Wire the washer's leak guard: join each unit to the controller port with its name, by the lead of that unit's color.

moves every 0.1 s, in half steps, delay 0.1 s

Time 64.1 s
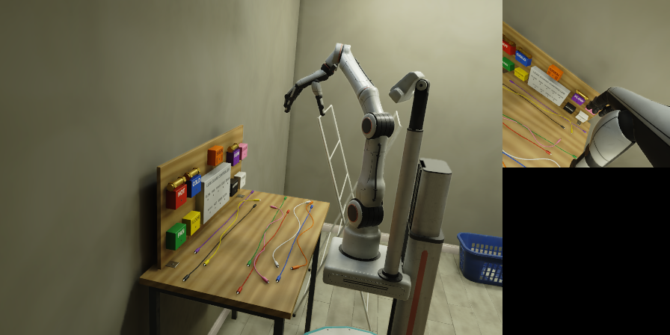C517 R563568719500600500404500530136t521485675i530648677m506649678r482650673l460647646e622567636

hold
Ri499500500m500498500
Ri497500500m500473498r500485502l500497502
Ri494500500m501437479r501441491l502469509
Ri493500499m502425446r502417458l509424494
Rm503449440r503434425l510416453
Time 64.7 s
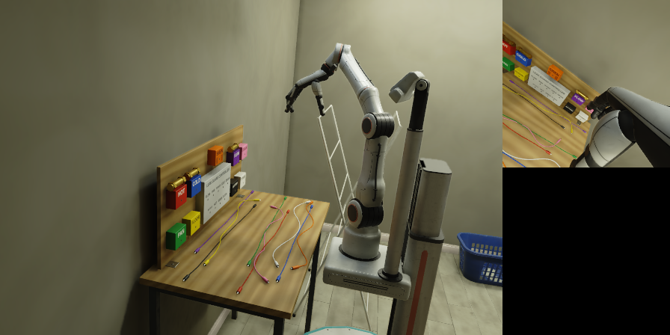C517 R563569719500600500405500530116t521484675i525648677m506596664r483603669l462623654e622567636

Rm502480460r501474440l505452435
Rm501496486r501495474l502489452
Rm500499492r501500497l500501485
R500500500m500500494r501500497l501500497
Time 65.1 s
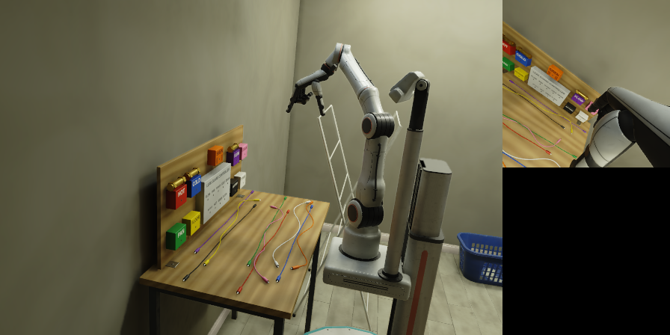C517 R563568718500600500405500530097t521484675i522643678m509562611r485557600l469555589e622567636

Rr501500497l501500497 B500495500
Rr500500497l500501496 B499482500
Rr500500497l500500498 B499467500
Rl500500499 B498457500
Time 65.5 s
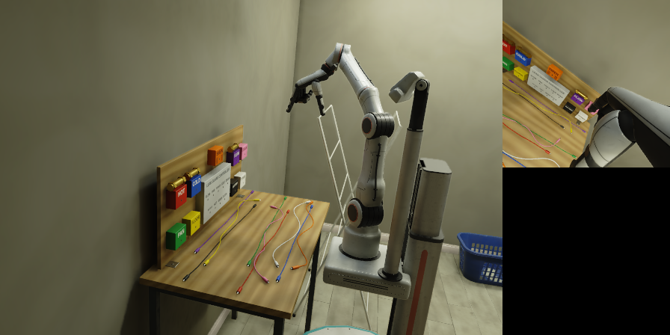C517 R564568722501600501405500530097t521484675i522643678m509562606r486557596l470555585e625567643

Rr500500498 B498458500
B499468500
B500485500
hold
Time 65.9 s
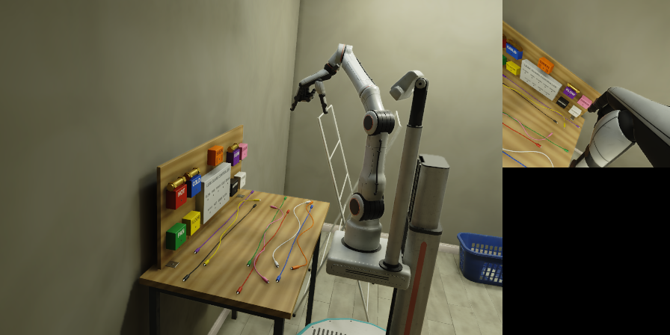C517 R570569739500600500405500530097t521484675i522643678m509562606r486557594l470555585e629567656

hold
hold
hold
hold
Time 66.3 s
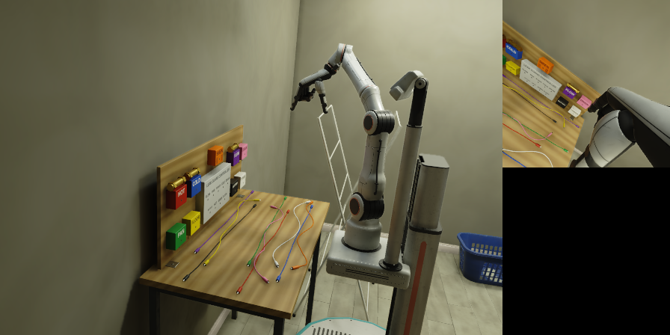C517 R570568738500600500404500530097t521484675i522643678m509562606r486557594l470555585e629567655

hold
hold
R500502500
R500512500e500514500
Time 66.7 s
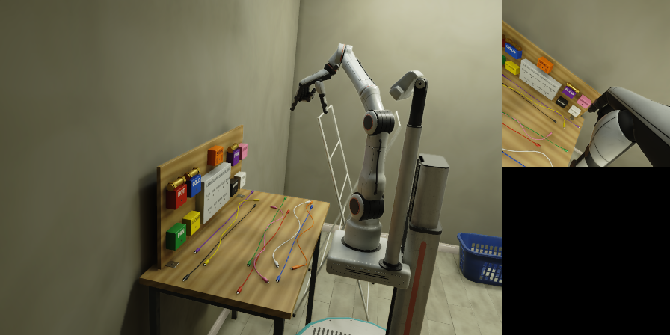C517 R570569738500600500404500530097t521484675i522643678m509562606r486557594l470555585e629567655

R500528498e500530500
R500542498e500540498
R500552500e502542492
R500550500e501542494
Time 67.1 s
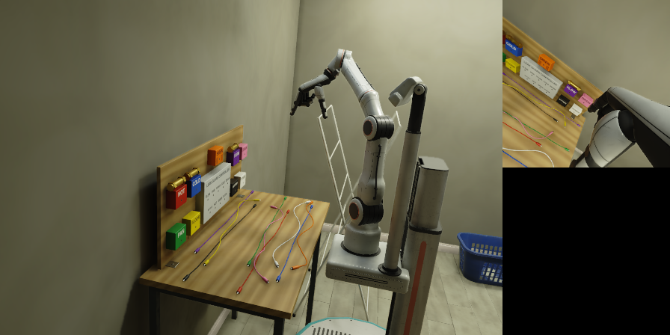C517 R570577738500600500405500530097t521484675i522643678m509562606r486557594l470555585e629574654

R500546500e500542498
R500536498e500542502
R500538498e500542502
R500540500e500542502
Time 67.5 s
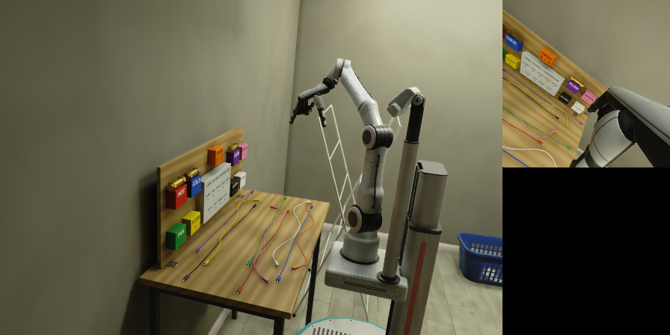C517 R570587738500600500405500530097t521484675i522643678m509562606r486557594l470555585e629584654

R500542500e500542500
R500536500e499542504
R500520498e498536510
R500508500
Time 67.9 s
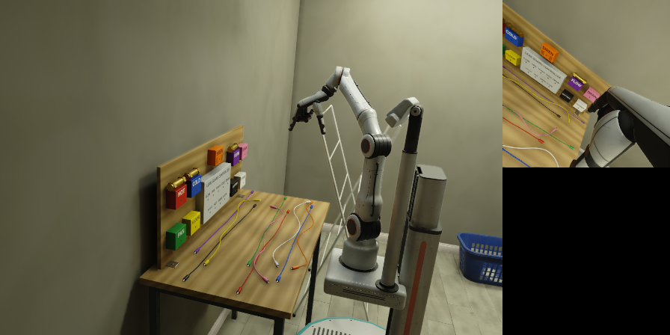C517 R570594738500600500404500530097t521484675i522643678m509562606r486557594l470555585e629592655

hold
hold
hold
hold
R500496498500502500500t500504501i500498500
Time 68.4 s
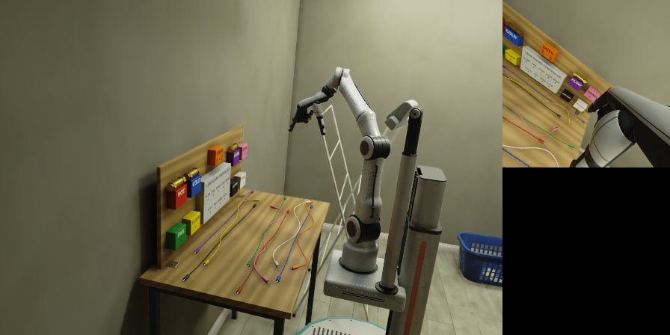C517 R570595738500600500404500530097t521484675i522643678m509562606r486557594l470555585e629593655

R500494500500506500500t500509501i500492500
R498500501500508500500t500513501i500492499
R493508502500512500500t500513500i500493498
R484522506500514500500t500512500i500492499
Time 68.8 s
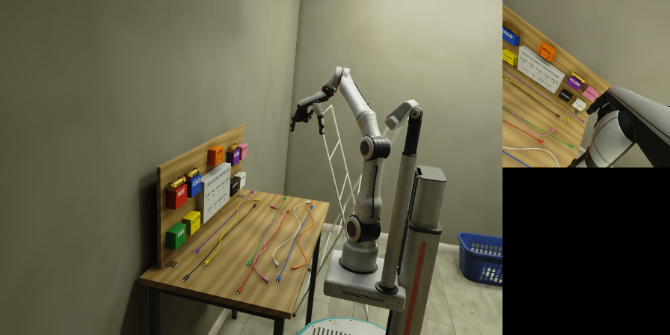C517 R569594738500600500406500534079t522496677i522633678m509562606r486557594l470555585e629593654

R477534509500516500500t500512500i500488500
R474544512502518500500t500513500i500486500
R472550512502520500500t500512500i500486497
R470552511502520500500t500510499i500487489
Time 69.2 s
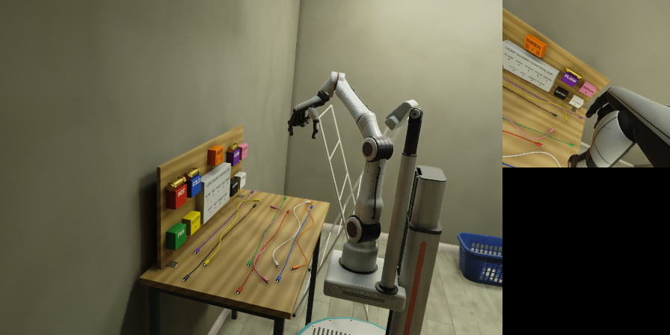C517 R564602741501600499411501546056t522513677i522617677m509562606r486557594l470555585e632593650

R470554513502518500500t500509494i501488481
R472552513501518502500t500510487i502489484
R472552513501518502500t501508485i502490491
R470552513502516500500t500503492i501490498
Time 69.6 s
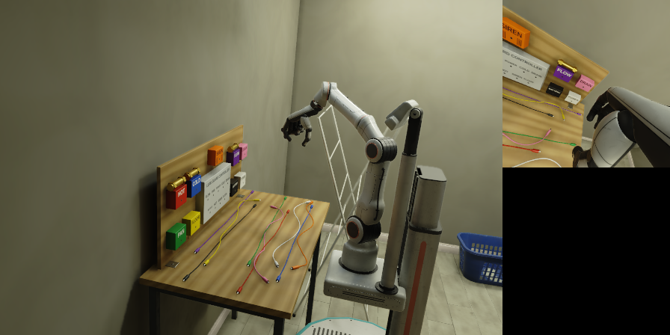C517 R558614743501600499419501558032t522527667i523600658m509562606r486557594l470555585e634593647

R470554511502516500500t501506491i501490500
R470554511502518500500t502511493i501495500
R472552512502518500500t502510495i501495500
R472554513501516502500t501507499
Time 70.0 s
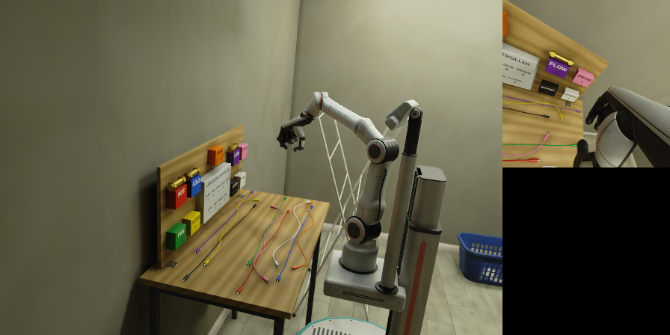C517 R551626746501600499427501568018t524537655i525590657m509562606r486557594l470555585e635593647

R470554513501516502500t500505500
R472552513502518500500t500498499i500499499
R472552512502518500500t500503498i500494497m500500498r500500498l501501498
R470554511502516500500t500501500i500499500m500501500r499500500l501500500
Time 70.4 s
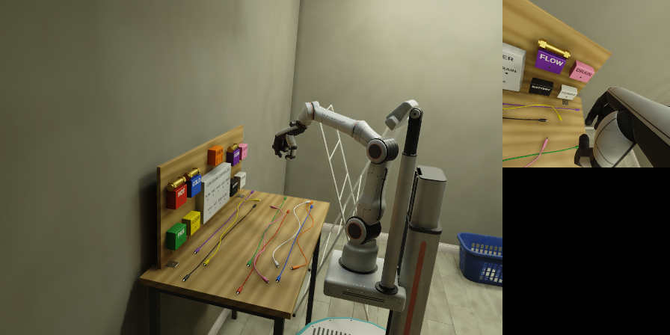C517 R545638749501600499436501577012t524541654i525587656m509562606r486557594l470555585e634593649

R470554513502516500500t500506501r500500501
R472552513500518500500t500504499i500498499m500500501r500501500l500500501
R472552513500518500500t501510496i501490495m500500496r500501496l500501497
R472552513502516500500t501500500i500499500m500499500r499500500l500501500
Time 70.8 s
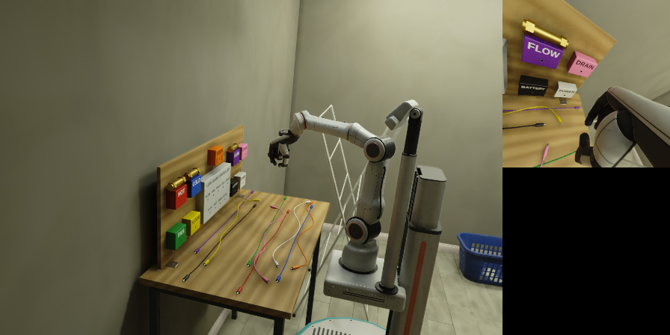C517 R538649752501600499447501585005t524547654i525584655m509562605r486557593l470555584e631593653

R470554511502516500500t500499502i499504502m500500502r500499501l500500501
R470554511501516502500r500500502
R472552512502516500500
R474552512502518500500
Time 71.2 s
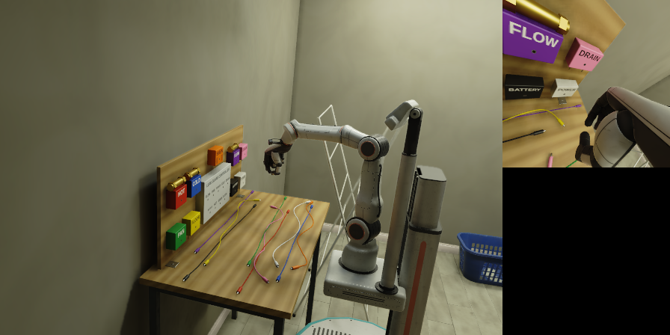C517 R532661755500600500458500591005t525547655i525585656m509562606r486557594l469556585e626593658

R472552512500518500500
R472552512500516500500
R472554512502516500500
R475554510502518500500
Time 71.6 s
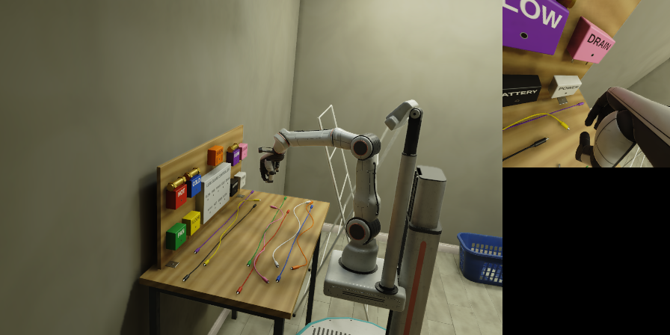C517 R526673758501600499470501595005t525547655i525586656m509562606r486557594l469556585e619594664

R477552509501518502500
R482546508501516502500
R486544505500514500500
R489540503500512500500
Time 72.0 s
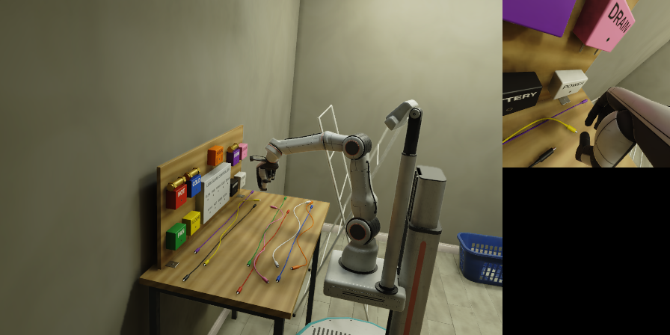C517 R521684760500600500482500598005t525547655i525586656m509562606r486557594l469556585e611595668

R493536502500512500500
R498530501502510500500
R500526500502508500500
R502522499500506500500
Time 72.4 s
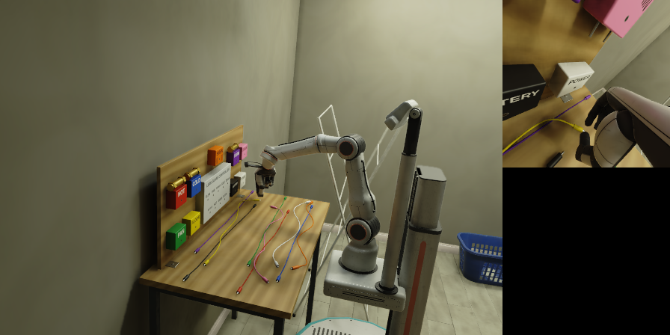C517 R519692760500600500491500600005t525547655i525586656m509562606r486557594l469556585e608597670

R502516499500506500500
R502508500
hold
hold
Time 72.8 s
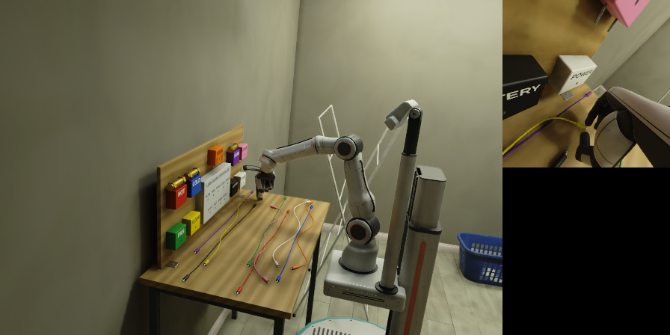C517 R519695760500600500494500600005t525547655i525586656m509562606r486557594l469556585e606597671

hold
hold
hold
R503498497
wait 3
R494504507500498500500
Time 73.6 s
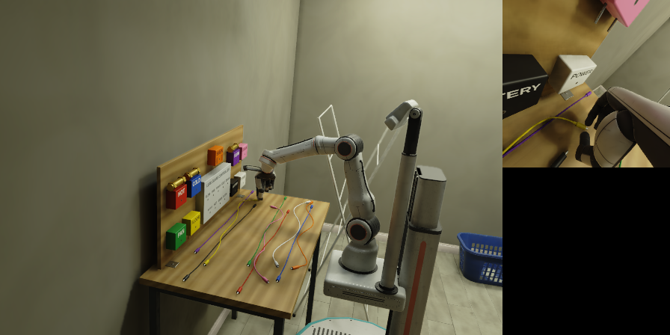C517 R519695760500600500494500600005t525547655i525586656m509562606r486557594l469556585e607597671

R488510514500496500500
R490516514500496500500
R493516511500496500500
R497516505
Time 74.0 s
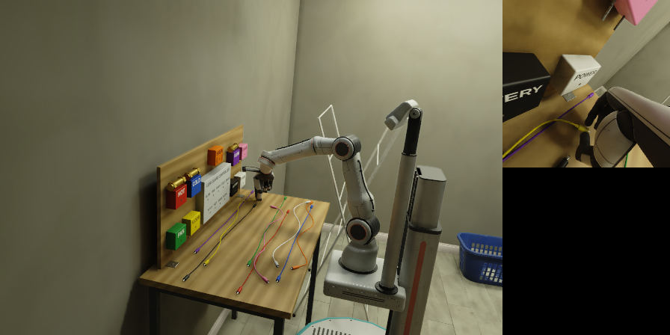C517 R517698763500600500491500600005t525547655i525586656m509562606r486557594l469556585e604598673

R500514500
R502506499
hold
hold
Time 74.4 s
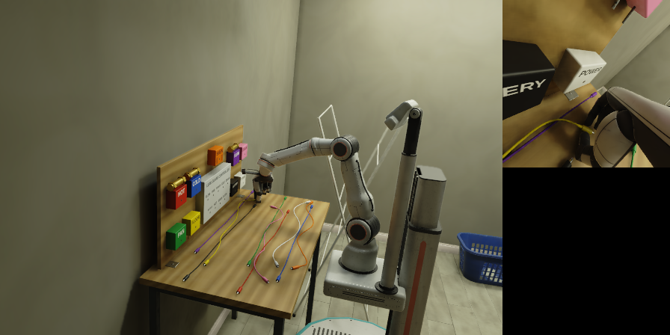C517 R517700763500600500491500600005t525547655i525585656m509562606r486557594l469556585e603599674

Rt500507500i501496501
hold
Ri501495500
Rt500499500i500499500
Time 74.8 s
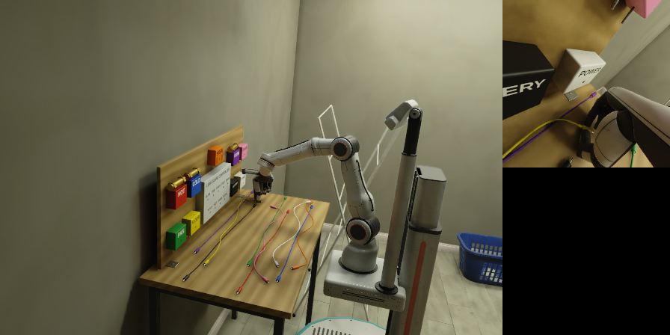C517 R517700763500600500491500600000t525553655i526582657m509562606r486557594l469556585e603599674

Rt500502498i500496498m500500498r500500498l501500499
Rt501508496i501492496m500499495r500500496l501501496
Rt501511494i501490494r500500496
Rm500500495r500500496l501501496
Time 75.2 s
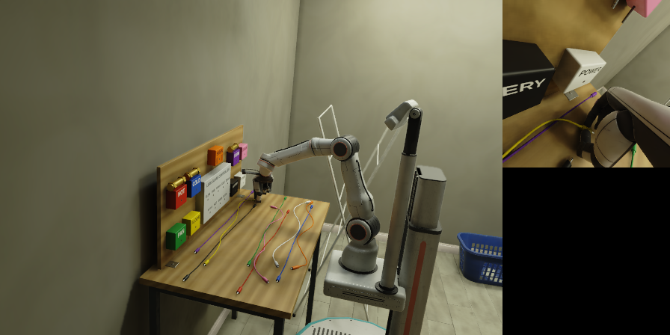C517 R517701763500600500491500600000t525554654i526580656m509561601r486557590l470557581e603599674

Rt501511495i502490495m500500495r500500496l501501497
Rt501510496m500500496r500501496l501501497
Rm500500496r500501496l500501497
R502500500m500500496r500501496l500501497
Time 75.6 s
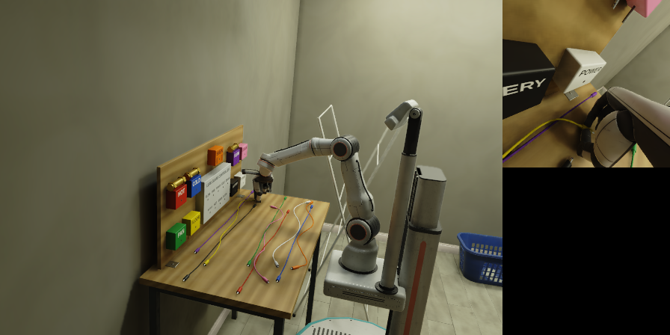C517 R517700763500600500491500600000t525554654i526580656m509561596r486558585l470558577e603599674

Rm500500496r500501496l500501497
Rm500501496r500501496l500501497
hold
R502496499500498500500m500502498r499502498l500500498
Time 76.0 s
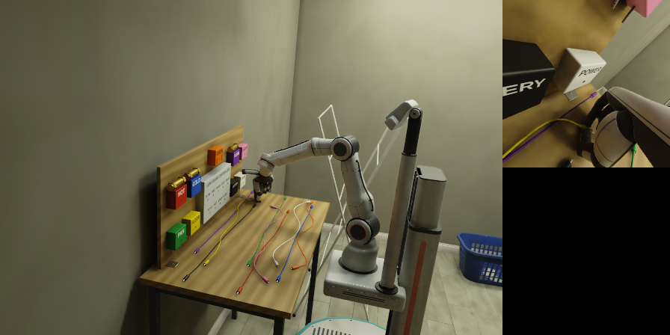C517 R517701763500600500491500600000t525554654i526580656m509562591r486559581l469559573e603599674

R502492499500494500500
R502488499500490500500
R504484499500484502500
R507486498501478502500
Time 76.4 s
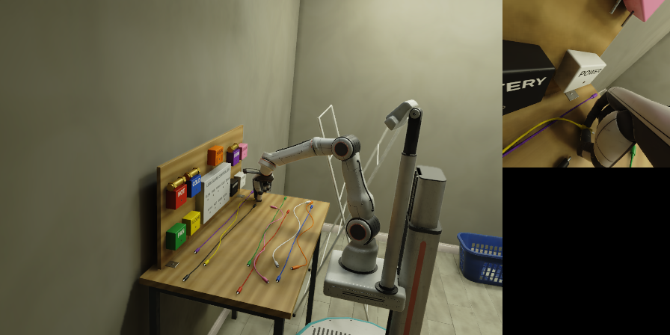C517 R517699763500600500483500599000t525554654i526580656m509564590r486560580l469559572e605598673

R509488496502472500500
R512492495500468500500
R514494493500464500500
R514496493500464502500
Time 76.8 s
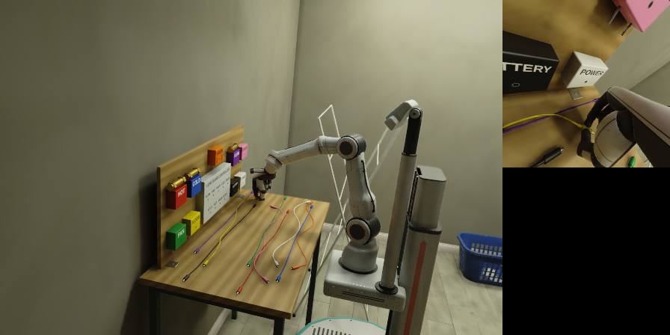C517 R519697762501600500460500592000t525554654i526580656m509564590r486560580l469559572e611596671

R514496493500464502500
R512496493498462501500
R515498491498462500500
R514498493500464502500
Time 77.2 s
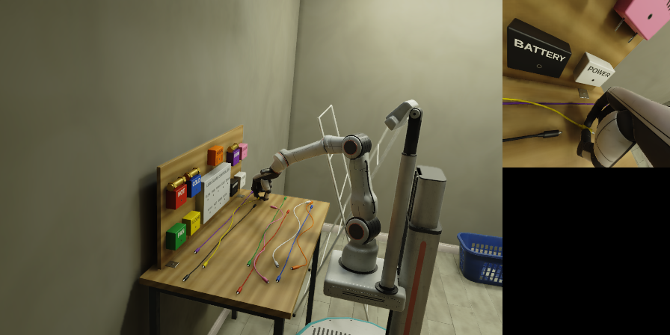C517 R522697760501600500436501577000t525554654i526580656m509564590r486560580l469559572e615595669

R512498493500464502500
R512498493498464501500
R512498493498464501500
R512498493500462502500
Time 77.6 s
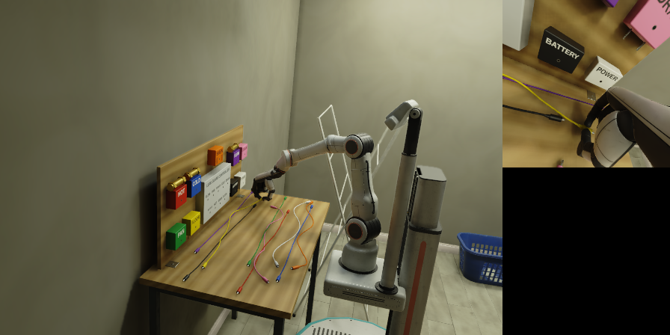C517 R524697759500600500418500557000t525554654i526580656m509564590r486560580l469559572e616595670

R513498491500462500500
R512500493498462500500
R512502493498464501500
R512504495498466501500
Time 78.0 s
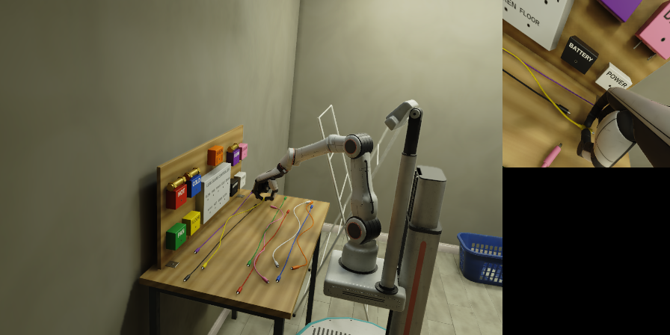C517 R527697758500600501405500532000t525554654i526580656m509564590r486560580l469559572e616595673

R510506494498466500500
R505508495498470500500
R503510497498476500500
R502510499500482500500
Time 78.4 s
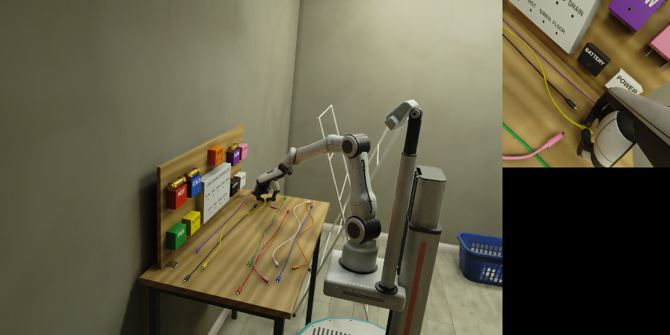C517 R528699757500600500400500510000t525554654i526580656m509564590r486560580l469559572e614597678

R502508499500488500500
R502506499498494500500
hold
hold
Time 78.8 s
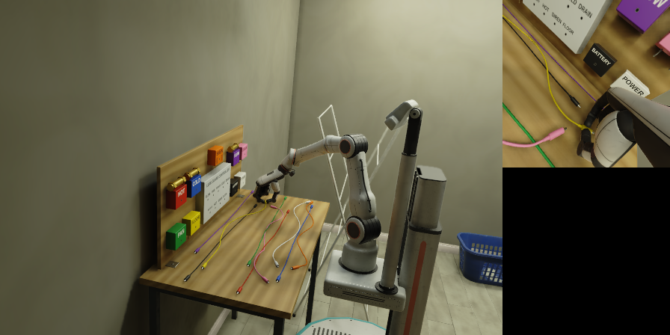C517 R528700757500600500400500504000t525554654i526580656m509564590r486560580l469559572e613598680

hold
Rt501505498i501495498
Rt499500500i500499500
Rt500499500i500501500
Rt500499499i500502499
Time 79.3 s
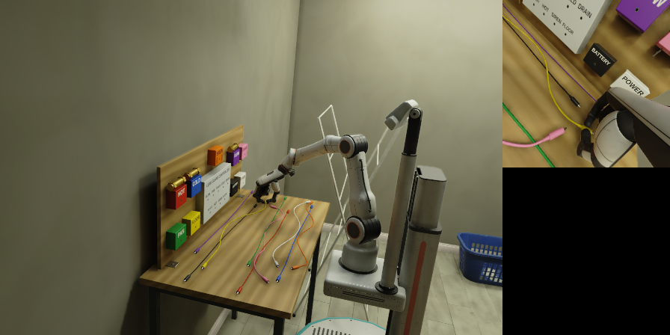C517 R528700757500600500400500504000t524553654i526581657m509564590r486560580l469559572e613598680

Rt500498499i500502499
Rt500497500i500502500
Rt500497500i499503500
Rt500497500m500499506r500497504l500499502
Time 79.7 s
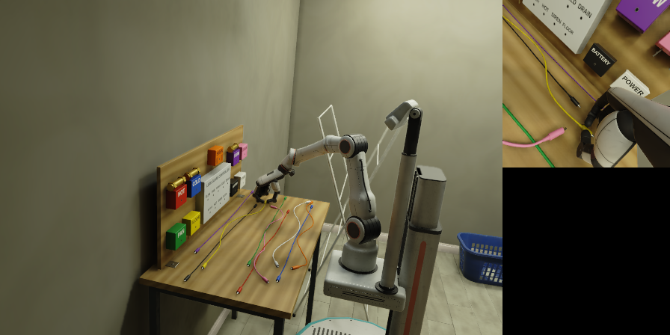C517 R528700757500600500400500504002t524550654i526584656m509564590r486560580l469559572e613598680

Rt500497501m500499508r500497509l501497508
Ri500501501m500500509r500498509l501498505
Rm500499508r500500504l502497505
Rm499499507r500500503l501498504
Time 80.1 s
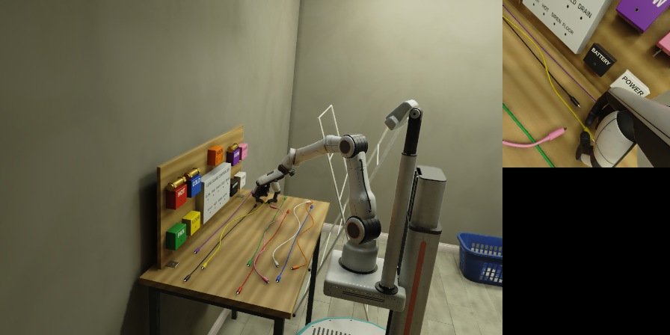C517 R528700757500600500400500504006t524547655i525586657m509562599r486557588l469556578e613598680

R500492498500502500500r500500503
R500480498500508500500r500500503l501500502
R500468498498516500500m500501501r500500503l501501502
R502460499496526501500
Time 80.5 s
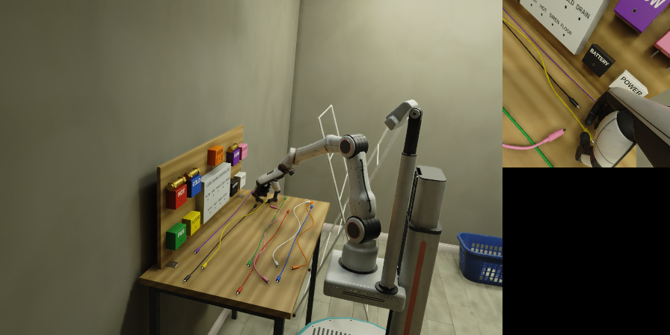C517 R528697757500600499400500508006t524547655i525587657m508561604r486557592l470554582e614597677

R502464499496532501500l500501502
R502472499496536499500m500500501
R501482496496536499500
R501488496496536501500
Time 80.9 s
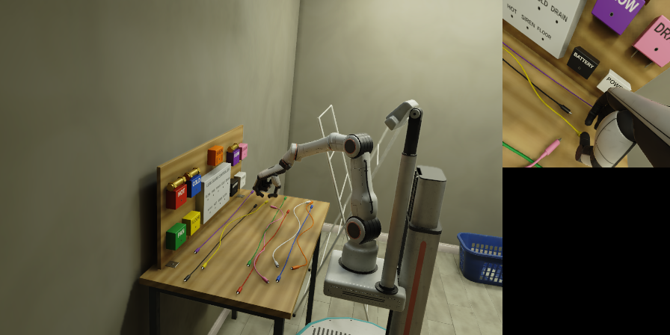C517 R528691756500600495406501533006t524547655i525587657m509562605r486557594l470556585e618595671

R501494496496538501500
R503500497496538501500
R503500497496536501500
R501500496495536503500
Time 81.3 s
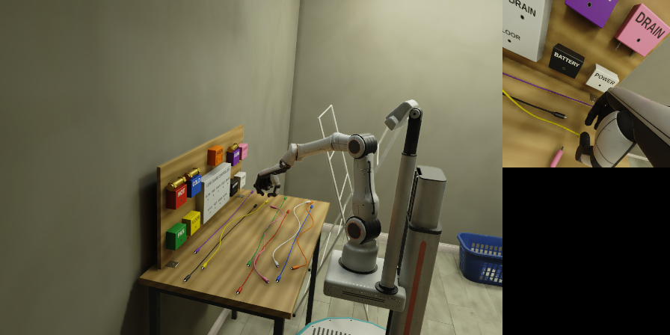C517 R529690756497600492419502558006t524547655i525587657m509561605r486557594l470556585e620594667

R501500496497538503500
R501502496498538501500
R501500496498538501500
R501500496497538503500
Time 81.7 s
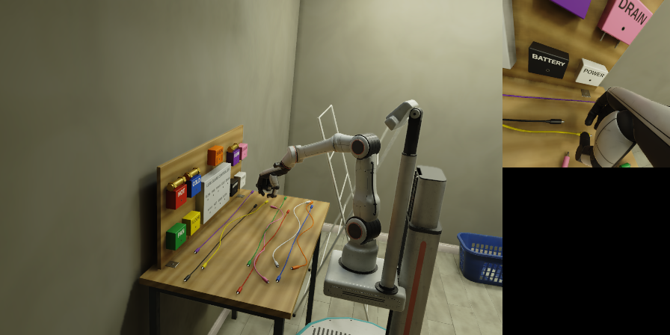C517 R528690755492599490438503579006t524547655i525587657m509562605r486557594l470556585e622593663

R501502496497536503500
R501502494497538503500
R501500496497538503500
R501500496497538503500
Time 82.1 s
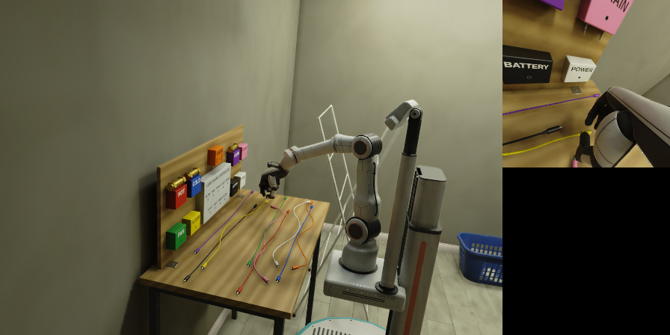C517 R528691754486599491462503593006t524547655i525587657m509562605r486557594l470556585e623593661

R501502496497538503500
R500502494497538503500
R501502494499538504500
R501502496499538504500
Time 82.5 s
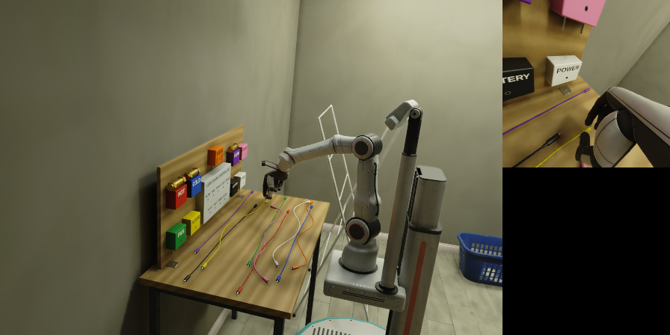C517 R528691753480598494490504599006t524547655i525587657m509562605r486557594l470556585e622593661

R499502496499538504500
R499502496499538504500
R499502496499538506500
R499502496499538506500
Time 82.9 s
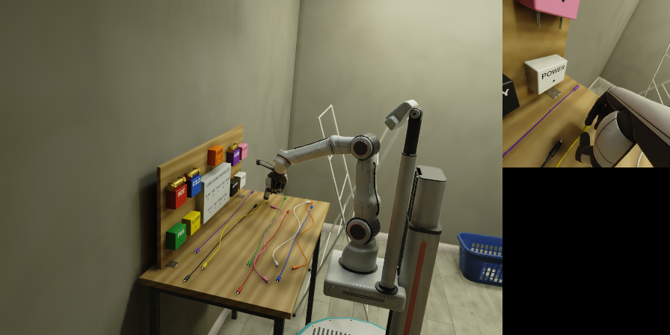C517 R527691753475597500519505598006t524547655i525587657m509562605r486557594l470556585e620593662

R499504496499536504500
R500504494501536504500
R500502494501538504500
R499502496501538504500
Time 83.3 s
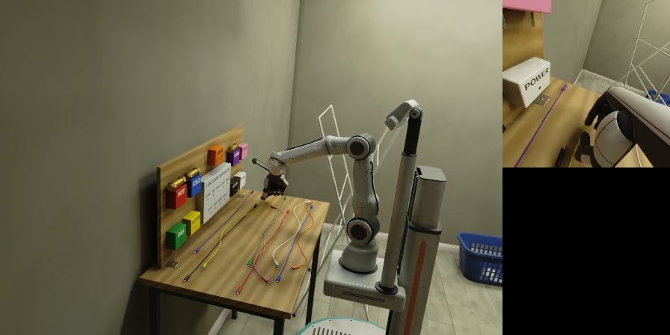C517 R527692752472596508545506589006t524547655i525587657m509562605r486557594l470556585e615594664

R499502496501536504500
R499502496501536504500
R499502496501538504500
R499502496501538502500
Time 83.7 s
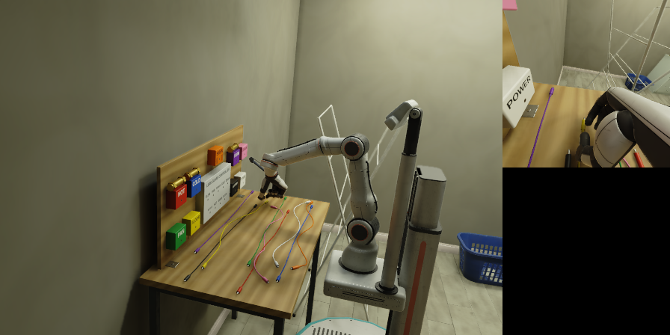C517 R526692752472594517568507573006t524547655i525587657m509562605r486557594l470556585e609596666

R499504496501536502500
R497504495503536503500
R497502497503538503500
R497502497503538503500
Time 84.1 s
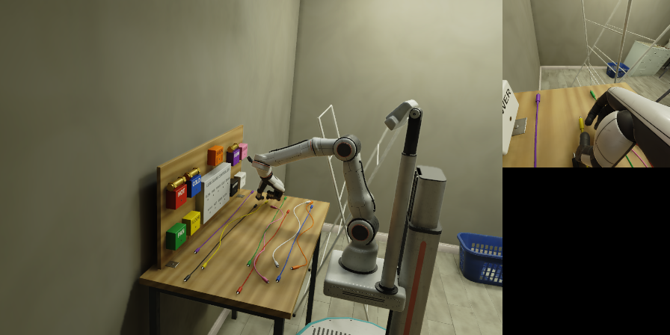C517 R526693752476593527586507551006t524547655i525587657m509562605r486557594l470556585e601598669

R498504500503536503500
R498506500503534503500
R496504499503532503500
R496502499503526503500
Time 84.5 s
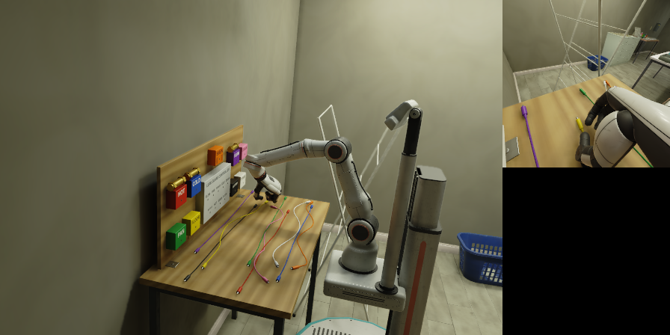C517 R526694752483592536596508526006t524547655i525587657m509562605r486557594l470556585e593602673

R498502500502520500500
R500502500502516500500
R500502500500510500500
hold
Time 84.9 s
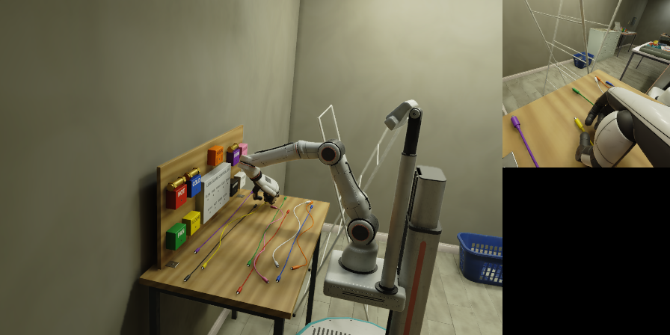C517 R525695752488591540599508511006t524547655i525587657m509562605r486557594l470556585e589605675

hold
hold
R506492500501504502500t500499500i500501500
R510486501503508505500
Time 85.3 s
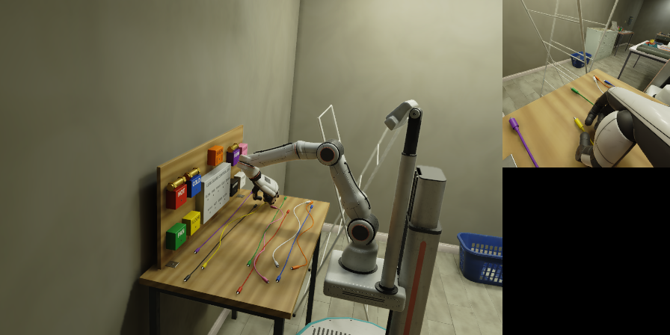C517 R525695752488591539599508510006t524547655i525587657m509562605r486557594l470556585e589605675

R507488506502512507500
R503494511504514507500t500499500
R501498513504516507500
R499500510504516507500
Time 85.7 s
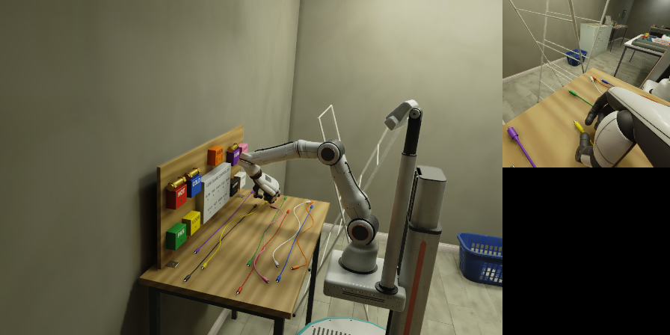C517 R526693754488589543599513501007t524546655i525588657m509562606r486557594l470556585e589605676

R498504508502512507500
R497506505503508505500
R497502503
hold
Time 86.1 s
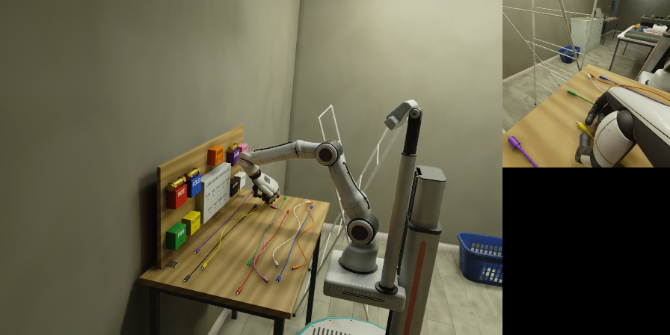C517 R525694756488588546598517493008t524546655i525588657m509562606r486557594l470556585e587606677

R502498499500500500500
hold
R504500501
R509504504
R516508508
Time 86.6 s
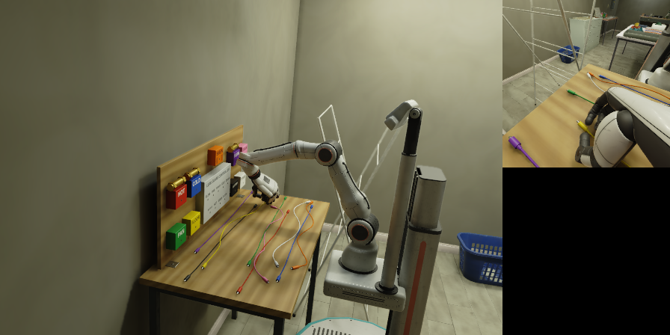C517 R525694756488588546598517493008t524546655i525588657m509562606r486557594l470556585e588606677

R516514510
R511518507
R506518501
R504512501
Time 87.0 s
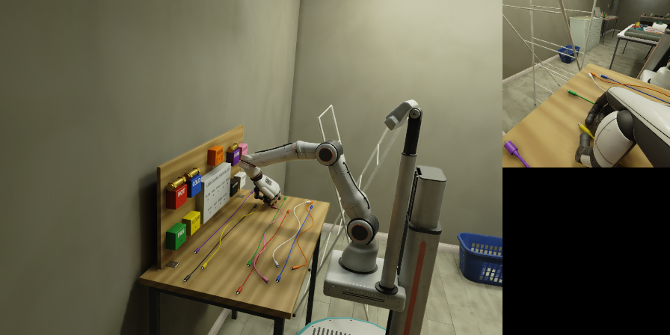C517 R528698758488588546598517493008t524546655i525588657m509562606r486557594l470556585e588606678

R502508500
R502508500
hold
Rr500501501
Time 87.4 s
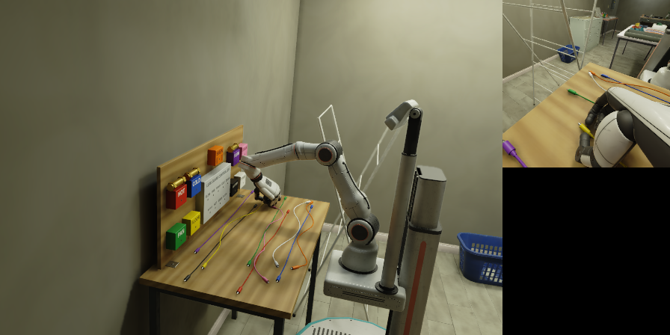C517 R528698758488588545598517493008t524546655i525588657m509562606r486557593l470556585e588606678

hold
R502504499
R509492498
R520476495r500501502
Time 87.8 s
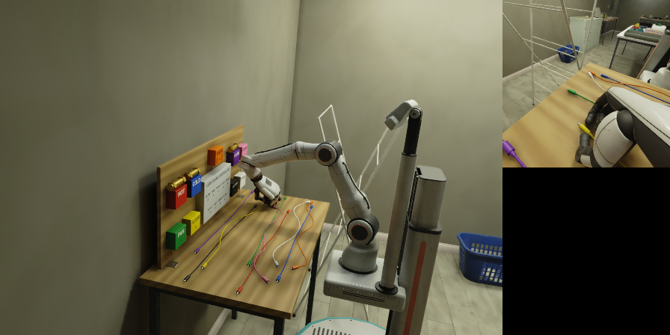C517 R529698758489589545598516493008t524545655i525588657m509562606r486557594l470556585e588606678

R544458489
R568452478r500499500
R586460470r500500499
R585476468r500500499
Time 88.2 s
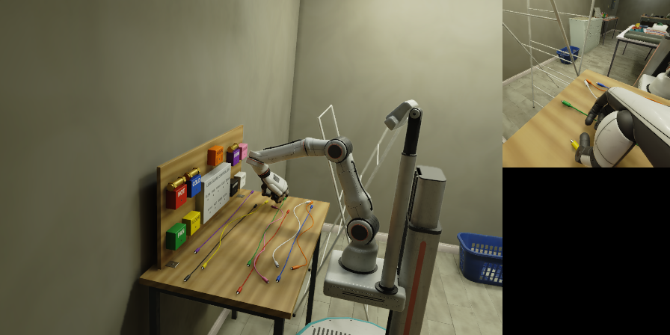C517 R541689754487588546598518494008t524545655i525588657m509562606r486557594l470556585e601599671

R539508477
R482534489
R436532507
R421514519
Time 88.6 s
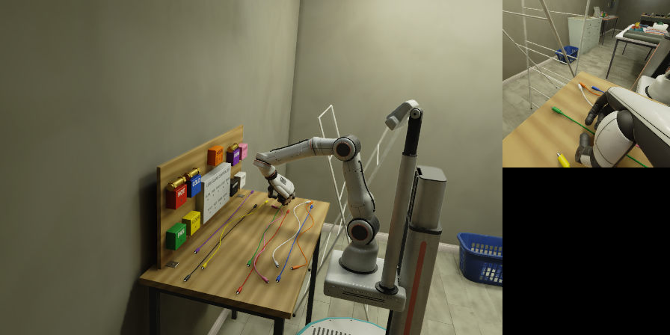C517 R540693751488588547598517493008t524545655i525588657m509562606r486557594l470556585e600599671

R429502521
R442500518
R458498512
R471498507
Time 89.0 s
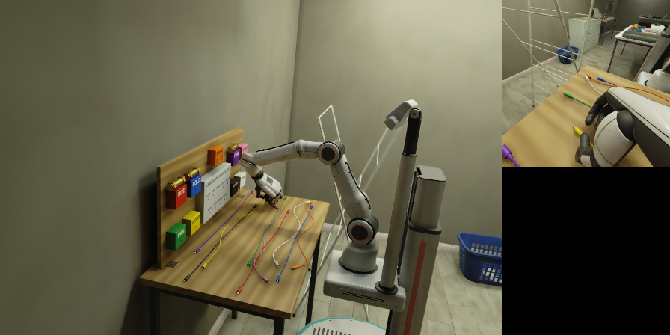C517 R527694755489588546598516492008t524545655i525588657m509562606r486557594l470556585e588606677

R487496503
hold
R502498500
hold
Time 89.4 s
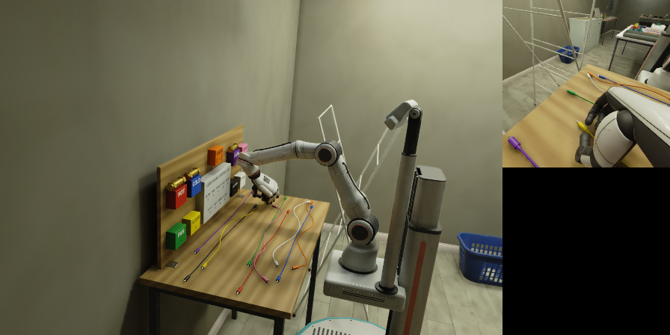C517 R525694756488588546598517493008t524545655i525588657m509562606r486557594l470556585e587606677

hold
hold
hold
R509504506
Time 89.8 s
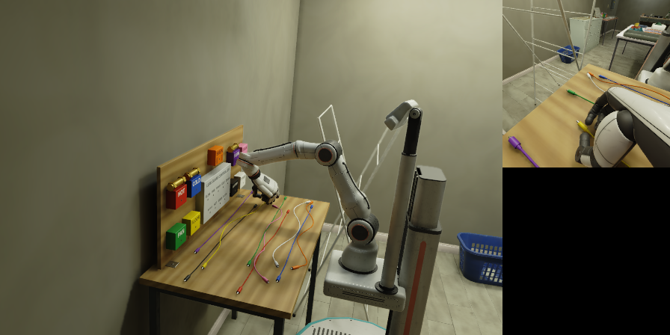C517 R525694756488588546598517493008t524545655i525588657m509562606r486557594l470556585e587606677

R516510510
R516514510
R511516507
R505518503
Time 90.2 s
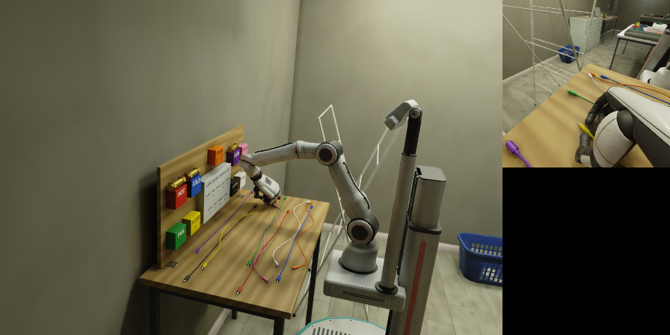C517 R528697758488588546598517493008t524545655i525588657m509562606r486557594l470556585e588606678

R504514501
R502506499
hold
hold
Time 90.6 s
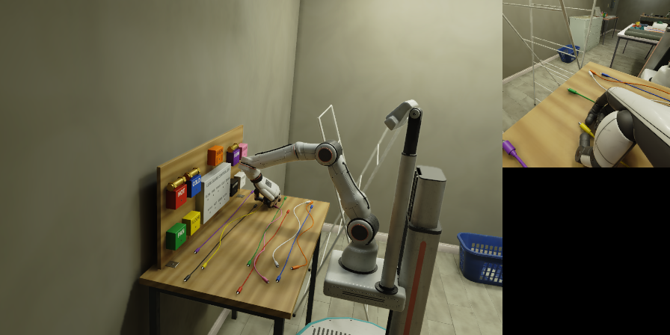C517 R528699758488588546598517493008t524545655i525588657m509562606r486557594l470556585e588606678

Ri499500499
Rt500505500i500495500
R502500500
Rt500504500i501495500
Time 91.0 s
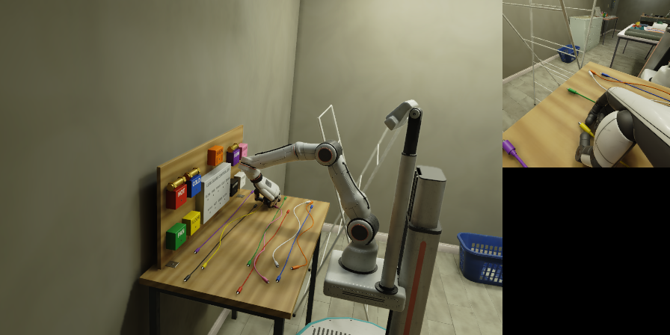C517 R528699758488588546598517493002t524549655i525584657m509562605r486557594l470556585e588606678

Rt500503500i501494500
hold
Rt500503500i500494500
Rt500499499i500499499
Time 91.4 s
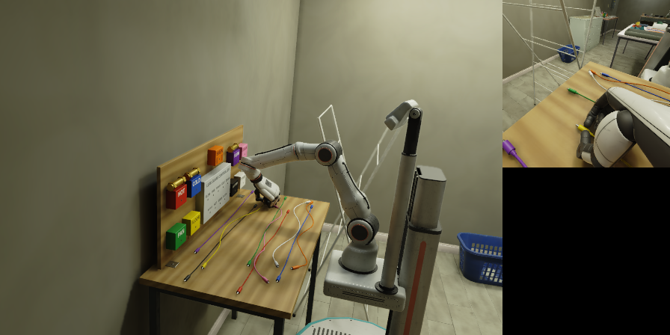C517 R528699758488588546598517493000t524551655i526579658m509562605r486557594l470556585e588606678

Rt501503498i501496497m500500498r500500498l500500499
Rt501507496i501493495m500500495r500500496l501500496
Rt501510495i501491495r500500496
Rt501508497i501493497m500500495r500500496l501501496
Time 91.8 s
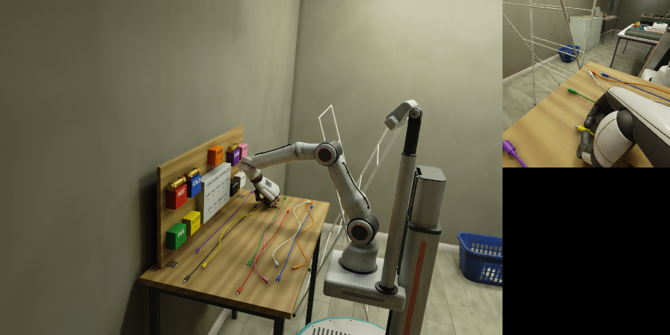C517 R528699758488588546598517493000t524551654i526578656m509562601r486557590l470556582e588606678

R502500499t501504498i501496498m500500496r500500496l501501496
Rm500500496r500501496
R502500500m500500496r500501496l500501497
R502500500t501506497i501495497m500500496r500501496l500501497
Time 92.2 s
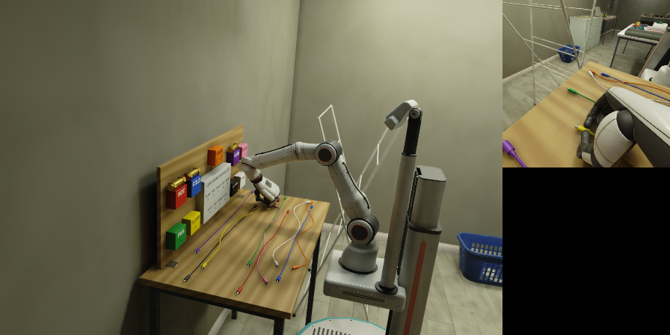C517 R528700758488588546598517493000t524551654i526578656m509562596r486558586l470557577e588606678

Rt501507497i501494497m500500496r500501496l500501497
R500500498t501508497m500500496r500501496l500501497
Rt501506497i501495497m500501496
Rt501504498i500496498r499502498l500501498
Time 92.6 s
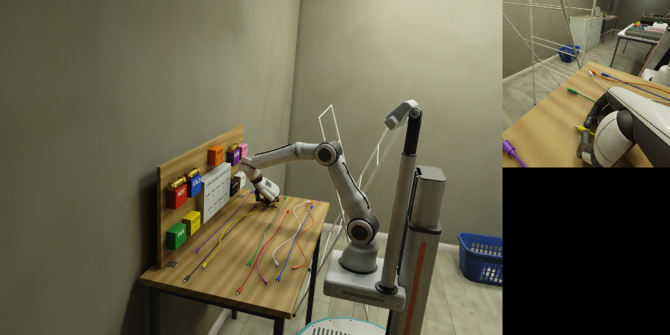C517 R528700758488588546598517493000t524552654i526578656m509562590r486559581l469559573e587607678

Rt501506497i501495497m500502499
R506490500t501505498i501496498m500501499r499502499
R511480497500498500500t501506497i501495497
R517462492500494498500t501505498i500496498r500501499
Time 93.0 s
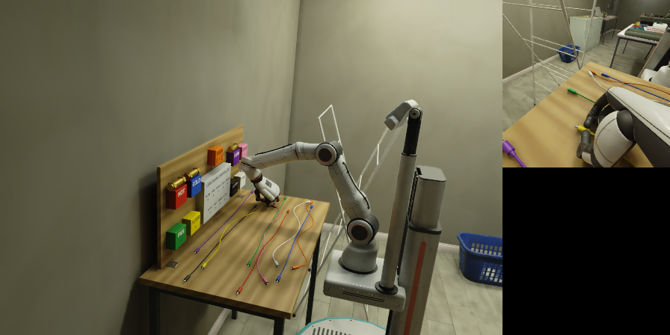C517 R529698758488588546598517494000t524552654i527578656m509564589r485561580l469559572e589606677

R520448487500488498500
R516444471499480496500t501506498i501495498
R509448455500472492500t501507497i501494497
R497460439501468490500t501508496i501493496
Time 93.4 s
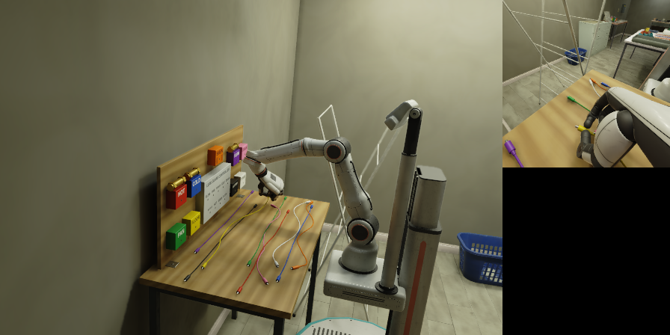C517 R531687752484588544599514509000t524552654i526578657m509564589r486561579l469559572e598600671

R486472433501466490500t502509496i502492496
R480484431501466490500t502510495i502491495
R478488432502464490500t502511495i502490495
R476490432502464490500t502512494i502489494
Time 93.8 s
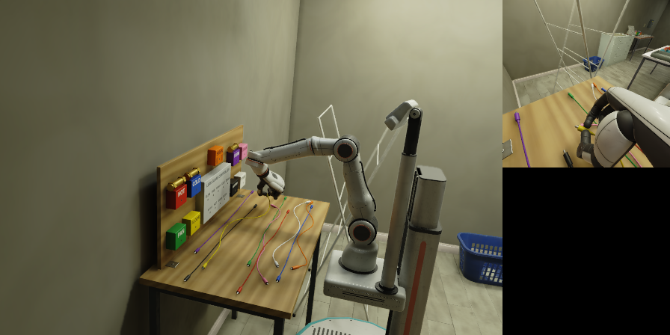C517 R527683737479589540594506535000t524552654i527578657m509564589r486561579l469559572e604597663

R477492430502464492500
R477492430504464493500
R477492430504464493500
R477492430504464493500
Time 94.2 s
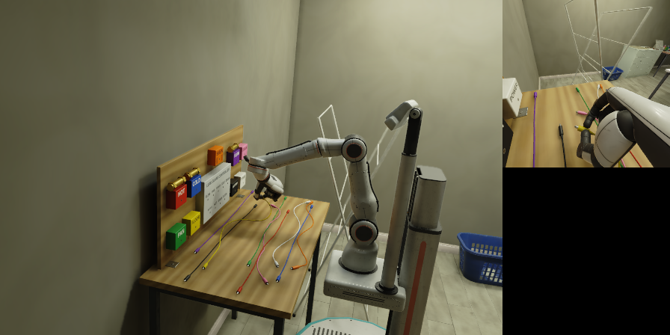C517 R521681721475590537581499559000t524552654i527578657m509564589r486561579l469559572e610595658

R477492430504464493500
R474490431504464493500
R474492433504464493500
R466492440505464495500
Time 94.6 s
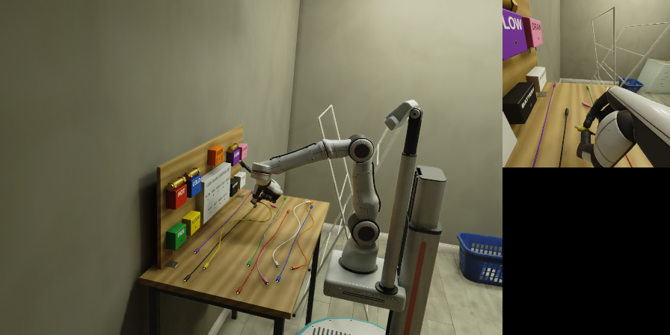C517 R515680706471590533562491578000t524552654i527578657m509564589r486561579l469559572e614594655

R458492448507464496500
R443494463507464496500
R431496478505468497500
R429496496502474499500
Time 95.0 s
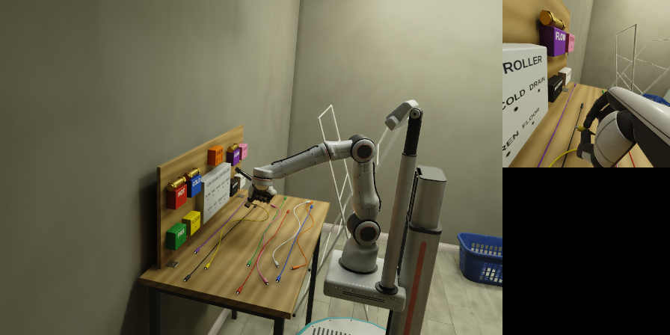C517 R502678697467590530539485591000t524552654i527578657m509564589r486561579l469559572e612594654

R435496510502482499500
R450498516502488500500
R464498513501492502500
R482498508
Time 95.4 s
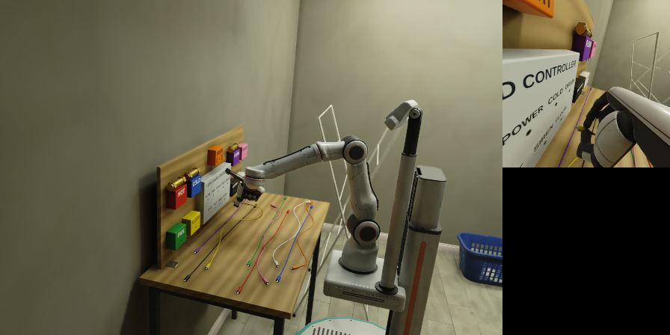C517 R490678699465590527529483594000t524552654i527578657m509564589r486561579l469559572e606596654

R495496505t502511495i501490495
Rt502510496i501491496
Rt502506498i500495498
hold
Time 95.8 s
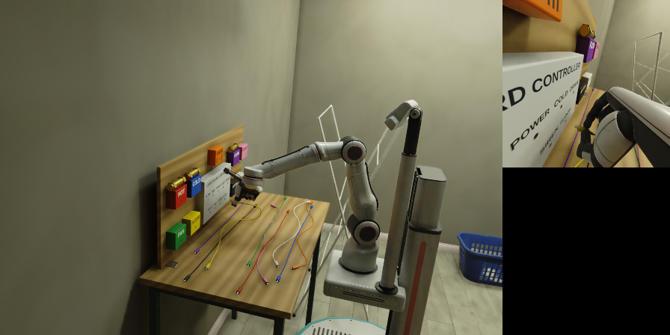C517 R489678699464589527529483594000t524552655i527578657m509564589r486561579l469559572e605596654

hold
hold
R503500503
hold
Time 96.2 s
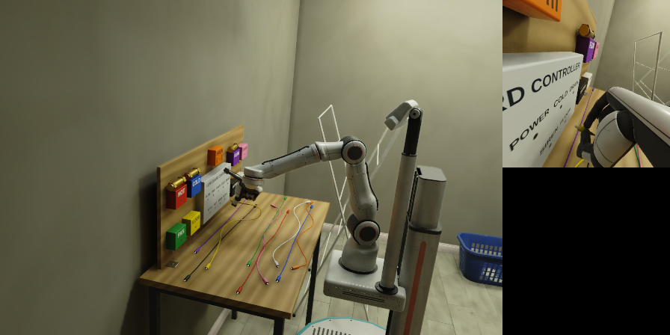C517 R489678699464589527529483594000t524552655i526578657m509564589r486561579l469559572e605596654

hold
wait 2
R493496504500498498500
R483494508499496498500
R481496512499496498500
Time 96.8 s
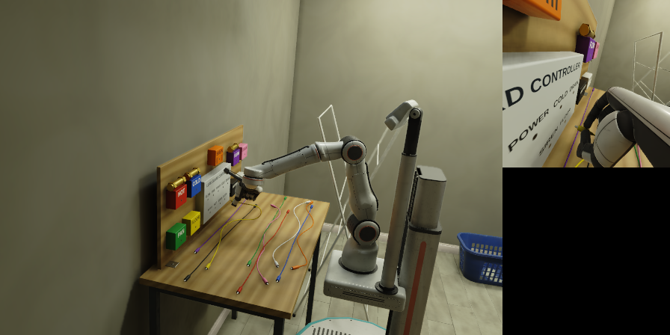C517 R488678700465590527528482594000t524552655i526578657m509564589r486561579l469559572e604596654

R481496510500496498500
R484496506
R488496505
R493500504
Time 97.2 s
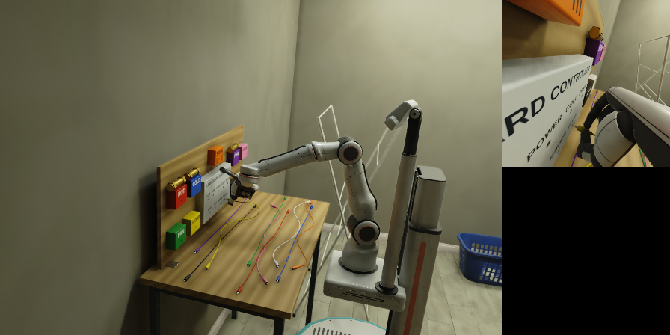C517 R484678702466590526526482595000t524552655i526578657m509564589r486561579l469559572e601597654

R495498503
R497496503
R498496501
R496498501
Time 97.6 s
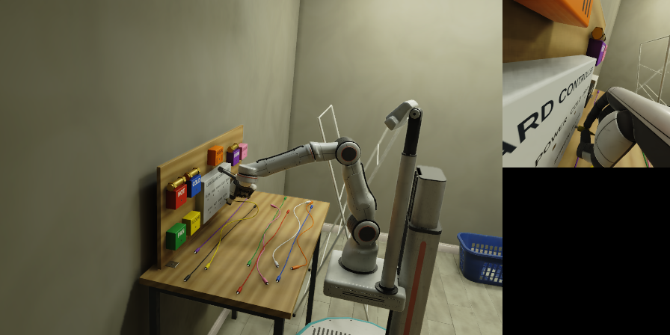C517 R483678702466590526526482595000t524552655i526578657m509564589r486561579l469559572e600598654

Rt501507497i501494497
Rt502508496i502493496
R500498502t502509495i502491495
Rt502510495i502490495
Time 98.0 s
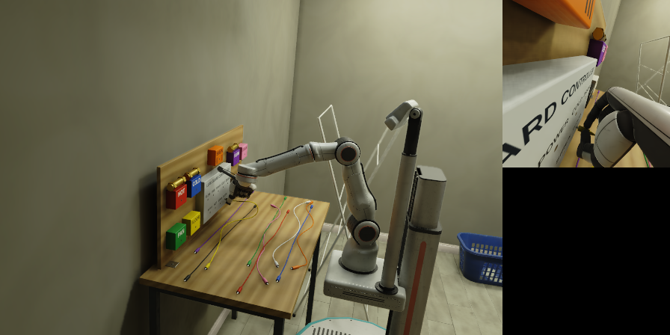C517 R482677702465590526526482595000t524552655i527578657m509564589r486561579l469559572e600598654

Rt502512494i501489494
Ri502489494
Rt503514493i503487493
R498498501i503487492
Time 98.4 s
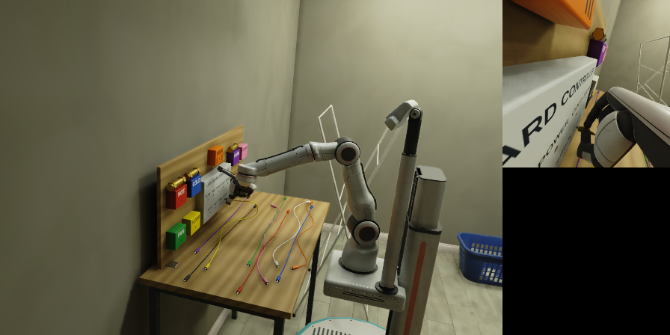C517 R482677702465590526526482595000t524552654i526578657m509564589r486561579l469559572e600598654

R494498500i502486492
R492500500
R489500501
R489498501
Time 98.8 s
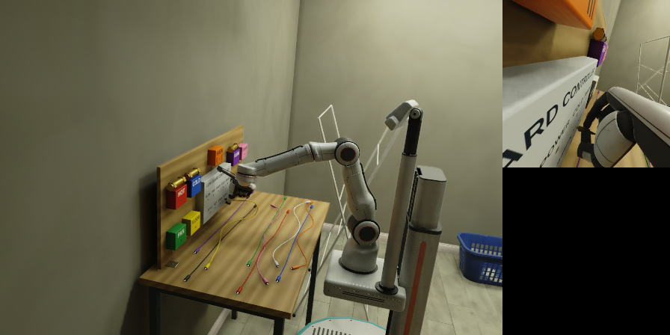C517 R482677703466590526526482595000t524553654i527578657m509564589r486561579l469559572e599598655

R487498501
R487500503
R487500503
hold
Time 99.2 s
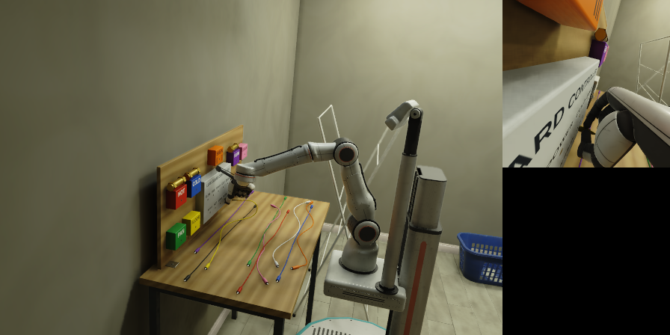C517 R480677703466590526526482595000t523553654i527578657m509564589r486561579l469559572e597599655

R492498500500498500500
hold
hold
R496498501
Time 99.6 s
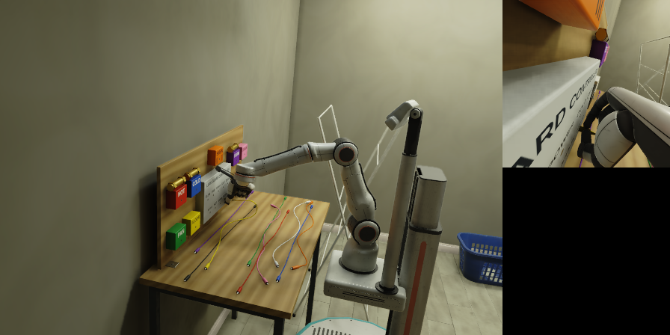C517 R480677703465590526526483595000t523553654i527578657m509564589r486561579l469559572e598599655

R500498500
R502498499
R502498499
hold
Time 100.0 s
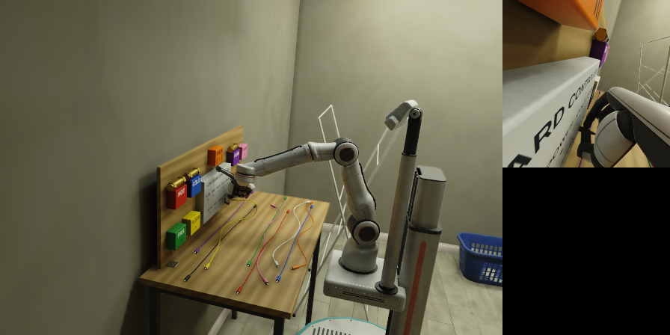C517 R481677703465590526526482595000t524553655i527578657m509564589r486561579l469559572e598598655

hold
Rt502507497i501493496
Rt499500500i500499500
Rt500499500i500501500
Rt500498500i500502500
R502500500t500497500i500503500
Rt500497500i500503500
Rt500496500i499507500m500499506r500498505l501498505
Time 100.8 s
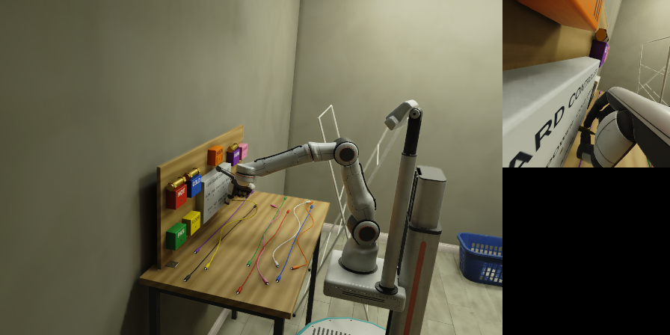C517 R481677703465590526525482595002t524549655i527582657m509564589r486561579l469559572e598598655

Rt501498500i499505499m500499508l500498505
Rm500499508r500496506l501498508
Rm500500509r500498507
Rm500500508r500499506l500500504
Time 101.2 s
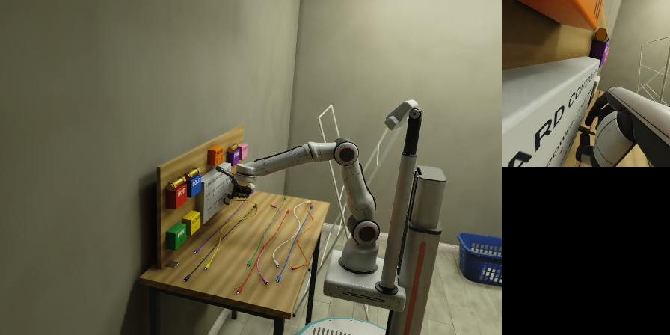C517 R481677703465590526526482595006t524547655i526587657m509562599r486557588l469556580e598598655

Rm500500503r500501505l500500502
R509494498m500500502r500500503l501499503
R520486493500498500500m500500502r500500503l501500502
R540472490498494501500l501499502
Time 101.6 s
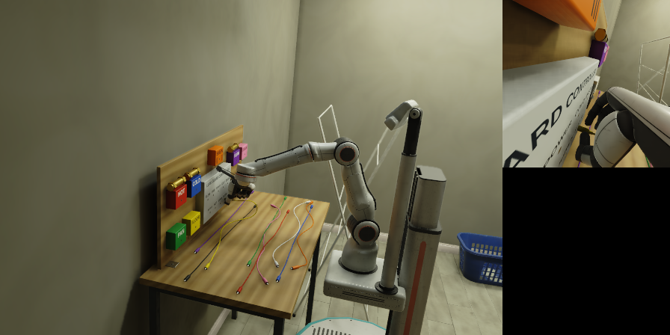C517 R482676702465590526525482595006t524547655i526587657m509562604r486557593l470556584e600597654

R559458486496490501500
R574458502493486504500
R580470533486482507500
R577484563481478510500
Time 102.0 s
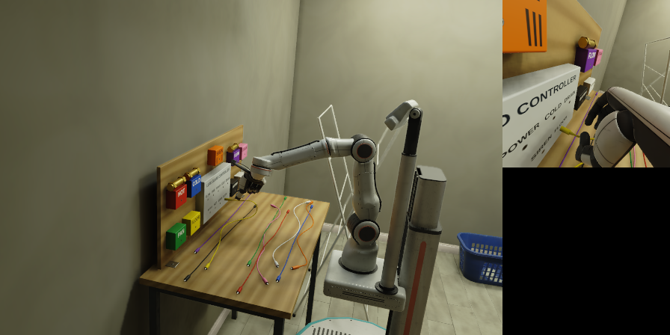C517 R496669703460590517515489598006t524547655i526587657m509562605r486557594l470555585e622593655

R564498580477480511500
R552510588477482511500
R541514589479484509500
R538514586481486510500
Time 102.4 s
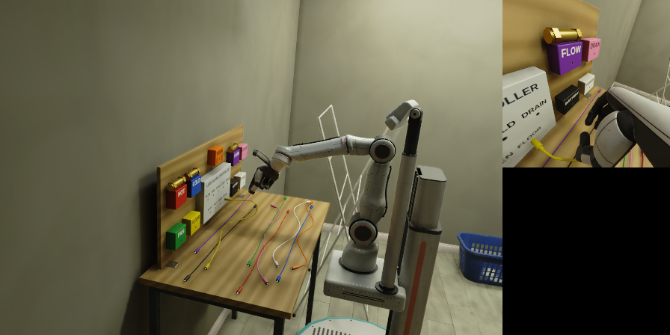C517 R508670719452587494500507600006t524547655i526587657m509562605r486557594l470555585e637593652

R533512581484488506500
R528512577486486505500
R521514578489484503500
R518514577492480500500
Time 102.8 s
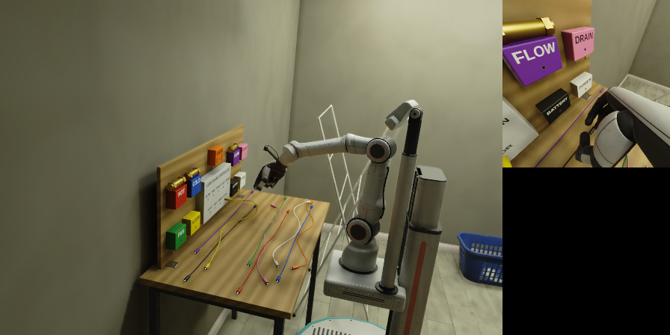C517 R514673735450584478488518598006t524547655i526587657m509562605r486557594l470555585e632593653

R516512576496476499500
R512510575500474500500
R505512576504470499500
R502512575509466498500
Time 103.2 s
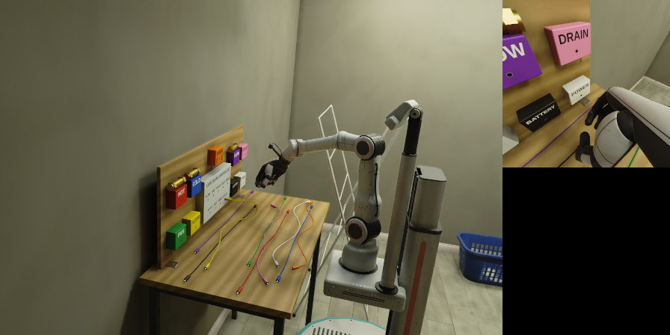C517 R516676751457584467468520593006t524547655i526587657m509562605r486557594l470555585e622593664

R497512567511466497500
R496510563513468497500
R495510561513468499500
R495508561513468499500
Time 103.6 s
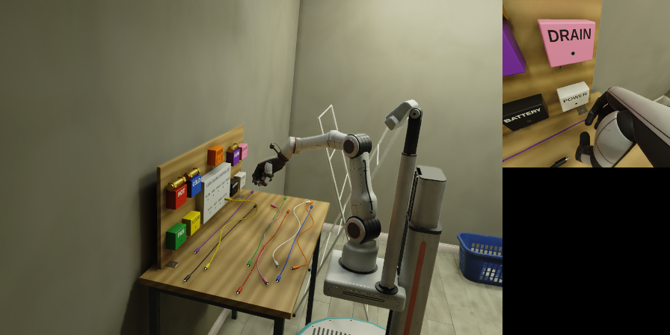C517 R516679765468588464446514583006t524547655i526587657m509562605r486557594l470555585e614597678

R494508563514466502500
R494508563514466503500
R496510563512468503500
R495512561512468503500
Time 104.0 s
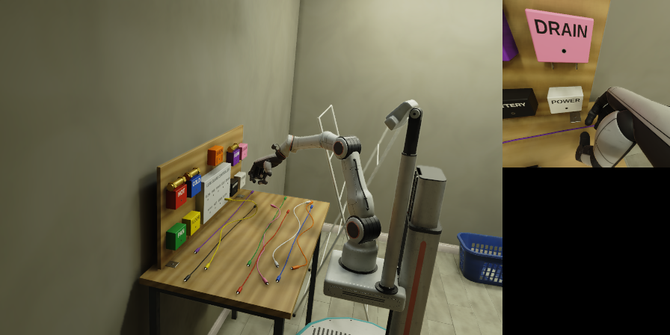C517 R516681779477591465426507567006t524547655i526587657m509562605r486557594l470555585e608604693

R493514558512466503500
R494518554512468503500
R496524548509470504500
R495530536507472504500
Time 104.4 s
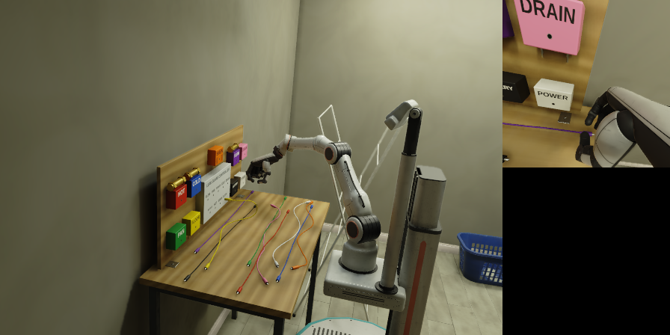C517 R515685791484593468412501547006t524547655i526587657m509562605r486557594l470555585e602616709

R496536524505474503500
R495536511502480500500
R497532503500486500500
R498522500500490500500
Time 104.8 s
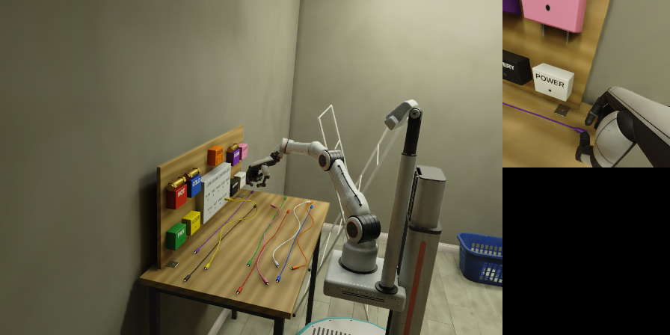C517 R514694795489594467405500532006t524547655i526587657m509562605r486557594l470555585e599626717

R500510498
hold
hold
hold
hold
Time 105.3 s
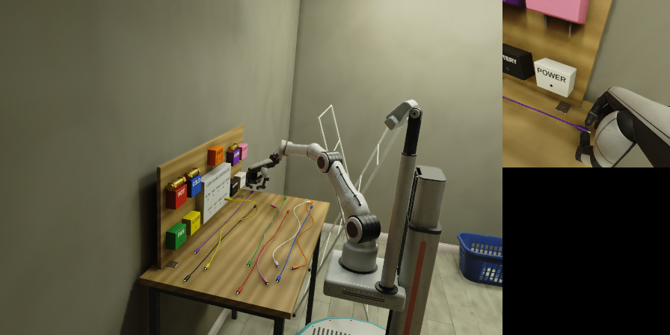C517 R514695795490594467405500530006t524547655i526587657m509562605r486557594l470555585e598627718

hold
R501496496
hold
R501498496
R501498496
hold
R499498496
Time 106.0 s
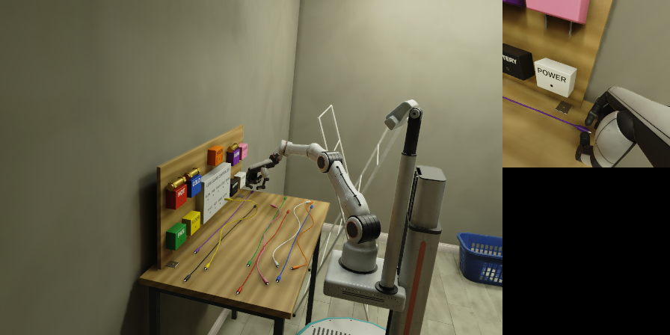C517 R514695795490594467405500530006t524547655i526587657m509562605r486557594l470555585e598627718

R491504494
R487510493
R489516493
R495518495
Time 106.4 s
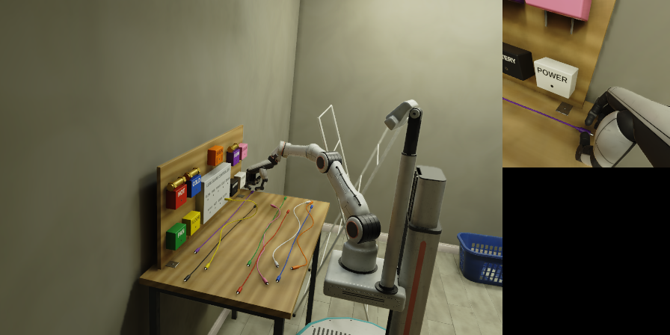C517 R511698794490594467405500530006t524547655i526587657m509562605r486557594l470555585e597628718

R499516496
R500512498
hold
hold
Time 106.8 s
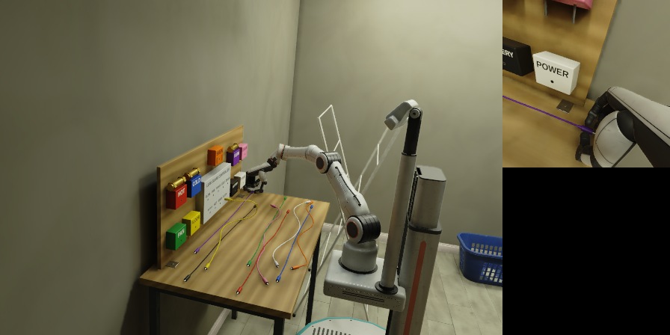C517 R511701794490594467405500530006t525547654i525587656m509562605r486557594l470555585e597628718

Ri499499500
hold
Rt499504500i500496500
Ri501495500
Rt500504500i501495500
Rt500503500i500495500
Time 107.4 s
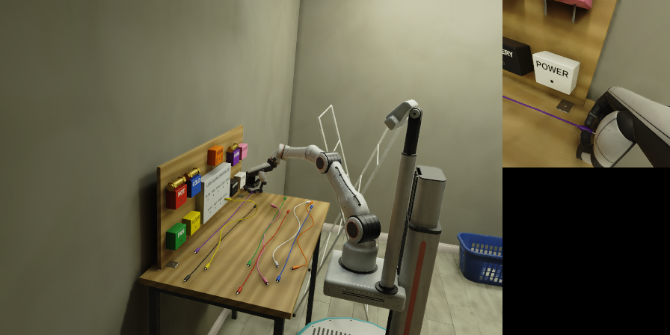C517 R511701794490594467405500530000t524551654i526582657m509562605r486557594l470555585e597628718

Ri500495500
Rt500499499i500499499
R501500496t501504498i501495497m500500497r500501497l500501497
Rt501509496i502491495m500499495r500500496l501500496
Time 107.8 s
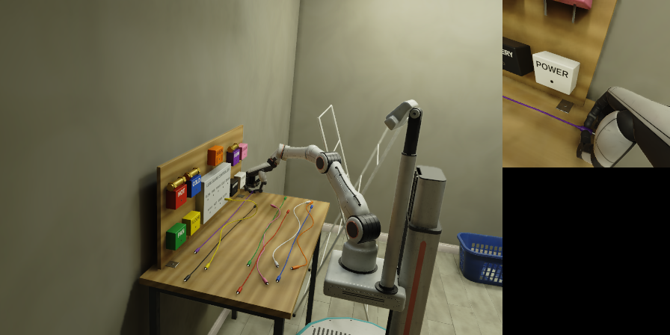C517 R511701794490594467405500530000t524552654i526580656m509562604r486557593l470556584e597628718

Rt501510496i502490495r500500496l501501496
Rt501511495i502490495m500500495r500500496l501501496
Rm500500495r500500496l501501496
Rt501508497i501493497m500500496r500501496l500501497
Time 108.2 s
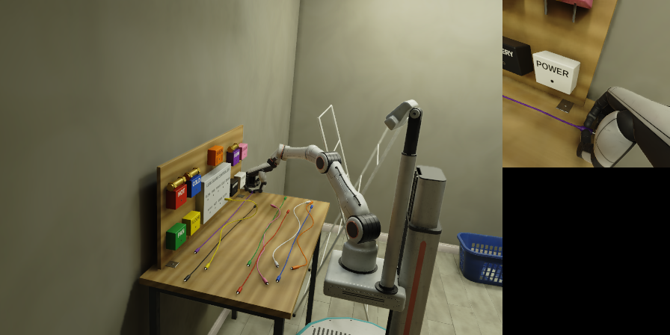C517 R511701794490594467405500530000t524553653i527578656m509562597r486557587l470557578e597628718

Rt500504499i500496499m500500496r500501496l500501497
Rm500500496r499501496l500501497
Rt501505498i501495498m500500496r499501496l500501497
Rt501506498i501494497m500501497l500501497
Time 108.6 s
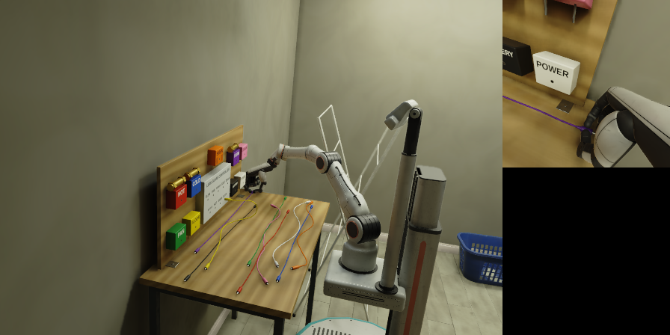C517 R511701794490594467405500530000t524552654i526579657m509562592r486558582l470558574e597628718

Rt501508497i501493496m500502498r500502498
R503496497t501509496i501491495m500502498r500502498
R507488496t501510496i502490495
R517478492t501507497i501493497r499502499
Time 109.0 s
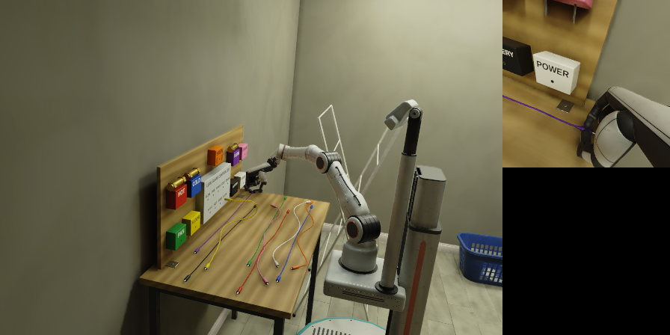C517 R511700794490594467405500530000t524553654i526579656m509564589r486560580l469559572e597627718

R527468482498498501500t501504498i501496498m500500499r499502499
R538466466493494502500
R548474448489492503500t501505498
R554484433485490502500t501506497i501494497
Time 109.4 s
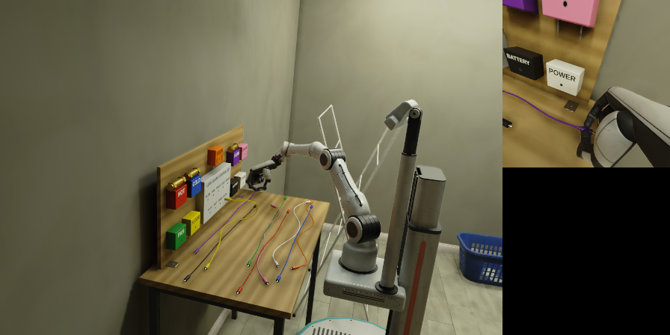C517 R519694787489592463404499527000t524552654i526579657m509564588r485561579l469559572e602620713

R557490422481488503500t501508497i501493496m500500501
R554494410481484501500t501509496i501492495
R541496403489482501500t502510496i502491495
R523496401498482500500t502511495i502490495
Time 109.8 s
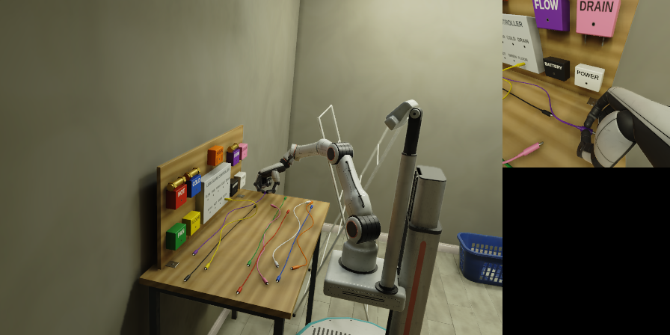C517 R529693768491588453402499517000t524553654i526579656m509564589r485561579l469559572e608611705

R499496405509482496500
R486504418516482496500t502511495i502489495
R483518436515484498500
R490528460509490498500
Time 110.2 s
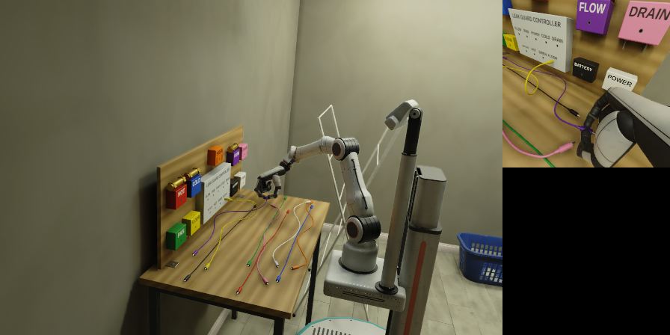C517 R528695751497592461400500505000t525553654i527578656m509564589r485561579l469559572e609604693

R494528482504496499500
R499522496i501490495
Rt501510495i501491495m500500499
Rt501506497i501495497l500501500
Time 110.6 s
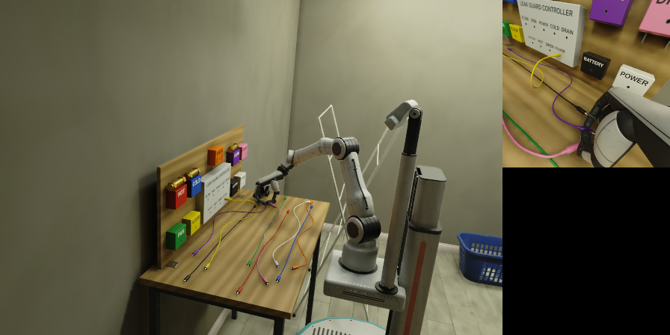C517 R527700749499593463400500504000t524553654i526578656m509564589r485561579l469559572e608604693

Rt501505498i501496498
hold
Rt501504498
Rt500502499i500498499
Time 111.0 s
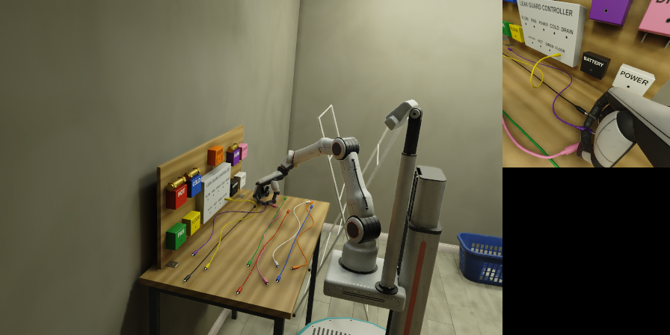C517 R527700749499593463400500504000t524553654i526579657m509564588r485562579l468560572e608604693

Rt500499500i499500500
Rt500499500i500501500
Rt500498500i500502500
Rt500498500i500502500
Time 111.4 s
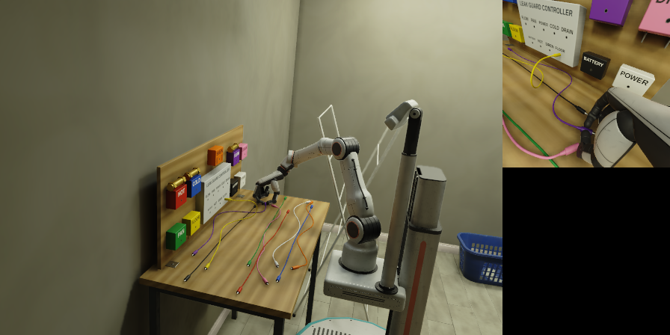C517 R527700749499593463400500504000t524551654i526581657m509564588r485562579l468560572e608604693

Rt500495500i499505499m500500501r500500501
Rt500494500m500499507r500500504l501498505
Rt500495500m500499508r500497508l501496507
Rt501496500i500501500m499500508r500496510l500498504
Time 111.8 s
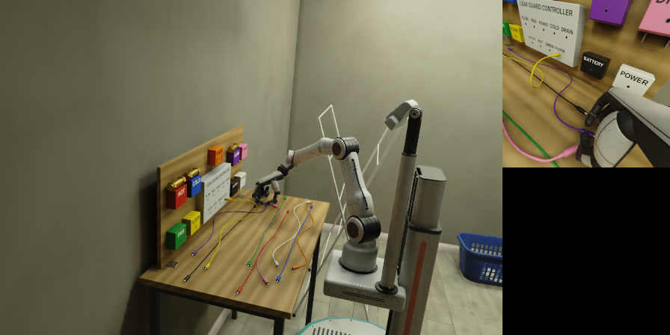C517 R527700749499593463400500504007t524546654i525586656m509563595r485560584l469558577e608604693

Rt501498501m499500505r500498507l501497505
Rr500500503l502498504
Rt500500501m500500503r500500503l502499504
R502490499500504500500m500500503
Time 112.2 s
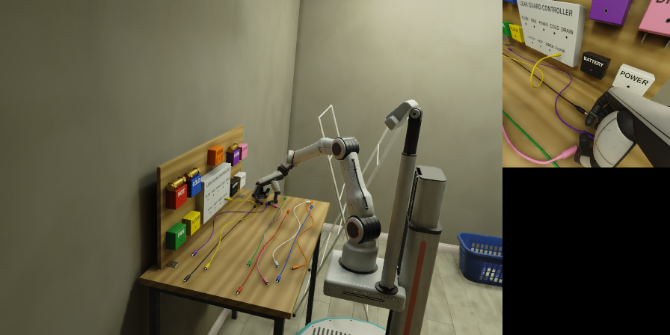C517 R527700749499593463400500504009t525544655i525586656m509563600r486558592l470555582e608604693

R502476499500512500500t500501500m500500503r500499502l500500502
R502462499500520500500t500502500m500500503l500501502
R503454497500528500500t500503499m500500503
R503458497500532500500
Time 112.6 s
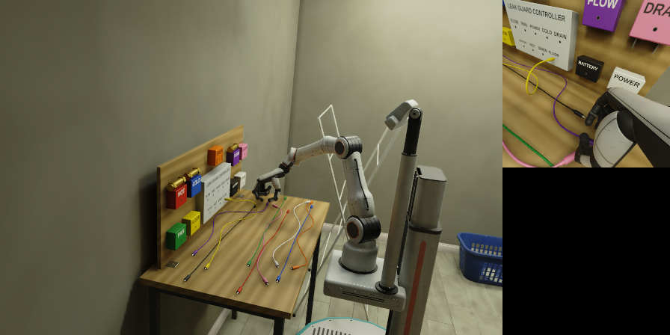C517 R527693749494593463402500518007t525546655i525586656m509562604r486557594l470556585e612600686

R503464497500536500500m500500502
R501468496498538500500
R501474494500536498500
R503478495500536498500
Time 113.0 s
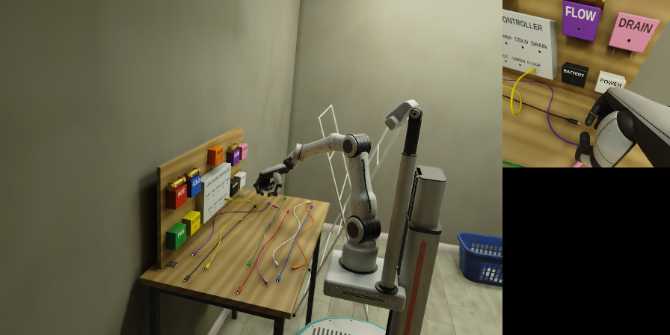C517 R527686749484592465410501544006t525547654i525586656m509562605r486557594l470556585e618596675

R503480495500536500500
R501482496500538500500
R501484496500538498500
R501482494500536498500
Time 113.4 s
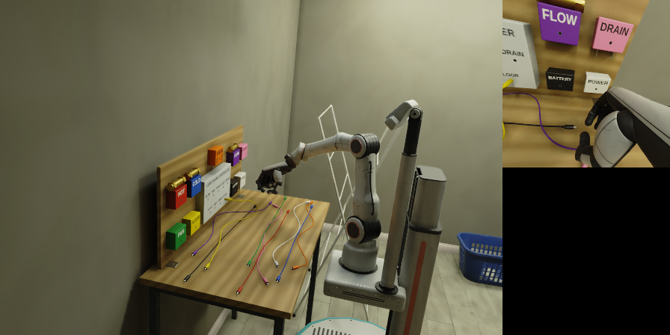C517 R527683748475592470426502568006t525547654i525586656m509562605r486557594l470556585e623593665

R501482494500536498500
R501482494500538500500
R501484494498538500500
R501484494499538498500
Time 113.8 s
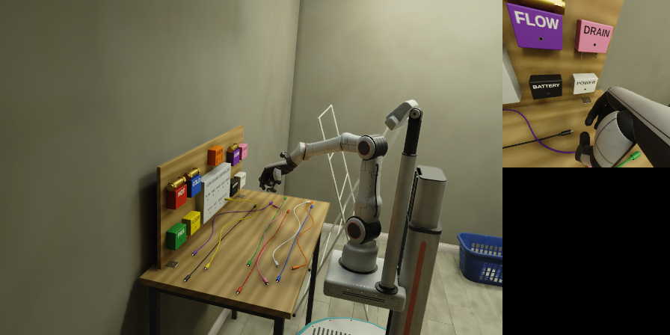C517 R527679748468592477449503586006t525547654i525586656m509562605r486557594l470556585e628593656

R501484496500536498500
R499486496500538498500
R500490494499538498500
R499494496498536500500
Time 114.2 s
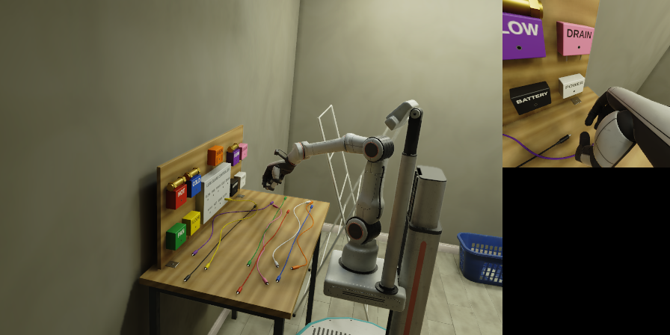C517 R526676747463592487475504597006t525547654i525586656m509562605r486557594l470556585e632593652

R501496496500536500500
R501502496499538498500
R501506496499538498500
R499512498498538500500
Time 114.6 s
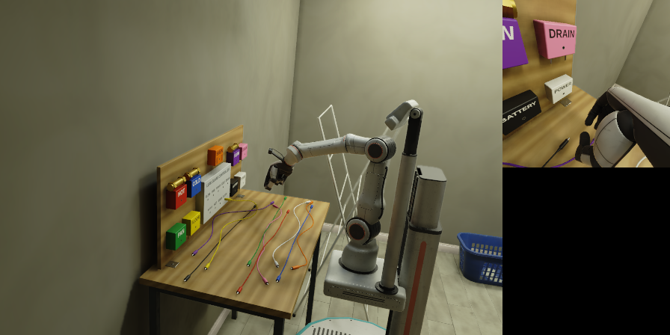C517 R526676747460592497502505600006t525547654i525586656m509562605r486557594l470556585e633593652

R499514496498538500500
R499516496499538498500
R499518496500538498500
R499522496500538500500
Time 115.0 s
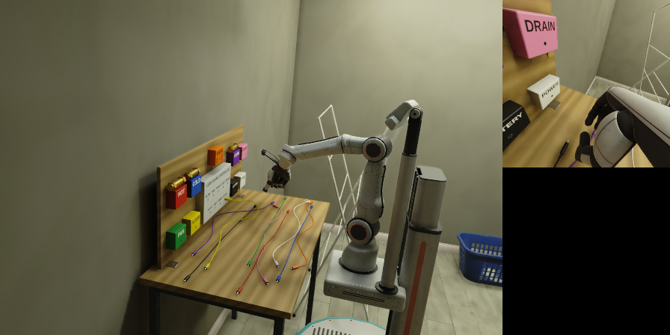C517 R526679747461592508530505595006t525547654i525586656m509562605r486557594l470556585e629593655

R499522496498538500500
R501522496498538500500
R499522496498538500500
R499522496498538500500
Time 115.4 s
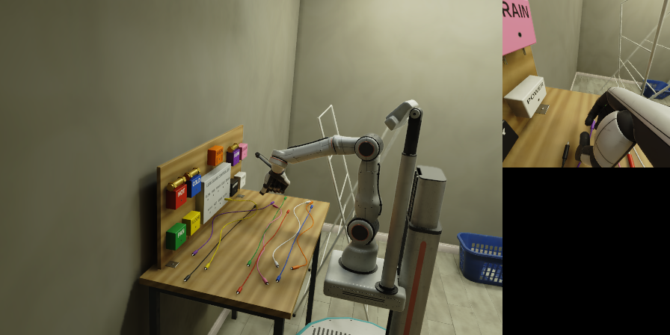C517 R526684746464591518556506582006t525547654i525586656m509562605r486557594l470556585e622593659

R497522497498536500500
R499522496498536501500
R499520496498538501500
R499518498498536500500
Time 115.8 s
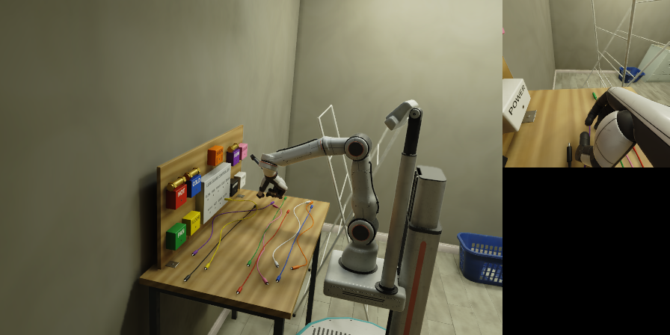C517 R526688746469591527577507563006t525547654i525586656m509562605r486557594l470556585e611595663

R497520497500536500500
R497518497500538502500
R497516497500538502500
R496512499498536500500
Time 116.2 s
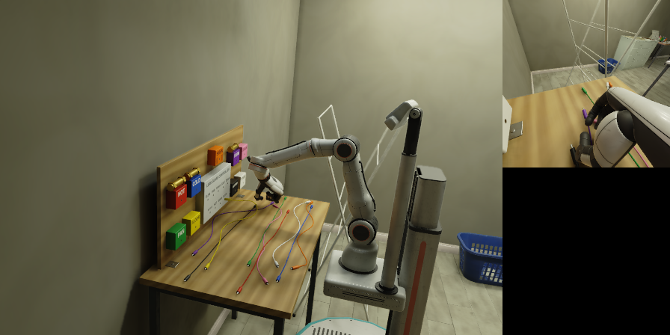C517 R525692746477591535592508539006t525547654i525586656m509562605r486557594l470556585e600598667

R496510499498534500500
R498508500500530502500
R498506500500524502500
R498502501500518500500
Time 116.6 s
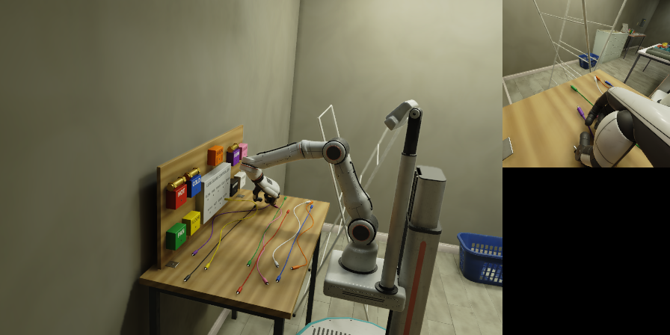C517 R525694746485591539598509517006t525547654i525586656m509562605r486557594l470556585e592602671

R500500502500514500500
R502500500500508500500
hold
hold
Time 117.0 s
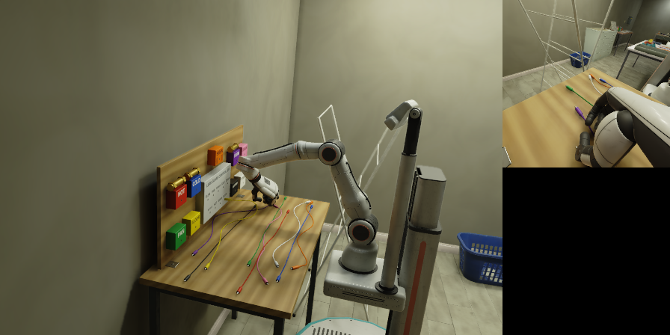C517 R525694746488591540599508510006t525547654i525586656m509562605r486557594l470556585e589604672

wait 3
R502498500
hold
hold
R510492502500506502500i500501500
R517486504499510504500
R524484510500516506500
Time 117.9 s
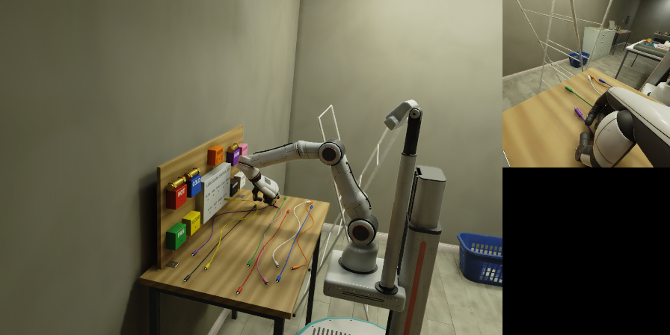C517 R526693747489591540599510507006t525547654i525587656m509562605r486557594l470556585e591603673

R527488517500522506500
R529492522500526506500
R529494524500528506500
R523496522500524506500
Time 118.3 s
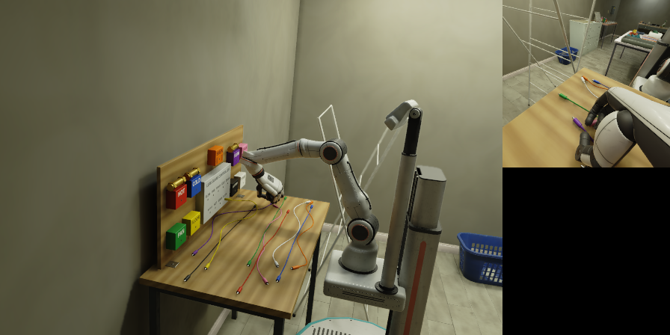C517 R532691751492590542598515488006t525547654i525587656m509562605r486557594l470556585e592604675

R514502518499520504500
R503512511500514502500
R494518507501510502500
hold
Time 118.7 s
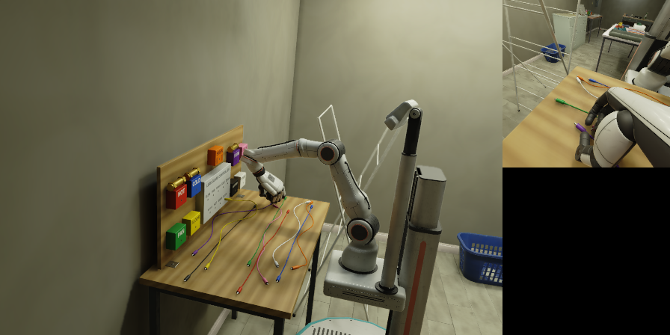C517 R533694754494590543596517477006t525547654i525587656m509562605r486557594l470556585e589606678

R500502500
hold
hold
R509502504
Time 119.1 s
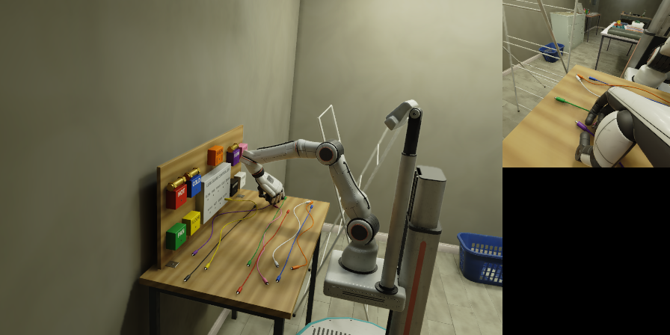C517 R533694754494590544596517477006t525547654i525587656m509562605r486557594l470556585e589606679

R516508508
R516516508
R512518503
R506518500
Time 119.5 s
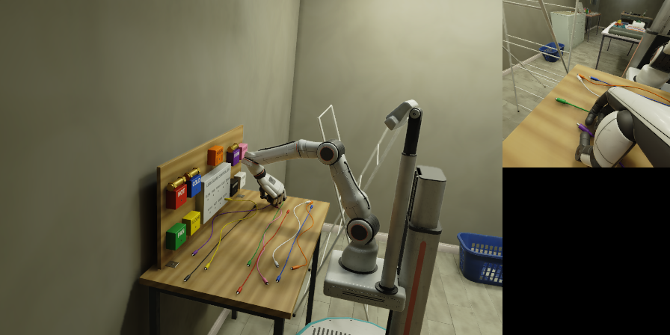C517 R536697756494590543596517477006t525547654i525587656m509562605r486557594l470556585e590605679

R502512500
R502506500
hold
hold
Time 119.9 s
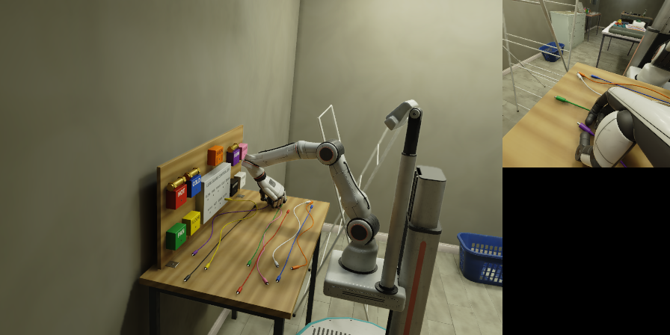C517 R536699756494590543596517477006t525547654i525587656m509562605r486557594l470556585e590606679

hold
R502500499t499504500i500496500
hold
Rt500504500i500496500
Rt500503500i500496500
Ri500495500
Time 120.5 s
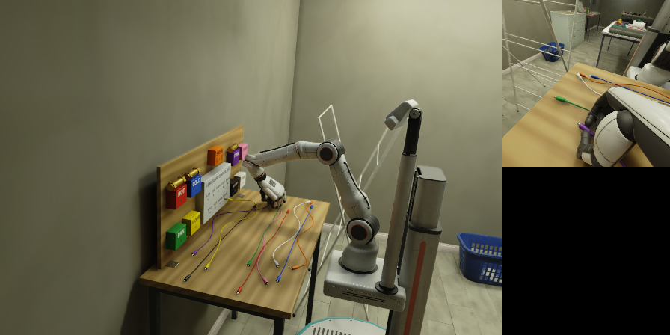C517 R536699756494590543596517477000t524551654i526583656m509562605r486557594l470556585e590606679

Rt500502500
Rt500499500i500499500
Rt501503498i501496498m500500498r500500498l500500498
Rt501508496i501492495m500499495r500500496l501500496
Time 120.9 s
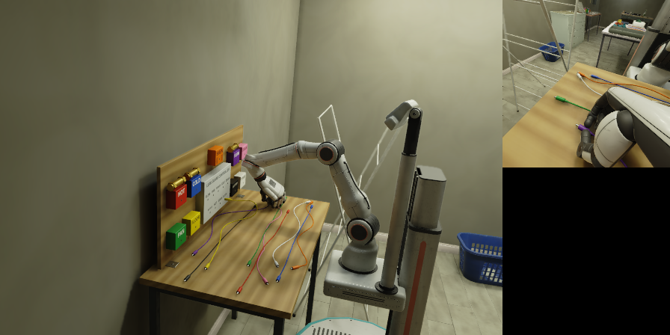C517 R536699756494590543596517477000t524552654i526580657m509562605r486557594l470556585e590606679

Rt501507497i501494496r500500496
Rt501509497i501493497m500500495r500500496l501501496
R500500500m500500495r500500496l501501496
Rt502505498i501496498m500500496r500501496
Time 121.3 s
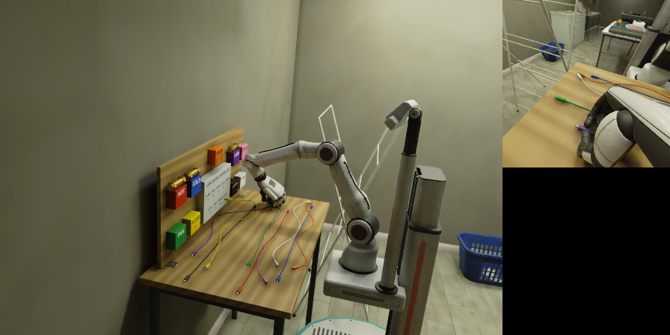C517 R536700756494590543596517477000t524553654i526580656m509562599r486557588l470557579e590606679

R502502499m500500496r500501496l500501497
Ri501495497m500500496r500501496l500501497
Rt501506497m500500496r500501496l500501497
Rt501507496i501494497m500501497r500501497l500501497
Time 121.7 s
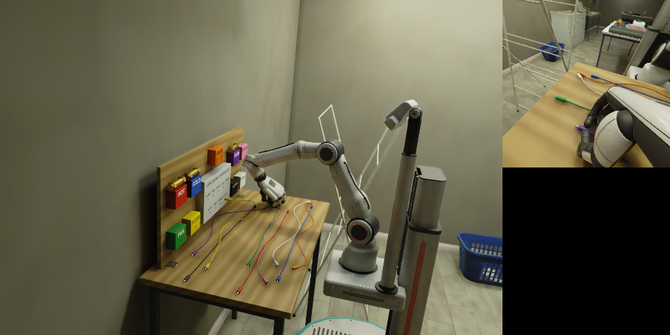C517 R536700756494590544596518477000t524553654i526580656m509562593r486558583l470558575e590606679

Rt501509496i501493497m500501497r500502498
Rt502510496i502491496m500502498r499502498
R502496499t502512495i502490495l500501499
R504486499500498500500r499502499
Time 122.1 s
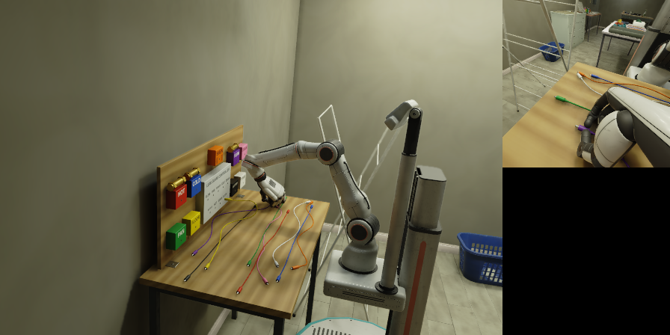C517 R536700756494590543596517477000t524553654i527579656m509563589r486560580l469559573e590606679

R509468498500494500500t502510495i501491495
R512452495500490500500t502506497i501495497m500500499r500501499
R509438490500484502500t502505497i501495498
R504430484501476502500t502507497i501494497
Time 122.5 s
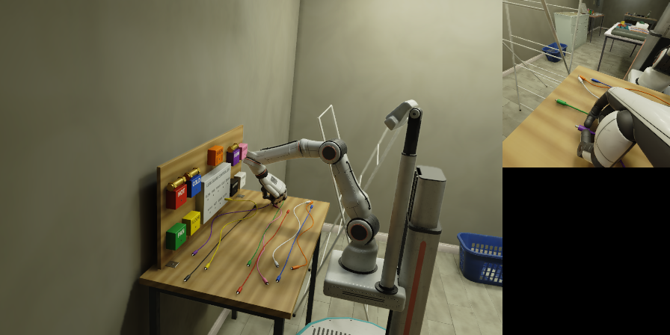C517 R537692755491590543597518482000t524553654i526580656m509564589r486561579l469560572e595602676

R499430479502468500500t502508496i501493496
R496436476502466500500t502509496i501492496
R490444475500464502500t502510495i502491495
R488448474500464502500t502511494i502490494
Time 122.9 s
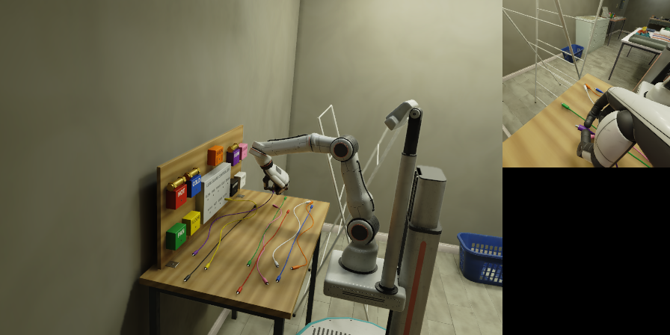C517 R536678750480589540598519506000t524553654i526580657m509564588r486561579l469560572e606597668

R486452476501464502500
R486452476501464502500
R486454474500464502500i501490495
R486454476500464502500
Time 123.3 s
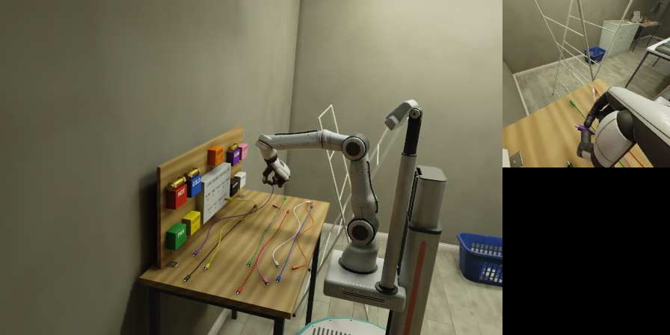C517 R532667745469589533592520533000t524553654i526580656m509564588r486561579l469560572e615594662

R486454476499464504500
R487452476499464504500
R486452476500464502500
R486454476500464502500
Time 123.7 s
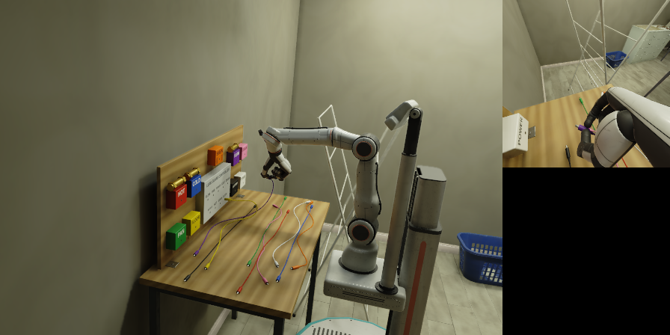C517 R528657739460589522579522557000t524553654i526580657m509564588r486561579l469560572e624593657

R483454477499464504500t502508496i501493496
R483452479499462504500t502507497i501494497
R476454481498462501500t502508496i501493496
R467458483498464501500t502509496i502492496
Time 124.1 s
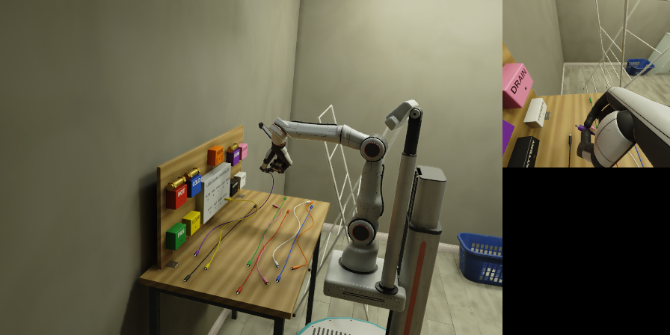C517 R523648733454588509560523576000t524553654i526580657m509564588r486561579l469560572e629593655

R454466493497464503500t502505497i501495498
R442472502499466504500t502507497i501494497
R434480510499472504500t502508496i501493496
R434490514500480502500t501509496i501492496
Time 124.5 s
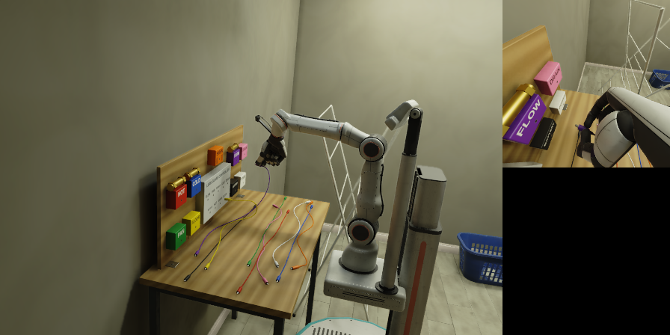C517 R512641731453588496538525589000t525553654i526580657m509564588r486561579l469560572e624593658

R444496517500486502500t502510495i502491495
R459498514499490504500t502511494i502490495
R475500510
R491500504
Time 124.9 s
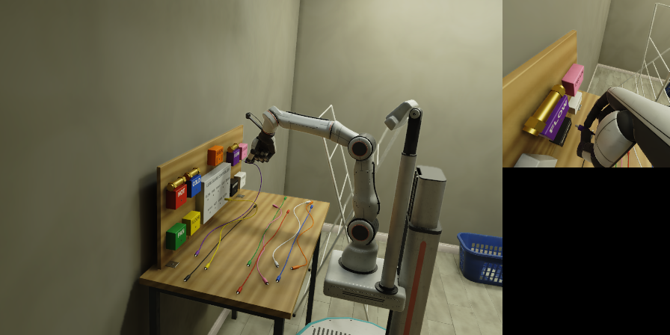C517 R501640734453588490529526592000t525553654i526580657m509564588r486561579l469560572e616594662

Rt502510495i501491495
Rt502506497i501495497
Rt502505498i501496498
hold
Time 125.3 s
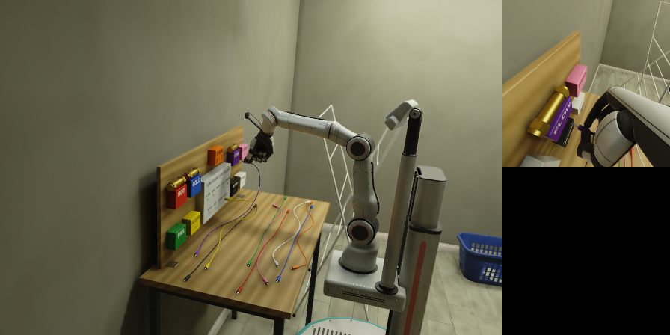C517 R500640734452587490529526592000t525553654i526580656m509564588r486561579l469560572e616594662

R500498500500498500500
R493500504500496500500t501505497
R485500509500496498500
R481500510500496498500
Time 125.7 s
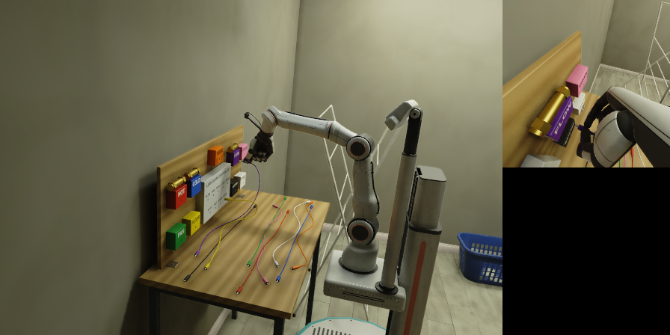C517 R499640735453588489527526593000t525553654i526580656m509564588r486561579l469560572e614594663

R482500508500496500500
R484500506
R489498503
R491496502
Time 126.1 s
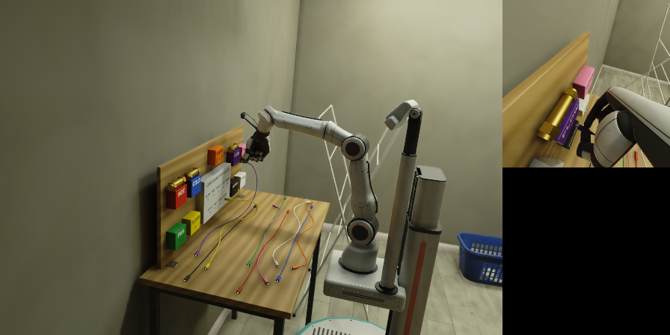C517 R495640737454588488525526593000t525553654i526580656m509564588r486561579l469560572e611595664

R493496502
R496496501
R498494501
R498494501
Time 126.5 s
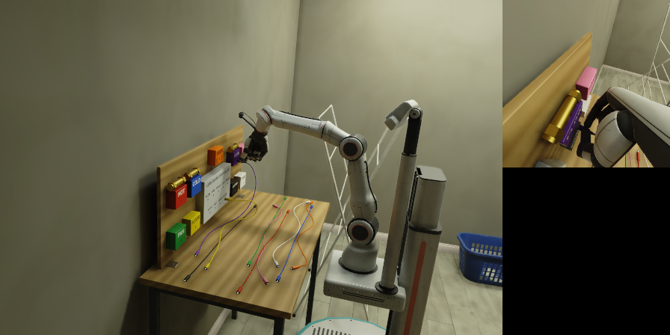C517 R493640737454588488525526593000t525553654i526580657m509564588r486561579l469560572e609595665

R498496501t502507497i501494497
Rt502508497i501493497
Rt502509496i501492496
R500498500t502510495i502491495
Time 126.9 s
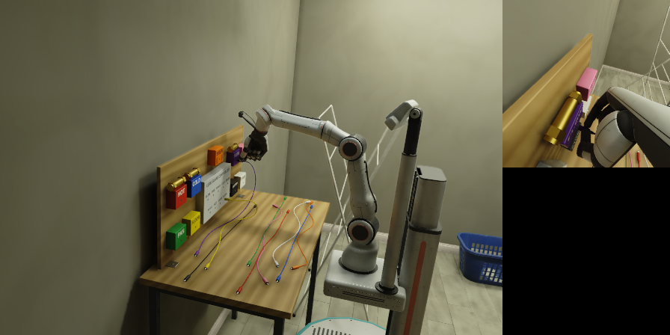C517 R493639737454588488525526593000t524553654i526580657m509564588r486561579l469560572e609596665

Rt502511494i502489494
Rt502512494i502488494
R498500500t502513493i502488493
R496500501t503513493
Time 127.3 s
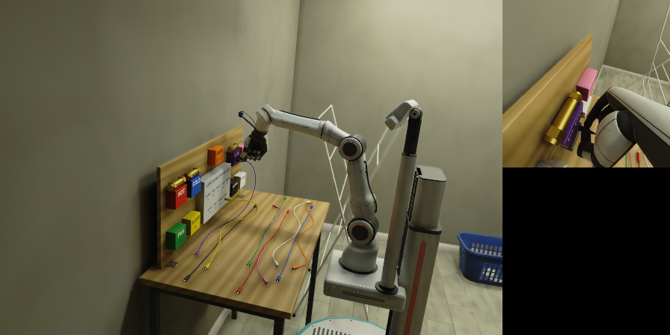C517 R493639737454588488525526593000t524553654i526580657m509564588r486561579l469560572e609596665

R494498500
R492498500
R489500501
R487500503
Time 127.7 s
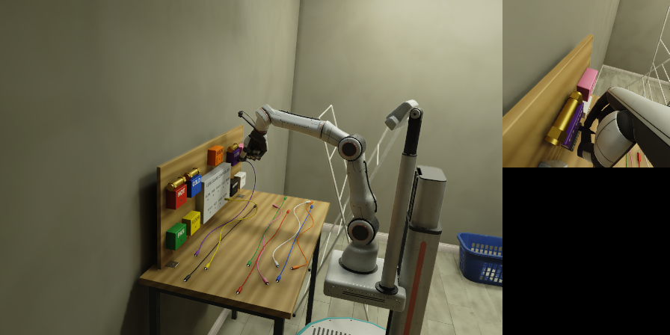C517 R492639738454588488526526593000t524554654i526580657m509564588r486561579l469560572e608596666

R487498503
R487500501
R489500501
hold
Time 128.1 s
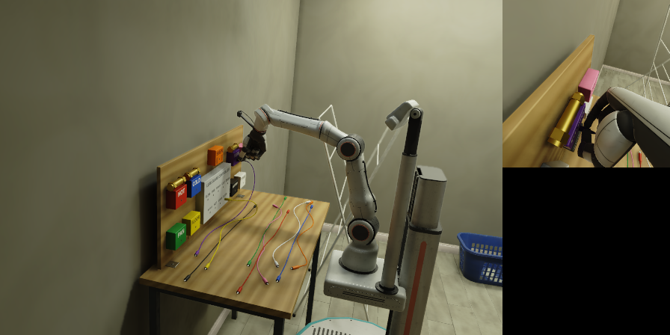C517 R491639738453588488526526593000t523554654i526580657m509564588r486561579l469560572e607596666

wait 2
R490500499
hold
R488504499
R490506498
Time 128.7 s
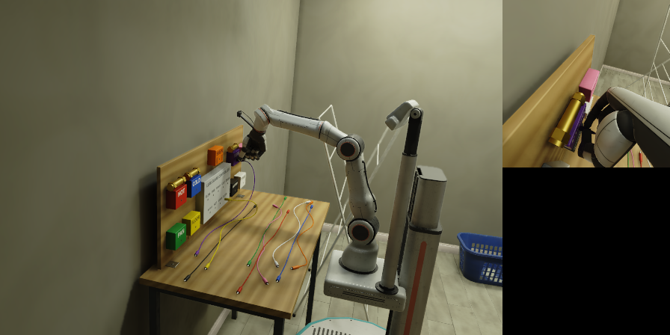C517 R491639738453588489526526593000t523554654i526580657m509564588r486561579l469560572e607596666

R490502498t504512494i503486493
R490498499
R489496501
R491494502
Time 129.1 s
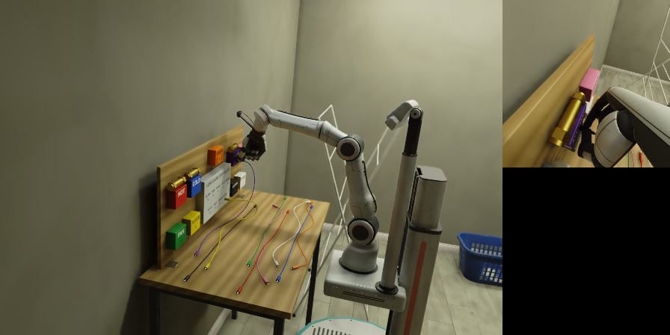C517 R491639738453588488526526593000t523554654i526580657m509564588r486561579l469560572e606596666

R491496502
R489498501
R490500499
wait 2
R496500499
R500500500
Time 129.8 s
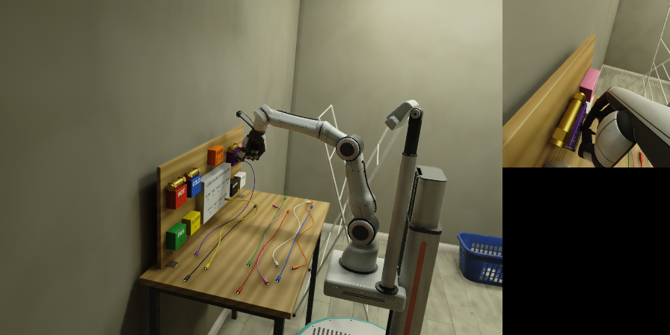C517 R491639738453588489526526593000t522554654i527580657m509564588r486561579l469560572e607596666

R502498499
R502498499
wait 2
Rt502506497i501493496
Rt499500500i500499500
Rt500499500i500501500
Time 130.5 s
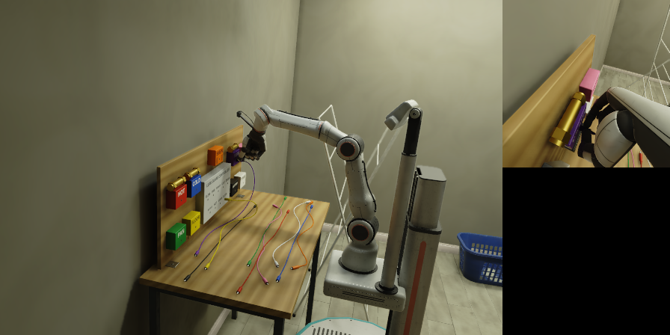C517 R491639738454588488526526593000t523553654i527580657m509564588r486561579l469560572e607596666

Rt500498500i500502500
Rt501497500i500503500
Rt500497500i500503500
Rt501492500i499508499m500499506r500498505l501498504
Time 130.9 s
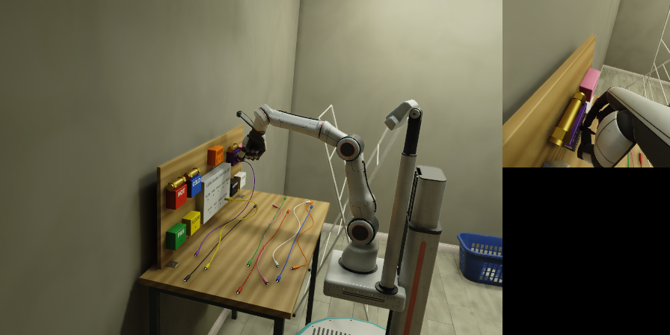C517 R491639738454588488525526593002t523550654i527583657m509564588r486561579l469560572e607596666

Ri498506499m500499508l500498504
Rm500501510r500496506l501497508
Rm500500509r500498507l500499505
Rm500499507r500499506l500501504
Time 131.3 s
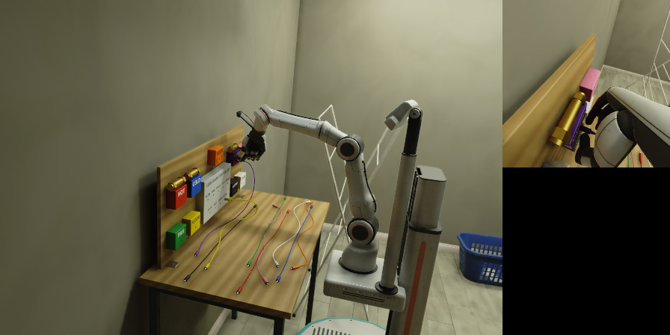C517 R491639738454588488525526593011t524544654i525589656m509563600r486557587l469556580e607596666

Rt501500501m499499505r500501505l501500502
Rr500500503l501500502
Rr500500503
R511494499m500500501l500499502
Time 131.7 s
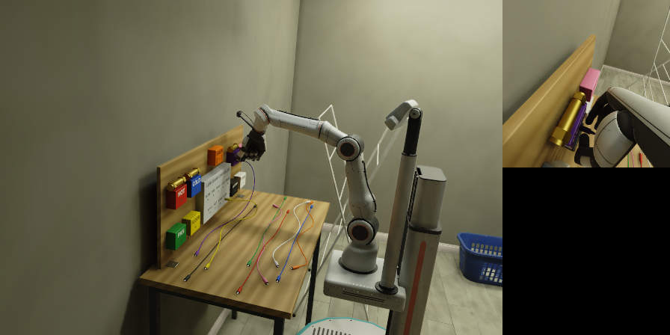C517 R491639738454588488525526593011t525543655i525590656m508562605r486557593l469557582e607596666

R523486498
R545474495500504500500
R566462492502510500500l501499501
R576478493504518501500
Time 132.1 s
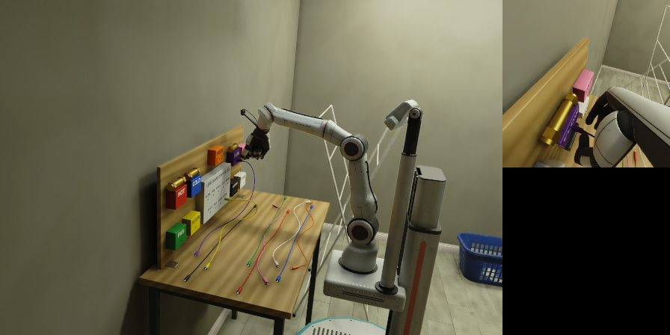C517 R499635737453588491528525592011t525544655i525590656m509562605r486557594l469556584e614594663

R570512491504528499500
R551548494507534498500
R530574497507538498500
R517588498507538498500
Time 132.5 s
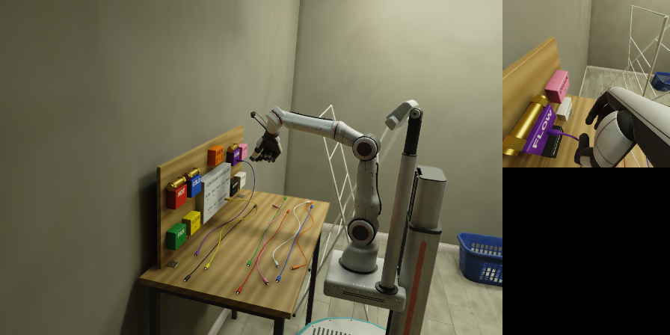C517 R511642736452587506549522584011t525544655i525590656m509562605r486557594l470555585e622593658

R511594499507538498500
R509592498507536498500
R508592500507536496500
R508590500505536495500
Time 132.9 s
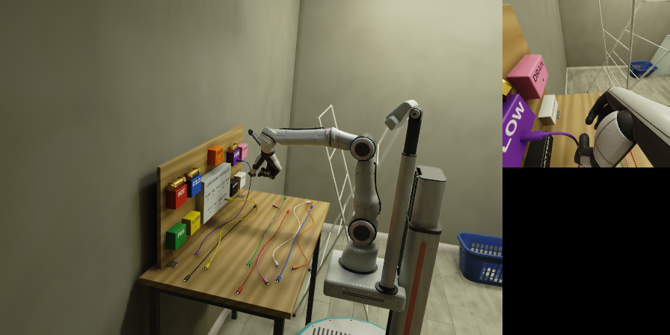C517 R513662737457587524571516569011t525544655i525590656m509562605r486557594l470555585e616594660

R509592498505536497500
R506588500505536497500
R504584501505534495500
R499574504505530495500
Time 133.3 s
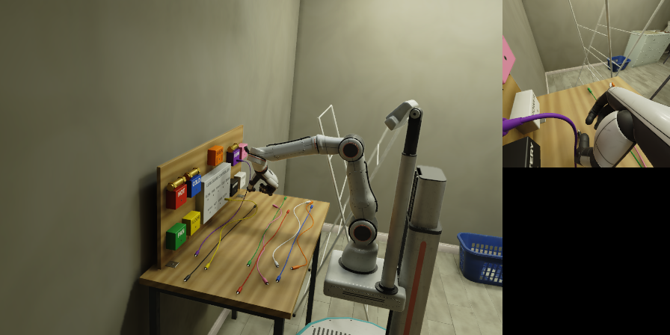C517 R515682738467587538587512548011t525544655i525590656m509562605r486557594l470555585e603597663

R493564502503526497500
R489546503502520499500
R486534505502516499500
R489520503500510498500
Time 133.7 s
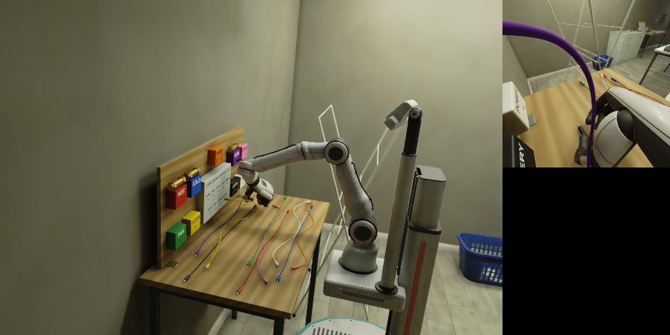C517 R513693739476586545594509533011t525544655i525590656m509562605r486557594l470555585e591602666

R495508503
R500500500
hold
hold
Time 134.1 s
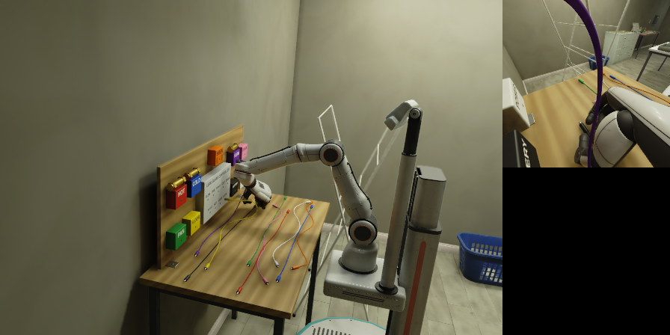C517 R512694739477586545595508531011t525544655i525590656m509562605r486557594l470555585e589603667

R506502508
R513508516
R513516516
R508518510
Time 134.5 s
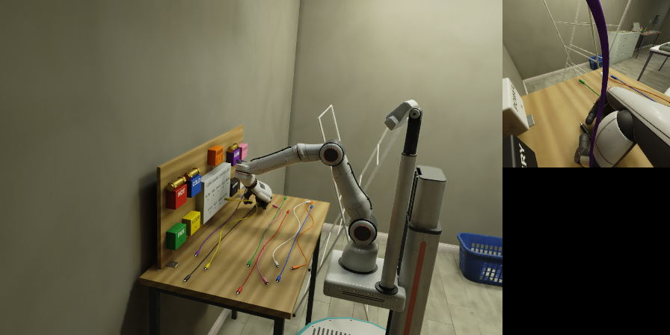C517 R513697742477586545594509532011t525544655i525590656m509562605r486557594l470555585e589603668

R505516505
R503514503
R502508500
hold
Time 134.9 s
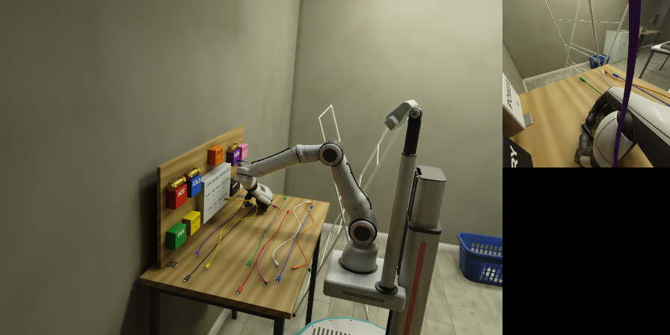C517 R514700743477586545594509532011t525544655i525590656m509562605r486557594l470555585e588604668

hold
Rt499505500i500496501
hold
Rt500504500i500495500
Rt500503500i500494500
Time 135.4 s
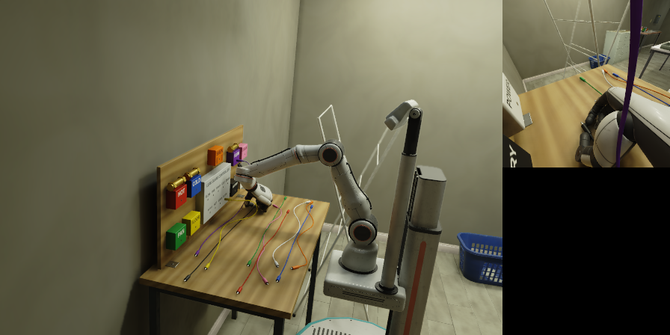C517 R514700742477586545594508532005t524548655i525587657m509562605r486557594l470555585e588604668

Ri501494500
Rt500498500i501494500
Rt500499499i500499499
Rt501504498i501496497m500500499r500500498l500501499
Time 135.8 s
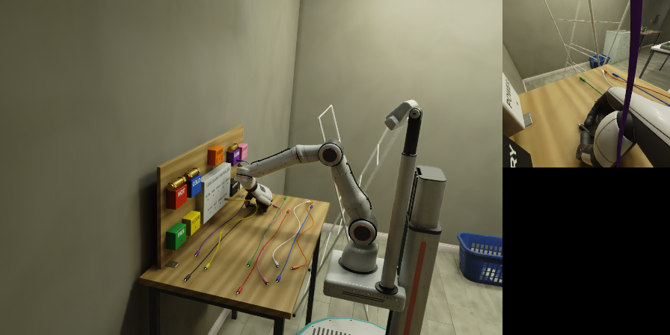C517 R514700742477586545594509532002t524548655i526581657m509562605r486557594l470555585e588604668

Rt501507498i501495497m500500495r500500496l501500496
Rr500500496l501501496
Ri500496499m500500495r500500496l501501496
R502500500t500504499m500500496r500500496l501501496
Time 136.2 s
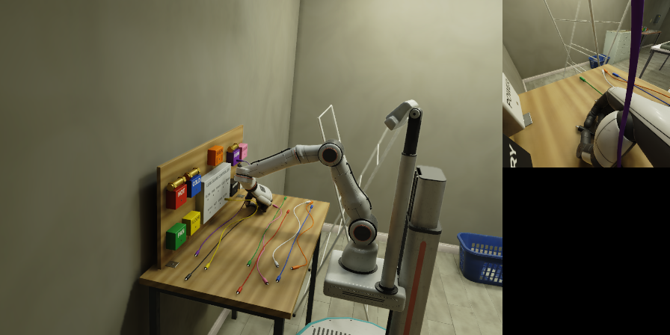C517 R514700742477586545594509532000t525551654i526579656m509562600r486557590l470556581e588604668

Ri501496498m500500496r500500496
Rt501506498i501495498m500500496r500501496l500501497
Rt501507497i501493497m500500496r500501496l500501497
R502502500t501508497m500500496r500501496l500501497
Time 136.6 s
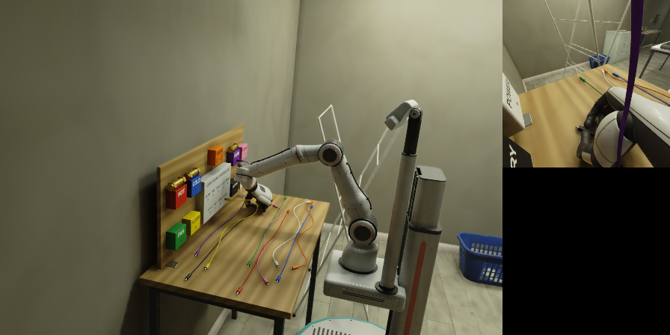C517 R514700742477586545594509532000t524552654i526578656m509562595r486557585l470557576e588604668

Rt501509496i501492496m500500496r499501497l500501497
Rt502510495i502490495m500501497r499501498
Rt501512495i502489495m500502498r499502498l500501498
Rm500502498
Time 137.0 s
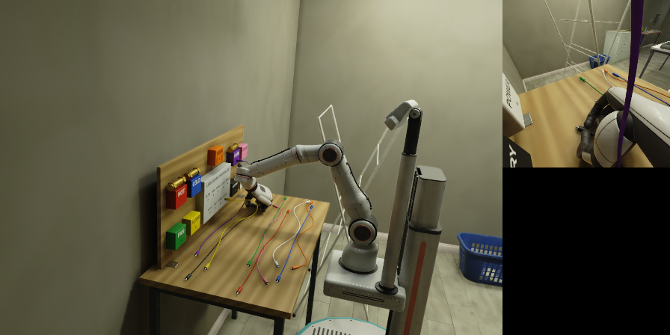C517 R514700743477586545594509532000t524552654i526578656m509563590r486558581l469559573e588604668

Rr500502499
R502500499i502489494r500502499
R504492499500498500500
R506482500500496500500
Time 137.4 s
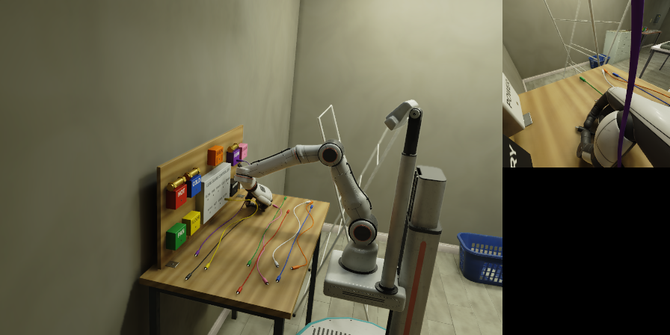C517 R514700742477586545594509532000t524552655i526578657m509564589r486561579l469559572e589603668

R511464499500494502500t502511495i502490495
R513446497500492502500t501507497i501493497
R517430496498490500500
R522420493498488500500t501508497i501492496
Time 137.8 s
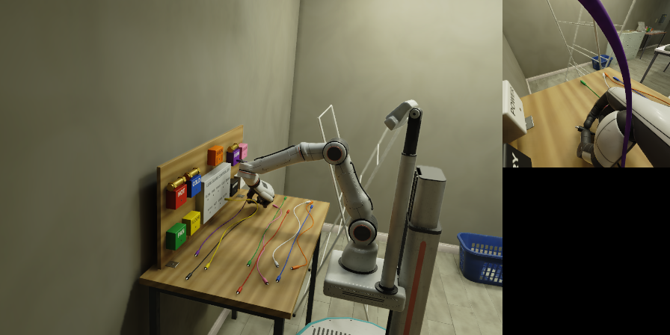C517 R515691742474586543592509537000t524552655i526578657m509564589r486561579l469559572e596600666

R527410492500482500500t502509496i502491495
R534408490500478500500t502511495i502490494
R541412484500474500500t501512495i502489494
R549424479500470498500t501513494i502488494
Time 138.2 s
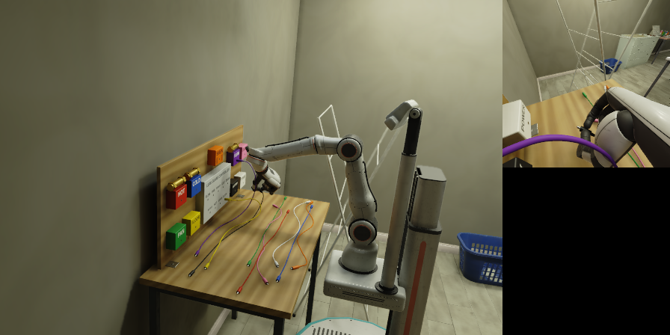C517 R521672740468587538586510550000t525552655i526578657m509564589r486561579l469559572e614594660

R546448474503468497500
R541468467503466497500
R519490457501466496500
R495506453499466496500
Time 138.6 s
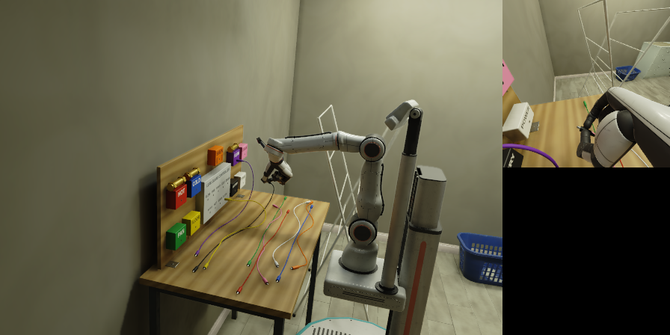C517 R530662733461587530571507570000t525552655i526578657m509564589r486561579l469559572e633593654

R477532467495466497500
R468554490488468499500
R457564514485468500500
R447560524487468503500
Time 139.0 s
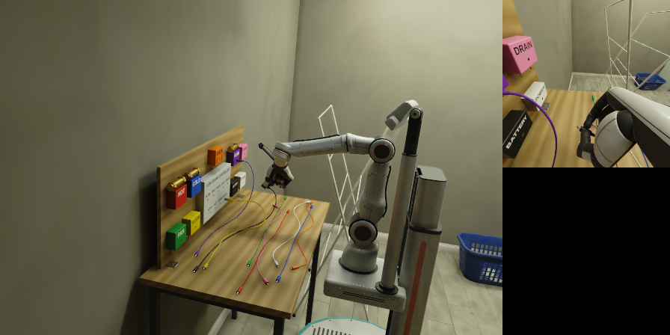C517 R524671726457589515551510585000t524552655i526578657m509564589r486561579l469559572e633593654

R435544529491472504500
R429526529493478502500
R431512526496486501500
R441502520500490502500
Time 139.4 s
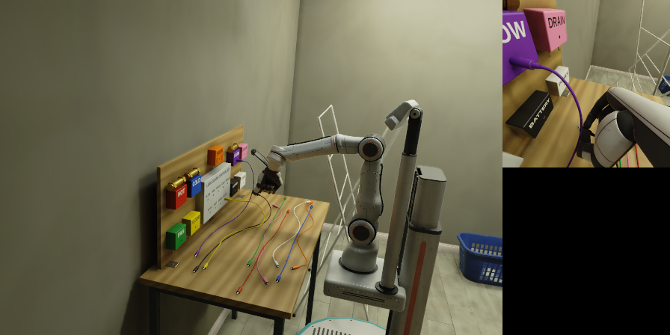C517 R510680731455589500534517593000t524552655i526578657m509564589r486561579l469559572e621593659

R455498515500492502500
R470498513
R483498508
Rt501510496i502490495
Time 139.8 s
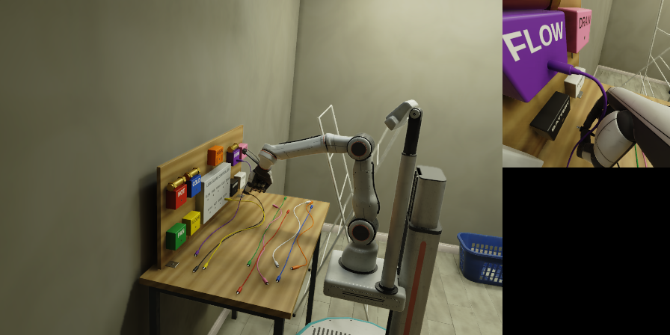C517 R501680734456590497529518594000t524552655i526578657m509564589r486561579l469559572e615594661

Rt500507497i501493497
hold
R500498500
R491498504t501507497
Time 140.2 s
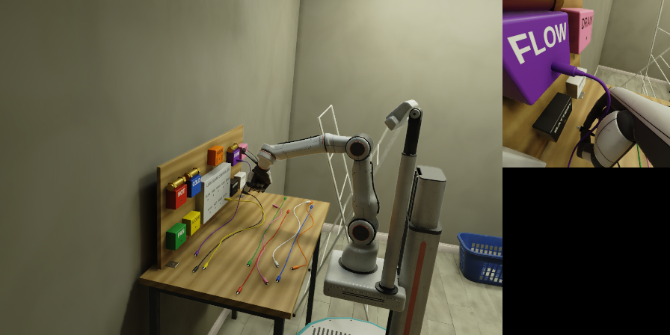C517 R500680734455589497530518594000t524552655i526578658m509564589r486561579l469559572e615594661

R480498507500502498500
R475498510499504496500
R475498510499504496500
R482498508t501509496i502492495
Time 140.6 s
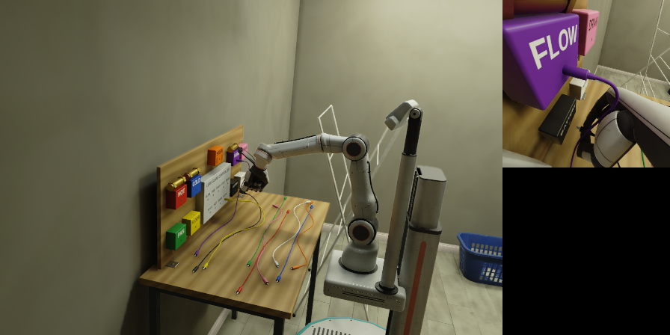C517 R496680736457590498532517593000t524552655i526578658m509564589r486561579l469559572e609595664

R486498505t501507496i502493496
R491498502
R495496503i501493496
R497496503
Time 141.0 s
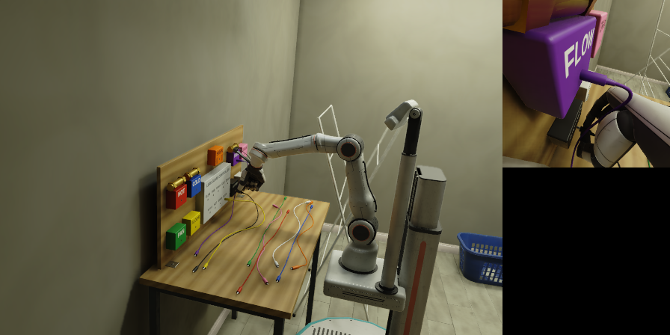C517 R493680737457590498532517593000t525552655i527578658m509564589r486561579l469559572e607596665

hold
R499496504t501508497
R499496504t501509496i501491495
R497496503t502511496i502490495
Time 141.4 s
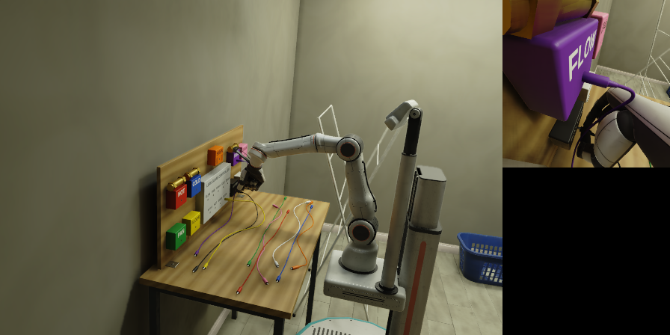C517 R492679738457590498532517593000t524552655i526578658m509564589r486561579l469559572e606596665

Rt502512495i502489494
Rt502513494i502488493
Rt503514493i503487492
hold
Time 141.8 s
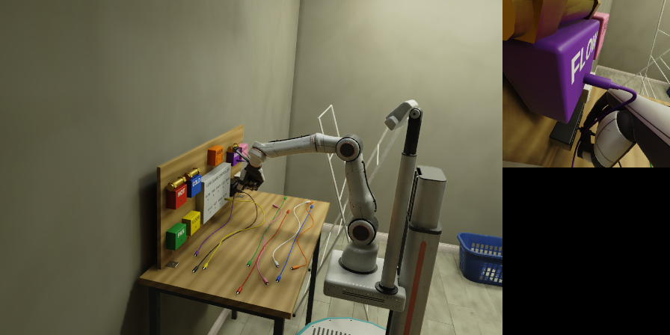C517 R492679738457590498532517593000t523552656i526578658m509564589r486561579l469559572e606596665

hold
hold
hold
R498494501t502515492i501485491
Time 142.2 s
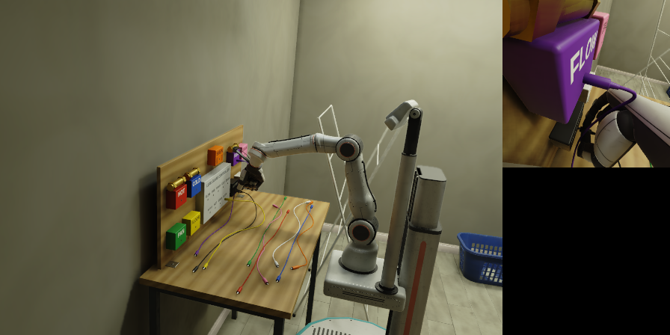C517 R492679738457590498532517593000t524553655i528578658m509564589r486561579l469559572e606596665

R496494501
R494494500t503516492i502484491
R491494502
R489494501
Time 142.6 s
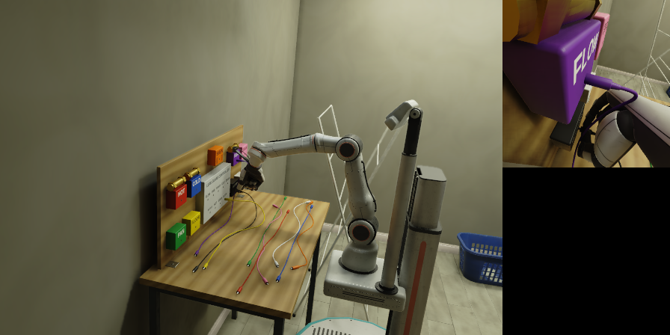C517 R492679738457590498533517593000t523553655i534577659m509564589r486561579l469559572e605597666

R482490499
R475488500
R473488501
hold
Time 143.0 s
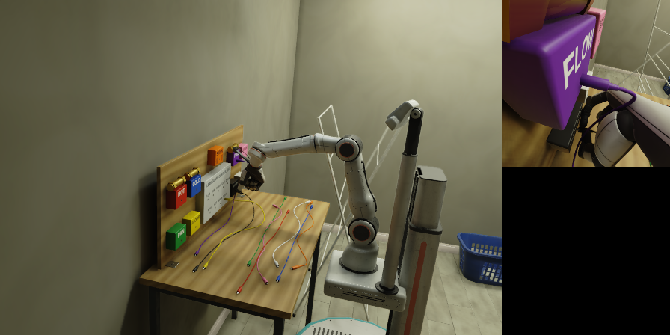C517 R493680739457590499536519591000t521553656i536575658m509564589r486561579l469559572e605597666

hold
R478488498506496500500
R483490496508504500500
R487490495509508498500
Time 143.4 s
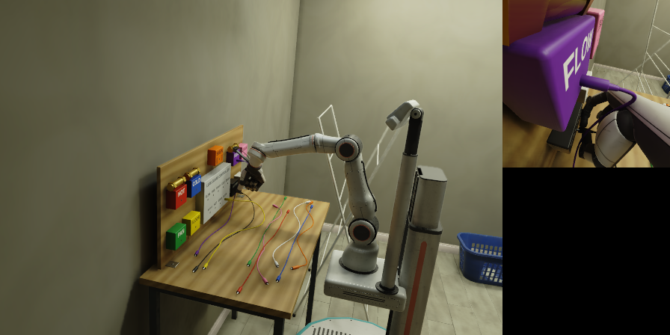C517 R493680739456590501539518590000t520553656i536575658m509564589r486561579l469559572e604597665

R491492494509508498500
R495496495507506498500
R501502496505504497500t504510496i495493496
R500500498503502497500
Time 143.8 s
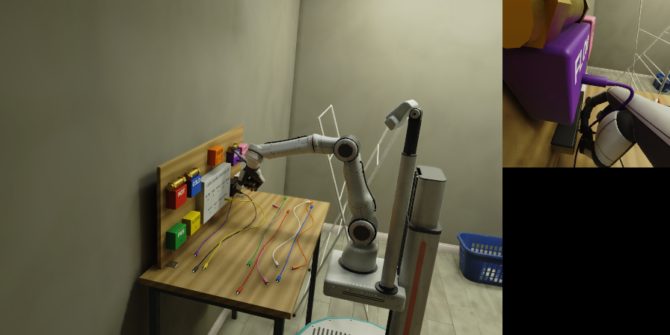C517 R492679738456590509546514588000t522560652i534570654m509564589r486561579l469559572e603597665

Rt504511495i496491495
Ri499488494
Ri500488493
R502498500
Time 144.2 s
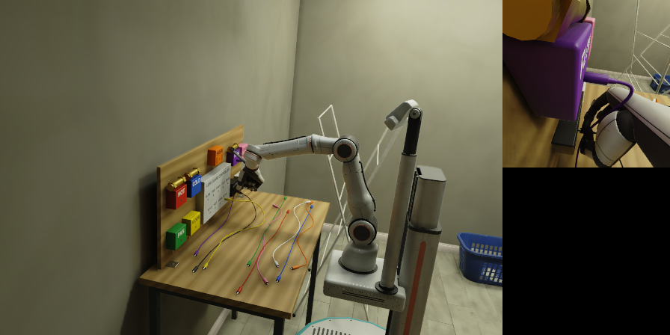C517 R492679738458590510547512588000t520559653i527572656m509564589r486561579l469559572e602597665

hold
R502498500500498502500t506509496i502491494m500499502r500500501l501499502
R502496499498494501500t505499499i500502498m500498507r500496504l501499504
R504496499498488501500t504490502i498512501m500500510r500495509l501497509
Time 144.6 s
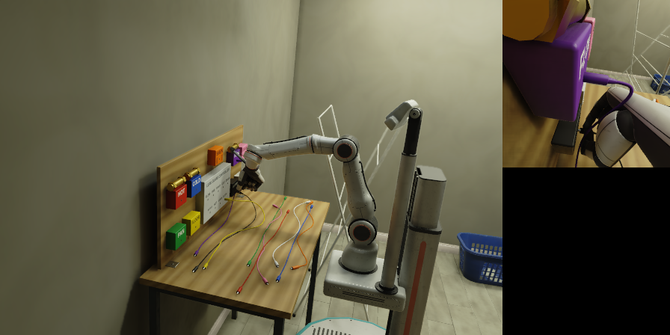C517 R492679738457590509546513588000t520559653i527572656m509563590r486560580l469559573e603597665

R507498498498486501500t504489502i498513501m500499509r500498508l501498506
R507498498498484501500r500500505l500499503
R504498499496484501500m500500503r500500503l500500502
R504500499496486501500m500500503r500500503l500500502
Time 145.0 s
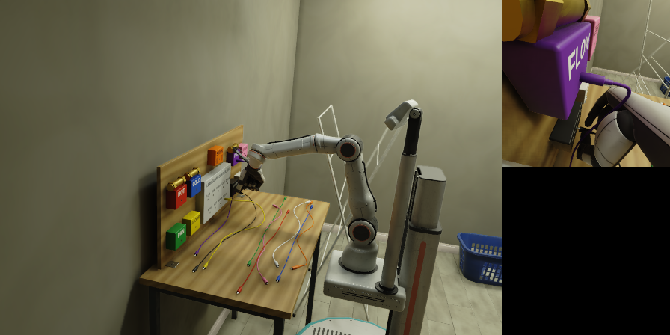C517 R492678737456590502536515592004t524548654i525585656m509562600r486557589l469556580e607596664

R504502499498490501500m500500503r500500503l500500502
R504504499500494502500m499500503r500500503l500500502
R504508501m499500503l501500502
R502508500m500500502
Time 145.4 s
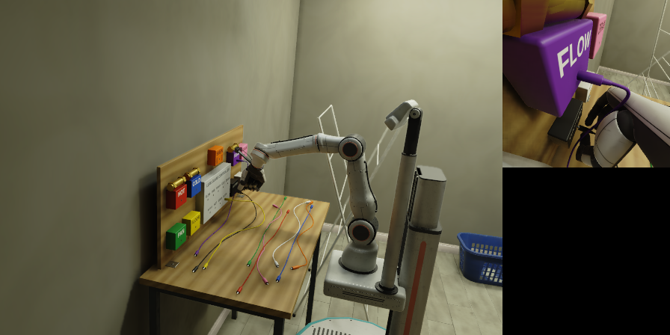C517 R493680737455589498529517594005t524548655i525586657m509562604r486557593l469556583e609596664

R502506500l501499501
R502502499
hold
hold
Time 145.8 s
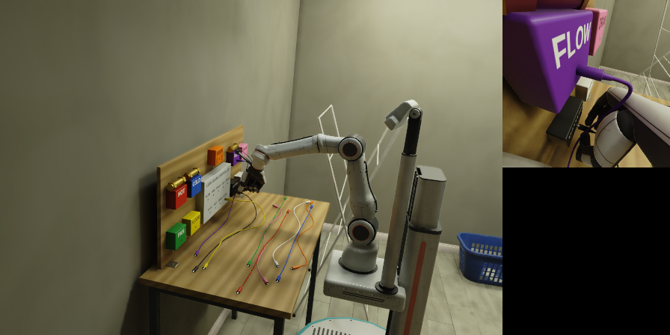C517 R493681737455589498529517594005t524548655i525586657m509561605r486557594l470555584e609596664

hold
R502500500t500504500i500496500
R501502502t501505500i501495500
Ri501495500
Rt500503500i500495500
Rt500498500i500499500
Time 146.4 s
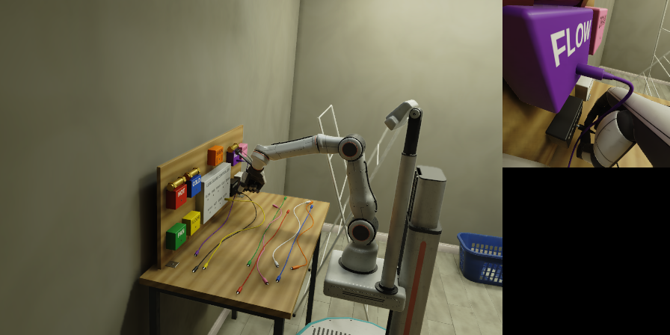C517 R493681737455589498529517594000t524552655i526582657m509561605r486557594l470555584e608596664

Rt501503498i501495497m500500499r500501498l500500499
Rt501509496i502490495m500500495r500500496l500500496
Rt501512495i502488494r500500496l501501496
Rm500500495r500500496l501501496
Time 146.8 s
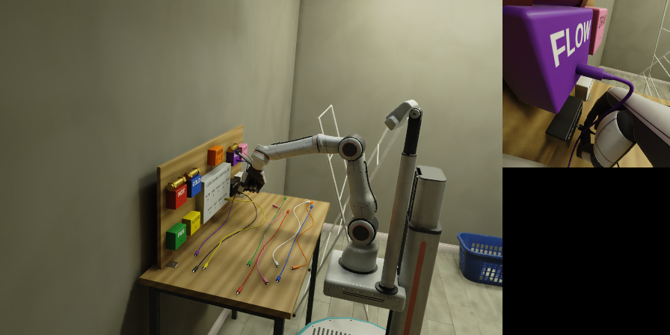C517 R493681737455589498529517594000t525553654i526579656m509562602r486557591l470555582e608596664

Rt501511495m500500496r500500496l501501496
Ri502489495m500500496r500500496
Rm500500496r500501496l500501497
Rm500500496r500501496l500501497
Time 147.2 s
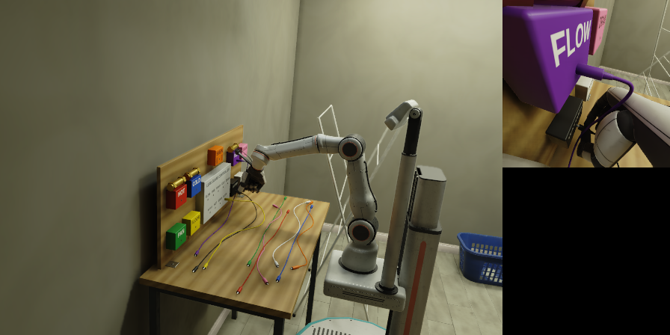C517 R493681737455589498529517594000t524553654i526579656m509562596r486557586l470557577e608596664

R500496500t501511495i502489494m500500496r499501496l500501497
R498492500m500501496r499501497l500501497
R498488500
R498488500t502512495m500502498r500502498l500501499
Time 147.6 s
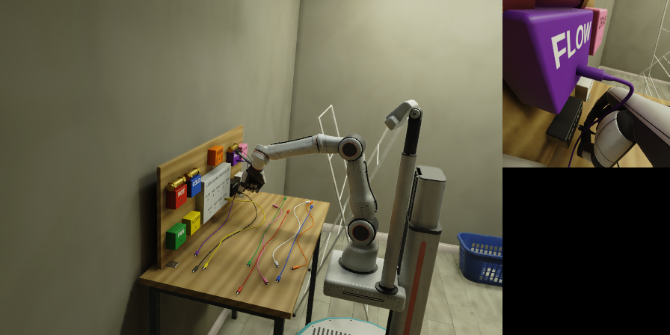C517 R493681737455589498530517594000t524553654i526579656m509562591r486558581l469558573e608596664

hold
hold
Ri502488494r499502499
hold
Rt502513494i503487493
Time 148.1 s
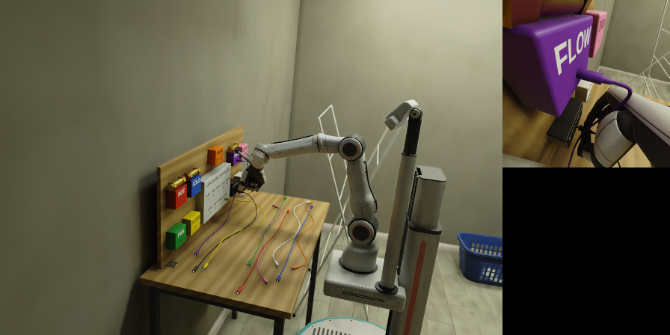C517 R493680737455589498530517594000t524554655i526579657m509564589r485561580l469559572e608596664

R498494501t502514493i503486492
R495494503
R491496502
R489496501500498500500
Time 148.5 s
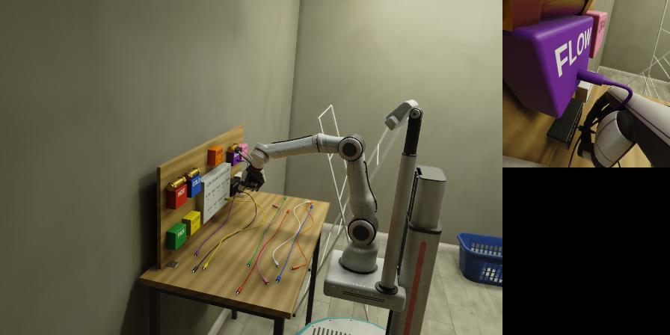C517 R493680738455589498530517594000t523554655i526579657m509564589r485561580l469559572e608596665

R489496501
R487496501
R485496500
R483496502
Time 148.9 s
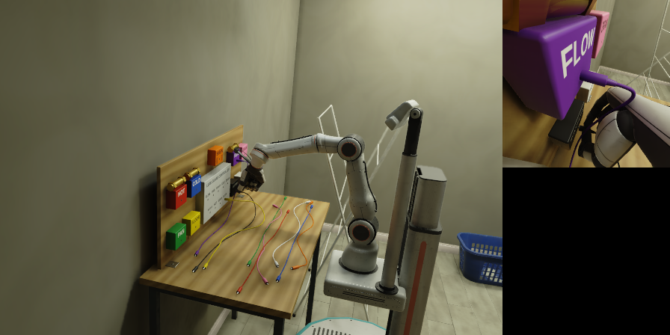C517 R492680738455589498530517594000t522554654i526579657m509564589r485561580l469559572e607596665

hold
hold
hold
R485496500
R484496500
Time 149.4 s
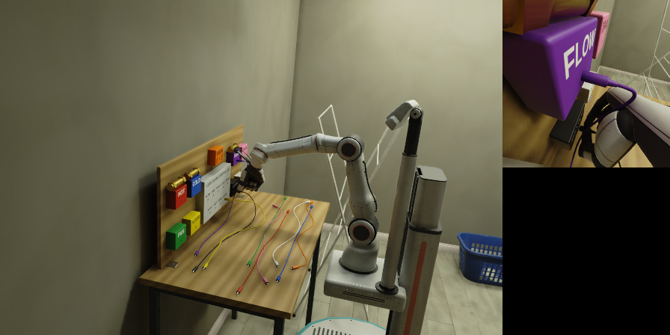C517 R492680738455589498530517594000t522554654i526579657m509564589r485561580l469559572e607596665

R484498500
R484502498
R486498498
R486496498
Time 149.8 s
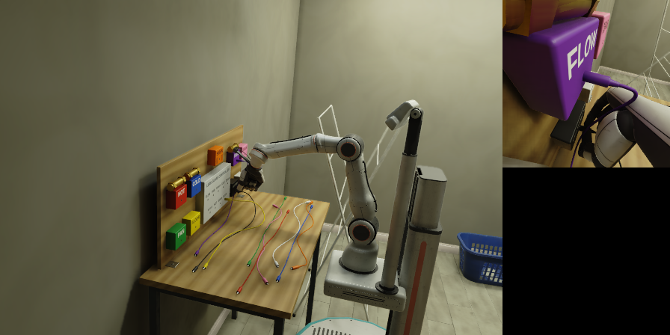C517 R491680738455589498530517594000t522554654i526579656m509564589r485561580l469559572e606596665

R485492500
hold
R485494500
R485498500
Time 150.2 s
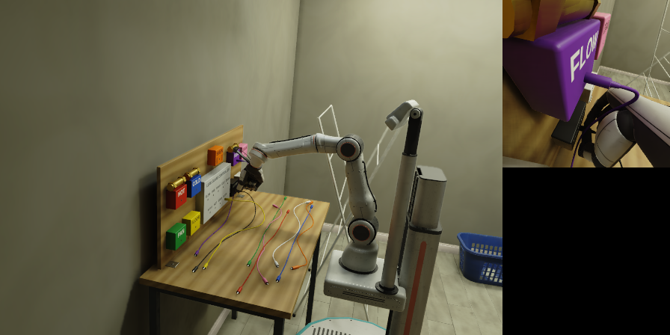C517 R491679738455589498530517594000t522554654i526580657m509564589r485561580l469559572e606596665

hold
hold
R492498500500498500500
R498498500
R500498498
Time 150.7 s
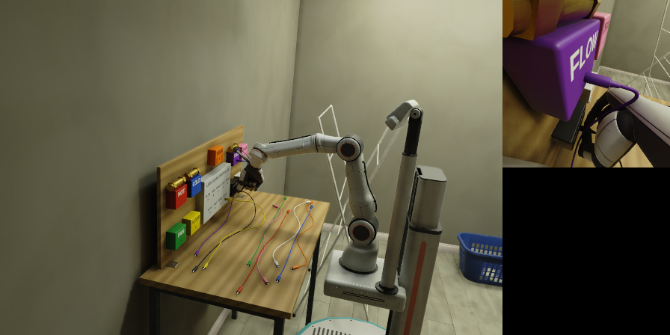C517 R491679738455589498530518594000t523554654i526579657m509564589r485561580l469559572e607596665

R500498498
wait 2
Rt502512494i502487493m500500501r500500501l500500501
Rt502504497i501495497m500498507r500497504l501497503
Rt501496499i500504499m500497511r500499507l501498506
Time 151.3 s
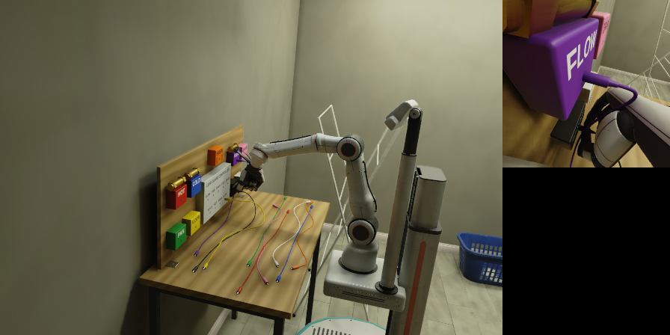C517 R491680738455589497529517594000t524554654i526579656m509564590r485560580l469559573e607596665

Rt500493501i499507500m500499507r500498508l501498506
Rt500493501i498507501m499500503l501499505
Ri499504501m499500503r500500503l500500502
Rt500499500m500500503r500500503l500500502
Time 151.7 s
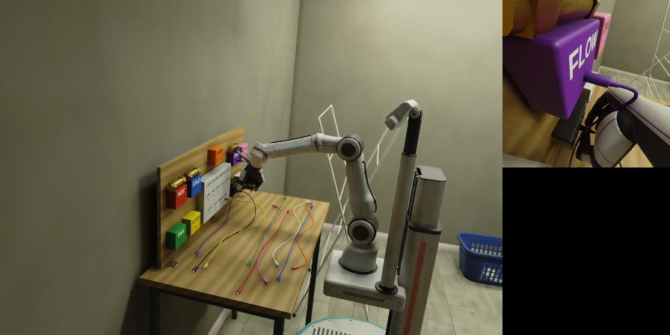C517 R491679738455589497529517594006t524547655i525587657m509562599r486558589l469556580e607596665

Rm500500503r500500503l501500502
Rm500500503r500500503l501500502
Rm500500503r500499502l501500502
R511496499r500499502
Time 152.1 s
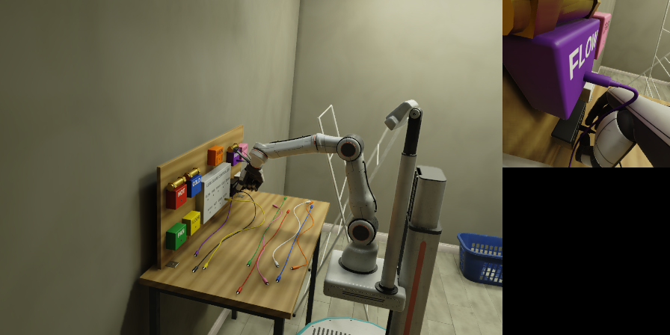C517 R491679738455589497529517594006t524547655i525588657m509561604r486558593l470556583e607596665

R526490494l500500501
R546482489500498500500m500501501
R568476484500496500500
R585472476500494500500
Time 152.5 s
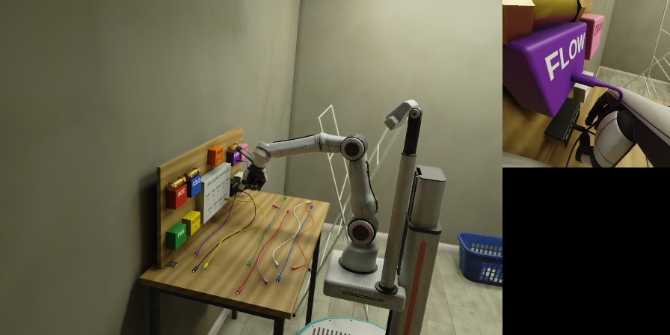C517 R498677736455589497528517594006t524547655i525588657m509561605r486557594l469556584e616594661

R593468468502492499500
R588470454502488499500
R576474435500484498500
R550482418500482498500
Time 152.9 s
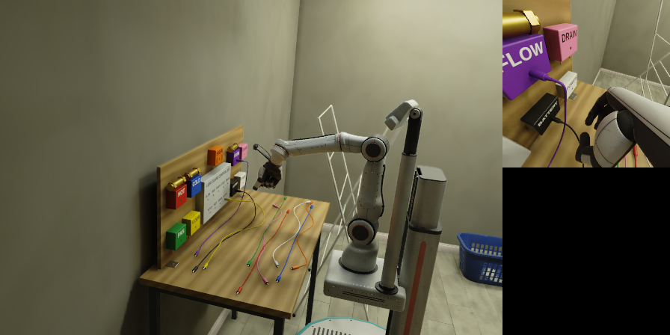C517 R517671727454589495521516597007t524547655i525588657m509562605r486557594l469556584e638593651

R520492404502480499500
R491502399500478498500
R473508396500478498500
R462510397500478498500
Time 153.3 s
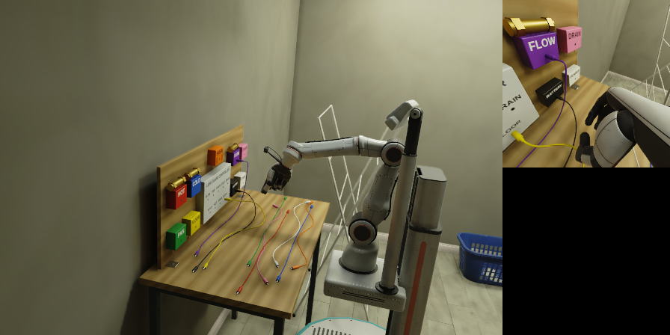C517 R519669707456589491507513599007t524547655i525588657m509562605r486557594l469556584e648595650

R458512398500476498500
R457512400500476500500
R459510403500478502500
R459510403500478502500
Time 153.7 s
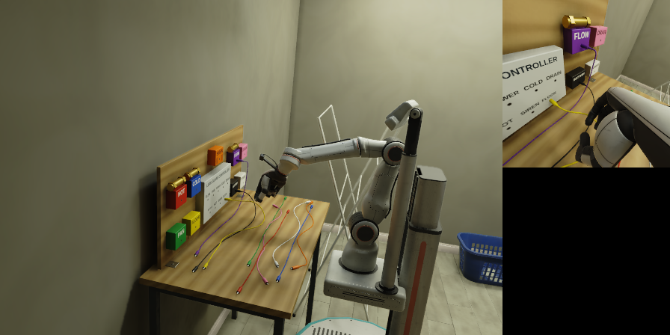C517 R511672685458590486491511599007t524547655i525588657m509562605r486557594l469556584e646594655

R459510401500478502500
R459512401500478502500
R459510401500478502500
R457510400500478502500
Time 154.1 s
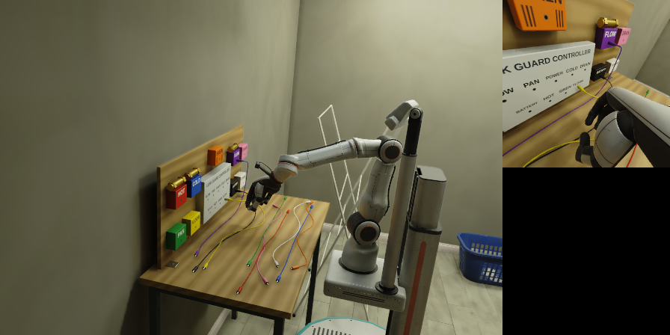C517 R502674663460590481476509597007t524547655i525588657m509562605r486557594l469556584e639593657

R457510400501478502500
R459510403501478502500
R459510401500478502500
R459510401500476502500
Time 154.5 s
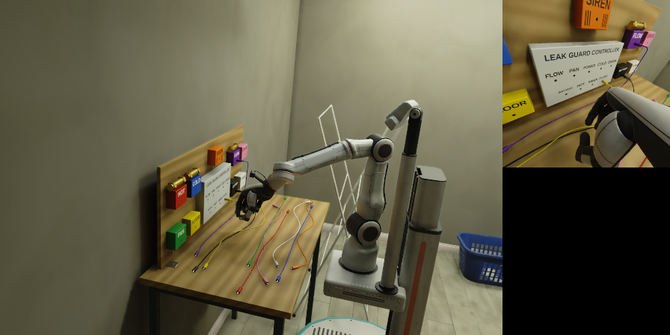C517 R493677642462590477461507592007t524547655i525588657m509562605r486557594l469556584e629593655

R459510401500478502500
R459510401499478504500
R459510401499478504500
R459510403501478504500
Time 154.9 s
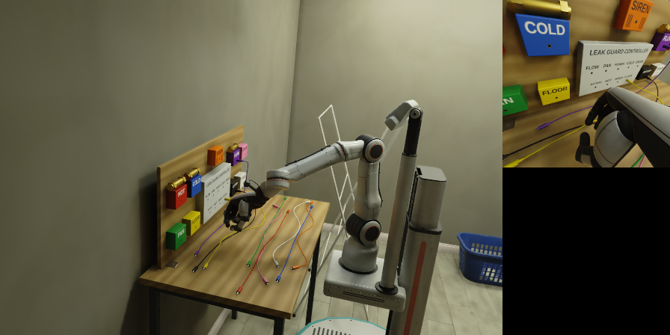C517 R484679620466590473447505585007t524547655i525588657m509562605r486557594l469556584e618594650

R459510401501478504500
R459510401499478504500
R459512403500476502500
R457516409499476504500
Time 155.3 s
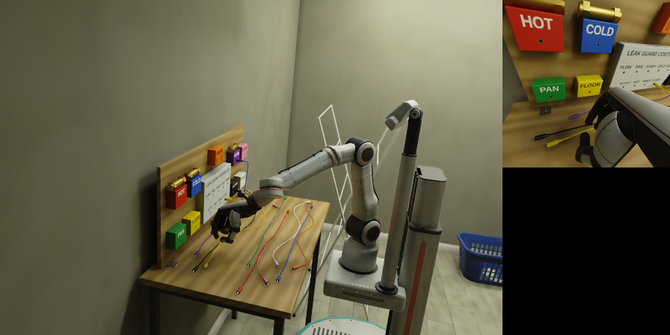C517 R475682599469590469434503575007t524547655i525588657m509562605r486557594l469556584e607597643

R453524416499476504500
R455532433499476504500
R459542457499476506500
R470540482499480506500
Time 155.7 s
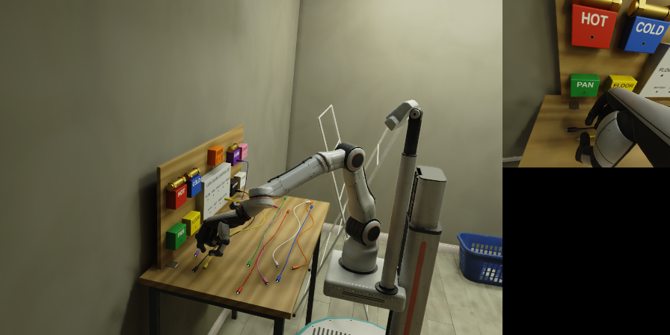C517 R465688582474590465422502562007t524547655i525588657m509562605r486557594l469556584e596601636

R478534497499486504500
R487522503499492504500
R495510505
R500500502
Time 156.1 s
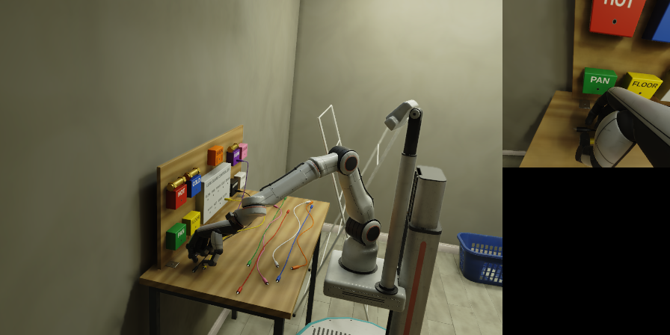C517 R461695581475589462416500555007t524547655i525588657m509562605r486557594l469556584e593603636

hold
hold
R494504500
R488510499
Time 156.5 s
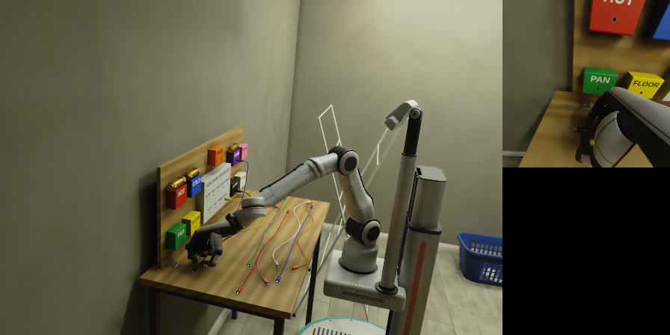C517 R460695581475589462417500555007t524547655i525588657m509562605r486557594l469556584e592603636

R486516498
R492516500
R498516501
R500512502
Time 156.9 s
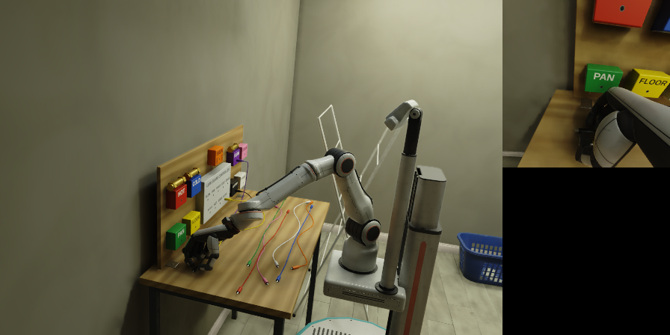C517 R458699581475589462416500555007t524547655i525588657m509562605r486557594l469556584e590605634

R501506502
hold
R502500500i500499500
R502500500
Rt500502500i500497500
Rt500504500i501495500
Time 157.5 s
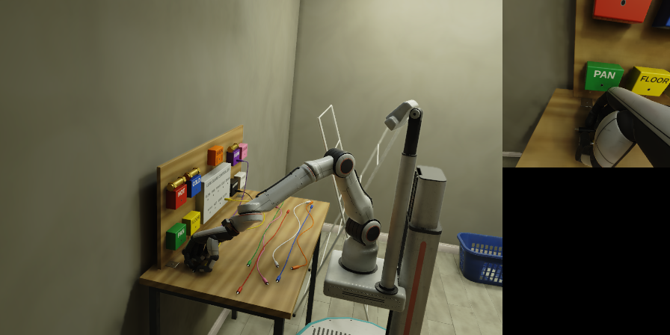C517 R458700581475589462417500555006t524547655i525587657m509562605r486557594l469556584e589605634

Rt500504500i501495500
Rt500503500i501495500
Rt499503500i500495500
Ri500498500
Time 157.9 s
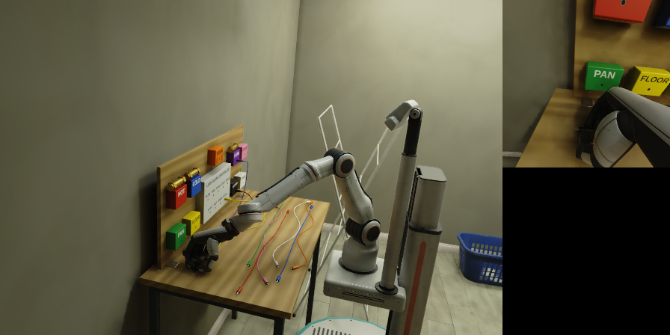C517 R458700581475589462417500555000t525551655i526581657m509562605r486557594l469556584e589605634

Rt500502498i500497498m500500499r500500499
Rt501507496i502493495m500500495r500500496l501500496
Rt501510495i502489494l501501496
Rt500506497i501494497m500500495r500500496l501501496
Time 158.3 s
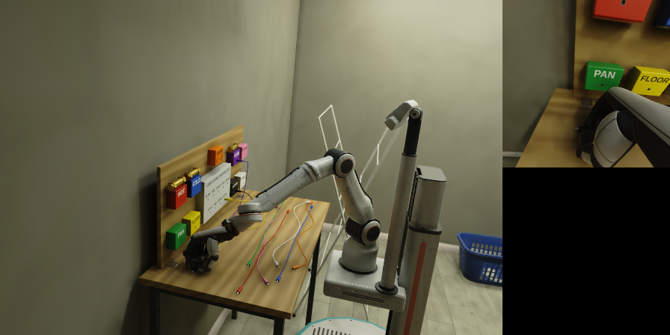C517 R458701581475589462417500555000t525552654i527579655m509562602r486557591l470556582e589605634

Rt500504498i500497499m500500496r500500496l501501497
Rm500500496r500500496l501501497
Rm500500496r500501496l500501497
Rm500500496r500501496l500501497
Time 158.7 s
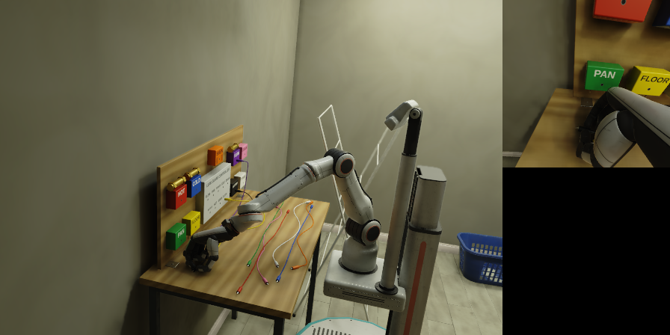C517 R458701581475589462417500555000t525552654i526579656m509562597r486557586l470558577e589605634

Ri501496499m500500496r500501496l500501497
Rm500500496r500501496l500501497
hold
Rt500505498m500501497r499502498l500501498
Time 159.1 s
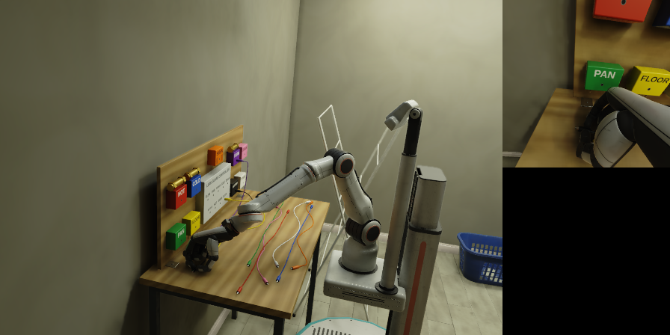C517 R458701581475589462417500555000t525552654i527579656m509562591r486558581l469559573e589605634

R508490500
R515480498500502500500
R524464496498504500500i500495498m500501500r500502499
R532452498499508498500
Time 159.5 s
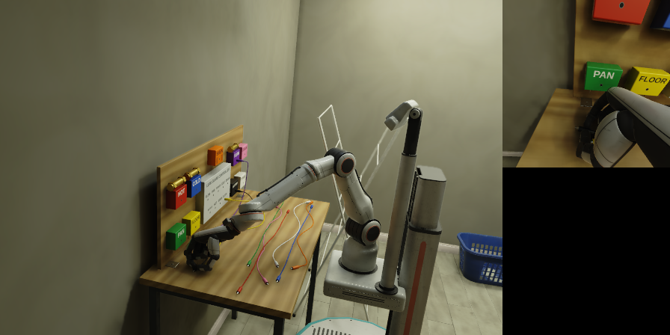C517 R460698580475589462417500556000t525552654i527579656m509563589r486560580l469560572e592603635

R542446513499516498500t500506498
R552446532499524496500
R553454553499532496500t500507497i501493497
R547468568499536496500t501508496i502492496
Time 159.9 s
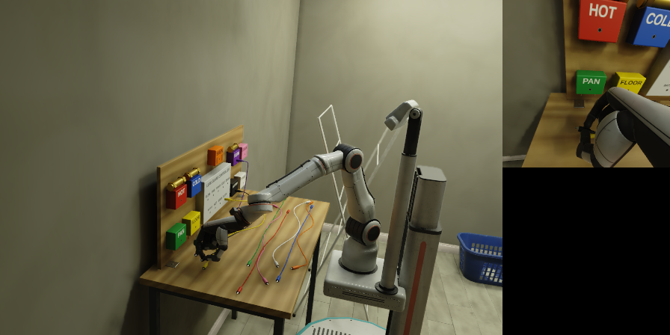C517 R469687585471589465426502567000t525552654i526579657m509564589r486561579l469560572e602599639

R540482578498536493500t501510496i502491496
R536488584498536493500t501511495i502491495
R536490586497536495500t501512494i502490494
R536492586497538495500
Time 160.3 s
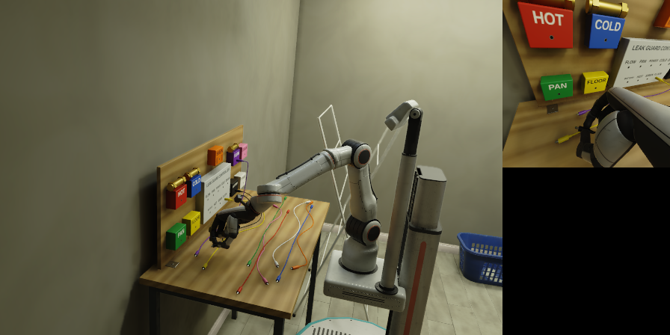C517 R477683601465589471447506584000t525552655i527578656m509564589r486561579l469560572e609596644

R536492586497538495500t501513494i502489494
R534492585497536495500
R534492587497538495500
R534492585497538495500
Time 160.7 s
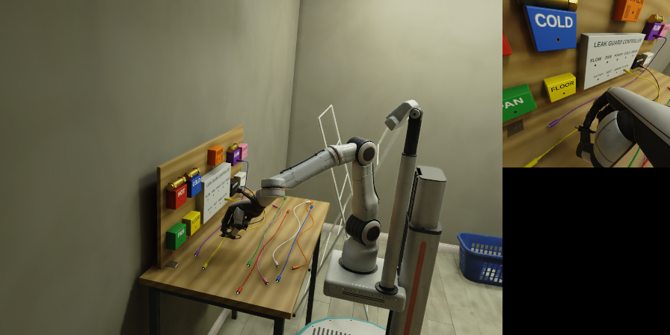C517 R484681620460589478471510595000t525552655i528578656m509564589r486561579l469560572e614594648

R534492585497538495500
R530492586497538497500
R520492585497538497500
R506492582497536497500
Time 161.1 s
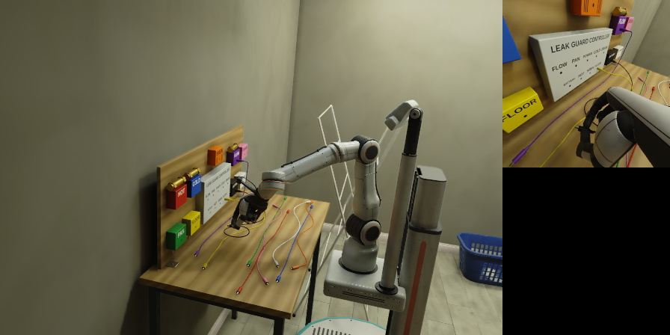C517 R491680638456589487499514599000t525552655i528578657m509564589r486561579l469560572e617594650

R479494573497534497500
R457496563498532500500
R445500546498524500500
R445498529500516500500
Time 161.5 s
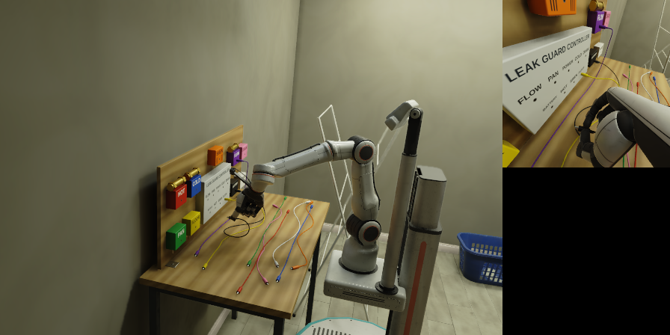C517 R485678653455589495522517596000t525552655i528578657m509564589r486561579l469560572e607596649

R454498517500510500500
R466498512500506500500
R484498506
R497498503501502502500
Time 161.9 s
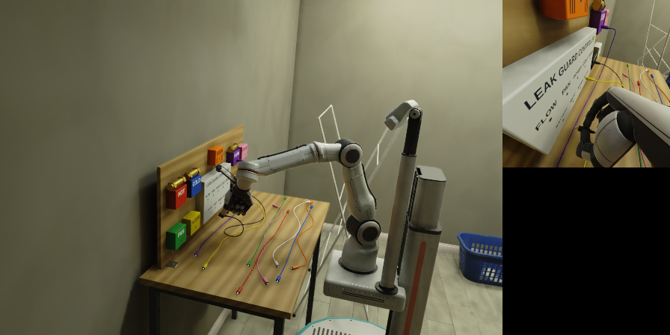C517 R476679656456590497529517594000t525552655i528578657m509564589r486561579l469560572e598599648

Rt501511495i500491496
Rt501507496i499494497m500500499
Rt501506497i500495498
hold
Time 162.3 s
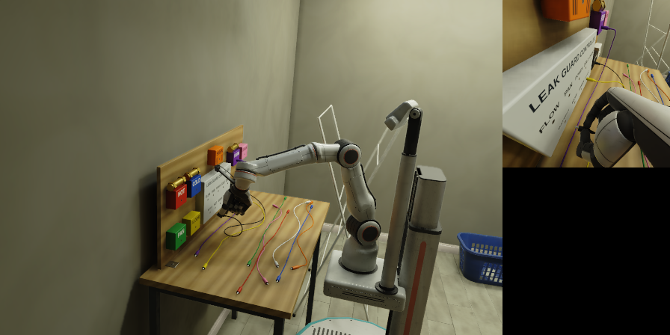C517 R476679657455589498529517594000t525552655i526578657m509564589r486561579l469560572e598599648

Ri501495498
hold
R500498502
R492496506500506500500
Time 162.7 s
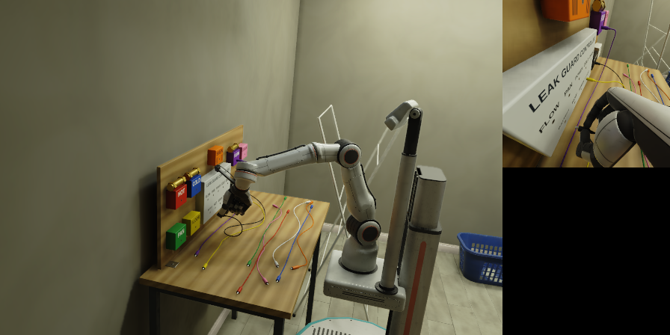C517 R476679656455589498529517594000t526552655i526578657m509564588r486561579l469560572e598599648

R483496508500510502500
R479498509500510502500m500500501
R482498508500506500500t500508496i501493497
R486498507500502500500t500509495i501492496
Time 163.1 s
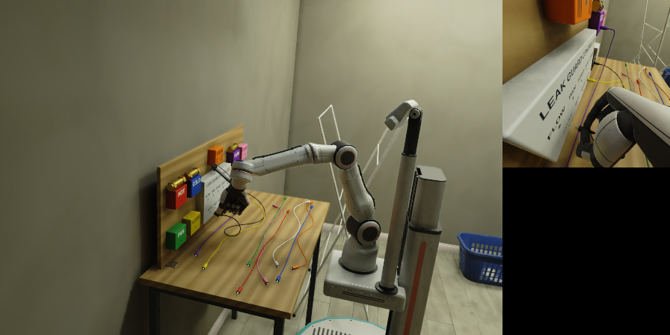C517 R472678658455589501535517592000t526552655i526578657m509564589r486561579l469560572e593601647

R490496506
R492496506t501506497i501495498m500500499
R495498505
R497498503
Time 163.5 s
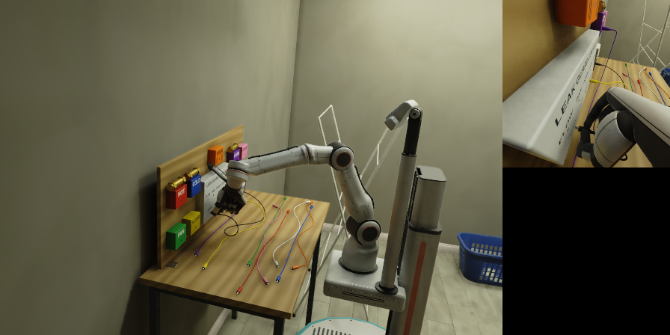C517 R469678659455589501535517592000t525552655i526578657m509564589r486561579l469560572e591602647

R498498501t500506497
R498498501
Rt501507497i501494497m500500501
R500498502t501509496i501492496
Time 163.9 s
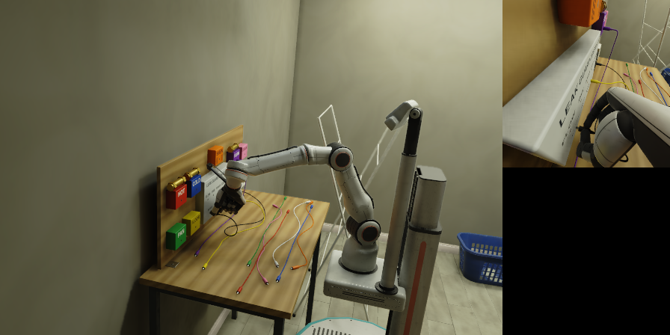C517 R469678659455589501535517592000t525552655i526578657m509564588r486561579l469560572e590602647

Rt501510495
Rt501511495i502490495
Rt502512494i502489494
R500498502t502514493i503487493
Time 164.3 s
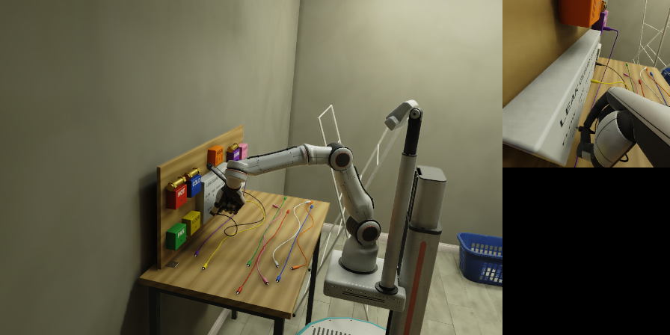C517 R468678659454589501535517592000t525553655i526578657m509564589r486561579l469560572e590602647

R497498503
R495498503
R493498502t502514493
R491498504
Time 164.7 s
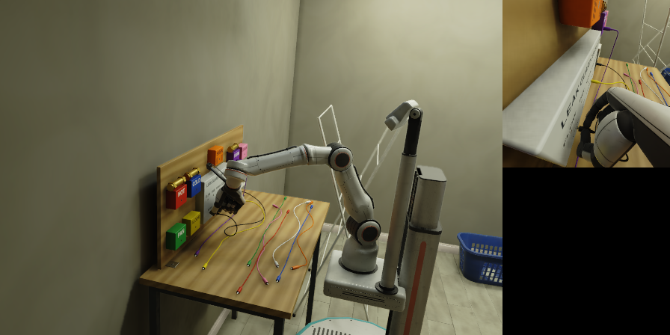C517 R468678659455589501536517592000t525553654i528578657m509564589r486561579l469560572e590602647

R491498504
R489498503
R486498505
R486498505
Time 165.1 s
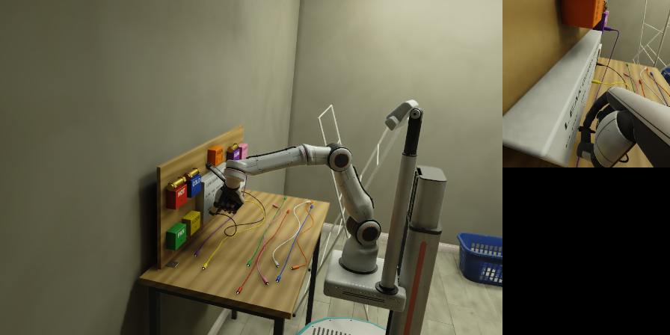C517 R467678660455589501536517592000t524553654i528578657m509564589r486561579l469560572e589603647

hold
hold
R496498501
R500498500
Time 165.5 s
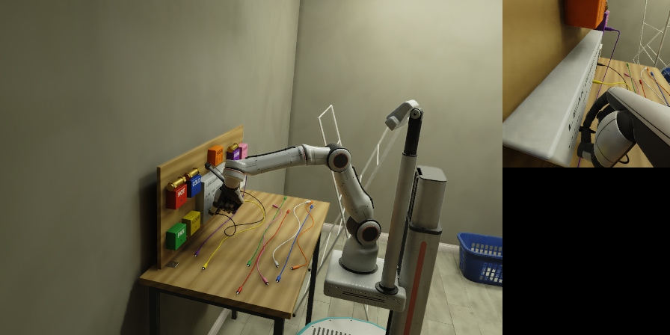C517 R467678660454589501536517592000t524553654i528578657m509564589r486561579l469560572e589603647

R502498500
R504498501500500500500
hold
R502498500
Rt502511495i500490495m500500499
Rt502507497i499494497
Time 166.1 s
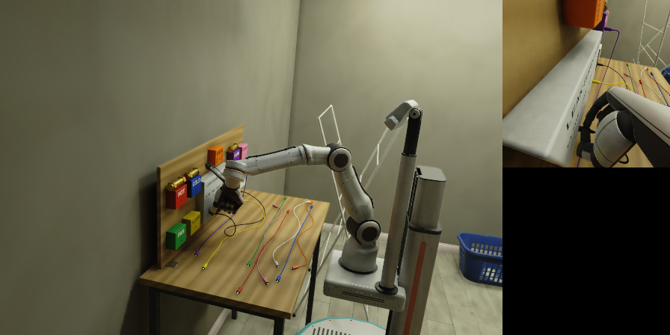C517 R467678660454589501536517592000t525553655i528578657m509564589r486561579l469560572e589603647

Rt501505497i500495498
Rt500502499i501498499m500500501
Rt499500500i501500500
Rt500499500i501501500
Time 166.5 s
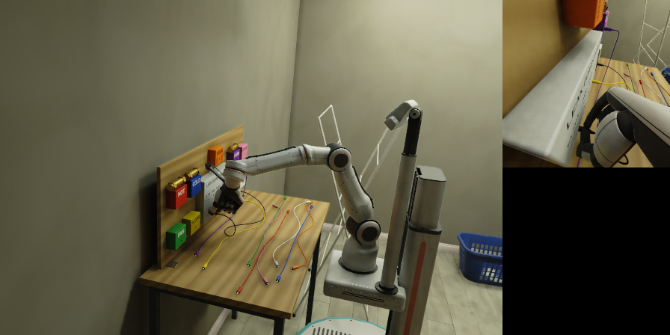C517 R467678660454589501536517592000t525551655i527579657m509564589r486561579l469560572e589603647

Rt500498500i501502500
Rt500498500i500503500
Rt500495500i500507500m500499502r500499502l500499502
Rt500493500i499509500m500499508l501496504
Ri498506499m500497510r500497508l500498506
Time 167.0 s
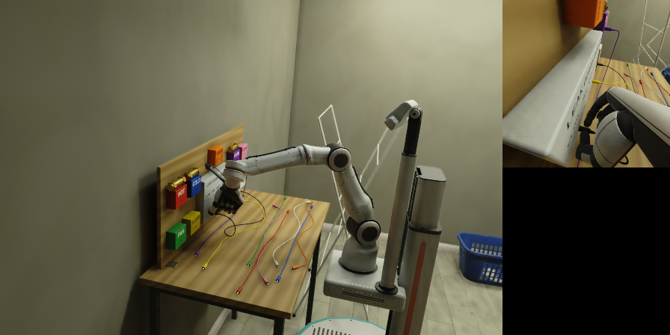C517 R467678660454589501536517592007t525546655i527587657m509563593r486560581l469558574e589603647

Rm499499510r500498505l501498508
Rm499500507r500496506
Rm500501505r500498505l501499505
hold
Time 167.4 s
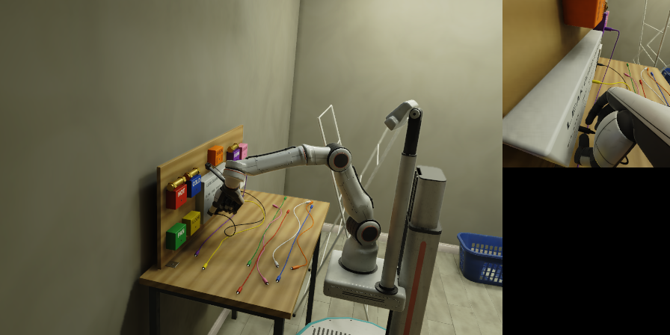C517 R467678660454589501536517592011t525543655i525590656m509562604r486556590l469556582e589603647

Rr500500503l501500502
R506496501r500501502
R517488498r500501502
R533478494500498500500
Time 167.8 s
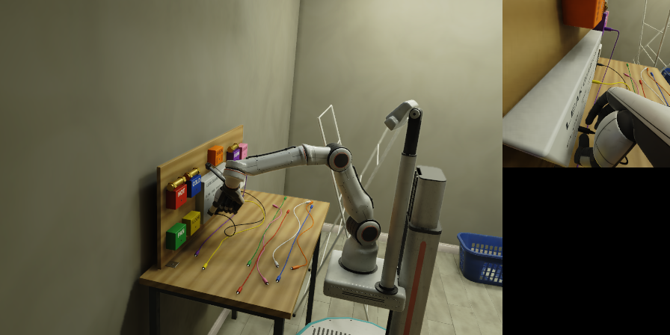C517 R468677659454589501536517592011t525543655i525590656m509562605r486557593l470556584e590602647

R553464487502496500500
R564456475502492500500
R553466445504484499500
R531488417508476500500
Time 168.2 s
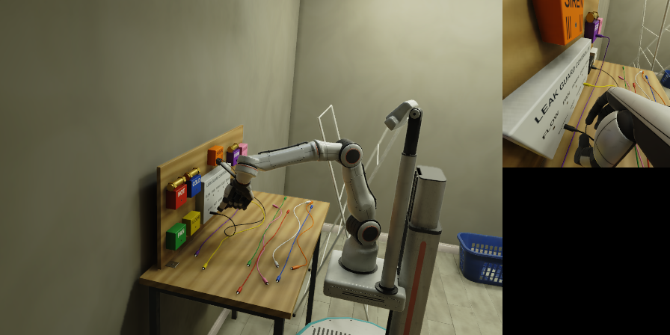C517 R479670653454589499529516594011t525543655i525590656m509562605r486557593l470556584e602597647

R500512403508474500500
R475526403508474502500
R463532404508472502500
R462532408507472504500
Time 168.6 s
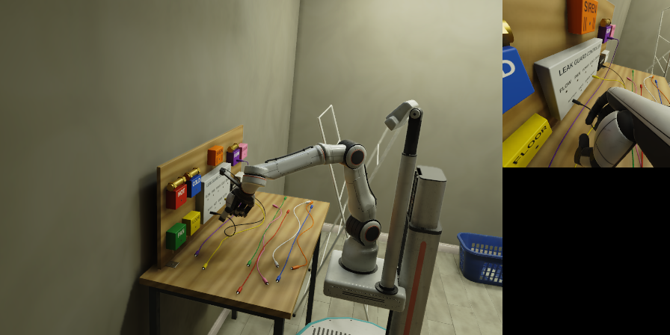C517 R475674631454588497509508599011t525543655i525590656m509562605r486557593l470556584e600599642

R464532408505472503500
R464534408505472505500
R459538417505474505500
R455546433505476505500
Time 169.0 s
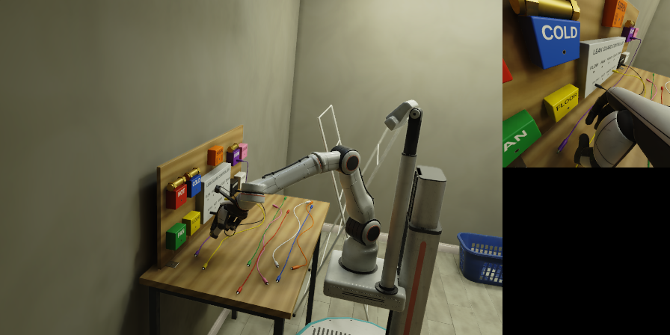C517 R467682611453588493490503599011t525543655i525590656m509562605r486557593l470556584e592603634

R457550458503478505500
R461548484501484504500
R471540501499490504500
R478532507499494504500
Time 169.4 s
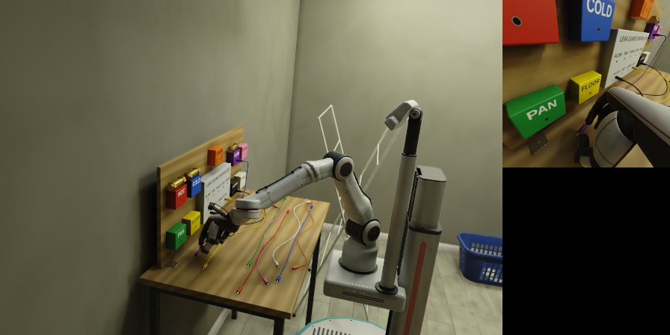C517 R458693605452587489478500598011t525543655i525590656m509562605r486557593l470556584e586608630

R490514508500496502500
hold
hold
R502498500
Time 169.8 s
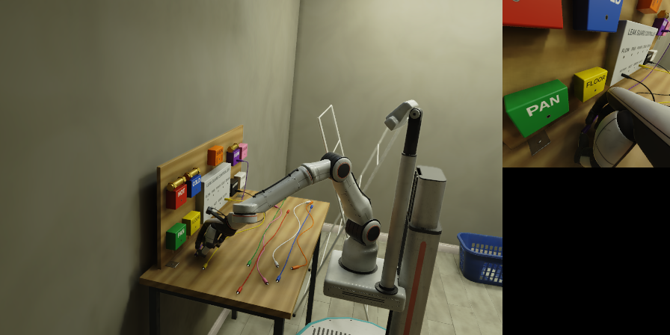C517 R456695606452587488476500597011t525543655i525590656m509562605r486557593l470556584e586608630

hold
hold
R501498502
hold
R501498502
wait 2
R497500503t499495499i499506500
R494502507t498490500i498511500
R492504508t499491500
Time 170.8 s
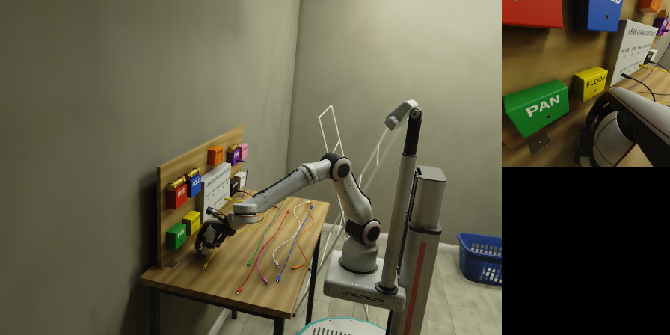C517 R456696606452587488476500597016t524540655i525593656m509562605r486557593l470556584e585609630

R494504509
R494510507
R497516505
R499516504
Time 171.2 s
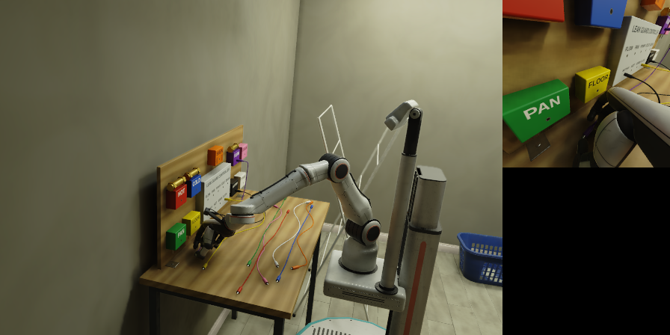C517 R454698608452587488476500597027t524533655i523600656m509562605r486557593l470556584e583610630

R503514503
hold
hold
hold
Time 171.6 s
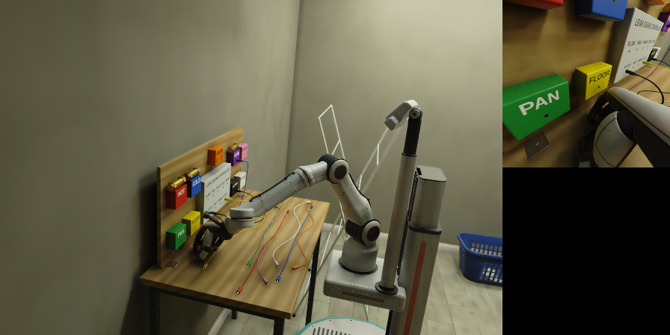C517 R454700608452587488476500597027t524533655i523600656m509562605r486557593l470556584e583610630

R504500501500516500500t500506500i500498501
R504500501500530498500t501508500i501495501
R504500499501536496500
R504500499501538496500i500495500
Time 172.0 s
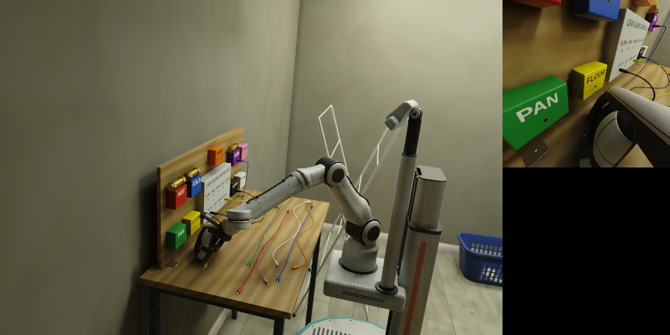C517 R454700609451587497493500600018t524540655i524596657m509562605r486557593l470556584e578615626

R506500500499538498500t499498500i500496500
R506500500499536498500t499499499i500496499m500500499r500500499l500500499
R504498499499536498500m500500497r500501497l500500498
R504498499500538498500t501504499i501496499m500500496r500501497l500500497
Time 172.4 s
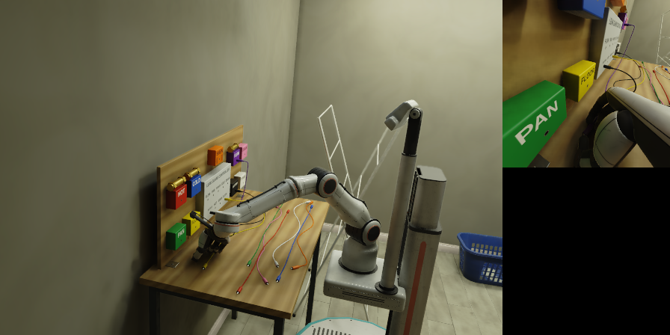C517 R455700609454588510521500598016t524539654i524592656m509562603r486557592l470556583e570625620

R504498501500538498500t501505499i501495499m500500496r500501496l500501497
R504498501499532498500t501506499m500500496r500501496l501501497
R503498503499508498500t500505499i500495499m500500496r500501496l501501497
R505498503500482500500t500505499i500495498m500500496r499501496l500501497
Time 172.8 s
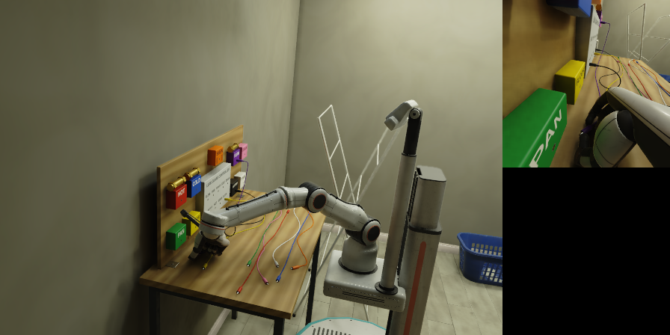C517 R456700610458589518539500592010t525544654i525588656m509562598r486558587l470557579e563635617

R507498504500468500500t500504499i501496499m500500496r499501496l500501497
R505498503500466500500t500503499m500500496r500501496l500501497
R505498505500466500500t499502499i500498500m500501497r500501497l500501497
R505496505498466500500t500501500i500499500m500501499r500501499l501500499
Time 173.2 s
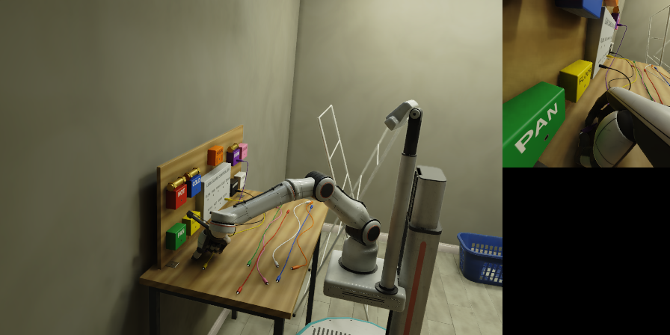C517 R456700610455589508515499599010t525544654i525587656m509562593r486559582l469559575e572623622

R505496503498468500500m500500502r500500502l501499501
R505498503500468502500t500501500i500500501m500499504r500499504l501498503
R505498503500466502500m500499505r500499504l501499504
R505496505500468500500t499500499m500500505r500499504l501499504
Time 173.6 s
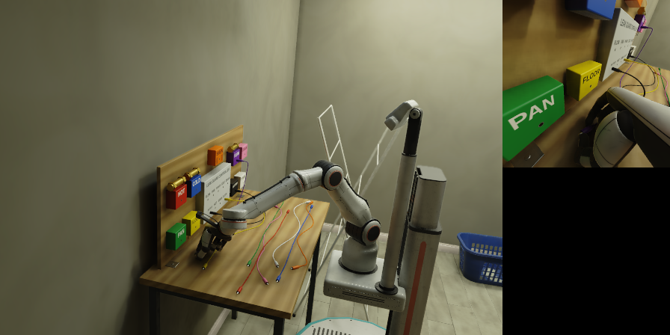C517 R456700610455589496490500600010t525543655i525588656m509562597r486559586l470557578e580613627

R503498503500480500500t499500500m500500504r500499504
Rm500500503l500499502
Ri500500499m500500502r500500502l500500502
Rm500500502r500500502
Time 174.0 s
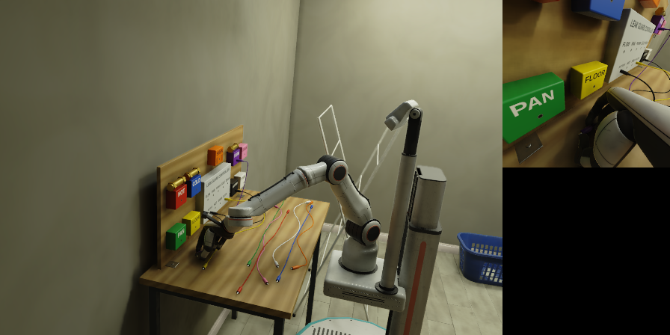C517 R457700610455589492482500598011t524543655i525588657m509562601r486558590l470556581e582611629

R502496500500504500500
R504496501500516500500t500499500i499503500m500500502l501500501
R504498499500528500500
R502500499500534500500m499500503r500500503l500499502
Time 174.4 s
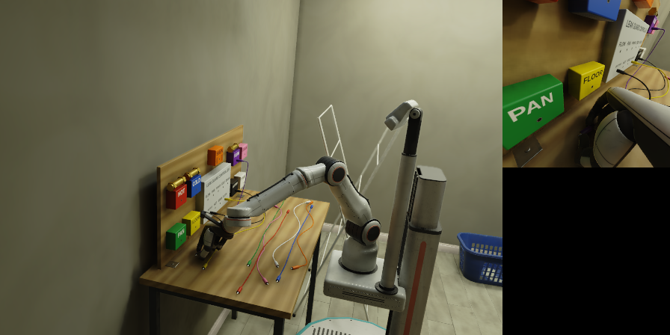C517 R457700610455589497493500600012t524542655i525590656m509562603r486558591l470556583e579614627

R503500497500536500500
R503500497500534500500
R502500499500534500500
R502498499500536500500
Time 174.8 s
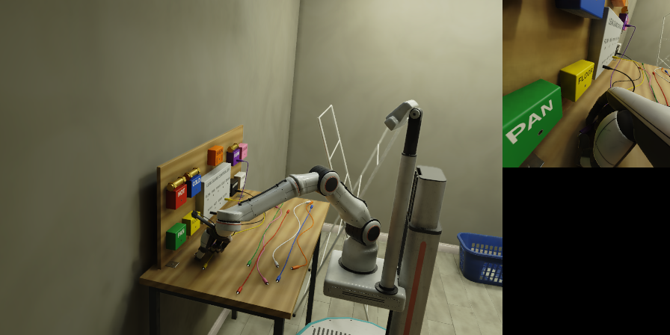C517 R457700610456589509519500598013t524542655i524591656m509561605r486558594l470555584e572623621

R502498499500532500500
R502500500500506500500
R503500505500480500500
R507498506500468502500
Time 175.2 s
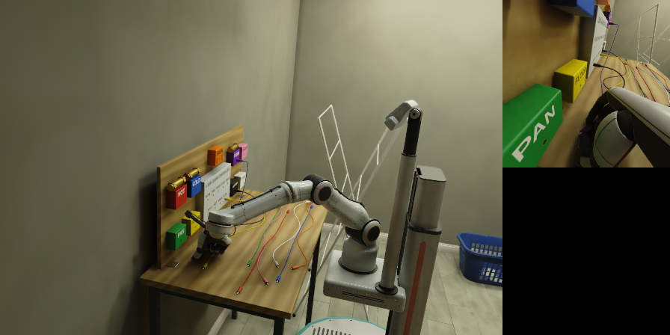C517 R457700610456589512525499597013t524542654i524591656m509561605r486558594l470555584e570626620

R505498505500466502500
R505496505500466500500
R505496505500466500500
R505498503500466500500
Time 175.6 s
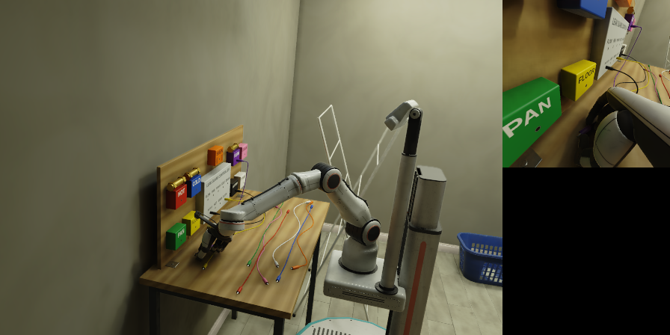C517 R458700610455589500499500600013t524542654i524591656m509561605r486558594l470555584e578615626

R505496503500468500500
R505496505498466500500
R505496505498468500500
R503496503500480500500
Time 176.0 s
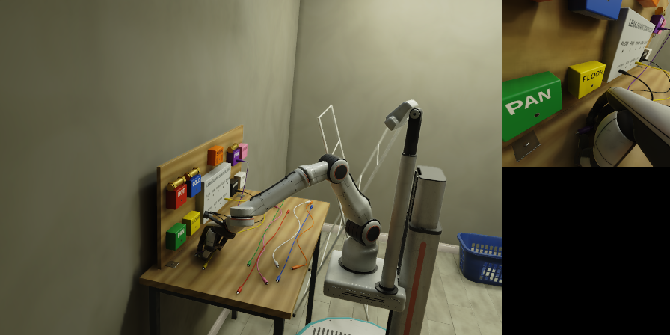C517 R458700610456589489475500597013t524542654i524591656m509561605r486558594l470555584e585608631

hold
R502498500
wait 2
R500496500
R496494499
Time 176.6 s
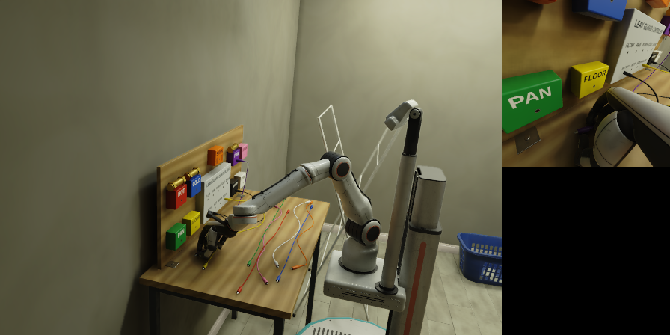C517 R458700610457589488472500596013t524542654i524591656m509561605r486558594l470555584e585608632

R496498499
R496502499
hold
hold
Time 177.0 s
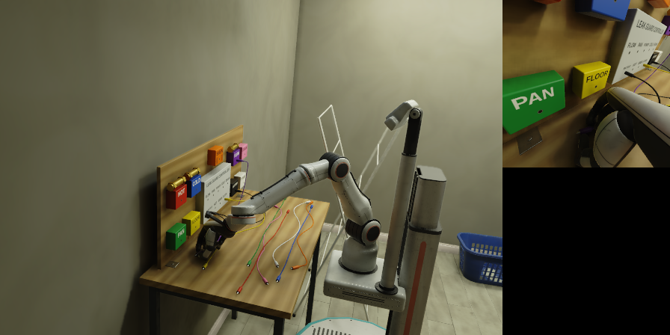C517 R457700609457589488473500596013t524542654i524591656m509561605r486558594l470555584e584609631

hold
Rt500506500i501496500
hold
R502498500i500495500
Ri500495500
Rt500501500i500495500
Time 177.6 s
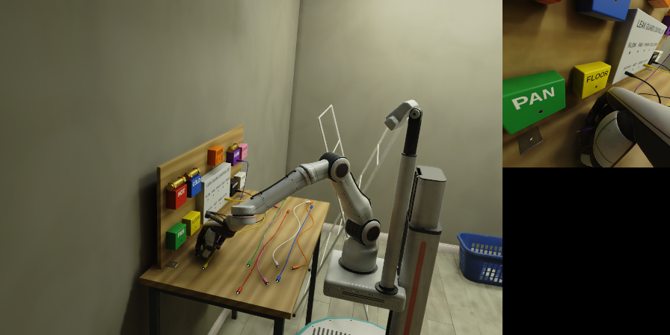C517 R457700609457589488472500596005t524548654i525587656m508561605r486558594l470555584e584609631

Rt500502500i501495500
Rt500503500i501495500
Rt500504500i499500500
Rt500504500i499502500
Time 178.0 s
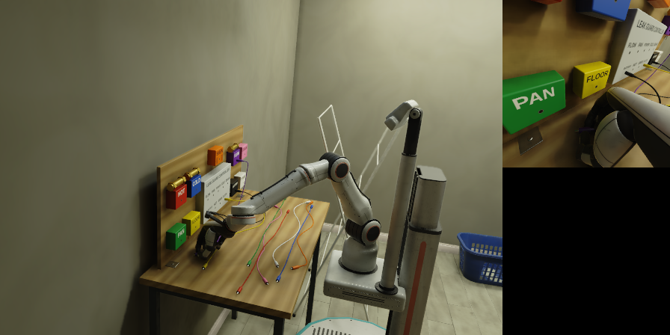C517 R457700609457589488472500596001t525550655i526582657m508561605r486558594l470555584e584609631

Rt500500499i500497499r500500499
Rt500502498i501493498m500500496r500500496l501501497
Rl501501496
Rt501505498i501495498m500500495r499500496l501501496
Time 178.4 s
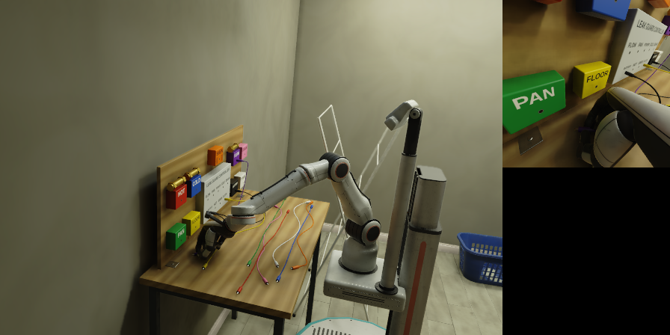C517 R457700609457589488472500596000t525551654i526580656m509561603r486558591l470556582e584609631

Rm500500495r499500496l501501496
Rt501506498i501496499r500500496
Rm500500496r500501496l500501497
Ri500495498m500500496r500501496l500501497
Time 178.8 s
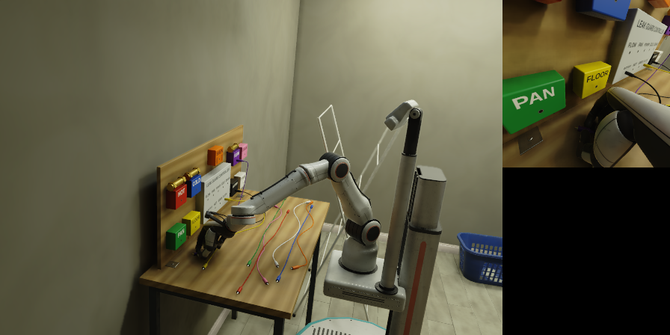C517 R457700609457589488472500596000t525552654i526579656m509561597r486558586l470557578e584609631

Rt500506497i500494497m500500496r500501496l500501497
Rt500507497i501494497m500500496r500501496l500501497
Rm500501497l500501497
Rm500502497r499502498
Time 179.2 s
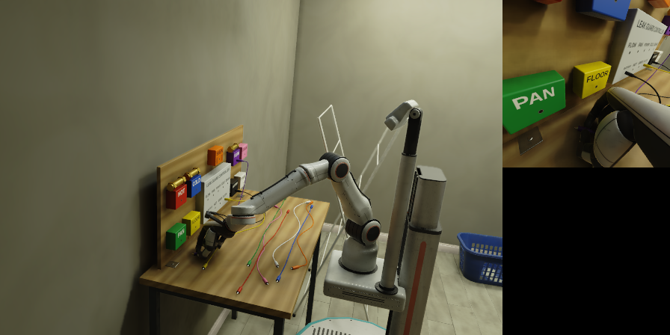C517 R457700609457589488472500596000t525552654i526579656m509562591r486559581l469559573e584609631

Ri501493497
Rt500508496r499502499
R506494501
R511488499t501509496
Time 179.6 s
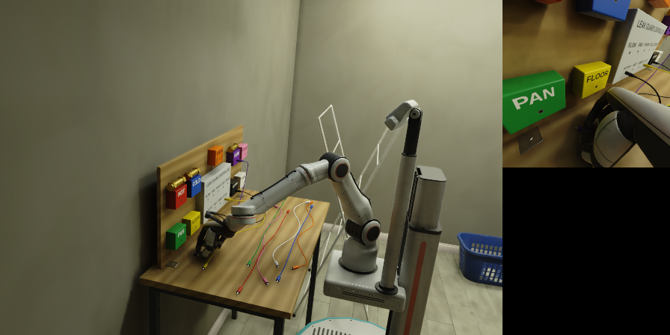C517 R457700609457589488472500596000t525552654i526579656m509563589r485561580l469559572e585608631

R519474497500502502500i501492497
R526462494498504500500
R537448499498506500500
R546438506498508500500t501510495i502491496
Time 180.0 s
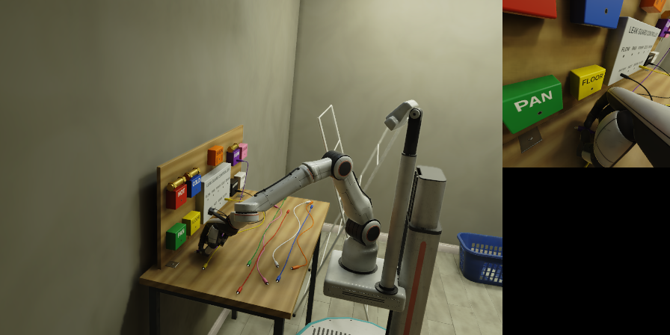C517 R461694608456589488474501597000t525553655i526578657m509563589r485561580l469559572e590605633

R552434522497514497500t501511494i502491495
R558434541493520496500t501512494i502490495
R559440558493524496500
R556444570493526496500
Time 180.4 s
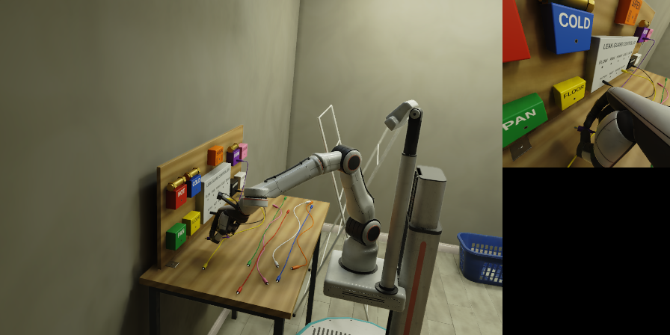C517 R473681614455589490486504599000t525553655i526578657m509563589r485561580l469559572e600599639

R555450574493528496500
R555450576493530496500
R551450577493530496500
R541450581491530496500
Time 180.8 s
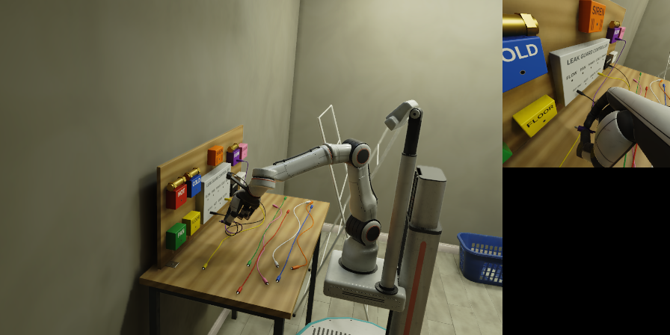C517 R484670630455589493506511599000t525553655i526578657m509563589r485561580l469559572e609596646

R515456578492528498500
R476468568494524499500
R448484551497518497500
R442494535498512500500
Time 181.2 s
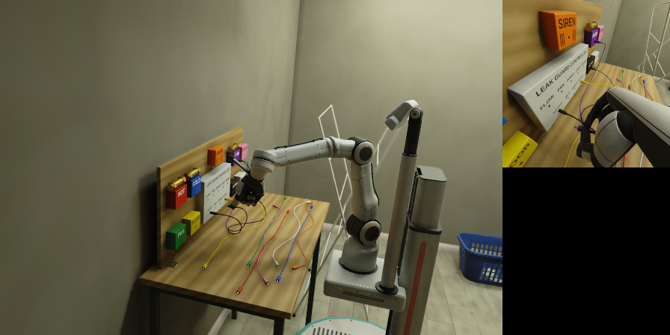C517 R484661645455589496524517596000t525553655i526578657m509563589r485561580l469559572e606596647

R449498522
R462498513500504502500
R477498509
hold
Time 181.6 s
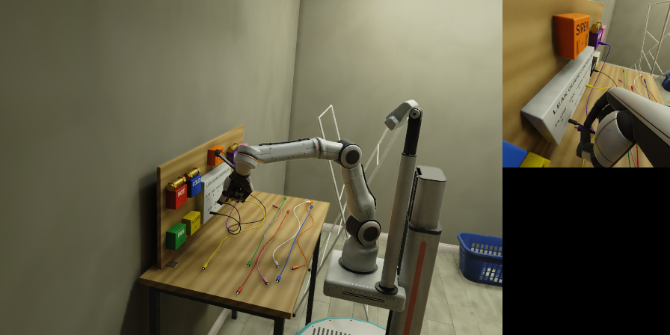C517 R474661649455589497529518594000t525553655i526578657m509563589r485561580l469559572e597599646

hold
hold
hold
hold
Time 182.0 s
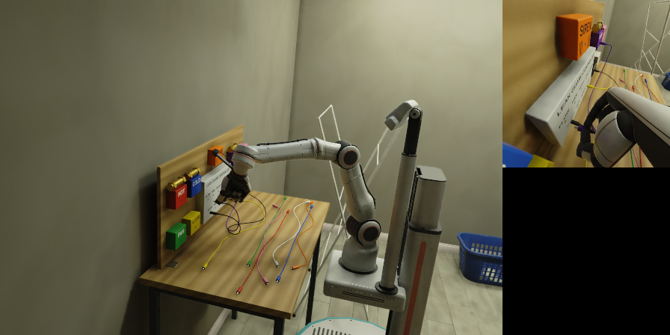C517 R473661649455589497529518594000t525553655i526578657m509563589r485561580l469559572e597599646

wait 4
R500496502
R492496506500504498500
R487496509499508496500
R481498510499510496500
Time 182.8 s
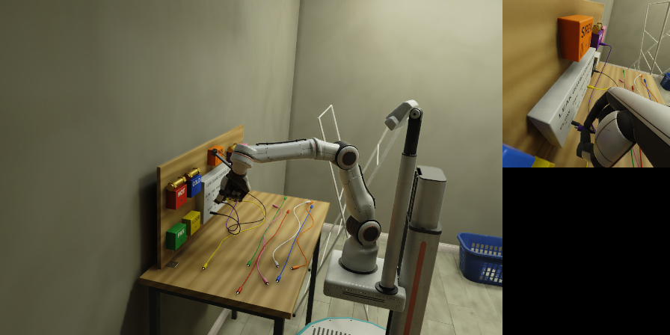C517 R472661650456590499532517593000t525553655i526578657m509563589r485561580l469559572e594601645

R481498510499508498500
R486498507
R490496506
R493496504
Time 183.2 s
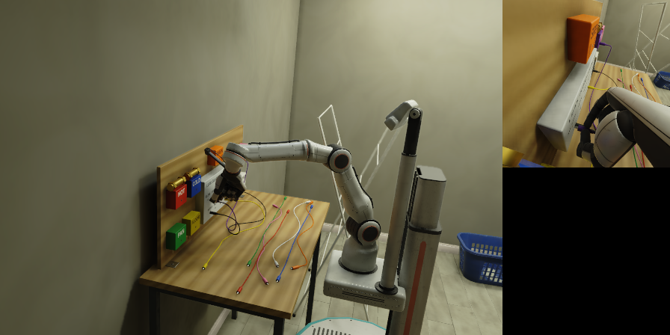C517 R468661652458591500536517592000t525553655i526578657m509563589r485561580l469559572e588603645

R495498505
R497498503
R498498501
R498498501
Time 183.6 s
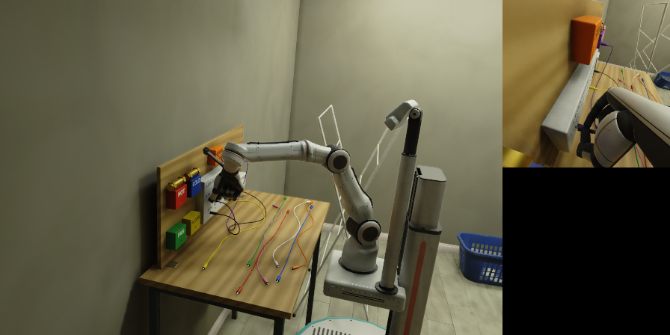C517 R467661652457590500536517592000t525553655i526578657m509563589r485561580l469559572e587604644

R498498501
hold
Rt502512494
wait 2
R497496503t502514493i502488494
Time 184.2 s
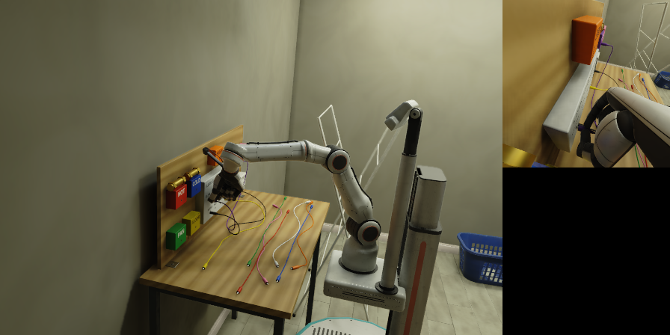C517 R467661652457590500536517592000t525553655i526578657m509563589r485561580l469559572e587604644

R495496505
R493498504
R493498504t503514492
R490498506
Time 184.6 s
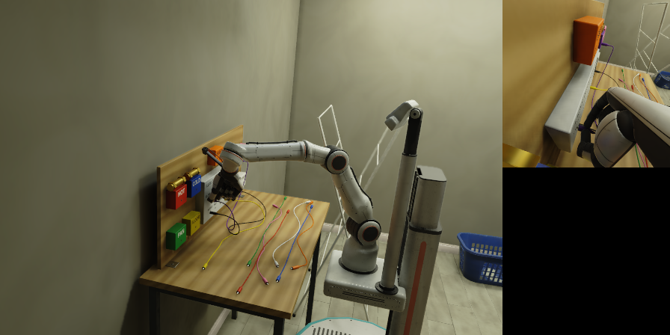C517 R466661652457590500536517592000t524553654i526579657m509563589r485561580l469559572e586605644

R488498505
R488498505
R488498505
R490498506
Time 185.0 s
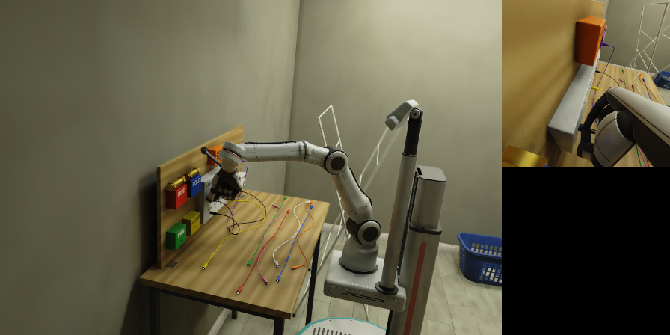C517 R465661652457590500536517592000t524554654i526579657m509563589r485561580l469559572e585605644

hold
hold
R497498503
R500498502
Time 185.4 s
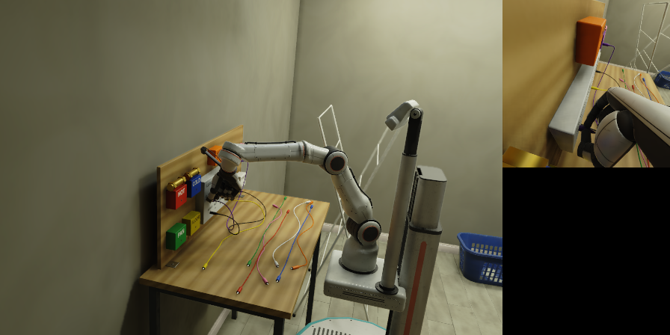C517 R465661652457590500536517592000t524553654i526579657m509563589r485561580l469559572e585605644

R501498502
R502498500
hold
R501496502
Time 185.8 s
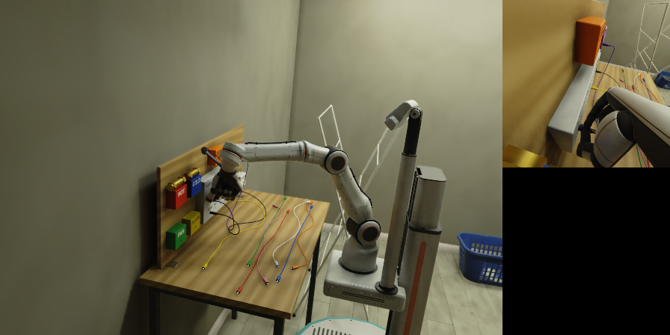C517 R465661652457590500536517592000t525553654i526579657m509563589r485561580l469559572e585605644

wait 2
Rt501507497i501494497
Rt500499500i500499500
Ri500501500
Rt500498500i500502500
Rt500498500i500502500
Rt500497500i499502500
Rt500496500i499505500m500499506r500497504l501498505
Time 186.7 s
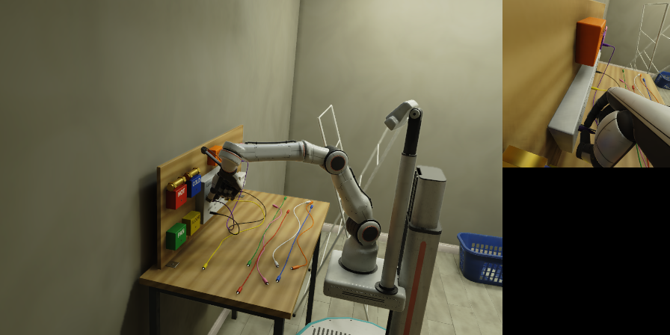C517 R465660652457590500536517592001t525550655i526582657m509563589r485561580l469559572e585605644

Rm500498510r501496505l500498505
Rm500498510r500498508l501498508
R504498501m500498506r500499505l501499506
Rm500499504l500500504
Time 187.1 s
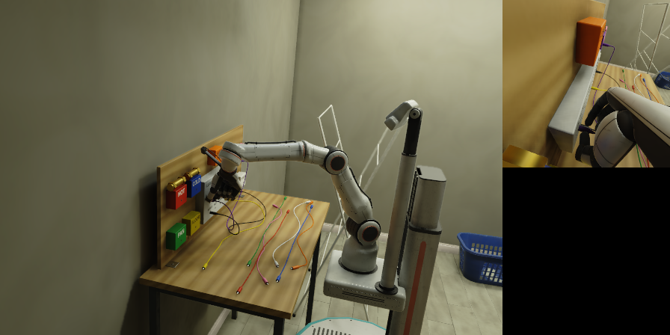C517 R465661652457590500536517592005t525547655i525586657m509560600r486557588l469556581e585605644

Rm500500503r500500503l500500502
R510492501m500501503r500500503l501500502
R523484498500496500500r500500503
R541472492500492500500m500501502r500500503l501499502
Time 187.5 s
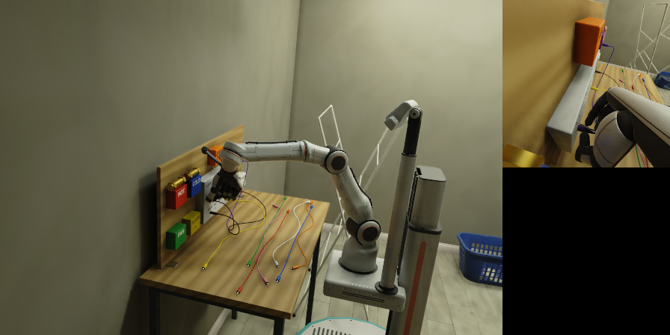C517 R467659652457590499535517592005t525547655i525587657m509560604r486557592l470556583e588604644

R559460486502486500500m500501502
R564462475502478500500
R555474462502470499500
R534494457504466499500
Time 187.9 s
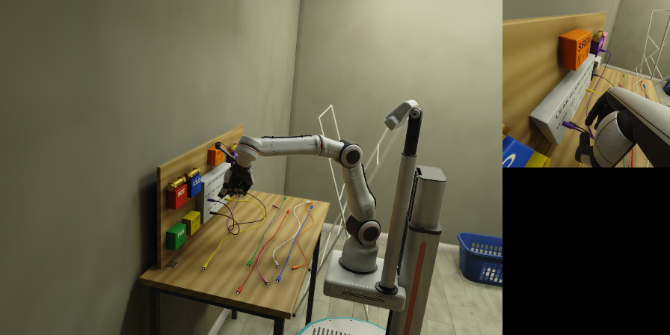C517 R479652646458590494519516597006t525547655i525587657m509561605r486557593l470555585e603597647

R514510452504466501500
R502520451504464501500
R493524453504464501500
R491528452501464502500
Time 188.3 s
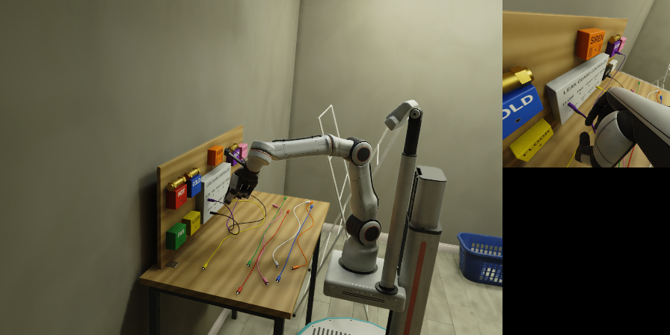C517 R480656635460591486493512599006t525547655i525587657m509561605r486557594l470555585e609595647

R490530452501464502500
R490528452501462502500
R490528452501462502500
R490528452501464504500
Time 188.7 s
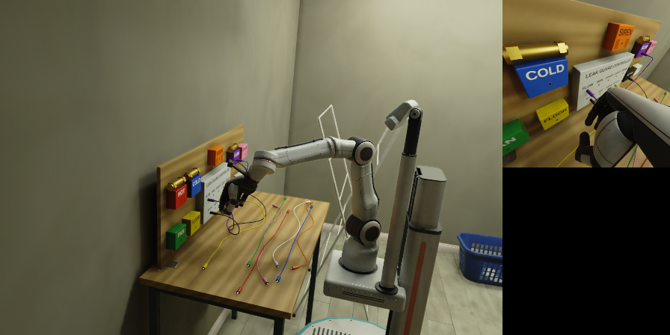C517 R477663623465591477465510593006t525547655i525587657m509561605r486557594l470555585e611595648

R487528453501464504500
R488530451501464504500
R487530453501464504500
R487528453500464506500
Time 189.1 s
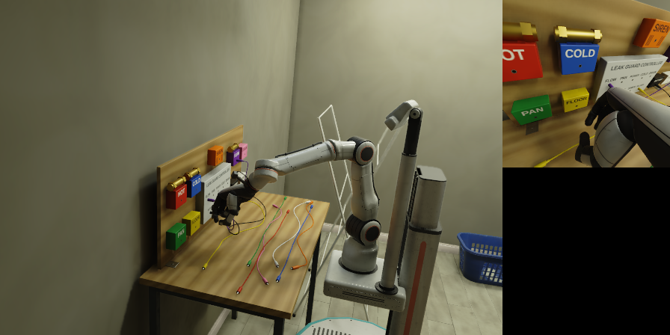C517 R474670612470590470442507581006t525547655i525587657m509561605r486557594l470555585e611595647

R487528453500464506500
R489528454501464504500
R488530451499462504500
R487532453499462506500
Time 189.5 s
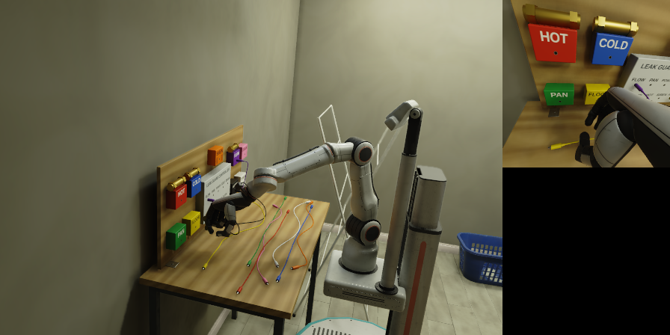C517 R472677600477590464421505561006t525547655i525587657m509561605r486557594l470555585e609596646

R488534460499464506500
R489536462499466504500
R489538468499468504500
R491540477497470503500
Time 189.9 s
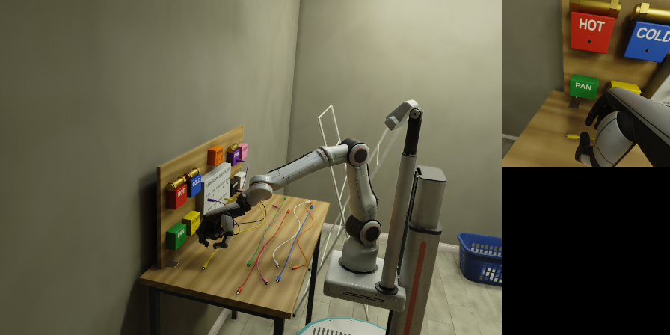C517 R470686591485590459408502539006t525547655i525587657m509561605r486557594l470555585e604597645

R495540488497474503500
R497536497497480503500
R498532501497484503500
R499522506499490504500
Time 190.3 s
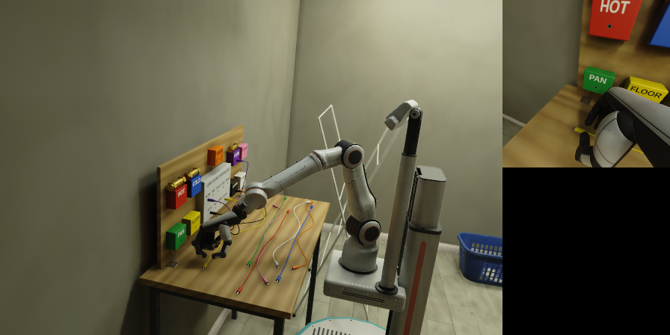C517 R469694589490589456403501523006t525547655i525587657m509561605r486557594l470555585e599598645

hold
hold
hold
hold
R493504494
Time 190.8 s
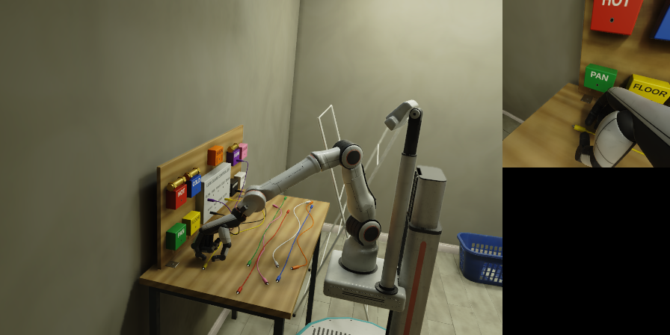C517 R469695589490589456402500521006t525547655i525587657m509561605r486557594l470555585e599599645

R487510486
R487516486
R494516492
R499516498
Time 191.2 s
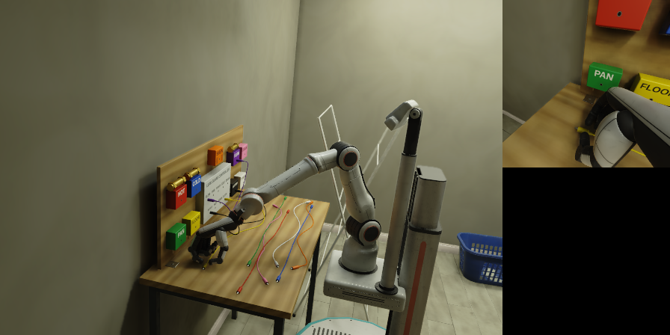C517 R466698587490589456402500521006t525547655i525587657m509561605r486557594l470555585e595600643

R500514500
hold
hold
hold
Rt500505500i501495500
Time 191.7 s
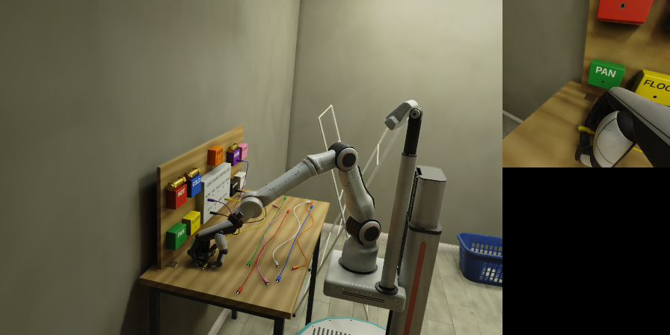C517 R466700586490589456402500521006t525547655i525586657m509561605r486557594l470555585e594601643

hold
Ri500495500
Rt499503500i500495500
Ri500498500
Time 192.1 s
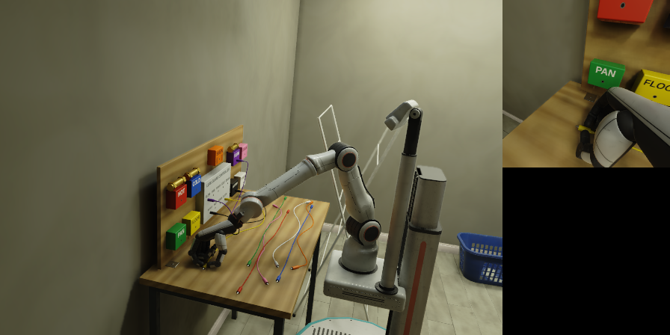C517 R466700587490589456402500521000t525551655i526581657m509561605r486557594l470555585e594601643

Rt500500499i501498499
Rt500504497i501494496m500501497r500501497l500501497
Rt501509495i502490494m500499495r500500496l501500496
Rt501508496m500500495r500500496l501501496
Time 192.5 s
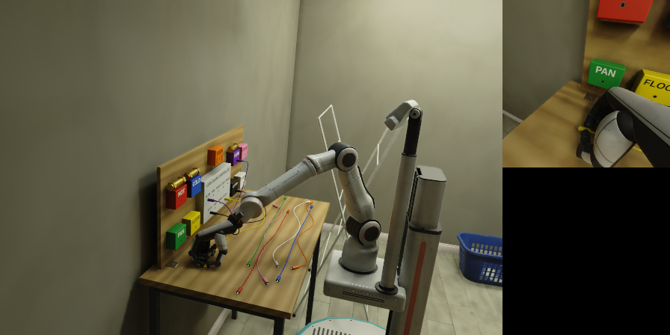C517 R466701587490589456402500521000t525552654i526579656m509562602r486557591l470556582e594601643

R501498502t501505498i501495498m500500495r500500496l501501496
Rt500504499i500497499m500500495r500500496l501501496
Rm500500496r500501496l501501497
Rm500500496r500501496l500501497
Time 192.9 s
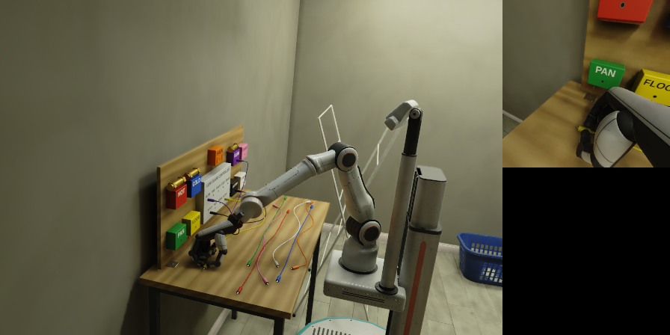C517 R466700587490589456402500521000t525552654i526579656m509561596r486557586l470557577e594601643

Rm500500496r500501496l500501497
Rm500500496r499501496l500501497
hold
Rm500502498r499502498l500501498
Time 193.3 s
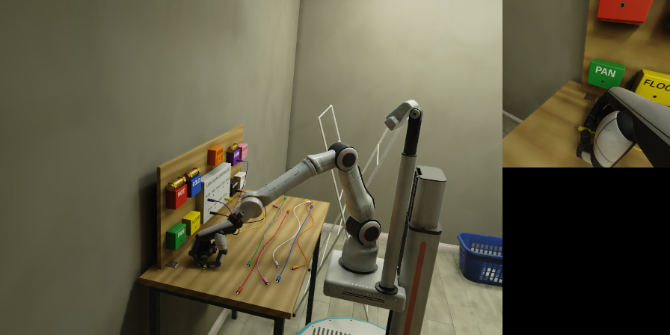C517 R466700587490589456402500521000t525552654i526579656m509562591r486559581l469559574e594601643

R504494501
R506484500498502500500t501506498i501495498m500502498r500502499
R508468500498508500500t501505498i501496498
R512452501500512500500i501495498r500501499
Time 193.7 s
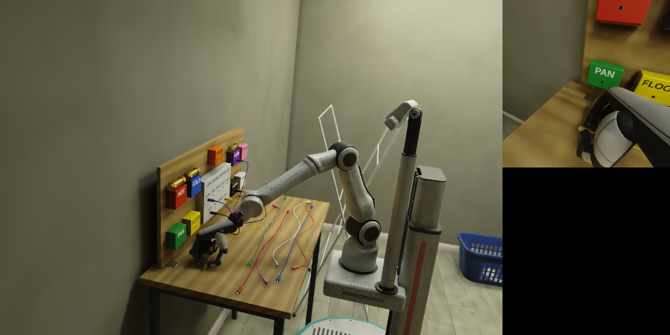C517 R467697586489589455403500524000t525552654i526579656m509564589r486561580l469559572e596600643

R516446504500518498500t501505498
R520448509499524496500t501507497i501493497
R521458516499530496500t501508496i501492496
R519470521499536496500t501509496i501491496
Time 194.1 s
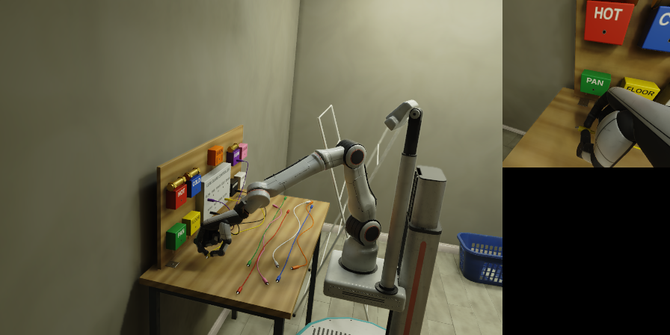C517 R470687588483589457409502541000t525552654i526578656m509564589r486561579l469559572e603597644

R519480521499536496500t502510495i502491495
R520486526499536498500t502512495i502490495
R520490526499538498500
R518494525499538496500i502489495
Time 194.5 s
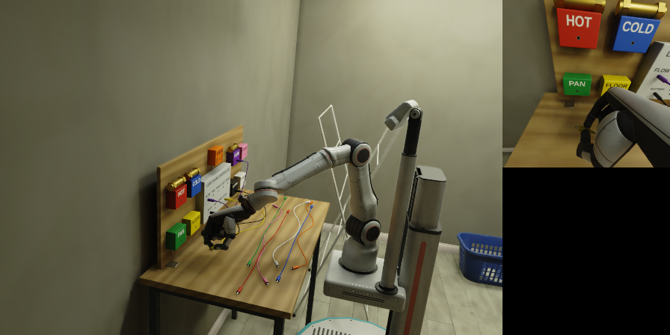C517 R474684594474588461423505564000t525553654i526578656m509564589r486561579l469559572e608596644

R518494525499538496500t502512494
R518494527499536498500
R518494525497536497500
R516494525497536497500
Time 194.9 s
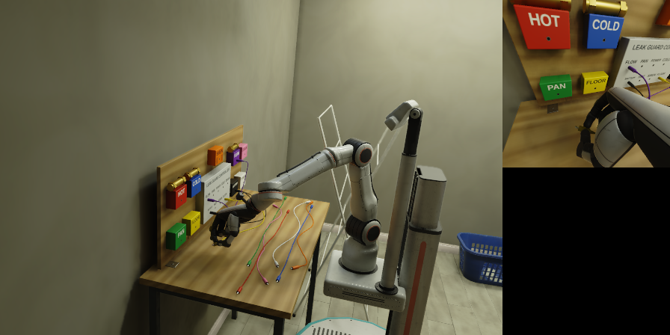C517 R477683600465588468444508582000t525553655i526578657m509564589r486561579l469559572e608596643

R518496525497538497500
R518496525497538497500
R518496525497536497500
R516496525497536497500
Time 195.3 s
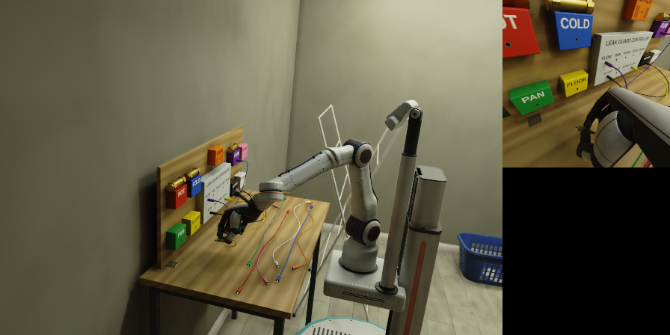C517 R480681605458587476469511594000t525553655i526578657m509564589r486561579l469559572e607596642

R514496524497538497500
R513496524497536497500
R506496526497536497500
R495496530499538498500
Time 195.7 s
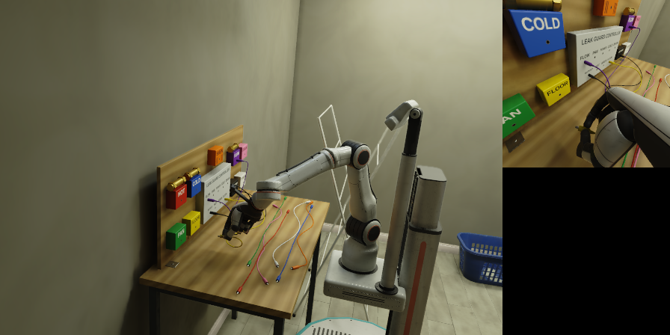C517 R482680611454587485495514599000t525553655i526578657m509564589r486561579l469559572e604598640

R478496529498538500500
R462498529496534499500
R447498528496528499500
R445500523498520501500
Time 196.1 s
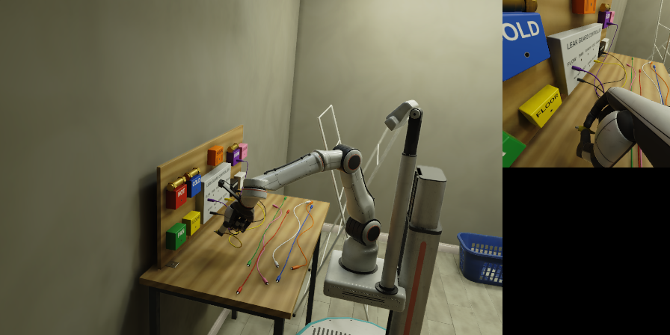C517 R474680618452587495521517596000t525553655i526578657m509564589r486561579l469559572e593603635

R450500518500516502500
R460498512500510502500
R475498508500506502500
R490496506
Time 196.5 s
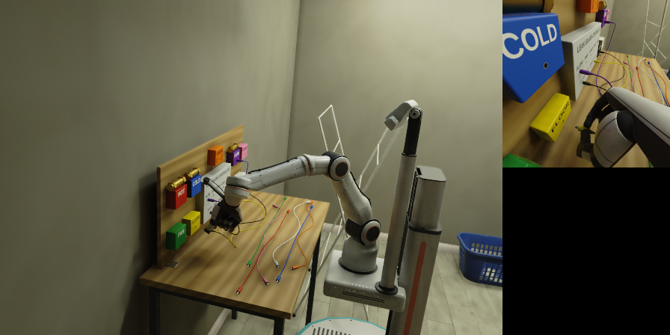C517 R465680621451587499529517594000t525553655i526578657m509564589r486561579l469559572e584609633

hold
Rt502509496i501493496
Rt501505497i500496498
hold
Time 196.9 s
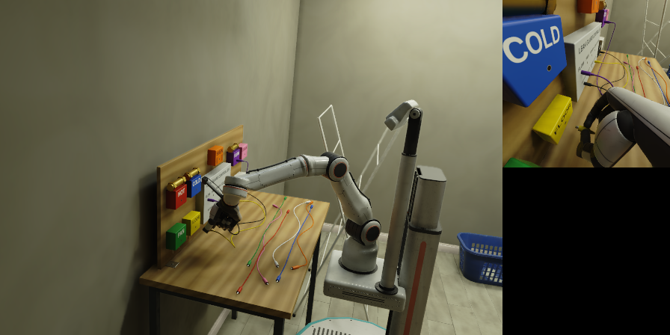C517 R464680621451587499529517594000t525553655i526578657m509564589r486561579l469559572e584609633

R502498500
R495498505499498498500
R485496509499498496500
R481496512499500496500
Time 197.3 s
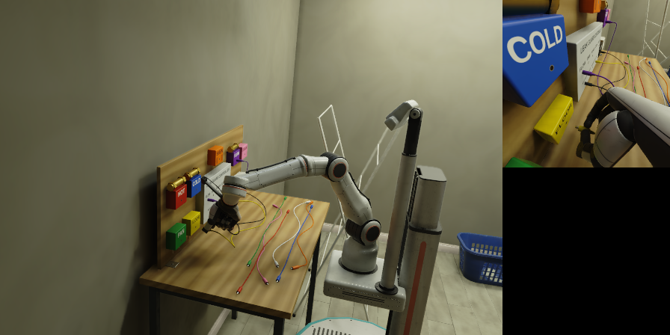C517 R463680622452588499529517594000t525552654i526578657m509564589r486561579l469559572e582610633

R481498510499500498500
R483498508t502506497i501495497
R490496506i501495498
R493496504500500500500t501506498
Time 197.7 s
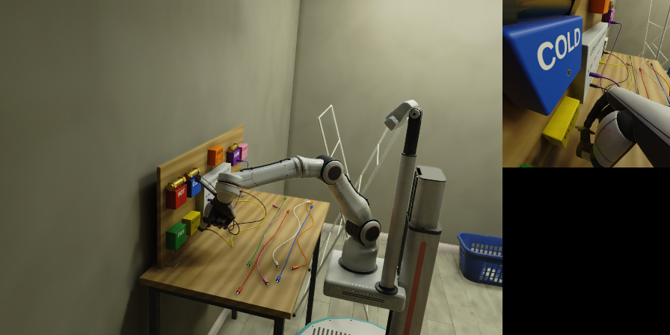C517 R459680623453588498529517594000t526552654i526578657m509564589r486561579l469559572e578612633

R495496503
R496498501
R496498501
hold
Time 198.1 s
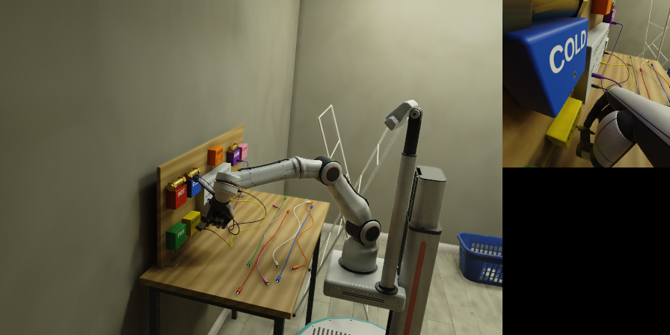C517 R458679623454589498529517594000t526553654i526579657m509564589r486561579l469559572e577613632

R498498501t501507497i501494497
Rt501508496i501492496
Rt502509496i502491495
Rt502510496i502490495
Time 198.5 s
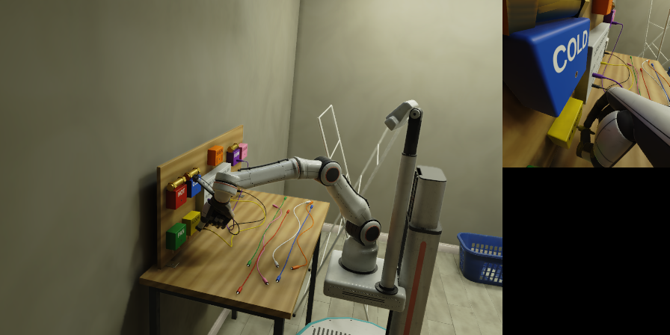C517 R457679623454589498529517594000t525553654i526578657m509564589r486561579l469559572e577613632

Rt502511495i502489494
Rt502513494i502488493
R497498503t502514493i502487493
R495496503i503487493
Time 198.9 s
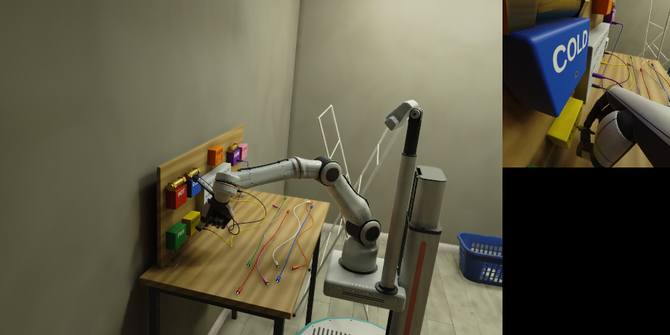C517 R457679623454589498529517594000t525553654i526579657m509564589r486561579l469559572e577614632

R493498504
R493498504
R491496504
R489496503
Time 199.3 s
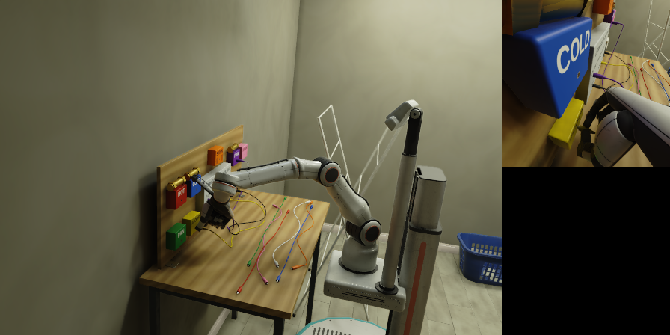C517 R457679624454589498530517594000t525554654i527579657m509564589r486561579l469559572e576614632

R486498505
R486498505
hold
hold
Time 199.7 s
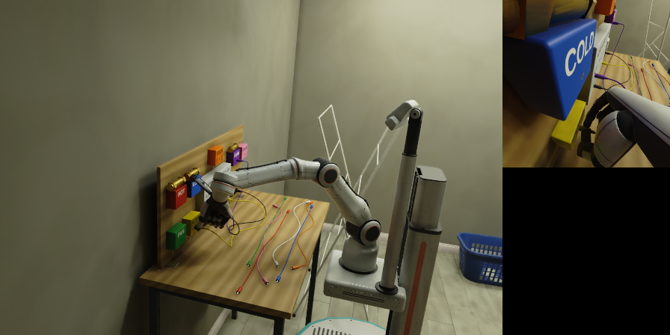C517 R456679624454589498530517594000t524554654i527579657m509564589r486561579l469559572e575615632

R496498501
R500498500
R502498500t504513494i501486492
R504498499
hold
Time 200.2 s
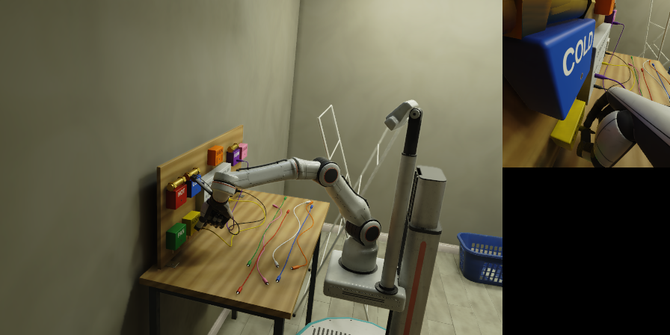C517 R456679624453588498529517594000t525553655i526579657m509564589r486561579l469559572e576614632

Rt503512494i502488494
Rt502507496i501492496
Rt502506497i501494497
Rt502504498i501495498
Rt500502499i500498499
Rt499500500i500501500
Rt500499500
Rt500498500i500501500
Rt500497500i500502500
Rt500494500i499506500m500499503r500499502l500499502
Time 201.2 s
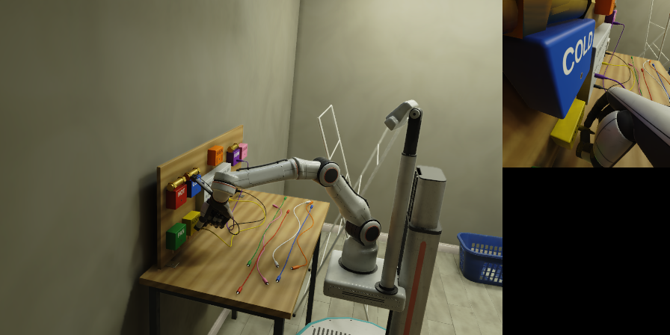C517 R456679624454589498529517594000t526551655i526581657m509564589r486561579l469559572e576614632

Rt499496500i499507499m500499508r500496505
Rt499498500i499504499m500499508r500498508l501497507
Ri500501500m499500509r500499505l501499504
Ri500499500m500500503r500500503l502497505
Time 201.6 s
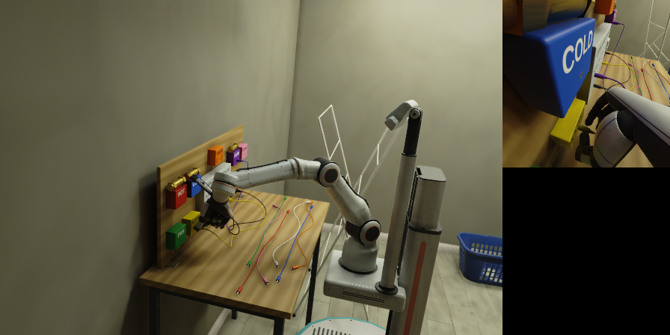C517 R456680624454589498529517594007t525547655i525587656m509563597r486558586l469557577e576614632

Rm500500503r500500503l501498504
R504496501m500500503r500500503l501498504
R516488500500502500500i500499500r500500503
R532478496500504500500m500500503r500500503l500501502
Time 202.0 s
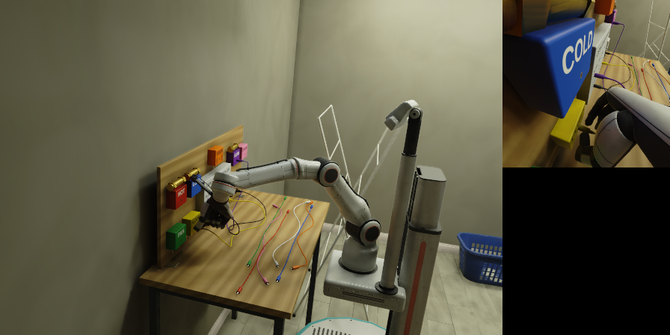C517 R456679624454589498529517594007t525547655i525587657m509562602r486558590l470554582e577614632

R555464495500508500500m500500503r500500503
R575460498502514500500l500501502
R589464514502520499500
R595476532503524497500
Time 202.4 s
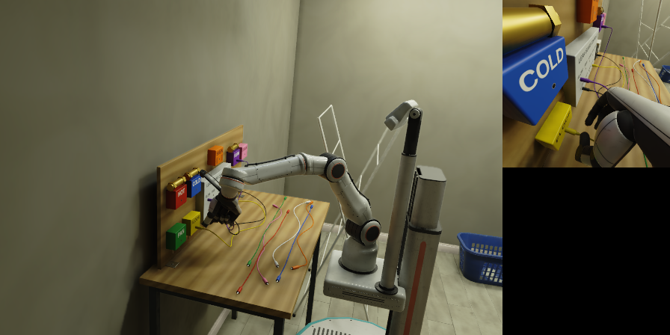C517 R469672623453588503536517592006t525547655i525587657m509562605r486558593l470555584e586606634

R592490550503528497500
R588502560503530497500
R582512568503530497500
R578518574503530495500
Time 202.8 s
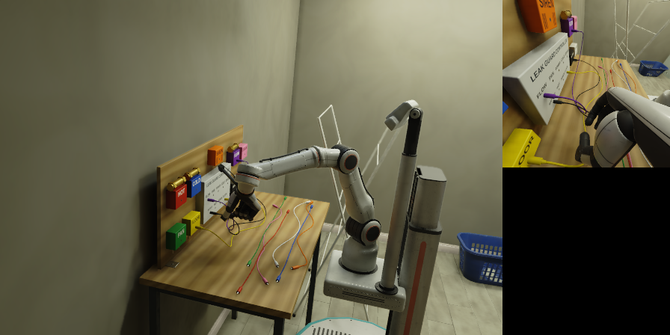C517 R488671634455588513554515583006t525547655i525587657m509562605r486558594l470555585e598600640

R576520575503530495500
R574520575503530495500
R574518575503530495500
R576518575503532495500
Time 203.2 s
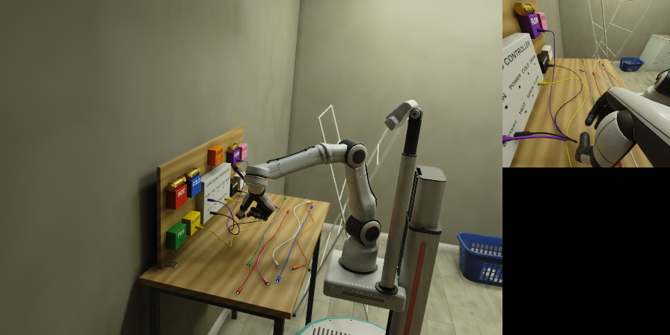C517 R505675650460589523570513570006t525547655i525587657m509562605r486558594l470555585e606596646

R576518575503532495500
R574520575503530495500
R576520575503530495500
R576520575503532495500
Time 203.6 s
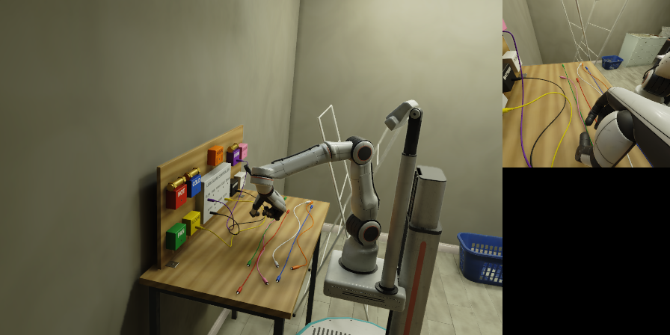C517 R521679666468589532584511554006t525547655i525587657m509562605r486558594l470555585e614594651

R573520576503532495500
R573520576503530495500
R574518575501530496500
R576518575501530496500
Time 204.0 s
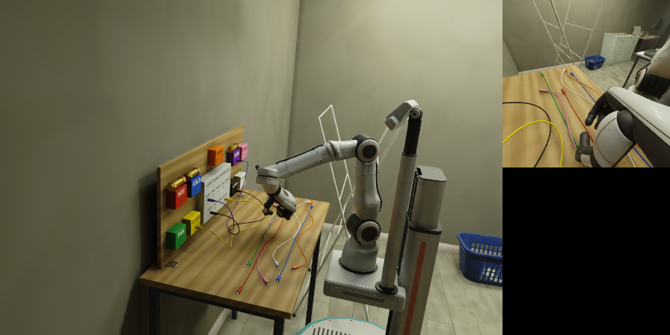C517 R538684683478589539594508534006t525547655i525587657m509562605r486558594l470555585e620593654

R576518575503530495500
R574520575503532495500
R573520576501532494500
R571520578501530494500
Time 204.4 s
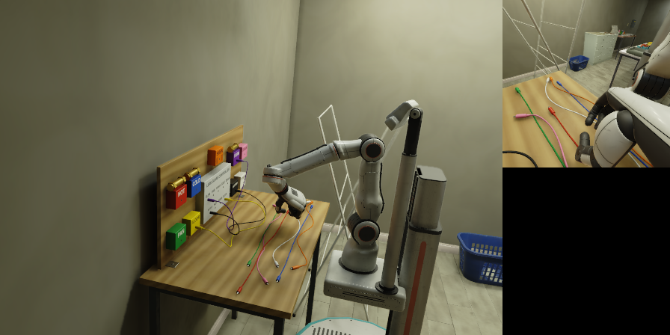C517 R554688698489589544599506513006t525547655i525587657m509562605r486558594l470555585e625593655

R562520582501532494500
R541520583501536494500
R504520580501536494500
R466516568501532494500
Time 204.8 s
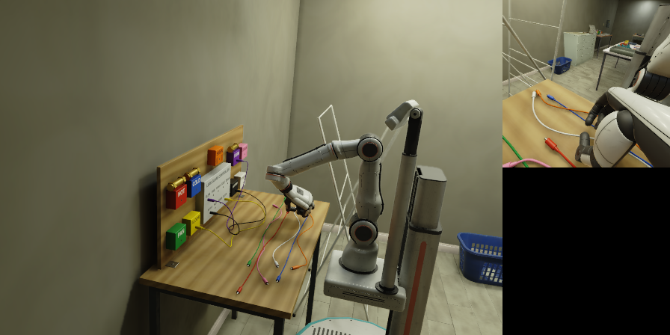C517 R566692715503590544599503489006t525547655i525587657m509562605r486558594l470555585e618594659

R444512552503524497500m500500501
R440508532502516499500
R450504518502510499500
R462502513502506500500
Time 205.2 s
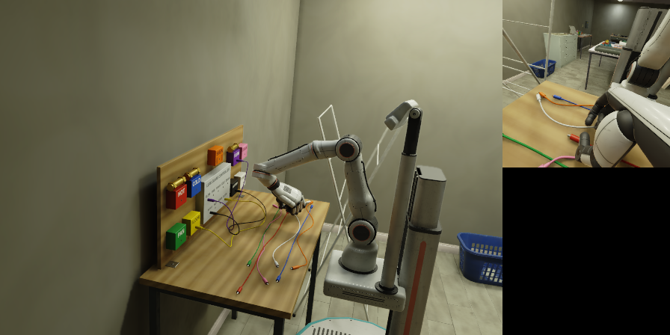C517 R556695725513589543596500472006t525547655i525587657m509562605r486558594l470555585e600598667

R480500505
R495498503
hold
R502498500500500500500
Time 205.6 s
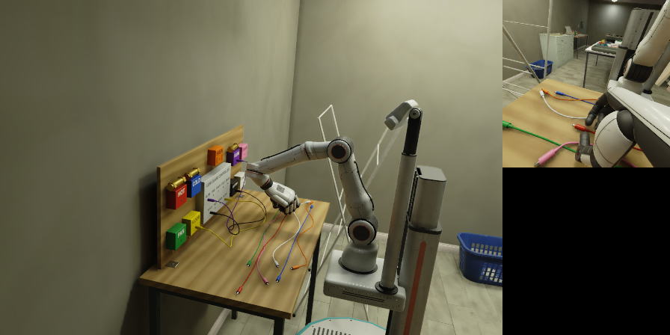C517 R552695726514589544595500470006t525547655i525586657m509562605r486558594l470555585e598599668

hold
hold
R511504505
R520510511
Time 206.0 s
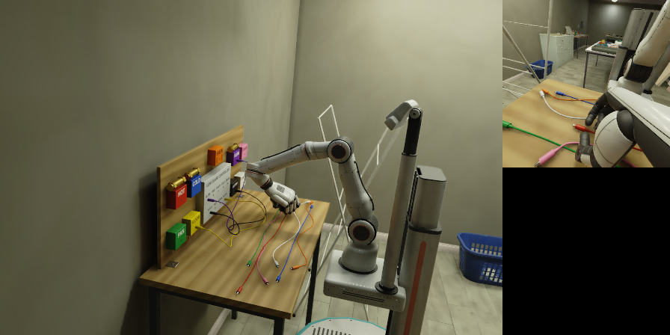C517 R552695726514589543595500470006t525547655i525586657m509562605r486558594l470555585e598599668

R520516511
R513518505
R506518501
R504514501
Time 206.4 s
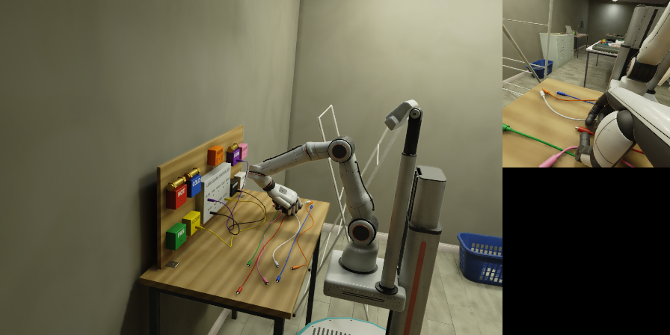C517 R555699728514589543595500470006t525547655i525586657m509562605r486558594l470555585e598599668

R502506500
hold
hold
R502500500
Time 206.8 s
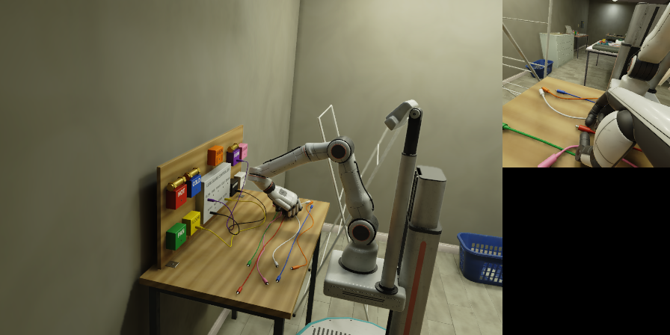C517 R555700728514589543595500470006t525547655i525586657m509562605r486558594l470555585e598599669

Rt499501500
Ri500499500
Rt500505500i501495500
hold
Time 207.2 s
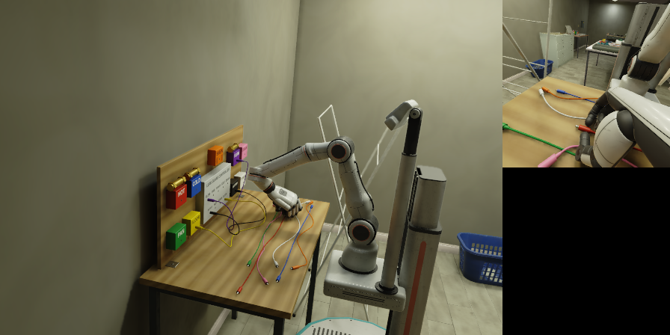C517 R555700728514589543595500470005t524547655i525586657m509562605r486558594l470555585e598599669

Ri501495500
Rt499503500i500495500
Ri500495500
Rt500502499i500497499l500500499
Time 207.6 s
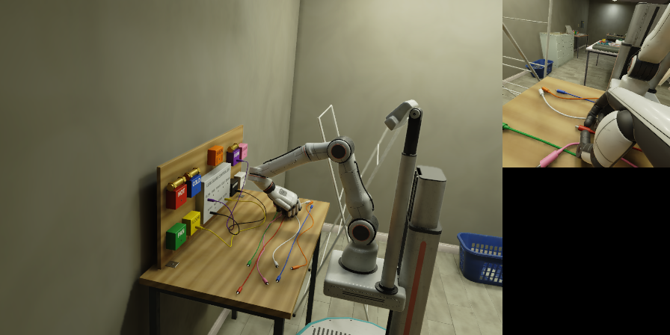C517 R555700728514589543595500470000t525552655i526580657m509562605r486558594l470555585e598599669

Rt501507497i502492496m500500496r500500497l501501497
Rt501512494i502488493m500499495r500500496l501501496
Rt501510496i502490495m500500495r500500496l501501496
Rt500506497i501494497m500500495r500500496l501501496
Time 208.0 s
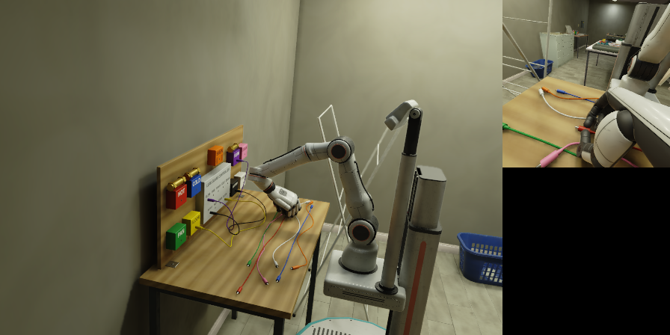C517 R555700728514589543595500470000t525552654i526578656m509562601r486558590l470556581e598599669

Ri501495498m500500496r500500496l501501497
Ri501494497m500500496r500501496l500501497
Rt501506498m500500496r500501496l500500497
Ri501495498m500500496r499501496l500501497
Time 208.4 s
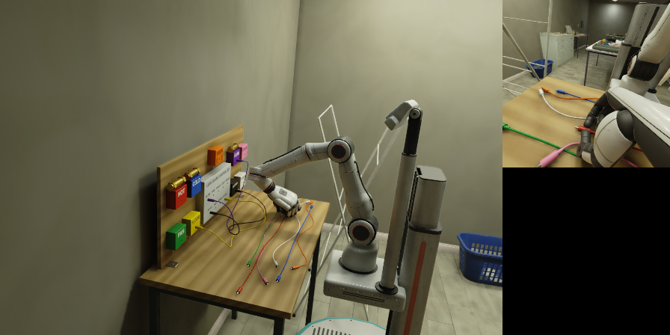C517 R555700728514589543595500470000t525552654i526578657m509562596r486558585l470558577e598599669

Rm500500496r499501496l500501497
Rt501507497i501493497m500501496l500501497
Rt501509496i501491495r500502498l500501498
R500494500t501510496m500502498r500502498
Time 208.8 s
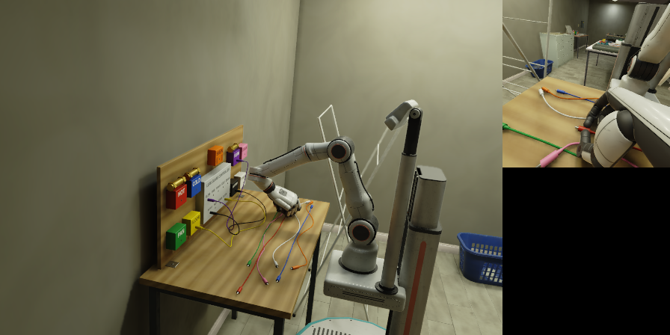C517 R555700728514589543595500470000t525552655i526578657m509563590r486559581l469559573e598599669

R500484500500498500500t500507497i501494497
R502466500t500506498
R502450499500496502500
R500434498500494502500t501506497
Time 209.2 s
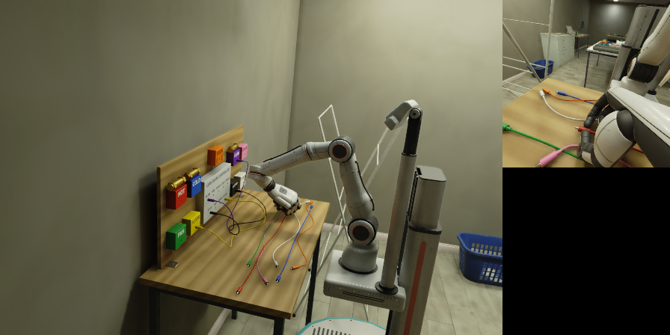C517 R555695728513589543596500471000t524552655i526578657m509564589r486561580l469560572e601598667

R499420496502490500500t501504498i501496498m500499502r500500501l501499501
R491414485502484500500m500498505r500499503l501498503
R482412473501478502500m500499506r500499505l501498504
R471430462501472502500m500499505r500499505l501499504
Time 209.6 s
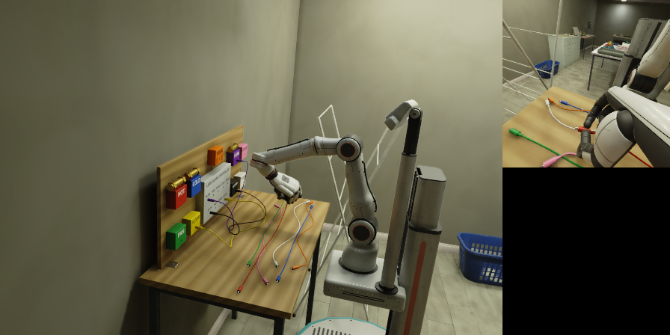C517 R553678726507589544598502481000t524552655i526578657m509563592r486560582l469558574e610595662

R463458451500466502500m500500504l501499503
R456484445500464502500r500499502
R455498443501464504500m499500502l500500502
R453506441499464504500r500500501
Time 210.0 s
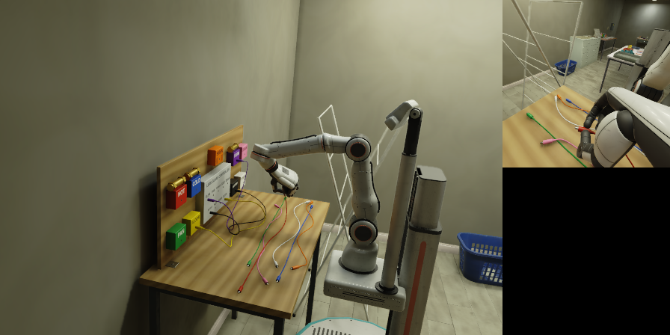C517 R544670715494589544600504506000t524552655i526578657m509562597r486558586l470557578e614594658

R455510441497466503500
R455510441497464505500
R455508443497464505500
R455508443497464505500
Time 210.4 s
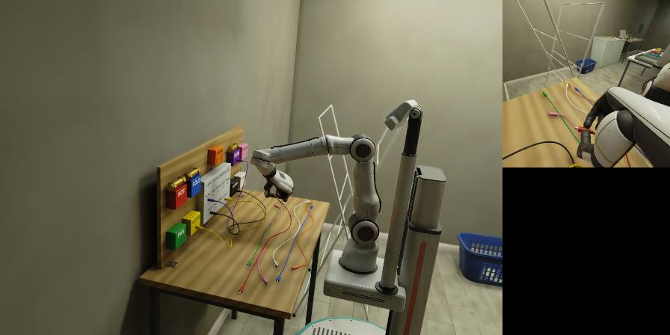C517 R533672703480589540594506532000t524552655i526578657m509562598r486559587l469557579e616594656

R453510443497464505500
R453508443497464505500
R455508443495464505500
R455508443495462503500
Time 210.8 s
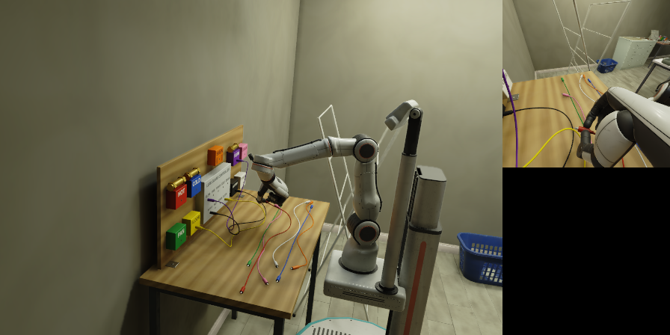C517 R521674689468589532582509556000t524552655i526578657m509562598r486559587l469557579e617594654

R454508445495462503500
R454508445495464503500
R451508448495464505500
R443508455495464505500
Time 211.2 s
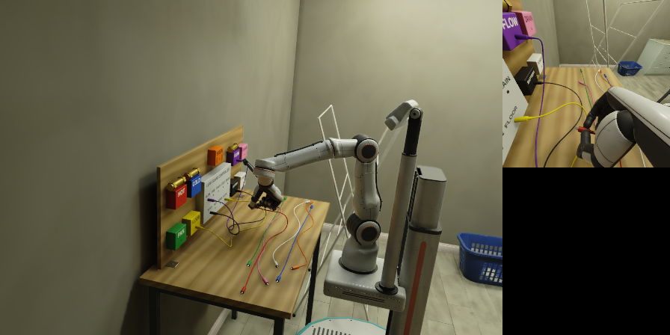C517 R510676677461590520564511576000t524552655i526578657m509562598r486559587l469557579e617594653

R436508461493464502500
R428504473493464502500
R422502488495468503500
R427500504497474503500
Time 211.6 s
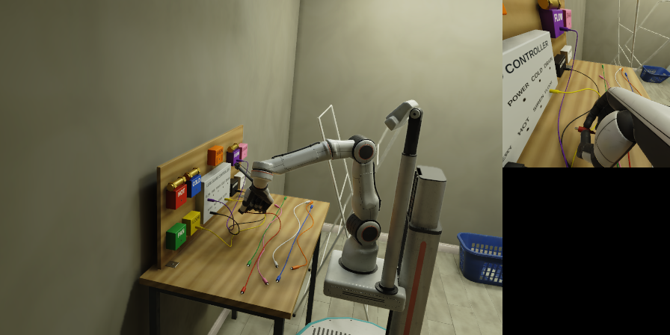C517 R495678668456590506543515589000t524552655i526578657m509562598r486559587l469557579e611595652

R434500514497480503500
R450498518497486503500
R463498515497492503500
R479498511500496502500
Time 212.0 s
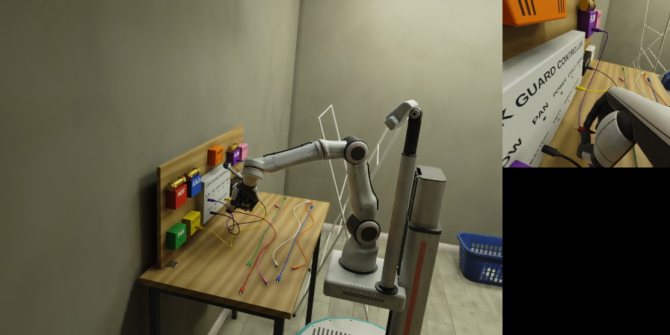C517 R482679670456590498530517594000t524552655i526578657m509562598r486559587l469557579e605596652

hold
hold
R501496502500500502500l501500499
Rm500500498r500500498l501500498
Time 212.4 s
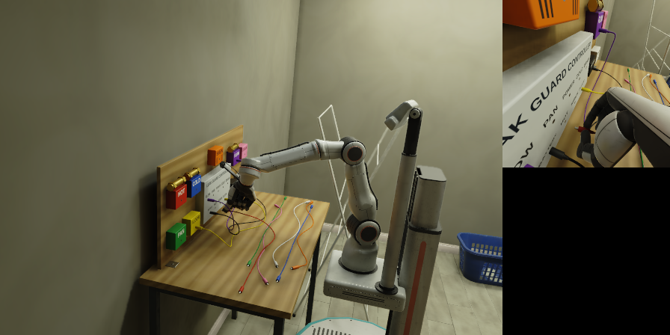C517 R480679671455589498529517594000t524552655i526578657m509562598r486559587l469557579e604596652

R500498502500502502500
R492498506501506504500m500500498r499501498
R485496509501510504500l500501499
R483496510501510504500
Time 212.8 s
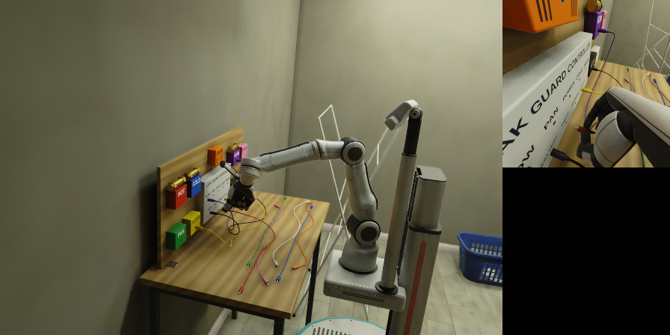C517 R479678672453589499532517593000t524552655i526578657m509562596r486559585l470557577e602597652

R483498510501508504500m500500499r500500499
R485498509
R488498505
R493498502
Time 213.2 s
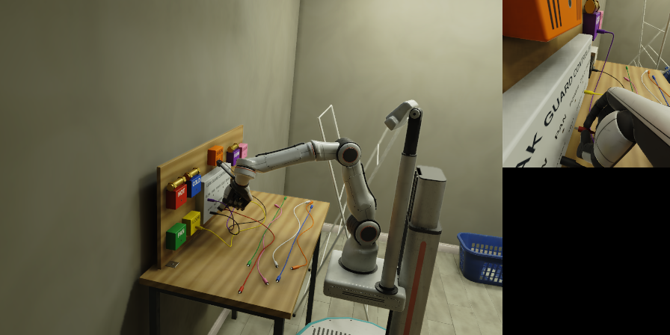C517 R475678673452588502536518592000t524552655i526578657m509562595r486559584l469558577e598598651

R495498503
R497496503
R498496501
R496498501
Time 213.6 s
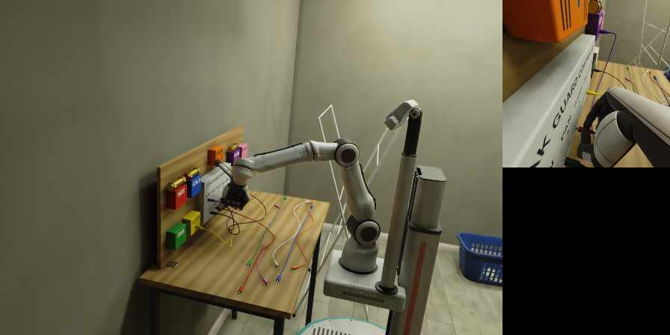C517 R473678674452588502536518592000t524552655i526578657m509562595r486559584l469558577e598599651

Rm500500501
Rr500500501l501499501
Rm500500502
Rm500500502r500499502l501499501
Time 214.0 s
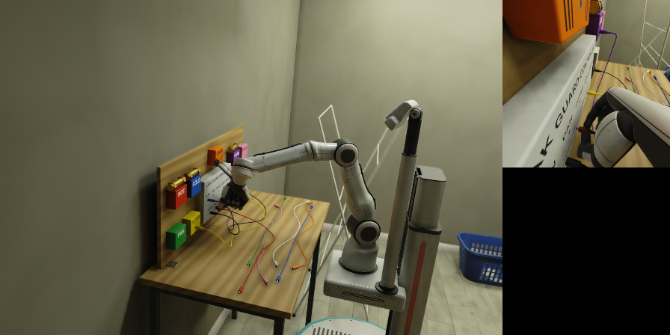C517 R473678674452588502536518592000t524552655i526578657m509562596r486559585l470557578e597599651

Rm500500502l501500501
Rm500500502r500500502l500500501
R498498501l500500501
R494498500
R491498502m500500501l501500501
R491498504
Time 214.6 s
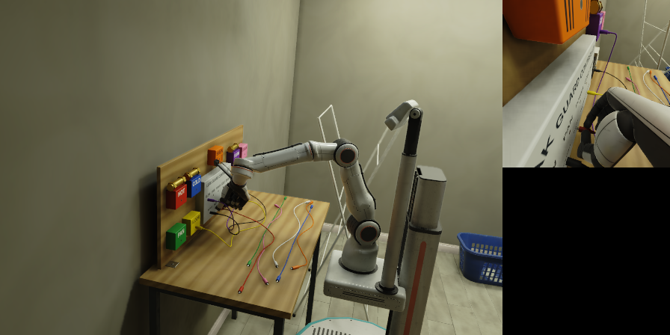C517 R472678674452588502536518592000t523552655i526578657m509562598r486558588l469557579e597599651

R491498504
R489500503
R487500503
R487500503t503505499i501494498
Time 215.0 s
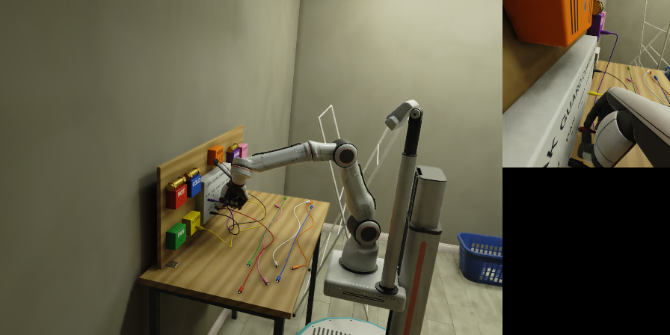C517 R471678674452588502536518592000t522553654i526579656m509562599r486559588l470557580e596599651

Ri501493497m500501499r500500499l500500499
hold
R491498502t504506498i501492497m500500498r500500498l500500498
hold
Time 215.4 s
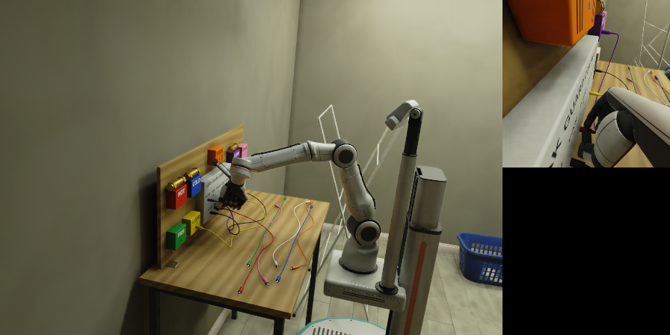C517 R471678674452587502536518592000t522553654i526579657m509562598r486558587l469557579e595600651

R491500502t504507497i502491496m500500498r500501498
R491500502
R489500503t504509497i502490495m500501498r499501498l501501498
R487504503
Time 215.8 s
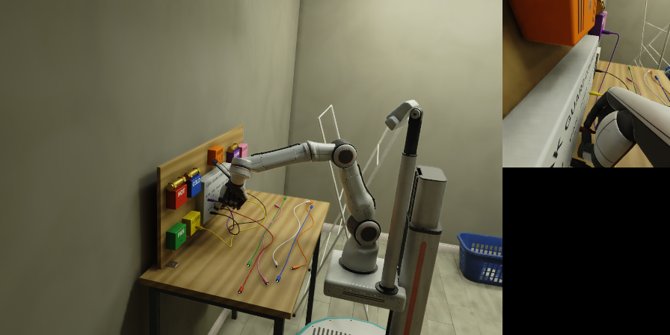C517 R471678674452587502536518592000t523553654i526579657m509562596r486559585l469557577e595600651

Rt503510496i502489495m500500498r500500498
hold
R487498503t503511495i502488494m500500498r500501498l500501499
R487494503
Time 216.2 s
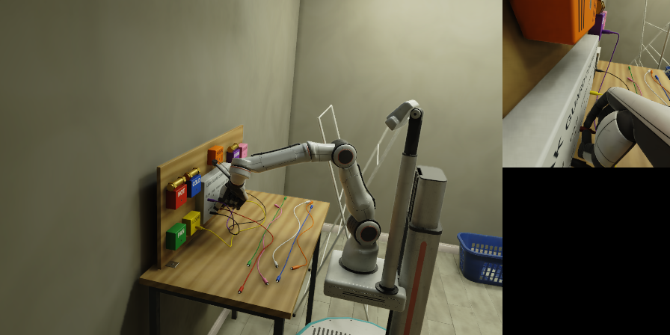C517 R470678674451587502536518592000t522553654i527578657m509563593r486559583l469558576e595600651

Rt504512495m500501498l500501498
R487496503t504513494i502487493r500500499
R487498503i503486493m500501498r500501498
hold
hold
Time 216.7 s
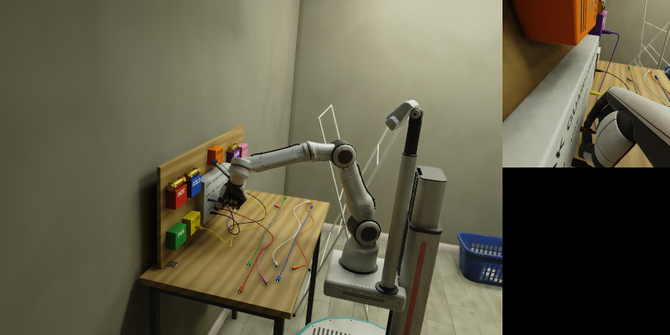C517 R470678674452587502536518591000t522553654i526579657m509564590r486561581l469559573e594600651

R493498502
R498498501
R500498500
R502498500
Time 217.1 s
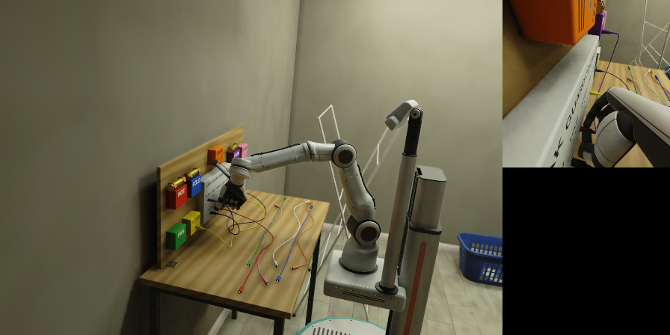C517 R471678674451587502536518592000t522553654i527579657m509564590r486561580l469559573e595600651

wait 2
Rt502511495i501489494m500500499l500500499
Rt501504498i500496498l500500499
Rt500499500i500501500m500500501l500500501
Rt500498500m500500501l500500501
Rt500498500i500502500
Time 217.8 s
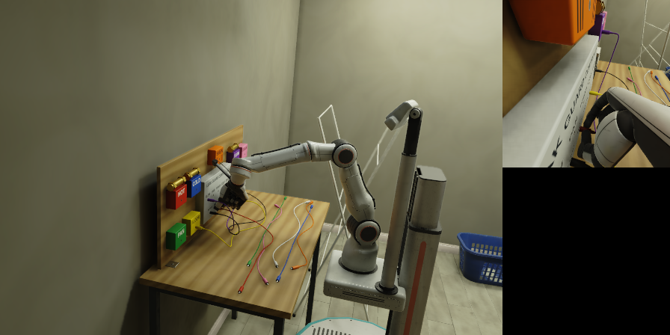C517 R471678674452588502536518592000t523551654i527580657m509564590r486561580l468559573e595599651

Rt500498500i500502500
Rt501494500i500507500m500499502r500499502l501499502
Rt501496500i499507500m500499507r500500505l500500504
Rt501498500i498504500m500500508r500497508l501498506
Rm500500509r500499505l501500504
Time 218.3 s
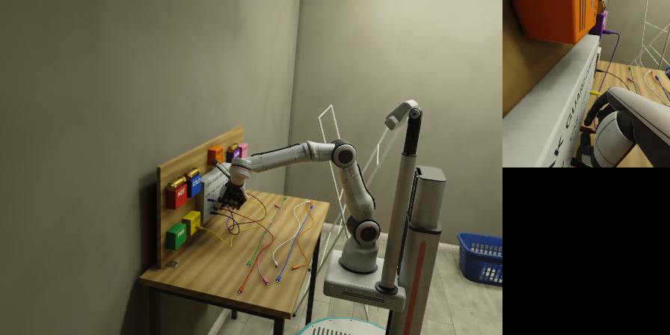C517 R470678674452588502535518592007t523547654i526587657m509563595r486560584l468558576e595600651

Rm500499507r500497506l502497505
Rm500500503r500498505l501498504
R506496501m500500503l501498504
R517488498r500500502
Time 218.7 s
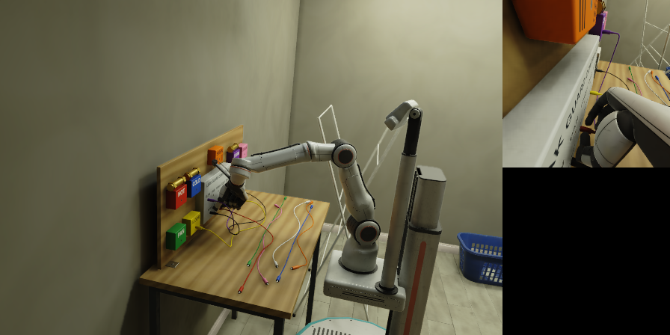C517 R471678674452588502535518592007t524547654i525587657m509563603r486557592l470555583e595599651

R532478496502502500500
R557468494m500500501r500500501
R577462497500504498500
R594468514502508499500
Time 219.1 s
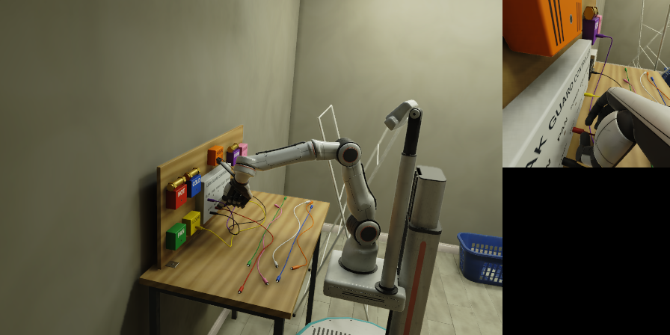C517 R479673673451587503536517592007t524547654i525587657m509562605r486557593l470555584e606596652

R597484531503508497500
R598500546503510497500
R593512557503512497500
R587522563505512495500
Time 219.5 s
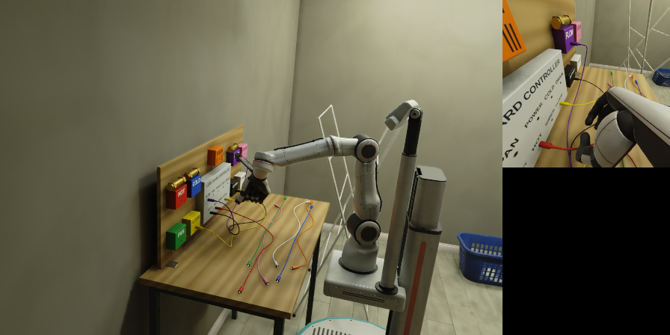C517 R500670680452587508542515589007t524547654i525587657m509562605r486557594l470555584e623593655

R582526566505512495500
R583530571505512495500
R581530570505512495500
R580530568503512495500
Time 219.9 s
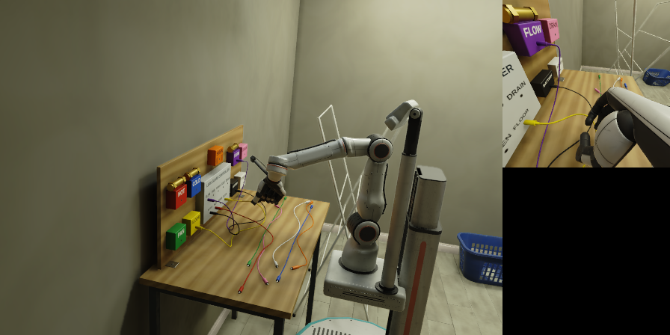C517 R518676694455588514549511586007t524547654i525587657m509562605r486557594l470555584e636593655

R579530570503512495500
R579530570505512495500
R581530570505514495500
R579528570505514495500
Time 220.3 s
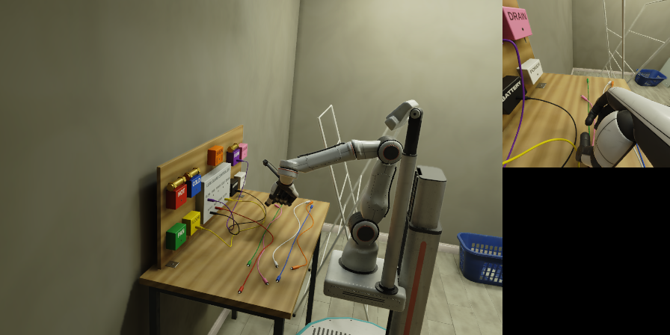C517 R535683709458589519556508583007t524547654i525587657m509562605r486557594l470555584e646594653

R579530572505514495500
R573532576505514495500
R558532579507514496500
R519530579507514496500
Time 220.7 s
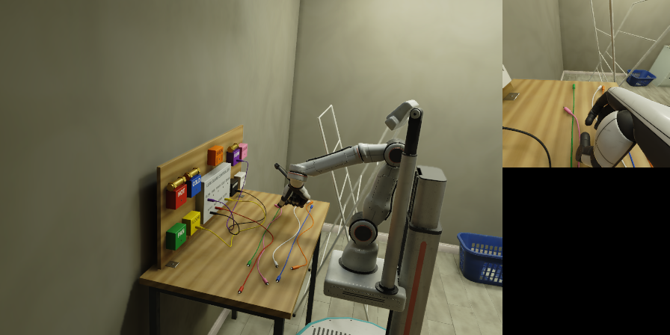C517 R552690725462589525563505577006t524547654i525587657m509562605r486557594l470555584e649595648

R481526574506514493500
R453518556503512495500
R442510535503508497500
R448504520
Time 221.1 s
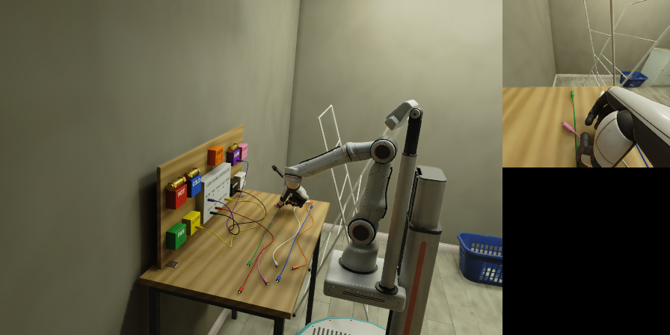C517 R547694739467589530570502572006t524547654i525587657m509562605r486557594l470555584e631593654

R460502512
R480502505502500500500
R493500502
hold
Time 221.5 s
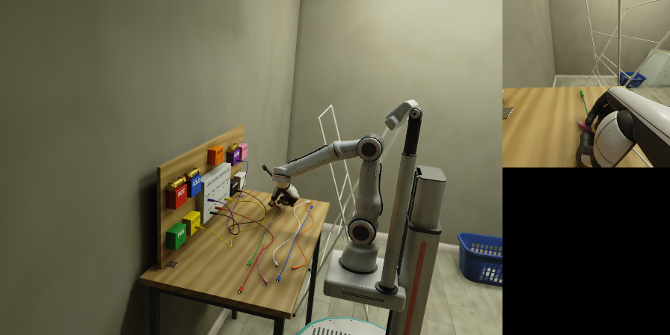C517 R540695741468589532570500571006t524547654i525587657m509562605r486557594l470555584e625593657

hold
R505502505500510500500
R508504510500520500500
R507506514500522500500
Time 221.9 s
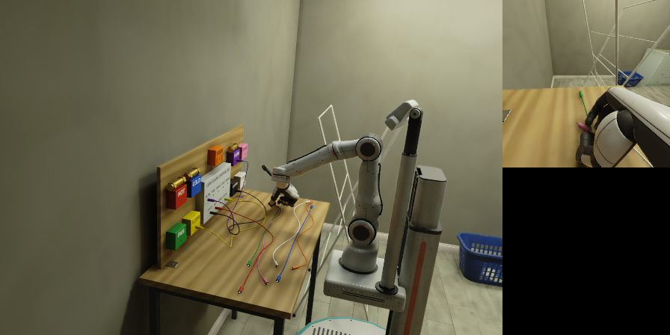C517 R541695742470589534575500566006t524547654i525587657m509562605r486557594l470555584e622593658

R507508514500522500500
R505514512500518500500
R504518507500512500500
R503518503
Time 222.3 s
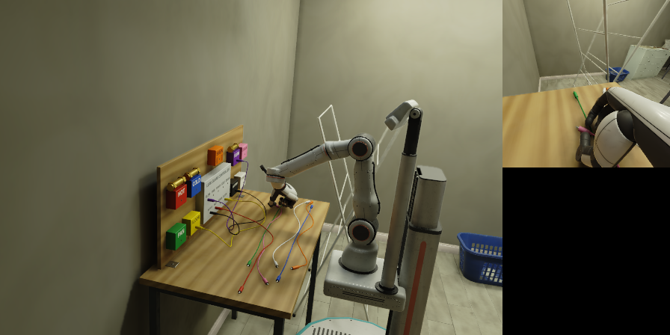C517 R542698745475589538583500555006t524547654i525587657m509562605r486557594l470555584e616594661

R502514500
R502508500
R502504500500500500500i500499500
hold
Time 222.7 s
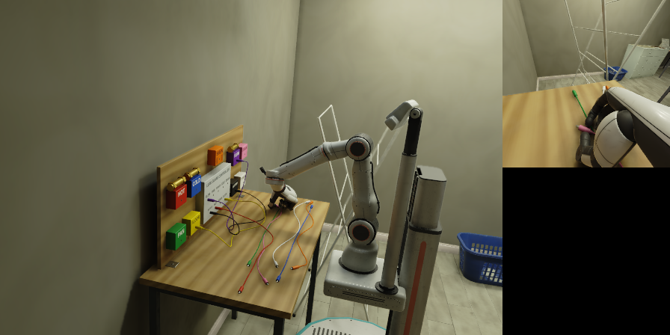C517 R543700745475589538584500555006t524547654i525586656m509562605r486557594l470555584e615594661

hold
Rt501502501i500498501
R500500498t500505501i500496501
Rt500505500
R498502500t500504500i500501500
Rt500503500
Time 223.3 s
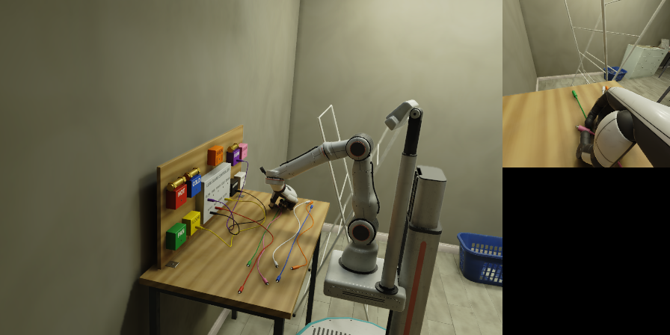C517 R543700745476589538584500555000t524552655i525584657m509562605r486557594l470555584e615594661

Rt500503500
R500502500t500504499
Rt500504499
Rt500503500
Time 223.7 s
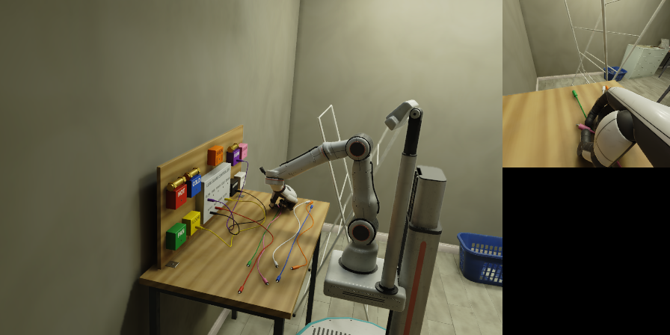C517 R543700745475589538584500555000t524556655i526585656m509562605r486557594l470555584e615594661

Rt500500499i500499500
Rt500502498i500496499m500499498r500501498l500501498
R500498500m500499496r500501497l500501497
R500488500m500500496r500500496
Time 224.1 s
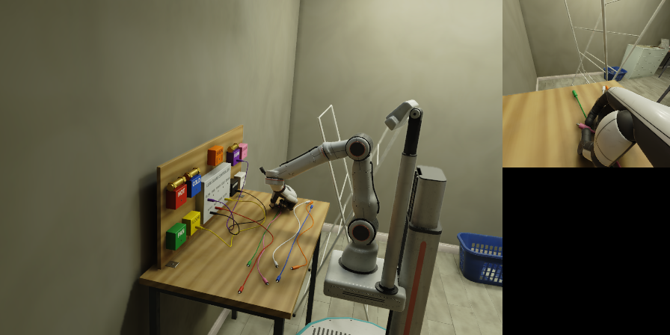C517 R543700745476589538584500555000t524557654i525584656m509562604r486557592l470556583e615594661

R500472500500498502500m500500496r500500497l501501498
R502454500500496502500t501503499i501497499m500500497r499501497l501501498
R500440502500492502500t501504498i501496498m500500497r499501497l500501497
R496426507498488501500t501505498i501495498m500500497r500501497
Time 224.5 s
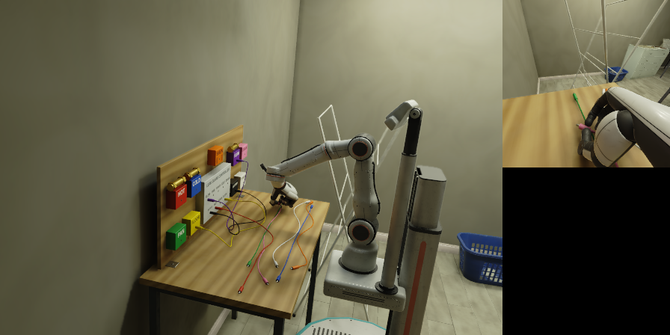C517 R543693745474589537582501557000t524556654i526583656m509562599r486558588l470557580e620593659

R492414516495480503500r500501497l500500498
R486408523495474505500t501506497m500501497l501500498
R480404530495470505500m500501496r500501497l501501497
R479404534495466505500t501504498m500500496r500501496l501501497
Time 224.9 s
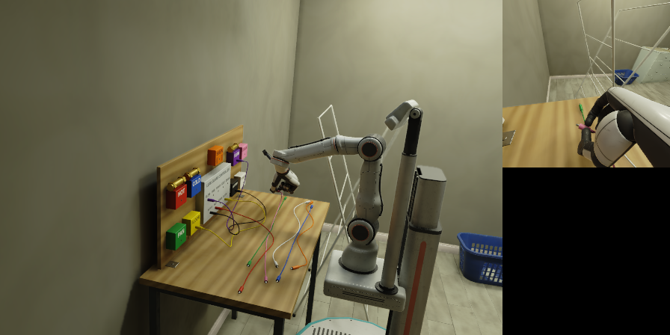C517 R539674749466590529572505569000t524556654i526583656m510563595r486559585l469557577e629593655

R479406534493466504500m500501496l500501497
R477406533493466504500t501506498r499501497
R471408534493466504500t501507497i501494497m500501498r499502498l500501498
R462416536493466504500t501508496i501493497
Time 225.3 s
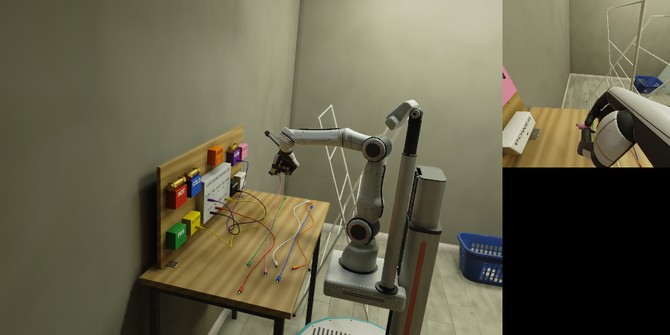C517 R534654755458590514552511585000t524557654i526583656m510564590r486560581l469559573e630593655

R447428536495470505500t501509495i501491496m500500499r500501499
R433452535497476503500t502510494i502490495
R429476527498484501500t502511494
R434490523498490501500
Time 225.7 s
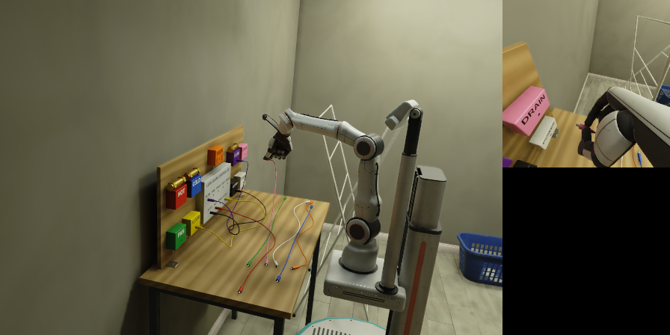C517 R522641762456590501534516593000t524557654i526583656m510564589r486561580l469559572e619594664

R446498517500494502500
R460500512501496504500
R474500506
R489500501
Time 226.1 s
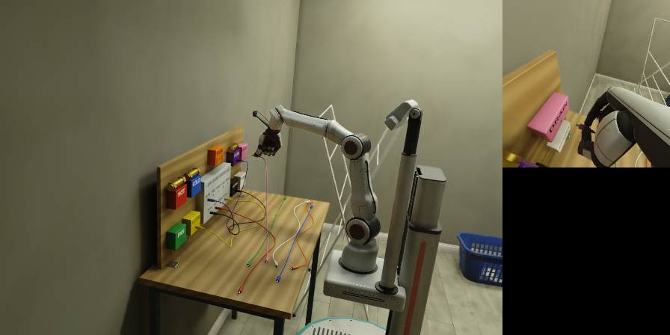C517 R511640766455589497529517594000t524557654i526583656m510564589r486561580l469559572e612595669

Rt502510495i501491496
R502500499500500500500t501506497i500495498m500500499r500501499
Rt501504498i500496499
hold
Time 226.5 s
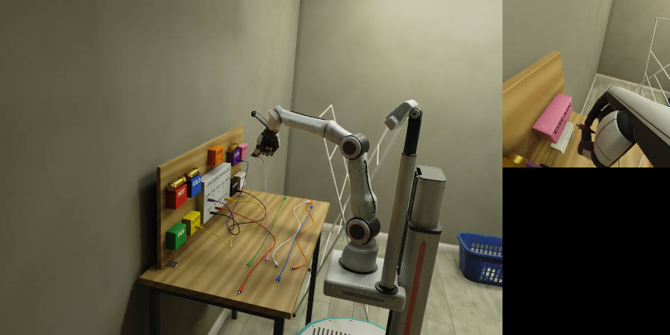C517 R510640766455589498529517594000t524557654i526583656m510564589r486561579l469559572e612596669

Ri501496498
hold
hold
hold
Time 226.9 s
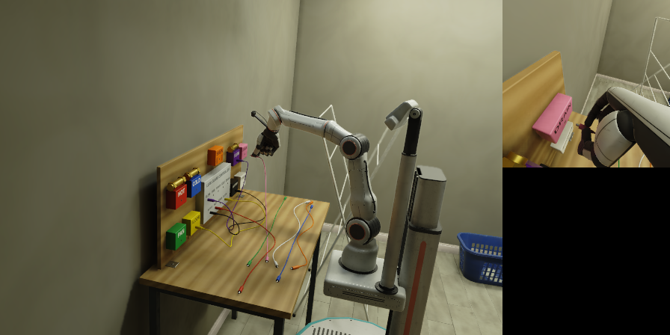C517 R510640766455589498529517594000t524556654i526583656m510564588r486562579l469559572e612596669

R492498498
R482498497499500498500
R477500500
R479498503t501505497
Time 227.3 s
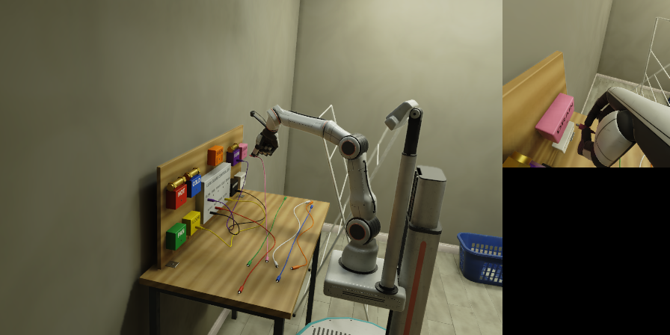C517 R507640766456590497530517594000t524556654i526583656m510564588r486562579l469559572e609597671

R484498504500498500500t501507496i501495497
R489498503t501505497i500496498
R491498502
R496496501
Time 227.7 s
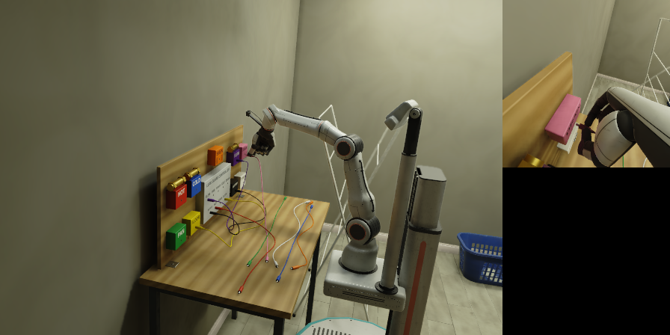C517 R503640767456590497529518594000t524557654i526583656m510564588r486562579l469559572e606598673

R498494501
R498494501
R498494501
R498496501
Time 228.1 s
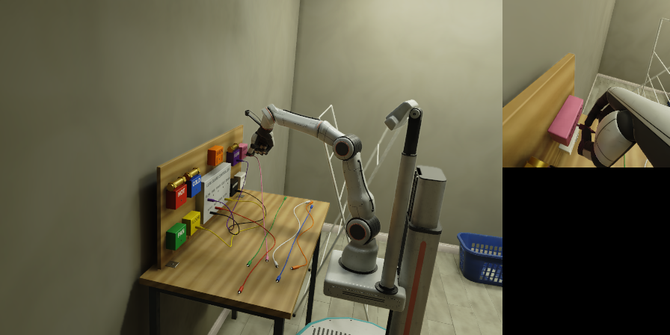C517 R503639767456590497529518594000t524556654i526583656m510564588r486562579l469559572e605598674

Rt502506497i501494498
Rt502508496i501493497
Rt502509496
Rt502510495i501491496
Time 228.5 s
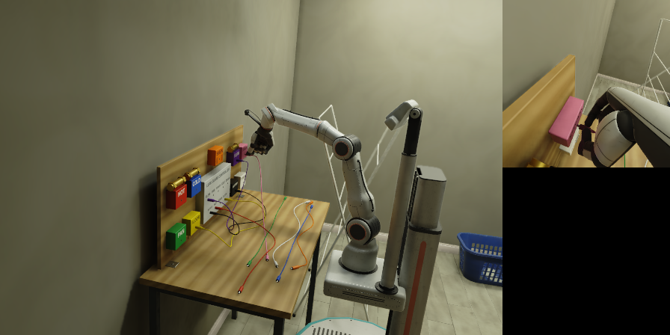C517 R502639767456590497529518594000t524557654i526583656m510564588r486562579l469559572e605598674

Rt503511494i502490495
hold
R498498500t503513493i502488494
R496498499
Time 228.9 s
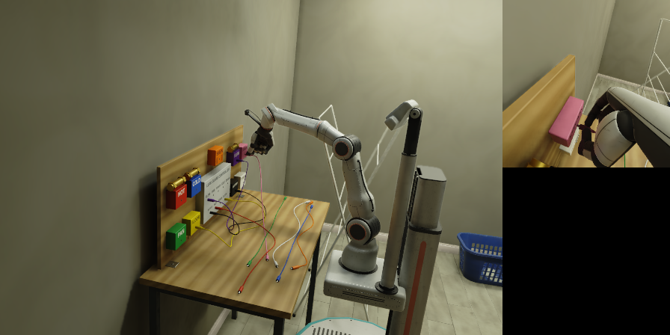C517 R502639767456590497529518594000t524557654i526583656m510564588r486562579l469559572e605598674

R494500500t503514493
R492500500
R492498500
R489498501
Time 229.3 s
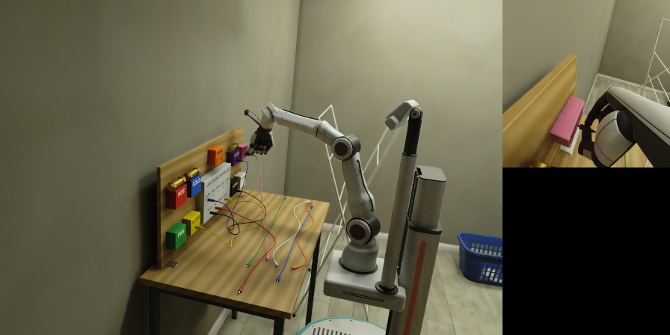C517 R502639768456590497529518594000t523557654i525583656m510564588r486562579l469559572e604598674

R487500501
R485500500
R485500500
hold
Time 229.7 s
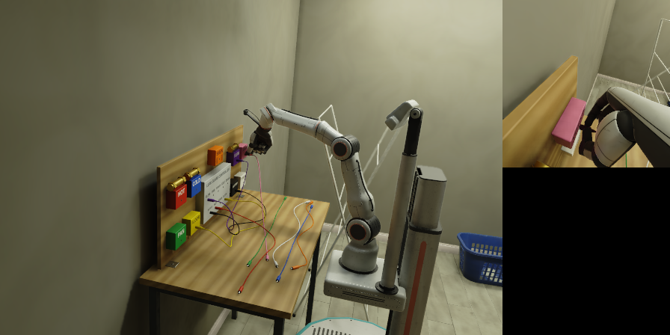C517 R500639768456590497529518594000t522557654i525583656m510564588r486562579l469559572e603599675

hold
hold
R496500499
R500500498
R501500496
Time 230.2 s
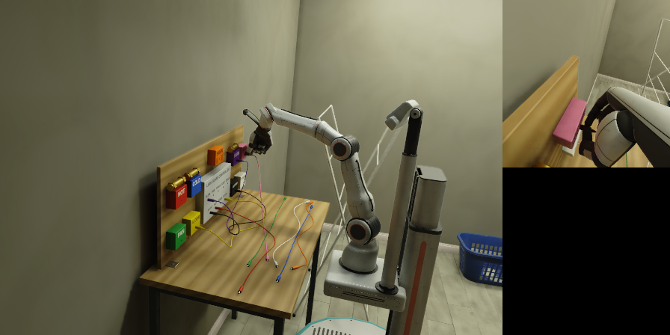C517 R500639768456590497529517594000t523557654i525583656m510564588r486562579l469559572e603599675

R503498497
hold
hold
Rt503509495i502492496
Rt501503499i501497499
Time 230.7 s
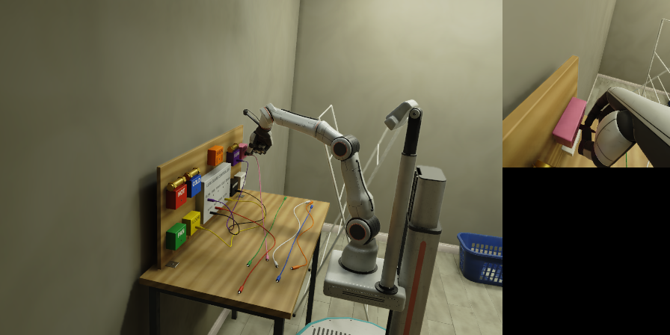C517 R501639768456590497529517594000t524557654i526583656m510564588r486562579l469559572e604599675

Rt500499500i500501500
Rt500499500
Rt500498500i500502500
Rt500497500i500503500
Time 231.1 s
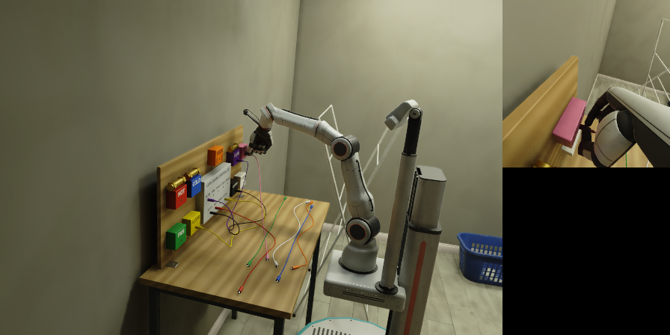C517 R501639768456590497529518594000t524556655i526584656m510564588r486562579l469559572e604599675

Rt500496500i499505500
Rt500493500i499503500m500499504r500499502l500499502
Ri500499500m500498509r500497508l501496504
Rm500497511r500498505l500499506
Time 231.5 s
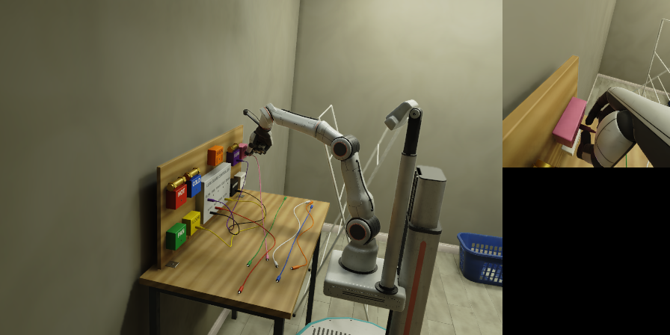C517 R501639768456590497529518594005t524549655i525588656m510562593r486560583l469557574e604599675

Ri500498500m499499510r500498509l501499504
Rt501499500m499501507l500501505
R504498499m500500503r500499506
R516490496500502500500m500501503l500500502
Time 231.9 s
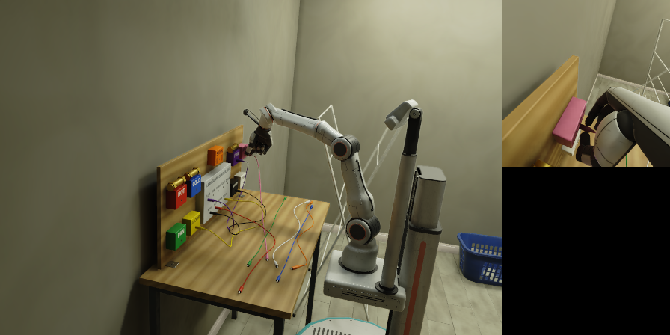C517 R501639768456590497529518594005t524547655i525587657m509561603r486558592l469557581e604599675

R531478493500506500500r500499502l501500502
R552464491502510500500
R569458489502516499500l500499502
R579464489502524499500l500499501
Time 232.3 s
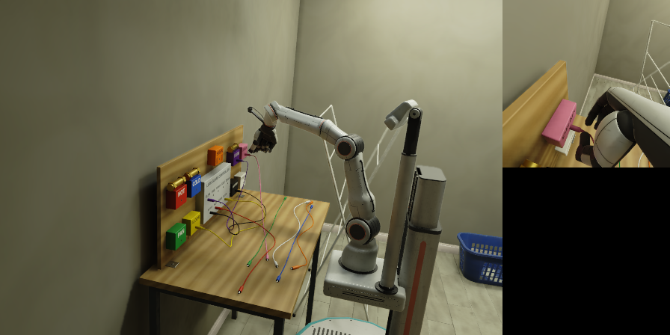C517 R511633766456590501536517592005t525547654i525587657m509562605r486557594l469557583e610596670

R576478493502532499500l500499501
R565494498505536497500l501499501
R551506501505536497500
R543516503503538497500
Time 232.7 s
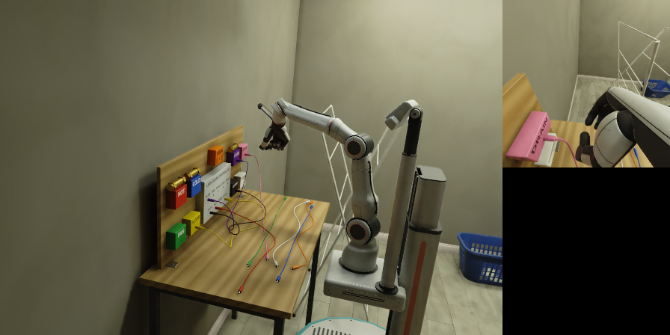C517 R525631766458589515558514581005t525547654i525587657m509562605r486557594l470555584e616594665

R536522503501536496500
R532528504501536494500
R534532505503538495500
R534540505503538495500
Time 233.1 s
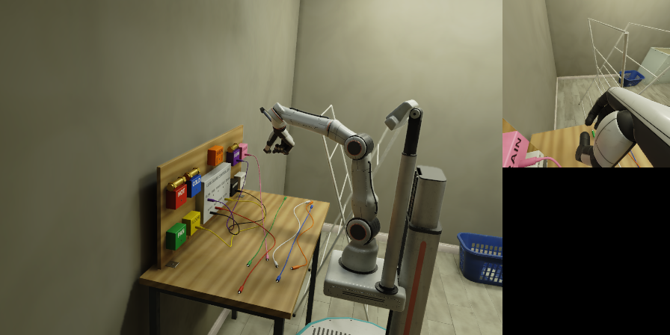C517 R533636768465590528578511562005t525547654i525587657m509562605r486557594l470555584e615594665

R534546505503536497500
R532554504501536496500
R532562504501536494500
R534574505501538494500
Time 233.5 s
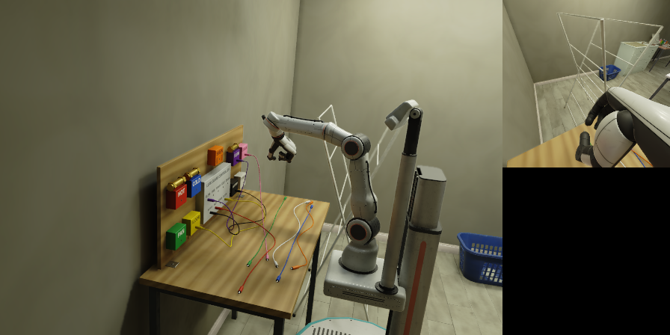C517 R541647769476590537592508539005t525547654i525587657m509562605r486557594l470555584e611595668

R534582505501538494500
R533588506501538494500
R533588506501536496500
R532588506501536496500
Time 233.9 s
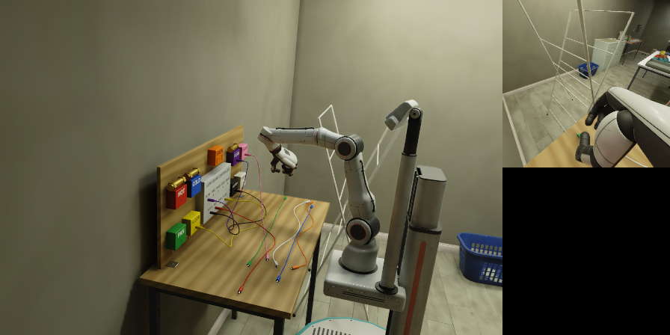C517 R549666771490589544599505512005t525547654i525587657m509562605r486557594l470555584e605598673

R527586507501536496500
R519584505499536496500
R513578505499532496500
R503566505499526496500
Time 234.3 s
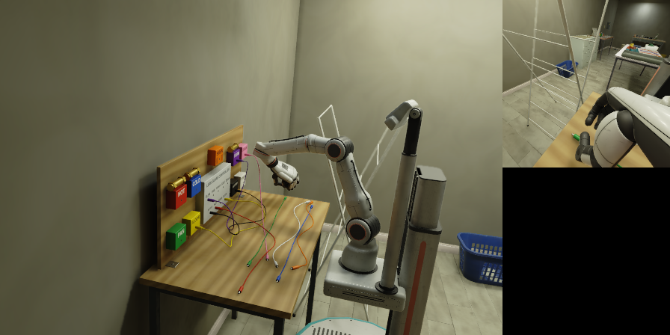C517 R554684772505589545599502486005t525547654i525587657m509562605r486557594l470555584e596603681

R495556505499524496500
R488542505500518498500
R489530503500512500500
R496516501
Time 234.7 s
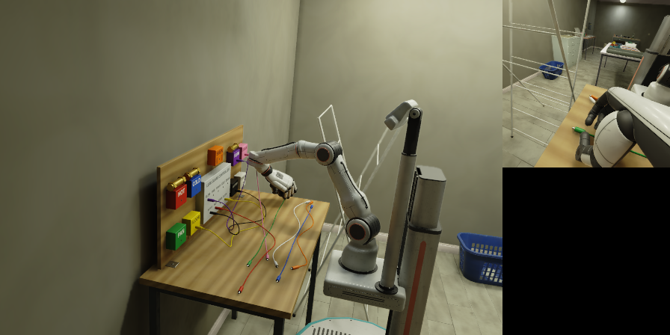C517 R552694773513589544596500472005t525547654i525587657m509562605r486557594l470555584e588610688

hold
hold
R500496498
hold
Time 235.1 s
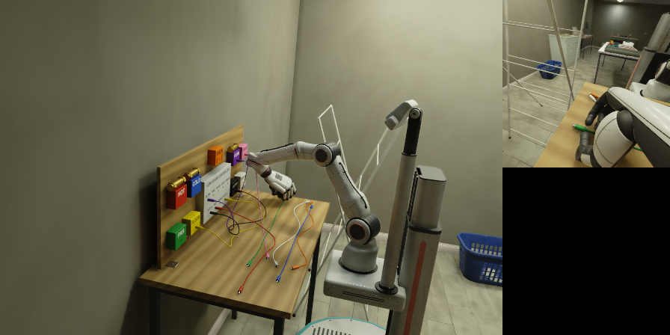C517 R552695773513589544596500472005t525547654i525587657m509562605r486557594l470555584e588610688

hold
hold
R500496500
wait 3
R511504505
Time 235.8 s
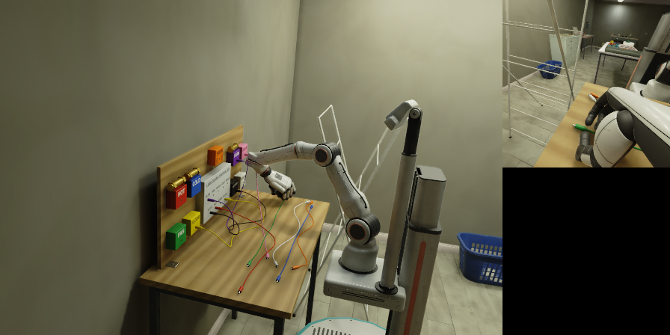C517 R552695773513589544596500472005t525547654i525587657m509562605r486557594l470555584e588610688

R520510509
R520516509
R513518505
R508518502
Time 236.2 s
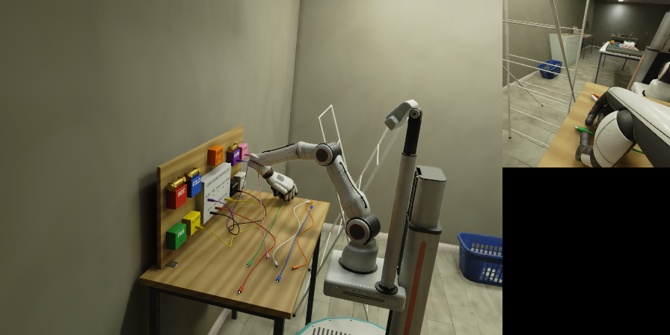C517 R555698775513589544596500472005t525547654i525587657m509562605r486557594l470555584e588610689

R504514501
hold
R502500499
hold
hold
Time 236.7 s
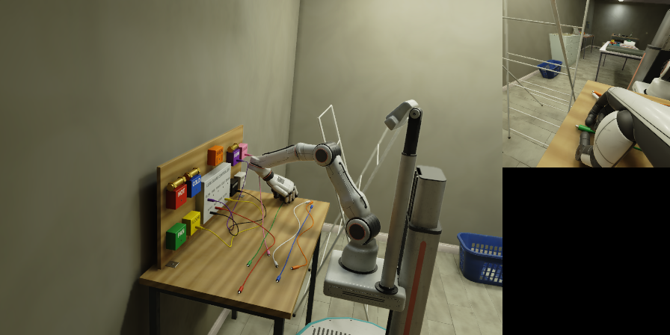C517 R556700776513589544596500472005t525547654i525586656m509562605r486557594l470555584e588610689

Rt500504500i501495500
hold
Rt500504500i501495500
Rt499503500i500495500
Ri500495500
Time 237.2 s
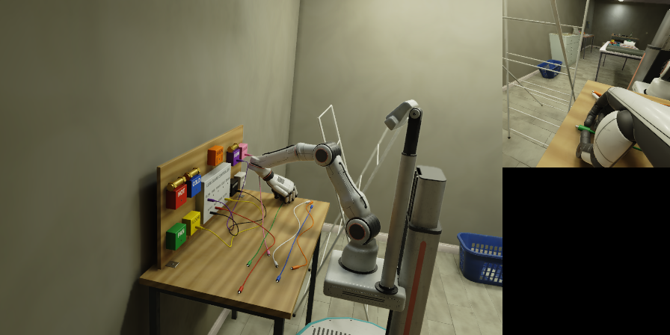C517 R556700775513589544596500472000t525552655i526581657m509562605r486557594l470555584e588610689

Rt500500499i500498499
Rt501504497i501495496m500500496r500501497l500501497
Rt502509495i502491494m500499495r500500496l501500496
Rt501509496i501492496m500500495r500500496l501501496
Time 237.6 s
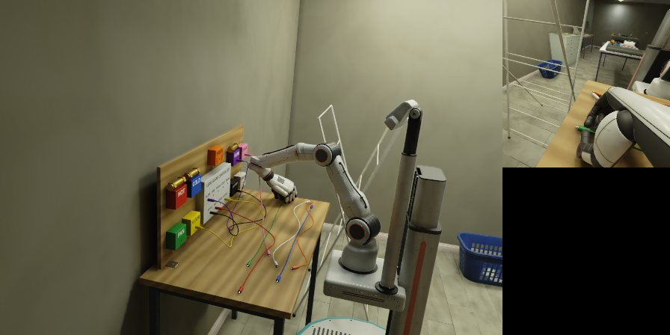C517 R556700775513589544596500472000t525552653i526579655m509562602r486557591l470556582e588610689

Rt501506498i501495498m500500495r500500496l501501496
Rt500504499i500497499m500500496r500500496
R502500499m500500496r500501496l500501497
Rm500500496r500501496l500501497
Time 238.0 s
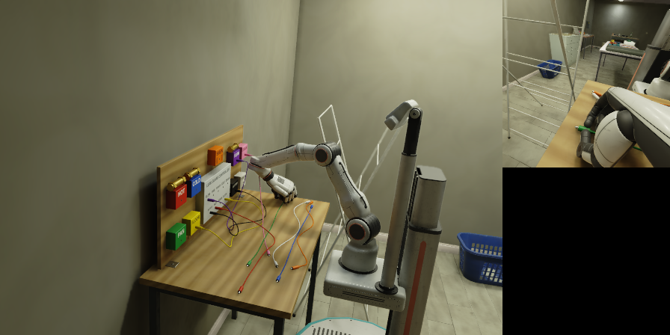C517 R556700775513589544596500472000t525552654i526579656m509562596r486557586l470557577e588610689

Rm500500496r499501496l500501497
Rt501506498i501495498m500500496r499501496l500501497
Rt501507497i501494497m500501497l500501497
Rt501508497i501493497m500501497r500502498l500501498
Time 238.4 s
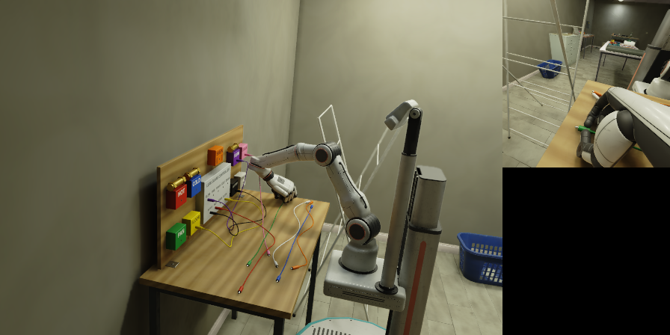C517 R556700775513589544596500472000t525552654i526579656m509562591r486558581l469559573e588610689

R502494499t501510496i502491496m500502498
R502484499500498500500t501511495i502490495r500502499
R503468497500494500500t501509496i501492496r499502499
R502454492500490502500t501505498i501495498
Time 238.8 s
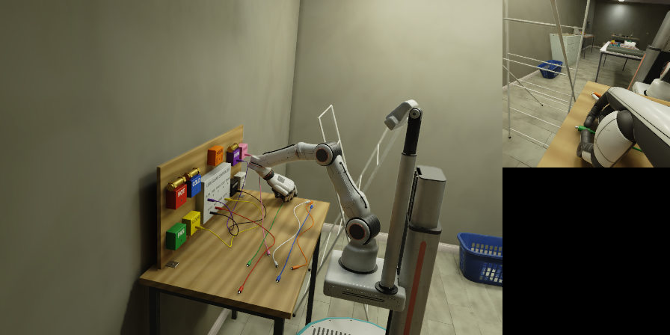C517 R556697775512589544596500474000t524553654i526578656m509564589r486560580l469559572e590609688

R500444477500486502500t501504498i501496498
R495440455501480502500t501506497i501495497
R488446433501474502500t501505498i501496498
R485456414500470502500t501506497i501495497
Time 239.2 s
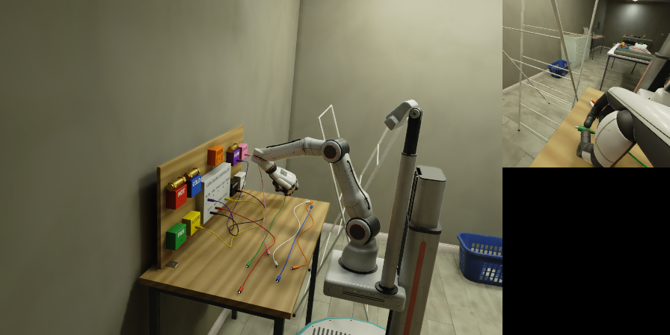C517 R554685766503589545599502489000t525553654i526579656m509564589r485561580l469559572e598601678

R481468404499470504500t501507497i501493497
R478474401499470504500t501508496i501492496
R480478402497472503500t501510495i501491495
R479480404497472503500t502511495i502490495
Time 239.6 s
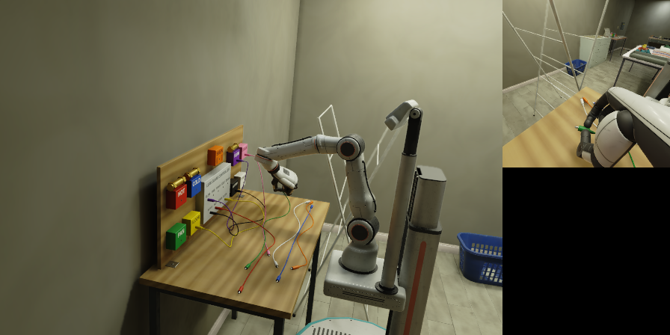C517 R548679745491589544599505512000t524553654i526578656m509564589r485561580l469559572e611595664

R477482405497472503500
R475480405498470501500t502512495i502489495
R473480404498470501500
R470480408495472503500
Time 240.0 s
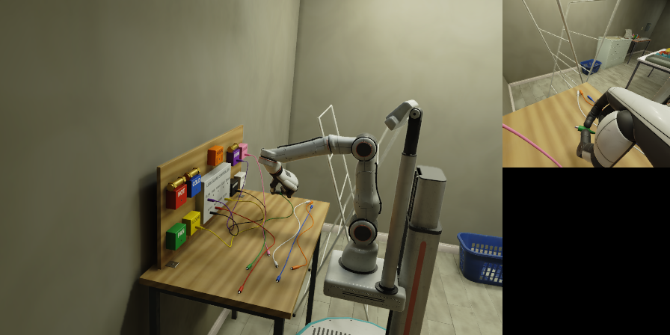C517 R542675724480589541594506533000t525553654i526578657m509564589r485561580l469559572e622593657

R464480408495470503500
R459480411495470503500
R454482414495472503500
R449482417495472503500
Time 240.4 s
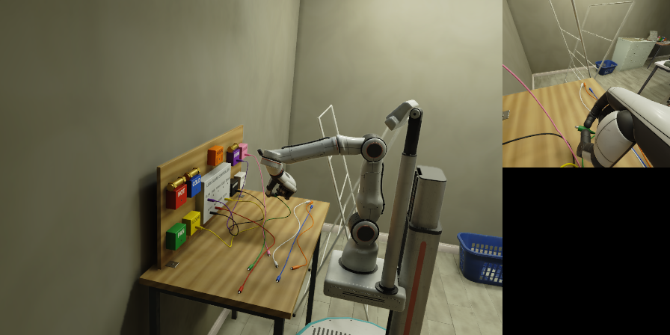C517 R532671704470589534585508553000t525553655i526578657m509564589r485561580l469559572e627593655

R445482418495470503500
R444480420495470503500
R444480422495472503500
R442480421495472503500
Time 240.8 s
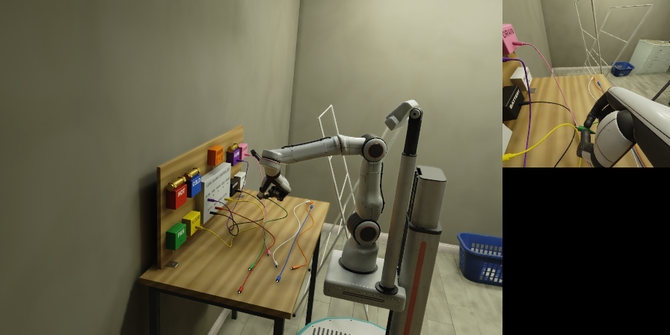C517 R520667686463589525571510569000t525553655i526578657m509564589r485561580l469559572e624593655

R438482420493470502500
R437482422493470502500
R431480429495470503500
R425482440495470503500
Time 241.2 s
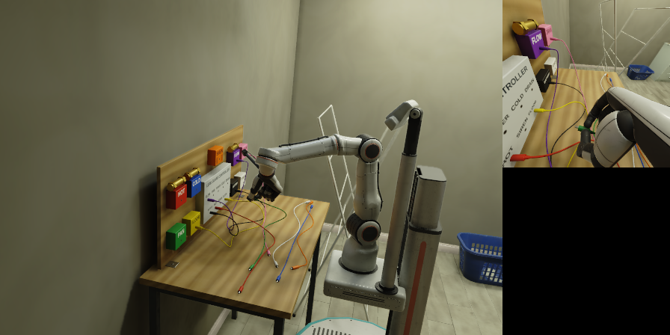C517 R505663669458590514555513583000t525553655i526578657m509564589r485561580l469559572e618593653

R419486455495470503500
R414488472495470505500
R419492494495476505500
R429494511495480503500
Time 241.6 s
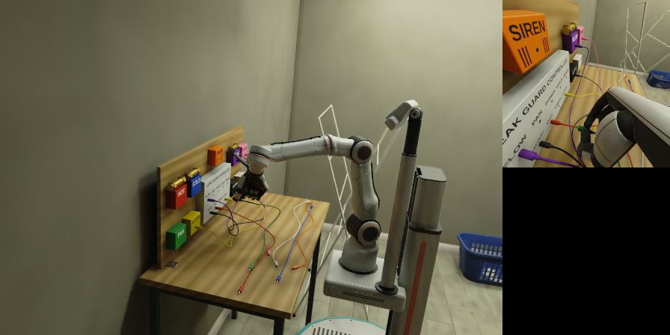C517 R488661661456590502537516592000t525553655i526578657m509564589r485561580l469559572e609595650

R444496517497486503500
R459496516499490504500
R474498512
R490498508500498502500
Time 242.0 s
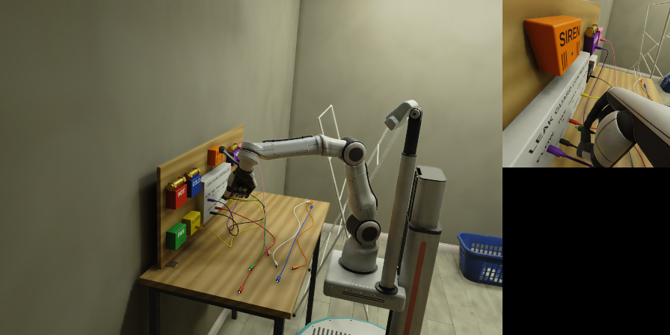C517 R478661663456590498530517594000t525553655i526578657m509564589r485561580l469559572e603597650

Rt502510495i502491495
Rt501506497i501494497r500501499
Ri501496498
hold
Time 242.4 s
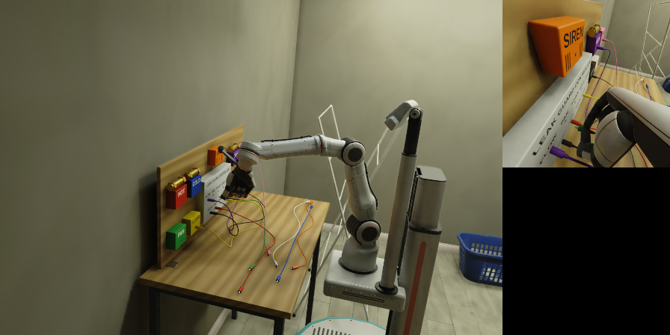C517 R478661663455589498529517594000t525553655i526578657m509564589r486561579l469559572e603597650

Rt501505497
R503500505
hold
hold
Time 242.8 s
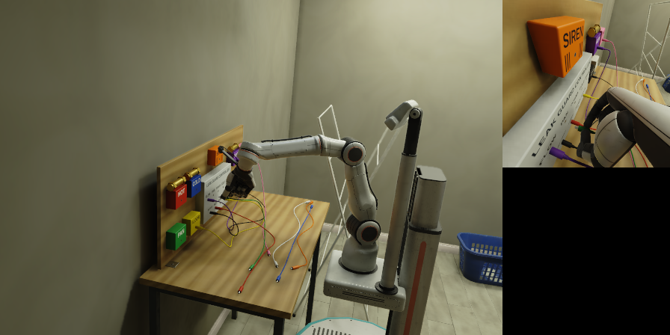C517 R478661664455589498529517594000t525553654i526579657m509564589r486561579l469559572e603597650

hold
R495496505500504500500
R485496509500510502500
R481498510500510502500
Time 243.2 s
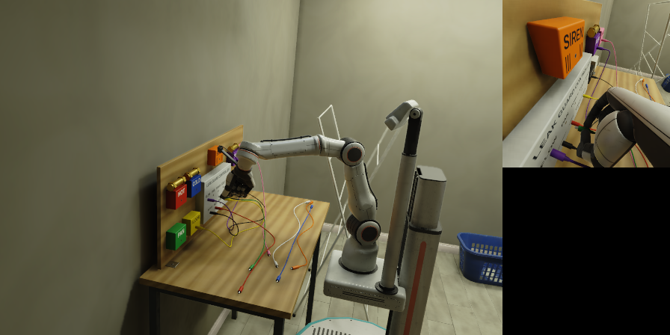C517 R476661665455589499532517593000t525552654i526579657m509564589r486561579l469559572e601597650

R482498508500508500500t501506497i501495497
R486498507t501506498
R488498505
R491498504i500495498
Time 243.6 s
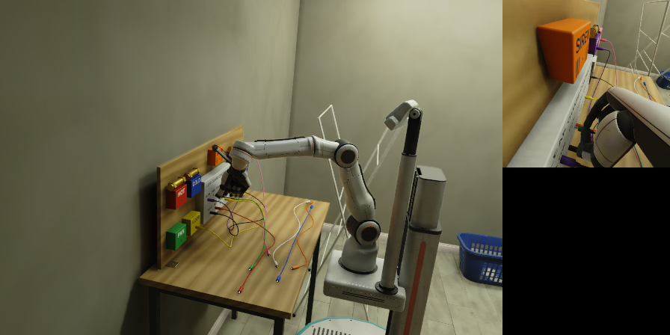C517 R472661666455589501536517592000t525553655i527579656m509564589r486561579l469559572e596599650

R495496503
R497496503
R497496503
R498498501
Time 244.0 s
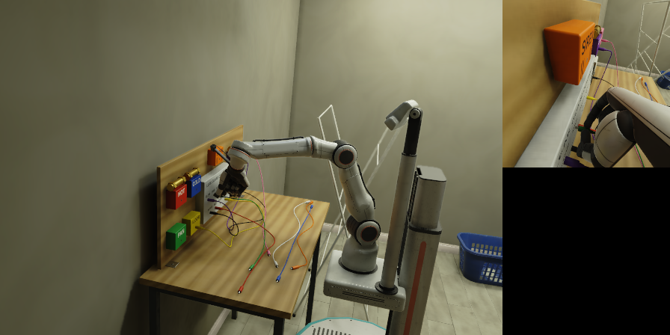C517 R471661666455589501536517592000t524553655i526579657m509564589r486561579l469559572e595600649

R498498501t502507497i501494497
Rt502508496i501493496
Rt502509496i501492496
Rt503510495i502491495
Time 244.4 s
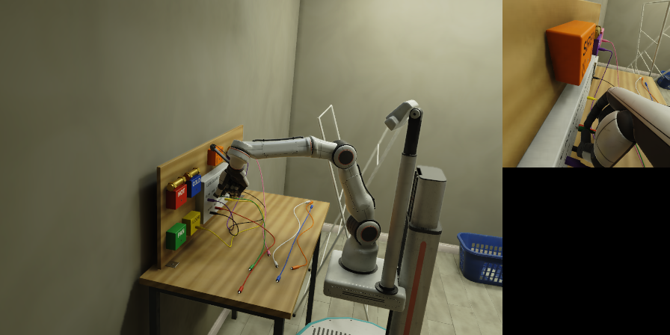C517 R471660666455589501536517592000t524553654i526579657m509564589r486561579l469559572e595600649

R500500502t503511495i502490495
Rt503513494i502488494
R497500503t503514493i502487493
hold
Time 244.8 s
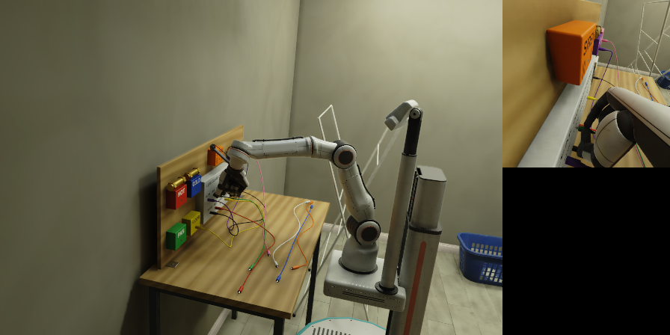C517 R471660666455589501536517592000t524553654i526578657m509564589r486561579l469559572e594600649

R495500505t503515493
R493500504
R491500504
R490498506
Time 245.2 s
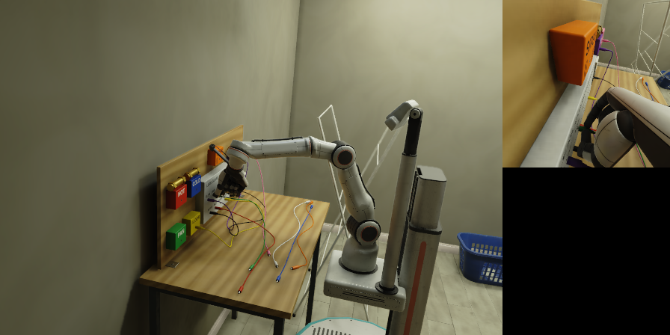C517 R470661666455589501536517592000t524553654i526579657m509564589r486561579l469559572e593600649

R488498505
R488500505
R490500506
hold
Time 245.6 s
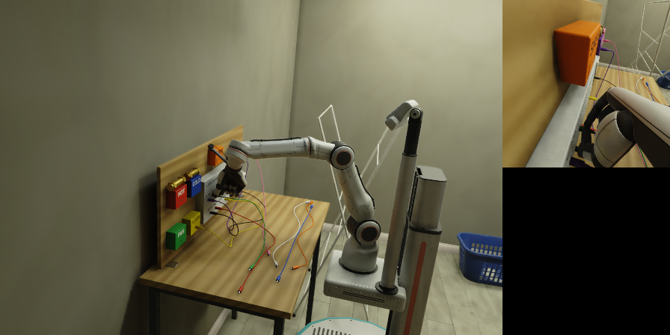C517 R469661667455589501536517592000t523554654i526579657m509564589r486561579l469559572e592601649

hold
R497498503
R501498502
R504498501
R504498501500500500500
hold
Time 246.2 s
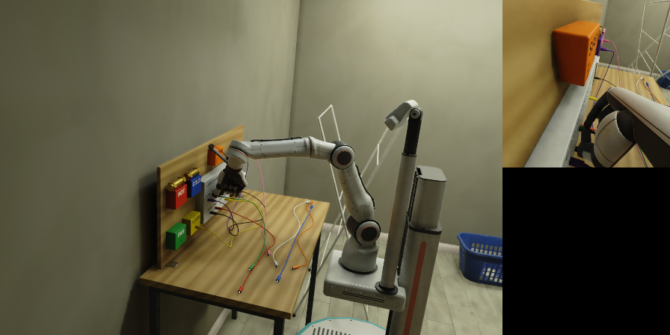C517 R469661667454589501536517592000t524553655i526579657m509564589r486561579l469559572e593601649

Rt503510495i502490495
Rt503506497i501494497m500500499
hold
Rt502506497
Rt500502499i500498499m500500501
Rt500499500i500501500
hold
Rt500498500i500502500
Rt500497500i499502500
Rt500494500i499506500m500499502r500499502l500499502
Rt500497500i499506500m500499508
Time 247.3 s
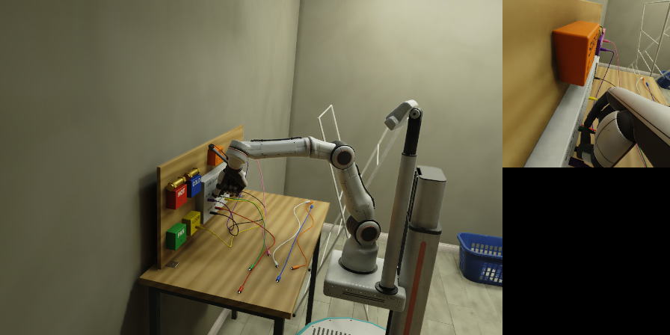C517 R469660667455589501536517592002t524550655i526582657m509564589r486561579l469559572e593601649

Ri500503500m500497510r500497508l501497507
Rm500499510r500498505l501499504
Rm500500503r500496506l501498507
Rm500500503r500497505l501499506
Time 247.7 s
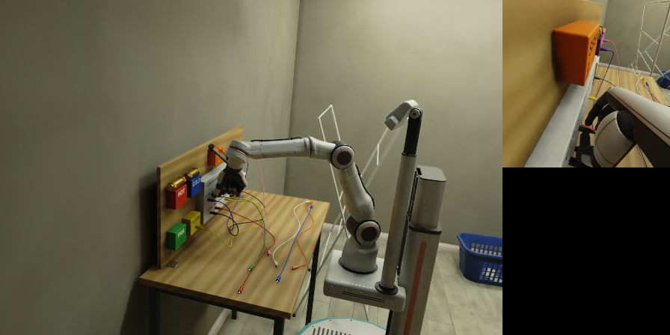C517 R469661667455589501536517592005t524547655i525586657m509561601r486558586l469557578e593601649

R506496501m499500503l501499505
R517488498500498500500r500500503
R530480495500496500500m500501503r500501502
R551468488500492500500
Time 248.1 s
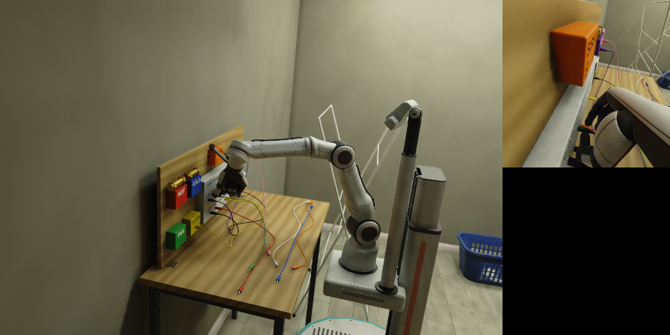C517 R471659666455589501535517592005t524547655i525586657m509561604r486556592l470555584e597599650

R565462479502486500500r500501502
R571466456502478500500
R566480436502470499500
R549498422504466499500
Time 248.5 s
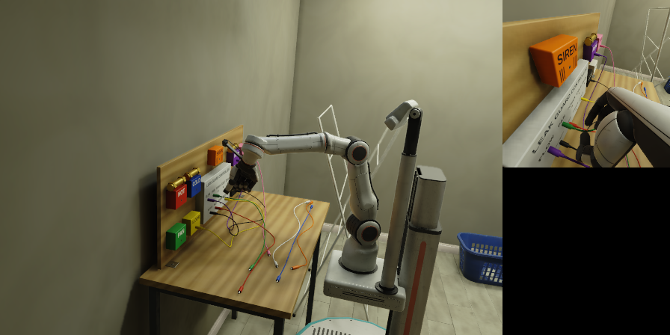C517 R484653658454589496522516596005t524547655i525586657m509562605r486557594l470556584e614594651

R535514412504466499500
R523526409502464499500
R517530407502464499500
R517528409502464500500
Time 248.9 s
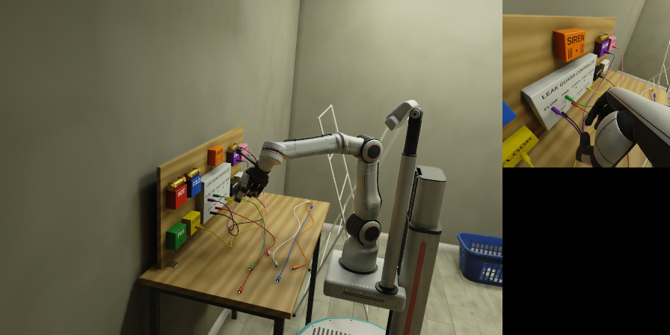C517 R491656639457589487496512599005t524547655i525586657m509562605r486557594l470556584e621593652

R515530407502464500500
R515530407502462500500
R515530407501464502500
R515528409500464502500
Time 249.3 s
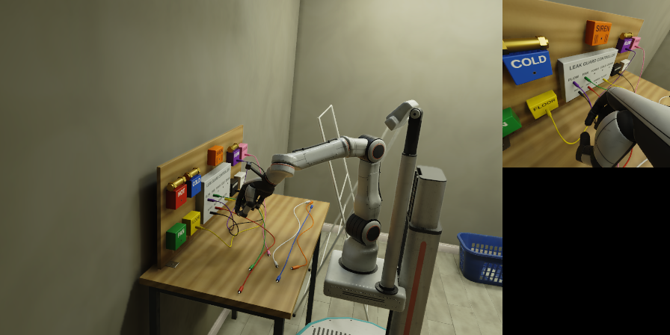C517 R494663618461590479469509595005t524547655i525586657m509562605r486557594l470556584e623593652

R513530408500464502500
R513530408500462502500
R513528408500462502500
R514530406501462502500
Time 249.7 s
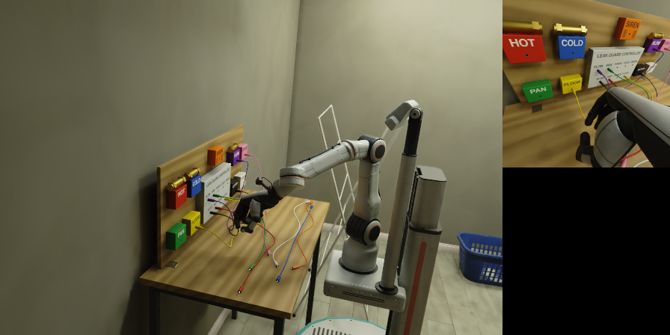C517 R497670597467590471445507583005t524547655i525586657m509562605r486557594l470556584e622593650

R514530406501464504500
R513530408499464504500
R513530408499464504500
R512532412499464504500
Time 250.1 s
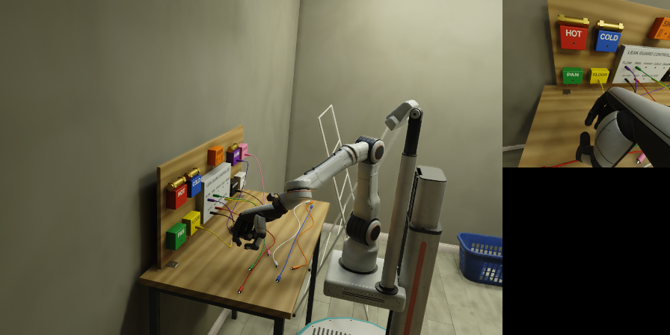C517 R500677576474590465425504566005t524547655i525586657m509562605r486557594l470556584e619594646

R511534416499464504500
R507538432499466504500
R505542448497468503500
R502542468498472501500
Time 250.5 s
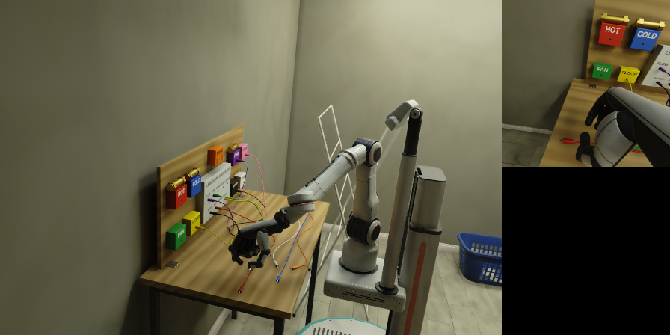C517 R503685558481590460410501544005t524547655i525586657m509562605r486557594l470556584e616595642

R500540484498476501500
R499534496498482501500
R498526501498488501500
R497514503500494502500
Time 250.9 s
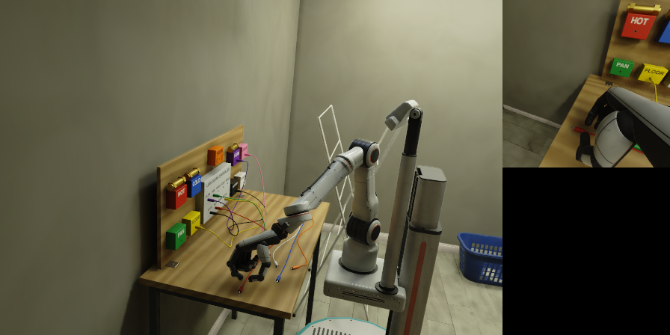C517 R504694554488589457404501528005t524547655i525586657m509562605r486557594l470556584e614595641

hold
hold
hold
R493504496
R486510490
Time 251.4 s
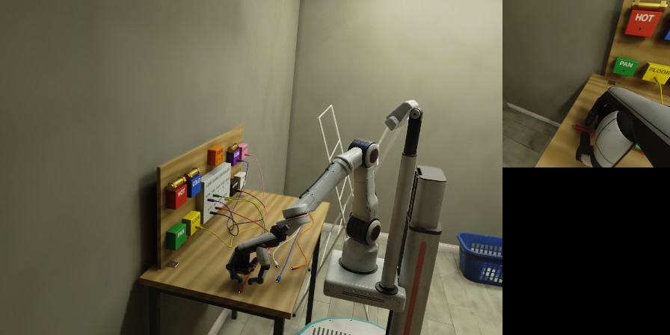C517 R503695554488589457404500527005t524547655i525586657m509562605r486557594l470556584e613596640

R486516490
R489516493
R496516499
R500514502
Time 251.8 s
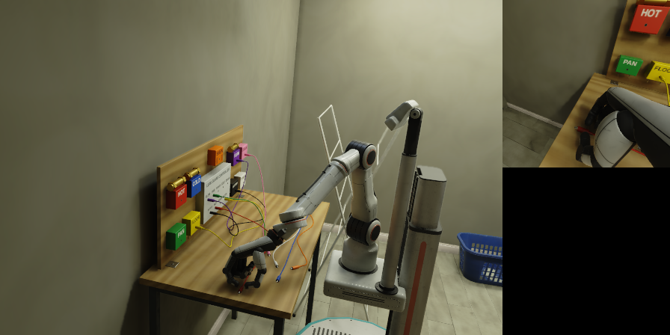C517 R500699552488589457404500527005t524547655i525586657m509562605r486557594l470556584e609597637

hold
hold
hold
Rt500505500i500495500
hold
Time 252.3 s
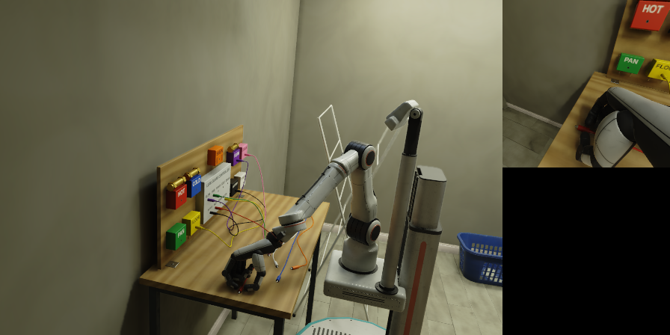C517 R500700552488589457404500527005t524548655i525586657m509562605r486557594l470556584e609597637

Ri500495500
Rt500503500i501495500
Rt500498500i500499500
Rt501502498i501496497m500500498r500501498l500500499
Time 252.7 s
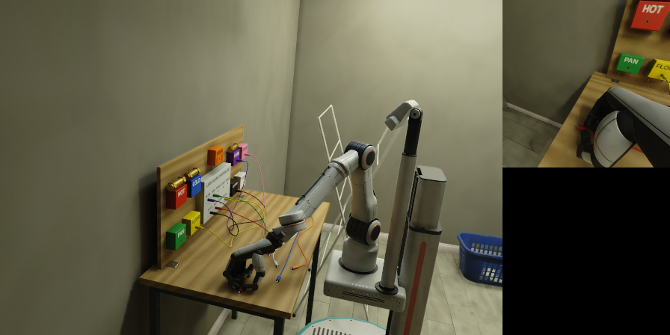C517 R500700552488589457404500527000t524552655i526581657m509562605r486557594l470556584e609597637

Rt501507496i501492495m500499495r500500496l501500496
Rt501509495i501492495r500500496
Rt500505498i500497498m500500495r500500496l501501496
R500498500i500497499m500500495r500500496l501501496
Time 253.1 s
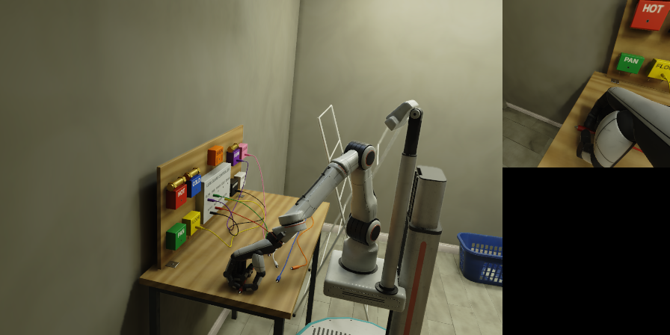C517 R500701552488589457404500527000t525552653i526579655m509561601r486557590l470556581e609597637

Rm500500496r500500496
Rt501504499m500500496r500501496l500501497
R501500502m500500496r500501496l500501497
Rm500500496r499501496l500501497
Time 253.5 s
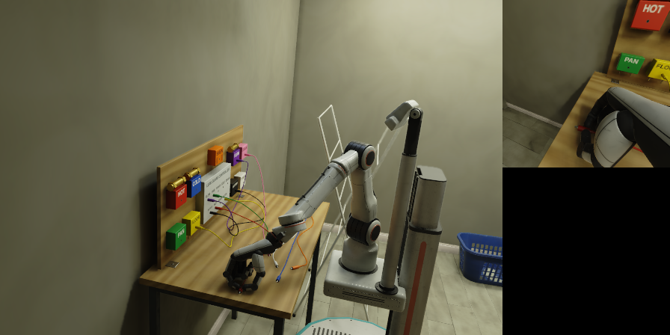C517 R500700552488589457404500527000t524553654i526579656m509562595r486557585l470557576e609597637

Ri501495498m500501496r499501497l500501497
R502498500r499502498
R502488500498502500500t501505498m500502498r500502498l500501499
R501476502499504498500
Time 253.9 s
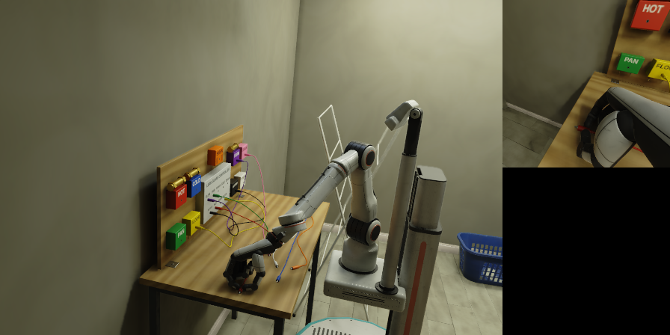C517 R500700552488589457404500527000t525552654i526579656m509563590r486559581l469559573e609597637

R500456502499508496500r500502499
R499442504498512493500
R495434511497520489500t501506498
R490436516496526484500t501507497i501494497
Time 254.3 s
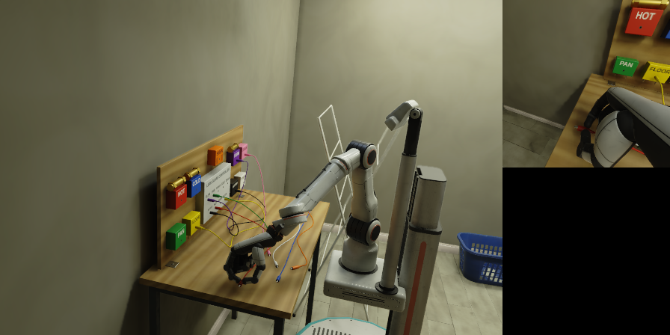C517 R500691553488589456406504535000t525553654i526579656m509564589r486561580l469559572e612596639

R487440519492528482500t501508497i501493497
R485446525492530482500t501509496i501492496
R482452529490532483500t501510495i502491495
R480460528490532483500t501511495i502489495
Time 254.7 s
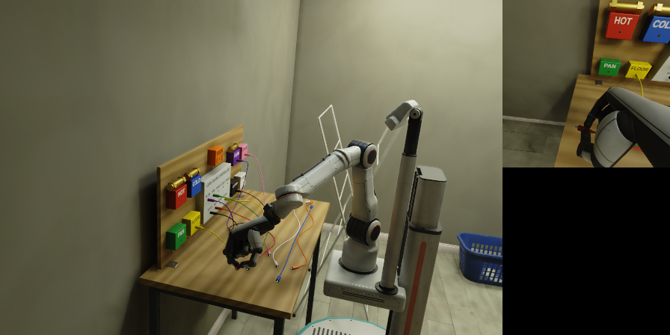C517 R497678557489588453418518554000t525553654i526579656m509564589r486561580l469559572e611596639

R480462528490532483500
R481462526487532484500
R480460528487532486500t502512494
R482462529487532486500
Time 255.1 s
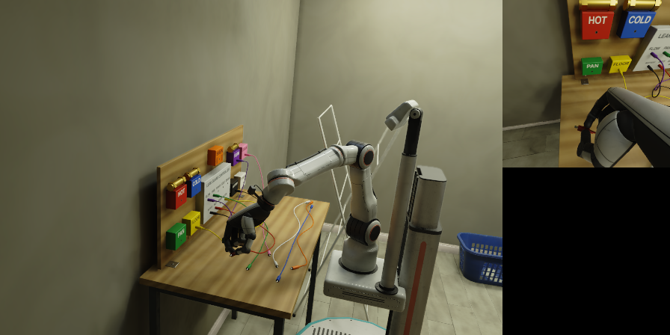C517 R492670562487584448436533569000t524553654i526579657m509564589r486561580l469559572e607597638

R482462529486532488500
R480462528485530488500
R480460528484530490500
R482462529484532492500
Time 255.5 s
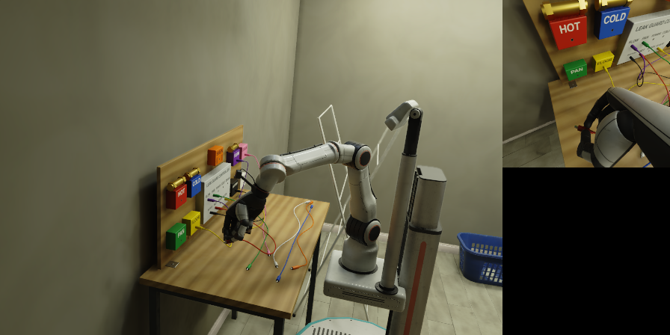C517 R488662568481580442458546578000t524553654i526579657m509564589r486561580l469559572e604598638

R484462529484532492500
R482462529482532491500
R480462528481530493500
R481460526481530495500
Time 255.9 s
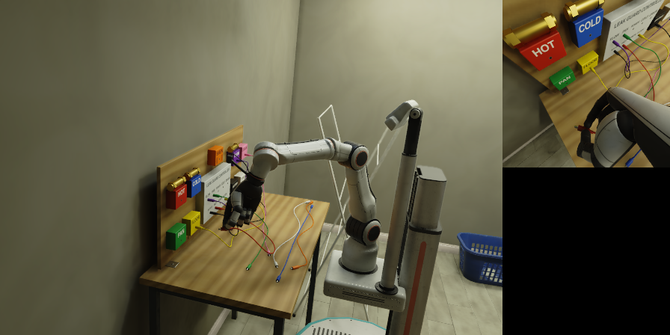C517 R483653574471573438480559578000t524553654i526579657m509564589r486561580l469559572e602598639

R480460528482532497500
R479464528482532497500
R470466529480532499500
R459468531479530501500
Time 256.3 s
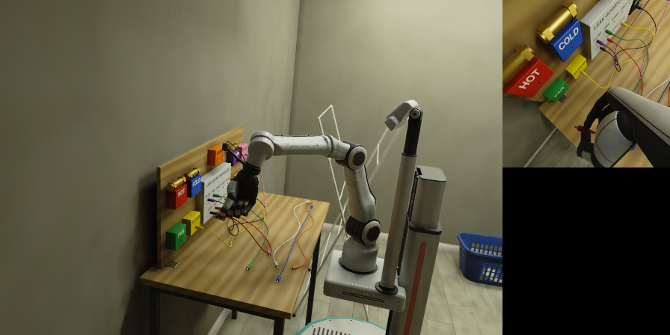C517 R477645579458565437500570572000t524553654i526579657m509564589r486561580l469559572e600599641

R447474532481530501500
R439482530483528502500
R436488525487522503500
R441492522491516504500
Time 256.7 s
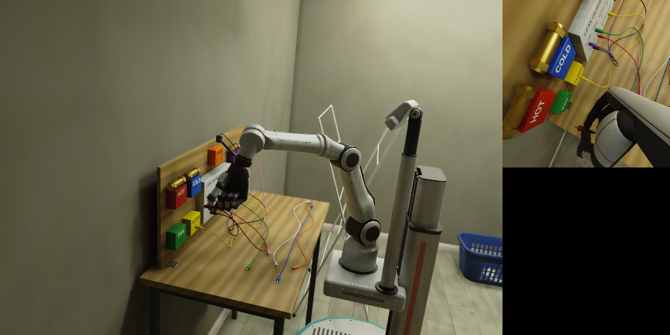C517 R464640586443556439514579560000t524553654i526579657m509564589r486561580l469559572e592602640

R455496515493510504500
R470498511495508503500
R486496507
hold
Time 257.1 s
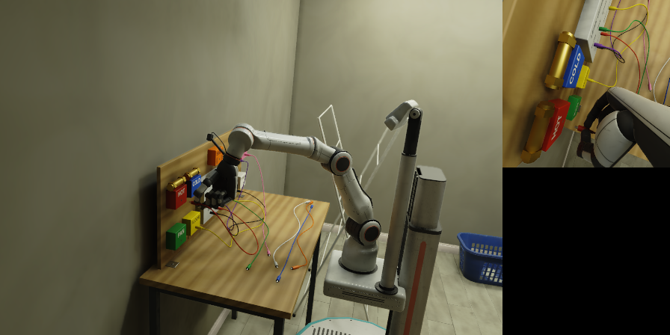C517 R455639589438553442518581555000t524553654i526579657m509564589r486561580l469559572e587605639

R504498501500500502500t502508496i501493497m500500499r499501499
Rt502505497i501496498l500500499
hold
R501496502
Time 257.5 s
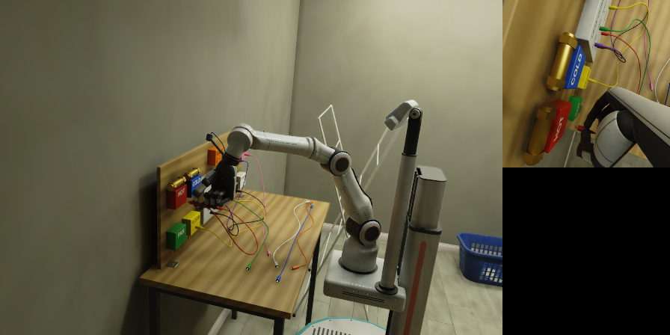C517 R455639589438552442517582555000t525553654i526579657m510564588r485561579l469559572e587605639

Rt501506498l501500500
hold
R495496505498502500500
R488496507499502498500
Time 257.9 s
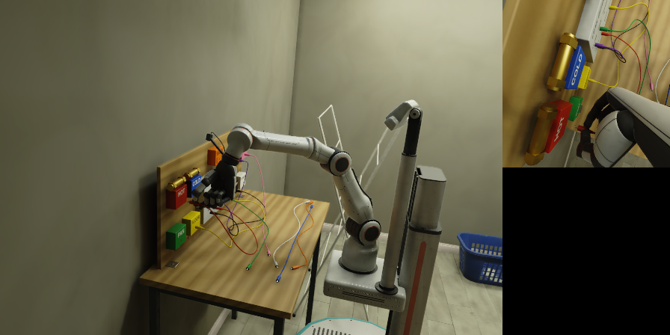C517 R454639589438552442517582555000t525553654i526579657m510564588r485561579l469559572e586605639

R483498508499502496500
R483498508499502498500
R485496509
R490496506
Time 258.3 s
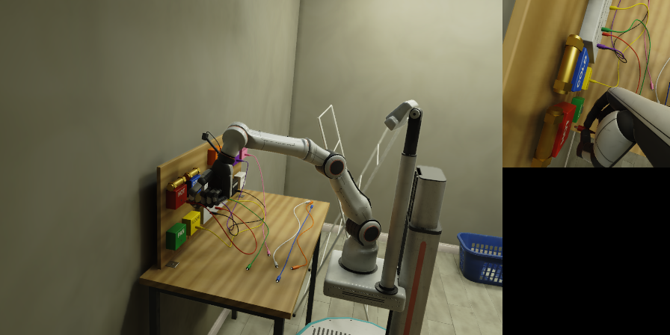C517 R450639591438553442520582554000t525553655i526579657m510564588r485561579l469559572e581609638

R493498504
R495498503
R497496503
R497496503
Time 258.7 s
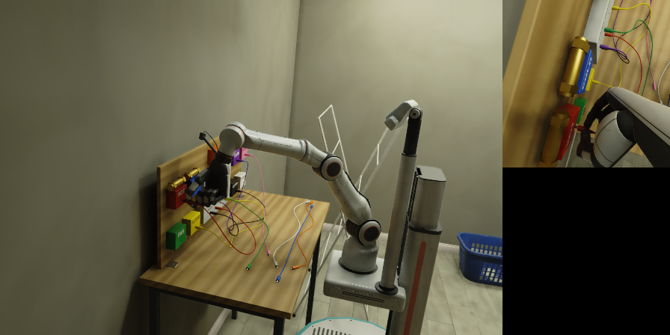C517 R448639591438553442520582554000t525553654i526579657m510564588r485561579l469559572e579610638

R497496503t501506497i501495498m500500501
R498498501t501507496i501493497
Rt502508496i501492496
Rt502509496i501491496
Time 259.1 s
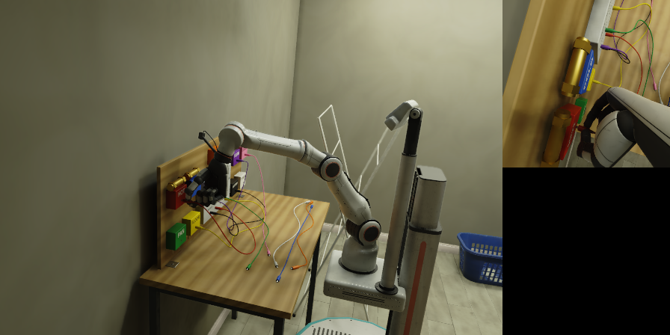C517 R448639591438553442520582554000t524553654i526579657m509564589r485561579l469559572e579610638

Rt502510495i502490495
Rt502512494i502489494
Ri502488494
R497496503t503513493
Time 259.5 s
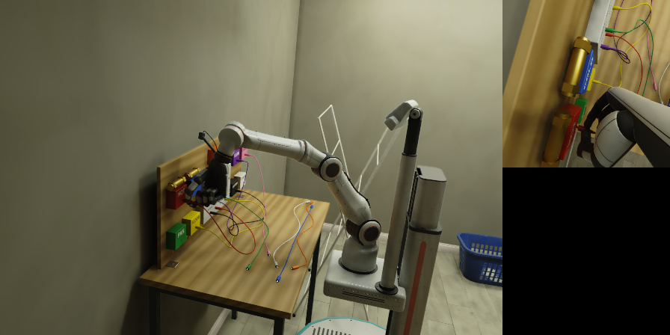C517 R448639591438553442520582554000t524553654i526579657m510564589r485561579l469559572e579610638

R495496503t503514493i503487493
R493496504
R492496506
R490498506500500500500
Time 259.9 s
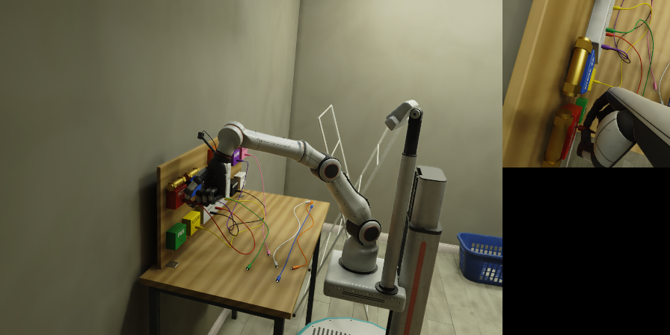C517 R447639591438553442520582554000t524554654i527579657m510564589r485561579l469559572e577611638

R488496505
R486496507
R486496507
hold
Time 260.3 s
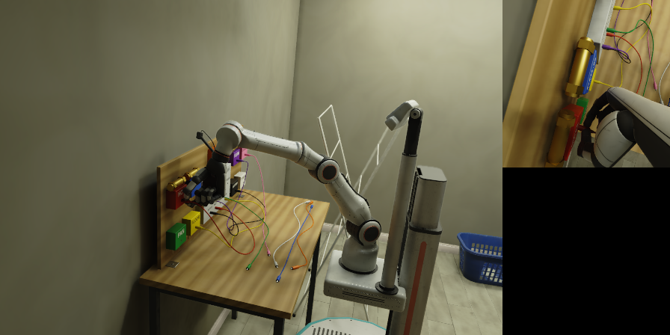C517 R446639592438553442521582553000t524554654i527580657m510564589r485561579l469559572e575613637

Rt502512494i501485492
hold
R493498504
hold
R497498503
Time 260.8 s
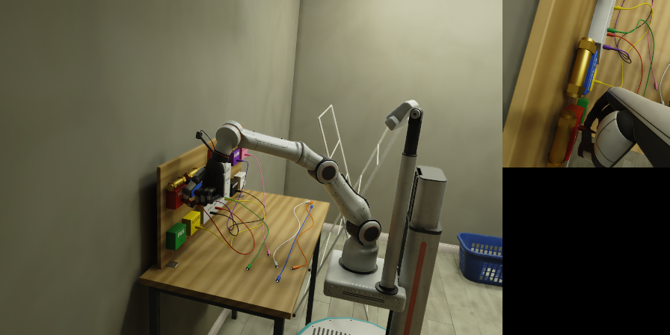C517 R446639592438553442521582553000t523555654i526580657m510564589r485561579l469559572e575613637

R501498502
hold
R504496501
hold
hold
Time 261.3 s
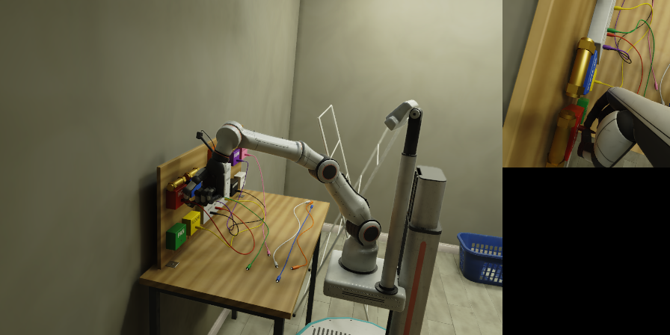C517 R446639592438553442520582554000t524554654i526580657m510564589r485561579l469559572e576612638

Rt502510495i502489494
Rt501503498i501496498
Rt500499500i500501500l500500501
Rt500498500l500500501
Rt500498500i500502500l501500500
Rt500497500i500502500l501500500
Rt500496500i499505500m500499502r500499502l501499501
Ri499505500m500499508r500500505l500500504
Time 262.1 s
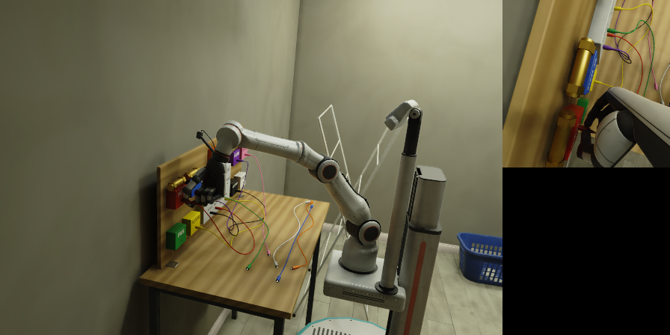C517 R446639592438553442520582554001t524551654i526583657m510564589r485561579l468559572e576612638

Rt501497501i500503500m500497510r500499506l500499505
Ri500500499m499499510r501495507l501497508
Rm499500507r501497508
Ri500499500m500500503l501500504
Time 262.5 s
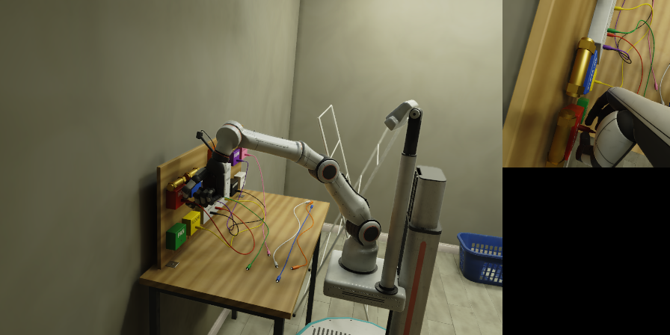C517 R446639592438553442520582554005t524547655i525587656m509561601r486557588l469556580e576612638

R506496501m500500503r500500503l501500502
R517492504502498500500r500500502l501500502
R535486509502496499500
R558480515504492499500m500501501r500500501l500499502
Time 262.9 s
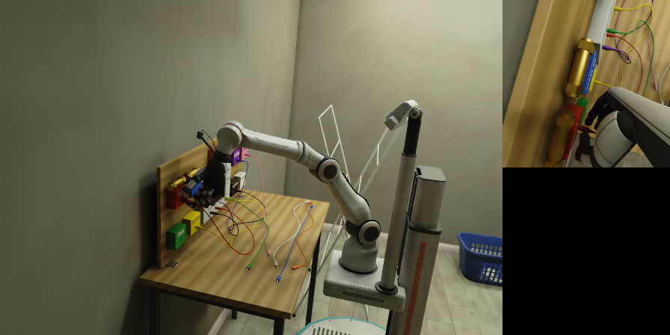C517 R448638592439554442520581555005t525547655i525586657m509561605r486557593l470556583e579610639

R578480518509488498500
R592490513513480497500
R593506507517474496500
R586524501520470495500
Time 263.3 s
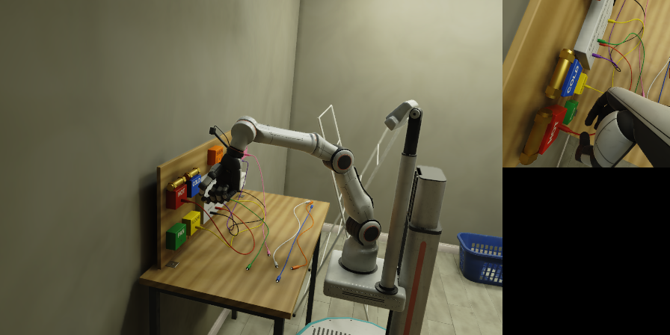C517 R465636594446558439513577562006t525547655i525586657m509562605r486557593l469555585e596600643

R577538497521470497500
R564546493521470499500
R560548493521468499500
R558550492521468499500
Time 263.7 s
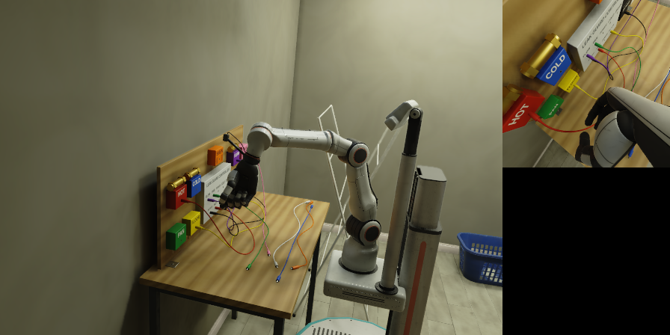C517 R481645593460568438498567574006t525547655i525586657m509562605r486557593l469555585e608596646

R558550492520470501500
R556550492520470503500
R558548492519468505500
R556548492519468507500
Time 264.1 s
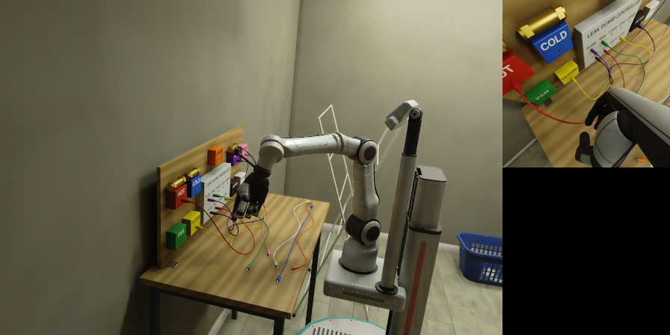C517 R494657591474576441478555581006t525547655i525586657m509562605r486557593l469555585e617594649

R556548492518470509500
R556550490518470509500
R558548492516470510500
R556548492515470512500
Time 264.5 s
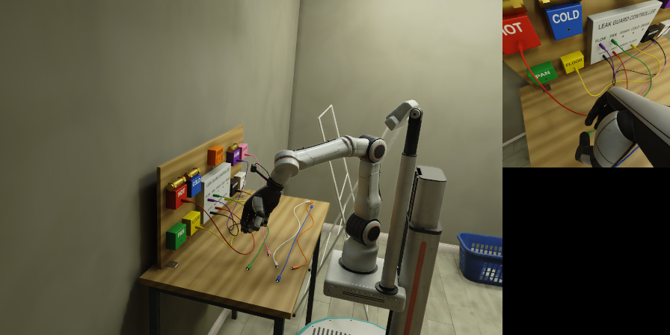C517 R507668589482582447455541579006t525547655i525586657m509562605r486557593l469555585e627593654

R556548492515470512500
R554548491514470512500
R555548493513470514500
R551546494511470513500
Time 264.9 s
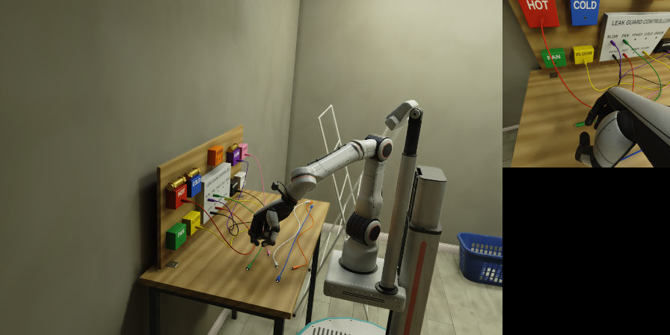C517 R519679587485587452434528570006t525547655i525586657m509562605r486557593l469555585e634593659

R547548495511468515500
R529544499511468515500
R507540504508470517500
R478532513506472516500
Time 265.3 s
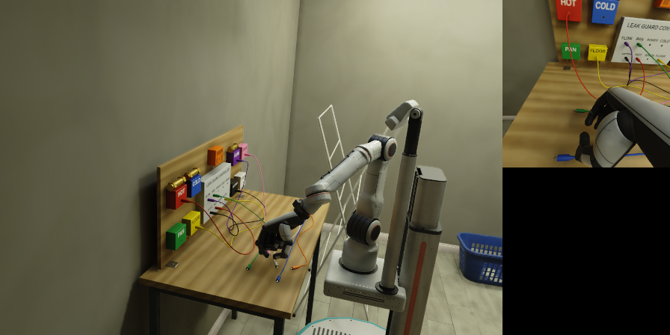C517 R527689586486589456417513554006t525547655i525586657m509562605r486557593l469555585e639594664

R454526519506474516500
R441514522503480511500
R439506522502486509500
R448500520500492508500
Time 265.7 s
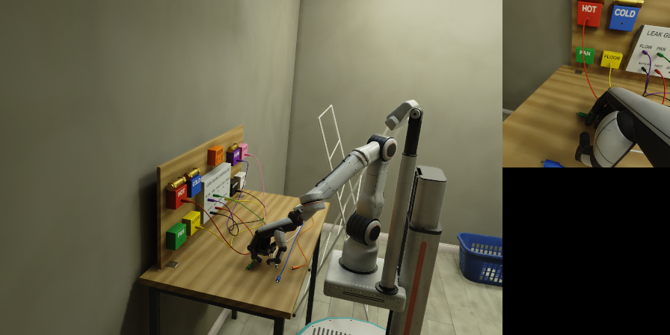C517 R517695589486589457407503538006t525547655i525586657m509562605r486557593l469555585e635593659

R461498517500496506500
R479496511
R490496506
hold
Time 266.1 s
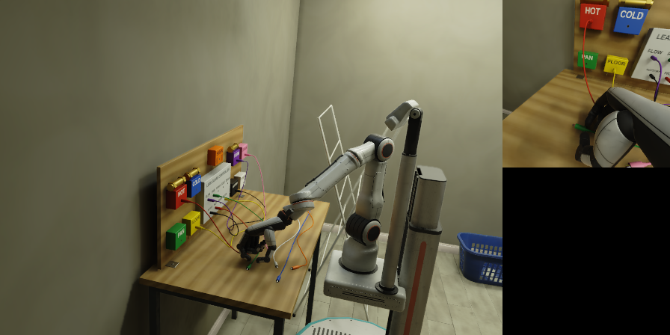C517 R510695591485589457406501534006t525547655i525586657m509562605r486557593l469555585e633593657

hold
R493502496500500500500
R486508490
R484516490
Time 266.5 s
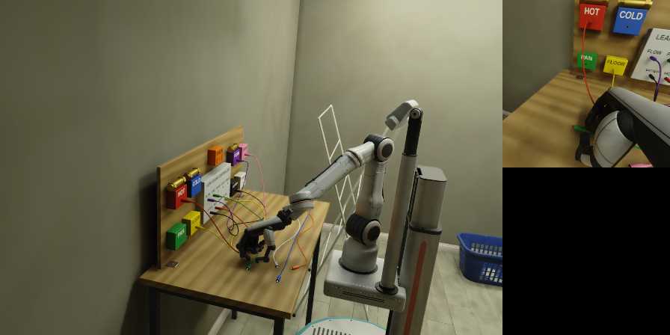C517 R509696591485589457406500534006t525547655i525586657m509562605r486557593l469555585e631593656

R489518495
R496518499
R500514502
hold
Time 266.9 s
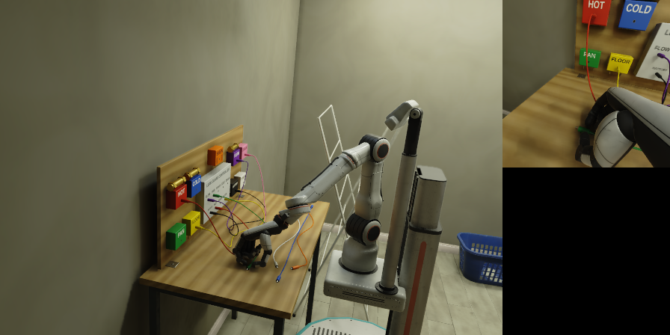C517 R507700589485589457406500534006t525547655i525586657m509562605r486557593l469555585e627593654

hold
Rt499503500i500497500
Rt499505500i500495500
R500500502i501495500
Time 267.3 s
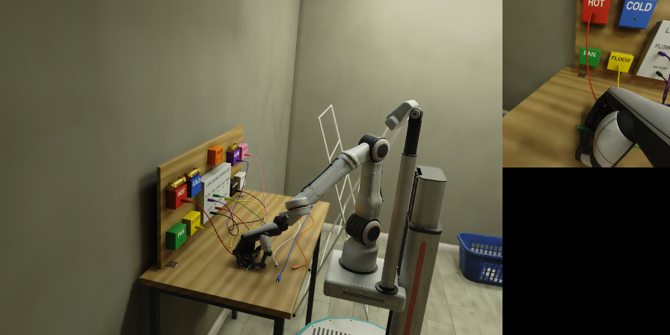C517 R507700589485589457406500534003t524549655i525585657m509562605r486557593l469555585e627593654

Rt500504500i501495500
Ri501495500
Rt500500499i500498499
Rt501505497i501493496m500500497r499500497l501501497
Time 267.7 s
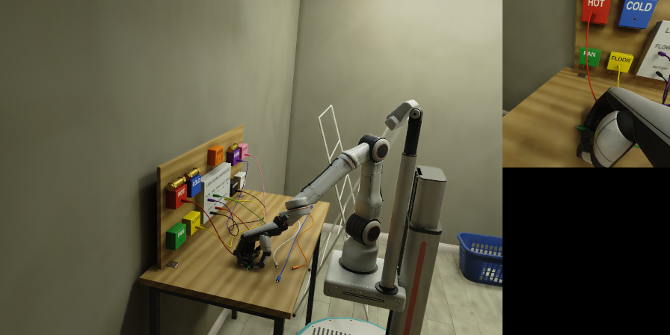C517 R507700589485589457406500534000t524552655i526580658m509562605r486557593l469555585e627593654

Rt501510495i502489494m500499495r500500496l501501496
Rt501507498i501493497r500500496
Rt500505498i500495498m500500495r500500496l501501496
Rm500500495r500500496
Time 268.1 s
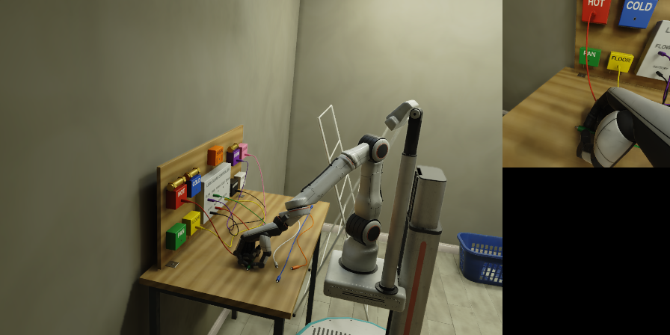C517 R507700589485589457406500534000t525552654i526578656m509561600r486557589l470556581e627593654

Rm500500496r500501496l501501497
Rm500500496r500501496l500501497
Rm500500496r499501496l500501497
Rm500500496r499501496l500501497
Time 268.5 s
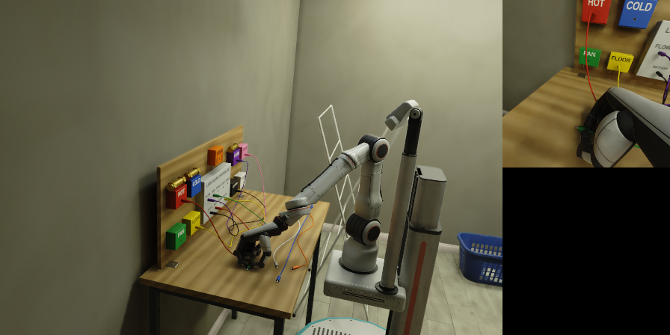C517 R507700589485589457406500534000t524552654i526578657m509562594r486558584l470558576e627593654

Rm500501497l500501497
R501500502m500501497r500502498
hold
R501490502500502500500t501506498i501494497m500502499r500502499
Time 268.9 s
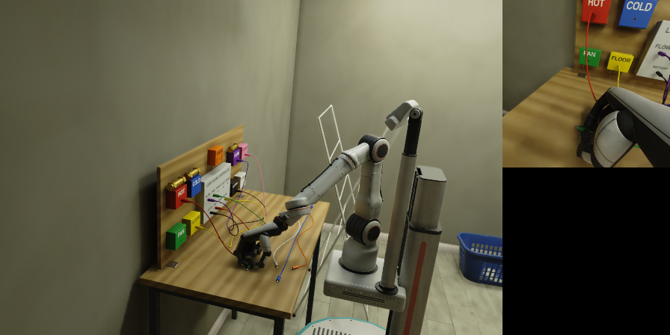C517 R507700589485589457406500534000t524552654i526578657m509562590r486559580l469559573e627593654

R502478500500504500500t501507497i501493496
R500460500499508498500t501506497i501494497m500501499r499501499l500501499
R500448500497514495500t501505498i501495498
R501446496496520493500t501507497i501494497
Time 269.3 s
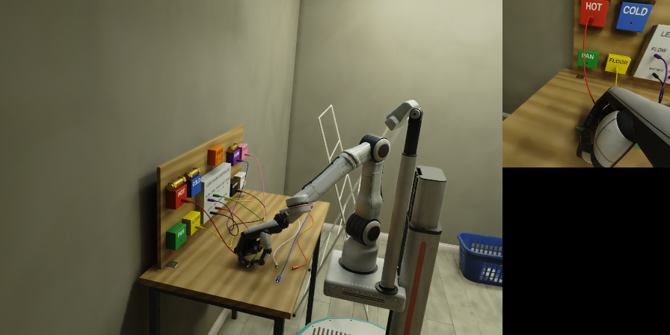C517 R507695590484589458408502539000t524552654i526578657m509564589r486561580l469560572e630593655

R500454492494526490500t501508497i502492496
R498466491493530488500t501509496i502491495
R497474489493532488500t501510496i502490495
R497484489493532488500t502511495i502489494
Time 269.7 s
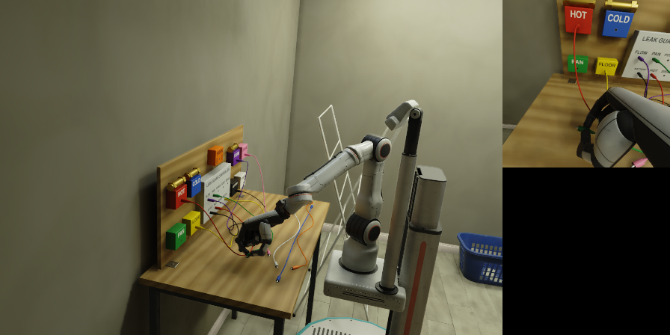C517 R506686588481588457418510557000t524553654i527578657m509564588r485561579l468560572e628593654

R495490488490534489500t502512494
R492494490490534491500
R490494491490534491500
R488494491490532491500
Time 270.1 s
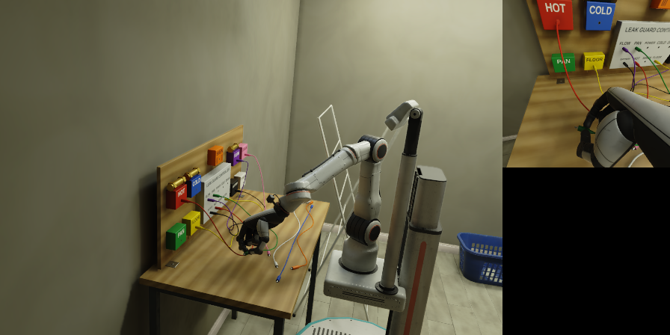C517 R504684585476587456436520575000t525553654i527578657m509564588r485561579l468560572e623593650

R483494494488532491500
R477494494487534493500
R472494495487534493500
R468494496489532495500
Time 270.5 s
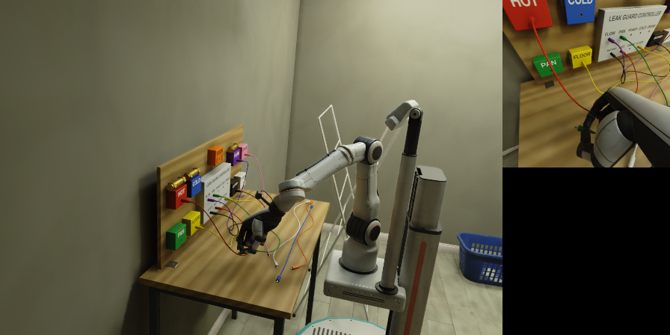C517 R500682583470584455459531586000t525553654i527578657m509564588r485561579l468560572e616594645

R463494499486534497500
R458494502486534497500
R454494503486532497500
R450494502486532498500
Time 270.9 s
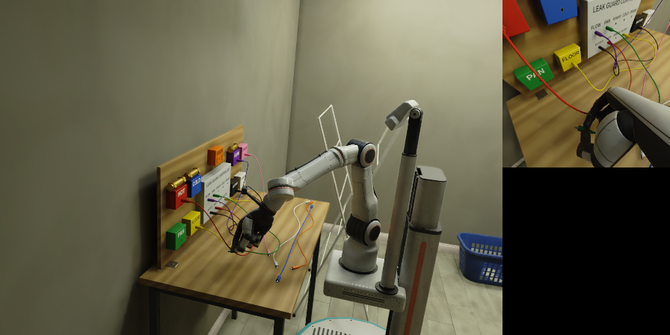C517 R490681583461581456483540590000t525553654i527578657m509564588r485561579l468560572e607597639

R448494503487532501500
R441492506487532501500
R434492510487534503500
R426496514487532503500
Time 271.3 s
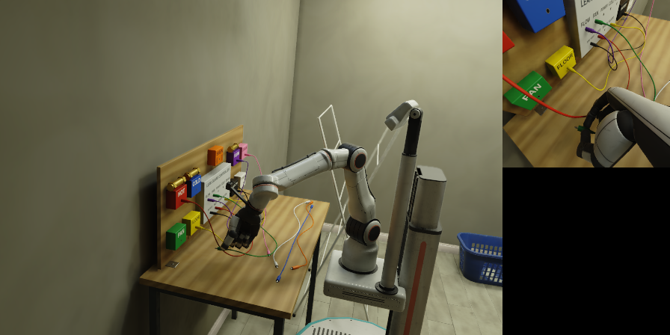C517 R477680584451577460506549587000t525553654i527578657m509564588r485561579l468560572e596602634

R424496516487528503500
R429496519491520504500
R440496518493514502500
R455498515495510503500
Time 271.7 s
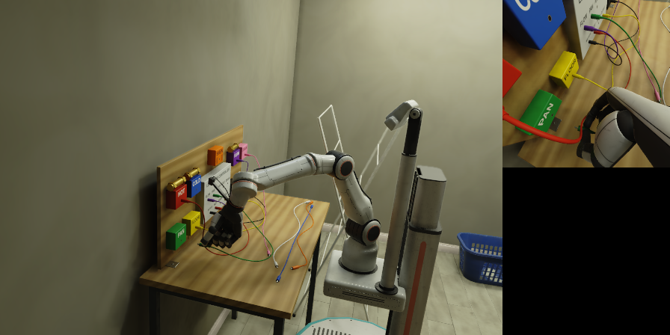C517 R461680588443574464521555580000t525553654i527578657m509564588r485561579l468560572e584609631

R468498511497508503500
R486496507
R498496501t501510495i501490495
Rt501509496i501491496
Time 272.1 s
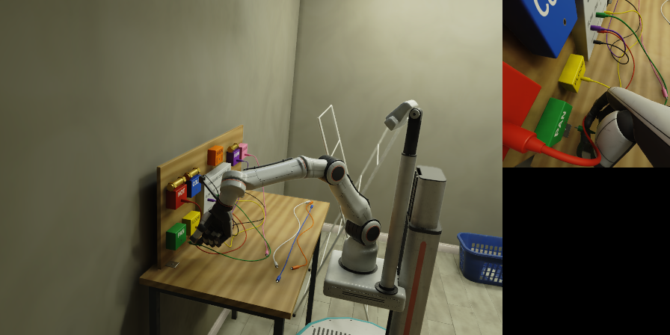C517 R455679590440573466525557578000t525553654i527578657m509564588r485561579l468560572e581611630

Rt500506498i500495498r500501499
hold
Ri501494497
hold
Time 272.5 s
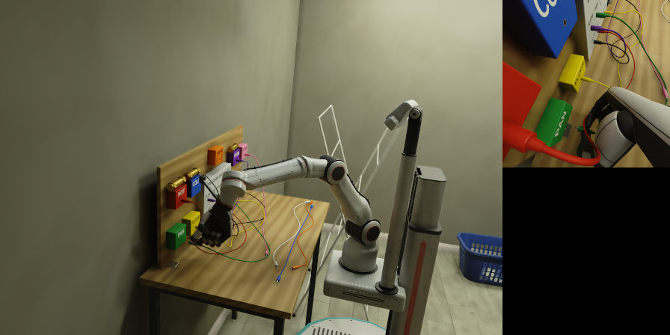C517 R455679590440572466524557578000t524552655i526578657m509564588r486561579l468560572e581611630

R504496501
hold
hold
hold
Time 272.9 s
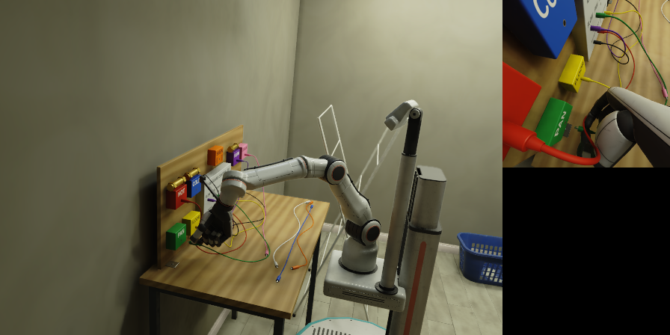C517 R455679589440572466524557578000t524552655i526578657m509564588r486561579l468560572e581611630

R495498505498502500500
R485498509499504498500
R481500512
R481500512500502498500
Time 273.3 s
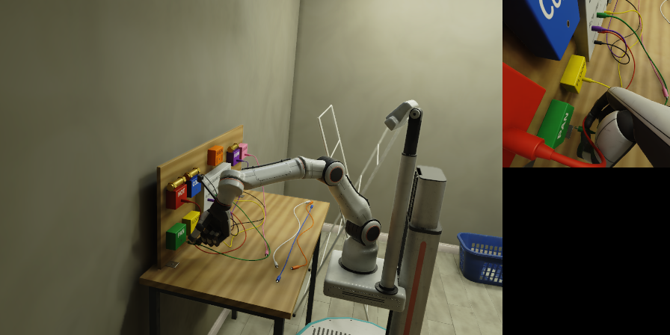C517 R452680591441573466526557578000t524552655i526578657m509564588r486561579l468560572e578613630

R485498509
R488496505
R493496504
R495498503
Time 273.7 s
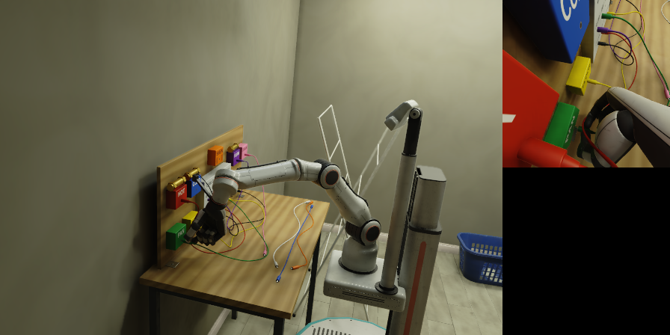C517 R449680592441574467527557578000t524552655i526578657m509564588r486561579l468560572e575616629

R496494501
R498494501
R498494501
R498496501t501507496i501493496
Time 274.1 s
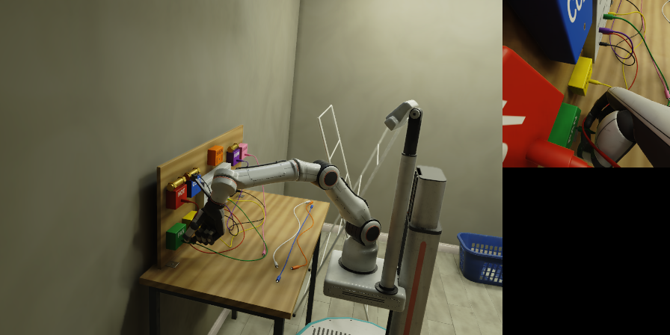C517 R448679592441573467527557578000t524553655i526578657m509564588r486561579l468560572e575617629

Rt502509496i502491495
Rt502510496i502490495
Rt502511495i502489494
Rt502512495i502488494
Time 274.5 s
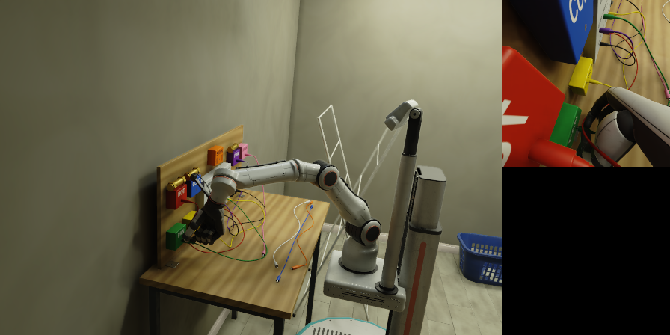C517 R448679592441573467527557578000t524553655i526578657m509564588r486561579l468560572e574617629

Rt502513494i502488493
R500498502t502514493i502486492
R497498503i503486492
R495498503t503515493
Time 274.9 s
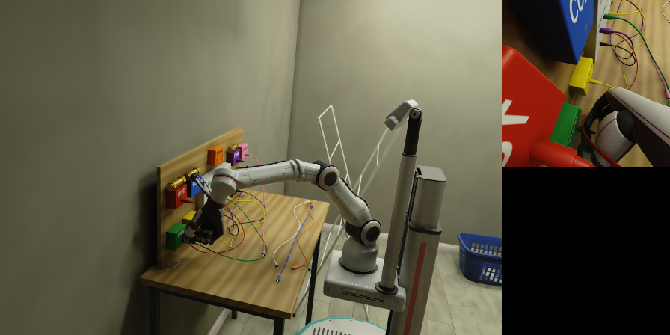C517 R447679592441573467527557578000t524553655i526578657m509564588r486561579l468560572e574617629

R493496502
R491496504
R488494505
R488496505500500502500
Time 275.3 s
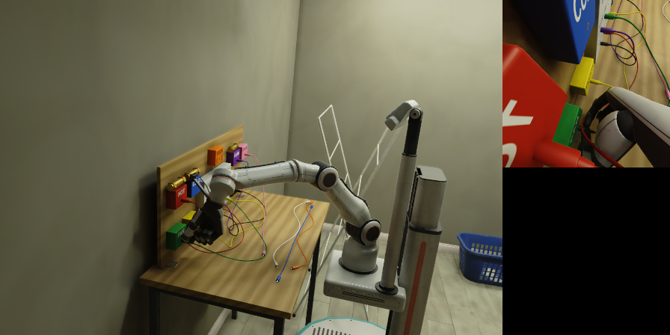C517 R447679592441574467528557577000t524554655i528579657m509564588r486561579l468560572e573618629

R488496505
R489496503
R489496503500500500500
R491496504
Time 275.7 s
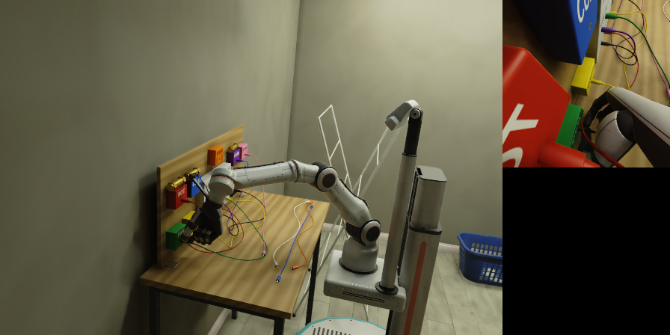C517 R446679592441573467528557577000t523554655i528579657m509564588r486561579l468560572e572619628

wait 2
R495496503
R500498502
R502498500
R504498501
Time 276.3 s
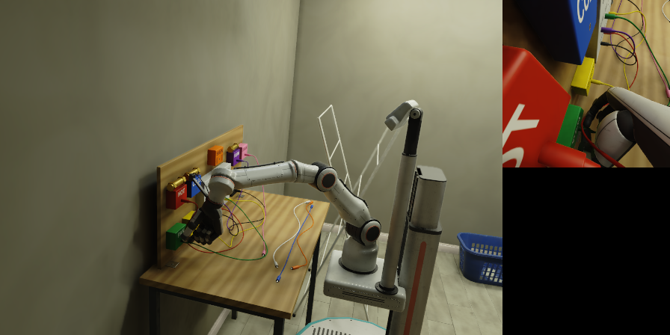C517 R446679592440573467528557577000t524554655i528579657m509564588r486561579l468560572e573618628

hold
R502498500
Rt502513493
Rt502514492i501484491
Rt502514493i501485492m500500501r500500501
Rt501509495i500489494m500499504r500499502l501498503
Rt501501498i499499497m500497510r500497509l501498504
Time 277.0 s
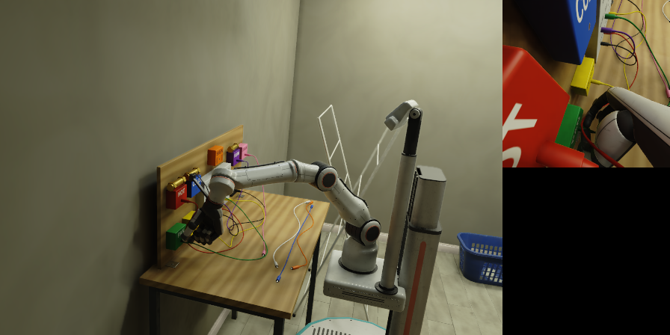C517 R446679592441573467528557577000t524554655i528579657m509564589r486561579l468560572e573618629

Rt500494500i498506499m499500511r500498509l501497510
Rt500494500i498508500m499500509r500499506l501498506
Rt500494500i498507500m500500503r500500503
Rt500498500i499502500m500500503r500500503l500500502
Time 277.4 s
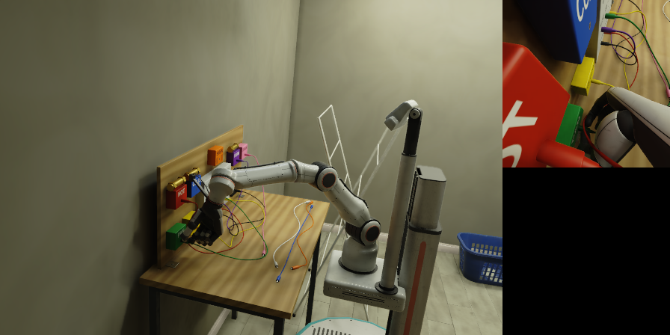C517 R446679592441573467528557577004t524548655i525585656m509562602r486559589l469556581e573618628

Rm500500503r500500503
Rr500500503l501500502
Rm500500502r500499502l501500502
R506496501i500499500
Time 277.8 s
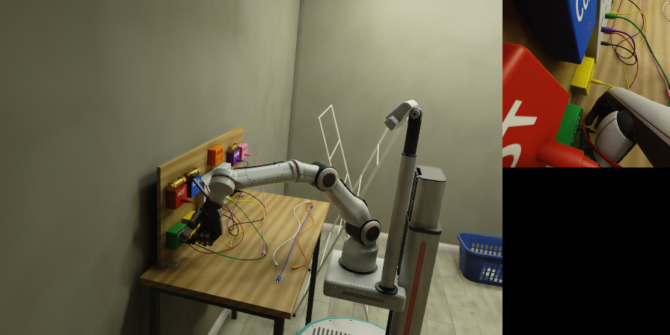C517 R446679592441573467528557577006t524547655i525587656m509562604r486558592l470556583e573618628

R518492501500498500500r500499501l500499501
R537486499500496500500
R563478497502494499500
R583472496502490499500
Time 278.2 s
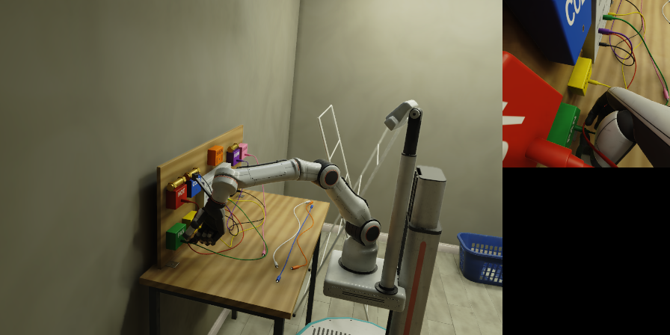C517 R452678592441573466526557578006t524547655i525587657m509562605r486557594l469555585e580612630

R597468502502484499500
R601468509503478497500
R594472520501472496500
R581480529501466496500
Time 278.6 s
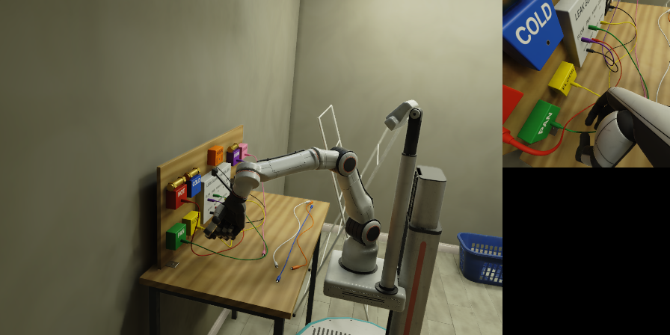C517 R472671592447574459515556582006t524547655i525587657m509562605r486557594l469555585e599599639

R562488539499462498500
R547492541499462498500
R532496543499462496500
R526498544499462496500
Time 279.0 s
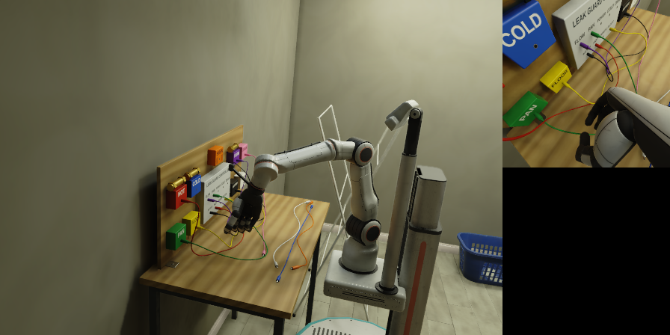C517 R486669599461574445492556582006t524547655i525587657m509562605r486557594l469555585e613594648

R524500543499462498500
R524498543499462498500
R524498545499464498500
R524498545499464498500
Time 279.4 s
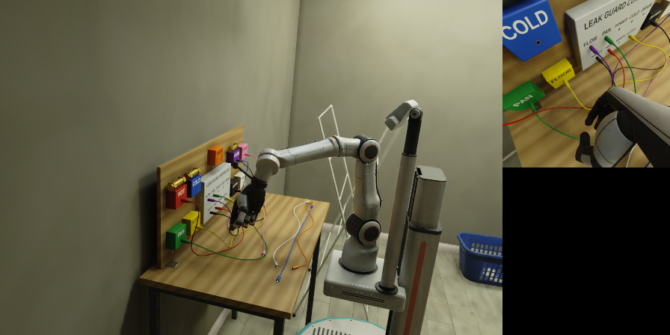C517 R492669607480574436471558576006t524547655i525587657m509562605r486557594l469555585e619593652

R524500543499462498500
R524498543499462498500
R524498545500462498500
R527500548502462499500
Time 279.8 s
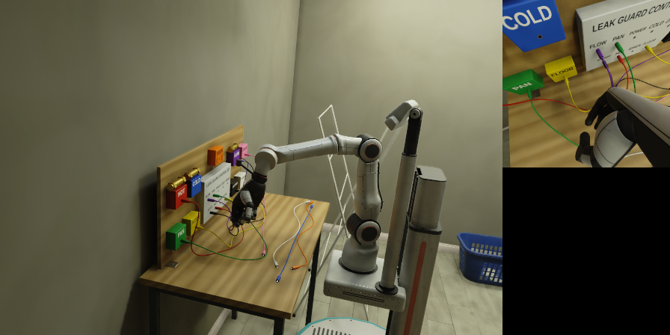C517 R498669616500573432452560564006t524547655i525587657m509562605r486557594l469555585e621593654

R529500549504462501500
R532500553507462506500
R533500556510464509500
R537500559511466513500
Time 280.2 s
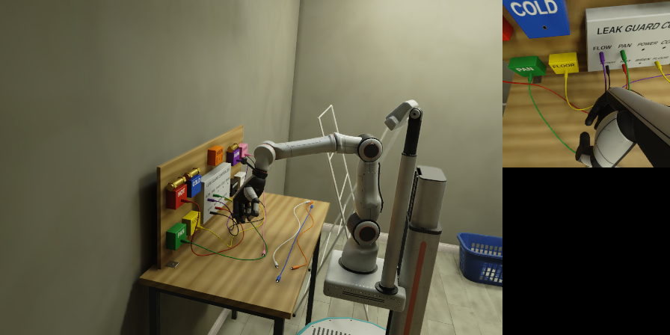C517 R505670628517576437434556550006t524547655i525587657m509562605r486557594l469555585e624593655

R538498561514470518500
R539498564515472520500
R540498562514476524500
R540500562514476526500
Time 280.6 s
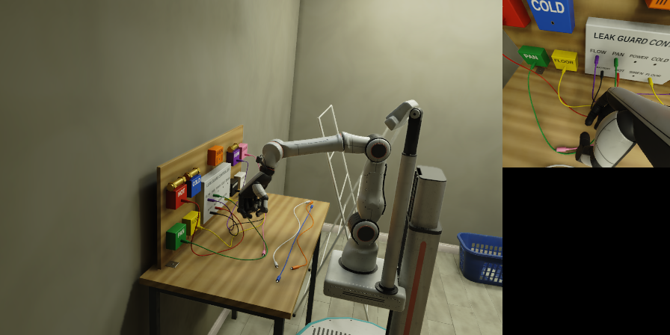C517 R513670641519584449417542538006t524547655i525587657m509562605r486557594l469555585e636593654

R540502562514476526500
R538506561512476526500
R535516556510476527500
R527530546508474525500
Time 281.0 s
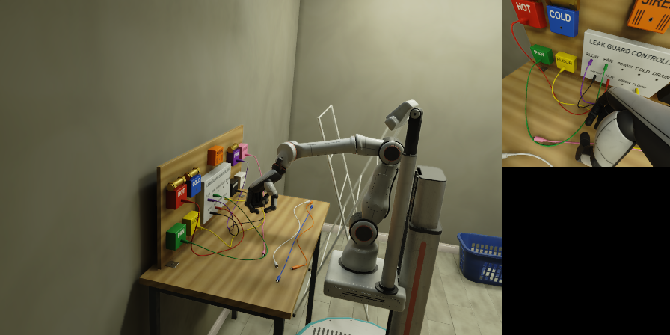C517 R521672655509591459405520525006t524547655i525587657m509562605r486557594l469555585e648595649

R518550534507472522500
R511570523505472520500
R502578509505476514500
R494574499504482509500
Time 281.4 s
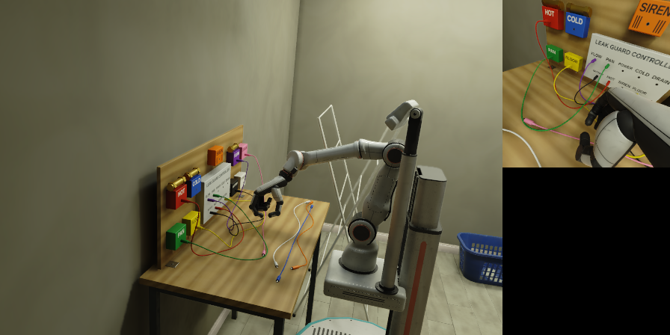C517 R524684661502593465400504505006t524547655i525587657m509562605r486557594l469555585e646595648

R491560494500486506500
R493544494499490504500
R497532497
R500524498
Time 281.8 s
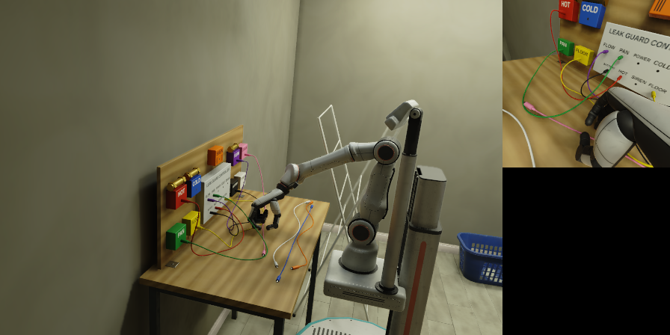C517 R522696660502594465400500495006t524547655i525587657m509562605r486557594l469555585e639593651

R502518499502500500500
R500512500
R500506500
hold
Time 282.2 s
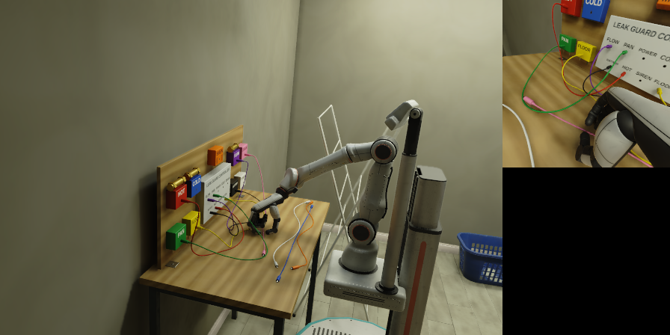C517 R522700660502594466400500495006t524547655i525587657m509562605r486557594l469555585e637593652

hold
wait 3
R500502500
hold
R500500500
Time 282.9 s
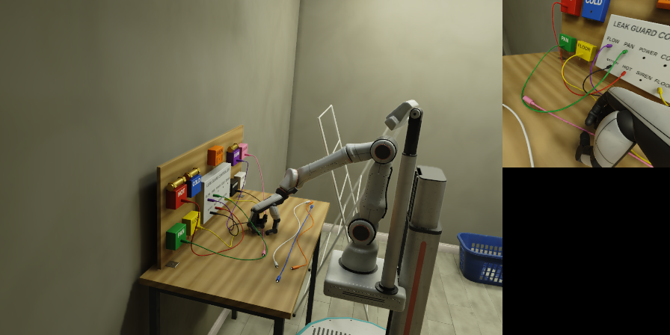C517 R522700660502594466400500495006t524547654i525587657m509562605r486557594l469555585e637593652

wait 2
Rt500504500i501495500
hold
Rt500504500i500495500
Rt500503500i500495500
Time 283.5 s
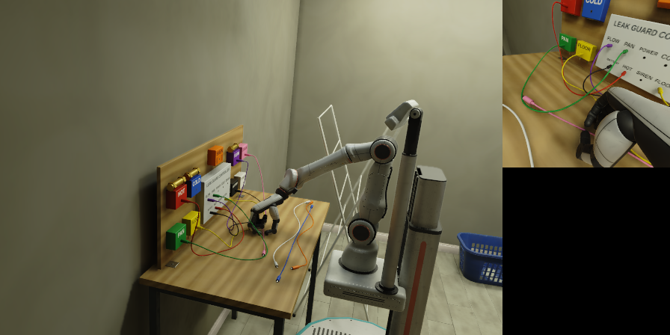C517 R522700660502594466400500495000t524551654i526582657m509562605r486557594l469555585e637593652

Rt500503500i500495500
Rt500503500i501495500
Rt500503500i501495500
Rt500504500
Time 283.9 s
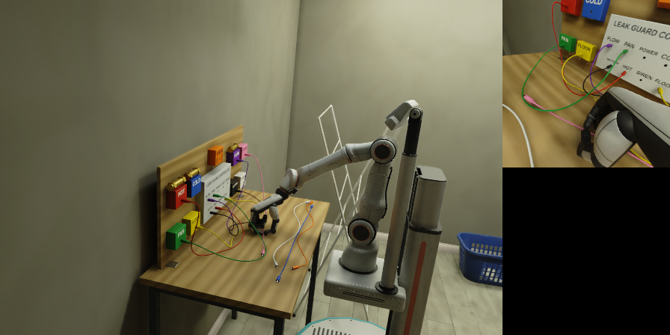C517 R522700660502594466400500495000t525555654i527576657m509562605r486557594l469555585e637593652

Rt500504500
Rt500504500i501495499
Rt500504500
Rt500501500i500499499
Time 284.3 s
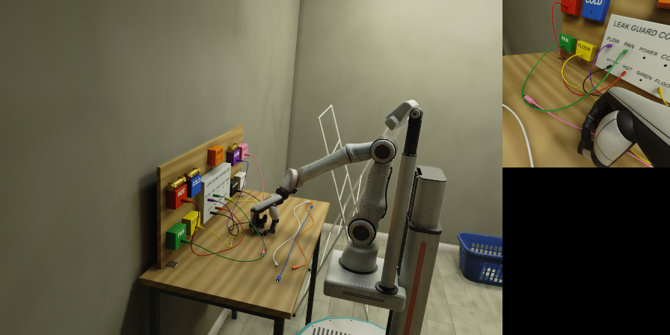C517 R522700660502594466400500495000t525557655i527574658m509562605r486557594l469555585e637593652

Rt500505497i500494496m500500499r500500499l501501499
Rt501509495i501490494m500500495r500500496l501501496
Rt502513493i503486492r500500496
Ri503487492m500500495r500500496l501501496
Rm500500496r500500496l501501496
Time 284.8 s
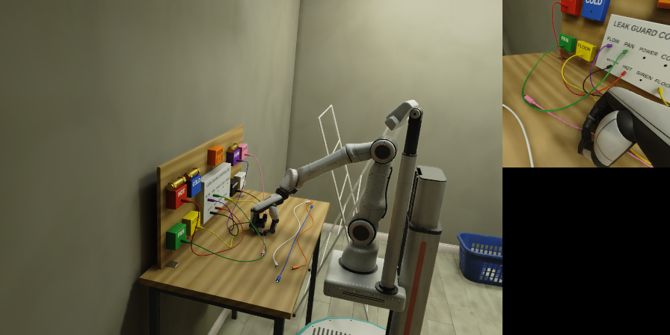C517 R522700660502594466400500495000t524557655i526574658m509562601r486557590l470556581e637593652

Rm500500496r500501496
Rt499511494i498489493m500500496r500501496l500501497
Rt498507496i497492495m500500496r500501496l500501497
Rt499506497i499493496m500500496r500501496l500501497
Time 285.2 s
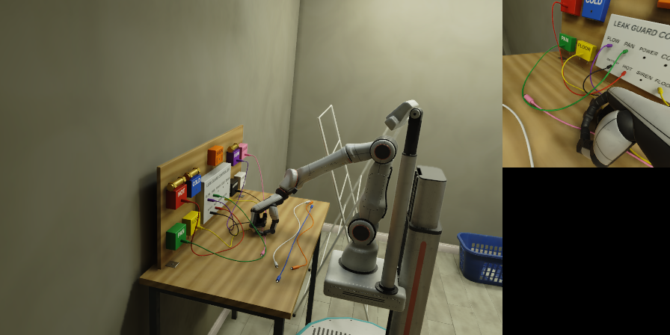C517 R522700660502594466400500495000t525558655i527574658m509562595r486558585l470558576e637593652

Rt501507496i502492495m500500496r499501496l500501497
Rm500501497r499501497
Rt501508496i501491495m500502498r499502498
Rt501509496m500502498
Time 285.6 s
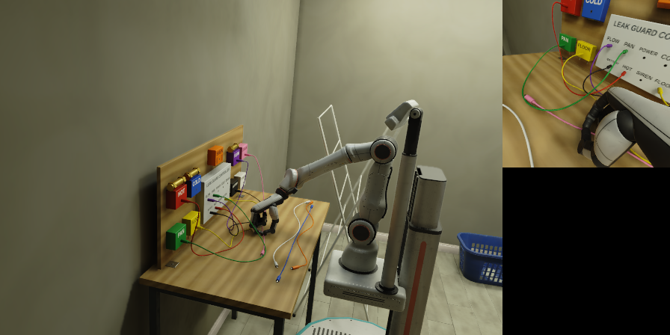C517 R522700660502594466400500495000t525557655i527574658m509563590r486559580l469559573e637593652

R502498509r500502499
R507494522t501510495i502490494
R511484536t501511495i502489493
R513468547498502500500t501507496i501492495l500501499
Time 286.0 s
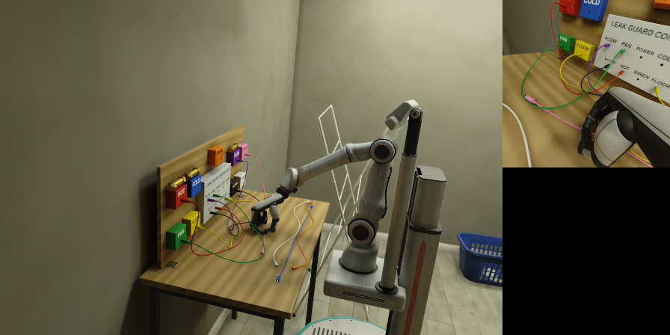C517 R523699664502594466400500495000t524557655i527574658m509565589r486561580l469559573e637593651

R516454551498504500500t501507497
R515446553498504500500t501508496
R517450556498504500500t501509495i502490494
R517464564498506500500t501510494i502489493
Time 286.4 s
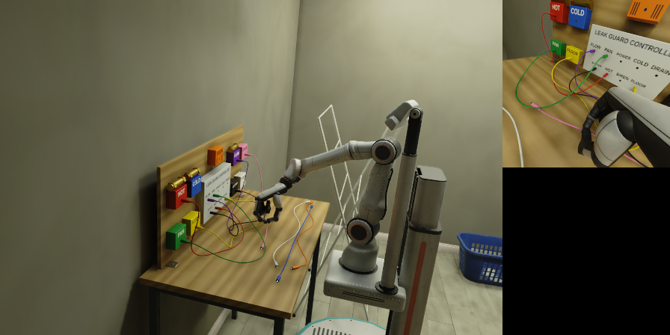C517 R527689676500593464400499499000t524557655i526574658m509564589r486561579l469560572e639593648

R518490567498506500500t502512494i503488492
R517522564499506498500t502513494i503487492
R516542560499506498500
R515550555
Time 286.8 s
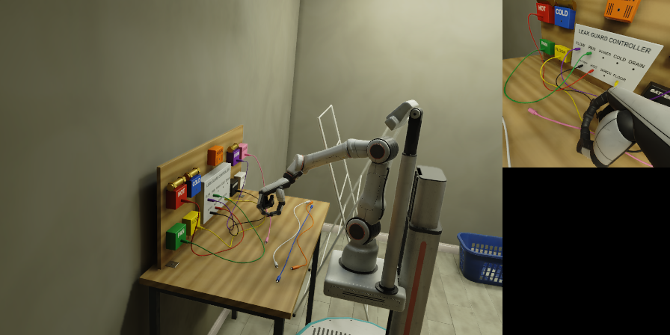C517 R530691689498593463400500504000t529558655i533574658m509564589r486561579l469560572e633593651

R514544549500504500500i496488492
R513532545t497513493
R511520538
R509510529t500509495i500490494
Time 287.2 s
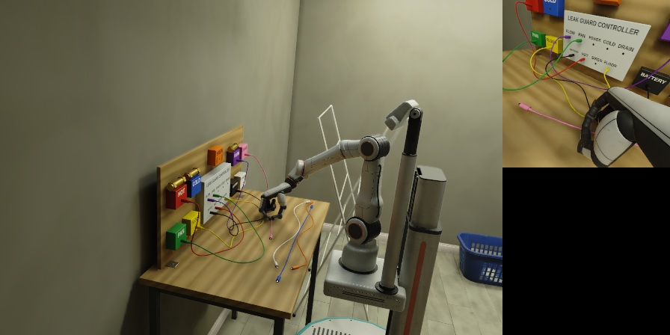C517 R533699699497593462400499505000t525558655i528574658m509564589r486561579l469560572e627593657

R506504518t501510495i501489493
Rt500506496i500492495
Rt500506497i500493496
R502498500
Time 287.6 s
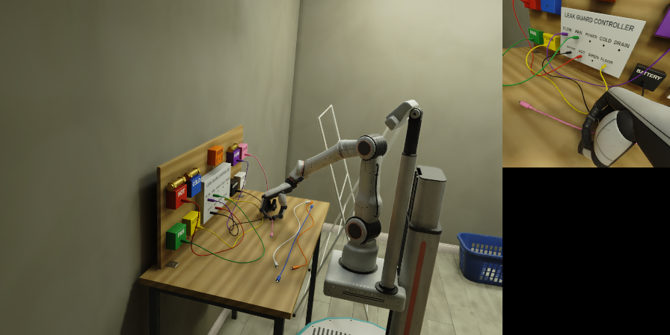C517 R534700701498593463400500505000t524557655i526574658m509564589r486561579l469560572e626593658

hold
hold
Rt501506497l500499500
Rt501502498i501498497m500500503r500499502l501498503
Rt500495499i499506498m500498509r500499506l502496505
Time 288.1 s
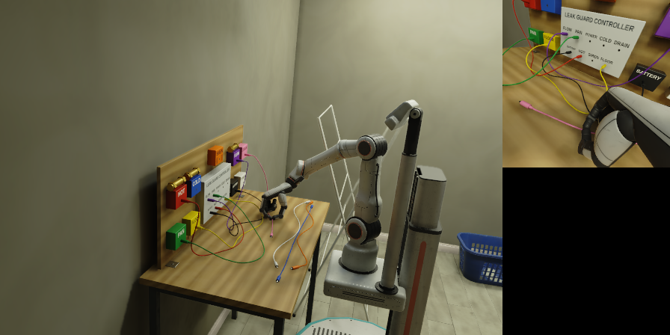C517 R534700702498593463400500505000t524557655i526574658m509564589r486561579l468559572e626593658

Rt500491500i499511499m500496512r500495510l501499508
Rt500490501i499511500m500499511r500497510l501498509
Rt500494500m500500507r500499507
Rt500498500r500500503l501499504
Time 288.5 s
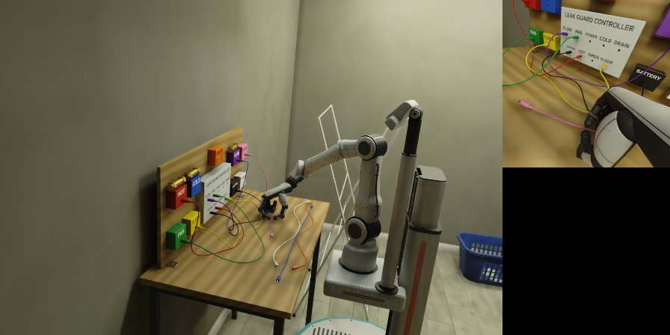C517 R534700702498593463400500505004t524548655i525586656m509562602r486556591l470556582e626593658

Rm499500502r500500502
Rl500500501
Rm500500501
R500496498
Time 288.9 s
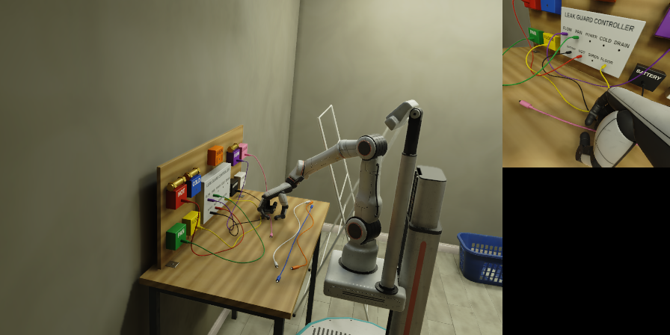C517 R534700702498593463400500505006t524547655i526587656m509562605r486557594l470555585e626593658

R500482498
R501466494498500500500
R503454474496498499500
R506456446496496499500
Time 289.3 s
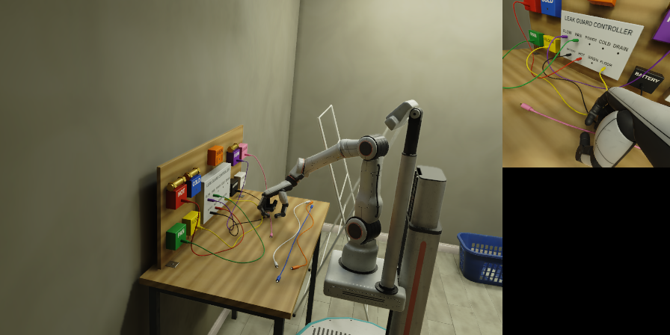C517 R534695700498592462400500505006t524547655i525587656m509561605r486557594l470555585e629593655

R509474418494496500500
R509496401492496500500
R507508399492494500500
R503510406494496500500
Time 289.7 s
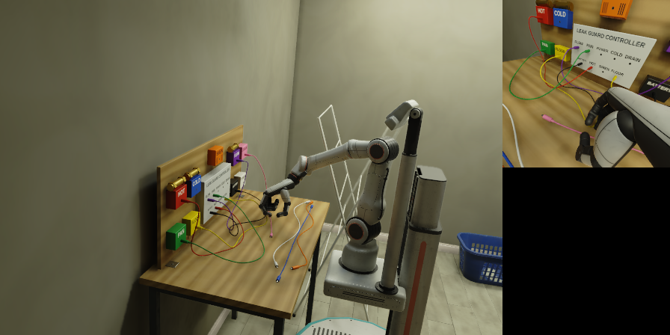C517 R535690682499591458400500502006t524547655i525587656m509561605r486557594l470555585e639594646

R498514417494498500500
R495516431494498500500
R491516452496498501500
R492512467
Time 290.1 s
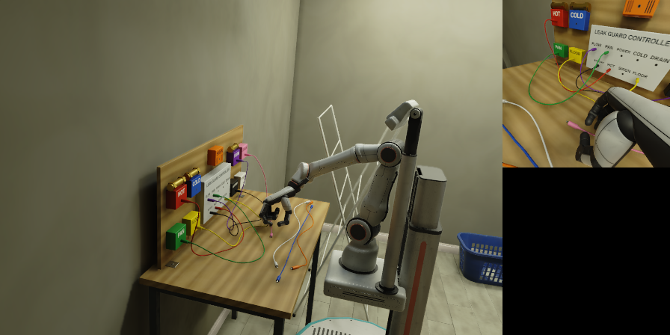C517 R535694665500589455400500500006t524547655i525587656m509561605r486557594l470555585e644595645

R496508483
hold
hold
hold
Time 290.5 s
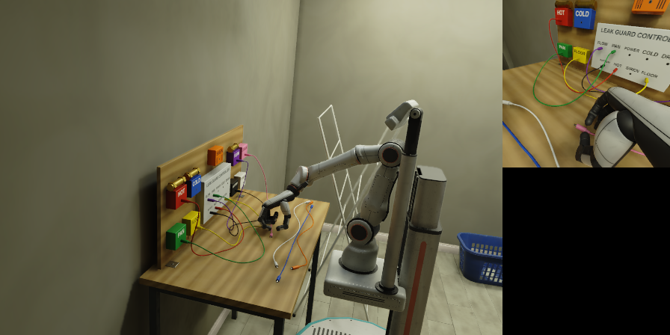C517 R534695662500589455400500500006t524547655i525587656m509561605r486557594l470555585e645595645

R493504494
R486510488
R486516488
R492520492
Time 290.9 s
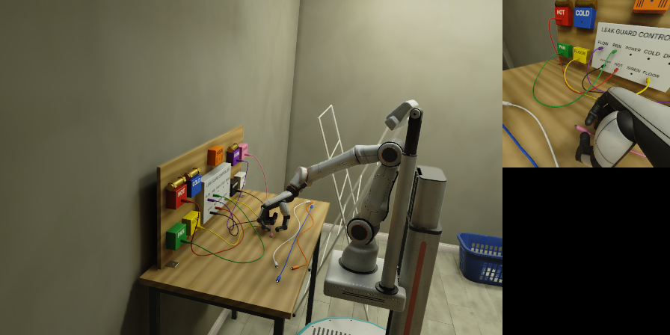C517 R532696660500589455400500500006t524547655i525587656m509561605r486557594l470555585e643594647

R497520497
R500514500
R502508500
hold
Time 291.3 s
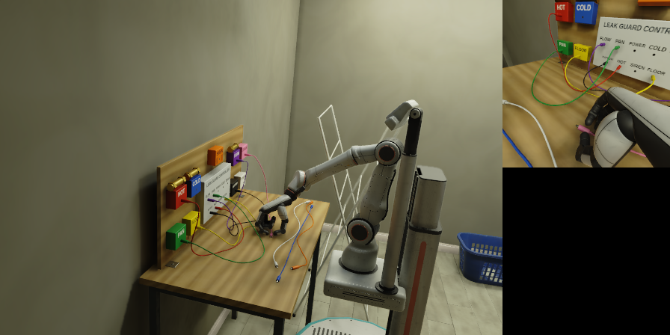C517 R531700659500589455400500500006t524547655i525587656m509561605r486557594l470555585e642594648

hold
R500500500t500504500i500495500
hold
Rt500504500i500495500
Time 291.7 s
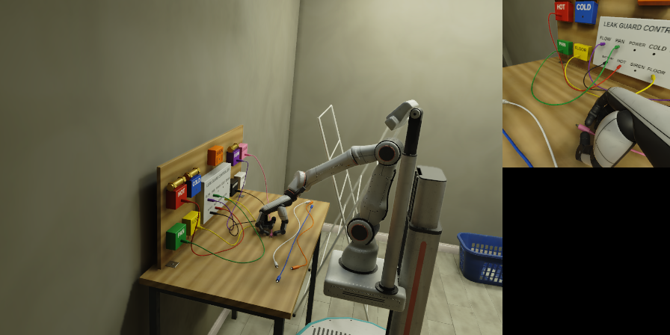C517 R531700659500589455400500500001t525550655i526583657m509561605r486557594l470555585e642594648

Rt500503500i501495500
Rt500503500i501495500
Rt500500499i500498499
Rt501506497i501493496m500500497r500501497l501501497
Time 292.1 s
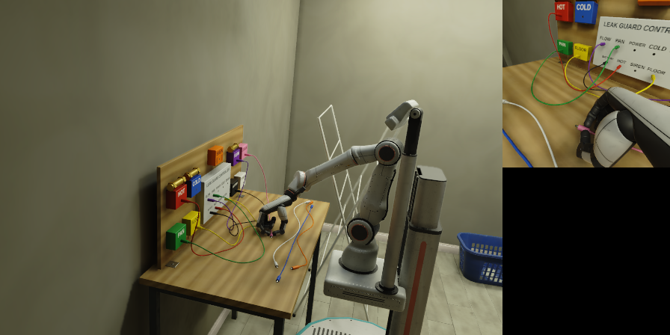C517 R531700659500589455400500500000t525552655i526580657m509561605r486557594l470555585e642594648

Rt501511495i502489494m500499495r500500496l501501496
Rt501508496i502492496r500500496
Rt501505498i501496498m500500495r500500496l501501496
R500500500m500500495r500500496
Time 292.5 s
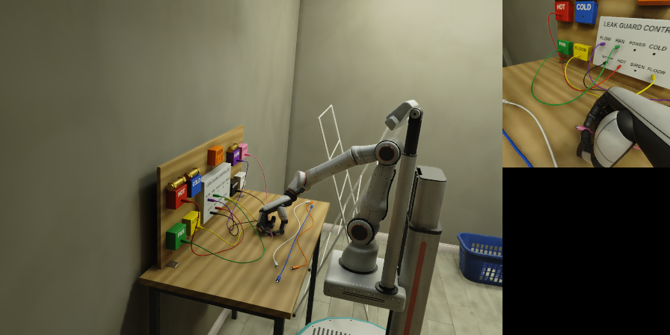C517 R531700659500589455400500500000t524553654i527579656m509561599r486557589l470557580e642594648

Rm500500496r500501496l501501497
Ri500495498m500500496r500501496l500501497
Rm500500496r499501496l500500497
Rm500500496r499501496l500501497
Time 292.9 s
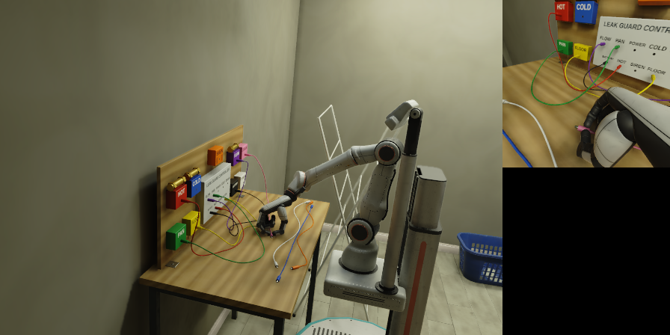C517 R531700659500589455400500500000t525553654i526579656m509561593r486558584l470558576e642594648

Rm500501497l500501497
Rm500502498r500502498
R502496500
R502484500m500502498r500502498l500501499
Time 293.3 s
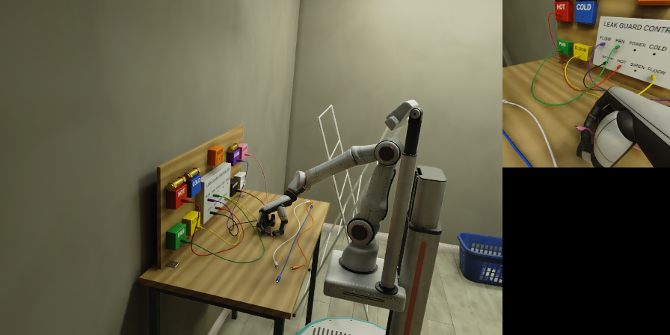C517 R531700659500589455400500500000t525553654i526579657m509563590r486559581l469559573e642594648

R500466502
R499450504499502498500
R495440511500510494500t500506498i501494497
R490434522499518487500t501507497i502493496
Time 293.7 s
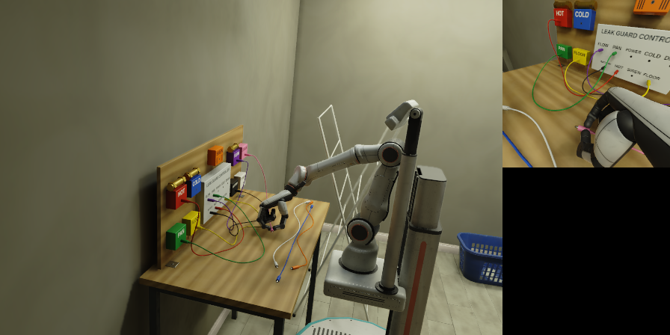C517 R531691660500589455400502504000t524553654i526579657m509564589r486561579l469560572e646595645

R486442531499524481500t501508497i501492496
R484456537499530479500t502510496i502491496
R482466539497532479500t502511495i502490495r499501500
R482472539495530478500t502512495i502488494
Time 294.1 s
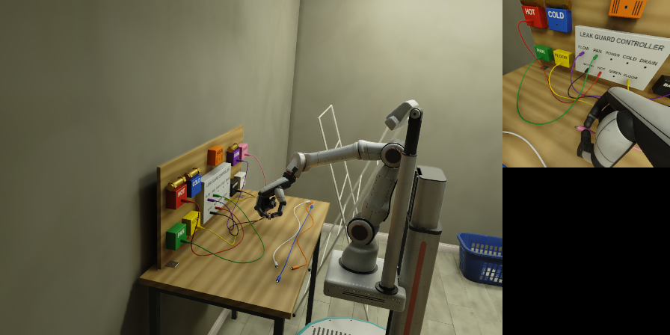C517 R528680668503588453404516524000t524553654i527579657m509564589r486561579l469560572e646595646

R482478539495532480500
R484480537496532483500
R485478535496534484500t502512494
R485478535497536489500
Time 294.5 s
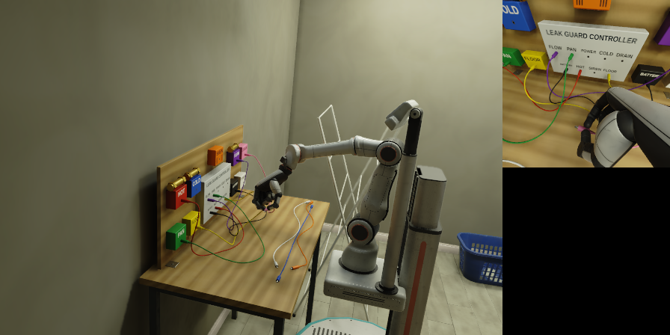C517 R524675675502585448416530546000t524553655i526578657m509564589r485561580l469560572e642594648

R488480532498536493500
R491484529501536496500
R489484526502536499500
R490484522503536503500
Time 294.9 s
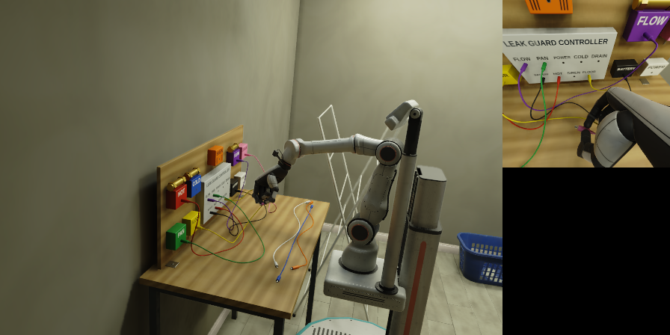C517 R521671682490585448433533567000t524553655i526578657m509564589r485561580l469560572e643594648

R493486519507538504500
R494486517507538504500
R494486517509536504500
R493488519509536504500
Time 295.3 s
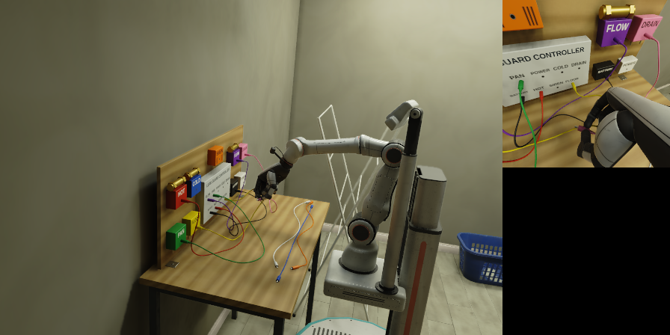C517 R518668687474587457454528584000t524553655i526578657m509564589r485561580l469560572e649595647

R491488518509536504500
R492488516508536502500
R492488516508538500500
R492488516510538501500
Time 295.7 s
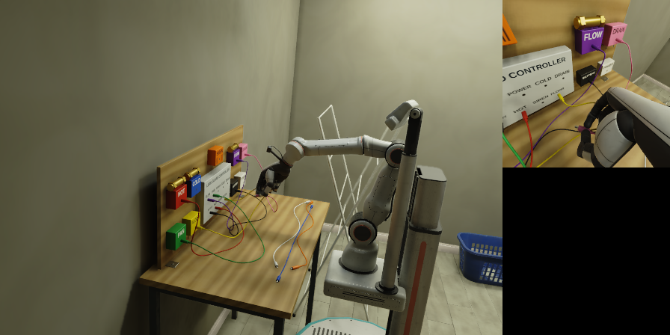C517 R516666691462588472478521595000t524553655i526578657m509564589r485561580l469560572e651596649

R491488518510538501500
R489488518508536500500
R485488519509536498500
R476490521509538496500
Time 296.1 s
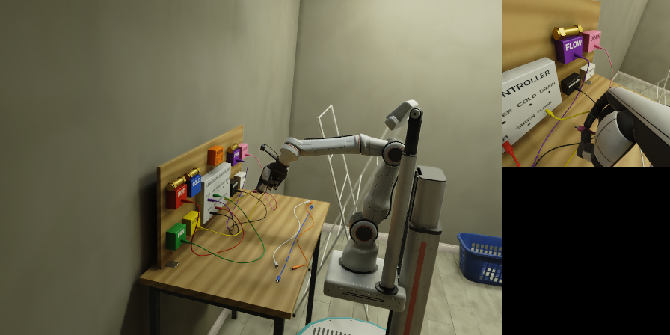C517 R513663696456589489506514599000t524553655i526578657m509564589r485561580l469560572e645594652

R461490525507536498500
R441492530507530498500
R431494530505522497500
R432498524
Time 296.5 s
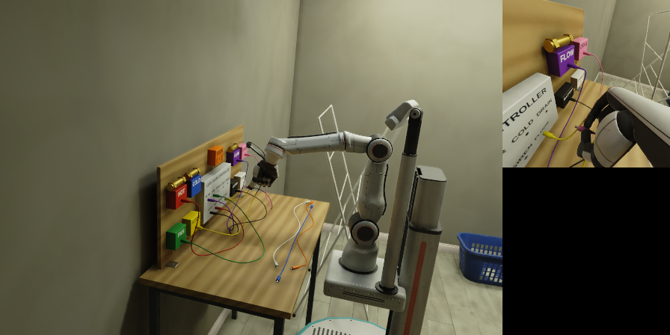C517 R501661703457590504528509596000t524553655i526578657m509564589r485561580l469560572e626593655

R444500519502504500500
R459500514
R475498508
R490498506500498502500
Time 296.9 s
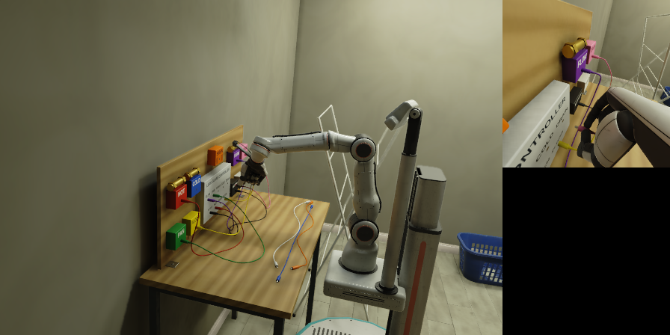C517 R491661706458591505530508595000t524553655i526578657m509564589r485561580l469560572e615594657

R500498502t502509496i502491496
Rt501506497i501494497r500501499
hold
hold
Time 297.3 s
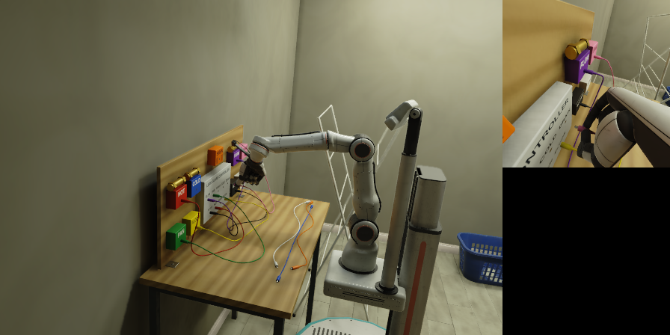C517 R491661707457590505529509595000t524553655i526578657m509564589r486562579l469560572e615594657

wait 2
R495498503500502502500
R486498507501504502500
R482498508501506502500
R482496508
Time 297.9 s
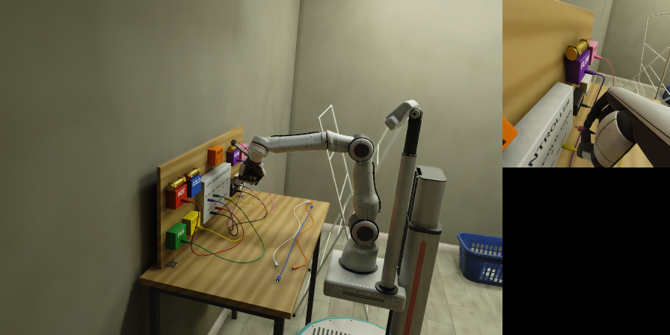C517 R489661708457590506531508595000t524553655i526578657m509564589r486562579l469560572e613594657

R486498507500502500500
R488498505
R491498504
R493498502
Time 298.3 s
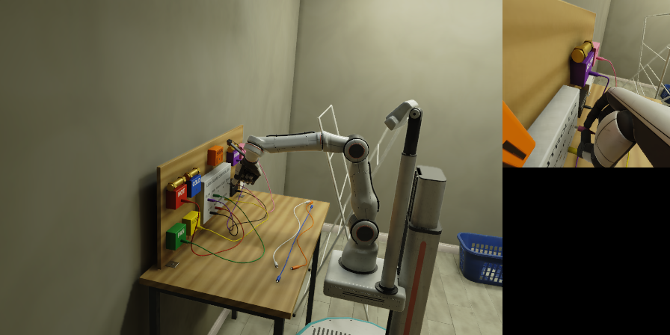C517 R485661709457590507533508594000t524553655i526578657m509564589r486562579l469560572e609595658

R496498501
R498496501
R498496501
R498498501t502508497i502492496
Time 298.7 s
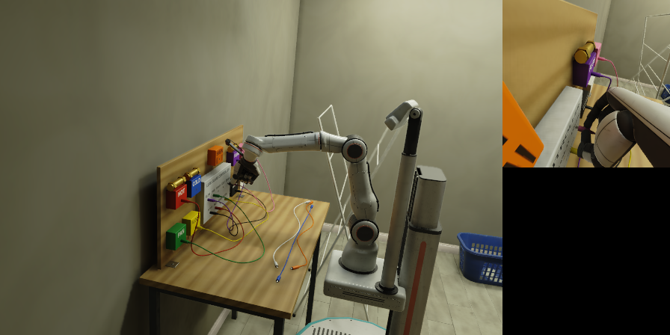C517 R484661709457590507533509594000t523553655i526578657m509564589r486562579l469560572e608595658

Rt502509496i502491495
Rt503510496i502490495
Rt503511495i502489494
Rt503513494i502488493
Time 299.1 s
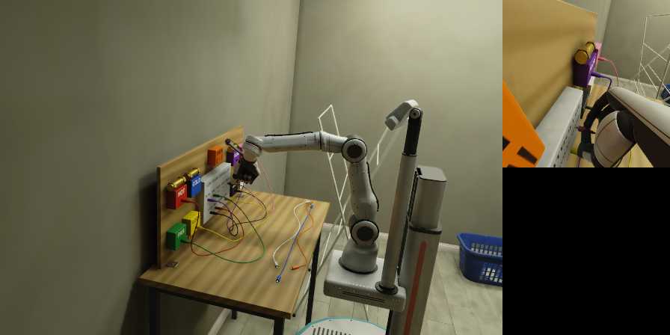C517 R484661709456590507533509594000t524553655i526578657m509564589r486562579l469560572e608595658

Rt503514494i502487493
R498498501t503514493i503486492
R496498501t503515493i503486492
R493498502
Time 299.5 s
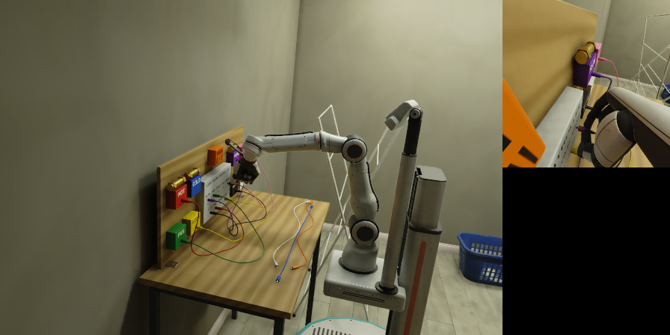C517 R484661709456590507533509594000t524553655i528579657m509564589r486562579l469560572e608595658

R491500502
R489500501
R487500501
R487500503
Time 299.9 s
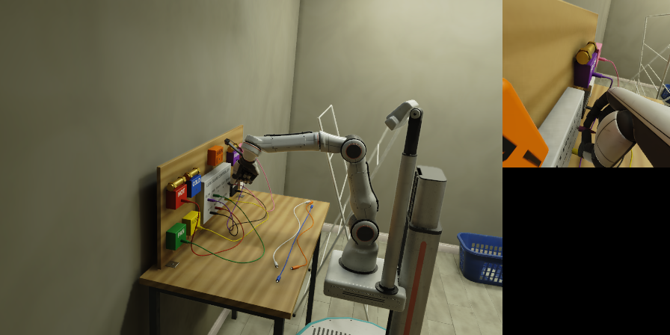C517 R483660709456590507533509594000t522554654i527579657m509564589r486562579l469560572e606596658

R487500503
hold
hold
R496498501
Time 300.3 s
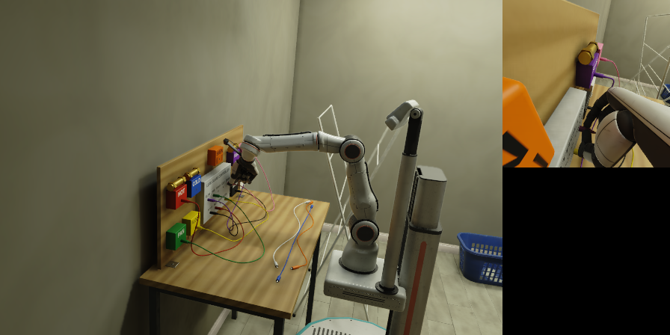C517 R482661710456590507533509594000t522554654i527579657m509564589r486562579l469560572e606596658

R500498500
R502500499
R502500499
R502498499
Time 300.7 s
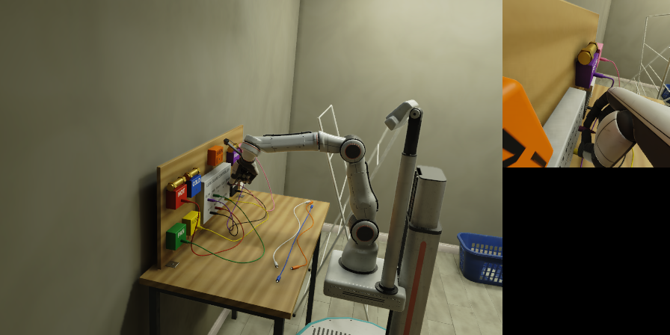C517 R483661710456590507533509594000t523554655i527579657m509564589r486562579l469560572e607596658

hold
hold
Rt502507497i501492496
Rt500499500i500499500
Ri500501500
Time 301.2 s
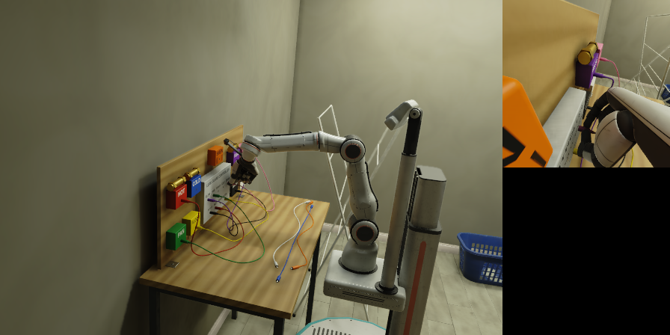C517 R483660710456590507533509594000t523553655i526579657m509564589r486562579l469560572e607596658

Rt500498500i500502500
Rt500498500i500502500
R502500500t500497500i500503500
Rt500496499i499506499m500498506r500498505l501497503
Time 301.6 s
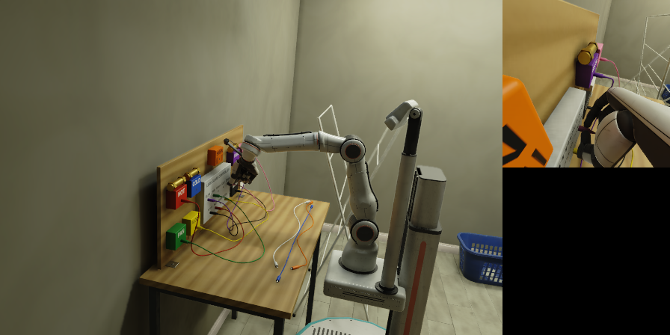C517 R483660709456590507533509594001t523550655i526582657m509564589r486562579l469560572e607596658

Rt501497499m500497510l500498503
Rt501498500i499502500m500497511r500497509l500499506
Rm500500509r500499506l501499504
Rm500501506r500501505l502497505
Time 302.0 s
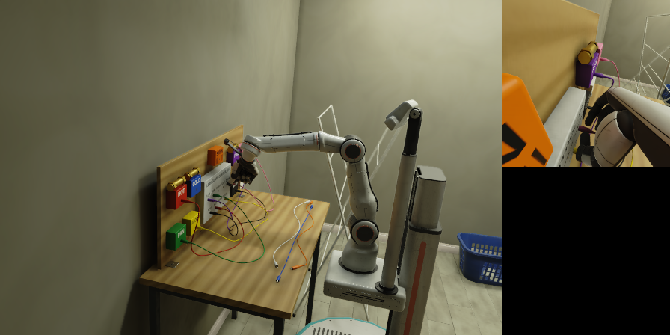C517 R483661709456590507533509594005t524547655i525586657m509561601r486558588l469557578e607596658

Rr500500503l501498505
R511494499m499501502r500500503l501499505
R524484496r500499502
R542472488r500499502
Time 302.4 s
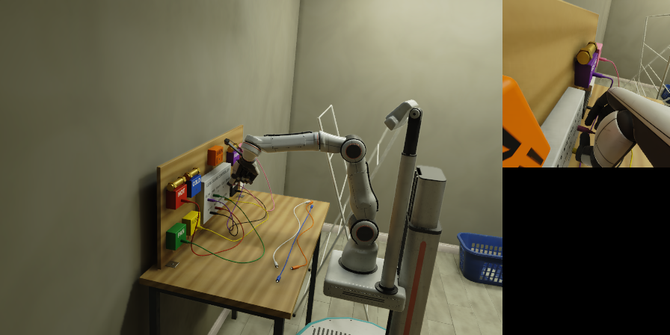C517 R485659709456590507533509594006t524547655i525586657m509562605r486558592l470555584e609595658

R564460477m500500501
R576464460r500499501
R579476440500498500500
R573494424502496499500
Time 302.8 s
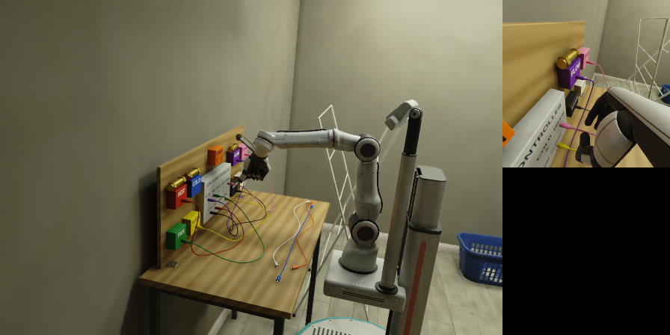C517 R499653700455589507532509594006t524547655i525586657m509562605r486557594l470555584e625593655

R567506414
R558518410500498498500
R551524406500496498500
R549528405501494496500
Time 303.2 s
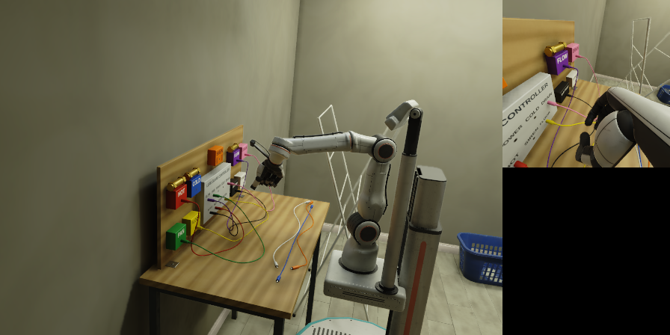C517 R512656681455589508530506595006t524547655i525586657m509562605r486557594l470555584e638593656

R546530407
R547532405499494498500
R547532405499490498500
R546530407500486498500
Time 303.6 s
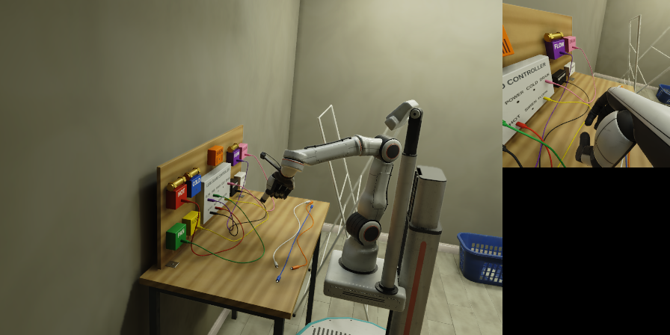C517 R522662660455589508526504597006t524547655i525586657m509562605r486557594l470555584e642594660

R546530407500484498500
R546530407499480498500
R546530407499474498500
R546530407499468498500
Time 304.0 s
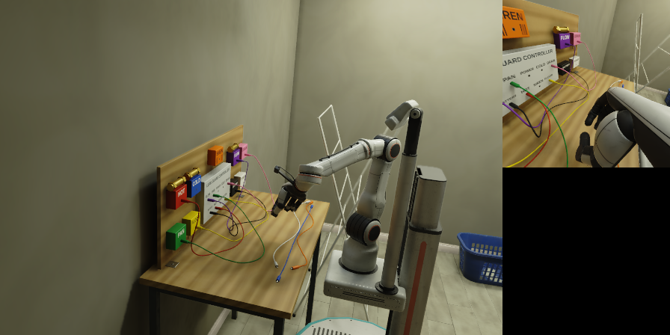C517 R532668640454589503512502599006t524547655i525586657m509562605r486557594l470555584e643594666

R546530407499464498500
R546530409500462498500
R546530410500462500500
R546530407498460500500
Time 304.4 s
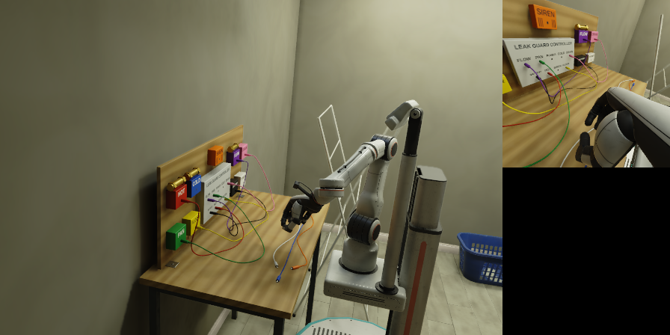C517 R542675619455589493485500599006t524547655i525586657m509562605r486557594l470555584e641595671

R544530408499460498500
R543534412499462498500
R542540416498464500500
R534546430498470500500
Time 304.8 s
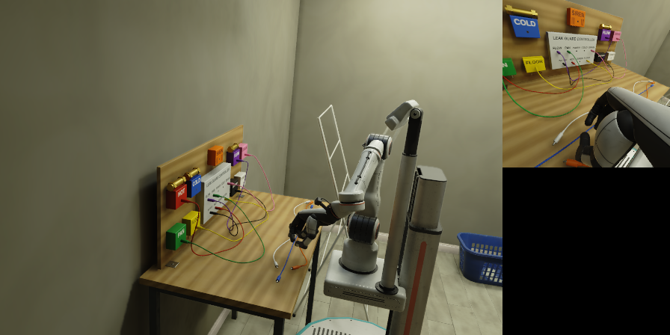C517 R551682599458589482460499592006t524547655i525586657m509562605r486557594l470555584e636594671

R524552453499478498500
R513550472499486498500
R505542489
R501528496
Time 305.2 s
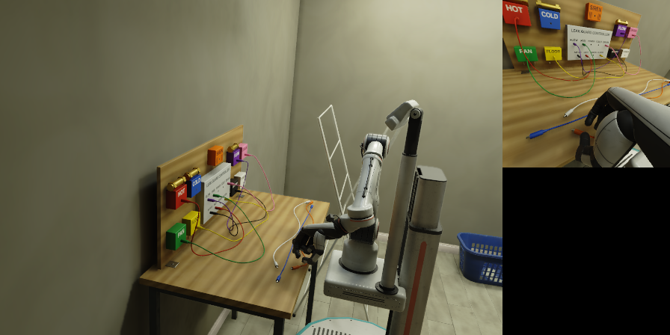C517 R554693592460589478451499587006t524547655i525586657m509562605r486557594l470555584e633593666

R502512500
R501502502
hold
hold
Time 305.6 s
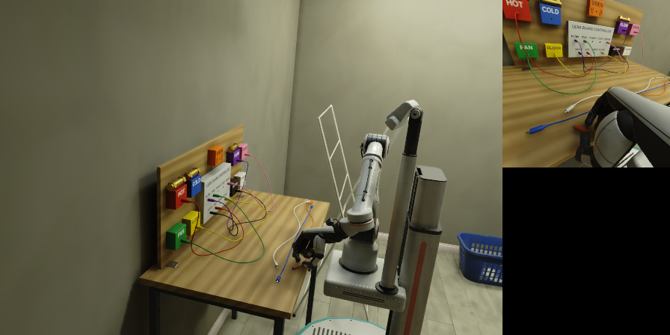C517 R554695592461589478450500587006t524547655i525586657m509562605r486557594l470555584e633593666

R491504504
R480510505
R480518505
R489520503
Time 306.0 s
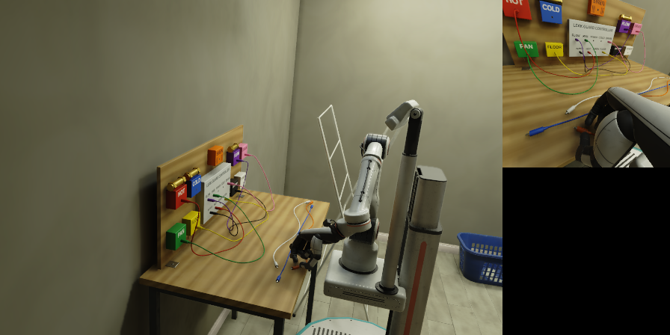C517 R551697592461589478450500587006t524547655i525586657m509562605r486557594l470555584e633593664

R495516503
R498512501
R500508502
hold
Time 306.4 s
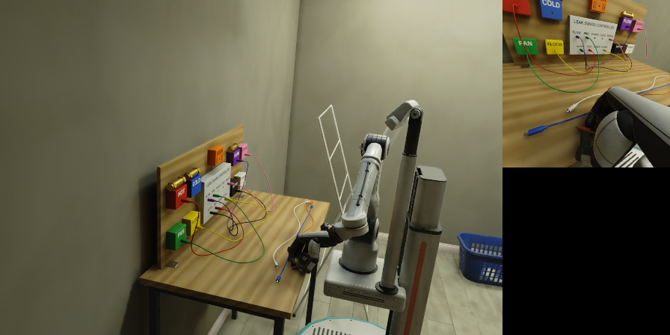C517 R551700592461589478450500587006t524547655i525586657m509562605r486557594l470555584e632593662

hold
Rt500505500i500495500
hold
Ri500495500
Rt500503500i501495500
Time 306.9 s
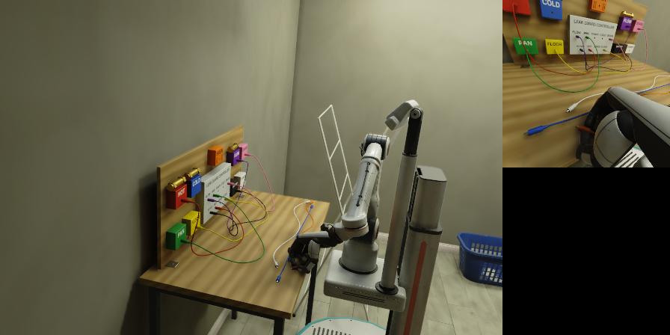C517 R551700592461589478450500587000t524551655i525582657m509562605r486557594l470555584e632593662

Rt500503500i501495500
Rt500500499i500498499
Rt501504497i501495496m500500497r500500497l500501498
Rt501509495i502491494m500499495r500500496l501500496
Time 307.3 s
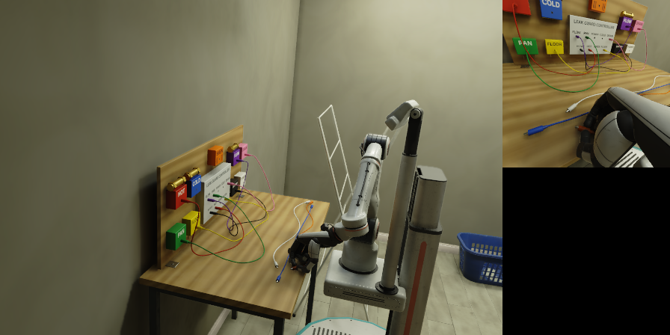C517 R551700592461589478450500587000t525551655i526580657m509562605r486557594l470555584e632593662

Rt501507497i501494497r500500496l501501496
Rt500504499i500496499m500500495r500500496l501501496
Rm500500495r500500496l501501496
Rm500500496r500501496
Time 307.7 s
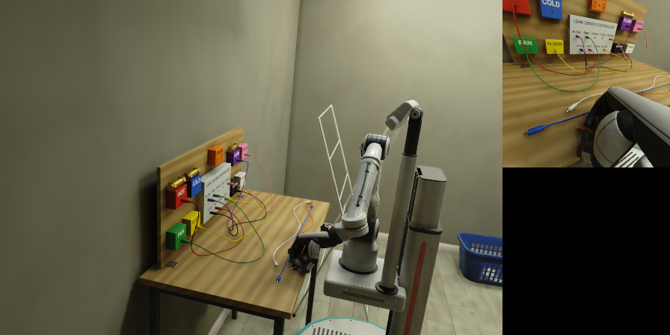C517 R551700592461589478450500587000t525552654i526579656m509561599r486557588l470556579e632593662

Rm500500496r500501496l500501497
Rm500500496r500501496l500501497
Rm500500496r499501496l500501497
R501496502m500501497l500501497
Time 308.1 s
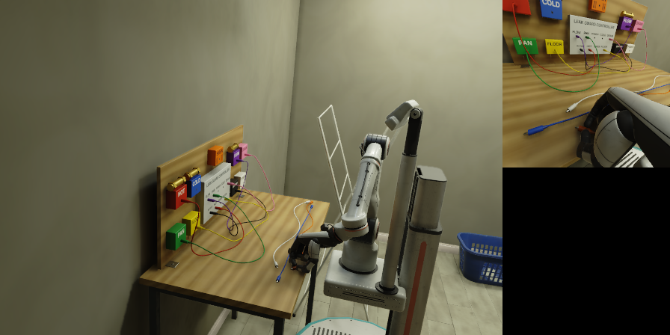C517 R551700592461589478450500587000t524552654i526579657m509561593r486558583l470558575e632593662

R501486502m500501497r499502498
R500470502t501506498i501495498m500502498l500501499
R500452502
R499436504500504500500r500502499
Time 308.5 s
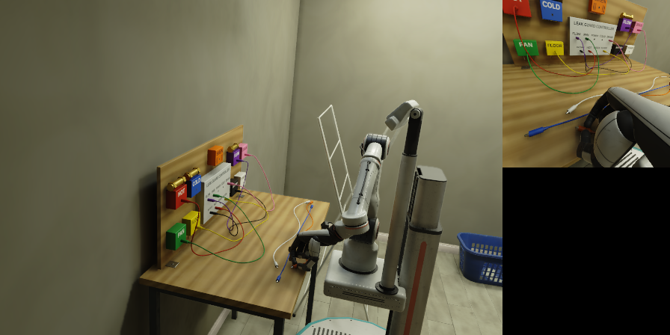C517 R551696592461589478450500587000t525553654i526579657m509563589r486560580l469559572e633593665

R498422508500506500500i501494497
R489416518498508500500t501507497i501493497
R480416538498512500500t501508496i501492496
R469430558498518500500t502510495i502491495
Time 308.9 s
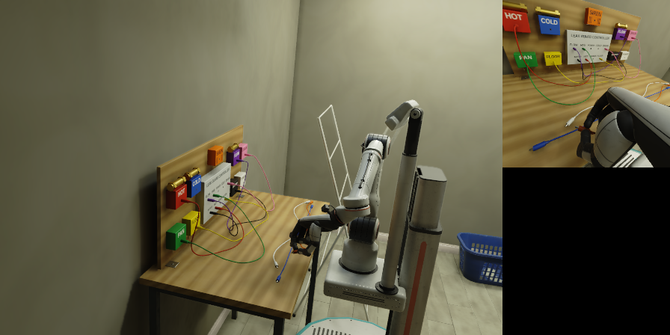C517 R549679595460589478454501589000t525553655i526579657m509564589r486561580l469559572e637595672

R458452576500522500500t502511495i502490495
R453478587500522500500t501512494i502489494
R450496590500522500500
R450506592500524500500
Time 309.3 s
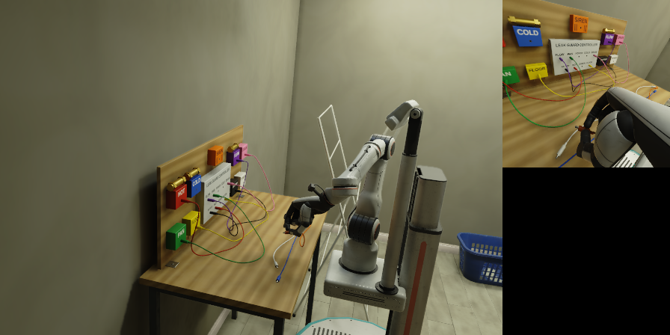C517 R541670611459590483467503594000t525553655i526579657m509564589r486561580l469559572e644596674

R450510592500524500500t502512494
R452510593500524500500
R452510593500522500500
R452512593500522500500
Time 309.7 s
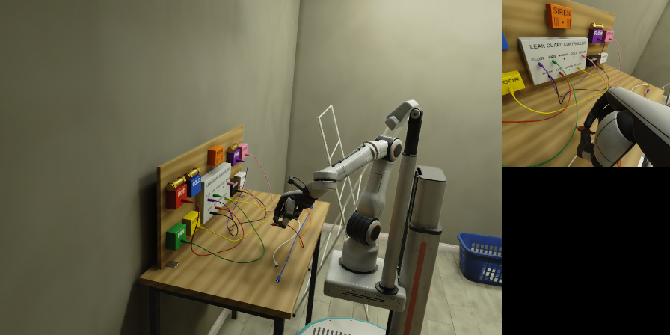C517 R530672631458590488483505598000t525553655i526579657m509564589r486561580l469559572e647596669

R449512594501524502500
R450512592501524502500
R452512593500524500500
R450512592500524500500
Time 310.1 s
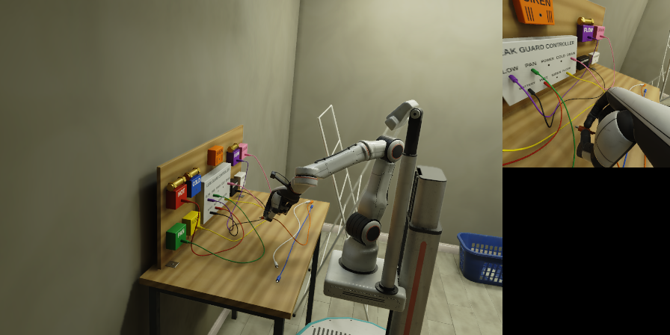C517 R519675651457590494499507600000t525553655i526579657m509564589r486561580l469559572e644594661

R446510590500522502500
R440510588501522502500
R436510583502522500500
R430508573500520500500
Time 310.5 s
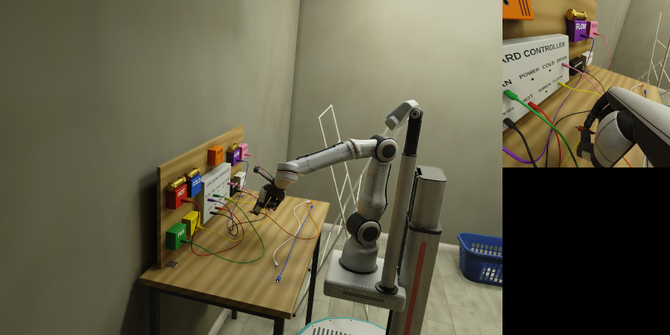C517 R508677670457590499515508599000t525553655i526579657m509564589r486561580l469559572e631593655

R426506562500518502500
R428504546501514502500
R436502531502510500500
R447500522501508502500
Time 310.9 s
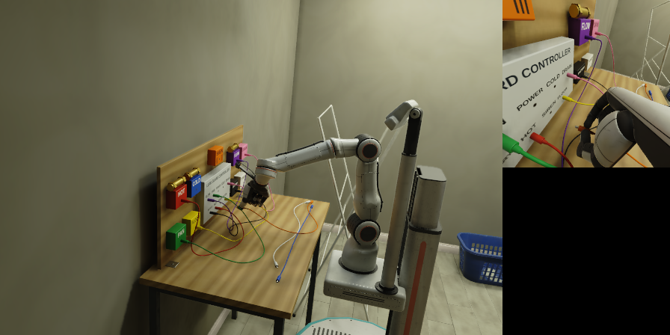C517 R492678682458591503526509596000t525553655i526579657m509564589r486561580l469559572e614594654

R459500514501506502500
R477500509
R491500504
Rt502510495i502490495
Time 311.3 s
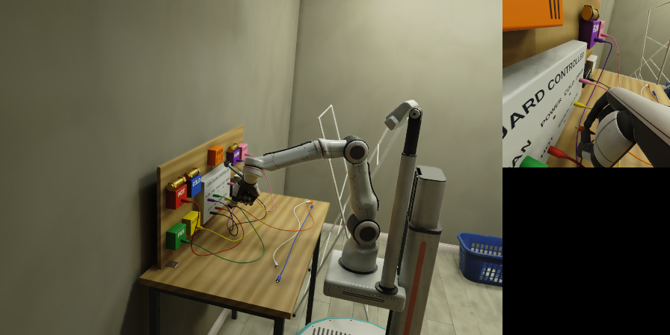C517 R485678685458591505529508595000t525553655i526579657m509564589r486561580l469559572e607596654

Rt501506497i501494497m500501499
Rt501505497i501495497
R500498502
R493496504
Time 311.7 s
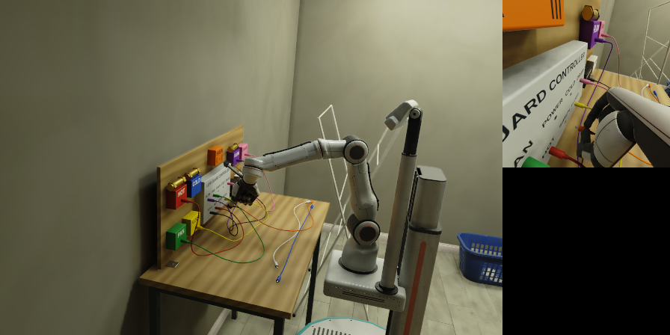C517 R484678685457590505529508595000t525552654i526578657m509564588r486561580l469559572e607596654

R485496509499500498500i501495498
R481496510
R481496510
R486496507500500500500
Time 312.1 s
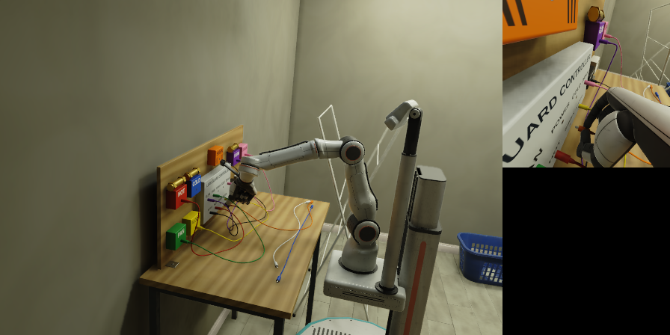C517 R480678687459591504529509595000t525552654i526578657m509565588r486561580l469559572e603597654

R488496505
R491498504
R495500503
R498498501
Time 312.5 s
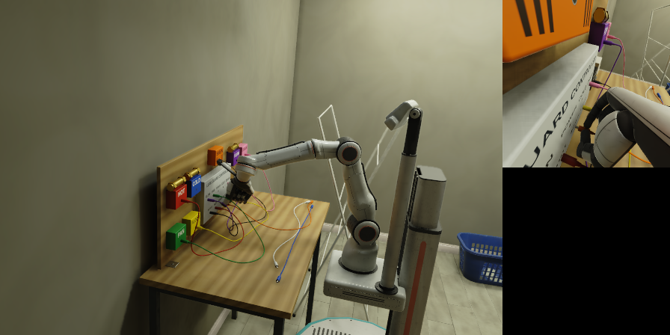C517 R478678688459591505530509595000t525552654i526578657m509565588r486561580l469559572e600597654

R498496501
R496496501
Rt501507497i501494497m500500501
R498498501t501508497i501493496
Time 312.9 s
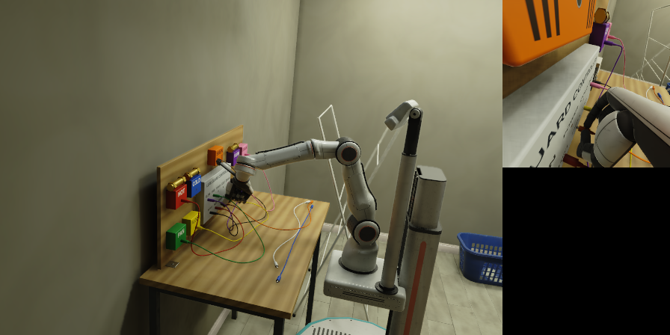C517 R478678688459591505530509595000t525553654i526579657m509565589r486561580l469559572e600598654

Rt502509496i502492495
R500500502t502510496i502490495
Rt502511495i502489494
Rt502512495
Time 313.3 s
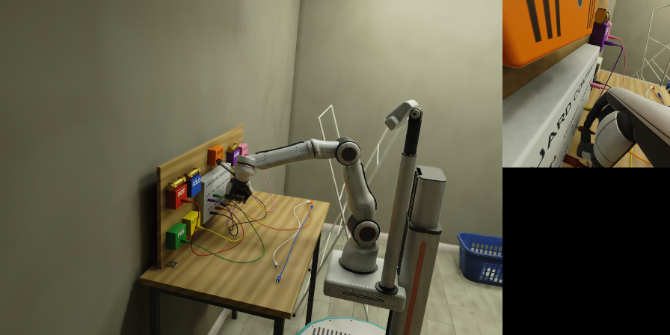C517 R477678688459591505530509595000t524553654i526579657m509565589r486561580l469559572e600598654

Rt502513494i502488493
R498500501i503487493
R495500503t503514493
R493498502
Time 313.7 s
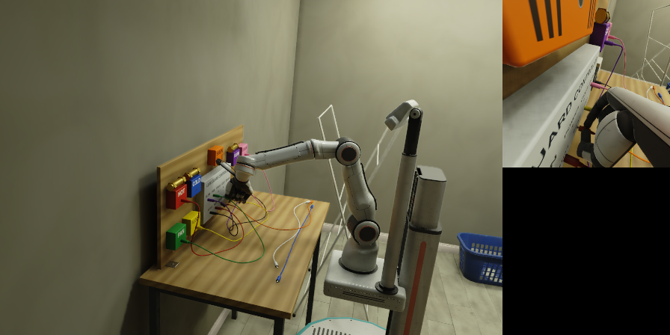C517 R477678688459591505530509595000t524553654i527579657m509565589r486561580l469559572e600598654

R491498502
R489498503
R487498503
R487498503
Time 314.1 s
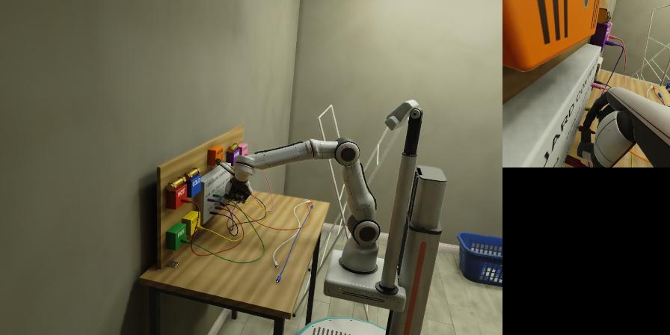C517 R476678688459591505530509595000t524554654i527579657m509565589r486561580l469559572e599598654

R487500503
R489498503
Rt502513494i501486492
hold
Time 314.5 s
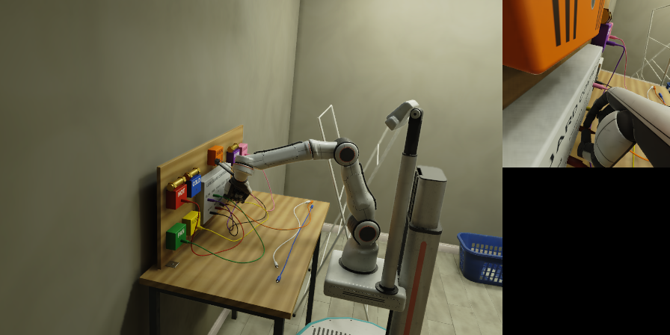C517 R476678688459591505530509595000t523553654i526579657m509565589r486561580l469559572e598598654

hold
hold
R496500501
R500500500
R502498500
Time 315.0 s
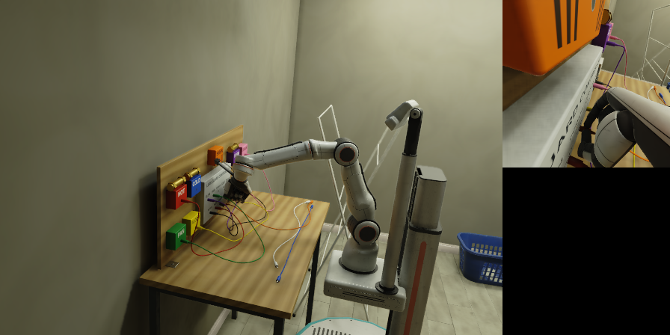C517 R476678688458591505530509595000t523553654i526579657m509565589r486561580l469559572e598598654

R502498500
R502498500
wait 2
Rt501507497i501493497
Rt499500500i500499500
R502500500t500499500i500501500
R502500500t500498500i500502500
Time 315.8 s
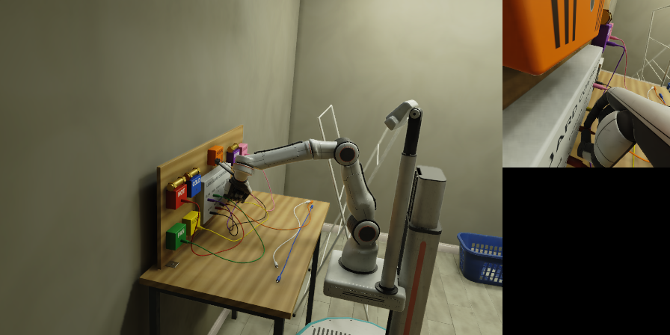C517 R476678688459591505530509595000t523553655i526579657m509565589r486561580l469559572e599598654

Rt501497500i500503500
Rt500497500i499503500
Rt500496500i499506500m500498506r500497504l501498504
Rt500497500m500497510r500496505l500498504
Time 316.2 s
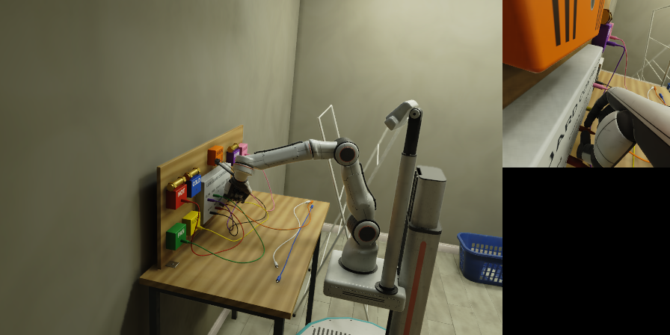C517 R476678688459591505529509595003t524550655i525583657m509564590r486561580l469559573e598598654

Ri500502500m500498511r500498509l501498508
Rm500500508r500500506l501498506
Rm500500503r500500503l500500504
Rm500500503r500500503l500500502
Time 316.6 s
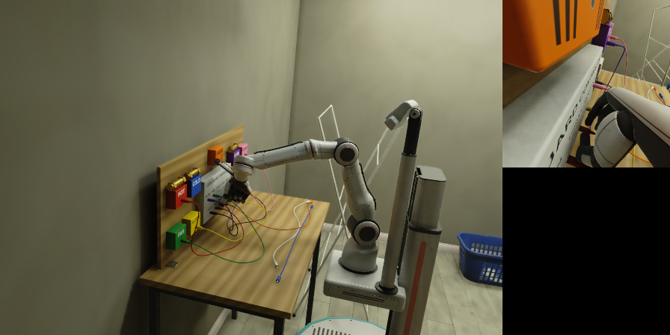C517 R476678688459591505529509595006t524547655i525587657m509562602r486558589l470556581e598598654

R511492499m500500503r500500503l501500503
R522484495r500500503l501500502
R539472491500498500500r500499502l501500502
R560460484500496500500
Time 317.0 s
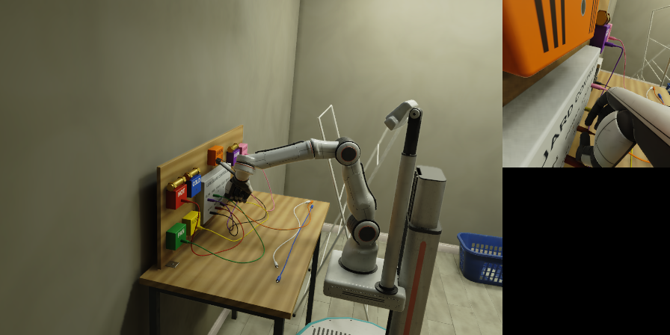C517 R479676687459591505529509595006t524547655i525586657m509561605r486558593l470556584e603597654

R572456475498490501500r500500501
R573462465495478505500
R561476462495470505500
R544488464492466506500
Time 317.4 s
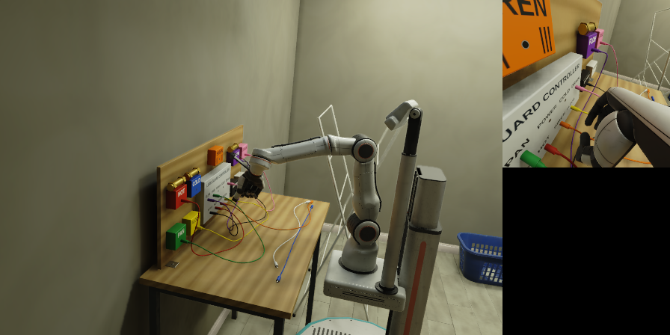C517 R493668681456590498517511598006t524547655i525586657m509561605r486557594l470556585e624593655

R530498464490464506500
R523504467491466504500
R521508468491466504500
R519508468491464504500
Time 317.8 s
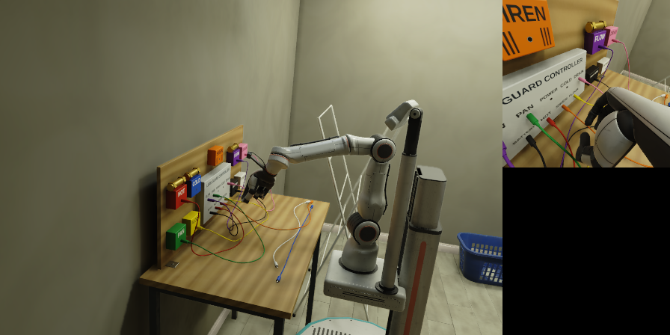C517 R499668672455587481491517598006t524547655i525586657m509561605r486557594l470556585e639593656

R519506466491464504500
R519506468491466504500
R519508468489464503500
R519508468489464501500
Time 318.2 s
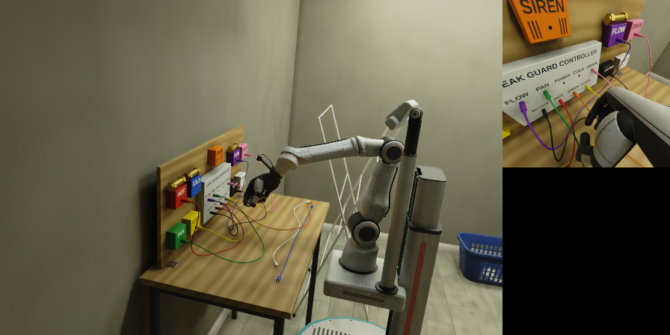C517 R503670663460584464465522591006t524547655i525586657m509561605r486557594l470556585e647595655

R517506467489464501500
R517506467489464501500
R517506467490464499500
R517508465488466499500
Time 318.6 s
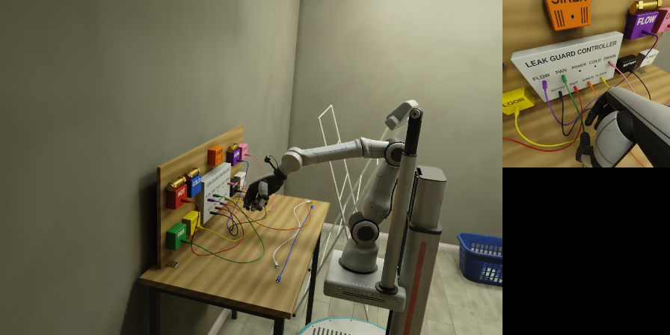C517 R507671655471581449442528577006t524547655i525586657m509561605r486557594l470556585e650595653

R516508463488464499500
R516508463490464499500
R516506461494464500500
R520508455496462499500
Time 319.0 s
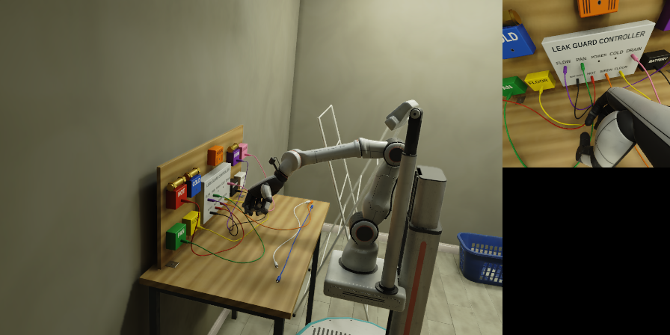C517 R511673646487577438425533557006t524547655i525586657m509561605r486557594l470556585e648595652

R523510452498462501500
R523510450499464504500
R525510444503464505500
R527512443506466508500
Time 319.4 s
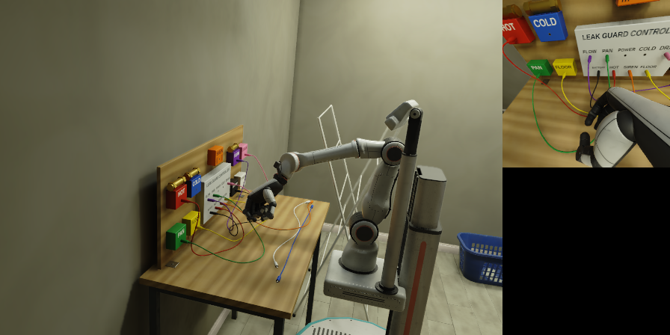C517 R517675635503577437411531534006t524547655i525586657m509561605r486557594l470556585e646594653

R527512441508466510500
R527510441507468512500
R528512439509468515500
R530512439506468516500
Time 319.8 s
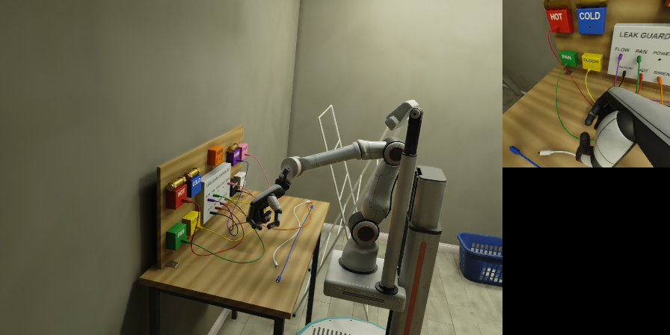C517 R523678623511582444403522513006t524547655i525586657m509561605r486557594l470556585e650595655

R530512439506468516500
R530514439506468518500
R528518439504470517500
R527524443502470515500
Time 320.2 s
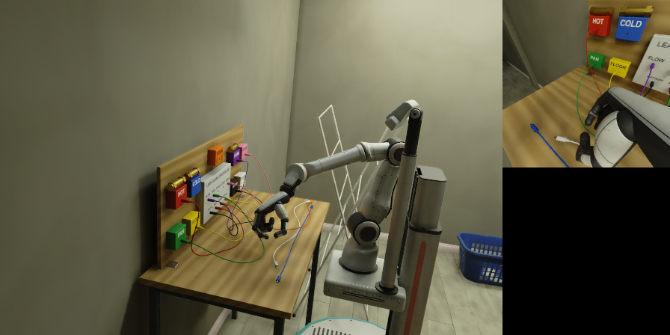C517 R529682609513587453401509489006t524547655i525586657m509561605r486557594l470556585e652596658

R524534453501476513500
R518544463499482510500
R512546478499488506500
R504542491
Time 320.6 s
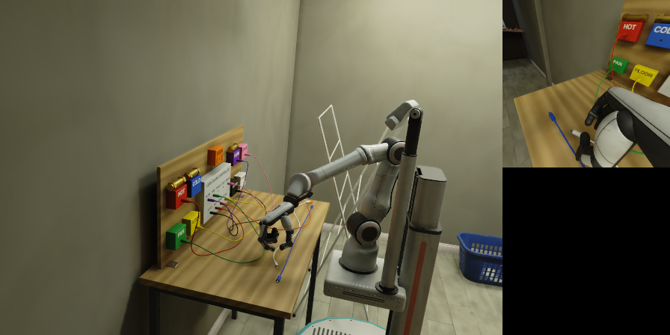C517 R534690600513589457404501473006t524547655i525586657m509561605r486557594l470556585e649595659

R500528500498500501500
hold
hold
hold
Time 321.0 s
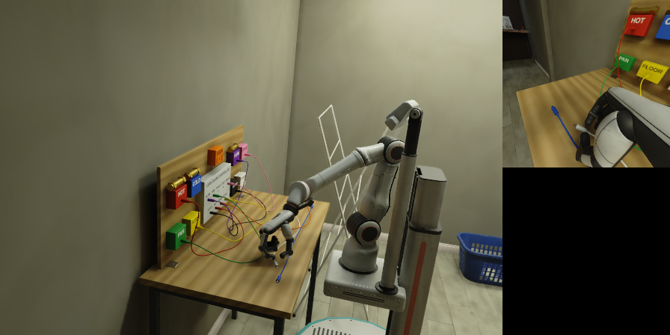C517 R534695599513589456404500472006t524547655i525586657m509561605r486557594l470556585e647595659

hold
R498504493
R493510486
R493516488
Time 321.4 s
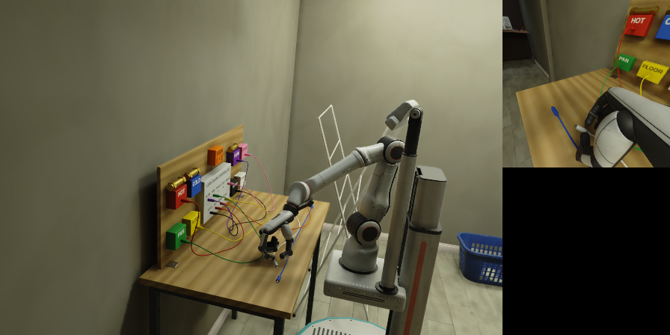C517 R533696598513589456404500472006t524547655i525586657m509561605r486557594l470556585e645594659

R496520493
R499518498
R500514500
R500508502
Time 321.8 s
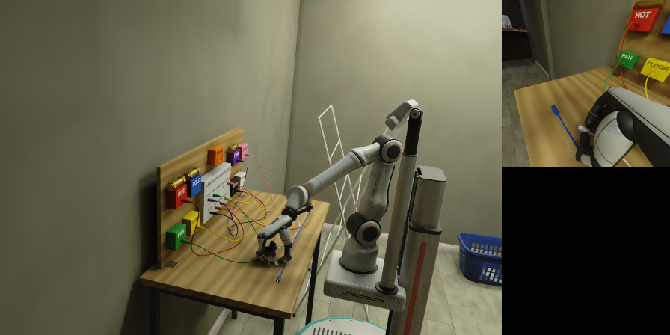C517 R532700597513589456404500472006t524547655i525586657m509561605r486557594l470556585e642594658

hold
hold
R502500500t500503500i500497500
Rt500505500i500494500
hold
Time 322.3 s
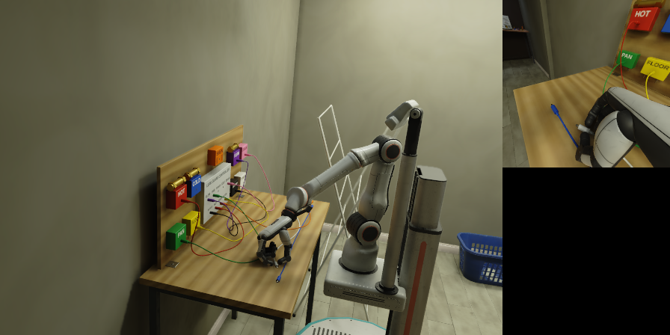C517 R532700597513589456404500472003t524549655i525584657m509561605r486557594l470556585e642594658

Rt500504500i501494500
Rt500498500i500499499
Rt500502498i501496497m500500499r500500498l500500499
Rt501507496i502492495m500500496r500500496l500500496
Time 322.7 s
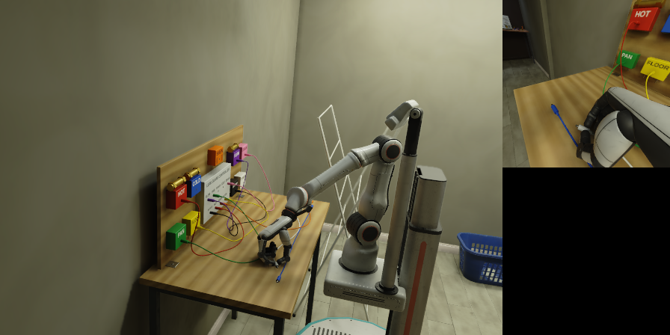C517 R532700597513589456404500472000t524551655i526580657m509561605r486557594l470556585e642594658

Rt501511495i502490495m500499495r500500496l501500496
Rt501506497i501495497m500500495r500500496l501501496
Rt501504499i500497499m500500495r500500496l501501496
R500500502m500500496r500500496
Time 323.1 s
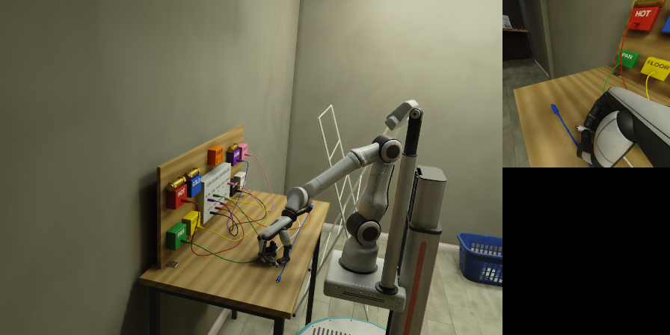C517 R532700597513589456404500472000t524552653i527579656m509561599r486557588l470557580e642594658

Ri500496499m500500496r500501496l500501497
Rm500500496r500501496l500501497
Rt501506498i501494498m500500496r499501496l500501497
Rt501507497i501493497m500501496r499501497l500501497
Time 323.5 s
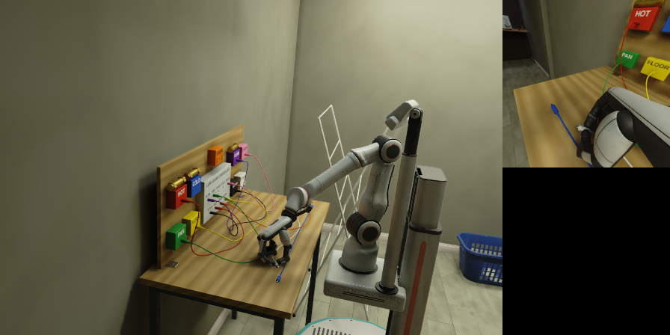C517 R532700597513589456404500472000t524552654i526579656m509561593r486558583l470558575e642594658

R500500500t501509496i501492496r499502498
R498494493t502510496i502491495m500502498r500502498l500501498
R493486486500502500500t502511495i502490495
R486476474t502509496i502492496m500501499r500502499
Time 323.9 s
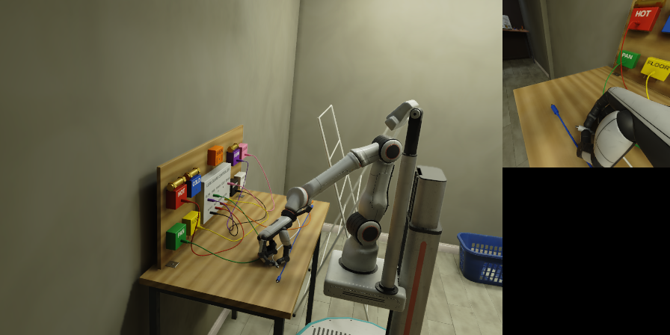C517 R532700596513589456404500472000t524553654i526578656m509563590r486560580l469559573e641594658

R479466462500504500500t501505498i501495498m500501499r499502499
R472456449500506500500t501504498i500496498
R468448438500506500500t501505498
R464442431500506500500t501506497i501494497
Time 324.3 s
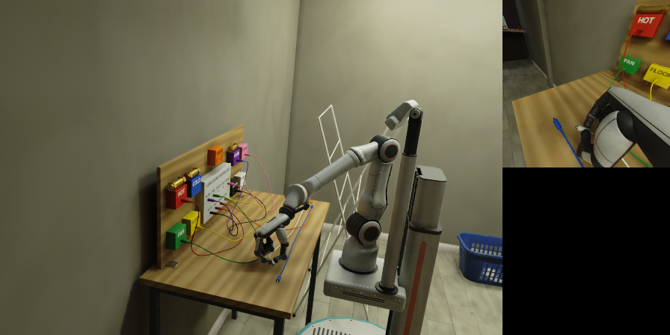C517 R526692586512589456403501476000t524552654i526578657m509564589r485561579l469560572e637593658

R461438428500508500500t501508497i501493497
R458434429498510500500t502509496i502492496
R456432437498514500500t502510495i502491495
R459434459498524500500t502511495i502490494
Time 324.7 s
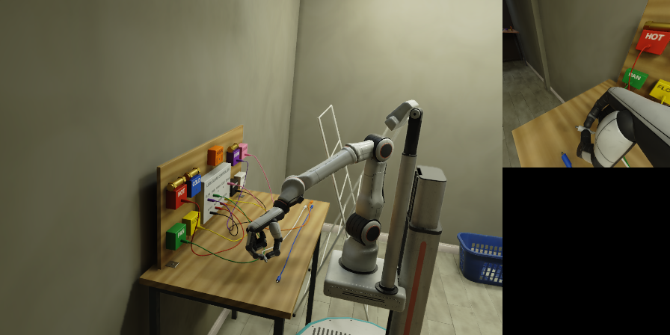C517 R517679571510589456402501481000t525553654i526578657m509564589r485561579l469560572e629593655

R462438486500532500500
R473456524500536498500t502512495i502489495
R483472551499536498500
R492486570499538498500
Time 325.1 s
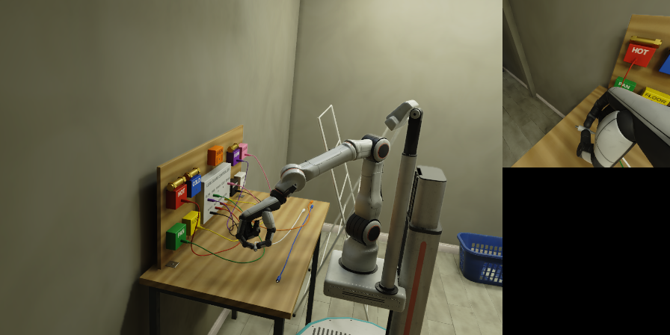C517 R509668570501589455400503505000t525553654i527578657m509564589r485561579l469560572e630593656

R498494580500538498500
R499496584500538498500
R499496586501536496500
R499498586503536497500
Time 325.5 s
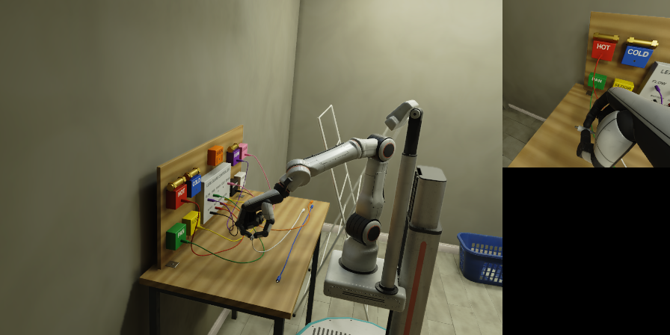C517 R507666587489589455405505532000t525553654i527578657m509564589r485561579l469560572e637593660

R499498584503538497500
R499498584501538496500
R502498583501536496500
R501498585501538496500
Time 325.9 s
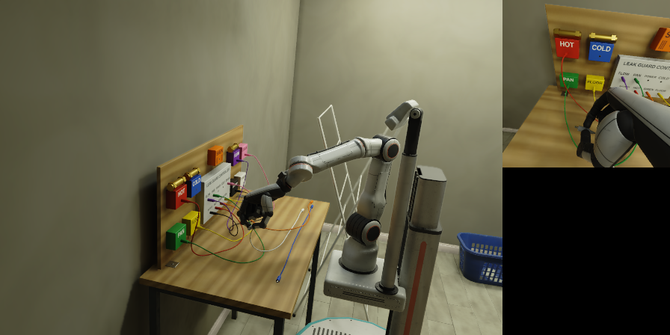C517 R506665604480589459418507556000t524553655i527578657m509564589r485561579l469560572e642594661

R499498584501538494500
R499498584501538494500
R500496582499536496500
R500496582499538498500
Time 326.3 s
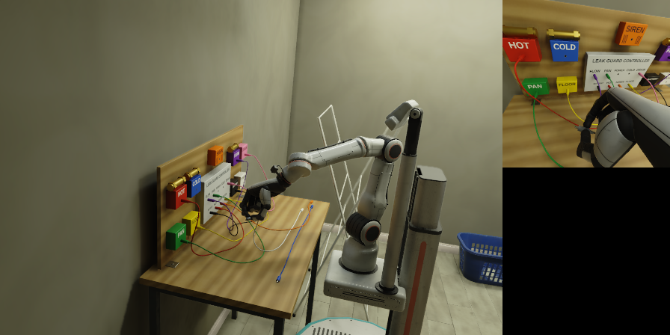C517 R505664622471589465436510577000t524553655i527578657m509564589r485561579l469560572e644594661

R499498584499538496500
R498500582501538496500
R498500582501538496500
R500498582499538498500
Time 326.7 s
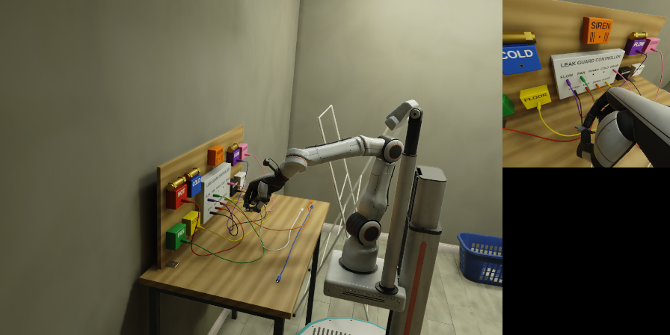C517 R504663640464589472460512591000t524553655i527578657m509564589r485561579l469560572e643594659

R500498582499538498500
R496498580499538496500
R490500578499538496500
R481498576499538498500
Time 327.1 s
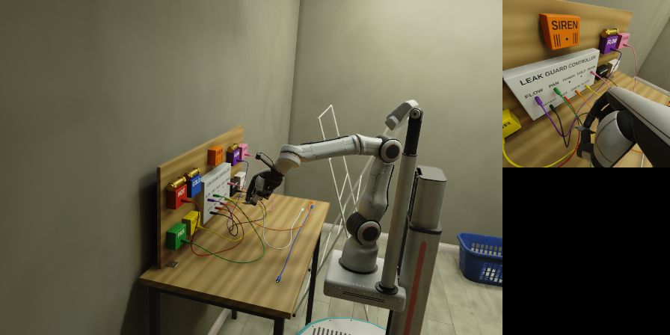C517 R503661657459589481487514598000t525553655i527578657m509564589r485561579l469560572e639593657

R472500571499538498500
R458502561499536498500
R446502550498532500500t503512494i501489494
R443502537498526500500
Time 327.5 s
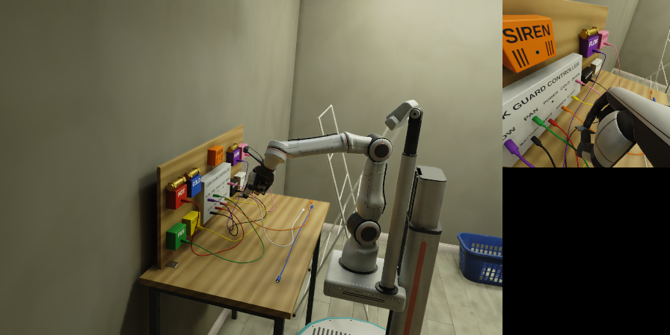C517 R495661672456589491513516598000t525553655i527578657m509564589r485561579l469560572e624593655

R446502525498522500500
R454502517500516500500
R468500511500510500500
R484498504
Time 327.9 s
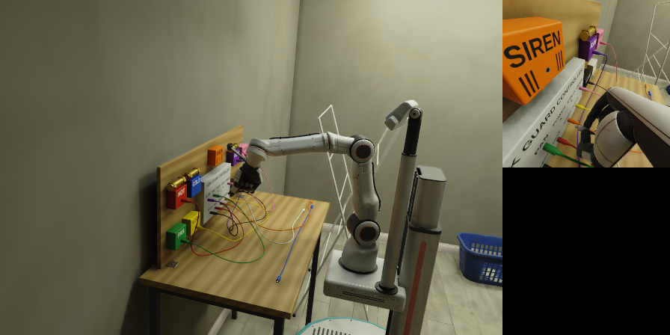C517 R484661678456590497528517594000t525553654i526578657m509564589r485561579l469560572e610595654

R498498501501502502500
Rt503510495i502491495
Rt502507497i501495497
Rt502506498i501496498
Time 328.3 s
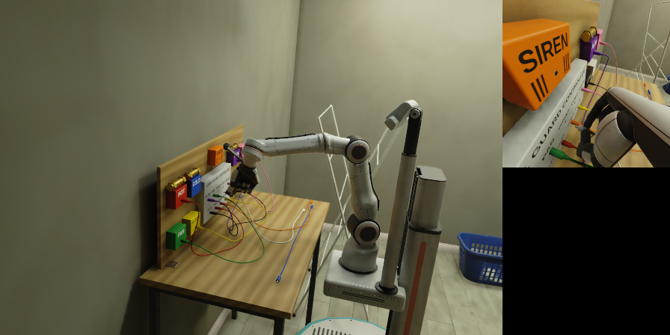C517 R482661678455589498529517594000t525553654i526578657m509564589r485561579l469560572e609595654

hold
hold
R493498504498500500500
R483496508499498498500
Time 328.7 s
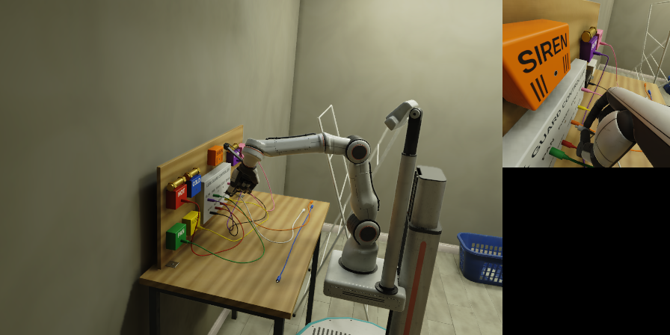C517 R482661678455589498529517594000t525553655i526579657m509564589r485561579l469560572e608595654

R481496510
R483498510499500498500
R485498509
R488498505
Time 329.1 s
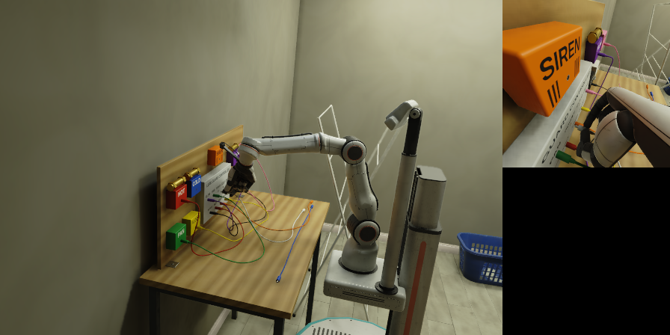C517 R478661680457590497529517594000t525553655i526579657m509564589r485561579l469560572e603597654

R493498502
R495496503
R495498503
R497498503
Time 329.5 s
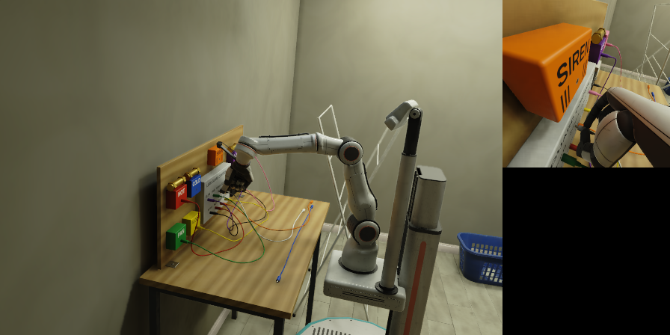C517 R476661680457590497529517594000t525553655i526579657m509564589r485561579l469560572e602597654

R497498503t502506497i501494497
Rt502507496i501493496
R498500501t503508496i501492496
R498500501t503510495i502491495
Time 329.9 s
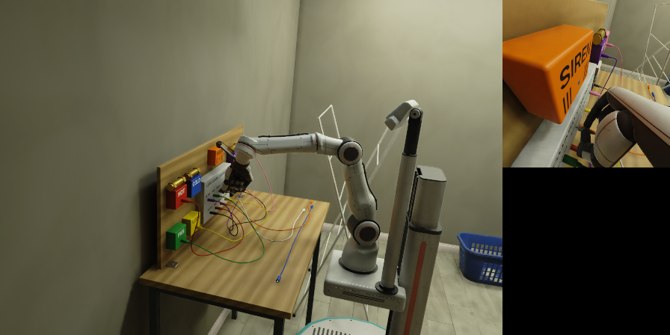C517 R476661681457590497529518594000t525553654i526578657m509564589r485561579l469560572e601597654

Rt503511495i502490495
Rt503512494i502489494
hold
hold
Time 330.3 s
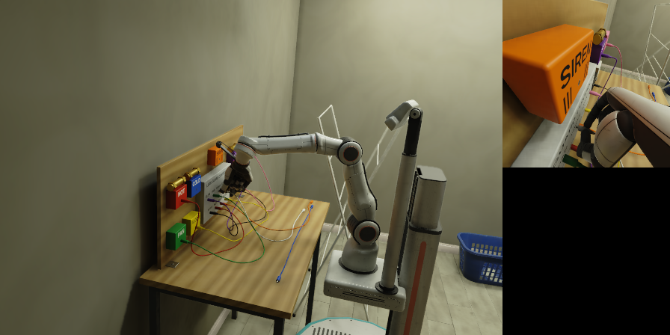C517 R475661680457590497529518594000t525553654i526578657m509564589r485561579l469560572e601597654

R498496501
R497496503
hold
R500500502
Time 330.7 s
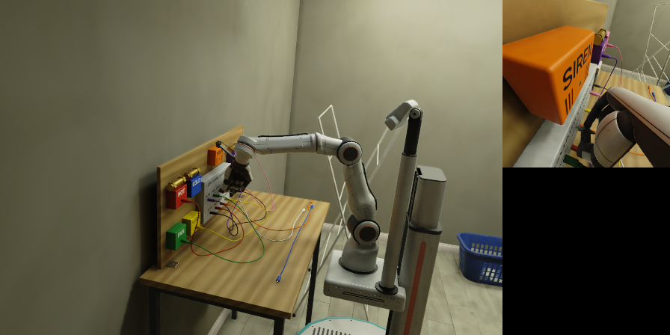C517 R475660681457590497529517594000t524553654i526578657m509564589r485561579l469560572e601597654

R498502501
hold
R497500503
R497498503
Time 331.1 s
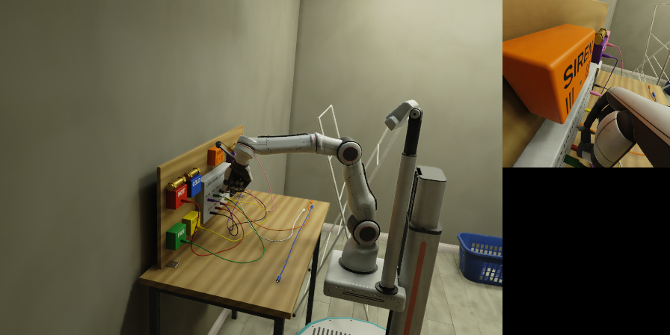C517 R475661681457590497529518594000t524553654i526578657m509564589r485561579l469560572e601597654

hold
hold
R495498503t504514494i502488494
R491498502t504514493i502487493
R489500503
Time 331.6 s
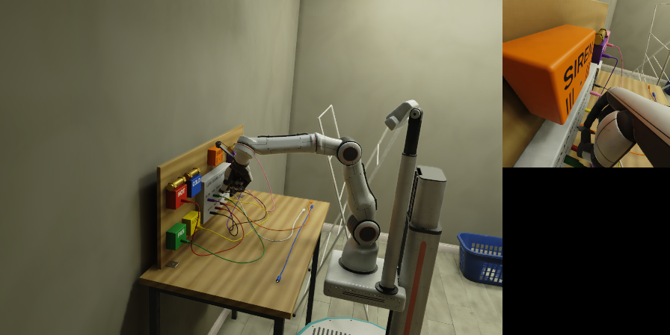C517 R475661681457590497529518594000t524553654i526578657m509564589r485561579l469560572e600598654

R489500503
R486500505
R486500505
hold
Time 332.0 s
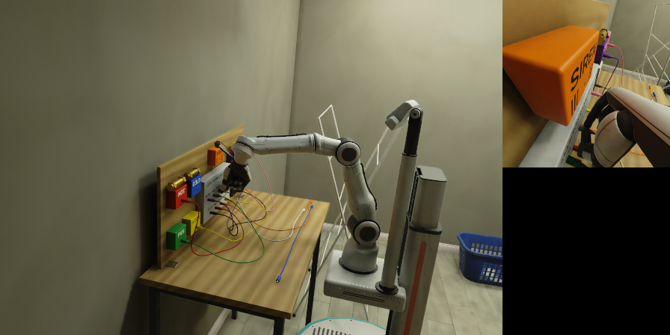C517 R473661681457590497529518594000t524553654i526578657m509564589r485561579l469560572e599598654

hold
R495498503
R500498502
R502498500
R502498500
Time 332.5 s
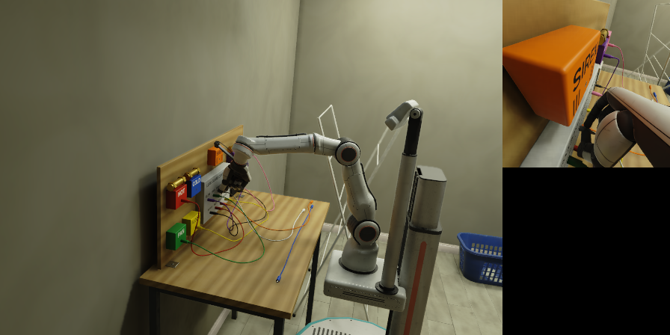C517 R474661681456590497529518594000t524553654i526578657m509564589r485561579l469560572e600598654

R502498500
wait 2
Rt502507497i501493497
Rt499500500i500499500
Rt500499500i500501500
Rt501498500i500502500
Rt501498500i500502500
Rt500497500i499503500
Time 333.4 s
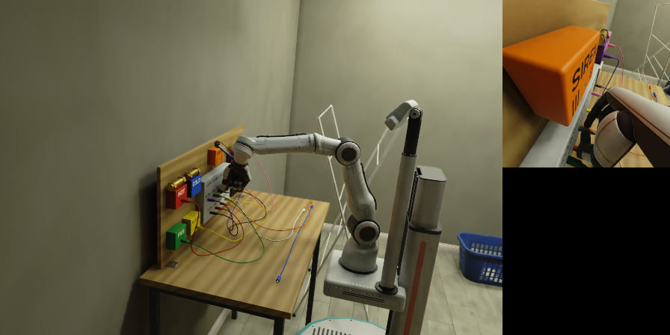C517 R474661681457590497529517594000t525551654i526580657m509564589r485561579l469560572e600598654

Rt500495500i499507500m500498506r500498505l501498504
Rt500498500m500497510l500498504
Rt500499500i500503499m500497511r500497509l501497508
Rm499500509r500499506l500499505
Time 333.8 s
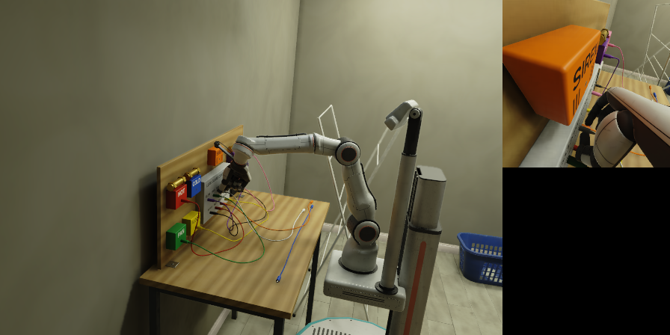C517 R473661681457590497529517594005t525547654i525587657m509561599r486558586l469557577e600598654

Ri500499500m499500503r500500505l500500504
Rm500500503r500500503l501500502
R511494499m500501503r500500503l501500502
R523484498500504500500m500501503l501500502
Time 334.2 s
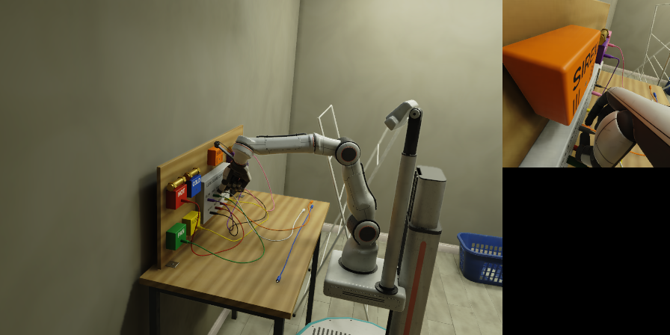C517 R474661681457590497529517594005t524547654i525587657m509561604r486558591l469556582e600598654

R542472496502508500500r500499502l501500502
R564462493502512500500
R582462500502520500500r500499501l501499501
R595472514502528499500
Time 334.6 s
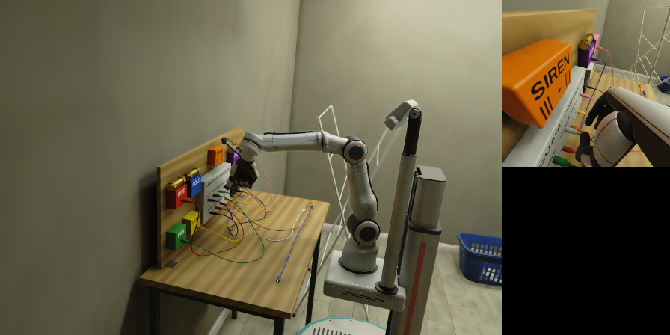C517 R486654680456590502538517591006t524547654i525587657m509562605r486557593l470556584e610595654

R594492526503534497500
R586510536503536497500
R576522542503538497500
R571526547503538497500
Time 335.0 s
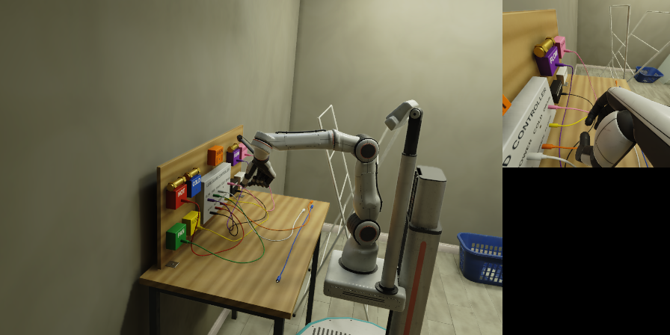C517 R505655687458590515560515579006t524547654i525587657m509562605r486557594l470555584e619593654

R570530549503538495500
R570532549505538495500
R568532548503538495500
R570532549503540495500
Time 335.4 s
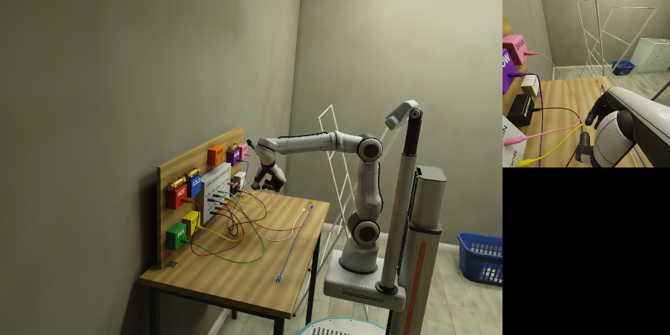C517 R521661698465590528579512560006t525547654i525587657m509562605r486557594l470555584e622593655

R570532551503540495500
R570532551503540495500
R568532550503538495500
R568532548503538495500
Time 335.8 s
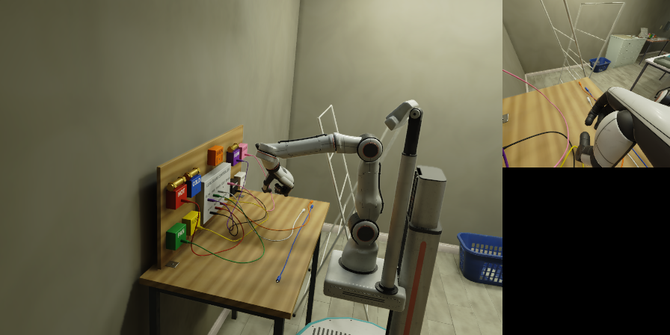C517 R536668709477590538593509536006t525547654i525587657m509562605r486557594l470555584e623593656

R570532549501538494500
R568530548501538494500
R568532550501538494500
R568532550501538494500
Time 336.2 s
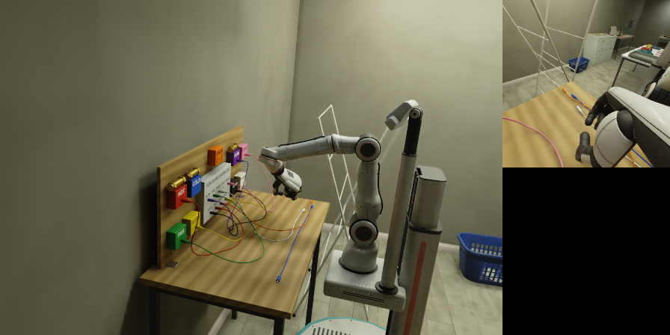C517 R551675719491590543599506509006t524547654i525587657m509562605r486557594l470555584e621593657

R568532550501538494500
R564534547501538494500
R556538541501538494500
R545542534501536494500
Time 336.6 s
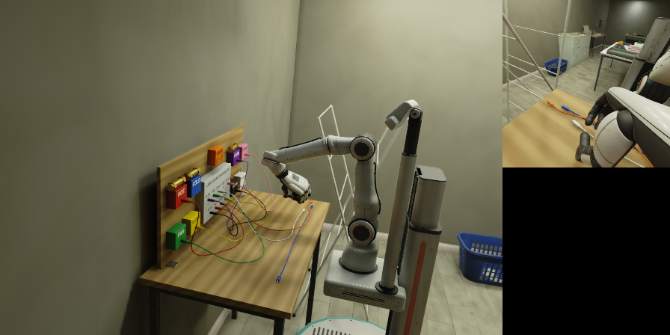C517 R566683729506590544598503480006t524547654i525587657m509562605r486557594l470555584e617594661

R531542524501530496500
R519544515500526498500
R511538507500522498500
R505532503499516498500
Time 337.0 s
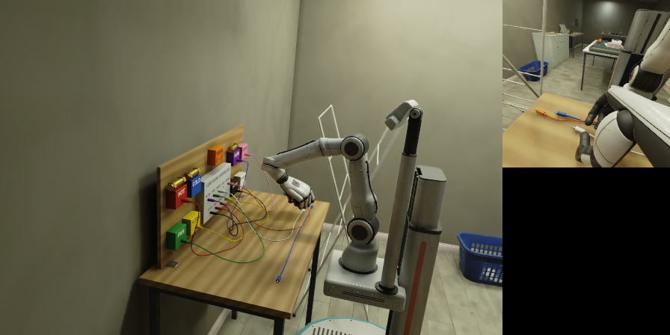C517 R571692733517589542592501461006t524547654i525587657m509562605r486557594l470555584e609596667

R502520500499510498500
R500508498500504500500
hold
hold
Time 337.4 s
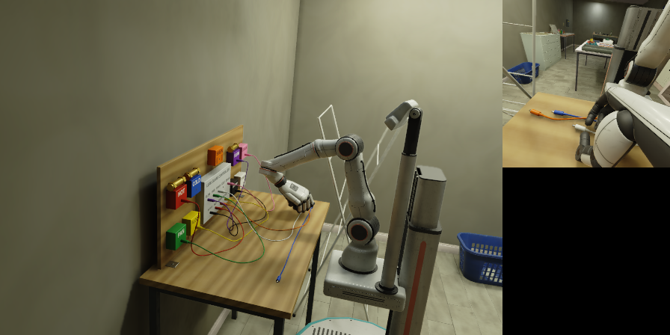C517 R572695733520589541590500456006t524547654i525587657m509562605r486557594l470555584e607597668

hold
R511504505
R520510509
R520516509
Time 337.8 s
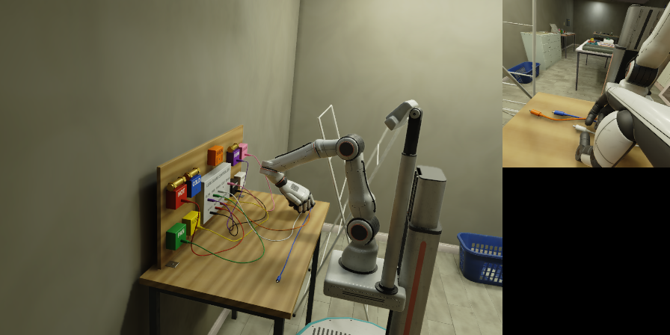C517 R574696734520589541590500457006t524547654i525587657m509562605r486557594l470555584e608596668

R513520505
R508518502
R502514499
R500508500
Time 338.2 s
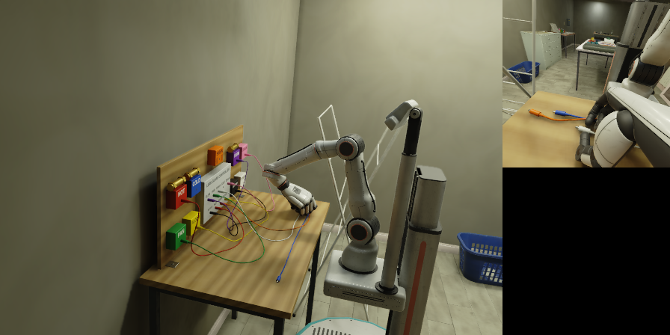C517 R575700735520589541590500457006t524547654i525587657m509562605r486557594l470555584e607597669

hold
hold
Ri500499500
Rt500505500i500495500
hold
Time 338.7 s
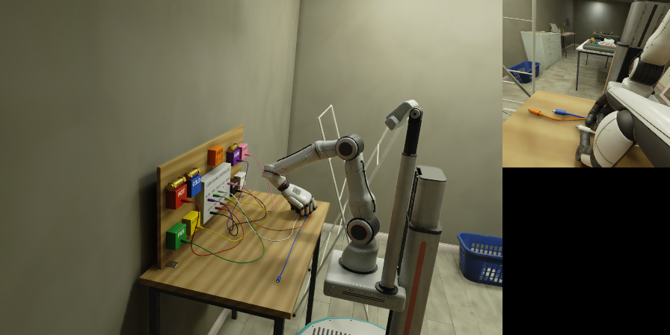C517 R575700734520589541590500457005t525547654i525586657m509562605r486557594l470555584e607597669

Ri501495500
Rt500503500i500501500
hold
Rt499503500
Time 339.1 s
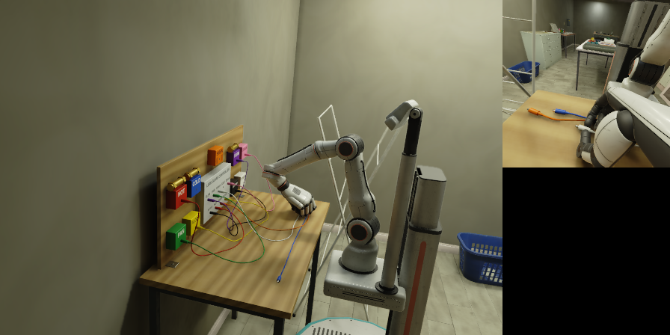C517 R575700735520589541590500457000t525553654i526583656m509562605r486557594l470555584e607597669

Rt500500499i500497499
Rt501504497i501492497m500500496r500501496l500501497
Rt501508495i502488495m500499495r500500496l501500496
Rt501508496i502491496m500500495r500500496l501501496
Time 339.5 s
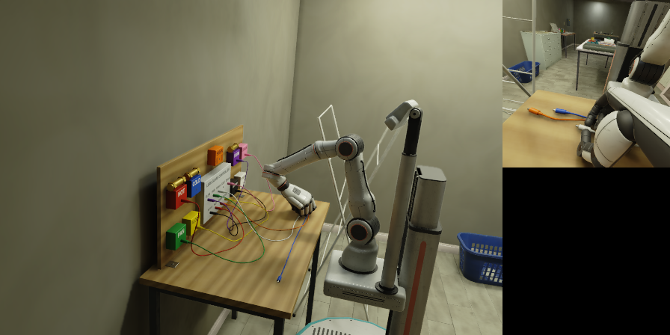C517 R575700735520589541590500457000t525554653i526581656m509562603r486557591l470556582e607597669

Rt501504498i501495498m500500495r500500496l501501496
Rt500503499i500496499m500500496r500501496
Rm500500496r500501496l500501497
Rt500504499m500500496r500501496l500501497
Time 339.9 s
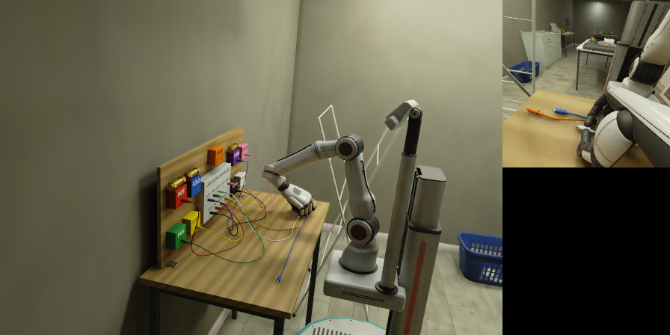C517 R575700735520589541590500457000t525553654i526580656m509562597r486558586l470557578e607597669

Rm500500496r500501496l500501497
Rm500500496r500501496l500501497
Rt501506498i501494498m500501497l500501497
Rt501507497i501493497m500502498r499502498
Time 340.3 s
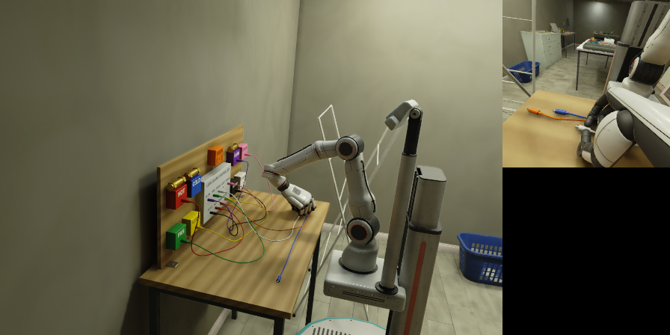C517 R575700735520589541590500457000t524554654i526580656m509562591r486559581l469559574e607597669

Rt501508496i502492496m500502498
Rt501510495i502490495r499502499
R502490500500498500500t501507497i501494497r500502499
R502476500500494500500t500505498i500496498
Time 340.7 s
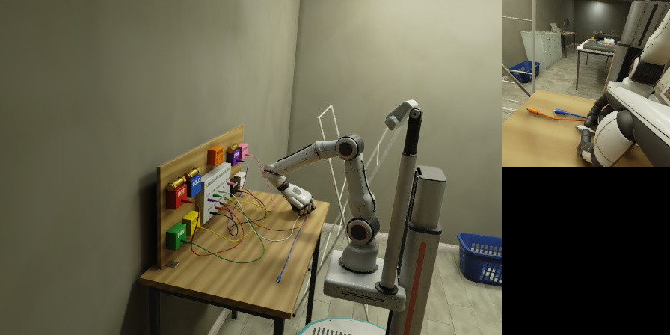C517 R575700735520589541590500457000t525554654i526579656m509564589r485561580l469559572e607597669

R500458500501490502500
R500448500501484502500
R497448505501476502500t501505498
R492458508501470502500t501506497i501494497
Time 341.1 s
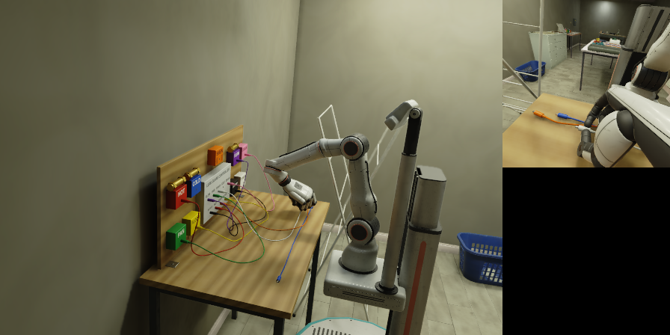C517 R575691735514589543594502466000t524554654i526580656m509564589r486561579l469559572e615594664

R489468512501466502500t501507497i501493497
R488478514501464502500t501506497i501494497
R485484517503462503500t501507497i501493497
R485490517503462503500t501506497i501494497
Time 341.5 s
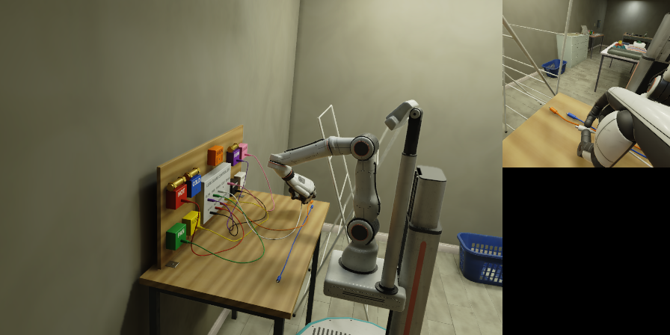C517 R571685738500589545600504492000t524554654i526580656m509564589r486561579l469559572e623593659

R483492516501464504500t501506498i501495498
R481494518499464504500t501507497i501494497
R477494519501462504500t501508496i501493496
R472494520501462504500t502509496i502491496
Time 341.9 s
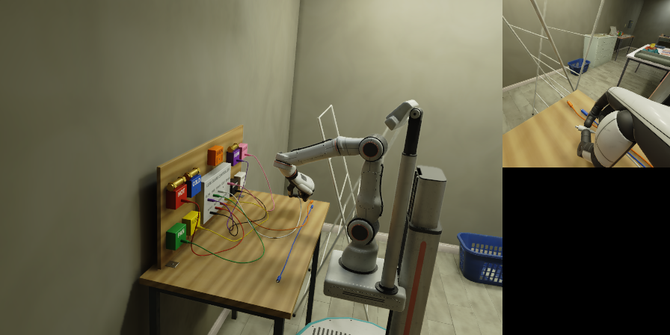C517 R566683742485589544598506520000t524554654i526580656m509564589r486561579l469559572e630593655

R468494521499462504500t502510495i502490495
R463492524499462506500t502511495i502489495
R458492526499464506500
R453492529499464504500t501512494i502489494
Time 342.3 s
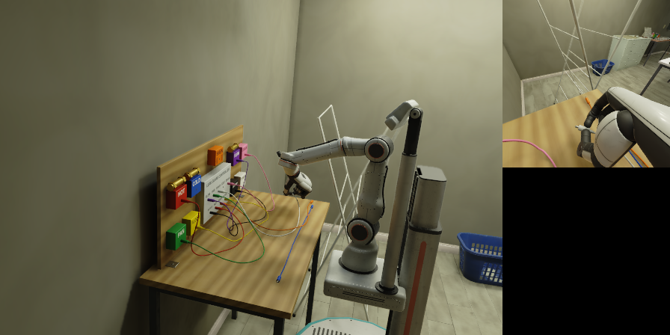C517 R558682747471589536588510547000t524554654i526579656m509564589r486561579l469559572e633593653

R447494530499462504500
R441494530499462506500
R438492532499462506500
R438492532499462504500
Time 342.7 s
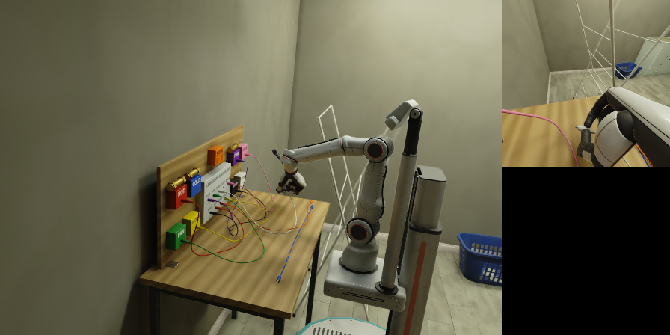C517 R545681753460588525571512569000t524554654i526579656m509564589r486561579l469559572e631593654

R433492535499462504500
R425494537499462506500
R419496535499464506500
R415496534497468503500
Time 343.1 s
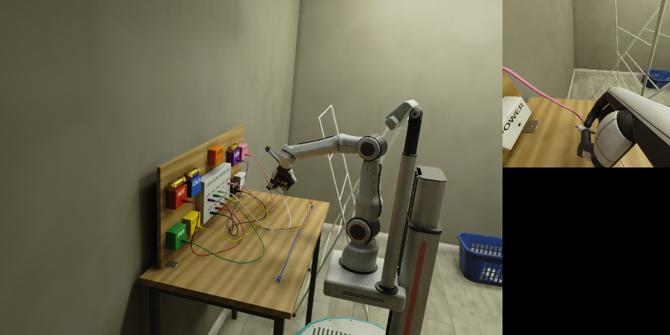C517 R529680759453588511548515586000t524554654i526579656m509564589r486561579l469559572e623593660

R422496530499476504500
R434498523499482504500
R450498516499486504500
R464498513500492502500
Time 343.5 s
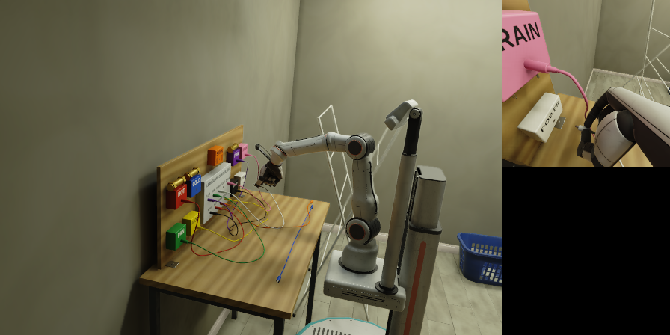C517 R513680764452587500532517593000t524554654i526579656m509564589r486561579l469559572e614595667

R482498508501496502500
Rt502510495i502490495
Rt501507497i501494497
Rt501506498i501495498
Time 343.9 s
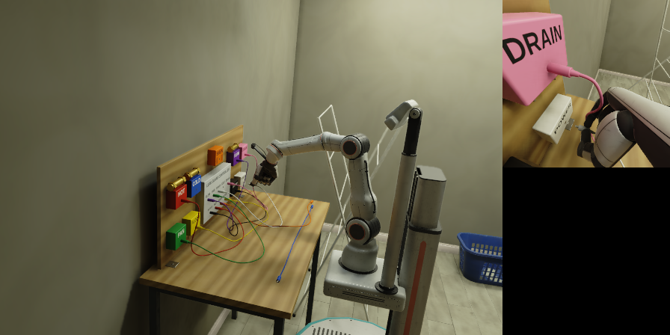C517 R510680766451587499529517594000t524554654i526579657m509564589r486561579l469559572e613595669

R500498500
R493498502498500500500
R484498504499500498500
R480498505499500496500
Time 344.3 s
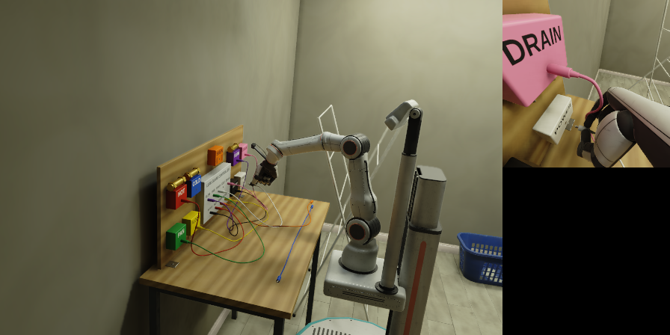C517 R508680766451587499529518594000t524554655i526579657m509564589r486561579l469559572e611596670

R480498505499500496500
R484498506t501507497i501494497
R487498503t501508496i501493496
R491496502t501507497i501494497
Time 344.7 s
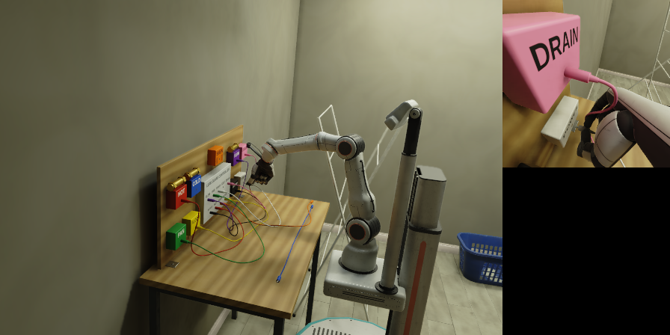C517 R504680768453589498530517594000t524554655i526579657m509564589r486561579l469559572e607597672

R494498500t501506497
R496498501
R496496499
R496496499
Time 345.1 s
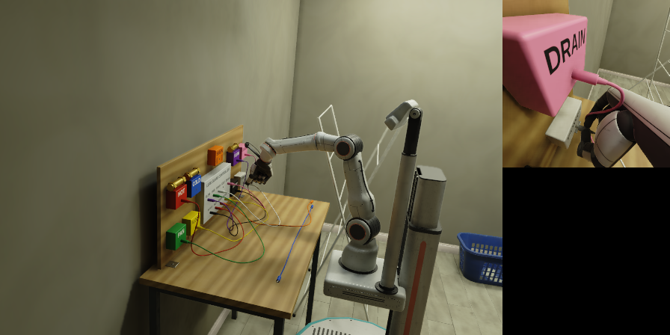C517 R503680768453588498530517594000t524554655i526579657m509564589r486561579l469559572e606598673

R496496499t501508496i501493496
Rt502509496i502491496
Rt502510495i502490495
R498498500500498500500t502511495i502489494
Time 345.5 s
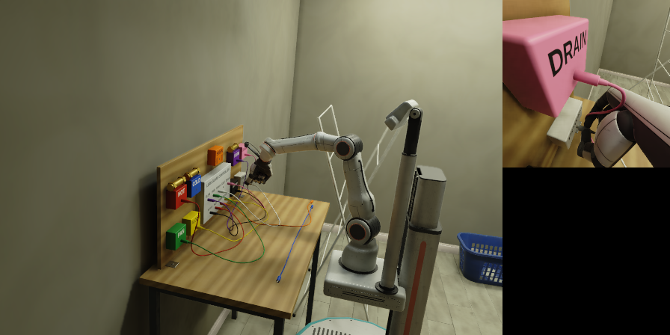C517 R503679768453588498530517594000t524554655i526580657m509564589r486561579l469559572e606598673

Rt502512494i502488493
hold
Rt502513494i502487493
R496498499t502514493i503486492
R494496500
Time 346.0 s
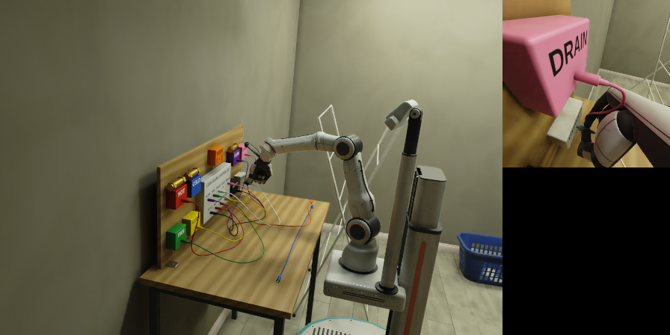C517 R502679768453588498529517594000t524554654i526580657m509564589r486561579l469559572e606598673

R492496500
R492496500
R490498499
R487498501
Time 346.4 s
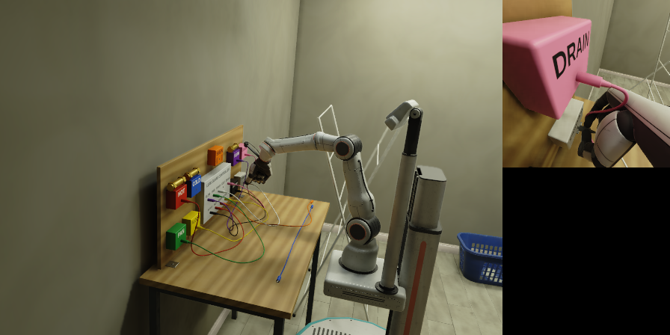C517 R502679768453588498529518594000t523554654i526580657m509564589r486561579l469559572e605598674

R485498500
R485498500
hold
hold
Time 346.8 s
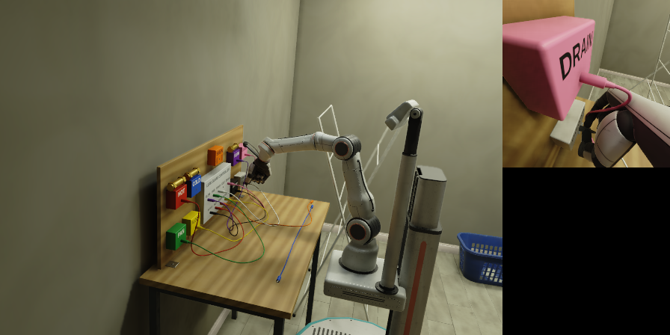C517 R501679769453588498529518594000t523554654i526580657m509564589r486561579l469559572e605598674

R490498499
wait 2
R488498497
R488500497
R488502497
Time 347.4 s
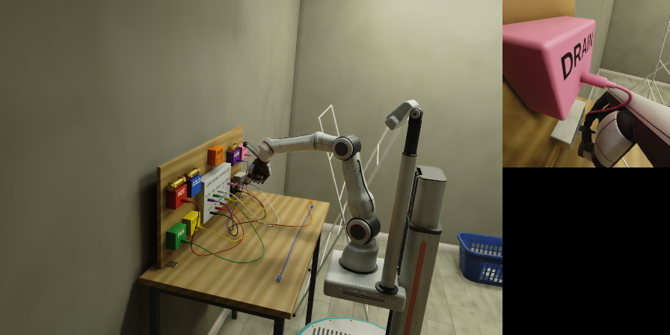C517 R501679769453588498529518594000t523555654i526580657m509564589r486561579l469559572e605598674

R488500497
R488496497
R488492499
hold
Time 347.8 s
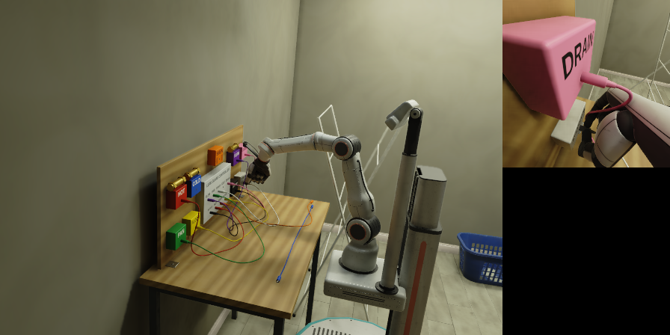C517 R501679769453588498530518594000t523555654i526580657m509564589r486561579l469559572e605598674

R488494499
R488496499
hold
R488498499
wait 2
R492498498
R499498498
R500498498
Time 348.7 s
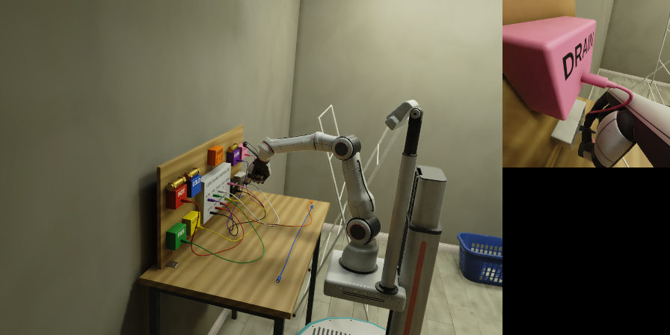C517 R501679768453588498529518594000t523555654i526580657m509564589r486561579l469559572e605598674

R503498497
hold
hold
hold
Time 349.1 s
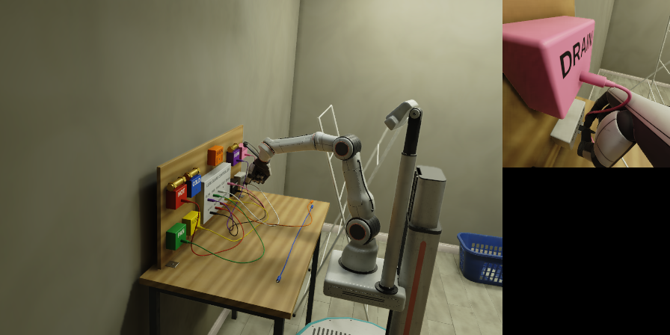C517 R501679768453588498529517594000t524555654i526580657m509564589r486561579l469559572e605598674

Rt502509495i501491494m500499504r500499502l501499502
Rt501500498i500499498m500497510r500498505l501497508
Rt500493500i499506500m500498509r500495510l501498507
Rt500492501i499506501m500500506r500497510l501498509
Ri499506501m500500503r500499507
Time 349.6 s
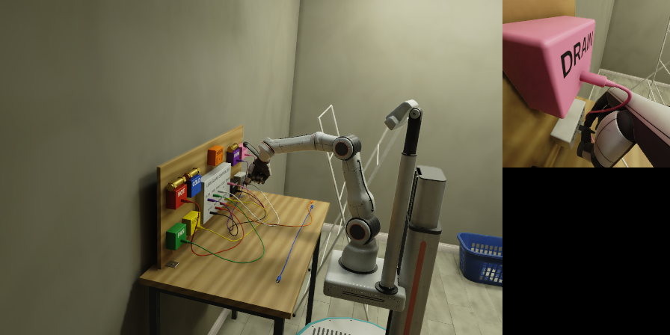C517 R501679768453588498529517594001t524551654i525584656m509561598r486557588l469556580e605598674

Ri500502500m500500503r500500503
Rm500500503r500500502
Ri500499500m500500503l500500501
Rt500501500m500500503
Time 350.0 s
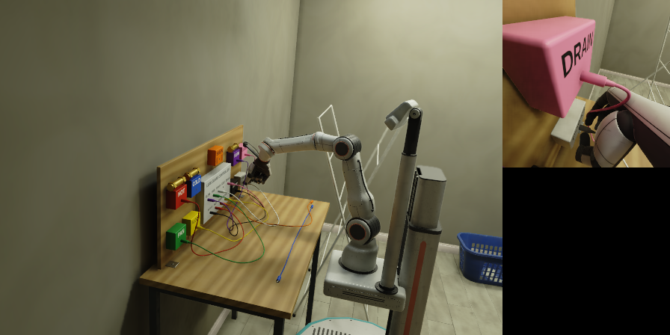C517 R501679768453588498529517594007t524546655i525587657m509561603r486557593l470555584e605598674

R504496499m499500503
R515488498500504500500
R533478494500506500500m500501501
R554466489502510499500
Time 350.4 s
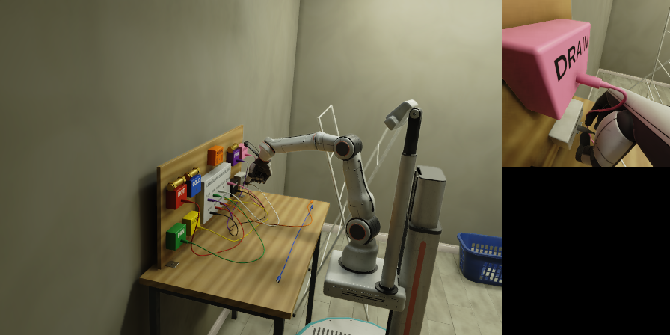C517 R504677768453588499531518593005t524547655i525587657m509561605r486557594l470555585e608597672

R574460486502516499500
R591462482500522498500
R602472481500528498500
R606484482501532496500
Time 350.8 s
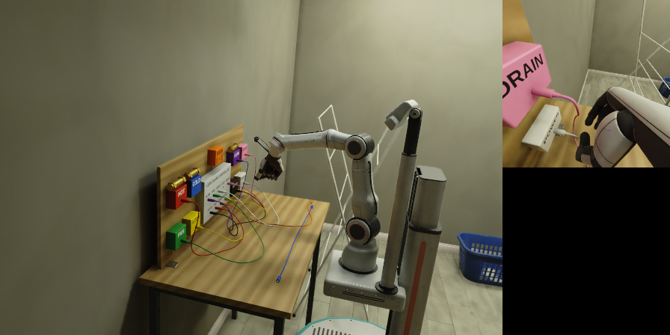C517 R523670765454588508546516588006t524547655i525587657m509562605r486557594l470555585e620594663

R603498483501534496500
R601508484501538494500
R599512484501540494500
R597514485501538494500
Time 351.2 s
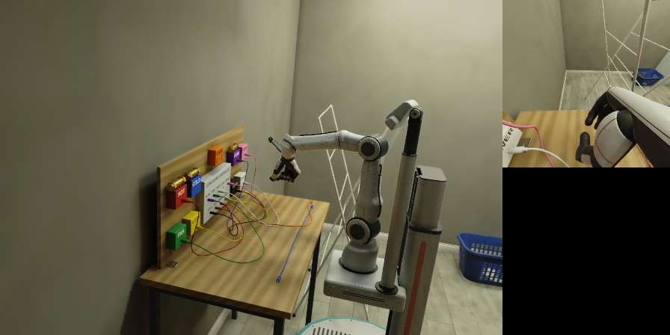C517 R545670762459589521568514572006t524547655i525587657m509562605r486557594l470555585e629593655

R597514485501538494500
R595514485500540494500
R585514489500538494500
R576516493500538494500
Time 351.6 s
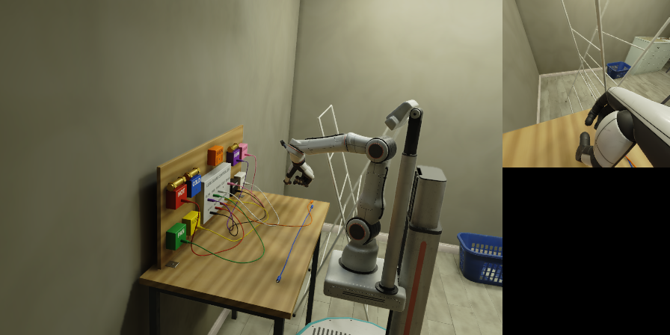C517 R565673759469589532585511551006t524547655i525587657m509562605r486557594l470555585e635593650

R565514496500540494500
R552514499500540494500
R541516502500538494500
R532516506500540494500
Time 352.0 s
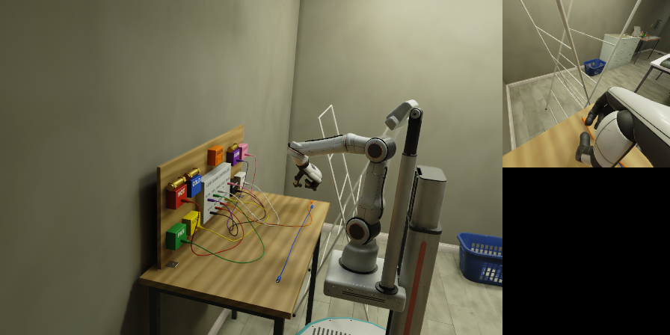C517 R578676759482590539596509525006t524547655i525587657m509562605r486557594l470555585e632593653

R522514510499540496500
R515514512497538495500
R511514513497538495500
R509516515499538496500
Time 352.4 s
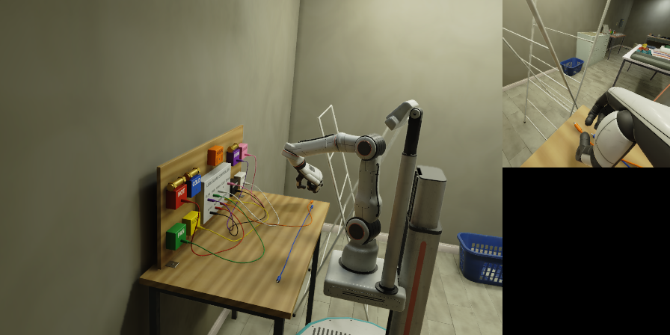C517 R583679761496591542600506496006t524547655i525587657m509562605r486557594l470555585e622593662

R507518512499538496500
R507520512499538496500
R507522512499536496500
R506528510499534498500
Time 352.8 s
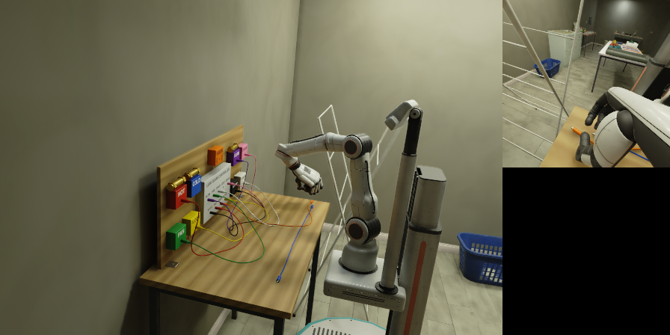C517 R585684764511591540595503468006t524547655i525587657m509562605r486557594l470555585e613596672

R504532507499534498500
R502534507499530498500
R501536504499524498500
R502532500498518500500
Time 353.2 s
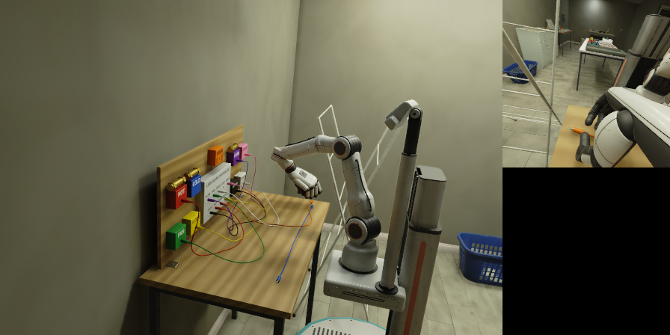C517 R586691765522591535585500447006t524547655i525587657m509562605r486557594l470555585e605600682

R502524499498512500500
R500512500500506500500
R500504500
hold
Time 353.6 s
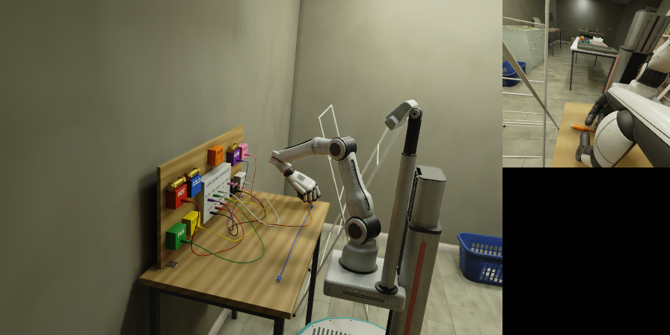C517 R586695765524591533581500442006t524547655i525587657m509562605r486557594l470555585e603602685

hold
R512504503
R523510506
R523514506
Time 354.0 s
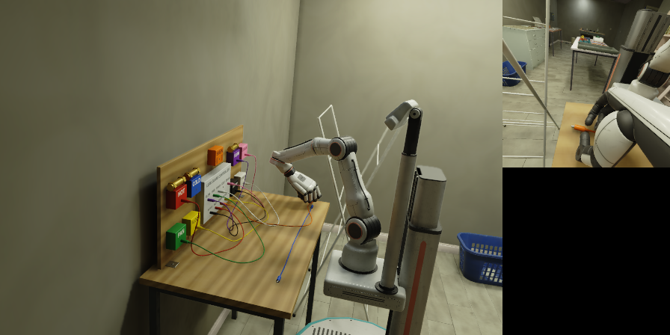C517 R589696766524591533582500442006t524547655i525587657m509562605r486557594l470555585e604602685

R516516504
R508518502
R502514500
R500506498
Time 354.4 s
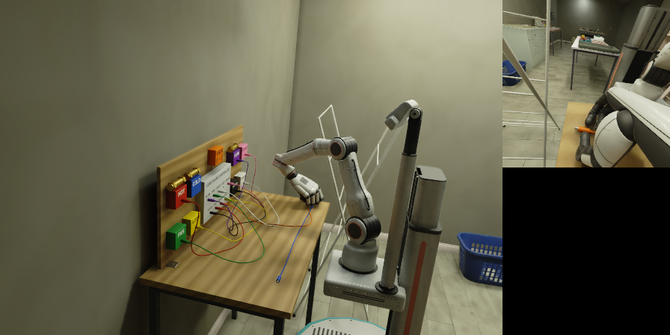C517 R591700767524591533582500442006t524547655i525587657m509562605r486557594l470555585e604602686

hold
hold
hold
Rt500502500i500497500
Rt500505500i500495500
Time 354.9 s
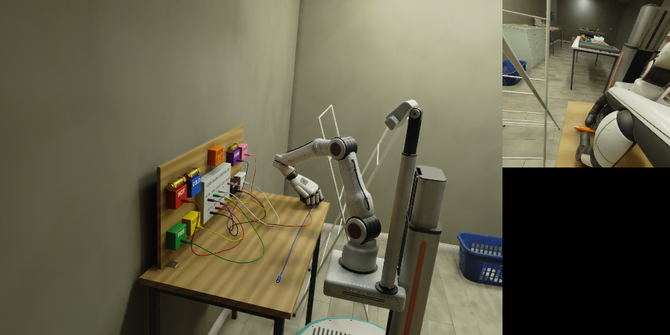C517 R591700767524591533582500442005t524548655i525586657m509562605r486557594l470555585e604602686

Ri501495500
Rt500504500i501494500
Rt500503500i501494500
Rt500500499i500498499
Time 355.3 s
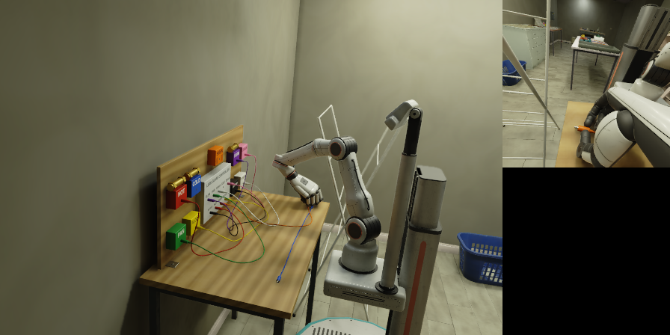C517 R591700766524591533582500442000t524552655i526580658m509562605r486557594l470555585e604602686

Rt501504497i501495496m500500497r500501497l501501497
Rt501509495i501491494m500499495r500500496l501501496
Rm500500495r500500496
Rt501508497i501493497m500500495r500500496l501501496
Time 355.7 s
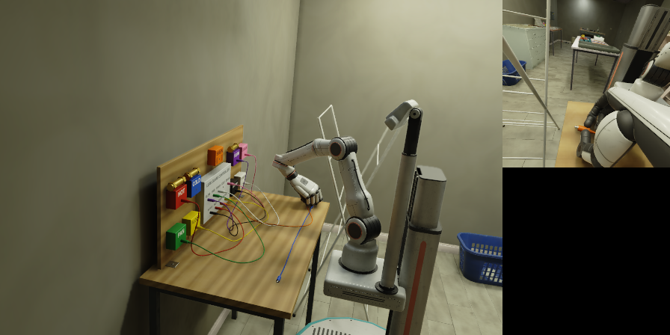C517 R590700766524591533582500442000t525552654i526578656m509562601r486557590l470556581e604602686

Rt501506497i501495498m500500496r500500496
Rm500500496r500501496l500501497
Rt501508497i502493497m500500496r500501496l500500497
Ri501493497m500500496r499501496l500501497
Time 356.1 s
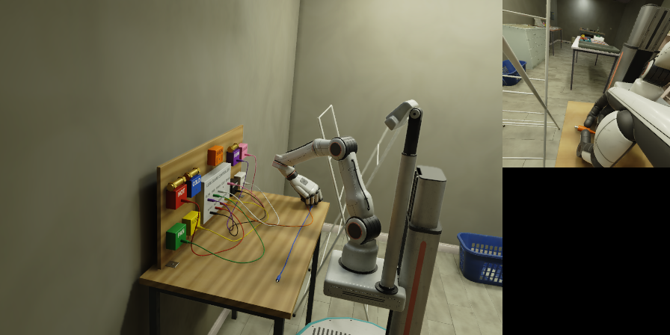C517 R590700766524591533582500442000t525552654i527579656m509562595r486558585l470557577e604602686

Rm500500496r499501496l500501497
Rt500505498i500495498m500501496r499501497l500501497
Rr500502497l500501497
Rm500502498
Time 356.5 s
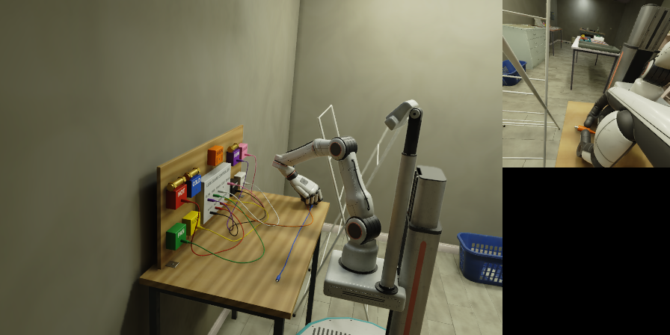C517 R591700767524591533582500442000t525553655i526579657m509563590r486559580l469559573e604602686

R500494500r500502499
R500484498500496500500
R501468496500492502500
R500450494501488502500
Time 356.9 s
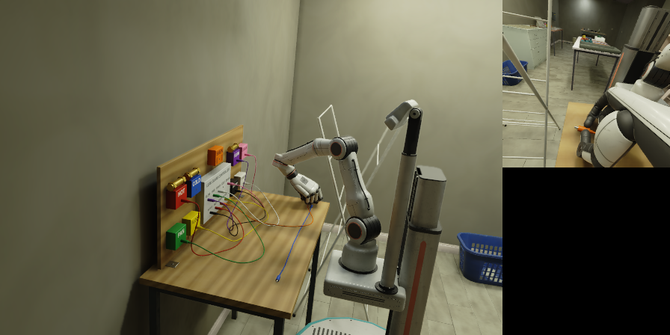C517 R590697766522591534583500445000t524552655i526579657m509564589r486561579l469559572e605601684

R488438482502482500500t501507497i501494497
R473430466502476500500t501506497
R459430450501470502500t501507497
R450436438501466502500t501508496i501492496
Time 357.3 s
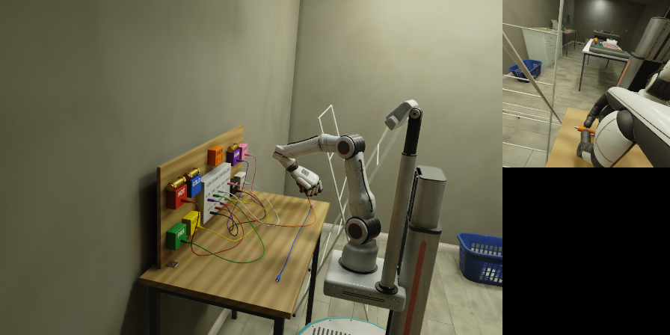C517 R584683760514591538592502461000t524553655i526579657m509564589r486561579l469559572e612596673

R442444427501464502500t501510495
R440450429501466502500t501511495i502490495
R436452426501466502500t501512494i502489494
R438454428499466504500
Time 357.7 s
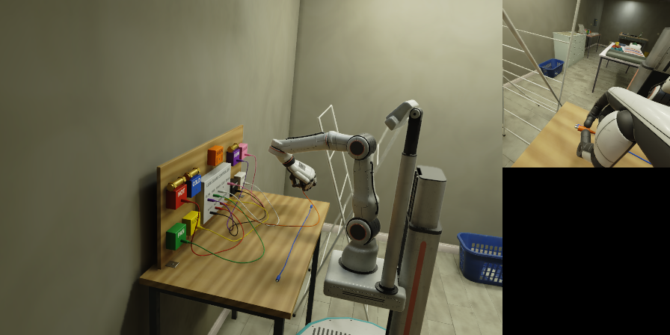C517 R570671745502591542599504487000t524553655i526578656m509564589r486561579l469559572e619593661

R440454429499466504500
R440454429499466504500
R437454430499466504500
R437454430499466504500
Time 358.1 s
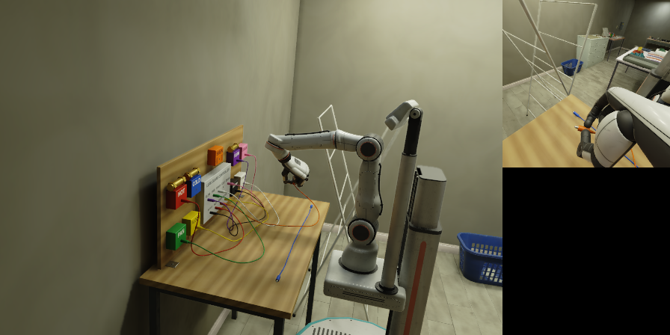C517 R556661729489591541599506513000t524553655i526578656m509564589r486561579l469559572e626593656

R437454430499466504500
R438454428497466505500
R437452430497466505500
R437452430497464505500
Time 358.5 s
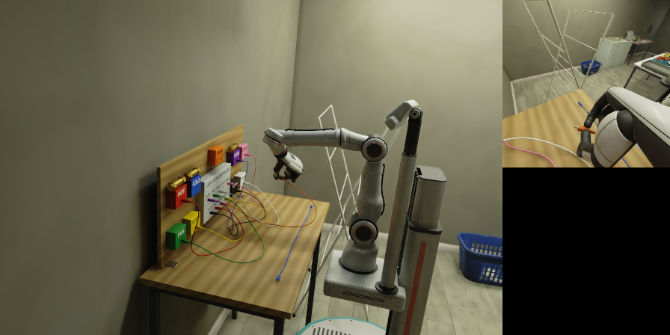C517 R541651714477591536592508537000t524553655i526578656m509564589r486561579l469559572e628593655

R435454430497464503500
R437454430499464504500
R437454432497466505500
R437452432497464505500
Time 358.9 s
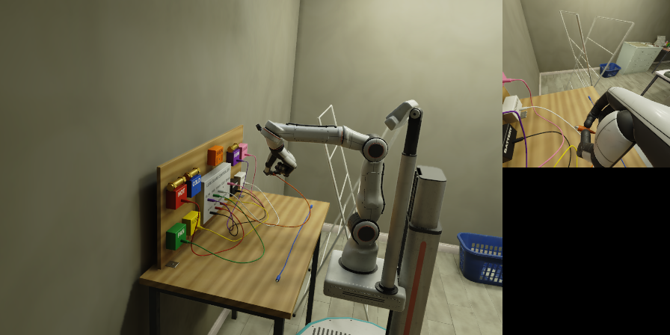C517 R527641698467590528580511560000t524553654i526578656m509564589r486561579l469559572e626593655

R435452432497464505500
R433452431497464505500
R429454437497464505500
R424456443497462505500
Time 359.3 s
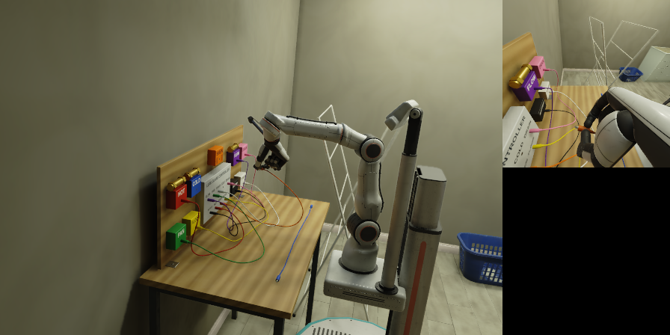C517 R512630682460590516561513578000t524553655i526578656m509564589r486561579l469559572e621593654

R416462458495462505500
R411472477495464505500
R413482494497470505500
R425490510497476503500
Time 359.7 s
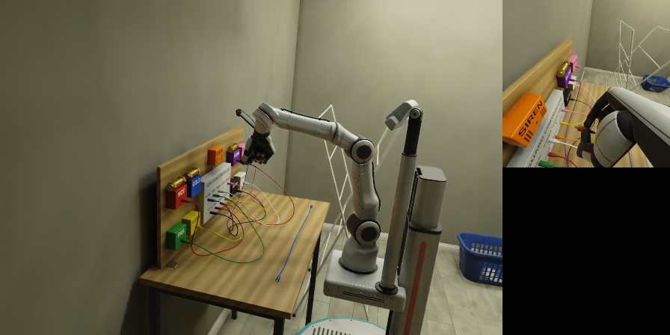C517 R493624675457590503540516591000t524553655i526578656m509564589r486561579l469559572e610595653

R440494518499482504500
R454496519499486506500
R472498513499492506500
hold
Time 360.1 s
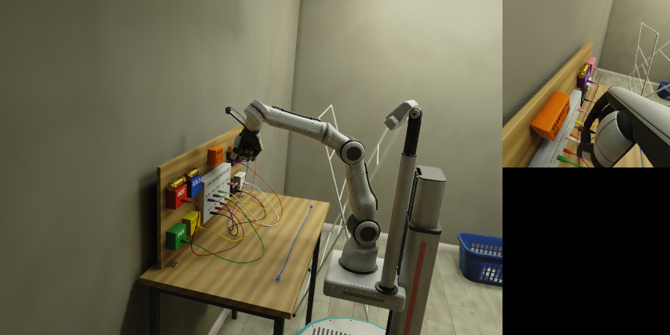C517 R483624678456590498529517594000t524553655i526578656m509564589r486561579l469559572e603597653

R499500504500500502500t502511495i502491496
Rt501507497i501494498r499501499
Rt501506497i501495498
hold
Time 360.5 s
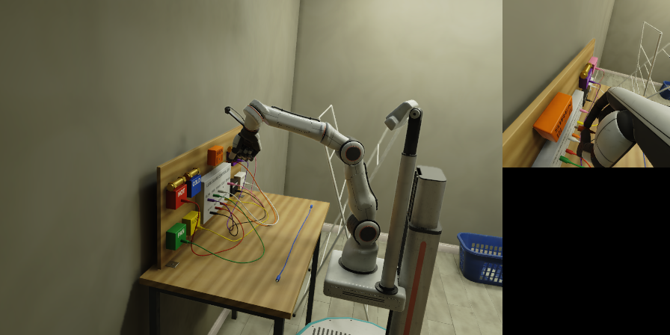C517 R482624678455589497529517594000t525553655i526579657m509564589r485561579l469559572e603597653

hold
hold
hold
hold
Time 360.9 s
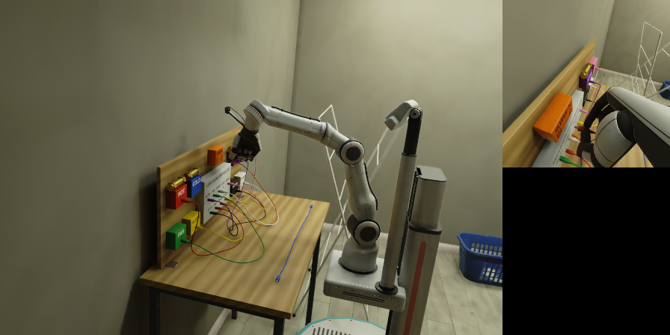C517 R482624678455589497529517594000t525553655i526579657m509564589r485561579l469559572e603597653

hold
hold
R495496505500504498500
R485496509499508498500
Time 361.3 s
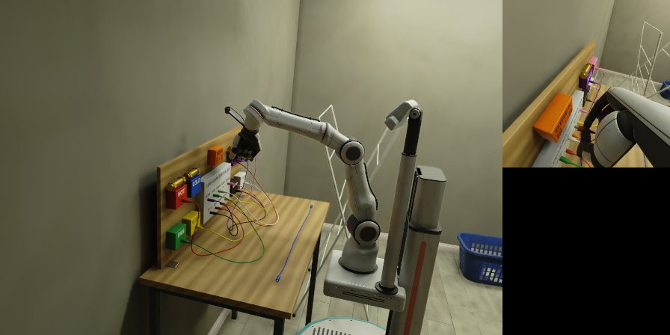C517 R482624678455590498530517594000t525553655i526579657m509564589r485561579l469559572e602597653

R481498510499510496500t501507497
R483498510499508498500t501508496i501493497
R486498507t501509495i501492496
R490498506500500500500t502510495i502491496
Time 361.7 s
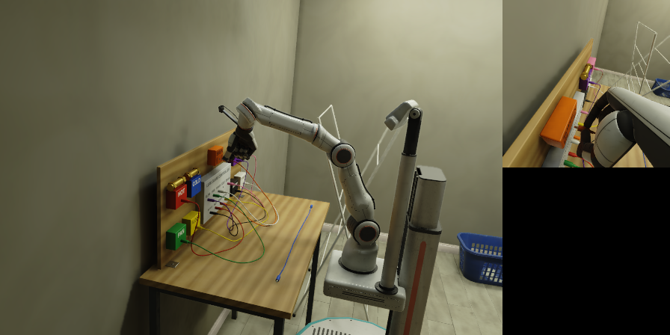C517 R477624680457590500536517592000t525553655i526579657m509564589r485561579l469559572e593600653

R493498504t501509495i501492496
R495498503t501506497i501495498
R497496503
R498496501
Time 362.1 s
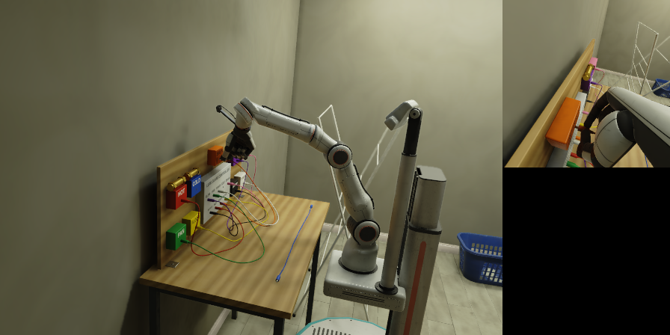C517 R476623681457591500536517592000t525553655i526579657m509564589r485561579l469559572e591601653

R498496501
R498496501t501508496i501493497
R498498501t501509495i501492496
Rt502510495i502491496
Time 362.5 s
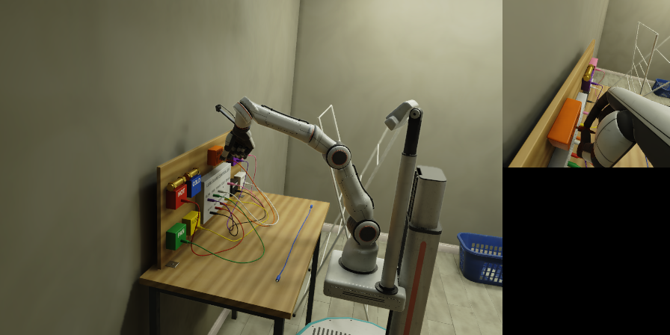C517 R475623681457590500536517592000t524553654i526579657m509564589r485561579l469559572e590602653

Rt502511495i502490495
Rt502513494i502489494
Rt502514493i502488493
R498498501i503487493
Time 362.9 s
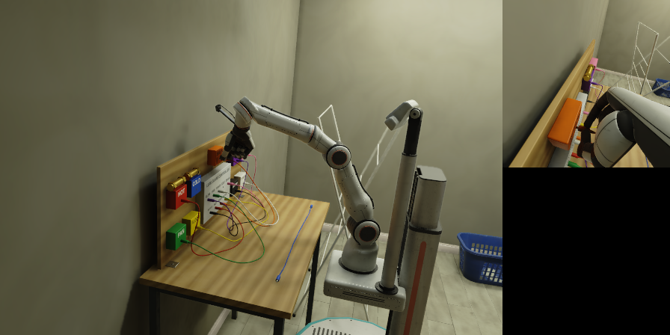C517 R475623680457590500536517592000t524553654i526579657m509564589r485561579l469559572e590602653

R495498503
R495500503
R493500502
R489500503
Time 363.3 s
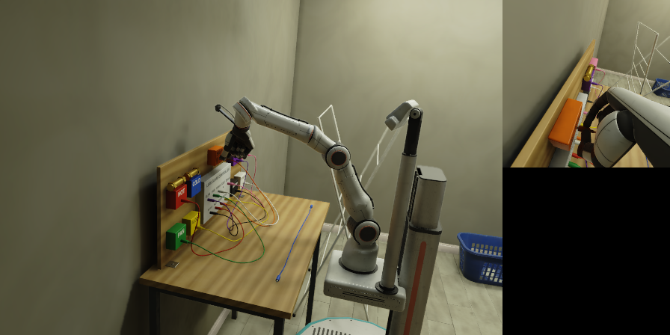C517 R475623681457590500536517592000t524554654i528579657m509564589r485561579l469559572e589602653

R487500503
R487500503t504514493
R487500503
Rt503513494i501485492
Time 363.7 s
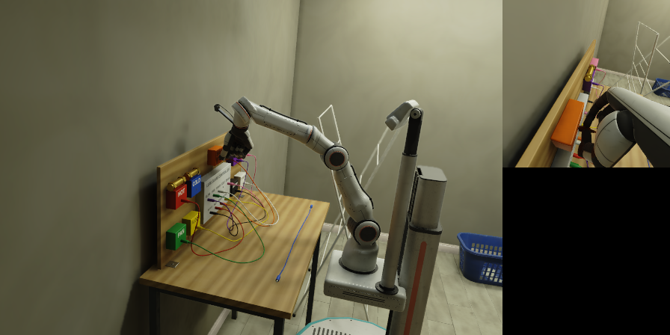C517 R474623681457590500536517592000t523554654i527579657m509564589r485561579l469559572e587603653

hold
R491502502
hold
hold
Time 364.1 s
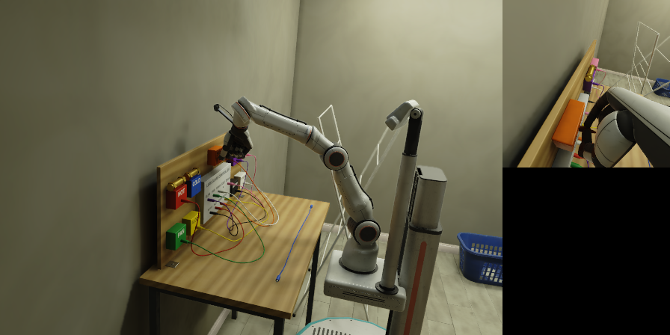C517 R473623681457590500536517592000t522554654i526579657m509564589r485561579l469559572e587603653

R491502502
R491504502
R489508501
R489510501
R489506501
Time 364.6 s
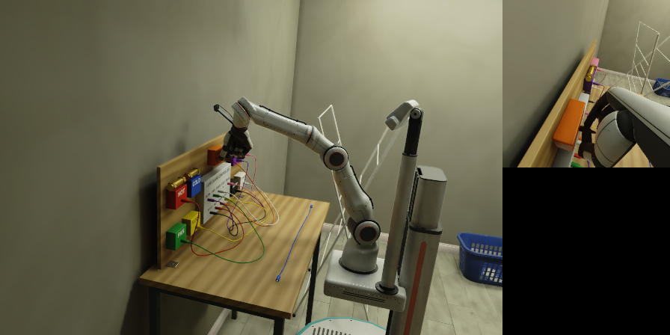C517 R473623681457590500536517592000t522554654i526579657m509564589r485561579l469559572e587603653

hold
R489500503
R489498503
hold
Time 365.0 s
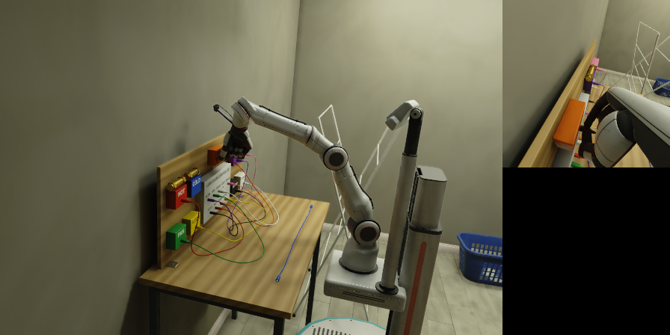C517 R473623681457590500536518592000t522554654i526579657m509564589r485561579l469559572e587603653

R489502503
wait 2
R495502503
R500500502
R502500500
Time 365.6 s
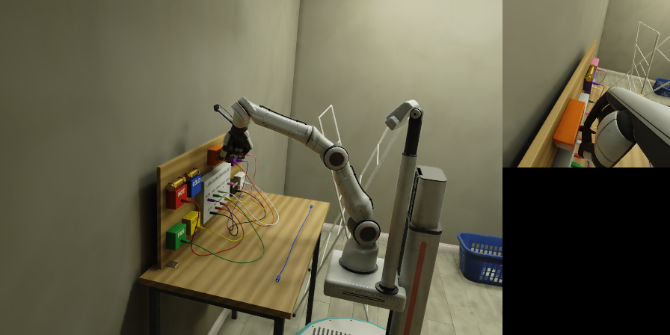C517 R473623681457590500536517592000t523554655i526579657m509564589r485561579l469559572e588603653

R502498500
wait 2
Rt501507496i501492496
Rt500501500i500499500
Rt500499500i500501500
Rt500498500i500502500
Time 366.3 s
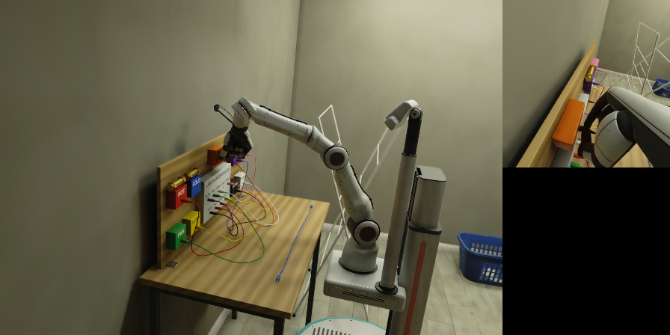C517 R473623681457590500536517592000t523553655i526580658m509564589r485561579l469559572e588603653

Rt501498500i500502500
Rt501497500i500502500
Rt501495500i499506500m500498506r500498505l501498505
Ri499505499m500497510
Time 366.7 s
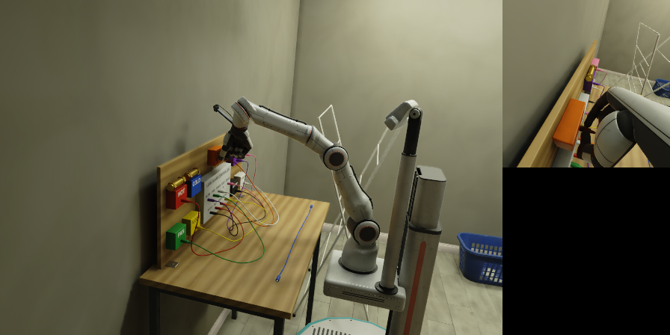C517 R473623681457590500536517592003t524549655i525584657m509563591r485560580l469559573e588603653

Rm500498511r500497509l501497508
Ri500500499m499500509r500499506l500499505
R504498501i500499500m499500503r500500505l500500504
Rm500500503r500500503l501500502
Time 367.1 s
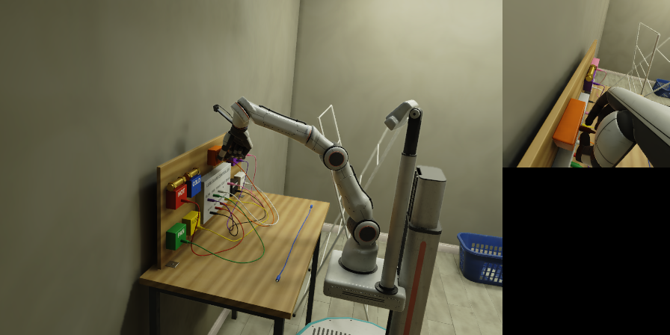C517 R473623681457590500536517592006t524547655i525587657m509561603r486558589l469556581e588603653

R511492499500502500500m500501503r500500503l501500502
R524484496500504500500l501500502
R545472495500506500500r500499502l501500502
R567464496500510500500
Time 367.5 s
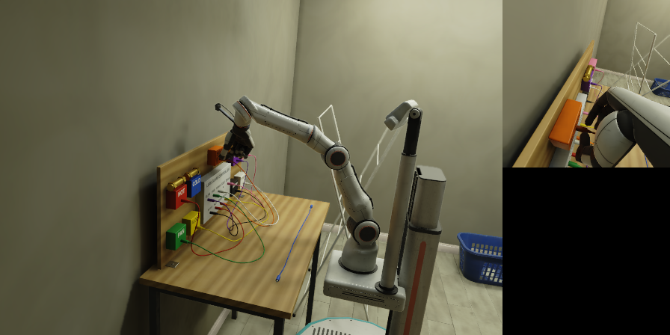C517 R478620680457590501538517591006t524547655i525587657m509562605r486558593l470556584e591601653

R584470503502516500500r500499501l501499501
R597488516502524499500
R595512530503528497500
R590532544503530497500
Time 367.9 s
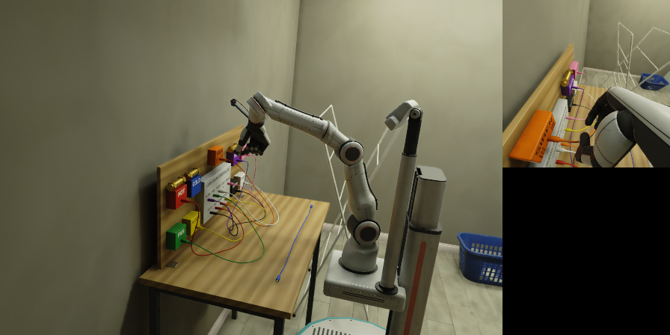C517 R497617683457590509551516584006t524547655i525587657m509562605r486557594l470555585e606596653

R584546550503530497500
R577554553503530495500
R574558556503530495500
R573558556503530495500
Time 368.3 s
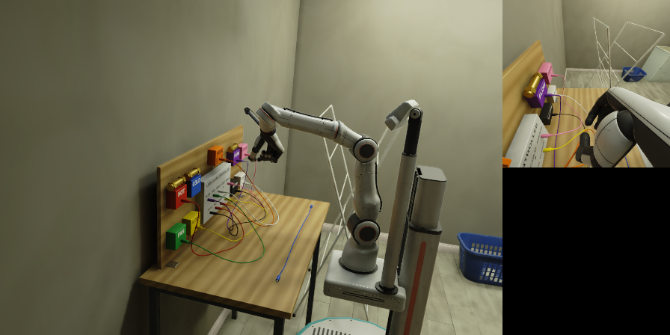C517 R514628694461590520568514572006t524547655i525587657m509562605r486557594l470555585e620593655

R574558556503532495500
R573558556503530495500
R573558556503530495500
R573556554503530495500
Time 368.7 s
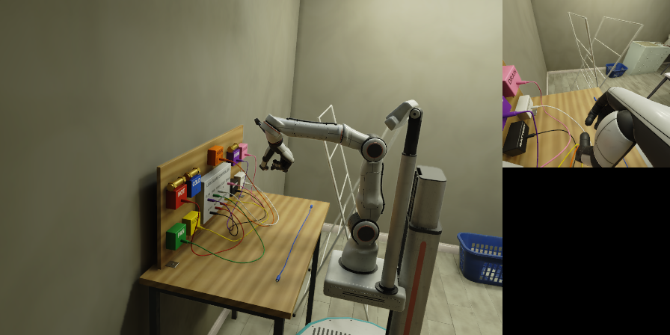C517 R530641706468590530582511556006t524547655i525587657m509562605r486557594l470555585e628593655

R573558554503530495500
R573558556501530494500
R571558555501530494500
R571556555503532495500
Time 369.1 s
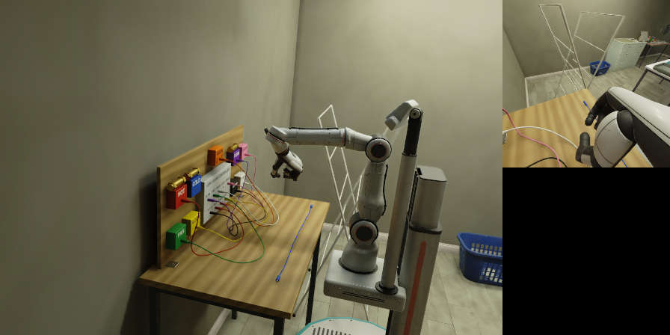C517 R546653718477590537592509537006t524547655i525587657m509562605r486557594l470555585e632593654

R571556555503530495500
R571556555501530494500
R571556553501530496500
R571556553503530497500
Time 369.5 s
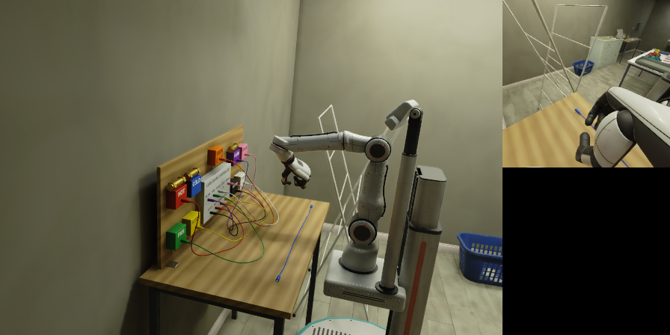C517 R562665730487590542598506516006t524547655i525587657m509562605r486557594l470555585e632593654

R573558556503530495500
R571560555501530494500
R565562552501532494500
R558566546501532494500
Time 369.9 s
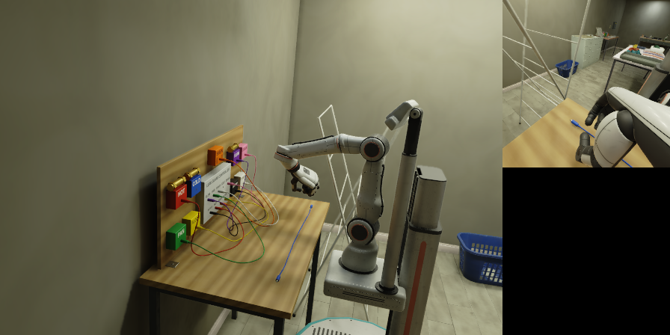C517 R577678741500590544600503494006t524547655i525587657m509562605r486557594l470555585e627593657

R544564536501530494500
R529558522501526496500
R515550512501520496500
R505540505500516498500
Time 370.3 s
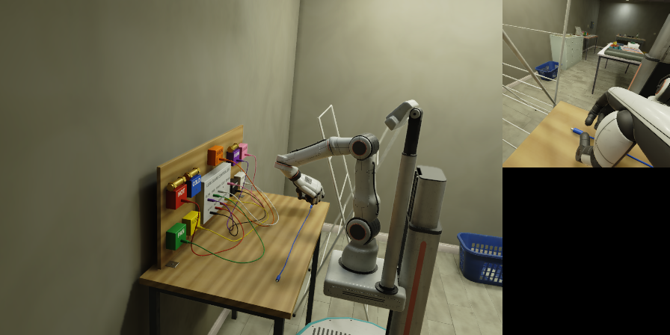C517 R585691747511589544597500475006t524547655i525587657m509562605r486557594l470555585e618594664

R501526502500512500500
R500510500500504500500
hold
hold
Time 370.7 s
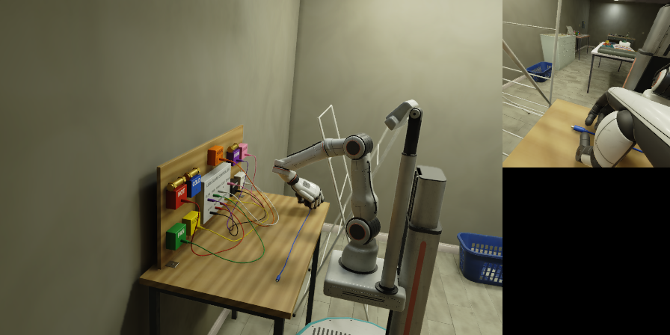C517 R585695747514589544595500470006t524547655i525587657m509562605r486557594l470555585e615595666

hold
R508504508
R515510514
R515516514
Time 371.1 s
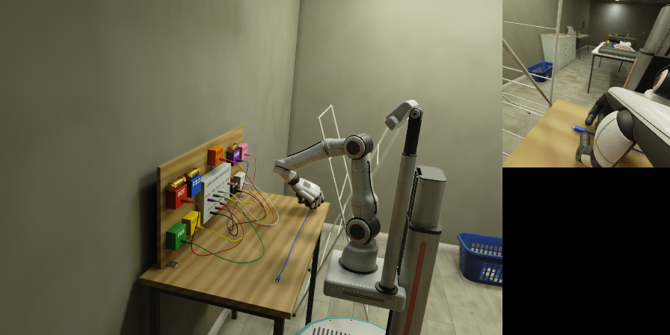C517 R587696749514589543595500470006t524547655i525587657m509562605r486557594l470555585e615595667

R512518509
R505518503
R502516500
hold
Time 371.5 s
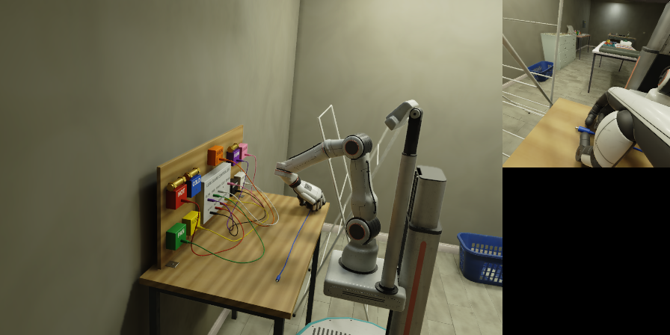C517 R588700750514589543595500470006t524547655i525587657m509562605r486557594l470555585e614595668

hold
hold
Rt500505500i501495500
hold
Ri500495500
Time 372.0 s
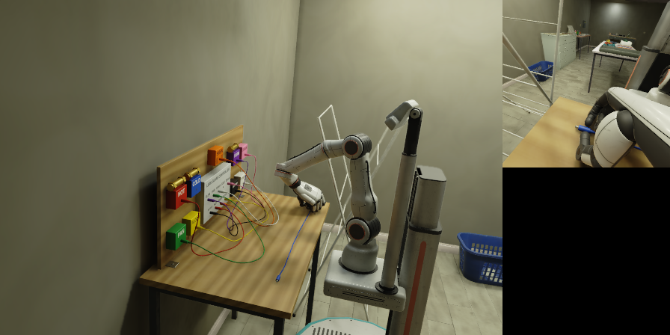C517 R588700750514589543595500470001t524551655i526583657m509562605r486557594l470555585e614595668

Rt500503500i500495500
Ri500495500
Rt500499499i500499499
Rt501503498i501496497m500500498r500500498l500501498
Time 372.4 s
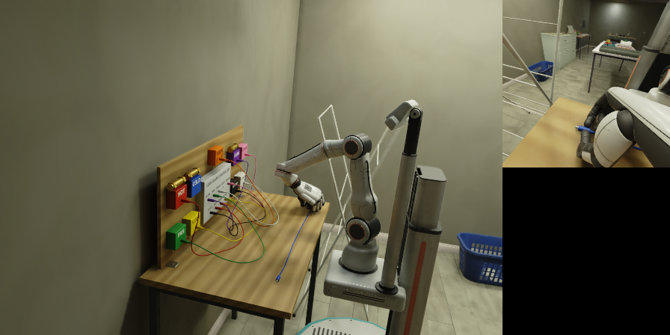C517 R588700750513589543595500470000t524551655i526580657m509562605r486557594l470555585e614595668

Rt501508496i502492495m500499495r500500496l501500496
Rt501509495i502491495r500500496l501501496
Rt500505498i500496498m500500495r500500496l501501496
R500500500t500503499i500497499m500500495r500500496l501501496
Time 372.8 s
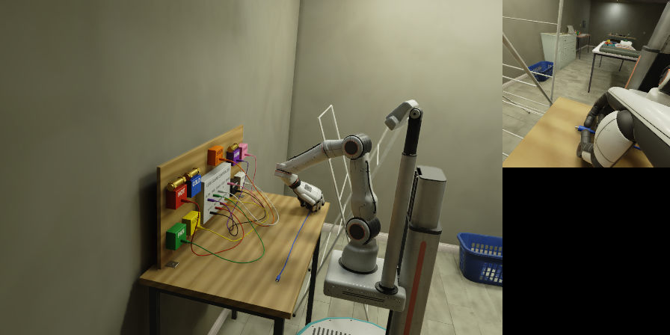C517 R588700750514589543595500470000t524552654i526579656m509561600r486557589l470556580e614595668

Rm500500496r500501496
Rt501503498m500500496r500501496l500501497
Rm500500496r500501496l500501497
Rt501505498i501495498m500500496r500501496l500501497
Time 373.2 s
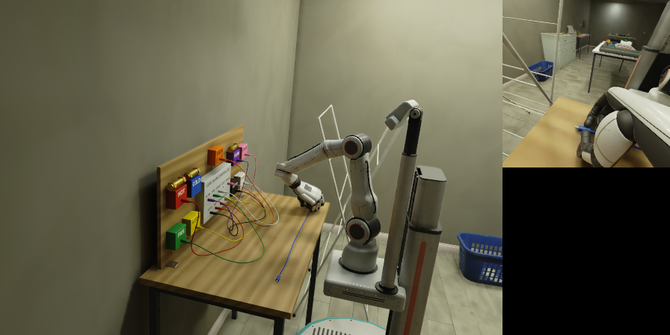C517 R588700750514589543595500470000t525552654i526579656m509562594r486558584l470558576e614595668

Rm500501496l500501497
Rr499502498
hold
Rm500502499r499502498l500501499
R502494499
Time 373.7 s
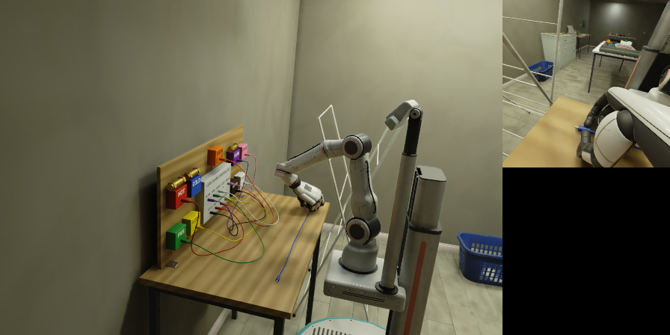C517 R588700750514589543595500470000t525552654i526579656m509563590r486560580l469559572e614595668

R502486499500498500500
R500470498500494500500
R497456497500490500500
R486444488500484502500t501506498r500501500
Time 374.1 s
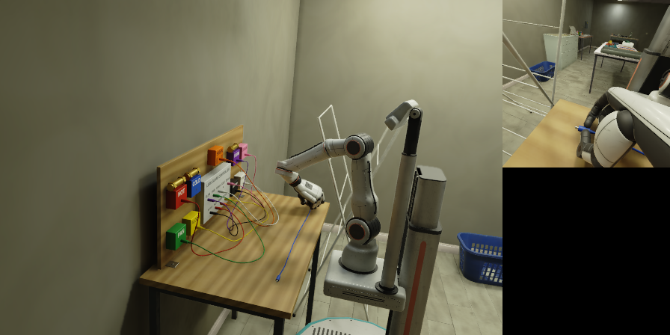C517 R588694750511589544597500474000t525552654i526579656m509564589r485560579l469560572e617594665

R471440474500478502500t501507497i501494497
R457446460500470502500t501508497i501493497
R442456450500466500500t501509496i501492496
R434466444500464502500t502510495i502491495
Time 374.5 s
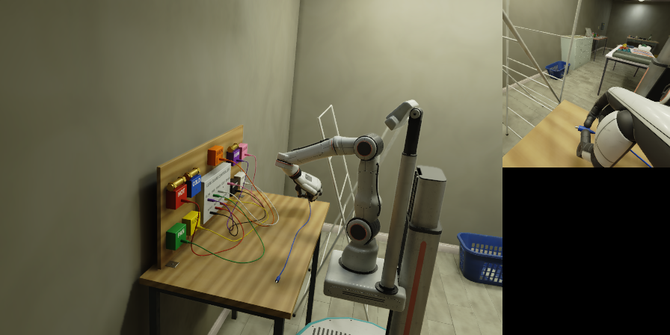C517 R578683742501589545600501495000t525553654i526579656m509564589r486561580l469560572e625593658

R428474441500464502500t502511495i502490495
R428476441500464502500
R428478441499464504500t502512495i502489495
R428478441497464503500
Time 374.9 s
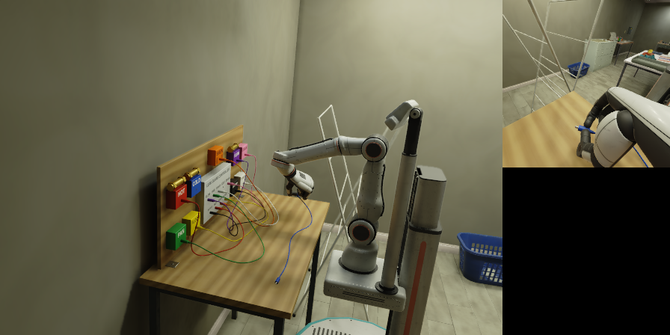C517 R561677729488589543598502522000t525553654i526578656m509564589r486561580l469560572e630593655

R428478441497464503500
R427476440497464503500
R428476442497464503500
R428478442495462503500
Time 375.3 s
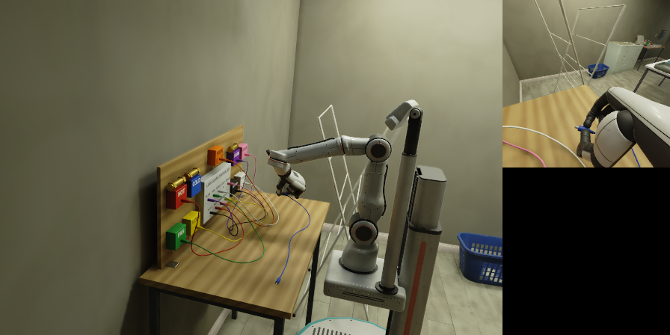C517 R545672716477590538588503547000t525553655i527578657m509564589r486561580l469560572e632593655

R428478442495462503500
R427476440497462503500
R426476442497464503500
R426478444497464503500
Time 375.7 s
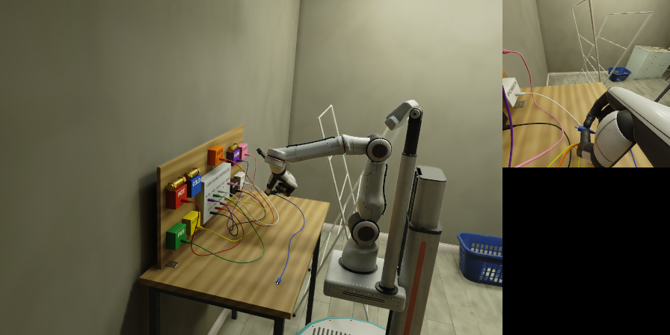C517 R528667703467590528572505569000t525553655i527578657m509564589r486561580l469560572e630593655

R425478446495462503500
R422478449495462503500
R414478457497462503500
R410484473497464503500
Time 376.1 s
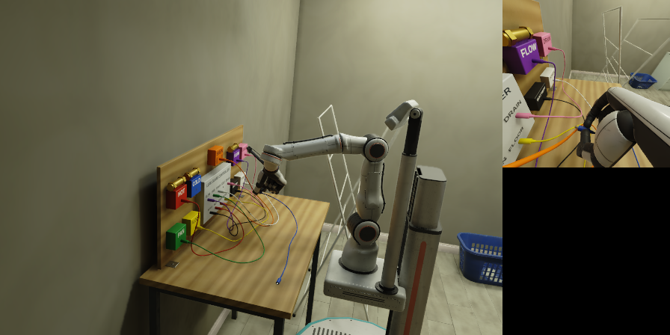C517 R511663692461590517551506586000t525553655i527578657m509564589r486561580l469560572e625593655

R410488487498468501500
R419492502498474501500
R431496513497482503500
R446498517497486503500
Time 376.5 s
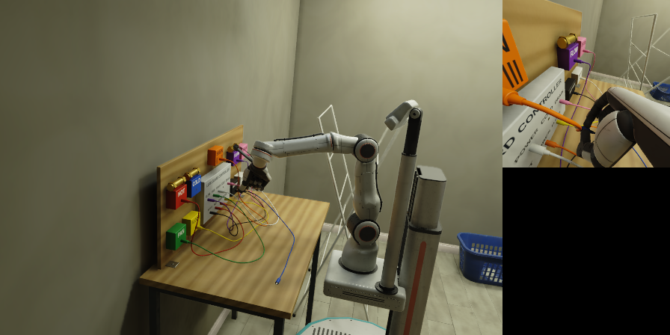C517 R493661690459591508534508594000t525553655i527578657m509564589r486561580l469560572e615594655

R459498516499490504500
R477498511499494504500
R490498506
R499498504t501511495
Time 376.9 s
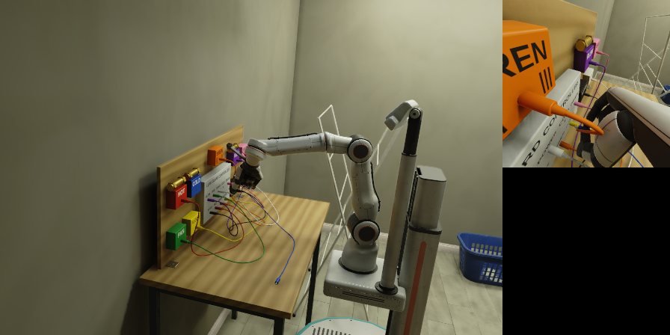C517 R487661692458591505529509595000t525553655i527578657m509564589r486561580l469560572e612594655

Rt500507497i500493497m500500499r500501499
Rt500506497i500494497
Ri501494497
hold
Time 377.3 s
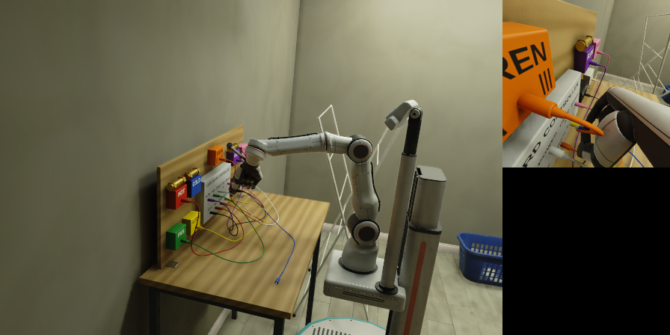C517 R487661692457590505529509595000t524553655i526578657m509564588r486562579l469560572e612594655

Rm500500501
R505498505504496501500
R507498512508488500500
R512498518510484501500
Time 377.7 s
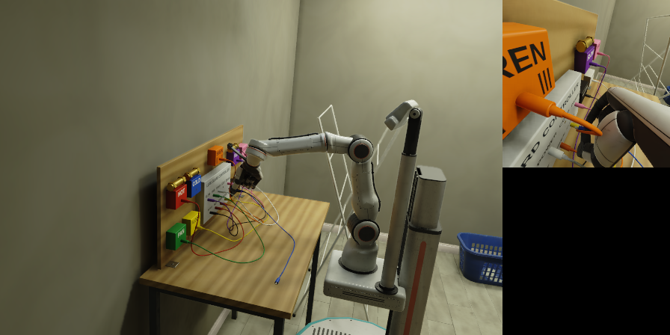C517 R487661693457590506525506597000t524553655i526578657m509564589r486562579l469560572e614594655

R515496522513480499500t501507496i501493496
R515496520513480499500t501509496i501491496
R512496518510482501500t501510495i502490495
R509498513506488501500t501511495i502489495
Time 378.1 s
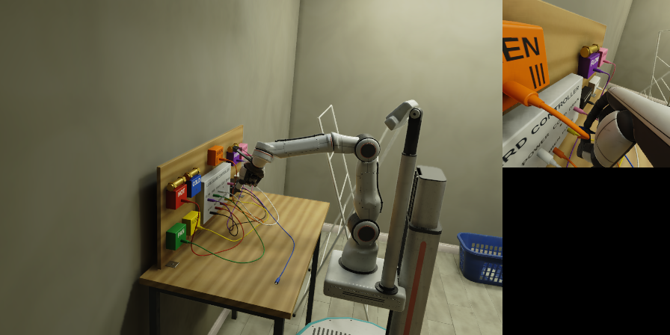C517 R490661698457590507511498599000t524553655i526578657m509564589r486562579l469560572e621593655

Rt502512494i503488494
Rt502513494
Rt501511495i501489494
Rt501508496i500493496m500500499
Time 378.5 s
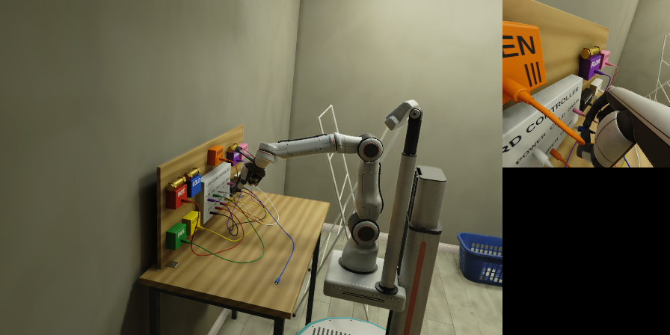C517 R490661698456590507509497600000t524553655i527578657m509564589r486562579l469560572e622593655

Rt501507497i500494497
hold
hold
R491498494498508500500m500500501
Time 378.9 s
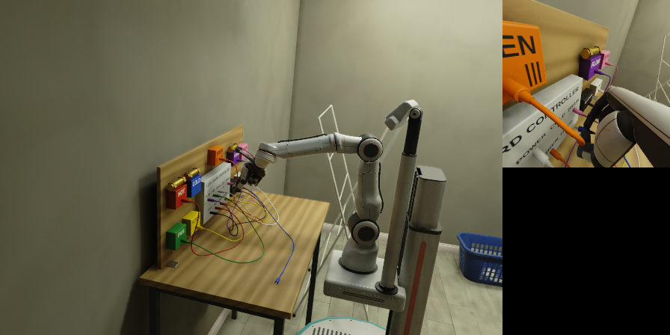C517 R490661698456590507509497600000t524552655i526578657m509564588r486562579l469560572e622593655

R481498487496516501500
R475500483494520500500
R477500484494522500500t501509496i501492496
R481498485494520500500t502510495i502491495
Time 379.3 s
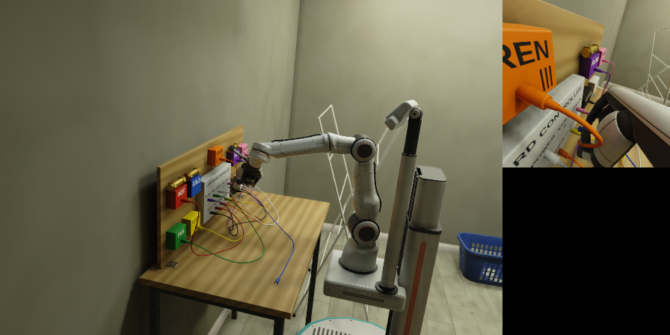C517 R485661695457590510523501597000t524552655i526578657m509564589r486562579l469560572e613594655

R487498486494514500500t502511495i502490495
R496498493496506501500t502512494i503489494
R500500498t502513494i503488493
R502498500t501512495i501489494
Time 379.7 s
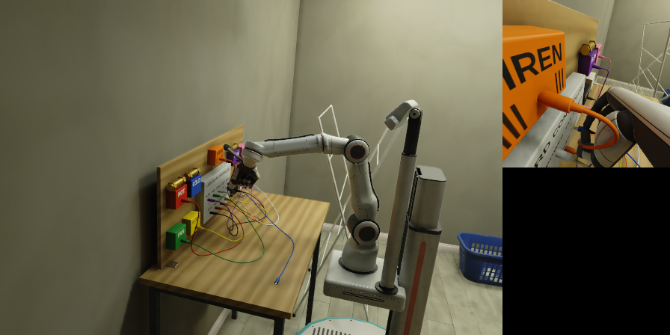C517 R483661693457590510529504595000t524553655i528578657m509564589r486562579l469560572e609595655

Rt501508496i500493496m500500499
Rt501507497i500494497
hold
hold
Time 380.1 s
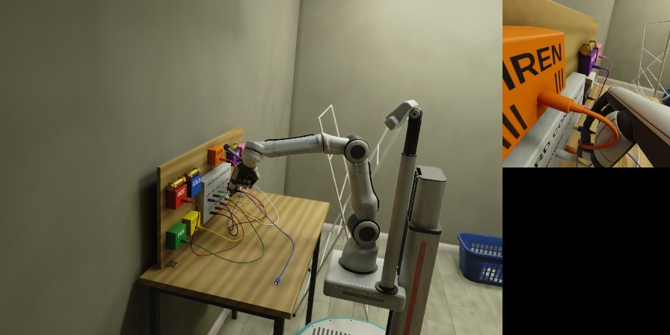C517 R483661693457590510529504596000t524553655i527578657m509564588r486562579l469560572e609595655

R503496503
hold
hold
hold
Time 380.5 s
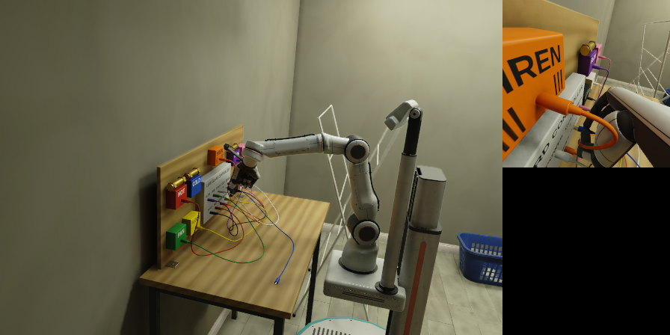C517 R484660694457590510529504596000t524553655i527578657m509564588r486562579l469560572e609595655

R497502505501504502500
R494504509501508502500
R492504508501506502500
R490500506
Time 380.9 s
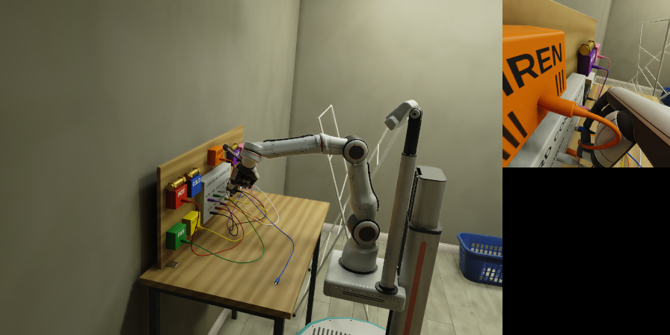C517 R482661695456589512533503594000t524553655i527578657m509564588r486562579l469560572e607596655

R493498504
R493496502
R496496501
R496494499
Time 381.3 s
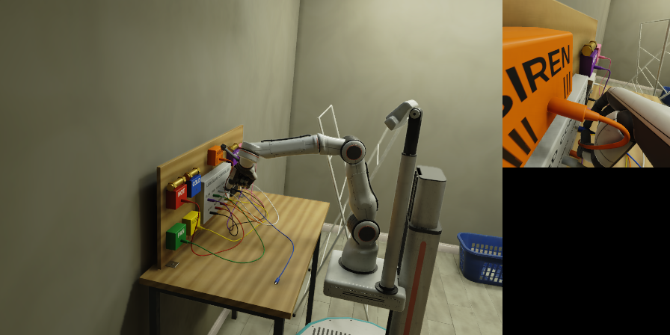C517 R480661695456589512533503594000t524553655i527578657m509564588r486562579l469560572e605596655

R496494499t501508496i501492496m500500501
R496496499t501509495i501491495
Rt502510495i502490495
Rt502512495i502489494
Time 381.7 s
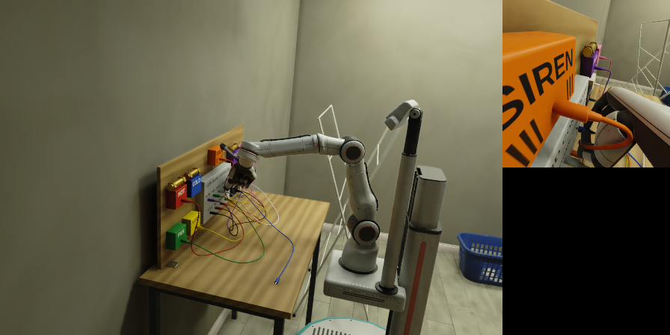C517 R480660695456589512533503594000t523553655i526578657m509564589r486562579l469560572e604596655

Rt502513494i502488493
Ri502487493
hold
R498500501
R496500501
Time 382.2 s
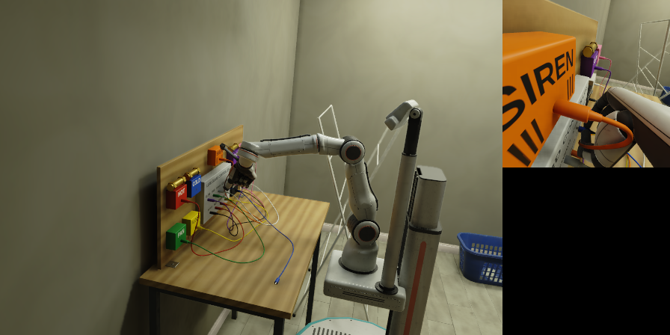C517 R480660695456589512533503594000t523553655i526578657m509564589r486562579l469560572e604596655

R492498500
R491498502
R489498501
R487498503
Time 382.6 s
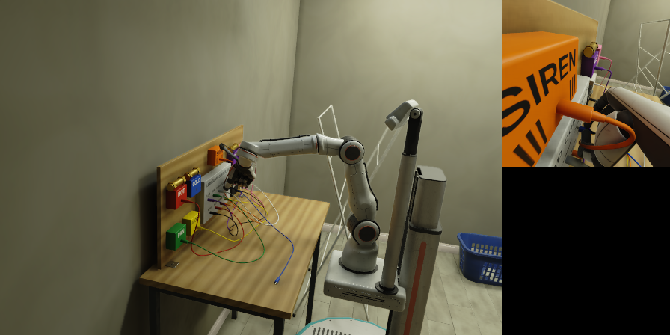C517 R479660695456589512533503594000t523553655i526578657m509564589r486562579l469560572e603597655

R485500502
R485500502
hold
hold
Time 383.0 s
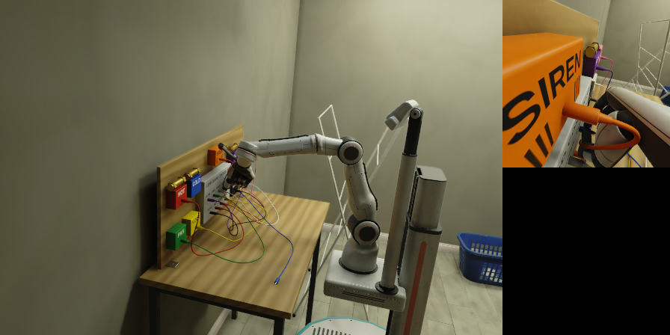C517 R478660696456589512533503594000t522553655i526578657m509564589r486562579l469560572e602597655

R496500501
R500500500
hold
R502498499
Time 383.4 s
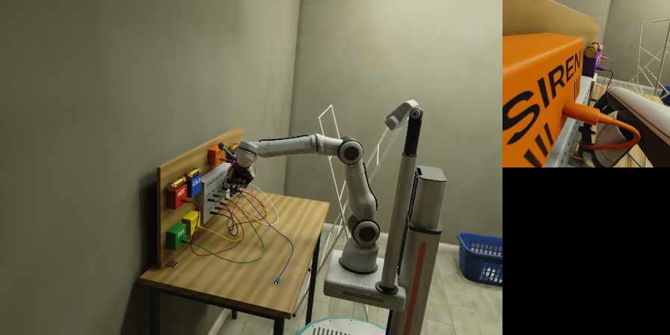C517 R478660696456589512533503594000t523553655i526578657m509564589r486562579l469560572e603597655

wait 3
Rt502508495i502492494m500500503r500499502l501499502
Rt501500498i500501498m500498509r500496508l502497508
Rt501495500i499507499m500499510r500496512l501498508
Rt501494500i499507500m500499506l501498509
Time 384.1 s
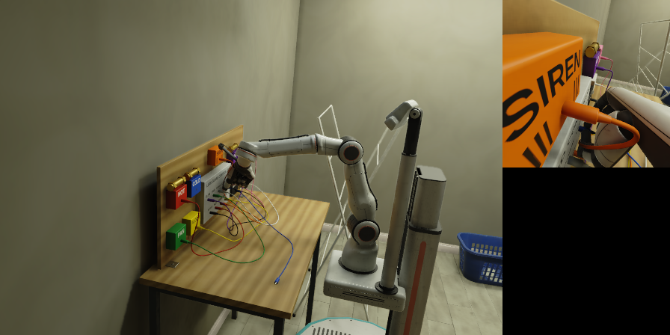C517 R478660695456589512533503594000t524552654i526580656m509563596r486558585l470557577e603597655

Rt500494500i499506500m500500503r500500506l500499506
Rt500498500i500502500m499500503r500500503
Rm499500503
Ri500499500m500500503
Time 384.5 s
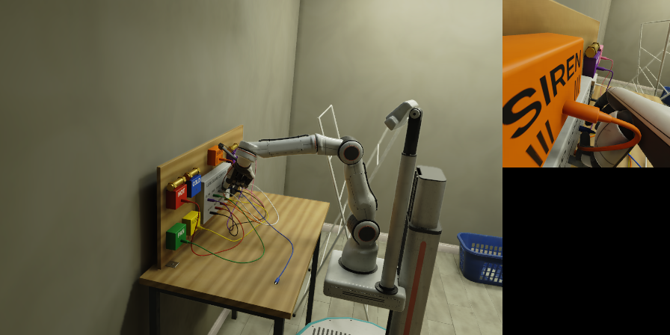C517 R478660695456589512533503594006t524547654i525587656m509562601r486557593l470556585e603597655

Rm500500503
R504498501m500500503
R517494496
R537488491500498500500
R562478483500496500500
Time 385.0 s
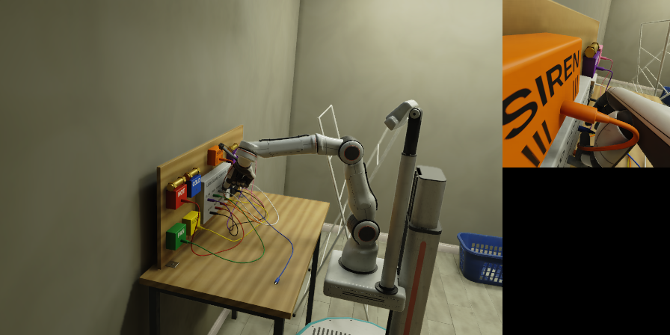C517 R480660695456589512533503595006t524547654i525587657m509562605r486557594l470556585e607596655

R582472478500494500500
R592470472499492498500
R598472463499490498500
R595478452499486496500
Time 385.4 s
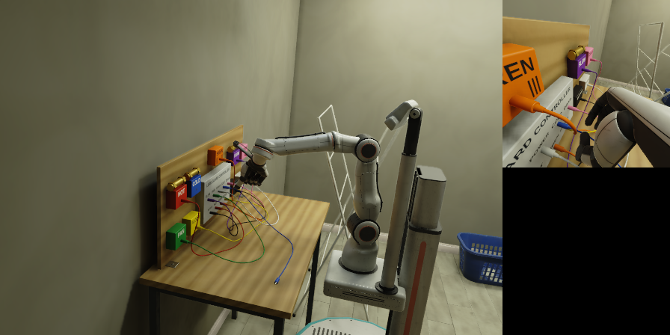C517 R497654689455589510527503596006t524547654i525587657m509562605r486557594l470556585e628593655

R587484442498482491500
R572496428497476487500
R559508414498472485500
R542520408498468483500
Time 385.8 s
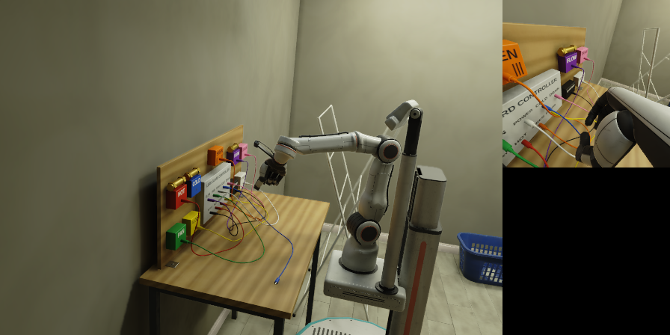C517 R515652674459591503512503599006t524547654i525586657m509562605r486557594l470556585e644594659

R527526404499466481500
R519530400501464482500
R518532397501464482500
R517532399500464484500
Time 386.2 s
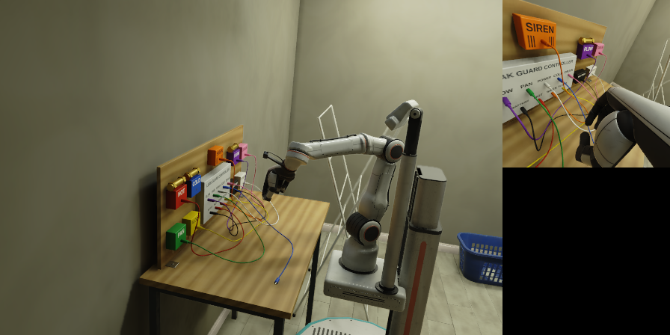C517 R521658652471596496488501599006t524547654i525586656m509562605r486557594l470556585e644594662

R517532399502464486500
R518532397500464492500
R518532397499464496500
R518532397496464499500
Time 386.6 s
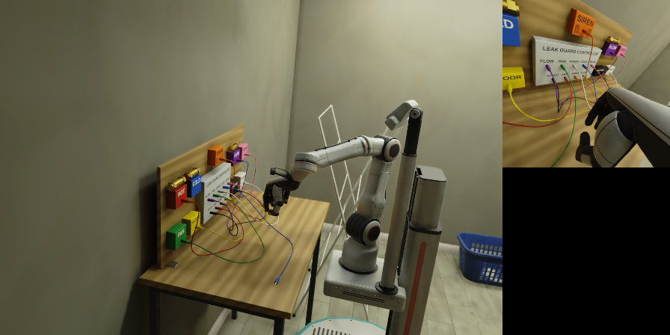C517 R525665630480598492463500593006t524547654i525586656m509562605r486557594l470556585e641594663

R518532397495464505500
R519532400492466508500
R519532400489466512500
R519532400486464513500
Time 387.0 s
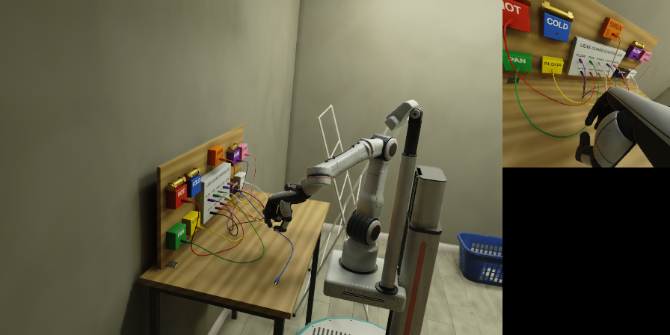C517 R529672608479597485441500581006t524547654i525586656m509562605r486557594l470556585e639594665

R519532400484464513500
R519532402485464511500
R518536405485464509500
R515540417485464509500
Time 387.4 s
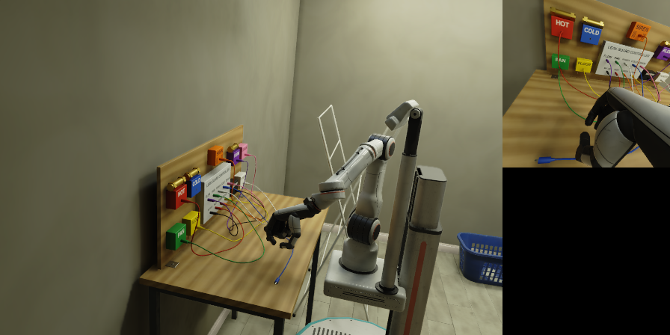C517 R533679585477593472422499563006t524547654i525586656m509562605r486557594l470556585e637594666

R512544429486466507500
R506546452489470503500
R503544472493474502500
R502540490496480501500
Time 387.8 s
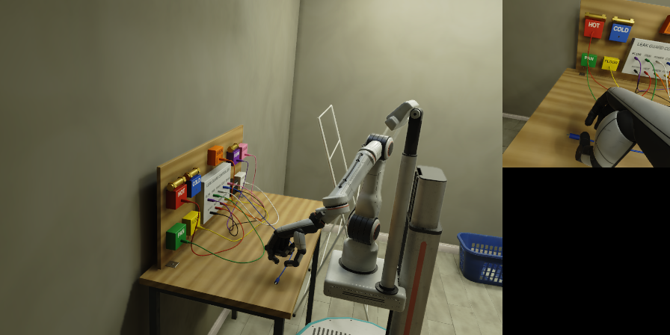C517 R535689571481590460410500543006t524547654i525586656m509562605r486557594l470556585e635593664

R500532498498486501500
R500518502498492501500
hold
hold
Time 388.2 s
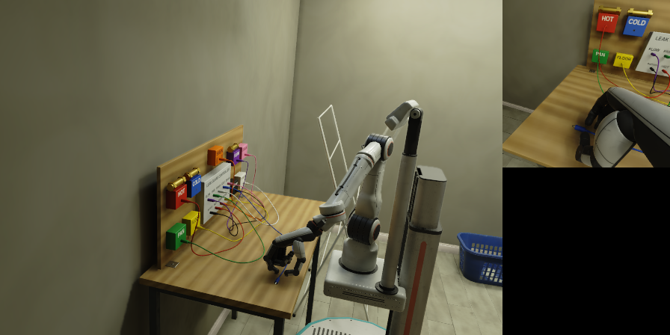C517 R535695570484589457406500534006t524547654i525586656m509562605r486557594l470556585e635593663

hold
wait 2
R498500501
hold
hold
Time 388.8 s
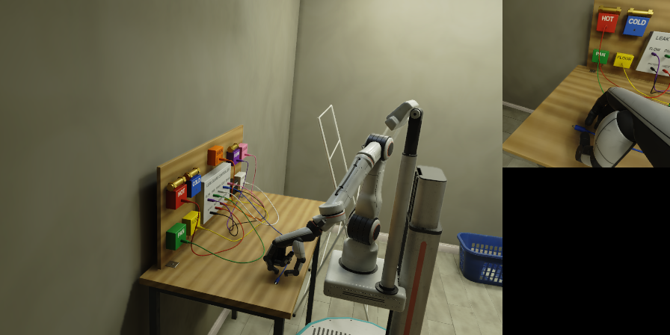C517 R535695570484589457406500534006t524547654i525586656m509562605r486557594l470556585e635593663

hold
R493504496
R486510490
R488516491
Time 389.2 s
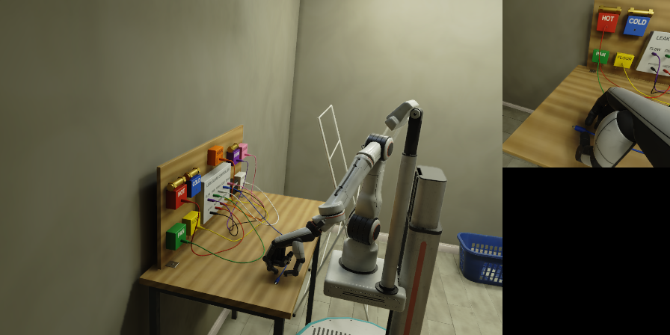C517 R534696570484589457406500534006t524547654i525586656m509562605r486557594l470556585e633593661

R491518496
R496516499
R500514502
hold
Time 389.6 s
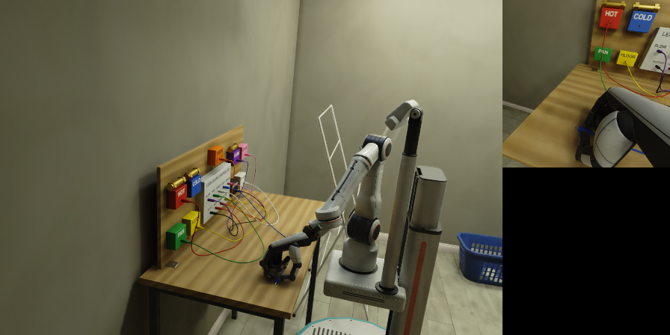C517 R532700568484589457406500534006t524547654i525586656m509562605r486557594l470556585e631593658

hold
hold
R500500500t500502500i500497500
Rt500504500i501495500
Rt500504500
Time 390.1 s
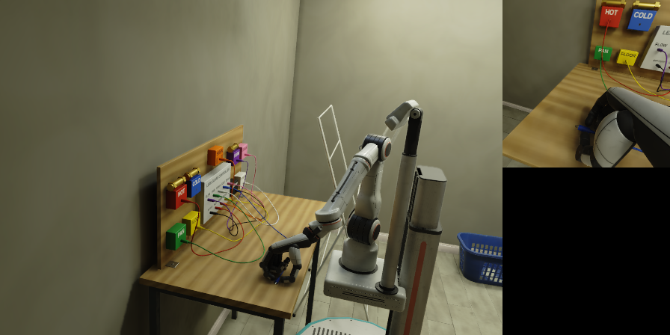C517 R532700568484589457406500534004t525548654i525585657m509562605r486557594l470556585e631593658

Rt500503500i501495500
Rt500503500i500495500
Ri500498500
Rt500501499i500498498l501500499
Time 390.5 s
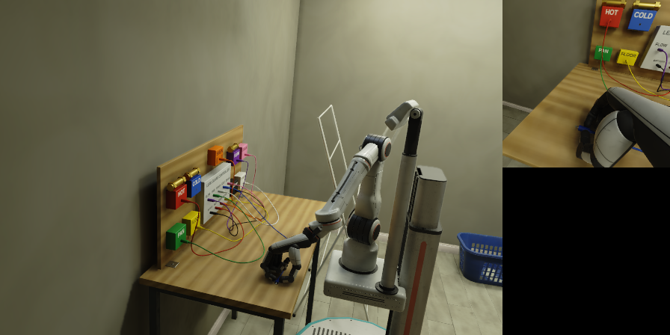C517 R532700568484589457406500534000t525552655i526580657m509562605r486557594l470556585e631593658

Rt500505497i501494496m500500496r500500497l501500497
Rt501509495i502490494r500500496l501500496
Rt501510495i502490495m500500495r500500496l501500496
Rt501511495i501490495m500500496r500500496l501501496
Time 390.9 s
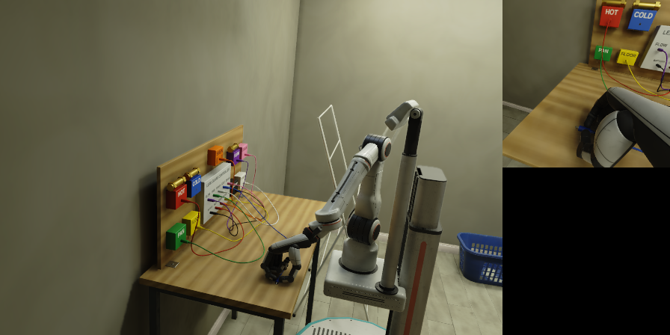C517 R532700568484589457406500534000t525552654i527578655m509562601r486557590l470556581e631593657

Rt501507497i501493497m500500496r500500496l501501496
Rt501504499i501496499m500500496r500501496l500501497
Rm500500496r500501496l500500497
Rm500500496r500501496l500501497
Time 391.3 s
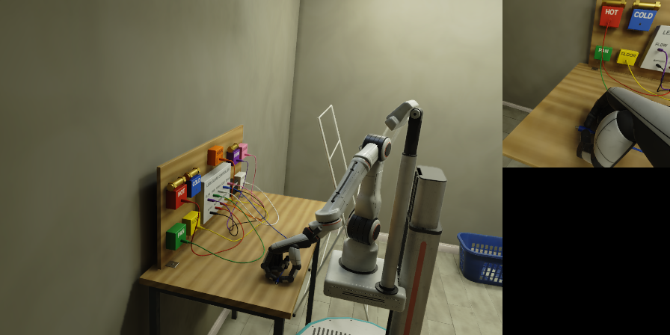C517 R532700568484589457406500534000t525552654i526579656m509562596r486557585l470557577e631593658

Rm500500496r499501496l500501497
Rm500500496
Rm500501497r499502498l500501498
hold
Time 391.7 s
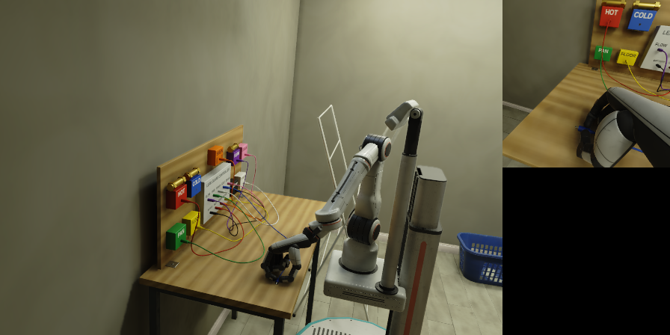C517 R532700568484589457406500534000t525552654i527579656m509562591r486558581l469558573e631593658

hold
R501490502500502498500m500501499r500502499
R501478502499504498500
R500460502499506498500t501506498i501495498
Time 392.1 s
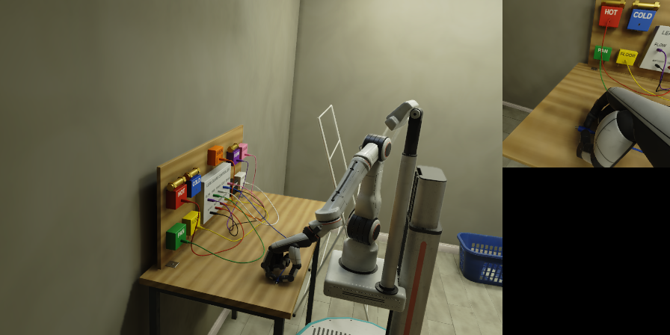C517 R532698568484589457407501536000t525552654i527579656m509564589r486561579l469559572e632593658

R496446507499512496500
R486434515498520493500t501507497i501494497
R477430525497526489500t501508496i501493496
R469436533495530488500t501509496i501492496
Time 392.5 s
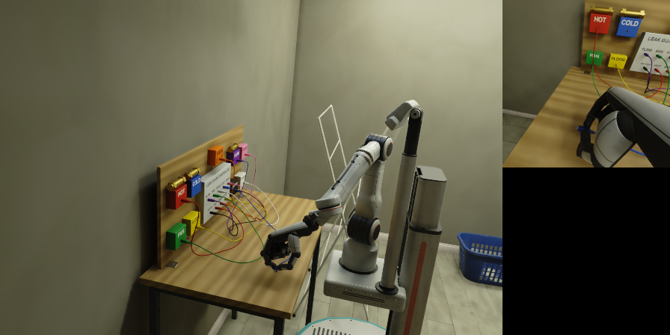C517 R529685571483589458413506548000t525553654i527578656m509564589r486561579l469559572e634593661

R463442538493532488500t501510495i501491495
R461450542493534488500t501511495i501489495
R458454545493536488500t502512494
R458458545492534490500i502489494
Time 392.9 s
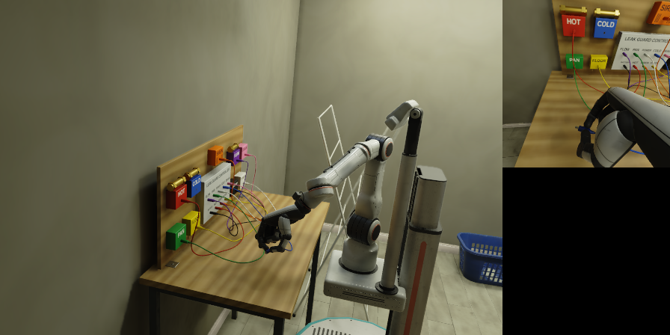C517 R521674579480588457428517568000t524553654i526578657m509564589r486561579l469559572e633593659

R456458544492534490500
R456458544492534492500
R456456544490536491500
R458456545489534493500
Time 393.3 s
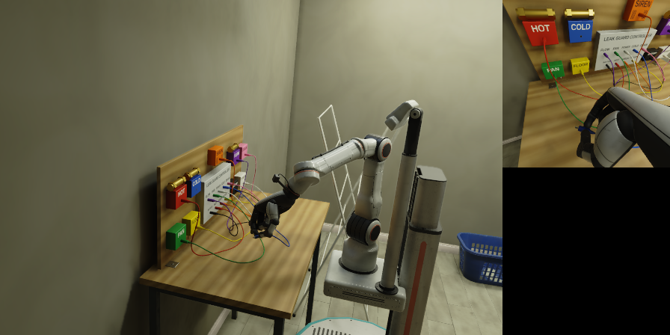C517 R511665589475586456450527582000t524553654i526578657m509564589r486561579l469559572e629593655

R458456545489534493500
R458458545489534495500
R458458545489534495500
R458458545488534497500
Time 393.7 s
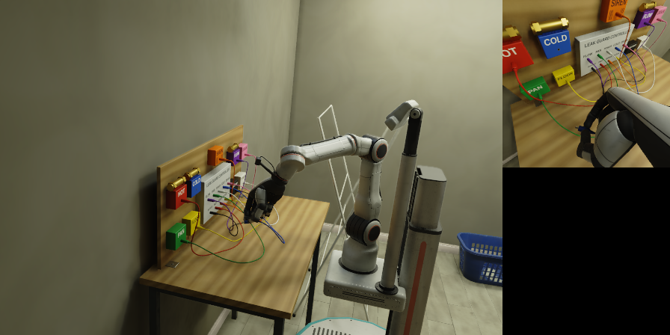C517 R501655598468584456473537589000t524553654i526578657m509564589r486561579l469559572e624593652

R458458543488534497500
R456458542486534497500
R454460542486534498500
R445462544487534501500
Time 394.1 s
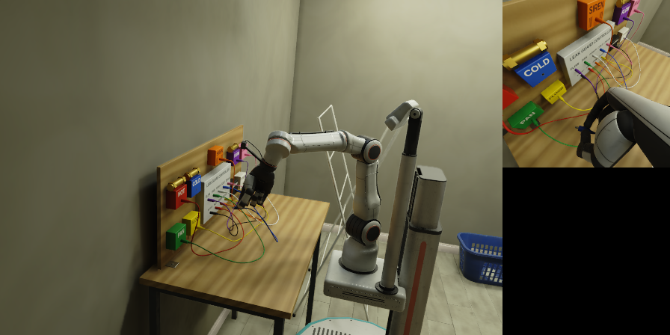C517 R491646608459580457498546589000t524553654i526578657m509564589r486561579l469559572e616594649

R439464544487532501500
R429472542487530501500
R427482535489526501500
R431490528491522502500
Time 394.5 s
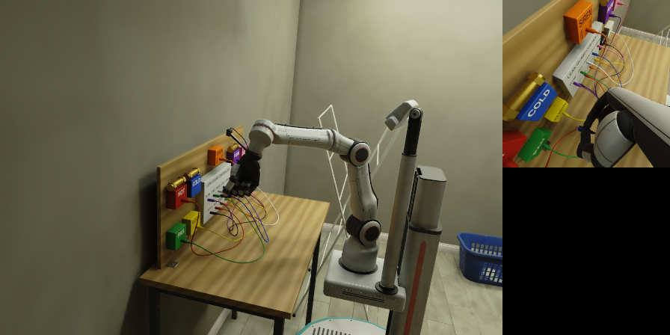C517 R476640616449577460517554582000t524553654i526578657m509564589r486561579l469559572e602597646

R441494522493516502500
R455496515497510503500
R468496512497508503500
R486498507
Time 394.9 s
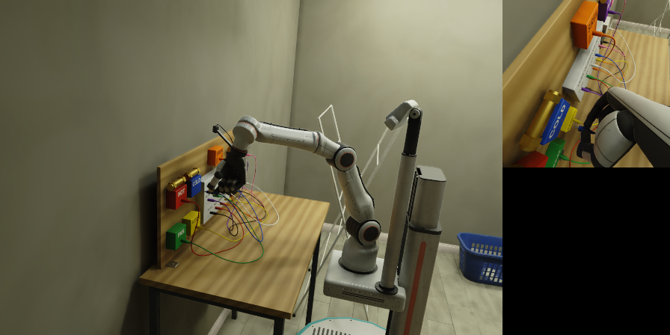C517 R465640620445575463525557578000t524553654i526578657m509564589r486561579l469559572e592602644

hold
R504496501t502511495i502491495
Rt501507497i501494498l500501500
Rt501506497i501495498
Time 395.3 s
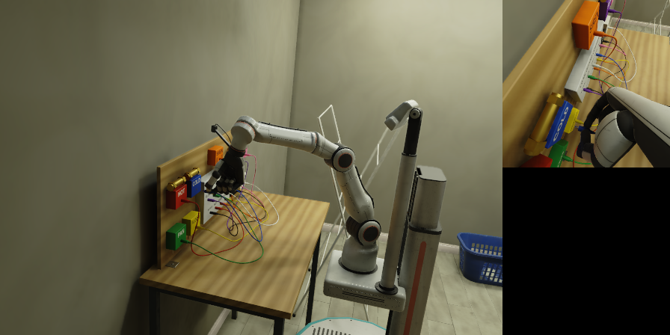C517 R464640620445574463525557578000t524553655i526578657m509564589r486561579l469559572e591602644

R502498500
hold
R495496505500502500500
R487496509500504500500
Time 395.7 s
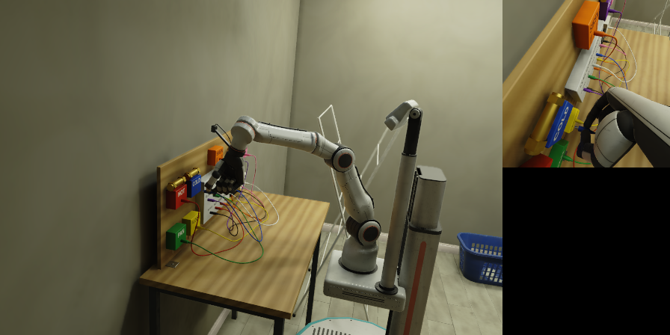C517 R463640621444574463525557578000t524553655i526578657m509564589r486561579l468560572e591602644

R481498512500506500500
R481498510
R485496509
R490496508
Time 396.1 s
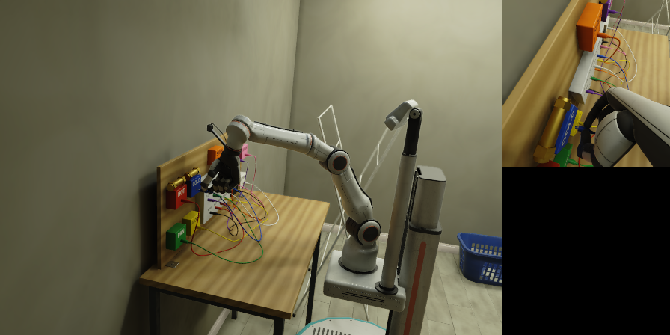C517 R459639622444575465527557577000t524553655i526578657m509564589r486561579l468560572e586605643

R493498504
R495498503
R498496501
R498496501
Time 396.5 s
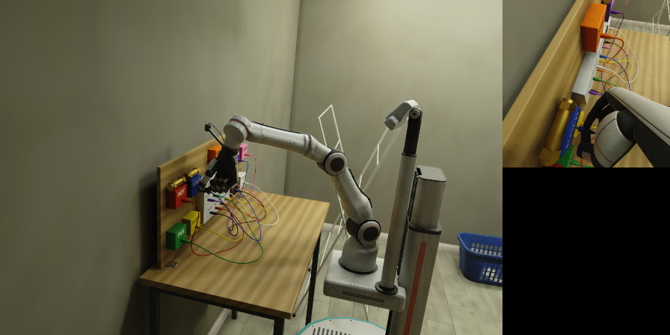C517 R458639623444575465527557577000t524553655i526578657m509564589r486561579l468560572e584606643

R496498501
Rt501507497i501494497
Rt502508496i501493496
Rt502509496i502491496
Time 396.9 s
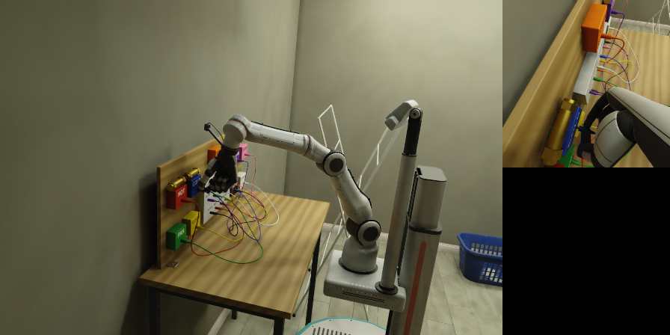C517 R457639623443574465527557577000t524553654i526578657m509564589r486561579l468560572e583606642

R500498502t502510495i502490495
Rt502512494i502489494
Rt502513493i502488493
R498498501t503514493i503487493
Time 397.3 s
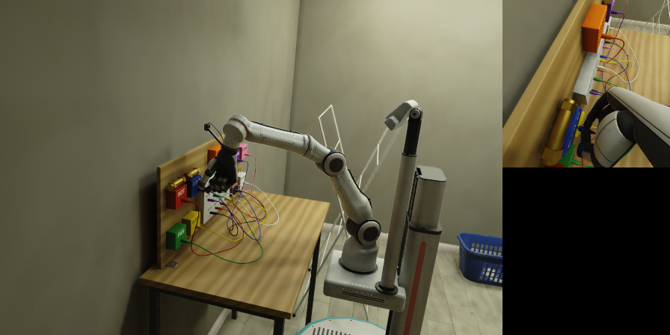C517 R457639623443574465527557577000t524553654i526578657m509564589r486561579l468560572e583607642

R495498503
R493498504
R493498504
R491498504
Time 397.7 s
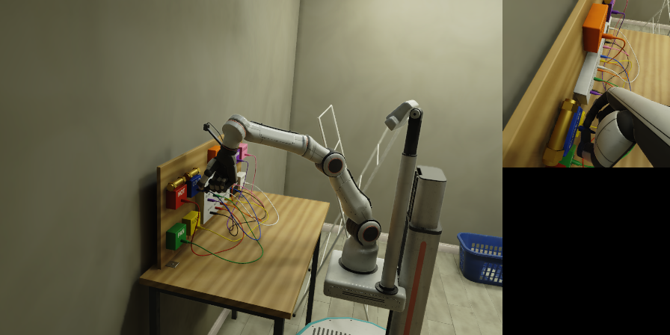C517 R456639623444575465528557577000t524553654i528579657m509564589r486561579l468560572e582607642

R489498503
R488498505
R488498505
hold
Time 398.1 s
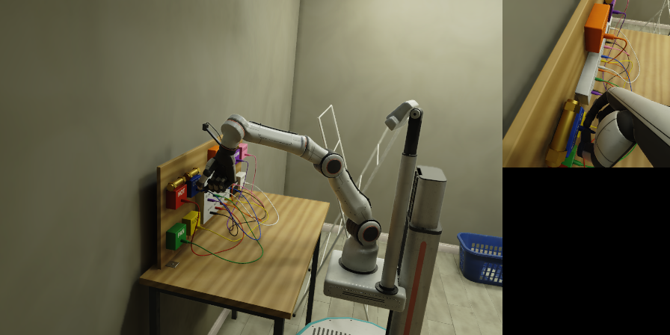C517 R455639623444575465528557577000t524554654i528579657m509564589r486561579l468560572e581608642

Rt502513494i501485492
hold
R493498504500500500500
hold
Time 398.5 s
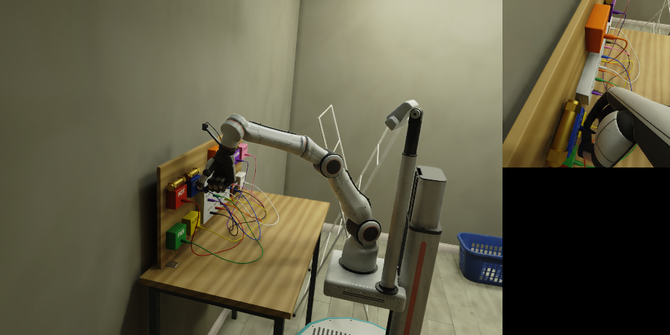C517 R455639623443574465528558577000t523554654i526579657m509564589r486561579l468560572e580608642

hold
R498498501
R502498500
hold
R502498500
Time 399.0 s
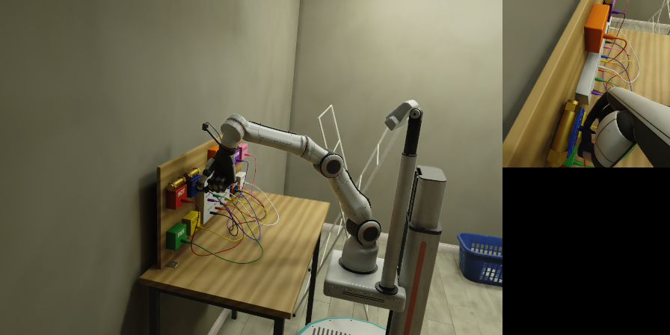C517 R455639623443574465528557577000t523554654i526579657m509564589r486561579l468560572e581608642

R502498500
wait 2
R502498500t501507497i501492496
Rt499500500i500499500
Rt500499500i500501500
Rt500498500i500502500
Rt500498500i500502500
Rt500497500i499502500
Rt501492500i499509500m500498506r500498505l501498504
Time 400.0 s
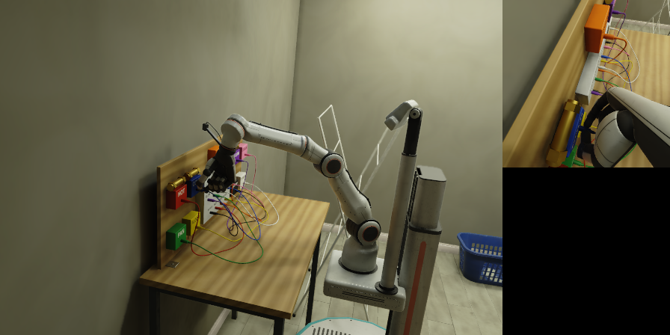C517 R455639623443575465528557577000t523551655i526581657m509564589r486561579l468560572e581608642

Rt500487502i498516499m500497510l500499505
Rt500484502i498518499m500497511r500497509l500498504
Ri499510499m500500509r500499506l501497505
Rt500495500i500503500m500501506r500500505l501499504
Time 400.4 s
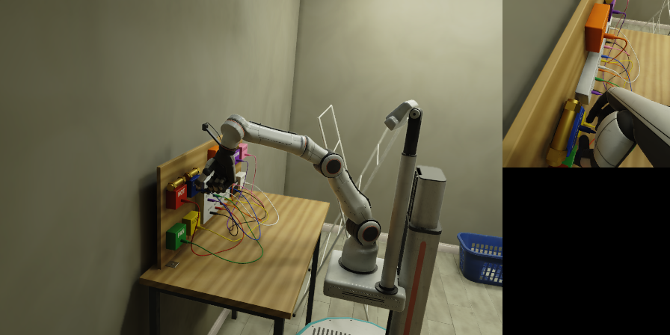C517 R455639623443575465528557577023t523535656i523600656m509561600r486558587l468558577e581608642

Rt500499498r500500503l500501504
Rm500500502r500500503l501500502
Rl501500502
Rr500499502
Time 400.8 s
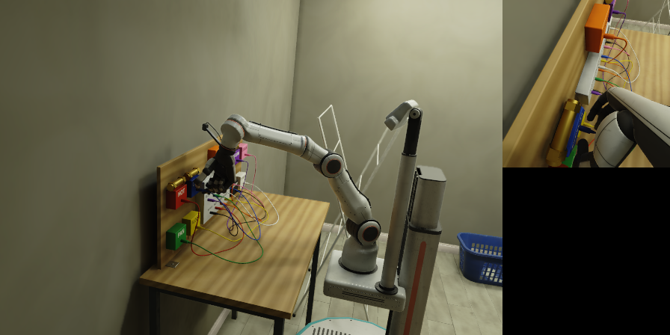C517 R455639623443575465528557577027t524533654i524600656m509561605r486558593l470557583e581608642

Rl500499502
R510494502
R522488502
R542478505502500500500l501500501
R560468507504500499500
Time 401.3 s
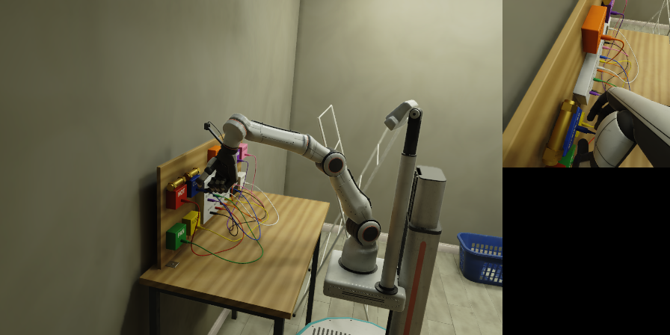C517 R459637623443575465528557577027t524533654i524600656m509561605r486557594l469556584e586605643

R576464509507500498500
R586466512509500496500
R593470515514500493500
R595476518519500490500
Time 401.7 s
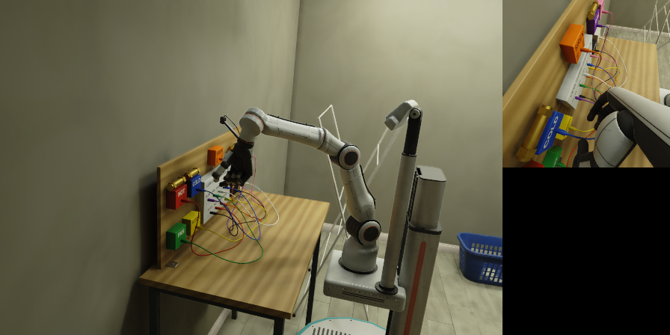C517 R477630626445578470528551581027t524533654i524600656m509561605r486557594l470556585e601598646

R588484520521500491500
R580488518521502491500
R570490516518502492500
R557492512514500493500
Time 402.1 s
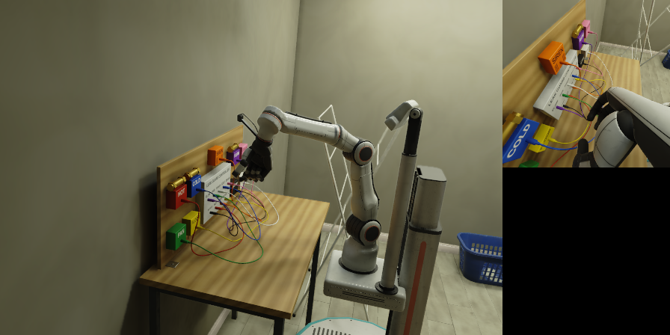C517 R494628630448584482530538587027t524533654i524600656m509561605r486557594l470556585e613595648

R546494507512500493500
R532496502510502494500
R521500499507502496500
R508500502503500497500
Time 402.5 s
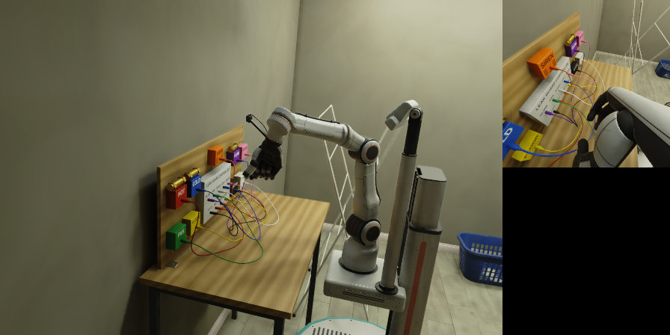C517 R502627631451586488532531590027t524533654i524600656m509561605r486557594l470556585e617594649

hold
hold
hold
hold
hold
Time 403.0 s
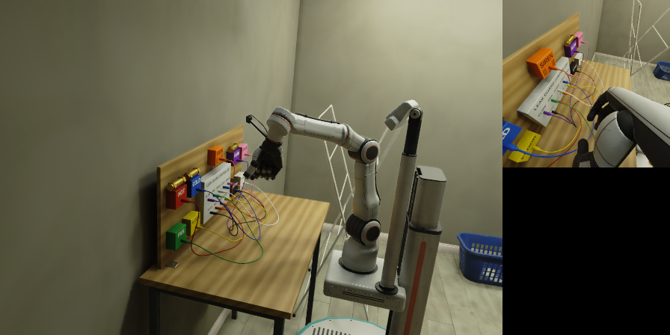C517 R502627631452587488532530590027t524533654i524600656m509561605r486557594l470556585e616594649

R504500501
hold
hold
hold
hold
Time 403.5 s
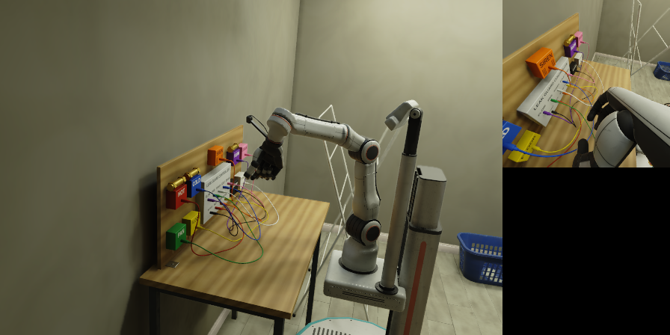C517 R502627630451587488532530590027t524533654i524600656m509561605r486557594l470556585e616594649

hold
hold
hold
hold
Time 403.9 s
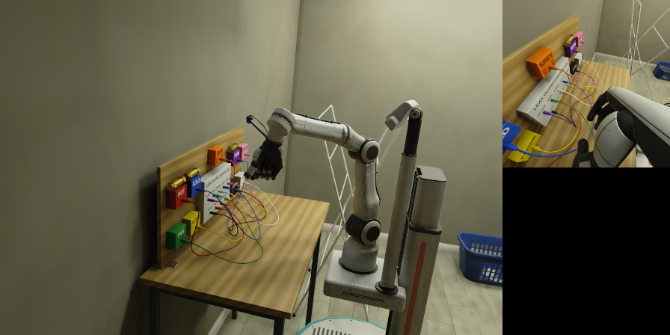C517 R502627630452587488532530590027t524533654i524600656m509561605r486557594l470556585e616594649

hold
hold
hold
hold
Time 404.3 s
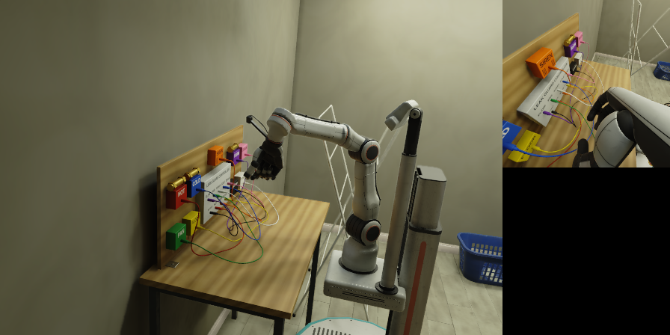C517 R502627630452587488532530590027t524533654i524600656m509561605r486557594l470556585e616594649

done
